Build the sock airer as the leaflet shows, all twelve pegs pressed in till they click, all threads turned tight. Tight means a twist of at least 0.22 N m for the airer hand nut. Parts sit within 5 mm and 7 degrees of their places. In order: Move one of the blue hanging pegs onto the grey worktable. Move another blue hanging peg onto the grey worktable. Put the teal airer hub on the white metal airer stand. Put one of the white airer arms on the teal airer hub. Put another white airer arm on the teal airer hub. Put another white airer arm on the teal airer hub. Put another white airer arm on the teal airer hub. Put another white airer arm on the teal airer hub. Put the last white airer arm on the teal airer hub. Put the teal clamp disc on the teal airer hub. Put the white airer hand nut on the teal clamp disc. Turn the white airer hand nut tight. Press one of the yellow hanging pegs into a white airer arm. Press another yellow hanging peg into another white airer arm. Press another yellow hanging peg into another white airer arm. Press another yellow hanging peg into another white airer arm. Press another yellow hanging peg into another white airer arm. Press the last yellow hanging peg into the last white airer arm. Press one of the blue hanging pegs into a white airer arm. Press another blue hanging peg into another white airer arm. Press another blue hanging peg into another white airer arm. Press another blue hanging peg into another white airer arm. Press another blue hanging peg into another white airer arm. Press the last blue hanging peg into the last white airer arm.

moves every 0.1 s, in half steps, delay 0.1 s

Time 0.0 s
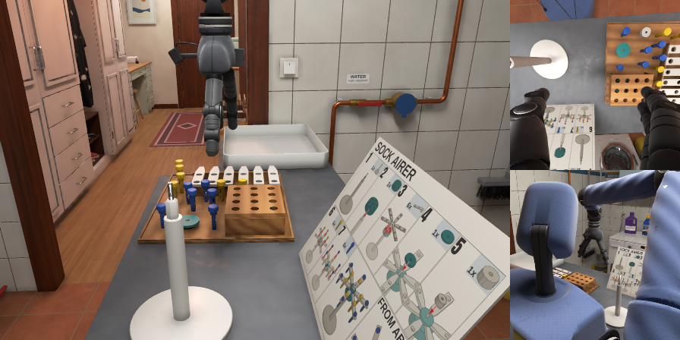C520 R481550430499600500505500600152t500408677i515590678m485590678e439448327

R497498500
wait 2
R498500501e507498502
Re511496501
Re513494500
Re513494500
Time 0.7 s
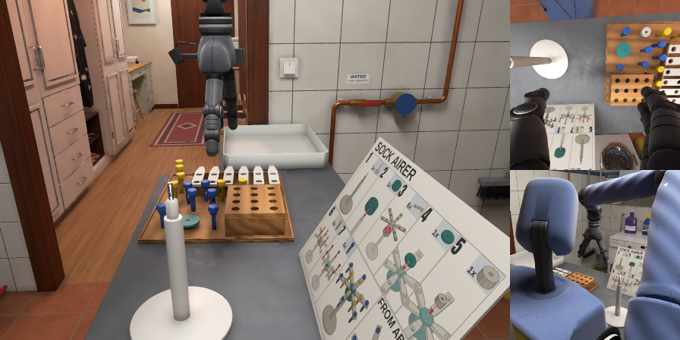C520 R481550430499600500505500600152t500408677i515590678m485590678e440447327

Re514490498
Re517490499
Re518488500
Re518486500
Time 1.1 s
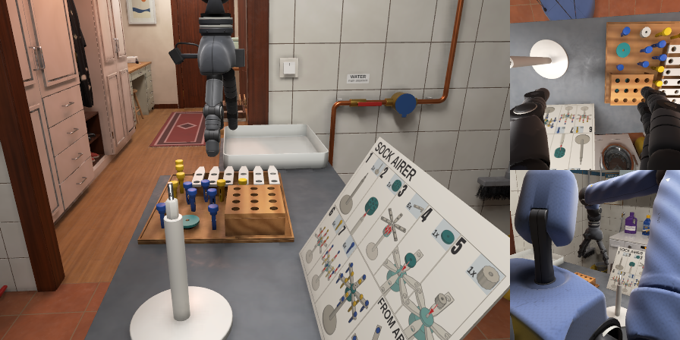C520 R481550430499600500505500600152t500408677i515590678m485590678e442445327

Re518484500
Re520484499
Re521484500
Re521484500
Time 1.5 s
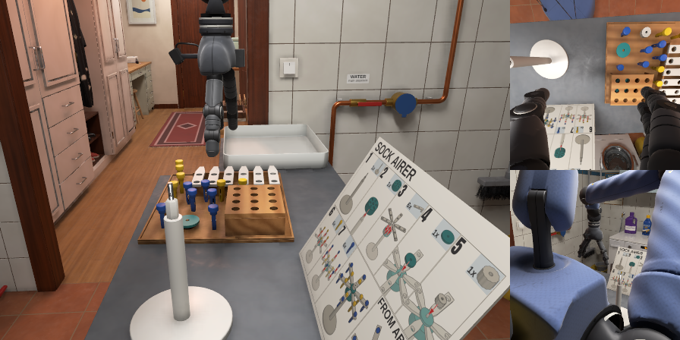C520 R481550430499600499505501600152t500408677i515590678m485590678e446441327

Re520484502
Re520484502
Re520484502
Re518484503
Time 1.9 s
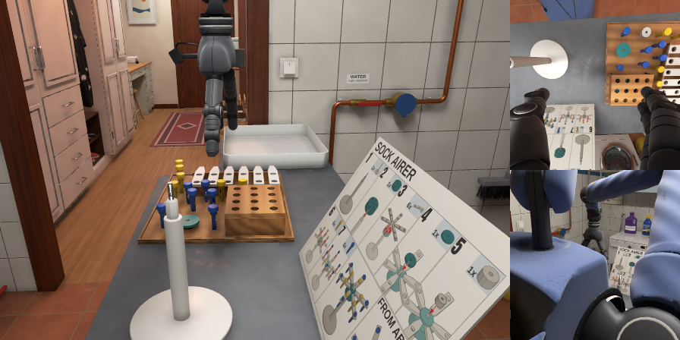C520 R481550430499600499505501600152t500408677i515590678m485590678e449436327

Re517484501
Re518486503
Re517484504
Re517484504
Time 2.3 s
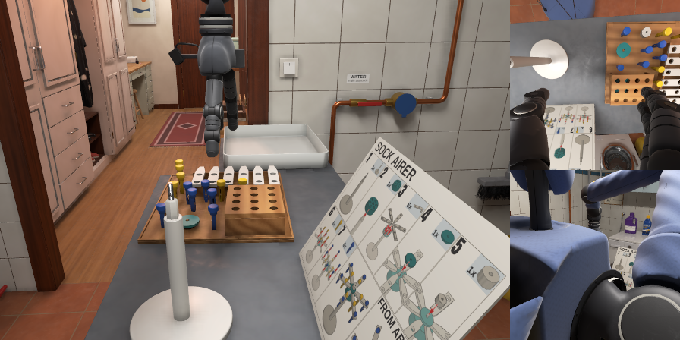C520 R481550430499600499505501600152t500408677i515590678m485590678e453432328

Re517486504
Re514488504
Re511488504
Re511492504
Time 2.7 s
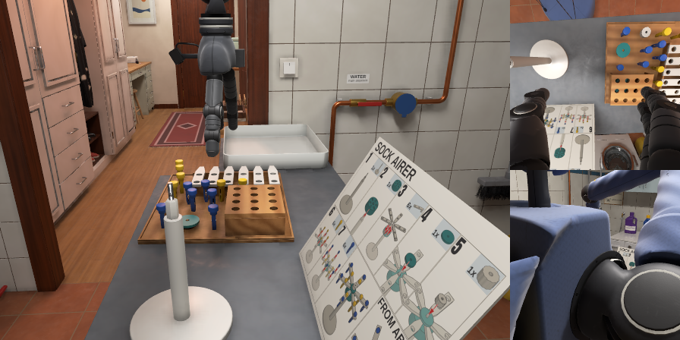C520 R481550430499600500505501600152t500408677i515590678m485590678e456428329

Re510494502
Re508496504
Re507496502
R498496501
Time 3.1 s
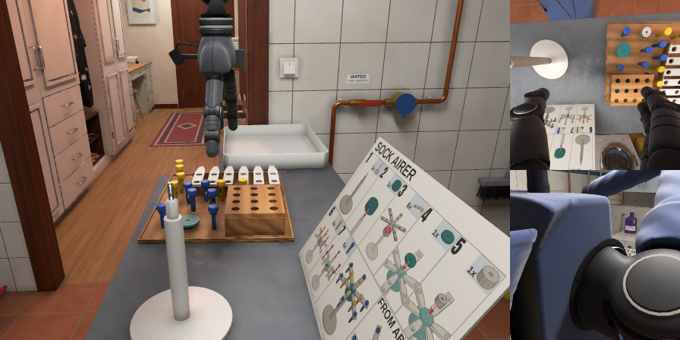C520 R481550430499600499505501600152t500408677i515590678m485590678e457426329

R498496501e504500502
hold
hold
hold
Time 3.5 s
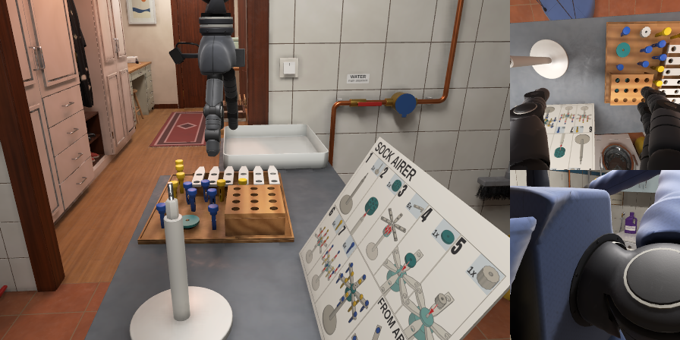C520 R481550430499600500505500600152t500408677i515590678m485590678e458425329

hold
hold
B499504499
B497512498
B495520496
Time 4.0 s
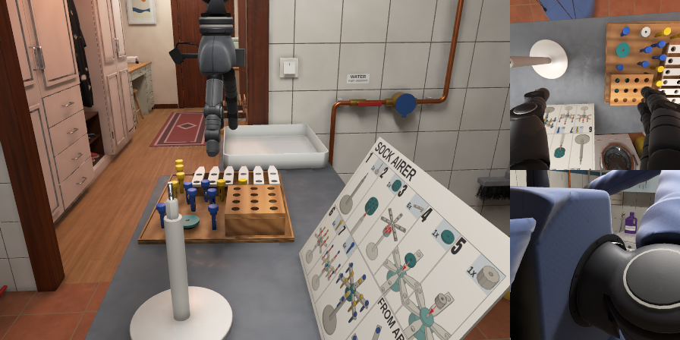C520 R481550430499600500505500600152t500408677i515590678m485590678e458425330

B493528495
B492536494
B490543492
B488549490
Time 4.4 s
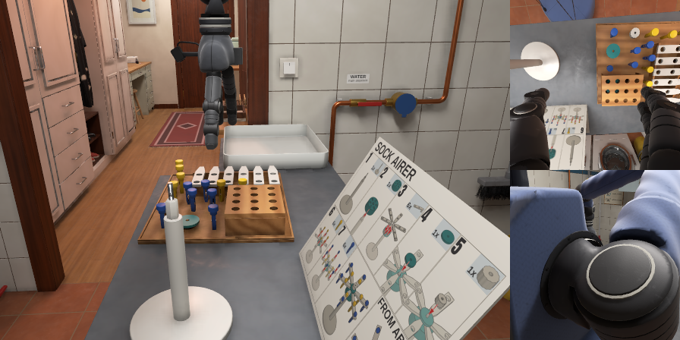C520 R480550442499600500507500600152t500408677i515590678m485590678e455425340

B487555490
B486560489
B485564488
B485567488
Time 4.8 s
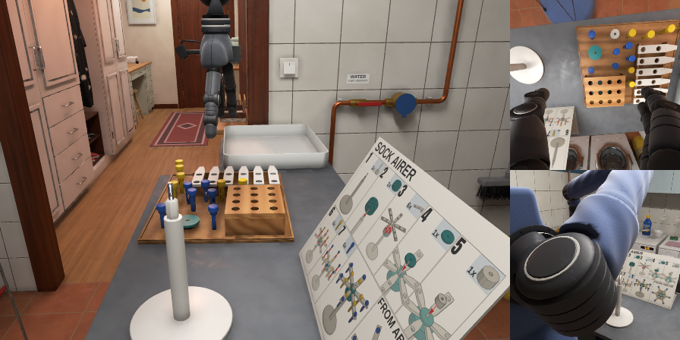C520 R478550461499600500510500599152t500408677i515590678m485590678e450425359

B484568488
B484569487
B484569487
B484568488
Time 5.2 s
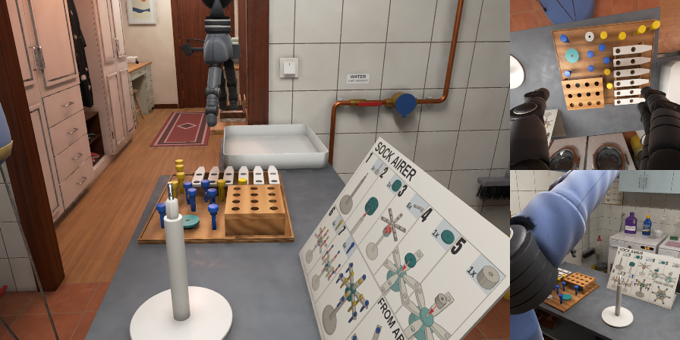C520 R477550485499600500514500599152t500408677i515590678m485590678e445425384

B485565489
B486561489
B487556489
B488551490
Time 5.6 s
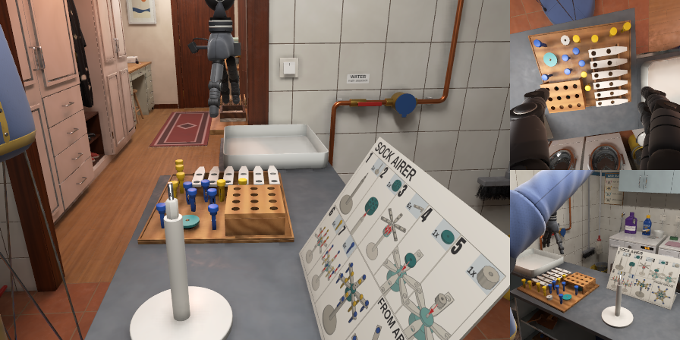C520 R477550508499600499517501598152t500408677i515590678m485590678e442425408

B490545492
B491538493
B493530495
B494523496
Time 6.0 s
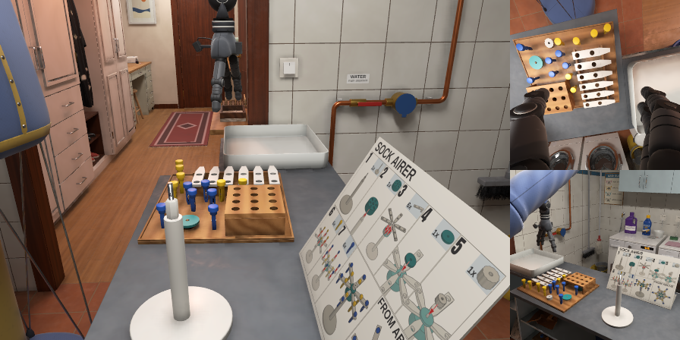C520 R477550523499600499520501598152t500408677i515590678m485590678e439425425

B496514497
B499506499
hold
hold
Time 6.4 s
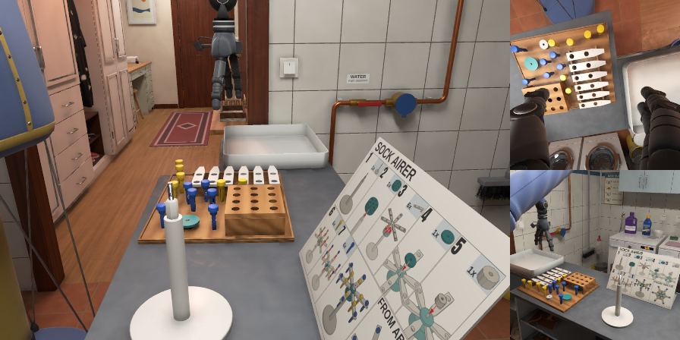C520 R477550527499600500520501598152t500408677i515590678m485590678e439425431

hold
hold
R493514482t500504500i500496500m500496500
R491534458t500512500i500488500m500488500
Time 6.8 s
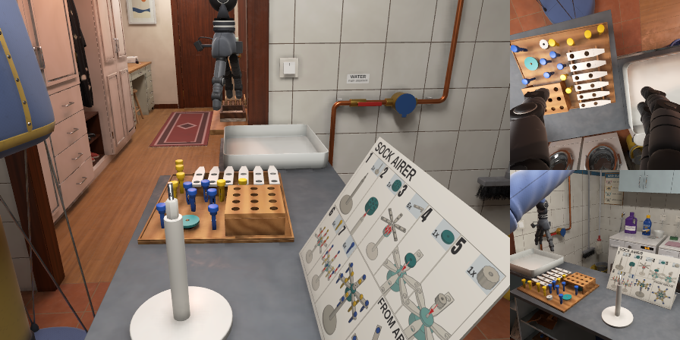C520 R477550527500600500520500598152t500408677i515590678m485590678e439425431

R489556431
R486568412t500510499i500490499m500490499e516532426
R482576405t500507499i500490499m500489499e515534422
R481578403t500506500i500489500m500489500e514538420
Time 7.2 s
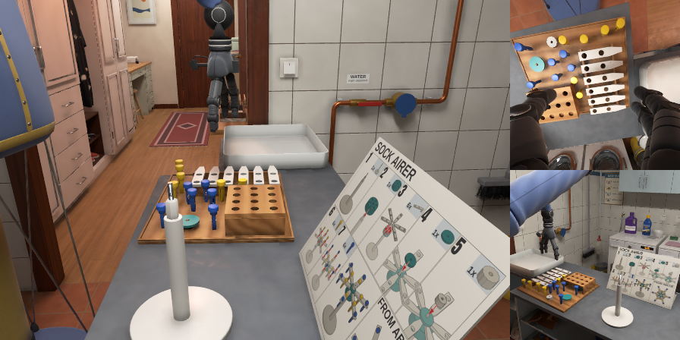C520 R475564511500600500520500598131t500422677i515576678m485576678e442430419

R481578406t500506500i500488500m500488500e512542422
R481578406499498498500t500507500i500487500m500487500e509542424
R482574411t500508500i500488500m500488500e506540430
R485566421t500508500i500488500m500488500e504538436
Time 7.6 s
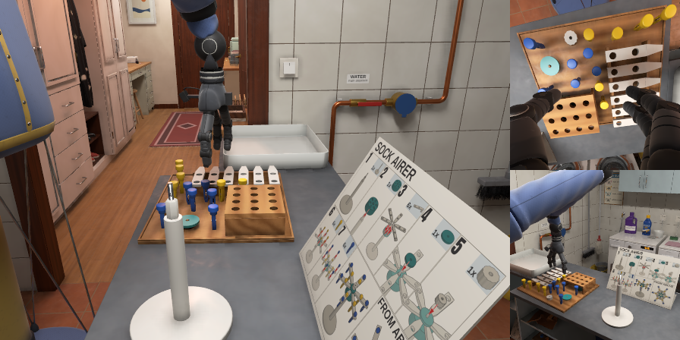C520 R472579492500600500520500598111t500429677i515563678m485563678e444438402

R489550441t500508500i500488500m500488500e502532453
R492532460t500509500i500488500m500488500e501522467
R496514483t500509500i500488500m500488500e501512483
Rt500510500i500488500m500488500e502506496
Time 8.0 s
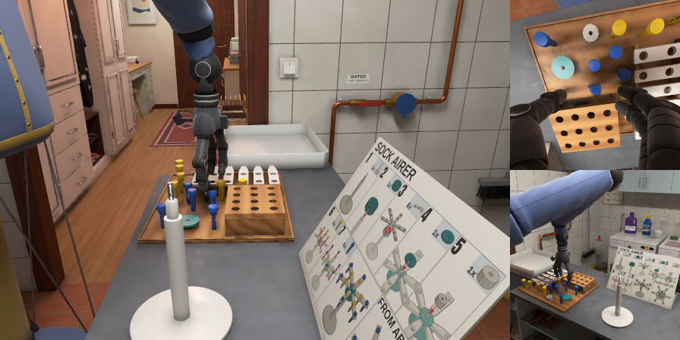C520 R469591478500600500519500598083t500441677i515546678m485546678e444444391

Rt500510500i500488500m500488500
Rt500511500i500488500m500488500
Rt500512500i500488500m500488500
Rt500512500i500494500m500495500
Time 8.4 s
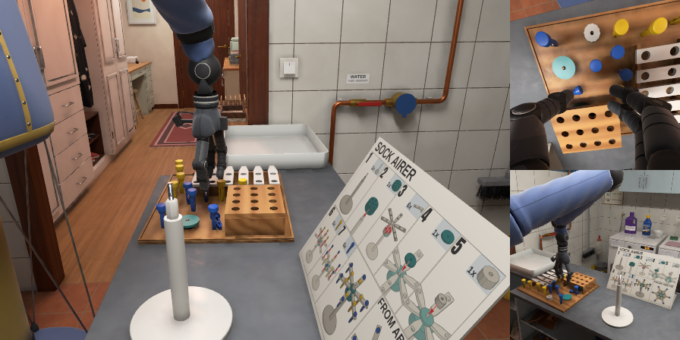C520 R469591478500600500519500598056t500453677i515532678m485532678e444444391

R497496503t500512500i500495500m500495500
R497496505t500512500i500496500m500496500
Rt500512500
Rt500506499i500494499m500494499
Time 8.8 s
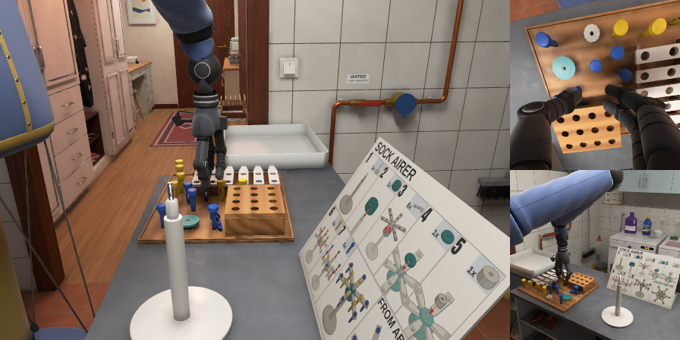C520 R469591478500600500519500598034t500468677i515525678m485525678e444444391

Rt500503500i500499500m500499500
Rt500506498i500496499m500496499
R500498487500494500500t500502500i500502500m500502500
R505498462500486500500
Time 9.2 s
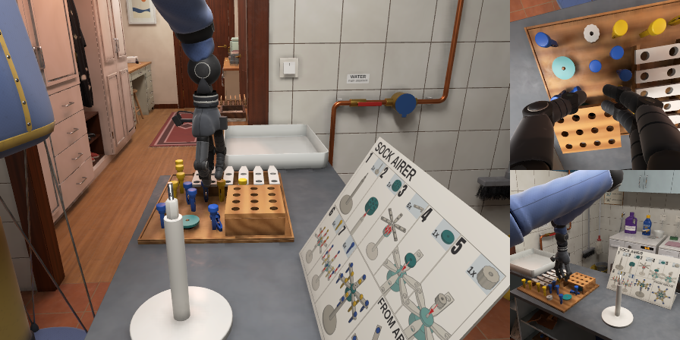C520 R469591478500600500519500598024t500475676i515522677m485522677e444444391

R510498431500476500500e482490447
R513498407500468500500e473484431
R513498407500470500500e473486434
R510498431500476500500e479490450
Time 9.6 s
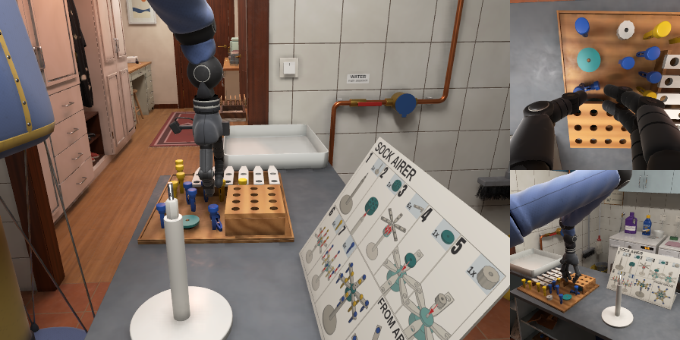C520 R472591461500600500500500600026t500475676i515524678m485524678e440442380

R505498462500486500500e488496471
R501498486
hold
hold
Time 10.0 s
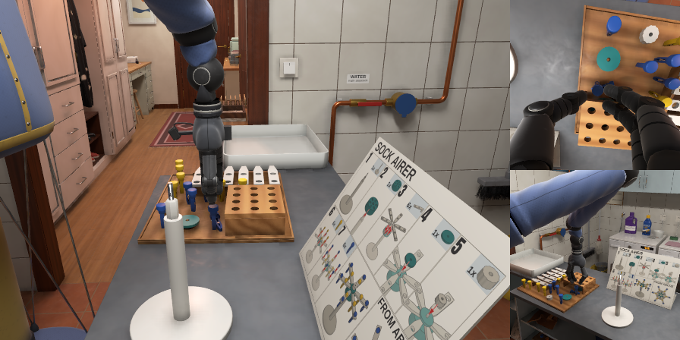C520 R473591454500600501491499600027t500475676i515524678m485524678e437440373

hold
R498516507497498500500
R499536508
R499542508
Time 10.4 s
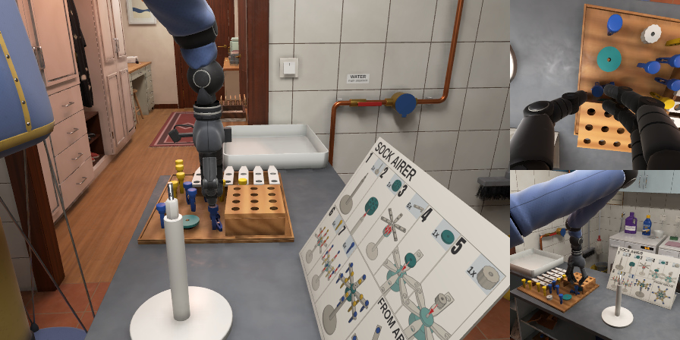C520 R473594454500600499490500600027t500475676i515524678m485524678e438441374

R498534504
R498518501
hold
hold
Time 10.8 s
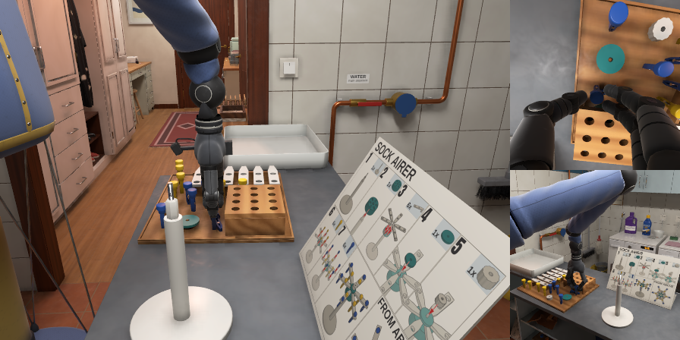C520 R473600454500600499490501600027t500475676i515524678m485524678e441447375

Rt500503500i500497500m500497500
Rt500504500i500496500m500496500
Rt500504500
Rt500504500i500496500m500496500
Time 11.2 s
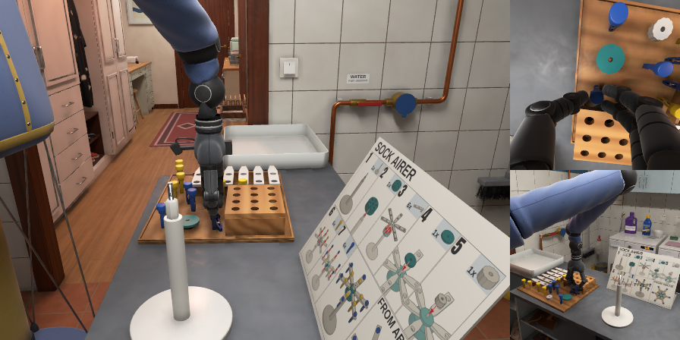C520 R473600454500600499490501600022t500477676i515522678m485522678e441447375

Rt500504500i500496500m500496500
Rt500504500i500496500m500496500
Rt500499500i500496500m500496500
Rt500502499i500499499m500499499
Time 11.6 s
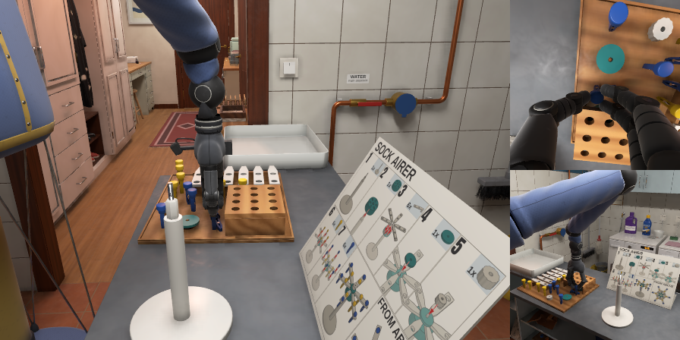C520 R473600454500600499490501600015t500481677i515518678m485519678e441447375

Rt500507497i500496498m500496498
Rt500512495i500494497m500494497
Rt500511496i500493498m500493498
Rm500492498
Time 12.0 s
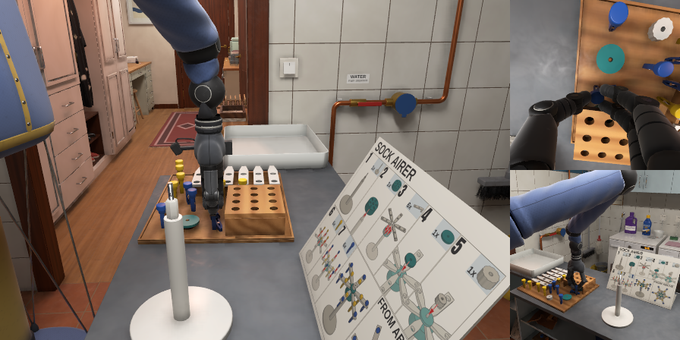C520 R473600454500600499490501600013t500482676i515517677m485518677e441447375

Ri500493498
Rm500491497
hold
R498494501
R497476503e494484502
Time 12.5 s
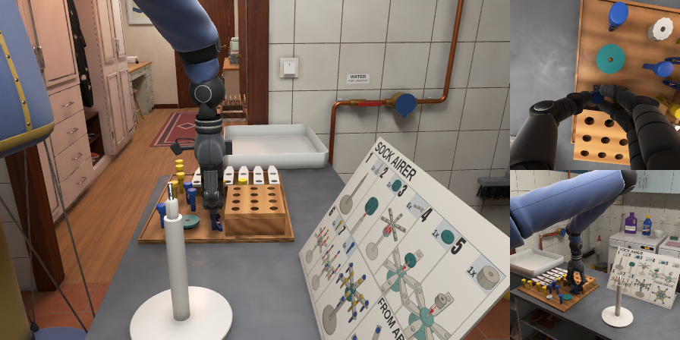C520 R473600454500600499490501600012t500483676i515517678m485518678e441447375

R498454504e487468500
R498436504e482460494
R498426501e478456492
R498422501
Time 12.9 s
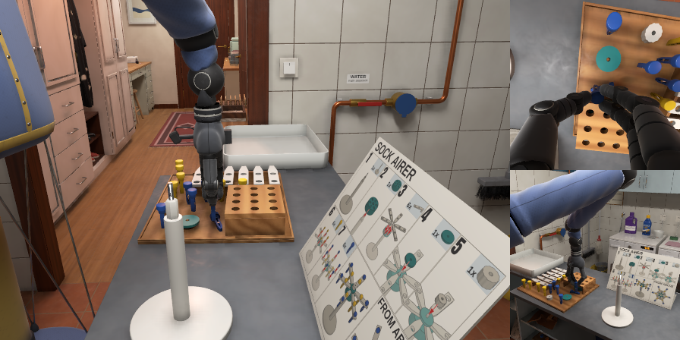C520 R473592455500600499490501600012t500483676i515517678m485517678e438440375

R506426498
R530442480
R554464462e487486488
R577486445e495500488
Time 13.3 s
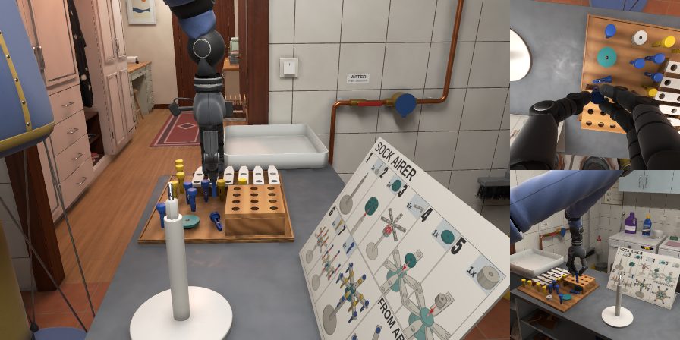C520 R476577453500600499490501600012t500483676i515517678m485517678e432431372

R589500438e504522483
R592510433499502498500e513554468
R592516433499502498500
R580530440e520566480
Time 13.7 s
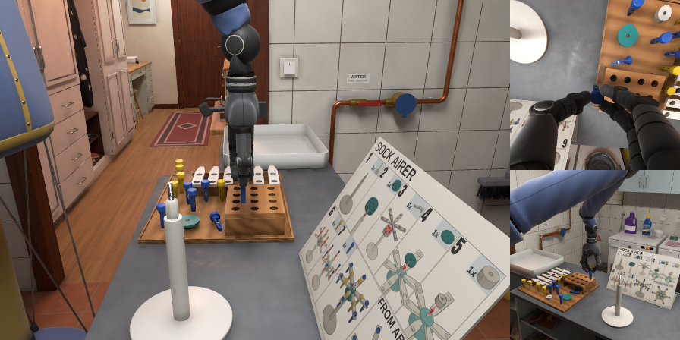C520 R494577439500600499491501600012t500483676i515517678m485517678e432435367

R566542452e523572483
R541562471e525572492
R517570489
R501562502
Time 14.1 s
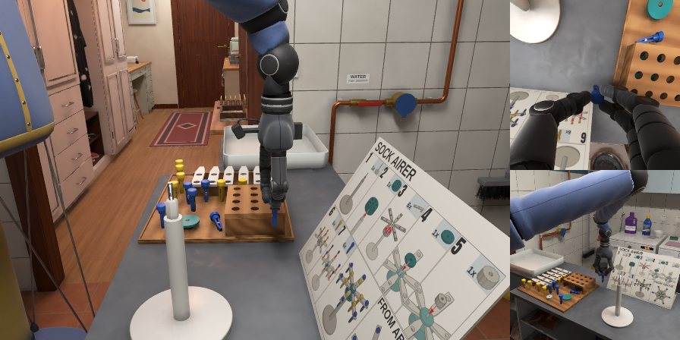C520 R509586428499600500491500600012t500483676i515517678m485517678e437448364

R497544503
R497520503
hold
hold
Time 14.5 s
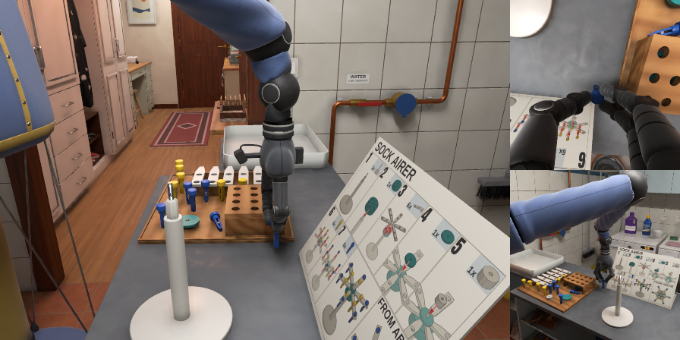C520 R509597428500600499491501600012t500483676i515517678m485517678e439455364

hold
hold
R498508501503500500500
R497518500507500499500
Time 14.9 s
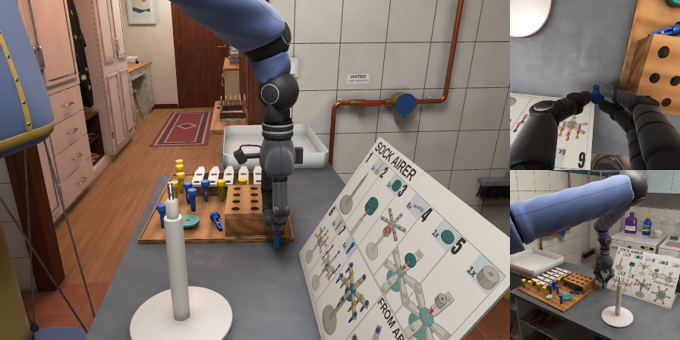C520 R509596428500600499491501600012t500483676i515517678m485517678e439455364

R499522498507502499500
R498518501506500498500
R497516503
R497510503502500499500t500507498i500494498m500493497
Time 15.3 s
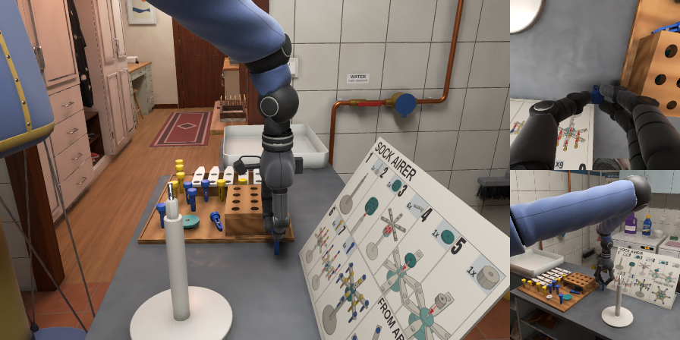C520 R509602428500600504491496600012t500483676i515517678m485517678e438460360

R500504503t500502499i500498499m500498499
Rt500499500i500501500m500501500
Rt500498500i500502500m500502500
Rt500497500i500504500m500503500
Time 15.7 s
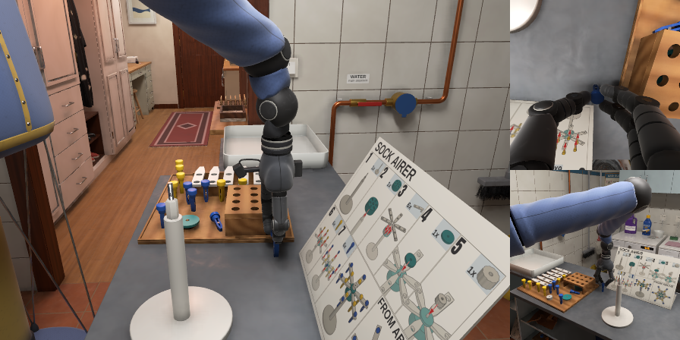C520 R509603428501600505491495600014t500481676i515518677m485519678e438461360

Rt500496500i500505500m500504500
Rt500493500i500507500m500507500
Rm500505500
hold
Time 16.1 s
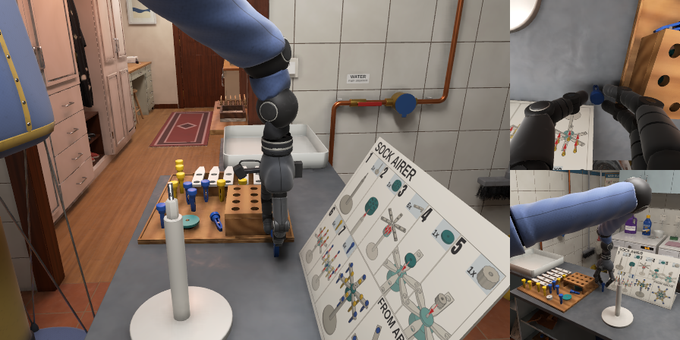C520 R509603428501600505491495600026t500475676i515524678m485524678e438461360

hold
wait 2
R498472501e498484504
R498444501e491466502
R497418503e486454499
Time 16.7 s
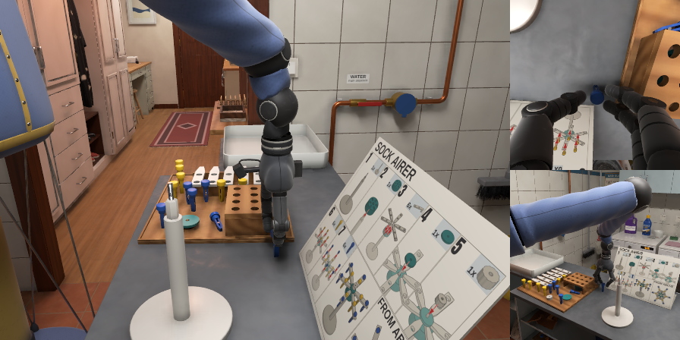C520 R509603428501600505491495600030t500473676i515526678m485526678e438459360

R494412505500494500500t500499500i500501500e483450499
R485426513499474496500t500502500i500498500m500498500
R476454521498454494500t500501500i500499500m500499500
R469480526498444491500t500503500i500498500m500497500
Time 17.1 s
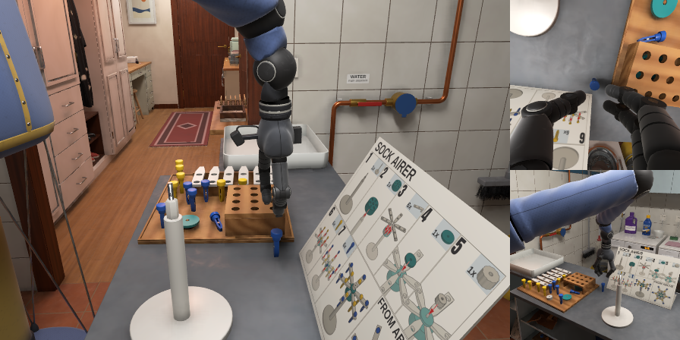C520 R508585429502600505483496598030t500473676i515526678m485525678e434447359

R468496527497442490500t500499500i500501500m500501500
R465502524495442488500i500500501m500501500e495504488
R467502526495440488500e496508485
R468504524494440490500
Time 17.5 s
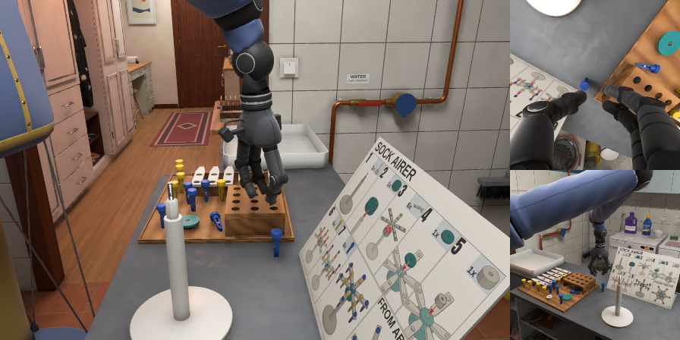C520 R501583434508600504444501583029t500474676i515526678m485525678e431443358

R468502524494442490500t500500501i500499500
R467502526494442490500
R467502526491442489500
R467502526491442489500
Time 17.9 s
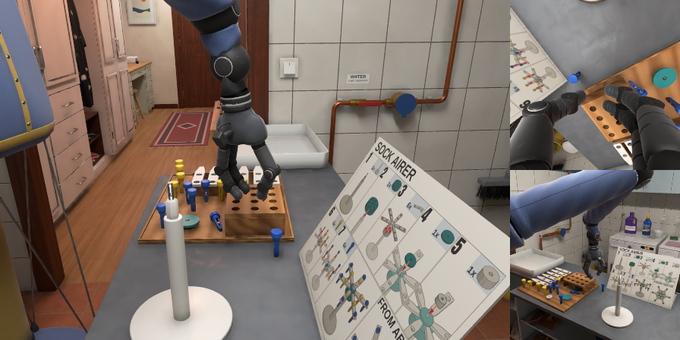C520 R495584439514599505414510549029t500473677i515525678m485525678e430440358

R467504526491442489500e501512492
R468504524488442489500e502516490
R468504524488442489500e503508500
R467502526488442489500e505520493
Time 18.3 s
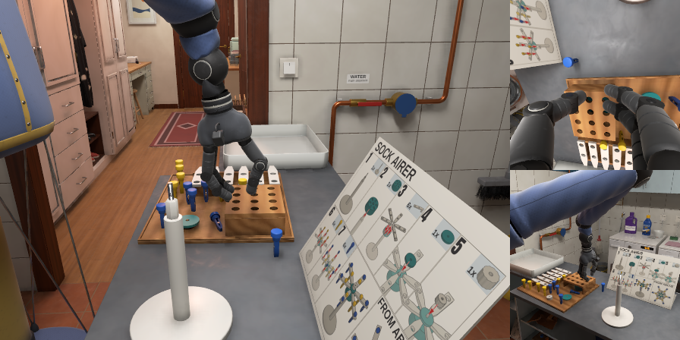C520 R488585443520598505402520507029t500473677i515525678m485525678e430440359

R465502527485442489500e506520492
R467504526485444489500e506504508
R469504526484444487500e506490519
R467504526483444489500e507488523
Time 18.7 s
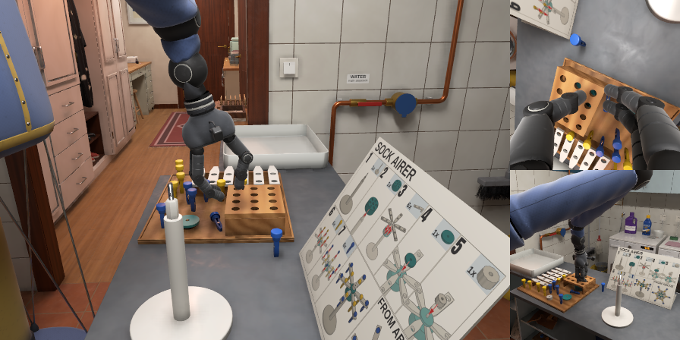C520 R482586448525597505409526468029t500473677i515525678m485525678e431441360

R467502526483444489500e507488523
R468502524483444489500e506488526
R467504526481444490500e508488528
R467504526480444488500e509490532
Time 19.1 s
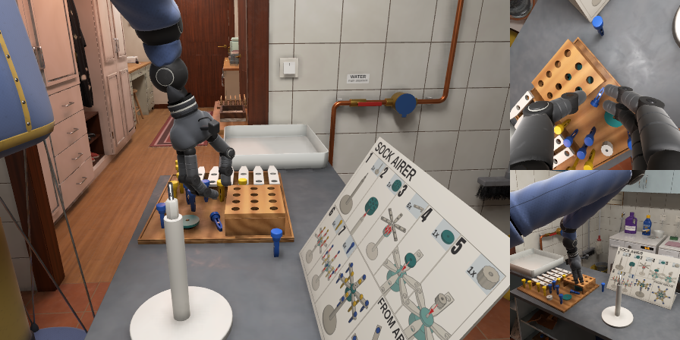C520 R475587453533594505438526426029t500473677i515525678m485525678e433437366

R467502526480444488500e509490532
R468502524478446490500e510490536
R468504524478448490500e514512520
R470504523478452490500e517534504
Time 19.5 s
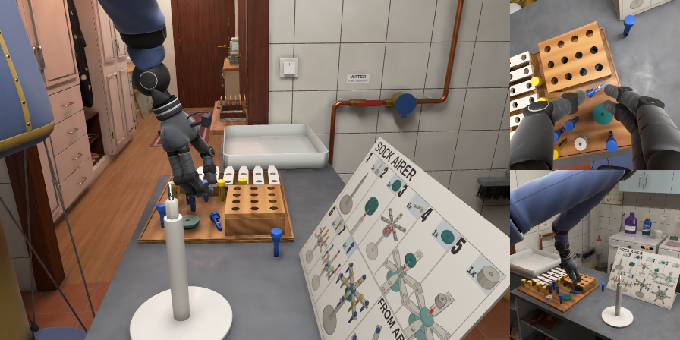C520 R469588458537593506471518406029t500473677i515525678m485525678e435434375

R474504519481460490500
R479502515485468492500
R483500514488474495500
R489498509493486498500
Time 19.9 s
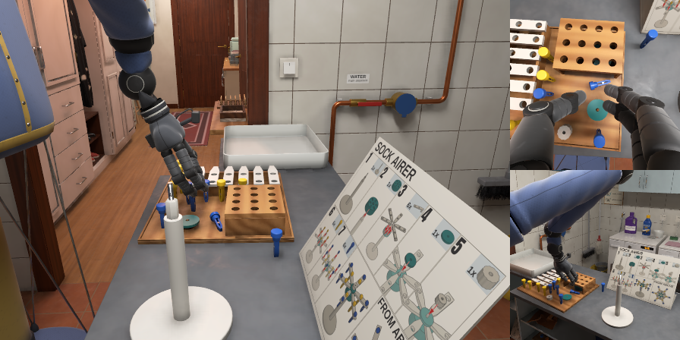C520 R464589462542590506505504400029t500473677i515525678m485525678e438437378

R495498504497496500500
hold
hold
R510518505501500502500
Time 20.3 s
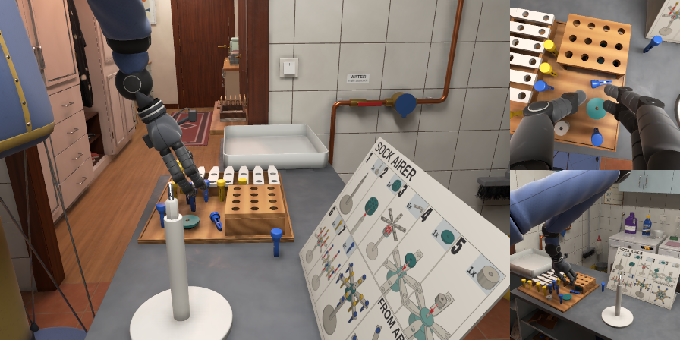C520 R462589463543590506514499401029t500473677i515525678m485525678e438437380

R519538507500498503500
R526552506498498504500
R529554507498498504500
R525552505500498503500e518568477
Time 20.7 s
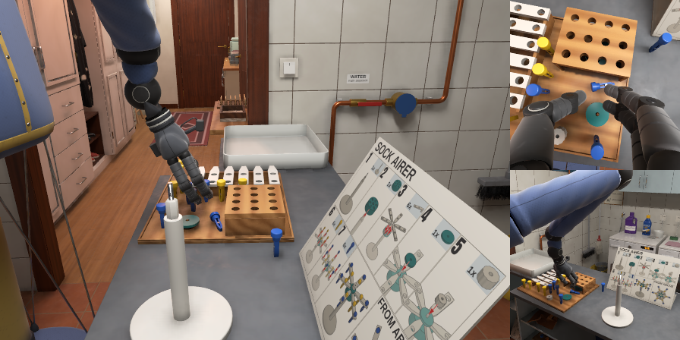C520 R466597464541591506515499401029t500473677i515525678m485525678e441444380

R519544504e514580464
R513532502e510564471
R510524502e506538485
R510518505e505524496
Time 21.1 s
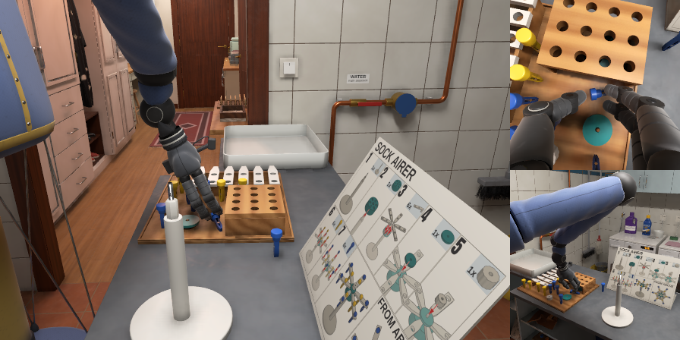C520 R471607464539592506516499401029t500473677i515525678m485525678e444457376

R507516505e504522499
R503508503e502514496
Re499506493
hold
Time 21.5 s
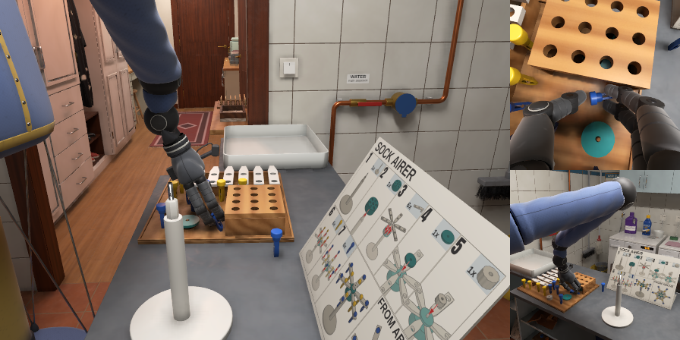C520 R472610465540592506516499401029t500473677i515525678m485525678e445461376

Rt500506500i500494500m500496501
hold
Rt500506500i500494500m500495500
Rt500506500i500494500m500494500
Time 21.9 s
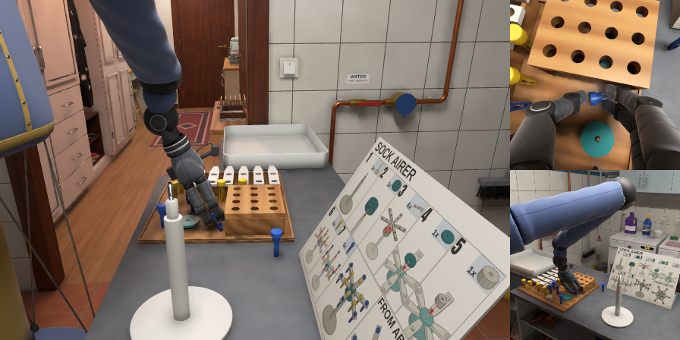C520 R472610464540591506516499401022t500478677i515521678m485523679e445461376

Rt500506500i500494500m500494500
Rt500506500i500494500m500494500
Rt500500499i500494500m500499500
Ri500494499m500501499
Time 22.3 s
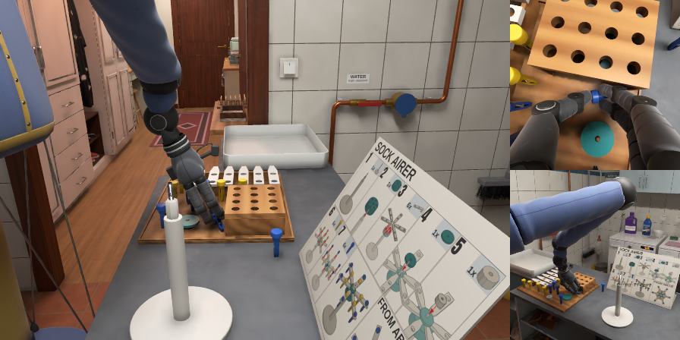C520 R472610464540591506516499401011t500483677i515515679m485519679e445461376

Rt500499499i500493499
Rt500504499i500498499m500497499
Rt500507498i500497498m500494499
Rt500509497i500495497m500492498
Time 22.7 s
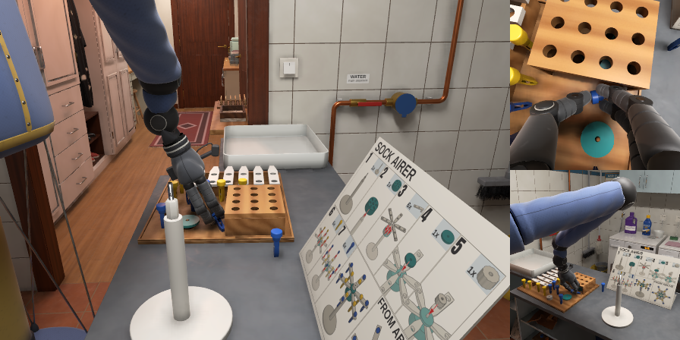C520 R472610465540591506516499401009t500483676i515510678m485518678e445461376

Rt500507498m500494499
Rt500505499i500497499m500496499
hold
Rt500505498
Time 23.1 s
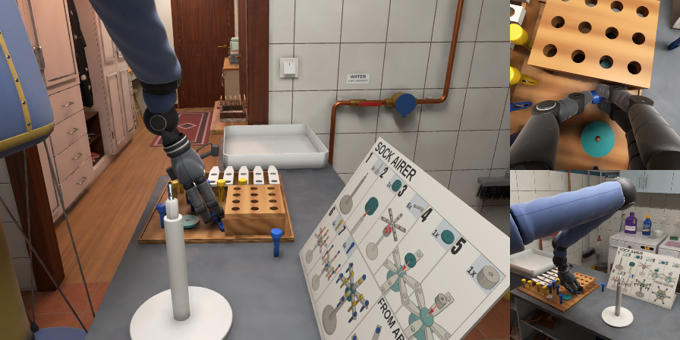C520 R472610465540591506516499401006t500485676i515510677m485516678e445461376

hold
R494488502
R484468500
R478452495500502500500
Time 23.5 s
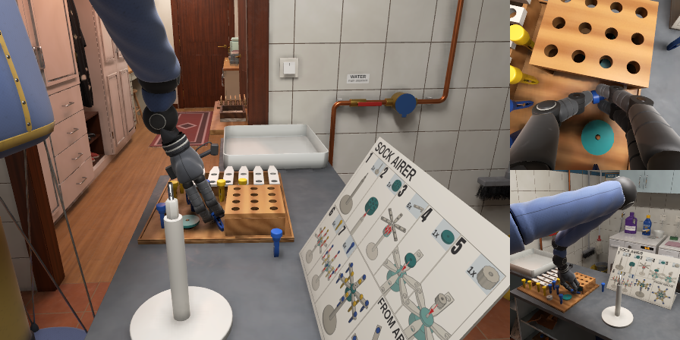C520 R472610465540591506516500401006t500485676i515510678m485516678e445460376

R474444491500504503500
R480454473502508512500e473460462
R491474450504516520500t500506498i500496498m500495498
R500492432504522526500i500495498
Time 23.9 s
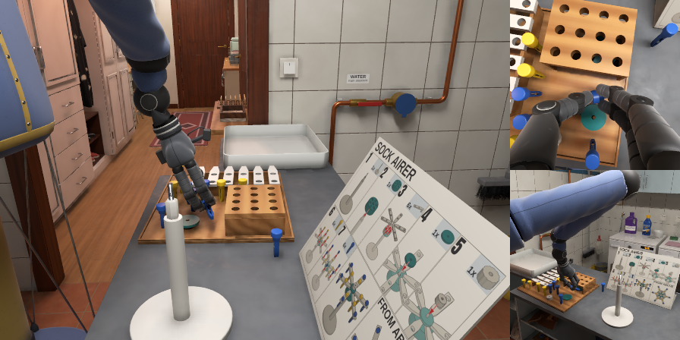C520 R467600461537593505513501401006t500485676i515510678m485516678e441451372

R502502425503524529500t500507497m500494498
R504504424500526528500
R503504426500526528500e474506451
R503508429499524527500
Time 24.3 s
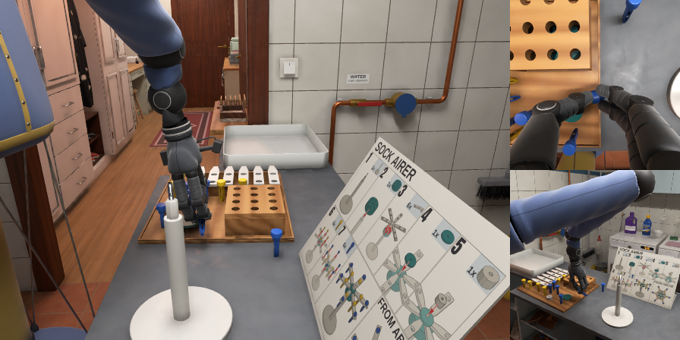C520 R467600443517599502492504400005t500485676i515510678m485516678e434451357

R503514432496522527500
R501528449497518521500t500506498i500496499
R502544475498510510500i500495499
R499546493i500496499
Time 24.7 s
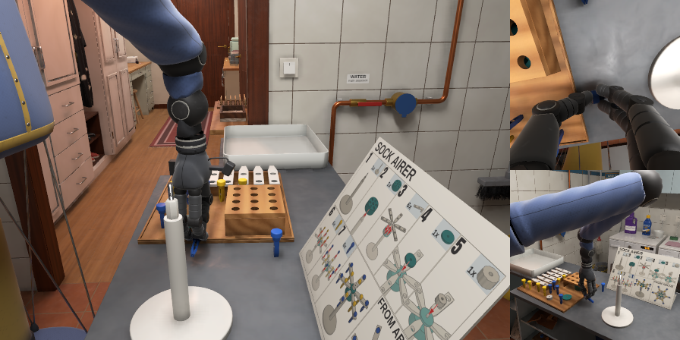C520 R467603431501600501478501402005t500485676i515510678m485516678e431454350

R498536501t500505498m500495498e510542497
R497522503t500502499i500499499m500498499e506534495
Rt500501500i500501500m500501500e503518497
R498500501t500499499i500502500m500502500
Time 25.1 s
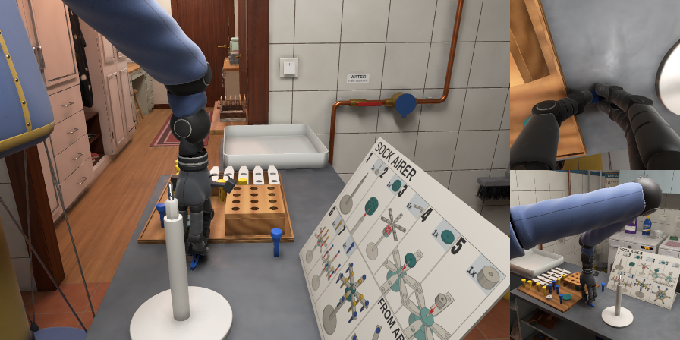C520 R467612430500600500477500403006t500484677i515510678m485516678e433462349

R498500501500500500500t500498500i500504501m500504501
Rt500496500i500505501m500505501
Rt500492500i500514501m500510501
Rt500492500i500518500m500513500
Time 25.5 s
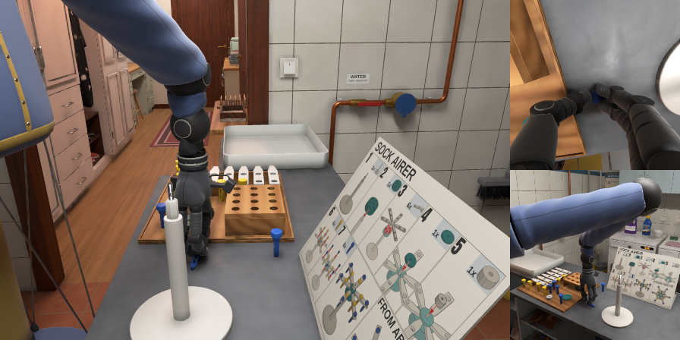C520 R467612430500600500477500403011t500481676i515512677m485518678e433462349

Rt500494500i500518500m500512500
hold
R500496503i500503501m500501500
Ri500497501m500497500
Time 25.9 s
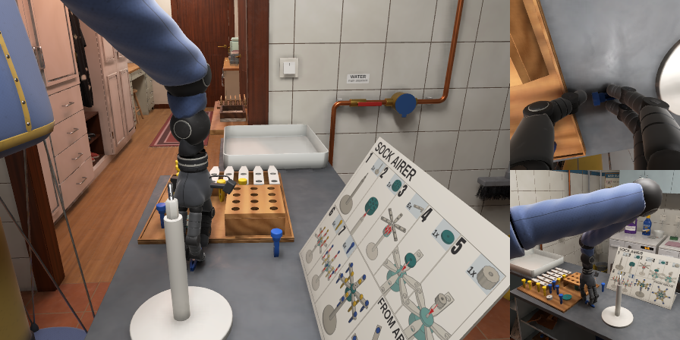C520 R467612430500600500477500403033t500474676i515529677m485530678e433462349

Ri500495500
Ri500496500m500496500
Rm500497500
hold
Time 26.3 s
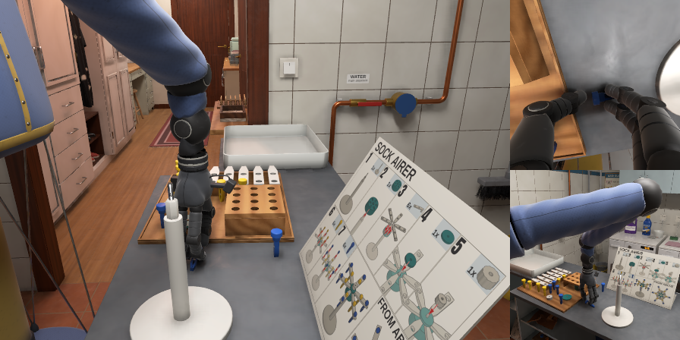C520 R467612430500600500477500403030t500474677i515526678m485527678e433462349

hold
Rm500499500
hold
hold
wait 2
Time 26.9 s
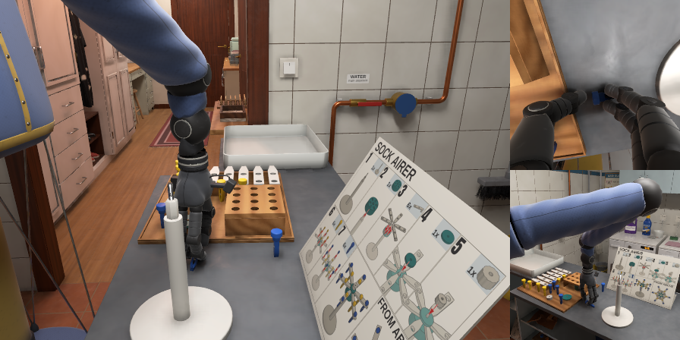C520 R467612430500600500477500403029t500474677i515526678m485525678e433462349

R498470501
R498442504
R498416504500502500500
R501410507498508501500t500496500i500504500m500504500
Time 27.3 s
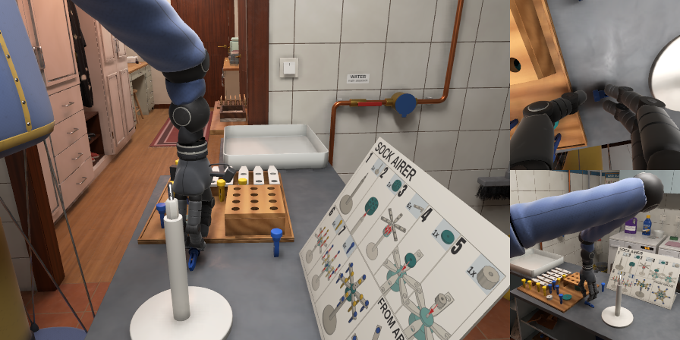C520 R468606430500600500477500403029t500474677i515525678m485525678e431458348

R511426525500532500500
R520452546500556500500i500503500e512488527
R525478557500572503500e528508542
R526494559498576501500e532522541
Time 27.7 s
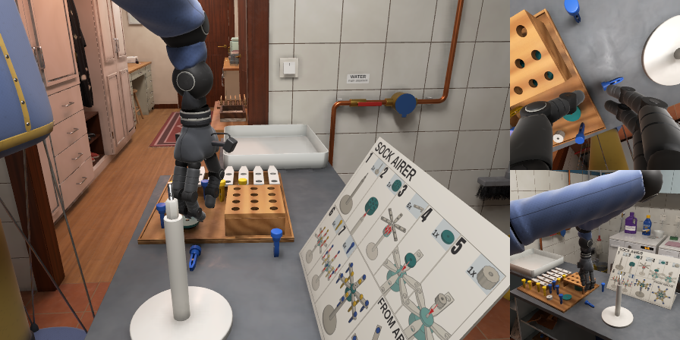C520 R470591435501600500456500410036t500470677i515529678m485528678e430450350

R526500559500578500500e532532538
R527498556500578500500e531532539
R525498557500578500500e529532538
R525500560500578497500e529534541
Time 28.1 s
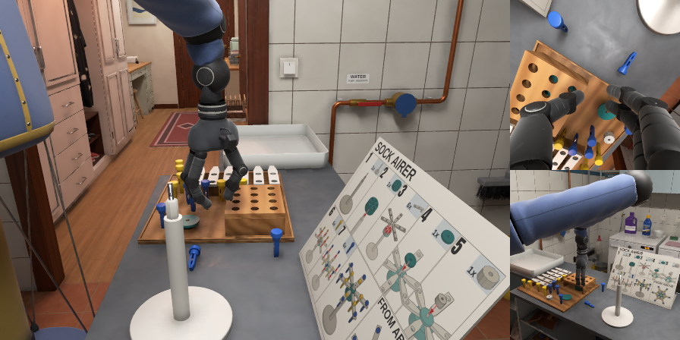C520 R477591448499600500410499456036t500470677i515529678m485529678e436455359

R528498560500578497500e528532542
R526498559500576500500e527534545
R526498559500578500500e525532542
R525500557499578498500
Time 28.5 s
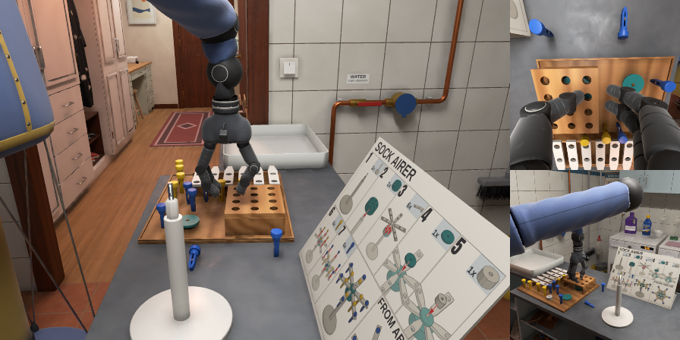C520 R482591459499600500400499506036t500470677i515529678m485529678e442461369

R526498559500578497500
R526500559502578499500e519502557
R526498559500578500500e519496563
R526496559499578498500e519516557
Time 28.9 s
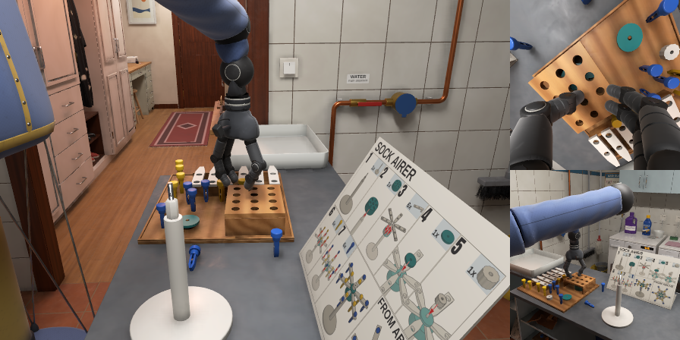C520 R488591471500600500421500561036t500470677i515529678m485529678e447466380

R525500557499578498500e517510557
R528498558502576499500e513498559
R526496559502576499500e515516558
R525498557499578498500e513516559
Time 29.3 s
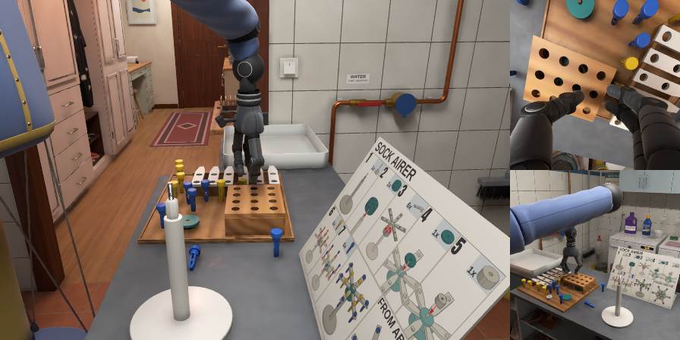C520 R494591484499600500467500594036t500470677i515529678m485529678e451466393

R526500559500578497500e511506566
R526498559500578497500e511516559
R526498559502578499500e508510559
R525500557502578499500e506506563
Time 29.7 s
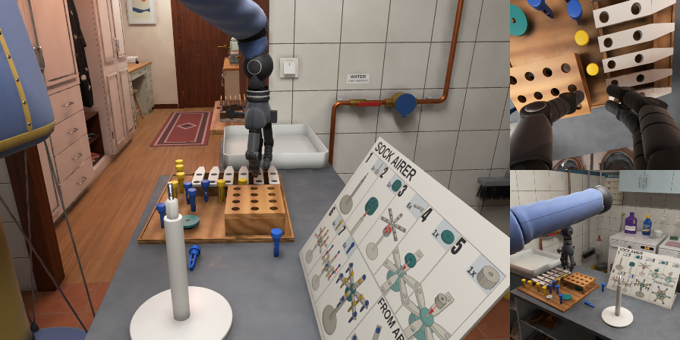C520 R501591498500600499533501595036t500470677i515529678m485529678e453468406

R525498557500578500500e508524562
R526498559500578500500e505522561
R527500556500576497500e503514568
R527498556500574497500e502520564
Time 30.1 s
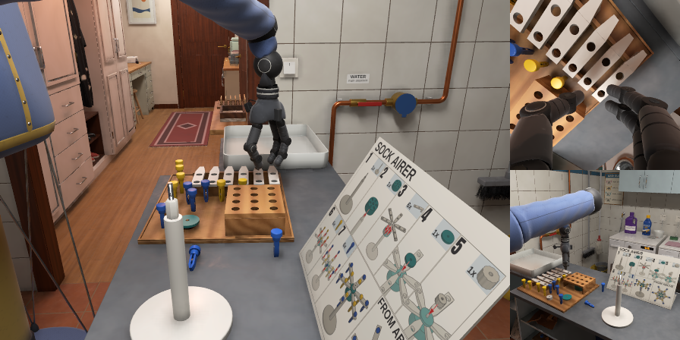C520 R507592510499600500580501561036t500470677i515529678m485529678e455471420

R523498552500568497500
R519498544500560497500
R514498535499550498500
R510498528500538500500
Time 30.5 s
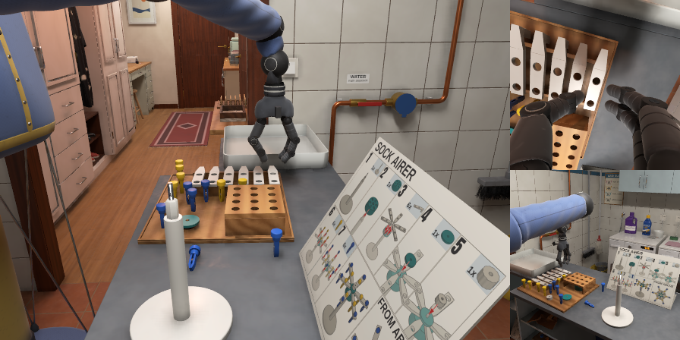C520 R512592520500600499599501516036t500470677i515529678m485529678e455476432

R504498517502522499500
hold
hold
hold
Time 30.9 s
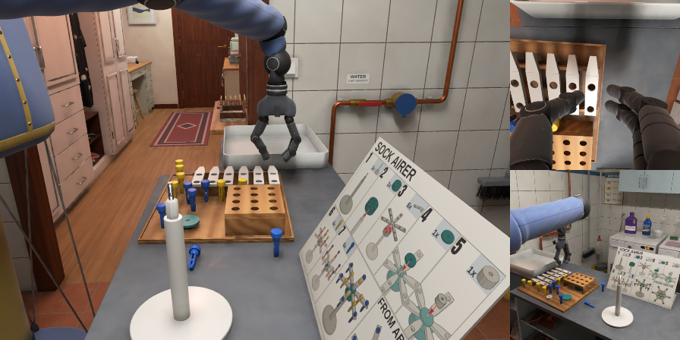C520 R513592523500600500600500502036t500470677i515529678m485529678e455479436

hold
hold
R499498498
hold
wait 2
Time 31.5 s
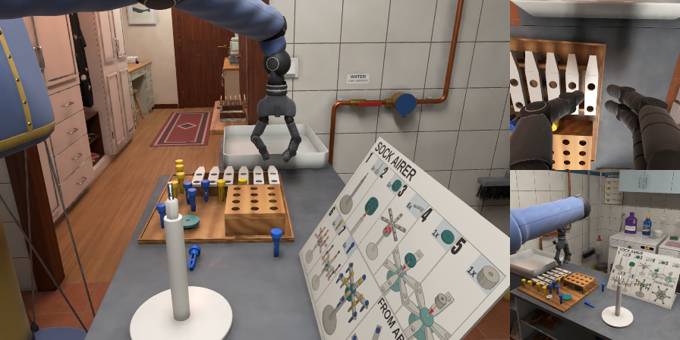C520 R514592523500600500600500502036t500470677i515529678m485529678e455479435

R497516500
R496536498e501520510
R496542498497500500500e500524513
R497534500
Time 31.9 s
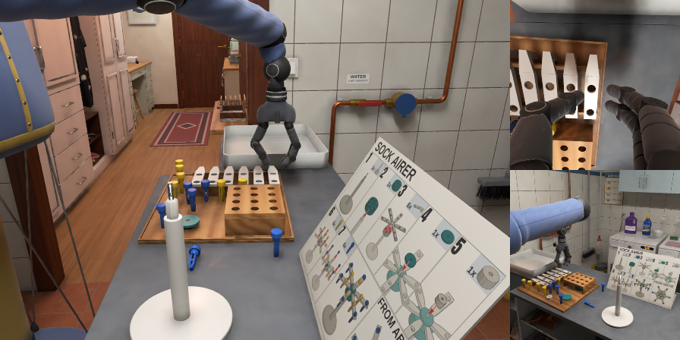C520 R513597523500600499600500502036t500470677i515529678m485529678e455481436

R497528500
R499524498
R507512499
R513502500
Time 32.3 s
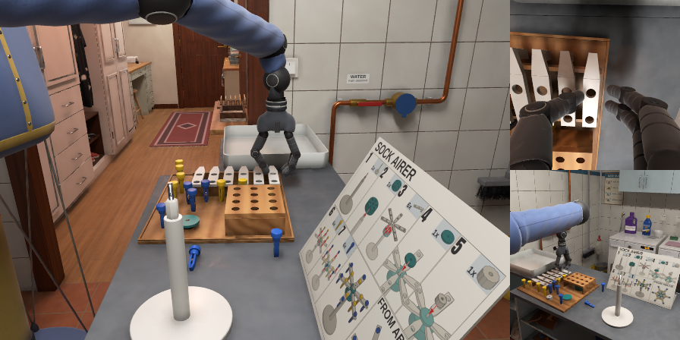C520 R514603522500600499600500502036t500470677i515529678m485529678e455485437

R514498501
R512498498
R504498486t500499500
R498496470
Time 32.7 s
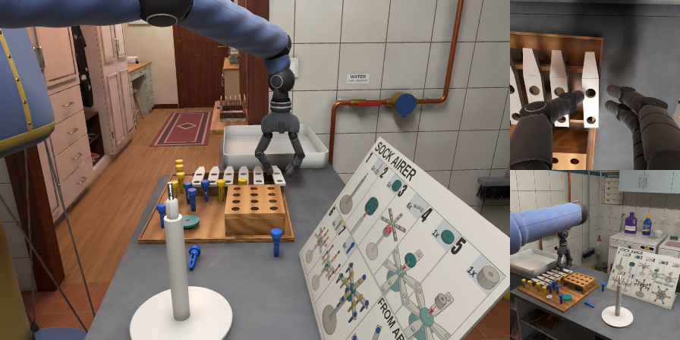C520 R516603522500600499600500502036t500470677i515529678m485529678e455486439

R494496458
R493498454e504496455
R492500460e504496458
R494502468e503504469
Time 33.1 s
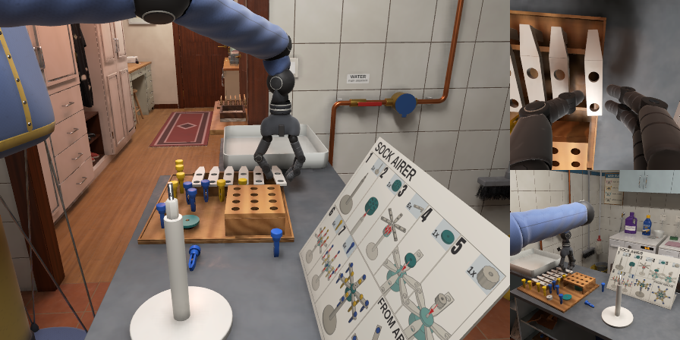C520 R516604513500600499600500502037t500469677i515529678m485529678e456485431

R497510481e501510489
R496518495
hold
R498500501
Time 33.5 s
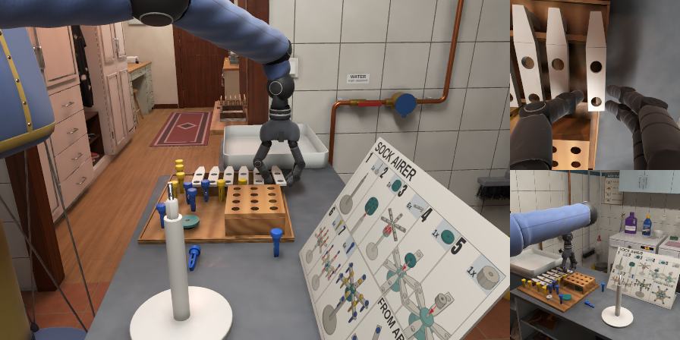C520 R515606510500600499600500502037t500469677i515529678m485529678e456486426

Rt500504500i500496500m500496500
Rt500505500i500495500m500495500
Rt500505500i500495500
Rt500505500i500495500m500495500
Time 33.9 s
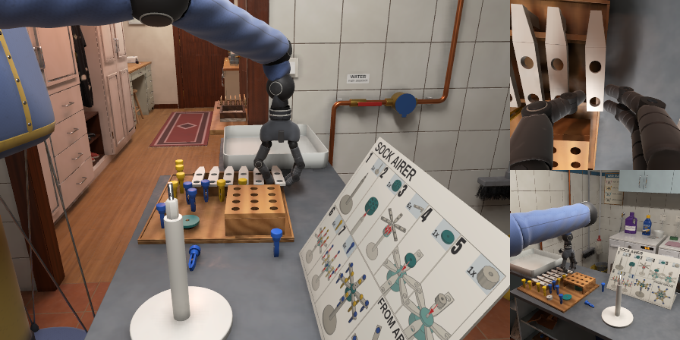C520 R516606510500600499600500502032t500472677i515526678m485526678e456486427

Rt500501500i500495500m500499500
Rt500499500i500499500
Rt500507497i500495498m500495498
Rt500514495i500491497m500490497
Rt500519493i500487495m500486495
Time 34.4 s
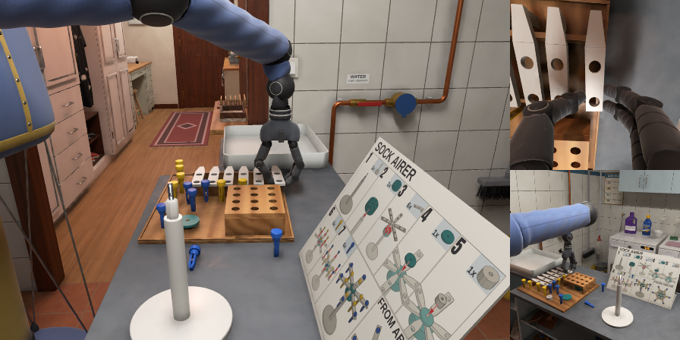C520 R516606510500600499600500502026t500474676i515522678m485524678e456486427

Rm500487496
hold
hold
R498474501
R498446501
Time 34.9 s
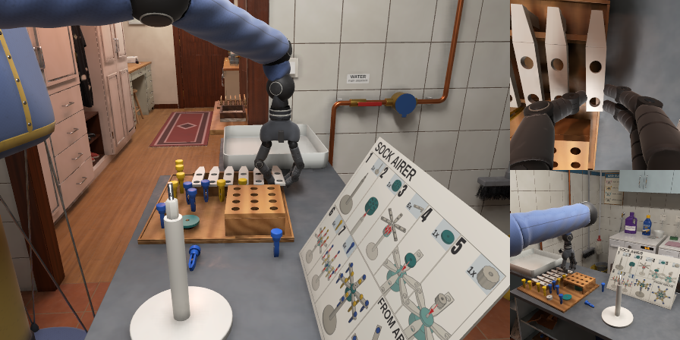C520 R516606510500600499600500502024t500476676i515522678m485523678e456486427

R497426500
R497420500e496450498
R500416497500498500500e491428502
R506416492500490500500e488420505
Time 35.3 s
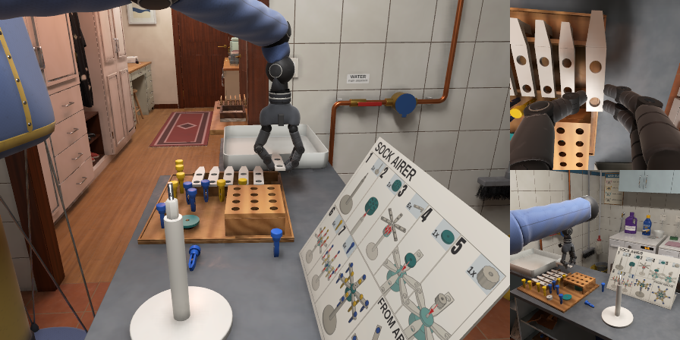C520 R515593510500600499600500502024t500476676i515522678m485523678e455477425

R521414472501470502500e489428499
R535412449500448503500
R545412433498434501500
R549410427500428500500
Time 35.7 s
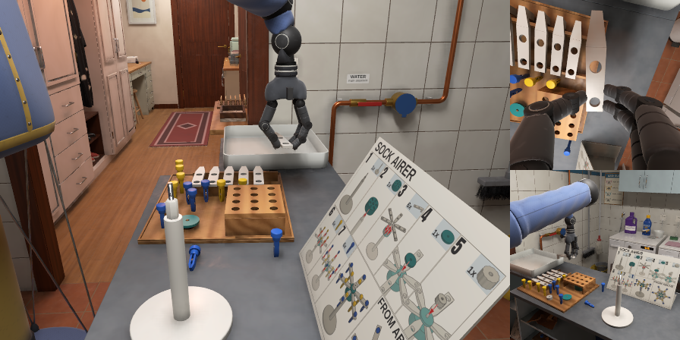C520 R520575504500600499597500524024t500476676i515522678m485523678e452460423

R552408425498424501500e478428495
R550408426498424501500e477430507
R551408430498424501500e475436513
R551410428498424501500e476444518
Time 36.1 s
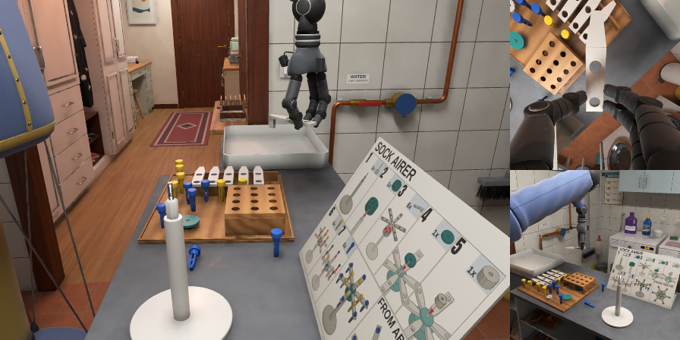C520 R531556488500600499570501572024t500476676i515522678m485523678e448443420

R553410426497424500500e478450527
R553422426497426500500e482464528
R544464434498438501500e496496519
R535510449498454501500e512532508
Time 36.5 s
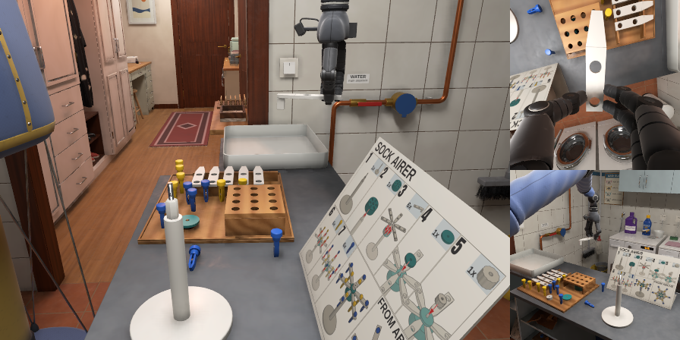C520 R543538471500600499520501598024t500476676i515522678m485523678e442431423

R519558473499474498500e525554495
R506582492e530568483
R497590500e530572483
R496588501
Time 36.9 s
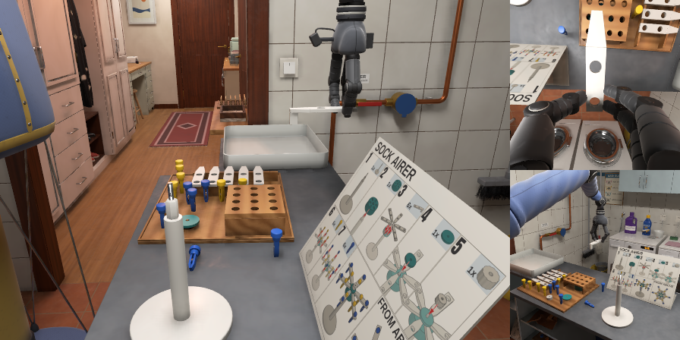C520 R549547464500600499498501600024t500476676i515522678m485523678e446439421

R495588504
R497586505500500500500
R497588503e524582498
R498590501
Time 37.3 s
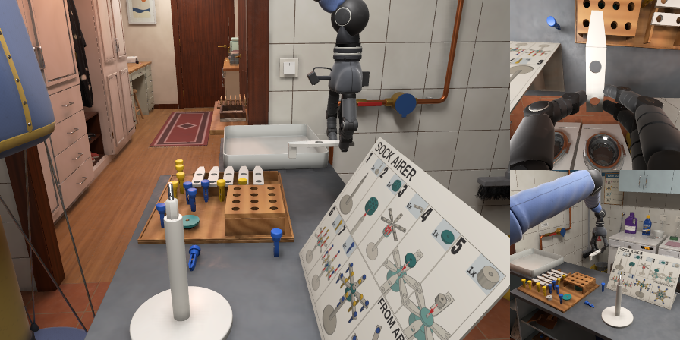C520 R548567464500600499498501600024t500476676i515522678m485523678e450451418

R498590501
R498588501
R497584503
R497582503e512580505
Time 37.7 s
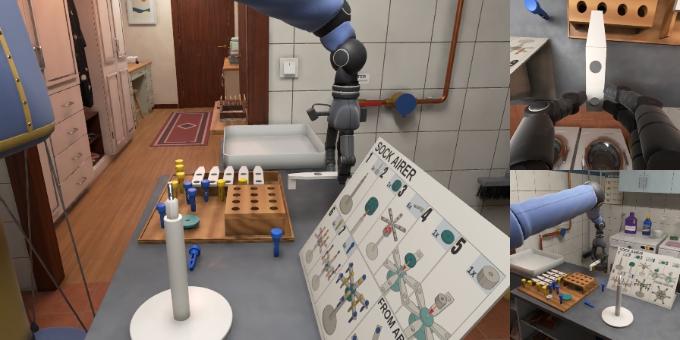C520 R549587464499600499498501600024t500476676i515522678m485523678e454466416

R497568503e510572505
R497550500
R498522501
R498504501
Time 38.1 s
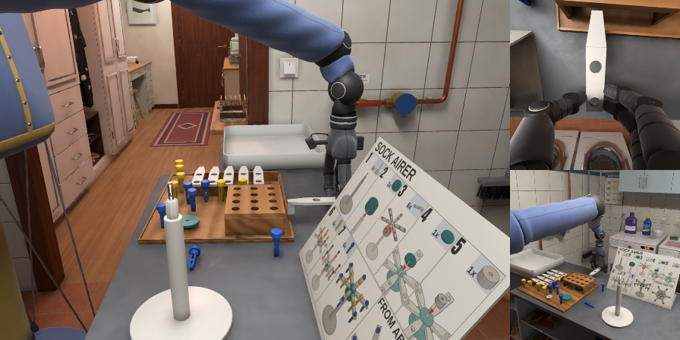C520 R548601464499600499498501600024t500476676i515522678m485523678e455478416

R497496503
hold
hold
hold
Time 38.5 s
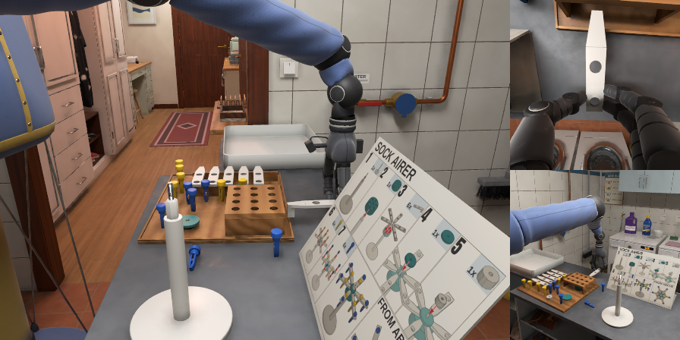C520 R548603464500600499498501600024t500476676i515522678m485523678e455479416

R494508502500504500500
R490518503502506499500
R483514501502506499500
R476504499
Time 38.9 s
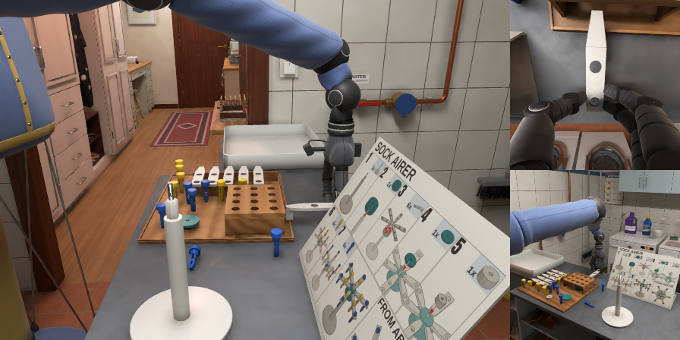C520 R548605464500600500500500600024t500476676i515522678m485523678e456480415

R464498501
R457500502
R457500499
R460498502
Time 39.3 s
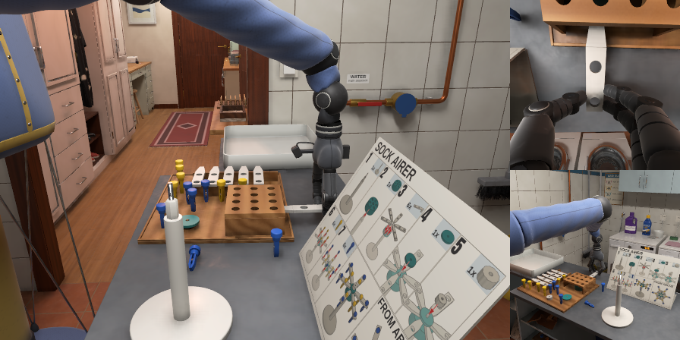C520 R541606464501600500502500600024t500476676i515522678m485523678e455478407

R463498500
R464498501500500503500
R466498500
R466498503e497492487
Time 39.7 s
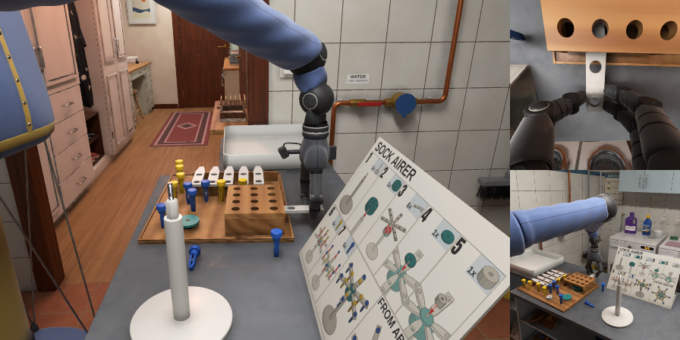C520 R533606464501600500502500600024t500476676i515522678m485523678e454477400

R464496501e497496484
R464496501t500516495i500486495m500487496e496498480
R467500502
R470498502
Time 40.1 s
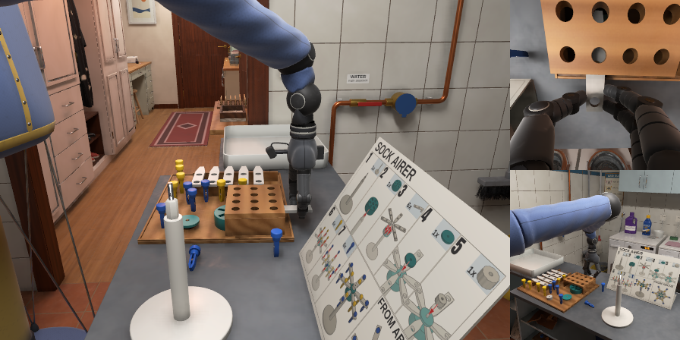C520 R525606464501600500502500600024t500476676i515522678m485523678e453475395

R481498503
hold
hold
hold
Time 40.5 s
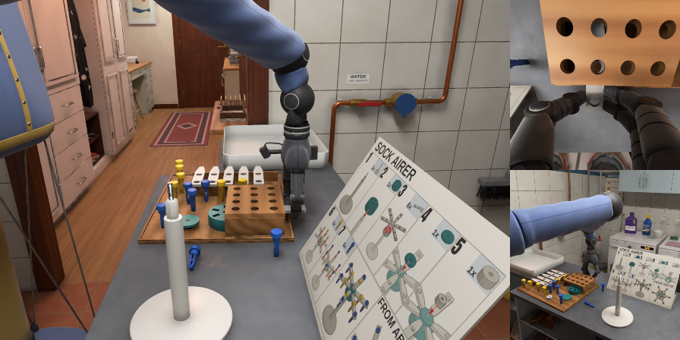C520 R522606464500600500502500600024t500476676i515522678m485523678e452474393

hold
R521496500
R545496501
R561496504
R565496505
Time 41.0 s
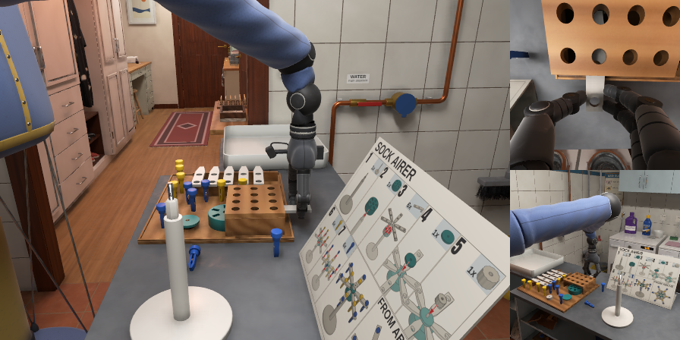C520 R527606464500600500502500600024t500476676i515522678m485523678e453475396

R561494504
R549492503
R538492502
R530492501
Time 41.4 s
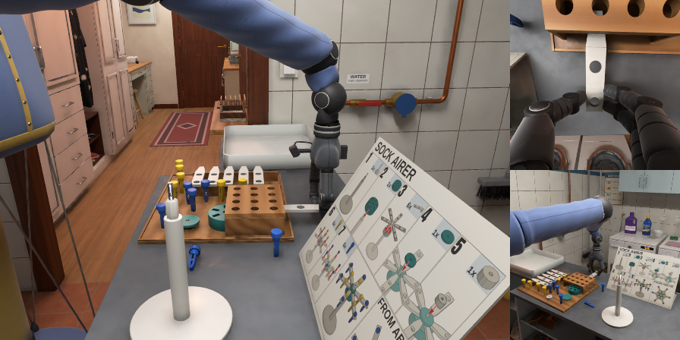C520 R540606464499600500502500600024t500476676i515522678m485523678e455479407

R525494502
R524492503e503508534
R515474503
R507452502499500498500
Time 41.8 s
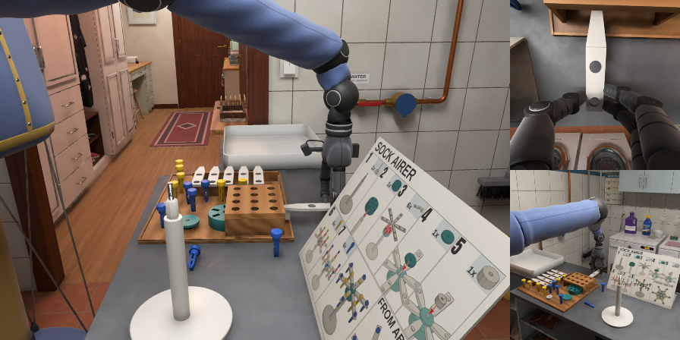C520 R547605464500600500502500600024t500476676i515522678m485523678e455480413

R501432502
R498420501
R497416503
R497418503
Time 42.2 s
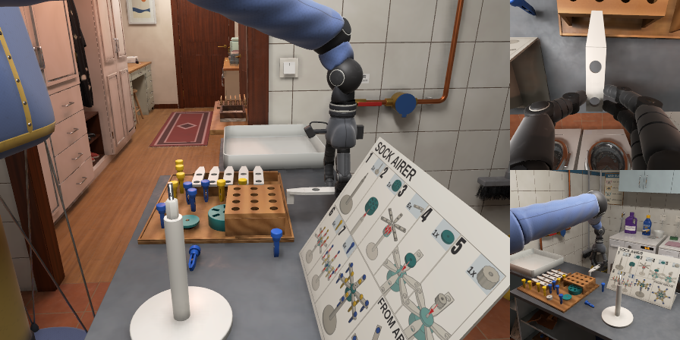C520 R548594464500600500502500600024t500476676i515522678m485523678e455472413

R497418503e493458514
R498416501e492456515
R497416503e493462519
R497418503e491464521
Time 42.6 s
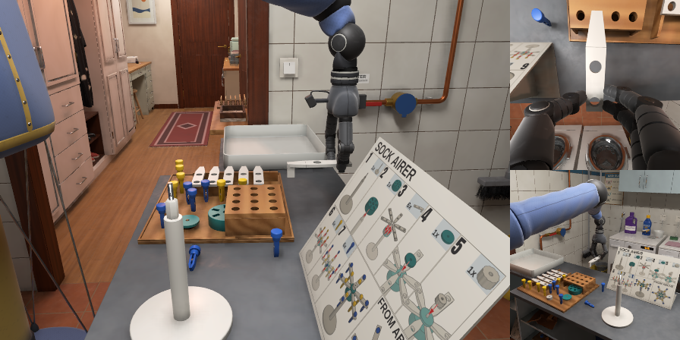C520 R548574464501600500502500600024t500476676i515522678m485523678e452461412

R497418503
R497418503
R497416503e489460530
R498416501e484448537
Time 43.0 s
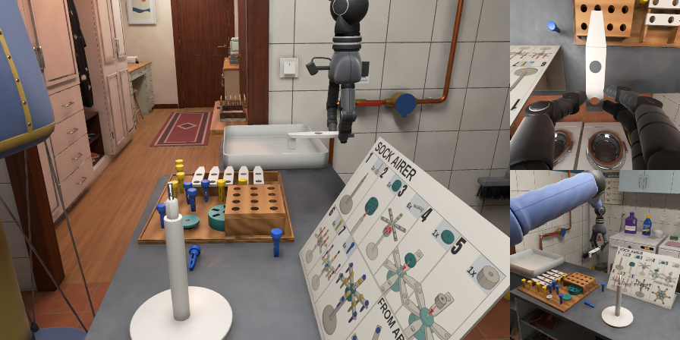C520 R548559464501600500502500600024t500476676i515522678m485523678e450451414

R497416503e484452537
R494420505500502500500e489464533
R486436517500512500500
R476460531499524498500e494480524
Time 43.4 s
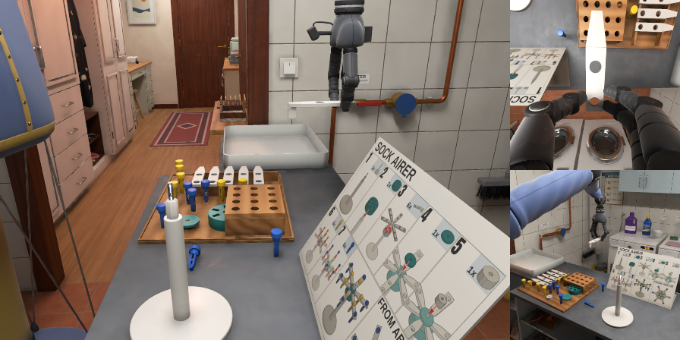C520 R548539465501600500502500600024t500476676i515522678m485523678e446439418

R465508548498540501500e498500513
R458546559500552500500e513528502
R453572566500560500500e522554492
R449582570501568502500e525566492
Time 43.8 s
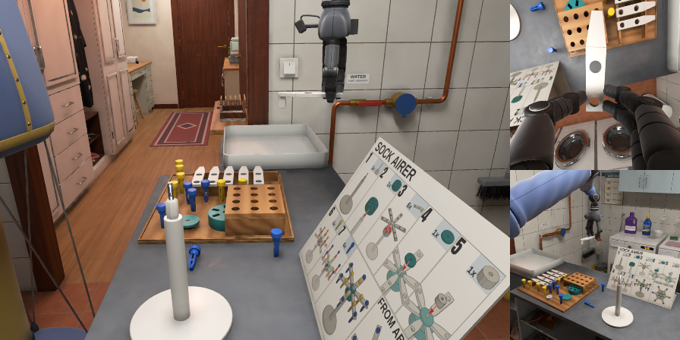C520 R541540474501600499530501595024t500476676i515522678m485523678e445437418

R446586572503572500500e526570496
R444588573502572499500
R444586573502572499500
R443588575503574500500
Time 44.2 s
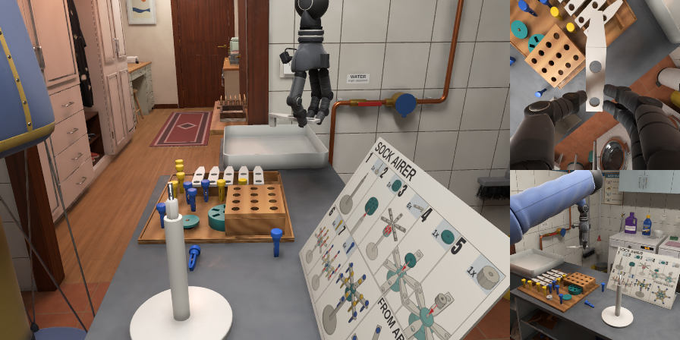C520 R530558488501600499573500568024t500476676i515522678m485523678e450450417

R444588573503574500500
R447588574503572500500e517582530
R454586563502560499500e511556538
R467586544500542500500e507544536
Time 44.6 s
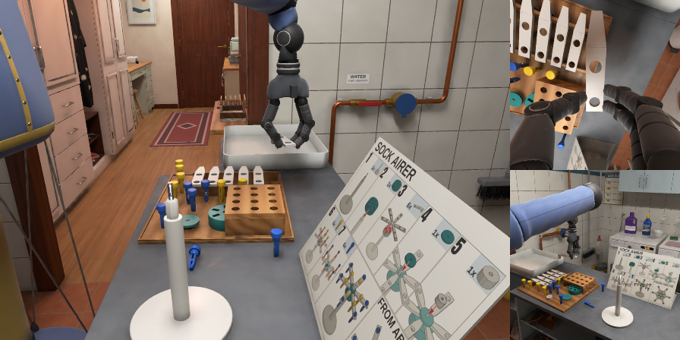C520 R520575502501600499597500526024t500476676i515522678m485523678e454468420

R481580524502524499500e507546523
R491570508
R497558500
R500544497
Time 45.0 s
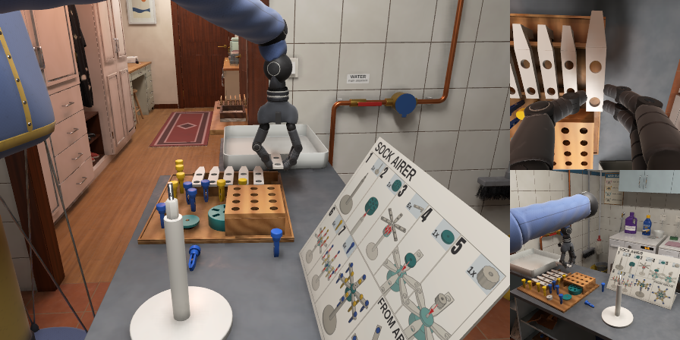C520 R514596510501600499600499498024t500476676i515522678m485523678e455477425

R497538500
R498532501
R498524501t500508497i500493497m500494498
Rt500501500i500499500m500499500
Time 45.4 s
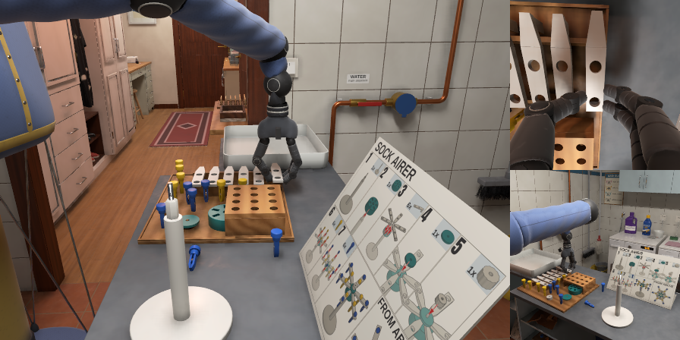C520 R514605510501600499600499499024t500476676i515522678m485523678e456483426

Rt500498500i500501500m500501500
Rt500497500i500503500m500503500
Rt500497500i500504500m500504500
Rt500497500
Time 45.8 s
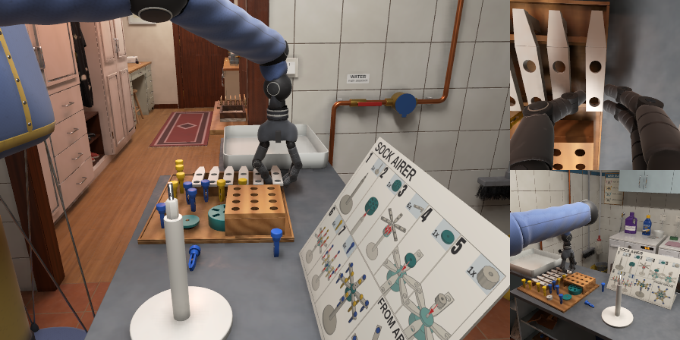C520 R514606510501600499600499499029t500473677i515524678m485525678e456484425

Ri500503500
Ri500502500
Ri500502500
hold
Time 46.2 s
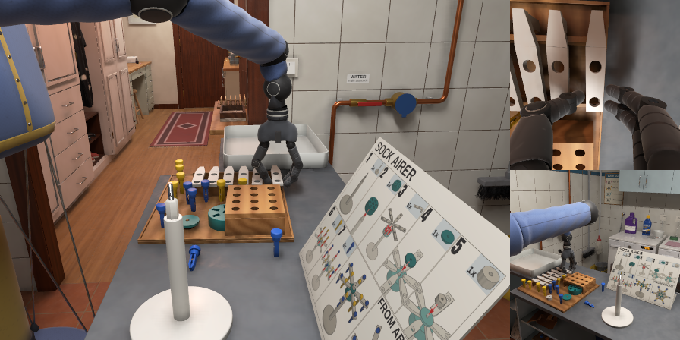C520 R514606510501600499600499499035t500470677i515528678m485528678e456484425

hold
R497470500e499484508
R496442498t500496500i500504500m500504500e497462497
R487426490499490498500t500487500i500512500m500513500
R473430478499476496500t500480500i500520500m500520500
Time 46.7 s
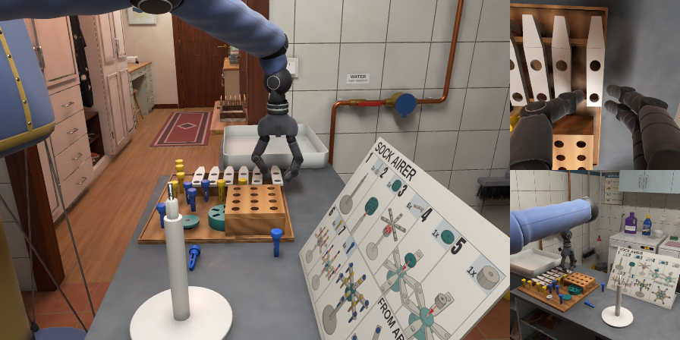C520 R514600510501600499600499499037t500469677i515530678m485529678e456479425

R459452461499460493500t500475500i500525500m500525500
R448484447498448491500t500480500i500521500m500521500e492458431
R442500444495444491500
R442500444494444490500
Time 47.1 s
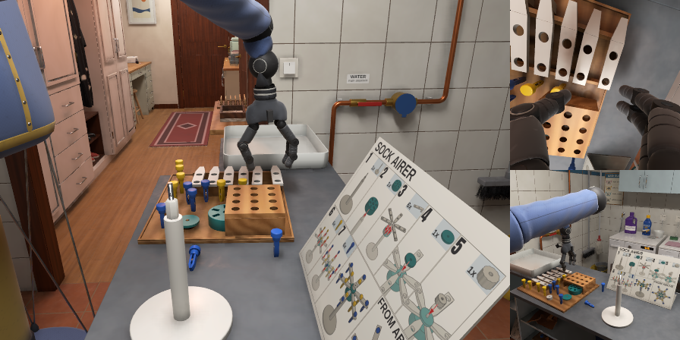C520 R508591504506600499598494521082t500447677i515551679m485551678e454468412

R442500447494444490500
R442502447492444491500e484468440
R442502444489444491500e482464447
R444500446489446491500e481468450
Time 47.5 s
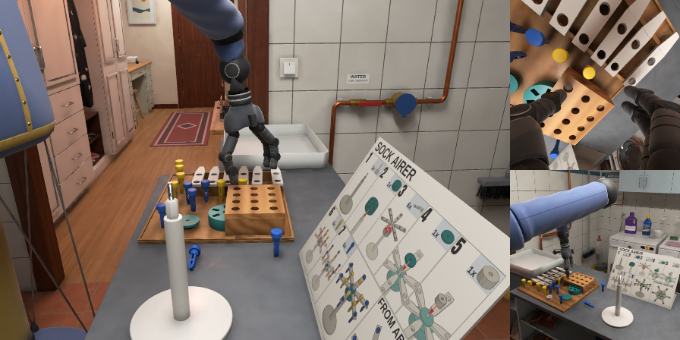C520 R496592491515599500579488560098t500439677i515560678m485560678e451460397

R443500448489446491500e481470453
R444502446487446490500
R442500444484446490500
R442502447484446490500
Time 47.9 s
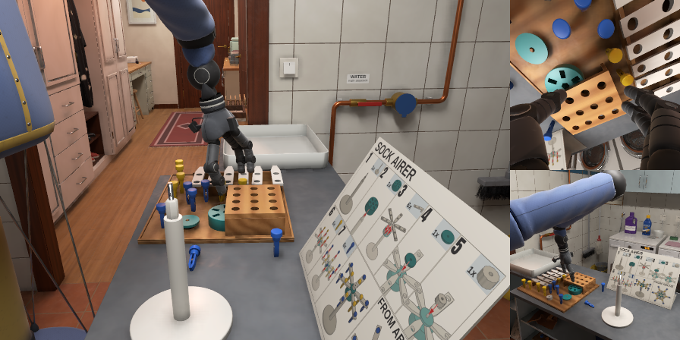C520 R483592478525597500542489590098t500439677i515560678m485560678e446452387

R446500449484448490500e482476463
R450500453485454492500e483478470
R460500465486466493500
R475500479490478495500
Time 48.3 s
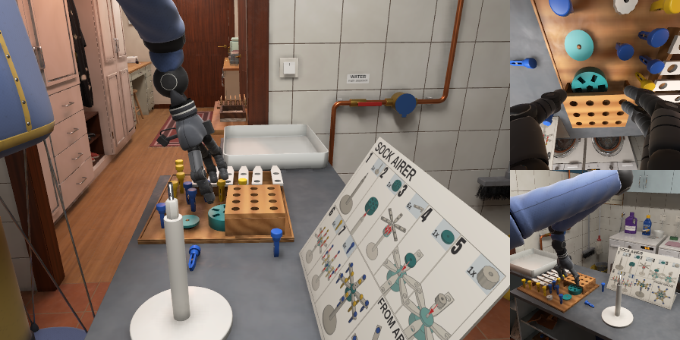C520 R473592467532595500508497600098t500439677i515560678m485560678e442446379

R487500490496488498500
hold
R498498501
hold
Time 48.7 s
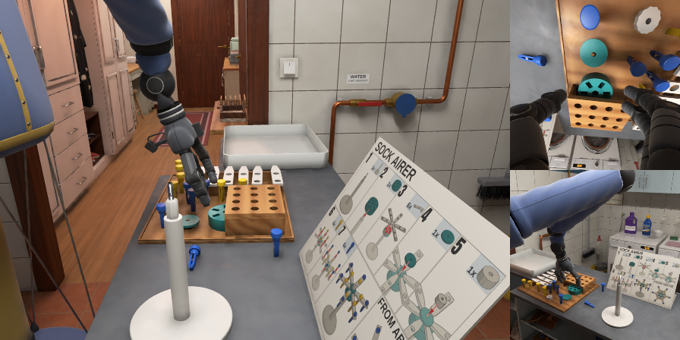C520 R468593463535594500493502600098t500439677i515560678m485560678e441446377

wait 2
R500498503
hold
R498498504
hold
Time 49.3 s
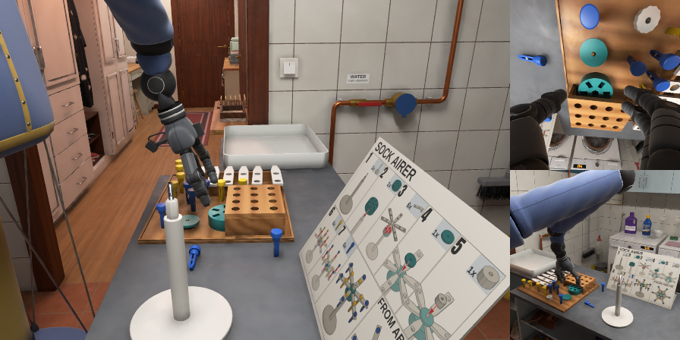C520 R468593463534594500493502600098t500439677i515560678m485560678e441446377

hold
hold
R504504489499500508500
R511512475498500520500
R516520460498500528500
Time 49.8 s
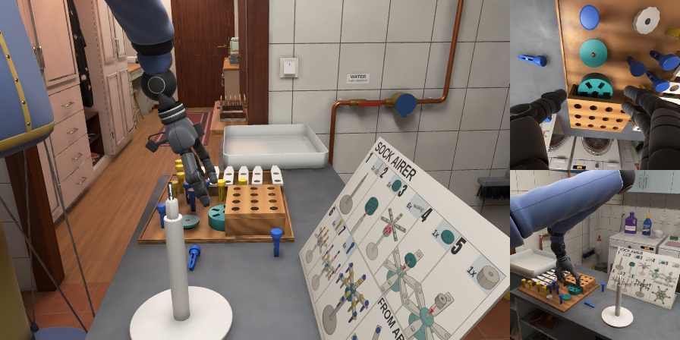C520 R468593462532595500493502600098t500439677i515560678m485560678e441446376

R519524455499500533500e492522460
R518522456502500533500e493522467
R515522461499500530500
R509522474498500520500
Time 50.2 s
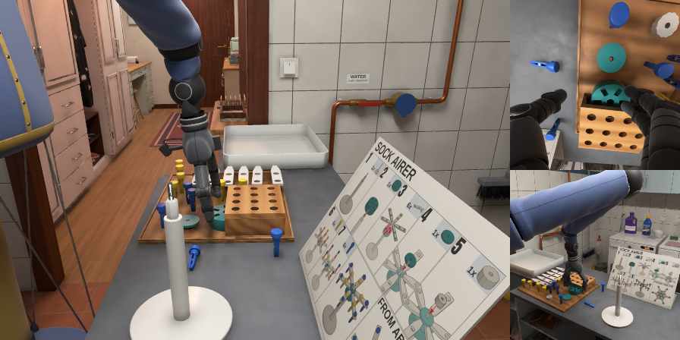C520 R471598454513599499493502600098t500439677i515560678m485560678e439450368

R504522489499500511500
R500522497
R500520500
R498512501
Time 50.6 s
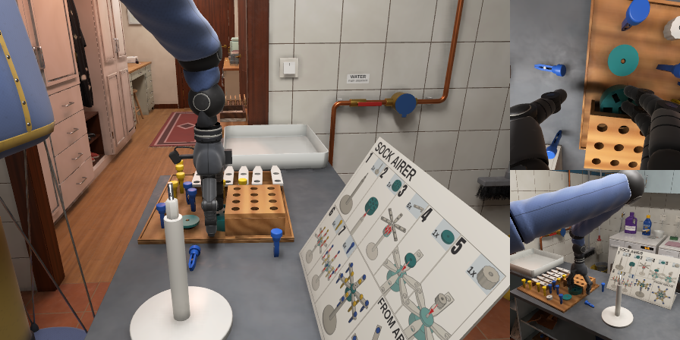C520 R473604449499600499492501600098t500439677i515560678m485560678e440455368

hold
R492508496
R488508492
R484506487
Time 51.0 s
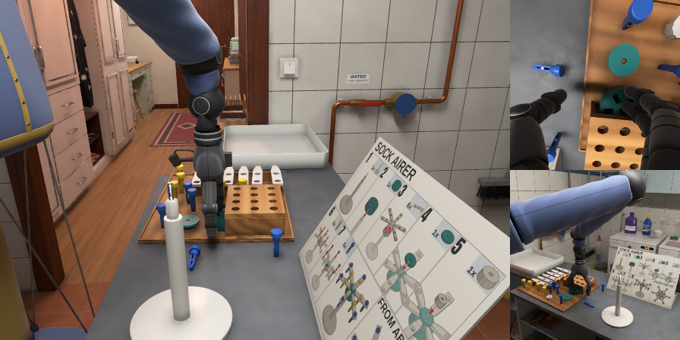C520 R473605448500600501493499600099t500439677i515561678m485561678e440456365

R484506487
R488506492
R493504498i500496501m500497501
R495494504
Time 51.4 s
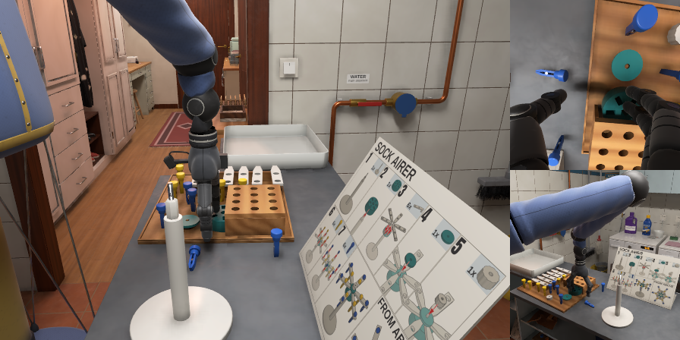C520 R471605446500600501493499600101t500439677i515563678m485562678e438456363

R498484510495500497500m500496501
R499484530495500488500i500497500m500498500e509484529
R502490548497500481500i500500499m500500499e515490540
R502496558499498480500e518500543
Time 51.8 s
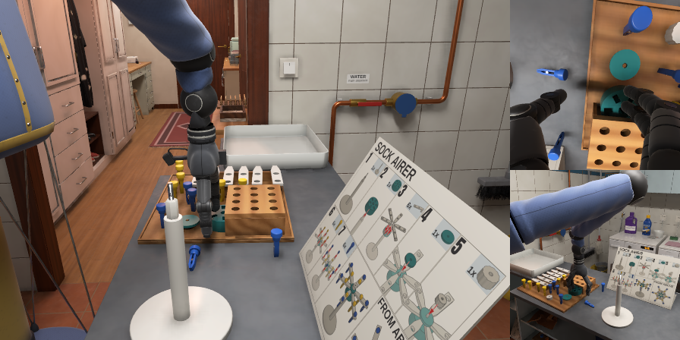C520 R471603447502600500493500600098t500439677i515559679m485559679e439454366

R504498557499498480500m500501500e518504540
R505498546500500482500i500501500e515508537
R503498534501500486500e511504525
R498500520
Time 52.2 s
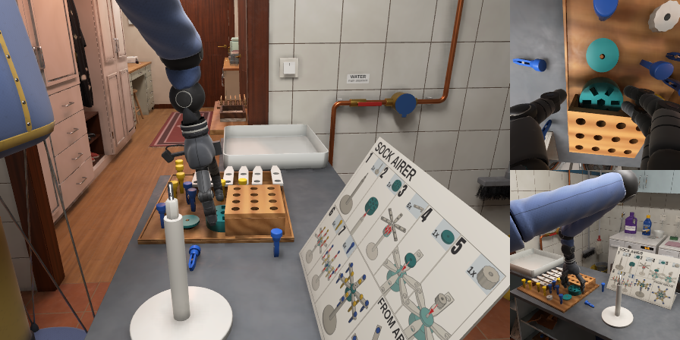C520 R472603460517598499493502600098t500439677i515559678m485560678e443453375

R498498507500500497500
hold
hold
R501516504501500492500
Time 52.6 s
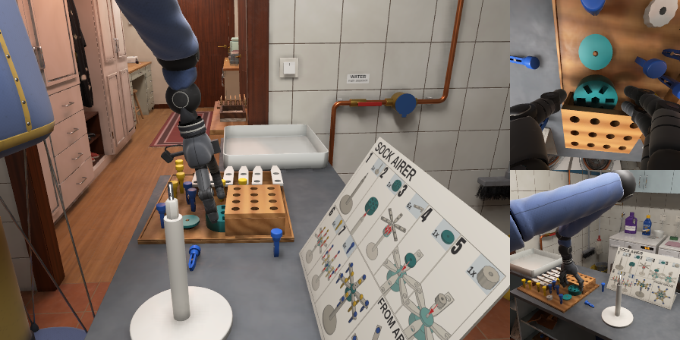C520 R473603462521598499493502600099t500439677i515560678m485560678e443453377

R502532506500500484500
R504536505
R507526505
R503514503
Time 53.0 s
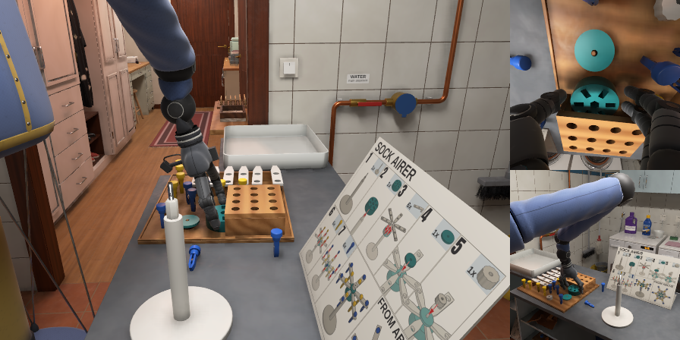C520 R473608462527596500493502600099t500439677i515560678m485560678e445458378

hold
hold
Rt500504500i500495500m500496500
Rt500505500m500495500
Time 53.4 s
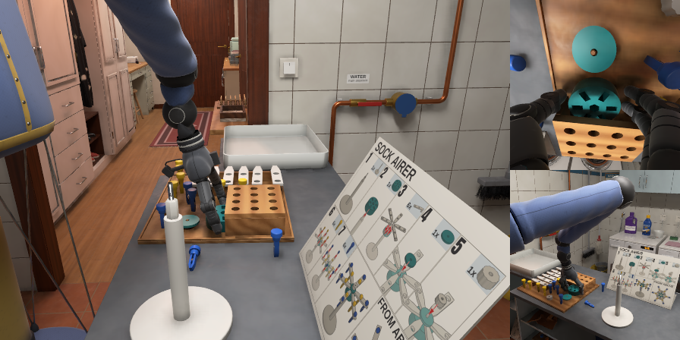C520 R474610462527596500493502600099t500439677i515560678m485560678e446460378

Ri500495500
Ri500495500m500495500
Ri500495500m500495500
Rt500502500i500495500m500495500
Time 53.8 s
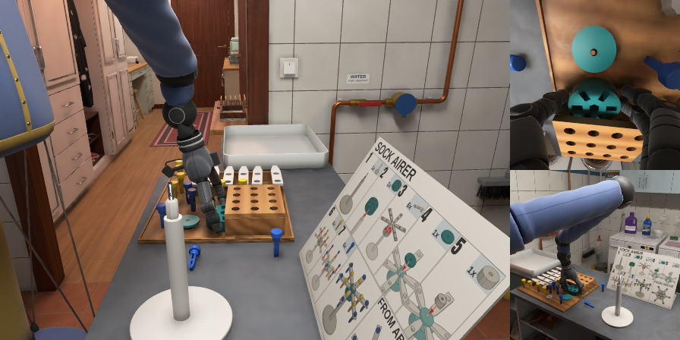C520 R474610463527596500493502600089t500443677i515554678m485555678e446460378

Rt500503500i500495500m500495500
Rt500499500i500495500m500501500
Rt500499500i500495500m500501500
Ri500495500
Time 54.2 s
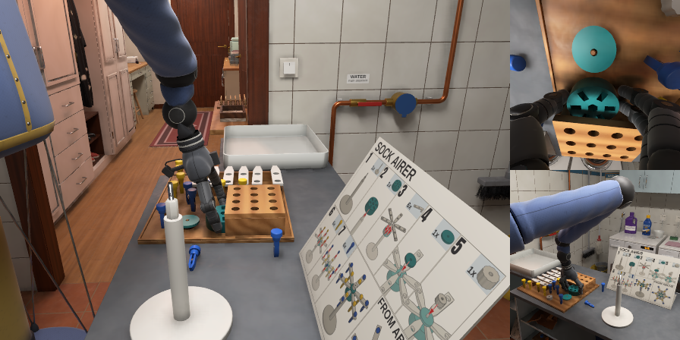C520 R474610463527596500493502600084t500444677i515548678m485553678e446460378

Ri500495500
Ri500495500
Ri500499500
Rt500508500i500495500m500494500
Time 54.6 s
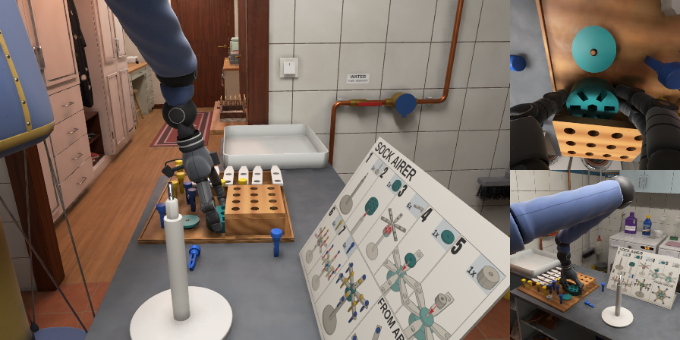C520 R474610463527596500493502600083t500443677i515543678m485553678e446460378

Rt500516499i500490499m500488499
Rt500522497i500485497m500484498
Ri500485497
Rt500522497i500482497m500482498
hold
Ri500483497
hold
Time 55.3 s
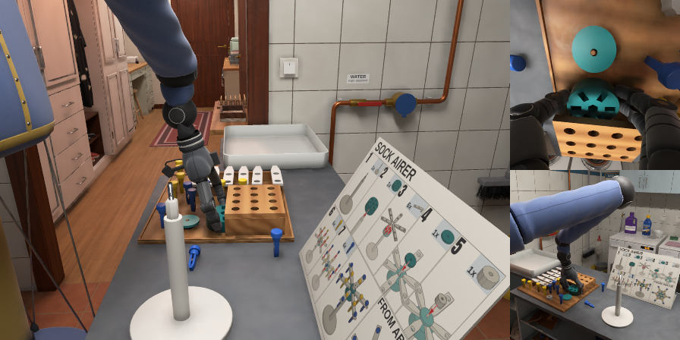C520 R474611463527596500493502600078t500446676i515542678m485551678e446460378

R498496501498500501500
R497486500499500514500
R496476498499500527500e494488492
R486474493501500526500e491484489
R477480488500500516500
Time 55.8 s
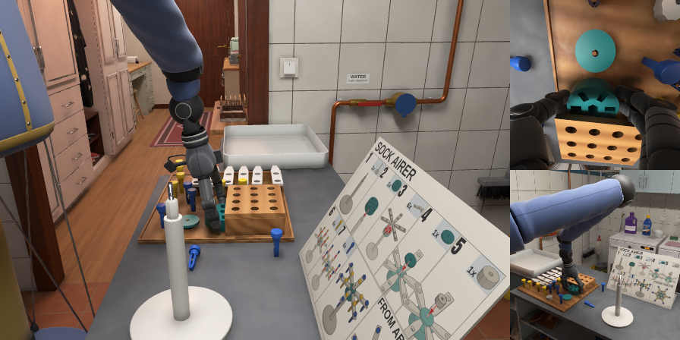C520 R474609462520598499493502600078t500446676i515542678m485551678e445458378

R473488484501500507500
R470492480
R470492480
R472492482
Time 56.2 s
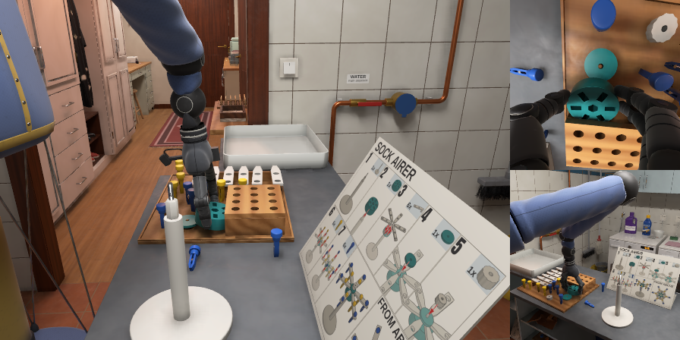C520 R468606458510599500492501600077t500446676i515542678m485551678e443456373

R470492483498500501500
R470488483
R481466490e486476483
R492444496e481458487
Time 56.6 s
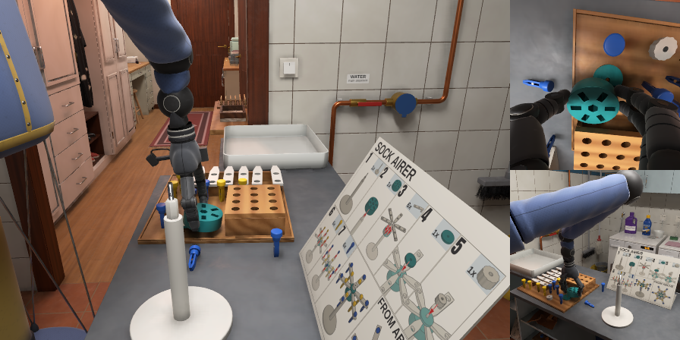C520 R462604454510599499492501600077t500446676i515542678m485551678e440454369

R496426501e477450488
R497420500500498500500e472448482
R500418482501488502500e459446461
R503420461503476503500e447450437
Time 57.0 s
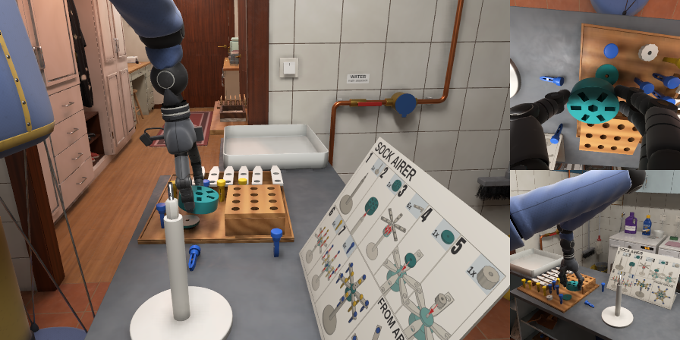C520 R461590453511599500492501600077t500446676i515542678m485551678e435443366

R504424439506462500500e429458410
R505426425507454499500e416464398
R507426418507450499500e409470396
R508426420507448499500e407474403
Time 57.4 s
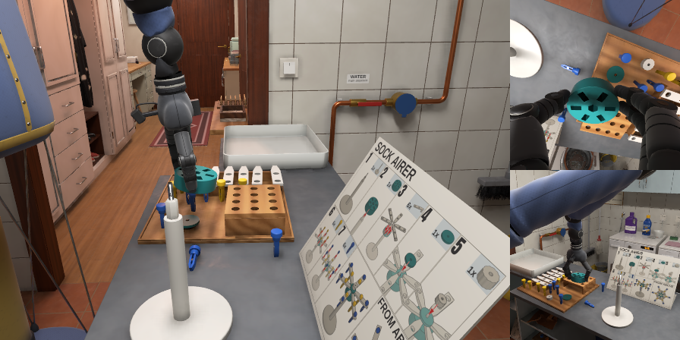C520 R462574441510599506466497594077t500446676i515542678m485551678e420433348

R507426421509448498500e405480410
R507426421507450496500e405484415
R505426420508450494500e407488424
R507428418508450494500e412512420
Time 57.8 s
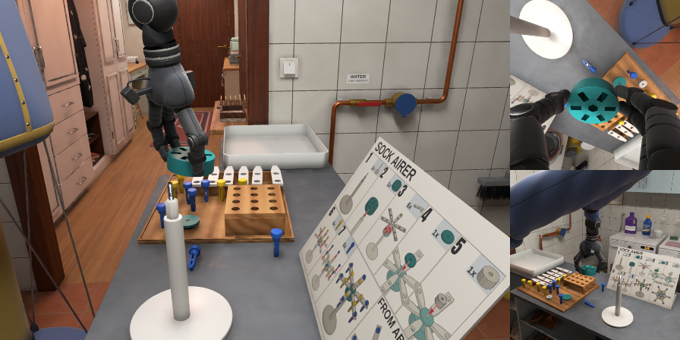C520 R463559423507598516433493574077t500446676i515542678m485551678e400427329

R507436413508448491500e417532421
R508450404505446490500e425534430
R508468399501446489500e437542438
R507488403500450487500
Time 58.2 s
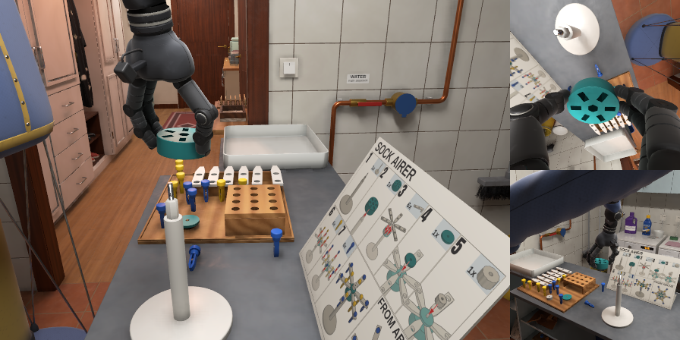C520 R465546406506597524412494547077t500447676i515542678m485551678e381431312

R505500425498462491500
R504502452498476494500
R503502479497488497500
R499500496
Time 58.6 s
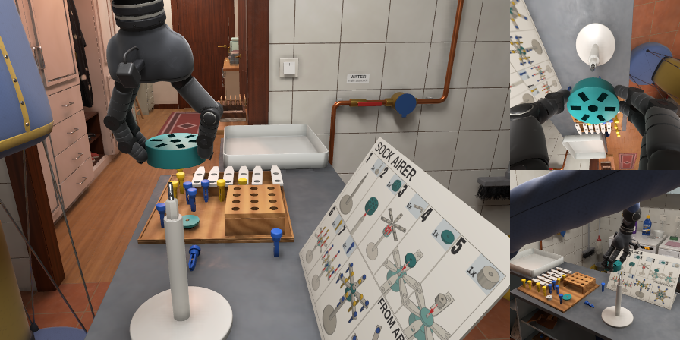C520 R467544386505596527401501514077t500447676i515542678m485551678e372436305

hold
hold
R496502480497500500500e493522485
R495508457e484538475
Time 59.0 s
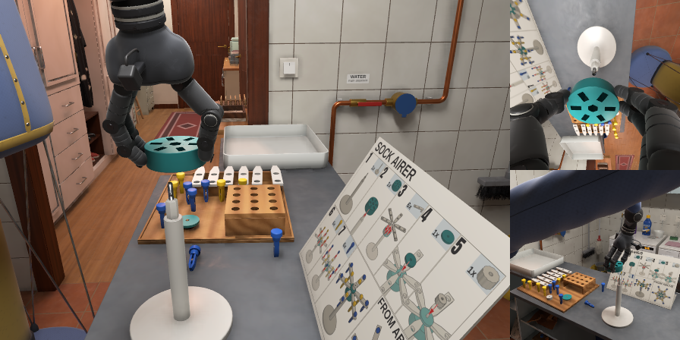C520 R467545386505596526401502512077t500447676i515542678m485551678e372436305

R494510450e479536476
R496510459
R496520480
R497532497497500500500
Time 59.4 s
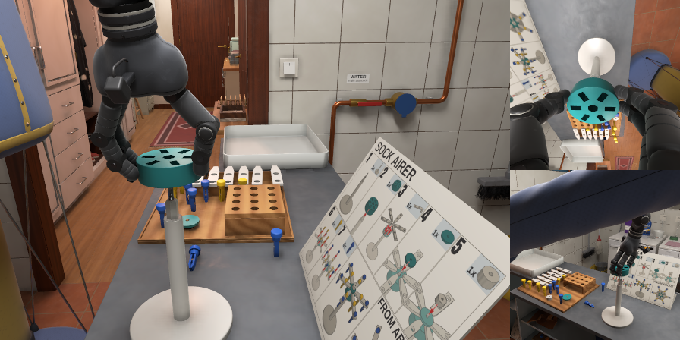C520 R466547376505596526401502512077t500447676i515542678m485551678e368443300

R498534504
R498526501
R497520500
R497514503
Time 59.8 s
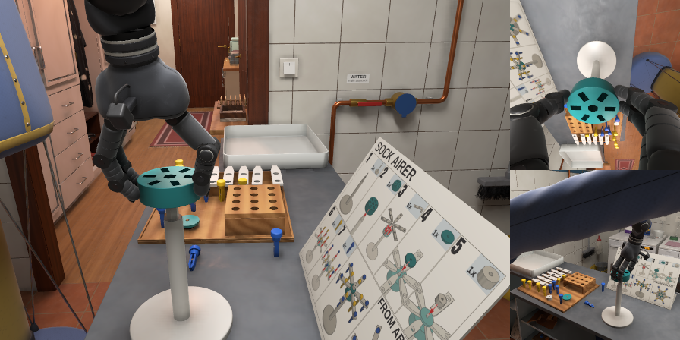C520 R466554375505597525401502512077t500447676i515542678m485551678e370446300

R498506504
R498500504
hold
hold
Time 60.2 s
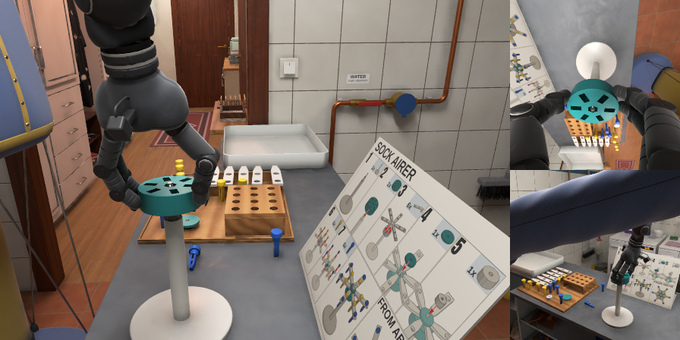C520 R466557374505597525401502512075t500447676i515539677m485551678e370447299

R498508504
R498520504
R497526503e506512498
R497526503t500515499i500490499m500486499
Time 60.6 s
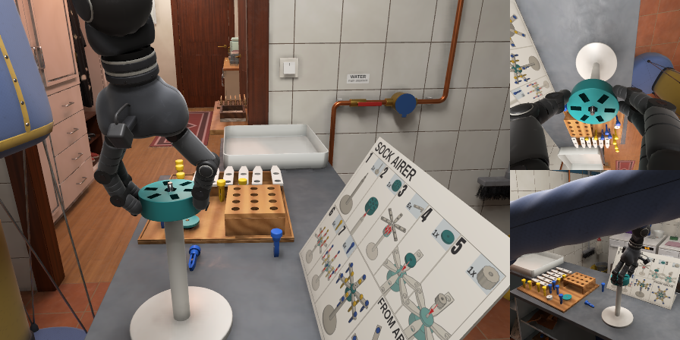C520 R466559374505597525401502512075t500447676i515539677m485551678e370448299

R498516504t500505500i500497500m500495500
Rt500499500i500501500m500501500
Rt500498500i500502500m500502500
Rt500497500i500503500m500503500
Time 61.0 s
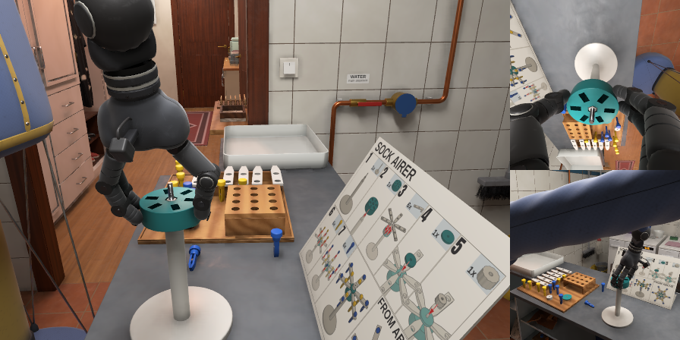C520 R466563374505597525401502512077t500446676i515540678m485552678e371449299

Rt500497500i500504500m500504500
Rt500491500i500520500m500509500
Rt500493500i500520500m500505500
Rt500498500i500513500
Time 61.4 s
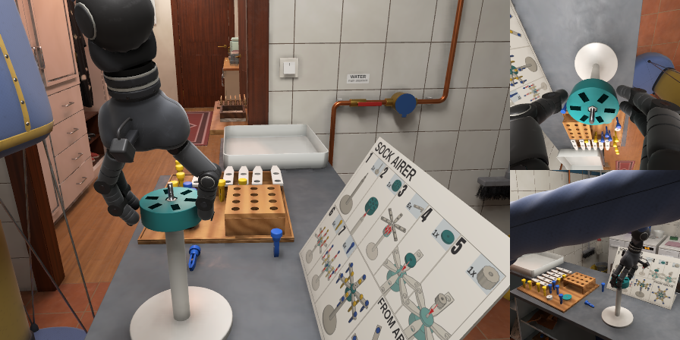C520 R466563375505597525401502512094t500439676i515552678m485559678e371449299

Rt500502500
hold
Ri500499500
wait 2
R498472501
R498444504
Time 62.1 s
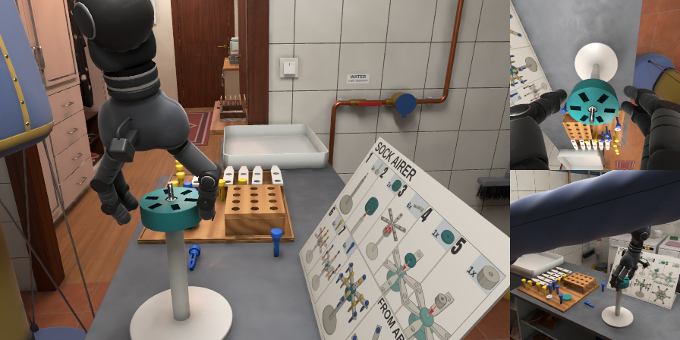C520 R466563374505597525401502512097t500439676i515559678m485559678e371449299

R499422511e491464511
R504418526496500501500t500504500i500496500m500496500e510460521
R516438560487498503500t500512500i500488500m500488500e553462541
R529470593480498504500i500488500m500488500
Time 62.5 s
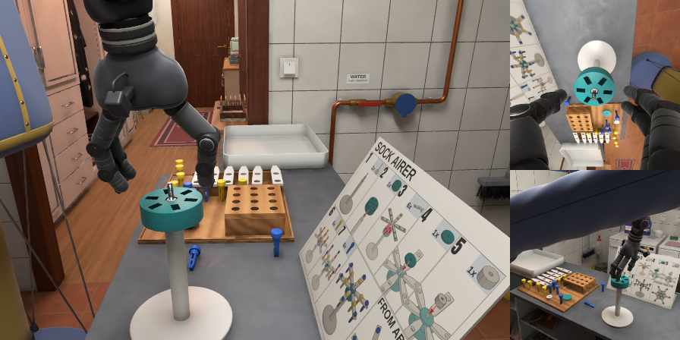C520 R466551375505597525401502512097t500439676i515559678m485559678e370442301

R536492608475498505500t500509500i500488500m500488500
R534496608477498504500t500511500i500488500m500488500e612452602
R531502608480498504500t500511500i500488500m500488500e606460604
R530508610484496503500t500511500i500488500m500488500e604476608
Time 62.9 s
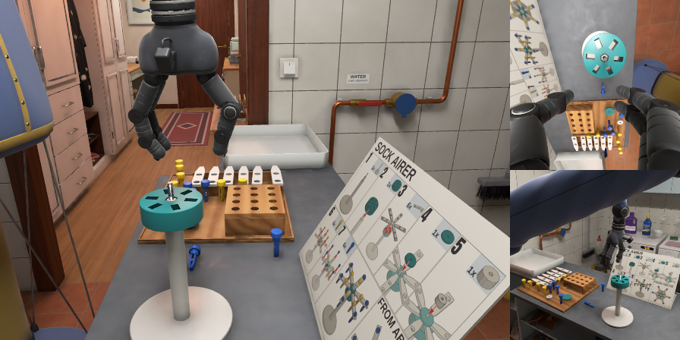C520 R473545397502600508401501511068t500453676i515544678m485544678e392432320

R534520615488496502500t500512500i500489500m500489500e600492606
R536532614493498501500t500504499i500497499m500497499e591510596
R536538614497498500500t500502500i500498500m500498500e584522586
R535542612500496497500t500502500i500498500m500498500e575528583
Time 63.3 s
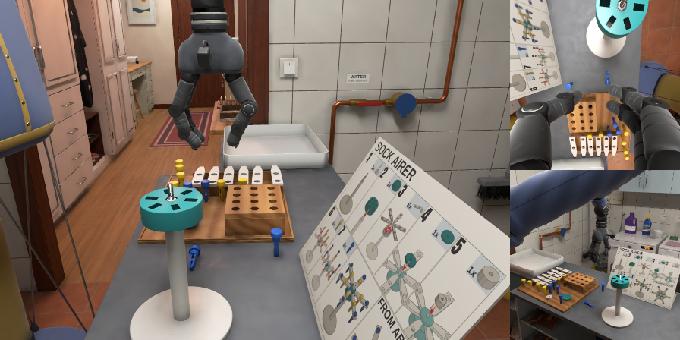C520 R481550420500600499400500508042t500467676i515531678m485532678e414429343

R535542612t500510498i500492499m500492499e571530587
R533542611502498499500t500501500i500499500m500499500
R535540612502496499500t500506499i500495499m500494499
R535542612t500498502i500502501m500501501
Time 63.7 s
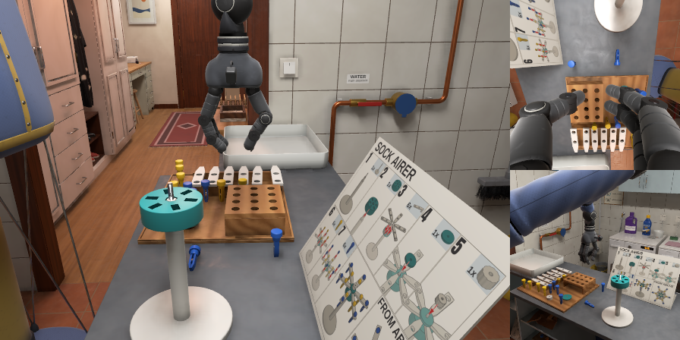C520 R489559444500600498400500506033t500472675i515527677m485528677e430434363

R535542612502496499500t500499501e554536598
R533542611
R533542611500498497500
R535542609500498497500m500501500
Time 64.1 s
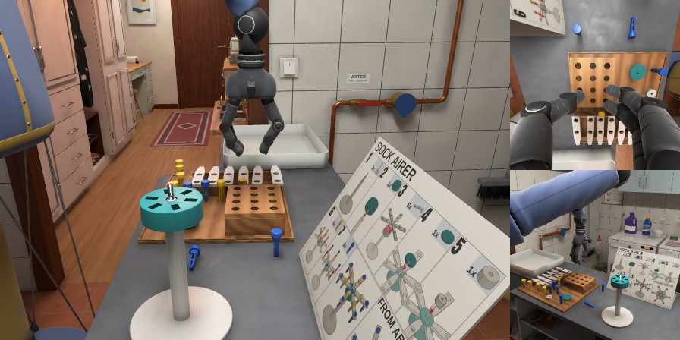C520 R497569468499600498400499504035t500470677i515528678m485528678e442441385

R536542611500496497500
R536542611
R533542611500496497500
R535540609
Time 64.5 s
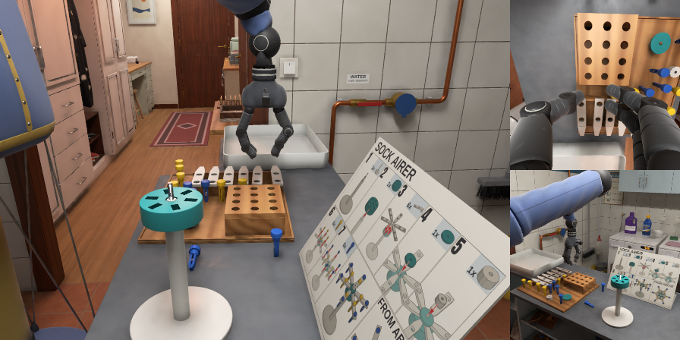C520 R504577489499600498400499502036t500470677i515529678m485529678e450452409

R535540607502498496500
R531538599503496497500
R527532582
R520522561500498497500
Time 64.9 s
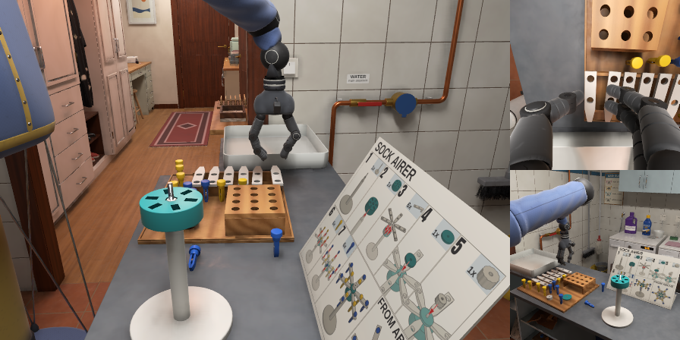C520 R512588515499600499400499499036t500470677i515529678m485529678e453462433

R514512538
R504502515
R500498500
hold
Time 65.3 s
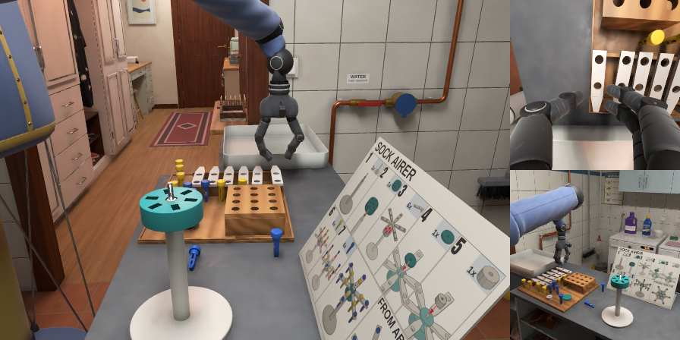C520 R515592524499600498400499499036t500470677i515529678m485529678e452467444

hold
hold
hold
R499498498
R497498497
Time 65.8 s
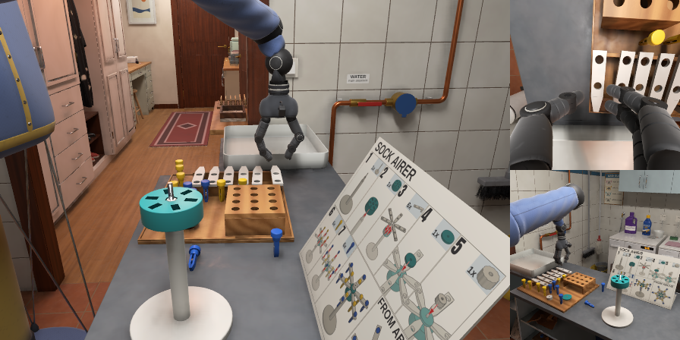C520 R515592524500600499400500499036t500470677i515529678m485529678e452467443

hold
hold
hold
R493520501
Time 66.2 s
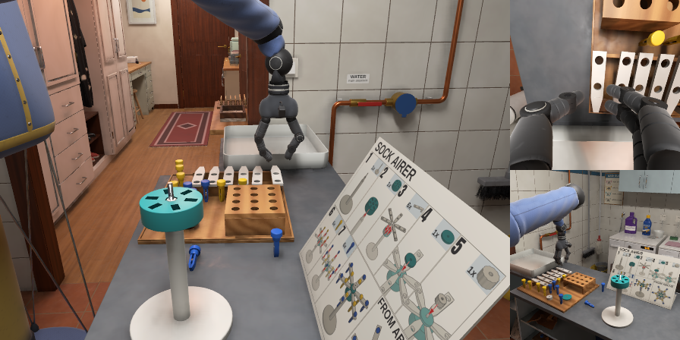C520 R515592524500600499400500499036t500470677i515529678m485529678e452467443

R487544503
R488552502503498500500
R496546501
R499538498500500500500
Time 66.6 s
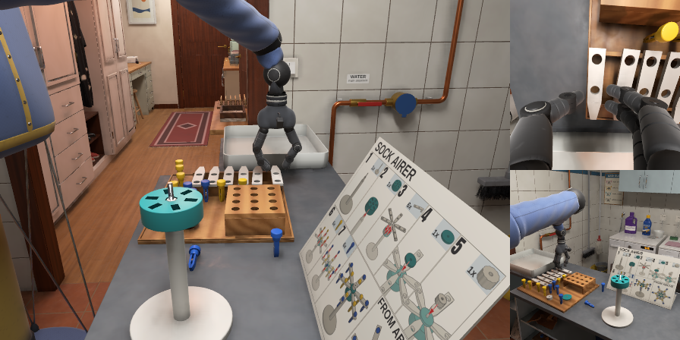C520 R514599524500600499400500498036t500470677i515529678m485529678e453472442

R497528500
R497514500
R497504500
hold
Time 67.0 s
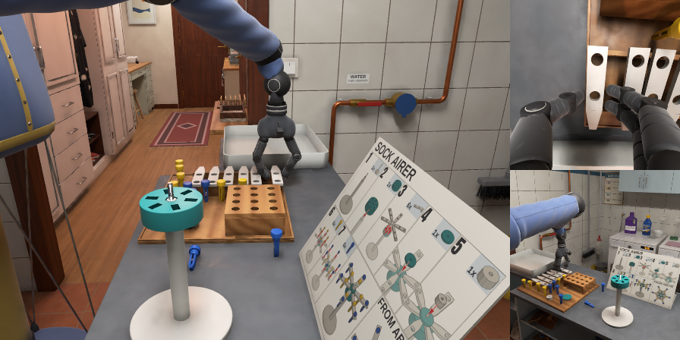C520 R514606524500600499400500498036t500470677i515529678m485529678e454477443

Rt500504500i500495500m500495500
Rt500505500
Rt500505500i500494500m500495500
Rt500505500i500494500m500495500
Rt500501500i500499500m500499500
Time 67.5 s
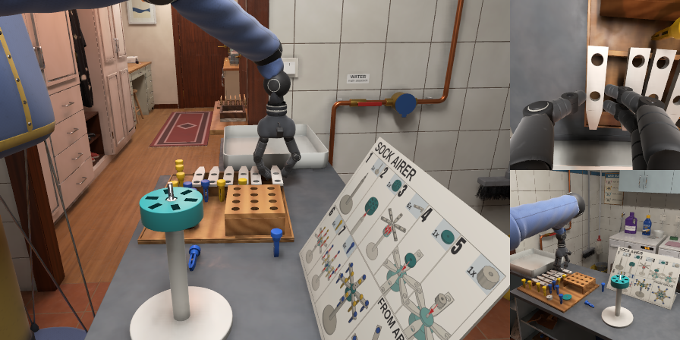C520 R514606524500600499400500498028t500474677i515525678m485525678e454477443

Rt500505498i500496498m500496498
Rt500509496i500493497m500493497
Rt500512496i500491497m500491497
hold
hold
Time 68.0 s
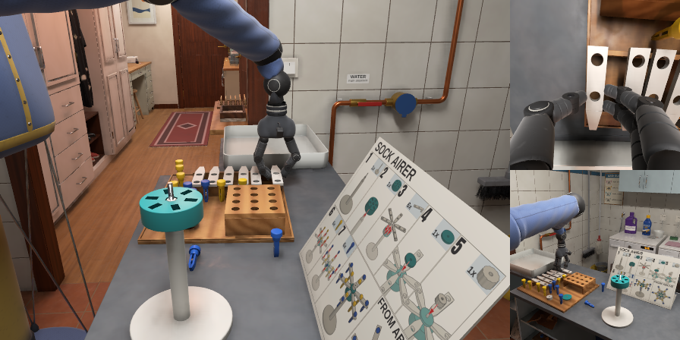C520 R514606524500600499400500498025t500475676i515523678m485523678e454477443

R497472500
R497446500
R497426500
R497418500
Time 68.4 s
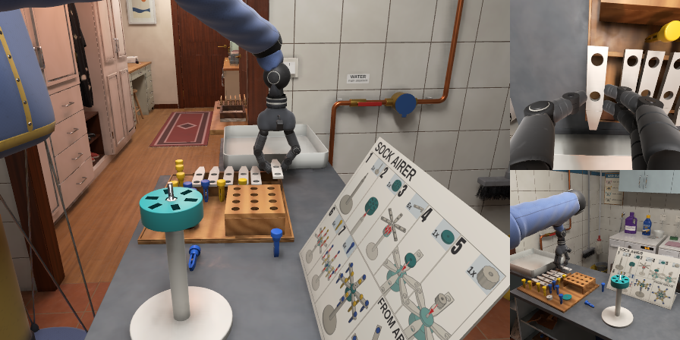C520 R514599524500600499400500498025t500476676i515523678m485523678e453473442

R496418493
R493422480500498500500e492446478
R485434442500496500500
R477444407501494502500
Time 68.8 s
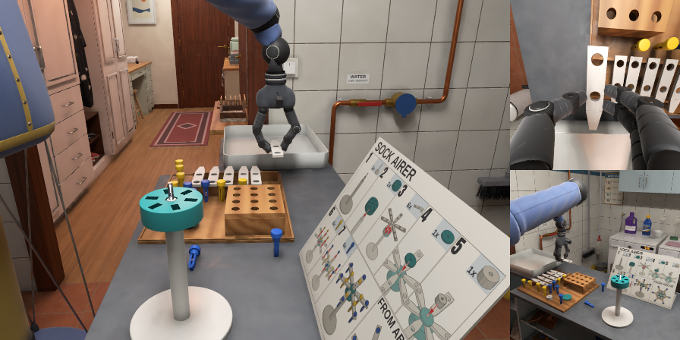C520 R513582521501600499400501497025t500476676i515523678m485523678e452462438

R473452387500494503500
R472454380500492503500
R470456381500492503500e481456388
R470456381498492501500
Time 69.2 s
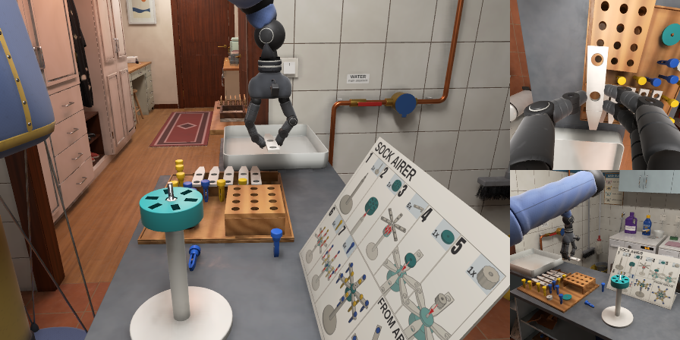C520 R507572497501600500400501492025t500476676i515523678m485523678e450451414

R470456384498492501500
R472456383500492503500
R472456383500492503500e460466400
R472458383498492501500e456464404
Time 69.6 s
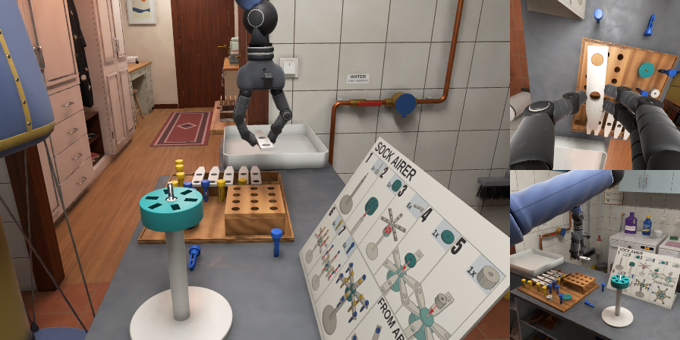C520 R501563471501600500401501486025t500476676i515523678m485523678e443441389

R470456384498492501500e452468407
R470454384500494503500e448470408
R470458384500494503500
R472456383498492501500
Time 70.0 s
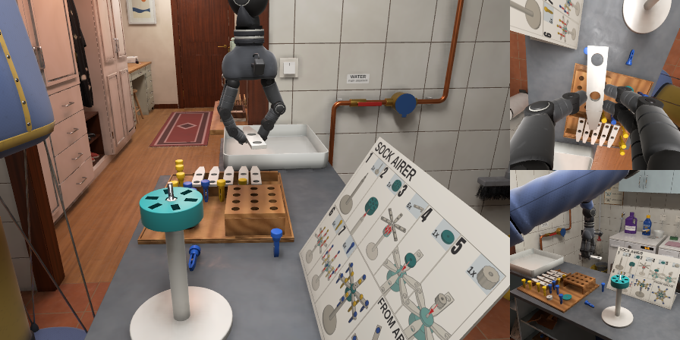C520 R496555449501600500402501481025t500476676i515523678m485523678e431433367

R473456384498492501500
R473456384498492501500e436474428
R471458385497492503500
R471458385498492501500
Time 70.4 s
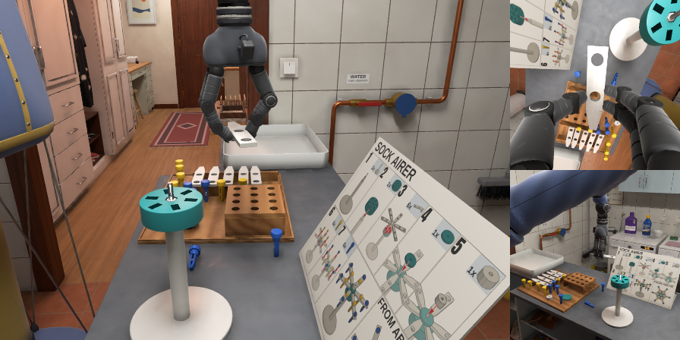C520 R490546423501600500403501475025t500476676i515523678m485523678e417427348

R470468381498492501500
R470478378498492501500e432496432
R470490378498492501500e433502436
R470494378498494501500e434508438
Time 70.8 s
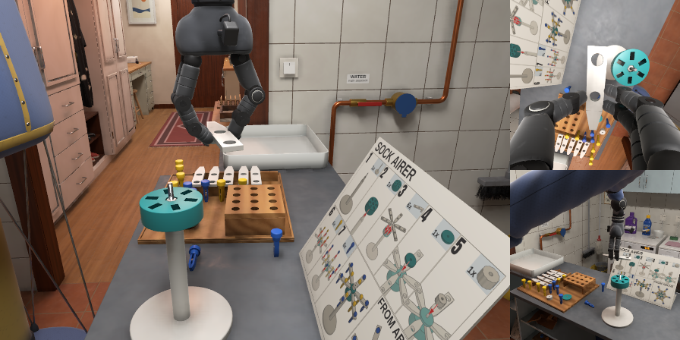C520 R484540397500600500405500469025t500476676i515523678m485523678e401424332

R469498380497494500500e436514439
R470502381497492500500e439516444
R473518397498492501500e453522453
R480532420
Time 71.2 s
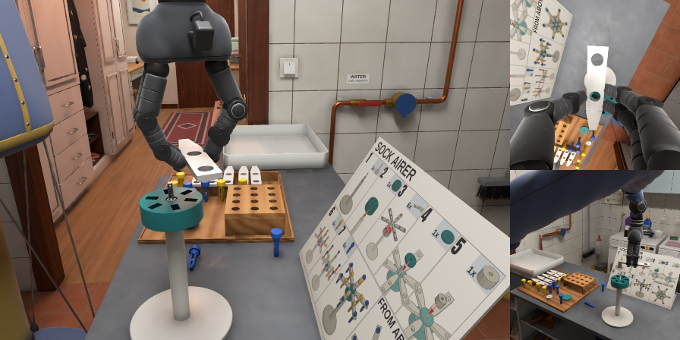C520 R477540367500600500407500463025t500476676i515523678m485523678e385426318

R489540457497498500500
R497538487
R500522503
R498506504
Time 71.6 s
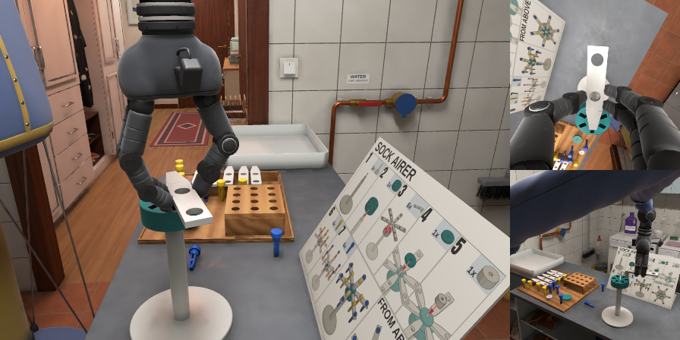C520 R476549359500600500408500461025t500476676i515523678m485523678e381431312

hold
hold
hold
hold
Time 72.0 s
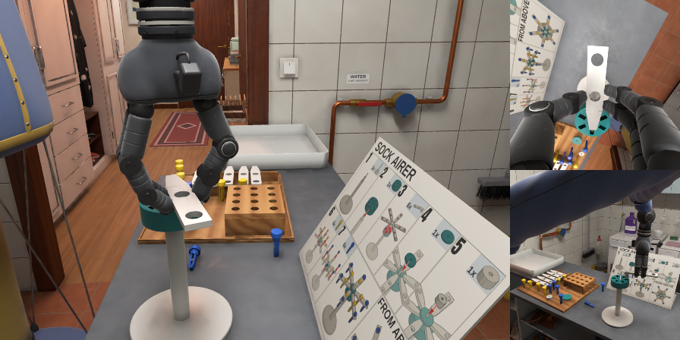C520 R476549359500600500408500462025t500476676i515523678m485523678e382432312

R500498506
R498496507
hold
R498496504
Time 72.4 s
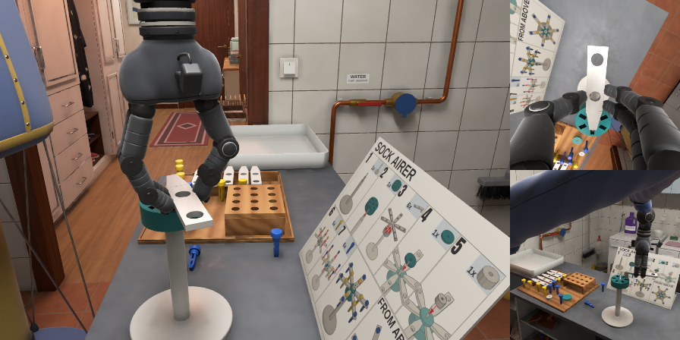C520 R476550359500600500408500462025t500476676i515523678m485523678e382432312

hold
hold
R498506501
R498514501498500501500
R498514501
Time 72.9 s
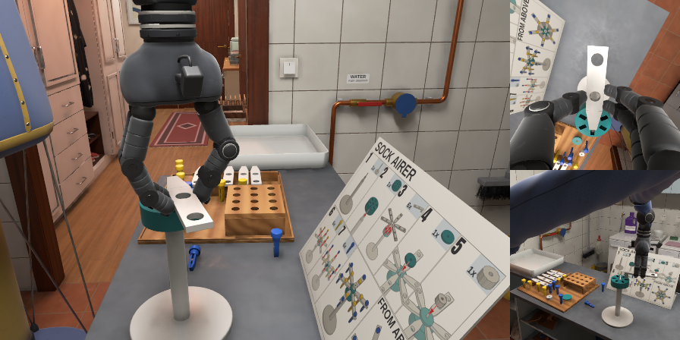C520 R476551359500600499408500462025t500476676i515523678m485523678e382432312

R500510503
R500506503499500498500
hold
R497496503
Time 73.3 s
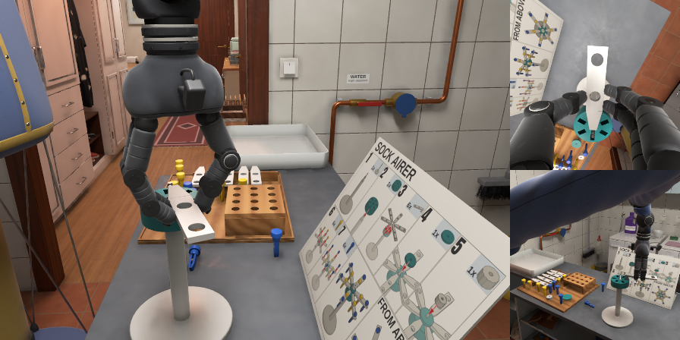C520 R476553359500600499408499462025t500476676i515523678m485523678e384434312

hold
hold
hold
R498508504
R498520504
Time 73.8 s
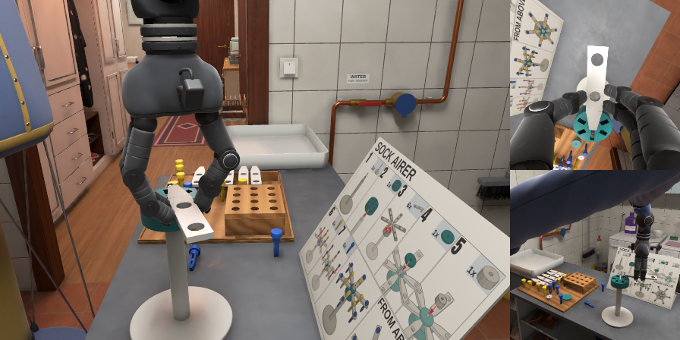C520 R476553359500600499408499462025t500476676i515523678m485523678e383434312

R500524503
R500520503500498500500e510508502
R502510506500496500500e510502505
R505500506500494500500
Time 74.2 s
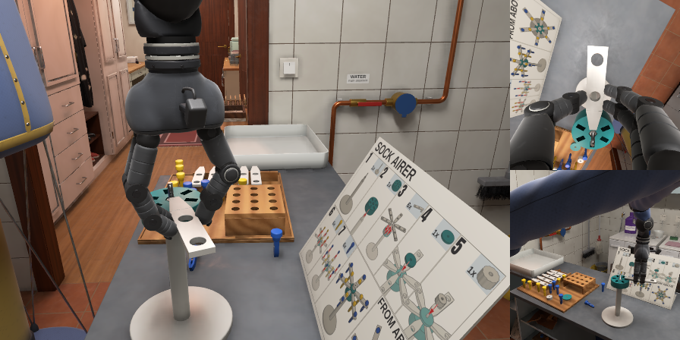C520 R476559359499600499408499461025t500476676i515523678m485523678e385436312

R508496506499492498500
R507496505499494498500
R500496503500496500500
R496496501t500508497i500493498m500493498
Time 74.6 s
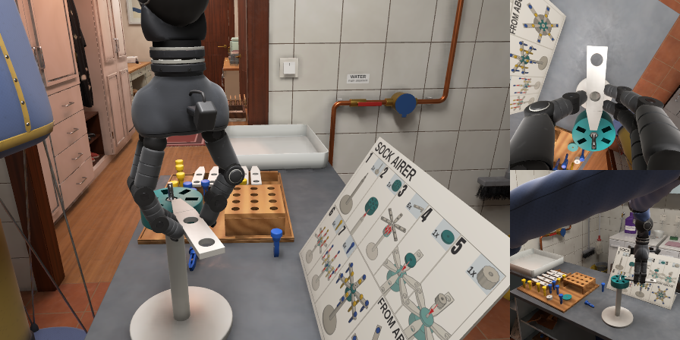C520 R478559360500600498410499457025t500476676i515523678m485524678e387435314

Rt500503499i500498499m500498499
R496498501t500499500i500501500m500501500
R497498503t500498500i500502500m500502500
Rt500497500i500503500m500503500
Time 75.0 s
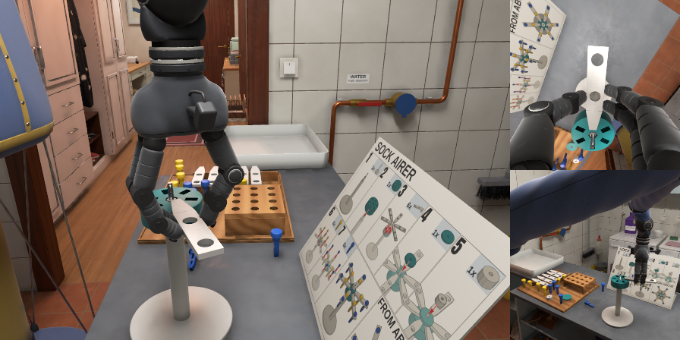C520 R477559359500600499410499456027t500475676i515524678m485524678e386435313

Rt500497500i500503500m500504500
Ri500503500
Rt500498500
hold
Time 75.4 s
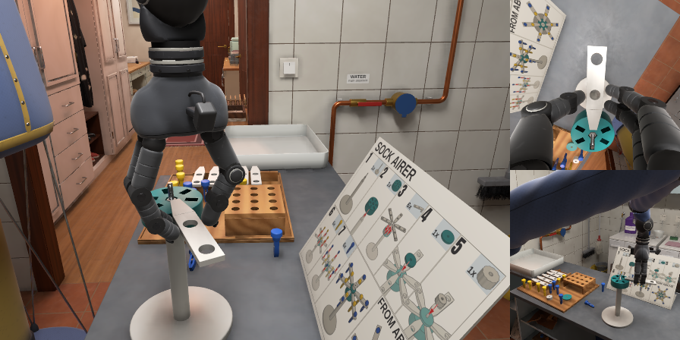C520 R477559360500600499410499456034t500471676i515528678m485528678e386435313

Rt500499500i500501500
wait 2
R497470503
R498444507
R502430530500502500500
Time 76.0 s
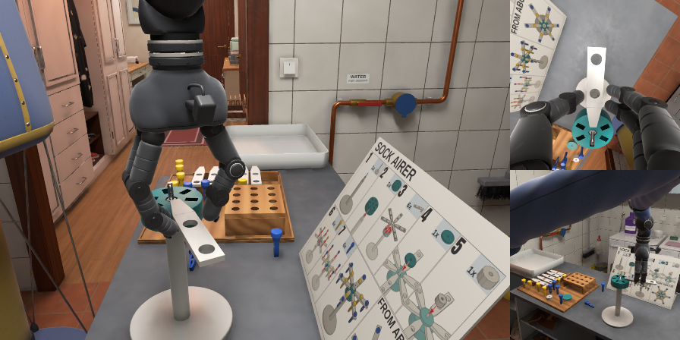C520 R477557359500600499410499456036t500470676i515529678m485529678e385435313

R508436559500504500500
R517458591500506500500e542476543
R519484615500508500500e560486552
R521502627501508502500e569494557
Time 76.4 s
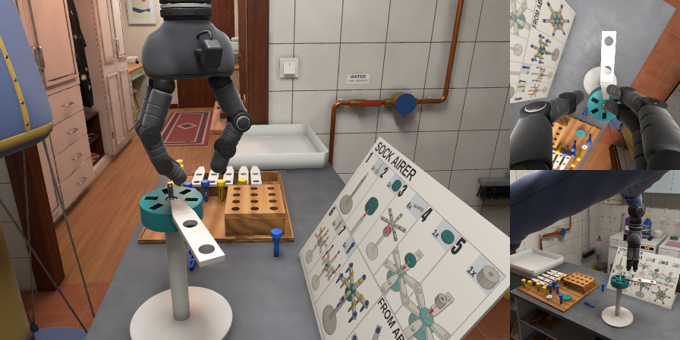C520 R480545374500600499409500459036t500470676i515529678m485529678e388428319

R521508627501508502500e569502557
R518518624502510499500e570510558
R517528622502510499500e570518558
R518534621502508499500e573524561
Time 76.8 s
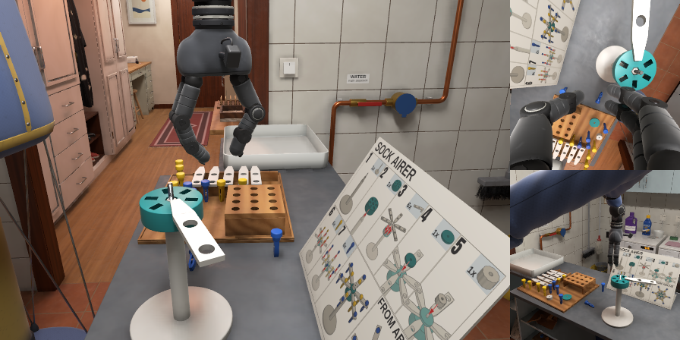C520 R484548400500600498406499466036t500470676i515529678m485529678e403427333

R520538619502508499500e574528566
R520538619502508499500e571530568
R519540618502508499500e569532572
R519540618502510499500e566532578
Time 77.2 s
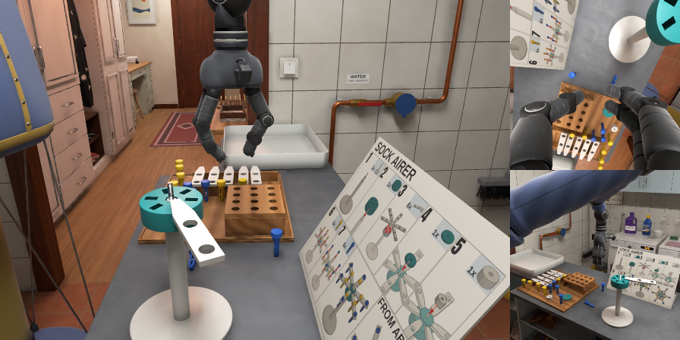C520 R489557426500600499404499472036t500470676i515529678m485529678e419431348

R519540618502510499500
R519538618502508499500
R517538619502508499500
R517540619502508499500e553540591
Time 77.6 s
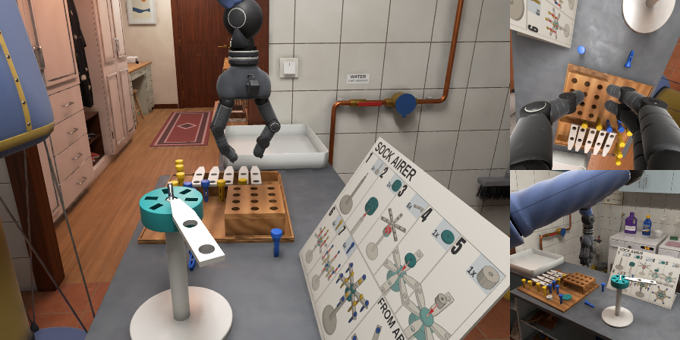C520 R493566451499600499402499478036t500470676i515529678m485529678e434438367

R520540619502508499500e550542596
R519540618502508499500e546542600
R519540618500510497500
R520538617500510497500
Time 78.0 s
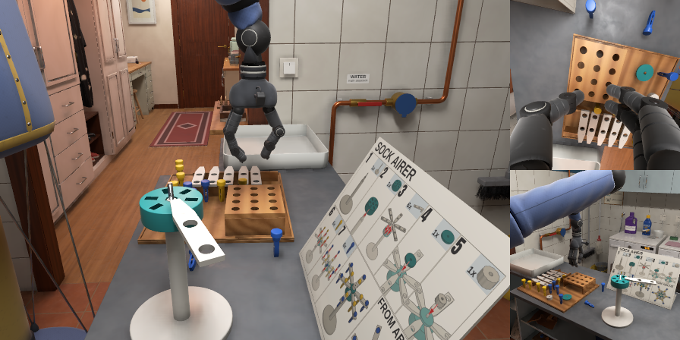C520 R498575477499600499401499485036t500470676i515529678m485529678e444446388

R519540618500508497500
R519540618500508497500
R517540616502508499500
R519536609502508499500e512544607
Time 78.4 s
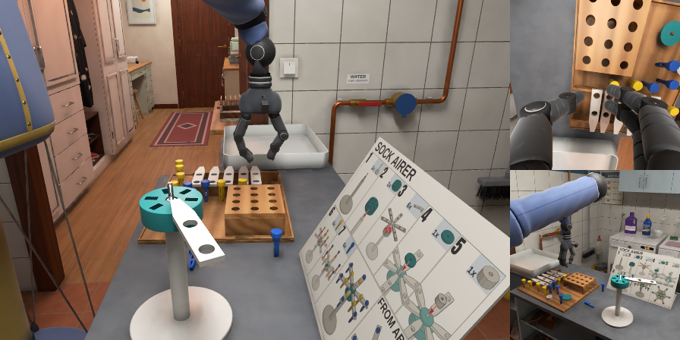C520 R501583499499600499400499491036t500470676i515529678m485529678e451456412

R516532596500508497500
R512524576500506497500
R507516552
R504506526
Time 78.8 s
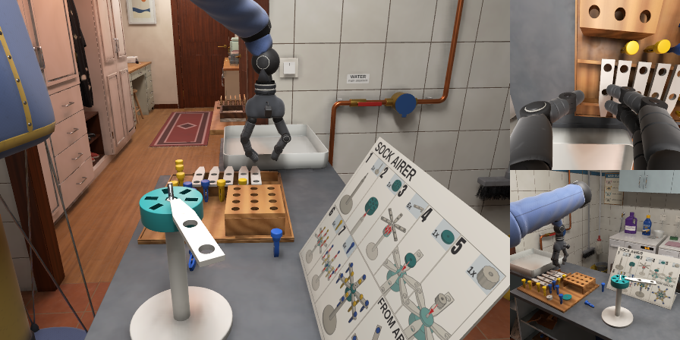C520 R505591520499600499400499497036t500470676i515529678m485529678e453464433

hold
hold
hold
hold
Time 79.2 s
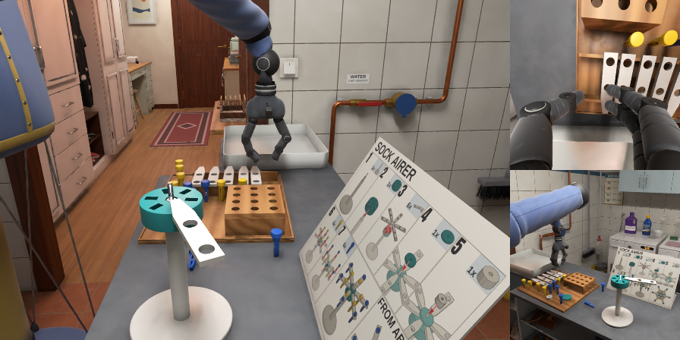C520 R506592523500600499400499497036t500470676i515529678m485529678e453466436

hold
R497498500
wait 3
R496516498
R496536498
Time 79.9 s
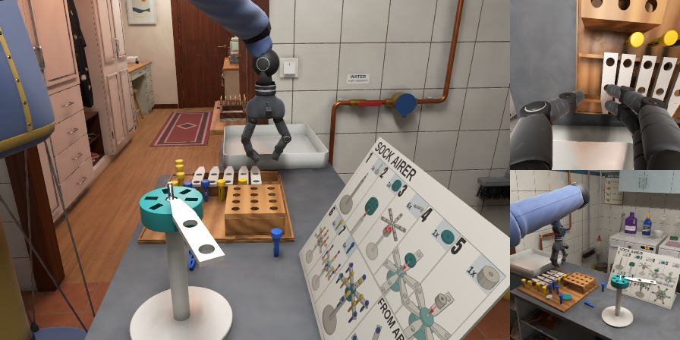C520 R506592523500600499400500497036t500470676i515529678m485529678e453466436

R496542501
R497536500
R497530500
R499524498
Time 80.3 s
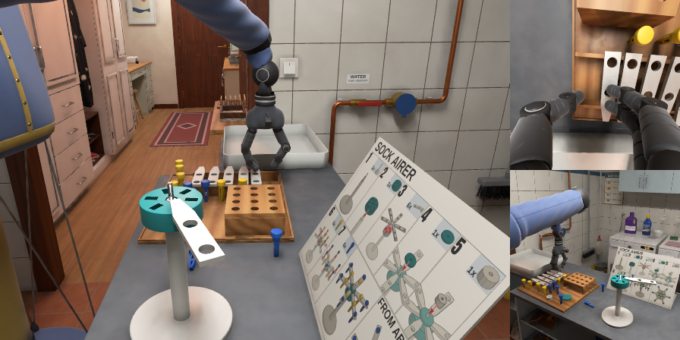C520 R505600523499600499400499497036t500470676i515529678m485529678e454471437

R508512501
R521508500
R527508501500500497500m500500501
R526506499
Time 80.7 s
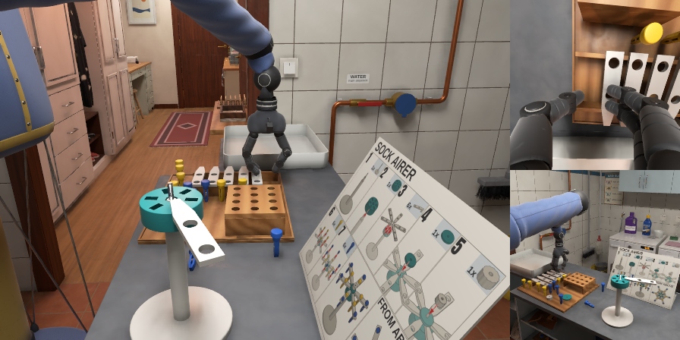C520 R507602523499600499400499497037t500470676i515529678m485529678e454474438

R513496500
R496488501
R474486504
R459490504
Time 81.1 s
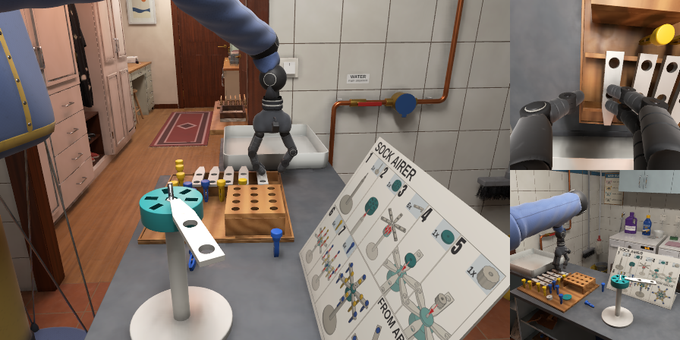C520 R510602523499600500400499497037t500470676i515529678m485529678e454474439

R463504503
R479516502
R493522501
R497522500e501512510
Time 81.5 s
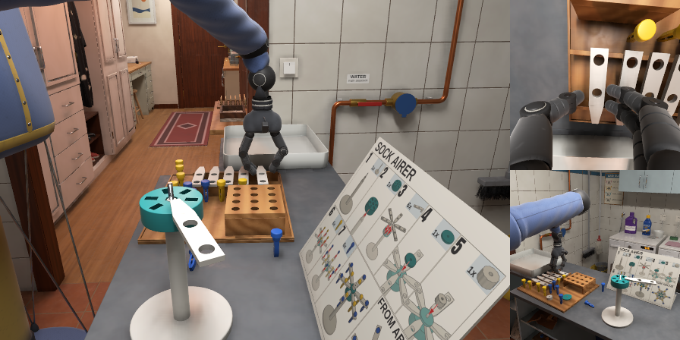C520 R504602524500600500400500497037t500470676i515529678m485529678e454473436

R497514500e501510507
hold
hold
Rt500504500i500496500m500495500
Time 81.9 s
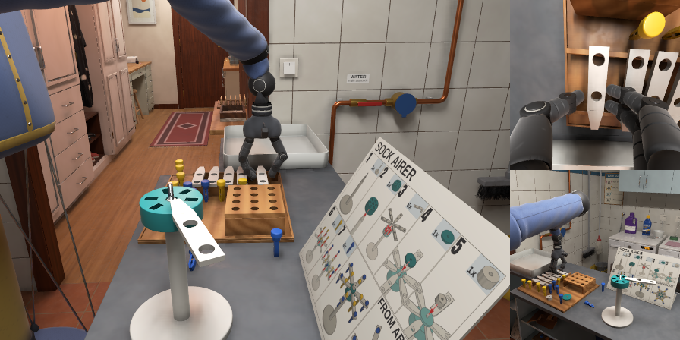C520 R503606524500600499400500497037t500470676i515529678m485529678e454475437

Rt500505500i500495500m500494500
R498498501i500495500m500494500
Rt500505500i500495500m500494500
Rt500499500i500495500m500499500
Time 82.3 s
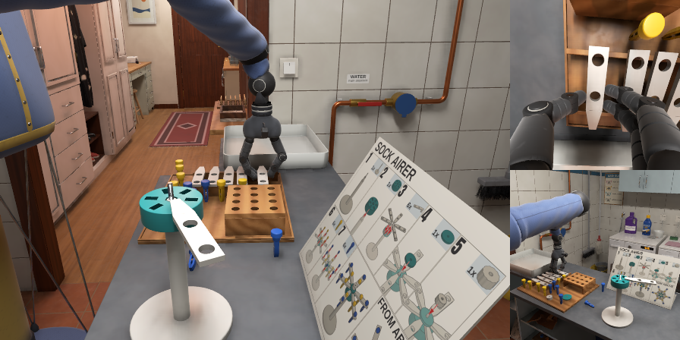C520 R503606524500600499400500497028t500474677i515525678m485524679e454475437

Rt500503499i500498499m500497499
Rt500508497i500495498m500494497
Rt500513496i500493497m500491497
hold
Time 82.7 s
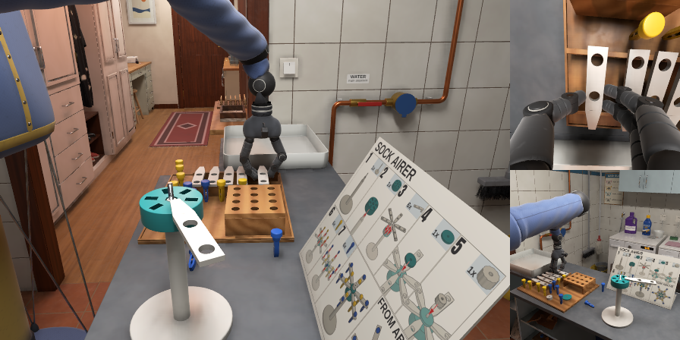C520 R503606524500600499400500497027t500474677i515523678m485523679e454475437

Rt500512496i500492497m500491497
hold
hold
R497472500
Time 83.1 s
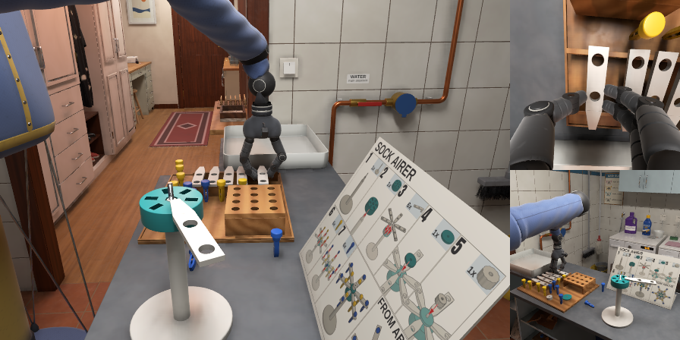C520 R503606524500600499400500497025t500475676i515523678m485523678e454475437

R497446500
R498426501
R497420500
R495416491
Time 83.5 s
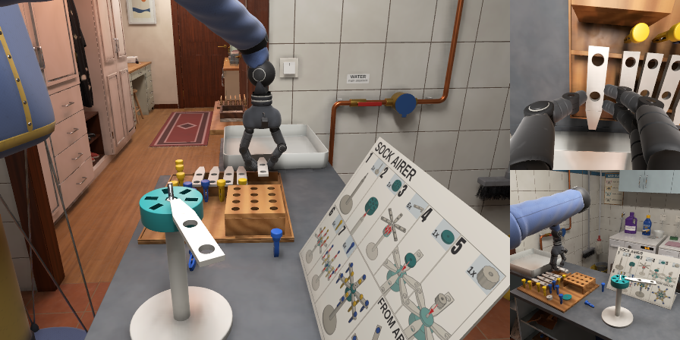C520 R503597524500600500400500497025t500475676i515523678m485523678e454469435

R492420478500502500500
R482434442498506501500e492452441
R471446410500510503500e492458407
R467450389501514502500e490464383
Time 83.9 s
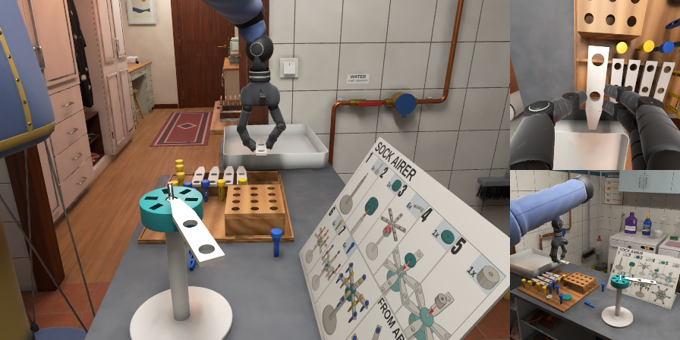C520 R502582520501600500400501498025t500475676i515523678m485523678e452458427

R464454383501514502500e485468379
R464454383498512501500
R463456385498512501500
R463454385500514503500
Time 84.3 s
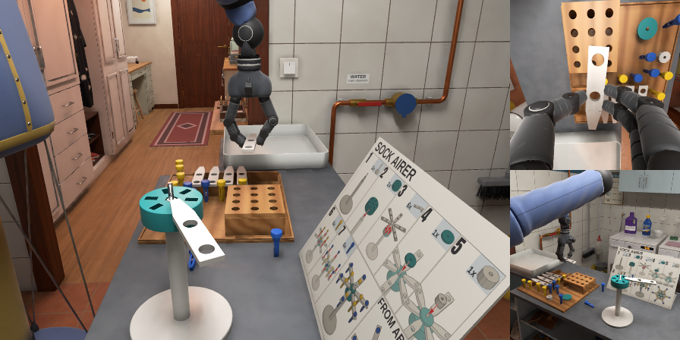C520 R494571493501600500400501508025t500475676i515523678m485523678e448449401

R463454385500514503500
R464456386500512503500e455472394
R466456385497512503500e449470396
R464454386497514503500e447478401
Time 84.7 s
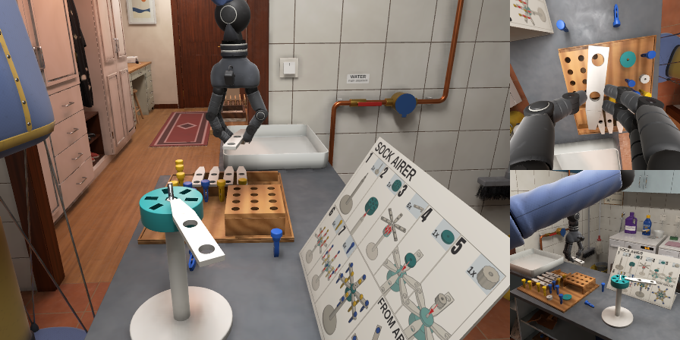C520 R487561468501600500402501518025t500475676i515523678m485523678e439442375

R464454386498514501500e440476401
R464456386500514503500
R463454385500514503500
R464454386498512501500
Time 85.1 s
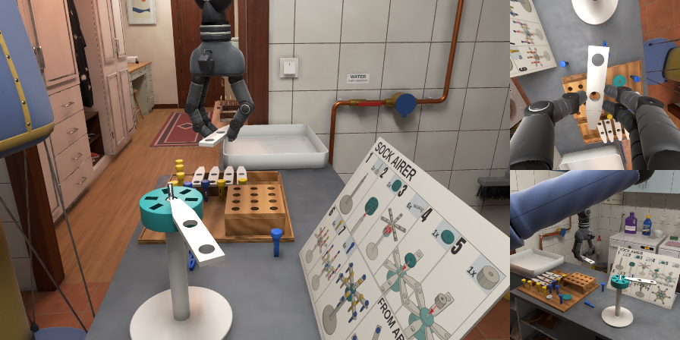C520 R479552443501600500404501528025t500475676i515523678m485523678e425437353

R467454387498512501500e423484416
R464458386497514503500e420486418
R463464385497514503500e419494419
R462476380498512501500e416504419
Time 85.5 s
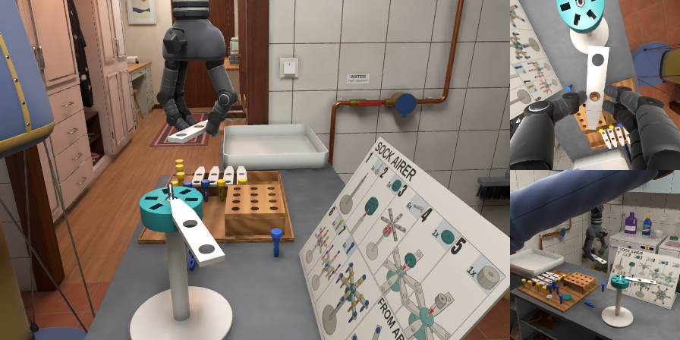C520 R472543418501600500407501537025t500475676i515523678m485523678e408434333

R462486378498512501500e416514419
R462492378498514501500e415520425
R465498378498514501500e415524430
R463500379498514501500e416528435
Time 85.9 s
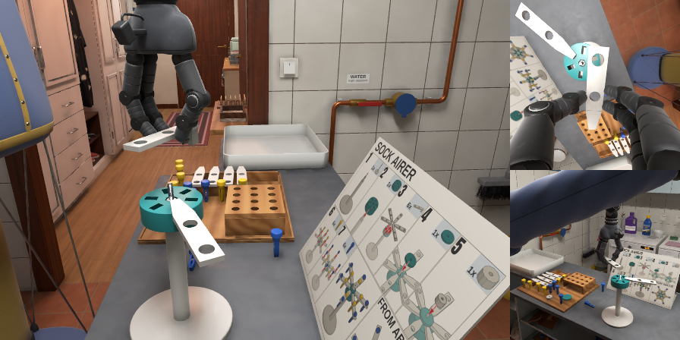C520 R464539391501600500411501546025t500475676i515523678m485523678e389435315

R463502382498512501500e417524442
R467516399498510501500e428504461
R475534421497510500500e443482482
R487540456e474488494
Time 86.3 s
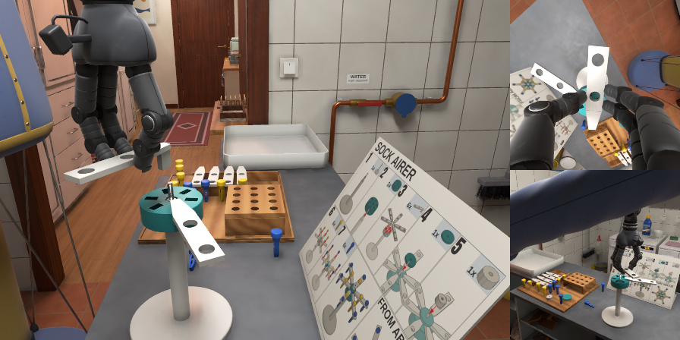C520 R457541366500600501415500553025t500475676i515523678m485523678e370439303

R494538487e495508494
R498524501
hold
hold
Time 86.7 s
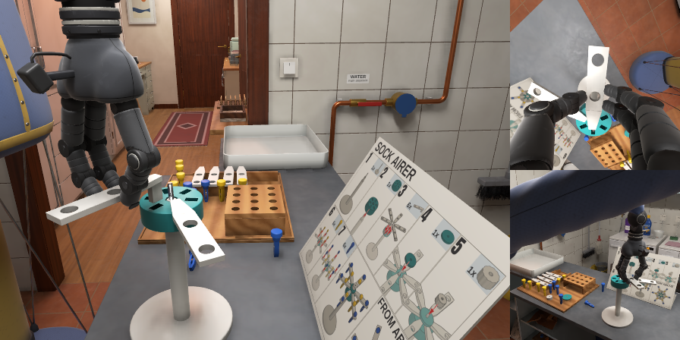C520 R455549360500600500417500556025t500475676i515523678m485523678e368438302

hold
hold
hold
R500498506
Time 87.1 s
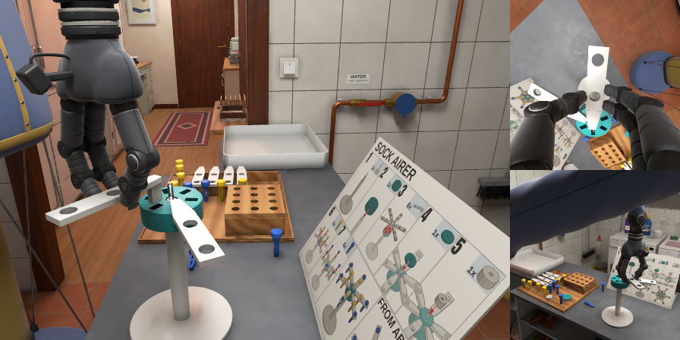C520 R455549360500600499417501556025t500475676i515523678m485523678e367438302

R501498507
hold
hold
hold
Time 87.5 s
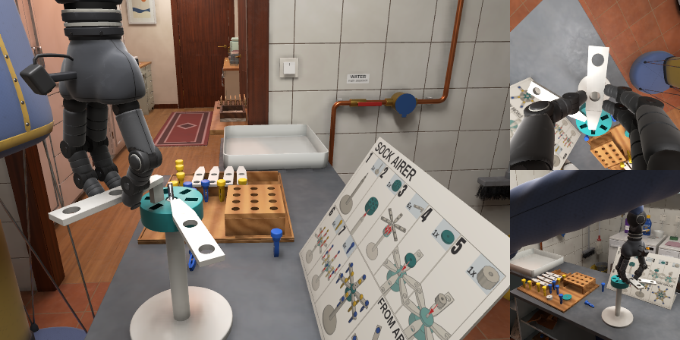C520 R455549361500600499417501556025t500475676i515523678m485523678e368438302

R496504501501498502500
R494512502503494500500
R496516501
R497514503
hold
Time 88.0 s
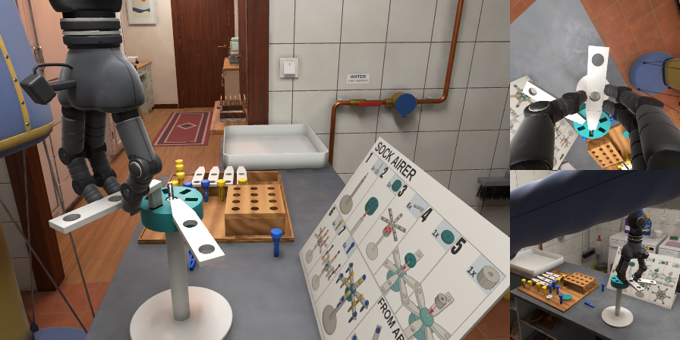C520 R455552360500600501415500553025t500475676i515523678m485523678e368440301

hold
R498496501500500500500
hold
R497500503
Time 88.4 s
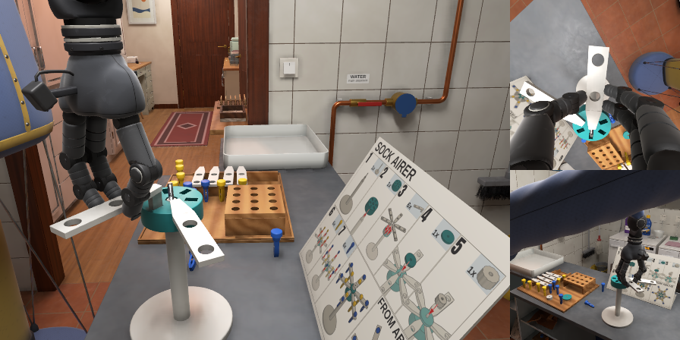C520 R455553361500600501415500553025t500475676i515523678m485523678e368440301

R498508504
R498518504
R498522501
R497520503t500509497i500494498m500493498
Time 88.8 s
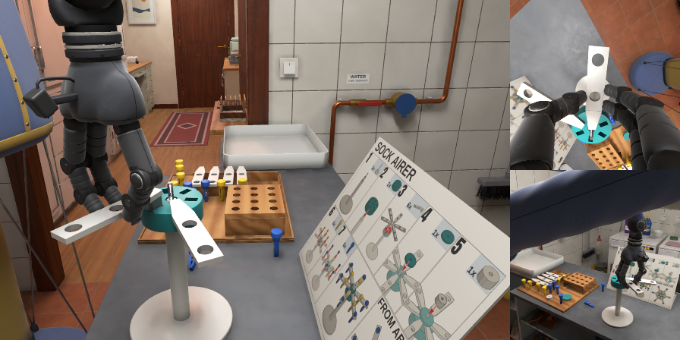C520 R455556361500600501415499553025t500475676i515523678m485523678e369442301

R498512504t500503499i500498499m500498499
Rt500499500i500501500m500501500
R498496501500500497500t500498500i500502500m500502500
Rt500497500i500503500m500503500
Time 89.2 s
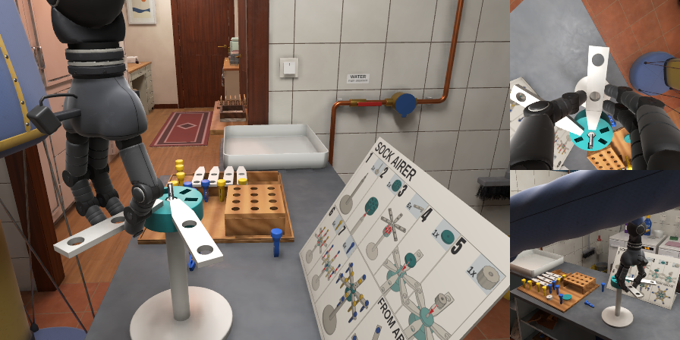C520 R455559361500600501415499553027t500474676i515524678m485524678e369443300

R497496503t500497500i500503500m500503500
Rm500504500
Rt500498500i500502500
hold
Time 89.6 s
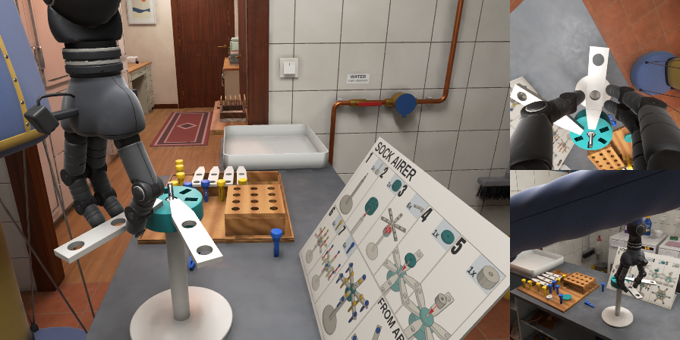C520 R455559361501600501415500553035t500471676i515528678m485528678e368444300

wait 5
R498496501
hold
hold
hold
R498472504e495486504
R499444508
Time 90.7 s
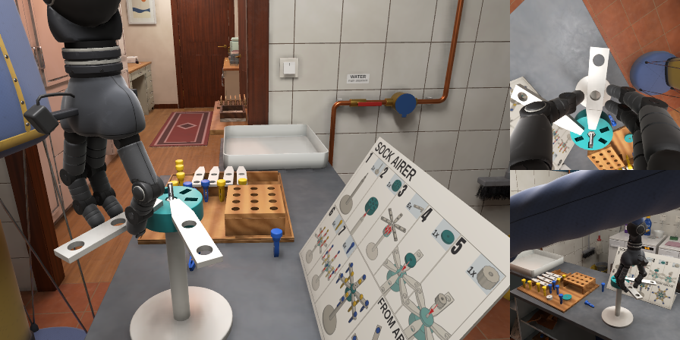C520 R455558360501600501415500553036t500470676i515529678m485529678e368444300

R505430530500498500500
R509436558498494501500
R518460589497492503500e557462546
R526484617498490501500e577466558
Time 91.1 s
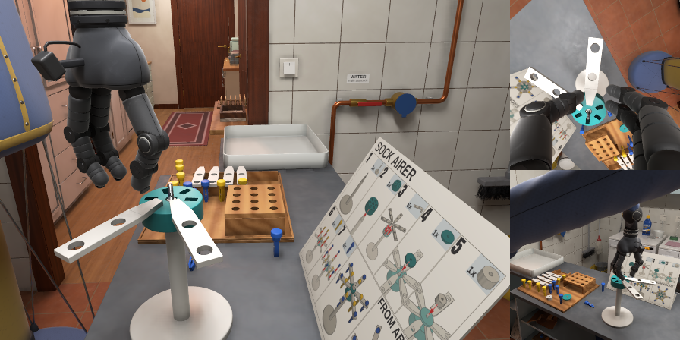C520 R456546366501600501414500552036t500470676i515529678m485529678e370437303

R526496627498488501500e585474564
R525498626498486501500e585478567
R525508626500486500500e587490568
R524516624502488499500e586498571
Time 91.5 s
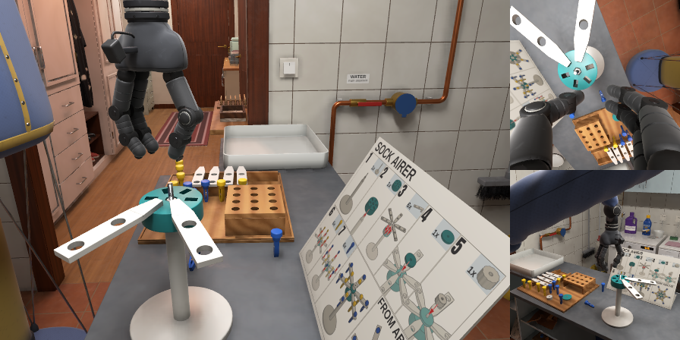C520 R462545395500600499410500543036t500470676i515529678m485529678e388429319

R524528621503488500500e585508570
R524536618503488500500e585516572
R525542620502488499500e585522575
R524542618502488499500e581526578
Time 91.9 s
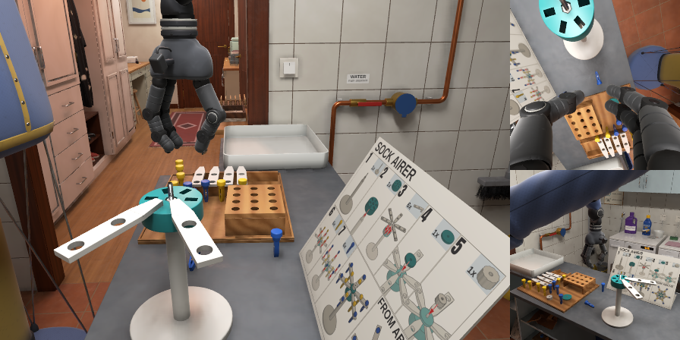C520 R468552421499600499406500535036t500470676i515529678m485529678e407428336

R524542618502488499500e578528583
R523542617502488499500e574530587
R523542617502488499500e571532590
R523544617502488499500e566536591
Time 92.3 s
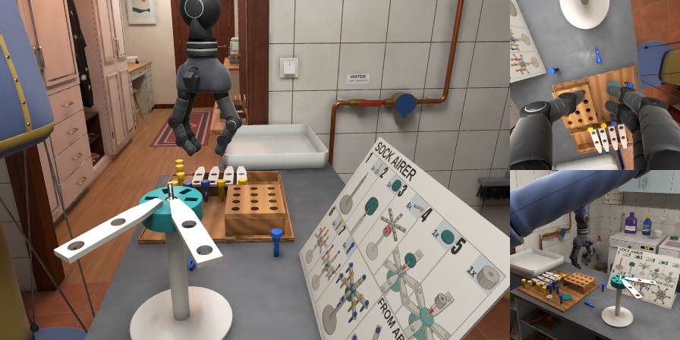C520 R473562446499600499403499526036t500470676i515529678m485529678e425433356

R524544618502488499500e561534597
R526542617502488499500e556536600
R526542617500488497500e551538601
R526544617502488496500e545540603
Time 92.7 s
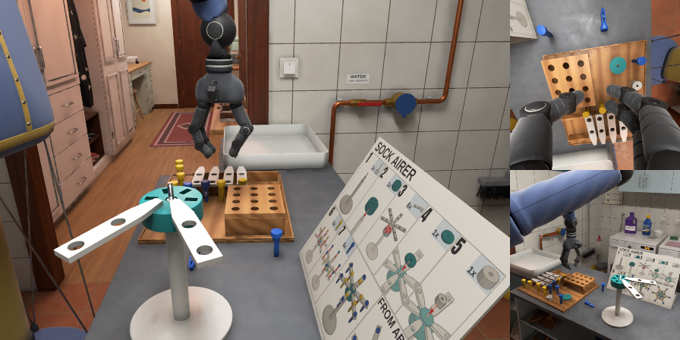C520 R479571471499600499401499517036t500470676i515529678m485529678e439439378

R524544618503488497500e539540605
R526542617502488499500
R526542617502488499500
R526542614500488497500
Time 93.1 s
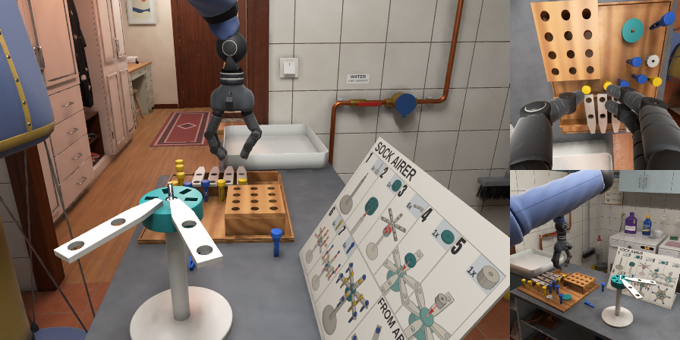C520 R484581496499600499400499508036t500470676i515529678m485529678e447447403

R524540608500488497500
R520534598502490496500e510536596
R516526575503492497500e505528574
R513516552502494499500
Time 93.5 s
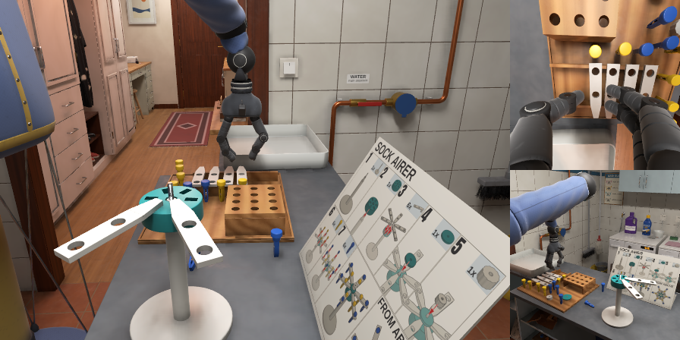C520 R489590519499600499400499500036t500470676i515529678m485529678e451455426

R507508523
hold
R500498497
hold
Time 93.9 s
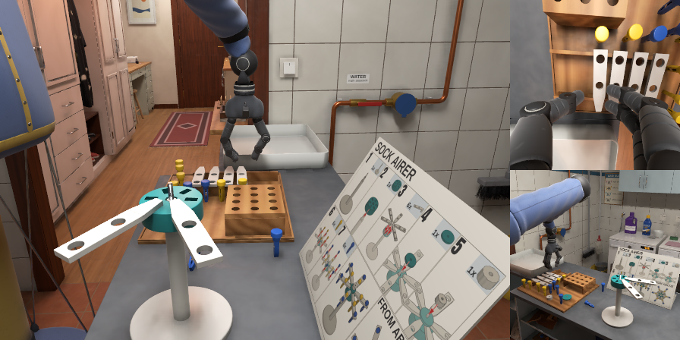C520 R490592524499600499400499498036t500470676i515529678m485529678e451458434

hold
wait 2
R499498498
hold
hold
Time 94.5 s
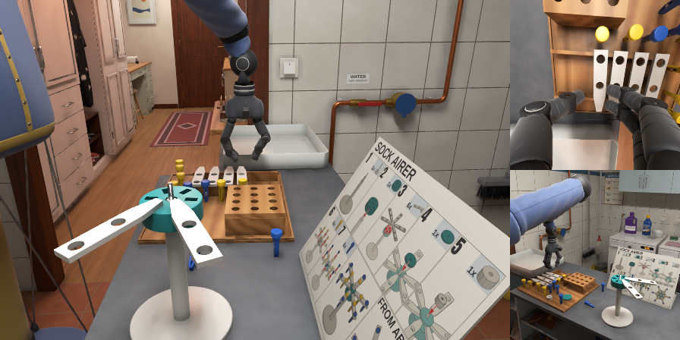C520 R490592523499600499400499498036t500470676i515529678m485529678e451458433

hold
R514512498500496497500
R529528497500492497500
R521538498
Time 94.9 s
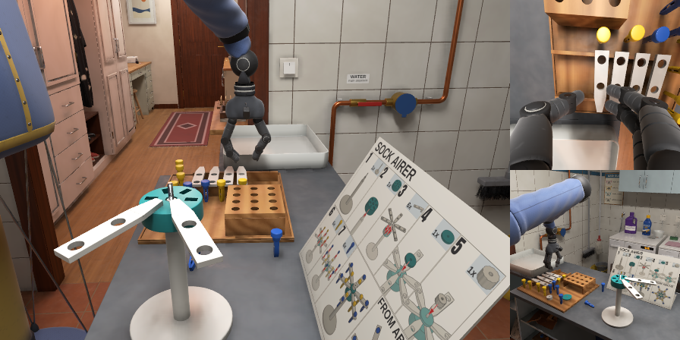C520 R492593523500600499400500497036t500470676i515529678m485529678e452459433

R507540499
R498536501
R496528501
R507514499
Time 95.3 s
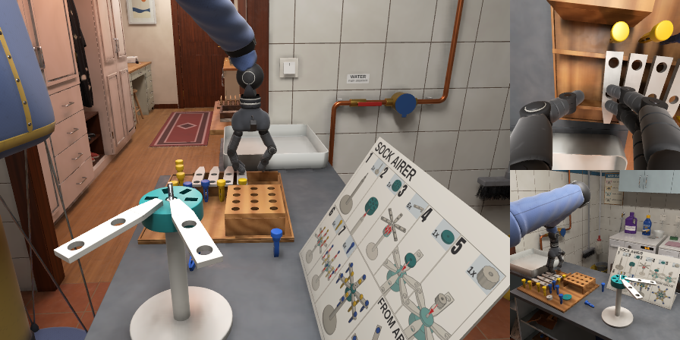C520 R495602523500600500400500495036t500470676i515529678m485529678e453465435

R518510500499498498500i500501501
R524510501
R523508502
R513498500
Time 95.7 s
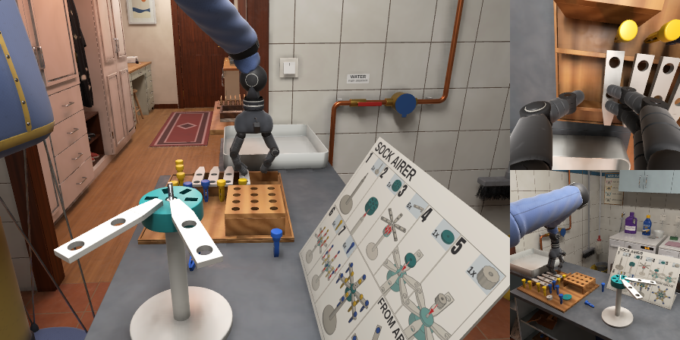C520 R497602523499600499400499494037t500470676i515530678m485529677e453466437

R496488501
R473488502m500499501
R457492502
R463504503
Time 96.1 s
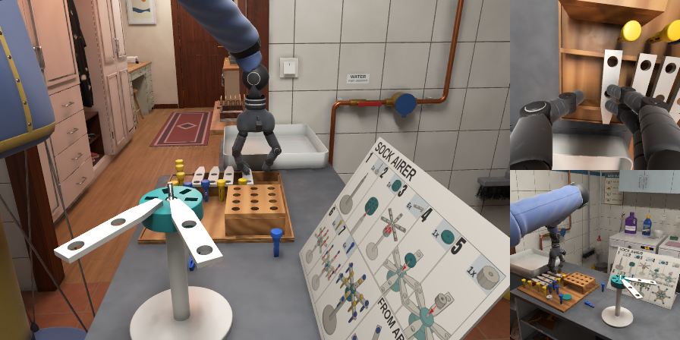C520 R497601523500600499400500494037t500470676i515529678m485529678e453465436

R479514502m500500499e503512503
R491522502e502516506
R498522501e502516506
R498514501
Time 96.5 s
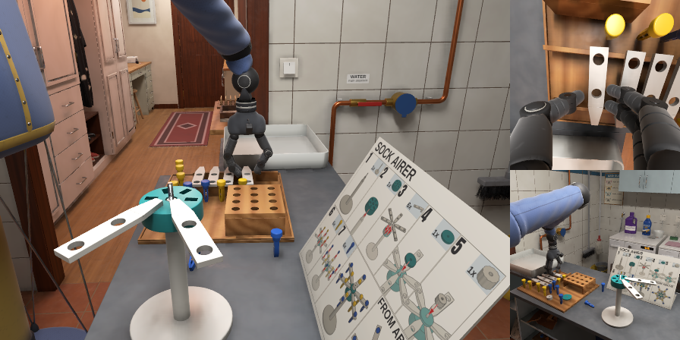C520 R492603523501600499400501494037t500470676i515529678m485529678e453466436

hold
hold
Rt500504500i500495499m500497500
Rt500505500m500496500
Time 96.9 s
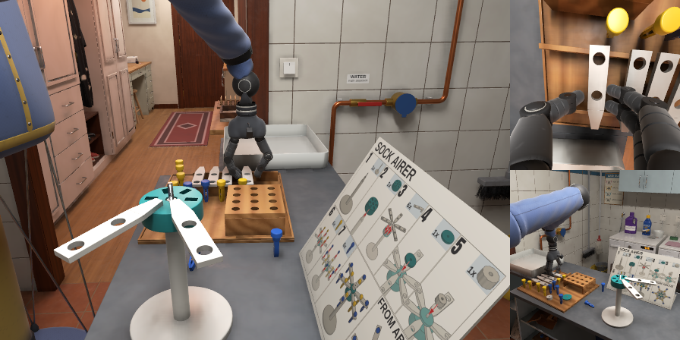C520 R492606524500600499400500494037t500470676i515529678m485529678e453467436

Ri500495500
Rt500505500i500496500m500496500
Rt500500501i500496500m500496500
Rt500501500i500499500m500499500
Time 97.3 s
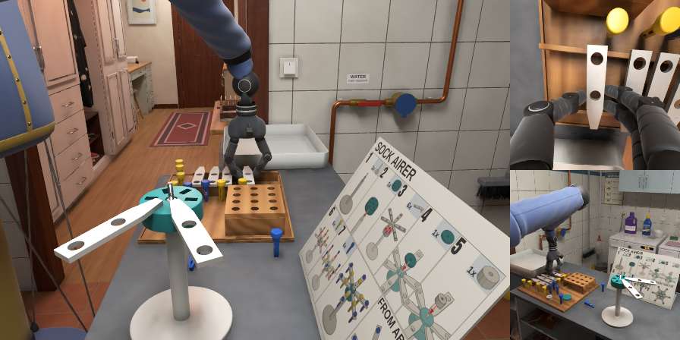C520 R492606524500600499400500494027t500475677i515524678m485525678e453467436

Rt500506498i500496499m500497499
Rt500511496i500493498m500494498
Rt500512495i500492497m500492497
Rt500512496i500490497m500491498
hold
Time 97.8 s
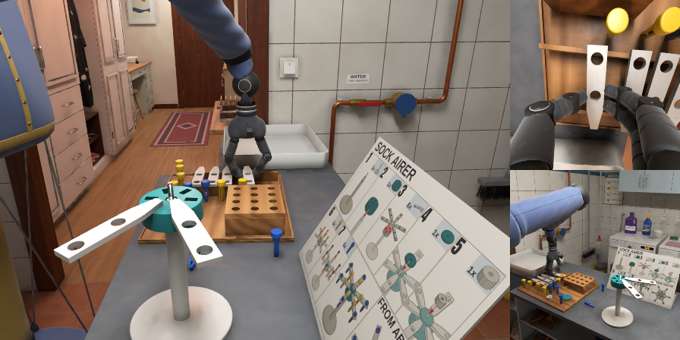C520 R492606524500600499400500494025t500476676i515524678m485524678e453467436

hold
R497474500m500491497
R497450500
R498430501
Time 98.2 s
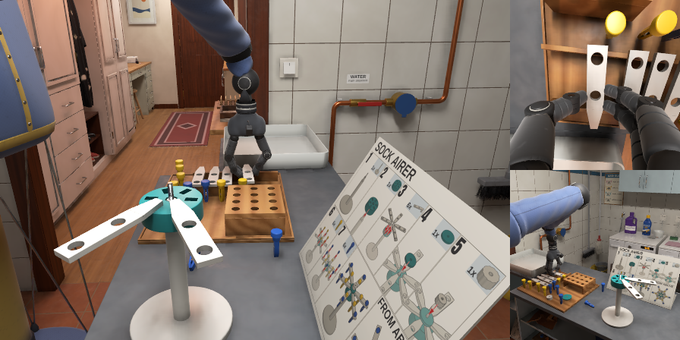C520 R492603524501600499400500494025t500476676i515523678m485524678e453466436

R497422500
R498420494
R500424484501496502500
R500434453500486500500e487446456
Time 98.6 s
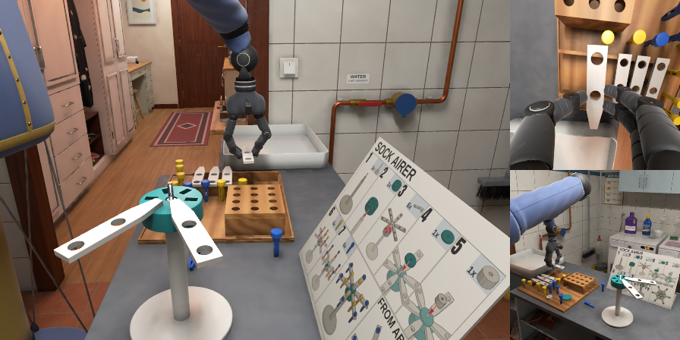C520 R492587523501600499400501493025t500476676i515523678m485524678e451456433

R497444419498476501500e484442432
R496450396498472501500e483446415
R495454386498468501500e480450405
R494456385500466503500e474450404
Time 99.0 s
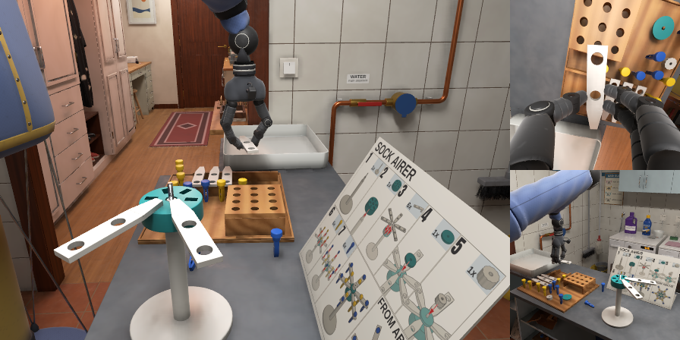C520 R492576505501600499403501476025t500476676i515523678m485524678e447443419

R495456386500468503500e469450408
R495456386498468501500
R497456388498466501500
R497456388498466501500
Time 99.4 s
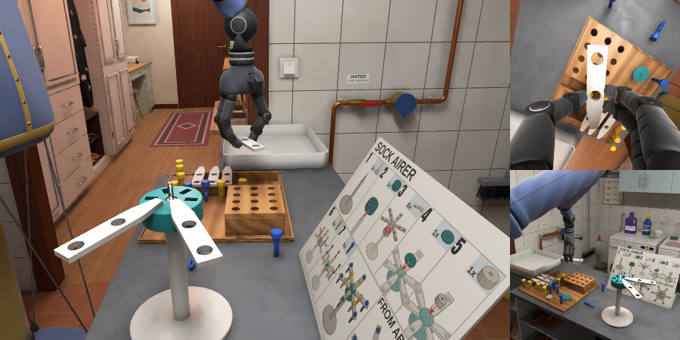C520 R491566480501600500412501452025t500476676i515523678m485524678e441432398

R497458388498468501500e455458422
R497458388498468501500e451458426
R497456388498468501500e449460428
R495456389498468501500e449464430
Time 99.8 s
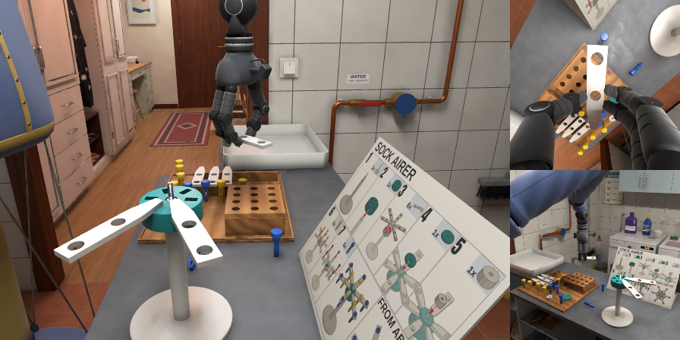C520 R491558455501600500427500432025t500476676i515523678m485524678e430422379

R495454389498468501500e446466433
R495456389497466500500e451490421
R497456388497466500500e453502417
R497458385498468501500e455514412
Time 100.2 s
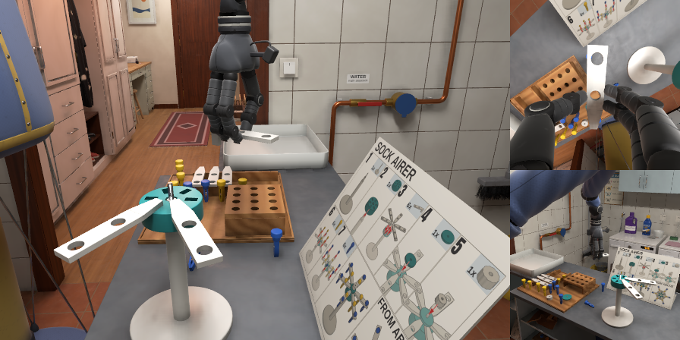C520 R490549430501600500446500416025t500476676i515523678m485524678e418415363

R497458388498468501500e454512421
R497464388498468501500e457524421
R495470386497468500500e456524427
R494484382497466500500e457514440
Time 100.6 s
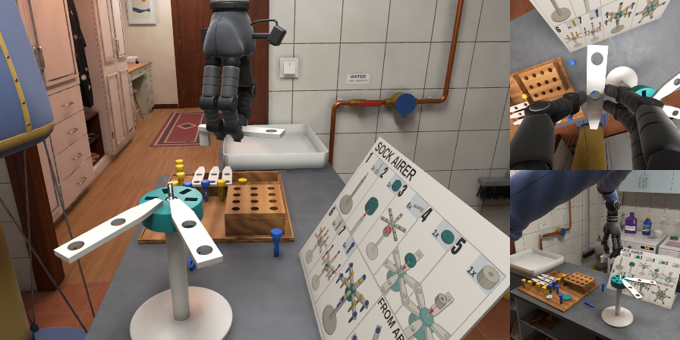C520 R490541408501600501465501406025t500476676i515523678m485524678e407418344

R494494385497468500500e460510450
R495514402498474501500e476538447
R498534426498480501500e490550454
R499544459497488500500e505540475
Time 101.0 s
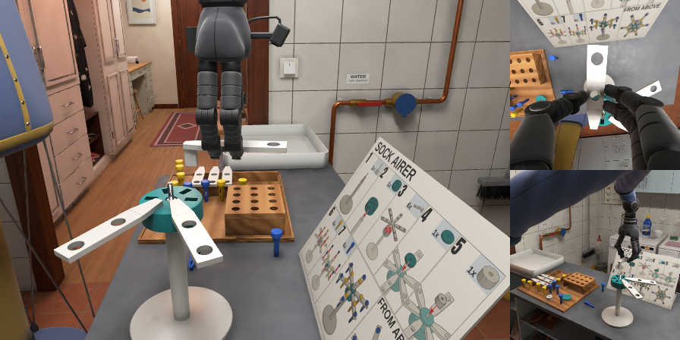C520 R489542381500600501490501401025t500476676i515523678m485524678e397422330

R501538489
R498518504
R497504505
hold
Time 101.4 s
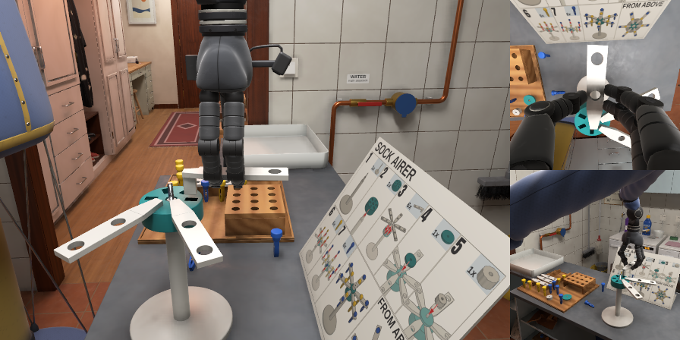C520 R489549377500600500493500400025t500476676i515523678m485524678e398428327

hold
hold
hold
R498496504
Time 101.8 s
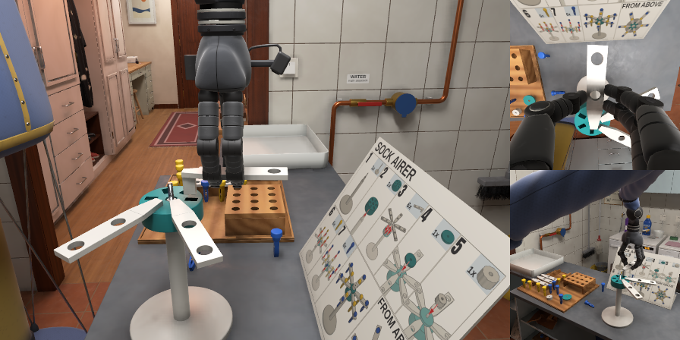C520 R489549377501600500493500400025t500476676i515523678m485524678e398428326

R500496506
hold
R498496504
hold
hold
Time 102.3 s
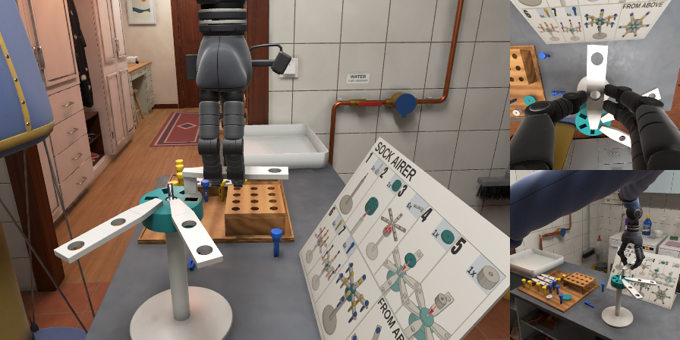C520 R489549378501600500493500400025t500476676i515523678m485524678e398428327

R498506501501500502500
R498514501504502502500
R498516501
R497514503
hold
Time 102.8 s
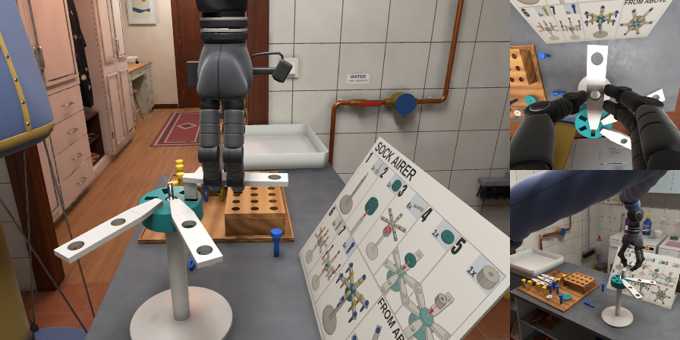C520 R489551378500600501492501400025t500476676i515523678m485524678e398430326

R498500504
hold
hold
R497508503
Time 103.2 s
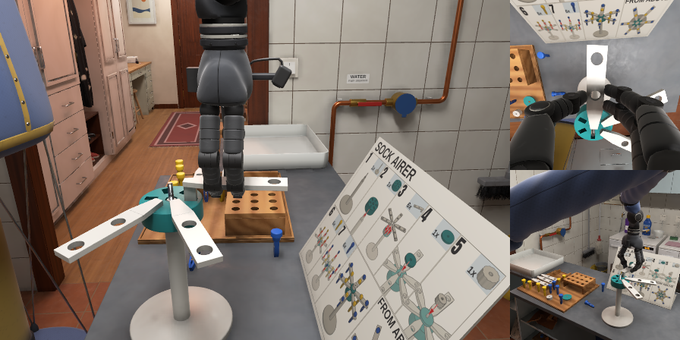C520 R489553378500600501492501400025t500476676i515523678m485524678e399430325

R497520503
R500524503
R500520503499502498500t500508498i500493498m500493498e509528492
R497510503t500503499i500498499m500498499e506524492
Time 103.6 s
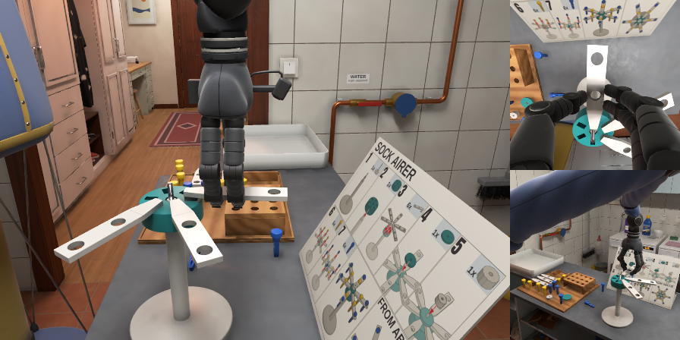C520 R489557378500600501492501400025t500476676i515523678m485524678e400433325

Rt500499500i500501500m500501500e505514496
Rt500498500i500502500m500502500
Rt500497500i500503500m500503500
Rt500497500i500504500m500504500
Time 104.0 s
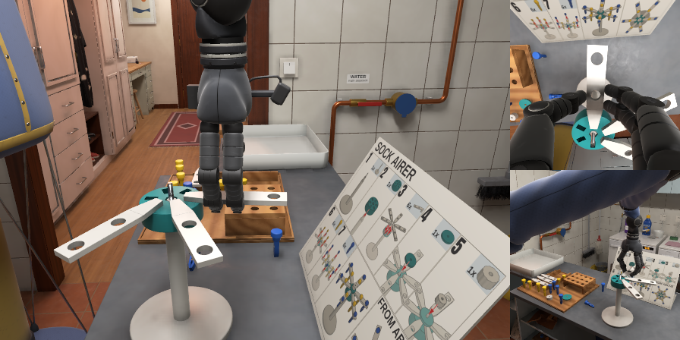C520 R489559378500600501492501400028t500474677i515525678m485526678e400435324

Rt500497500m500503500
Rm500501500
Rt500498500
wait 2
R500472503
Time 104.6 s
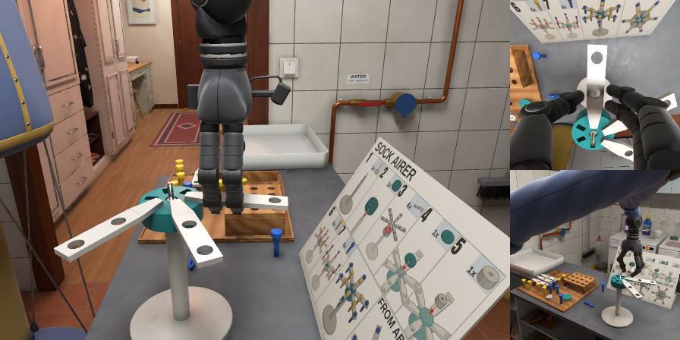C520 R489559378500600501491501400036t500470677i515529678m485529678e400435324

R498448507
R496432527498506501500
R494436552498514501500
R494468586498522501500
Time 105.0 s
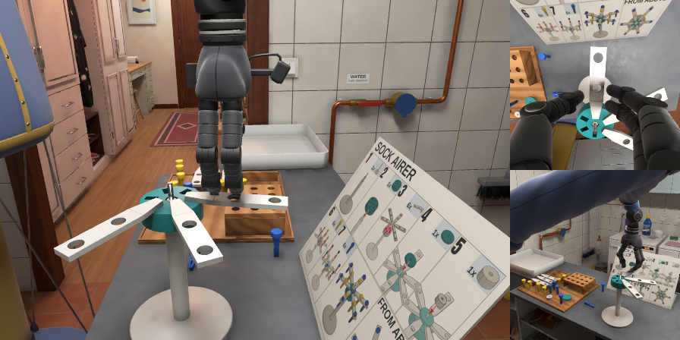C520 R489550380500600501490501401037t500470677i515529678m485529678e399431325

R491506610498530501500e550502547
R491530620498532501500
R493534619500532500500
R489538617500534500500
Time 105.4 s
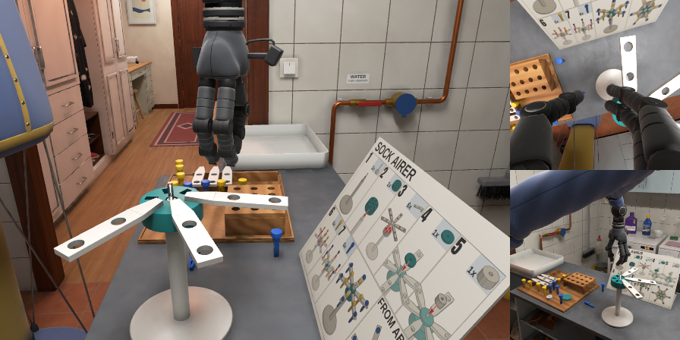C520 R488549401500600499470499405037t500470677i515529678m485529678e407429335

R490538616500534500500
R490538618502532499500e560530559
R490538618502532499500e560532562
R489536617502534499500e560536565
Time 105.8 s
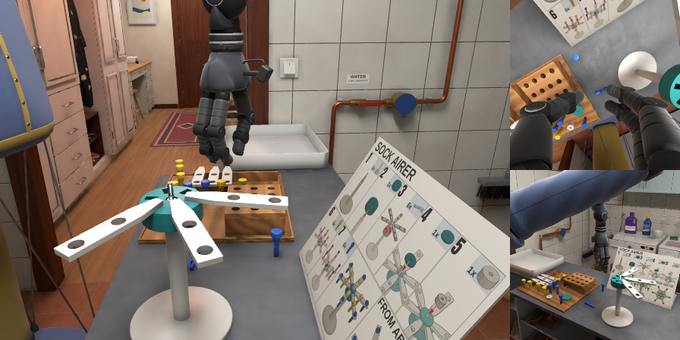C520 R486556422500600499450499414037t500469677i515529678m485529678e421435347

R490538616502534499500e557536567
R490538616503534500500
R492536617502532499500
R492538617500532500500
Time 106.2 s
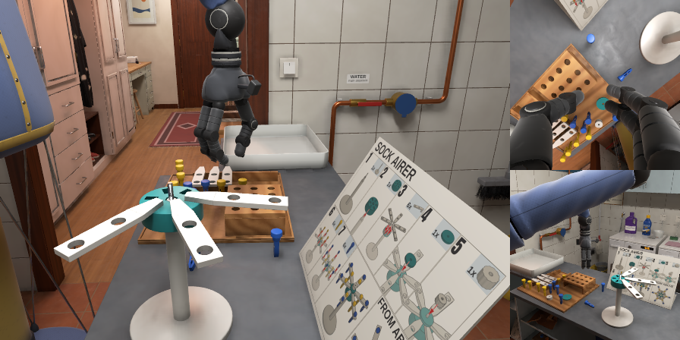C520 R484566450500600499427499431037t500469677i515529678m485529678e433442363

R492538617500532500500
R490538616502534499500e544542586
R490538616502534499500
R489538617502532499500
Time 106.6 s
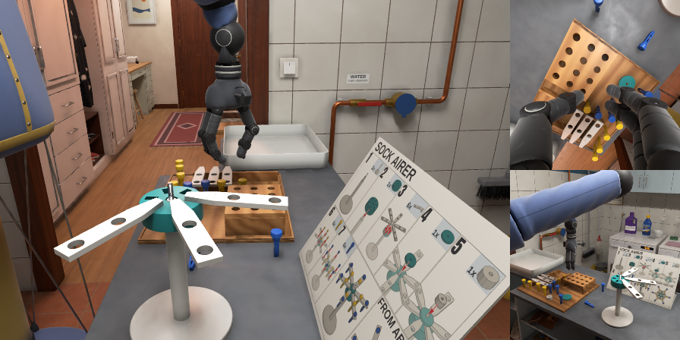C520 R483575475499600499412499452037t500469677i515529678m485529678e444451382

R490540616502532499500
R492538617500532497500
R490538616500532497500e523546601
R491534607502530499500e516542594
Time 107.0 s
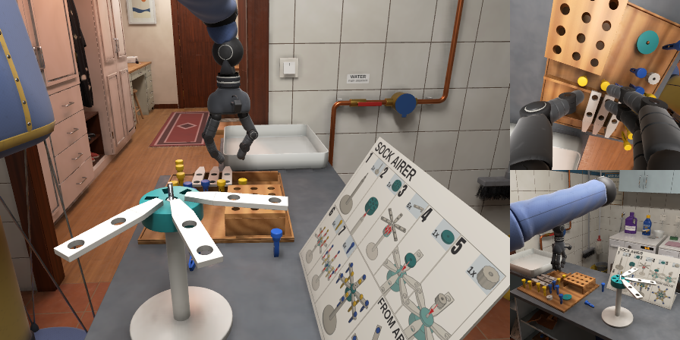C520 R481584500499600499403499475037t500469677i515529678m485529678e452461404

R492528593502528499500
R493522572502522499500
R494516552500514497500e501508551
R496508527e499494533
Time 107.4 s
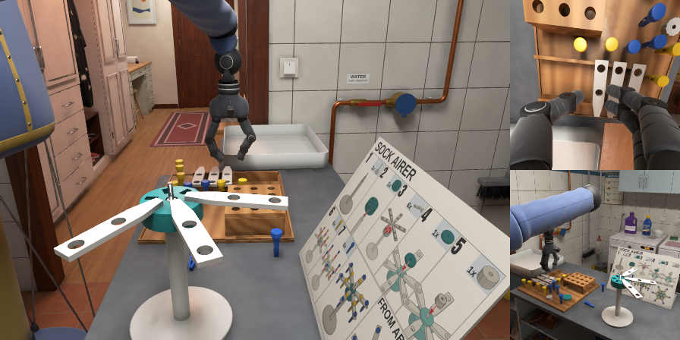C520 R480590518499600499400499493037t500469677i515529678m485529678e454469422

R496500508500502500500e499496511
hold
hold
hold
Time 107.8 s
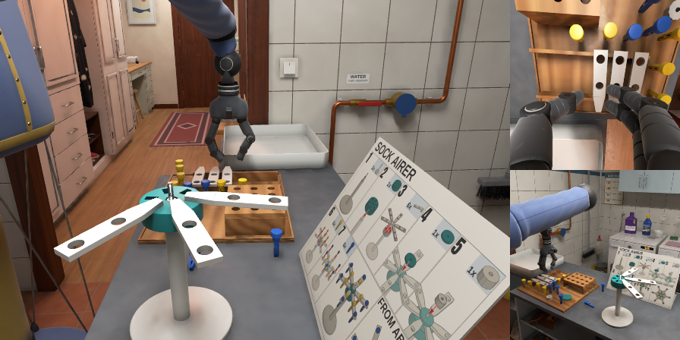C520 R479592523499600499400499498037t500469677i515529678m485529678e454467426

hold
hold
R497498500
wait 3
R516512497502496499500
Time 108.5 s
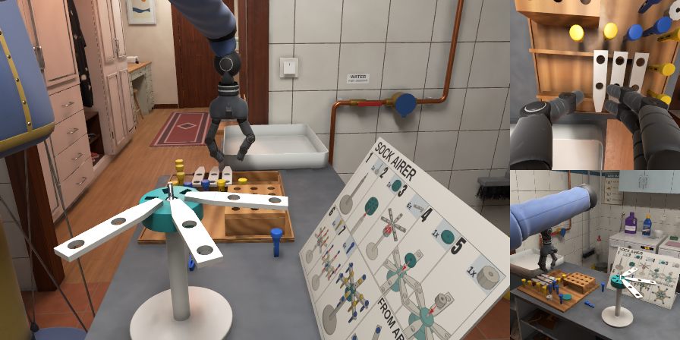C520 R479592523499600499400499498037t500469677i515529678m485529678e454467426

R530526495502494499500
R523536496
R506540500499498498500
R498538501
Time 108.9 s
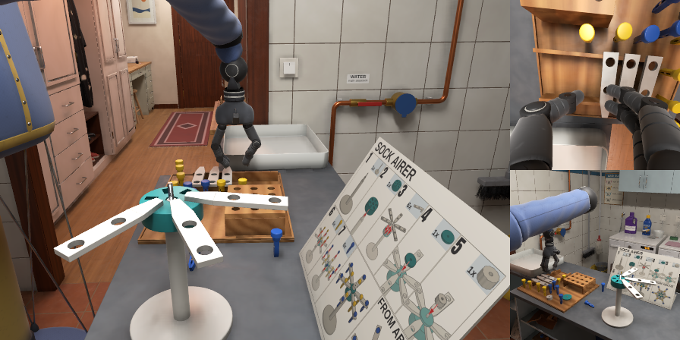C520 R484597522499600500400499495037t500469677i515529678m485529678e454471426

R498528501
R507514502502500499500
R517510501m500501501
R524510501
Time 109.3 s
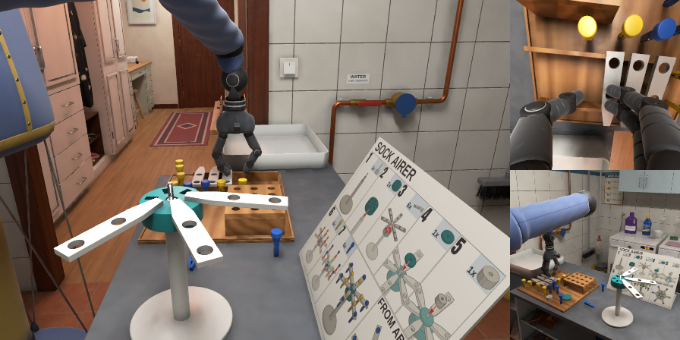C520 R484602523500600500400500495037t500469677i515529678m485529677e455474427

R521508500
R511498501
R496488501i500499501
R474488504
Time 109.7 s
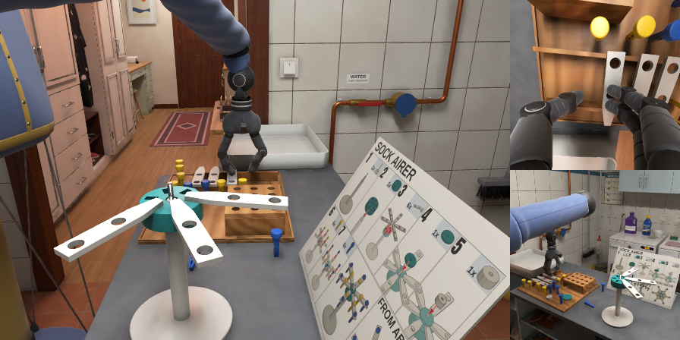C520 R488602523499600500400499495038t500469677i515530678m485530678e455475428

R459492504
R461504504
R479516502
R491524502
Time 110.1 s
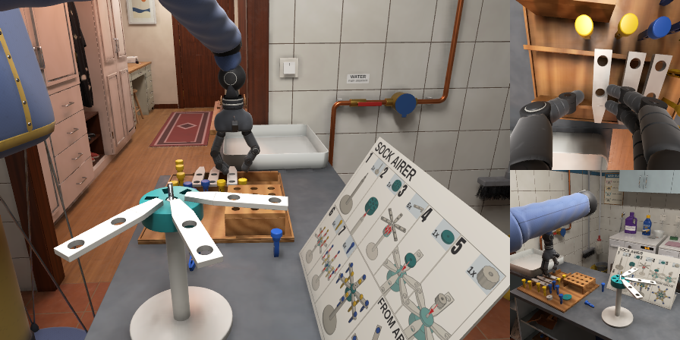C520 R482601523501600500400501495037t500469677i515529679m485529678e455474427

R498522501
R498512501
hold
hold
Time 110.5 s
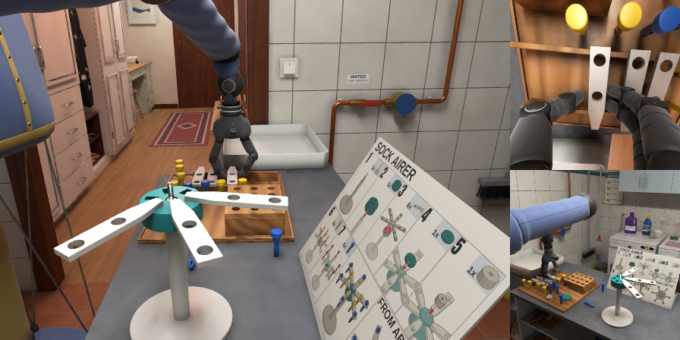C520 R481606523500600500400500495037t500469677i515529679m485529678e455477427

Rt500504500i500495500m500495500
Rt500505500i500494500m500494500
Rt500505500i500494500m500494500
Rt500505500i500494500m500494500
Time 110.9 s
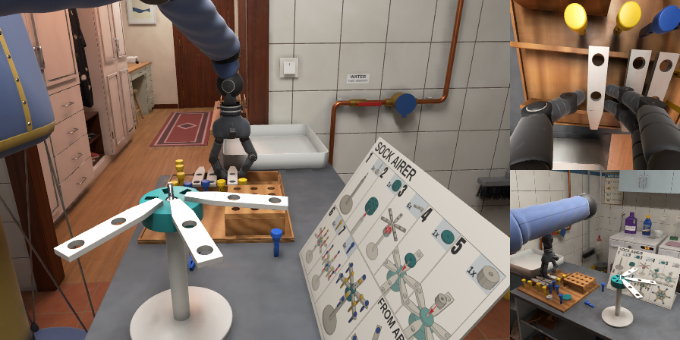C520 R481606523500600500400500495033t500471677i515527679m485527678e455477427

Rt500501500i500498500m500499500
Rt500505498i500496498m500496498
Rt500509496i500493497m500493497
Rt500513495i500490496m500491496
Rt500512496m500491497
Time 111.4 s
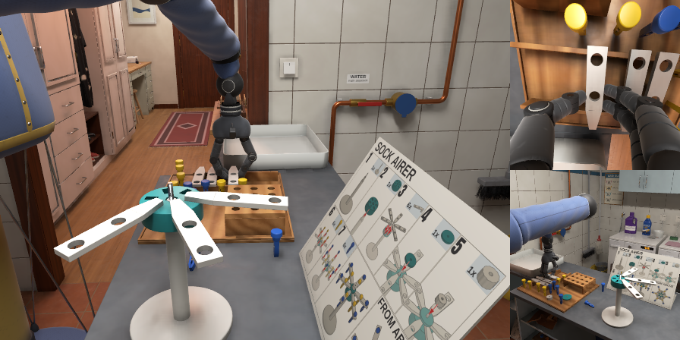C520 R481606523500600500400500495026t500475676i515523678m485523678e455477427

hold
hold
R497474500e498484501
R498450501e496466498
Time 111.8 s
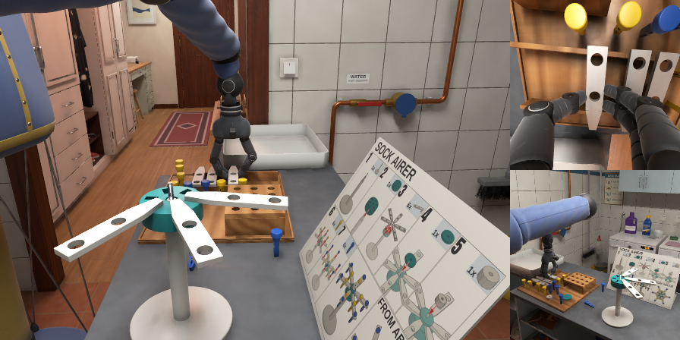C520 R481606523500600500400500495025t500475676i515523678m485523678e455477427

R498430501
R497424500
R498420494
R494422484498506501500
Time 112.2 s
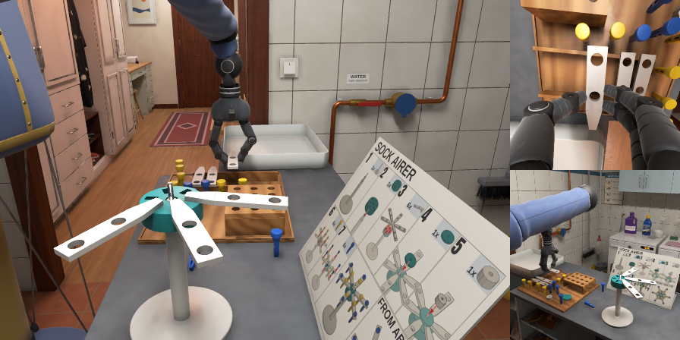C520 R481591523501600500400501495025t500475676i515522678m485523678e454468426

R487432453498516501500e487440453
R477444423501528502500e482432426
R473450400501534502500e481448401
R471454388501538502500e481472388
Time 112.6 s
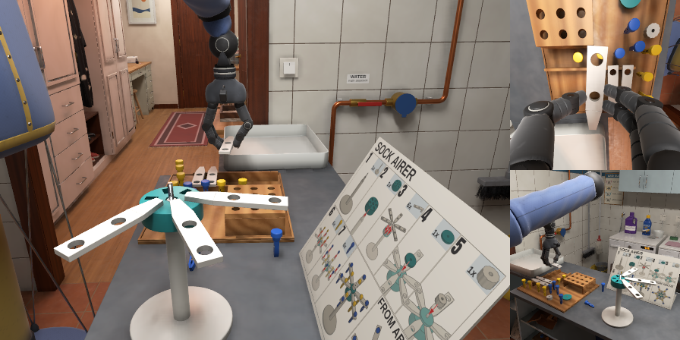C520 R478577511501600500400501510025t500475676i515522678m485523678e451455415

R470456387498538501500
R470458387498538501500
R470458390500540503500
R471456388500540503500e461484389
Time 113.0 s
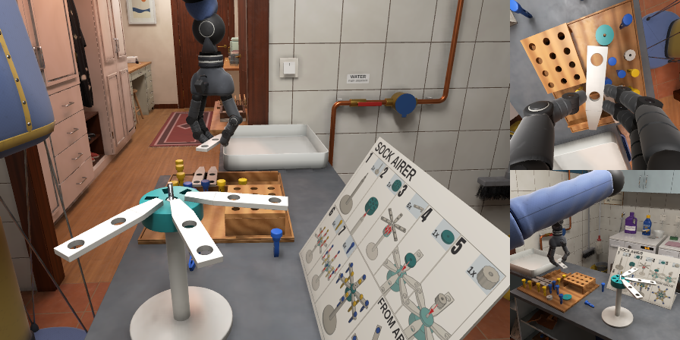C520 R473569490501600500406501534025t500475676i515522678m485523678e446449390

R471456391498538501500e455478394
R470458390498538501500e451482395
R470458390498540504500e445486395
R471456388500540503500e439488397
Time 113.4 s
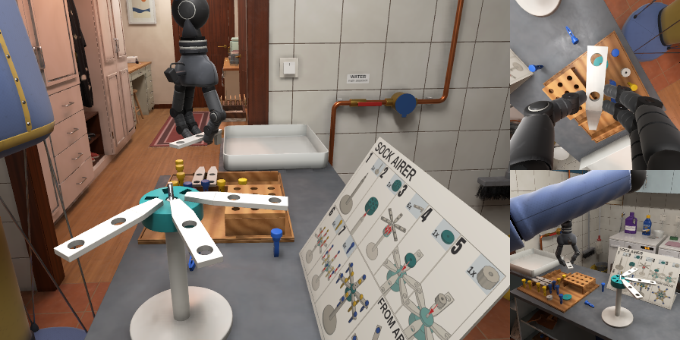C520 R466559462501600500422501562025t500475676i515522678m485523678e436445366

R471456391498538501500e433488397
R471456388498538501500e428490399
R470458390498540501500e423490406
R470458390498540501500e418490409
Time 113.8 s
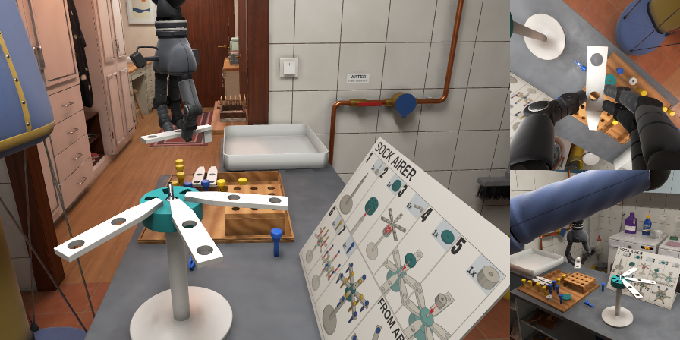C520 R460551441501600501440500580025t500475676i515522678m485523678e421441343

R472456390498538501500
R470458390500538503500
R470466387498540504500
R470478384497540503500e411514423
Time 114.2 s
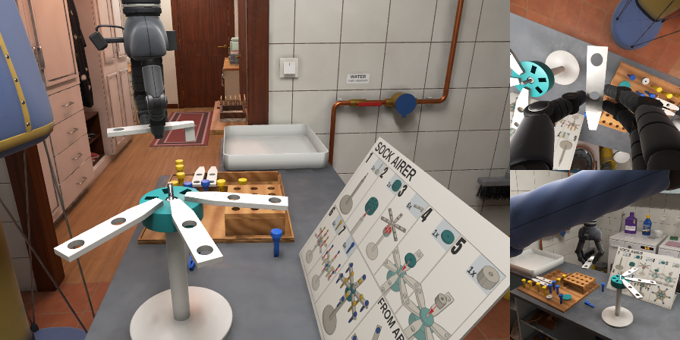C520 R453541414501600501469499595025t500475676i515522678m485523678e402440323

R470488384498540501500e405516425
R470496387498538501500e403510432
R473516400498532501500e412488454
R478532422497526500500e428472474
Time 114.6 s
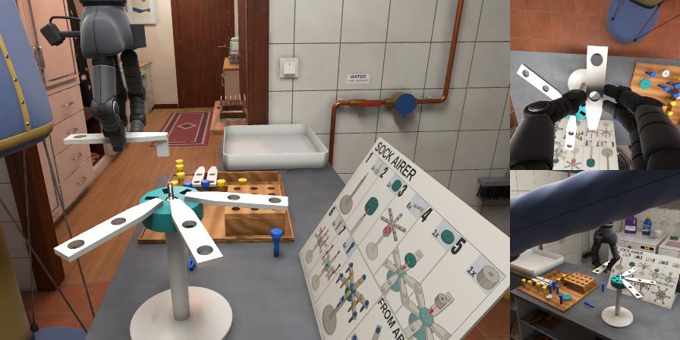C520 R447540388500600501497499600025t500475676i515522678m485523678e382443307

R488538458497516500500e461472494
R495534488e488480505
R498520501e498492504
R498504501
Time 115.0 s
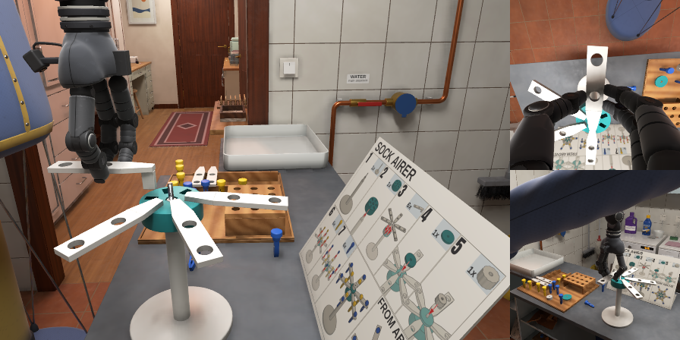C520 R445548380500600500507500600025t500475676i515522678m485523678e373437305

hold
hold
hold
hold
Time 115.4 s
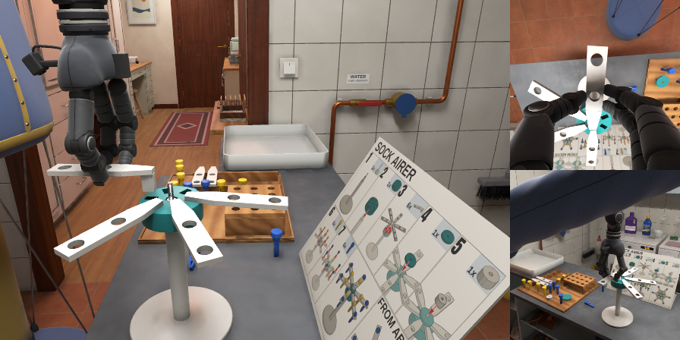C520 R445549380500600500507500600025t500475676i515522678m485523678e372436305

R500498506
R499498508
hold
hold
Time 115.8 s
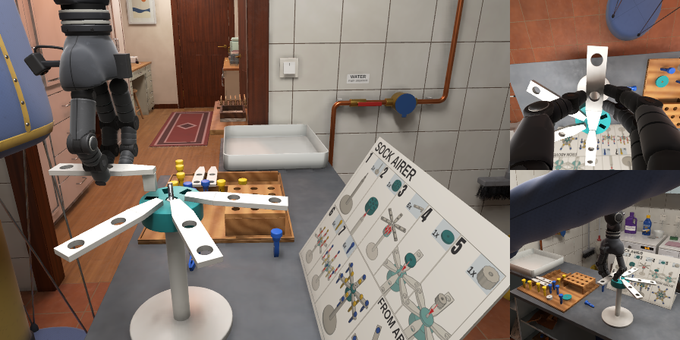C520 R445549381500600500507500600025t500475676i515522678m485523678e373436305

R498496501
hold
R497502503501500502500
R497510503503502503500
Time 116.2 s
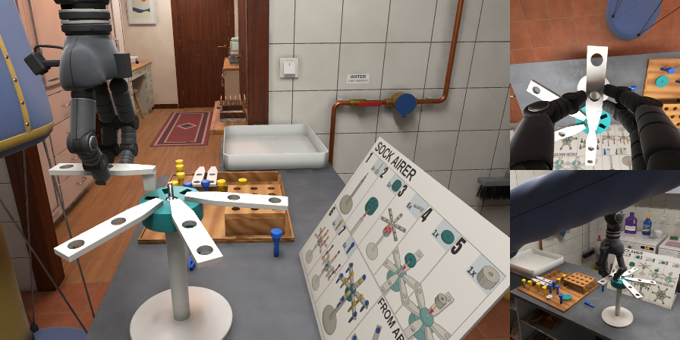C520 R445549381500600500507500600025t500475676i515522678m485523678e373436305

R497516503503502503500
R500516503
R500510503
hold
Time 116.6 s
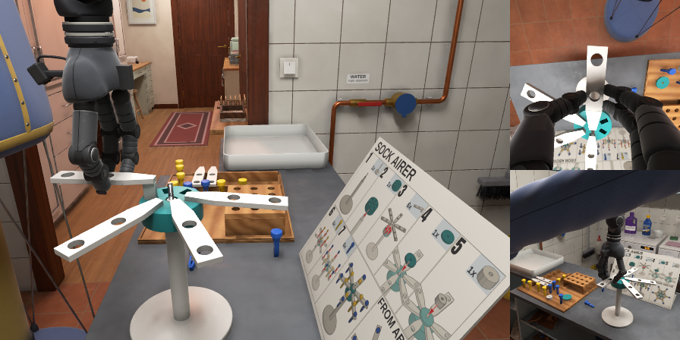C520 R445552381498600501507499600025t500475676i515522678m485523678e374438305

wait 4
R497498503
hold
hold
hold
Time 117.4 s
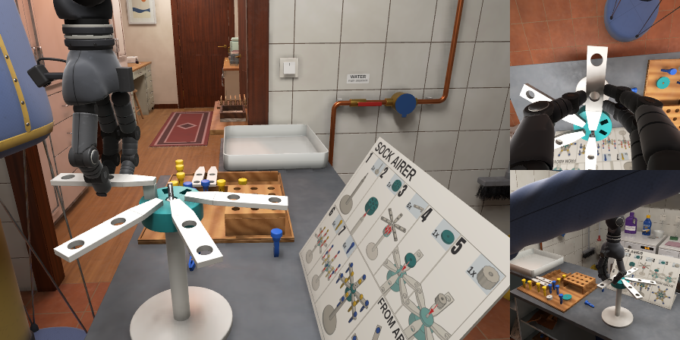C520 R445553381499600501507499600025t500475676i515522678m485523678e374439304

R498508501
R500520503501500502500
R500526503
R500522503t500509497i500493498m500494498e507506502
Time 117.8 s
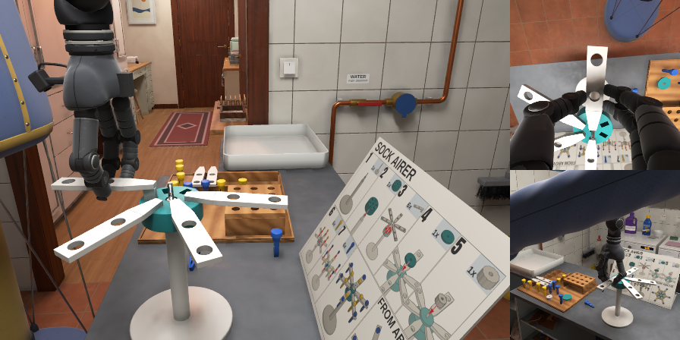C520 R445555381498600502507498600025t500475676i515522678m485523678e374440304

R498510504498502501500t500503499i500498499m500498499e506502500
Rt500499500i500501500m500501500
R497498503500500500500t500498500i500502500m500502500
Rt500497500i500503500m500503500
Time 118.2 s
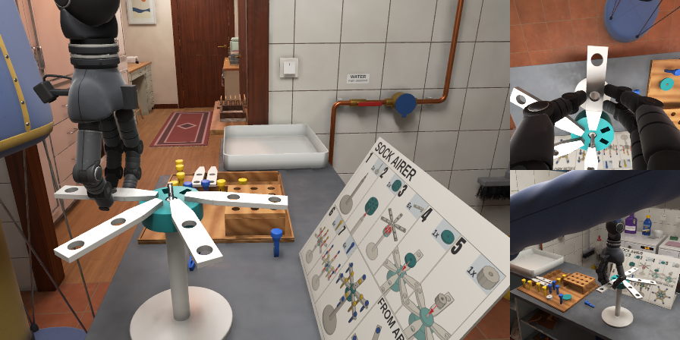C520 R445558381497600502508499600027t500474676i515524678m485524678e376441305

Rt500497500i500503500m500503500
Ri500503500m500503500
Ri500503500
Rt500499500m500502500
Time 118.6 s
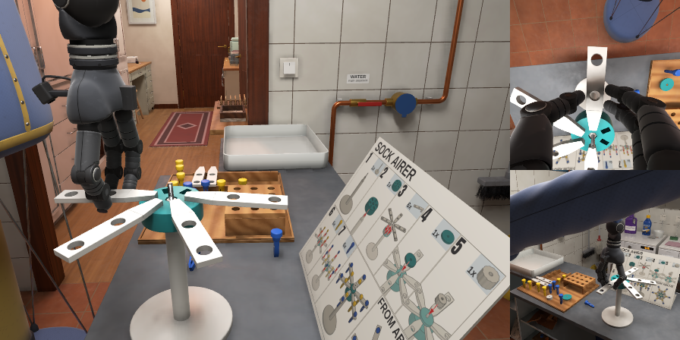C520 R445559381497600502508498600033t500471676i515526678m485527678e376441304

hold
hold
hold
R500470503
R499442508499498498500
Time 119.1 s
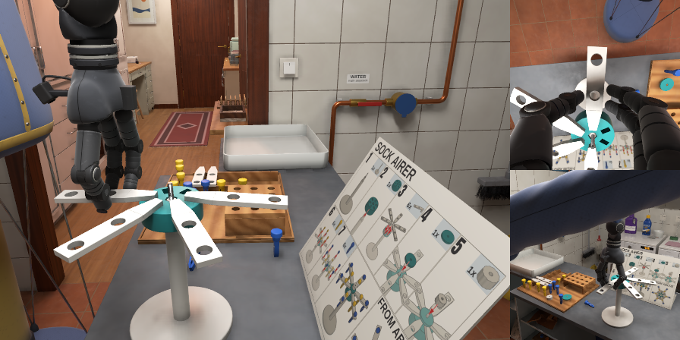C520 R445558381497600502508498600036t500470676i515529678m485529678e376441304

R502432533497490497500e500462518
R506442563497482497500e525456536
R515480595496472498500e564468551
R520518617497462500500e591484564
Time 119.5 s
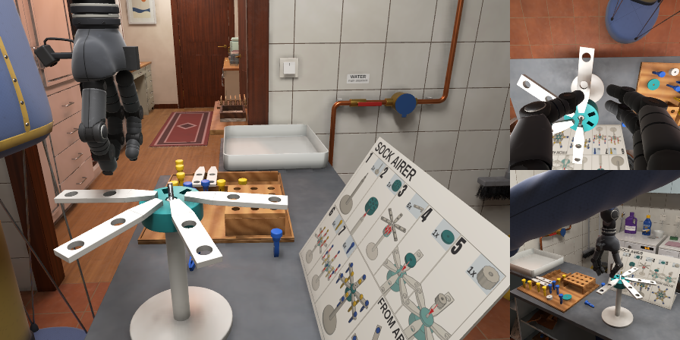C520 R446546389500600500498500600036t500470676i515529678m485529678e377433309

R521538624500458500500e599496571
R518540624502458499500e596504573
R517538622502460499500e594508577
R515540623502460499500e594514583
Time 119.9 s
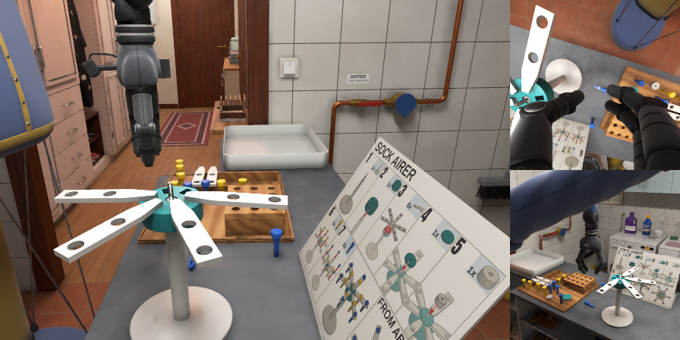C520 R451554415499600499468501595037t500470676i515529678m485529678e399430326

R517540625502458499500e591518588
R519540625502458499500e587520594
R519542625502458499500e583522598
R518542624502458499500e577524603
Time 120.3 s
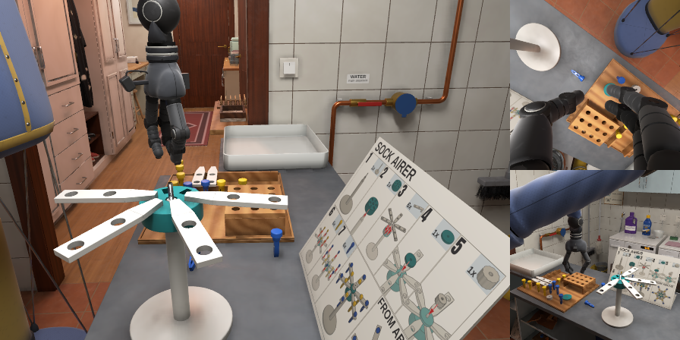C520 R455563442499600498441501581037t500470676i515529678m485529678e419432347

R518540624503460500500e569526604
R518540624503460500500e562528605
R520540622502458499500e558530608
R519542625502458499500e553532612
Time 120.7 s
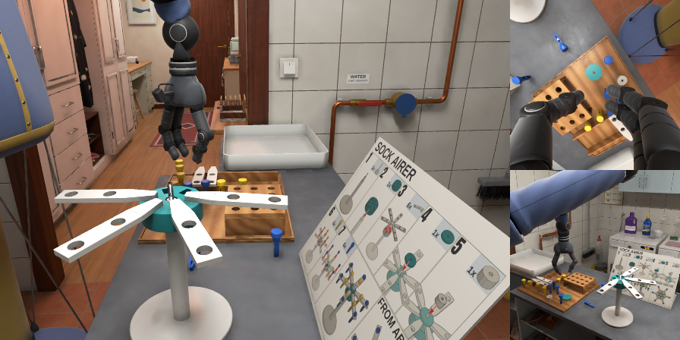C520 R459572468499600499419500559037t500470676i515529678m485529678e435436372

R521540624503460497500e545530612
R520540622503460497500e537530615
R520540622502458499500
R520540622500458497500
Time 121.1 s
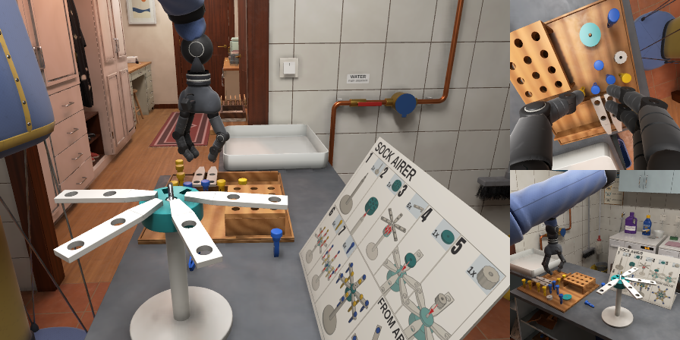C520 R463580491499600499406499535037t500470676i515529678m485529678e445442398

R519538615500462497500
R517534604502466499500e511528600
R513526581503474497500e505520577
R508516556503482497500
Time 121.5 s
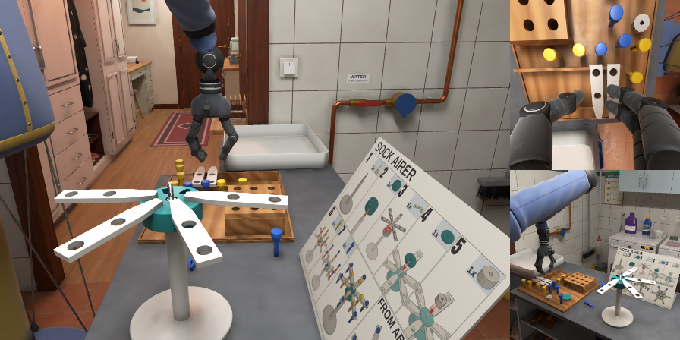C520 R467590518499600499400499505037t500470676i515529678m485529678e449448424

R505506527502490499500
R501500507502496499500
hold
hold
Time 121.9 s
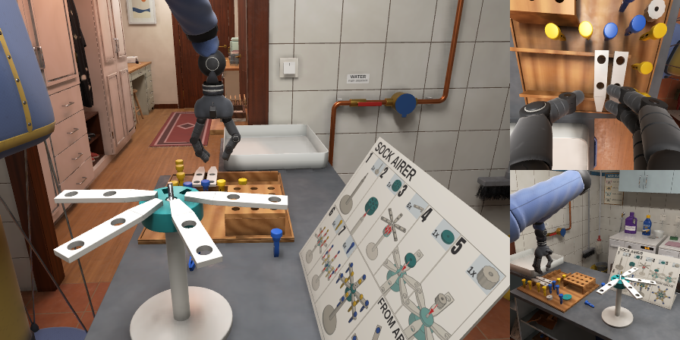C520 R468591523499600499400499498037t500470676i515529678m485529678e449450431

hold
hold
R500500500
hold
R499498498
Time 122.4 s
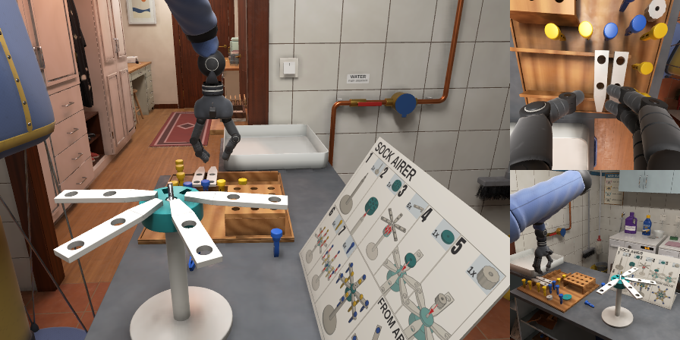C520 R468592523500600500400500498037t500470676i515529678m485529678e449450431

hold
hold
hold
R513514500499496498500
R526530499499494498500
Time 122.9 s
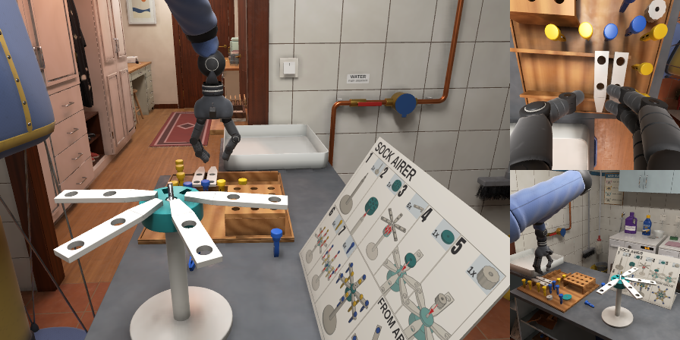C520 R468592523500600500400500498037t500470676i515529678m485529678e449450431

R520540502
R507540499500498500500
R500536500
R500528500
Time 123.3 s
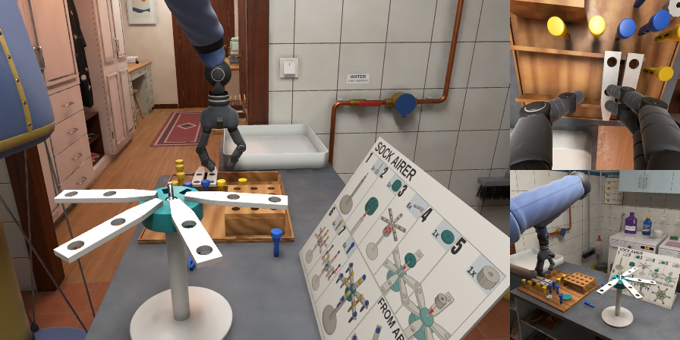C520 R472600522499600499400499495037t500470676i515529678m485529678e451455433

R508514501
R517510501
R521510500m500500501
R523508499
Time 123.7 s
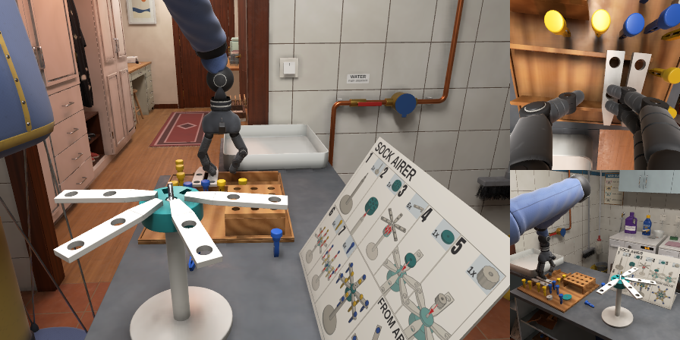C520 R473602523499600499400499495037t500470676i515529678m485530677e451458434

R513498500m500499501
R497488500e497488500
R473488502e497486497
R457492505e499492498
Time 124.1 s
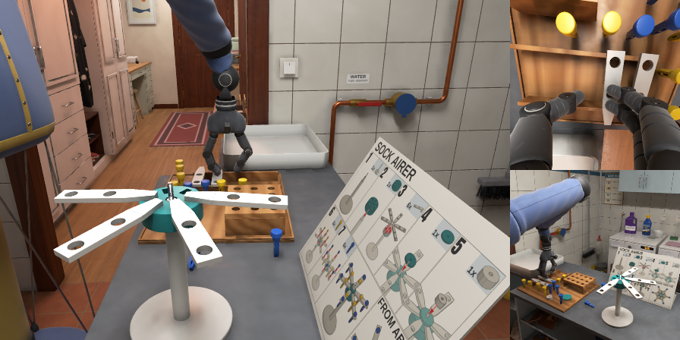C520 R477602523499600499400499495037t500470676i515530678m485530678e451458434

R464504504
R479516502
R491522502
R496524501
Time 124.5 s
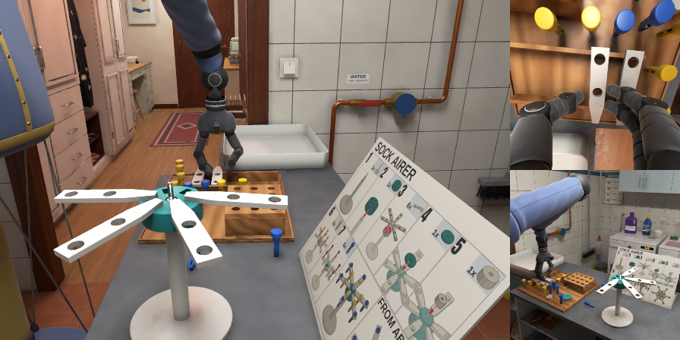C520 R470603523500600499400500495037t500470676i515529678m485529678e451457434

R497514500
hold
hold
Rt500504500i500495500m500494500
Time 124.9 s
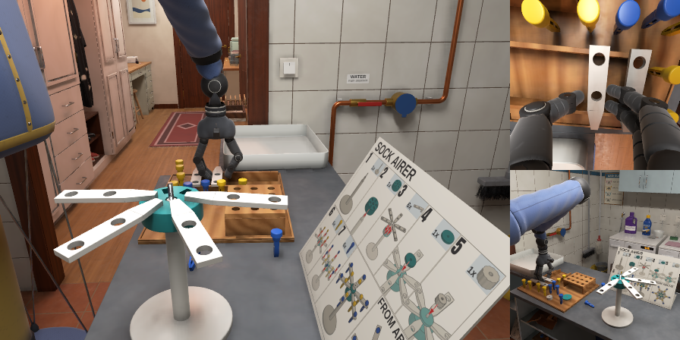C520 R470606523500600499400500495037t500470676i515529678m485529678e452460434

hold
Rt500504500i500495500m500494500
Rt500504500i500495500m500494500
Rt500499500i500495500m500499500
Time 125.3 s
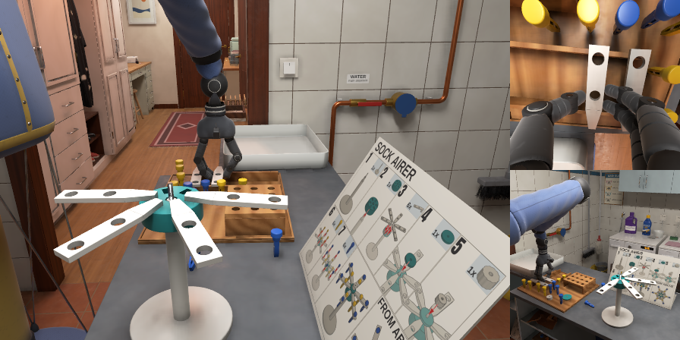C520 R470606523500600499400500495029t500473676i515525678m485524679e452460434

Rt500502499i500498499m500497499
Rt500507498i500496498m500494498
Rt500513496i500494497m500492497
Ri500492497m500491497
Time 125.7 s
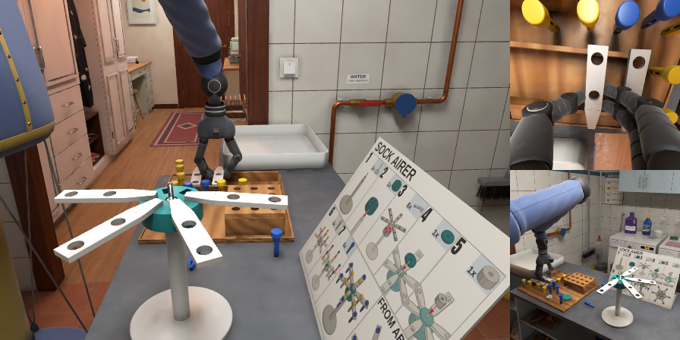C520 R470606523500600499400500495027t500473676i515523678m485522678e452460434

Rt500512496
Ri500491498
hold
hold
R498474501
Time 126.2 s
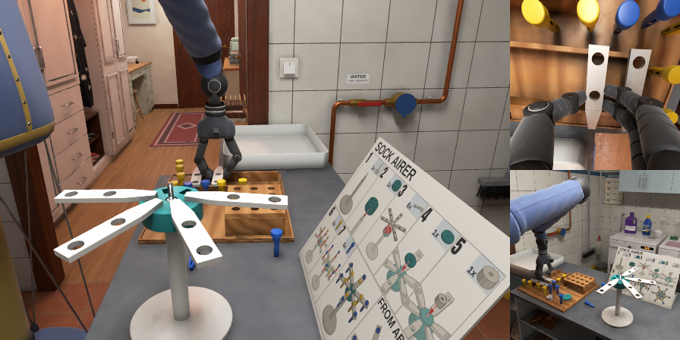C520 R470606523500600499400500495025t500475676i515523678m485522678e452460434

R498448501
R498428501
R497422500e486448486
R496418493500504500500e485446482
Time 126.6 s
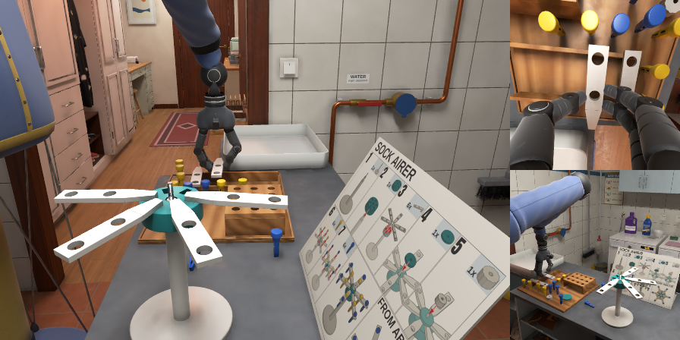C520 R470597523500600499400500495025t500475676i515523678m485522678e450454433

R497422481500512500500e487454469
R493432448500534500500e491468434
R490444414500556500500e493480401
R488450390501568502500e490486380
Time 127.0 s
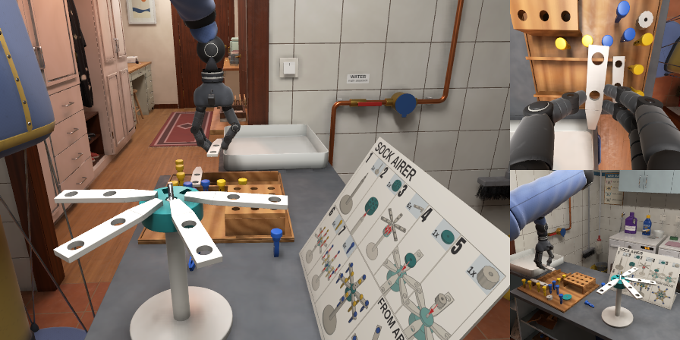C520 R469581518501600499400501507025t500475676i515523678m485522678e447443424

R486452384500572503500e486488375
R486452384498576501500e479490376
R487454385498576501500e473492379
R487454385498576501500e466492379
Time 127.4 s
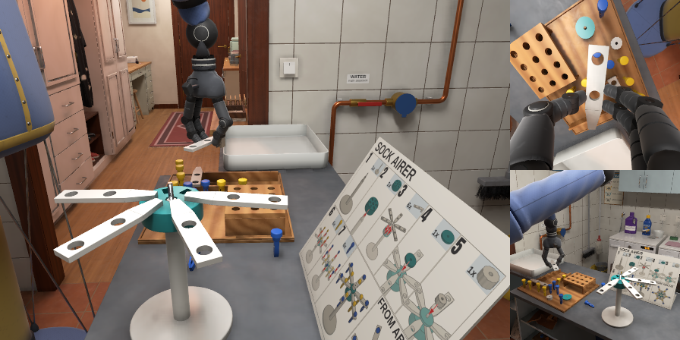C520 R467571494501600500418501557025t500475676i515523678m485522678e444439397

R486456384498576501500e460492382
R486456384498574501500e454492384
R487454385498574501500e448490389
R487454385498576501500e442492392
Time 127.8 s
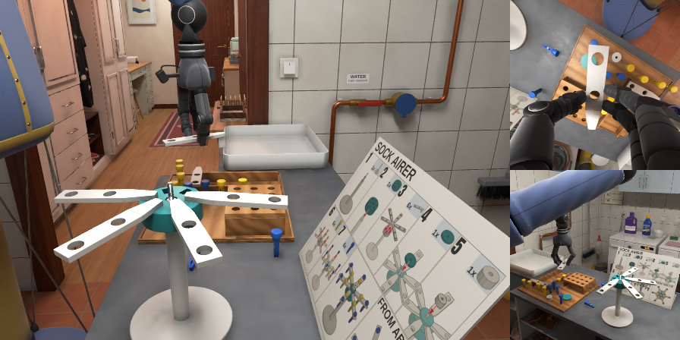C520 R464561468501600500461500592025t500475676i515523678m485522678e435437371

R487454385498576501500e438494395
R487454385500576503500e433494399
R487454385498576501500e429494403
R487454385498576501500e426500406
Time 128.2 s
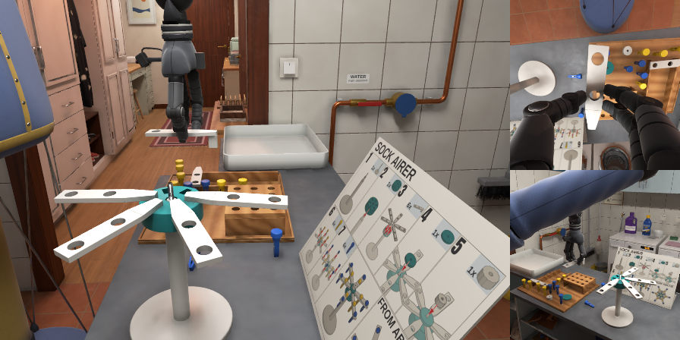C520 R462552446501600500509500600025t500475676i515523678m485522678e421435347

R487454385498574501500e422500411
R487458383498576501500e418502415
R487468383498574501500e420504424
R489494394498566501500e425486445
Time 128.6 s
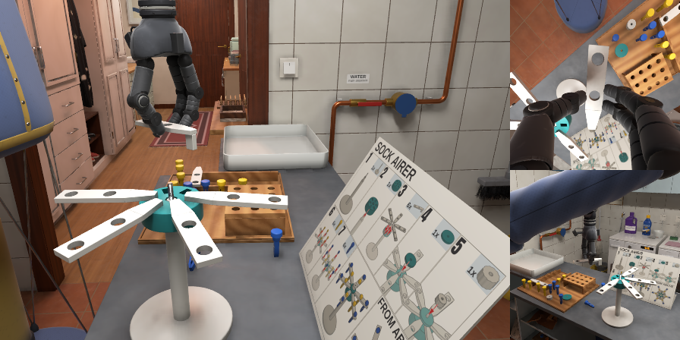C520 R459543421501600500561499579025t500475676i515523678m485522678e403434327

R491522416498554501500e440470469
R494538453498532501500e470486486
R498536486
R500522500
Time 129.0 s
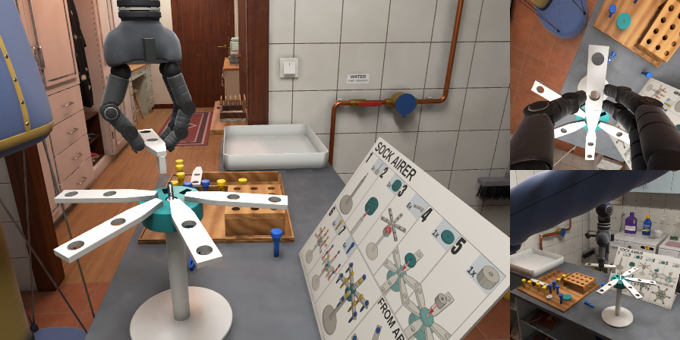C520 R457545399500600500590500544025t500475676i515523678m485522678e391430319

hold
R497498503499500498500
hold
hold
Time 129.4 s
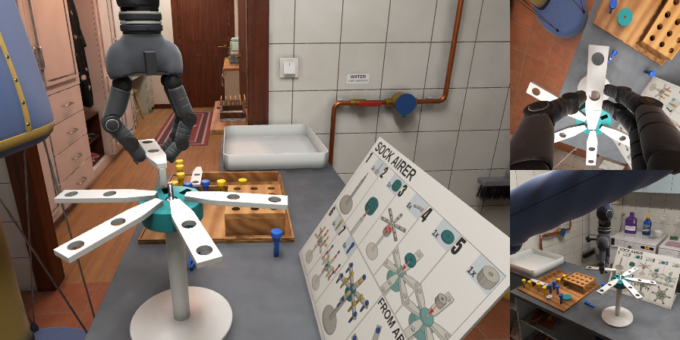C520 R457549399500600500590500543025t500475676i515523678m485522678e391432319

R501506502504496499500
R503514500510494497500
R500516500
R498512501
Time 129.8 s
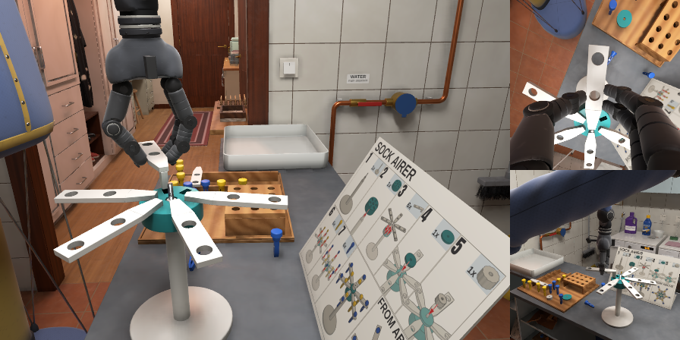C520 R458550399501600503589498545025t500475676i515523678m485522678e390435316

R500506506
hold
hold
hold
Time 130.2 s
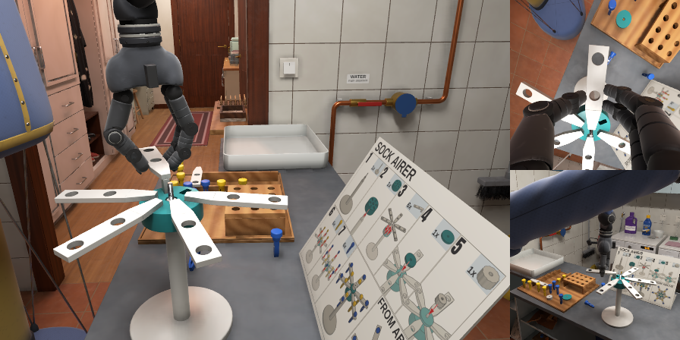C520 R458553399501600504589497545025t500475676i515523678m485522678e390436316

R497510503
R497520503503500500500
R500524503
R501520502t500508498i500493498m500493498e505514496
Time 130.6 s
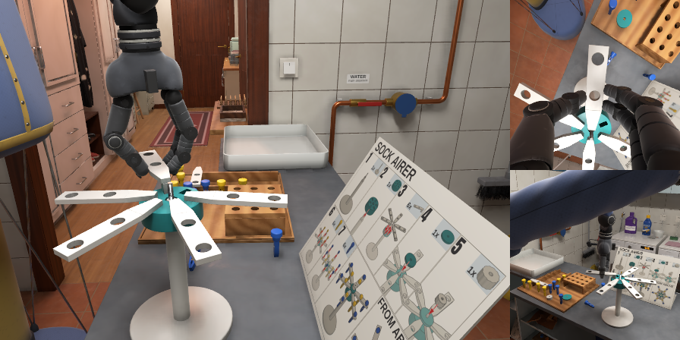C520 R458554399501600504589497545025t500475676i515523678m485522678e390438315

R498512501t500503499i500498499m500498499e502506499
R497502503t500499500i500501500m500501500
Rt500498500i500502500m500502500
Rt500497500i500503500m500503500
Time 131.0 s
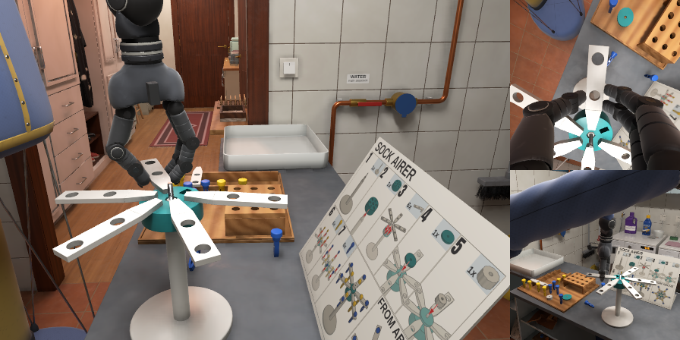C520 R458558399501600505589497545027t500474676i515524678m485523678e391439315

Rt500496500i500504500m500504500
Rt500497500i500504500m500505500
Rt500499500
hold
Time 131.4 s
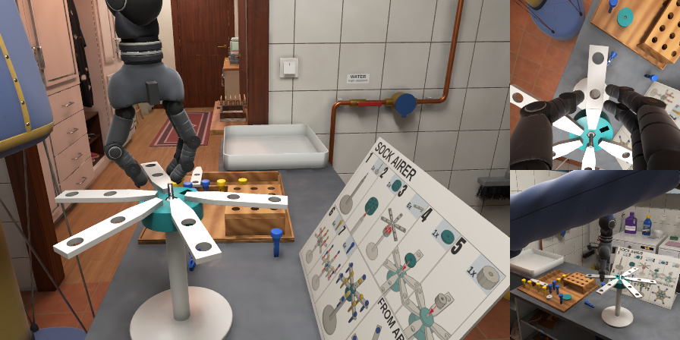C520 R458558399501600505589496545035t500470676i515528678m485527678e391439315

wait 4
R498496504
hold
hold
R498498504
hold
R500484503
R498458501
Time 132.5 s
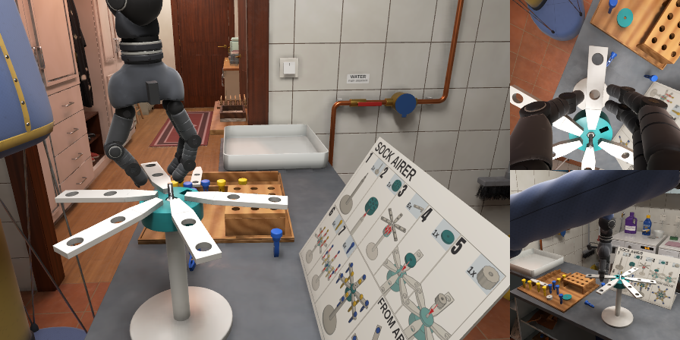C520 R458558399501600505589496545037t500470676i515529678m485529678e391439315

R498440513499488498500
R496442532499466498500e501460523
R496460548496444498500e518462534
R498484557496432498500e532476538
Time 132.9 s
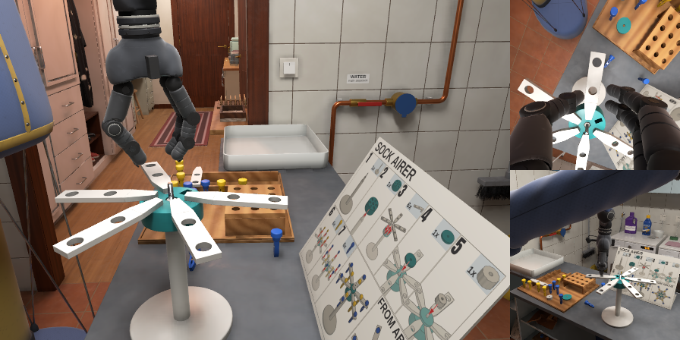C520 R458548402502600505583496555037t500470676i515529678m485529678e390433317

R498502559496428498500e538486539
R498506557496428498500e538488541
R497506558496426498500e538488541
R495506559497426500500e536486543
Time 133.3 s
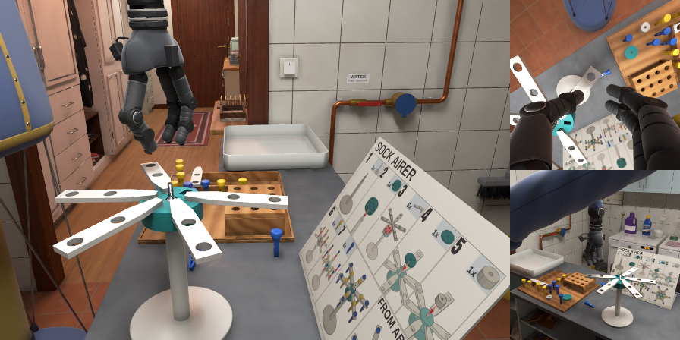C520 R458547413501600502544497590037t500470676i515529678m485529678e398428327

R495506559497428500500e536488543
R497506558497428500500e535490544
R498508559499426498500e533492543
R498510559499426498500e533492545
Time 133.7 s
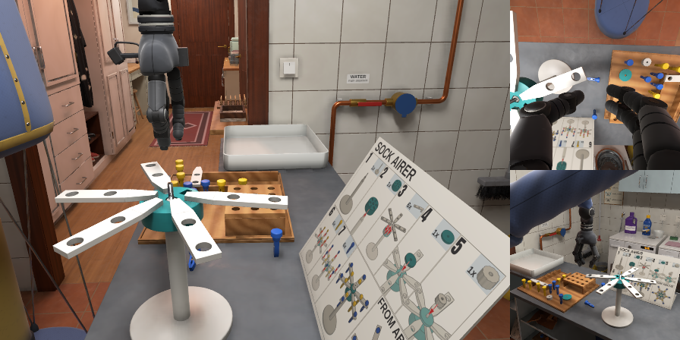C520 R457549425500600500490500599037t500470676i515529678m485529678e406424338

R497512558497426500500e534492547
R497516558497424500500e534496547
R497518558500424500500e533500545
R495520556500424500500e532502544
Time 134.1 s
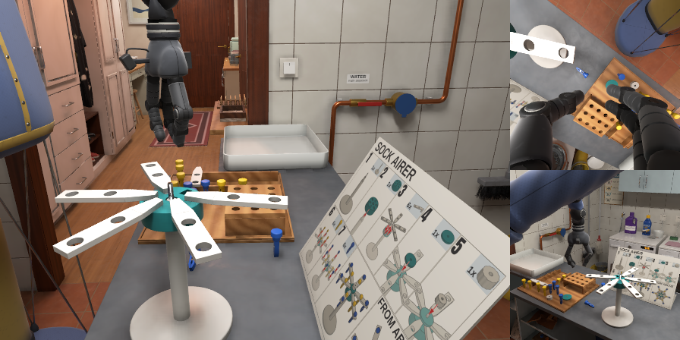C520 R457553438500600499438501578037t500470676i515529678m485529678e414421349

R495522556500422500500e532502547
R497524555500422500500e531504549
R498522557500422500500e530504548
R497522558500422500500e530504551
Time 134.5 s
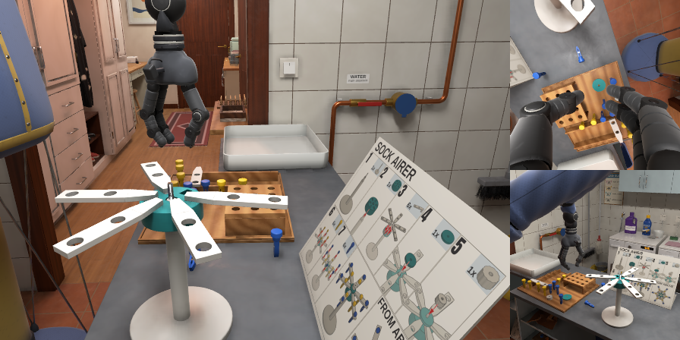C520 R456558449500600499405501531037t500470676i515529678m485529678e421421361

R497524558500422500500e528504552
R495524556500420500500e528504552
R497524555500422500500e525504552
R497524555500422500500e525504555
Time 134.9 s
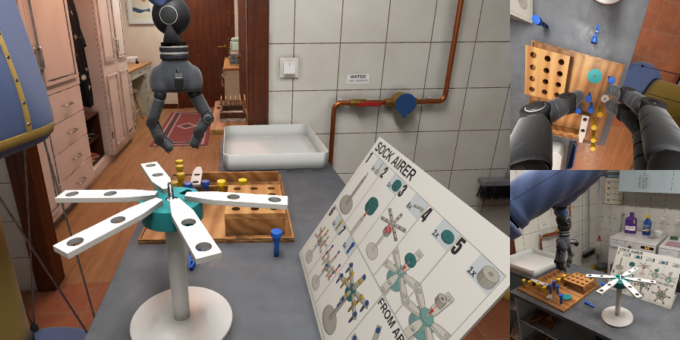C520 R456564461500600498404500472037t500470676i515529678m485529678e427421374

R495526556500422500500e524506556
R497524558500422500500e522504557
R497524558500422500500e519506560
R498524557500422500500e518504558
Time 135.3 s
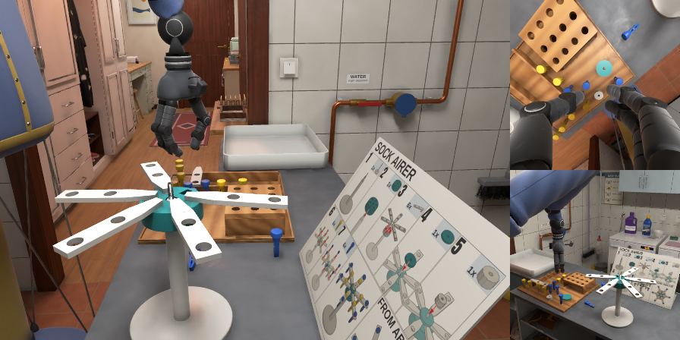C520 R456569473500600498436499423037t500470676i515529678m485529678e432421388

R497524555501422502500e516504560
R497524555501422502500e515504561
R495524556502422499500e512504563
R495524556502422499500e510504565
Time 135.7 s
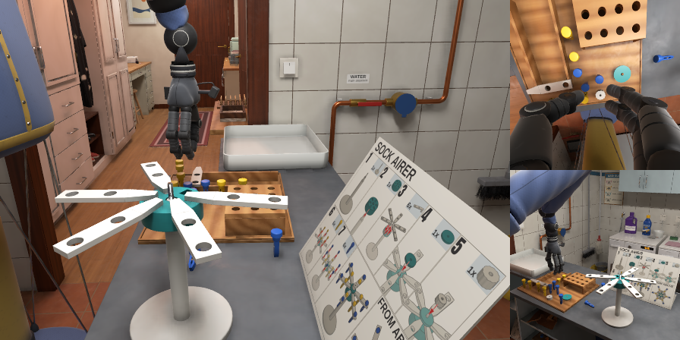C520 R455575485500600499489499401037t500470676i515529678m485529678e435421402

R498524557500422500500
R497524555500422500500
R495524556500422500500
R497524558500422500500e511520556
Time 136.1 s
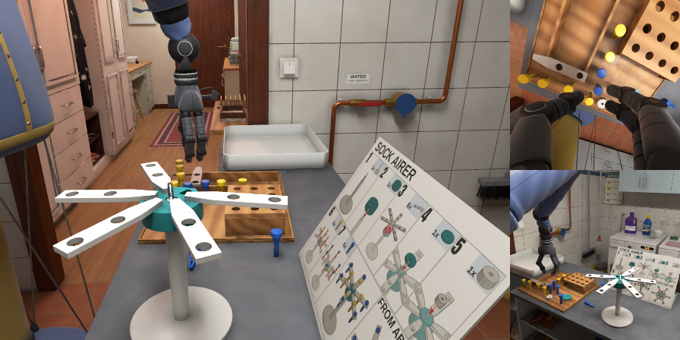C520 R455580495500600499540499408037t500470676i515529678m485529678e437421418

R497526555500422500500e516534544
R497526555500422500500e521544534
R497522552500426500500e522544529
R498520547500432500500
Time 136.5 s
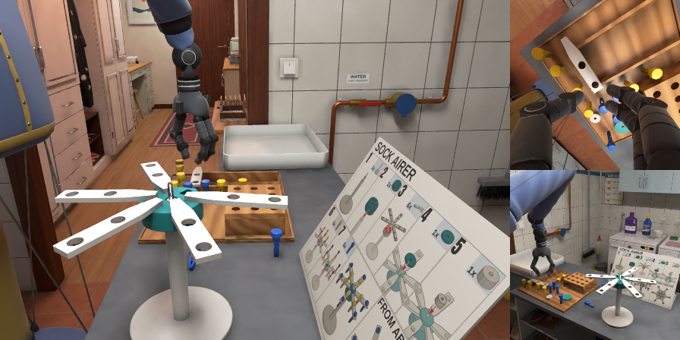C520 R455587509500600498588499453037t500470676i515529678m485529678e440427429

R497518539500444500500
R496512532502456499500
R497506521502470499500
R499502508
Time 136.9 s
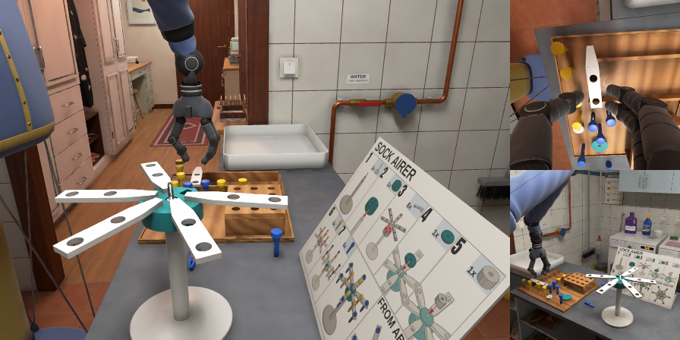C520 R454591517500600499600500494037t500470676i515529678m485529678e441430438

R500498503500498500500
hold
hold
hold
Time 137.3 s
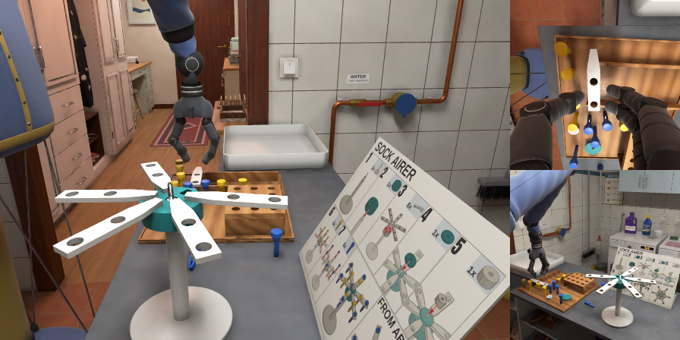C520 R454592518500600499600500500037t500470676i515529678m485529678e440430440

R497498500
hold
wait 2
R497524500
R497548500
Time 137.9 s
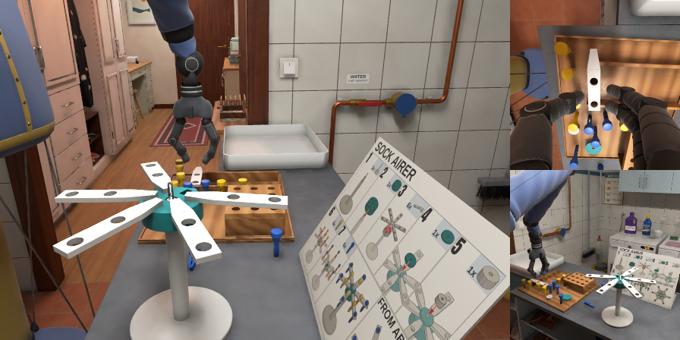C520 R454592518500600499600500500037t500470676i515529678m485529678e440430440

R497554500501498502500
R499546498e525554489
R496538498e529562478
R497530500e521550485
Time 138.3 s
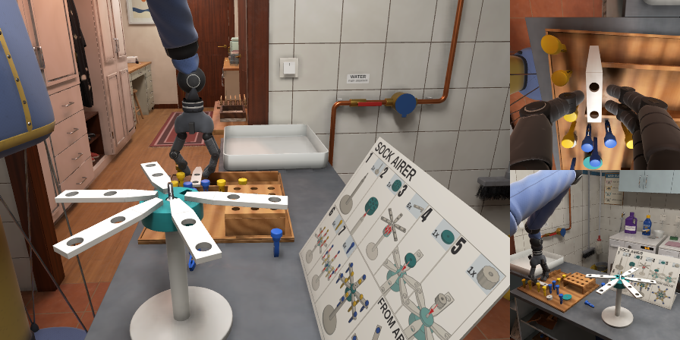C520 R454603518499600499600501501037t500470676i515529678m485529678e445439440

R498514501
hold
hold
R497498500t500504500i500495500m500495500
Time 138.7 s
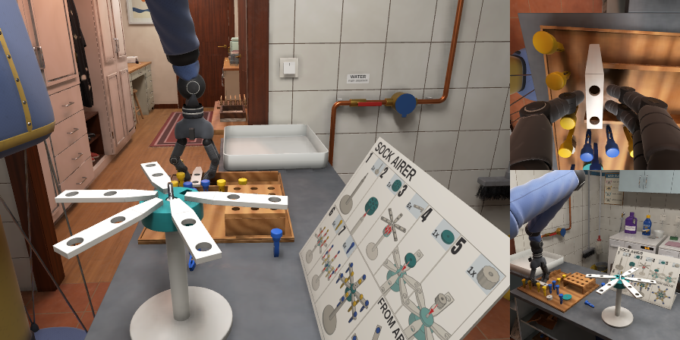C520 R454606518499600500600501501037t500470676i515529678m485529678e447445438

Rt500505500i500494500m500494500
Ri500494500m500494500
R500498500t500505500i500494499m500494499
Rt500499500i500494500m500499500
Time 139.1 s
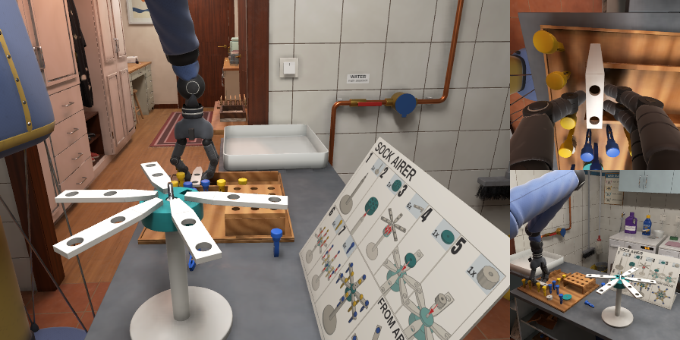C520 R454606518500600500600500501028t500473677i515524678m485525679e447445438

Rt500503499i500498499m500497499
Rt500507497i500495498m500494498
Rt500513496i500493497m500491497
Rt500513496i500492497m500491497
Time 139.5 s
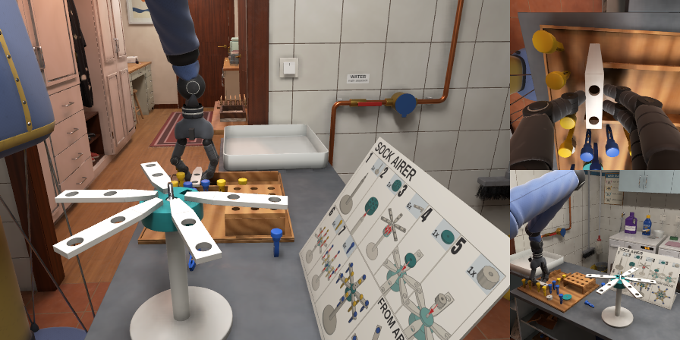C520 R454606518500600500600500501027t500474677i515522678m485523678e447445438

Rm500491497
Ri500491497
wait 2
R498472501
R498446501
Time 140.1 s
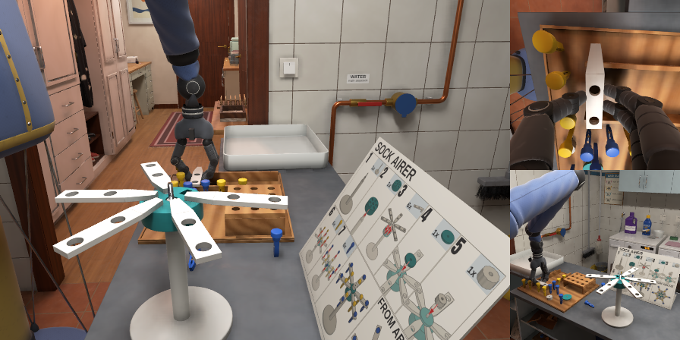C520 R454606518499600499600501501025t500475676i515522678m485523678e447445438

R497428500
R496420498500502500500
R499418493500508500500
R503420482500518500500
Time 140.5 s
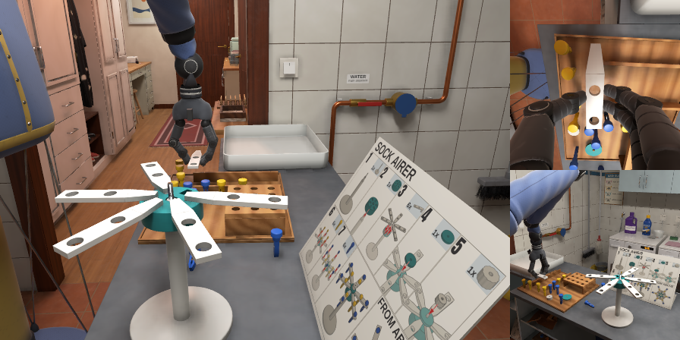C520 R454593518500600500600500500025t500475676i515522678m485523678e443435435

R509434458500542500500
R514448436500564500500
R518458422500574503500
R517458418500576503500e492492407
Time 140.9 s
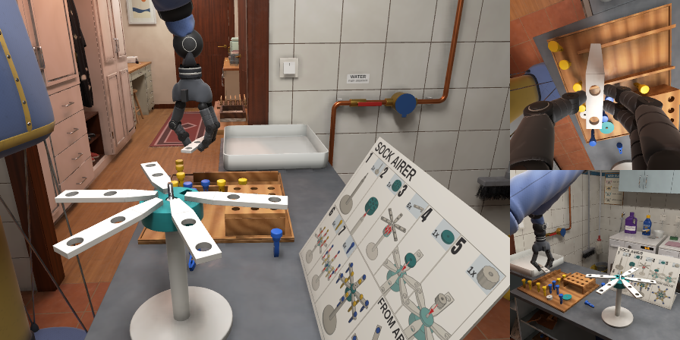C520 R457577507501600500593499464025t500475676i515522678m485523678e441428421

R517460418500578500500
R517460420499578498500
R518460422498578501500
R518460422498578501500
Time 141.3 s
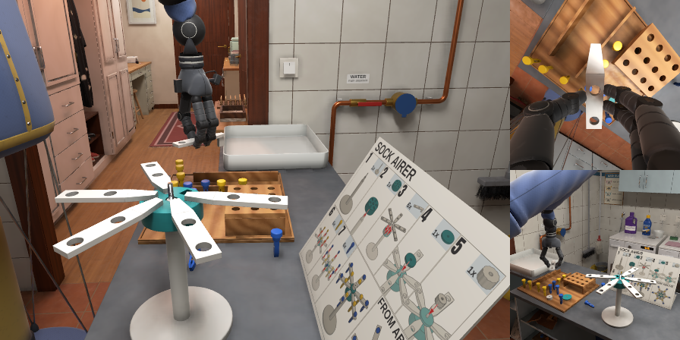C520 R460570491501600500564500423025t500475676i515522678m485523678e438426400

R518460422498578501500e477496420
R519460421498578501500e472494424
R519460421497578500500e471496422
R518460422499578498500e471500425
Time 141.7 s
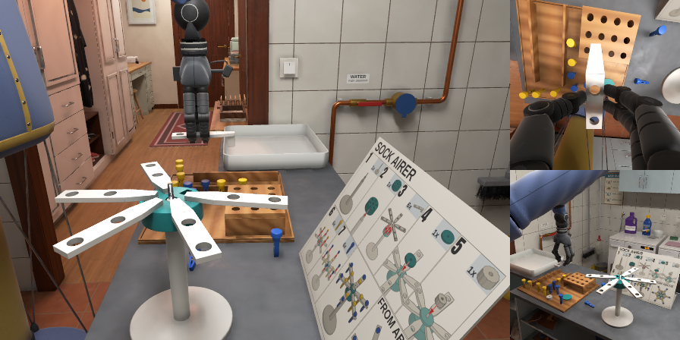C520 R465560471500600500503500400025t500475676i515522678m485523678e433425381

R518458422498578501500e469500426
R518460422498576501500e469502429
R518462422498576501500e466502432
R518462422500578500500e464502436
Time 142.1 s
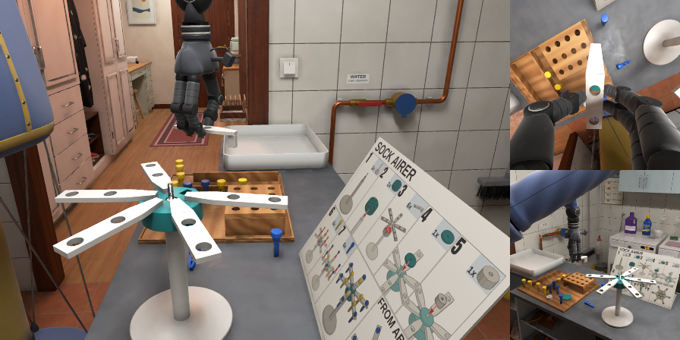C520 R469552453500600500447500415025t500475676i515522678m485523678e425425365

R517462420499578498500
R518466419497578500500
R520472418498578501500
R520476418498578501500e468512446
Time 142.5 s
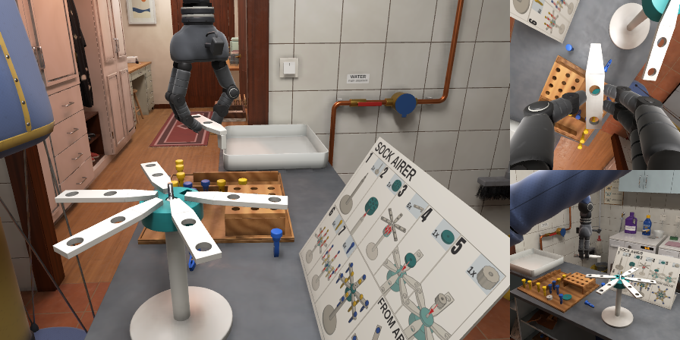C520 R474545435500600500409500459025t500475676i515522678m485523678e417425350

R520478415497578500500e463496456
R520480415497576500500e459480467
R517482415500576500500e462490464
R518488416500576500500e469510458
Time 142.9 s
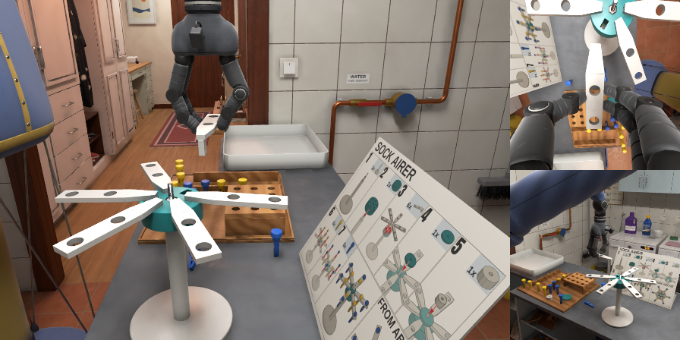C520 R478541416500600500401500517025t500475676i515522678m485523678e409424340

R516512426499566498500
R513534442497554500500
R507544468497532500500
R502540493
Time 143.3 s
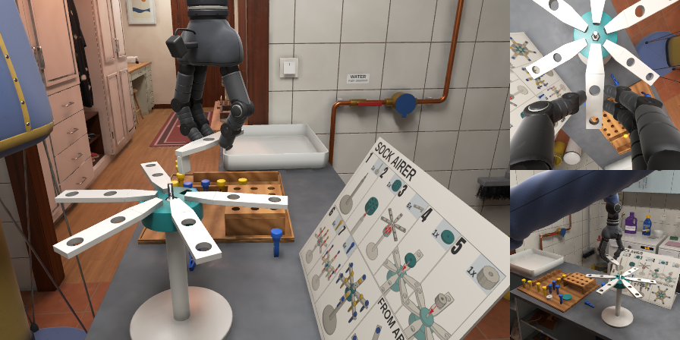C520 R482545401500600500419500559025t500475676i515522678m485523678e404429331

R498522504
hold
R497496503
hold
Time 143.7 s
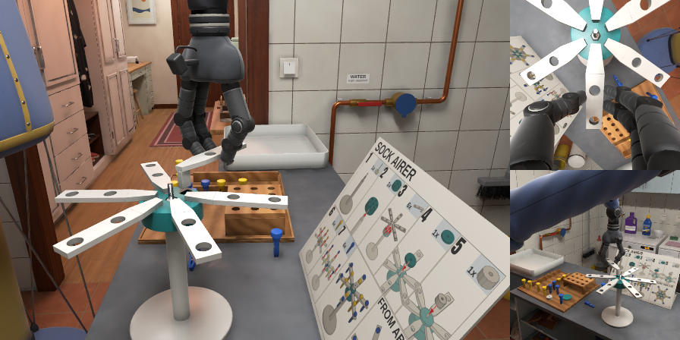C520 R482550401500600499420500560025t500475676i515522678m485523678e405432330

R498500501
R501506504500500503500
R501512507501498504500
R500516506
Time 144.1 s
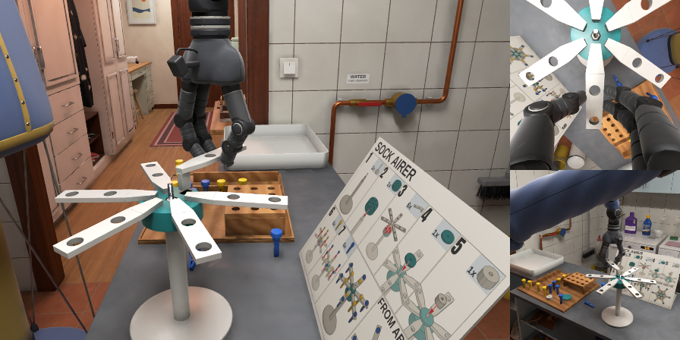C520 R482551401499600500420499560025t500475676i515522678m485523678e406433331

R498514504e507508502
hold
hold
hold
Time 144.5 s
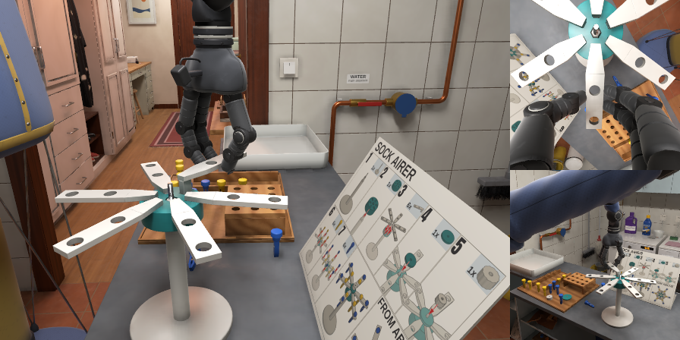C520 R482554401498600500419499559025t500475676i515522678m485523678e407434331

R498498501
R498500501
R498508501
R500518503
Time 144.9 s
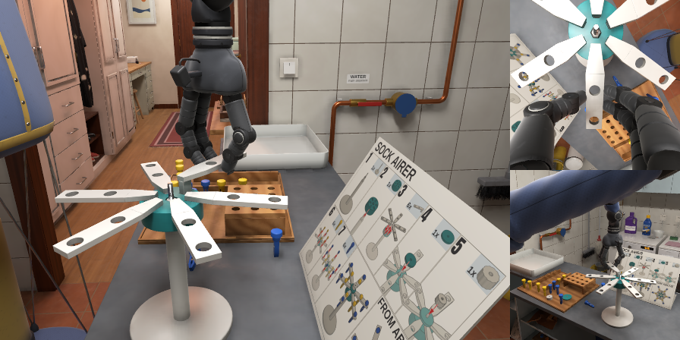C520 R482554401498600500419499559025t500475676i515522678m485523678e407434331

R500522503
R497520503t500508497i500493498m500493498
R497512503t500503499i500498499m500498499
Rt500499500i500501500m500501500
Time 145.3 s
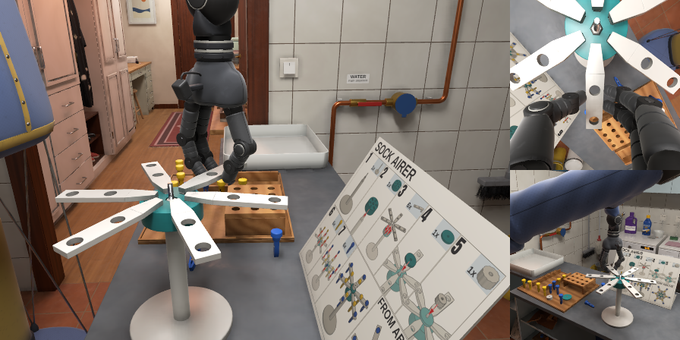C520 R482559401498600500419499559025t500475676i515522678m485523678e409437331

Rt500498500i500502500m500502500
Rt500497500i500503500m500503500
Rt500496500i500504500m500504500
Rt500497500i500504500
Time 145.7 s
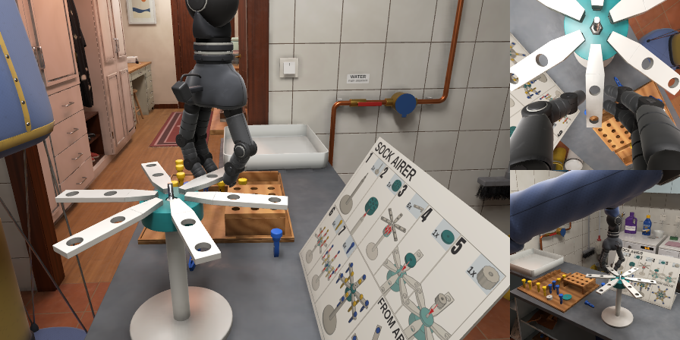C520 R482559401498600500419499559030t500472676i515524678m485526678e409437331

Rt500499500i500503500
Ri500502500
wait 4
R498496504
hold
hold
hold
R498474501
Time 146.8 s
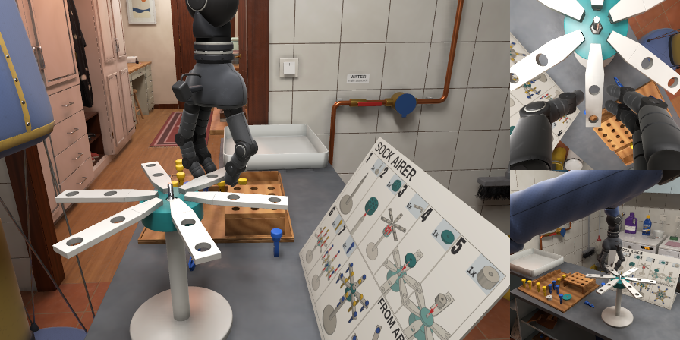C520 R482559401498600500419499559036t500470676i515529678m485529678e409437331

R497450505t500496500i500504500m500504500
R488436526t500487500i500513500m500512500e492468512
R477442551t500486500i500514500m500514500e498466523
R465470579499502498500e515480530
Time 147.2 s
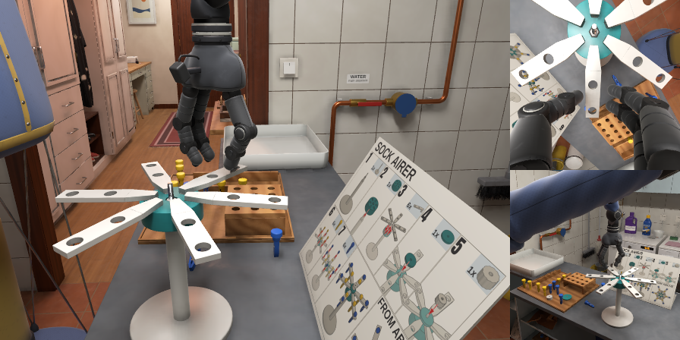C520 R481551403499600500419499559045t500465676i515533678m485533678e407433332

R457500601e530496535
R454516610
R451522609
R453532605502502499500
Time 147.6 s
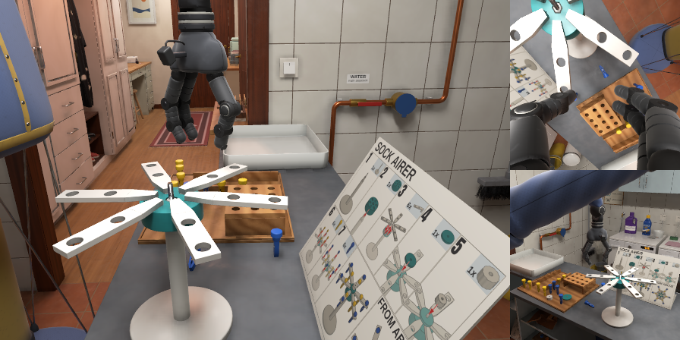C520 R473549423500600499420500560065t500456676i515543678m485543678e412429340

R455546601e551524551
R461568588e554536549
R467586572e556554542
R474598559501502502500e555568537
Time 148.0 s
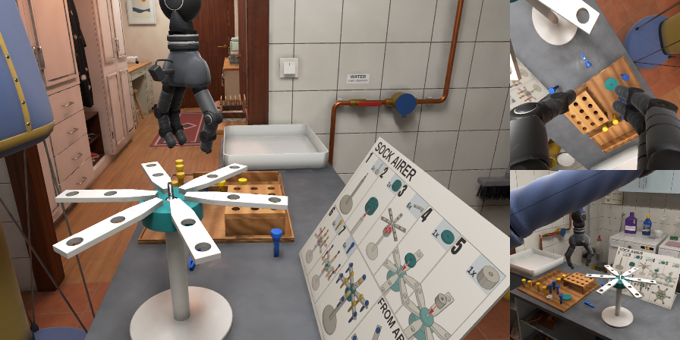C520 R464559443500600499421501561065t500456676i515543678m485543678e423434352

R476602552e552572537
R478598548e548572535
R479586544502500499500e540566532
R484566534e529552525
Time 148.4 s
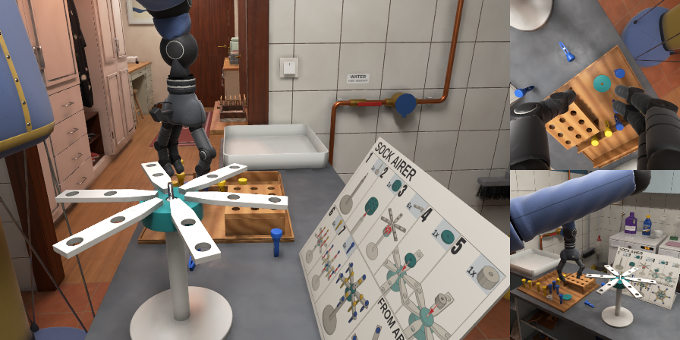C520 R459579454499600499421500562065t500456676i515543678m485543678e435448362

R488544523
R493518511
hold
hold
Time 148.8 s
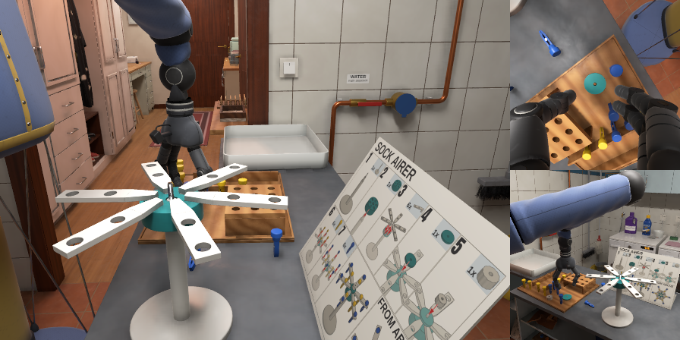C520 R457592460500600499421500562065t500456676i515543678m485543678e440455367

R500516500
R500536500
R498552501500502500500
R498556501
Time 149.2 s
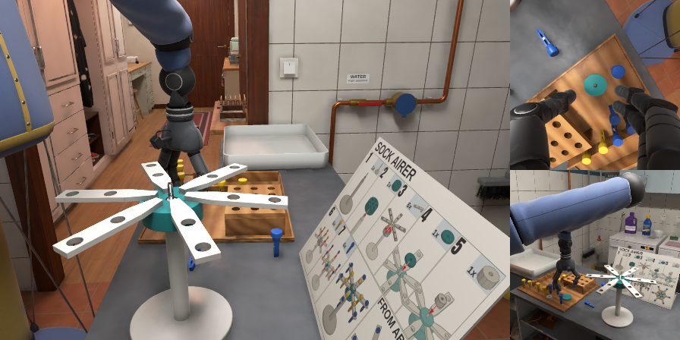C520 R457596460500600500421500562065t500456676i515543678m485543678e441459367

R498552501e510538502
R497540500
R498530501
R498524501
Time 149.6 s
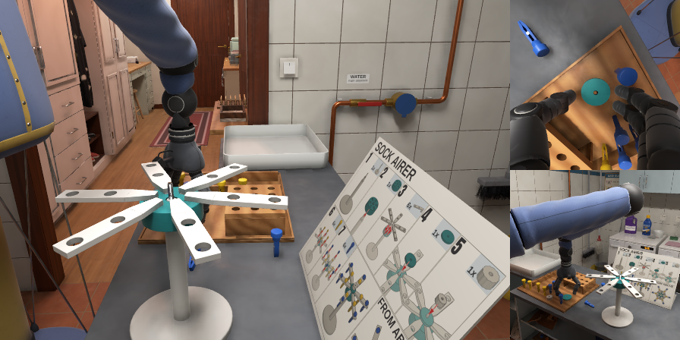C520 R457607460499600500422500562065t500456676i515543678m485543678e443466368

R498514501
hold
hold
Rt500504500i500496500m500496500
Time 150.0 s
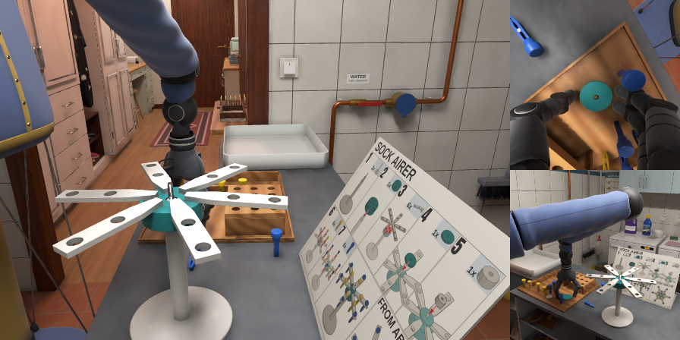C520 R457611459500600500422500562065t500456676i515543678m485543678e444469368

Rt500505500i500495500m500495500
Rt500505500i500495500m500495500
Rt500505500i500495500m500495500
Rt500505500i500495500m500495500
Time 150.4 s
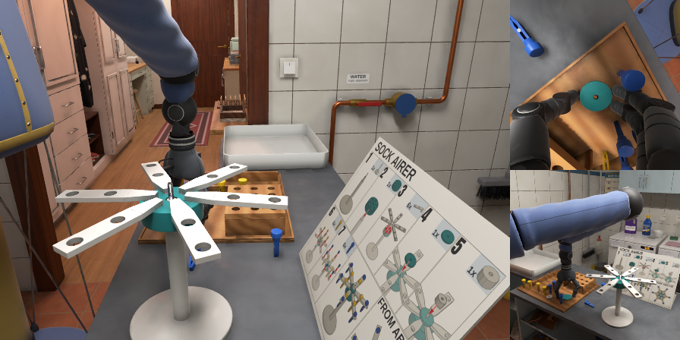C520 R457611459500600500422500562057t500460676i515539678m485539678e444469368

Rt500505500i500495500m500494500
Rt500499500i500494500m500499500
Rt500502499i500498499m500498499
Rt500507499i500496499m500495499
Rt500512497i500495498m500493498
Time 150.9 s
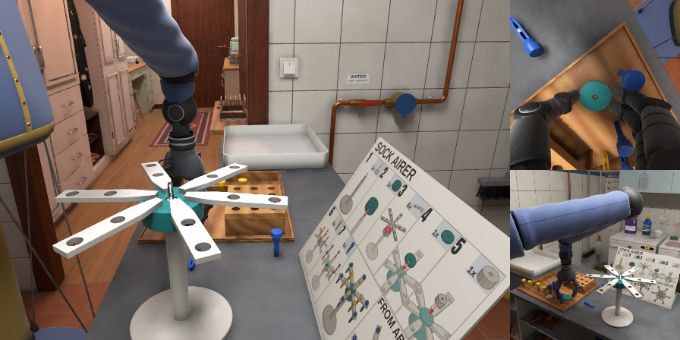C520 R457611459500600500422500562051t500461677i515534679m485536678e444469368

Ri500494499
Ri500492498m500492498
Rt500510498
hold
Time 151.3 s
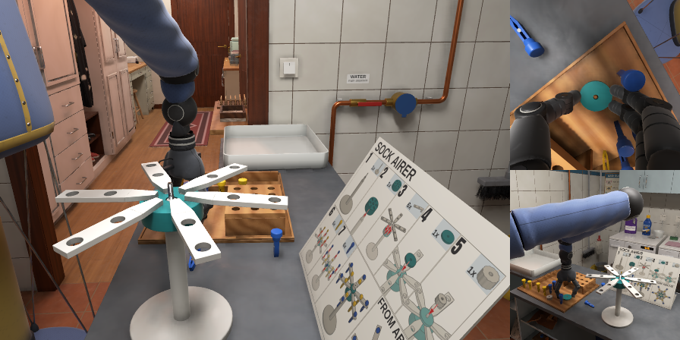C520 R457611459500600500422500562048t500464676i515535678m485535678e444469368

hold
R498474501
R498450501
R500430503e486450493
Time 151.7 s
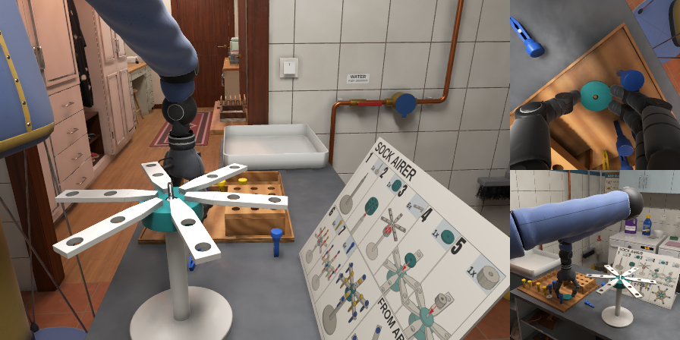C520 R457609459500600500422500562048t500464676i515534678m485535678e443468368

R497424503e484444493
R498420501
R500418497
R504410483
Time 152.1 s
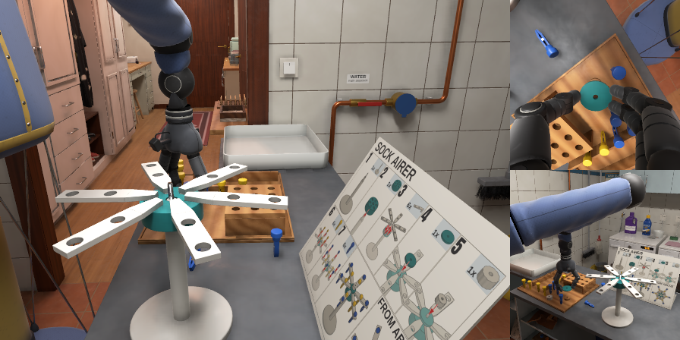C520 R457594459500600500422500562048t500464676i515534678m485535678e440457366

R506402466500498500500e457434458
R508394457e448428455
R509392448498498501500
R513402434498498501500
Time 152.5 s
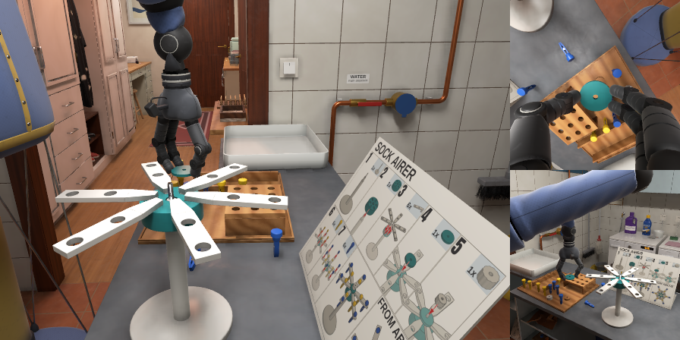C520 R458573453501600500421500562048t500464676i515534678m485535678e431442358

R519414421498498501500
R522432405498498501500e432466432
R522446395498496501500e431476430
R522458390e433488431
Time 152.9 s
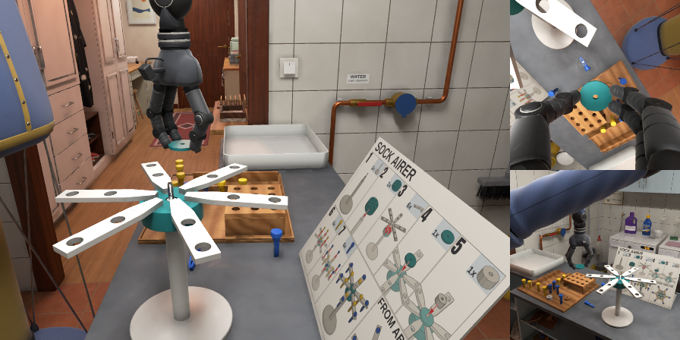C520 R462555435500600500420500560048t500464676i515534678m485535678e416432344

R525466387e439494437
R527472386497498500500e443504438
R525478387e445506444
R522490393497498500500e453512451
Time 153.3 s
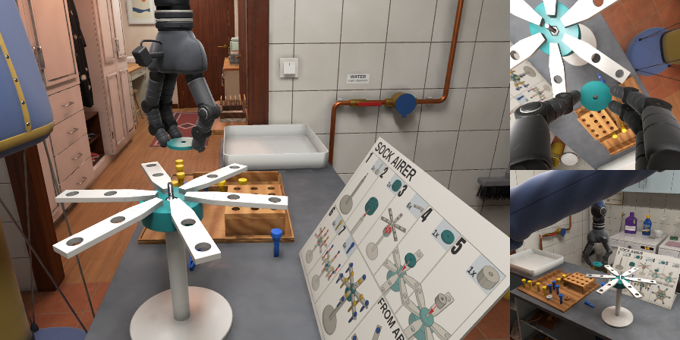C520 R468547410500600500419500559048t500464676i515534678m485535678e402430329

R521500401e459512458
R515504427
R508506454497498500500
R504504481
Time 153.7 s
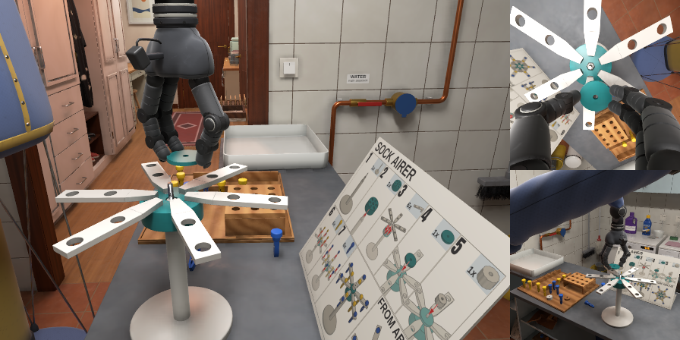C520 R472547389500600501418500558048t500464676i515534678m485535678e393432320

R500500497
hold
hold
R487502488497500497500
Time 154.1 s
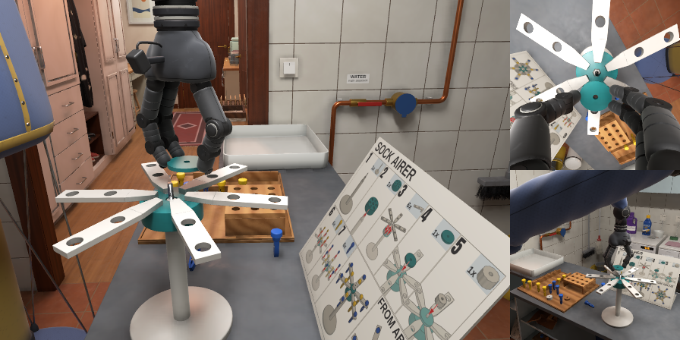C520 R473548386500600500418500557048t500464676i515534678m485535678e392433319

R475506471
R472506466497500497500
R475504474497500497500
R485506489
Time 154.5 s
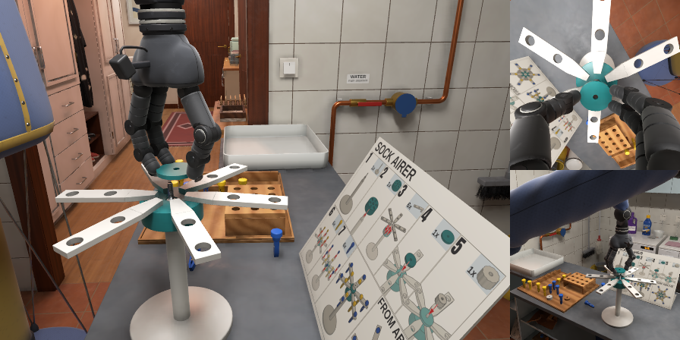C520 R470549382501600499418502557048t500464676i515534678m485535678e388434315

R494508500e500504497
R500510503
R500512503
R497516503
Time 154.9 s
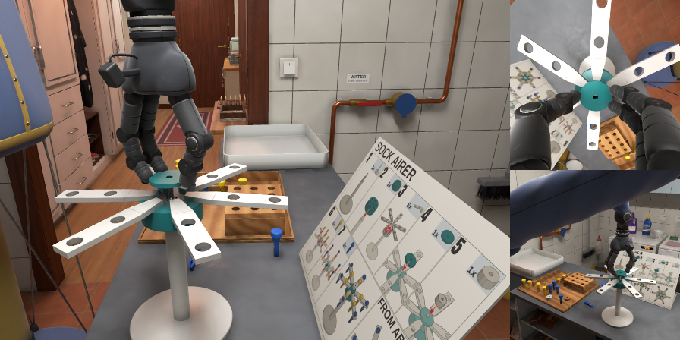C520 R467551379502600498418503557048t500464676i515534678m485535678e386435314

R496516501
R497510503
hold
hold
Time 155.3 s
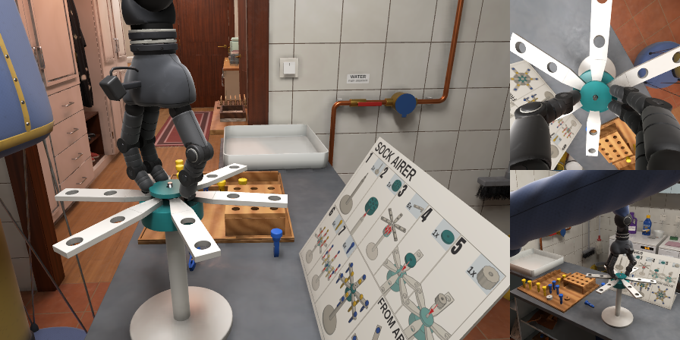C520 R467555379502600498418503557048t500464676i515534678m485534678e387437313

hold
Rt500505499i500497500m500497500
Rt500501500i500500501m500500501
Rt500499500i500502500m500502500
Rt500498500i500503500m500503500
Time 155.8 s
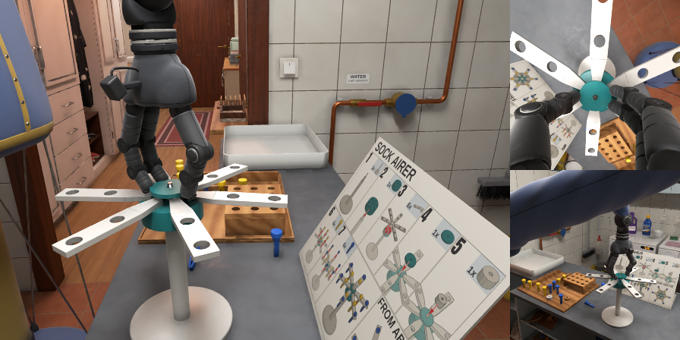C520 R467555379502600498418503557049t500463677i515534678m485535678e387437313

Rt500497500i500504500m500504500
Rt500496500i500507500m500506500
Rt500496500i500508501m500507501
Ri500507501m500507501
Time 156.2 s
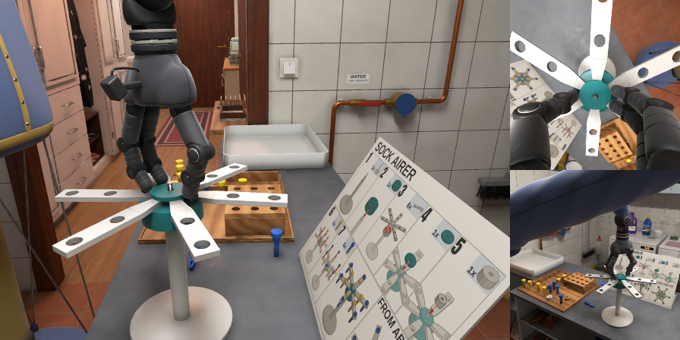C520 R467555379502600498418503557055t500460677i515537678m485537677e387437313

Ri500506501m500506501
Rm500505501
R498486504
R498460507499498498500
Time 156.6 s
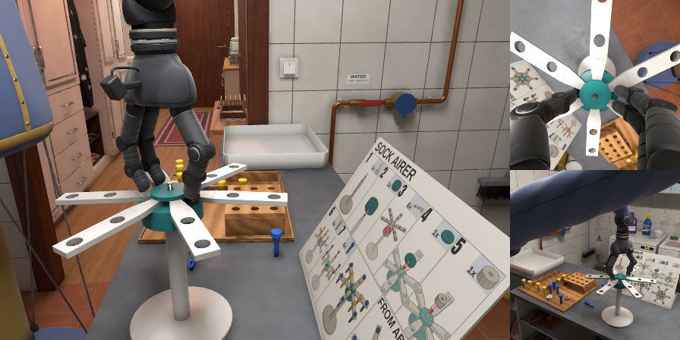C520 R467554379502600498418503557062t500457677i515543678m485542678e387437313

R490446529500482500500t500508500i500491500m500491500
R479454568500458503500t500511500i500488500m500488500e513468528
R473474599500440503500t500505500i500488500m500488500e531466542
R472490613500430503500t500505500i500494500m500494500e540472547
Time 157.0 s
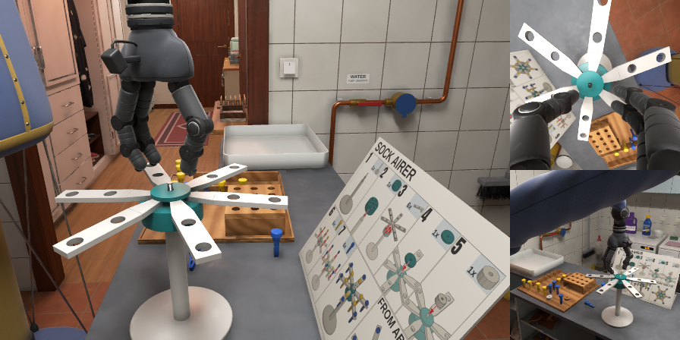C520 R466547383502600498413503549057t500461677i515540679m485540679e387432316

R469502615501426504500i500498499m500498499e546480548
R468508616501424504500t500507499i500497499m500497499e551486551
R466512618501424502500t500501500i500498500m500499500e555488556
R466516621501422502500i500499500m500499500e559490563
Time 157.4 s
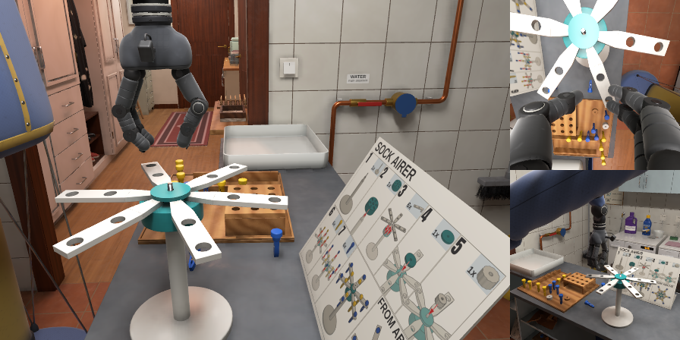C520 R460546407501600498400501498042t500468677i515532678m485532678e397425328

R466522621501422502500e560494567
R469532615501422502500e562502570
R471546608501422502500e567514569
R472562600501422502500e569526572
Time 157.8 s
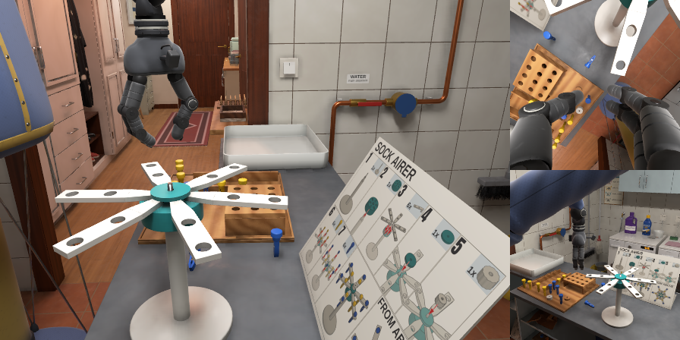C520 R453551432500600498418499443040t500468677i515530678m485531678e411422345

R472576594503422500500e570536574
R475580592503422500500e570542577
R477582590502422499500e568546584
R475584592502422499500e565550589
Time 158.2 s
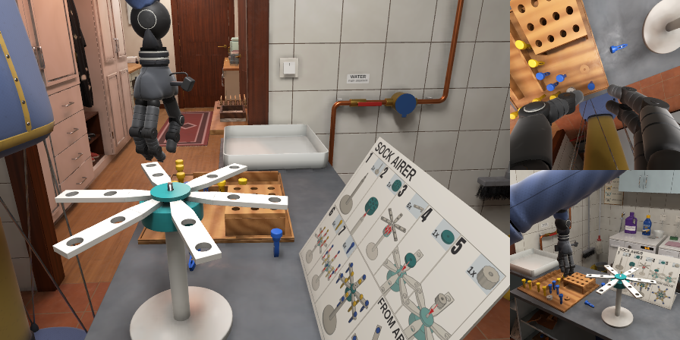C520 R447567455500600499470499404040t500468677i515531678m485531678e427428364

R474580587500424500500e561552590
R476576583500428500500e555554590
R480564569502440499500e541544573
R484544550503458500500e526532549
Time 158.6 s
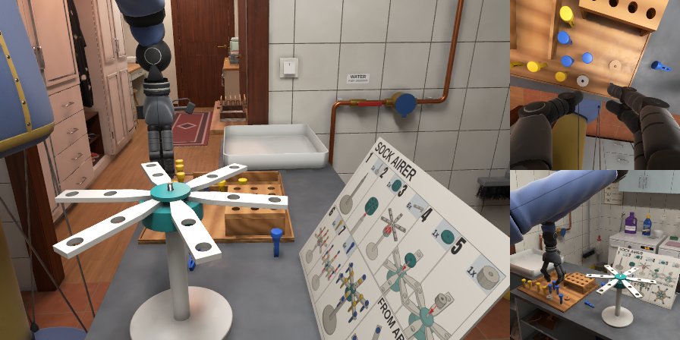C520 R442585474500600498527498404040t500468677i515530678m485531678e440438386

R490524529502476499500
R496510511502490499500
hold
R500498503
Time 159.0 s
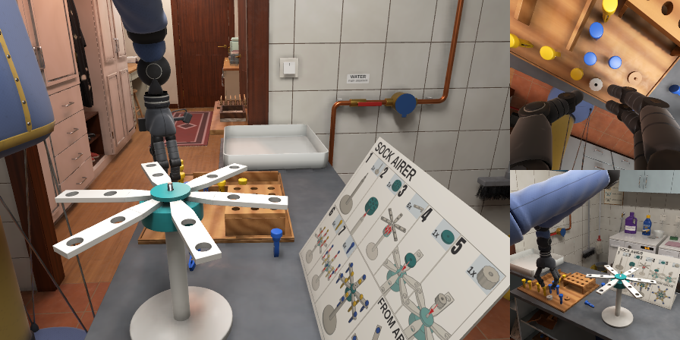C520 R439592481500600499547499412040t500468677i515530678m485531678e444442394

hold
hold
R500518503
R500538500
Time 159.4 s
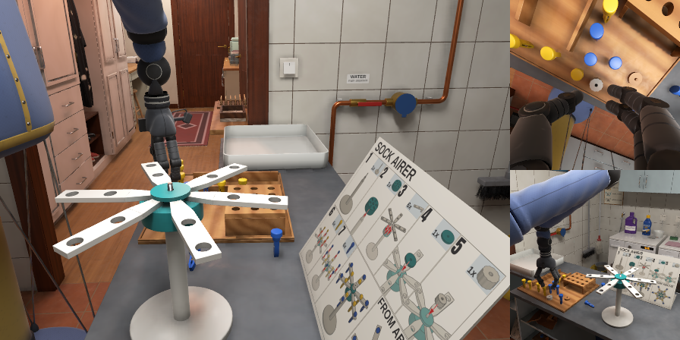C520 R440592481500600499547499412040t500468677i515530678m485531678e444442394

R500556500
R498562501500500500500
R498556501
R498542501500500500500e511534507
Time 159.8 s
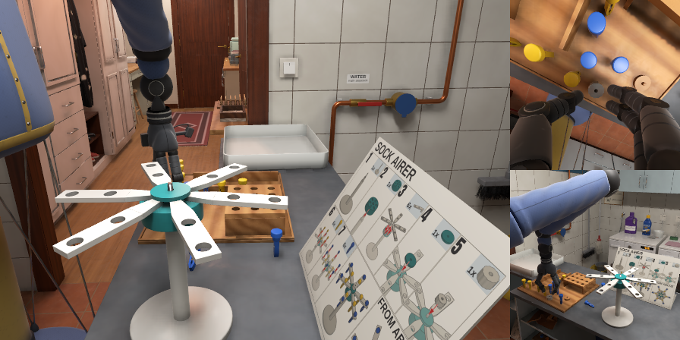C520 R440603481500600499547499412040t500468677i515530678m485531678e448451396

R497532503
R497526503
R498516501
R498504501
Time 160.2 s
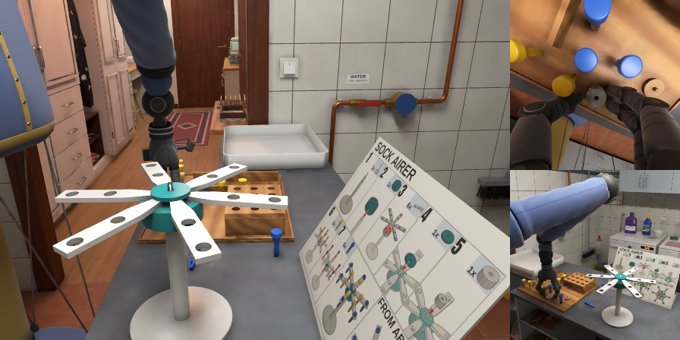C520 R440611481500600499547500412040t500468677i515530678m485531678e450458397

hold
Rt500504500i500496500m500496500
Rt500505500i500495500m500495500
Rt500505500m500495500
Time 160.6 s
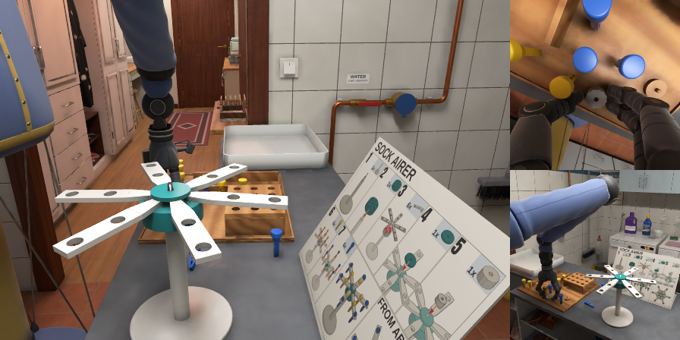C520 R440612481500600500547500412039t500469677i515530678m485530678e450458397

Rt500505500i500495500m500495500
Rt500505500i500495500m500495500
Rt500502500m500495500
Rt500503499i500498499m500498499
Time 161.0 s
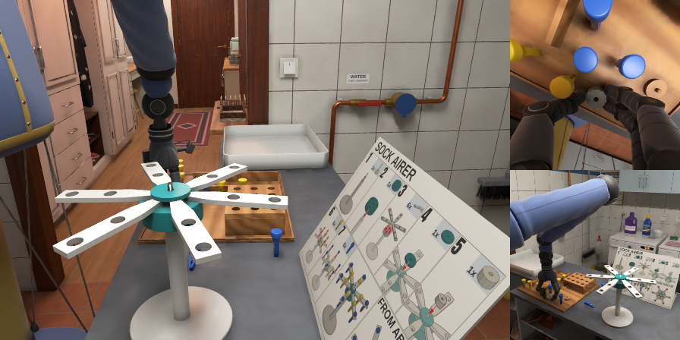C520 R440612481500600500547500412028t500474677i515525678m485524678e450458397

Rt500509497i500495498m500495498
Rt500515495i500491497m500491497
Rt500515495i500490497m500490497
Rt500515495i500489497m500489497
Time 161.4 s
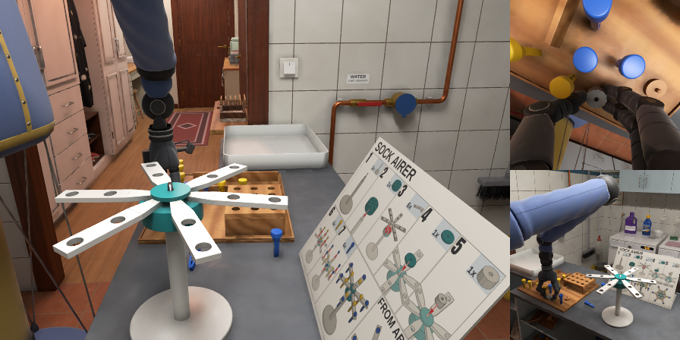C520 R440612481500600500547500412026t500475676i515524678m485523678e450458397

Rt500514495
Ri500488496
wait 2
R500474503
R500448503
R497430503
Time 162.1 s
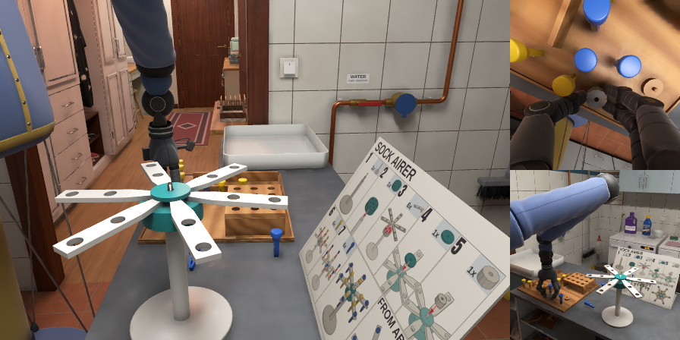C520 R440608481500600499547500412025t500476676i515523678m485523678e450457397

R497424503e478440487
R500420500
R501420492
R505420469500498500500
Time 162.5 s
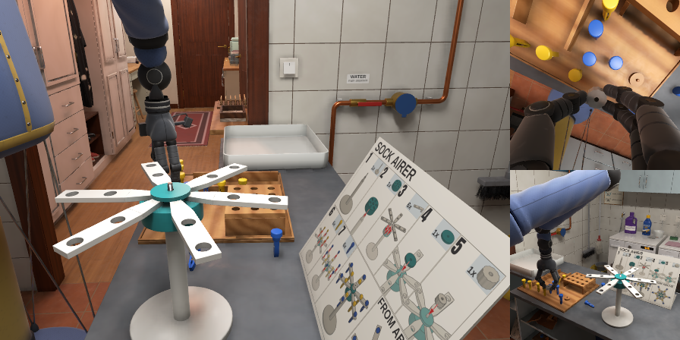C520 R440592480500600499547499412025t500476676i515523678m485523678e445444394

R510422444500496500500
R515422425498496501500e446440412
R517422412498494501500e437442407
R519422408498494501500e430446402
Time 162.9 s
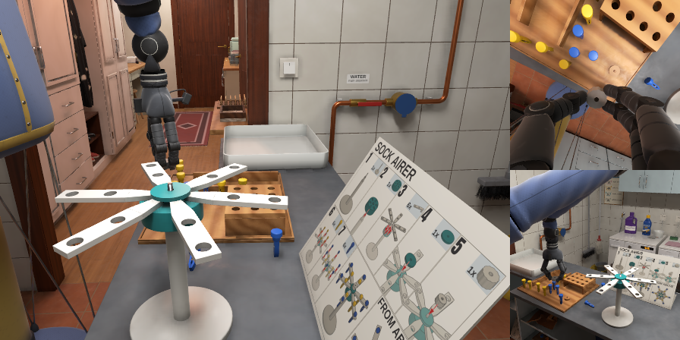C520 R443576467501600500549499413025t500476676i515523678m485523678e435431379

R521422407498494501500e426452403
R519422405498494501500e423456408
R519426405498496501500e421462415
R520434399498496501500e420470418
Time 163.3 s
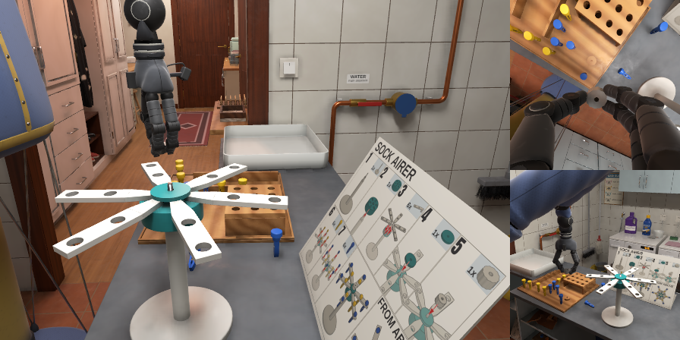C520 R447559446500600500553500415025t500476676i515523678m485523678e419420358

R522444395497494500500e423480421
R522458390497494500500e427492423
R524470386498494501500e432502426
R526478382e435506432
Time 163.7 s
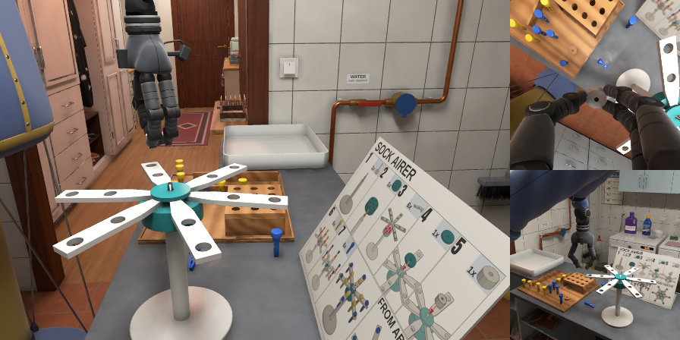C520 R452549422500600500557500418025t500476676i515523678m485523678e401415340

R524480383497496500500
R524482383497494500500e446536427
R522484384497494500500e452548428
R522492387497496500500e455536444
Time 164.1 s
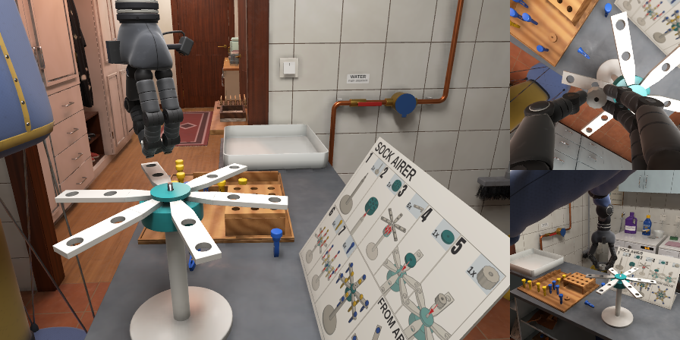C520 R457545396500600501560501420025t500476676i515523678m485523678e387418325

R521498398496496498500
R516508429
R507516462497498500500
R504512486
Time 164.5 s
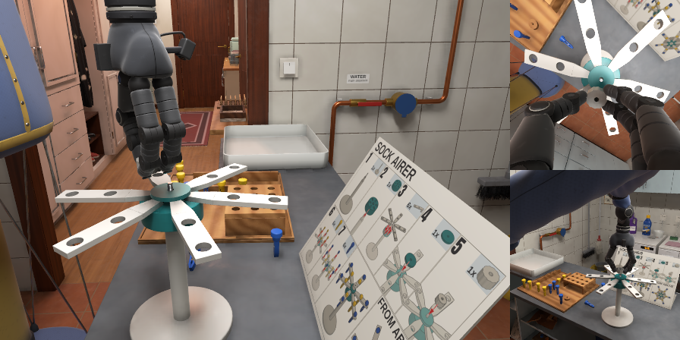C520 R461545378500600501562501421025t500476676i515523678m485523678e378424315

hold
hold
hold
R509500511496500498500
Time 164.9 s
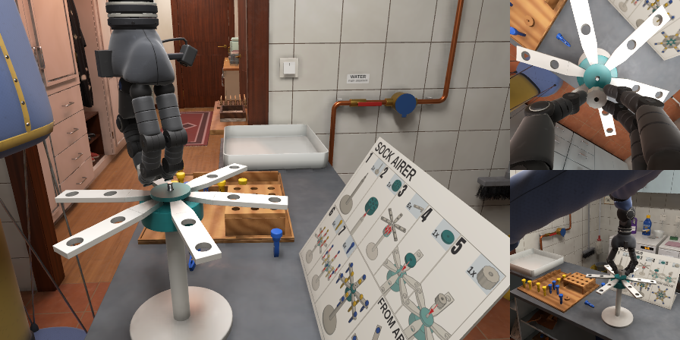C520 R461547376500600500562500422025t500476676i515523678m485523678e379425314

R520504520
R525506526496500498500
R521506522496500498500
R512508514
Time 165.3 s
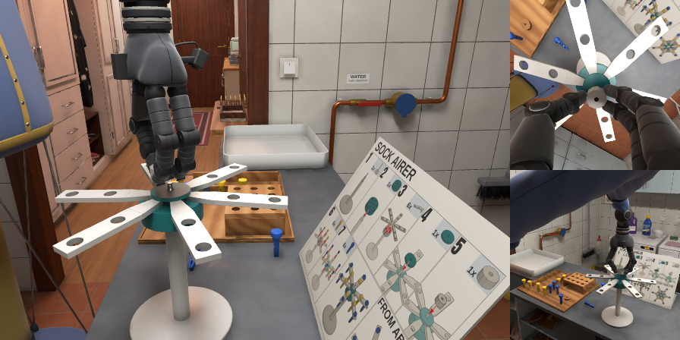C520 R466549379500600497562497422025t500476676i515523678m485523678e384425318

R501512504
R496514501
R497512503
R500506503
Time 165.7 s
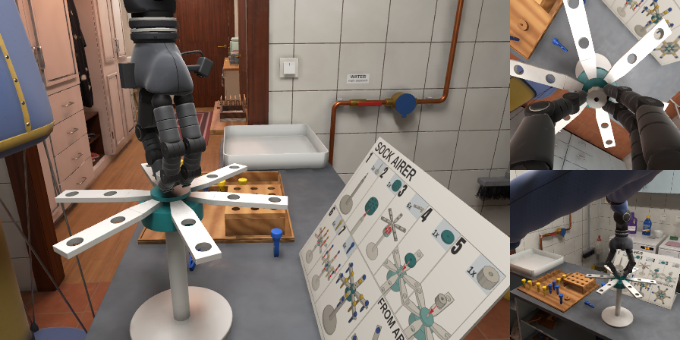C520 R467552380501600497562497422025t500476676i515524678m485523678e386426319

hold
R497500503
hold
R497500503500506500500e503502500
R500500503503532500500e502508496
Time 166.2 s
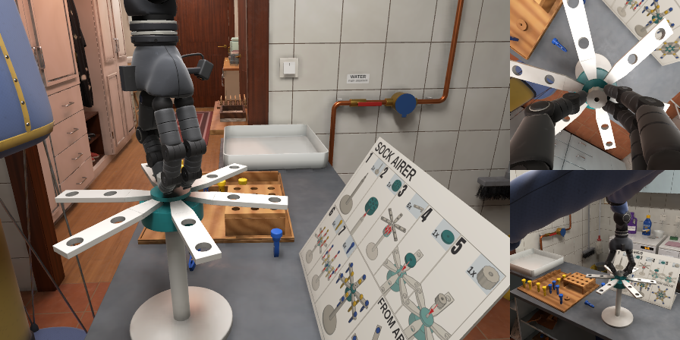C520 R467552380501600497562497422025t500476676i515524678m485523678e387427319

R500500503504562499500
R500500503503584497500
R500500503502594499500e502524487
R500500503502598499500
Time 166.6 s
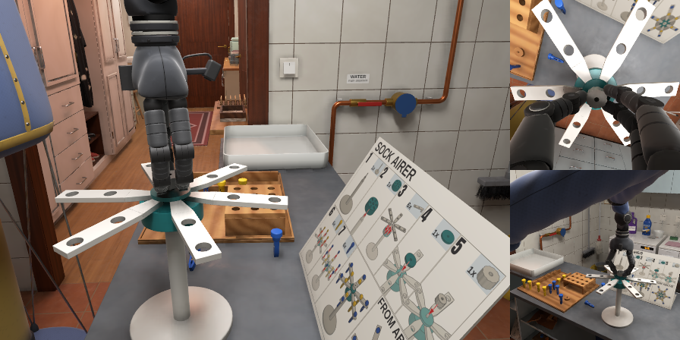C520 R467552380501600498527498404025t500476676i515524678m485523678e387429317

R501500502502598499500e504524489
R501500502502596499500m500488496
R501500502502596499500e502520490
R500500500502596499500
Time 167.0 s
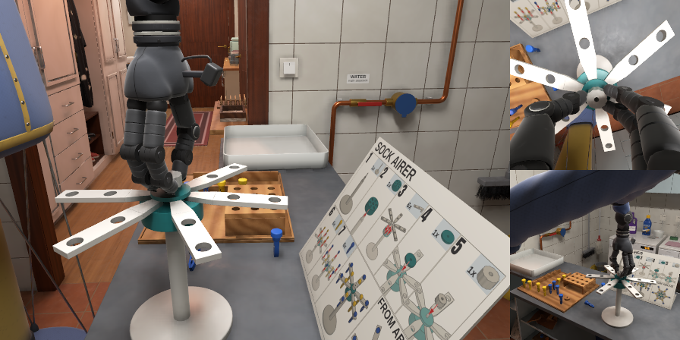C520 R467552380500600499465499406025t500476676i515523678m485523678e387433315

R500500500500598497500
R500500500500598497500e501518492
R500500500502598499500
R500498500502596499500
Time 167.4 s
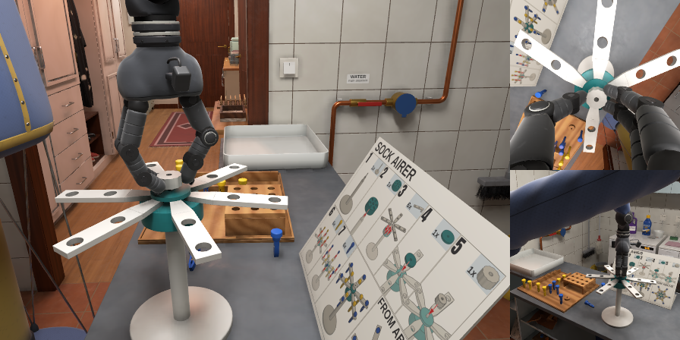C520 R468552379501600499412500453025t500476676i515523677m485523678e387436314

R499498498500596500500e502522490
R499500498500596500500e502514493
R497500500500598497500
R497498500500598497500
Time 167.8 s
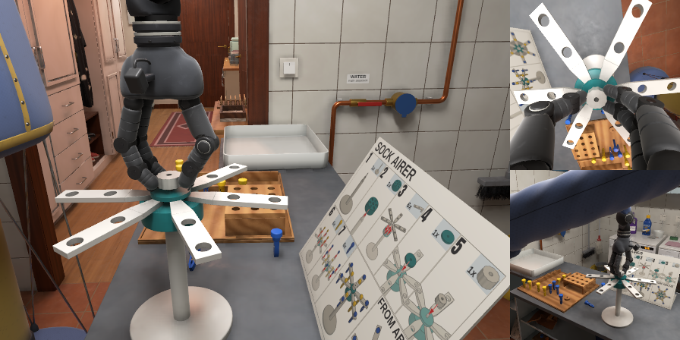C520 R468552379500600499405500530025t500476676i515523677m485523678e388439312

R497498500502596499500e499516493
R497500500500596500500
R496498501499596498500
R496498501499598498500e499516493
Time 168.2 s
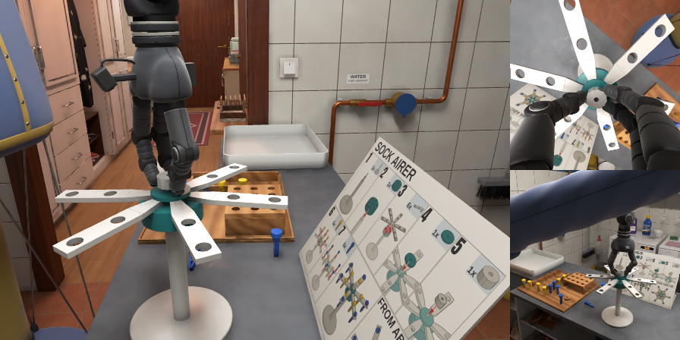C520 R468552379500600499449501586025t500476676i515523677m485523678e387442311

R496498501502598499500
R496498501502596499500e498512494
R494498502500594500500
R494498502500592500500e500488506
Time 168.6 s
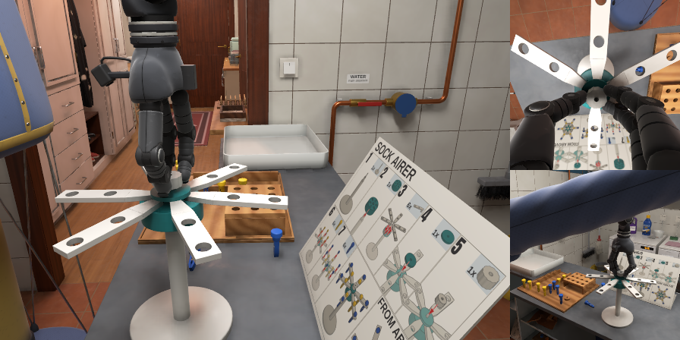C520 R467552379501600499518500598025t500476676i515523677m485523678e387444309

R494498502500590500500e498482507
R495498504499590498500
R495498504500594500500e500512494
R495498504502596499500
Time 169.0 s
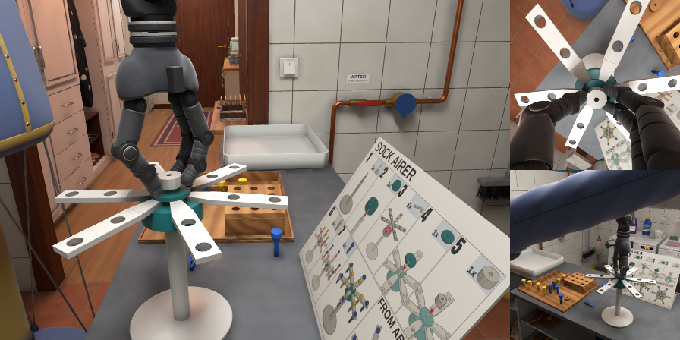C520 R467552379501600499576500565025t500476676i515523677m485523678e387443310

R497498505502596499500e500514494
R497498505500594500500e504508499
R497498505500584500500e502476512
R497498505500570500500e496452519
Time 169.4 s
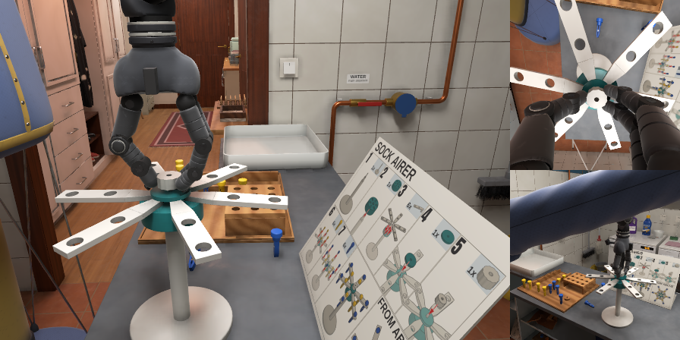C520 R467552379501600499600499507025t500476676i515524677m485523678e387444310

R498498504500540500500
R497498503
R497498503500502500500e499498498
hold
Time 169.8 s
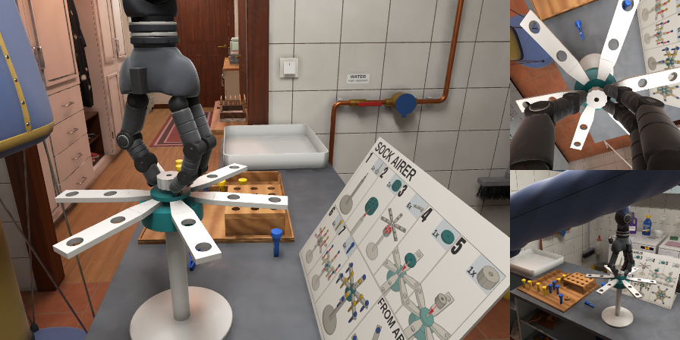C520 R467552379500600499594499466025t500476676i515524677m485523678e387438313

hold
Rt500509497i500492498m500492497
Rt500503499i500498499m500497499
Rt500499500i500501500m500501500
Rt500498500i500502500m500502500
Rt500496500i500503500m500503500
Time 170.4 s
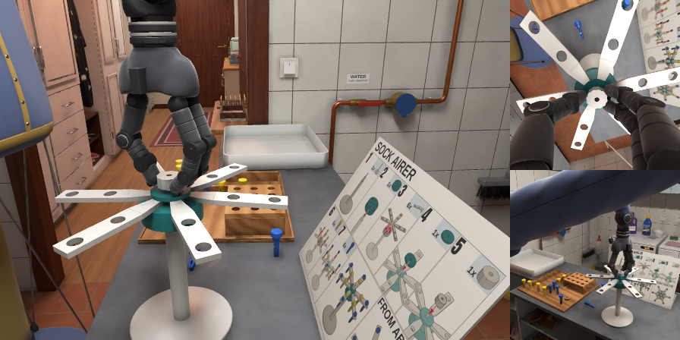C520 R466552379500600499594499466028t500475676i515525678m485525678e387437313

hold
Rm500502500
Rt500499500
R500496503500490500500t500499500
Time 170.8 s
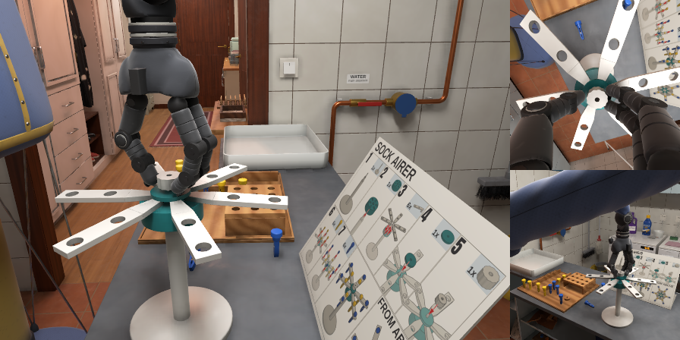C520 R466553379500600499594499466034t500472676i515528678m485527678e387437313

R498492501500458500500
R497490500500426500500t500499500e494490502
R497492500498410501500e495488504
R498494501498406501500e498486507
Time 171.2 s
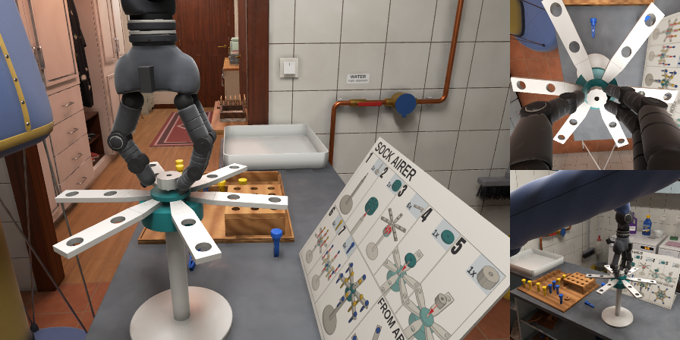C520 R466552379500600499600500495035t500471676i515528678m485528678e386436313

R500496500498406501500
R500496500500404500500
R500498500498404501500e498490504
R500498500498406501500
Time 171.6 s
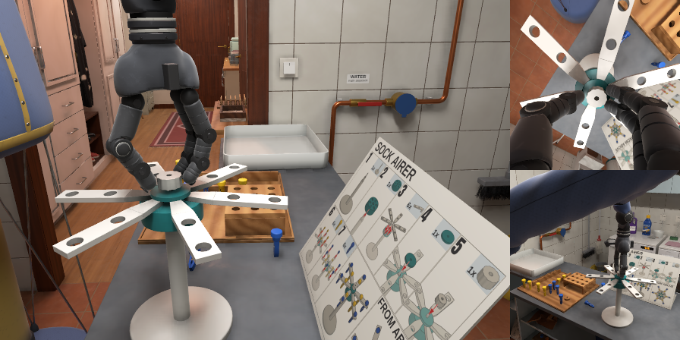C520 R467551379500600499573500568035t500470676i515528678m485528678e386433314

R501496502498406501500e501486507
R501496502500404500500
R500496503500404500500e499484508
R500498503498406501500
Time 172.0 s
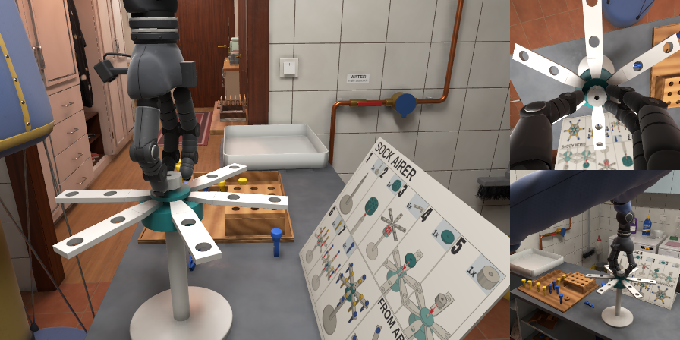C520 R467551378500600499510501599035t500470676i515528678m485528678e385429316

R501496504498406501500
R500496503498406501500e501486510
R500498503500406500500
R501496504500404500500e499484511
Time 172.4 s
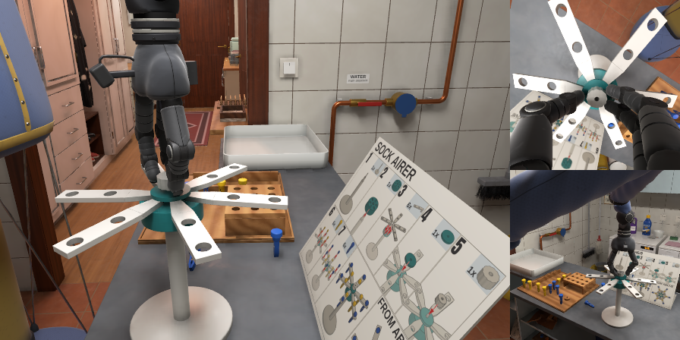C520 R468551378500600499443501582035t500470676i515528678m485528678e386425319

R500498503497404500500
R500496506499404498500e500484513
R498498507498402501500
R500496506498402501500
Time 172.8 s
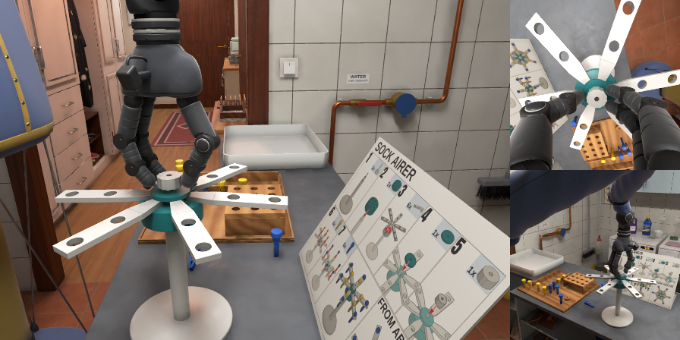C520 R468552379500600499403501523035t500470676i515528678m485528678e386421322

R498496504498402501500e500484513
R498496504500400500500
R497496505500400500500e500482513
R495498504498402501500
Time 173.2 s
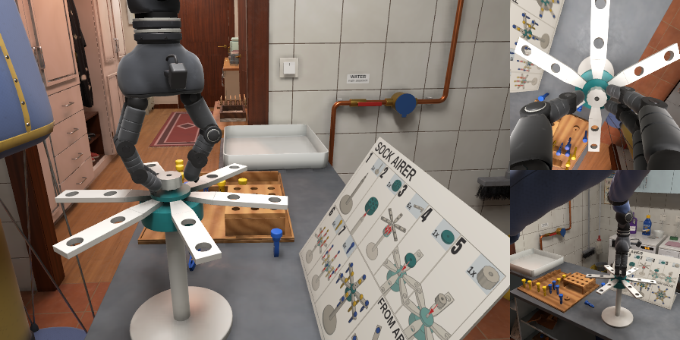C520 R468551379500600499409500459035t500470676i515528678m485528678e386417325

R497496505498402501500e501480517
R497498505498402501500
R495496504498400501500e499482517
R495496504500400500500
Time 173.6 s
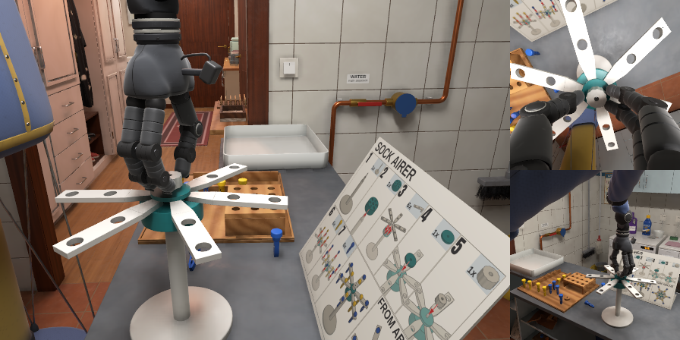C520 R467552380500600498469498405035t500470676i515528678m485528678e386412329

R496496501501402502500e499480517
R496496501498404501500
R497496503498410501500e502512490
R497498503498424501500t500503500i500497500m500497500e502548456
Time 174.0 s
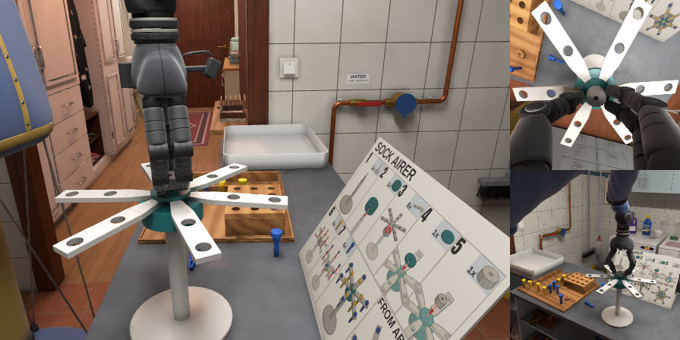C520 R467551380500600498541498409035t500470676i515528678m485528678e385406334

R499500498500454500500t500504500i500496500m500495500
R497498500500484500500t500504500i500496500e503520485
Rt500501500i500496500m500495500
Rt500499500i500500501m500495500
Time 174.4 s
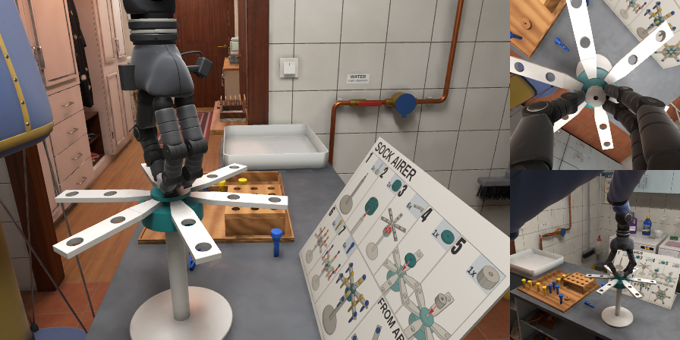C520 R467552379500600499565499424029t500473677i515525678m485524678e385412328

Rt500502499i500498499m500498499
Rt500508498i500494498m500494498
Rt500514496i500490497m500490497
R498498504500504500500t500512496m500490497
R500498503500534500500i500490497e504548465
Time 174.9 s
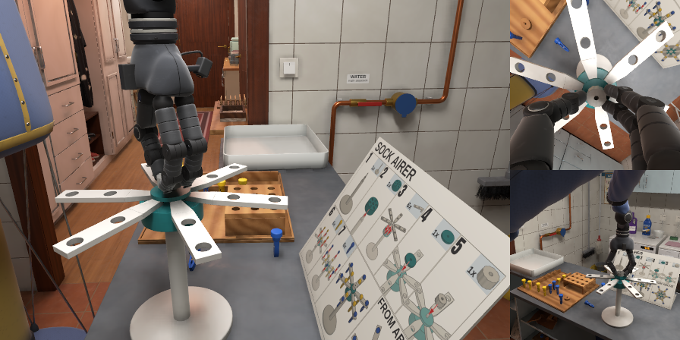C520 R467551380500600499565499424026t500475676i515524678m485523678e385413328

R500496503502570499500t500511496m500489496e506570451
R501498502502590499500t500513496i500488497m500488496
R501498504500594500500
R501496504500596500500t500514495i500490497
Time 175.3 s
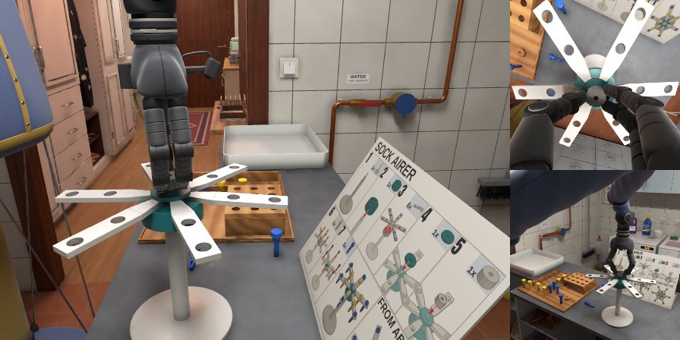C520 R467552380500600499527499404025t500475676i515523678m485522678e385422321

R501498504500598497500e504522489
R501498502500598497500
R501496502502600499500
R501498502502600499500e504522489
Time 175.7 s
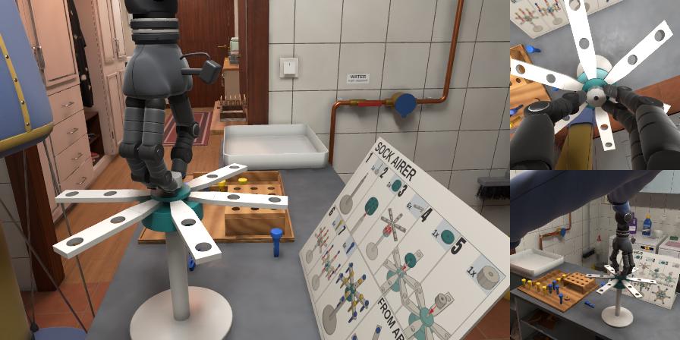C520 R467551380501600499465499407025t500475676i515523678m485522678e386426319

R501498502500600500500
R500498500500598500500
R502498499502598499500e501522489
R500498500500596497500
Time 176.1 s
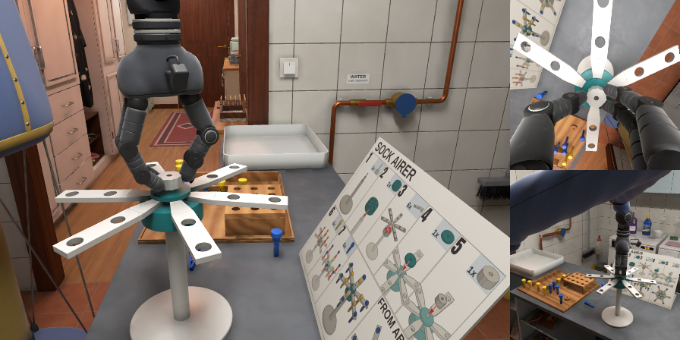C520 R468552379500600499407499464025t500475676i515523678m485522678e387430316

R499498498499596498500
R499498498500596500500e501518489
R499498498502596499500
R497498500500594497500e498520488
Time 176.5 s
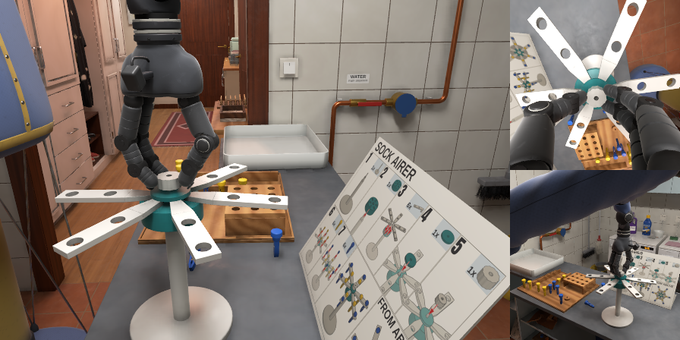C520 R468552379500600499406500535025t500476676i515523678m485522678e387434315

R496498498499594498500
R497498500499596498500e501516492
R497498500500596500500
R494498500502594499500e498516491
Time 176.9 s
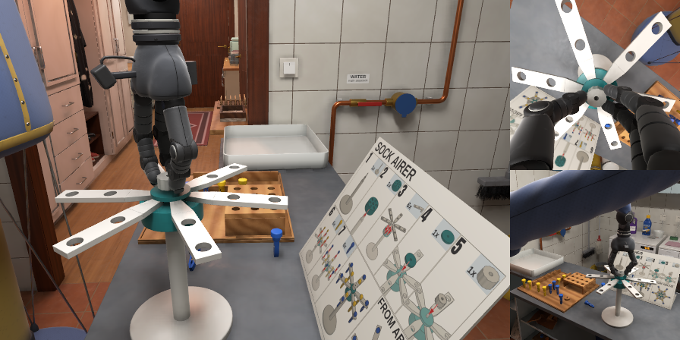C520 R468552379500600499444501583025t500476676i515523678m485523678e387437313

R494498500500594497500
R494498502499596498500
R494498502500596500500e503516495
R494498502500594500500
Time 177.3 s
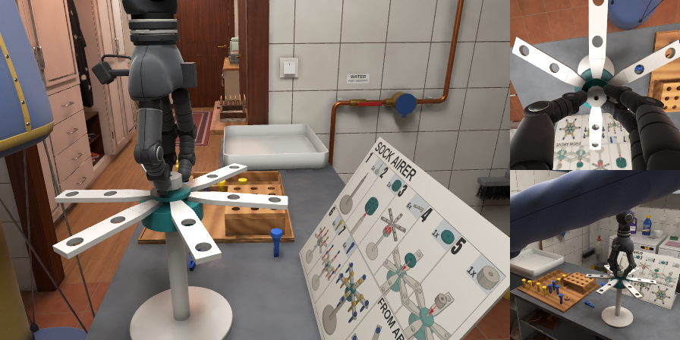C520 R467552379501600499521501598025t500476676i515523678m485522678e387440311

R494498502499596498500e500514494
R495498504500596500500
R495498504500594500500e500512494
R495498504500594500500
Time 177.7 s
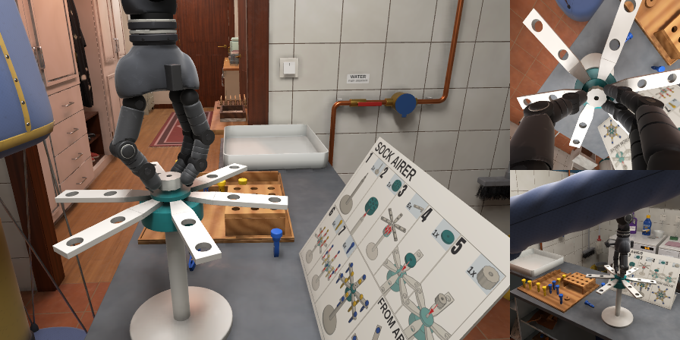C520 R467552379500600499580500560025t500476676i515524678m485523678e387443310

R497498505499594498500
R497498505500592500500e500498500
R497498505502582499500e495466512
R497498505500562500500e496470511
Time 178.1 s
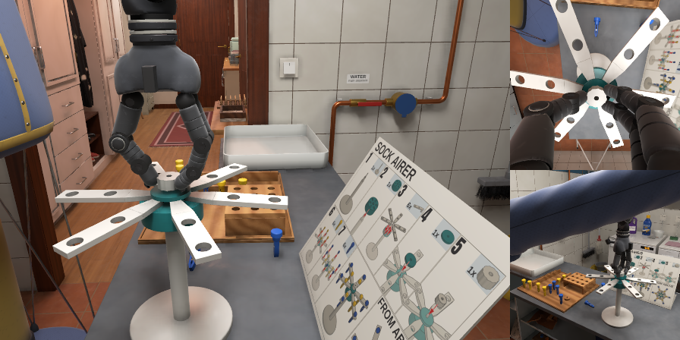C520 R467552379500600499600500502025t500476676i515524678m485523678e387444310

R498498504500530500500
R497498503500508500500
hold
hold
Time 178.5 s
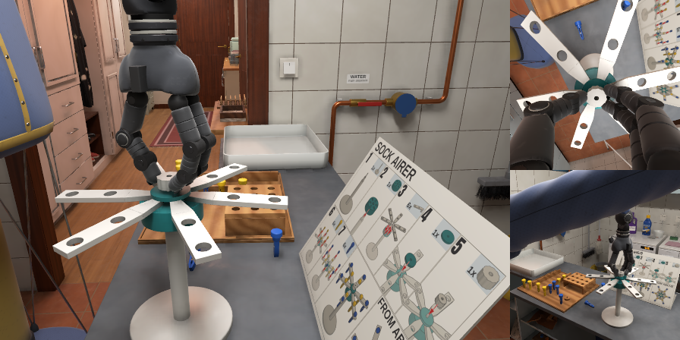C520 R467552379500600499594499466025t500476676i515524678m485523678e387439312

Rt500507498i500494498m500494498
Rt500501500i500499500m500499500
Rt500499500i500501500m500501500
Rt500497500i500502500m500502500
Rt500496500i500503500m500503500
Rt500497500
Rt500499500
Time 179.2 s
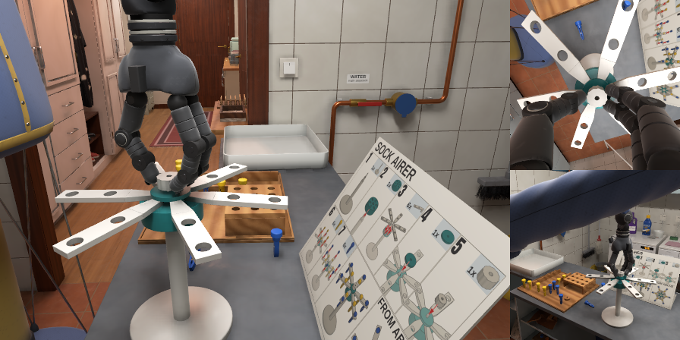C520 R466552379500600499594499466031t500473676i515527678m485526678e387440312

R500496503m500502500
R500496503500482500500t500499500
R498496501500448500500e498494501
R497496500500420500500
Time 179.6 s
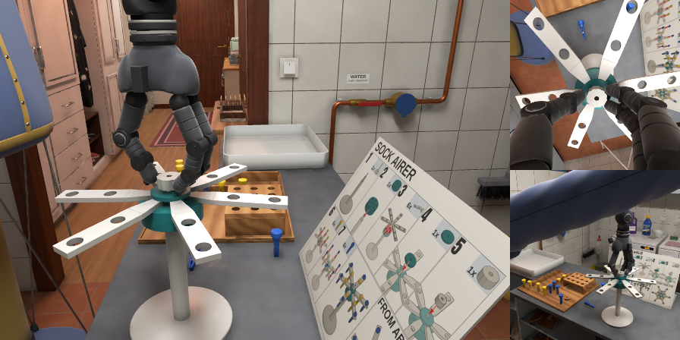C520 R467552379500600499597500476034t500471676i515528678m485528678e387439312

R498496501498408501500e497490503
R500498500498406501500
R501496502498406501500e498488504
R500496500500404500500
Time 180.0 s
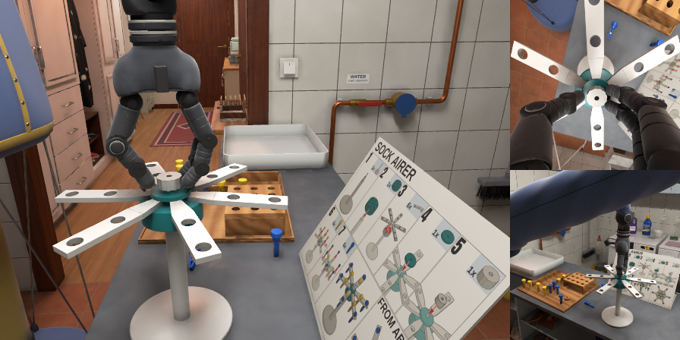C520 R467552379500600499594500535035t500471676i515528678m485528678e387437313

R498496501498404501500e498488504
R498498501498406501500
R501496504498406501500e501488507
R501498502500404500500e499486508
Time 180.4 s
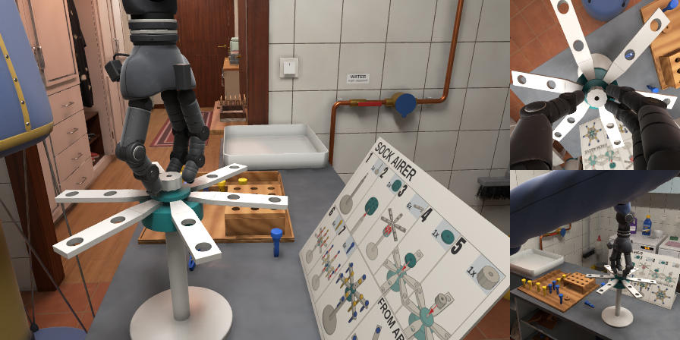C520 R467552379500600499540501592035t500471676i515528678m485529678e386434314

R501496502500404500500
R500496503498406501500e501488507
R501498504498406501500
R501496504500406500500e501486510
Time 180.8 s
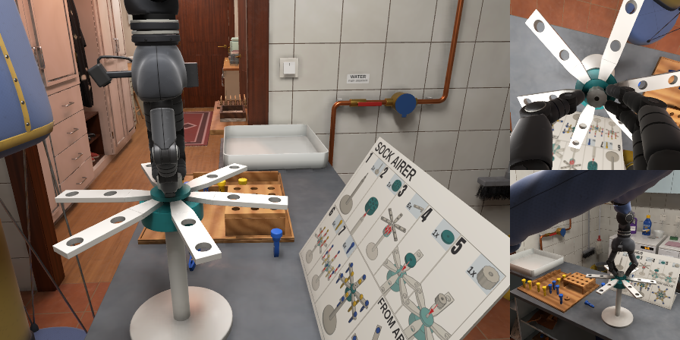C520 R467552378500600499470501595035t500471676i515528678m485529678e386430316

R498498504500406500500
R498496504499404498500
R498496504497402500500e502484512
R500496506498402501500
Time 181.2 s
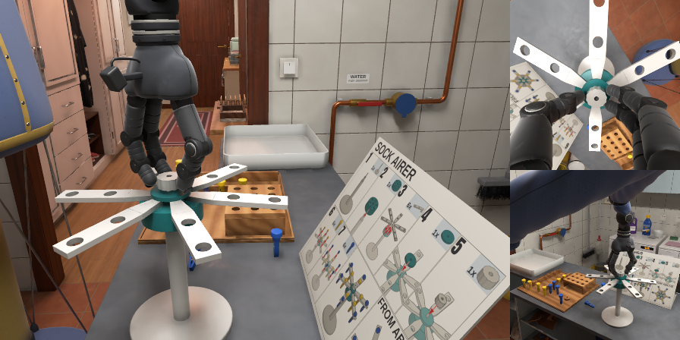C520 R468552379500600499420501560035t500471676i515528678m485529678e386427318

R501496507498402501500e503482513
R498498504498402501500
R498496504500402500500e499484511
R495498504500402500500
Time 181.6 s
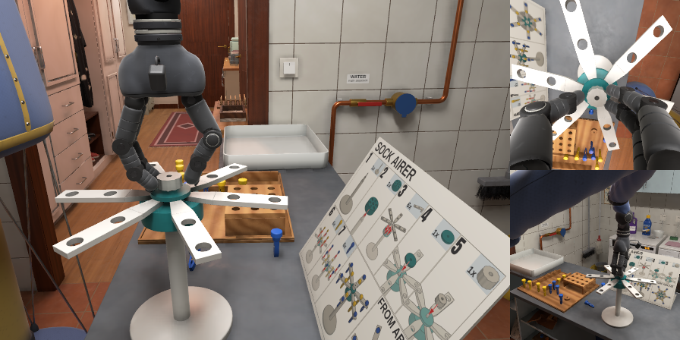C520 R468552379500600498402500481035t500471676i515528678m485529678e386422322

R497496505500400500500e499484511
R495496504498400501500
R497496505498400501500e500482516
R495498504498402501500
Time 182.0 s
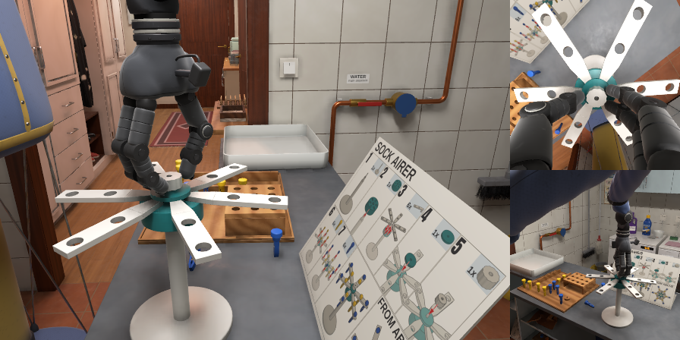C520 R467552380500600499441499419035t500471676i515528678m485529678e386417325

R497496503500402500500e498484513
R496496501500400500500
R497496503498402501500
R496498501498406501500
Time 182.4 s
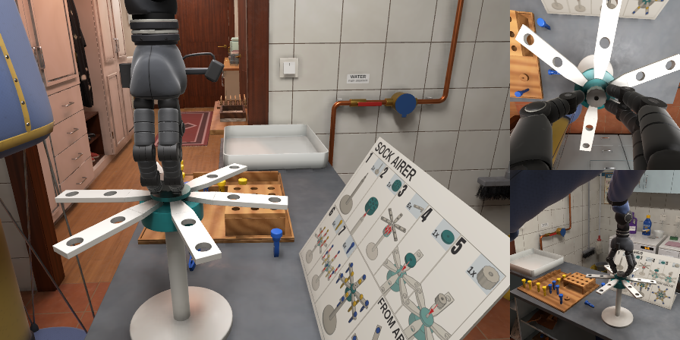C520 R467552380500600499512499401035t500471676i515528678m485529678e385413328

R497496503500414500500e500522482
R496498501500432500500t500504501i500494500m500494500e502548462
R497498500500464500500
Rt500504500m500494500e505516490
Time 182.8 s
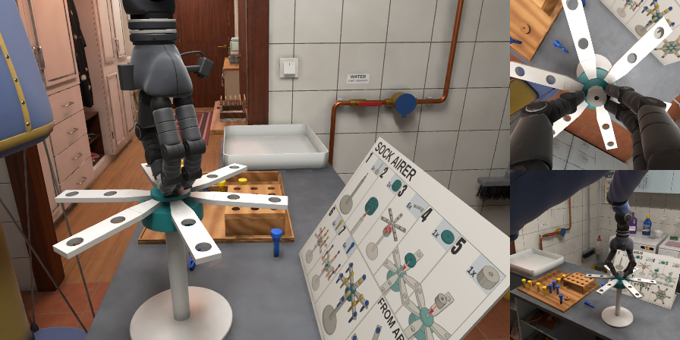C520 R467552380501600499563499423031t500472677i515526678m485526678e385415325

Rt500501500i500500499m500494500
Ri500500499m500494499
Rt500506498i500495498m500496498
Rt500511497i500490498m500492497
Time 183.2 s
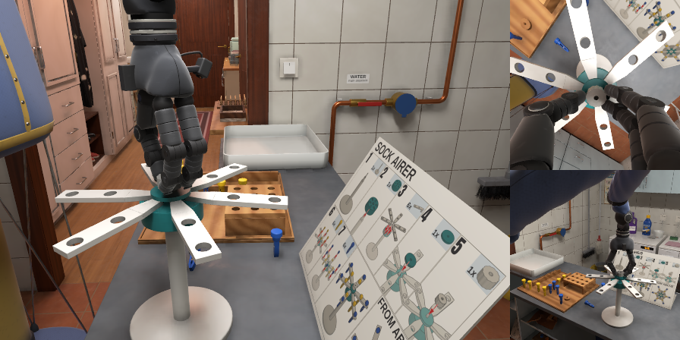C520 R467552380501600499565499424028t500473677i515525678m485523679e385417324

Rt500516494i500486496m500488495
R498496504500510500500t500513495i500489497m500489496e504518489
R498496504500544500500i500489497e504532481
R500496503500578500500t500513495i500488496m500488496
R501496504500592500500t500514495
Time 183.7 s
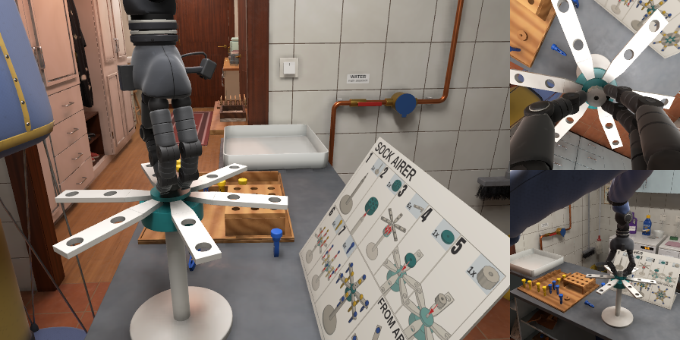C520 R467552380500600499546499411025t500475676i515523678m485522678e385419322

R501496504502594499500e505522488
R501496504500594497500
R501496504500596497500
R503496503502596499500e504522489
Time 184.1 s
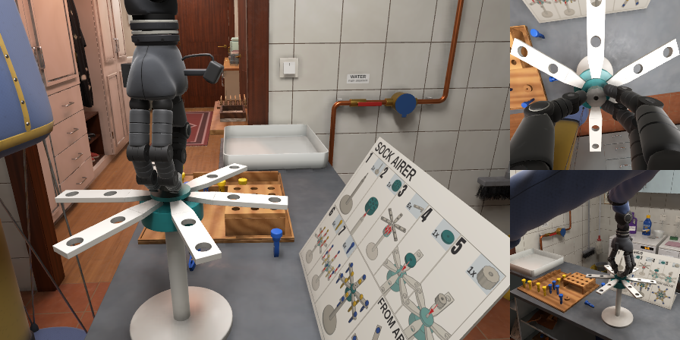C520 R467552380500600499486499401025t500475676i515523678m485522678e386424320

R501496502502598499500
R501496502500598500500
R501496502502598499500e502522490
R501498502502600499500
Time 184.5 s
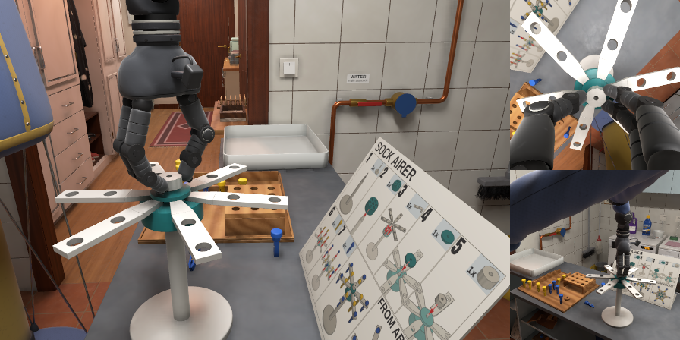C520 R468552380500600499418499443025t500475676i515523678m485522678e387428318

R500496500500598497500
R500496500499596498500e502518490
R500498500502596499500
R500496500502596499500e499518490
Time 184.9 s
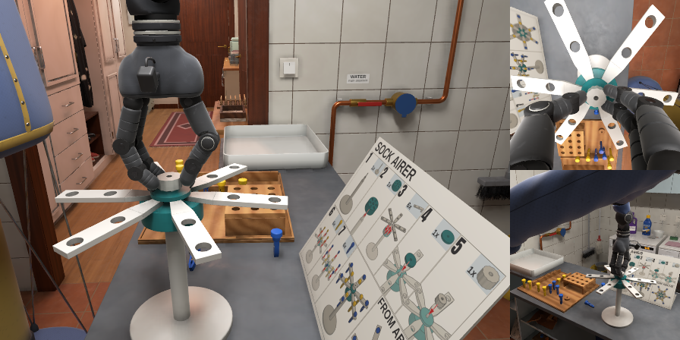C520 R468552379500600499401500512025t500475676i515523678m485522678e387432316

R499496498500596497500
R499498498499594498500
R499496498500594500500e498516488
R497498500502594499500
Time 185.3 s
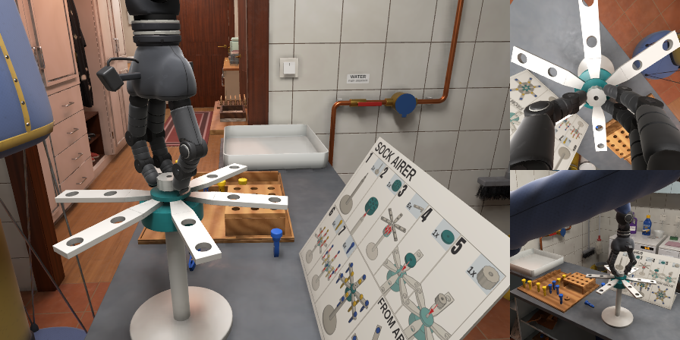C520 R468552379500600499433501574025t500475676i515523678m485522678e387436314

R497498500499596498500e499516490
R497496500499596498500
R496498501499596498500e501518492
R496498501502594499500
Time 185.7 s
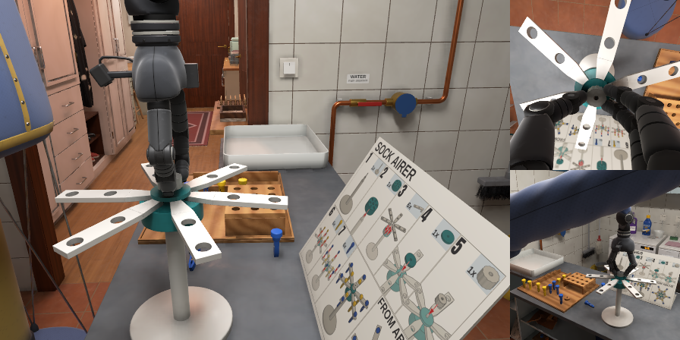C520 R467552379500600499498501600025t500475676i515523678m485522678e387439312

R496496501502594499500e499514493
R494498502500596500500
R494498502499596498500e503512497
R495496504499594498500
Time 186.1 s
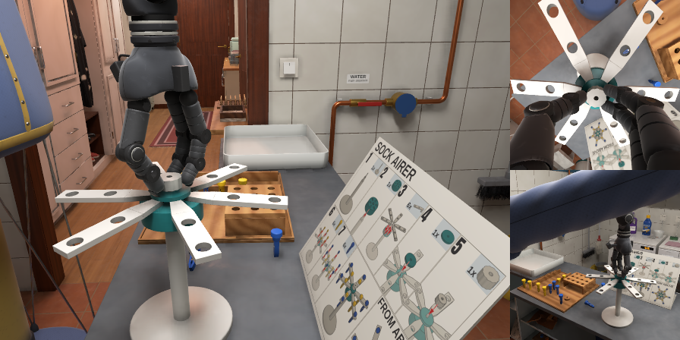C520 R467552379500600499564500577025t500475676i515523678m485522678e387441311

R495498504500594500500
R495498504500596500500e503516495
R495498504500596500500
R497498505500590500500e500492503
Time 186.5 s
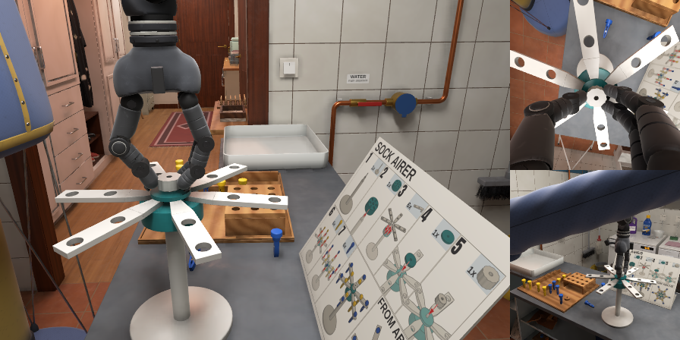C520 R467552379501600499599500516025t500475676i515523678m485522678e387444310

R497496505502580499500e494460515
R497496505500554500500
R497496503500524500500
Ri500488497m500487495
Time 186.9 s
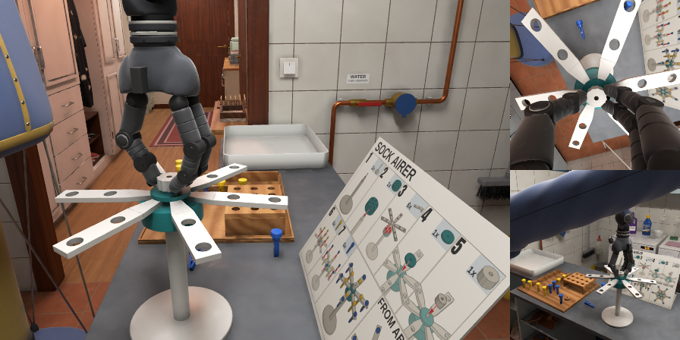C520 R467552379500600499594500467025t500476676i515523678m485522678e387439312

hold
Rt500513495i500489497
Rt500506498i500495498m500494498
Rt500499500i500500499m500501500
Rt500498500i500502500m500502500
Rt500497500i500503500m500503500
R498498504t500497500i500503500m500503500
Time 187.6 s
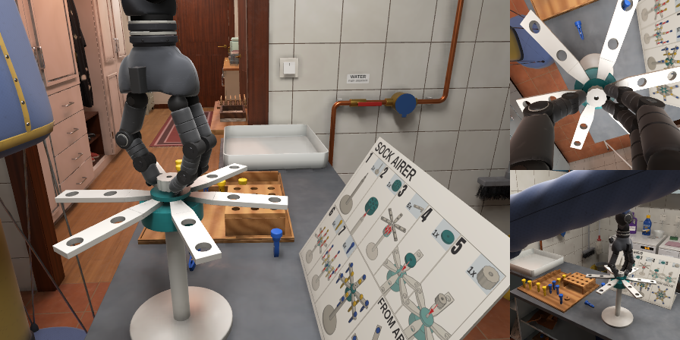C520 R467552379500600499594499466028t500474676i515525678m485524678e387440311

hold
hold
Rt500499500m500502500
R498496501500476500500
R498496501500440500500e497492503
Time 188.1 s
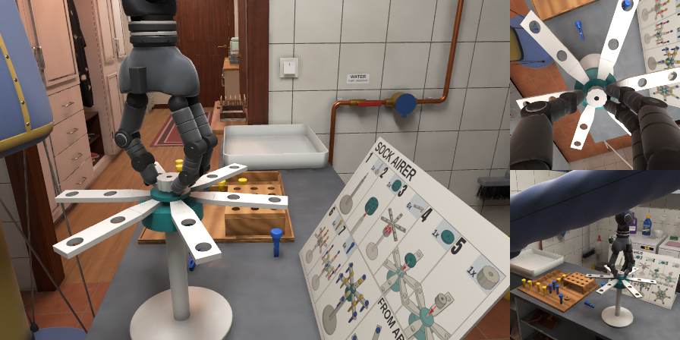C520 R467552379500600499594499466034t500471677i515528678m485527678e387440312

R498496501498416501500
R498496501498406501500e498488504
R500498500498406501500
R500496500500406500500e497490503
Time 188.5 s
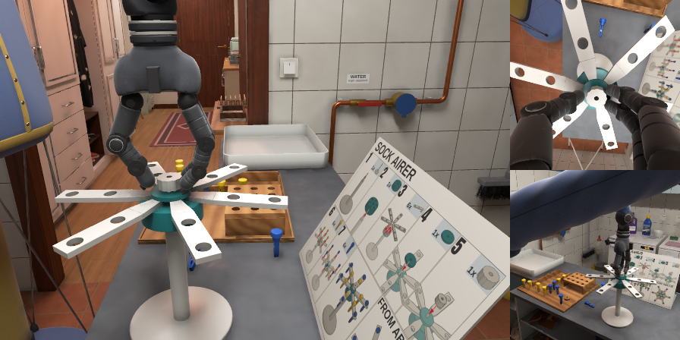C520 R467552379500600499598500521035t500470677i515528678m485528678e387437313

R498498501500404500500
R498498501498404501500e500488506
R500496503498406501500
R503494503498406501500e501488507
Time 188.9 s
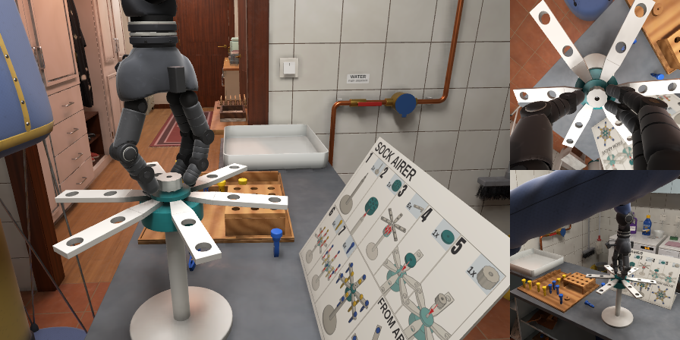C520 R467552378500600499560501580035t500470677i515528678m485528678e386434314

R501496502500406500500
R500498503500406500500e498486507
R498498501498406501500
R500496503497404500500
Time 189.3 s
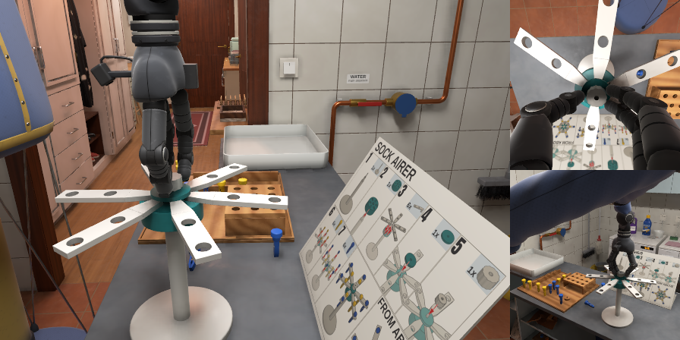C520 R467552379500600499493501600035t500470677i515528678m485528678e386431316

R501496504500404500500e499488508
R500498506500406500500
R500496506498406501500e501484510
R498496504498404501500
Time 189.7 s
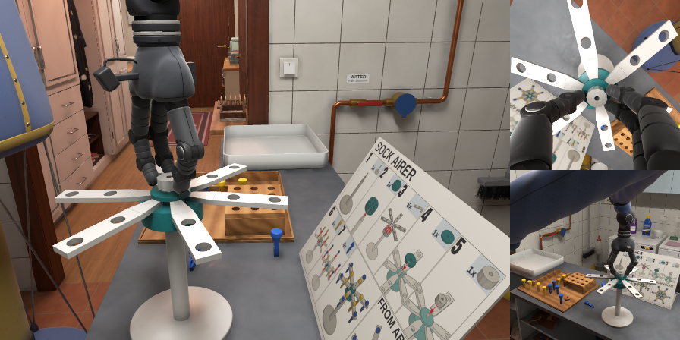C520 R468552379500600499435501576035t500470677i515528678m485528678e386427318

R500496506498402501500e501484510
R498498504500402500500
R498496504500400500500e499482511
R497496503498400501500
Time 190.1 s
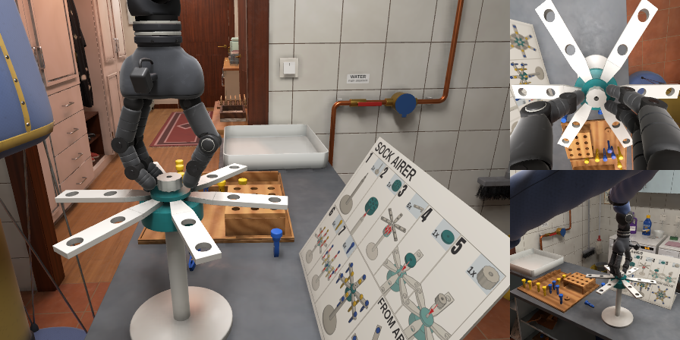C520 R468552379500600499400500505035t500470677i515528678m485528678e386423321

R497496505498400501500
R497498505500402500500e499486511
R497496503500402500500
R495496504500402500500
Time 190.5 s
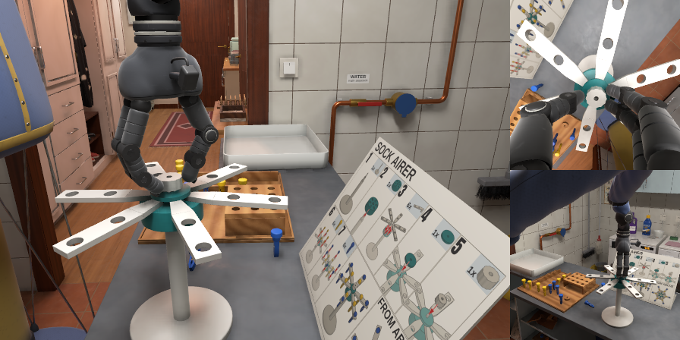C520 R468552380500600499424499436035t500470677i515528678m485528678e386418324

R495498504498400501500e500482513
R497498503498400501500
R497496503498402501500e500480516
R495496504500402500500
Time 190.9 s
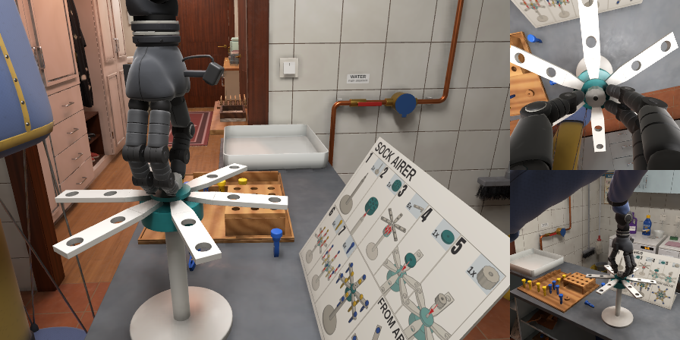C520 R467552380500600498488498401035t500470677i515528678m485528678e386414328

R496496501500406500500e498498501
R496496501500416500500e501530476
R497498500498438501500t500505500i500496500m500494500e503546463
R500498500500470500500
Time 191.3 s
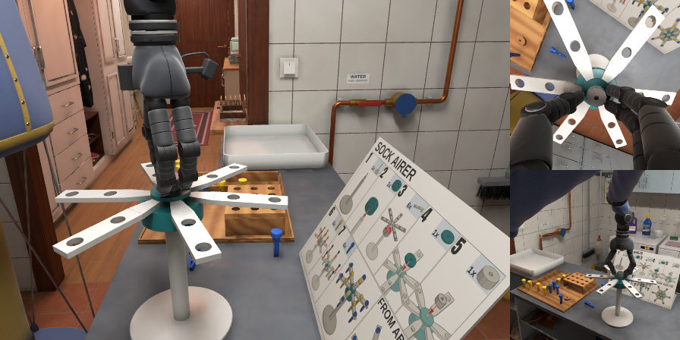C520 R467552380500600499554499416035t500470677i515528678m485528678e385413327

R500498503t500505500i500496500m500494500
Rt500500499i500496500m500494500
Rt500500499i500499500m500498499
Rt500506498i500496499m500495498
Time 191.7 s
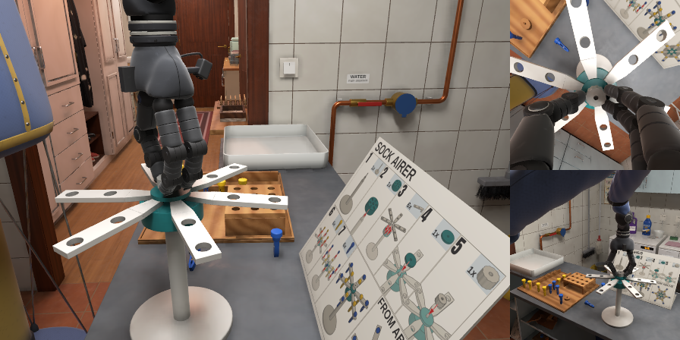C520 R467552379500600499565499424028t500473677i515525678m485523679e385416325

Rt500512497i500493498m500492497
Rt500512497i500492498m500491497
R498496504500516500500e505522488
R498496504500552500500
R500498503500580500500i500492497m500490497
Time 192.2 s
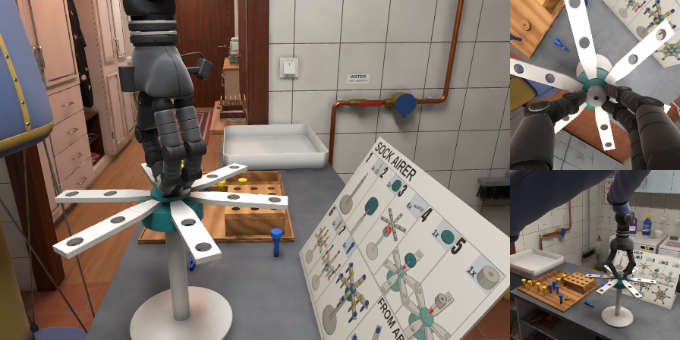C520 R467552380500600499561499421025t500475676i515524678m485522678e385418324

R501498504500592500500t500512496i500491497m500489496
R501498504499596498500t500514495i500490496m500488496
R500498503500596497500e502522487
R501496502500596497500
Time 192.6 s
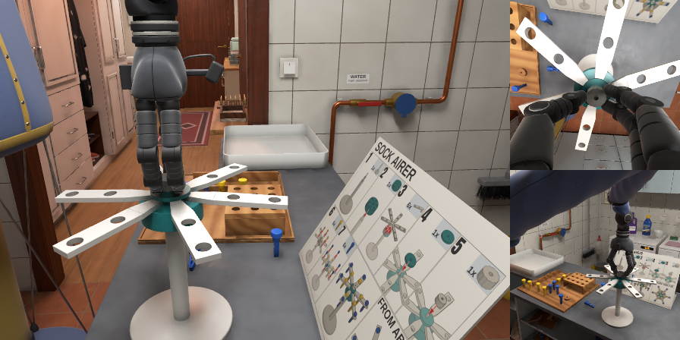C520 R467552380500600499510499400025t500475676i515523678m485522678e386423320

R501496502502596499500i500490497
R501498502502596499500e504522489
R501498502500598500500
R501496502500598500500
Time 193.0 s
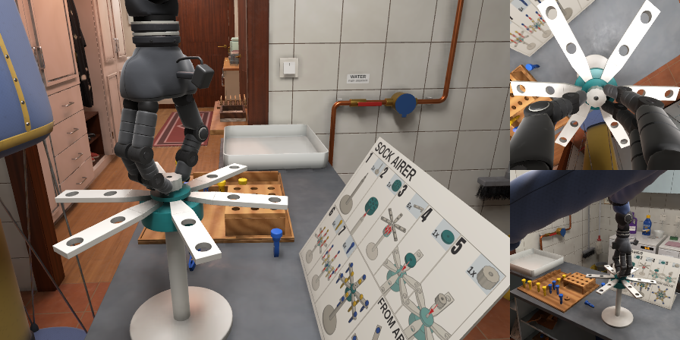C520 R467552380500600499434500425025t500475676i515523678m485522678e386427318

R500498500500596497500e501522489
R500498500500596497500
R500496500500596500500e502518490
R500498500500594500500
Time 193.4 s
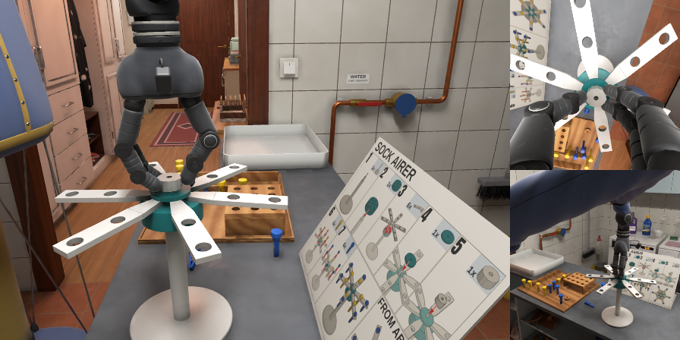C520 R468552379500600499401500488025t500475676i515523678m485522678e387431316

R500498500499594498500e499516490
R499496498500594497500
R497498500500596497500
R497498500500596500500e502520490
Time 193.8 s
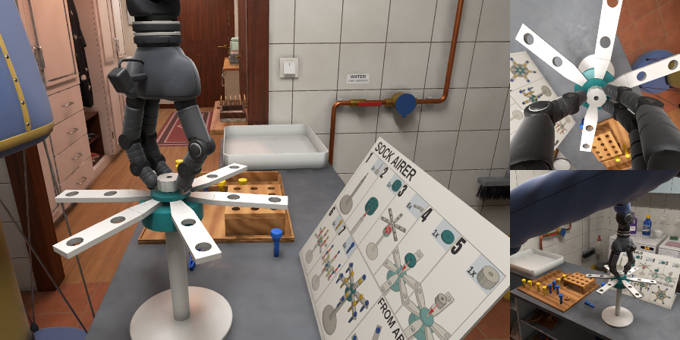C520 R468552379500600499417501555025t500475676i515523678m485522678e387434314

R497498500500596500500
R497498500499594498500e499514493
R496498501500594497500
R496498501502596499500e499516493
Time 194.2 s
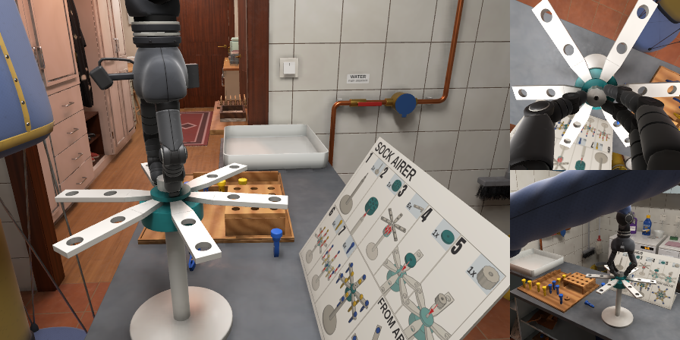C520 R468552379500600499465501594025t500476676i515523678m485522678e387438313

R496498501500596500500
R496498501500594500500
R496498501499594498500e501516492
R494498502499596498500
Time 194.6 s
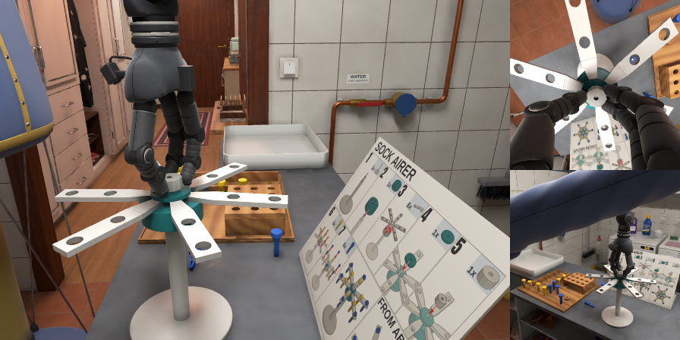C520 R467552379500600499543501590025t500476676i515523678m485522678e387441311

R495498504500596500500e502512496
R495498504502596499500
R495498504500594500500
R497498505500594500500e505512496
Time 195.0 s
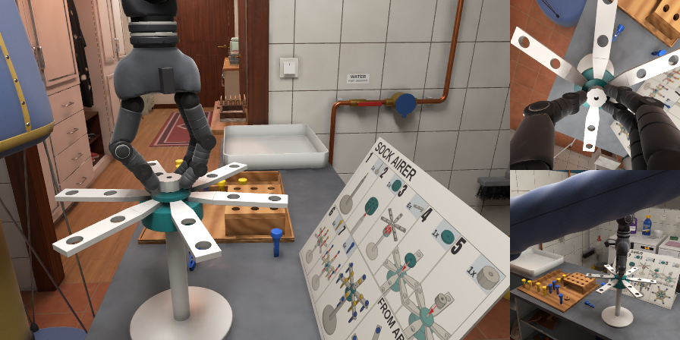C520 R467552379501600499592500540025t500476676i515523678m485522678e387443310

R497498505500588500500e500484506
R498498504500578500500e496462514
R498496504500552500500
R497496503499522498500
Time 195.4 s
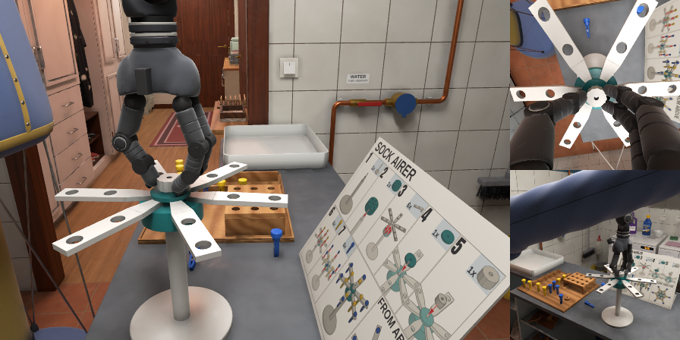C520 R467552379500600499597500476024t500476676i515523678m485522678e387440312

hold
R497498503500500500500
Rt500511496i500490497m500489496
Rt500505499i500495499m500495499
Rt500499500i500501500m500501500
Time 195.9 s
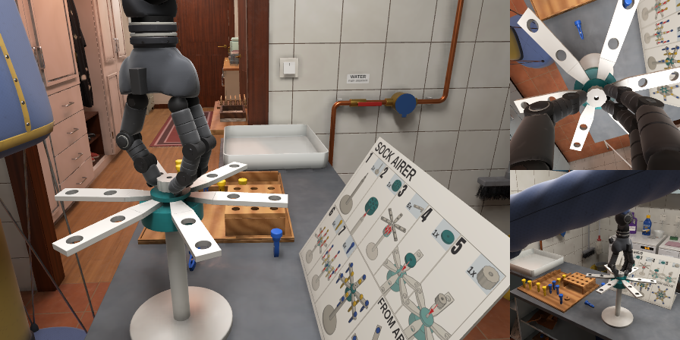C520 R467552379500600499594499466025t500475676i515524678m485523678e387440312

Rt500498500i500502500m500502500
Rt500497500i500503500m500503500
Rt500497500i500503500m500503500
R500496503
hold
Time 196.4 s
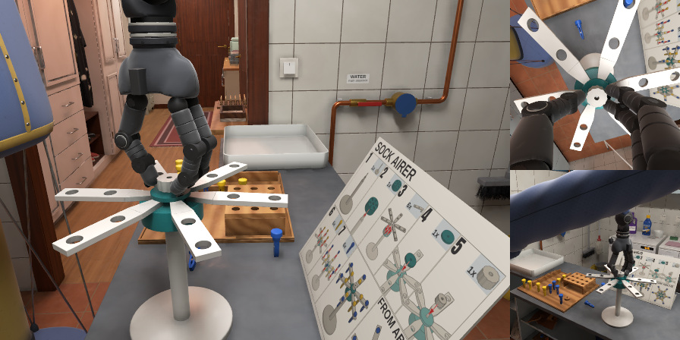C520 R466553379500600499594499466032t500472676i515527678m485526678e387440312

Rt500499500m500502500
R498498501500472500500e497496500
R498498501500434500500t500499500
R498496501500412500500e497490503
R497496500498406501500
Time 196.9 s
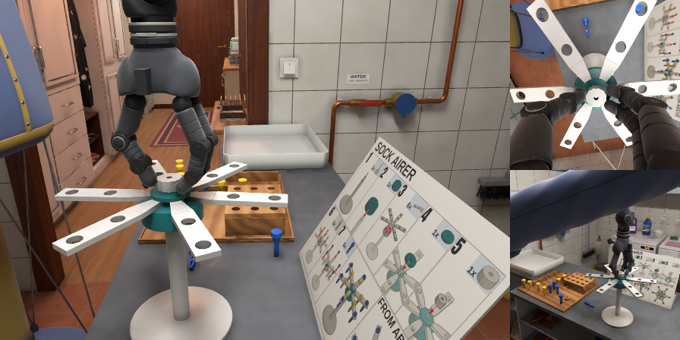C520 R467553379500600499598500481035t500471676i515528678m485528679e387438312

R498496501498406501500
R500496503498406501500e498490504
R501498502498406501500
R500498500498406501500e500490506
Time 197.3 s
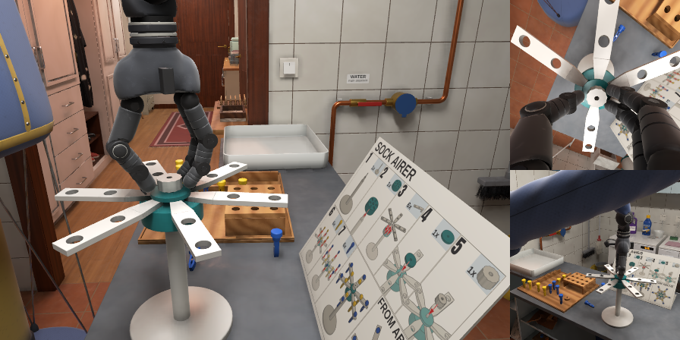C520 R467552379500600499583500556036t500470676i515528678m485528679e386435313

R500496503500406500500e497486505
R500496503500406500500
R500496503498406501500e501488507
R501498502498406501500
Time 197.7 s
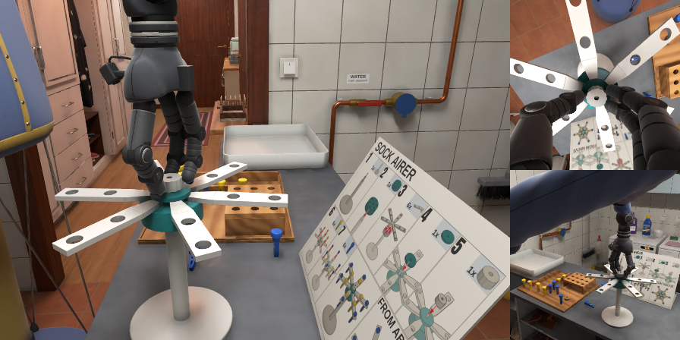C520 R467552379500600499526501597036t500470676i515528678m485528679e386432315

R501496502498404501500e499486508
R500496503498402501500
R500496506500402500500e501486510
R500498506500402500500
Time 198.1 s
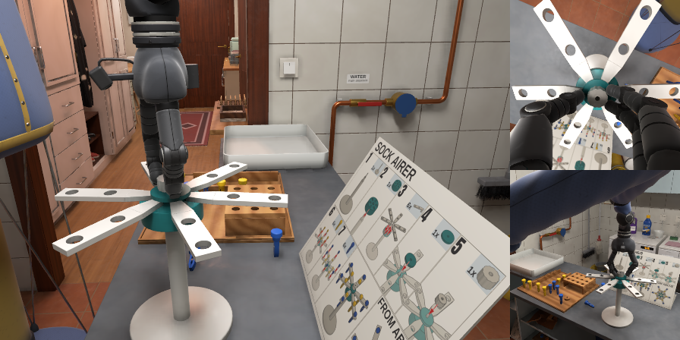C520 R468552378500600499464501593036t500470676i515528678m485528679e386428317

R500496503498404501500e502486509
R498496504498402501500
R500496506500402500500e499484511
R498498504500402500500
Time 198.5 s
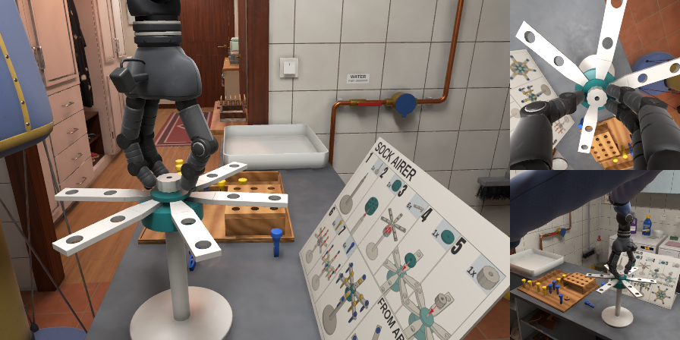C520 R468552379500600499407500536036t500470676i515528678m485528679e386425320

R498496504500402500500e500482513
R497496505498404501500e502492506
R498498507498412501500e506534479
R497500503500428500500t500505500i500495500m500494499e503554466
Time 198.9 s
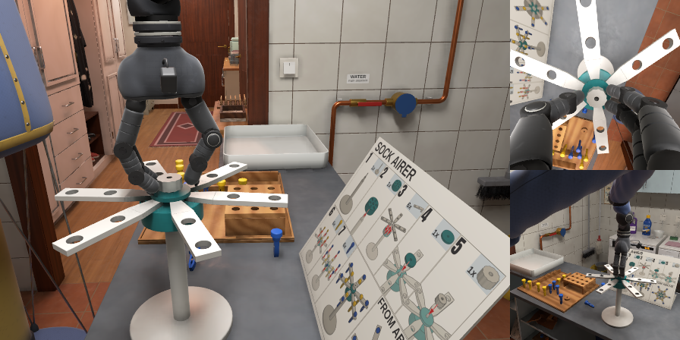C520 R468552379500600499404500473036t500470676i515528678m485528679e386421323

R497500500500458500500
Ri500495500m500494500
Rt500499500i500495500m500499500
Rt500499500i500495500
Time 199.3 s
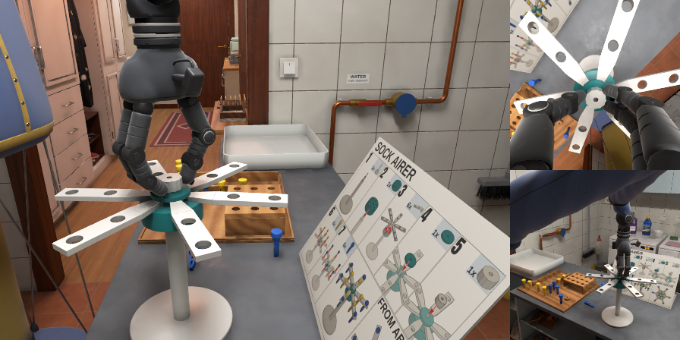C520 R468553379500600499424499435028t500473677i515524678m485525678e387426319

Rt500506498i500496498m500495498
Rt500515495i500490496m500488496
R500496503t500523491i500484493m500483494
R500496503500508500500t500517494i500487496m500487496
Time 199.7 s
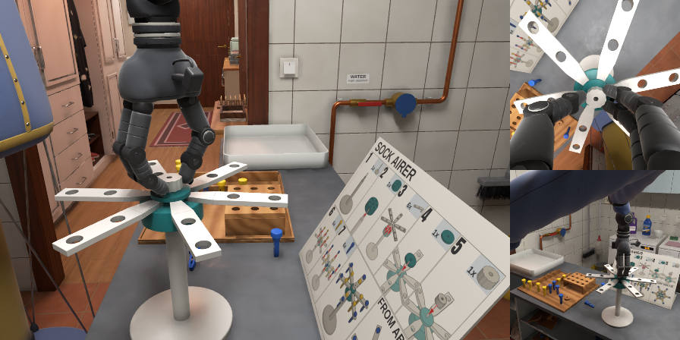C520 R468553379500600499424499435026t500475676i515523678m485523678e387426319

R500494503499534498500t500515495
R498494501500562497500i500487496
R498496501502582499500t500517494i500485495m500485495
R498496501502594499500t500519492i500484494m500484494e502522487
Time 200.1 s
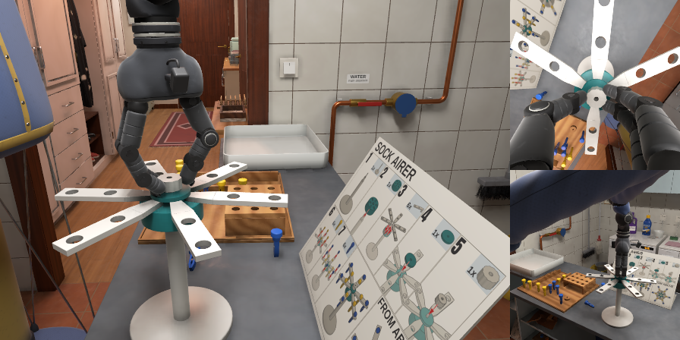C520 R468553379501600499407500463024t500476676i515522678m485523678e387428318

R500496500500596500500t500522491i500483493m500482493
R498496501499594498500e502518490
R498496501500596497500
R498496501502596499500m500482494e499520490
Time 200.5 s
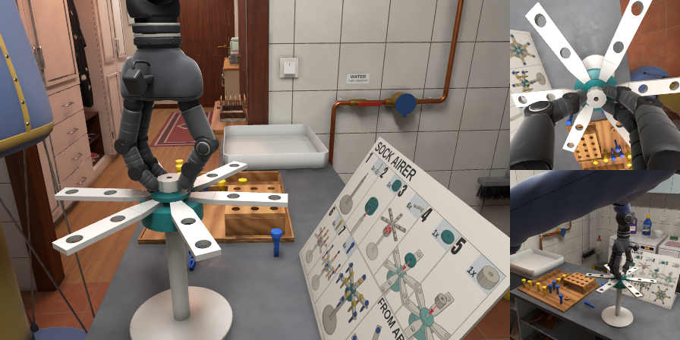C520 R468553379500600498405501533024t500476676i515522678m485523678e387432316

R500496500502596499500
R498496501500596500500e501518492
R498496501500596500500
R498496501499596498500e501516492
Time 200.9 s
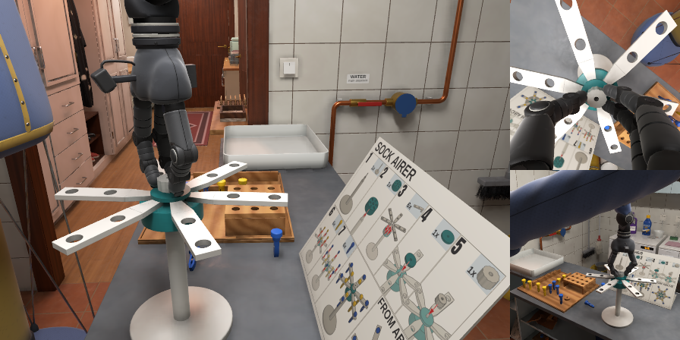C520 R467553379500600499451501587024t500476676i515523678m485523678e387436314

R498494501499596498500
R498496501500596497500e498514491
R498496501500596497500
R498494501500594500500e499506496
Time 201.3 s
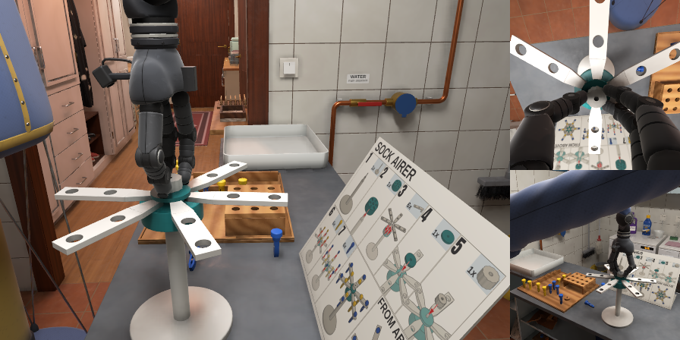C520 R467553379501600499520501598024t500476676i515523678m485523678e387439312

R498494501500590500500e498484507
R498494501499582498500e497484505
R498494501499570498500
R498494501502558499500
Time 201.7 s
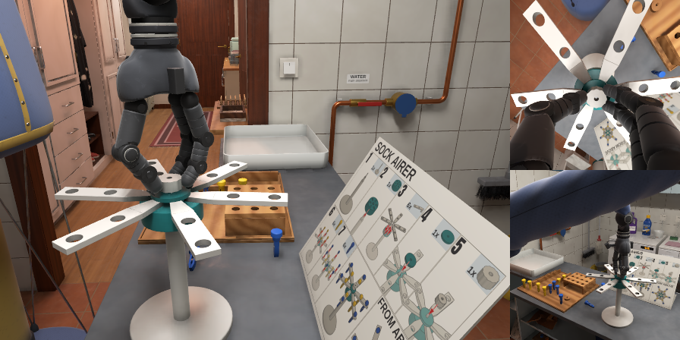C520 R467553379500600498574501567024t500476676i515522677m485523678e387437313

R498496501502546499500e498508494
R498496501500534500500
R498496501500520500500
hold
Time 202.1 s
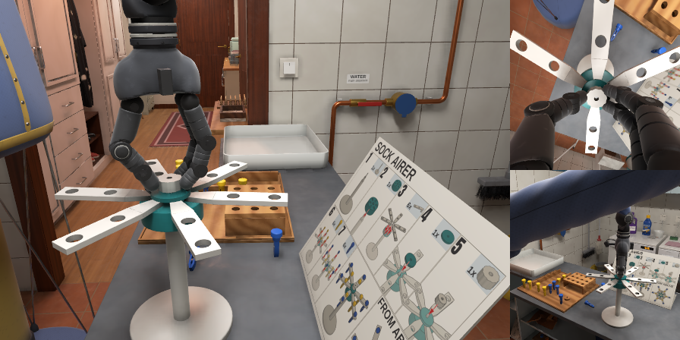C520 R467553379500600499590500543024t500476676i515522677m485523678e387438312

hold
Rt500515494i500488496m500486495
Rt500504499i500497499m500496499
Rt500499500i500501500m500501500
Rt500498500i500502500m500502500
Rt500497500i500503500m500503500
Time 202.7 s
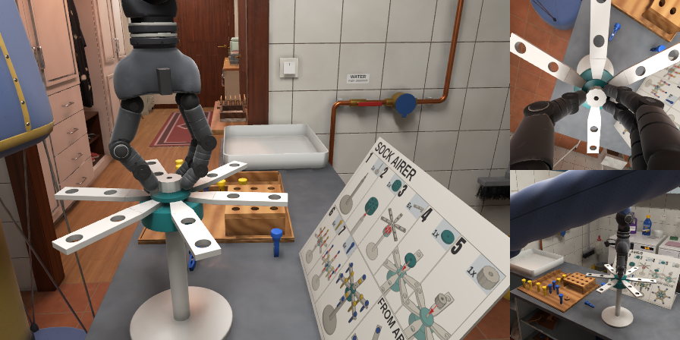C520 R467553379500600499591500541028t500474676i515524678m485525678e387438312

Ri500503500m500503500
hold
hold
R498490504
R498468507e495476510
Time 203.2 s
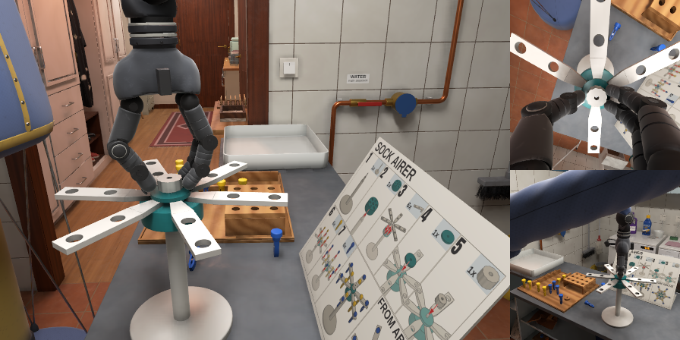C520 R467553379500600499591500541033t500472677i515527678m485528678e386438312

R494448521t500503500i500497500m500496500e492446525
R486450561499498498500t500505498i500496499m500495498e510448536
R480468603498496501500t500502500i500497500m500497500e535466544
R478490623498494501500t500506499i500496499m500495499e553480550
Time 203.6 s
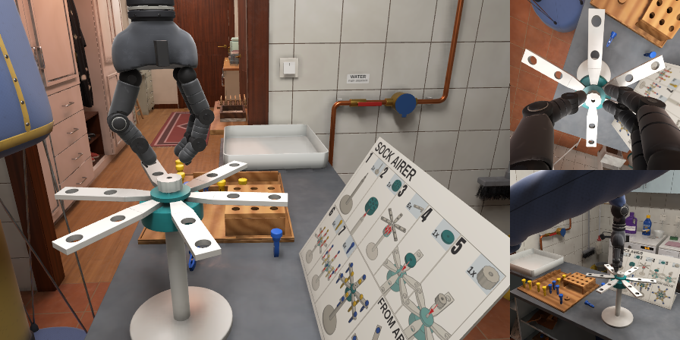C520 R466545384501600499591500541029t500474676i515525678m485525678e386429317

R479506627t500511497i500492498m500492498e560490552
R475514628501496502500t500501500i500499500m500498500e562496555
R474520627503494500500t500495501i500503501m500503501e566502562
R475524628503494500500e568506565
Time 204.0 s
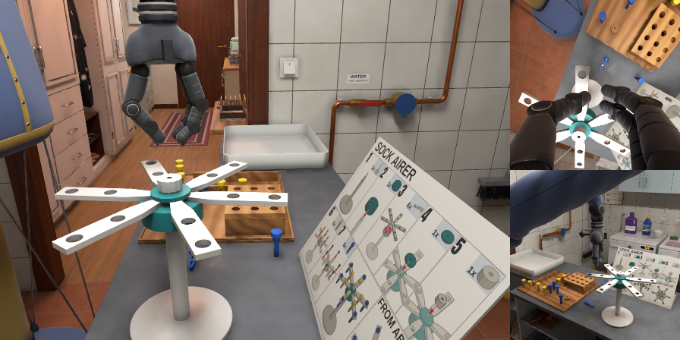C520 R460546414500600498589501545017t500480675i515520677m485520677e399425330

R475530628503496500500t500496501e572512570
R475540626503496500500e575522573
R477548622502494499500e576526580
R478556616500494500500e575532583
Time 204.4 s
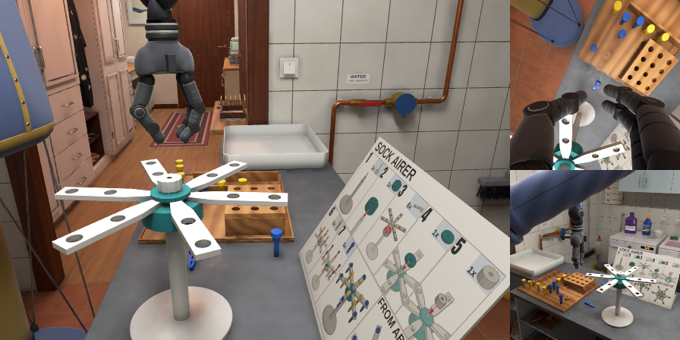C520 R456552437500600498588501548026t500475676i515524678m485523678e415426347

R476560614503496500500e574540587
R479560615503496500500e569544588
R479560612502494499500e566546594
R478562613502494499500e561548597
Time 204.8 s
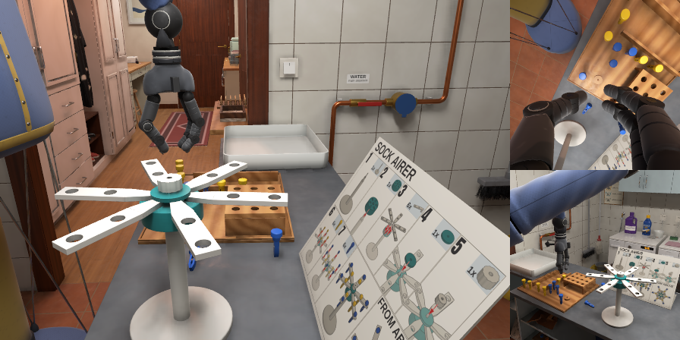C520 R452565462500600498586501551026t500475676i515524678m485523678e431432368

R476560614502496499500e557550601
R476560614503496500500e549552605
R478560613503496500500e544556604
R481556605502496499500e537554602
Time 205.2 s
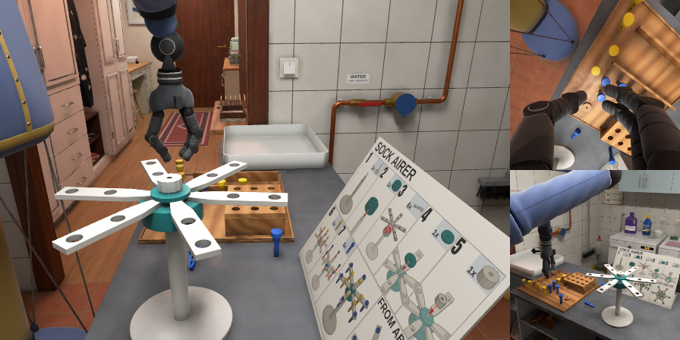C520 R446580489500600498584501554026t500475676i515524678m485523678e444442392

R482552596502496499500e528546595
R484538574502496499500e518538571
R490524547e511528543
R495510522
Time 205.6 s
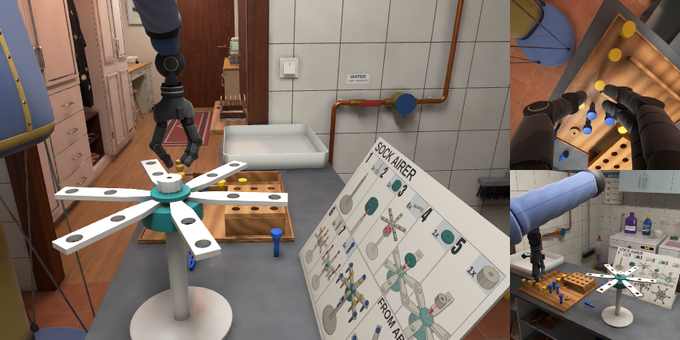C520 R443590507500600498583501556026t500475676i515524678m485523678e450451413

hold
hold
hold
hold
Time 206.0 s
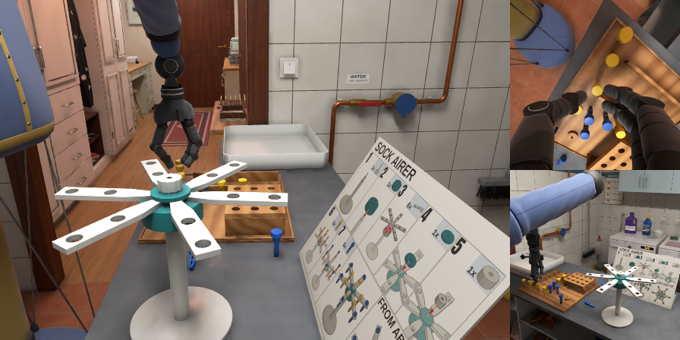C520 R443591509500600499583500556026t500475676i515524678m485523678e451453416

hold
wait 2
R500518500500498500500
R500536500
R500542500
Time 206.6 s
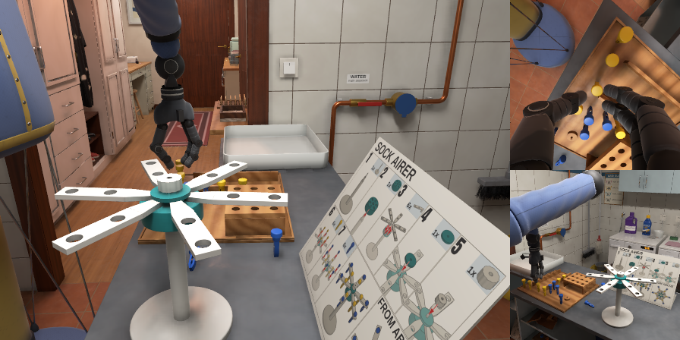C520 R443593509500600499582500557026t500475676i515524678m485523678e451454416

R498534501
R498520501
hold
hold
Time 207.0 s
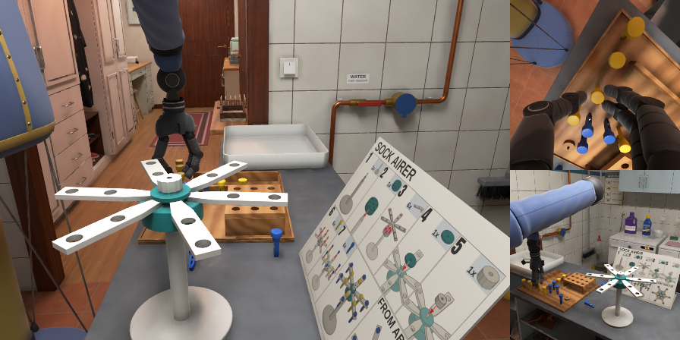C520 R443600509500600499582501557026t500475676i515524678m485523678e452460417

Rt500503500i500497500m500496500
Rt500504500i500496500m500495500
Rm500495500
Rt500504500i500496500m500495500
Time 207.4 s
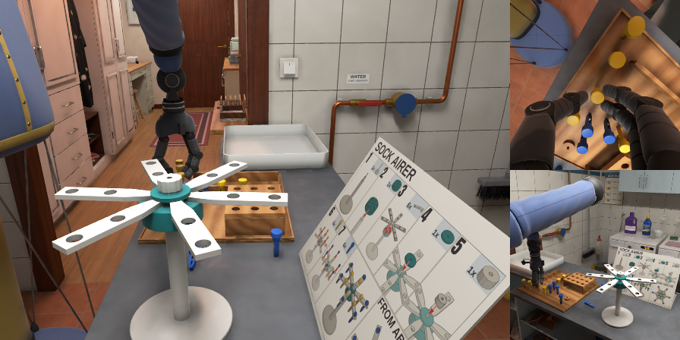C520 R443600508500600499582500557020t500478676i515521678m485520678e452460416

Rt500504500i500496500m500495500
Ri500496500m500495500
Rt500499500i500501500m500499500
Rt500504499i500498499m500497499
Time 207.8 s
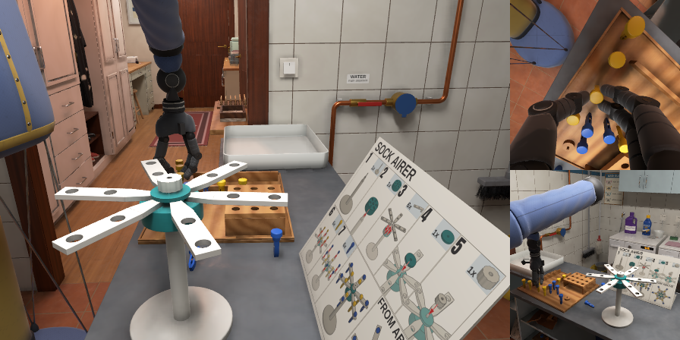C520 R443600508500600499582500557015t500480676i515519678m485516678e452460416

Rt500508497i500494498m500494497
Ri500494498m500495498
Rt500508497i500494498m500494498
hold
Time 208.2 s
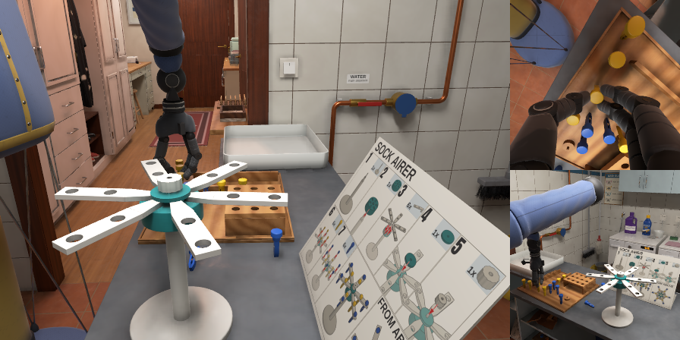C520 R443600508500600499582500557013t500481676i515518678m485515678e452460416

Ri500494498
hold
hold
R497474503i500493498m500494498e496482493
R497448503t500508497e491464489
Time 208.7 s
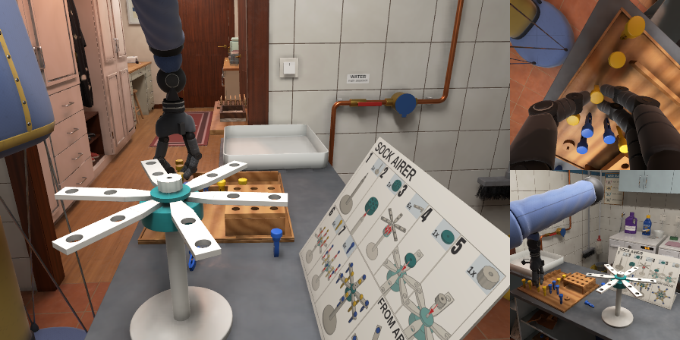C520 R443600508500600499582501557012t500482676i515518678m485515678e452460416

R498428501500500500500e486450483
R496420501m500493498e485450479
R499416498t500509496i500492497m500493497e482446479
R501420492t500510496m500492497e481448474
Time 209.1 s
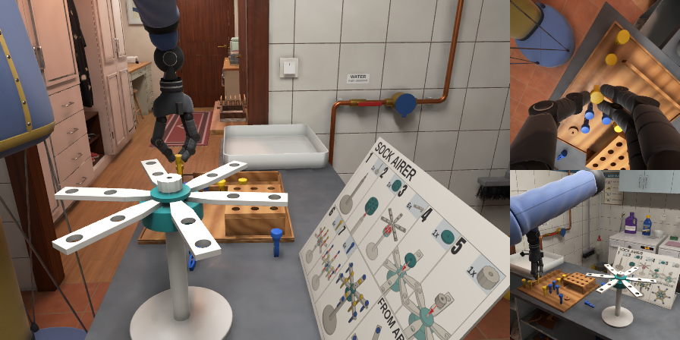C520 R443585508500600499582500557012t500482676i515518678m485515678e450450414

R507428462e478450446
R514436430i500491497e473454418
R521442404e468460397
R522446393e463466388
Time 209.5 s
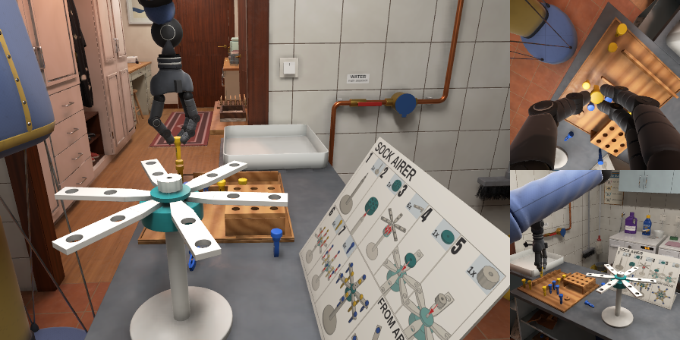C520 R445571500501600499582500557012t500482676i515518678m485515678e444439403

R524448388e456468383
R522450390e451470389
R522448390e445470395
R523448391e442472400
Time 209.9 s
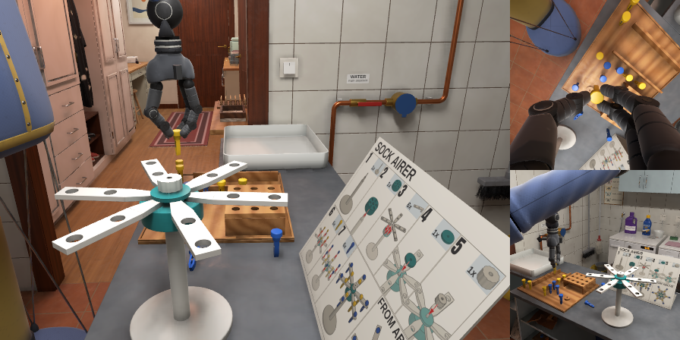C520 R451559473500600500582500557012t500482676i515518678m485515678e435431378

R525448390e437476401
R524448388e434478406
R522448390e432478413
R522448390e432482419
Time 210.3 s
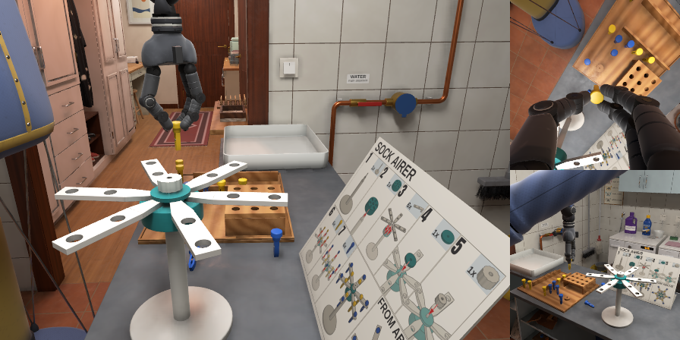C520 R456548448500600500582500557012t500482676i515518678m485515678e420425356

R525450390e433486423
R525452390e433490431
R525456387e434494435
R524462386e437498441
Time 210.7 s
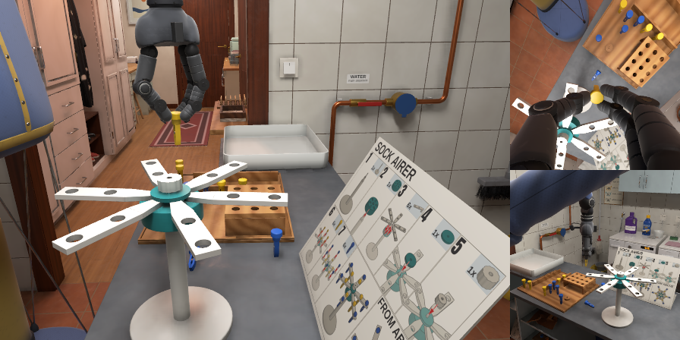C520 R461538423500600500582500557012t500482676i515518678m485515678e405422338

R524466383e441500445
R524470383e445504450
R526476382e450506456
R527484380e448484473
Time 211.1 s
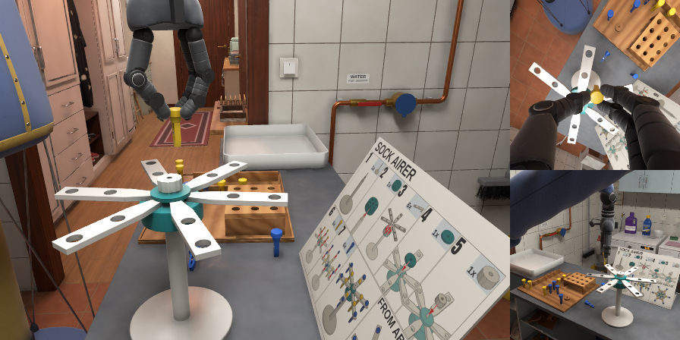C520 R467531397500600500582500557012t500482676i515518678m485515678e391421326

R527494380e456482479
R527502383e465502474
R522522390e480524470
R520538402e490532472
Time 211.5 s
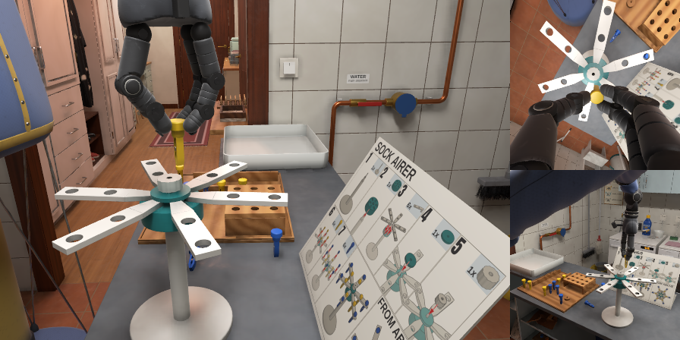C520 R473531372500600501582500557012t500482676i515518678m485515678e381420319

R516538429
R509526458
R504512486
R500502500
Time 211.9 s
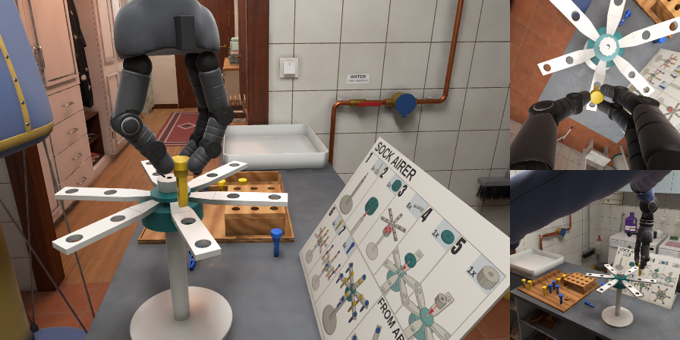C520 R476539357499600500582500557012t500482676i515518678m485515678e379425314

hold
hold
R501512504499500496500
R502526506
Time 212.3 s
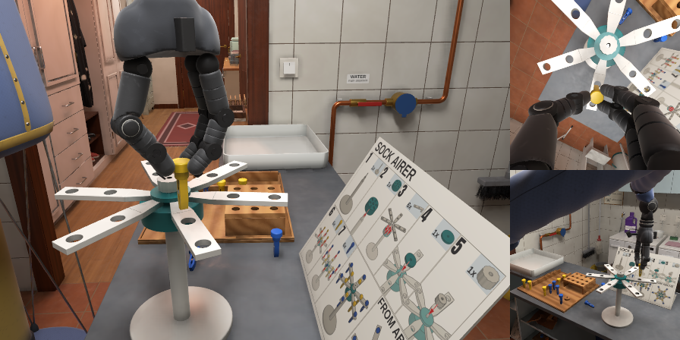C520 R476539357500600499582501557012t500482676i515518678m485515678e379426314

R501532504500500497500
R500532503
R500540503e509522492
R500548503e510522494
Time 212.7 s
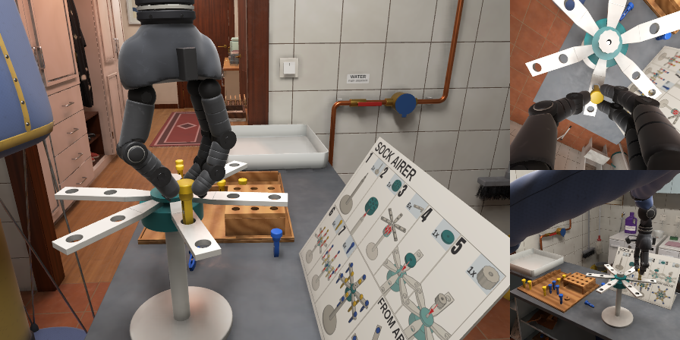C520 R477547358502600499582499557012t500482676i515518678m485515678e380430313

R500540503
R497534503t500507498i500493498m500494498
R497524503t500503500i500498500m500499500
R498512501t500499500i500501500m500501500
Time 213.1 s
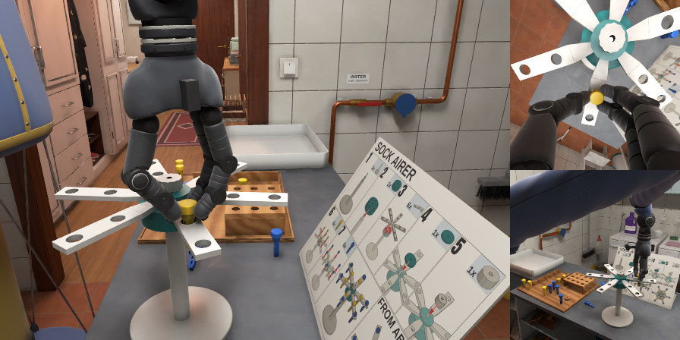C520 R477554358502600499582499557012t500481676i515518677m485514677e382433312

Rt500498499i500502500m500503500
Rt500497499i500504500m500504500
Rt500497500i500505501m500505501
Rt500495501i500507501m500509501
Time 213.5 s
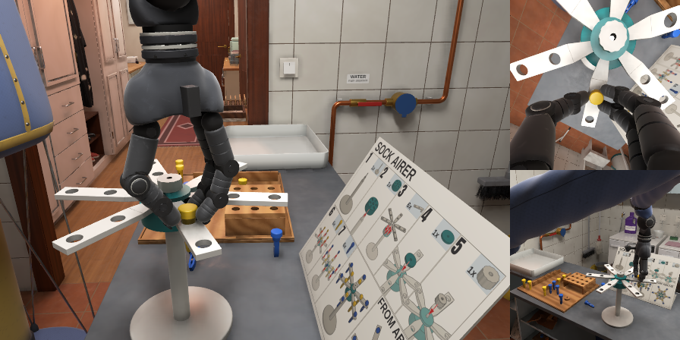C520 R477555358502600500582499557016t500478675i515519677m485516677e383434312

Rt500497501i500508502m500510501
R497498503i500508502m500511501
R497482503i500508502m500503500
R500466506i500508502m500499500
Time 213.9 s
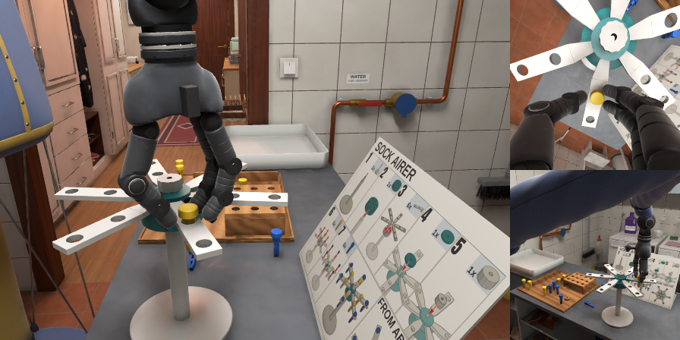C520 R477555358502600500582499557026t500475676i515522677m485525678e382434312

R510464512i500501501
R518474519498500501500i500497500
R524488522500500503500m500499500
R521500522500500503500i500497499
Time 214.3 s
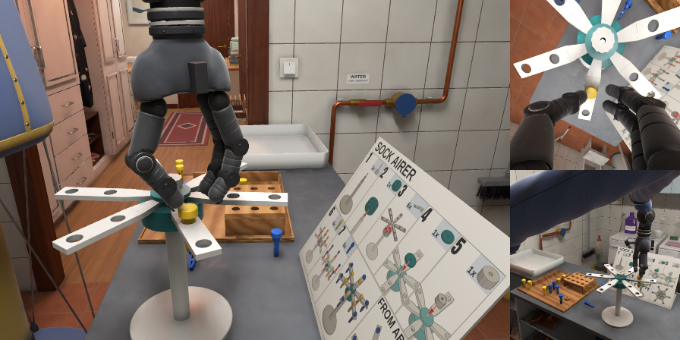C520 R480549360502600499582499557028t500475676i515526679m485525678e384431314

R510510512e522502513
R501514504
R498518501
R497520500t500499501
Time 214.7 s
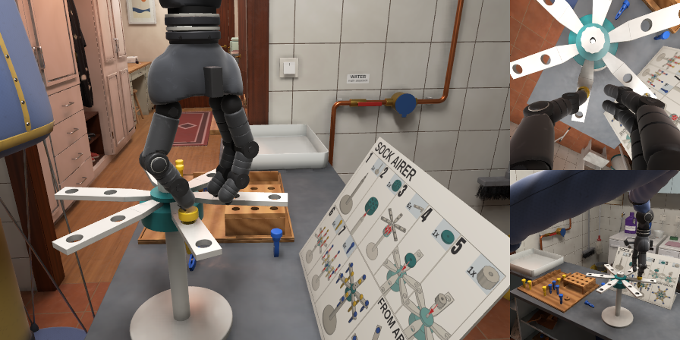C520 R482551362500600499582500557027t500475676i515524678m485524678e388430317

R498514501
hold
hold
Rt500498501
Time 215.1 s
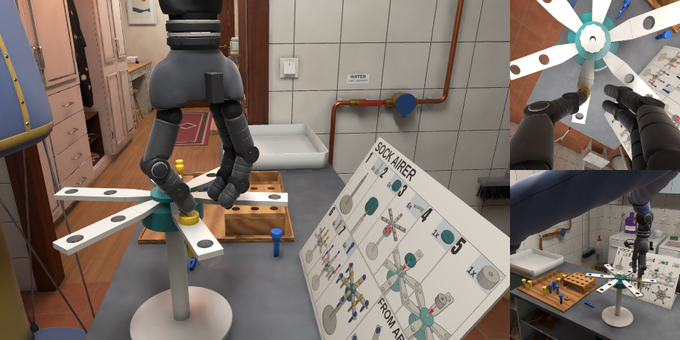C520 R482552362500600499582501557026t500475676i515524678m485524678e389431317

R497506503
R498486504
R498462513500498497500
R493450548500496497500e500476516
R491452586500494500500t500501500e517470530
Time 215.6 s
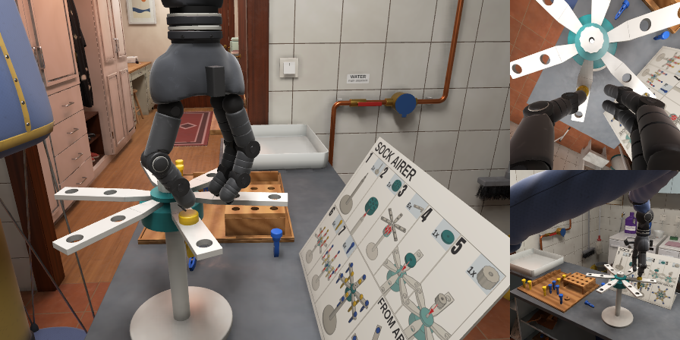C520 R482551362500600499582501557028t500474677i515524678m485524678e388430318

R492470611500492500500e536480540
R493490621500490500500e545488543
R491504623501490502500e550496547
R493506621501492502500e553500547
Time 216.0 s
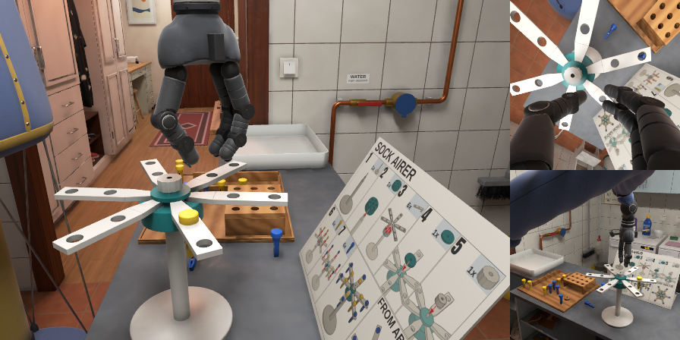C520 R481543384501600499578500562027t500474677i515524678m485524678e394424326

R491512620500492500500e555502550
R491516623502492499500e556504554
R490522624503492500500e559510557
R491528620501492502500e560514559
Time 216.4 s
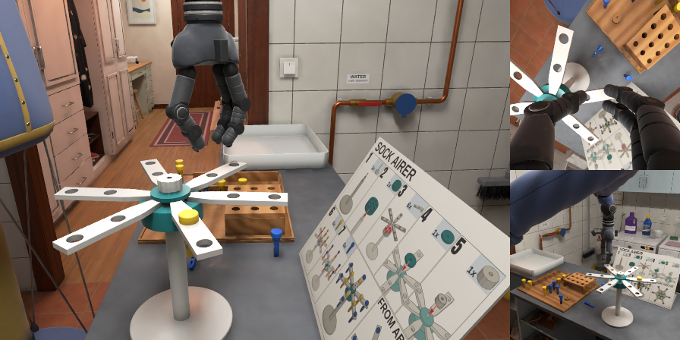C520 R479546410501600498574501567027t500474677i515524678m485524678e406423338

R493536616503492500500e563522562
R492546611502492499500e563528562
R491554607502490499500e563534565
R491560604502490499500e562540568
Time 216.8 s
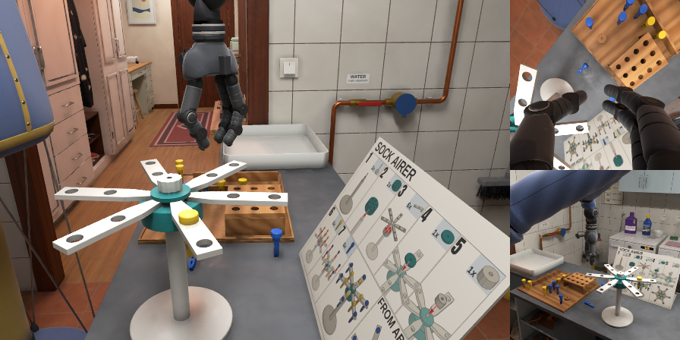C520 R478553432500600499571501571027t500474677i515524678m485524678e420426354

R493562603502492499500e561542572
R494562605502492499500e559546576
R493562606500492500500e557548577
R491562604500492500500e554550580
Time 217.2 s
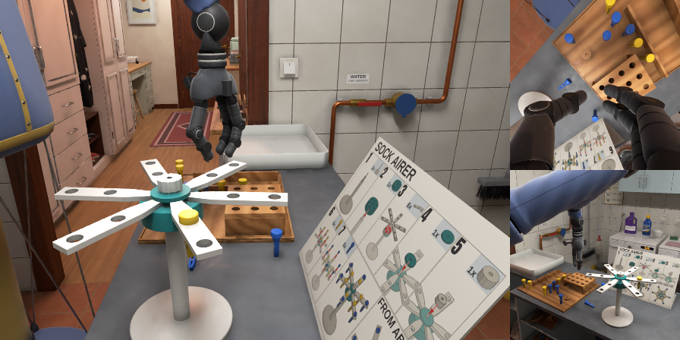C520 R477566454500600498566501575027t500475677i515524678m485524678e433433371

R492562601502492499500e548550582
R493562600502490499500e543550582
R492558596502492499500e538550583
R493552587502494499500e532546575
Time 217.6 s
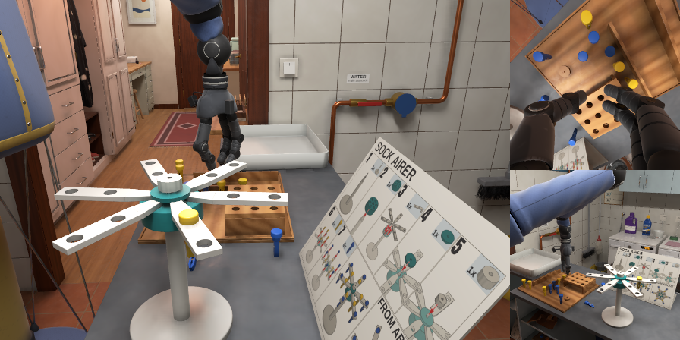C520 R475582479500600498560501580027t500475677i515524678m485524678e444443390

R496540566502494499500e522538557
R495526544e513524534
R497510521e507516515
R498500507
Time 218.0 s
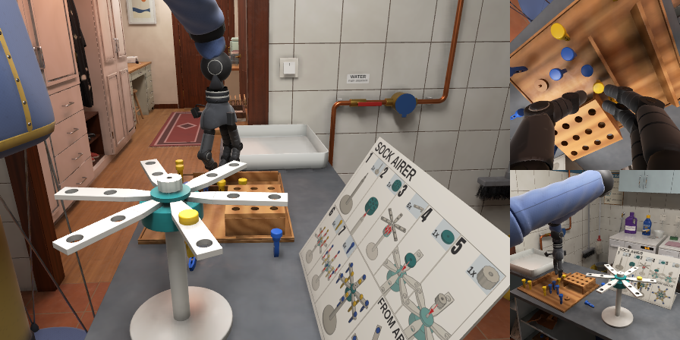C520 R474591494500600499557501582027t500475677i515524678m485524678e449450404

hold
hold
R498516501
R496536501
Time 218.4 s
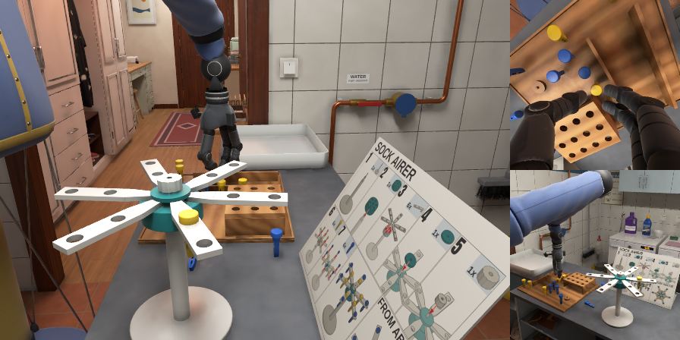C520 R474592494500600499557501582027t500475677i515524678m485524678e449451404

R496542501
R498532501
R500516503
R498504504
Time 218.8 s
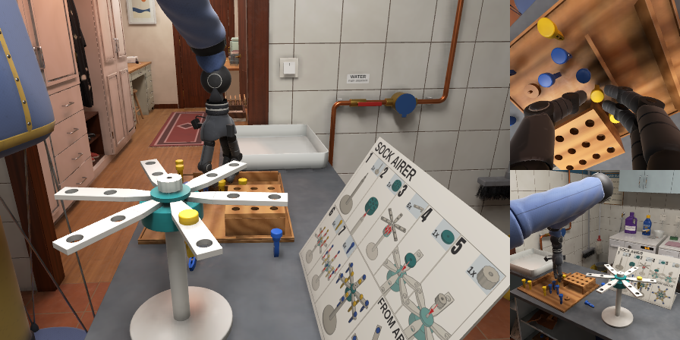C520 R474600494500600499557501582027t500475677i515524678m485524678e451457404

hold
R498498501t500505500i500496500m500496500
Rm500495500
Rt500506500i500496500
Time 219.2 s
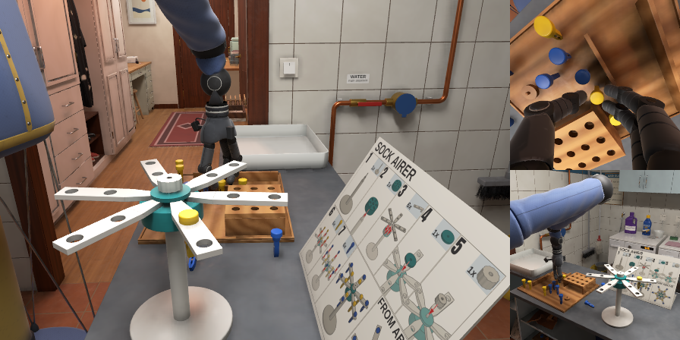C520 R474600494500600499557501582026t500475677i515524678m485523678e451458405

Rt500506500i500496500m500495500
Rt500505500i500496500m500495500
Rt500501500i500495500m500495500
Rt500504498i500498499m500498499
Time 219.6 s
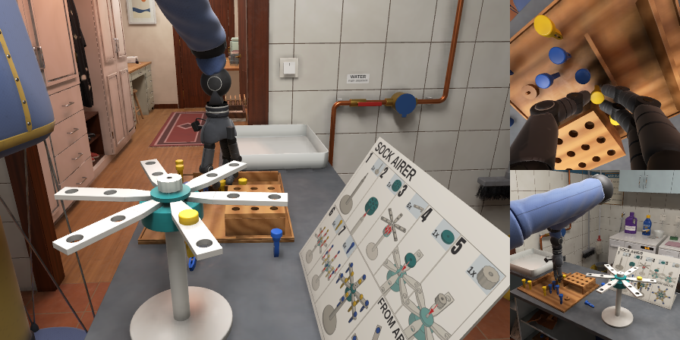C520 R474600494500600499557500582015t500482677i515520678m485518678e451458404

Rt500508496i500496498m500496498
Rt500513495i500493497m500493497
Rt500512495i500492497m500492497
Ri500491497m500491497
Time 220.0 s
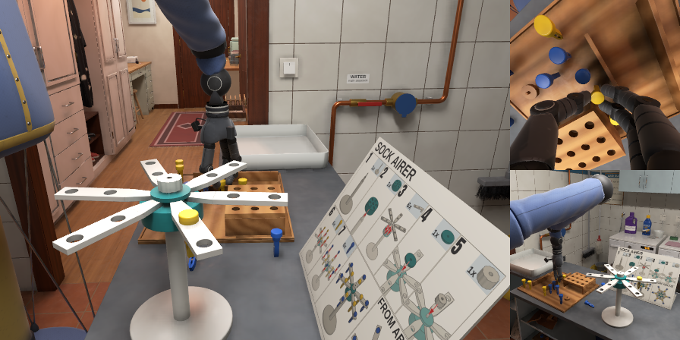C520 R474600494500600499557500582013t500483676i515519678m485518678e451458404

hold
hold
R497472503e495480497
R497446503e489464493
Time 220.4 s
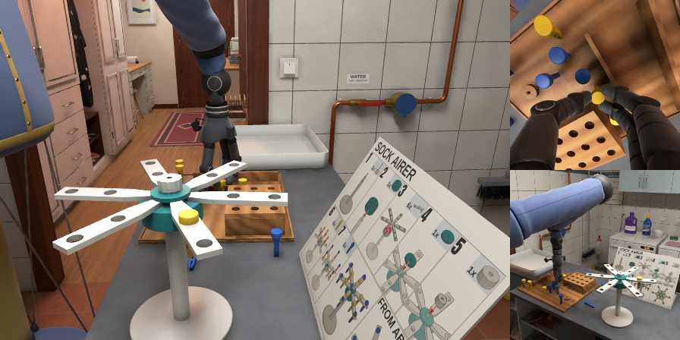C520 R474600494500600499557500582012t500484676i515519678m485518678e451458404

R498426504e485454492
R498420501e483450489
R500416497e480448486
R499418490e479450478
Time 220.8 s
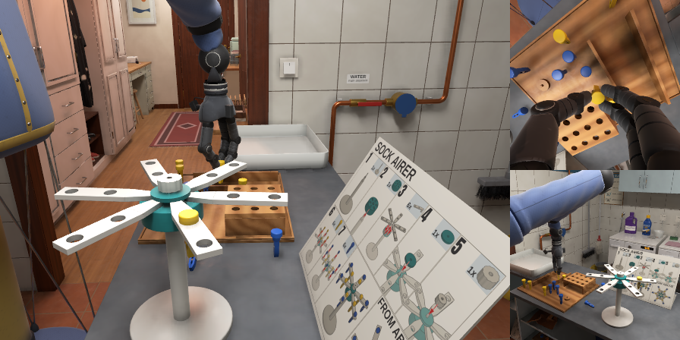C520 R474587494501600499557500582012t500484676i515519678m485518678e448447403

R503424461e474452454
R509430430e467454431
R511434404e460458413
R512436390e455460407
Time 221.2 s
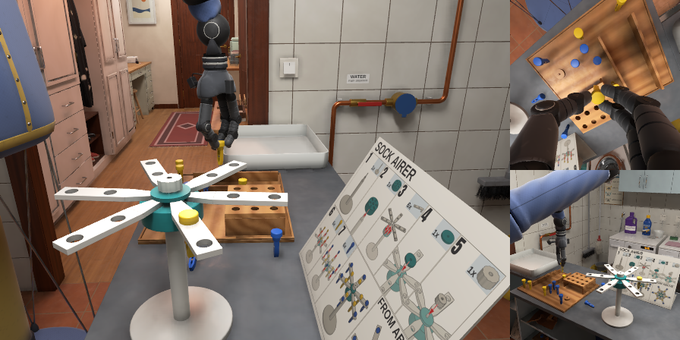C520 R475570485501600500557500582012t500484676i515519678m485518678e441436393

R512436387e451462405
R512438390e449464412
R513438392e446466417
R515438391e443468423
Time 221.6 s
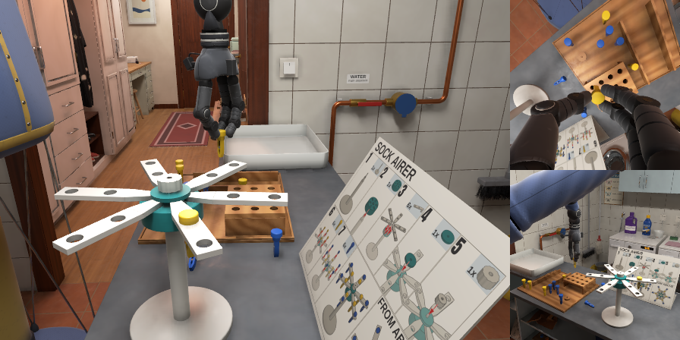C520 R478555458501600500557500582012t500484676i515519678m485517678e430427372

R514436389e441470427
R514436389e441472430
R512444387e443478436
R514454386e446484439
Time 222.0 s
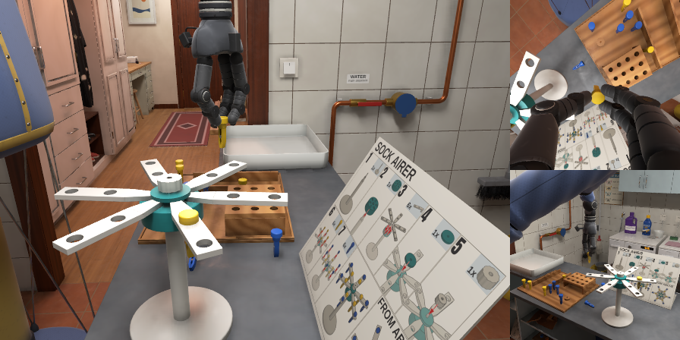C520 R482542433501600500557500582012t500484676i515519678m485518678e417420355

R516472379e450494440
R516488376e455504441
R515498375e459512443
R515502375e462516446
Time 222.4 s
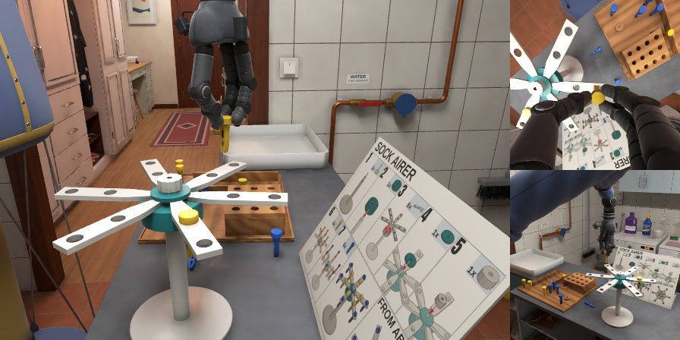C520 R485537407500600500557500582012t500484676i515519678m485518678e405418341

R513504382e466516453
R512504393e471514462
R508502420t500510496m500491496e481510474
R506500448
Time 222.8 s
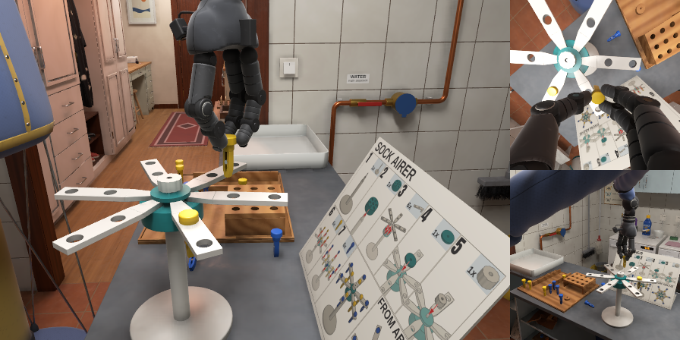C520 R488539381500600500557500582012t500484676i515519678m485517678e397421331

R505496478
hold
hold
R497498503
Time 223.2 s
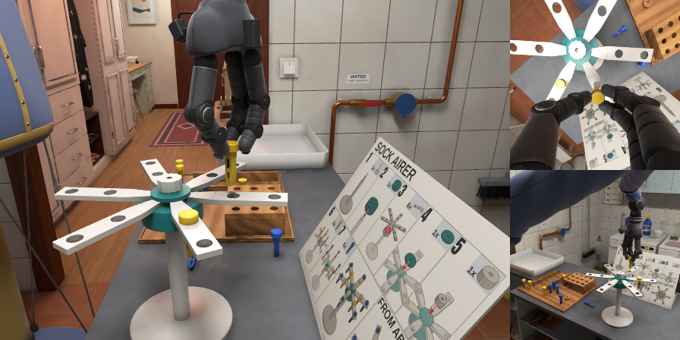C520 R489539377500600500557500582012t500484676i515519678m485517677e395421329

R497500503
R498510501504500499500
R501522502507498496500
R500530500507500496500
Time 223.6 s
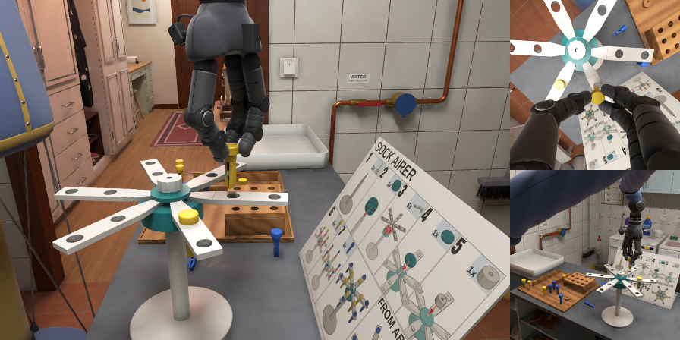C520 R489540376500600501557499582012t500484676i515519678m485517677e395422328

R497534503e508542478
R498542504e515554477
R500548506e517550483
R500540503e515536490
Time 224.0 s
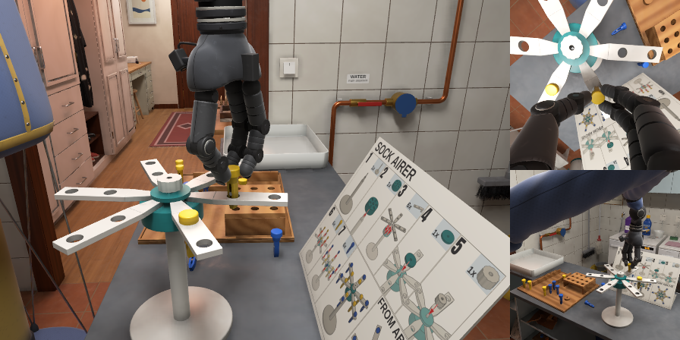C520 R490549376502600504557496582012t500484676i515519678m485517677e396431323

R497532503t500507498i500493498m500494498e512524495
R497524503t500502500i500497500m500498500e507518496
Rt500499500i500501500m500501500
Rt500498499i500502500m500503500
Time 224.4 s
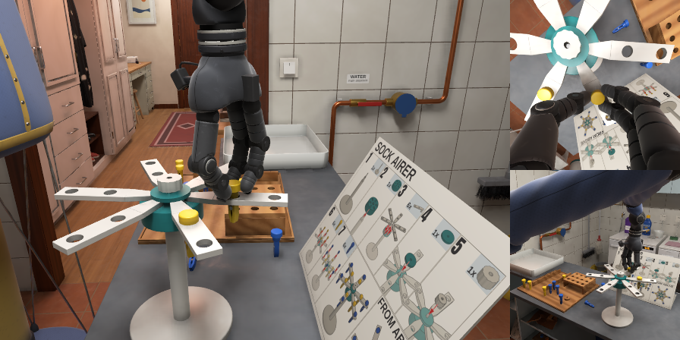C520 R490555377502600504557496582012t500483676i515519678m485517677e397435322

Rt500497500i500504500m500504500
Rt500496500i500504500m500505500
Rt500494500i500505500m500506501
Rt500495500i500503500m500507501
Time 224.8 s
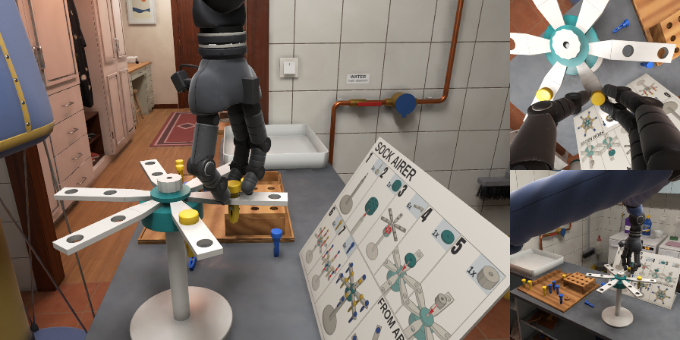C520 R490555377502600504557496582020t500479676i515523678m485520677e397435321

R498494501i500500501m500507502
R498480501i500499500m500506502
R500464506m500502501
R507464518496500501500m500498500
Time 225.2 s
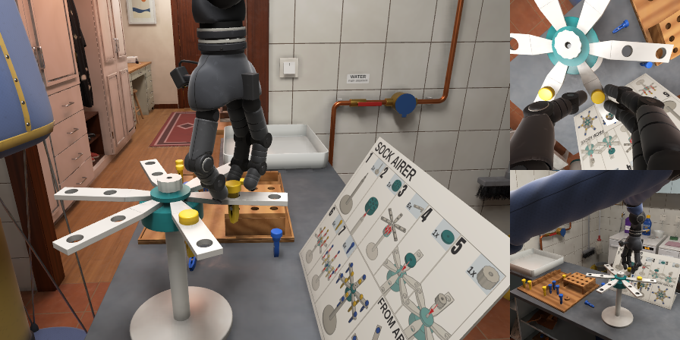C520 R490554376502600504557496582028t500475676i515525678m485527678e397435321

R513474528494500502500m500497500
R518488534494498502500
R515500527494500502500
R507510515
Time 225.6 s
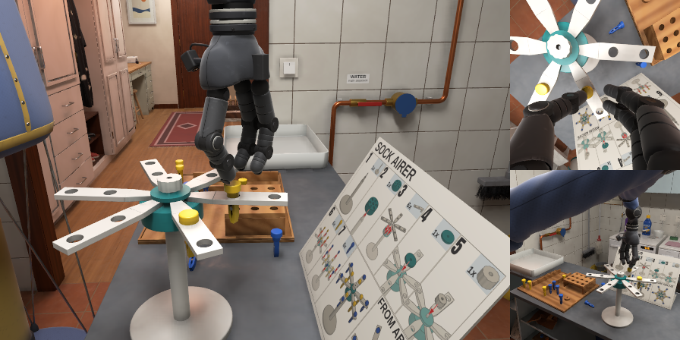C520 R493549382500600500556499583027t500475676i515524678m485525678e401431327

R500516506
R496518501e507510499
R497520503t500499501
R498516504
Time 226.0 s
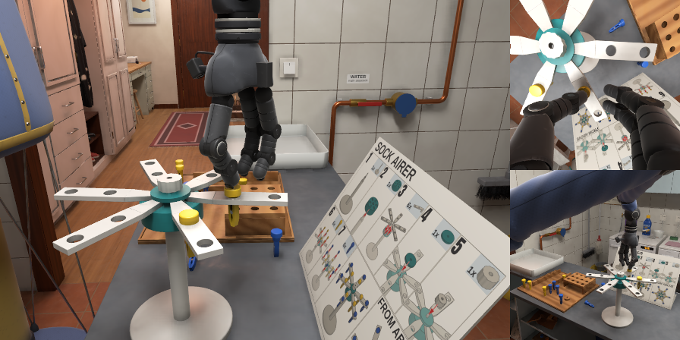C520 R493552382500600499557501582026t500476675i515524678m485525678e404432329

Rt500498502
hold
Rt500497502
R497506503
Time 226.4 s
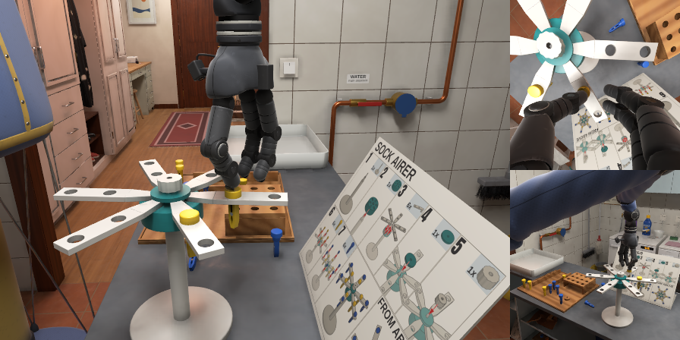C520 R493552383500600499557501582026t500476676i515524678m485525678e405432330

R493486511
R488466526
R473464564t500499500e499484511
R460478602502498499500t500501499e513484525
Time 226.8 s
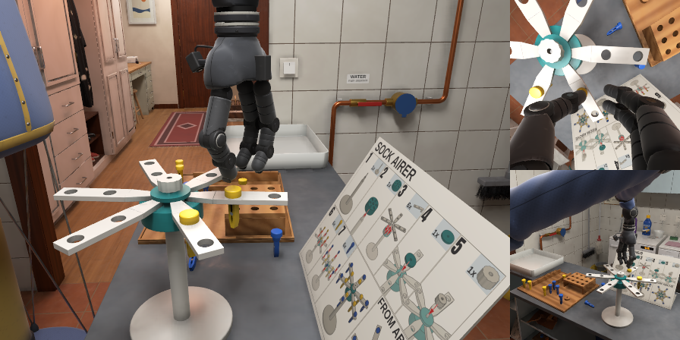C520 R493550385500600499557501582029t500473677i515524678m485525678e404430330

R456494621500498500500e527492535
R457502626e535498538
R456510621e539504540
R456512621e542504543
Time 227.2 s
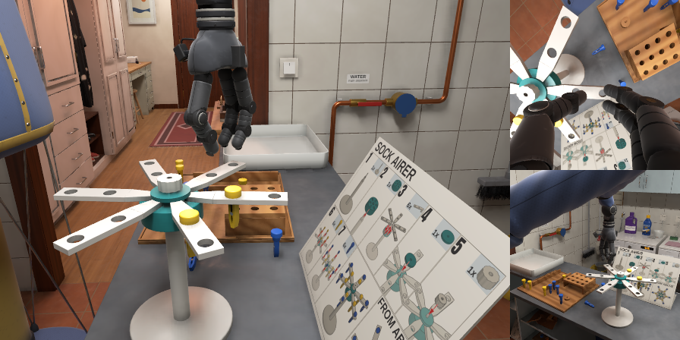C520 R483548411501600499556501583028t500474677i515524678m485525678e408427338

R456518621e545508551
R454524620501498502500e549514555
R456532618e552520558
R458538617e554524561
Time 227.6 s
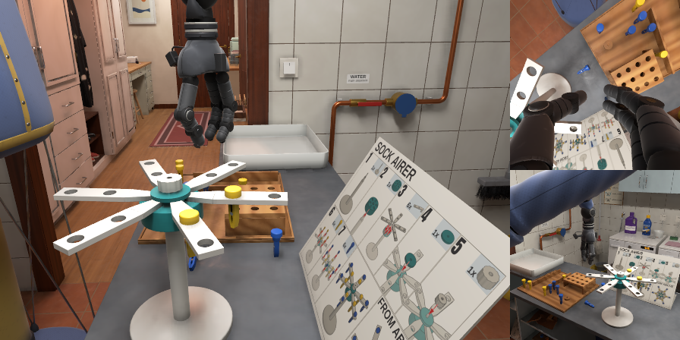C520 R474553437500600499555501583028t500474677i515524678m485525678e418427350

R456542616e556528566
R458542614e554528573
R458542614e553530578
R458540614502498499500e550532584
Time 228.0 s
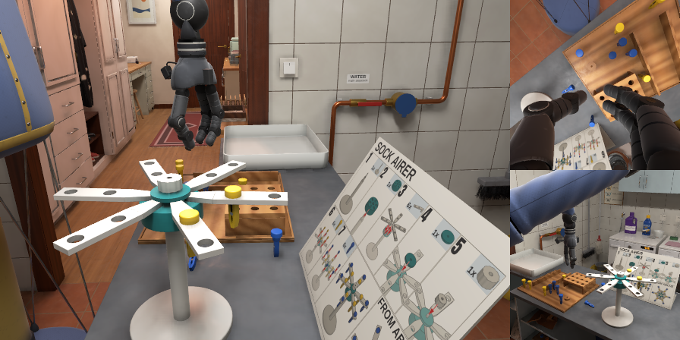C520 R466561458500600499555501583028t500474677i515524678m485525678e430432366

R456542616e548534588
R456542616e546536592
R458542614e543538597
R459542613e537538600
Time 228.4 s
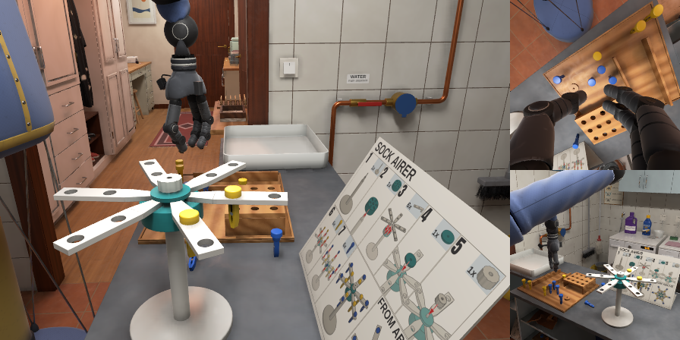C520 R456571486500600499555501584028t500474677i515524678m485525678e441438387

R458542614501498502500e532542603
R458540614e527542606
R456542616e522542610
R456542613
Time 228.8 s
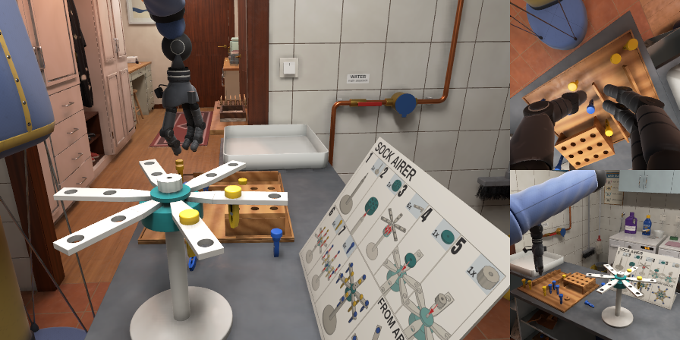C520 R447581510499600499554502584028t500474677i515524678m485525678e448446411

R460540607
R464536596502498499500
R471526574e499524574
R479516549e497514549
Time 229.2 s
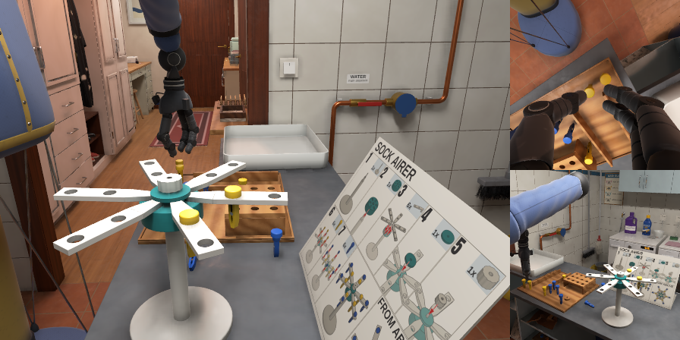C520 R440589530499600498554502584028t500474677i515524678m485525678e450455435

R491506523e500510518
Re501508502
R499498498
hold
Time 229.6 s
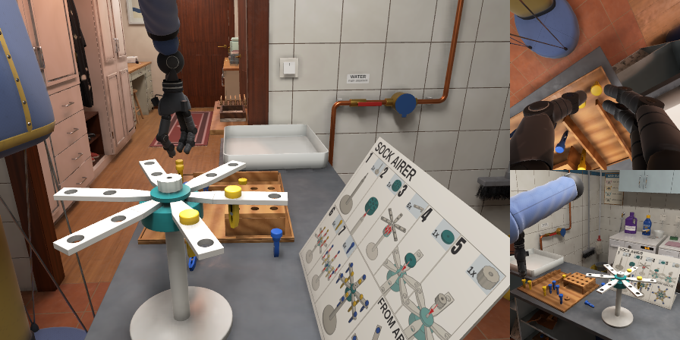C520 R437591537500600499553501585028t500474677i515524678m485525678e450456442

hold
hold
R499516498
R497534497500502500500
R499542498
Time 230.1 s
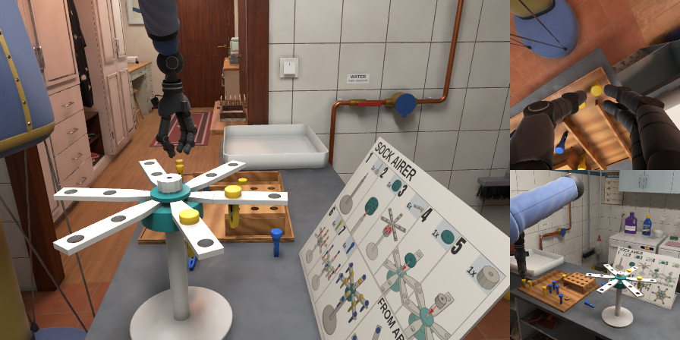C520 R437593537500600499553501585028t500474677i515524678m485525678e450457442

R500534500
R498518501
hold
R497498500
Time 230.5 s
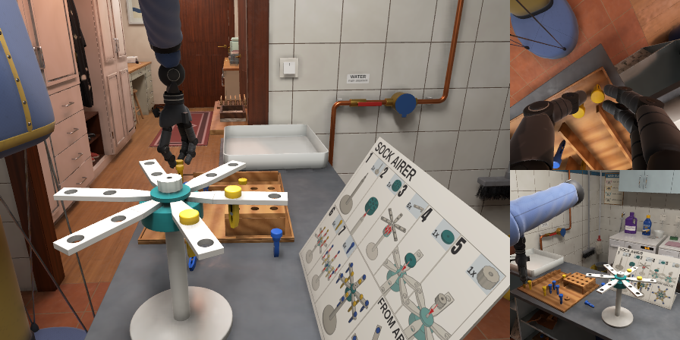C520 R437600537500600499554501584028t500474677i515524678m485525678e451463443

Rt500504500i500496500m500495500
Rt500505500i500495500m500494500
Rt500505500m500494499
Rt500505500i500495500m500494499
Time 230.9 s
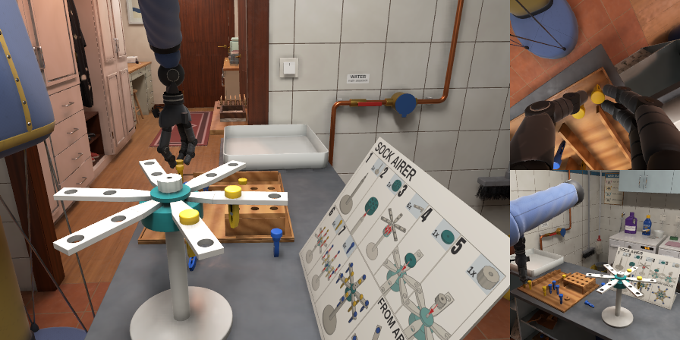C520 R437600537500600499554501584024t500476677i515522678m485523679e451463443

Rt500505500i500495500m500494500
Rt500501500i500495500
Rt500503499i500498499m500499499
Rt500508497i500496498m500496498
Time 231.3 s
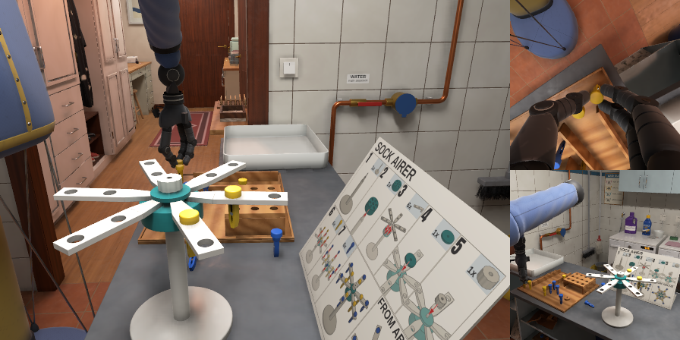C520 R437600537500600499554501584014t500480677i515518679m485517679e451463443

Rt500513495i500493497m500493497
Ri500492497m500492497
Rt500512496i500490497m500490497
Rt500511496
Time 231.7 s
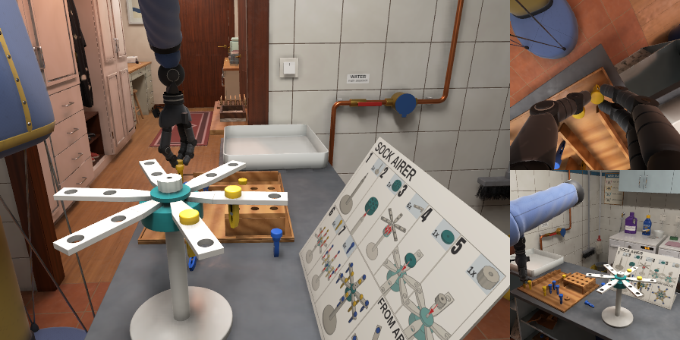C520 R437600537500600499554501584012t500482676i515518678m485517678e451463443

hold
Rm500491496
hold
R498494501
R498474501
R497450500e494464490
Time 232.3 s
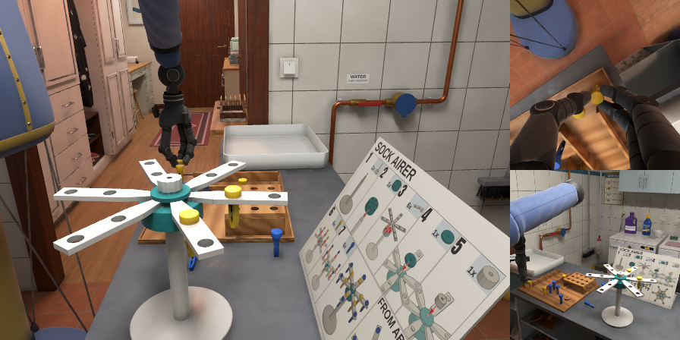C520 R437600537500600499554501584012t500482676i515517678m485516678e451463443

R497432500e491452484
R497420500e489450483
R497418497e489450478
R499420490e488450473
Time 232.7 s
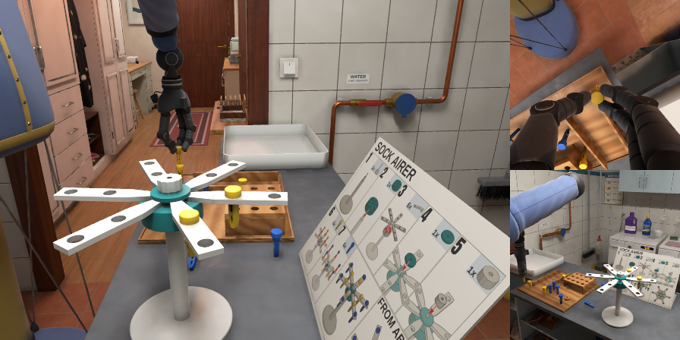C520 R437587537500600500554500584012t500482676i515517678m485516678e449454440

R500432460500500500500e490454448
R501444426e493460417
R503450398e492464394
R503456385e489468381
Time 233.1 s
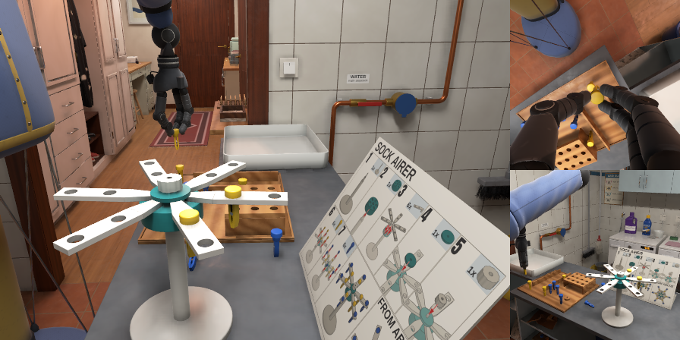C520 R437573531501600500554500584012t500482676i515517678m485516678e447443429

R503458382e483472378
R503458382e475470377
R503460382e468470378
R501460384e462472378
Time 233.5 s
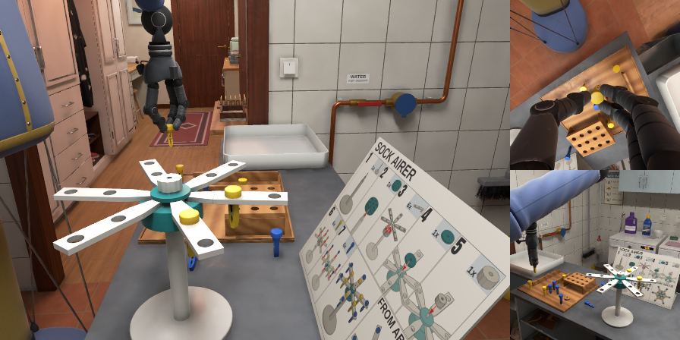C520 R439563503501600500554499584012t500482676i515517678m485516678e443436403

R501460384e456476380
R504460384e449478381
R504458384e443480383
R504458384e437482385
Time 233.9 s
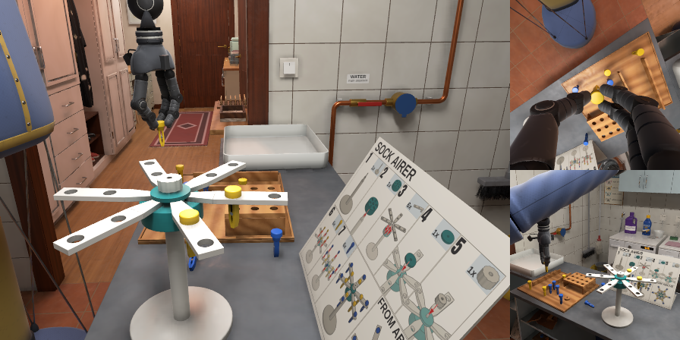C520 R439554477501600501554499584012t500482676i515517678m485516678e433429376

R505458385e431484388
R503460385e425488390
R504458384e419490395
R503460382e415494399
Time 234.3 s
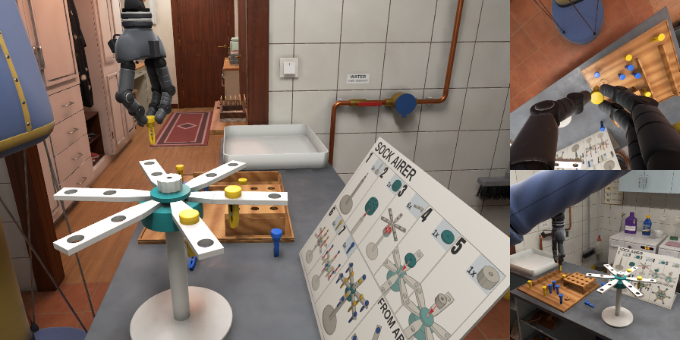C520 R440546452501600501554499584012t500482676i515517678m485516678e418426351

R506462383e414498405
R506468383e415504412
R504478381e416516414
R505490378e417524418
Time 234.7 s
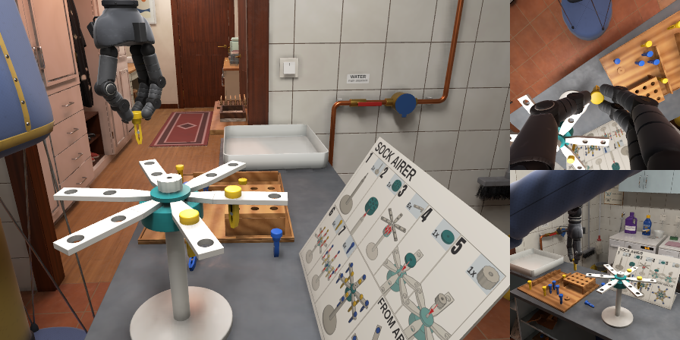C520 R441539429500600501554499584012t500482676i515517678m485516678e399425329

R506498377e420530424
R505504378e422528432
R503504385e417498452
R503502395e419470472
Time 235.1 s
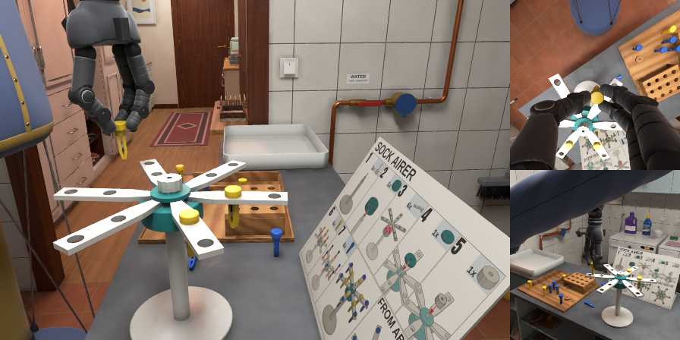C520 R443538399500600501554499584012t500482676i515517678m485516678e380431312

R502500422e440478482
R501500449e466500484
R502502475
hold
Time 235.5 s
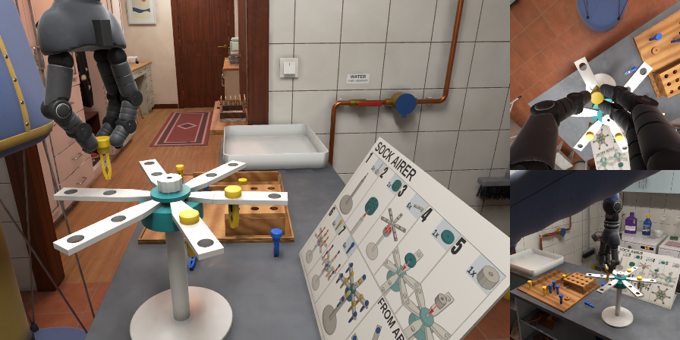C520 R443538382500600501554499584012t500482676i515517678m485516678e367427307

hold
hold
R497496503
R498496501
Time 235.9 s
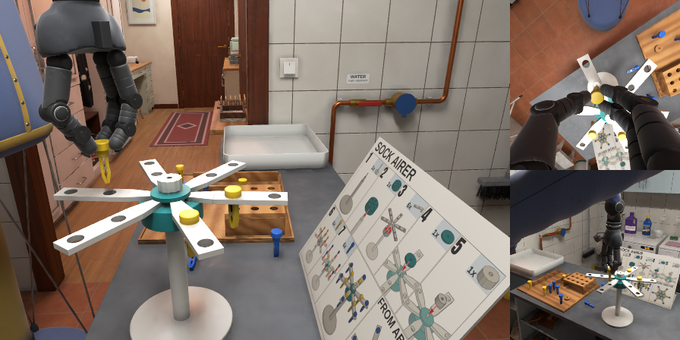C520 R443539380500600500554500584012t500482676i515517678m485516678e367427307

R500504503
R503518503
R501528502
R500532503
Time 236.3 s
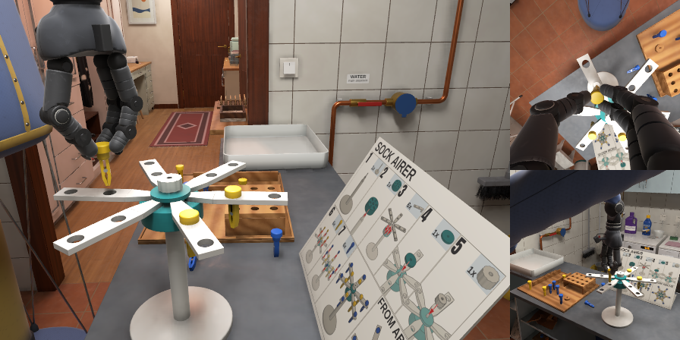C520 R444541380500600500554500584012t500482676i515517678m485516678e368428307

R498538504e512520495
R497546503e513522494
R497546503500500500500
R498538501
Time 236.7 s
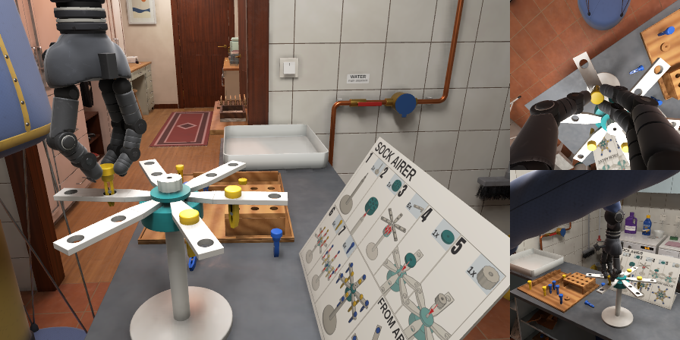C520 R444549380500600500554500584012t500482676i515517678m485516678e371431307

R498528501t500505498i500495498m500496499
R498516501t500500501i500500501m500500501
Rt500499500i500502500m500502500
Rt500498500i500503500m500503500
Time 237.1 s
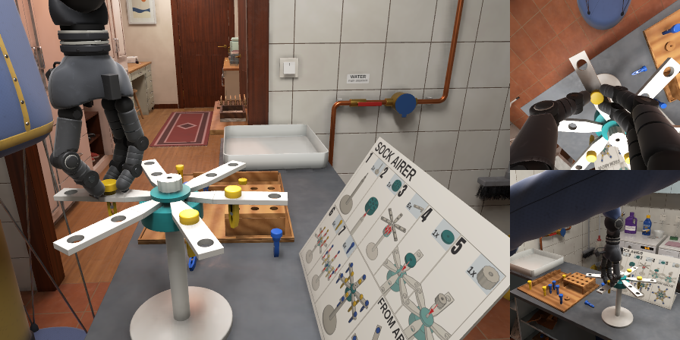C520 R444555380500600500554500584013t500482676i515517678m485517678e373434306

Rt500497499i500505500m500504500
Rt500494500i500507501m500507501
Ri500508501m500508501
Rm500509501
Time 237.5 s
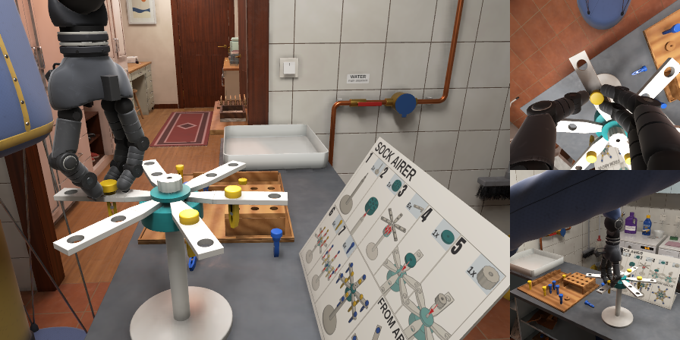C520 R444555380500600500554500584017t500479676i515519677m485518677e373435306

Ri500502500m500509502
Ri500499500m500509502
R498490504
R500474503m500508503
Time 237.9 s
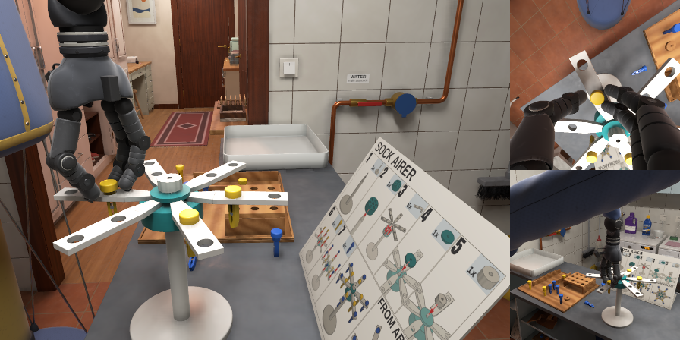C520 R444555380500600500554500584027t500474677i515525678m485523677e373435306

R502466509m500501501
R510468521m500496500
R515480530m500495499e520484520
R515494530499500498500m500496499
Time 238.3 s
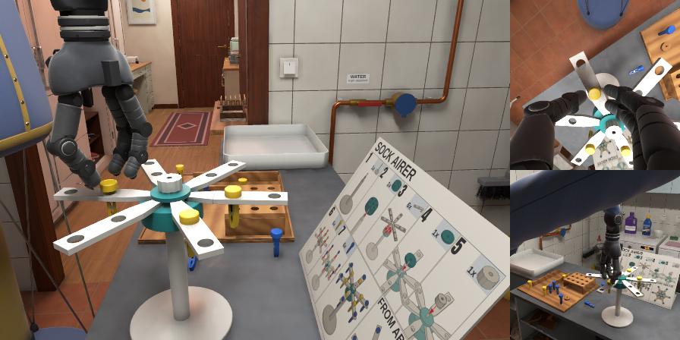C520 R445550381500600500554500584029t500474677i515524678m485528679e373432307

R510504521
R503512510
R498516504
R497518503
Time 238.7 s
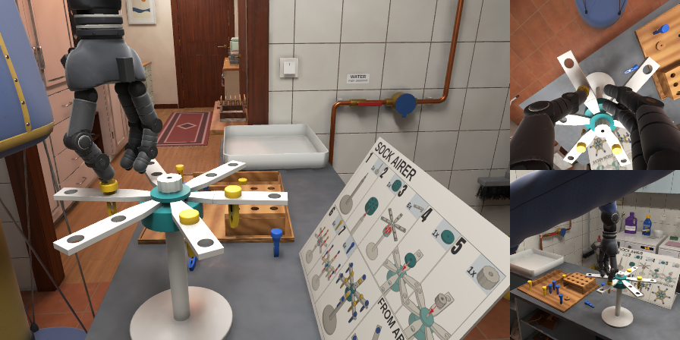C520 R448551386500600499554501584027t500475677i515524678m485524678e377431310

R498516501
R498510501500500500500
R500508503
hold
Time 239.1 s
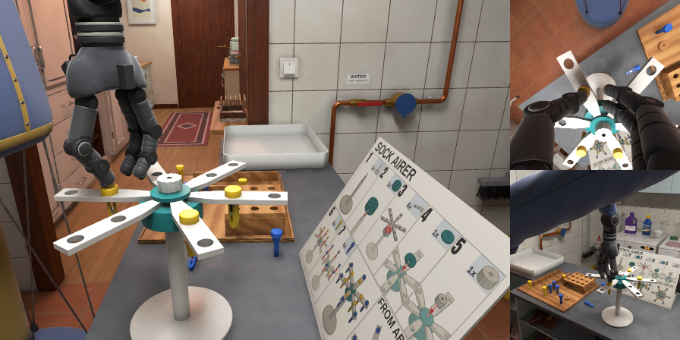C520 R447552385500600499554501584026t500476676i515524678m485524678e379431311

Rt500498501
R498494501
R498470504t500498502
R495456528t500499501e491478508
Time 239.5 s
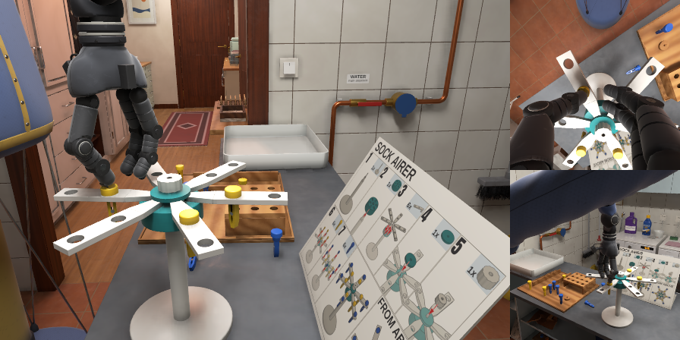C520 R447552385500600498554502584027t500475676i515524678m485524678e379431311

R493458569t500501500e520466530
R493476603e551472548
R494498620e570482558
R494512626e578490565
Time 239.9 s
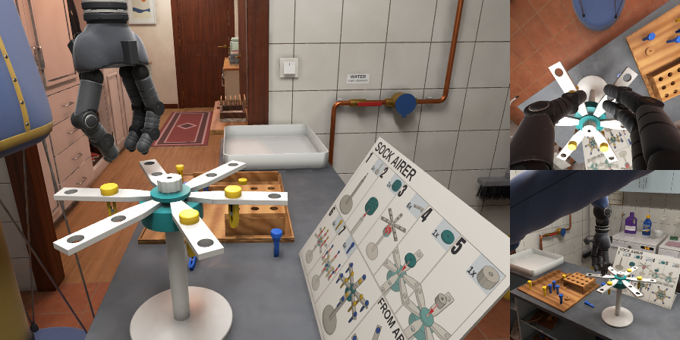C520 R447545395501600499554501584028t500474677i515524678m485524678e384425318

R492514624e581494571
R492516624e579498572
R491522626e581504578
R491530623503502500500e582510585
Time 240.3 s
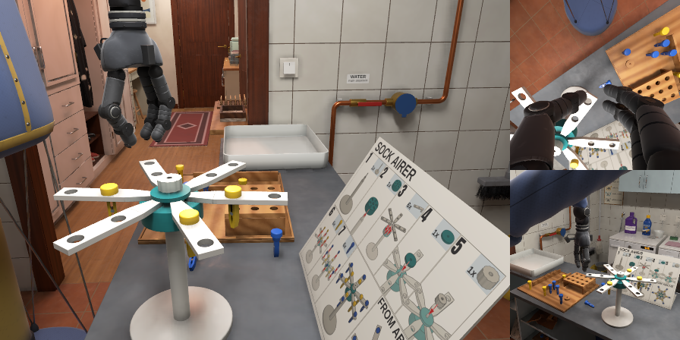C520 R446548424500600498554501584027t500474677i515524678m485524678e402421335

R491538620e581518586
R493544619e581528589
R493548616e577534594
R495550615502500499500e574538597
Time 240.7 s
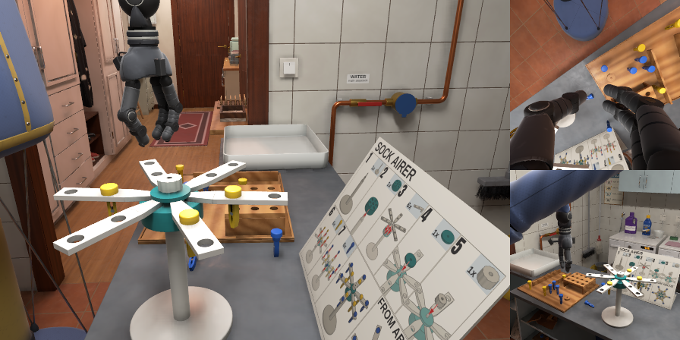C520 R444556450500600498555502584027t500474677i515524678m485524678e420423357

R493550616e568540599
R493550616e564542603
R492550614e558544606
R495550615e552546605
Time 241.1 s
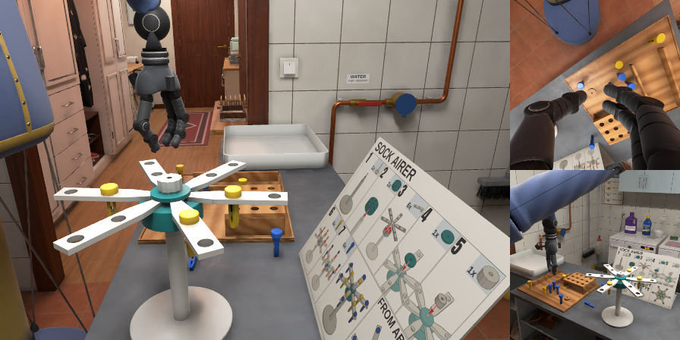C520 R443568474500600498555502584027t500474677i515524678m485524678e435431381

R493552613e545548606
R493550613e538550607
R495550615e532550609
R492548611502502499500e525548604
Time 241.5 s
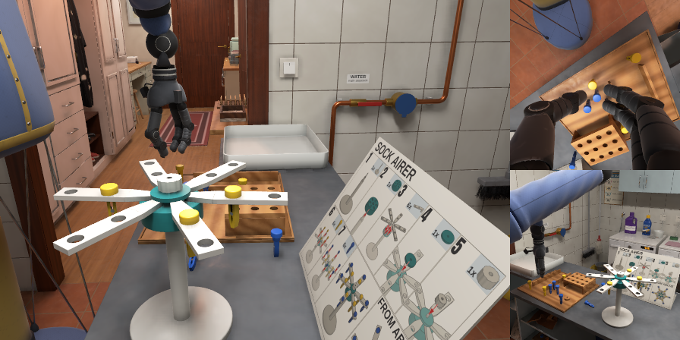C520 R442579499500600498555502584027t500474677i515524678m485524678e445440406

R494546605e519548599
R494538586e512540582
R496526561
R497514534
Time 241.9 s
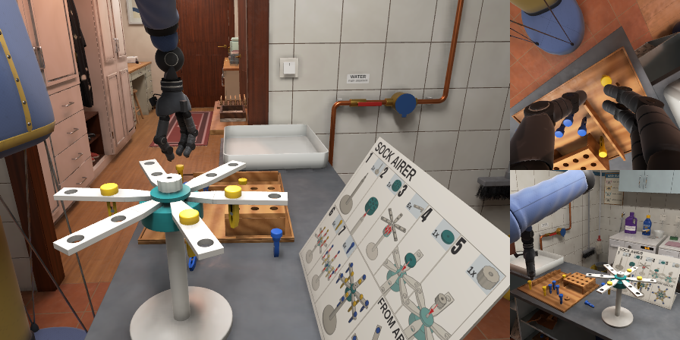C520 R440589521500600498556502583027t500474677i515524678m485524678e449449428

R499504514
hold
hold
hold
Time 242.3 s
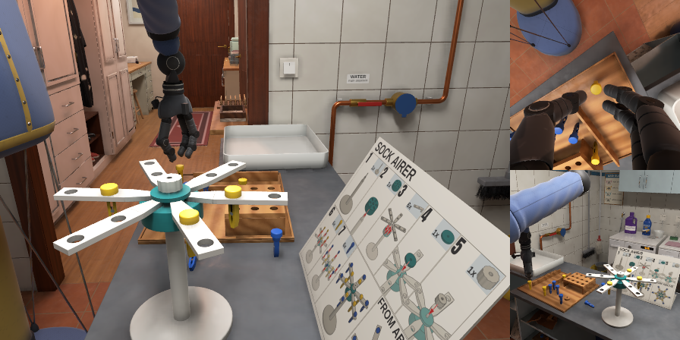C520 R440591525500600499556501583027t500474677i515524678m485524678e450451433

R497518500
R494538500
R494544500503498500500
R497536500
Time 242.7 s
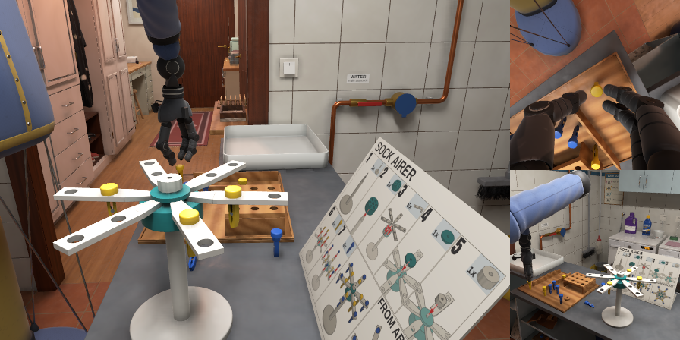C520 R440594525500600499555501583027t500474677i515524678m485524678e451455433

R499520498500500500500
hold
hold
Rt500505500i500496500m500496500
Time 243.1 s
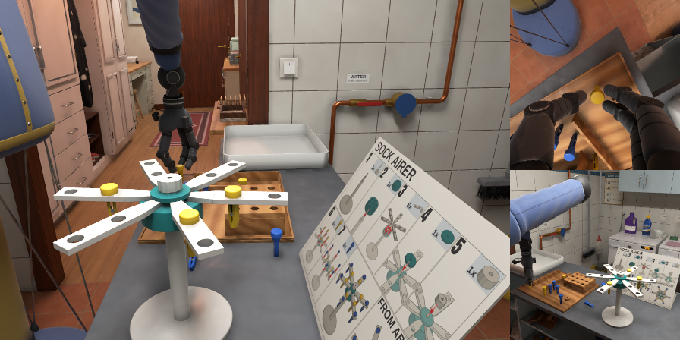C520 R440600525500600500555500584027t500474677i515524678m485524678e452459433

Rt500506500i500495500m500495500
Rt500506500i500495500m500495500
Rt500506500i500495500m500495500
Rt500506500i500495500m500495500
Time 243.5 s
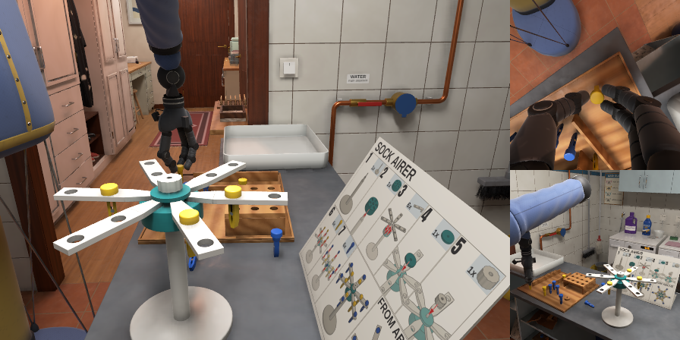C520 R440600525500600500555500584018t500480677i515520678m485520678e452459433

Rt500501500i500499500m500495500
Rt500504498i500497498m500498499
Rt500508496i500493497m500495498
Rt500512495i500491497m500494497
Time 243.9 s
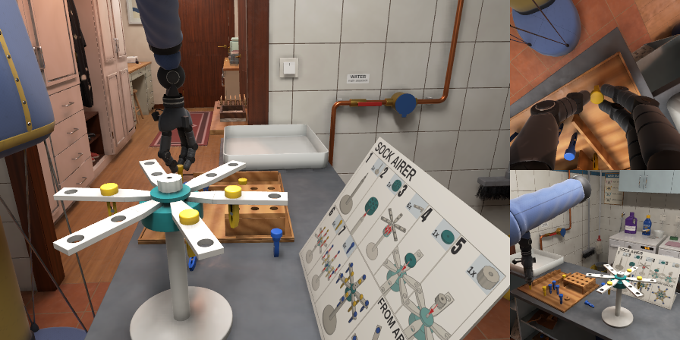C520 R440600525500600500555500584014t500481677i515519679m485517679e452459433

Rm500493497
Ri500491497m500493497
hold
Rm500493497
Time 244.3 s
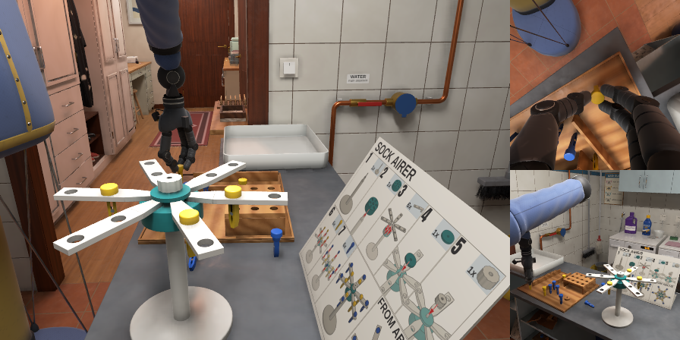C520 R440600525500600500555500584012t500483676i515518678m485517678e452459433

Rt500511496i500490497
hold
R498494501m500492497
R498474501i500490496e495480497
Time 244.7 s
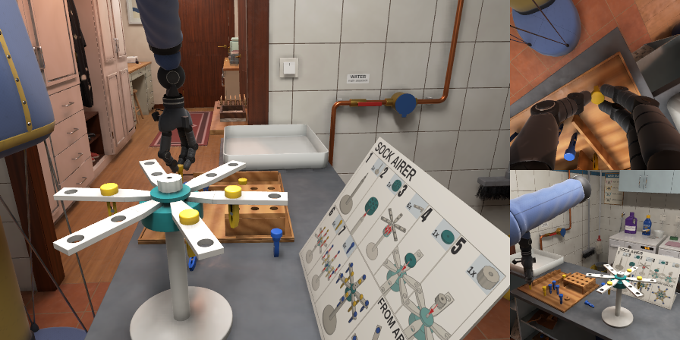C520 R440600525500600500555500584012t500483676i515518678m485517678e452459433

R498450501e491462492
R497432500e488454486
R497424500e487452482
R497420500e485450479
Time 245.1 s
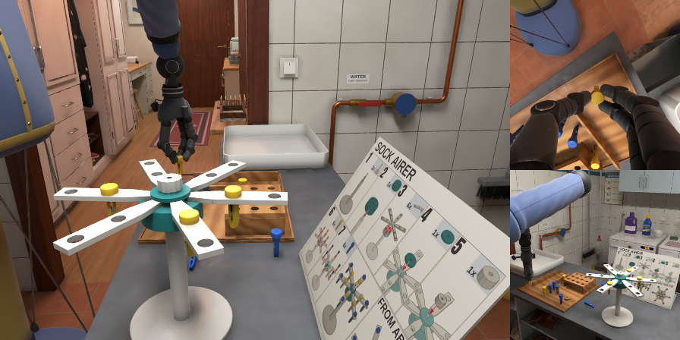C520 R440591525500600500555500584012t500483676i515518678m485517677e450451432

R499420490500502500500e484450472
R502428462500504500500e485454448
R503440432498506501500e485460421
R506448405498510501500e483466399
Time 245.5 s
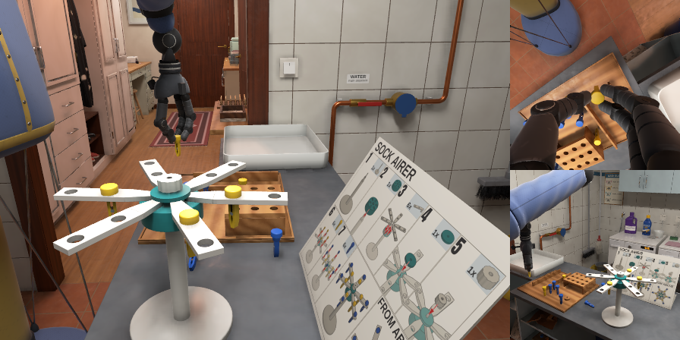C520 R440575521501600500556500583012t500483676i515518678m485517677e446440424

R508452391500510500500e478468385
R507452387500510500500e473470379
R505454385498512501500e466472379
R507454387498512501500e459472383
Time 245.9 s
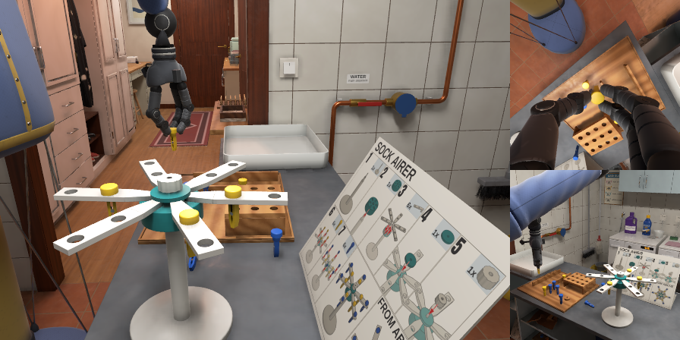C520 R442564499501600501562499579012t500483676i515518678m485517677e441432400

R508454389498512501500e452474384
R508456389498512501500e448478386
R508456386497512503500e443480389
R508454386498512501500e435482390
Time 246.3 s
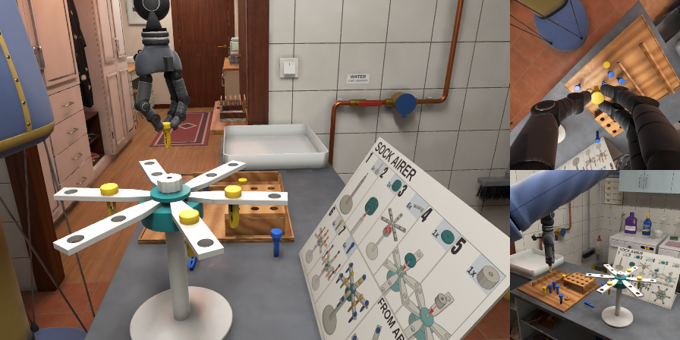C520 R444555474501600501569499573012t500483676i515518678m485517677e431426374

R508454389498510501500e431482396
R508452389497510500500e427484402
R508454389497512500500e424490404
R508458389498512501500e423496408
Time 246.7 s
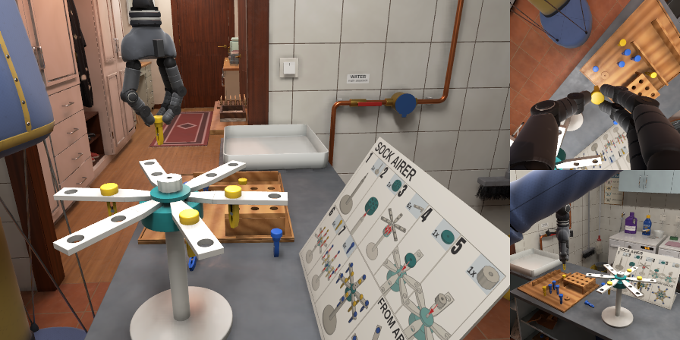C520 R446545449501600501574499567012t500483676i515518678m485517677e415422351

R508458386498512501500e419498414
R508466383497512500500e422504420
R510474382497512500500e423512421
R510482382497512500500e427516429
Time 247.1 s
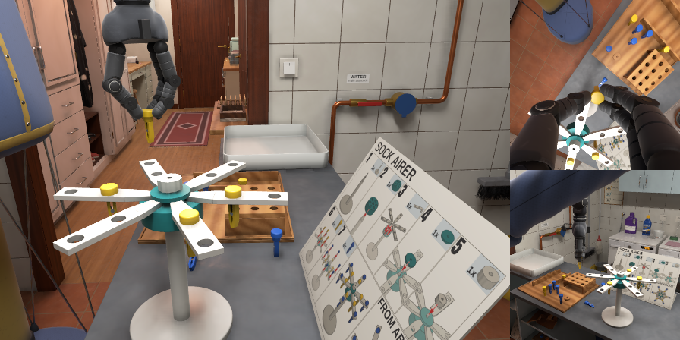C520 R447537424501600501580499560012t500483676i515518678m485517677e397422331

R509486380497510500500e428520433
R509488380497510500500e430524439
R510490379497512500500e434528443
R510494379496512501500e438528448
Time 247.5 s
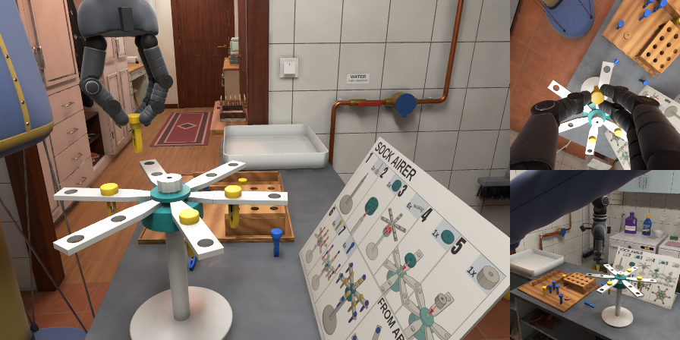C520 R450534397501600501585499553012t500483676i515518678m485517677e380426315

R509500380497512500500e440522457
R509512387497510500500e444504471
R508520399497510500500e455504478
R506520427496508498500
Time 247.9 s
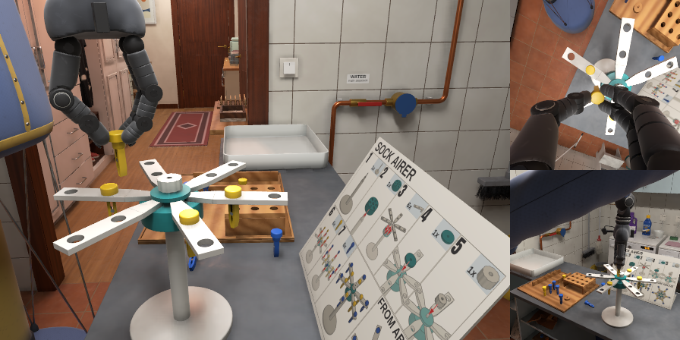C520 R452535371500600501589499546012t500483676i515518678m485517677e367429306

R504516452496506498500
R502508477
hold
hold
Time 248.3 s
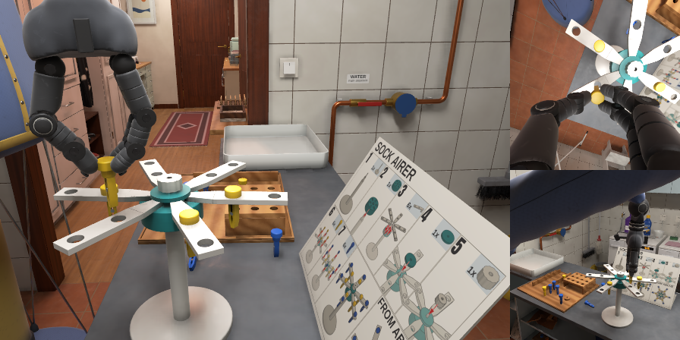C520 R453539359500600501591499542012t500483676i515518678m485517677e362432302

hold
hold
hold
R503510503
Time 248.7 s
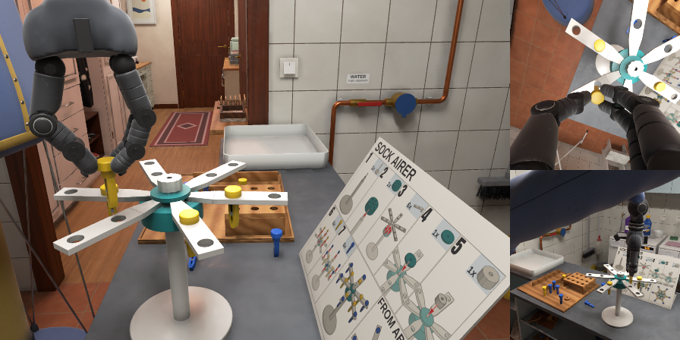C520 R453539359501600500591500542012t500483676i515518678m485517677e362432302

R504524505
R504532505
R500534503502500499500e505518493
R497540503
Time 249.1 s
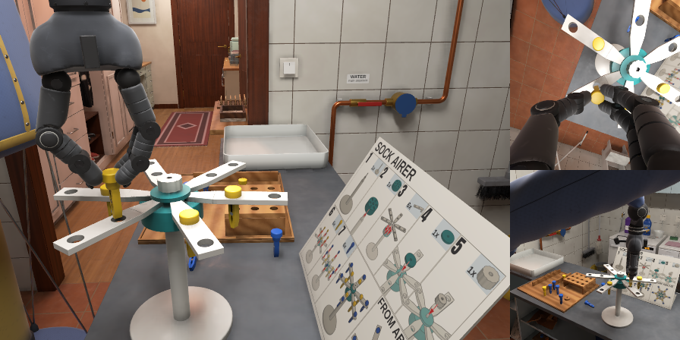C520 R454544359500600500591500542012t500483676i515518678m485517677e364434302

R497548503
R498542501
R498532501t500508497i500492498m500495499
R498524501t500503499i500497500m500499500
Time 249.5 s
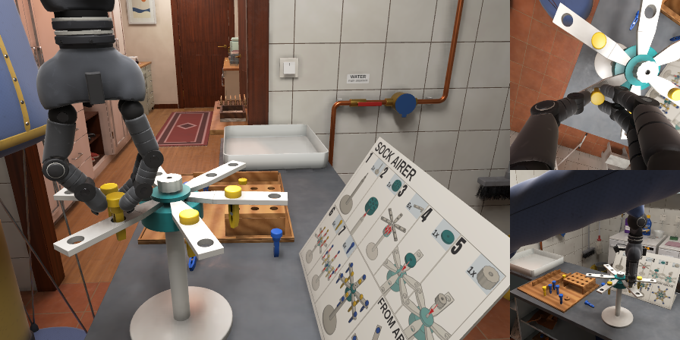C520 R454551360501600500591499542011t500483676i515518677m485516677e366438301

Rt500499500i500501500m500501500
Rt500498500i500502500m500502500
Rt500496500i500503500m500504500
R497502503t500495500i500504500m500505500
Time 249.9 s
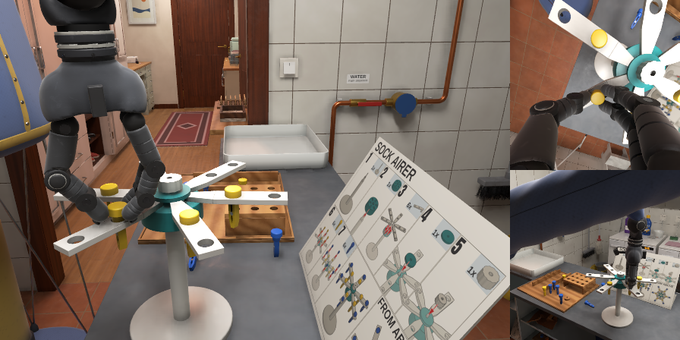C520 R454555359501600501591499542014t500482676i515519678m485518677e366439301

Rt500491501i500505500m500506500
Rt500491501i500506500
Rt500490502i500506501m500502501
Ri500505501
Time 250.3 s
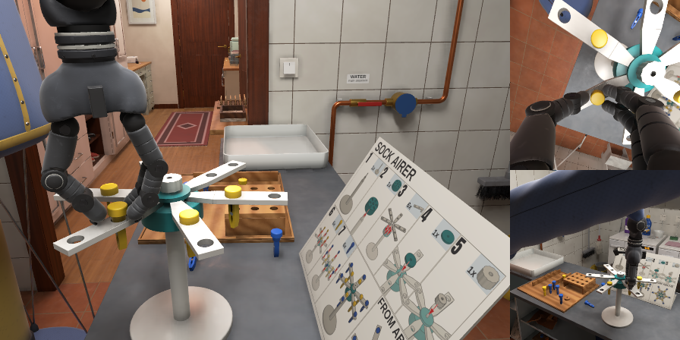C520 R454555360501600501591499542023t500478675i515523677m485524677e367440301

R497498503t500495502i500501501
R498484501t500501500i500499500m500498499
R500468503t500506499i500495499m500496499e494486505
R512464508500500500500t500510497i500492498m500493498
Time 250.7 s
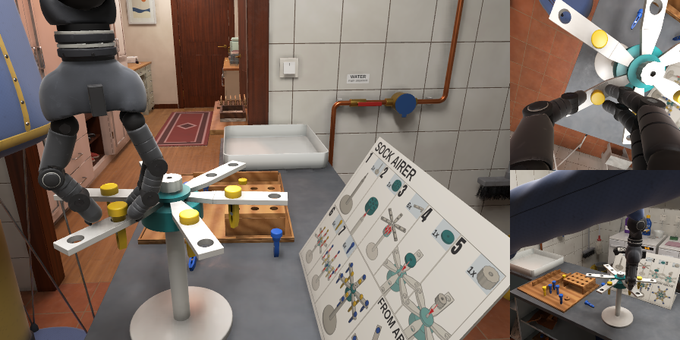C520 R454554359501600500591499542029t500474676i515526678m485524678e366439301

R524472516498500501500t500498501i500499501m500501501
R527488519t500495502i500502501m500503501
R524500516498500501500t500494502
R512510508
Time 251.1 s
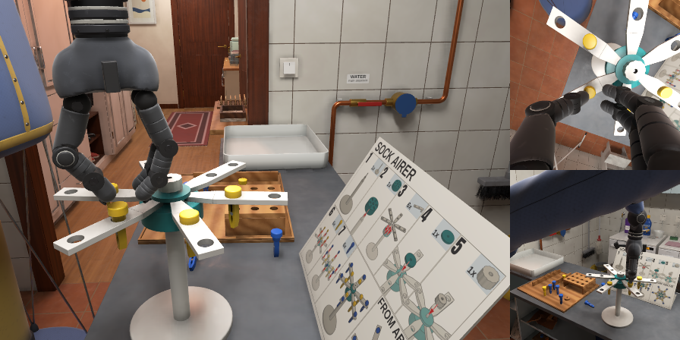C520 R458549362500600500591500542023t500477676i515522678m485522678e370435304

R503514503
R498518501
R498520501
R498514501
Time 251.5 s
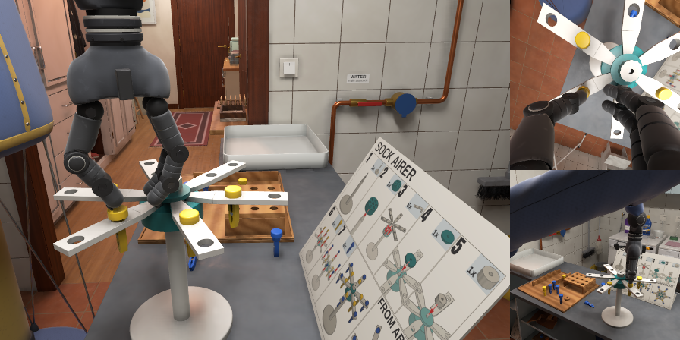C520 R460551362499600500591501542026t500475676i515524678m485524678e373436305

hold
hold
R498484504
R499460511t500499501e490482503
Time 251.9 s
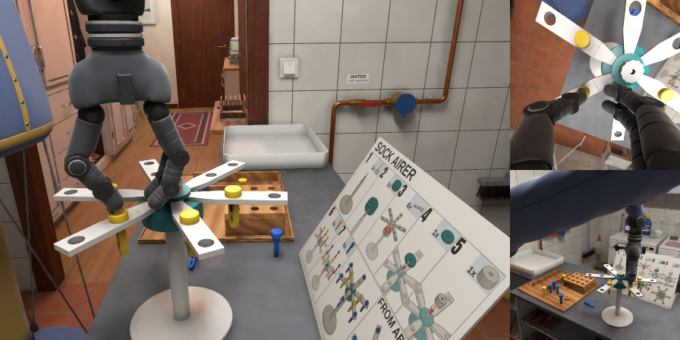C520 R460552362499600499591501542026t500475676i515524678m485524678e374436306

R506450545e510470521
R514454582e535468536
R519472609t500501500e563476549
R524488621e573482556
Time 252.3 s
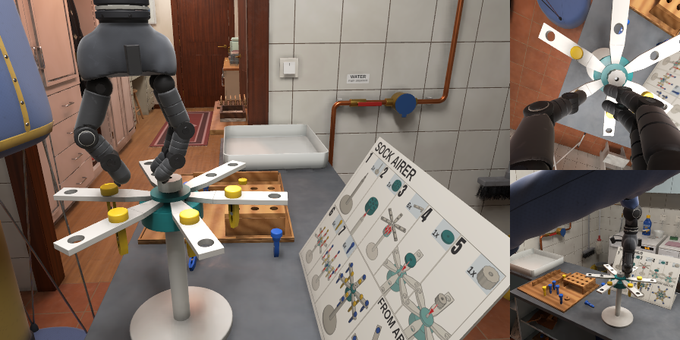C520 R461545368500600500591500542027t500474677i515524678m485524678e377430310

R526500624e580490561
R525504623e579494562
R524510621e580498566
R524516621e579504569
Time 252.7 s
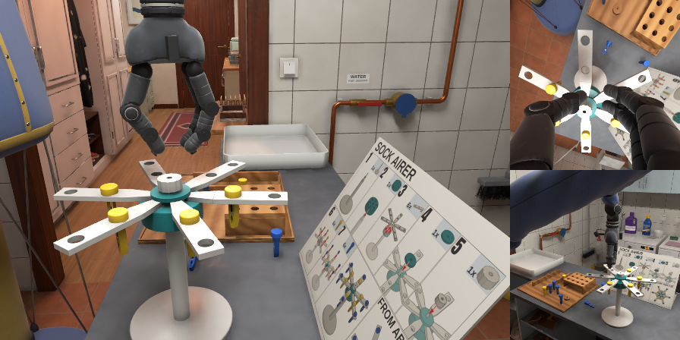C520 R467544397499600499591501542026t500475677i515524678m485524678e394426324

R524524621e579512572
R523532620502498499500e579520572
R523542614e578526573
R523548611e576532574
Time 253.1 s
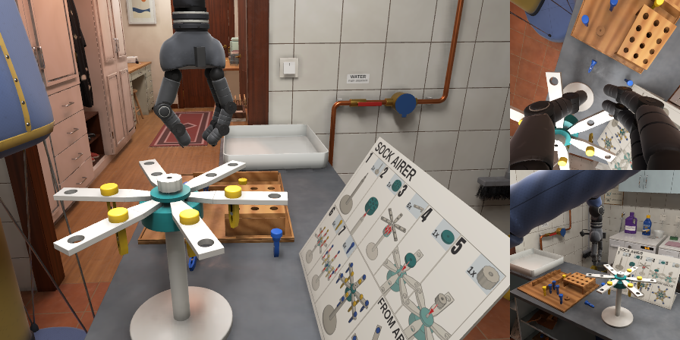C520 R472548419499600499591501542026t500475677i515524678m485524678e411426342

R522556610e574538579
R521560608e571544578
R519560607e567548579
R523560604e563550583
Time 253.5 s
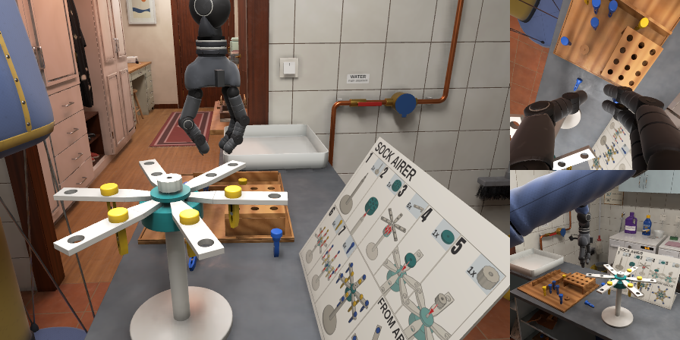C520 R477560443499600499591501542026t500475677i515524678m485524678e428433360

R523562604e558550584
R522562607e556552591
R522560607e550554594
R521560605e545556593
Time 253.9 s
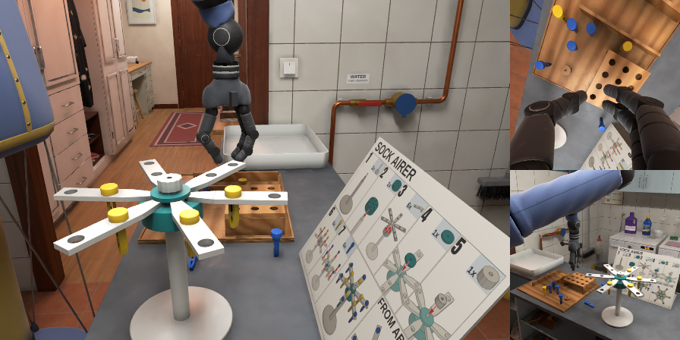C520 R483575469499600499591501542026t500475677i515524678m485524678e441443381

R520558598e538554588
R518550587e531550584
R514538566e522540563
R509526545
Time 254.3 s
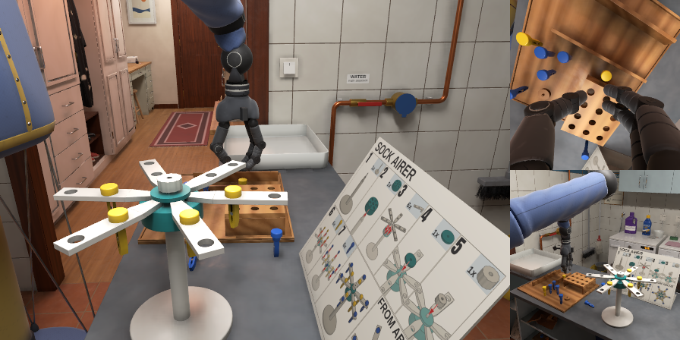C520 R487587490499600499590502543026t500475677i515524678m485524678e449453401

R505510522
hold
hold
hold
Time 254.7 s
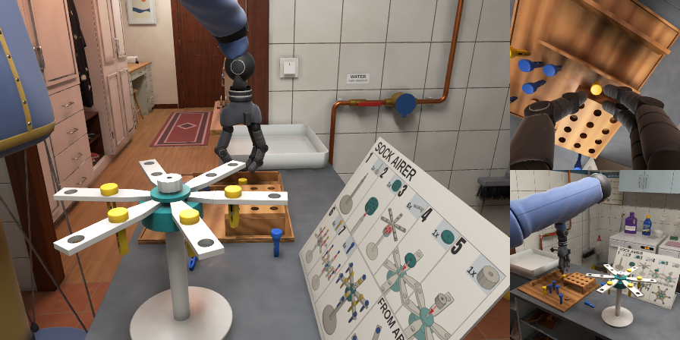C520 R489591496500600499591501542026t500475677i515524678m485524678e451457407

R496518501
R494538502500498500500
R497544503
R500534503e505522506
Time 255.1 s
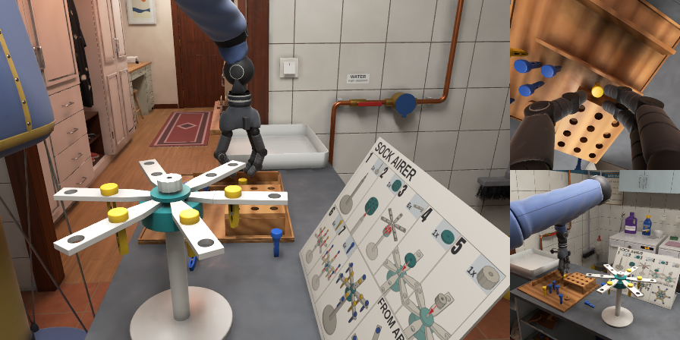C520 R488594496500600499590501543026t500475677i515524678m485524678e452460407

R498520501
hold
hold
Rt500505500i500496500m500496500
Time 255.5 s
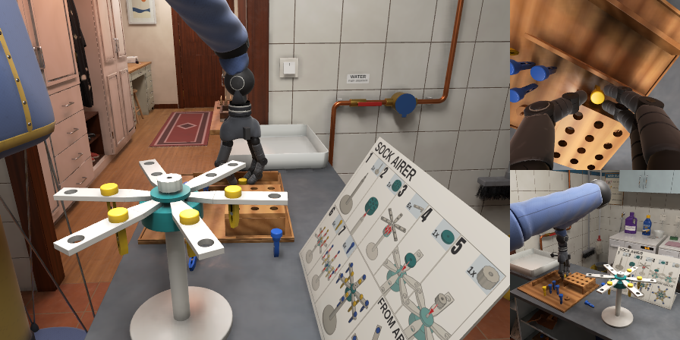C520 R488600496500600499590501543026t500475677i515524678m485524678e452463408

Ri500495500m500495500
Rt500505500i500495500m500495500
Rt500505500i500495500m500495500
Rt500505500i500495500m500495500
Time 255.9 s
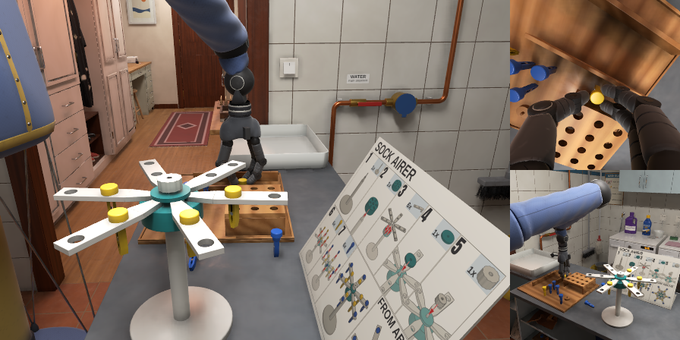C520 R488600496500600500590500543018t500480677i515520678m485520678e452462407

Rt500501500i500498500m500499500
Rt500505498i500497499m500497499
Rt500509496i500494497m500493497
Rt500513494i500491496m500491496
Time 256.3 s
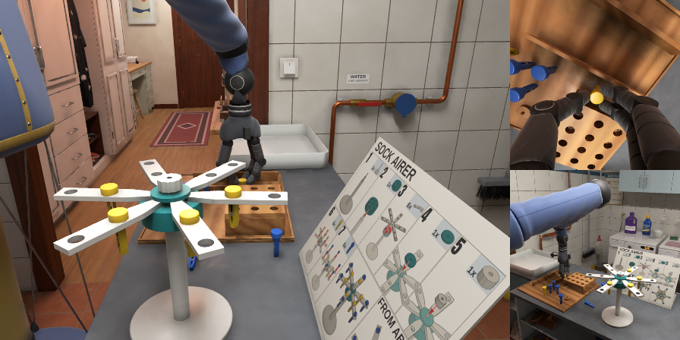C520 R488600496500600500590500543015t500481677i515518679m485518679e452462407

Rt500511495
Rt500512496i500491497m500491497
Rt500511496m500490497
hold
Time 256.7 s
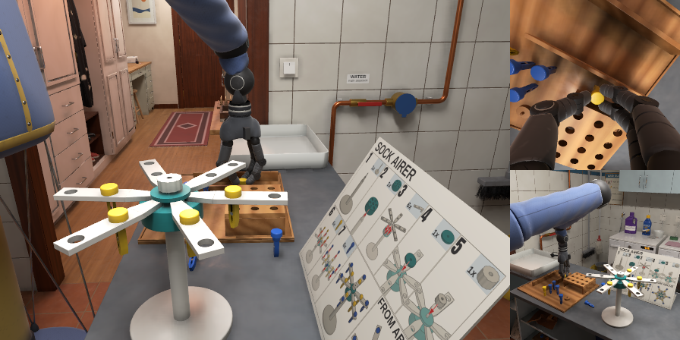C520 R488600496500600500590500543012t500483676i515517678m485517678e452462407

R497494503
R497474503
R498450501
R498432501
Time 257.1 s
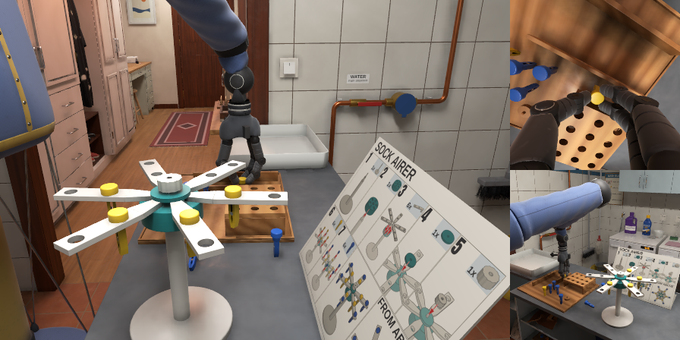C520 R488600496500600500590501543012t500483676i515517678m485517678e452461407

R497422503e488454495
R497418500e485448494
R498420494e483450486
R496426467e480456464
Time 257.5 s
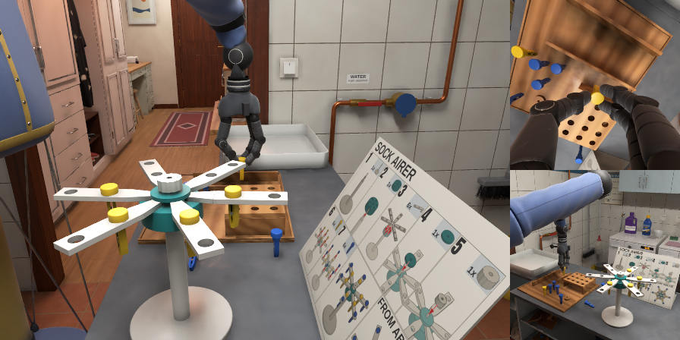C520 R488583496500600500590500543012t500483676i515517678m485517678e449451405

R493432436e474456438
R490436411e467458418
R486438397e462460409
R486440391e457462406
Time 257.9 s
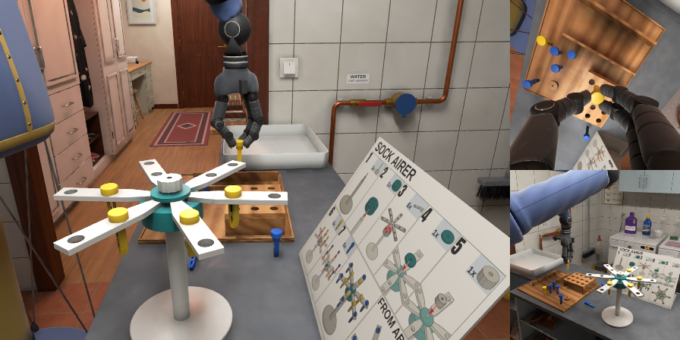C520 R487568483500600500590500543012t500483676i515517678m485517678e443440392

R488442393e454464408
R489442394e451466411
R489442394e446466415
R488442393e443470417
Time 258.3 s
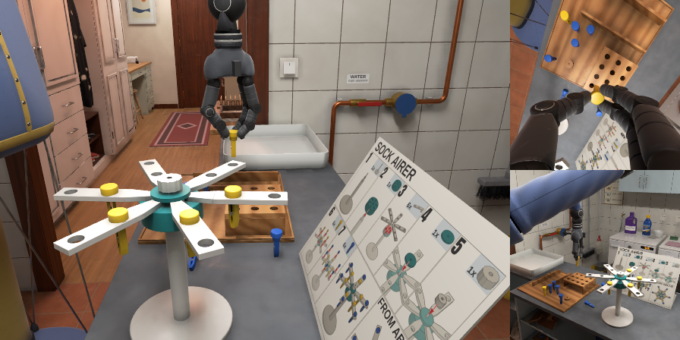C520 R485555460501600500590499543012t500483676i515517678m485517678e432431371

R486442391e438472421
R486442391e437474422
R486446391e435478426
R488460387e436486428
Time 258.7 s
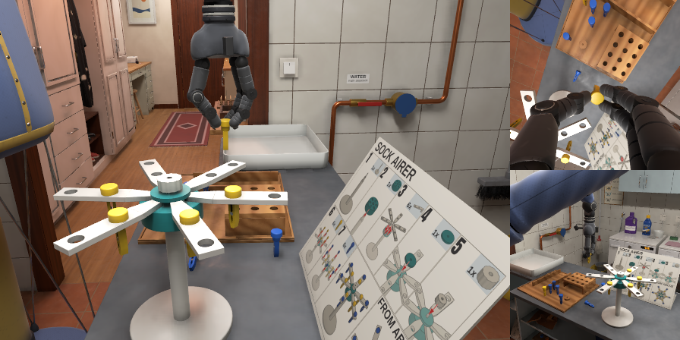C520 R482544435500600500590500543012t500483676i515517678m485517678e418425352

R488476384e441498430
R488490387e445506432
R489502397e452510441
R489506422
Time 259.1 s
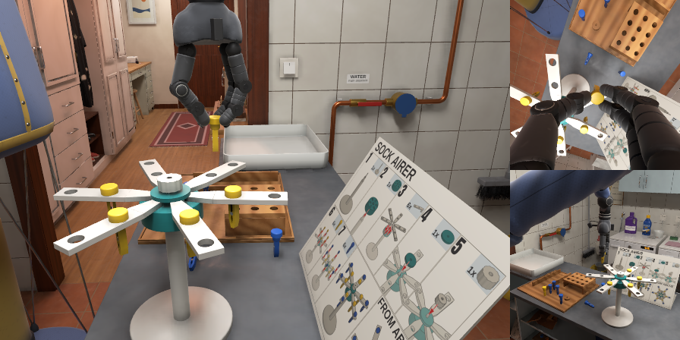C520 R480538413500600500590500543012t500483676i515517678m485517678e404423336

R493504451
R496500480
hold
hold
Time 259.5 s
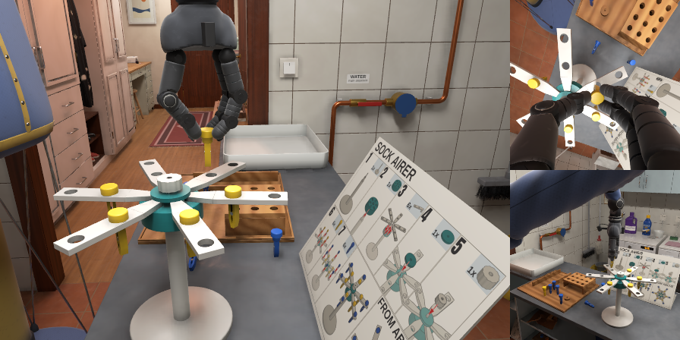C520 R478539398500600500590500543012t500483676i515517678m485517678e398425329

hold
hold
R500510503496500495500
R503524503496500493500
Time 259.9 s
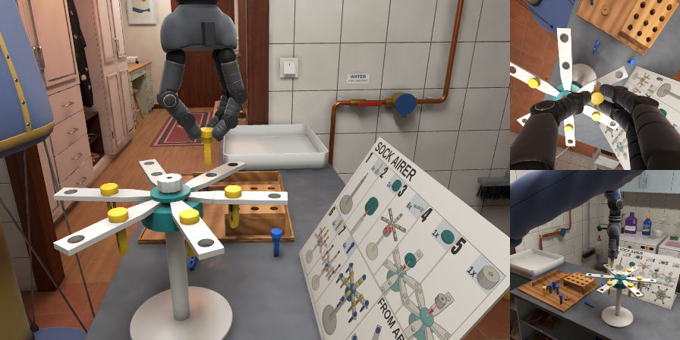C520 R478539398500600500590500543012t500483676i515517678m485517678e398425329

R501532504498498494500
R500534503e510518497
R500540503e513520497
R498544504
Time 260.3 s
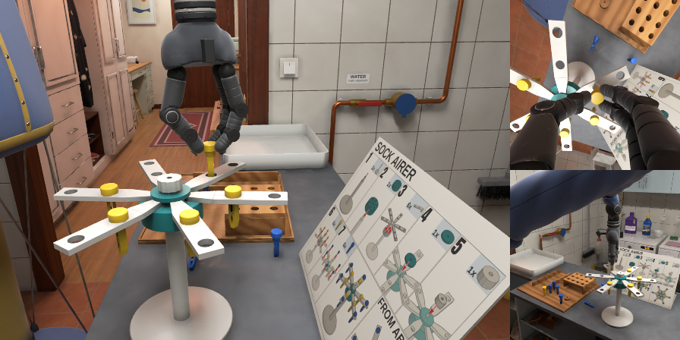C520 R479545398503600498590498544012t500483676i515517678m485517678e400427329

R497540503
R498532501t500508497i500493498m500492497
R498524501t500502499i500498499m500497499
Rt500499500i500501500m500501500
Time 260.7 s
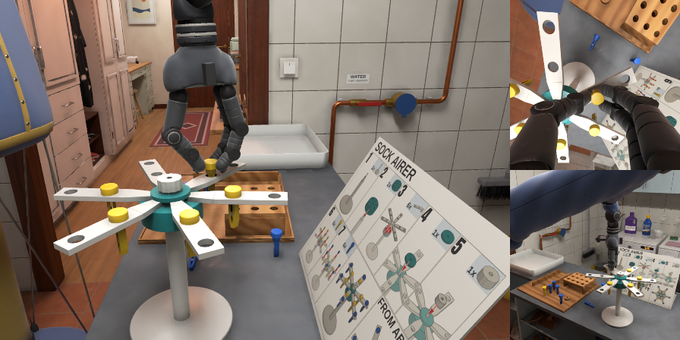C520 R479554398503600498590498544012t500483676i515517678m485517678e403432328

Rt500498500i500502500m500502500
Rt500497500i500503500m500503500
Rt500495501i500504500m500504500
Rt500492501i500507500m500506500
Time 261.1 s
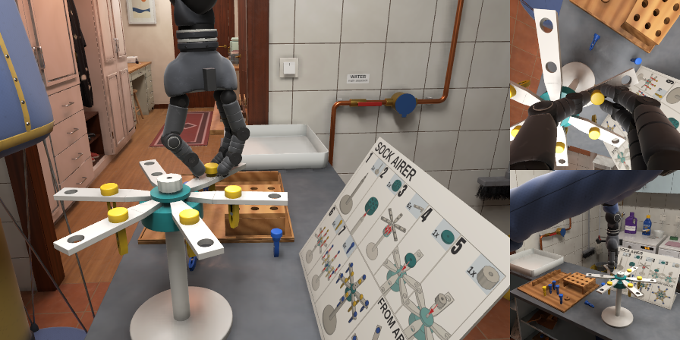C520 R479555398503600498590498544015t500482675i515519677m485520678e403432328

Rt500491502i500507501m500504500
Rt500490502i500506501m500502500
Rt500491502i500505501
R497498503t500491502
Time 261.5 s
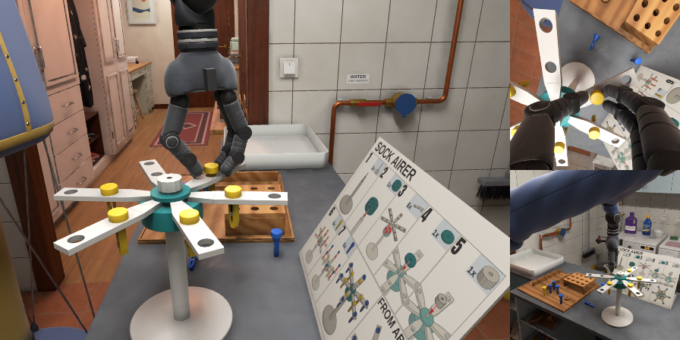C520 R479555398503600498590498544025t500477675i515525678m485524678e403432328

R497484503t500492502
R500468503t500499501i500500501m500498500
R513464510501502502500t500508498i500495499m500495499e503486513
R524474516501502504500t500513497i500491498m500492498e517490523
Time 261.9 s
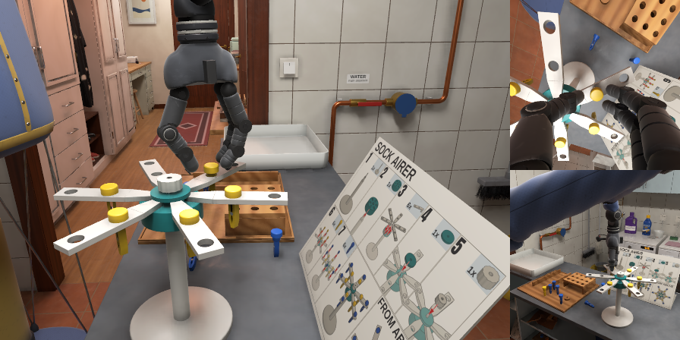C520 R480551398503600498590498544032t500471677i515527679m485523678e402431328

R528488518501500504500t500502500i500498500m500500499e523500525
R524502513m500504500
R511512507501500502500m500505501
R500514503i500501500
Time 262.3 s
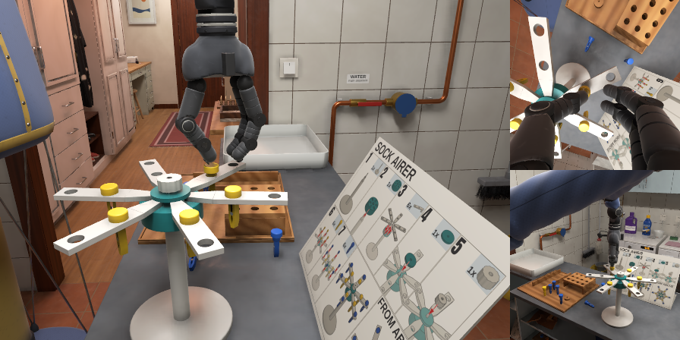C520 R485550401500600499590500544024t500476676i515524678m485522677e406430333

R496516501
R498520501
R500516503t500498501
Rt500497501
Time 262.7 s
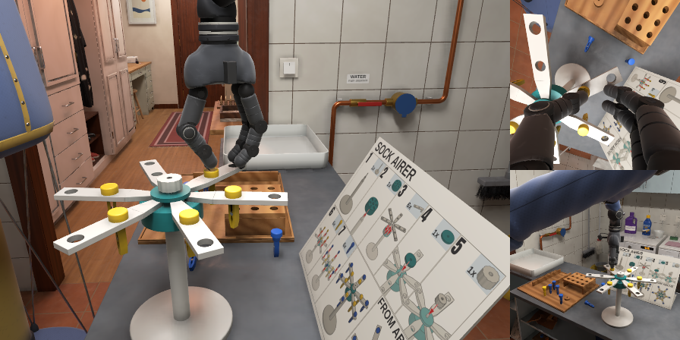C520 R485552401500600499590501543025t500476676i515524678m485524678e407432333

hold
Rt500497502
R497506503t500497502
R492486509500498497500
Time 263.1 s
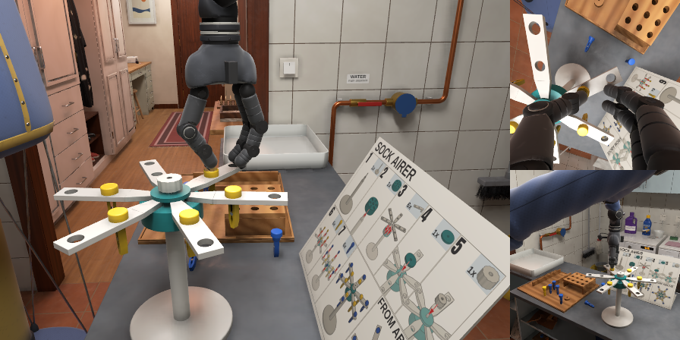C520 R485552401499600499590501543025t500476676i515524678m485524678e408432334

R487468524500494497500t500496502e491482502
R471464559500484497500t500499501e499474517
R454478594500474500500t500501499e515478530
R445502612500470500500t500502499e529492541
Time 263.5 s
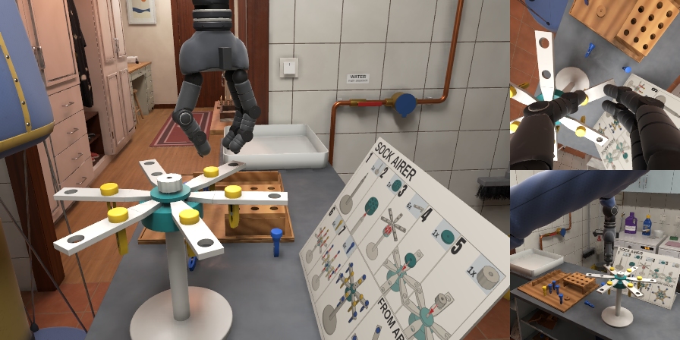C520 R481548409501600499586500551029t500473678i515524678m485524678e407428336

R449518614500470500500e537500544
R450536608501470502500e546510548
R450544605501468502500e550516550
R449552604501468502500e554524554
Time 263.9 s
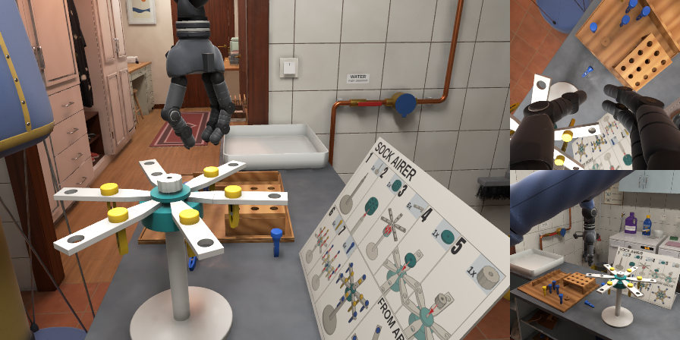C520 R470553432501600499572501569027t500474677i515524678m485524678e415426346

R450554602500470500500e554528561
R452558601501470502500e556532566
R453560600503468500500e554534567
R454562597502468499500e555538571
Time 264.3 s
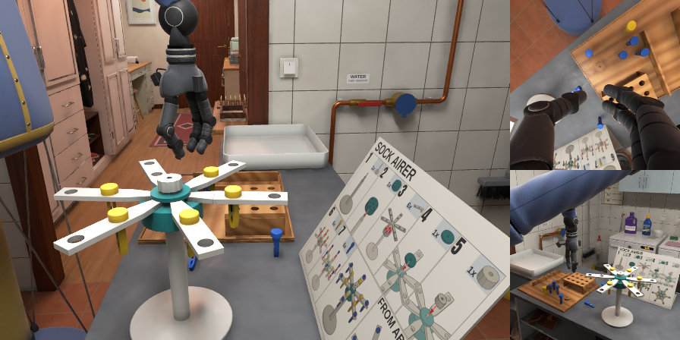C520 R460565454500600498554501584027t500474677i515524678m485524678e427430361

R454562597500470500500e556542581
R454564597501470502500e552544587
R454562597503470500500e546544589
R455558593502472499500
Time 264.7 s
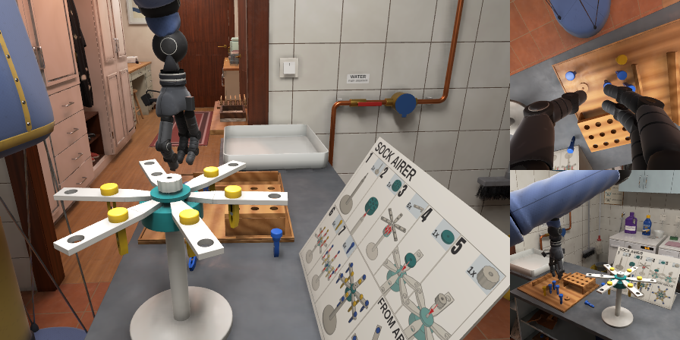C520 R450580475500600499533501594027t500474677i515524678m485524678e439438380

R459554582500474500500
R469540563500480500500
R478526542502486499500
R490510522
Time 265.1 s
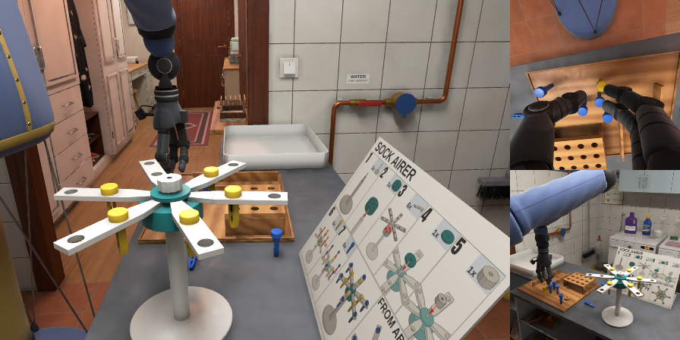C520 R443590490500600498516502599027t500474677i515524678m485524678e447446399

hold
R498498501501500502500
hold
hold
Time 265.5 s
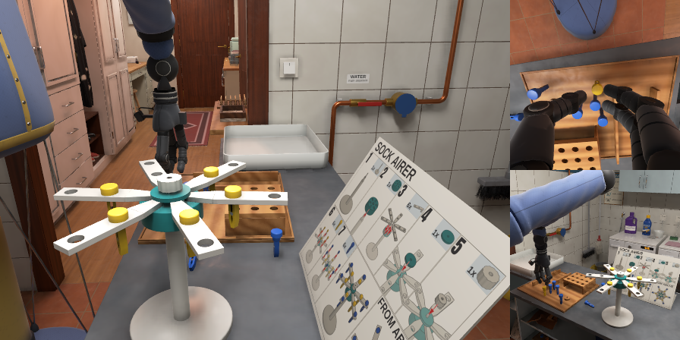C520 R442591492500600499515501599027t500474677i515524678m485524678e447448401

R498518504e505514506
R497536505e509524511
R498542504
R500534503
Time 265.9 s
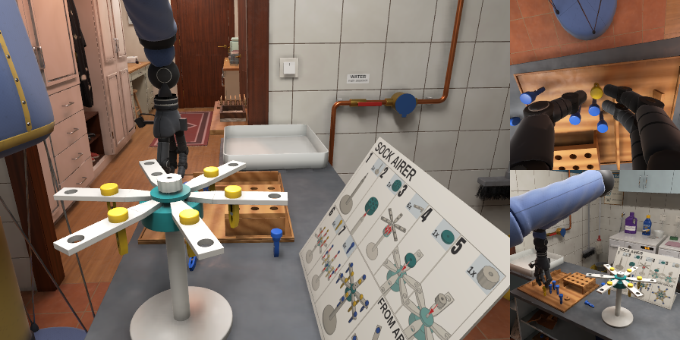C520 R442596492500600499515501599027t500474677i515524678m485524678e449450402

R498520501
hold
hold
Rt500504500i500496500m500497500
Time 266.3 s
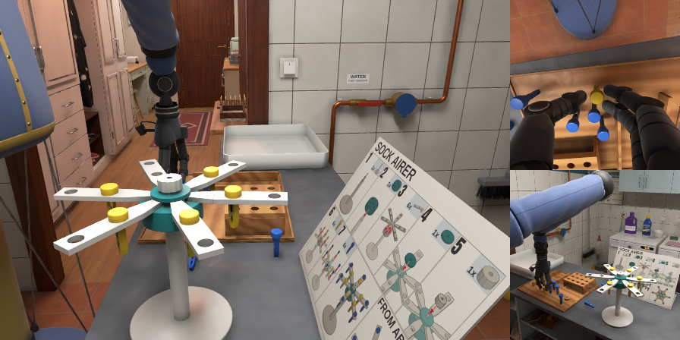C520 R442600492500600499515501599027t500474677i515524678m485524678e450454403

Rt500505500i500495500m500496500
Rt500505500i500495500m500496500
Rt500505500i500495500m500496500
Rt500505500i500495500m500496500
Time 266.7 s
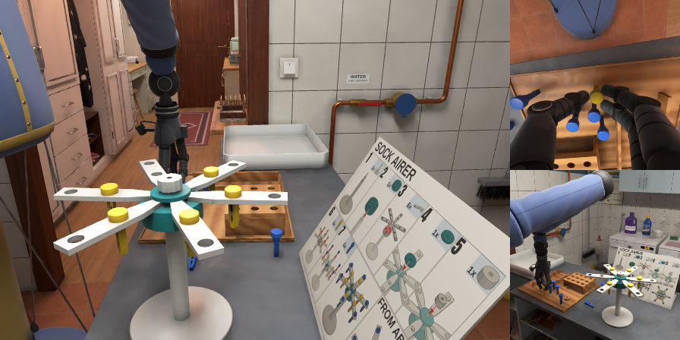C520 R442600492500600499515501599019t500479677i515520678m485520678e450454403

Rt500502500i500499500m500496500
Rm500501500
Rt500505498i500496498m500498499
Rt500510496i500492497m500494498
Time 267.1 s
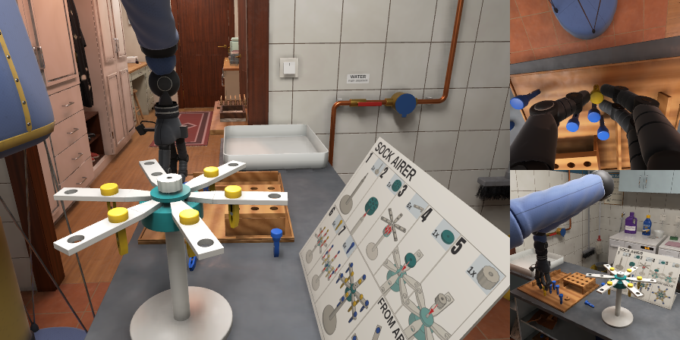C520 R442600492500600499515501599015t500481677i515519678m485519678e450454403

hold
Rt500508497
Rm500494498
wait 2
R498476501
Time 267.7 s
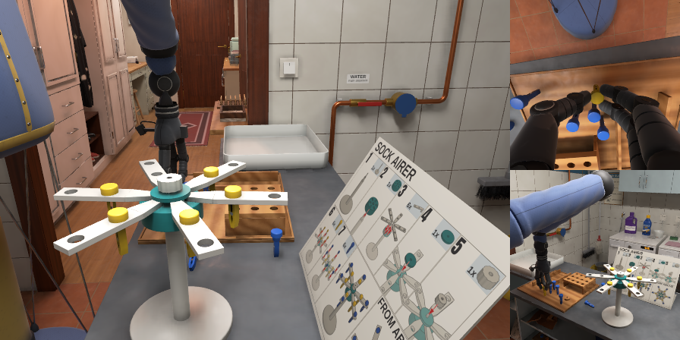C520 R442600492500600499515501599012t500482676i515517678m485518678e450454403

R498450501
R497432503e483452486
R497424503e480446486
R498422501t500509496i500492497m500493497e477446482
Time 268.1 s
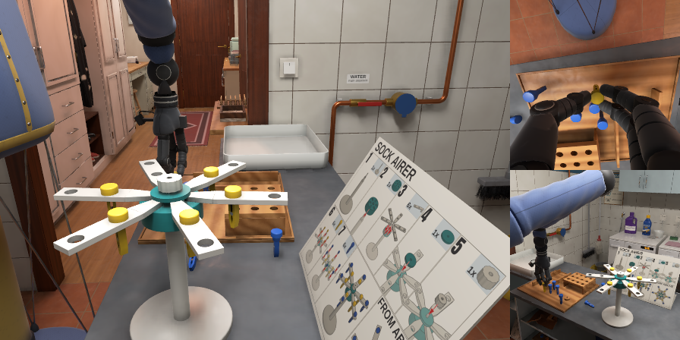C520 R442591492500600500515500599012t500482676i515517678m485518678e447448401

R500422497t500510496i500491497m500492497e476450478
R504426473t500511496m500491497e471450456
R507430447e464452433
R511434420e455456410
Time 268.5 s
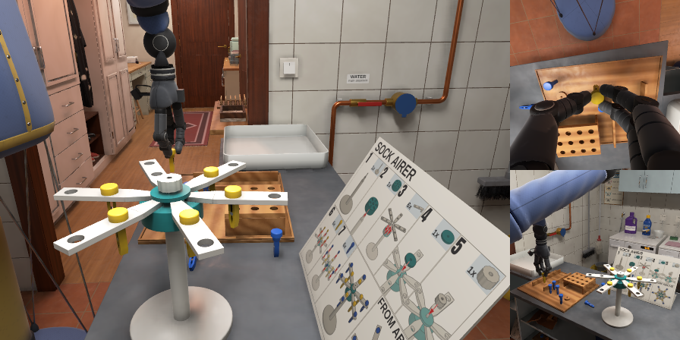C520 R442575489501600499515500599012t500483676i515517678m485517678e442435395

R514436405e449460396
R514436399e442464394
R514436399e438464398
R515438401e433468402
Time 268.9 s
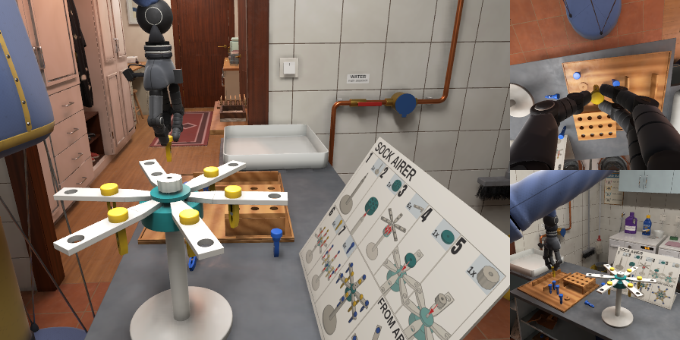C520 R445563472501600500515500599012t500483676i515517678m485517678e430426374

R515438401e430470408
R514438399e426474413
R514438399e425476417
R516444398e424482420
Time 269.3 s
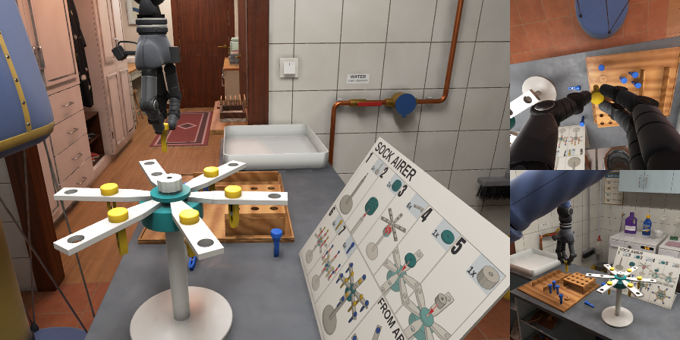C520 R449550450500600500515500599012t500483676i515517678m485517678e414419353

R517450394e427490426
R518466388e431500428
R517484386e439510431
R518496391e447518437
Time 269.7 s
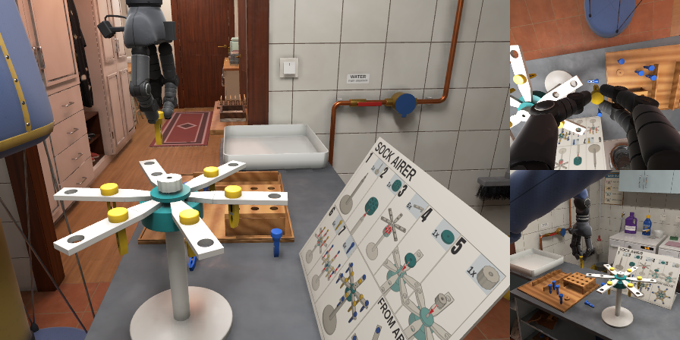C520 R453538423500600500515500599012t500483676i515517678m485517678e398416336

R515504401e455522447
R510506426e468518462
R508502454
R504498481
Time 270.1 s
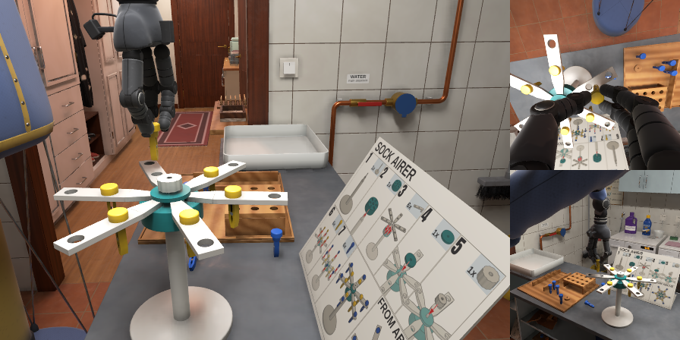C520 R456539402500600501515499599012t500483676i515517678m485517678e387420324

R500498497t500507498i500494498m500494498
hold
hold
R500512500500500497500
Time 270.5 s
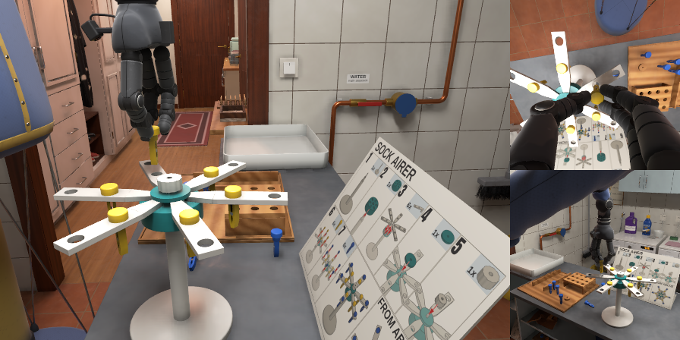C520 R457539399500600500515500599012t500482677i515517678m485517678e386420323

R500526497
R499532498502500499500
R500534503
R498542504e513522494
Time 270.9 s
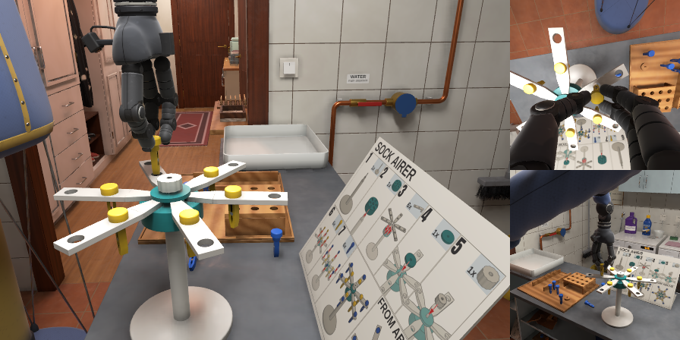C520 R457543399501600500515500599012t500482677i515517678m485517678e387423321

R498548504
R497540503t500508497
R498534501t500506498i500495499m500495499
R498522501t500502499i500499500m500498500
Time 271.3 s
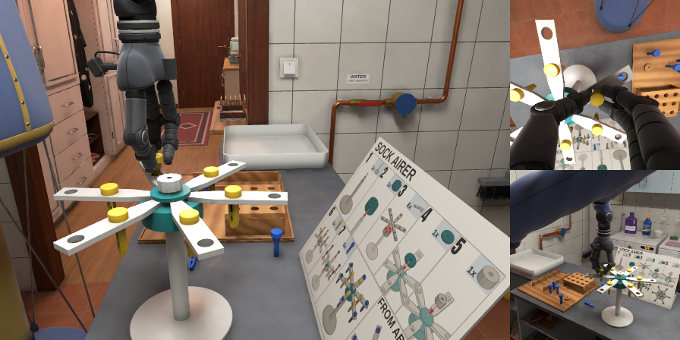C520 R457552399501600500515500599012t500482677i515517677m485517677e391427321

Rt500499500i500501500m500501500
Rt500498500i500502500m500502500
Rt500497500i500503500m500503500
Rt500495500i500505500m500504500
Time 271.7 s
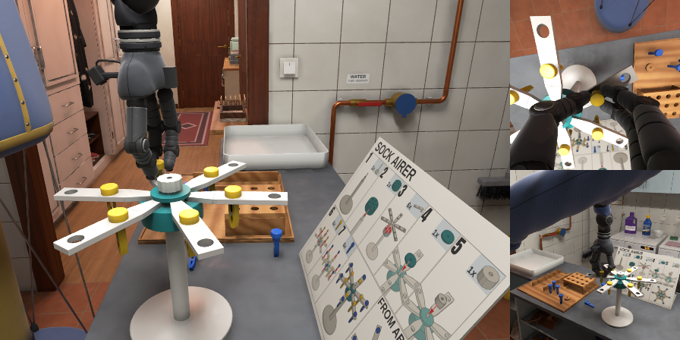C520 R457555399501600500515499599015t500481676i515518677m485519678e391429321

Rt500492501i500506500m500505500
Rt500491501i500507501m500505500
Rt500491501i500506501m500501500
Rt500492501i500505501
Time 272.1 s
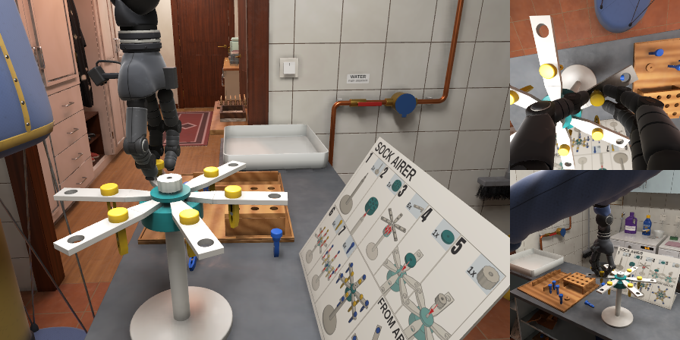C520 R457555399501600500515500599023t500478676i515523677m485524678e392429321

R497500503t500494502m500499500
R497484503t500499501i500501501
R498470504t500506499i500496499m500496499
R501466517t500512497i500491498m500493498
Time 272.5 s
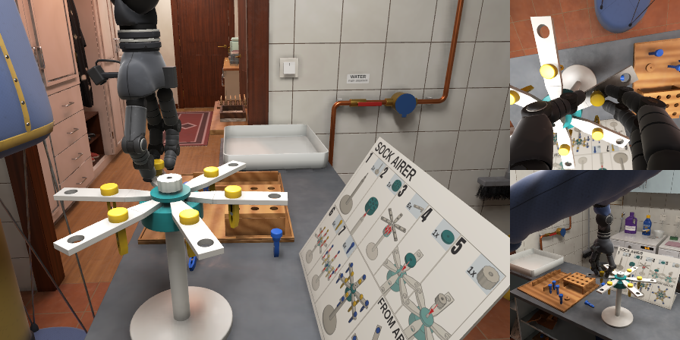C520 R457554399501600500515500599031t500471677i515527678m485524678e391429321

R503474531498500501500t500512496i500491497m500492497e514482522
R503488534t500497501i500502501m500503501e523486527
R502502530498500501500
R501512517
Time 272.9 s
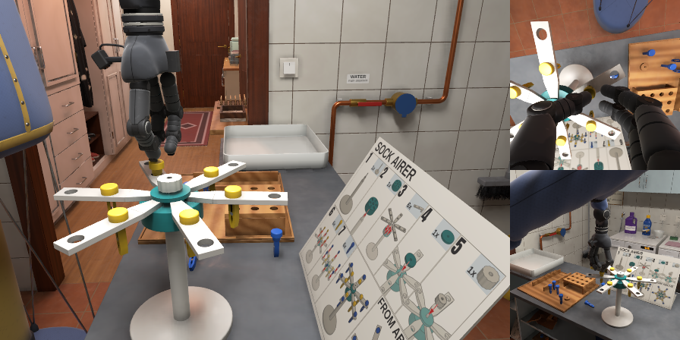C520 R458549403501600500515500599014t500482674i515519676m485518676e393425325

R500516506t500496502
R498520501500500500500
R498522501t500497501
Rt500497501
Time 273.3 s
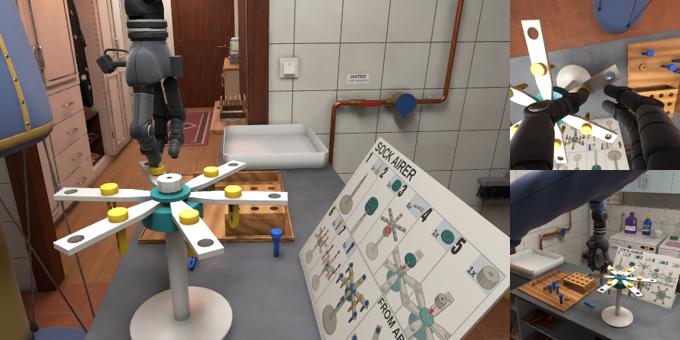C520 R458551405500600499515501599025t500476676i515524678m485523678e396426326

R498510504
hold
R498510501t500497502
R498506501t500497502
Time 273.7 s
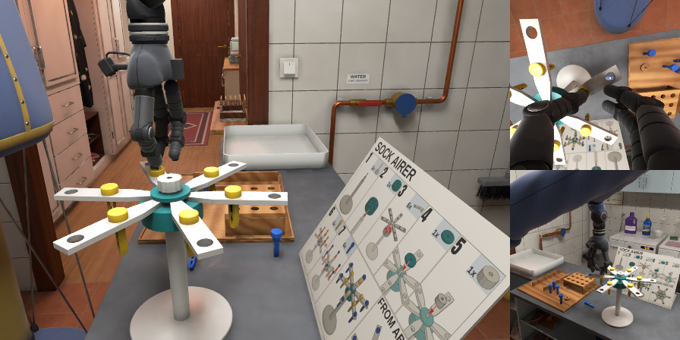C520 R458552406500600498515502599026t500475676i515524678m485523678e397426327

R501486510502508499500
R504466523502518499500t500495502i500501500m500502500
R510466549500540500500t500498500e518484527
R515478574499560498500t500501499m500501500e543488550
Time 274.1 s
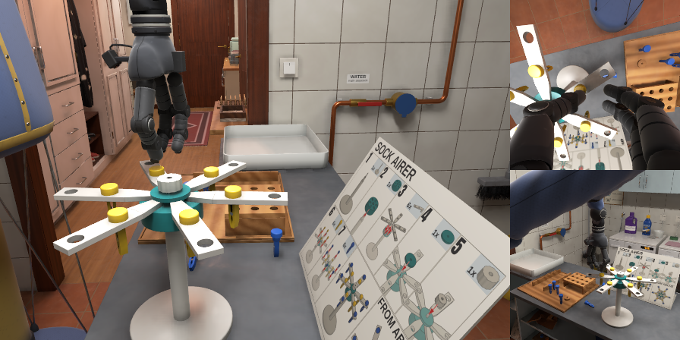C520 R459548409500600498525502597030t500472678i515524678m485524678e397425328

R518494587497572497500e558502556
R520508585499576498500e561514553
R515528571500578497500e559528545
R512548555500576497500e554544527
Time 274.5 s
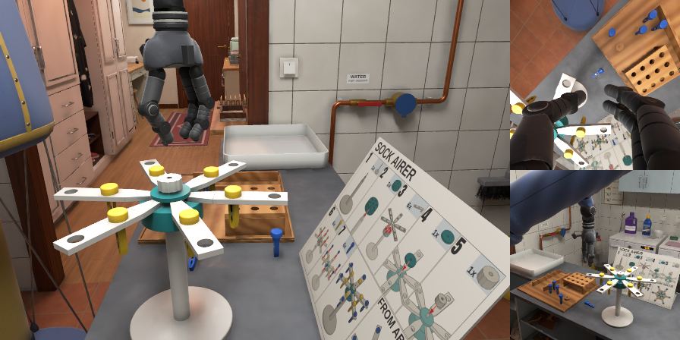C520 R463549426500600496571503570029t500473677i515525678m485525678e408423341

R506570532502562496500e546558511
R502586512502546496500e538566499
R497592503502524499500e533566496
R497590503e531564497
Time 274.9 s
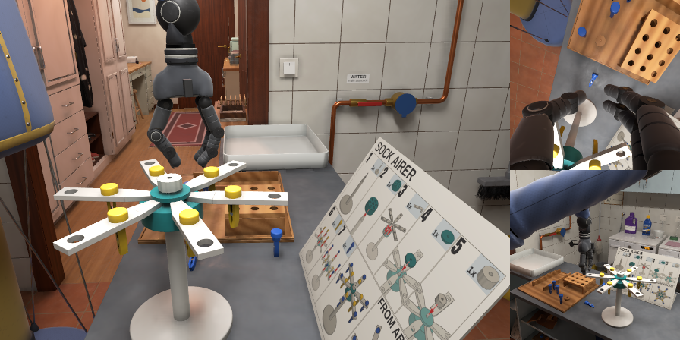C520 R465565431500600496594501535029t500473677i515525678m485525678e419434346

R497592503e530564498
R500590503e527564498
R498590501e526566499
R498586501e523562499
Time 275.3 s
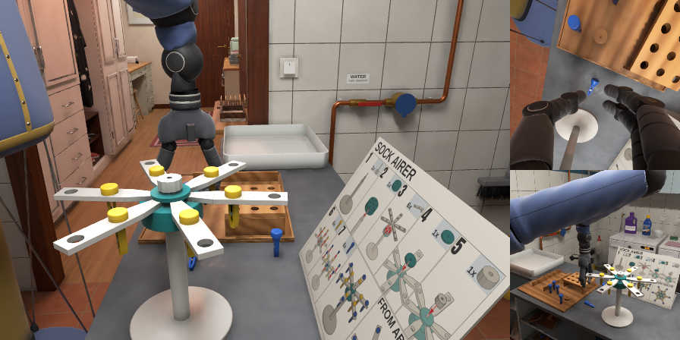C520 R465585431499600497594502534029t500473677i515525678m485525678e426447347

R498570501e518552500
R497550500e512540498
R497524503
hold
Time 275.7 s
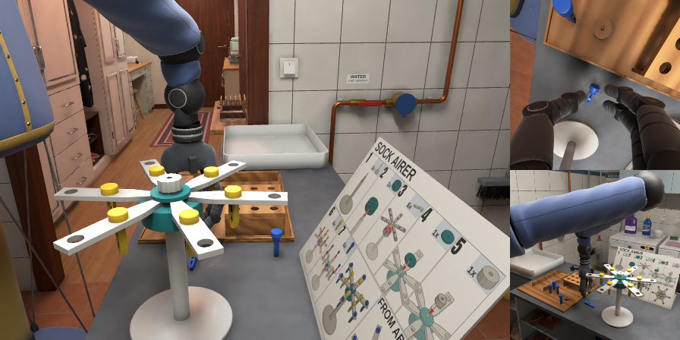C520 R465600431500600497594502534029t500473677i515525678m485525678e431457348

hold
hold
R500516503499502498500
R497532503499504498500
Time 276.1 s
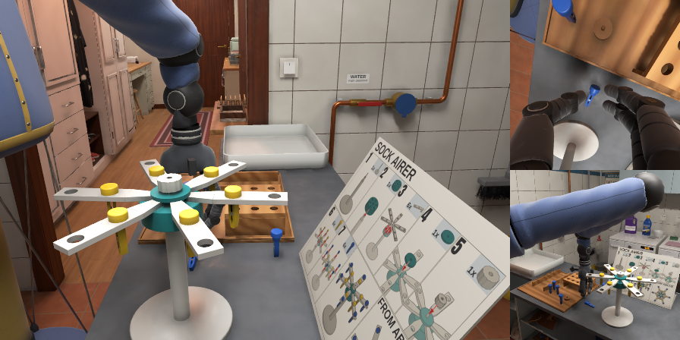C520 R465600431500600497594501534029t500473677i515525678m485525678e431458348

R495538504
R497534503500502500500e508526504
R498530501
R497526503
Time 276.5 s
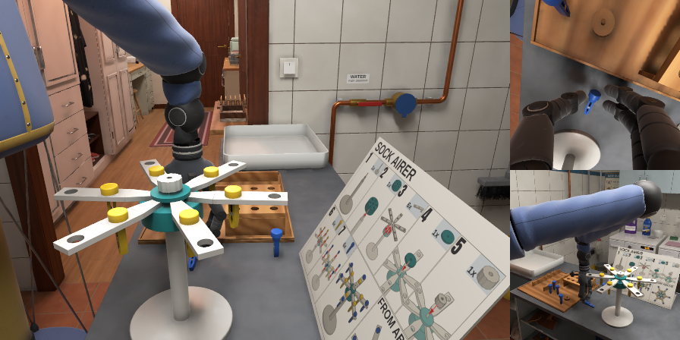C520 R465608431500600496595501532029t500473677i515525678m485525678e433464349

R497522503
R498518501
R498510501
hold
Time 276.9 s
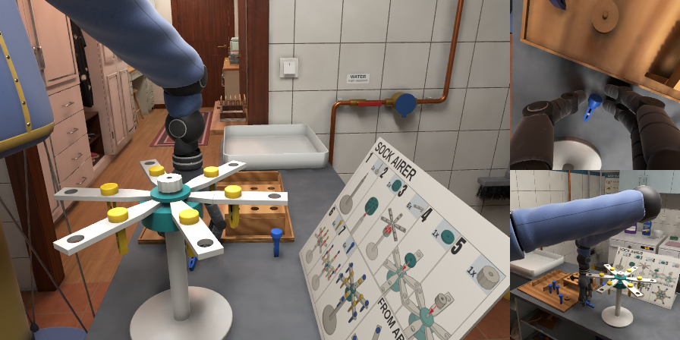C520 R464613431500600497595501532029t500473677i515525678m485525678e434468349

hold
Rt500504500i500496500m500496500
Rt500505500i500495500
Rt500505500m500495500
Rt500505500i500495500m500495500
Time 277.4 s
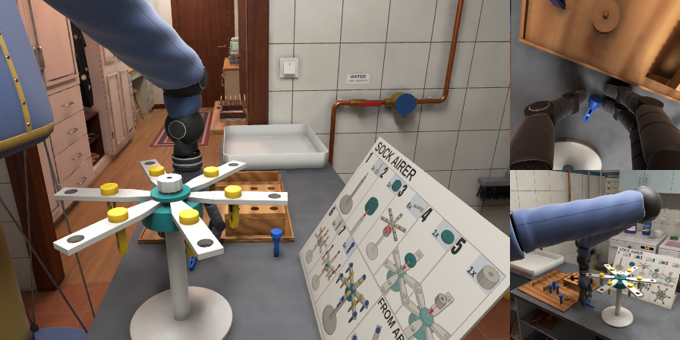C520 R464614431500600497595501532024t500476677i515522678m485522678e434468349

Rt500505500i500495500m500495500
Rt500499500i500495500m500501500
Rt500499500i500495500m500501500
Ri500495500
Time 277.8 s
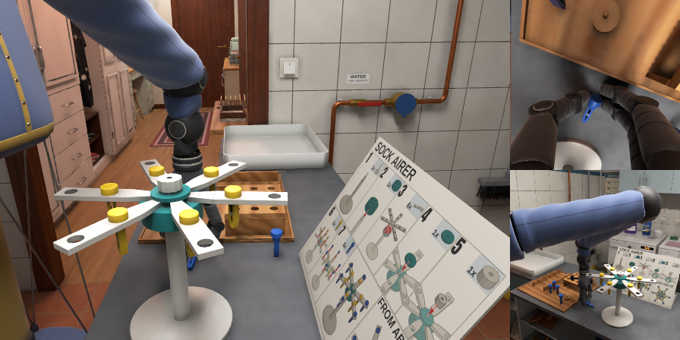C520 R464613431500600497595501532017t500479677i515517678m485520679e434468349

Ri500495500
Ri500495500
Ri500495500
Rt500503499i500499499m500497499
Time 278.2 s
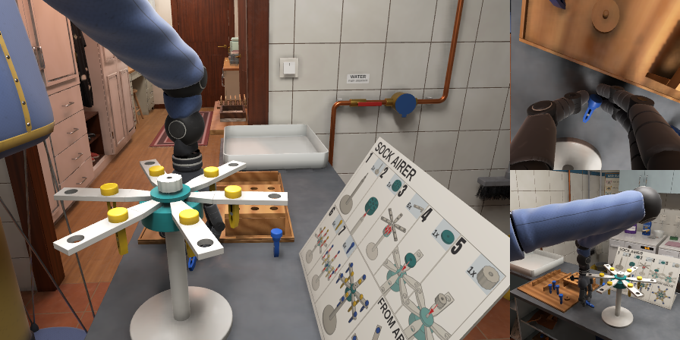C520 R464614431500600497595501532015t500478677i515511678m485521678e434468349

Rt500507497i500497498m500494498
Rt500511496i500495497m500491497
Rt500511496i500494497m500490497
hold
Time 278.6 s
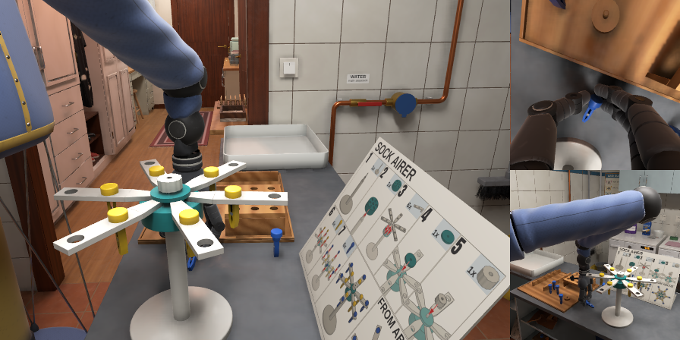C520 R464614431500600497595501532010t500481676i515507676m485521678e434468349

Rm500488496
hold
Ri500499500
R500494503
R498474504
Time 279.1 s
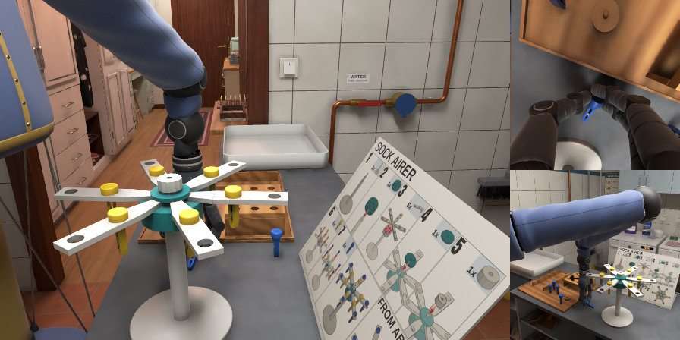C520 R464614431500600497595501532007t500483675i515503674m485521679e434468349

R498450507e493468501
R499430508e487452498
R499422508e485448497
R498420507
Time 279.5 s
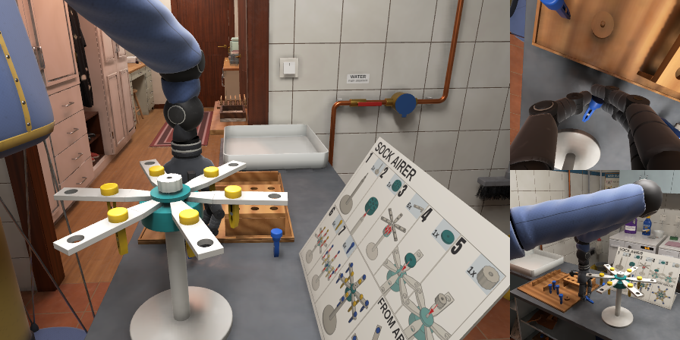C520 R464604432501600497595501532006t500483675i515502674m485521679e432461349

R498418507503500500500
R499410508510500499500e462458464
R498402507516500500500e449460449
R498394507521500500500e436464434
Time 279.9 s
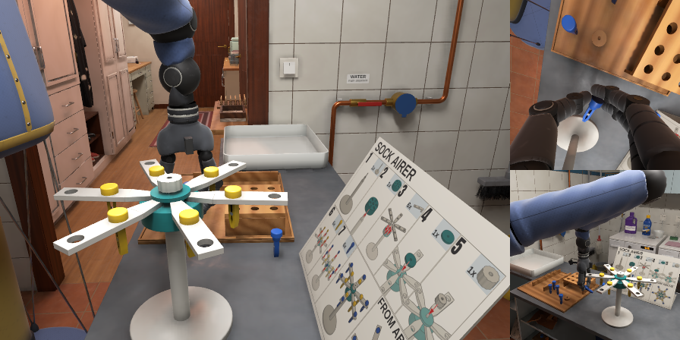C520 R464587433501600500595499532006t500483675i515502674m485521679e426451345

R496390508526500499500t500507498m500486495e428472427
R499388508527502498500e424482423
R498390507530502498500e421492422
R496390498531500497500e412504415
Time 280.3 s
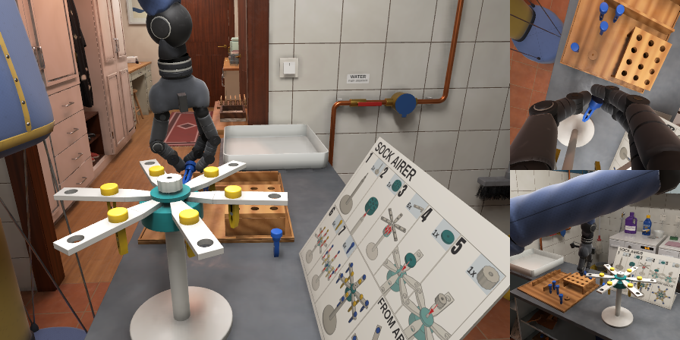C520 R464564435503598517595492531007t500482676i515502674m485521678e412443331

R496392485534500497500e402510412
R492408465537500497500e387516407
R486424449537500497500e379534403
R482446432536500496500e376560403
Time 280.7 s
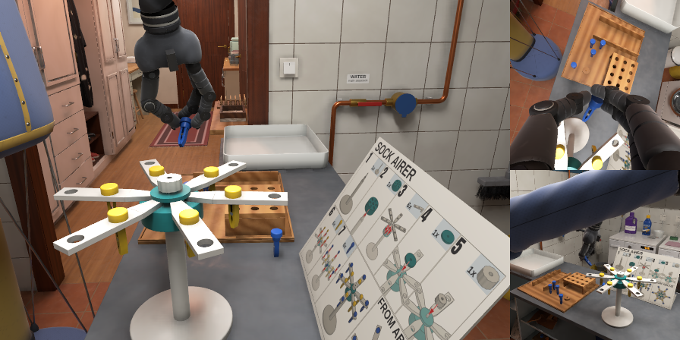C520 R463542432505591540595483527007t500482676i515502674m485521678e391443313

R481466419534500497500e377576410
R481482409533500498500e375580417
R477494402533500498500e375584430
R476500394534500497500e374582441
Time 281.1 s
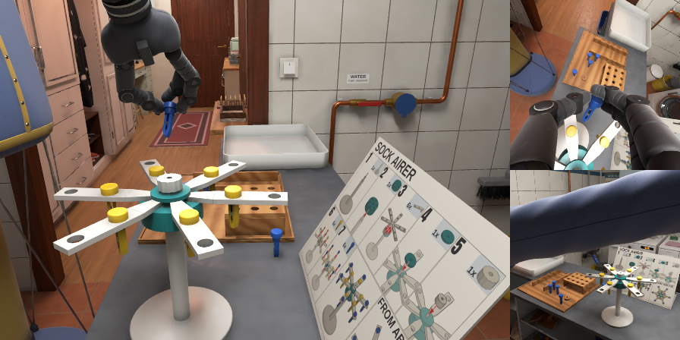C520 R459533415508579561594474522007t500482676i515502674m485521678e365456294

R475504390533500496500e379580453
R474504391531498497500e390568462
R474504391531498497500e403560475
R475504393531500497500e412554483
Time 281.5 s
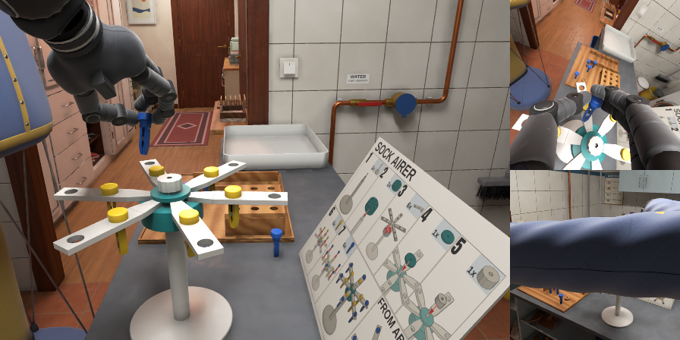C520 R454533392509561579593467515007t500482676i515502674m485521678e339472284

R475504393531500497500
R475504393531500497500
R476504394531500497500
R476506397530498498500
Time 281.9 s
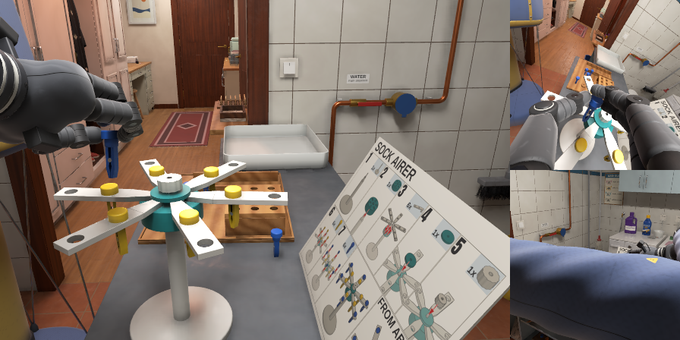C520 R449533368511540591592462506007t500482676i515502674m485521678e321483281

R477508404530498498500
R481514425524500498500
R488526458514500498500
R496526485
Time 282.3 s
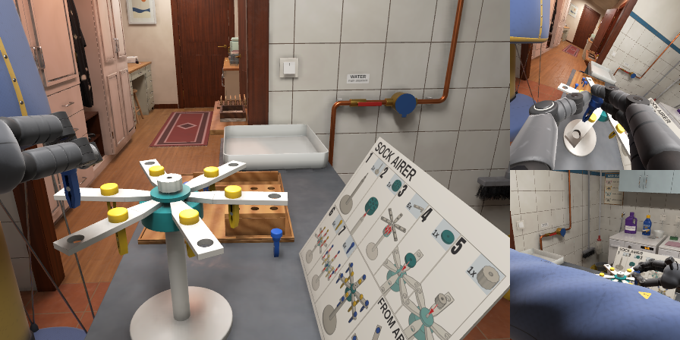C520 R444535347511520597592460498007t500482676i515502674m485521678e314489280

R501514502
hold
R498496504
hold
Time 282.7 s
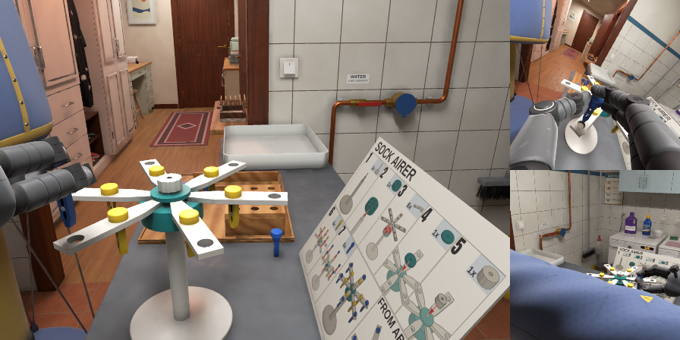C520 R444539345511518598592460497007t500482676i515502674m485521678e314490280

hold
hold
R500496506
hold
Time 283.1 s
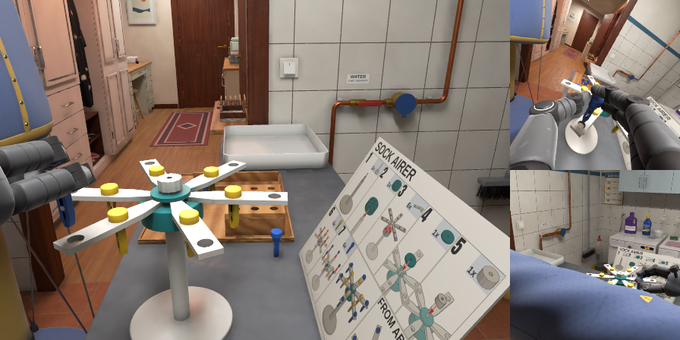C520 R444539345511518598592460497007t500482676i515502674m485521678e314490280

hold
hold
R500506503500500503500e510492502
R503516503500500506500
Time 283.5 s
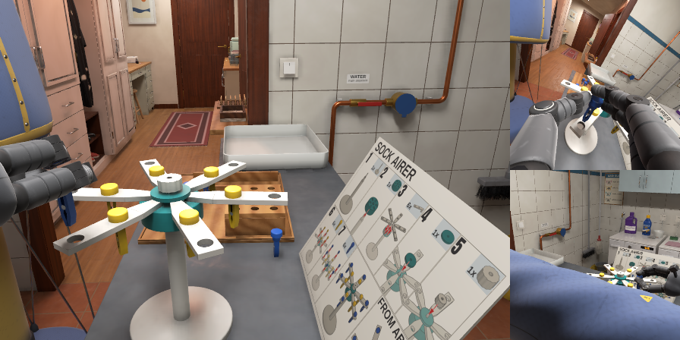C520 R444539346511518598592460497007t500482676i515502674m485521678e314490280

R504518505
R501520504
R498518504498500501500
R498516504
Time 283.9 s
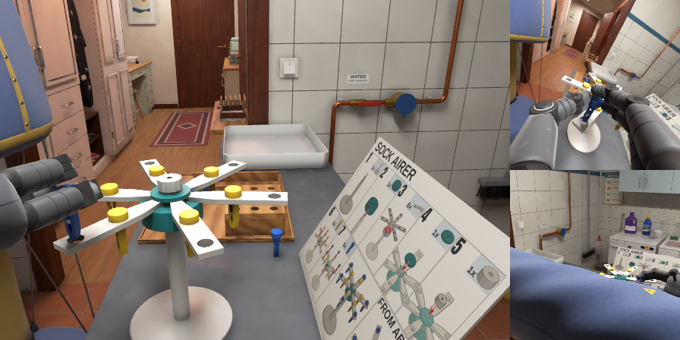C520 R445543346511518598593462497007t500482676i515502674m485521678e317489280

R498524504
R497532503
R498532501
R498528501t500506498m500489496
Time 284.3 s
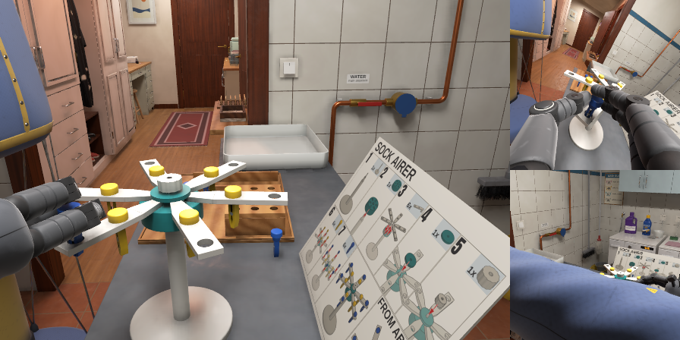C520 R445550346510519598593463497006t500482676i515502674m485521678e318490280

R497518503t500502499m500496499
R497508503t500499500i500501500m500500499
Rt500497500i500502500m500501500
Rt500496500i500504500m500502500
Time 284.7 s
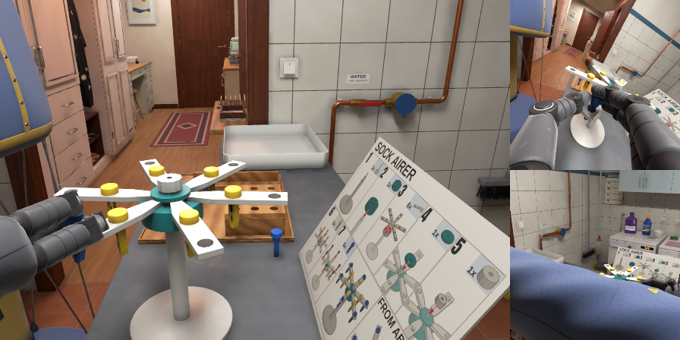C520 R445553346510519598593463497009t500482676i515503674m485523678e319491280

Rt500495500i500505500m500503500
Rt500494500i500520502m500506499
Ri500525503m500506499
Rt500497500i500525503
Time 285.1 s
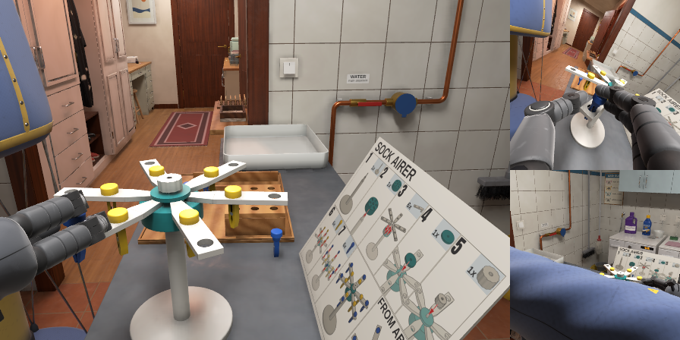C520 R445553346510519598593463497023t500476676i515514675m485528678e319491280

Ri500511502m500499500
Ri500500501m500495500
Rt500499501i500495501
hold
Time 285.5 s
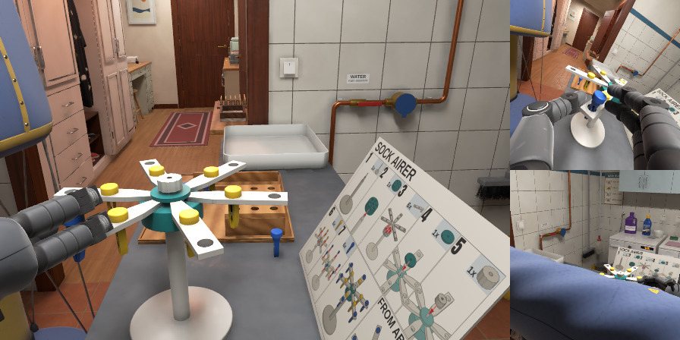C520 R445553346510519598593463497032t500474676i515529678m485527678e319491280

hold
hold
R505496503t500496500i500504500m500504501
R511494501t500493500i500507500m500507501
R510496502m500506500
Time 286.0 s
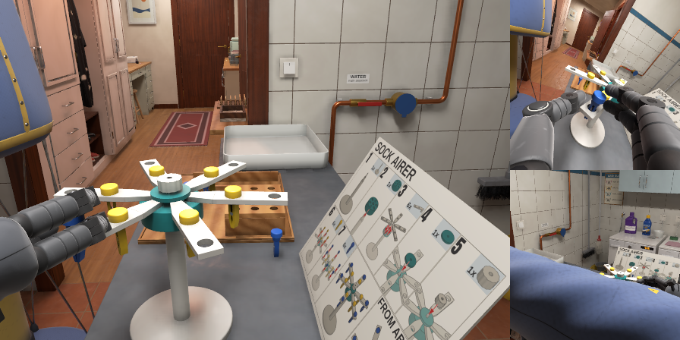C520 R445553346510519598593463497032t500472677i515526678m485526678e320491280

hold
hold
R497496503m500501500
hold
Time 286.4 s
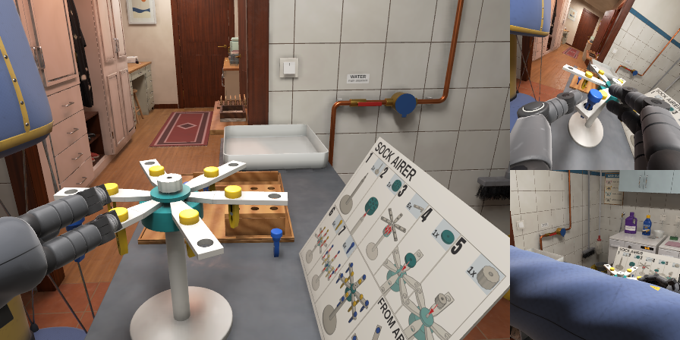C520 R447553346510519598593463497044t500466677i515533678m485532678e321491280

hold
R497474503
R495454504
R497448505491500502500
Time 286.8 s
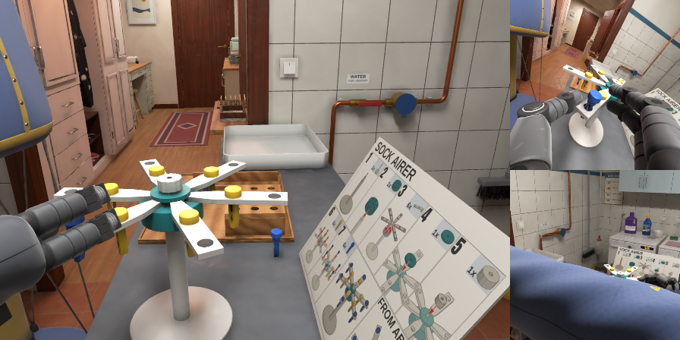C520 R446551346510519598593463497044t500466677i515533678m485532678e320490280

R500454506481500503500t500505500i500495500m500496500
R502466506473500505500t500506500i500494500m500495500
R502480506467500507500t500506500m500495500e523454502
R504486507465500508500t500505500i500495500m500495500
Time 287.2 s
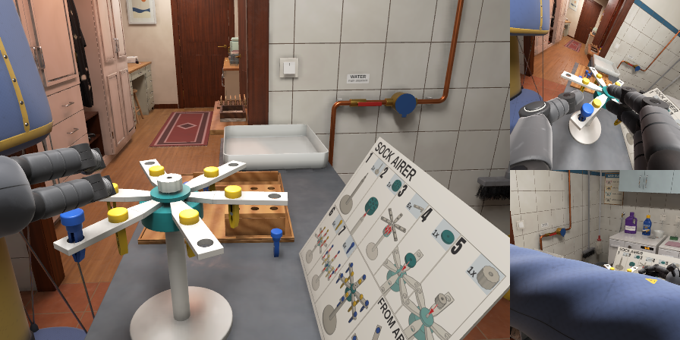C520 R446543346511530595594465501037t500469677i515529678m485529678e319486280

R505488506462500508500t500503499i500498499m500498499
R504490507461500507500t500507498i500495499m500495499
R504490507461500507500t500502500i500498500m500499500
R505492509461502509500t500505499i500496499m500497500
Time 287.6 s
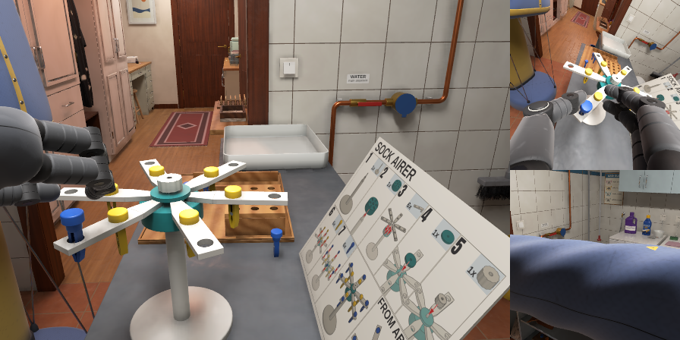C520 R447542346510552585595470507029t500474676i515525678m485525678e323477281

R505492509461502509500t500497501i500501501m500500501e536452509
R506492510461502507500e536450512
R505492509461502507500t500497501e540452513
R503494510461502507500e540454513
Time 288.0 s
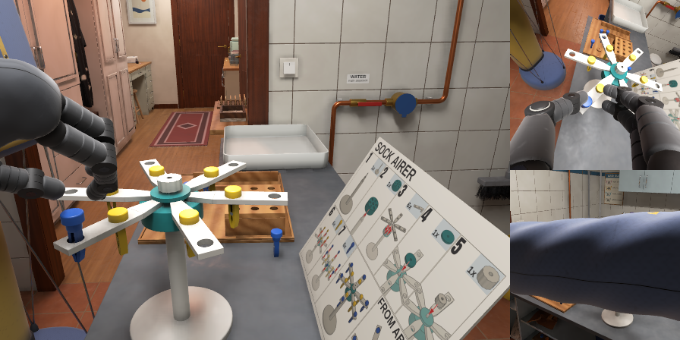C520 R449541347507576565597479513025t500476676i515524678m485524678e330468283

R505494512461502507500e545452517
R505496509461504507500e548450520
R505496512461504507500
R505494512460504505500
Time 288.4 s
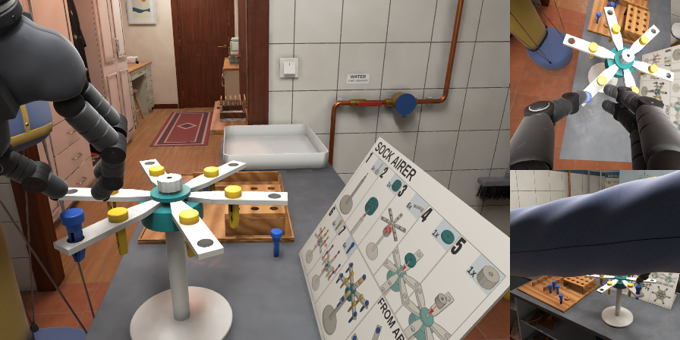C520 R450541347504591541598488516027t500475677i515524679m485524678e339458287

R505496512461502504500
R506496510464502504500e556446532
R505496509465504506500e556436539
R502494509473504505500e547440537
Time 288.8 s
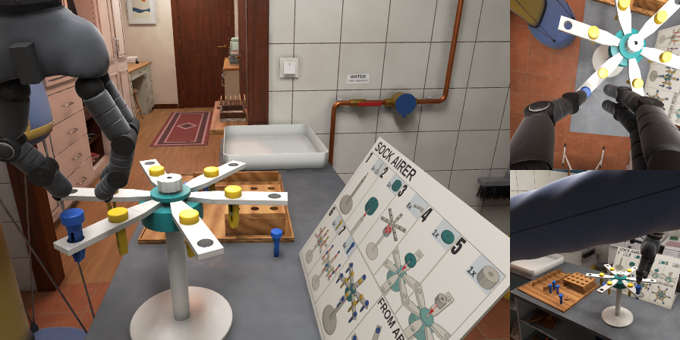C520 R451541348502599515599496515027t500475677i515524679m485524678e350446292

R501496507481502503500e530458527
R498496504490500501500
hold
hold
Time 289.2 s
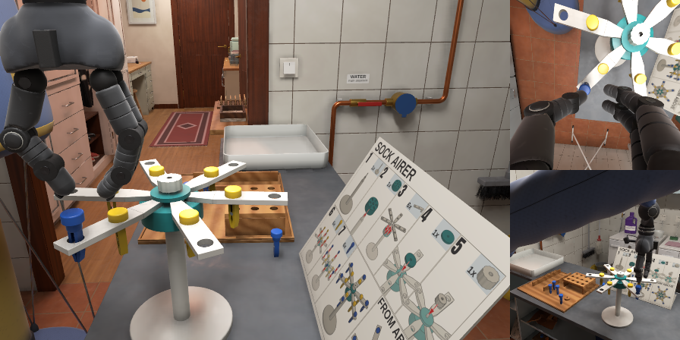C520 R452541349500600500599500514027t500475677i515524679m485524678e357436299

hold
R501510504
R501522504
R501524504
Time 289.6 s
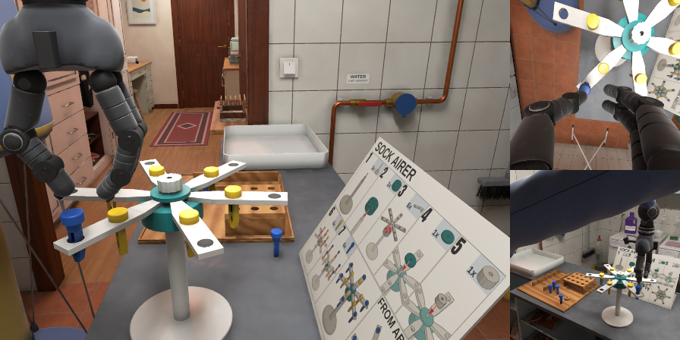C520 R452541348500600500599500514027t500475677i515524679m485524678e358437299

R498518504
R497512503
R497508503
R497508503e499504498
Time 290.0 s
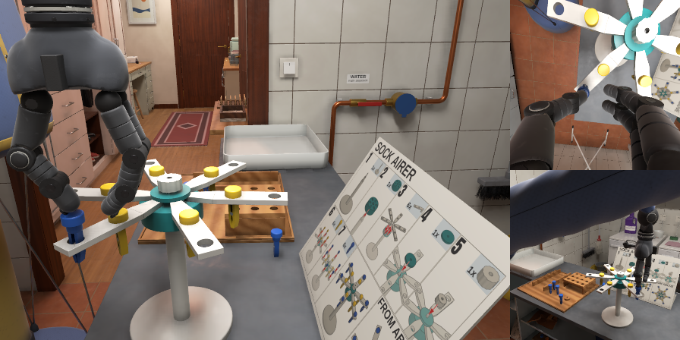C520 R452546349500600500599500514026t500475676i515524679m485524678e359439298

Rt500498501
hold
hold
R498510501t500497501
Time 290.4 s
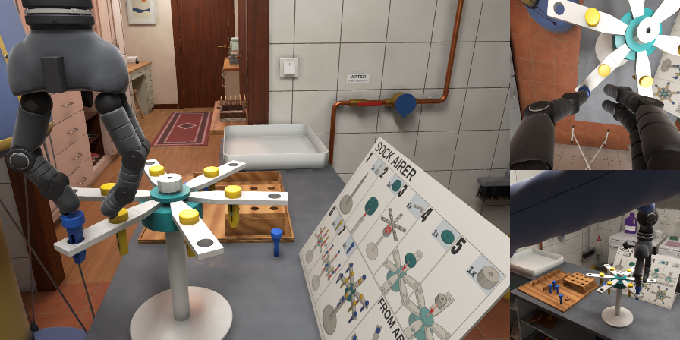C520 R452547349499600499599501514026t500476676i515524679m485524678e360438299

R498514501
hold
Rt500498501
hold
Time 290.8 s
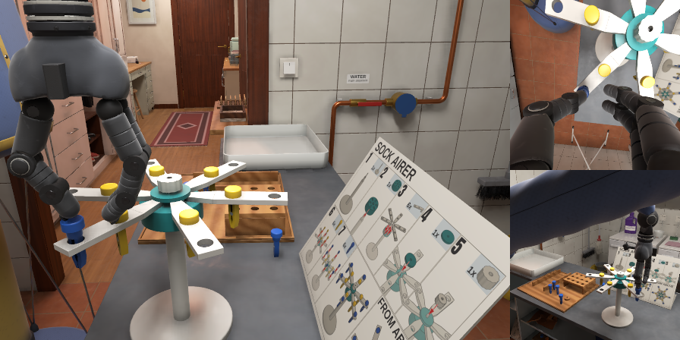C520 R452548349499600500599501514027t500474676i515524679m485524678e360439299

hold
R497512503
R497522503
R497526503t500499501
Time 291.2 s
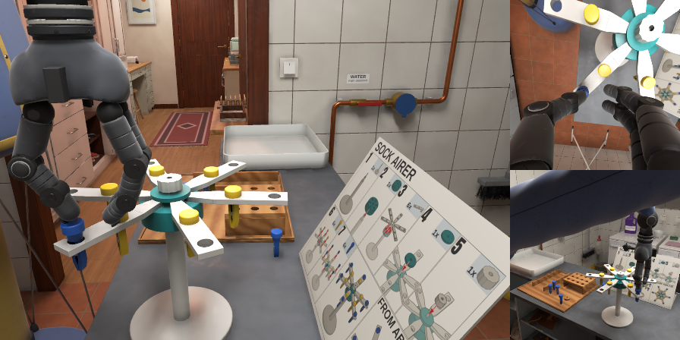C520 R452550349499600500599501514028t500474677i515524679m485524678e360439298

R497526503
hold
R497508503t500499501
hold
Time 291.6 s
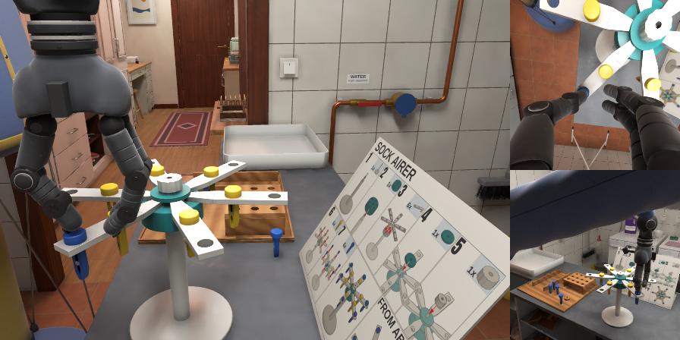C520 R452552349499600499599501514027t500475676i515524679m485524678e361441298

hold
R502484509
R511460522e502482509
R534452555e535466528
R556454588t500501500e573462549
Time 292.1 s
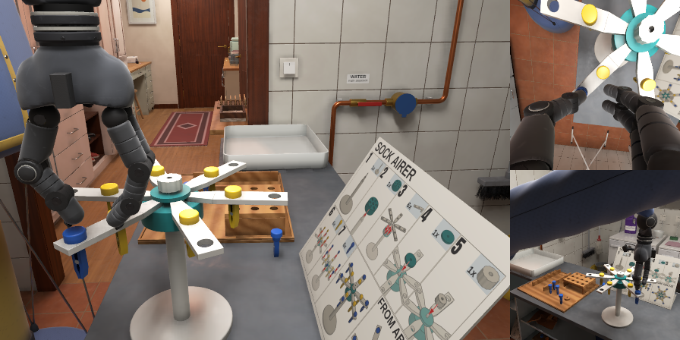C520 R453549350499600500599501514028t500473677i515524679m485524678e362439299

R571470605t500501499e593466560
R576486609500502500500t500501499e597476565
R572494607e595486566
R572496607e592490569
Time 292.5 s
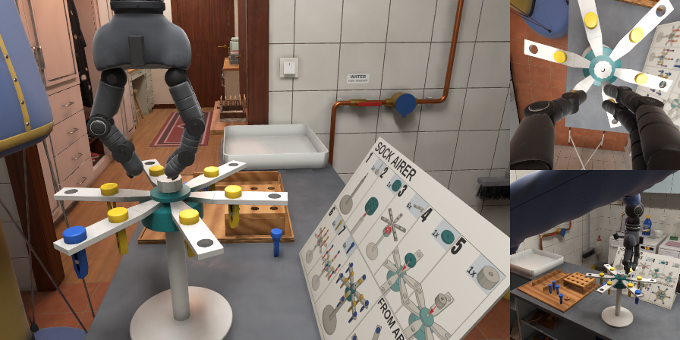C520 R468543371499600499599501514027t500474677i515524679m485524678e381430313

R572500607e592496572
R572504610500502497500e590502576
R573510608e590508578
R573514608e587514581
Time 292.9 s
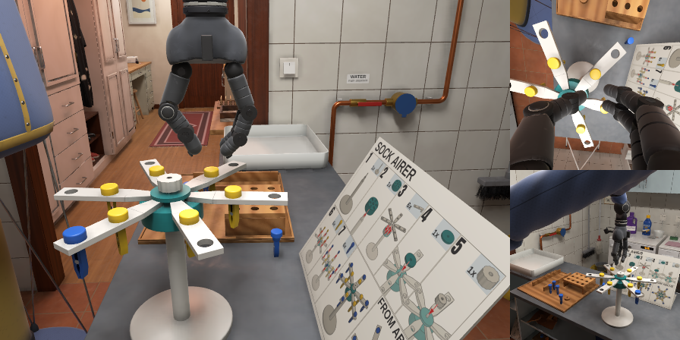C520 R481543391499600499599501513027t500474677i515524679m485524678e401428330

R572518607e582518585
R571524605e579524588
R566538596e576534580
R557558583500502497500e569546570
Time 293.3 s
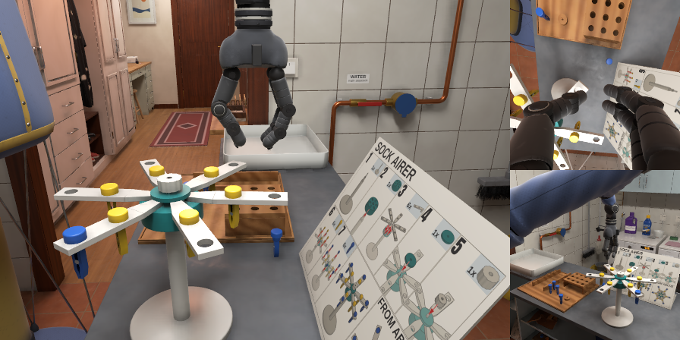C520 R498547414499600499599501512027t500474677i515524679m485524678e420430350

R538578554e553556544
R516590525e538562517
R504592507e527564498
R500590500e522560495
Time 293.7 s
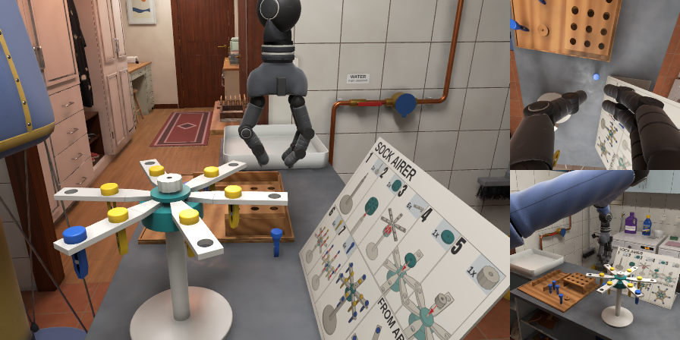C520 R509564429499600499599501511027t500474677i515524679m485524678e432440361

R499590498e520560496
R498586501e520560499
R498572501e516548500
R498550501
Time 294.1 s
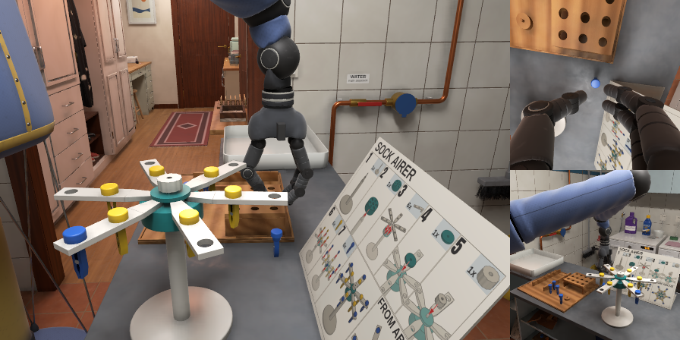C520 R509584429500600499599501511027t500474677i515524679m485524678e437452362

R498524501
hold
hold
hold
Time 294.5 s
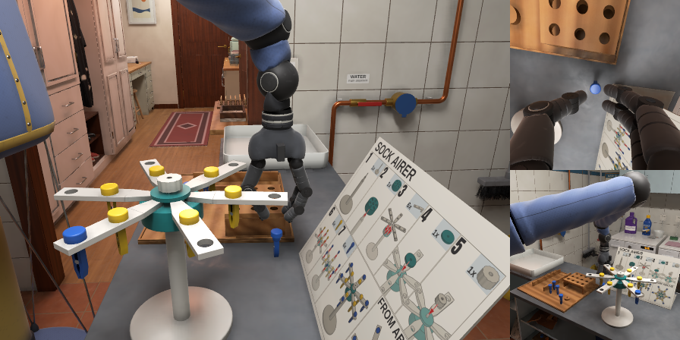C520 R509591429500600499599500511027t500474677i515524679m485524678e438457362

hold
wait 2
R497498500
hold
hold
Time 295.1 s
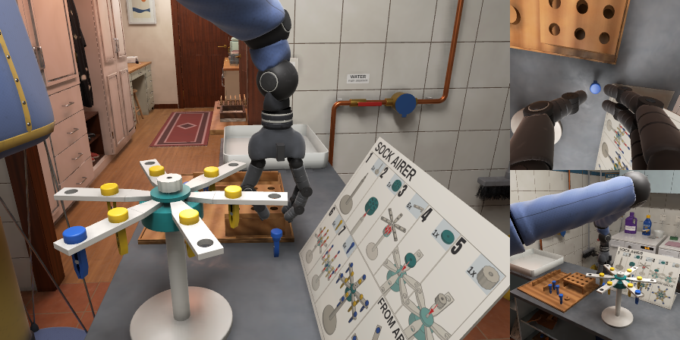C520 R509591429500600499599500511027t500474677i515524679m485524678e438456361

hold
R495514504
R495530504
R495536504
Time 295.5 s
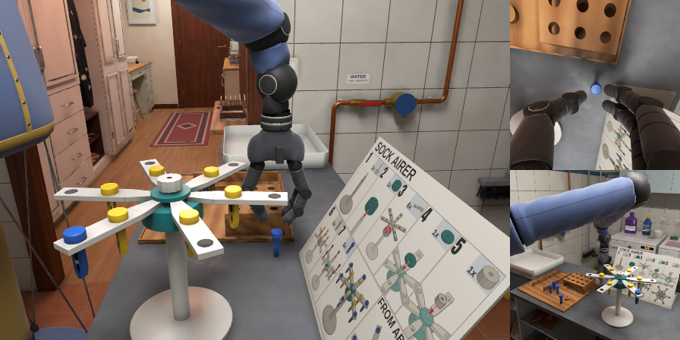C520 R508594429500600499599500511027t500474677i515524679m485524678e438457361

R497534503
R497530503
R498524501e507518505
R497514503
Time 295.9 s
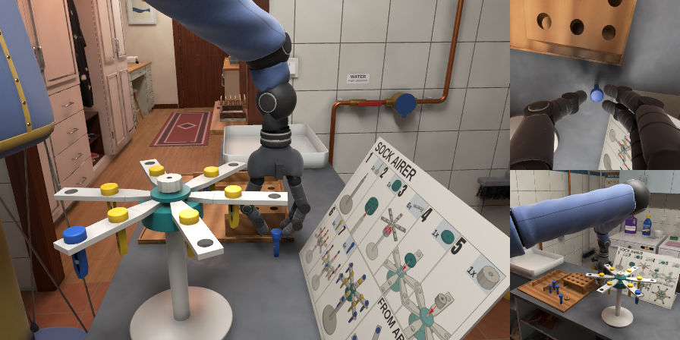C520 R508600429500600499599500511027t500474677i515524679m485524678e440463361

hold
hold
Rt500504500i500495500m500495500
Rt500505500i500494500
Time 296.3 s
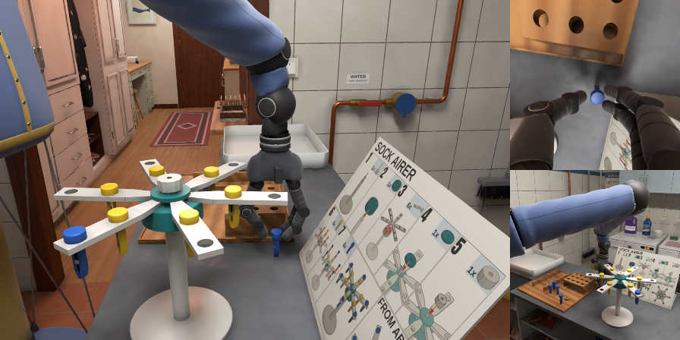C520 R508603429500600499599500511027t500474677i515524679m485524678e440464362

Rt500505500i500494500m500494500
Rt500505500i500494500m500494500
Rt500505500i500494500m500494500
Rt500499500i500497499m500499499
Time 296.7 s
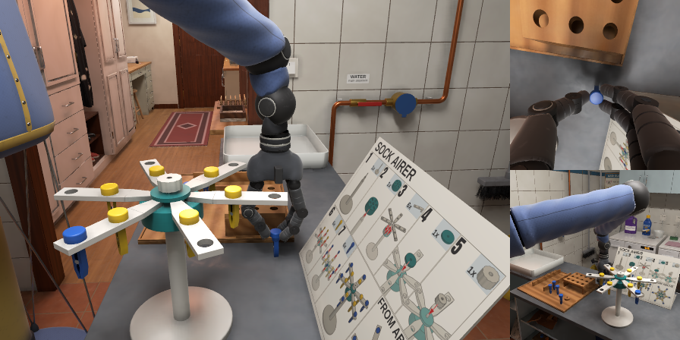C520 R508603429500600499599500511015t500480677i515518679m485518679e440464362

Rt500504498i500496498m500496498
R498498501t500509496i500493497m500493497
Rt500513495i500492497m500491497
Ri500492497
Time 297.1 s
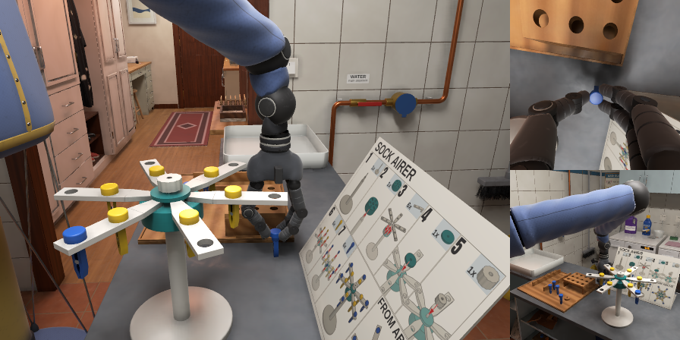C520 R508603429500600499599500511013t500481676i515516678m485516678e440464362

hold
Ri500491497
hold
R498492501
R498472501
R498448504
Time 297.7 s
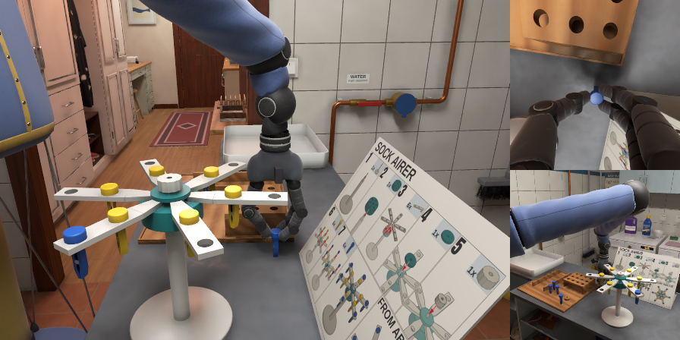C520 R508602429500600499599500511012t500481676i515516678m485516678e440463362

R498428504e489464496
R498416501e486452499
R498412501501500502500e485454497
R498414504e484454500
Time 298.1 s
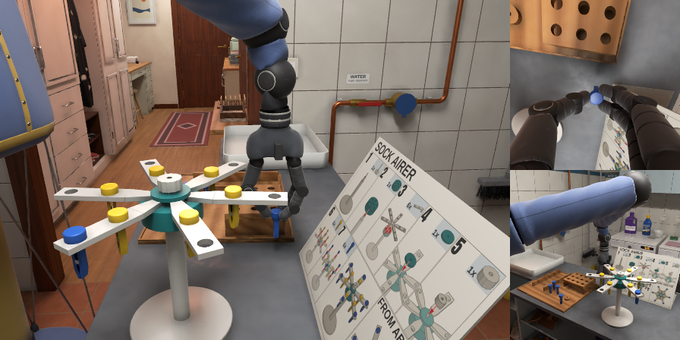C520 R508589429501600499599500511012t500481676i515516678m485516678e437455360

R498416501e486456502
R498414501e485456504
R498412501e484458503
R496414498e481456503
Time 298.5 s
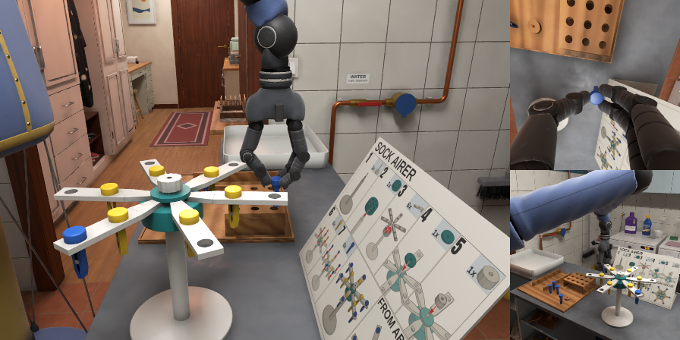C520 R508570429500600500599500511012t500481676i515516678m485516678e433444360

R493414482
R485412460
R477410436
R471414417e443454451
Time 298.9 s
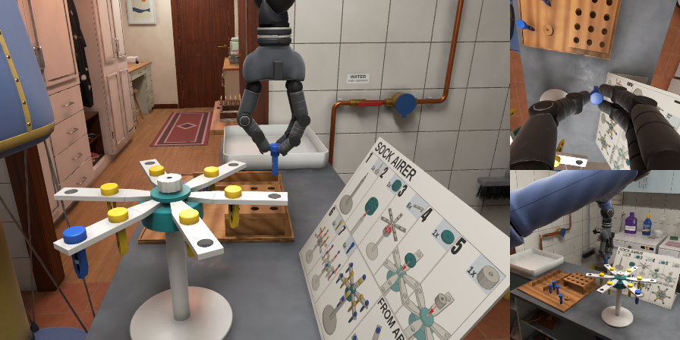C520 R507552424500600500599500511012t500481676i515516678m485516678e426433356

R467426402e438460445
R465442393e437474438
R464464386e438490432
R462478380e438498432
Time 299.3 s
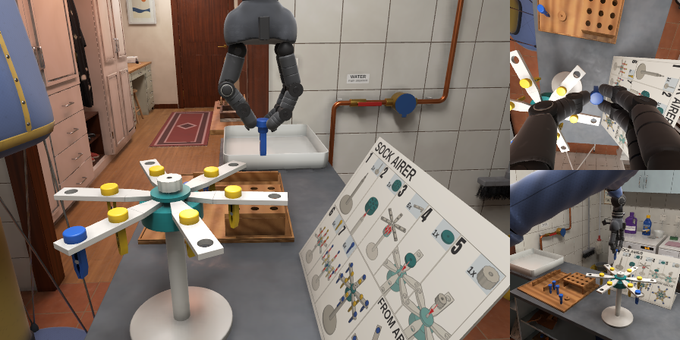C520 R500536403500600500599500511012t500481676i515516678m485516678e411425343

R459488377e438506432
R460492379e439508437
R460496379e440510441
R462498380e439512444
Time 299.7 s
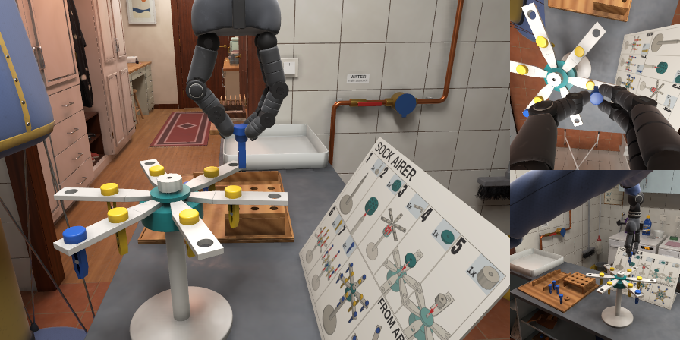C520 R492534377500600501599500511012t500481676i515516678m485516678e396425327

R463504385e445518447
R465514396e453522453
R474520425
R485522458
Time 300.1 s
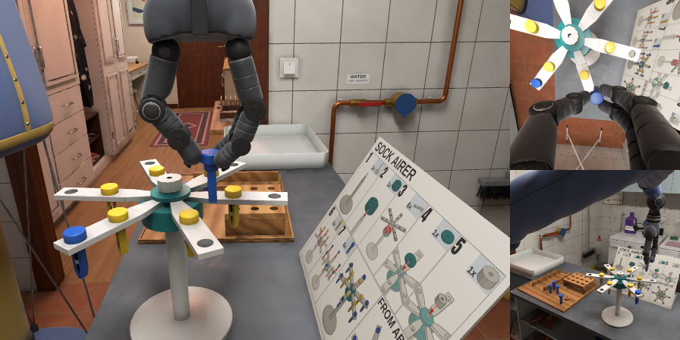C520 R484535351500600501599500511012t500481676i515516678m485516678e383428315

R494514484
hold
hold
R497496503
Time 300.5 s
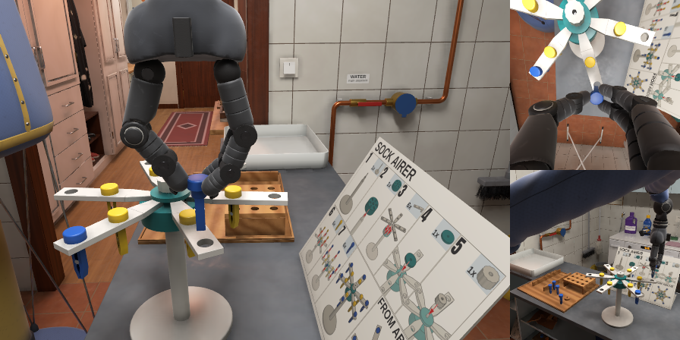C520 R483539345500600500599500511012t500481676i515516678m485516678e381430312

hold
hold
R501510504499500498500
R502524506
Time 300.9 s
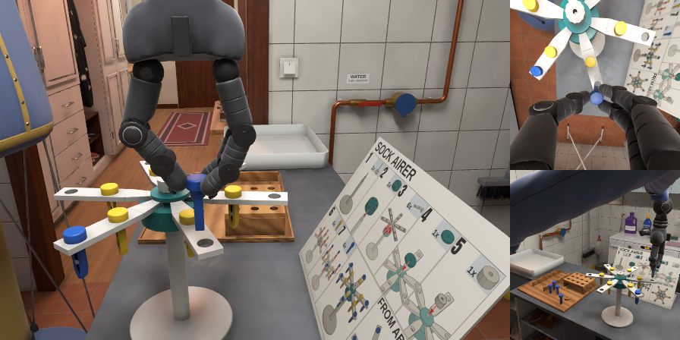C520 R482539345500600500599500511012t500481676i515516678m485516678e380430312

R502532506499500498500
R500534503
R498542501e508522494
R498548501e510524494
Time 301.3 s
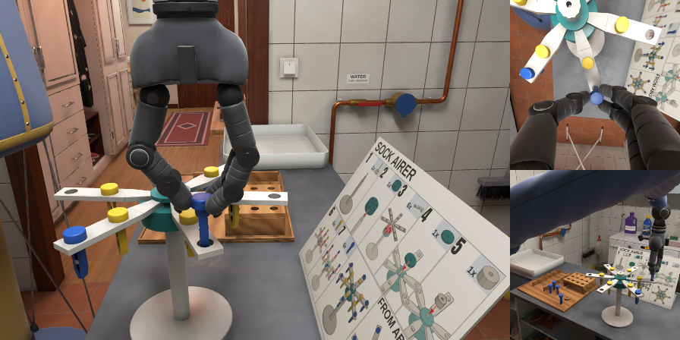C520 R483546345500600499599500511012t500481676i515516678m485516678e382434312

R497540503e506524492
R497532503t500508498i500494498m500493498e504522492
R498524501t500503499i500498499m500498499
Rt500499500i500501500m500501500
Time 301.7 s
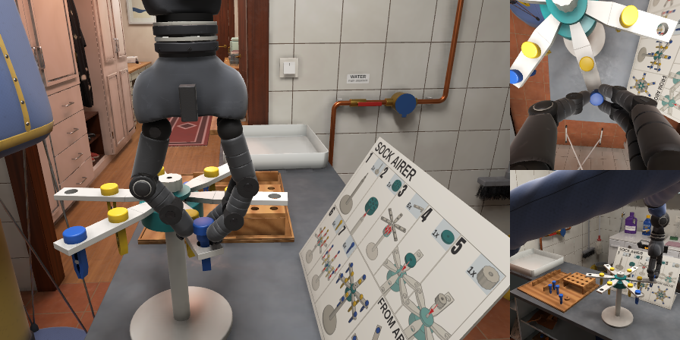C520 R483554345501600499599499511012t500481676i515515678m485516678e383437311

R497504503t500498500i500503500m500502500
Rt500497500i500504500m500503500
Rt500496500i500505501m500505501
Rt500495500i500509501m500507501
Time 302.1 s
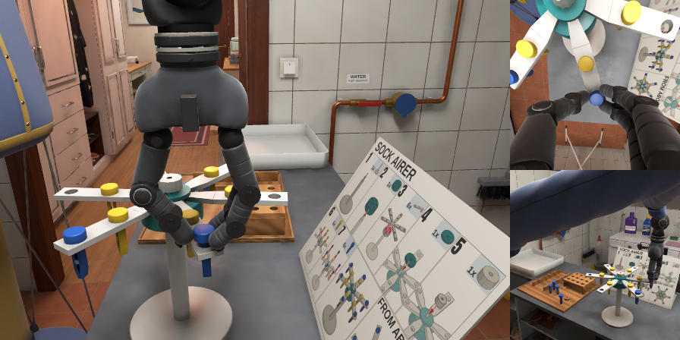C520 R483555345501600499599499511016t500479676i515517677m485518677e384437311

Rt500497500i500509501m500508501
Ri500509501m500508501
Ri500502500
R498496504i500499500m500507502
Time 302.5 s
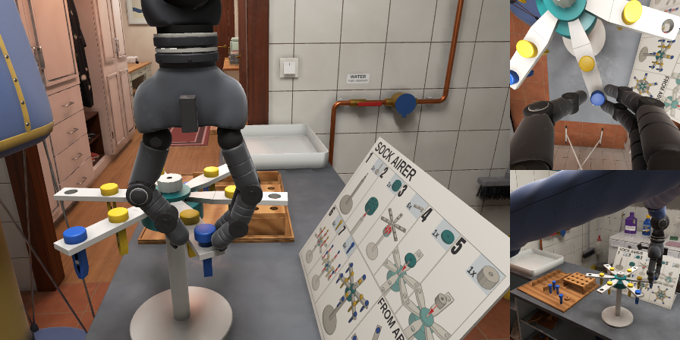C520 R483555345501600499599499511026t500475676i515526678m485522677e384438310

R498482504m500507502
R501468504i500498500
R514464504m500500501
R525470505m500497499
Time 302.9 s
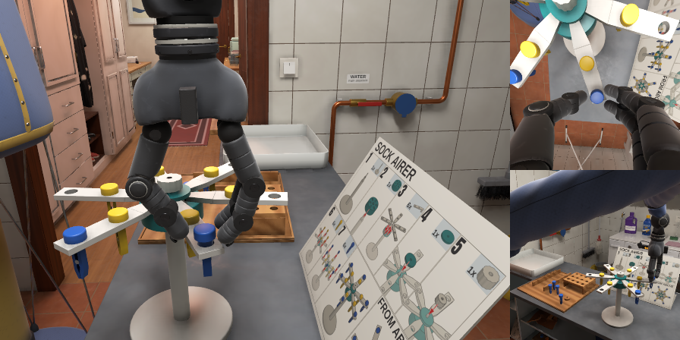C520 R483552345501600499599499511029t500475676i515525678m485528679e383436311

R529486507m500496499
R524500506498500501500m500497499
R511510504e520504512
R501514502
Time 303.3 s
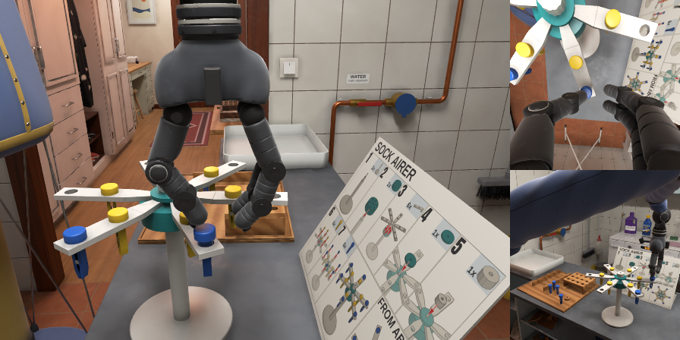C520 R489550346500600499599500511027t500475676i515524678m485525678e388435314

R497516503
R498520501t500499501
R498516501
R498508501
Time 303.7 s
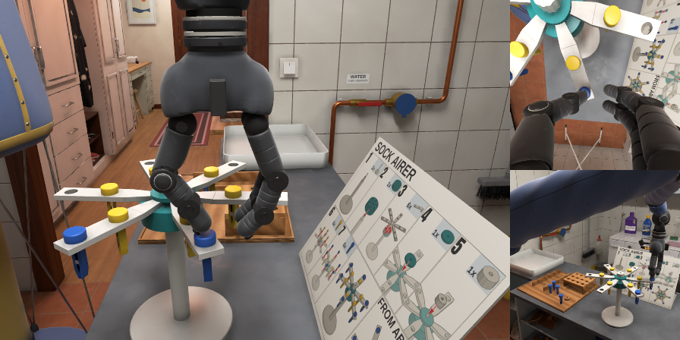C520 R489552346500600499599500511026t500476676i515524678m485525678e389436315

Rt500498502
Rt500497502
R497504503
R495484510
R488462526500498497500t500497502
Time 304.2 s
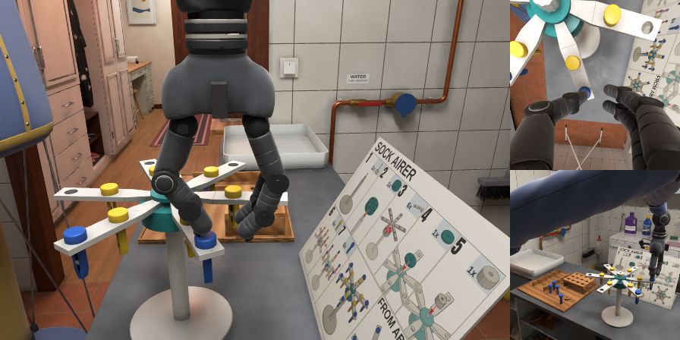C520 R489552346499600499599501511026t500476676i515524678m485525678e390436315

R470452564500496497500t500499500e488476505
R453458600500494500500t500501499e493472511
R447470620500492500500e504478515
R448484625500492500500e511486517
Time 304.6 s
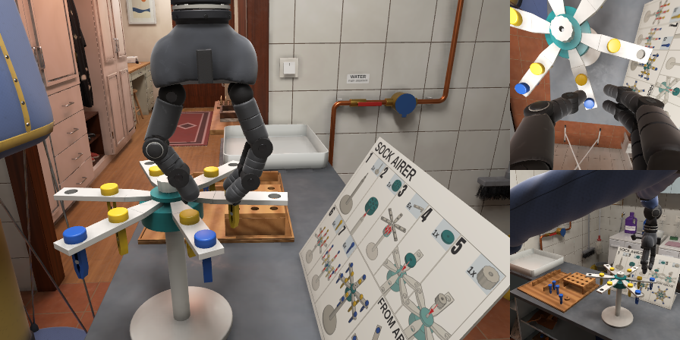C520 R486546355500600499599500513028t500473677i515524678m485525678e387431316

R449492622501492502500e518490519
R447498620501492502500e524492522
R447500623501492502500e528492526
R446504625501492502500e534494531
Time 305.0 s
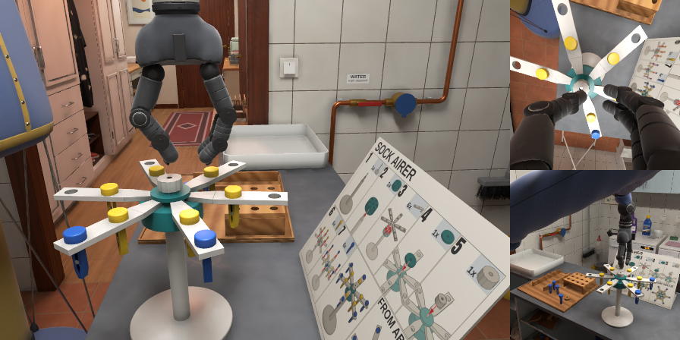C520 R474543380501600498598499519027t500474677i515524678m485525678e390427321

R446508625503492503500e540496535
R446512625503492503500e545496541
R447518623501492502500e550500547
R449522622503492500500e554502551
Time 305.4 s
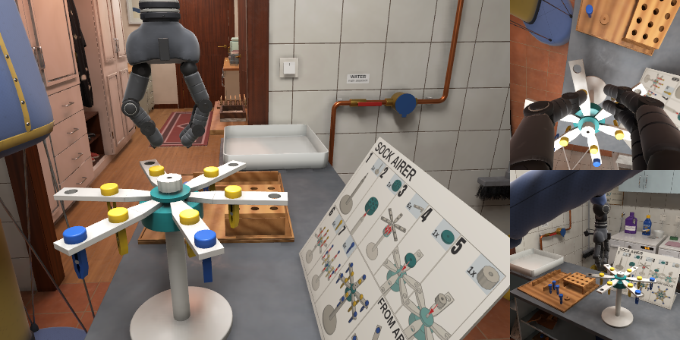C520 R462545410501600498597500526027t500474677i515524678m485525678e398424330

R449528622503492500500e559508555
R448536618501492502500e566514562
R454558604501492502500e571530563
R462580592503490503500e573546559
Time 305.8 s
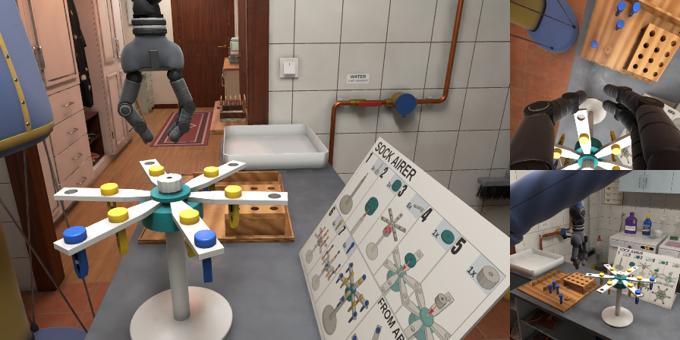C520 R451551435501600498595500531027t500474677i515524678m485525678e412424344

R470602573503492500500e574566553
R474614556503492500500e570578546
R478614545503492500500e563584541
R481606540502492499500e556582539
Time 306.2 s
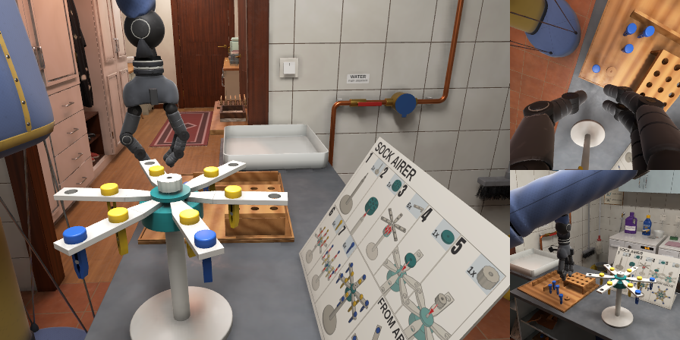C520 R445569449500600498593500537027t500474677i515524678m485525678e428435358

R485580531e540564526
R490552522502498499500
R493526511500498500500
hold
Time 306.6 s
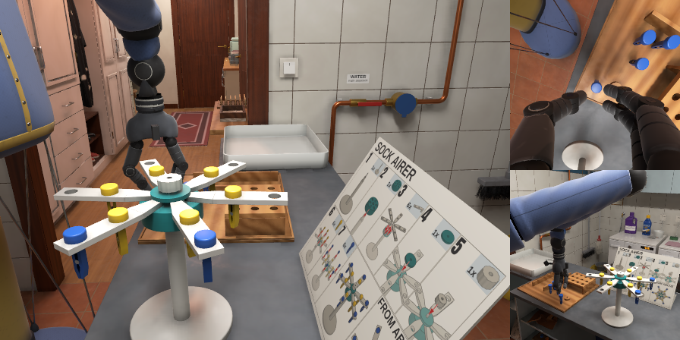C520 R441590457500600499591500541027t500474677i515524678m485525678e437448366

hold
hold
R500518503502500499500
R501536502
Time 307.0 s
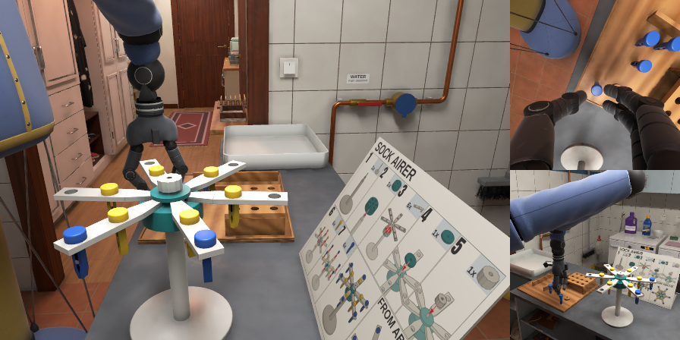C520 R441591457500600499591501541027t500474677i515524678m485525678e438449366

R500542500
R500534500
R496520501
R497504503e500502497
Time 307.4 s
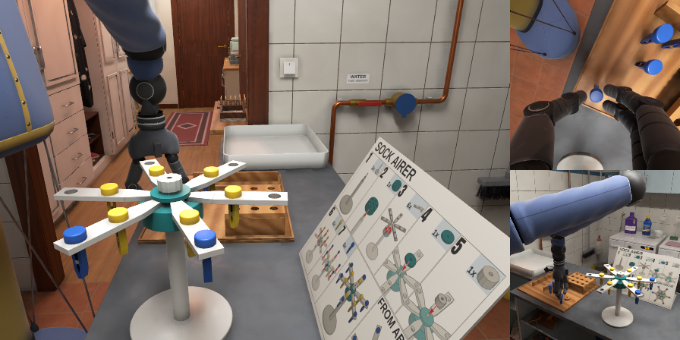C520 R441600457500600499591500541027t500474677i515524678m485525678e440457366

hold
Rt500504500i500496500m500496500
Rt500505500i500495500m500495500
Rt500505500i500495500
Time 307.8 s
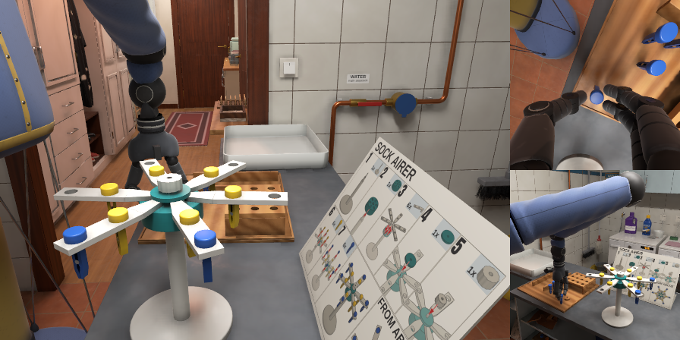C520 R441600457500600500591500541027t500474677i515524678m485525678e440457367

Rt500505500i500495500m500495500
R498498501500500500500t500505500i500495500m500495500
Rt500502500i500498500m500495500
Rt500502499i500498499m500499499
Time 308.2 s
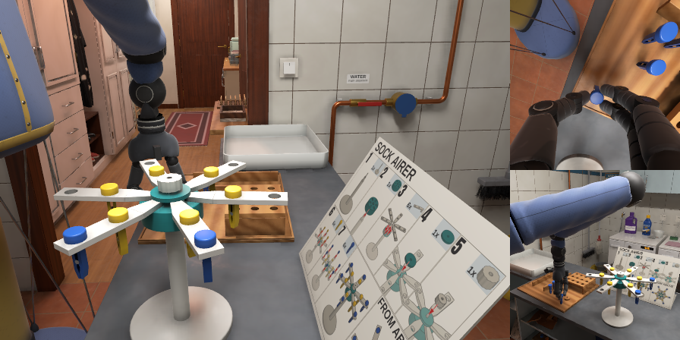C520 R441600457500600500591500541015t500481677i515518678m485518678e440457366

Rt500507497i500495498m500496498
Rt500509496i500493497m500495497
Rm500494498
hold
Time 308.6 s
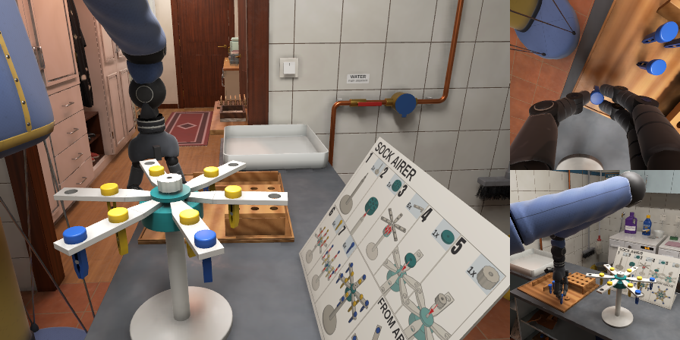C520 R441600457500600500591500541013t500482676i515517678m485518678e440457366

Ri500494498
hold
hold
R498474504
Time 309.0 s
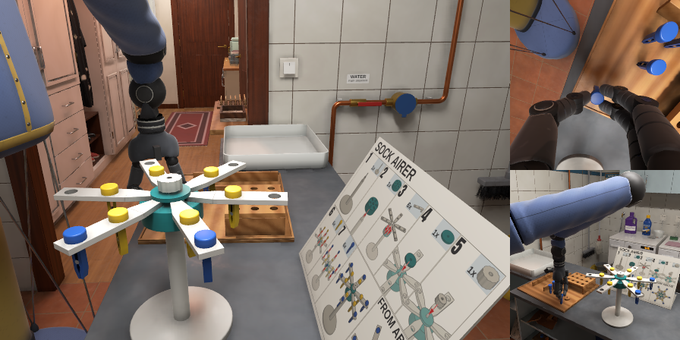C520 R441600457500600500591500541013t500482676i515517678m485518678e440457366

R498448504
R498430501e477450485
R498424501t500508497i500493498m500494498e474444485
R500420503t500509497m500493498e473444486
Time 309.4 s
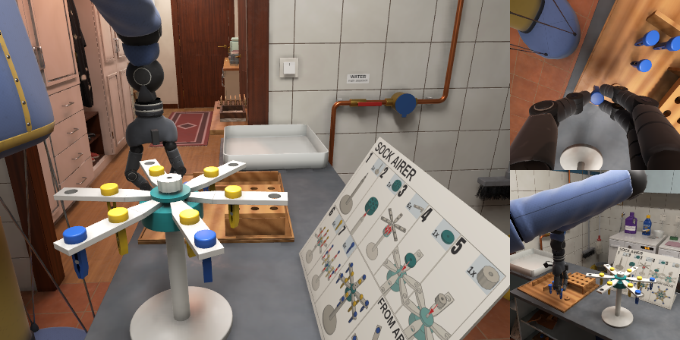C520 R441592457501600500591500542013t500482676i515517678m485518678e437450365

R502420499t500510496i500492497m500492497e469446482
R511418488t500511496i500491497m500491497e461448470
R524414472e453448456
R537412453e445450447
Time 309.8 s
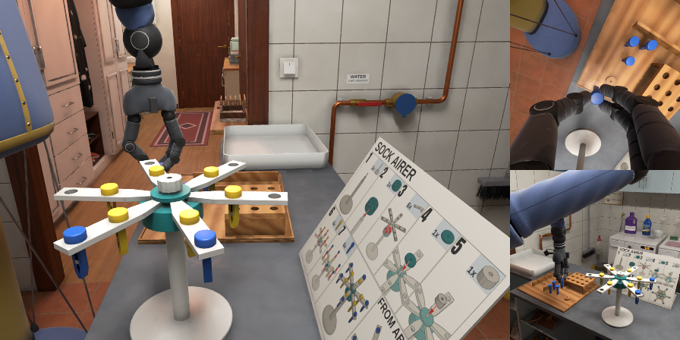C520 R443572455501600500591499542012t500482676i515517678m485517678e430437361

R548414439e440454441
R556422429e440464441
R562430424e444472446
R562436421e449478452
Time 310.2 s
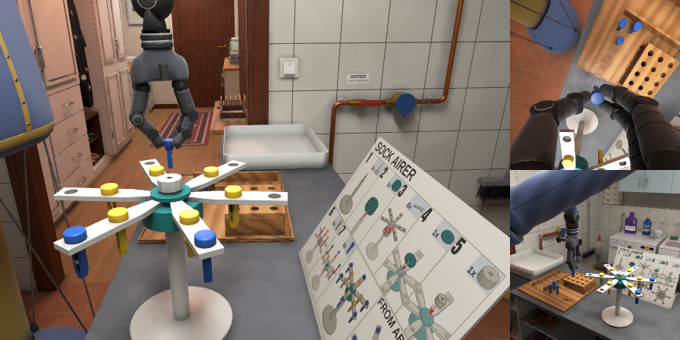C520 R454555440500600500591500541012t500482676i515517678m485517678e417427349

R563438420e452478459
R565438419e457480465
R563440420e464484473
R565446416e471486478
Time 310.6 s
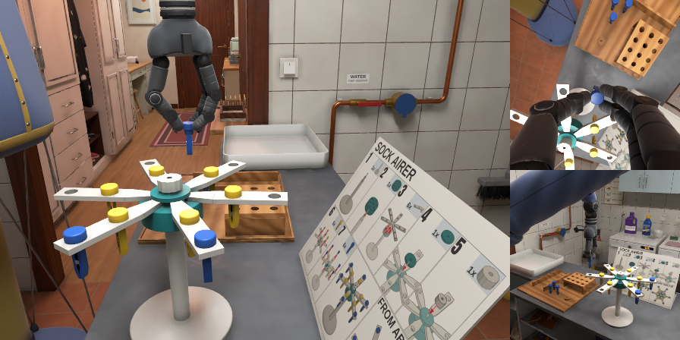C520 R468541423500600501591500541012t500482676i515517678m485517678e407422340

R568456413e477492482
R571470411e487498488
R572484408e496506493
R573492407e503510495
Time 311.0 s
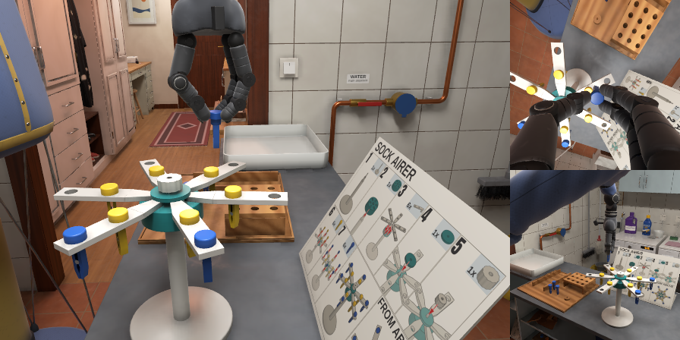C520 R481534406500600501591500541012t500482676i515517678m485517678e401420336

R573498407e509514498
R568508413e517518501
R560518423e521522503
R544522447
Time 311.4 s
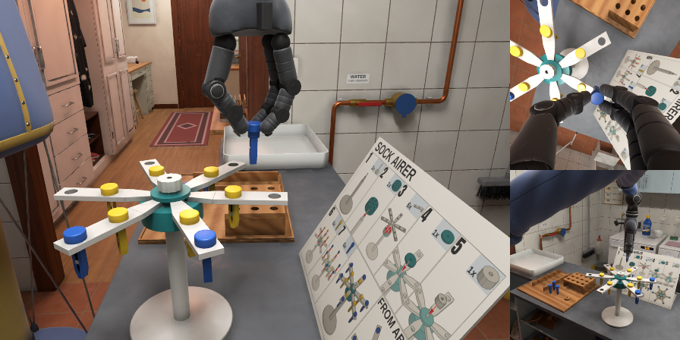C520 R499534383499600501591500541012t500482676i515517678m485517678e402422335

R524524469
R509514489
Rt500509497i500493497m500493497
Rt500507498i500494498m500494498
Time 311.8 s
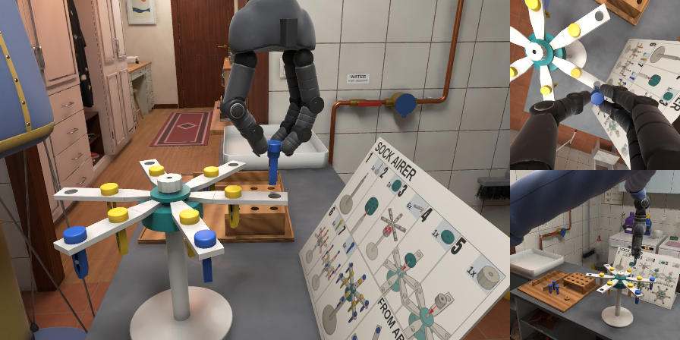C520 R504539376500600500591500541012t500482676i515517678m485517678e405425335

hold
hold
hold
R500512503499500498500
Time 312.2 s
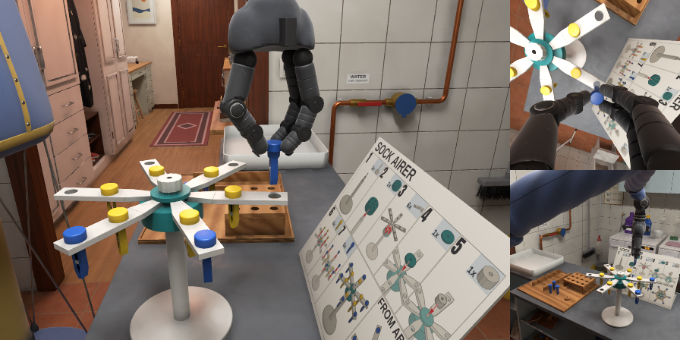C520 R504539377500600500591500541013t500482677i515517678m485517678e405425335

R500526506
R500532506
R501534504
R500542503e512524495
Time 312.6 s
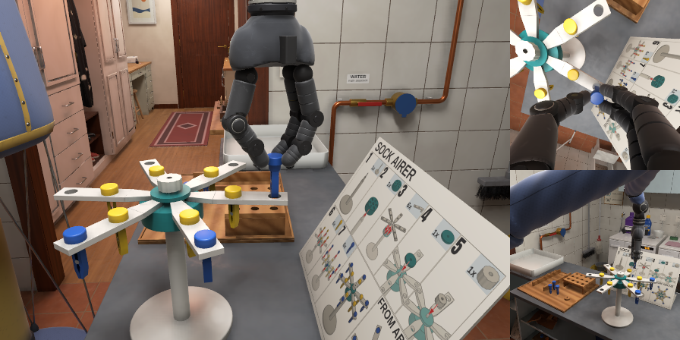C520 R505545377501600499591500541013t500482677i515517678m485517678e406428335

R497548503e513528494
R497542503e512528492
R497536503t500506498i500495499m500496499e510526494
R498524501t500502499i500499500m500498500e507518496
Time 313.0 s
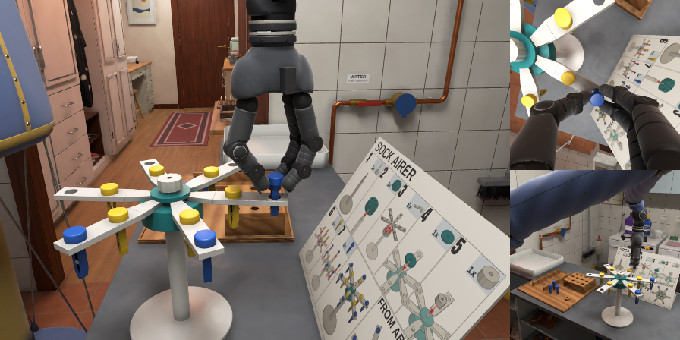C520 R505553377501600499591499541013t500482677i515516677m485518677e408432334

R498512501t500499500i500502500m500501500
Rt500494501i500505500m500504500
Rt500493501i500506500m500505500
Rt500492502i500506501m500506501
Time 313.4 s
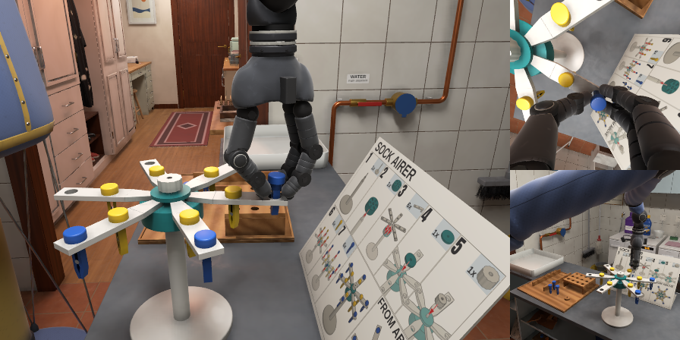C520 R505555377501600499591500541011t500484675i515517677m485518677e409433334

Rt500490502i500507501m500507501
Rt500489502i500506501m500507501
Rt500489502i500503500
Rt500490502i500501500m500501500
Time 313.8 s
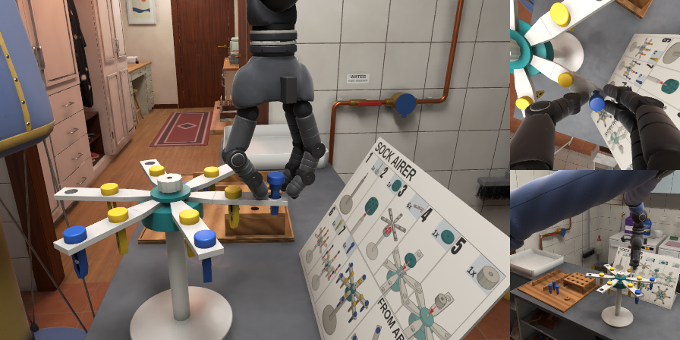C520 R505555377501600499591500541025t500477675i515524678m485525678e409433334

R496498501t500492503m500498500
R496484501t500493503
R498470504
R511466509t500501500
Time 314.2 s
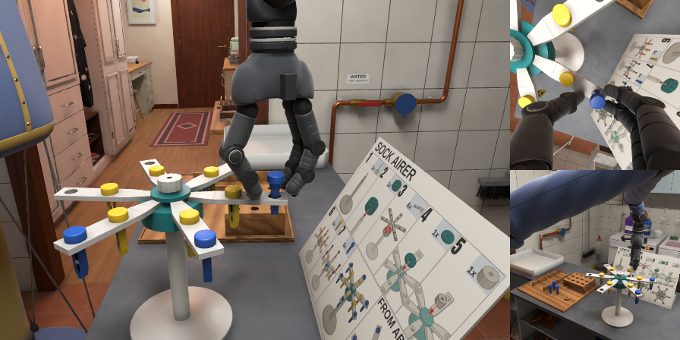C520 R505553377500600499591500541032t500469678i515524678m485524678e409433334

R523472515t500505499
R527486516
R524500513
R512510508t500502499
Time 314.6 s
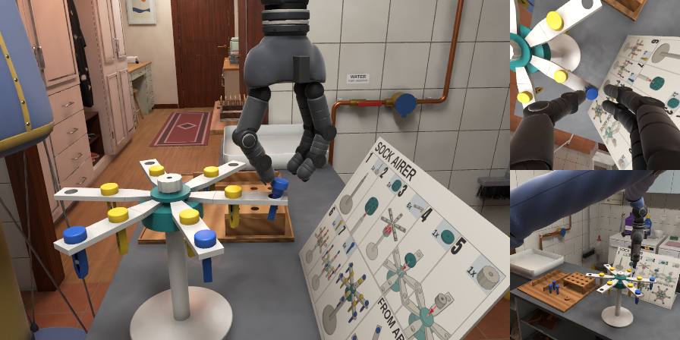C520 R509549379501600499591500541029t500473677i515524678m485524678e411431337

R501516504
R496516501e508510504
R498514501
R500510503t500499501
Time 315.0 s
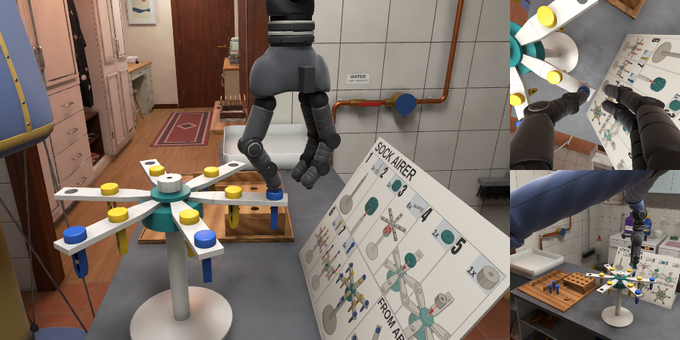C520 R510553379500600499591500541026t500476676i515524678m485524678e413433339

R500510503500500500500
R498510501t500498501
hold
R497506503
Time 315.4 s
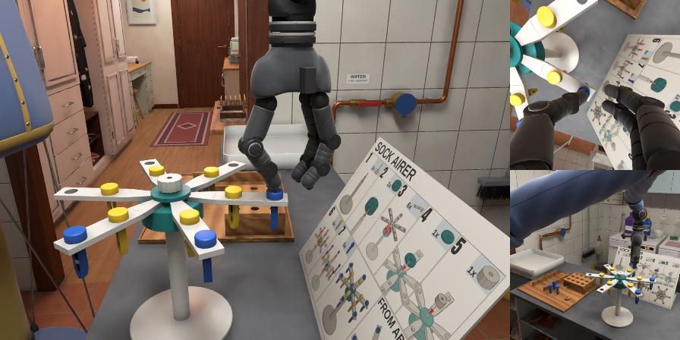C520 R510553380499600499591501541026t500475676i515524678m485524678e414433340

R495486510t500498502
R487466524
R467464560
R445476593t500501499e496484508
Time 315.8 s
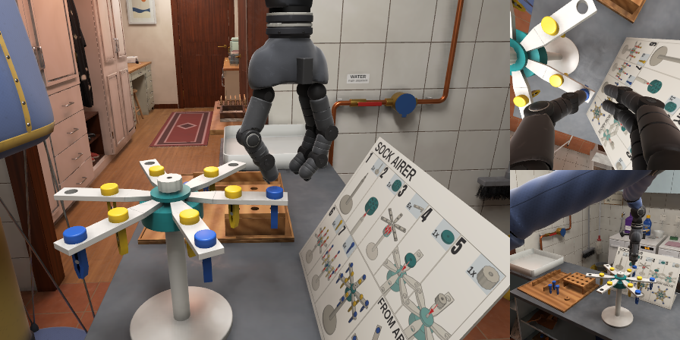C520 R509549383500600499591500541028t500473677i515524678m485524678e413431340

R438488613t500501499e504486515
R439494614e513494518
R439500614e518500521
R441504613e522500529
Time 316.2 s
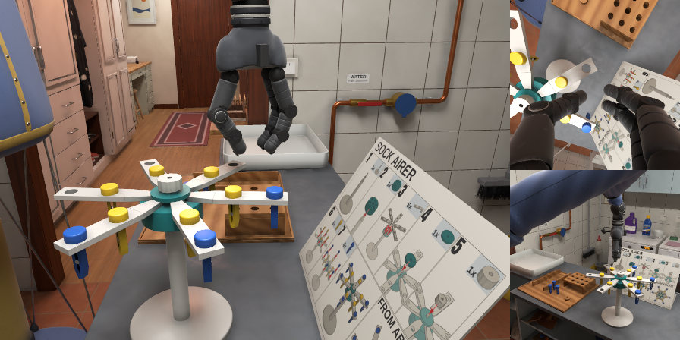C520 R496547406501600499591500541027t500474677i515524678m485524678e412427342

R441510613e526504531
R438518613e531510534
R440536608e538520536
R445552602e544530539
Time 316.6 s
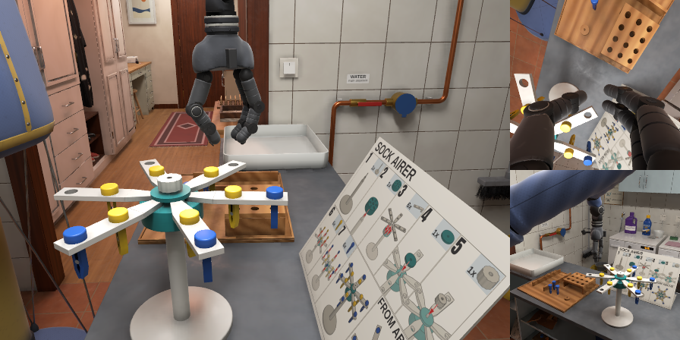C520 R483551429501600499591500541027t500474677i515524678m485524678e417427349

R449566595e549540542
R453572593e552546545
R451574591e553552547
R450574589e552552553
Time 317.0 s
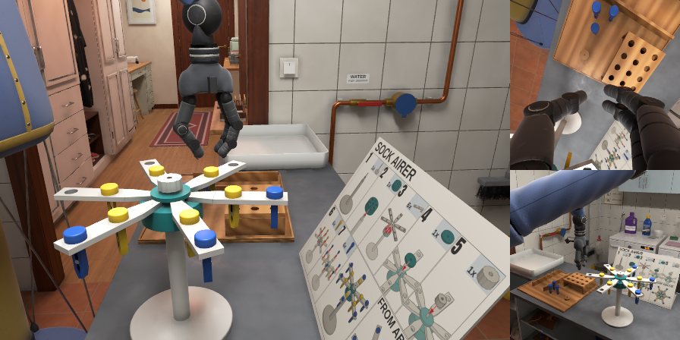C520 R473565450501600499591500541027t500474677i515524678m485524678e428433360

R450574589e550552560
R451574588e550556565
R453572584e546558563
R458562577e539552559
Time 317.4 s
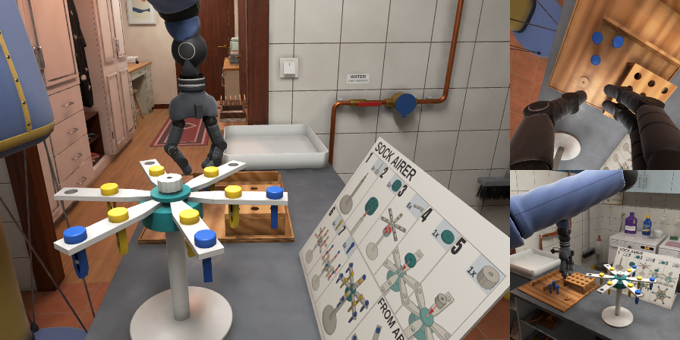C520 R463580466500600499591500541027t500474677i515524678m485524678e439444374

R467548560e529542546
R478530539e519530531
R488514520e509516511
hold
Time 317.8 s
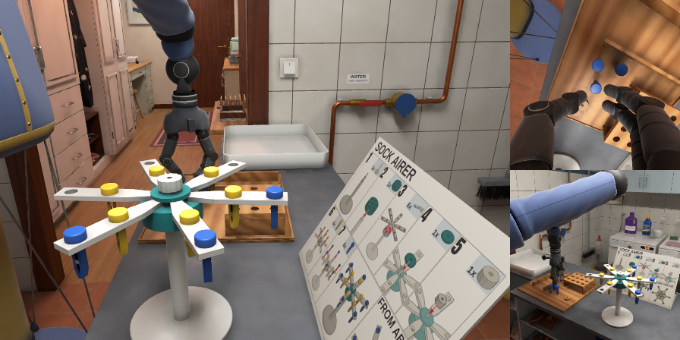C520 R457591479500600499591500541027t500474677i515524678m485524678e446452386

hold
R498498501
R498502501
R498516501501500502500
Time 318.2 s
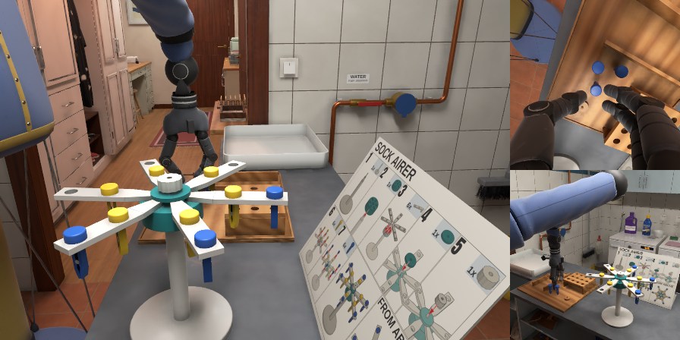C520 R456592480501600499591500541027t500474677i515524678m485524678e446453386

R497532500
R497540500
R498534501
R498518501
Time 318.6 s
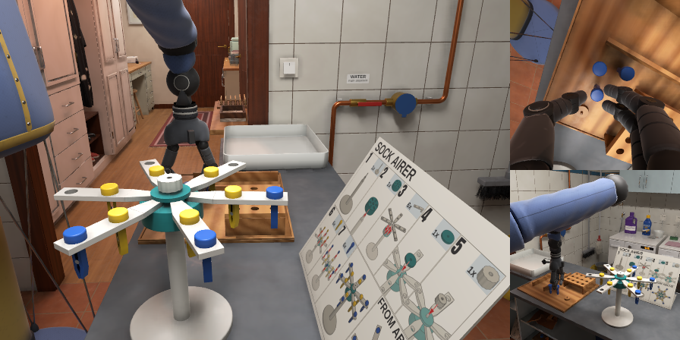C520 R456599479499600500591501542027t500474677i515524678m485524678e448458386

hold
R497498503
Rt500504500i500496500m500496500e500496506
Rt500505500m500495500
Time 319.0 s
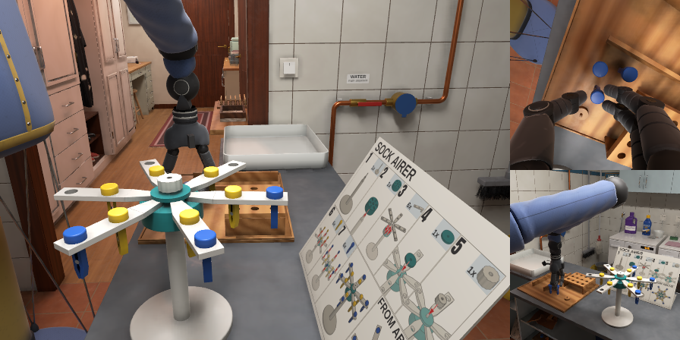C520 R456600479500600500591500541027t500474677i515524678m485524678e448460386

Rt500505500i500496500m500495500
Rt500505500i500496500m500495500
Rt500505500i500496500m500495500
Rt500502500i500495500m500495500
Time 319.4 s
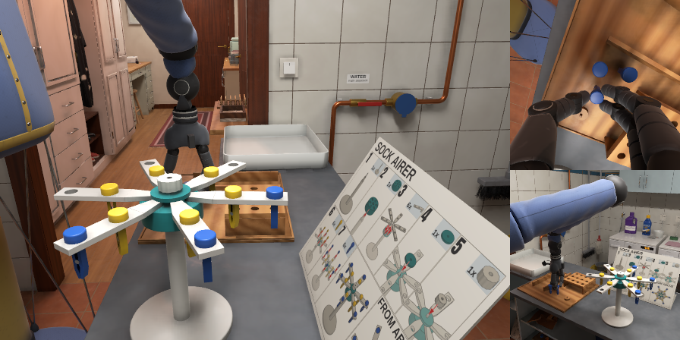C520 R456600479500600500591500541016t500480677i515519678m485518678e448459387

Rt500502499i500499499m500498499
Rt500506497i500496498m500495498
Rt500512495i500494497m500493496
Rt500512495i500492497m500491496
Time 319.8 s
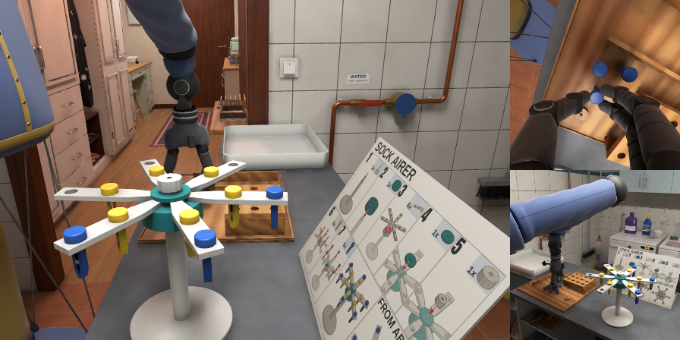C520 R456600479500600500591500541013t500481676i515518678m485517678e448459387

Rt500511496
hold
hold
R500474503
R500446503
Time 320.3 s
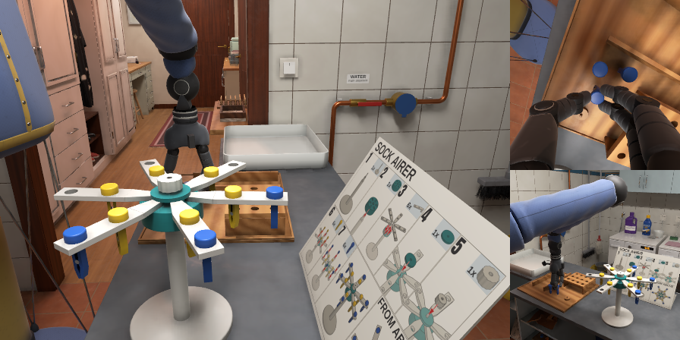C520 R456600479500600500591500541012t500483676i515518677m485517678e448459387

R497426503
R496420501e480446488
R497416500e477442488
R495416494498498501500e475446482
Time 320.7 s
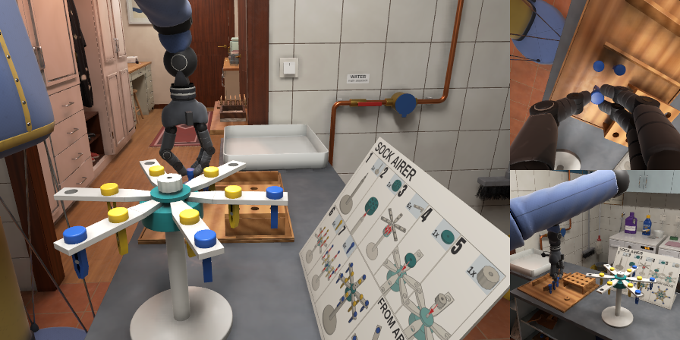C520 R456587479500600500591500541012t500483676i515518677m485517678e444449384

R487420466498496501500e465448456
R481422437498494501500e454446427
R475424414500492500500e441450408
R470426402500492503500e430452399
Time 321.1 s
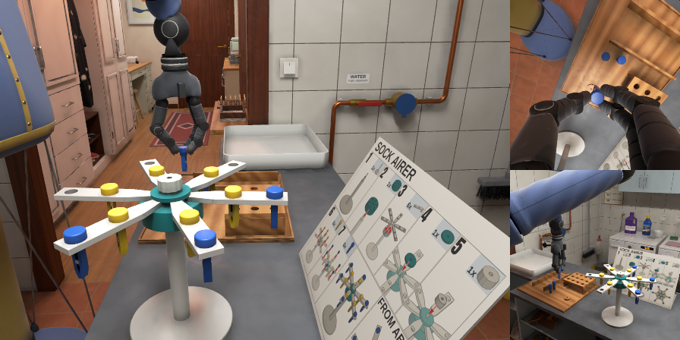C520 R454569472500600500590500544012t500483676i515518677m485517678e436437375

R470428400500492503500e425456399
R470426402498492501500e419458401
R470426402498490501500e413464403
R469426401498490501500e406468407
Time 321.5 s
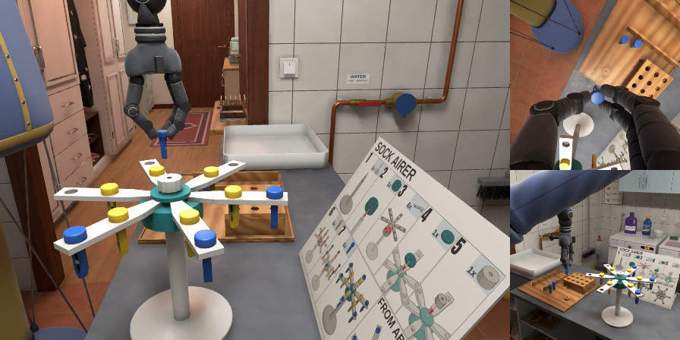C520 R447554450500600501587499549012t500483676i515518677m485517678e420426353

R468432397498490501500e400474406
R468442391498490501500e397484409
R466462385497492503500e400502406
R466480382497492503500e403518407
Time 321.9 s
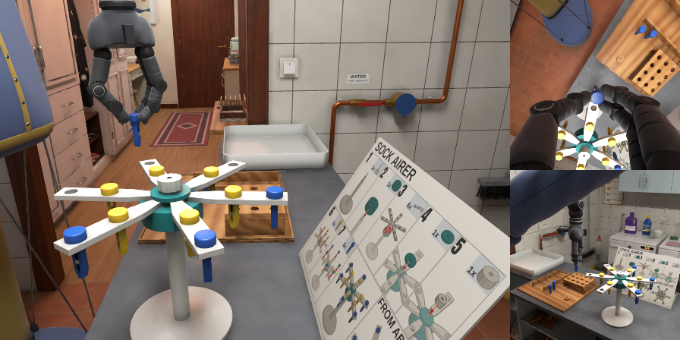C520 R440538424501600501582499557012t500483676i515518677m485517678e398420332

R466496379497490503500e403530410
R466504379498490501500e399536415
R464506383497492500500e402542421
R465504393496492501500e410538434
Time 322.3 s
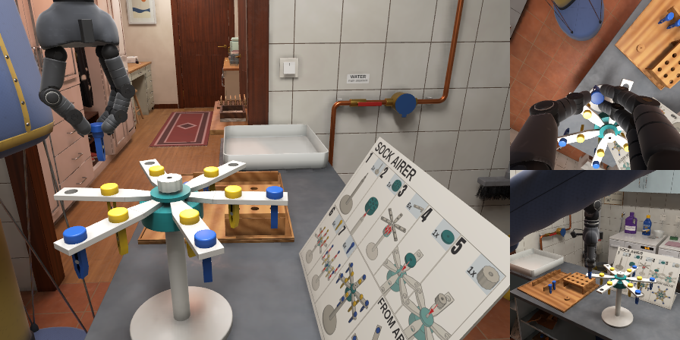C520 R434538401500600501579499561012t500483676i515518677m485517678e375426312

R474504420e428516459
R486502449497496500500e446494483
R493500477497498500500e472490495
hold
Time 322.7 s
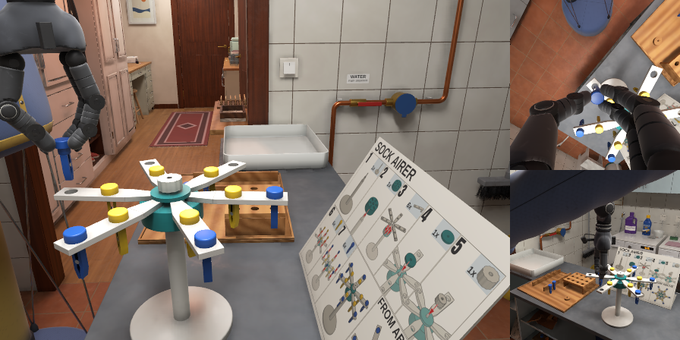C520 R428539382500600501576499565012t500483676i515518677m485517678e359429303

hold
R498498501
hold
hold
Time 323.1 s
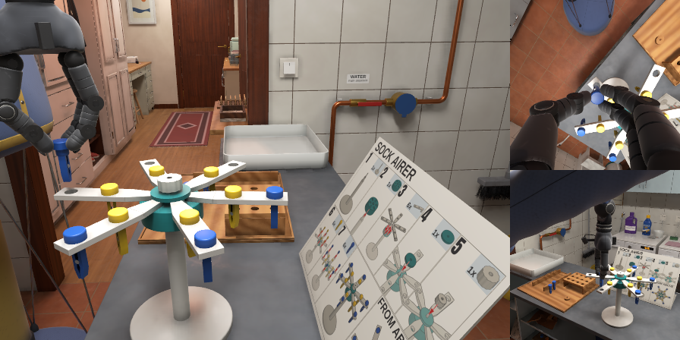C520 R428539381500600500576500565012t500483676i515518677m485517678e358428303

R501510502
R503524500502500499500
R502532499
R500534500
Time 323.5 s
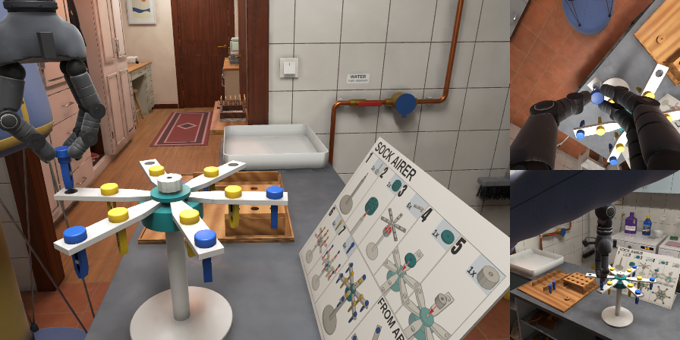C520 R429543381500600500576500565012t500483676i515518677m485517678e359430302

R498542504
R498546504e511526491
R497540503e506522492
R497532503t500507497i500494498m500494498e504520492
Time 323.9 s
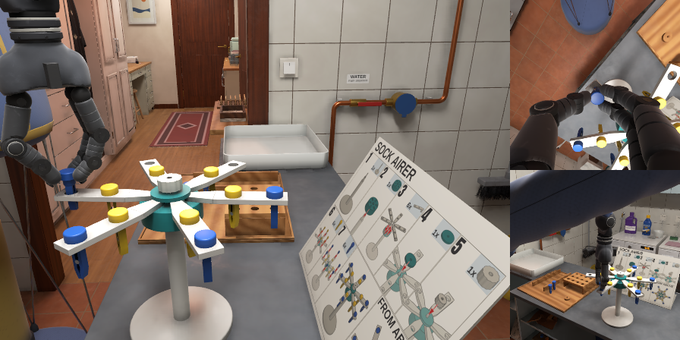C520 R429551381500600501576500565012t500483676i515518677m485517677e362434301

Rt500503499i500498500m500498500
R498510501t500499500i500501500m500501500
Rt500498500i500502500m500503500
Rt500497500i500503500m500504500
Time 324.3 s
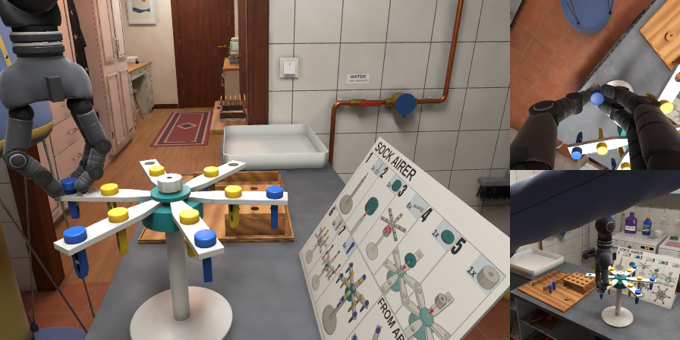C520 R429555381500600501576499565014t500481676i515519677m485517677e363436301

Rt500496500i500504501m500505501
Ri500505501m500505501
Rm500506501
R497496503i500500499m500506502
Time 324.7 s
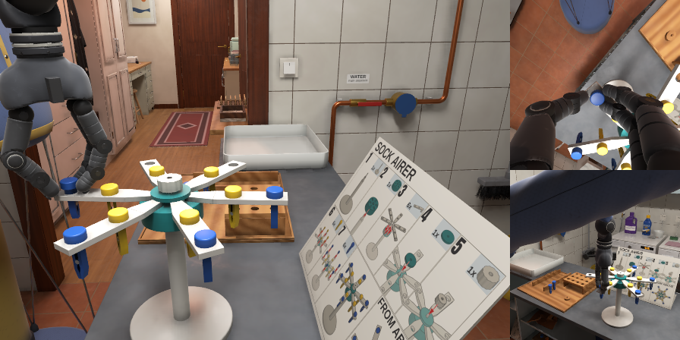C520 R429555381500600501576499565021t500477676i515523678m485519676e363436301

R497480503i500499500m500506502
R500466506m500505502
R510464515t500499500m500501500
R519474523498500501500i500501500
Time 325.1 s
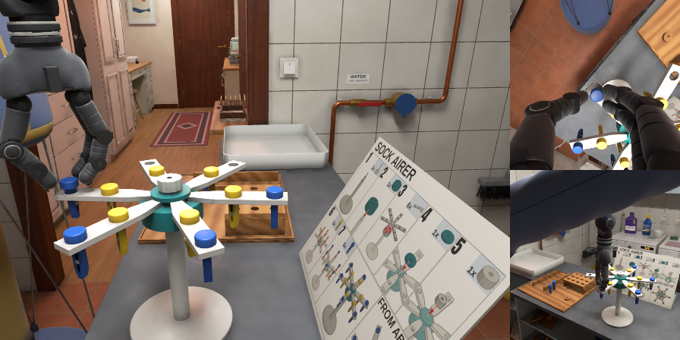C520 R429551381500600501576499565024t500477676i515523678m485525678e362435301

R523488525t500498500
R520502520497500500500
R509512511e518500509
R501516504
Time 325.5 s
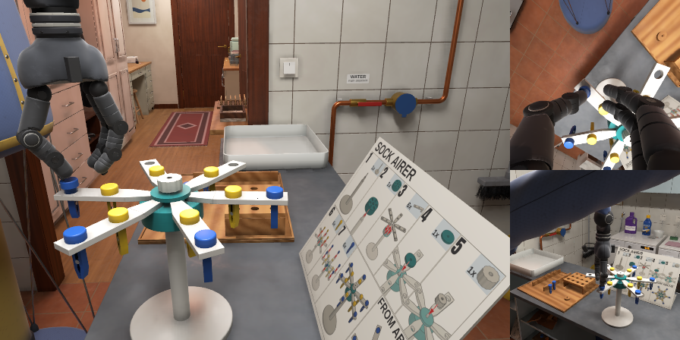C520 R434550385500600499576501565026t500475676i515523678m485524678e368432305

R497518503
R497520503t500500501
R500514503
hold
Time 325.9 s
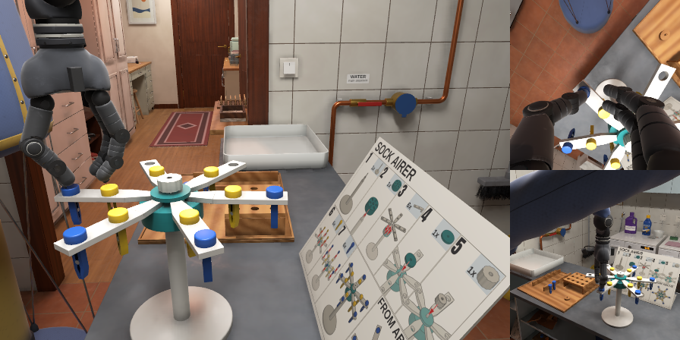C520 R433553385500600499576501565026t500475676i515524678m485524678e370432306

hold
R498508501502500499500
R500504503t500499502
R501484510
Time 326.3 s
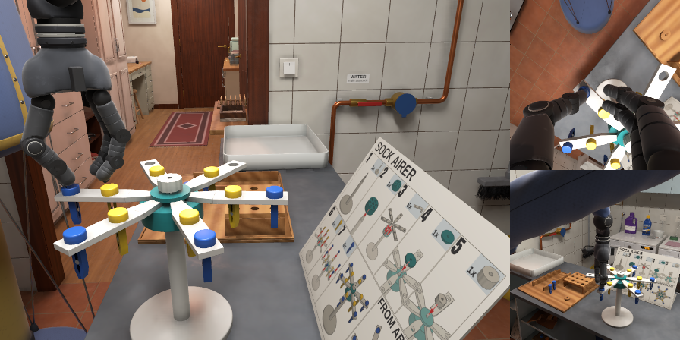C520 R433553385499600498576502565026t500475676i515524678m485524678e371432306

R505466525502498499500
R513466562502496499500e529470531
R523476601500494497500t500500499e568464558
R531488620499492498500e590470573
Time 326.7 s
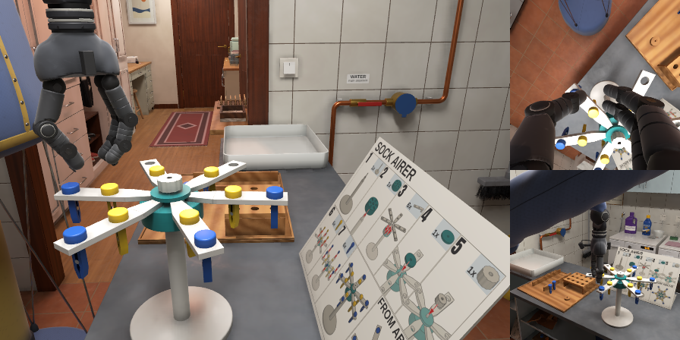C520 R436547394500600499575501566027t500474678i515524678m485524678e374428310

R532498622500492500500e592480574
R531506620503492500500e590488578
R528512620503492500500e588494580
R528522617502492499500e589504584
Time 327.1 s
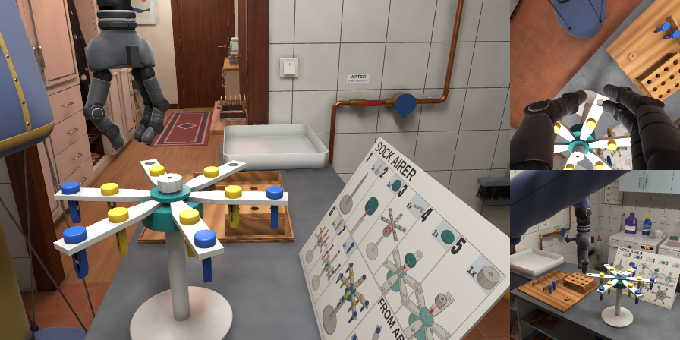C520 R442547417500600498571501570027t500474677i515524678m485524678e395421329

R529532615502492499500e589516587
R528546610502492499500e587528584
R527558606502492499500e585538582
R526566601502492499500e582546585
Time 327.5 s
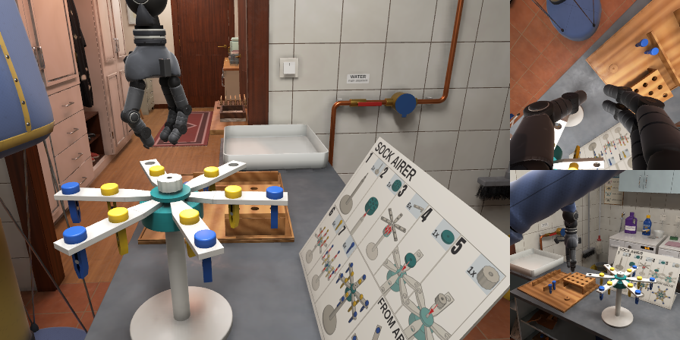C520 R449556444500600498566502575027t500474677i515524678m485524678e415423350

R527568600502492499500e578548586
R526568601502492499500e572552588
R526568599502492499500e565554589
R526568599502492499500e559556589
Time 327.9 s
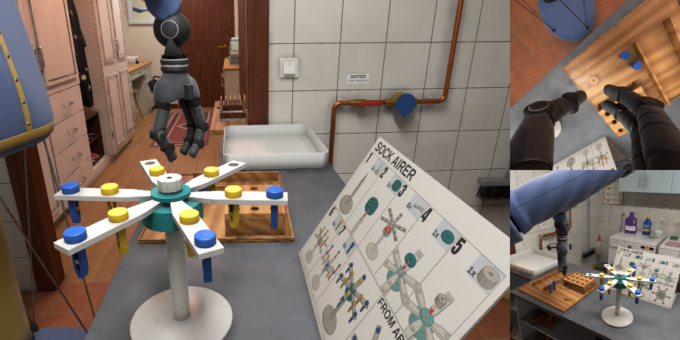C520 R455569463499600498562502578027t500474677i515524678m485524678e433432371

R526566599503494497500e553558591
R525564594500494497500e546556589
R521558584500494497500e537554581
R517544564502494499500e525542557
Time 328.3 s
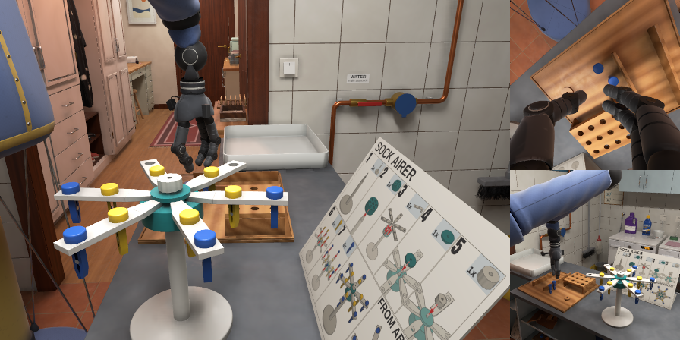C520 R461586486499600498558502582027t500474677i515524678m485524678e444443393

R511528541
R505512522
hold
hold
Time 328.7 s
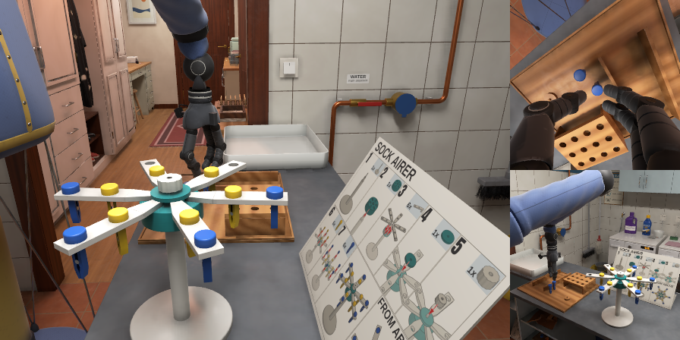C520 R463591494499600499556502583027t500474677i515524678m485524678e448449403

hold
R498518501500498497500
R498538501
R500544500
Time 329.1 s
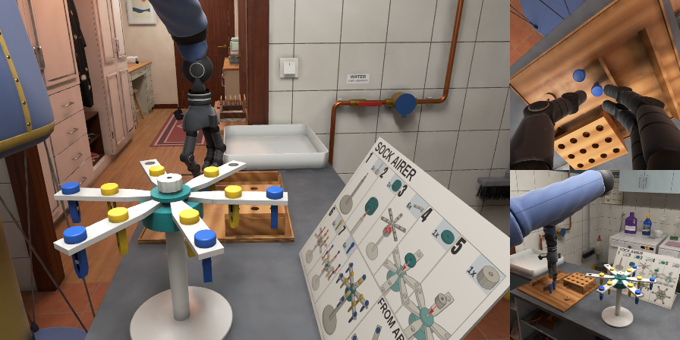C520 R463594494500600499555501583027t500474677i515524678m485524678e449450402

R500536500e508526504
R498520501
hold
R497498503
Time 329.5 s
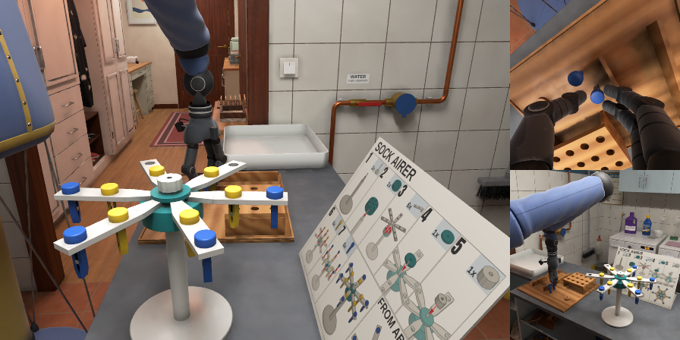C520 R463600494500600499555500583027t500474677i515524678m485524678e450455404

Rt500505500i500497500m500496500
Ri500496501
Rt500505500m500496501
Rt500505500i500496500m500496500
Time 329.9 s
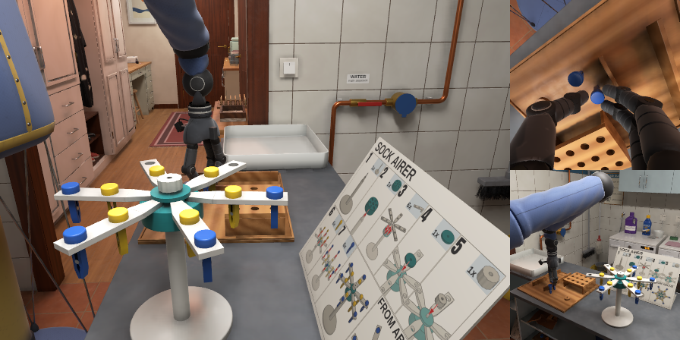C520 R463600494500600499555500583020t500478677i515521678m485521678e450456404

Rt500505500i500494500m500495500
Rt500505500i500494500m500494500
Rt500502499i500499499m500498499
Rt500507497i500496498m500495498
Rt500511495i500493497m500492497
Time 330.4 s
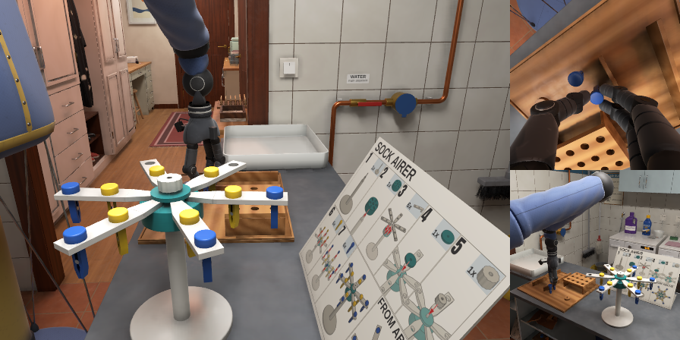C520 R463600494500600499555500583014t500481677i515518679m485518679e450455404

Rt500512495i500491497m500491497
Rt500512495m500490496
hold
Rt500511496
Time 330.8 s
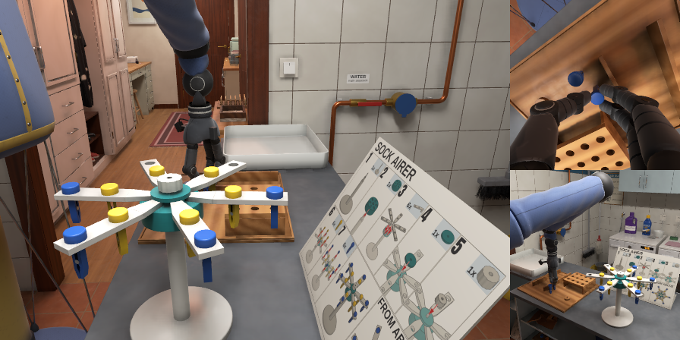C520 R463600494500600499555500583012t500483676i515517678m485518678e450456404

hold
hold
R498474501
R498450501
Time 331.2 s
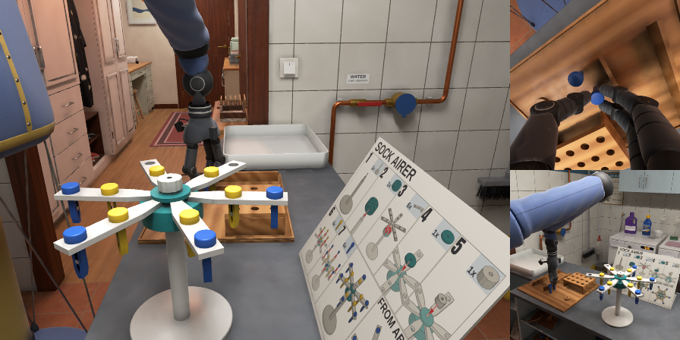C520 R463600494500600499555500583012t500483676i515517678m485518678e450456404

R500430503e485454489
R497424503500500500500e483450489
R498420501e480448486
R496422495e479452481
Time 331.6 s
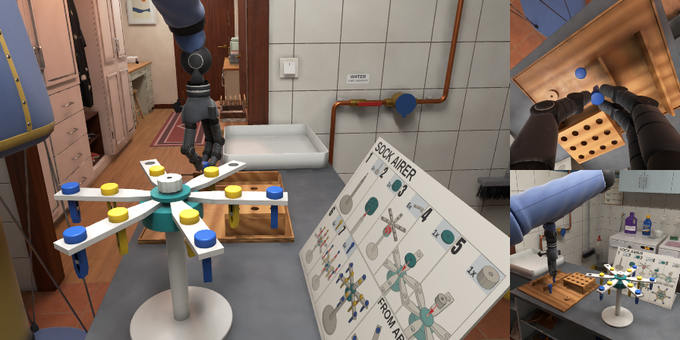C520 R463587493501600500555500583012t500483676i515517678m485518678e447446401

R494424471e474452459
R489430444e467454436
R484434419e460456416
R482436405e453458404
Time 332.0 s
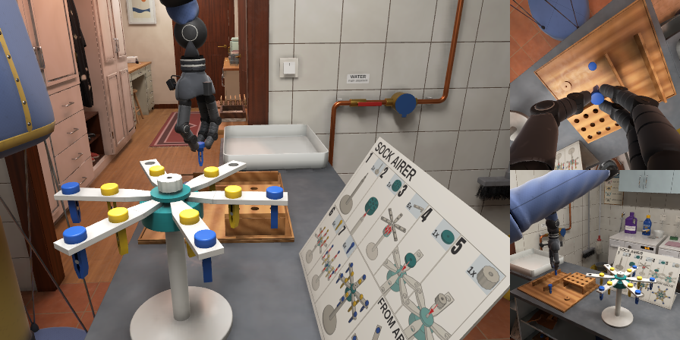C520 R462571487501600500555500583012t500483676i515517678m485518678e441435392

R482438398e445460397
R480440396e439462400
R482438398e435464401
R482438398e429466403
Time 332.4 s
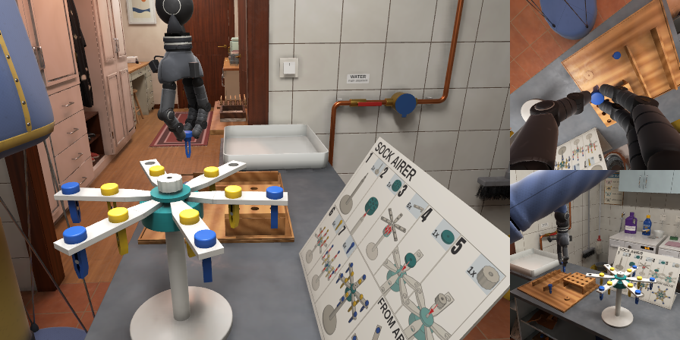C520 R458558465501600500555499583012t500483676i515517678m485518678e429425371

R480440396e424470407
R480440396e421474410
R482442395e419480411
R481450393e418486415
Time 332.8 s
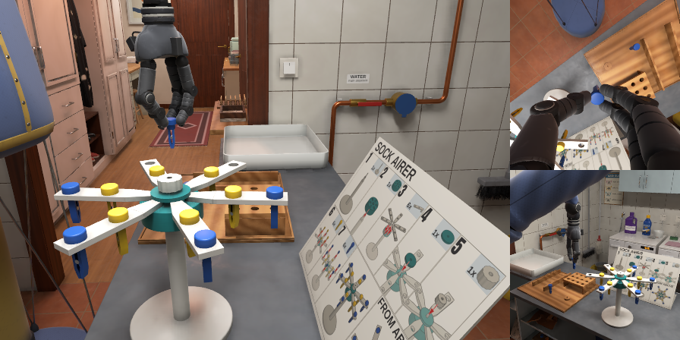C520 R454544439501600500555499583012t500483676i515517678m485518678e412418350

R482468395e422498420
R483486402e432510426
R486500425e452514443
R490504451e472512466
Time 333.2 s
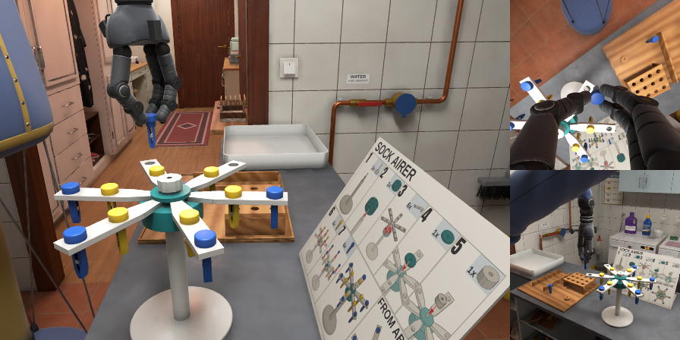C520 R450538417501600501555499583012t500483676i515517678m485518678e394417332

R496502480e487506485
hold
hold
R498498501
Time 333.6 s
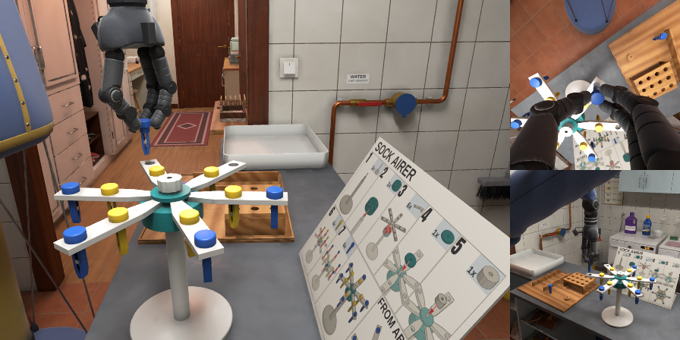C520 R449539412501600500555500583012t500483676i515517678m485518678e390418327

hold
hold
R500512503500500497500
R501524504500500494500
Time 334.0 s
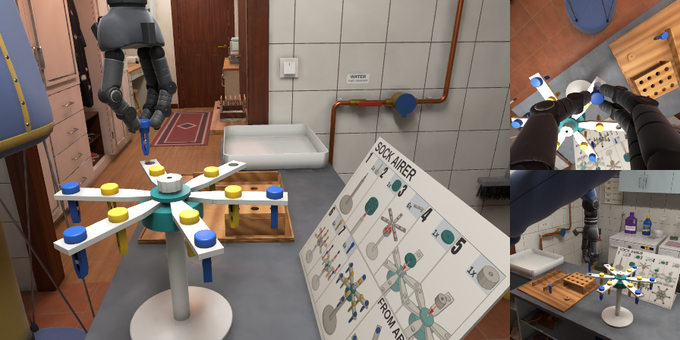C520 R450539412501600500555500583012t500483676i515517678m485518678e390418327

R500532503
R498534501
R498542501e516524494
R498546504
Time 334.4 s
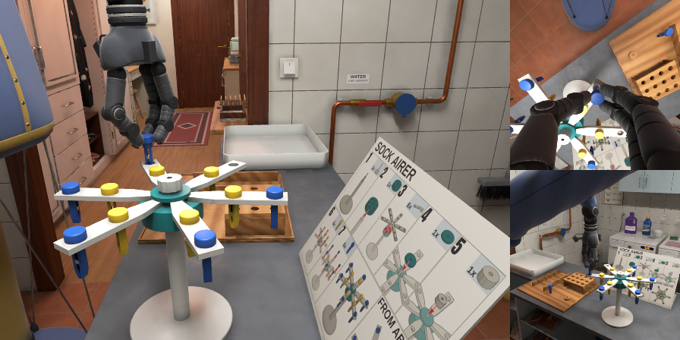C520 R450547412503600500555499583012t500483676i515517678m485518678e393422326

R498540504
R497530503t500508497i500493497m500493497
R496520501t500503499i500498499m500497499
Rt500499500i500501500m500501500
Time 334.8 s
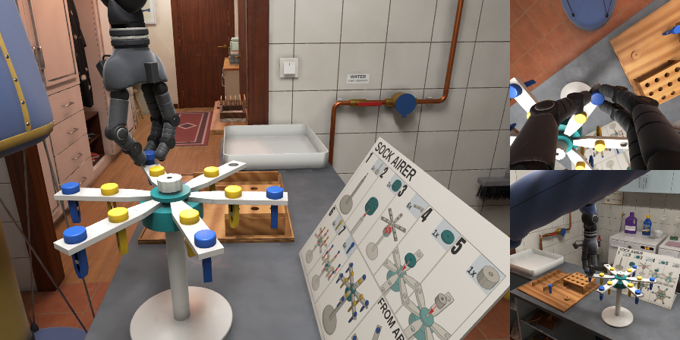C520 R450555412503600500555498583012t500483676i515517678m485518678e396427326

R498502501t500498500i500502500m500502500
Rt500497500i500504500m500503500
Rt500496500i500505501m500504500
Rt500494500i500508501m500505500
Ri500508502
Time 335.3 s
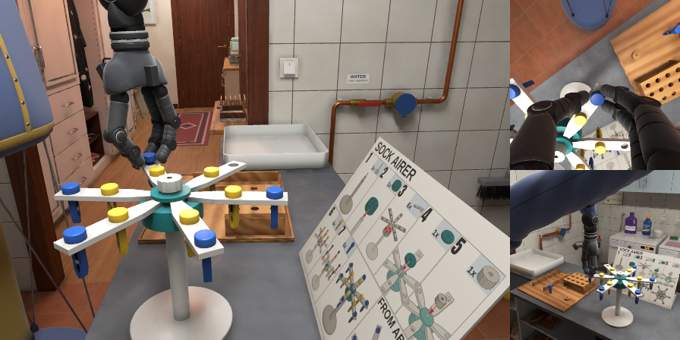C520 R450555412503600500555498583019t500478676i515519677m485522678e397427326

Ri500509502m500502500
hold
R500496503i500508502
R500482503i500508503m500499500
R500466506
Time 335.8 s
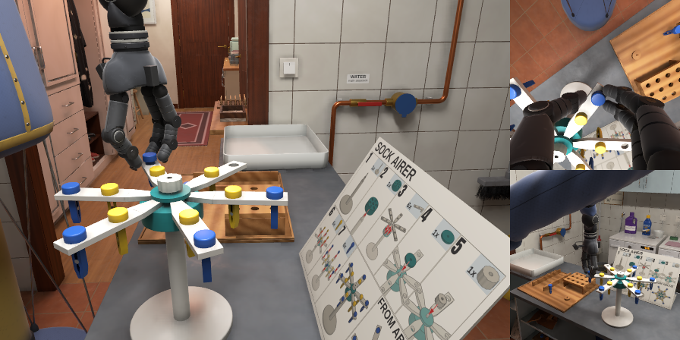C520 R450555412503600500555498583027t500474676i515523677m485525678e397427326

R506464516498500501500i500500501e499480514
R515474527498500504500i500496499e516482525
R519488531i500495498e525492526
R516502525500500503500i500496499e523502518
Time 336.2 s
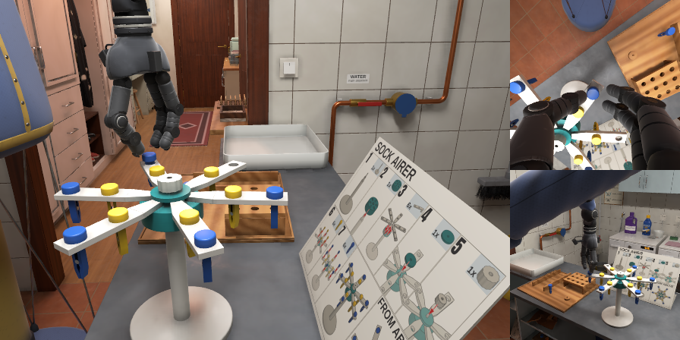C520 R451549415502600500555499583029t500474676i515528679m485524678e397423329

R506512513
R500516503i500499500
R497518500
R498520501t500499501
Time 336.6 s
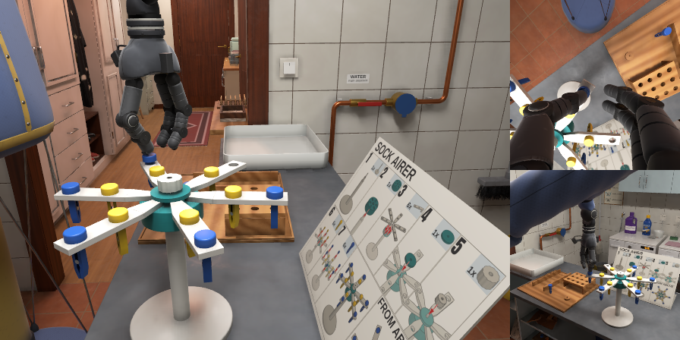C520 R454551418500600499555501583026t500475676i515524678m485524678e401424332

R500514503
hold
Rt500497502
hold
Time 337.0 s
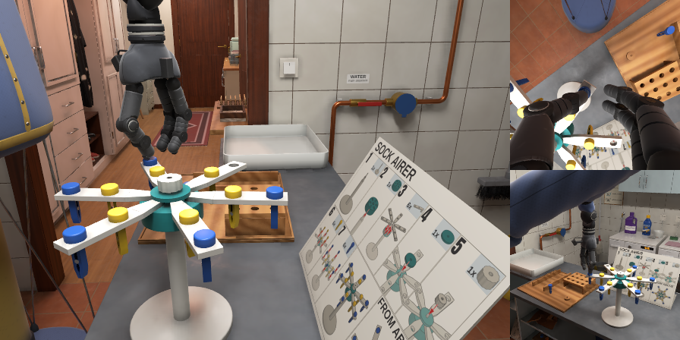C520 R454553418500600499555501583025t500476675i515524678m485524678e402425333

R498506504
R499486511t500496502
R498468525t500496502
R495472565t500499501e518482534
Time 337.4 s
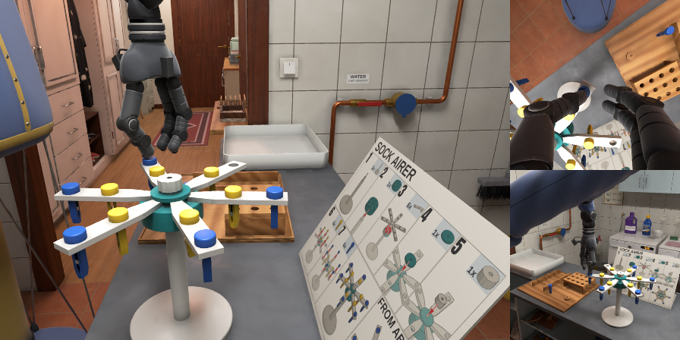C520 R454552418500600499555501583027t500474677i515524678m485524678e402424333

R493494603t500501499e550488565
R494528617t500502499e574510579
R496554613e581530578
R497568605e581542578
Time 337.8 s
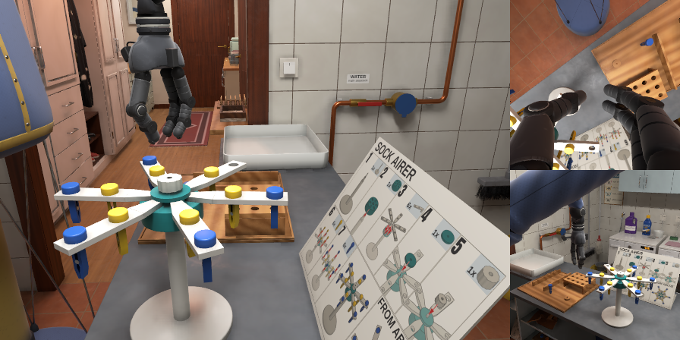C520 R453551437500600499555501583028t500474677i515524678m485524678e412422347

R495574599e579550578
R493576597e574554581
R493576600502498499500e571558587
R494576602e568560589
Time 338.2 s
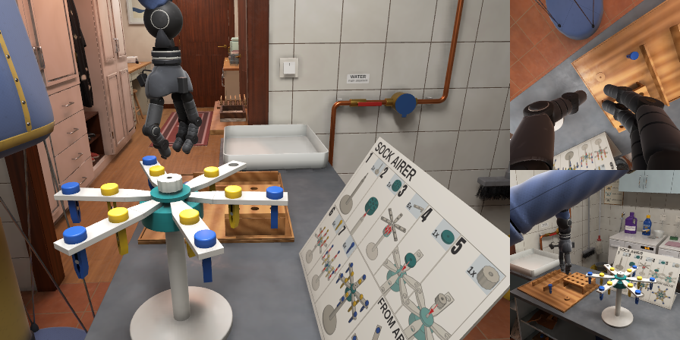C520 R453567458500600499555501583027t500474677i515524678m485524678e429430366

R494576602e562562592
R498572596e552562587
R497564586e543560579
R497548565e531546558
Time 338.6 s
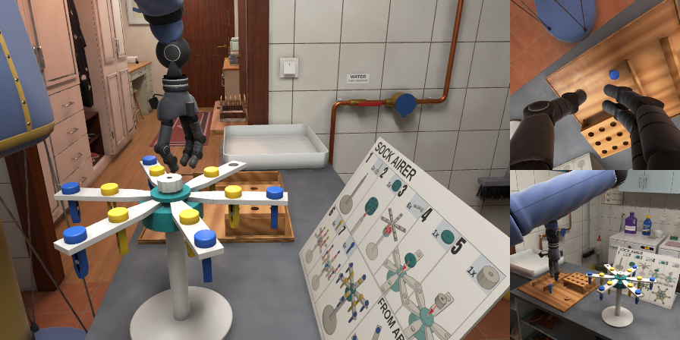C520 R452583480500600499555501584027t500474677i515524678m485524678e443443388

R496532542e518532537
R497516521
hold
hold
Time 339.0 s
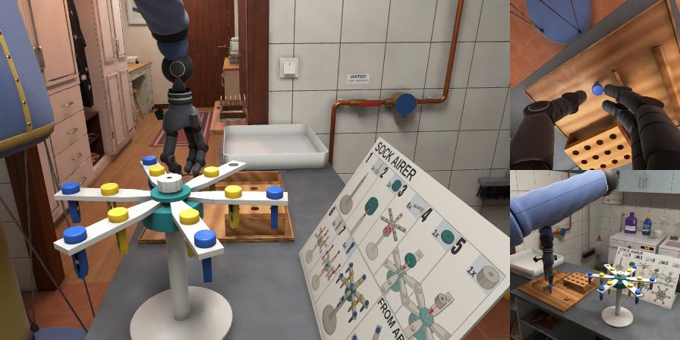C520 R451591490500600499555501584027t500474677i515524678m485524678e447449398

hold
R500518503
R501536504500502500500
R501542504
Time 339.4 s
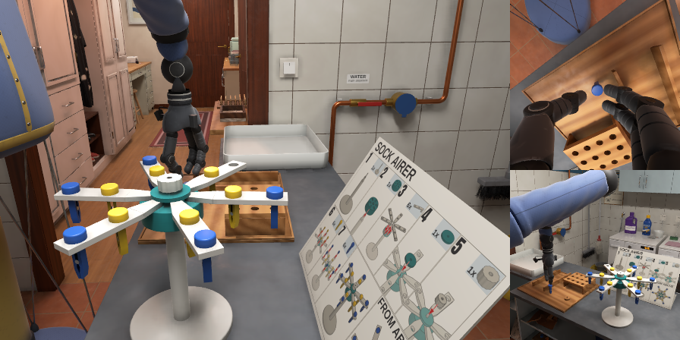C520 R451593490500600499555500584027t500474677i515524678m485524678e448451398

R500534503500500500500
R498518501
hold
hold
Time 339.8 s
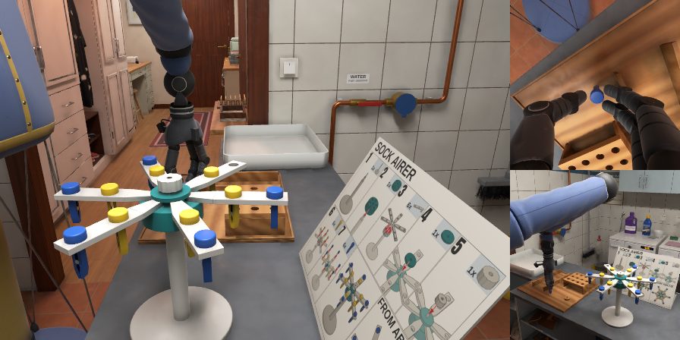C520 R452600490500600499555501584027t500474677i515524678m485524678e450457399

Rt500504500i500496500m500496500
Rt500505500i500495500
Rt500505500i500495500m500496500
Rt500505500i500495500m500496500
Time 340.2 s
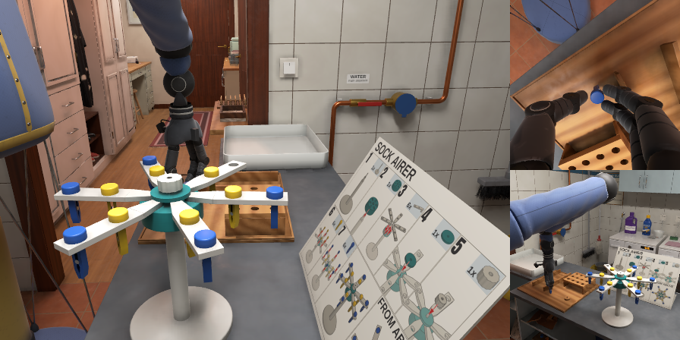C520 R452600490500600500555500584024t500476677i515522678m485522678e450457399

Rt500505500i500495500m500496500
Rt500502500i500498500m500496500
Rt500500499i500500499m500499500
Rt500505498i500496498m500498499
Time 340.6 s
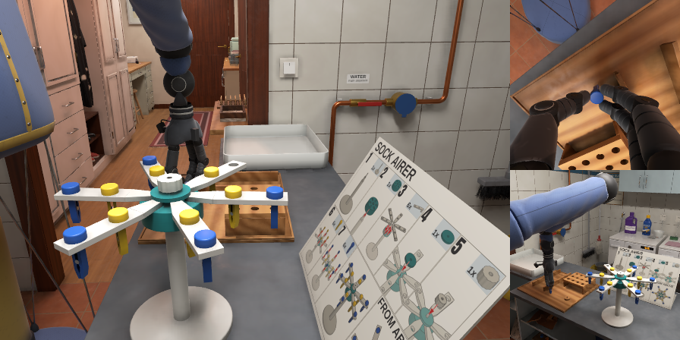C520 R452600490500600500555500584015t500481677i515518679m485518678e450457399

Rt500510496i500492497m500495498
hold
Rt500508497
Rm500494498
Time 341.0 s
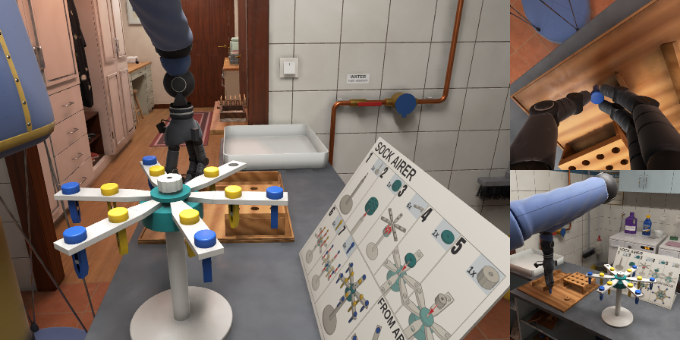C520 R452600490500600500555500584013t500482676i515518678m485517678e450457399

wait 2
R497474503e495480497
R497448503e488460492
R498428504t500508497e483448489
R497422503e481452487
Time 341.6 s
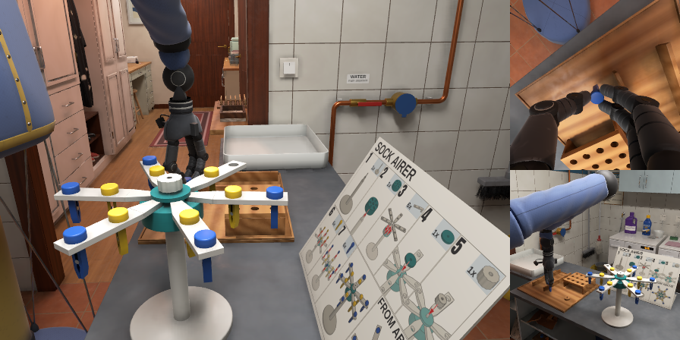C520 R452595490500600500555500583013t500482676i515518678m485517678e448452398

R499418498e479448481
R504418492500502500500t500509497i500491498m500493498e475448474
R515424469498506501500t500510496i500491497m500492497e471452454
R526432441498510501500t500511496i500490497e466458432
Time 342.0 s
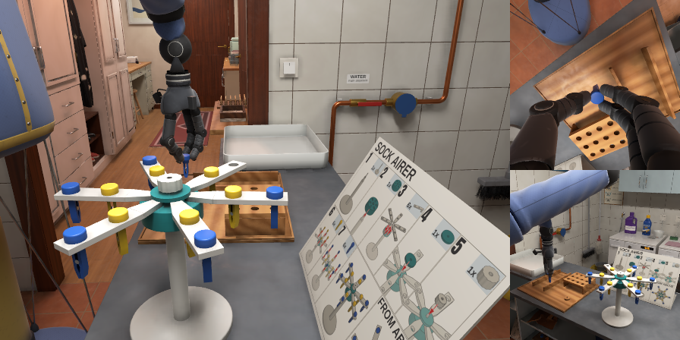C520 R452578489501600500556500583012t500482676i515517678m485517678e443440394

R537438417498512501500e460464413
R542440401500514500500t500509497i500492497m500494498e454468405
R544440397500516500500t500508497m500495498e451472408
R544440400498516501500t500507497i500493497e450474416
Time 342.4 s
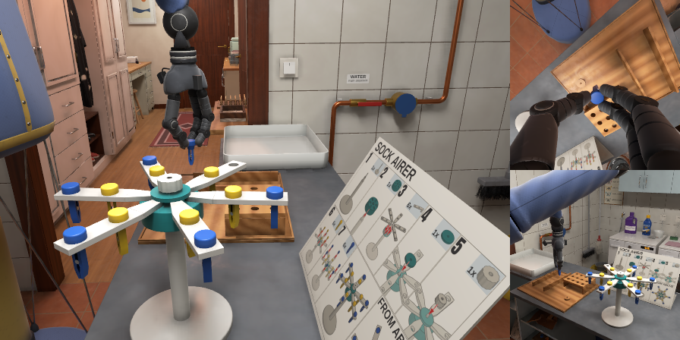C520 R458566475500600500561500579012t500482676i515517678m485516678e435431377

R544440403498516501500t500508497e451476426
R544440403497516500500t500509497i500492497m500494498e449476430
R545440402497516500500t500511496i500491497m500493497e450478435
R544442400498516501500e451480442
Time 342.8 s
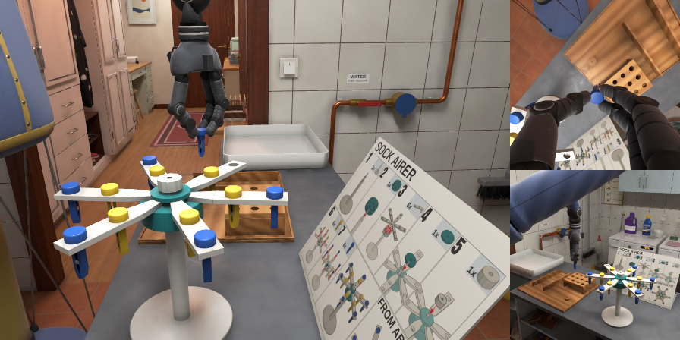C520 R468553453500600500571500571012t500482676i515517678m485516678e423425359

R545442399500516500500i500490497e452482446
R544450397499516498500e457488452
R544464400497514500500t500509497i500492497m500494498e466496460
R542482407497514500500t500510496i500491496m500493497e477506467
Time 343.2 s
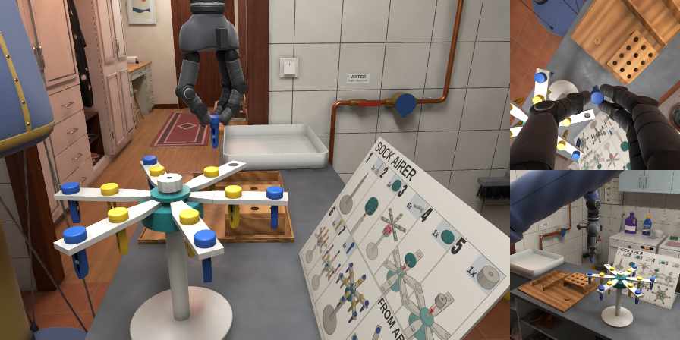C520 R479540427500600501579500561012t500482676i515517678m485516677e412421347

R532496429497512500500t500511496i500490496
R521500454
R509502479499502498500
Rt500507498i500493498m500495499
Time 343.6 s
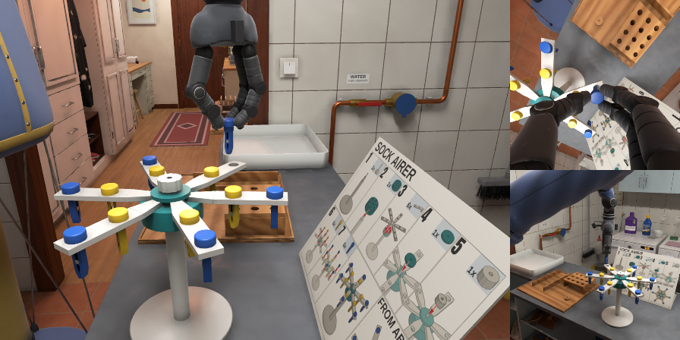C520 R487539411499600500584500554012t500482676i515517678m485516677e408423341

hold
R498496504497500500500
Rt500508497
R498500504499500498500
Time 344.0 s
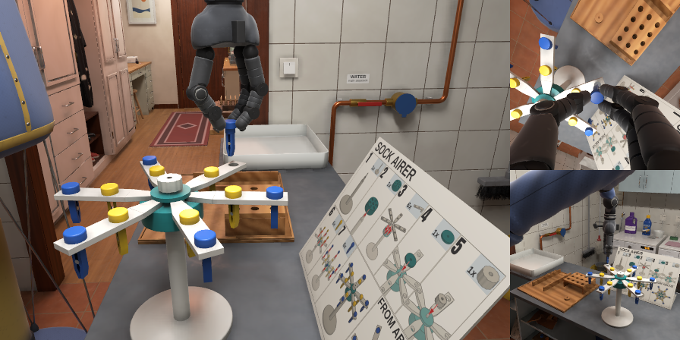C520 R487539410500600500584500554012t500482677i515517678m485517678e408423341

R501512504
R504524505497500497500
R502530506
R500534506e514518501
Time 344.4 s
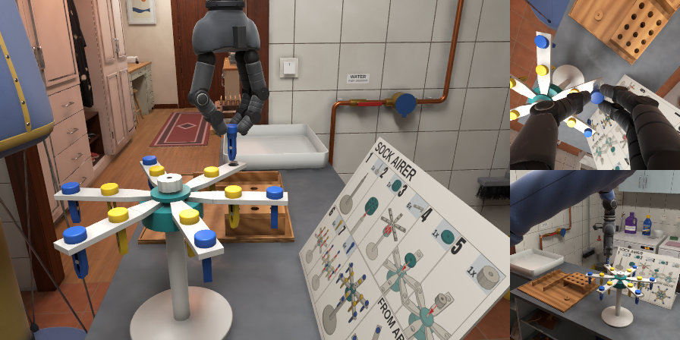C520 R488542410501600499584500554012t500482677i515517678m485517678e409424341

R498542501e514522498
R498548501
R497542503
R497534503t500506498i500494498m500496498
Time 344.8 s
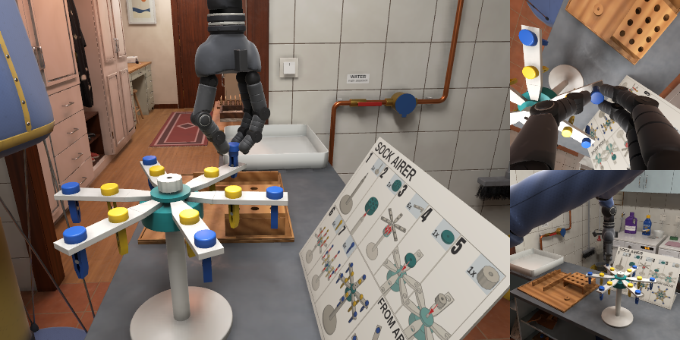C520 R488550410501600498584500554012t500482676i515517678m485517678e412428341

R498522501t500502500i500498500m500499500
R498510501t500499500i500502500m500502500
Rt500495501i500505501m500504501
Rt500493501i500506501m500505501
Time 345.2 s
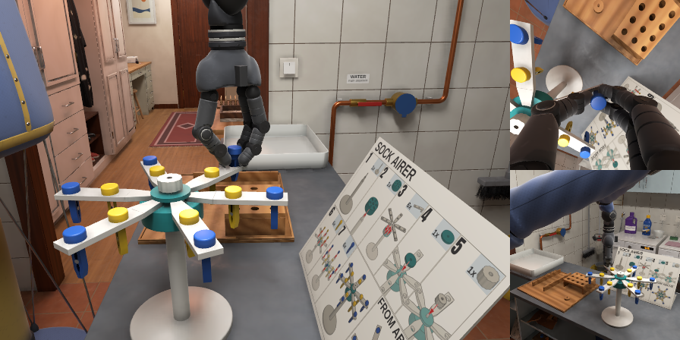C520 R488555410501600498584500554008t500485676i515515677m485515677e413431340

Rt500492501i500507501m500506500
Rt500490501i500509501m500506500
Rt500490501i500509501
Rt500491502i500508501
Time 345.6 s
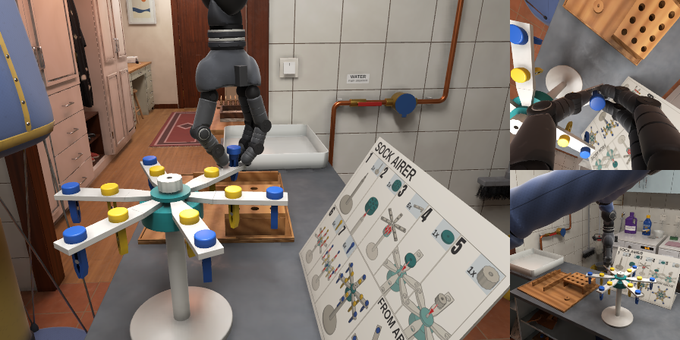C520 R488555410501600498584500554019t500479675i515520677m485522678e413431340

Ri500502500
R497498503t500494502i500498500
R497484503t500494502
R500470503
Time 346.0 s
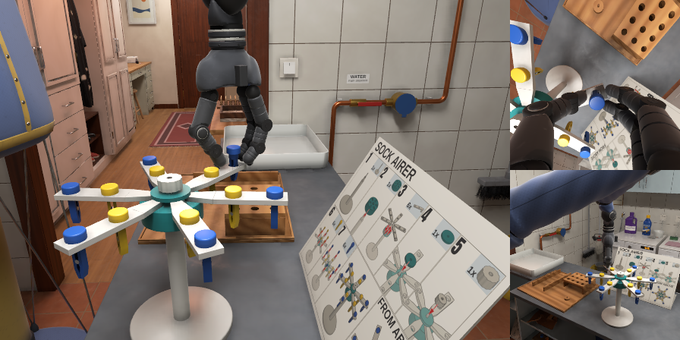C520 R488555410501600498584500554028t500474676i515526678m485524678e413431341

R511466509t500501500
R520474517t500504499e511490522
R522488520501500502500e518496527
R521500519e520506520
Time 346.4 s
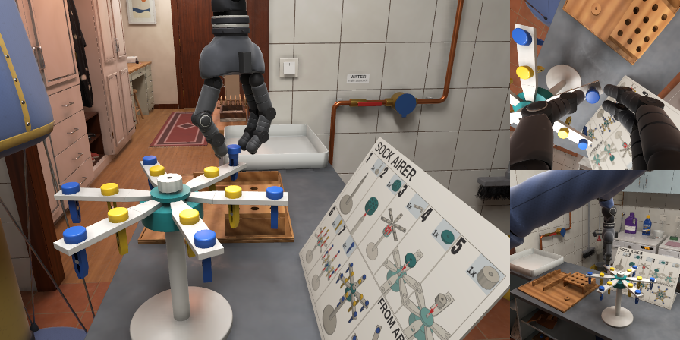C520 R490550412501600498584500554030t500471677i515524678m485524678e413428343

R513508510t500502500
R502514506500500500500t500504500
R498518504t500506499
R501520504t500507499
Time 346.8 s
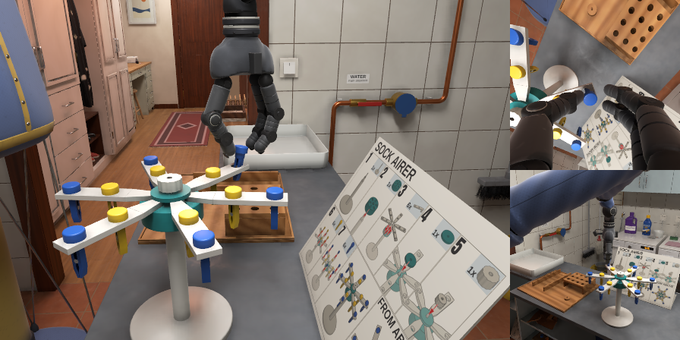C520 R493551413500600499584501554032t500470678i515524678m485524678e416429345

R501512504t500507498
Rt500506499
Rt500506498
hold
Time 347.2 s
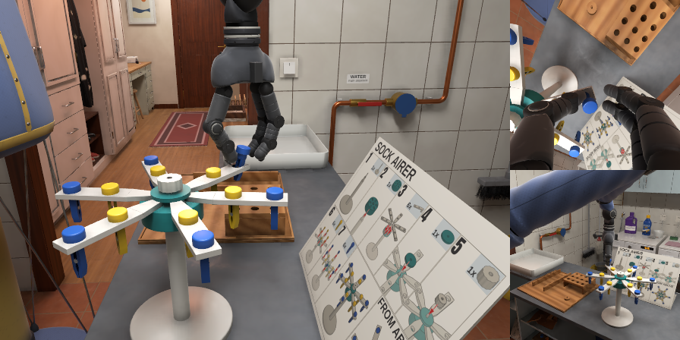C520 R493554414500600499584501554029t500473677i515524678m485524678e417431345

hold
R501500504
R501502504t500506498
hold
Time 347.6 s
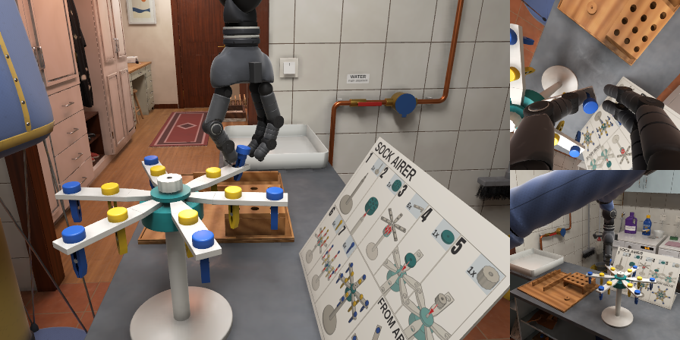C520 R493554414500600499584501554028t500474677i515524678m485524678e417431345

hold
hold
R500500503t500505499
R500502503
hold
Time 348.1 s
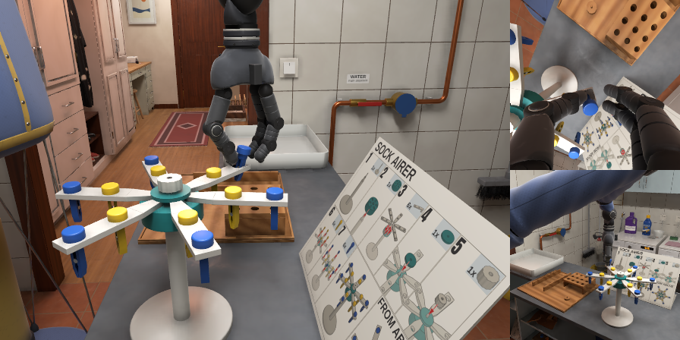C520 R493555414500600499584501554027t500475676i515524678m485524678e417431345

hold
R500502503
R500504503t500504499
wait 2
R500500503t500493500i500508500m500509500
R497496503t500490500i500509500
R496494501t500489501
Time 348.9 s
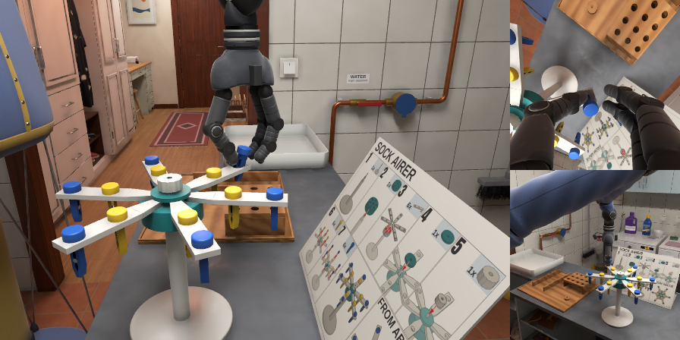C520 R493555414500600499584501554026t500476676i515524678m485524678e418431345

R493490501t500491501
R493484501t500494500
R494480500t500499500m500501500
R496478498t500502500
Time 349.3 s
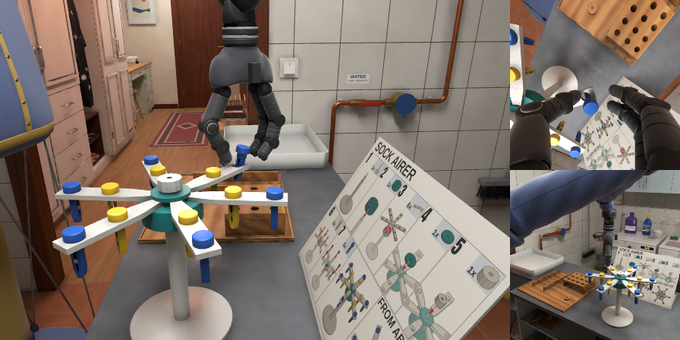C520 R493554414500600499584500554047t500463677i515533678m485533678e416431344

R497480497
hold
hold
hold
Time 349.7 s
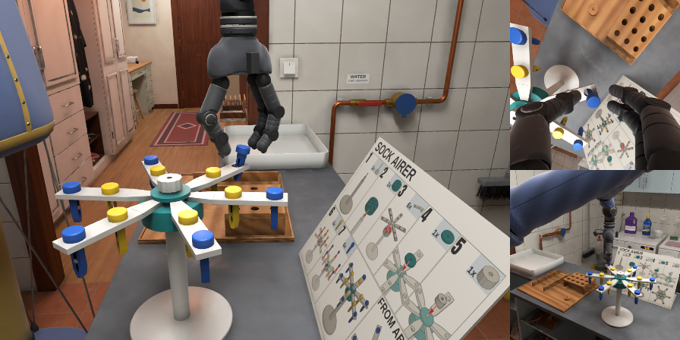C520 R492550413500600499584500554046t500465676i515533678m485533678e415429344

hold
hold
R495496504
hold
hold
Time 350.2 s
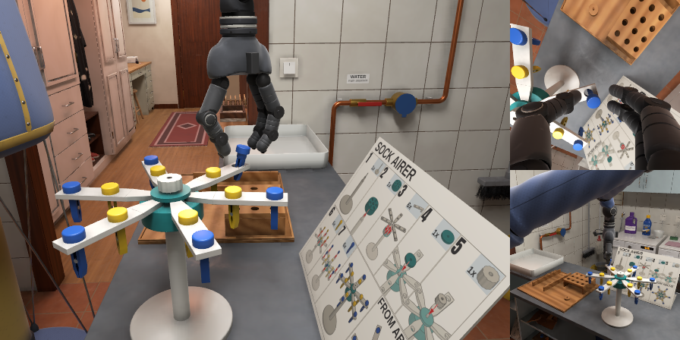C520 R492550413500600499584500554046t500465676i515533678m485533678e415429344

hold
R502498499496500511500e520496530
R504498492491500523500
R506498492489500527500
R505498496491500523500e540488576
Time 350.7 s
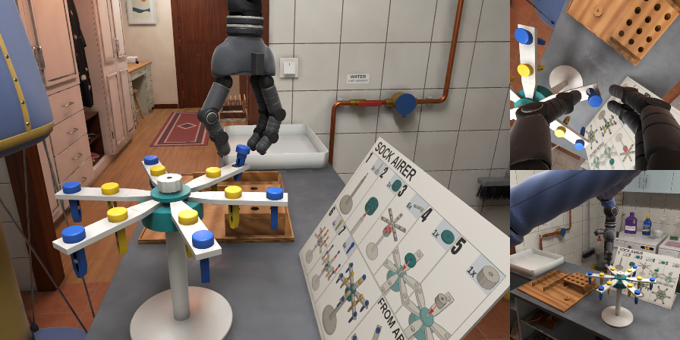C520 R492550412495600497584506554046t500465676i515533678m485533678e419428350

R500496497493502514500
hold
R496496498498500501500
R498498501t500504500i500495500m500496500
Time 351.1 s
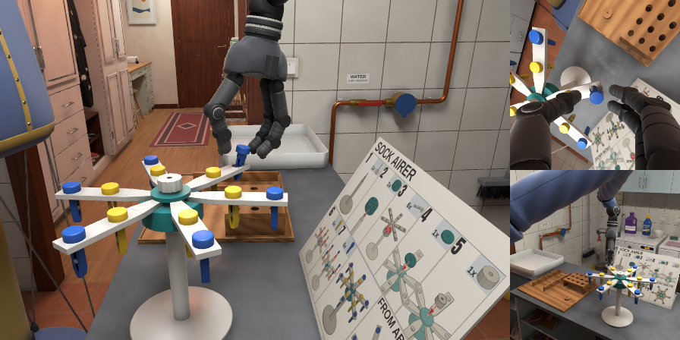C520 R493550410481598492583521552046t500465676i515533678m485533678e423425359

Rt500505500
Rt500505500i500495500m500496500
Rt500505500i500495500m500496500
Rt500505500i500495500m500496500
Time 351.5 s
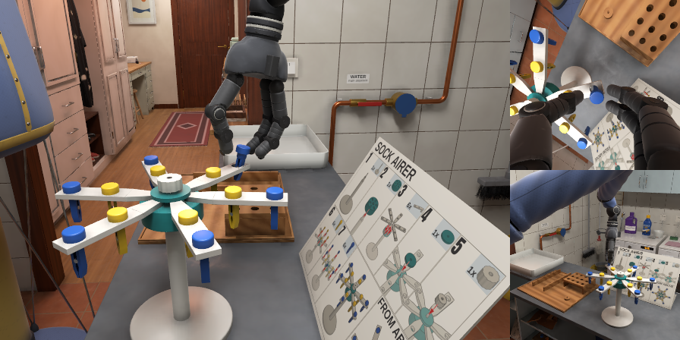C520 R493550410480598492582521553037t500470676i515529678m485530678e424426360

Rt500505500i500495500m500496500
Rt500505500i500495500m500496500
Rt500505500i500495500m500496500
Rt500505500i500495500m500496500
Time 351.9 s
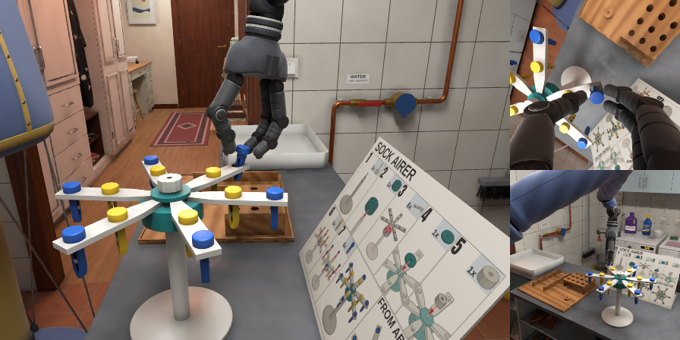C520 R493550410480598492582521553026t500476676i515523678m485525678e424426360

Rt500505500i500495500m500496500
Rt500505500i500494500m500496500
Rt500499500i500499499m500496500
Rt500499500i500500499m500496500
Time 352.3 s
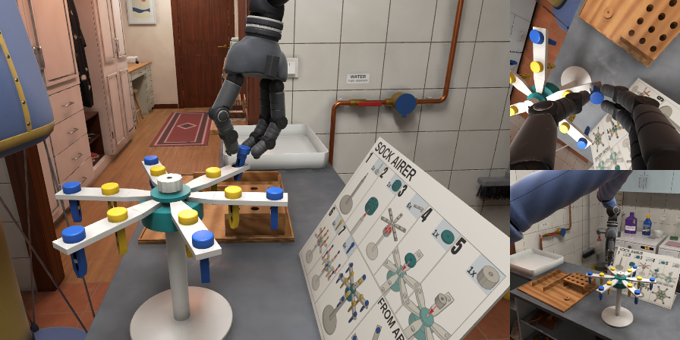C520 R493550410480598492582521553016t500481677i515518679m485521678e424426360

Rm500496500
Rm500496500
Rt500503499i500498500m500499500
Rt500509497i500494498m500496498
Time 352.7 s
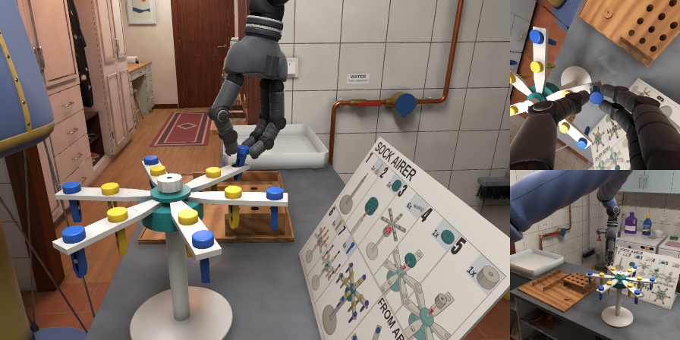C520 R493550410480598492582521553016t500479677i515518678m485517678e424426360

Rt500513495i500491497m500492497
R497498503502500499500t500511496i500492497m500493497
R493496501504500492500m500492497
R487494498506500485500
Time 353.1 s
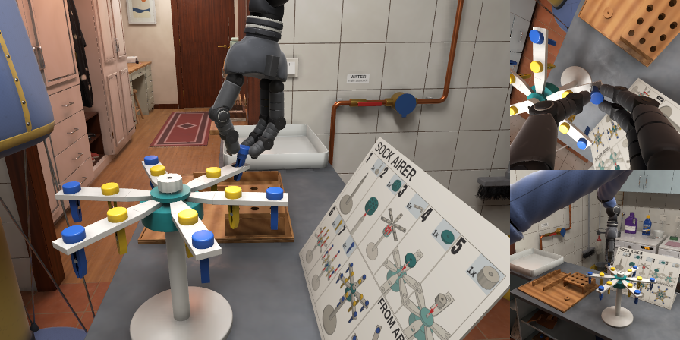C520 R493550410481598492582521553012t500482676i515517678m485517678e423426359

R485494497506500482500
R484494500506500482500
R486496499507500484500t500511496i500491497m500491497
R487496500507500484500t500513495i500490496m500490496e467506452
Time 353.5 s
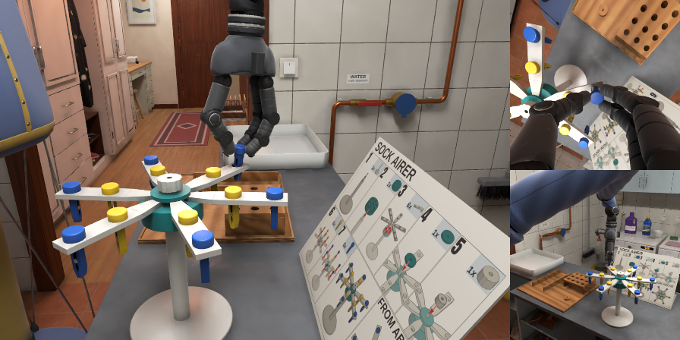C520 R491550409493600496584508554012t500482676i515517677m485517678e416426348

Rt500514494i500489496m500489496
Rt500512495i500490496m500490496
R498496504t500511496i500491497m500491497
Rt500509497i500492498m500492498
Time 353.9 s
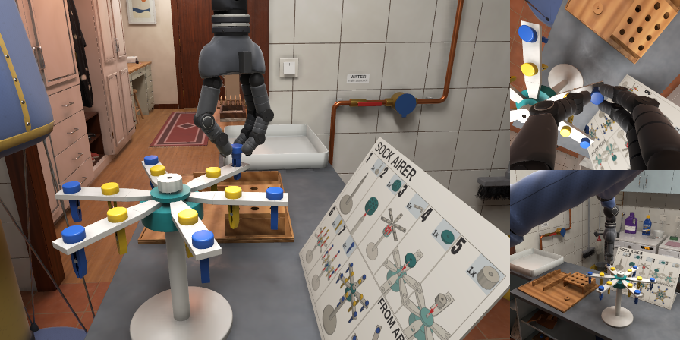C520 R489550409500600499584501554012t500482676i515517677m485516677e412426342

hold
Rm500492497
hold
R497496503
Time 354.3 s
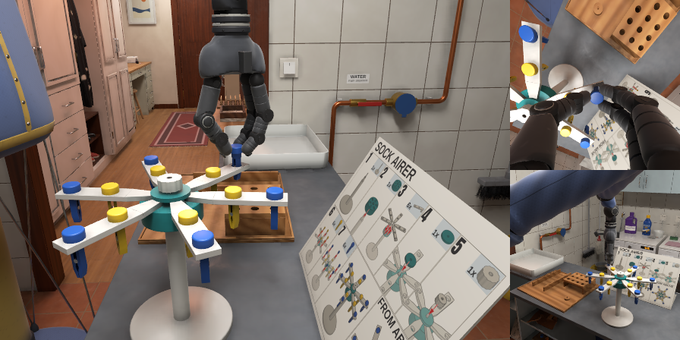C520 R489550409500600499584501554012t500482676i515517678m485516678e411426342

hold
hold
R500502503
R500506503
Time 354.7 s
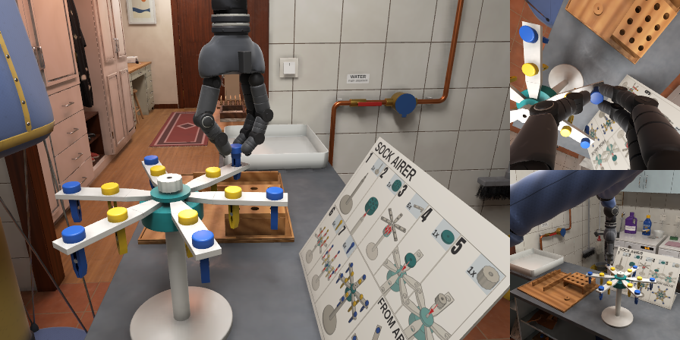C520 R489550409500600499584501554012t500482677i515516678m485516678e411426342

R498510504
R497512503t500512495i500492497m500492497
R497514503t500513494i500490496m500491496
R498518501t500514494i500489496m500489496
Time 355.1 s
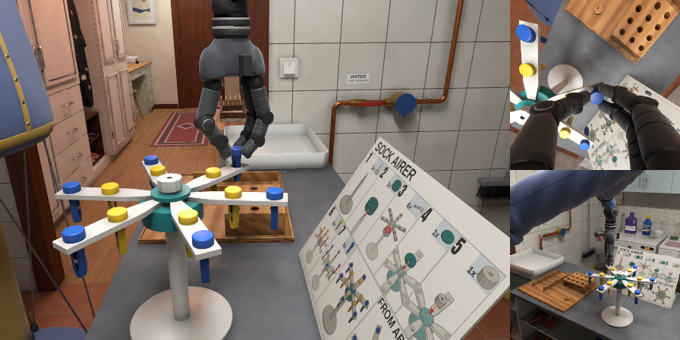C520 R489551409500600499584501554012t500482676i515516678m485516677e412427342

R498520501500500500500
R498520501
R498512501
hold
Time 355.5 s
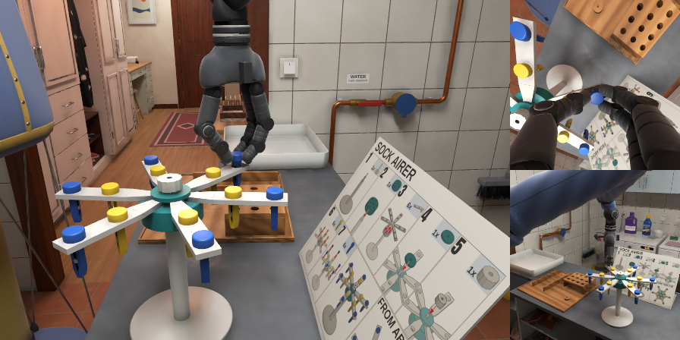C520 R490554409500600499584500554011t500482676i515516677m485516677e413429342

R497502503
hold
Rt500510496i500492497m500492497
Rt500503499i500497499m500497499
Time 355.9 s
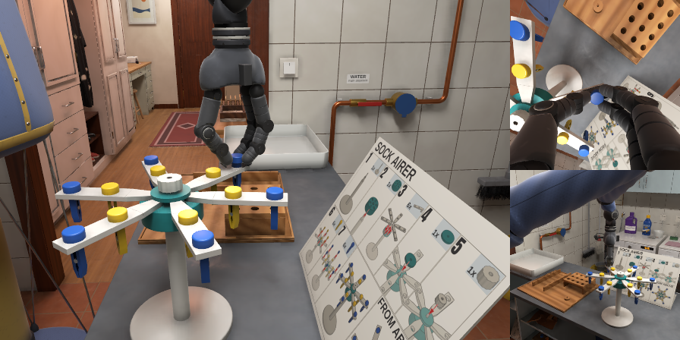C520 R489554409500600499584500554012t500482676i515516677m485516677e413429341

Rt500499500i500501500m500501500
Rt500498500i500502500m500502500
Rt500497500i500503500m500503500
Rt500496500i500504500m500504500
Ri500504500m500504500
Rt500497500
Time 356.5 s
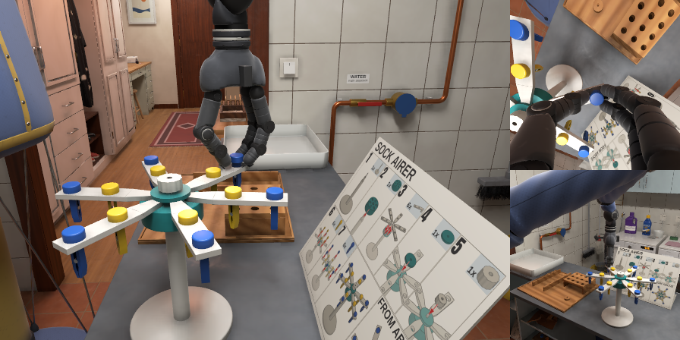C520 R489555409500600499584500554018t500479676i515520678m485520677e413429341

R497494503m500501500
R498480504
R501466504i500501500e494484505
R512466511m500501500
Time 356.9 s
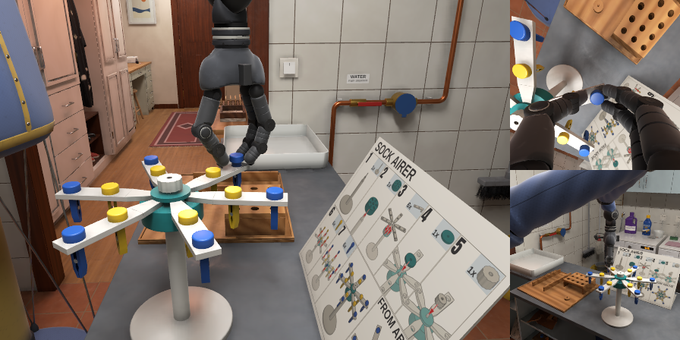C520 R489553409500600499584501554024t500476676i515522678m485522677e413428341

R521476519t500499501m500502501
R525492521i500501501
R520504514
R509512508i500501500
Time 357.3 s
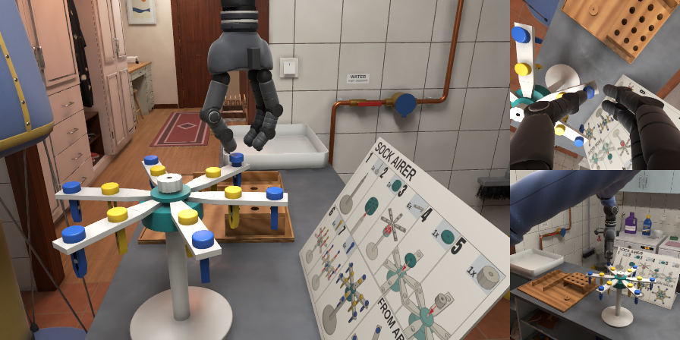C520 R493549412500600499584501554026t500475677i515523678m485523678e414426346

R501516504
R497520503
R498522501
hold
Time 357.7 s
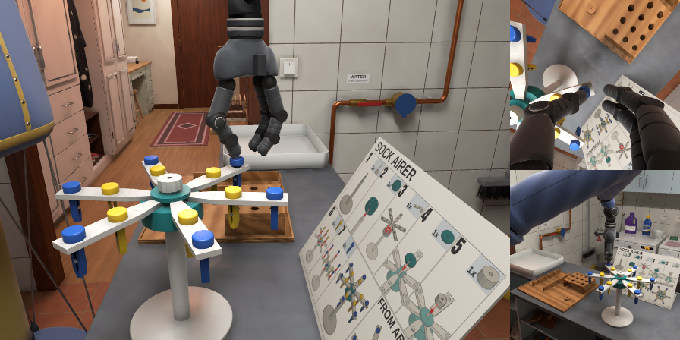C520 R495551413499600499584501554026t500475677i515524678m485524678e416428347

hold
R497508503t500499500
R497508503
hold
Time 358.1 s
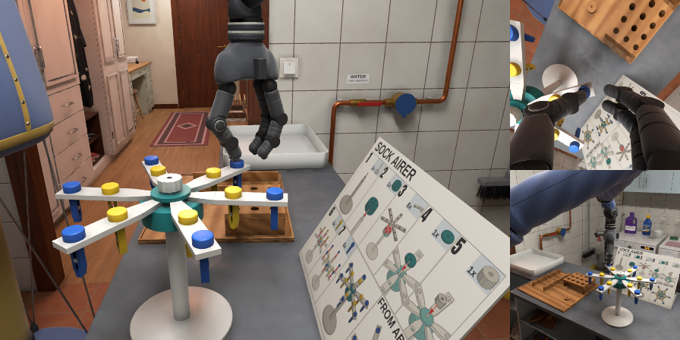C520 R495552413499600499584501554026t500475676i515524678m485524678e417428347

R495508504t500499501
R492506506
R491506508
R491508508
R489508509t500499502
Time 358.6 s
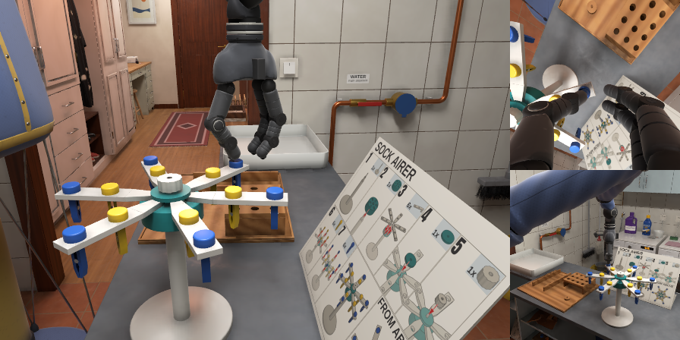C520 R494553413499600499584501554026t500475676i515524678m485524678e417428347

R489508509
Rt500498502
Rt500497502
Rt500496502
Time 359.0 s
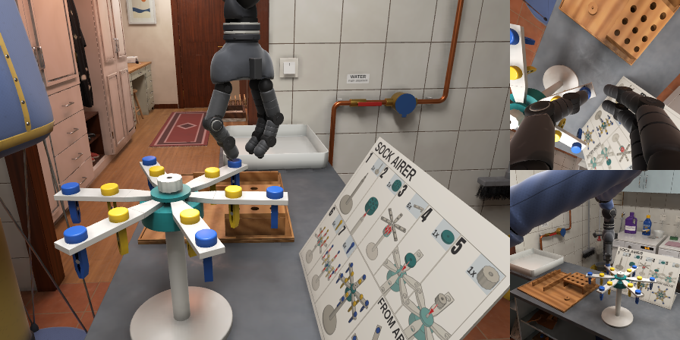C520 R493552414500600498584501554025t500476676i515524678m485524678e417428347

hold
Rt500496502
R500508503e499508493
R501508502t500495502e499508493
Re499512490
R498508501
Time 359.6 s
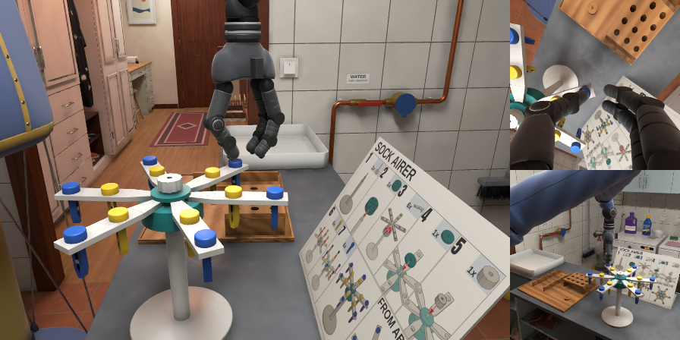C520 R494552414499600498584501554026t500476677i515524678m485524678e417428348

hold
Rt500496501
R497506503
R497488503
R496466501
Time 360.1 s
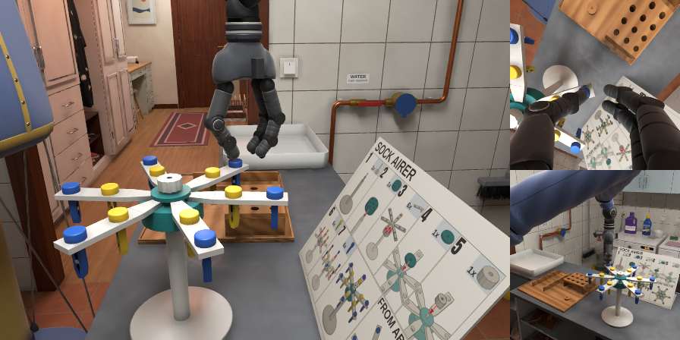C520 R494552414499600498584502554026t500475677i515524678m485524678e417428347

R492442494t500499500e475474489
R487430482t500498499i500504500m500505500e467466486
R476434460t500491499i500512500m500512500e457472471
R468442438i500511500e448478457
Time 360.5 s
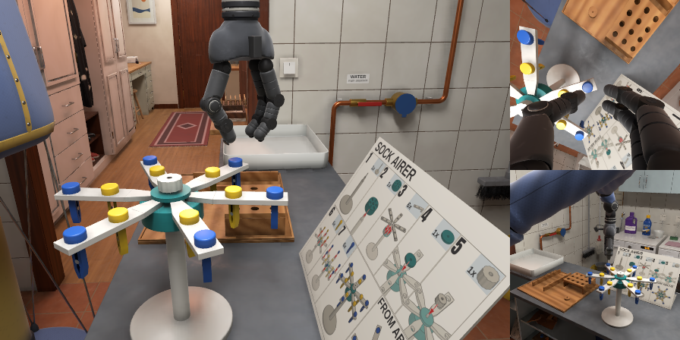C520 R493542411500600499584500554031t500471677i515525678m485525678e411422345

R465448425t500494500e440482451
R465450422e440484454
R465452428e443486457
R467454436e448486463
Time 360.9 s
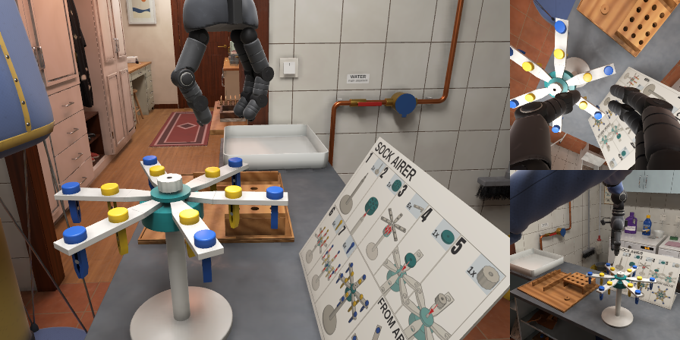C520 R486531396501600500584500554049t500463677i515535678m485535678e398417335

R474466451e462492474
R484478469e477498485
R493488485e492500494
hold
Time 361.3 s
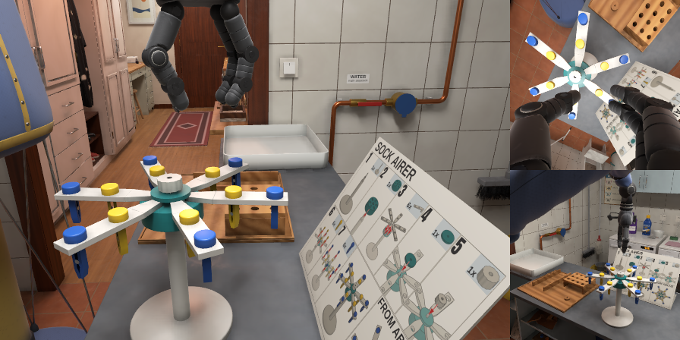C520 R481524385501600500584500554050t500463677i515535678m485536678e388415329

hold
hold
R510512518
R524528532
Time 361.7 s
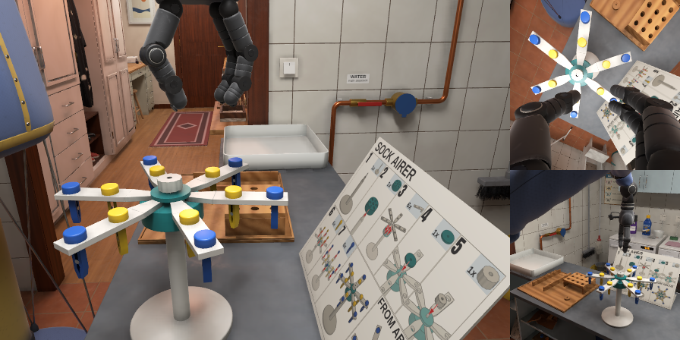C520 R480524383500600499584500554050t500463677i515535678m485536678e388415329

R539544546
R545552553e562528534
R548556557e564530538
R546556558e564534538
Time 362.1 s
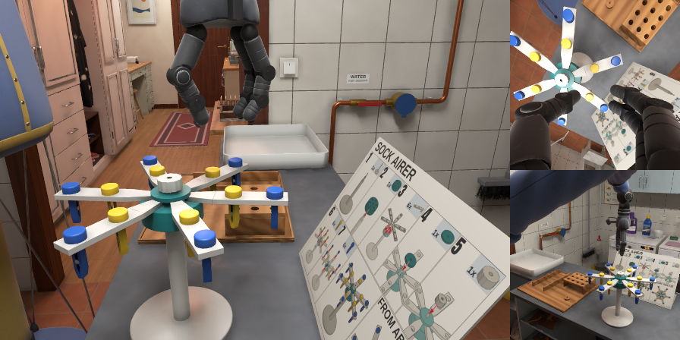C520 R487531390499600499584501554050t500463677i515536678m485536678e399419335

R545556556e562536539
R541554552e558536537
R531548539e545536525
R519544526e532532513
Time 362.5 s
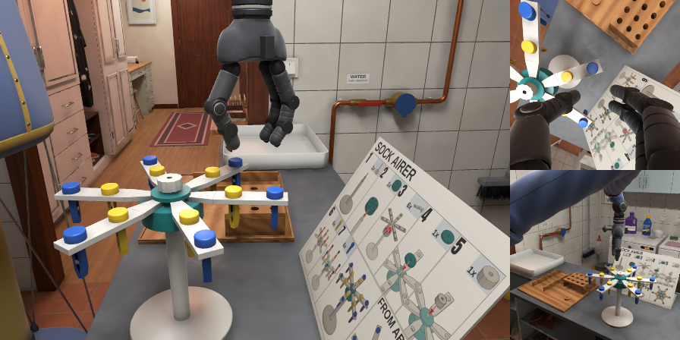C520 R498545403499600499584501554050t500463677i515536678m485536678e413425345

R509540514
R502538506
R498532504
R494524505
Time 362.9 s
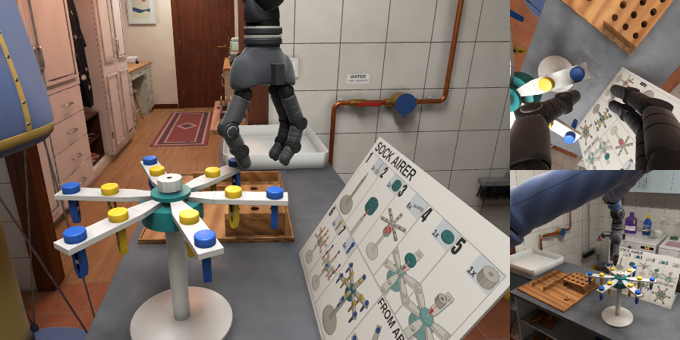C520 R501554407499600499584501554050t500463677i515536678m485536678e418430347

R491510508
R489502509
R488498510
R489498509
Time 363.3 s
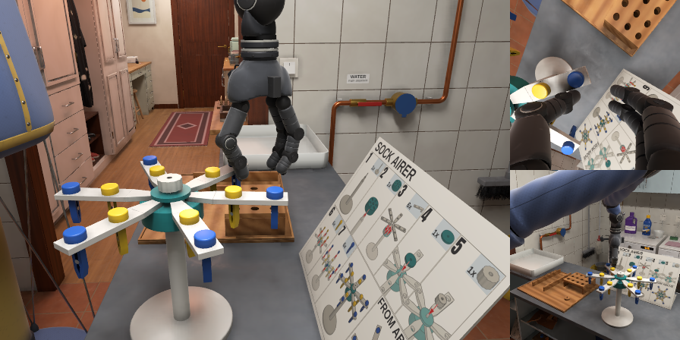C520 R500559408500600499584501554050t500463677i515536678m485536678e419433346

R492498506
hold
hold
R503484500
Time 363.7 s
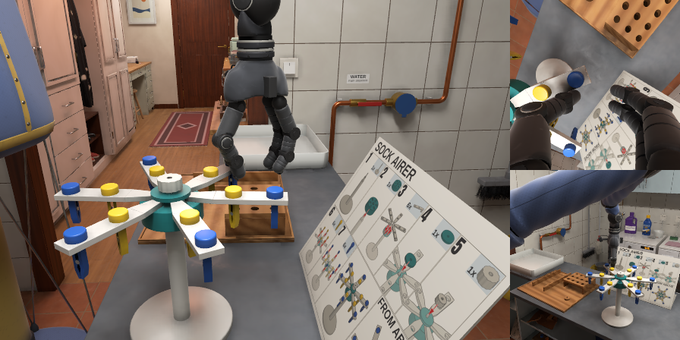C520 R499559408500600499584500554050t500463677i515536678m485536678e418433345

R507468496e497488505
R505446496e487472506
R496428495e479464502
R482420481e466464487
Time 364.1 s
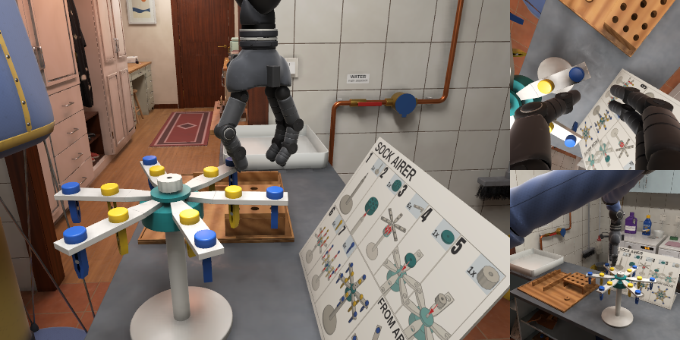C520 R500553407500600499584500554050t500463677i515536678m485536678e417429346

R465422464e453466469
R449428446e438468455
R439434437e430472449
R437438435e428476449
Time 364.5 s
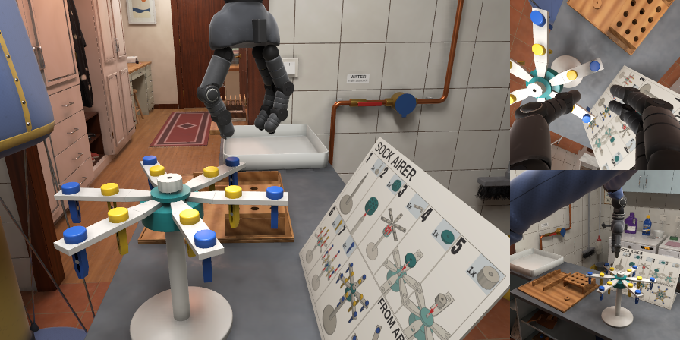C520 R495539401501600499584500554050t500463677i515536678m485536678e405420340

R441442440e433478455
R453454456e449484467
R468468472e468492480
R485484489e488498492
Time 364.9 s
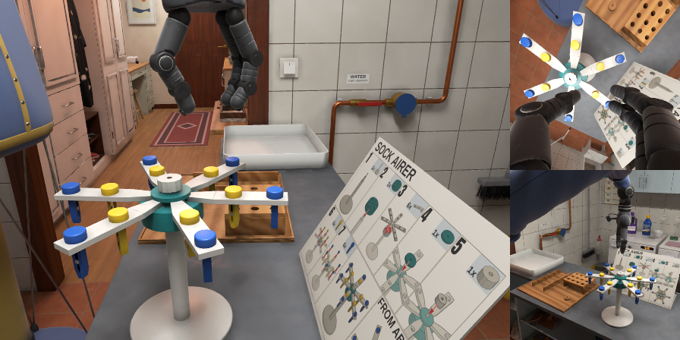C520 R481525387501600500584499554050t500463677i515536678m485536678e390415330

R496494498e499502498
hold
hold
hold
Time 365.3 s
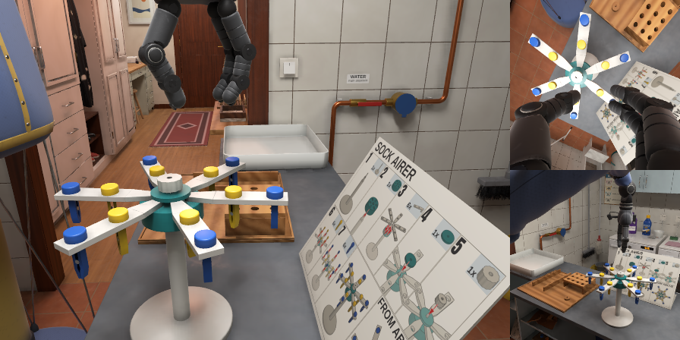C520 R480524385500600499584500554050t500463677i515536678m485536678e388414329

hold
hold
hold
hold
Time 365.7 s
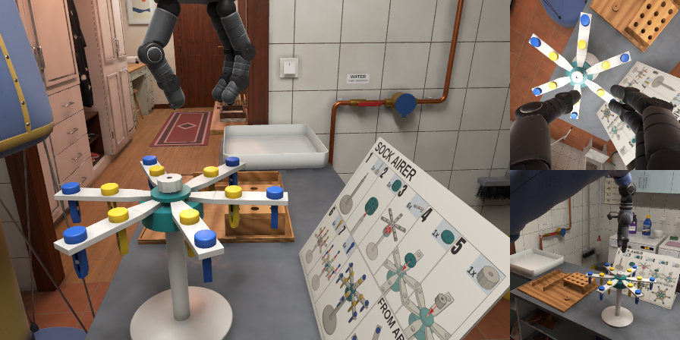C520 R480523385500600499584500554050t500463677i515536678m485536678e388414329

hold
hold
hold
hold
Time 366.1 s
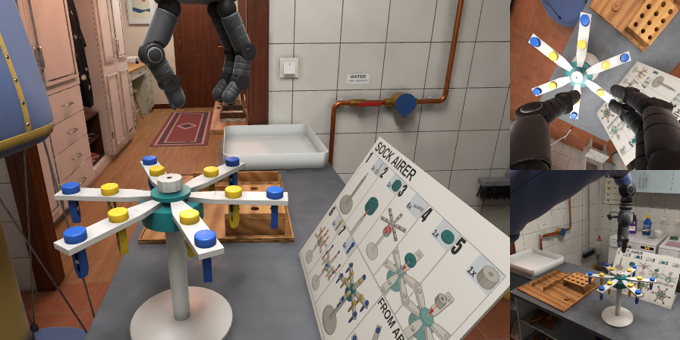C520 R480523385500600499584500554050t500463677i515536678m485536678e388414329

hold
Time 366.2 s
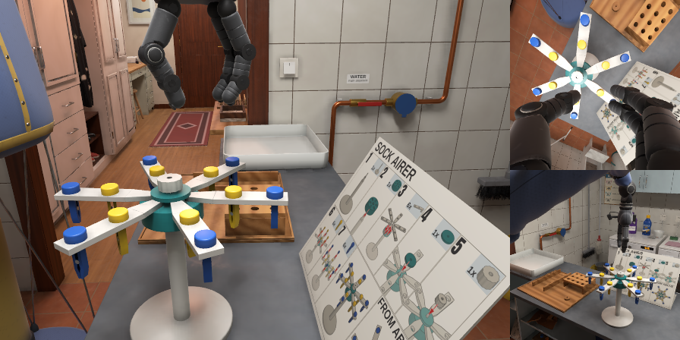C520 R480523385500600499584500554050t500463677i515536678m485536678e388414329

done
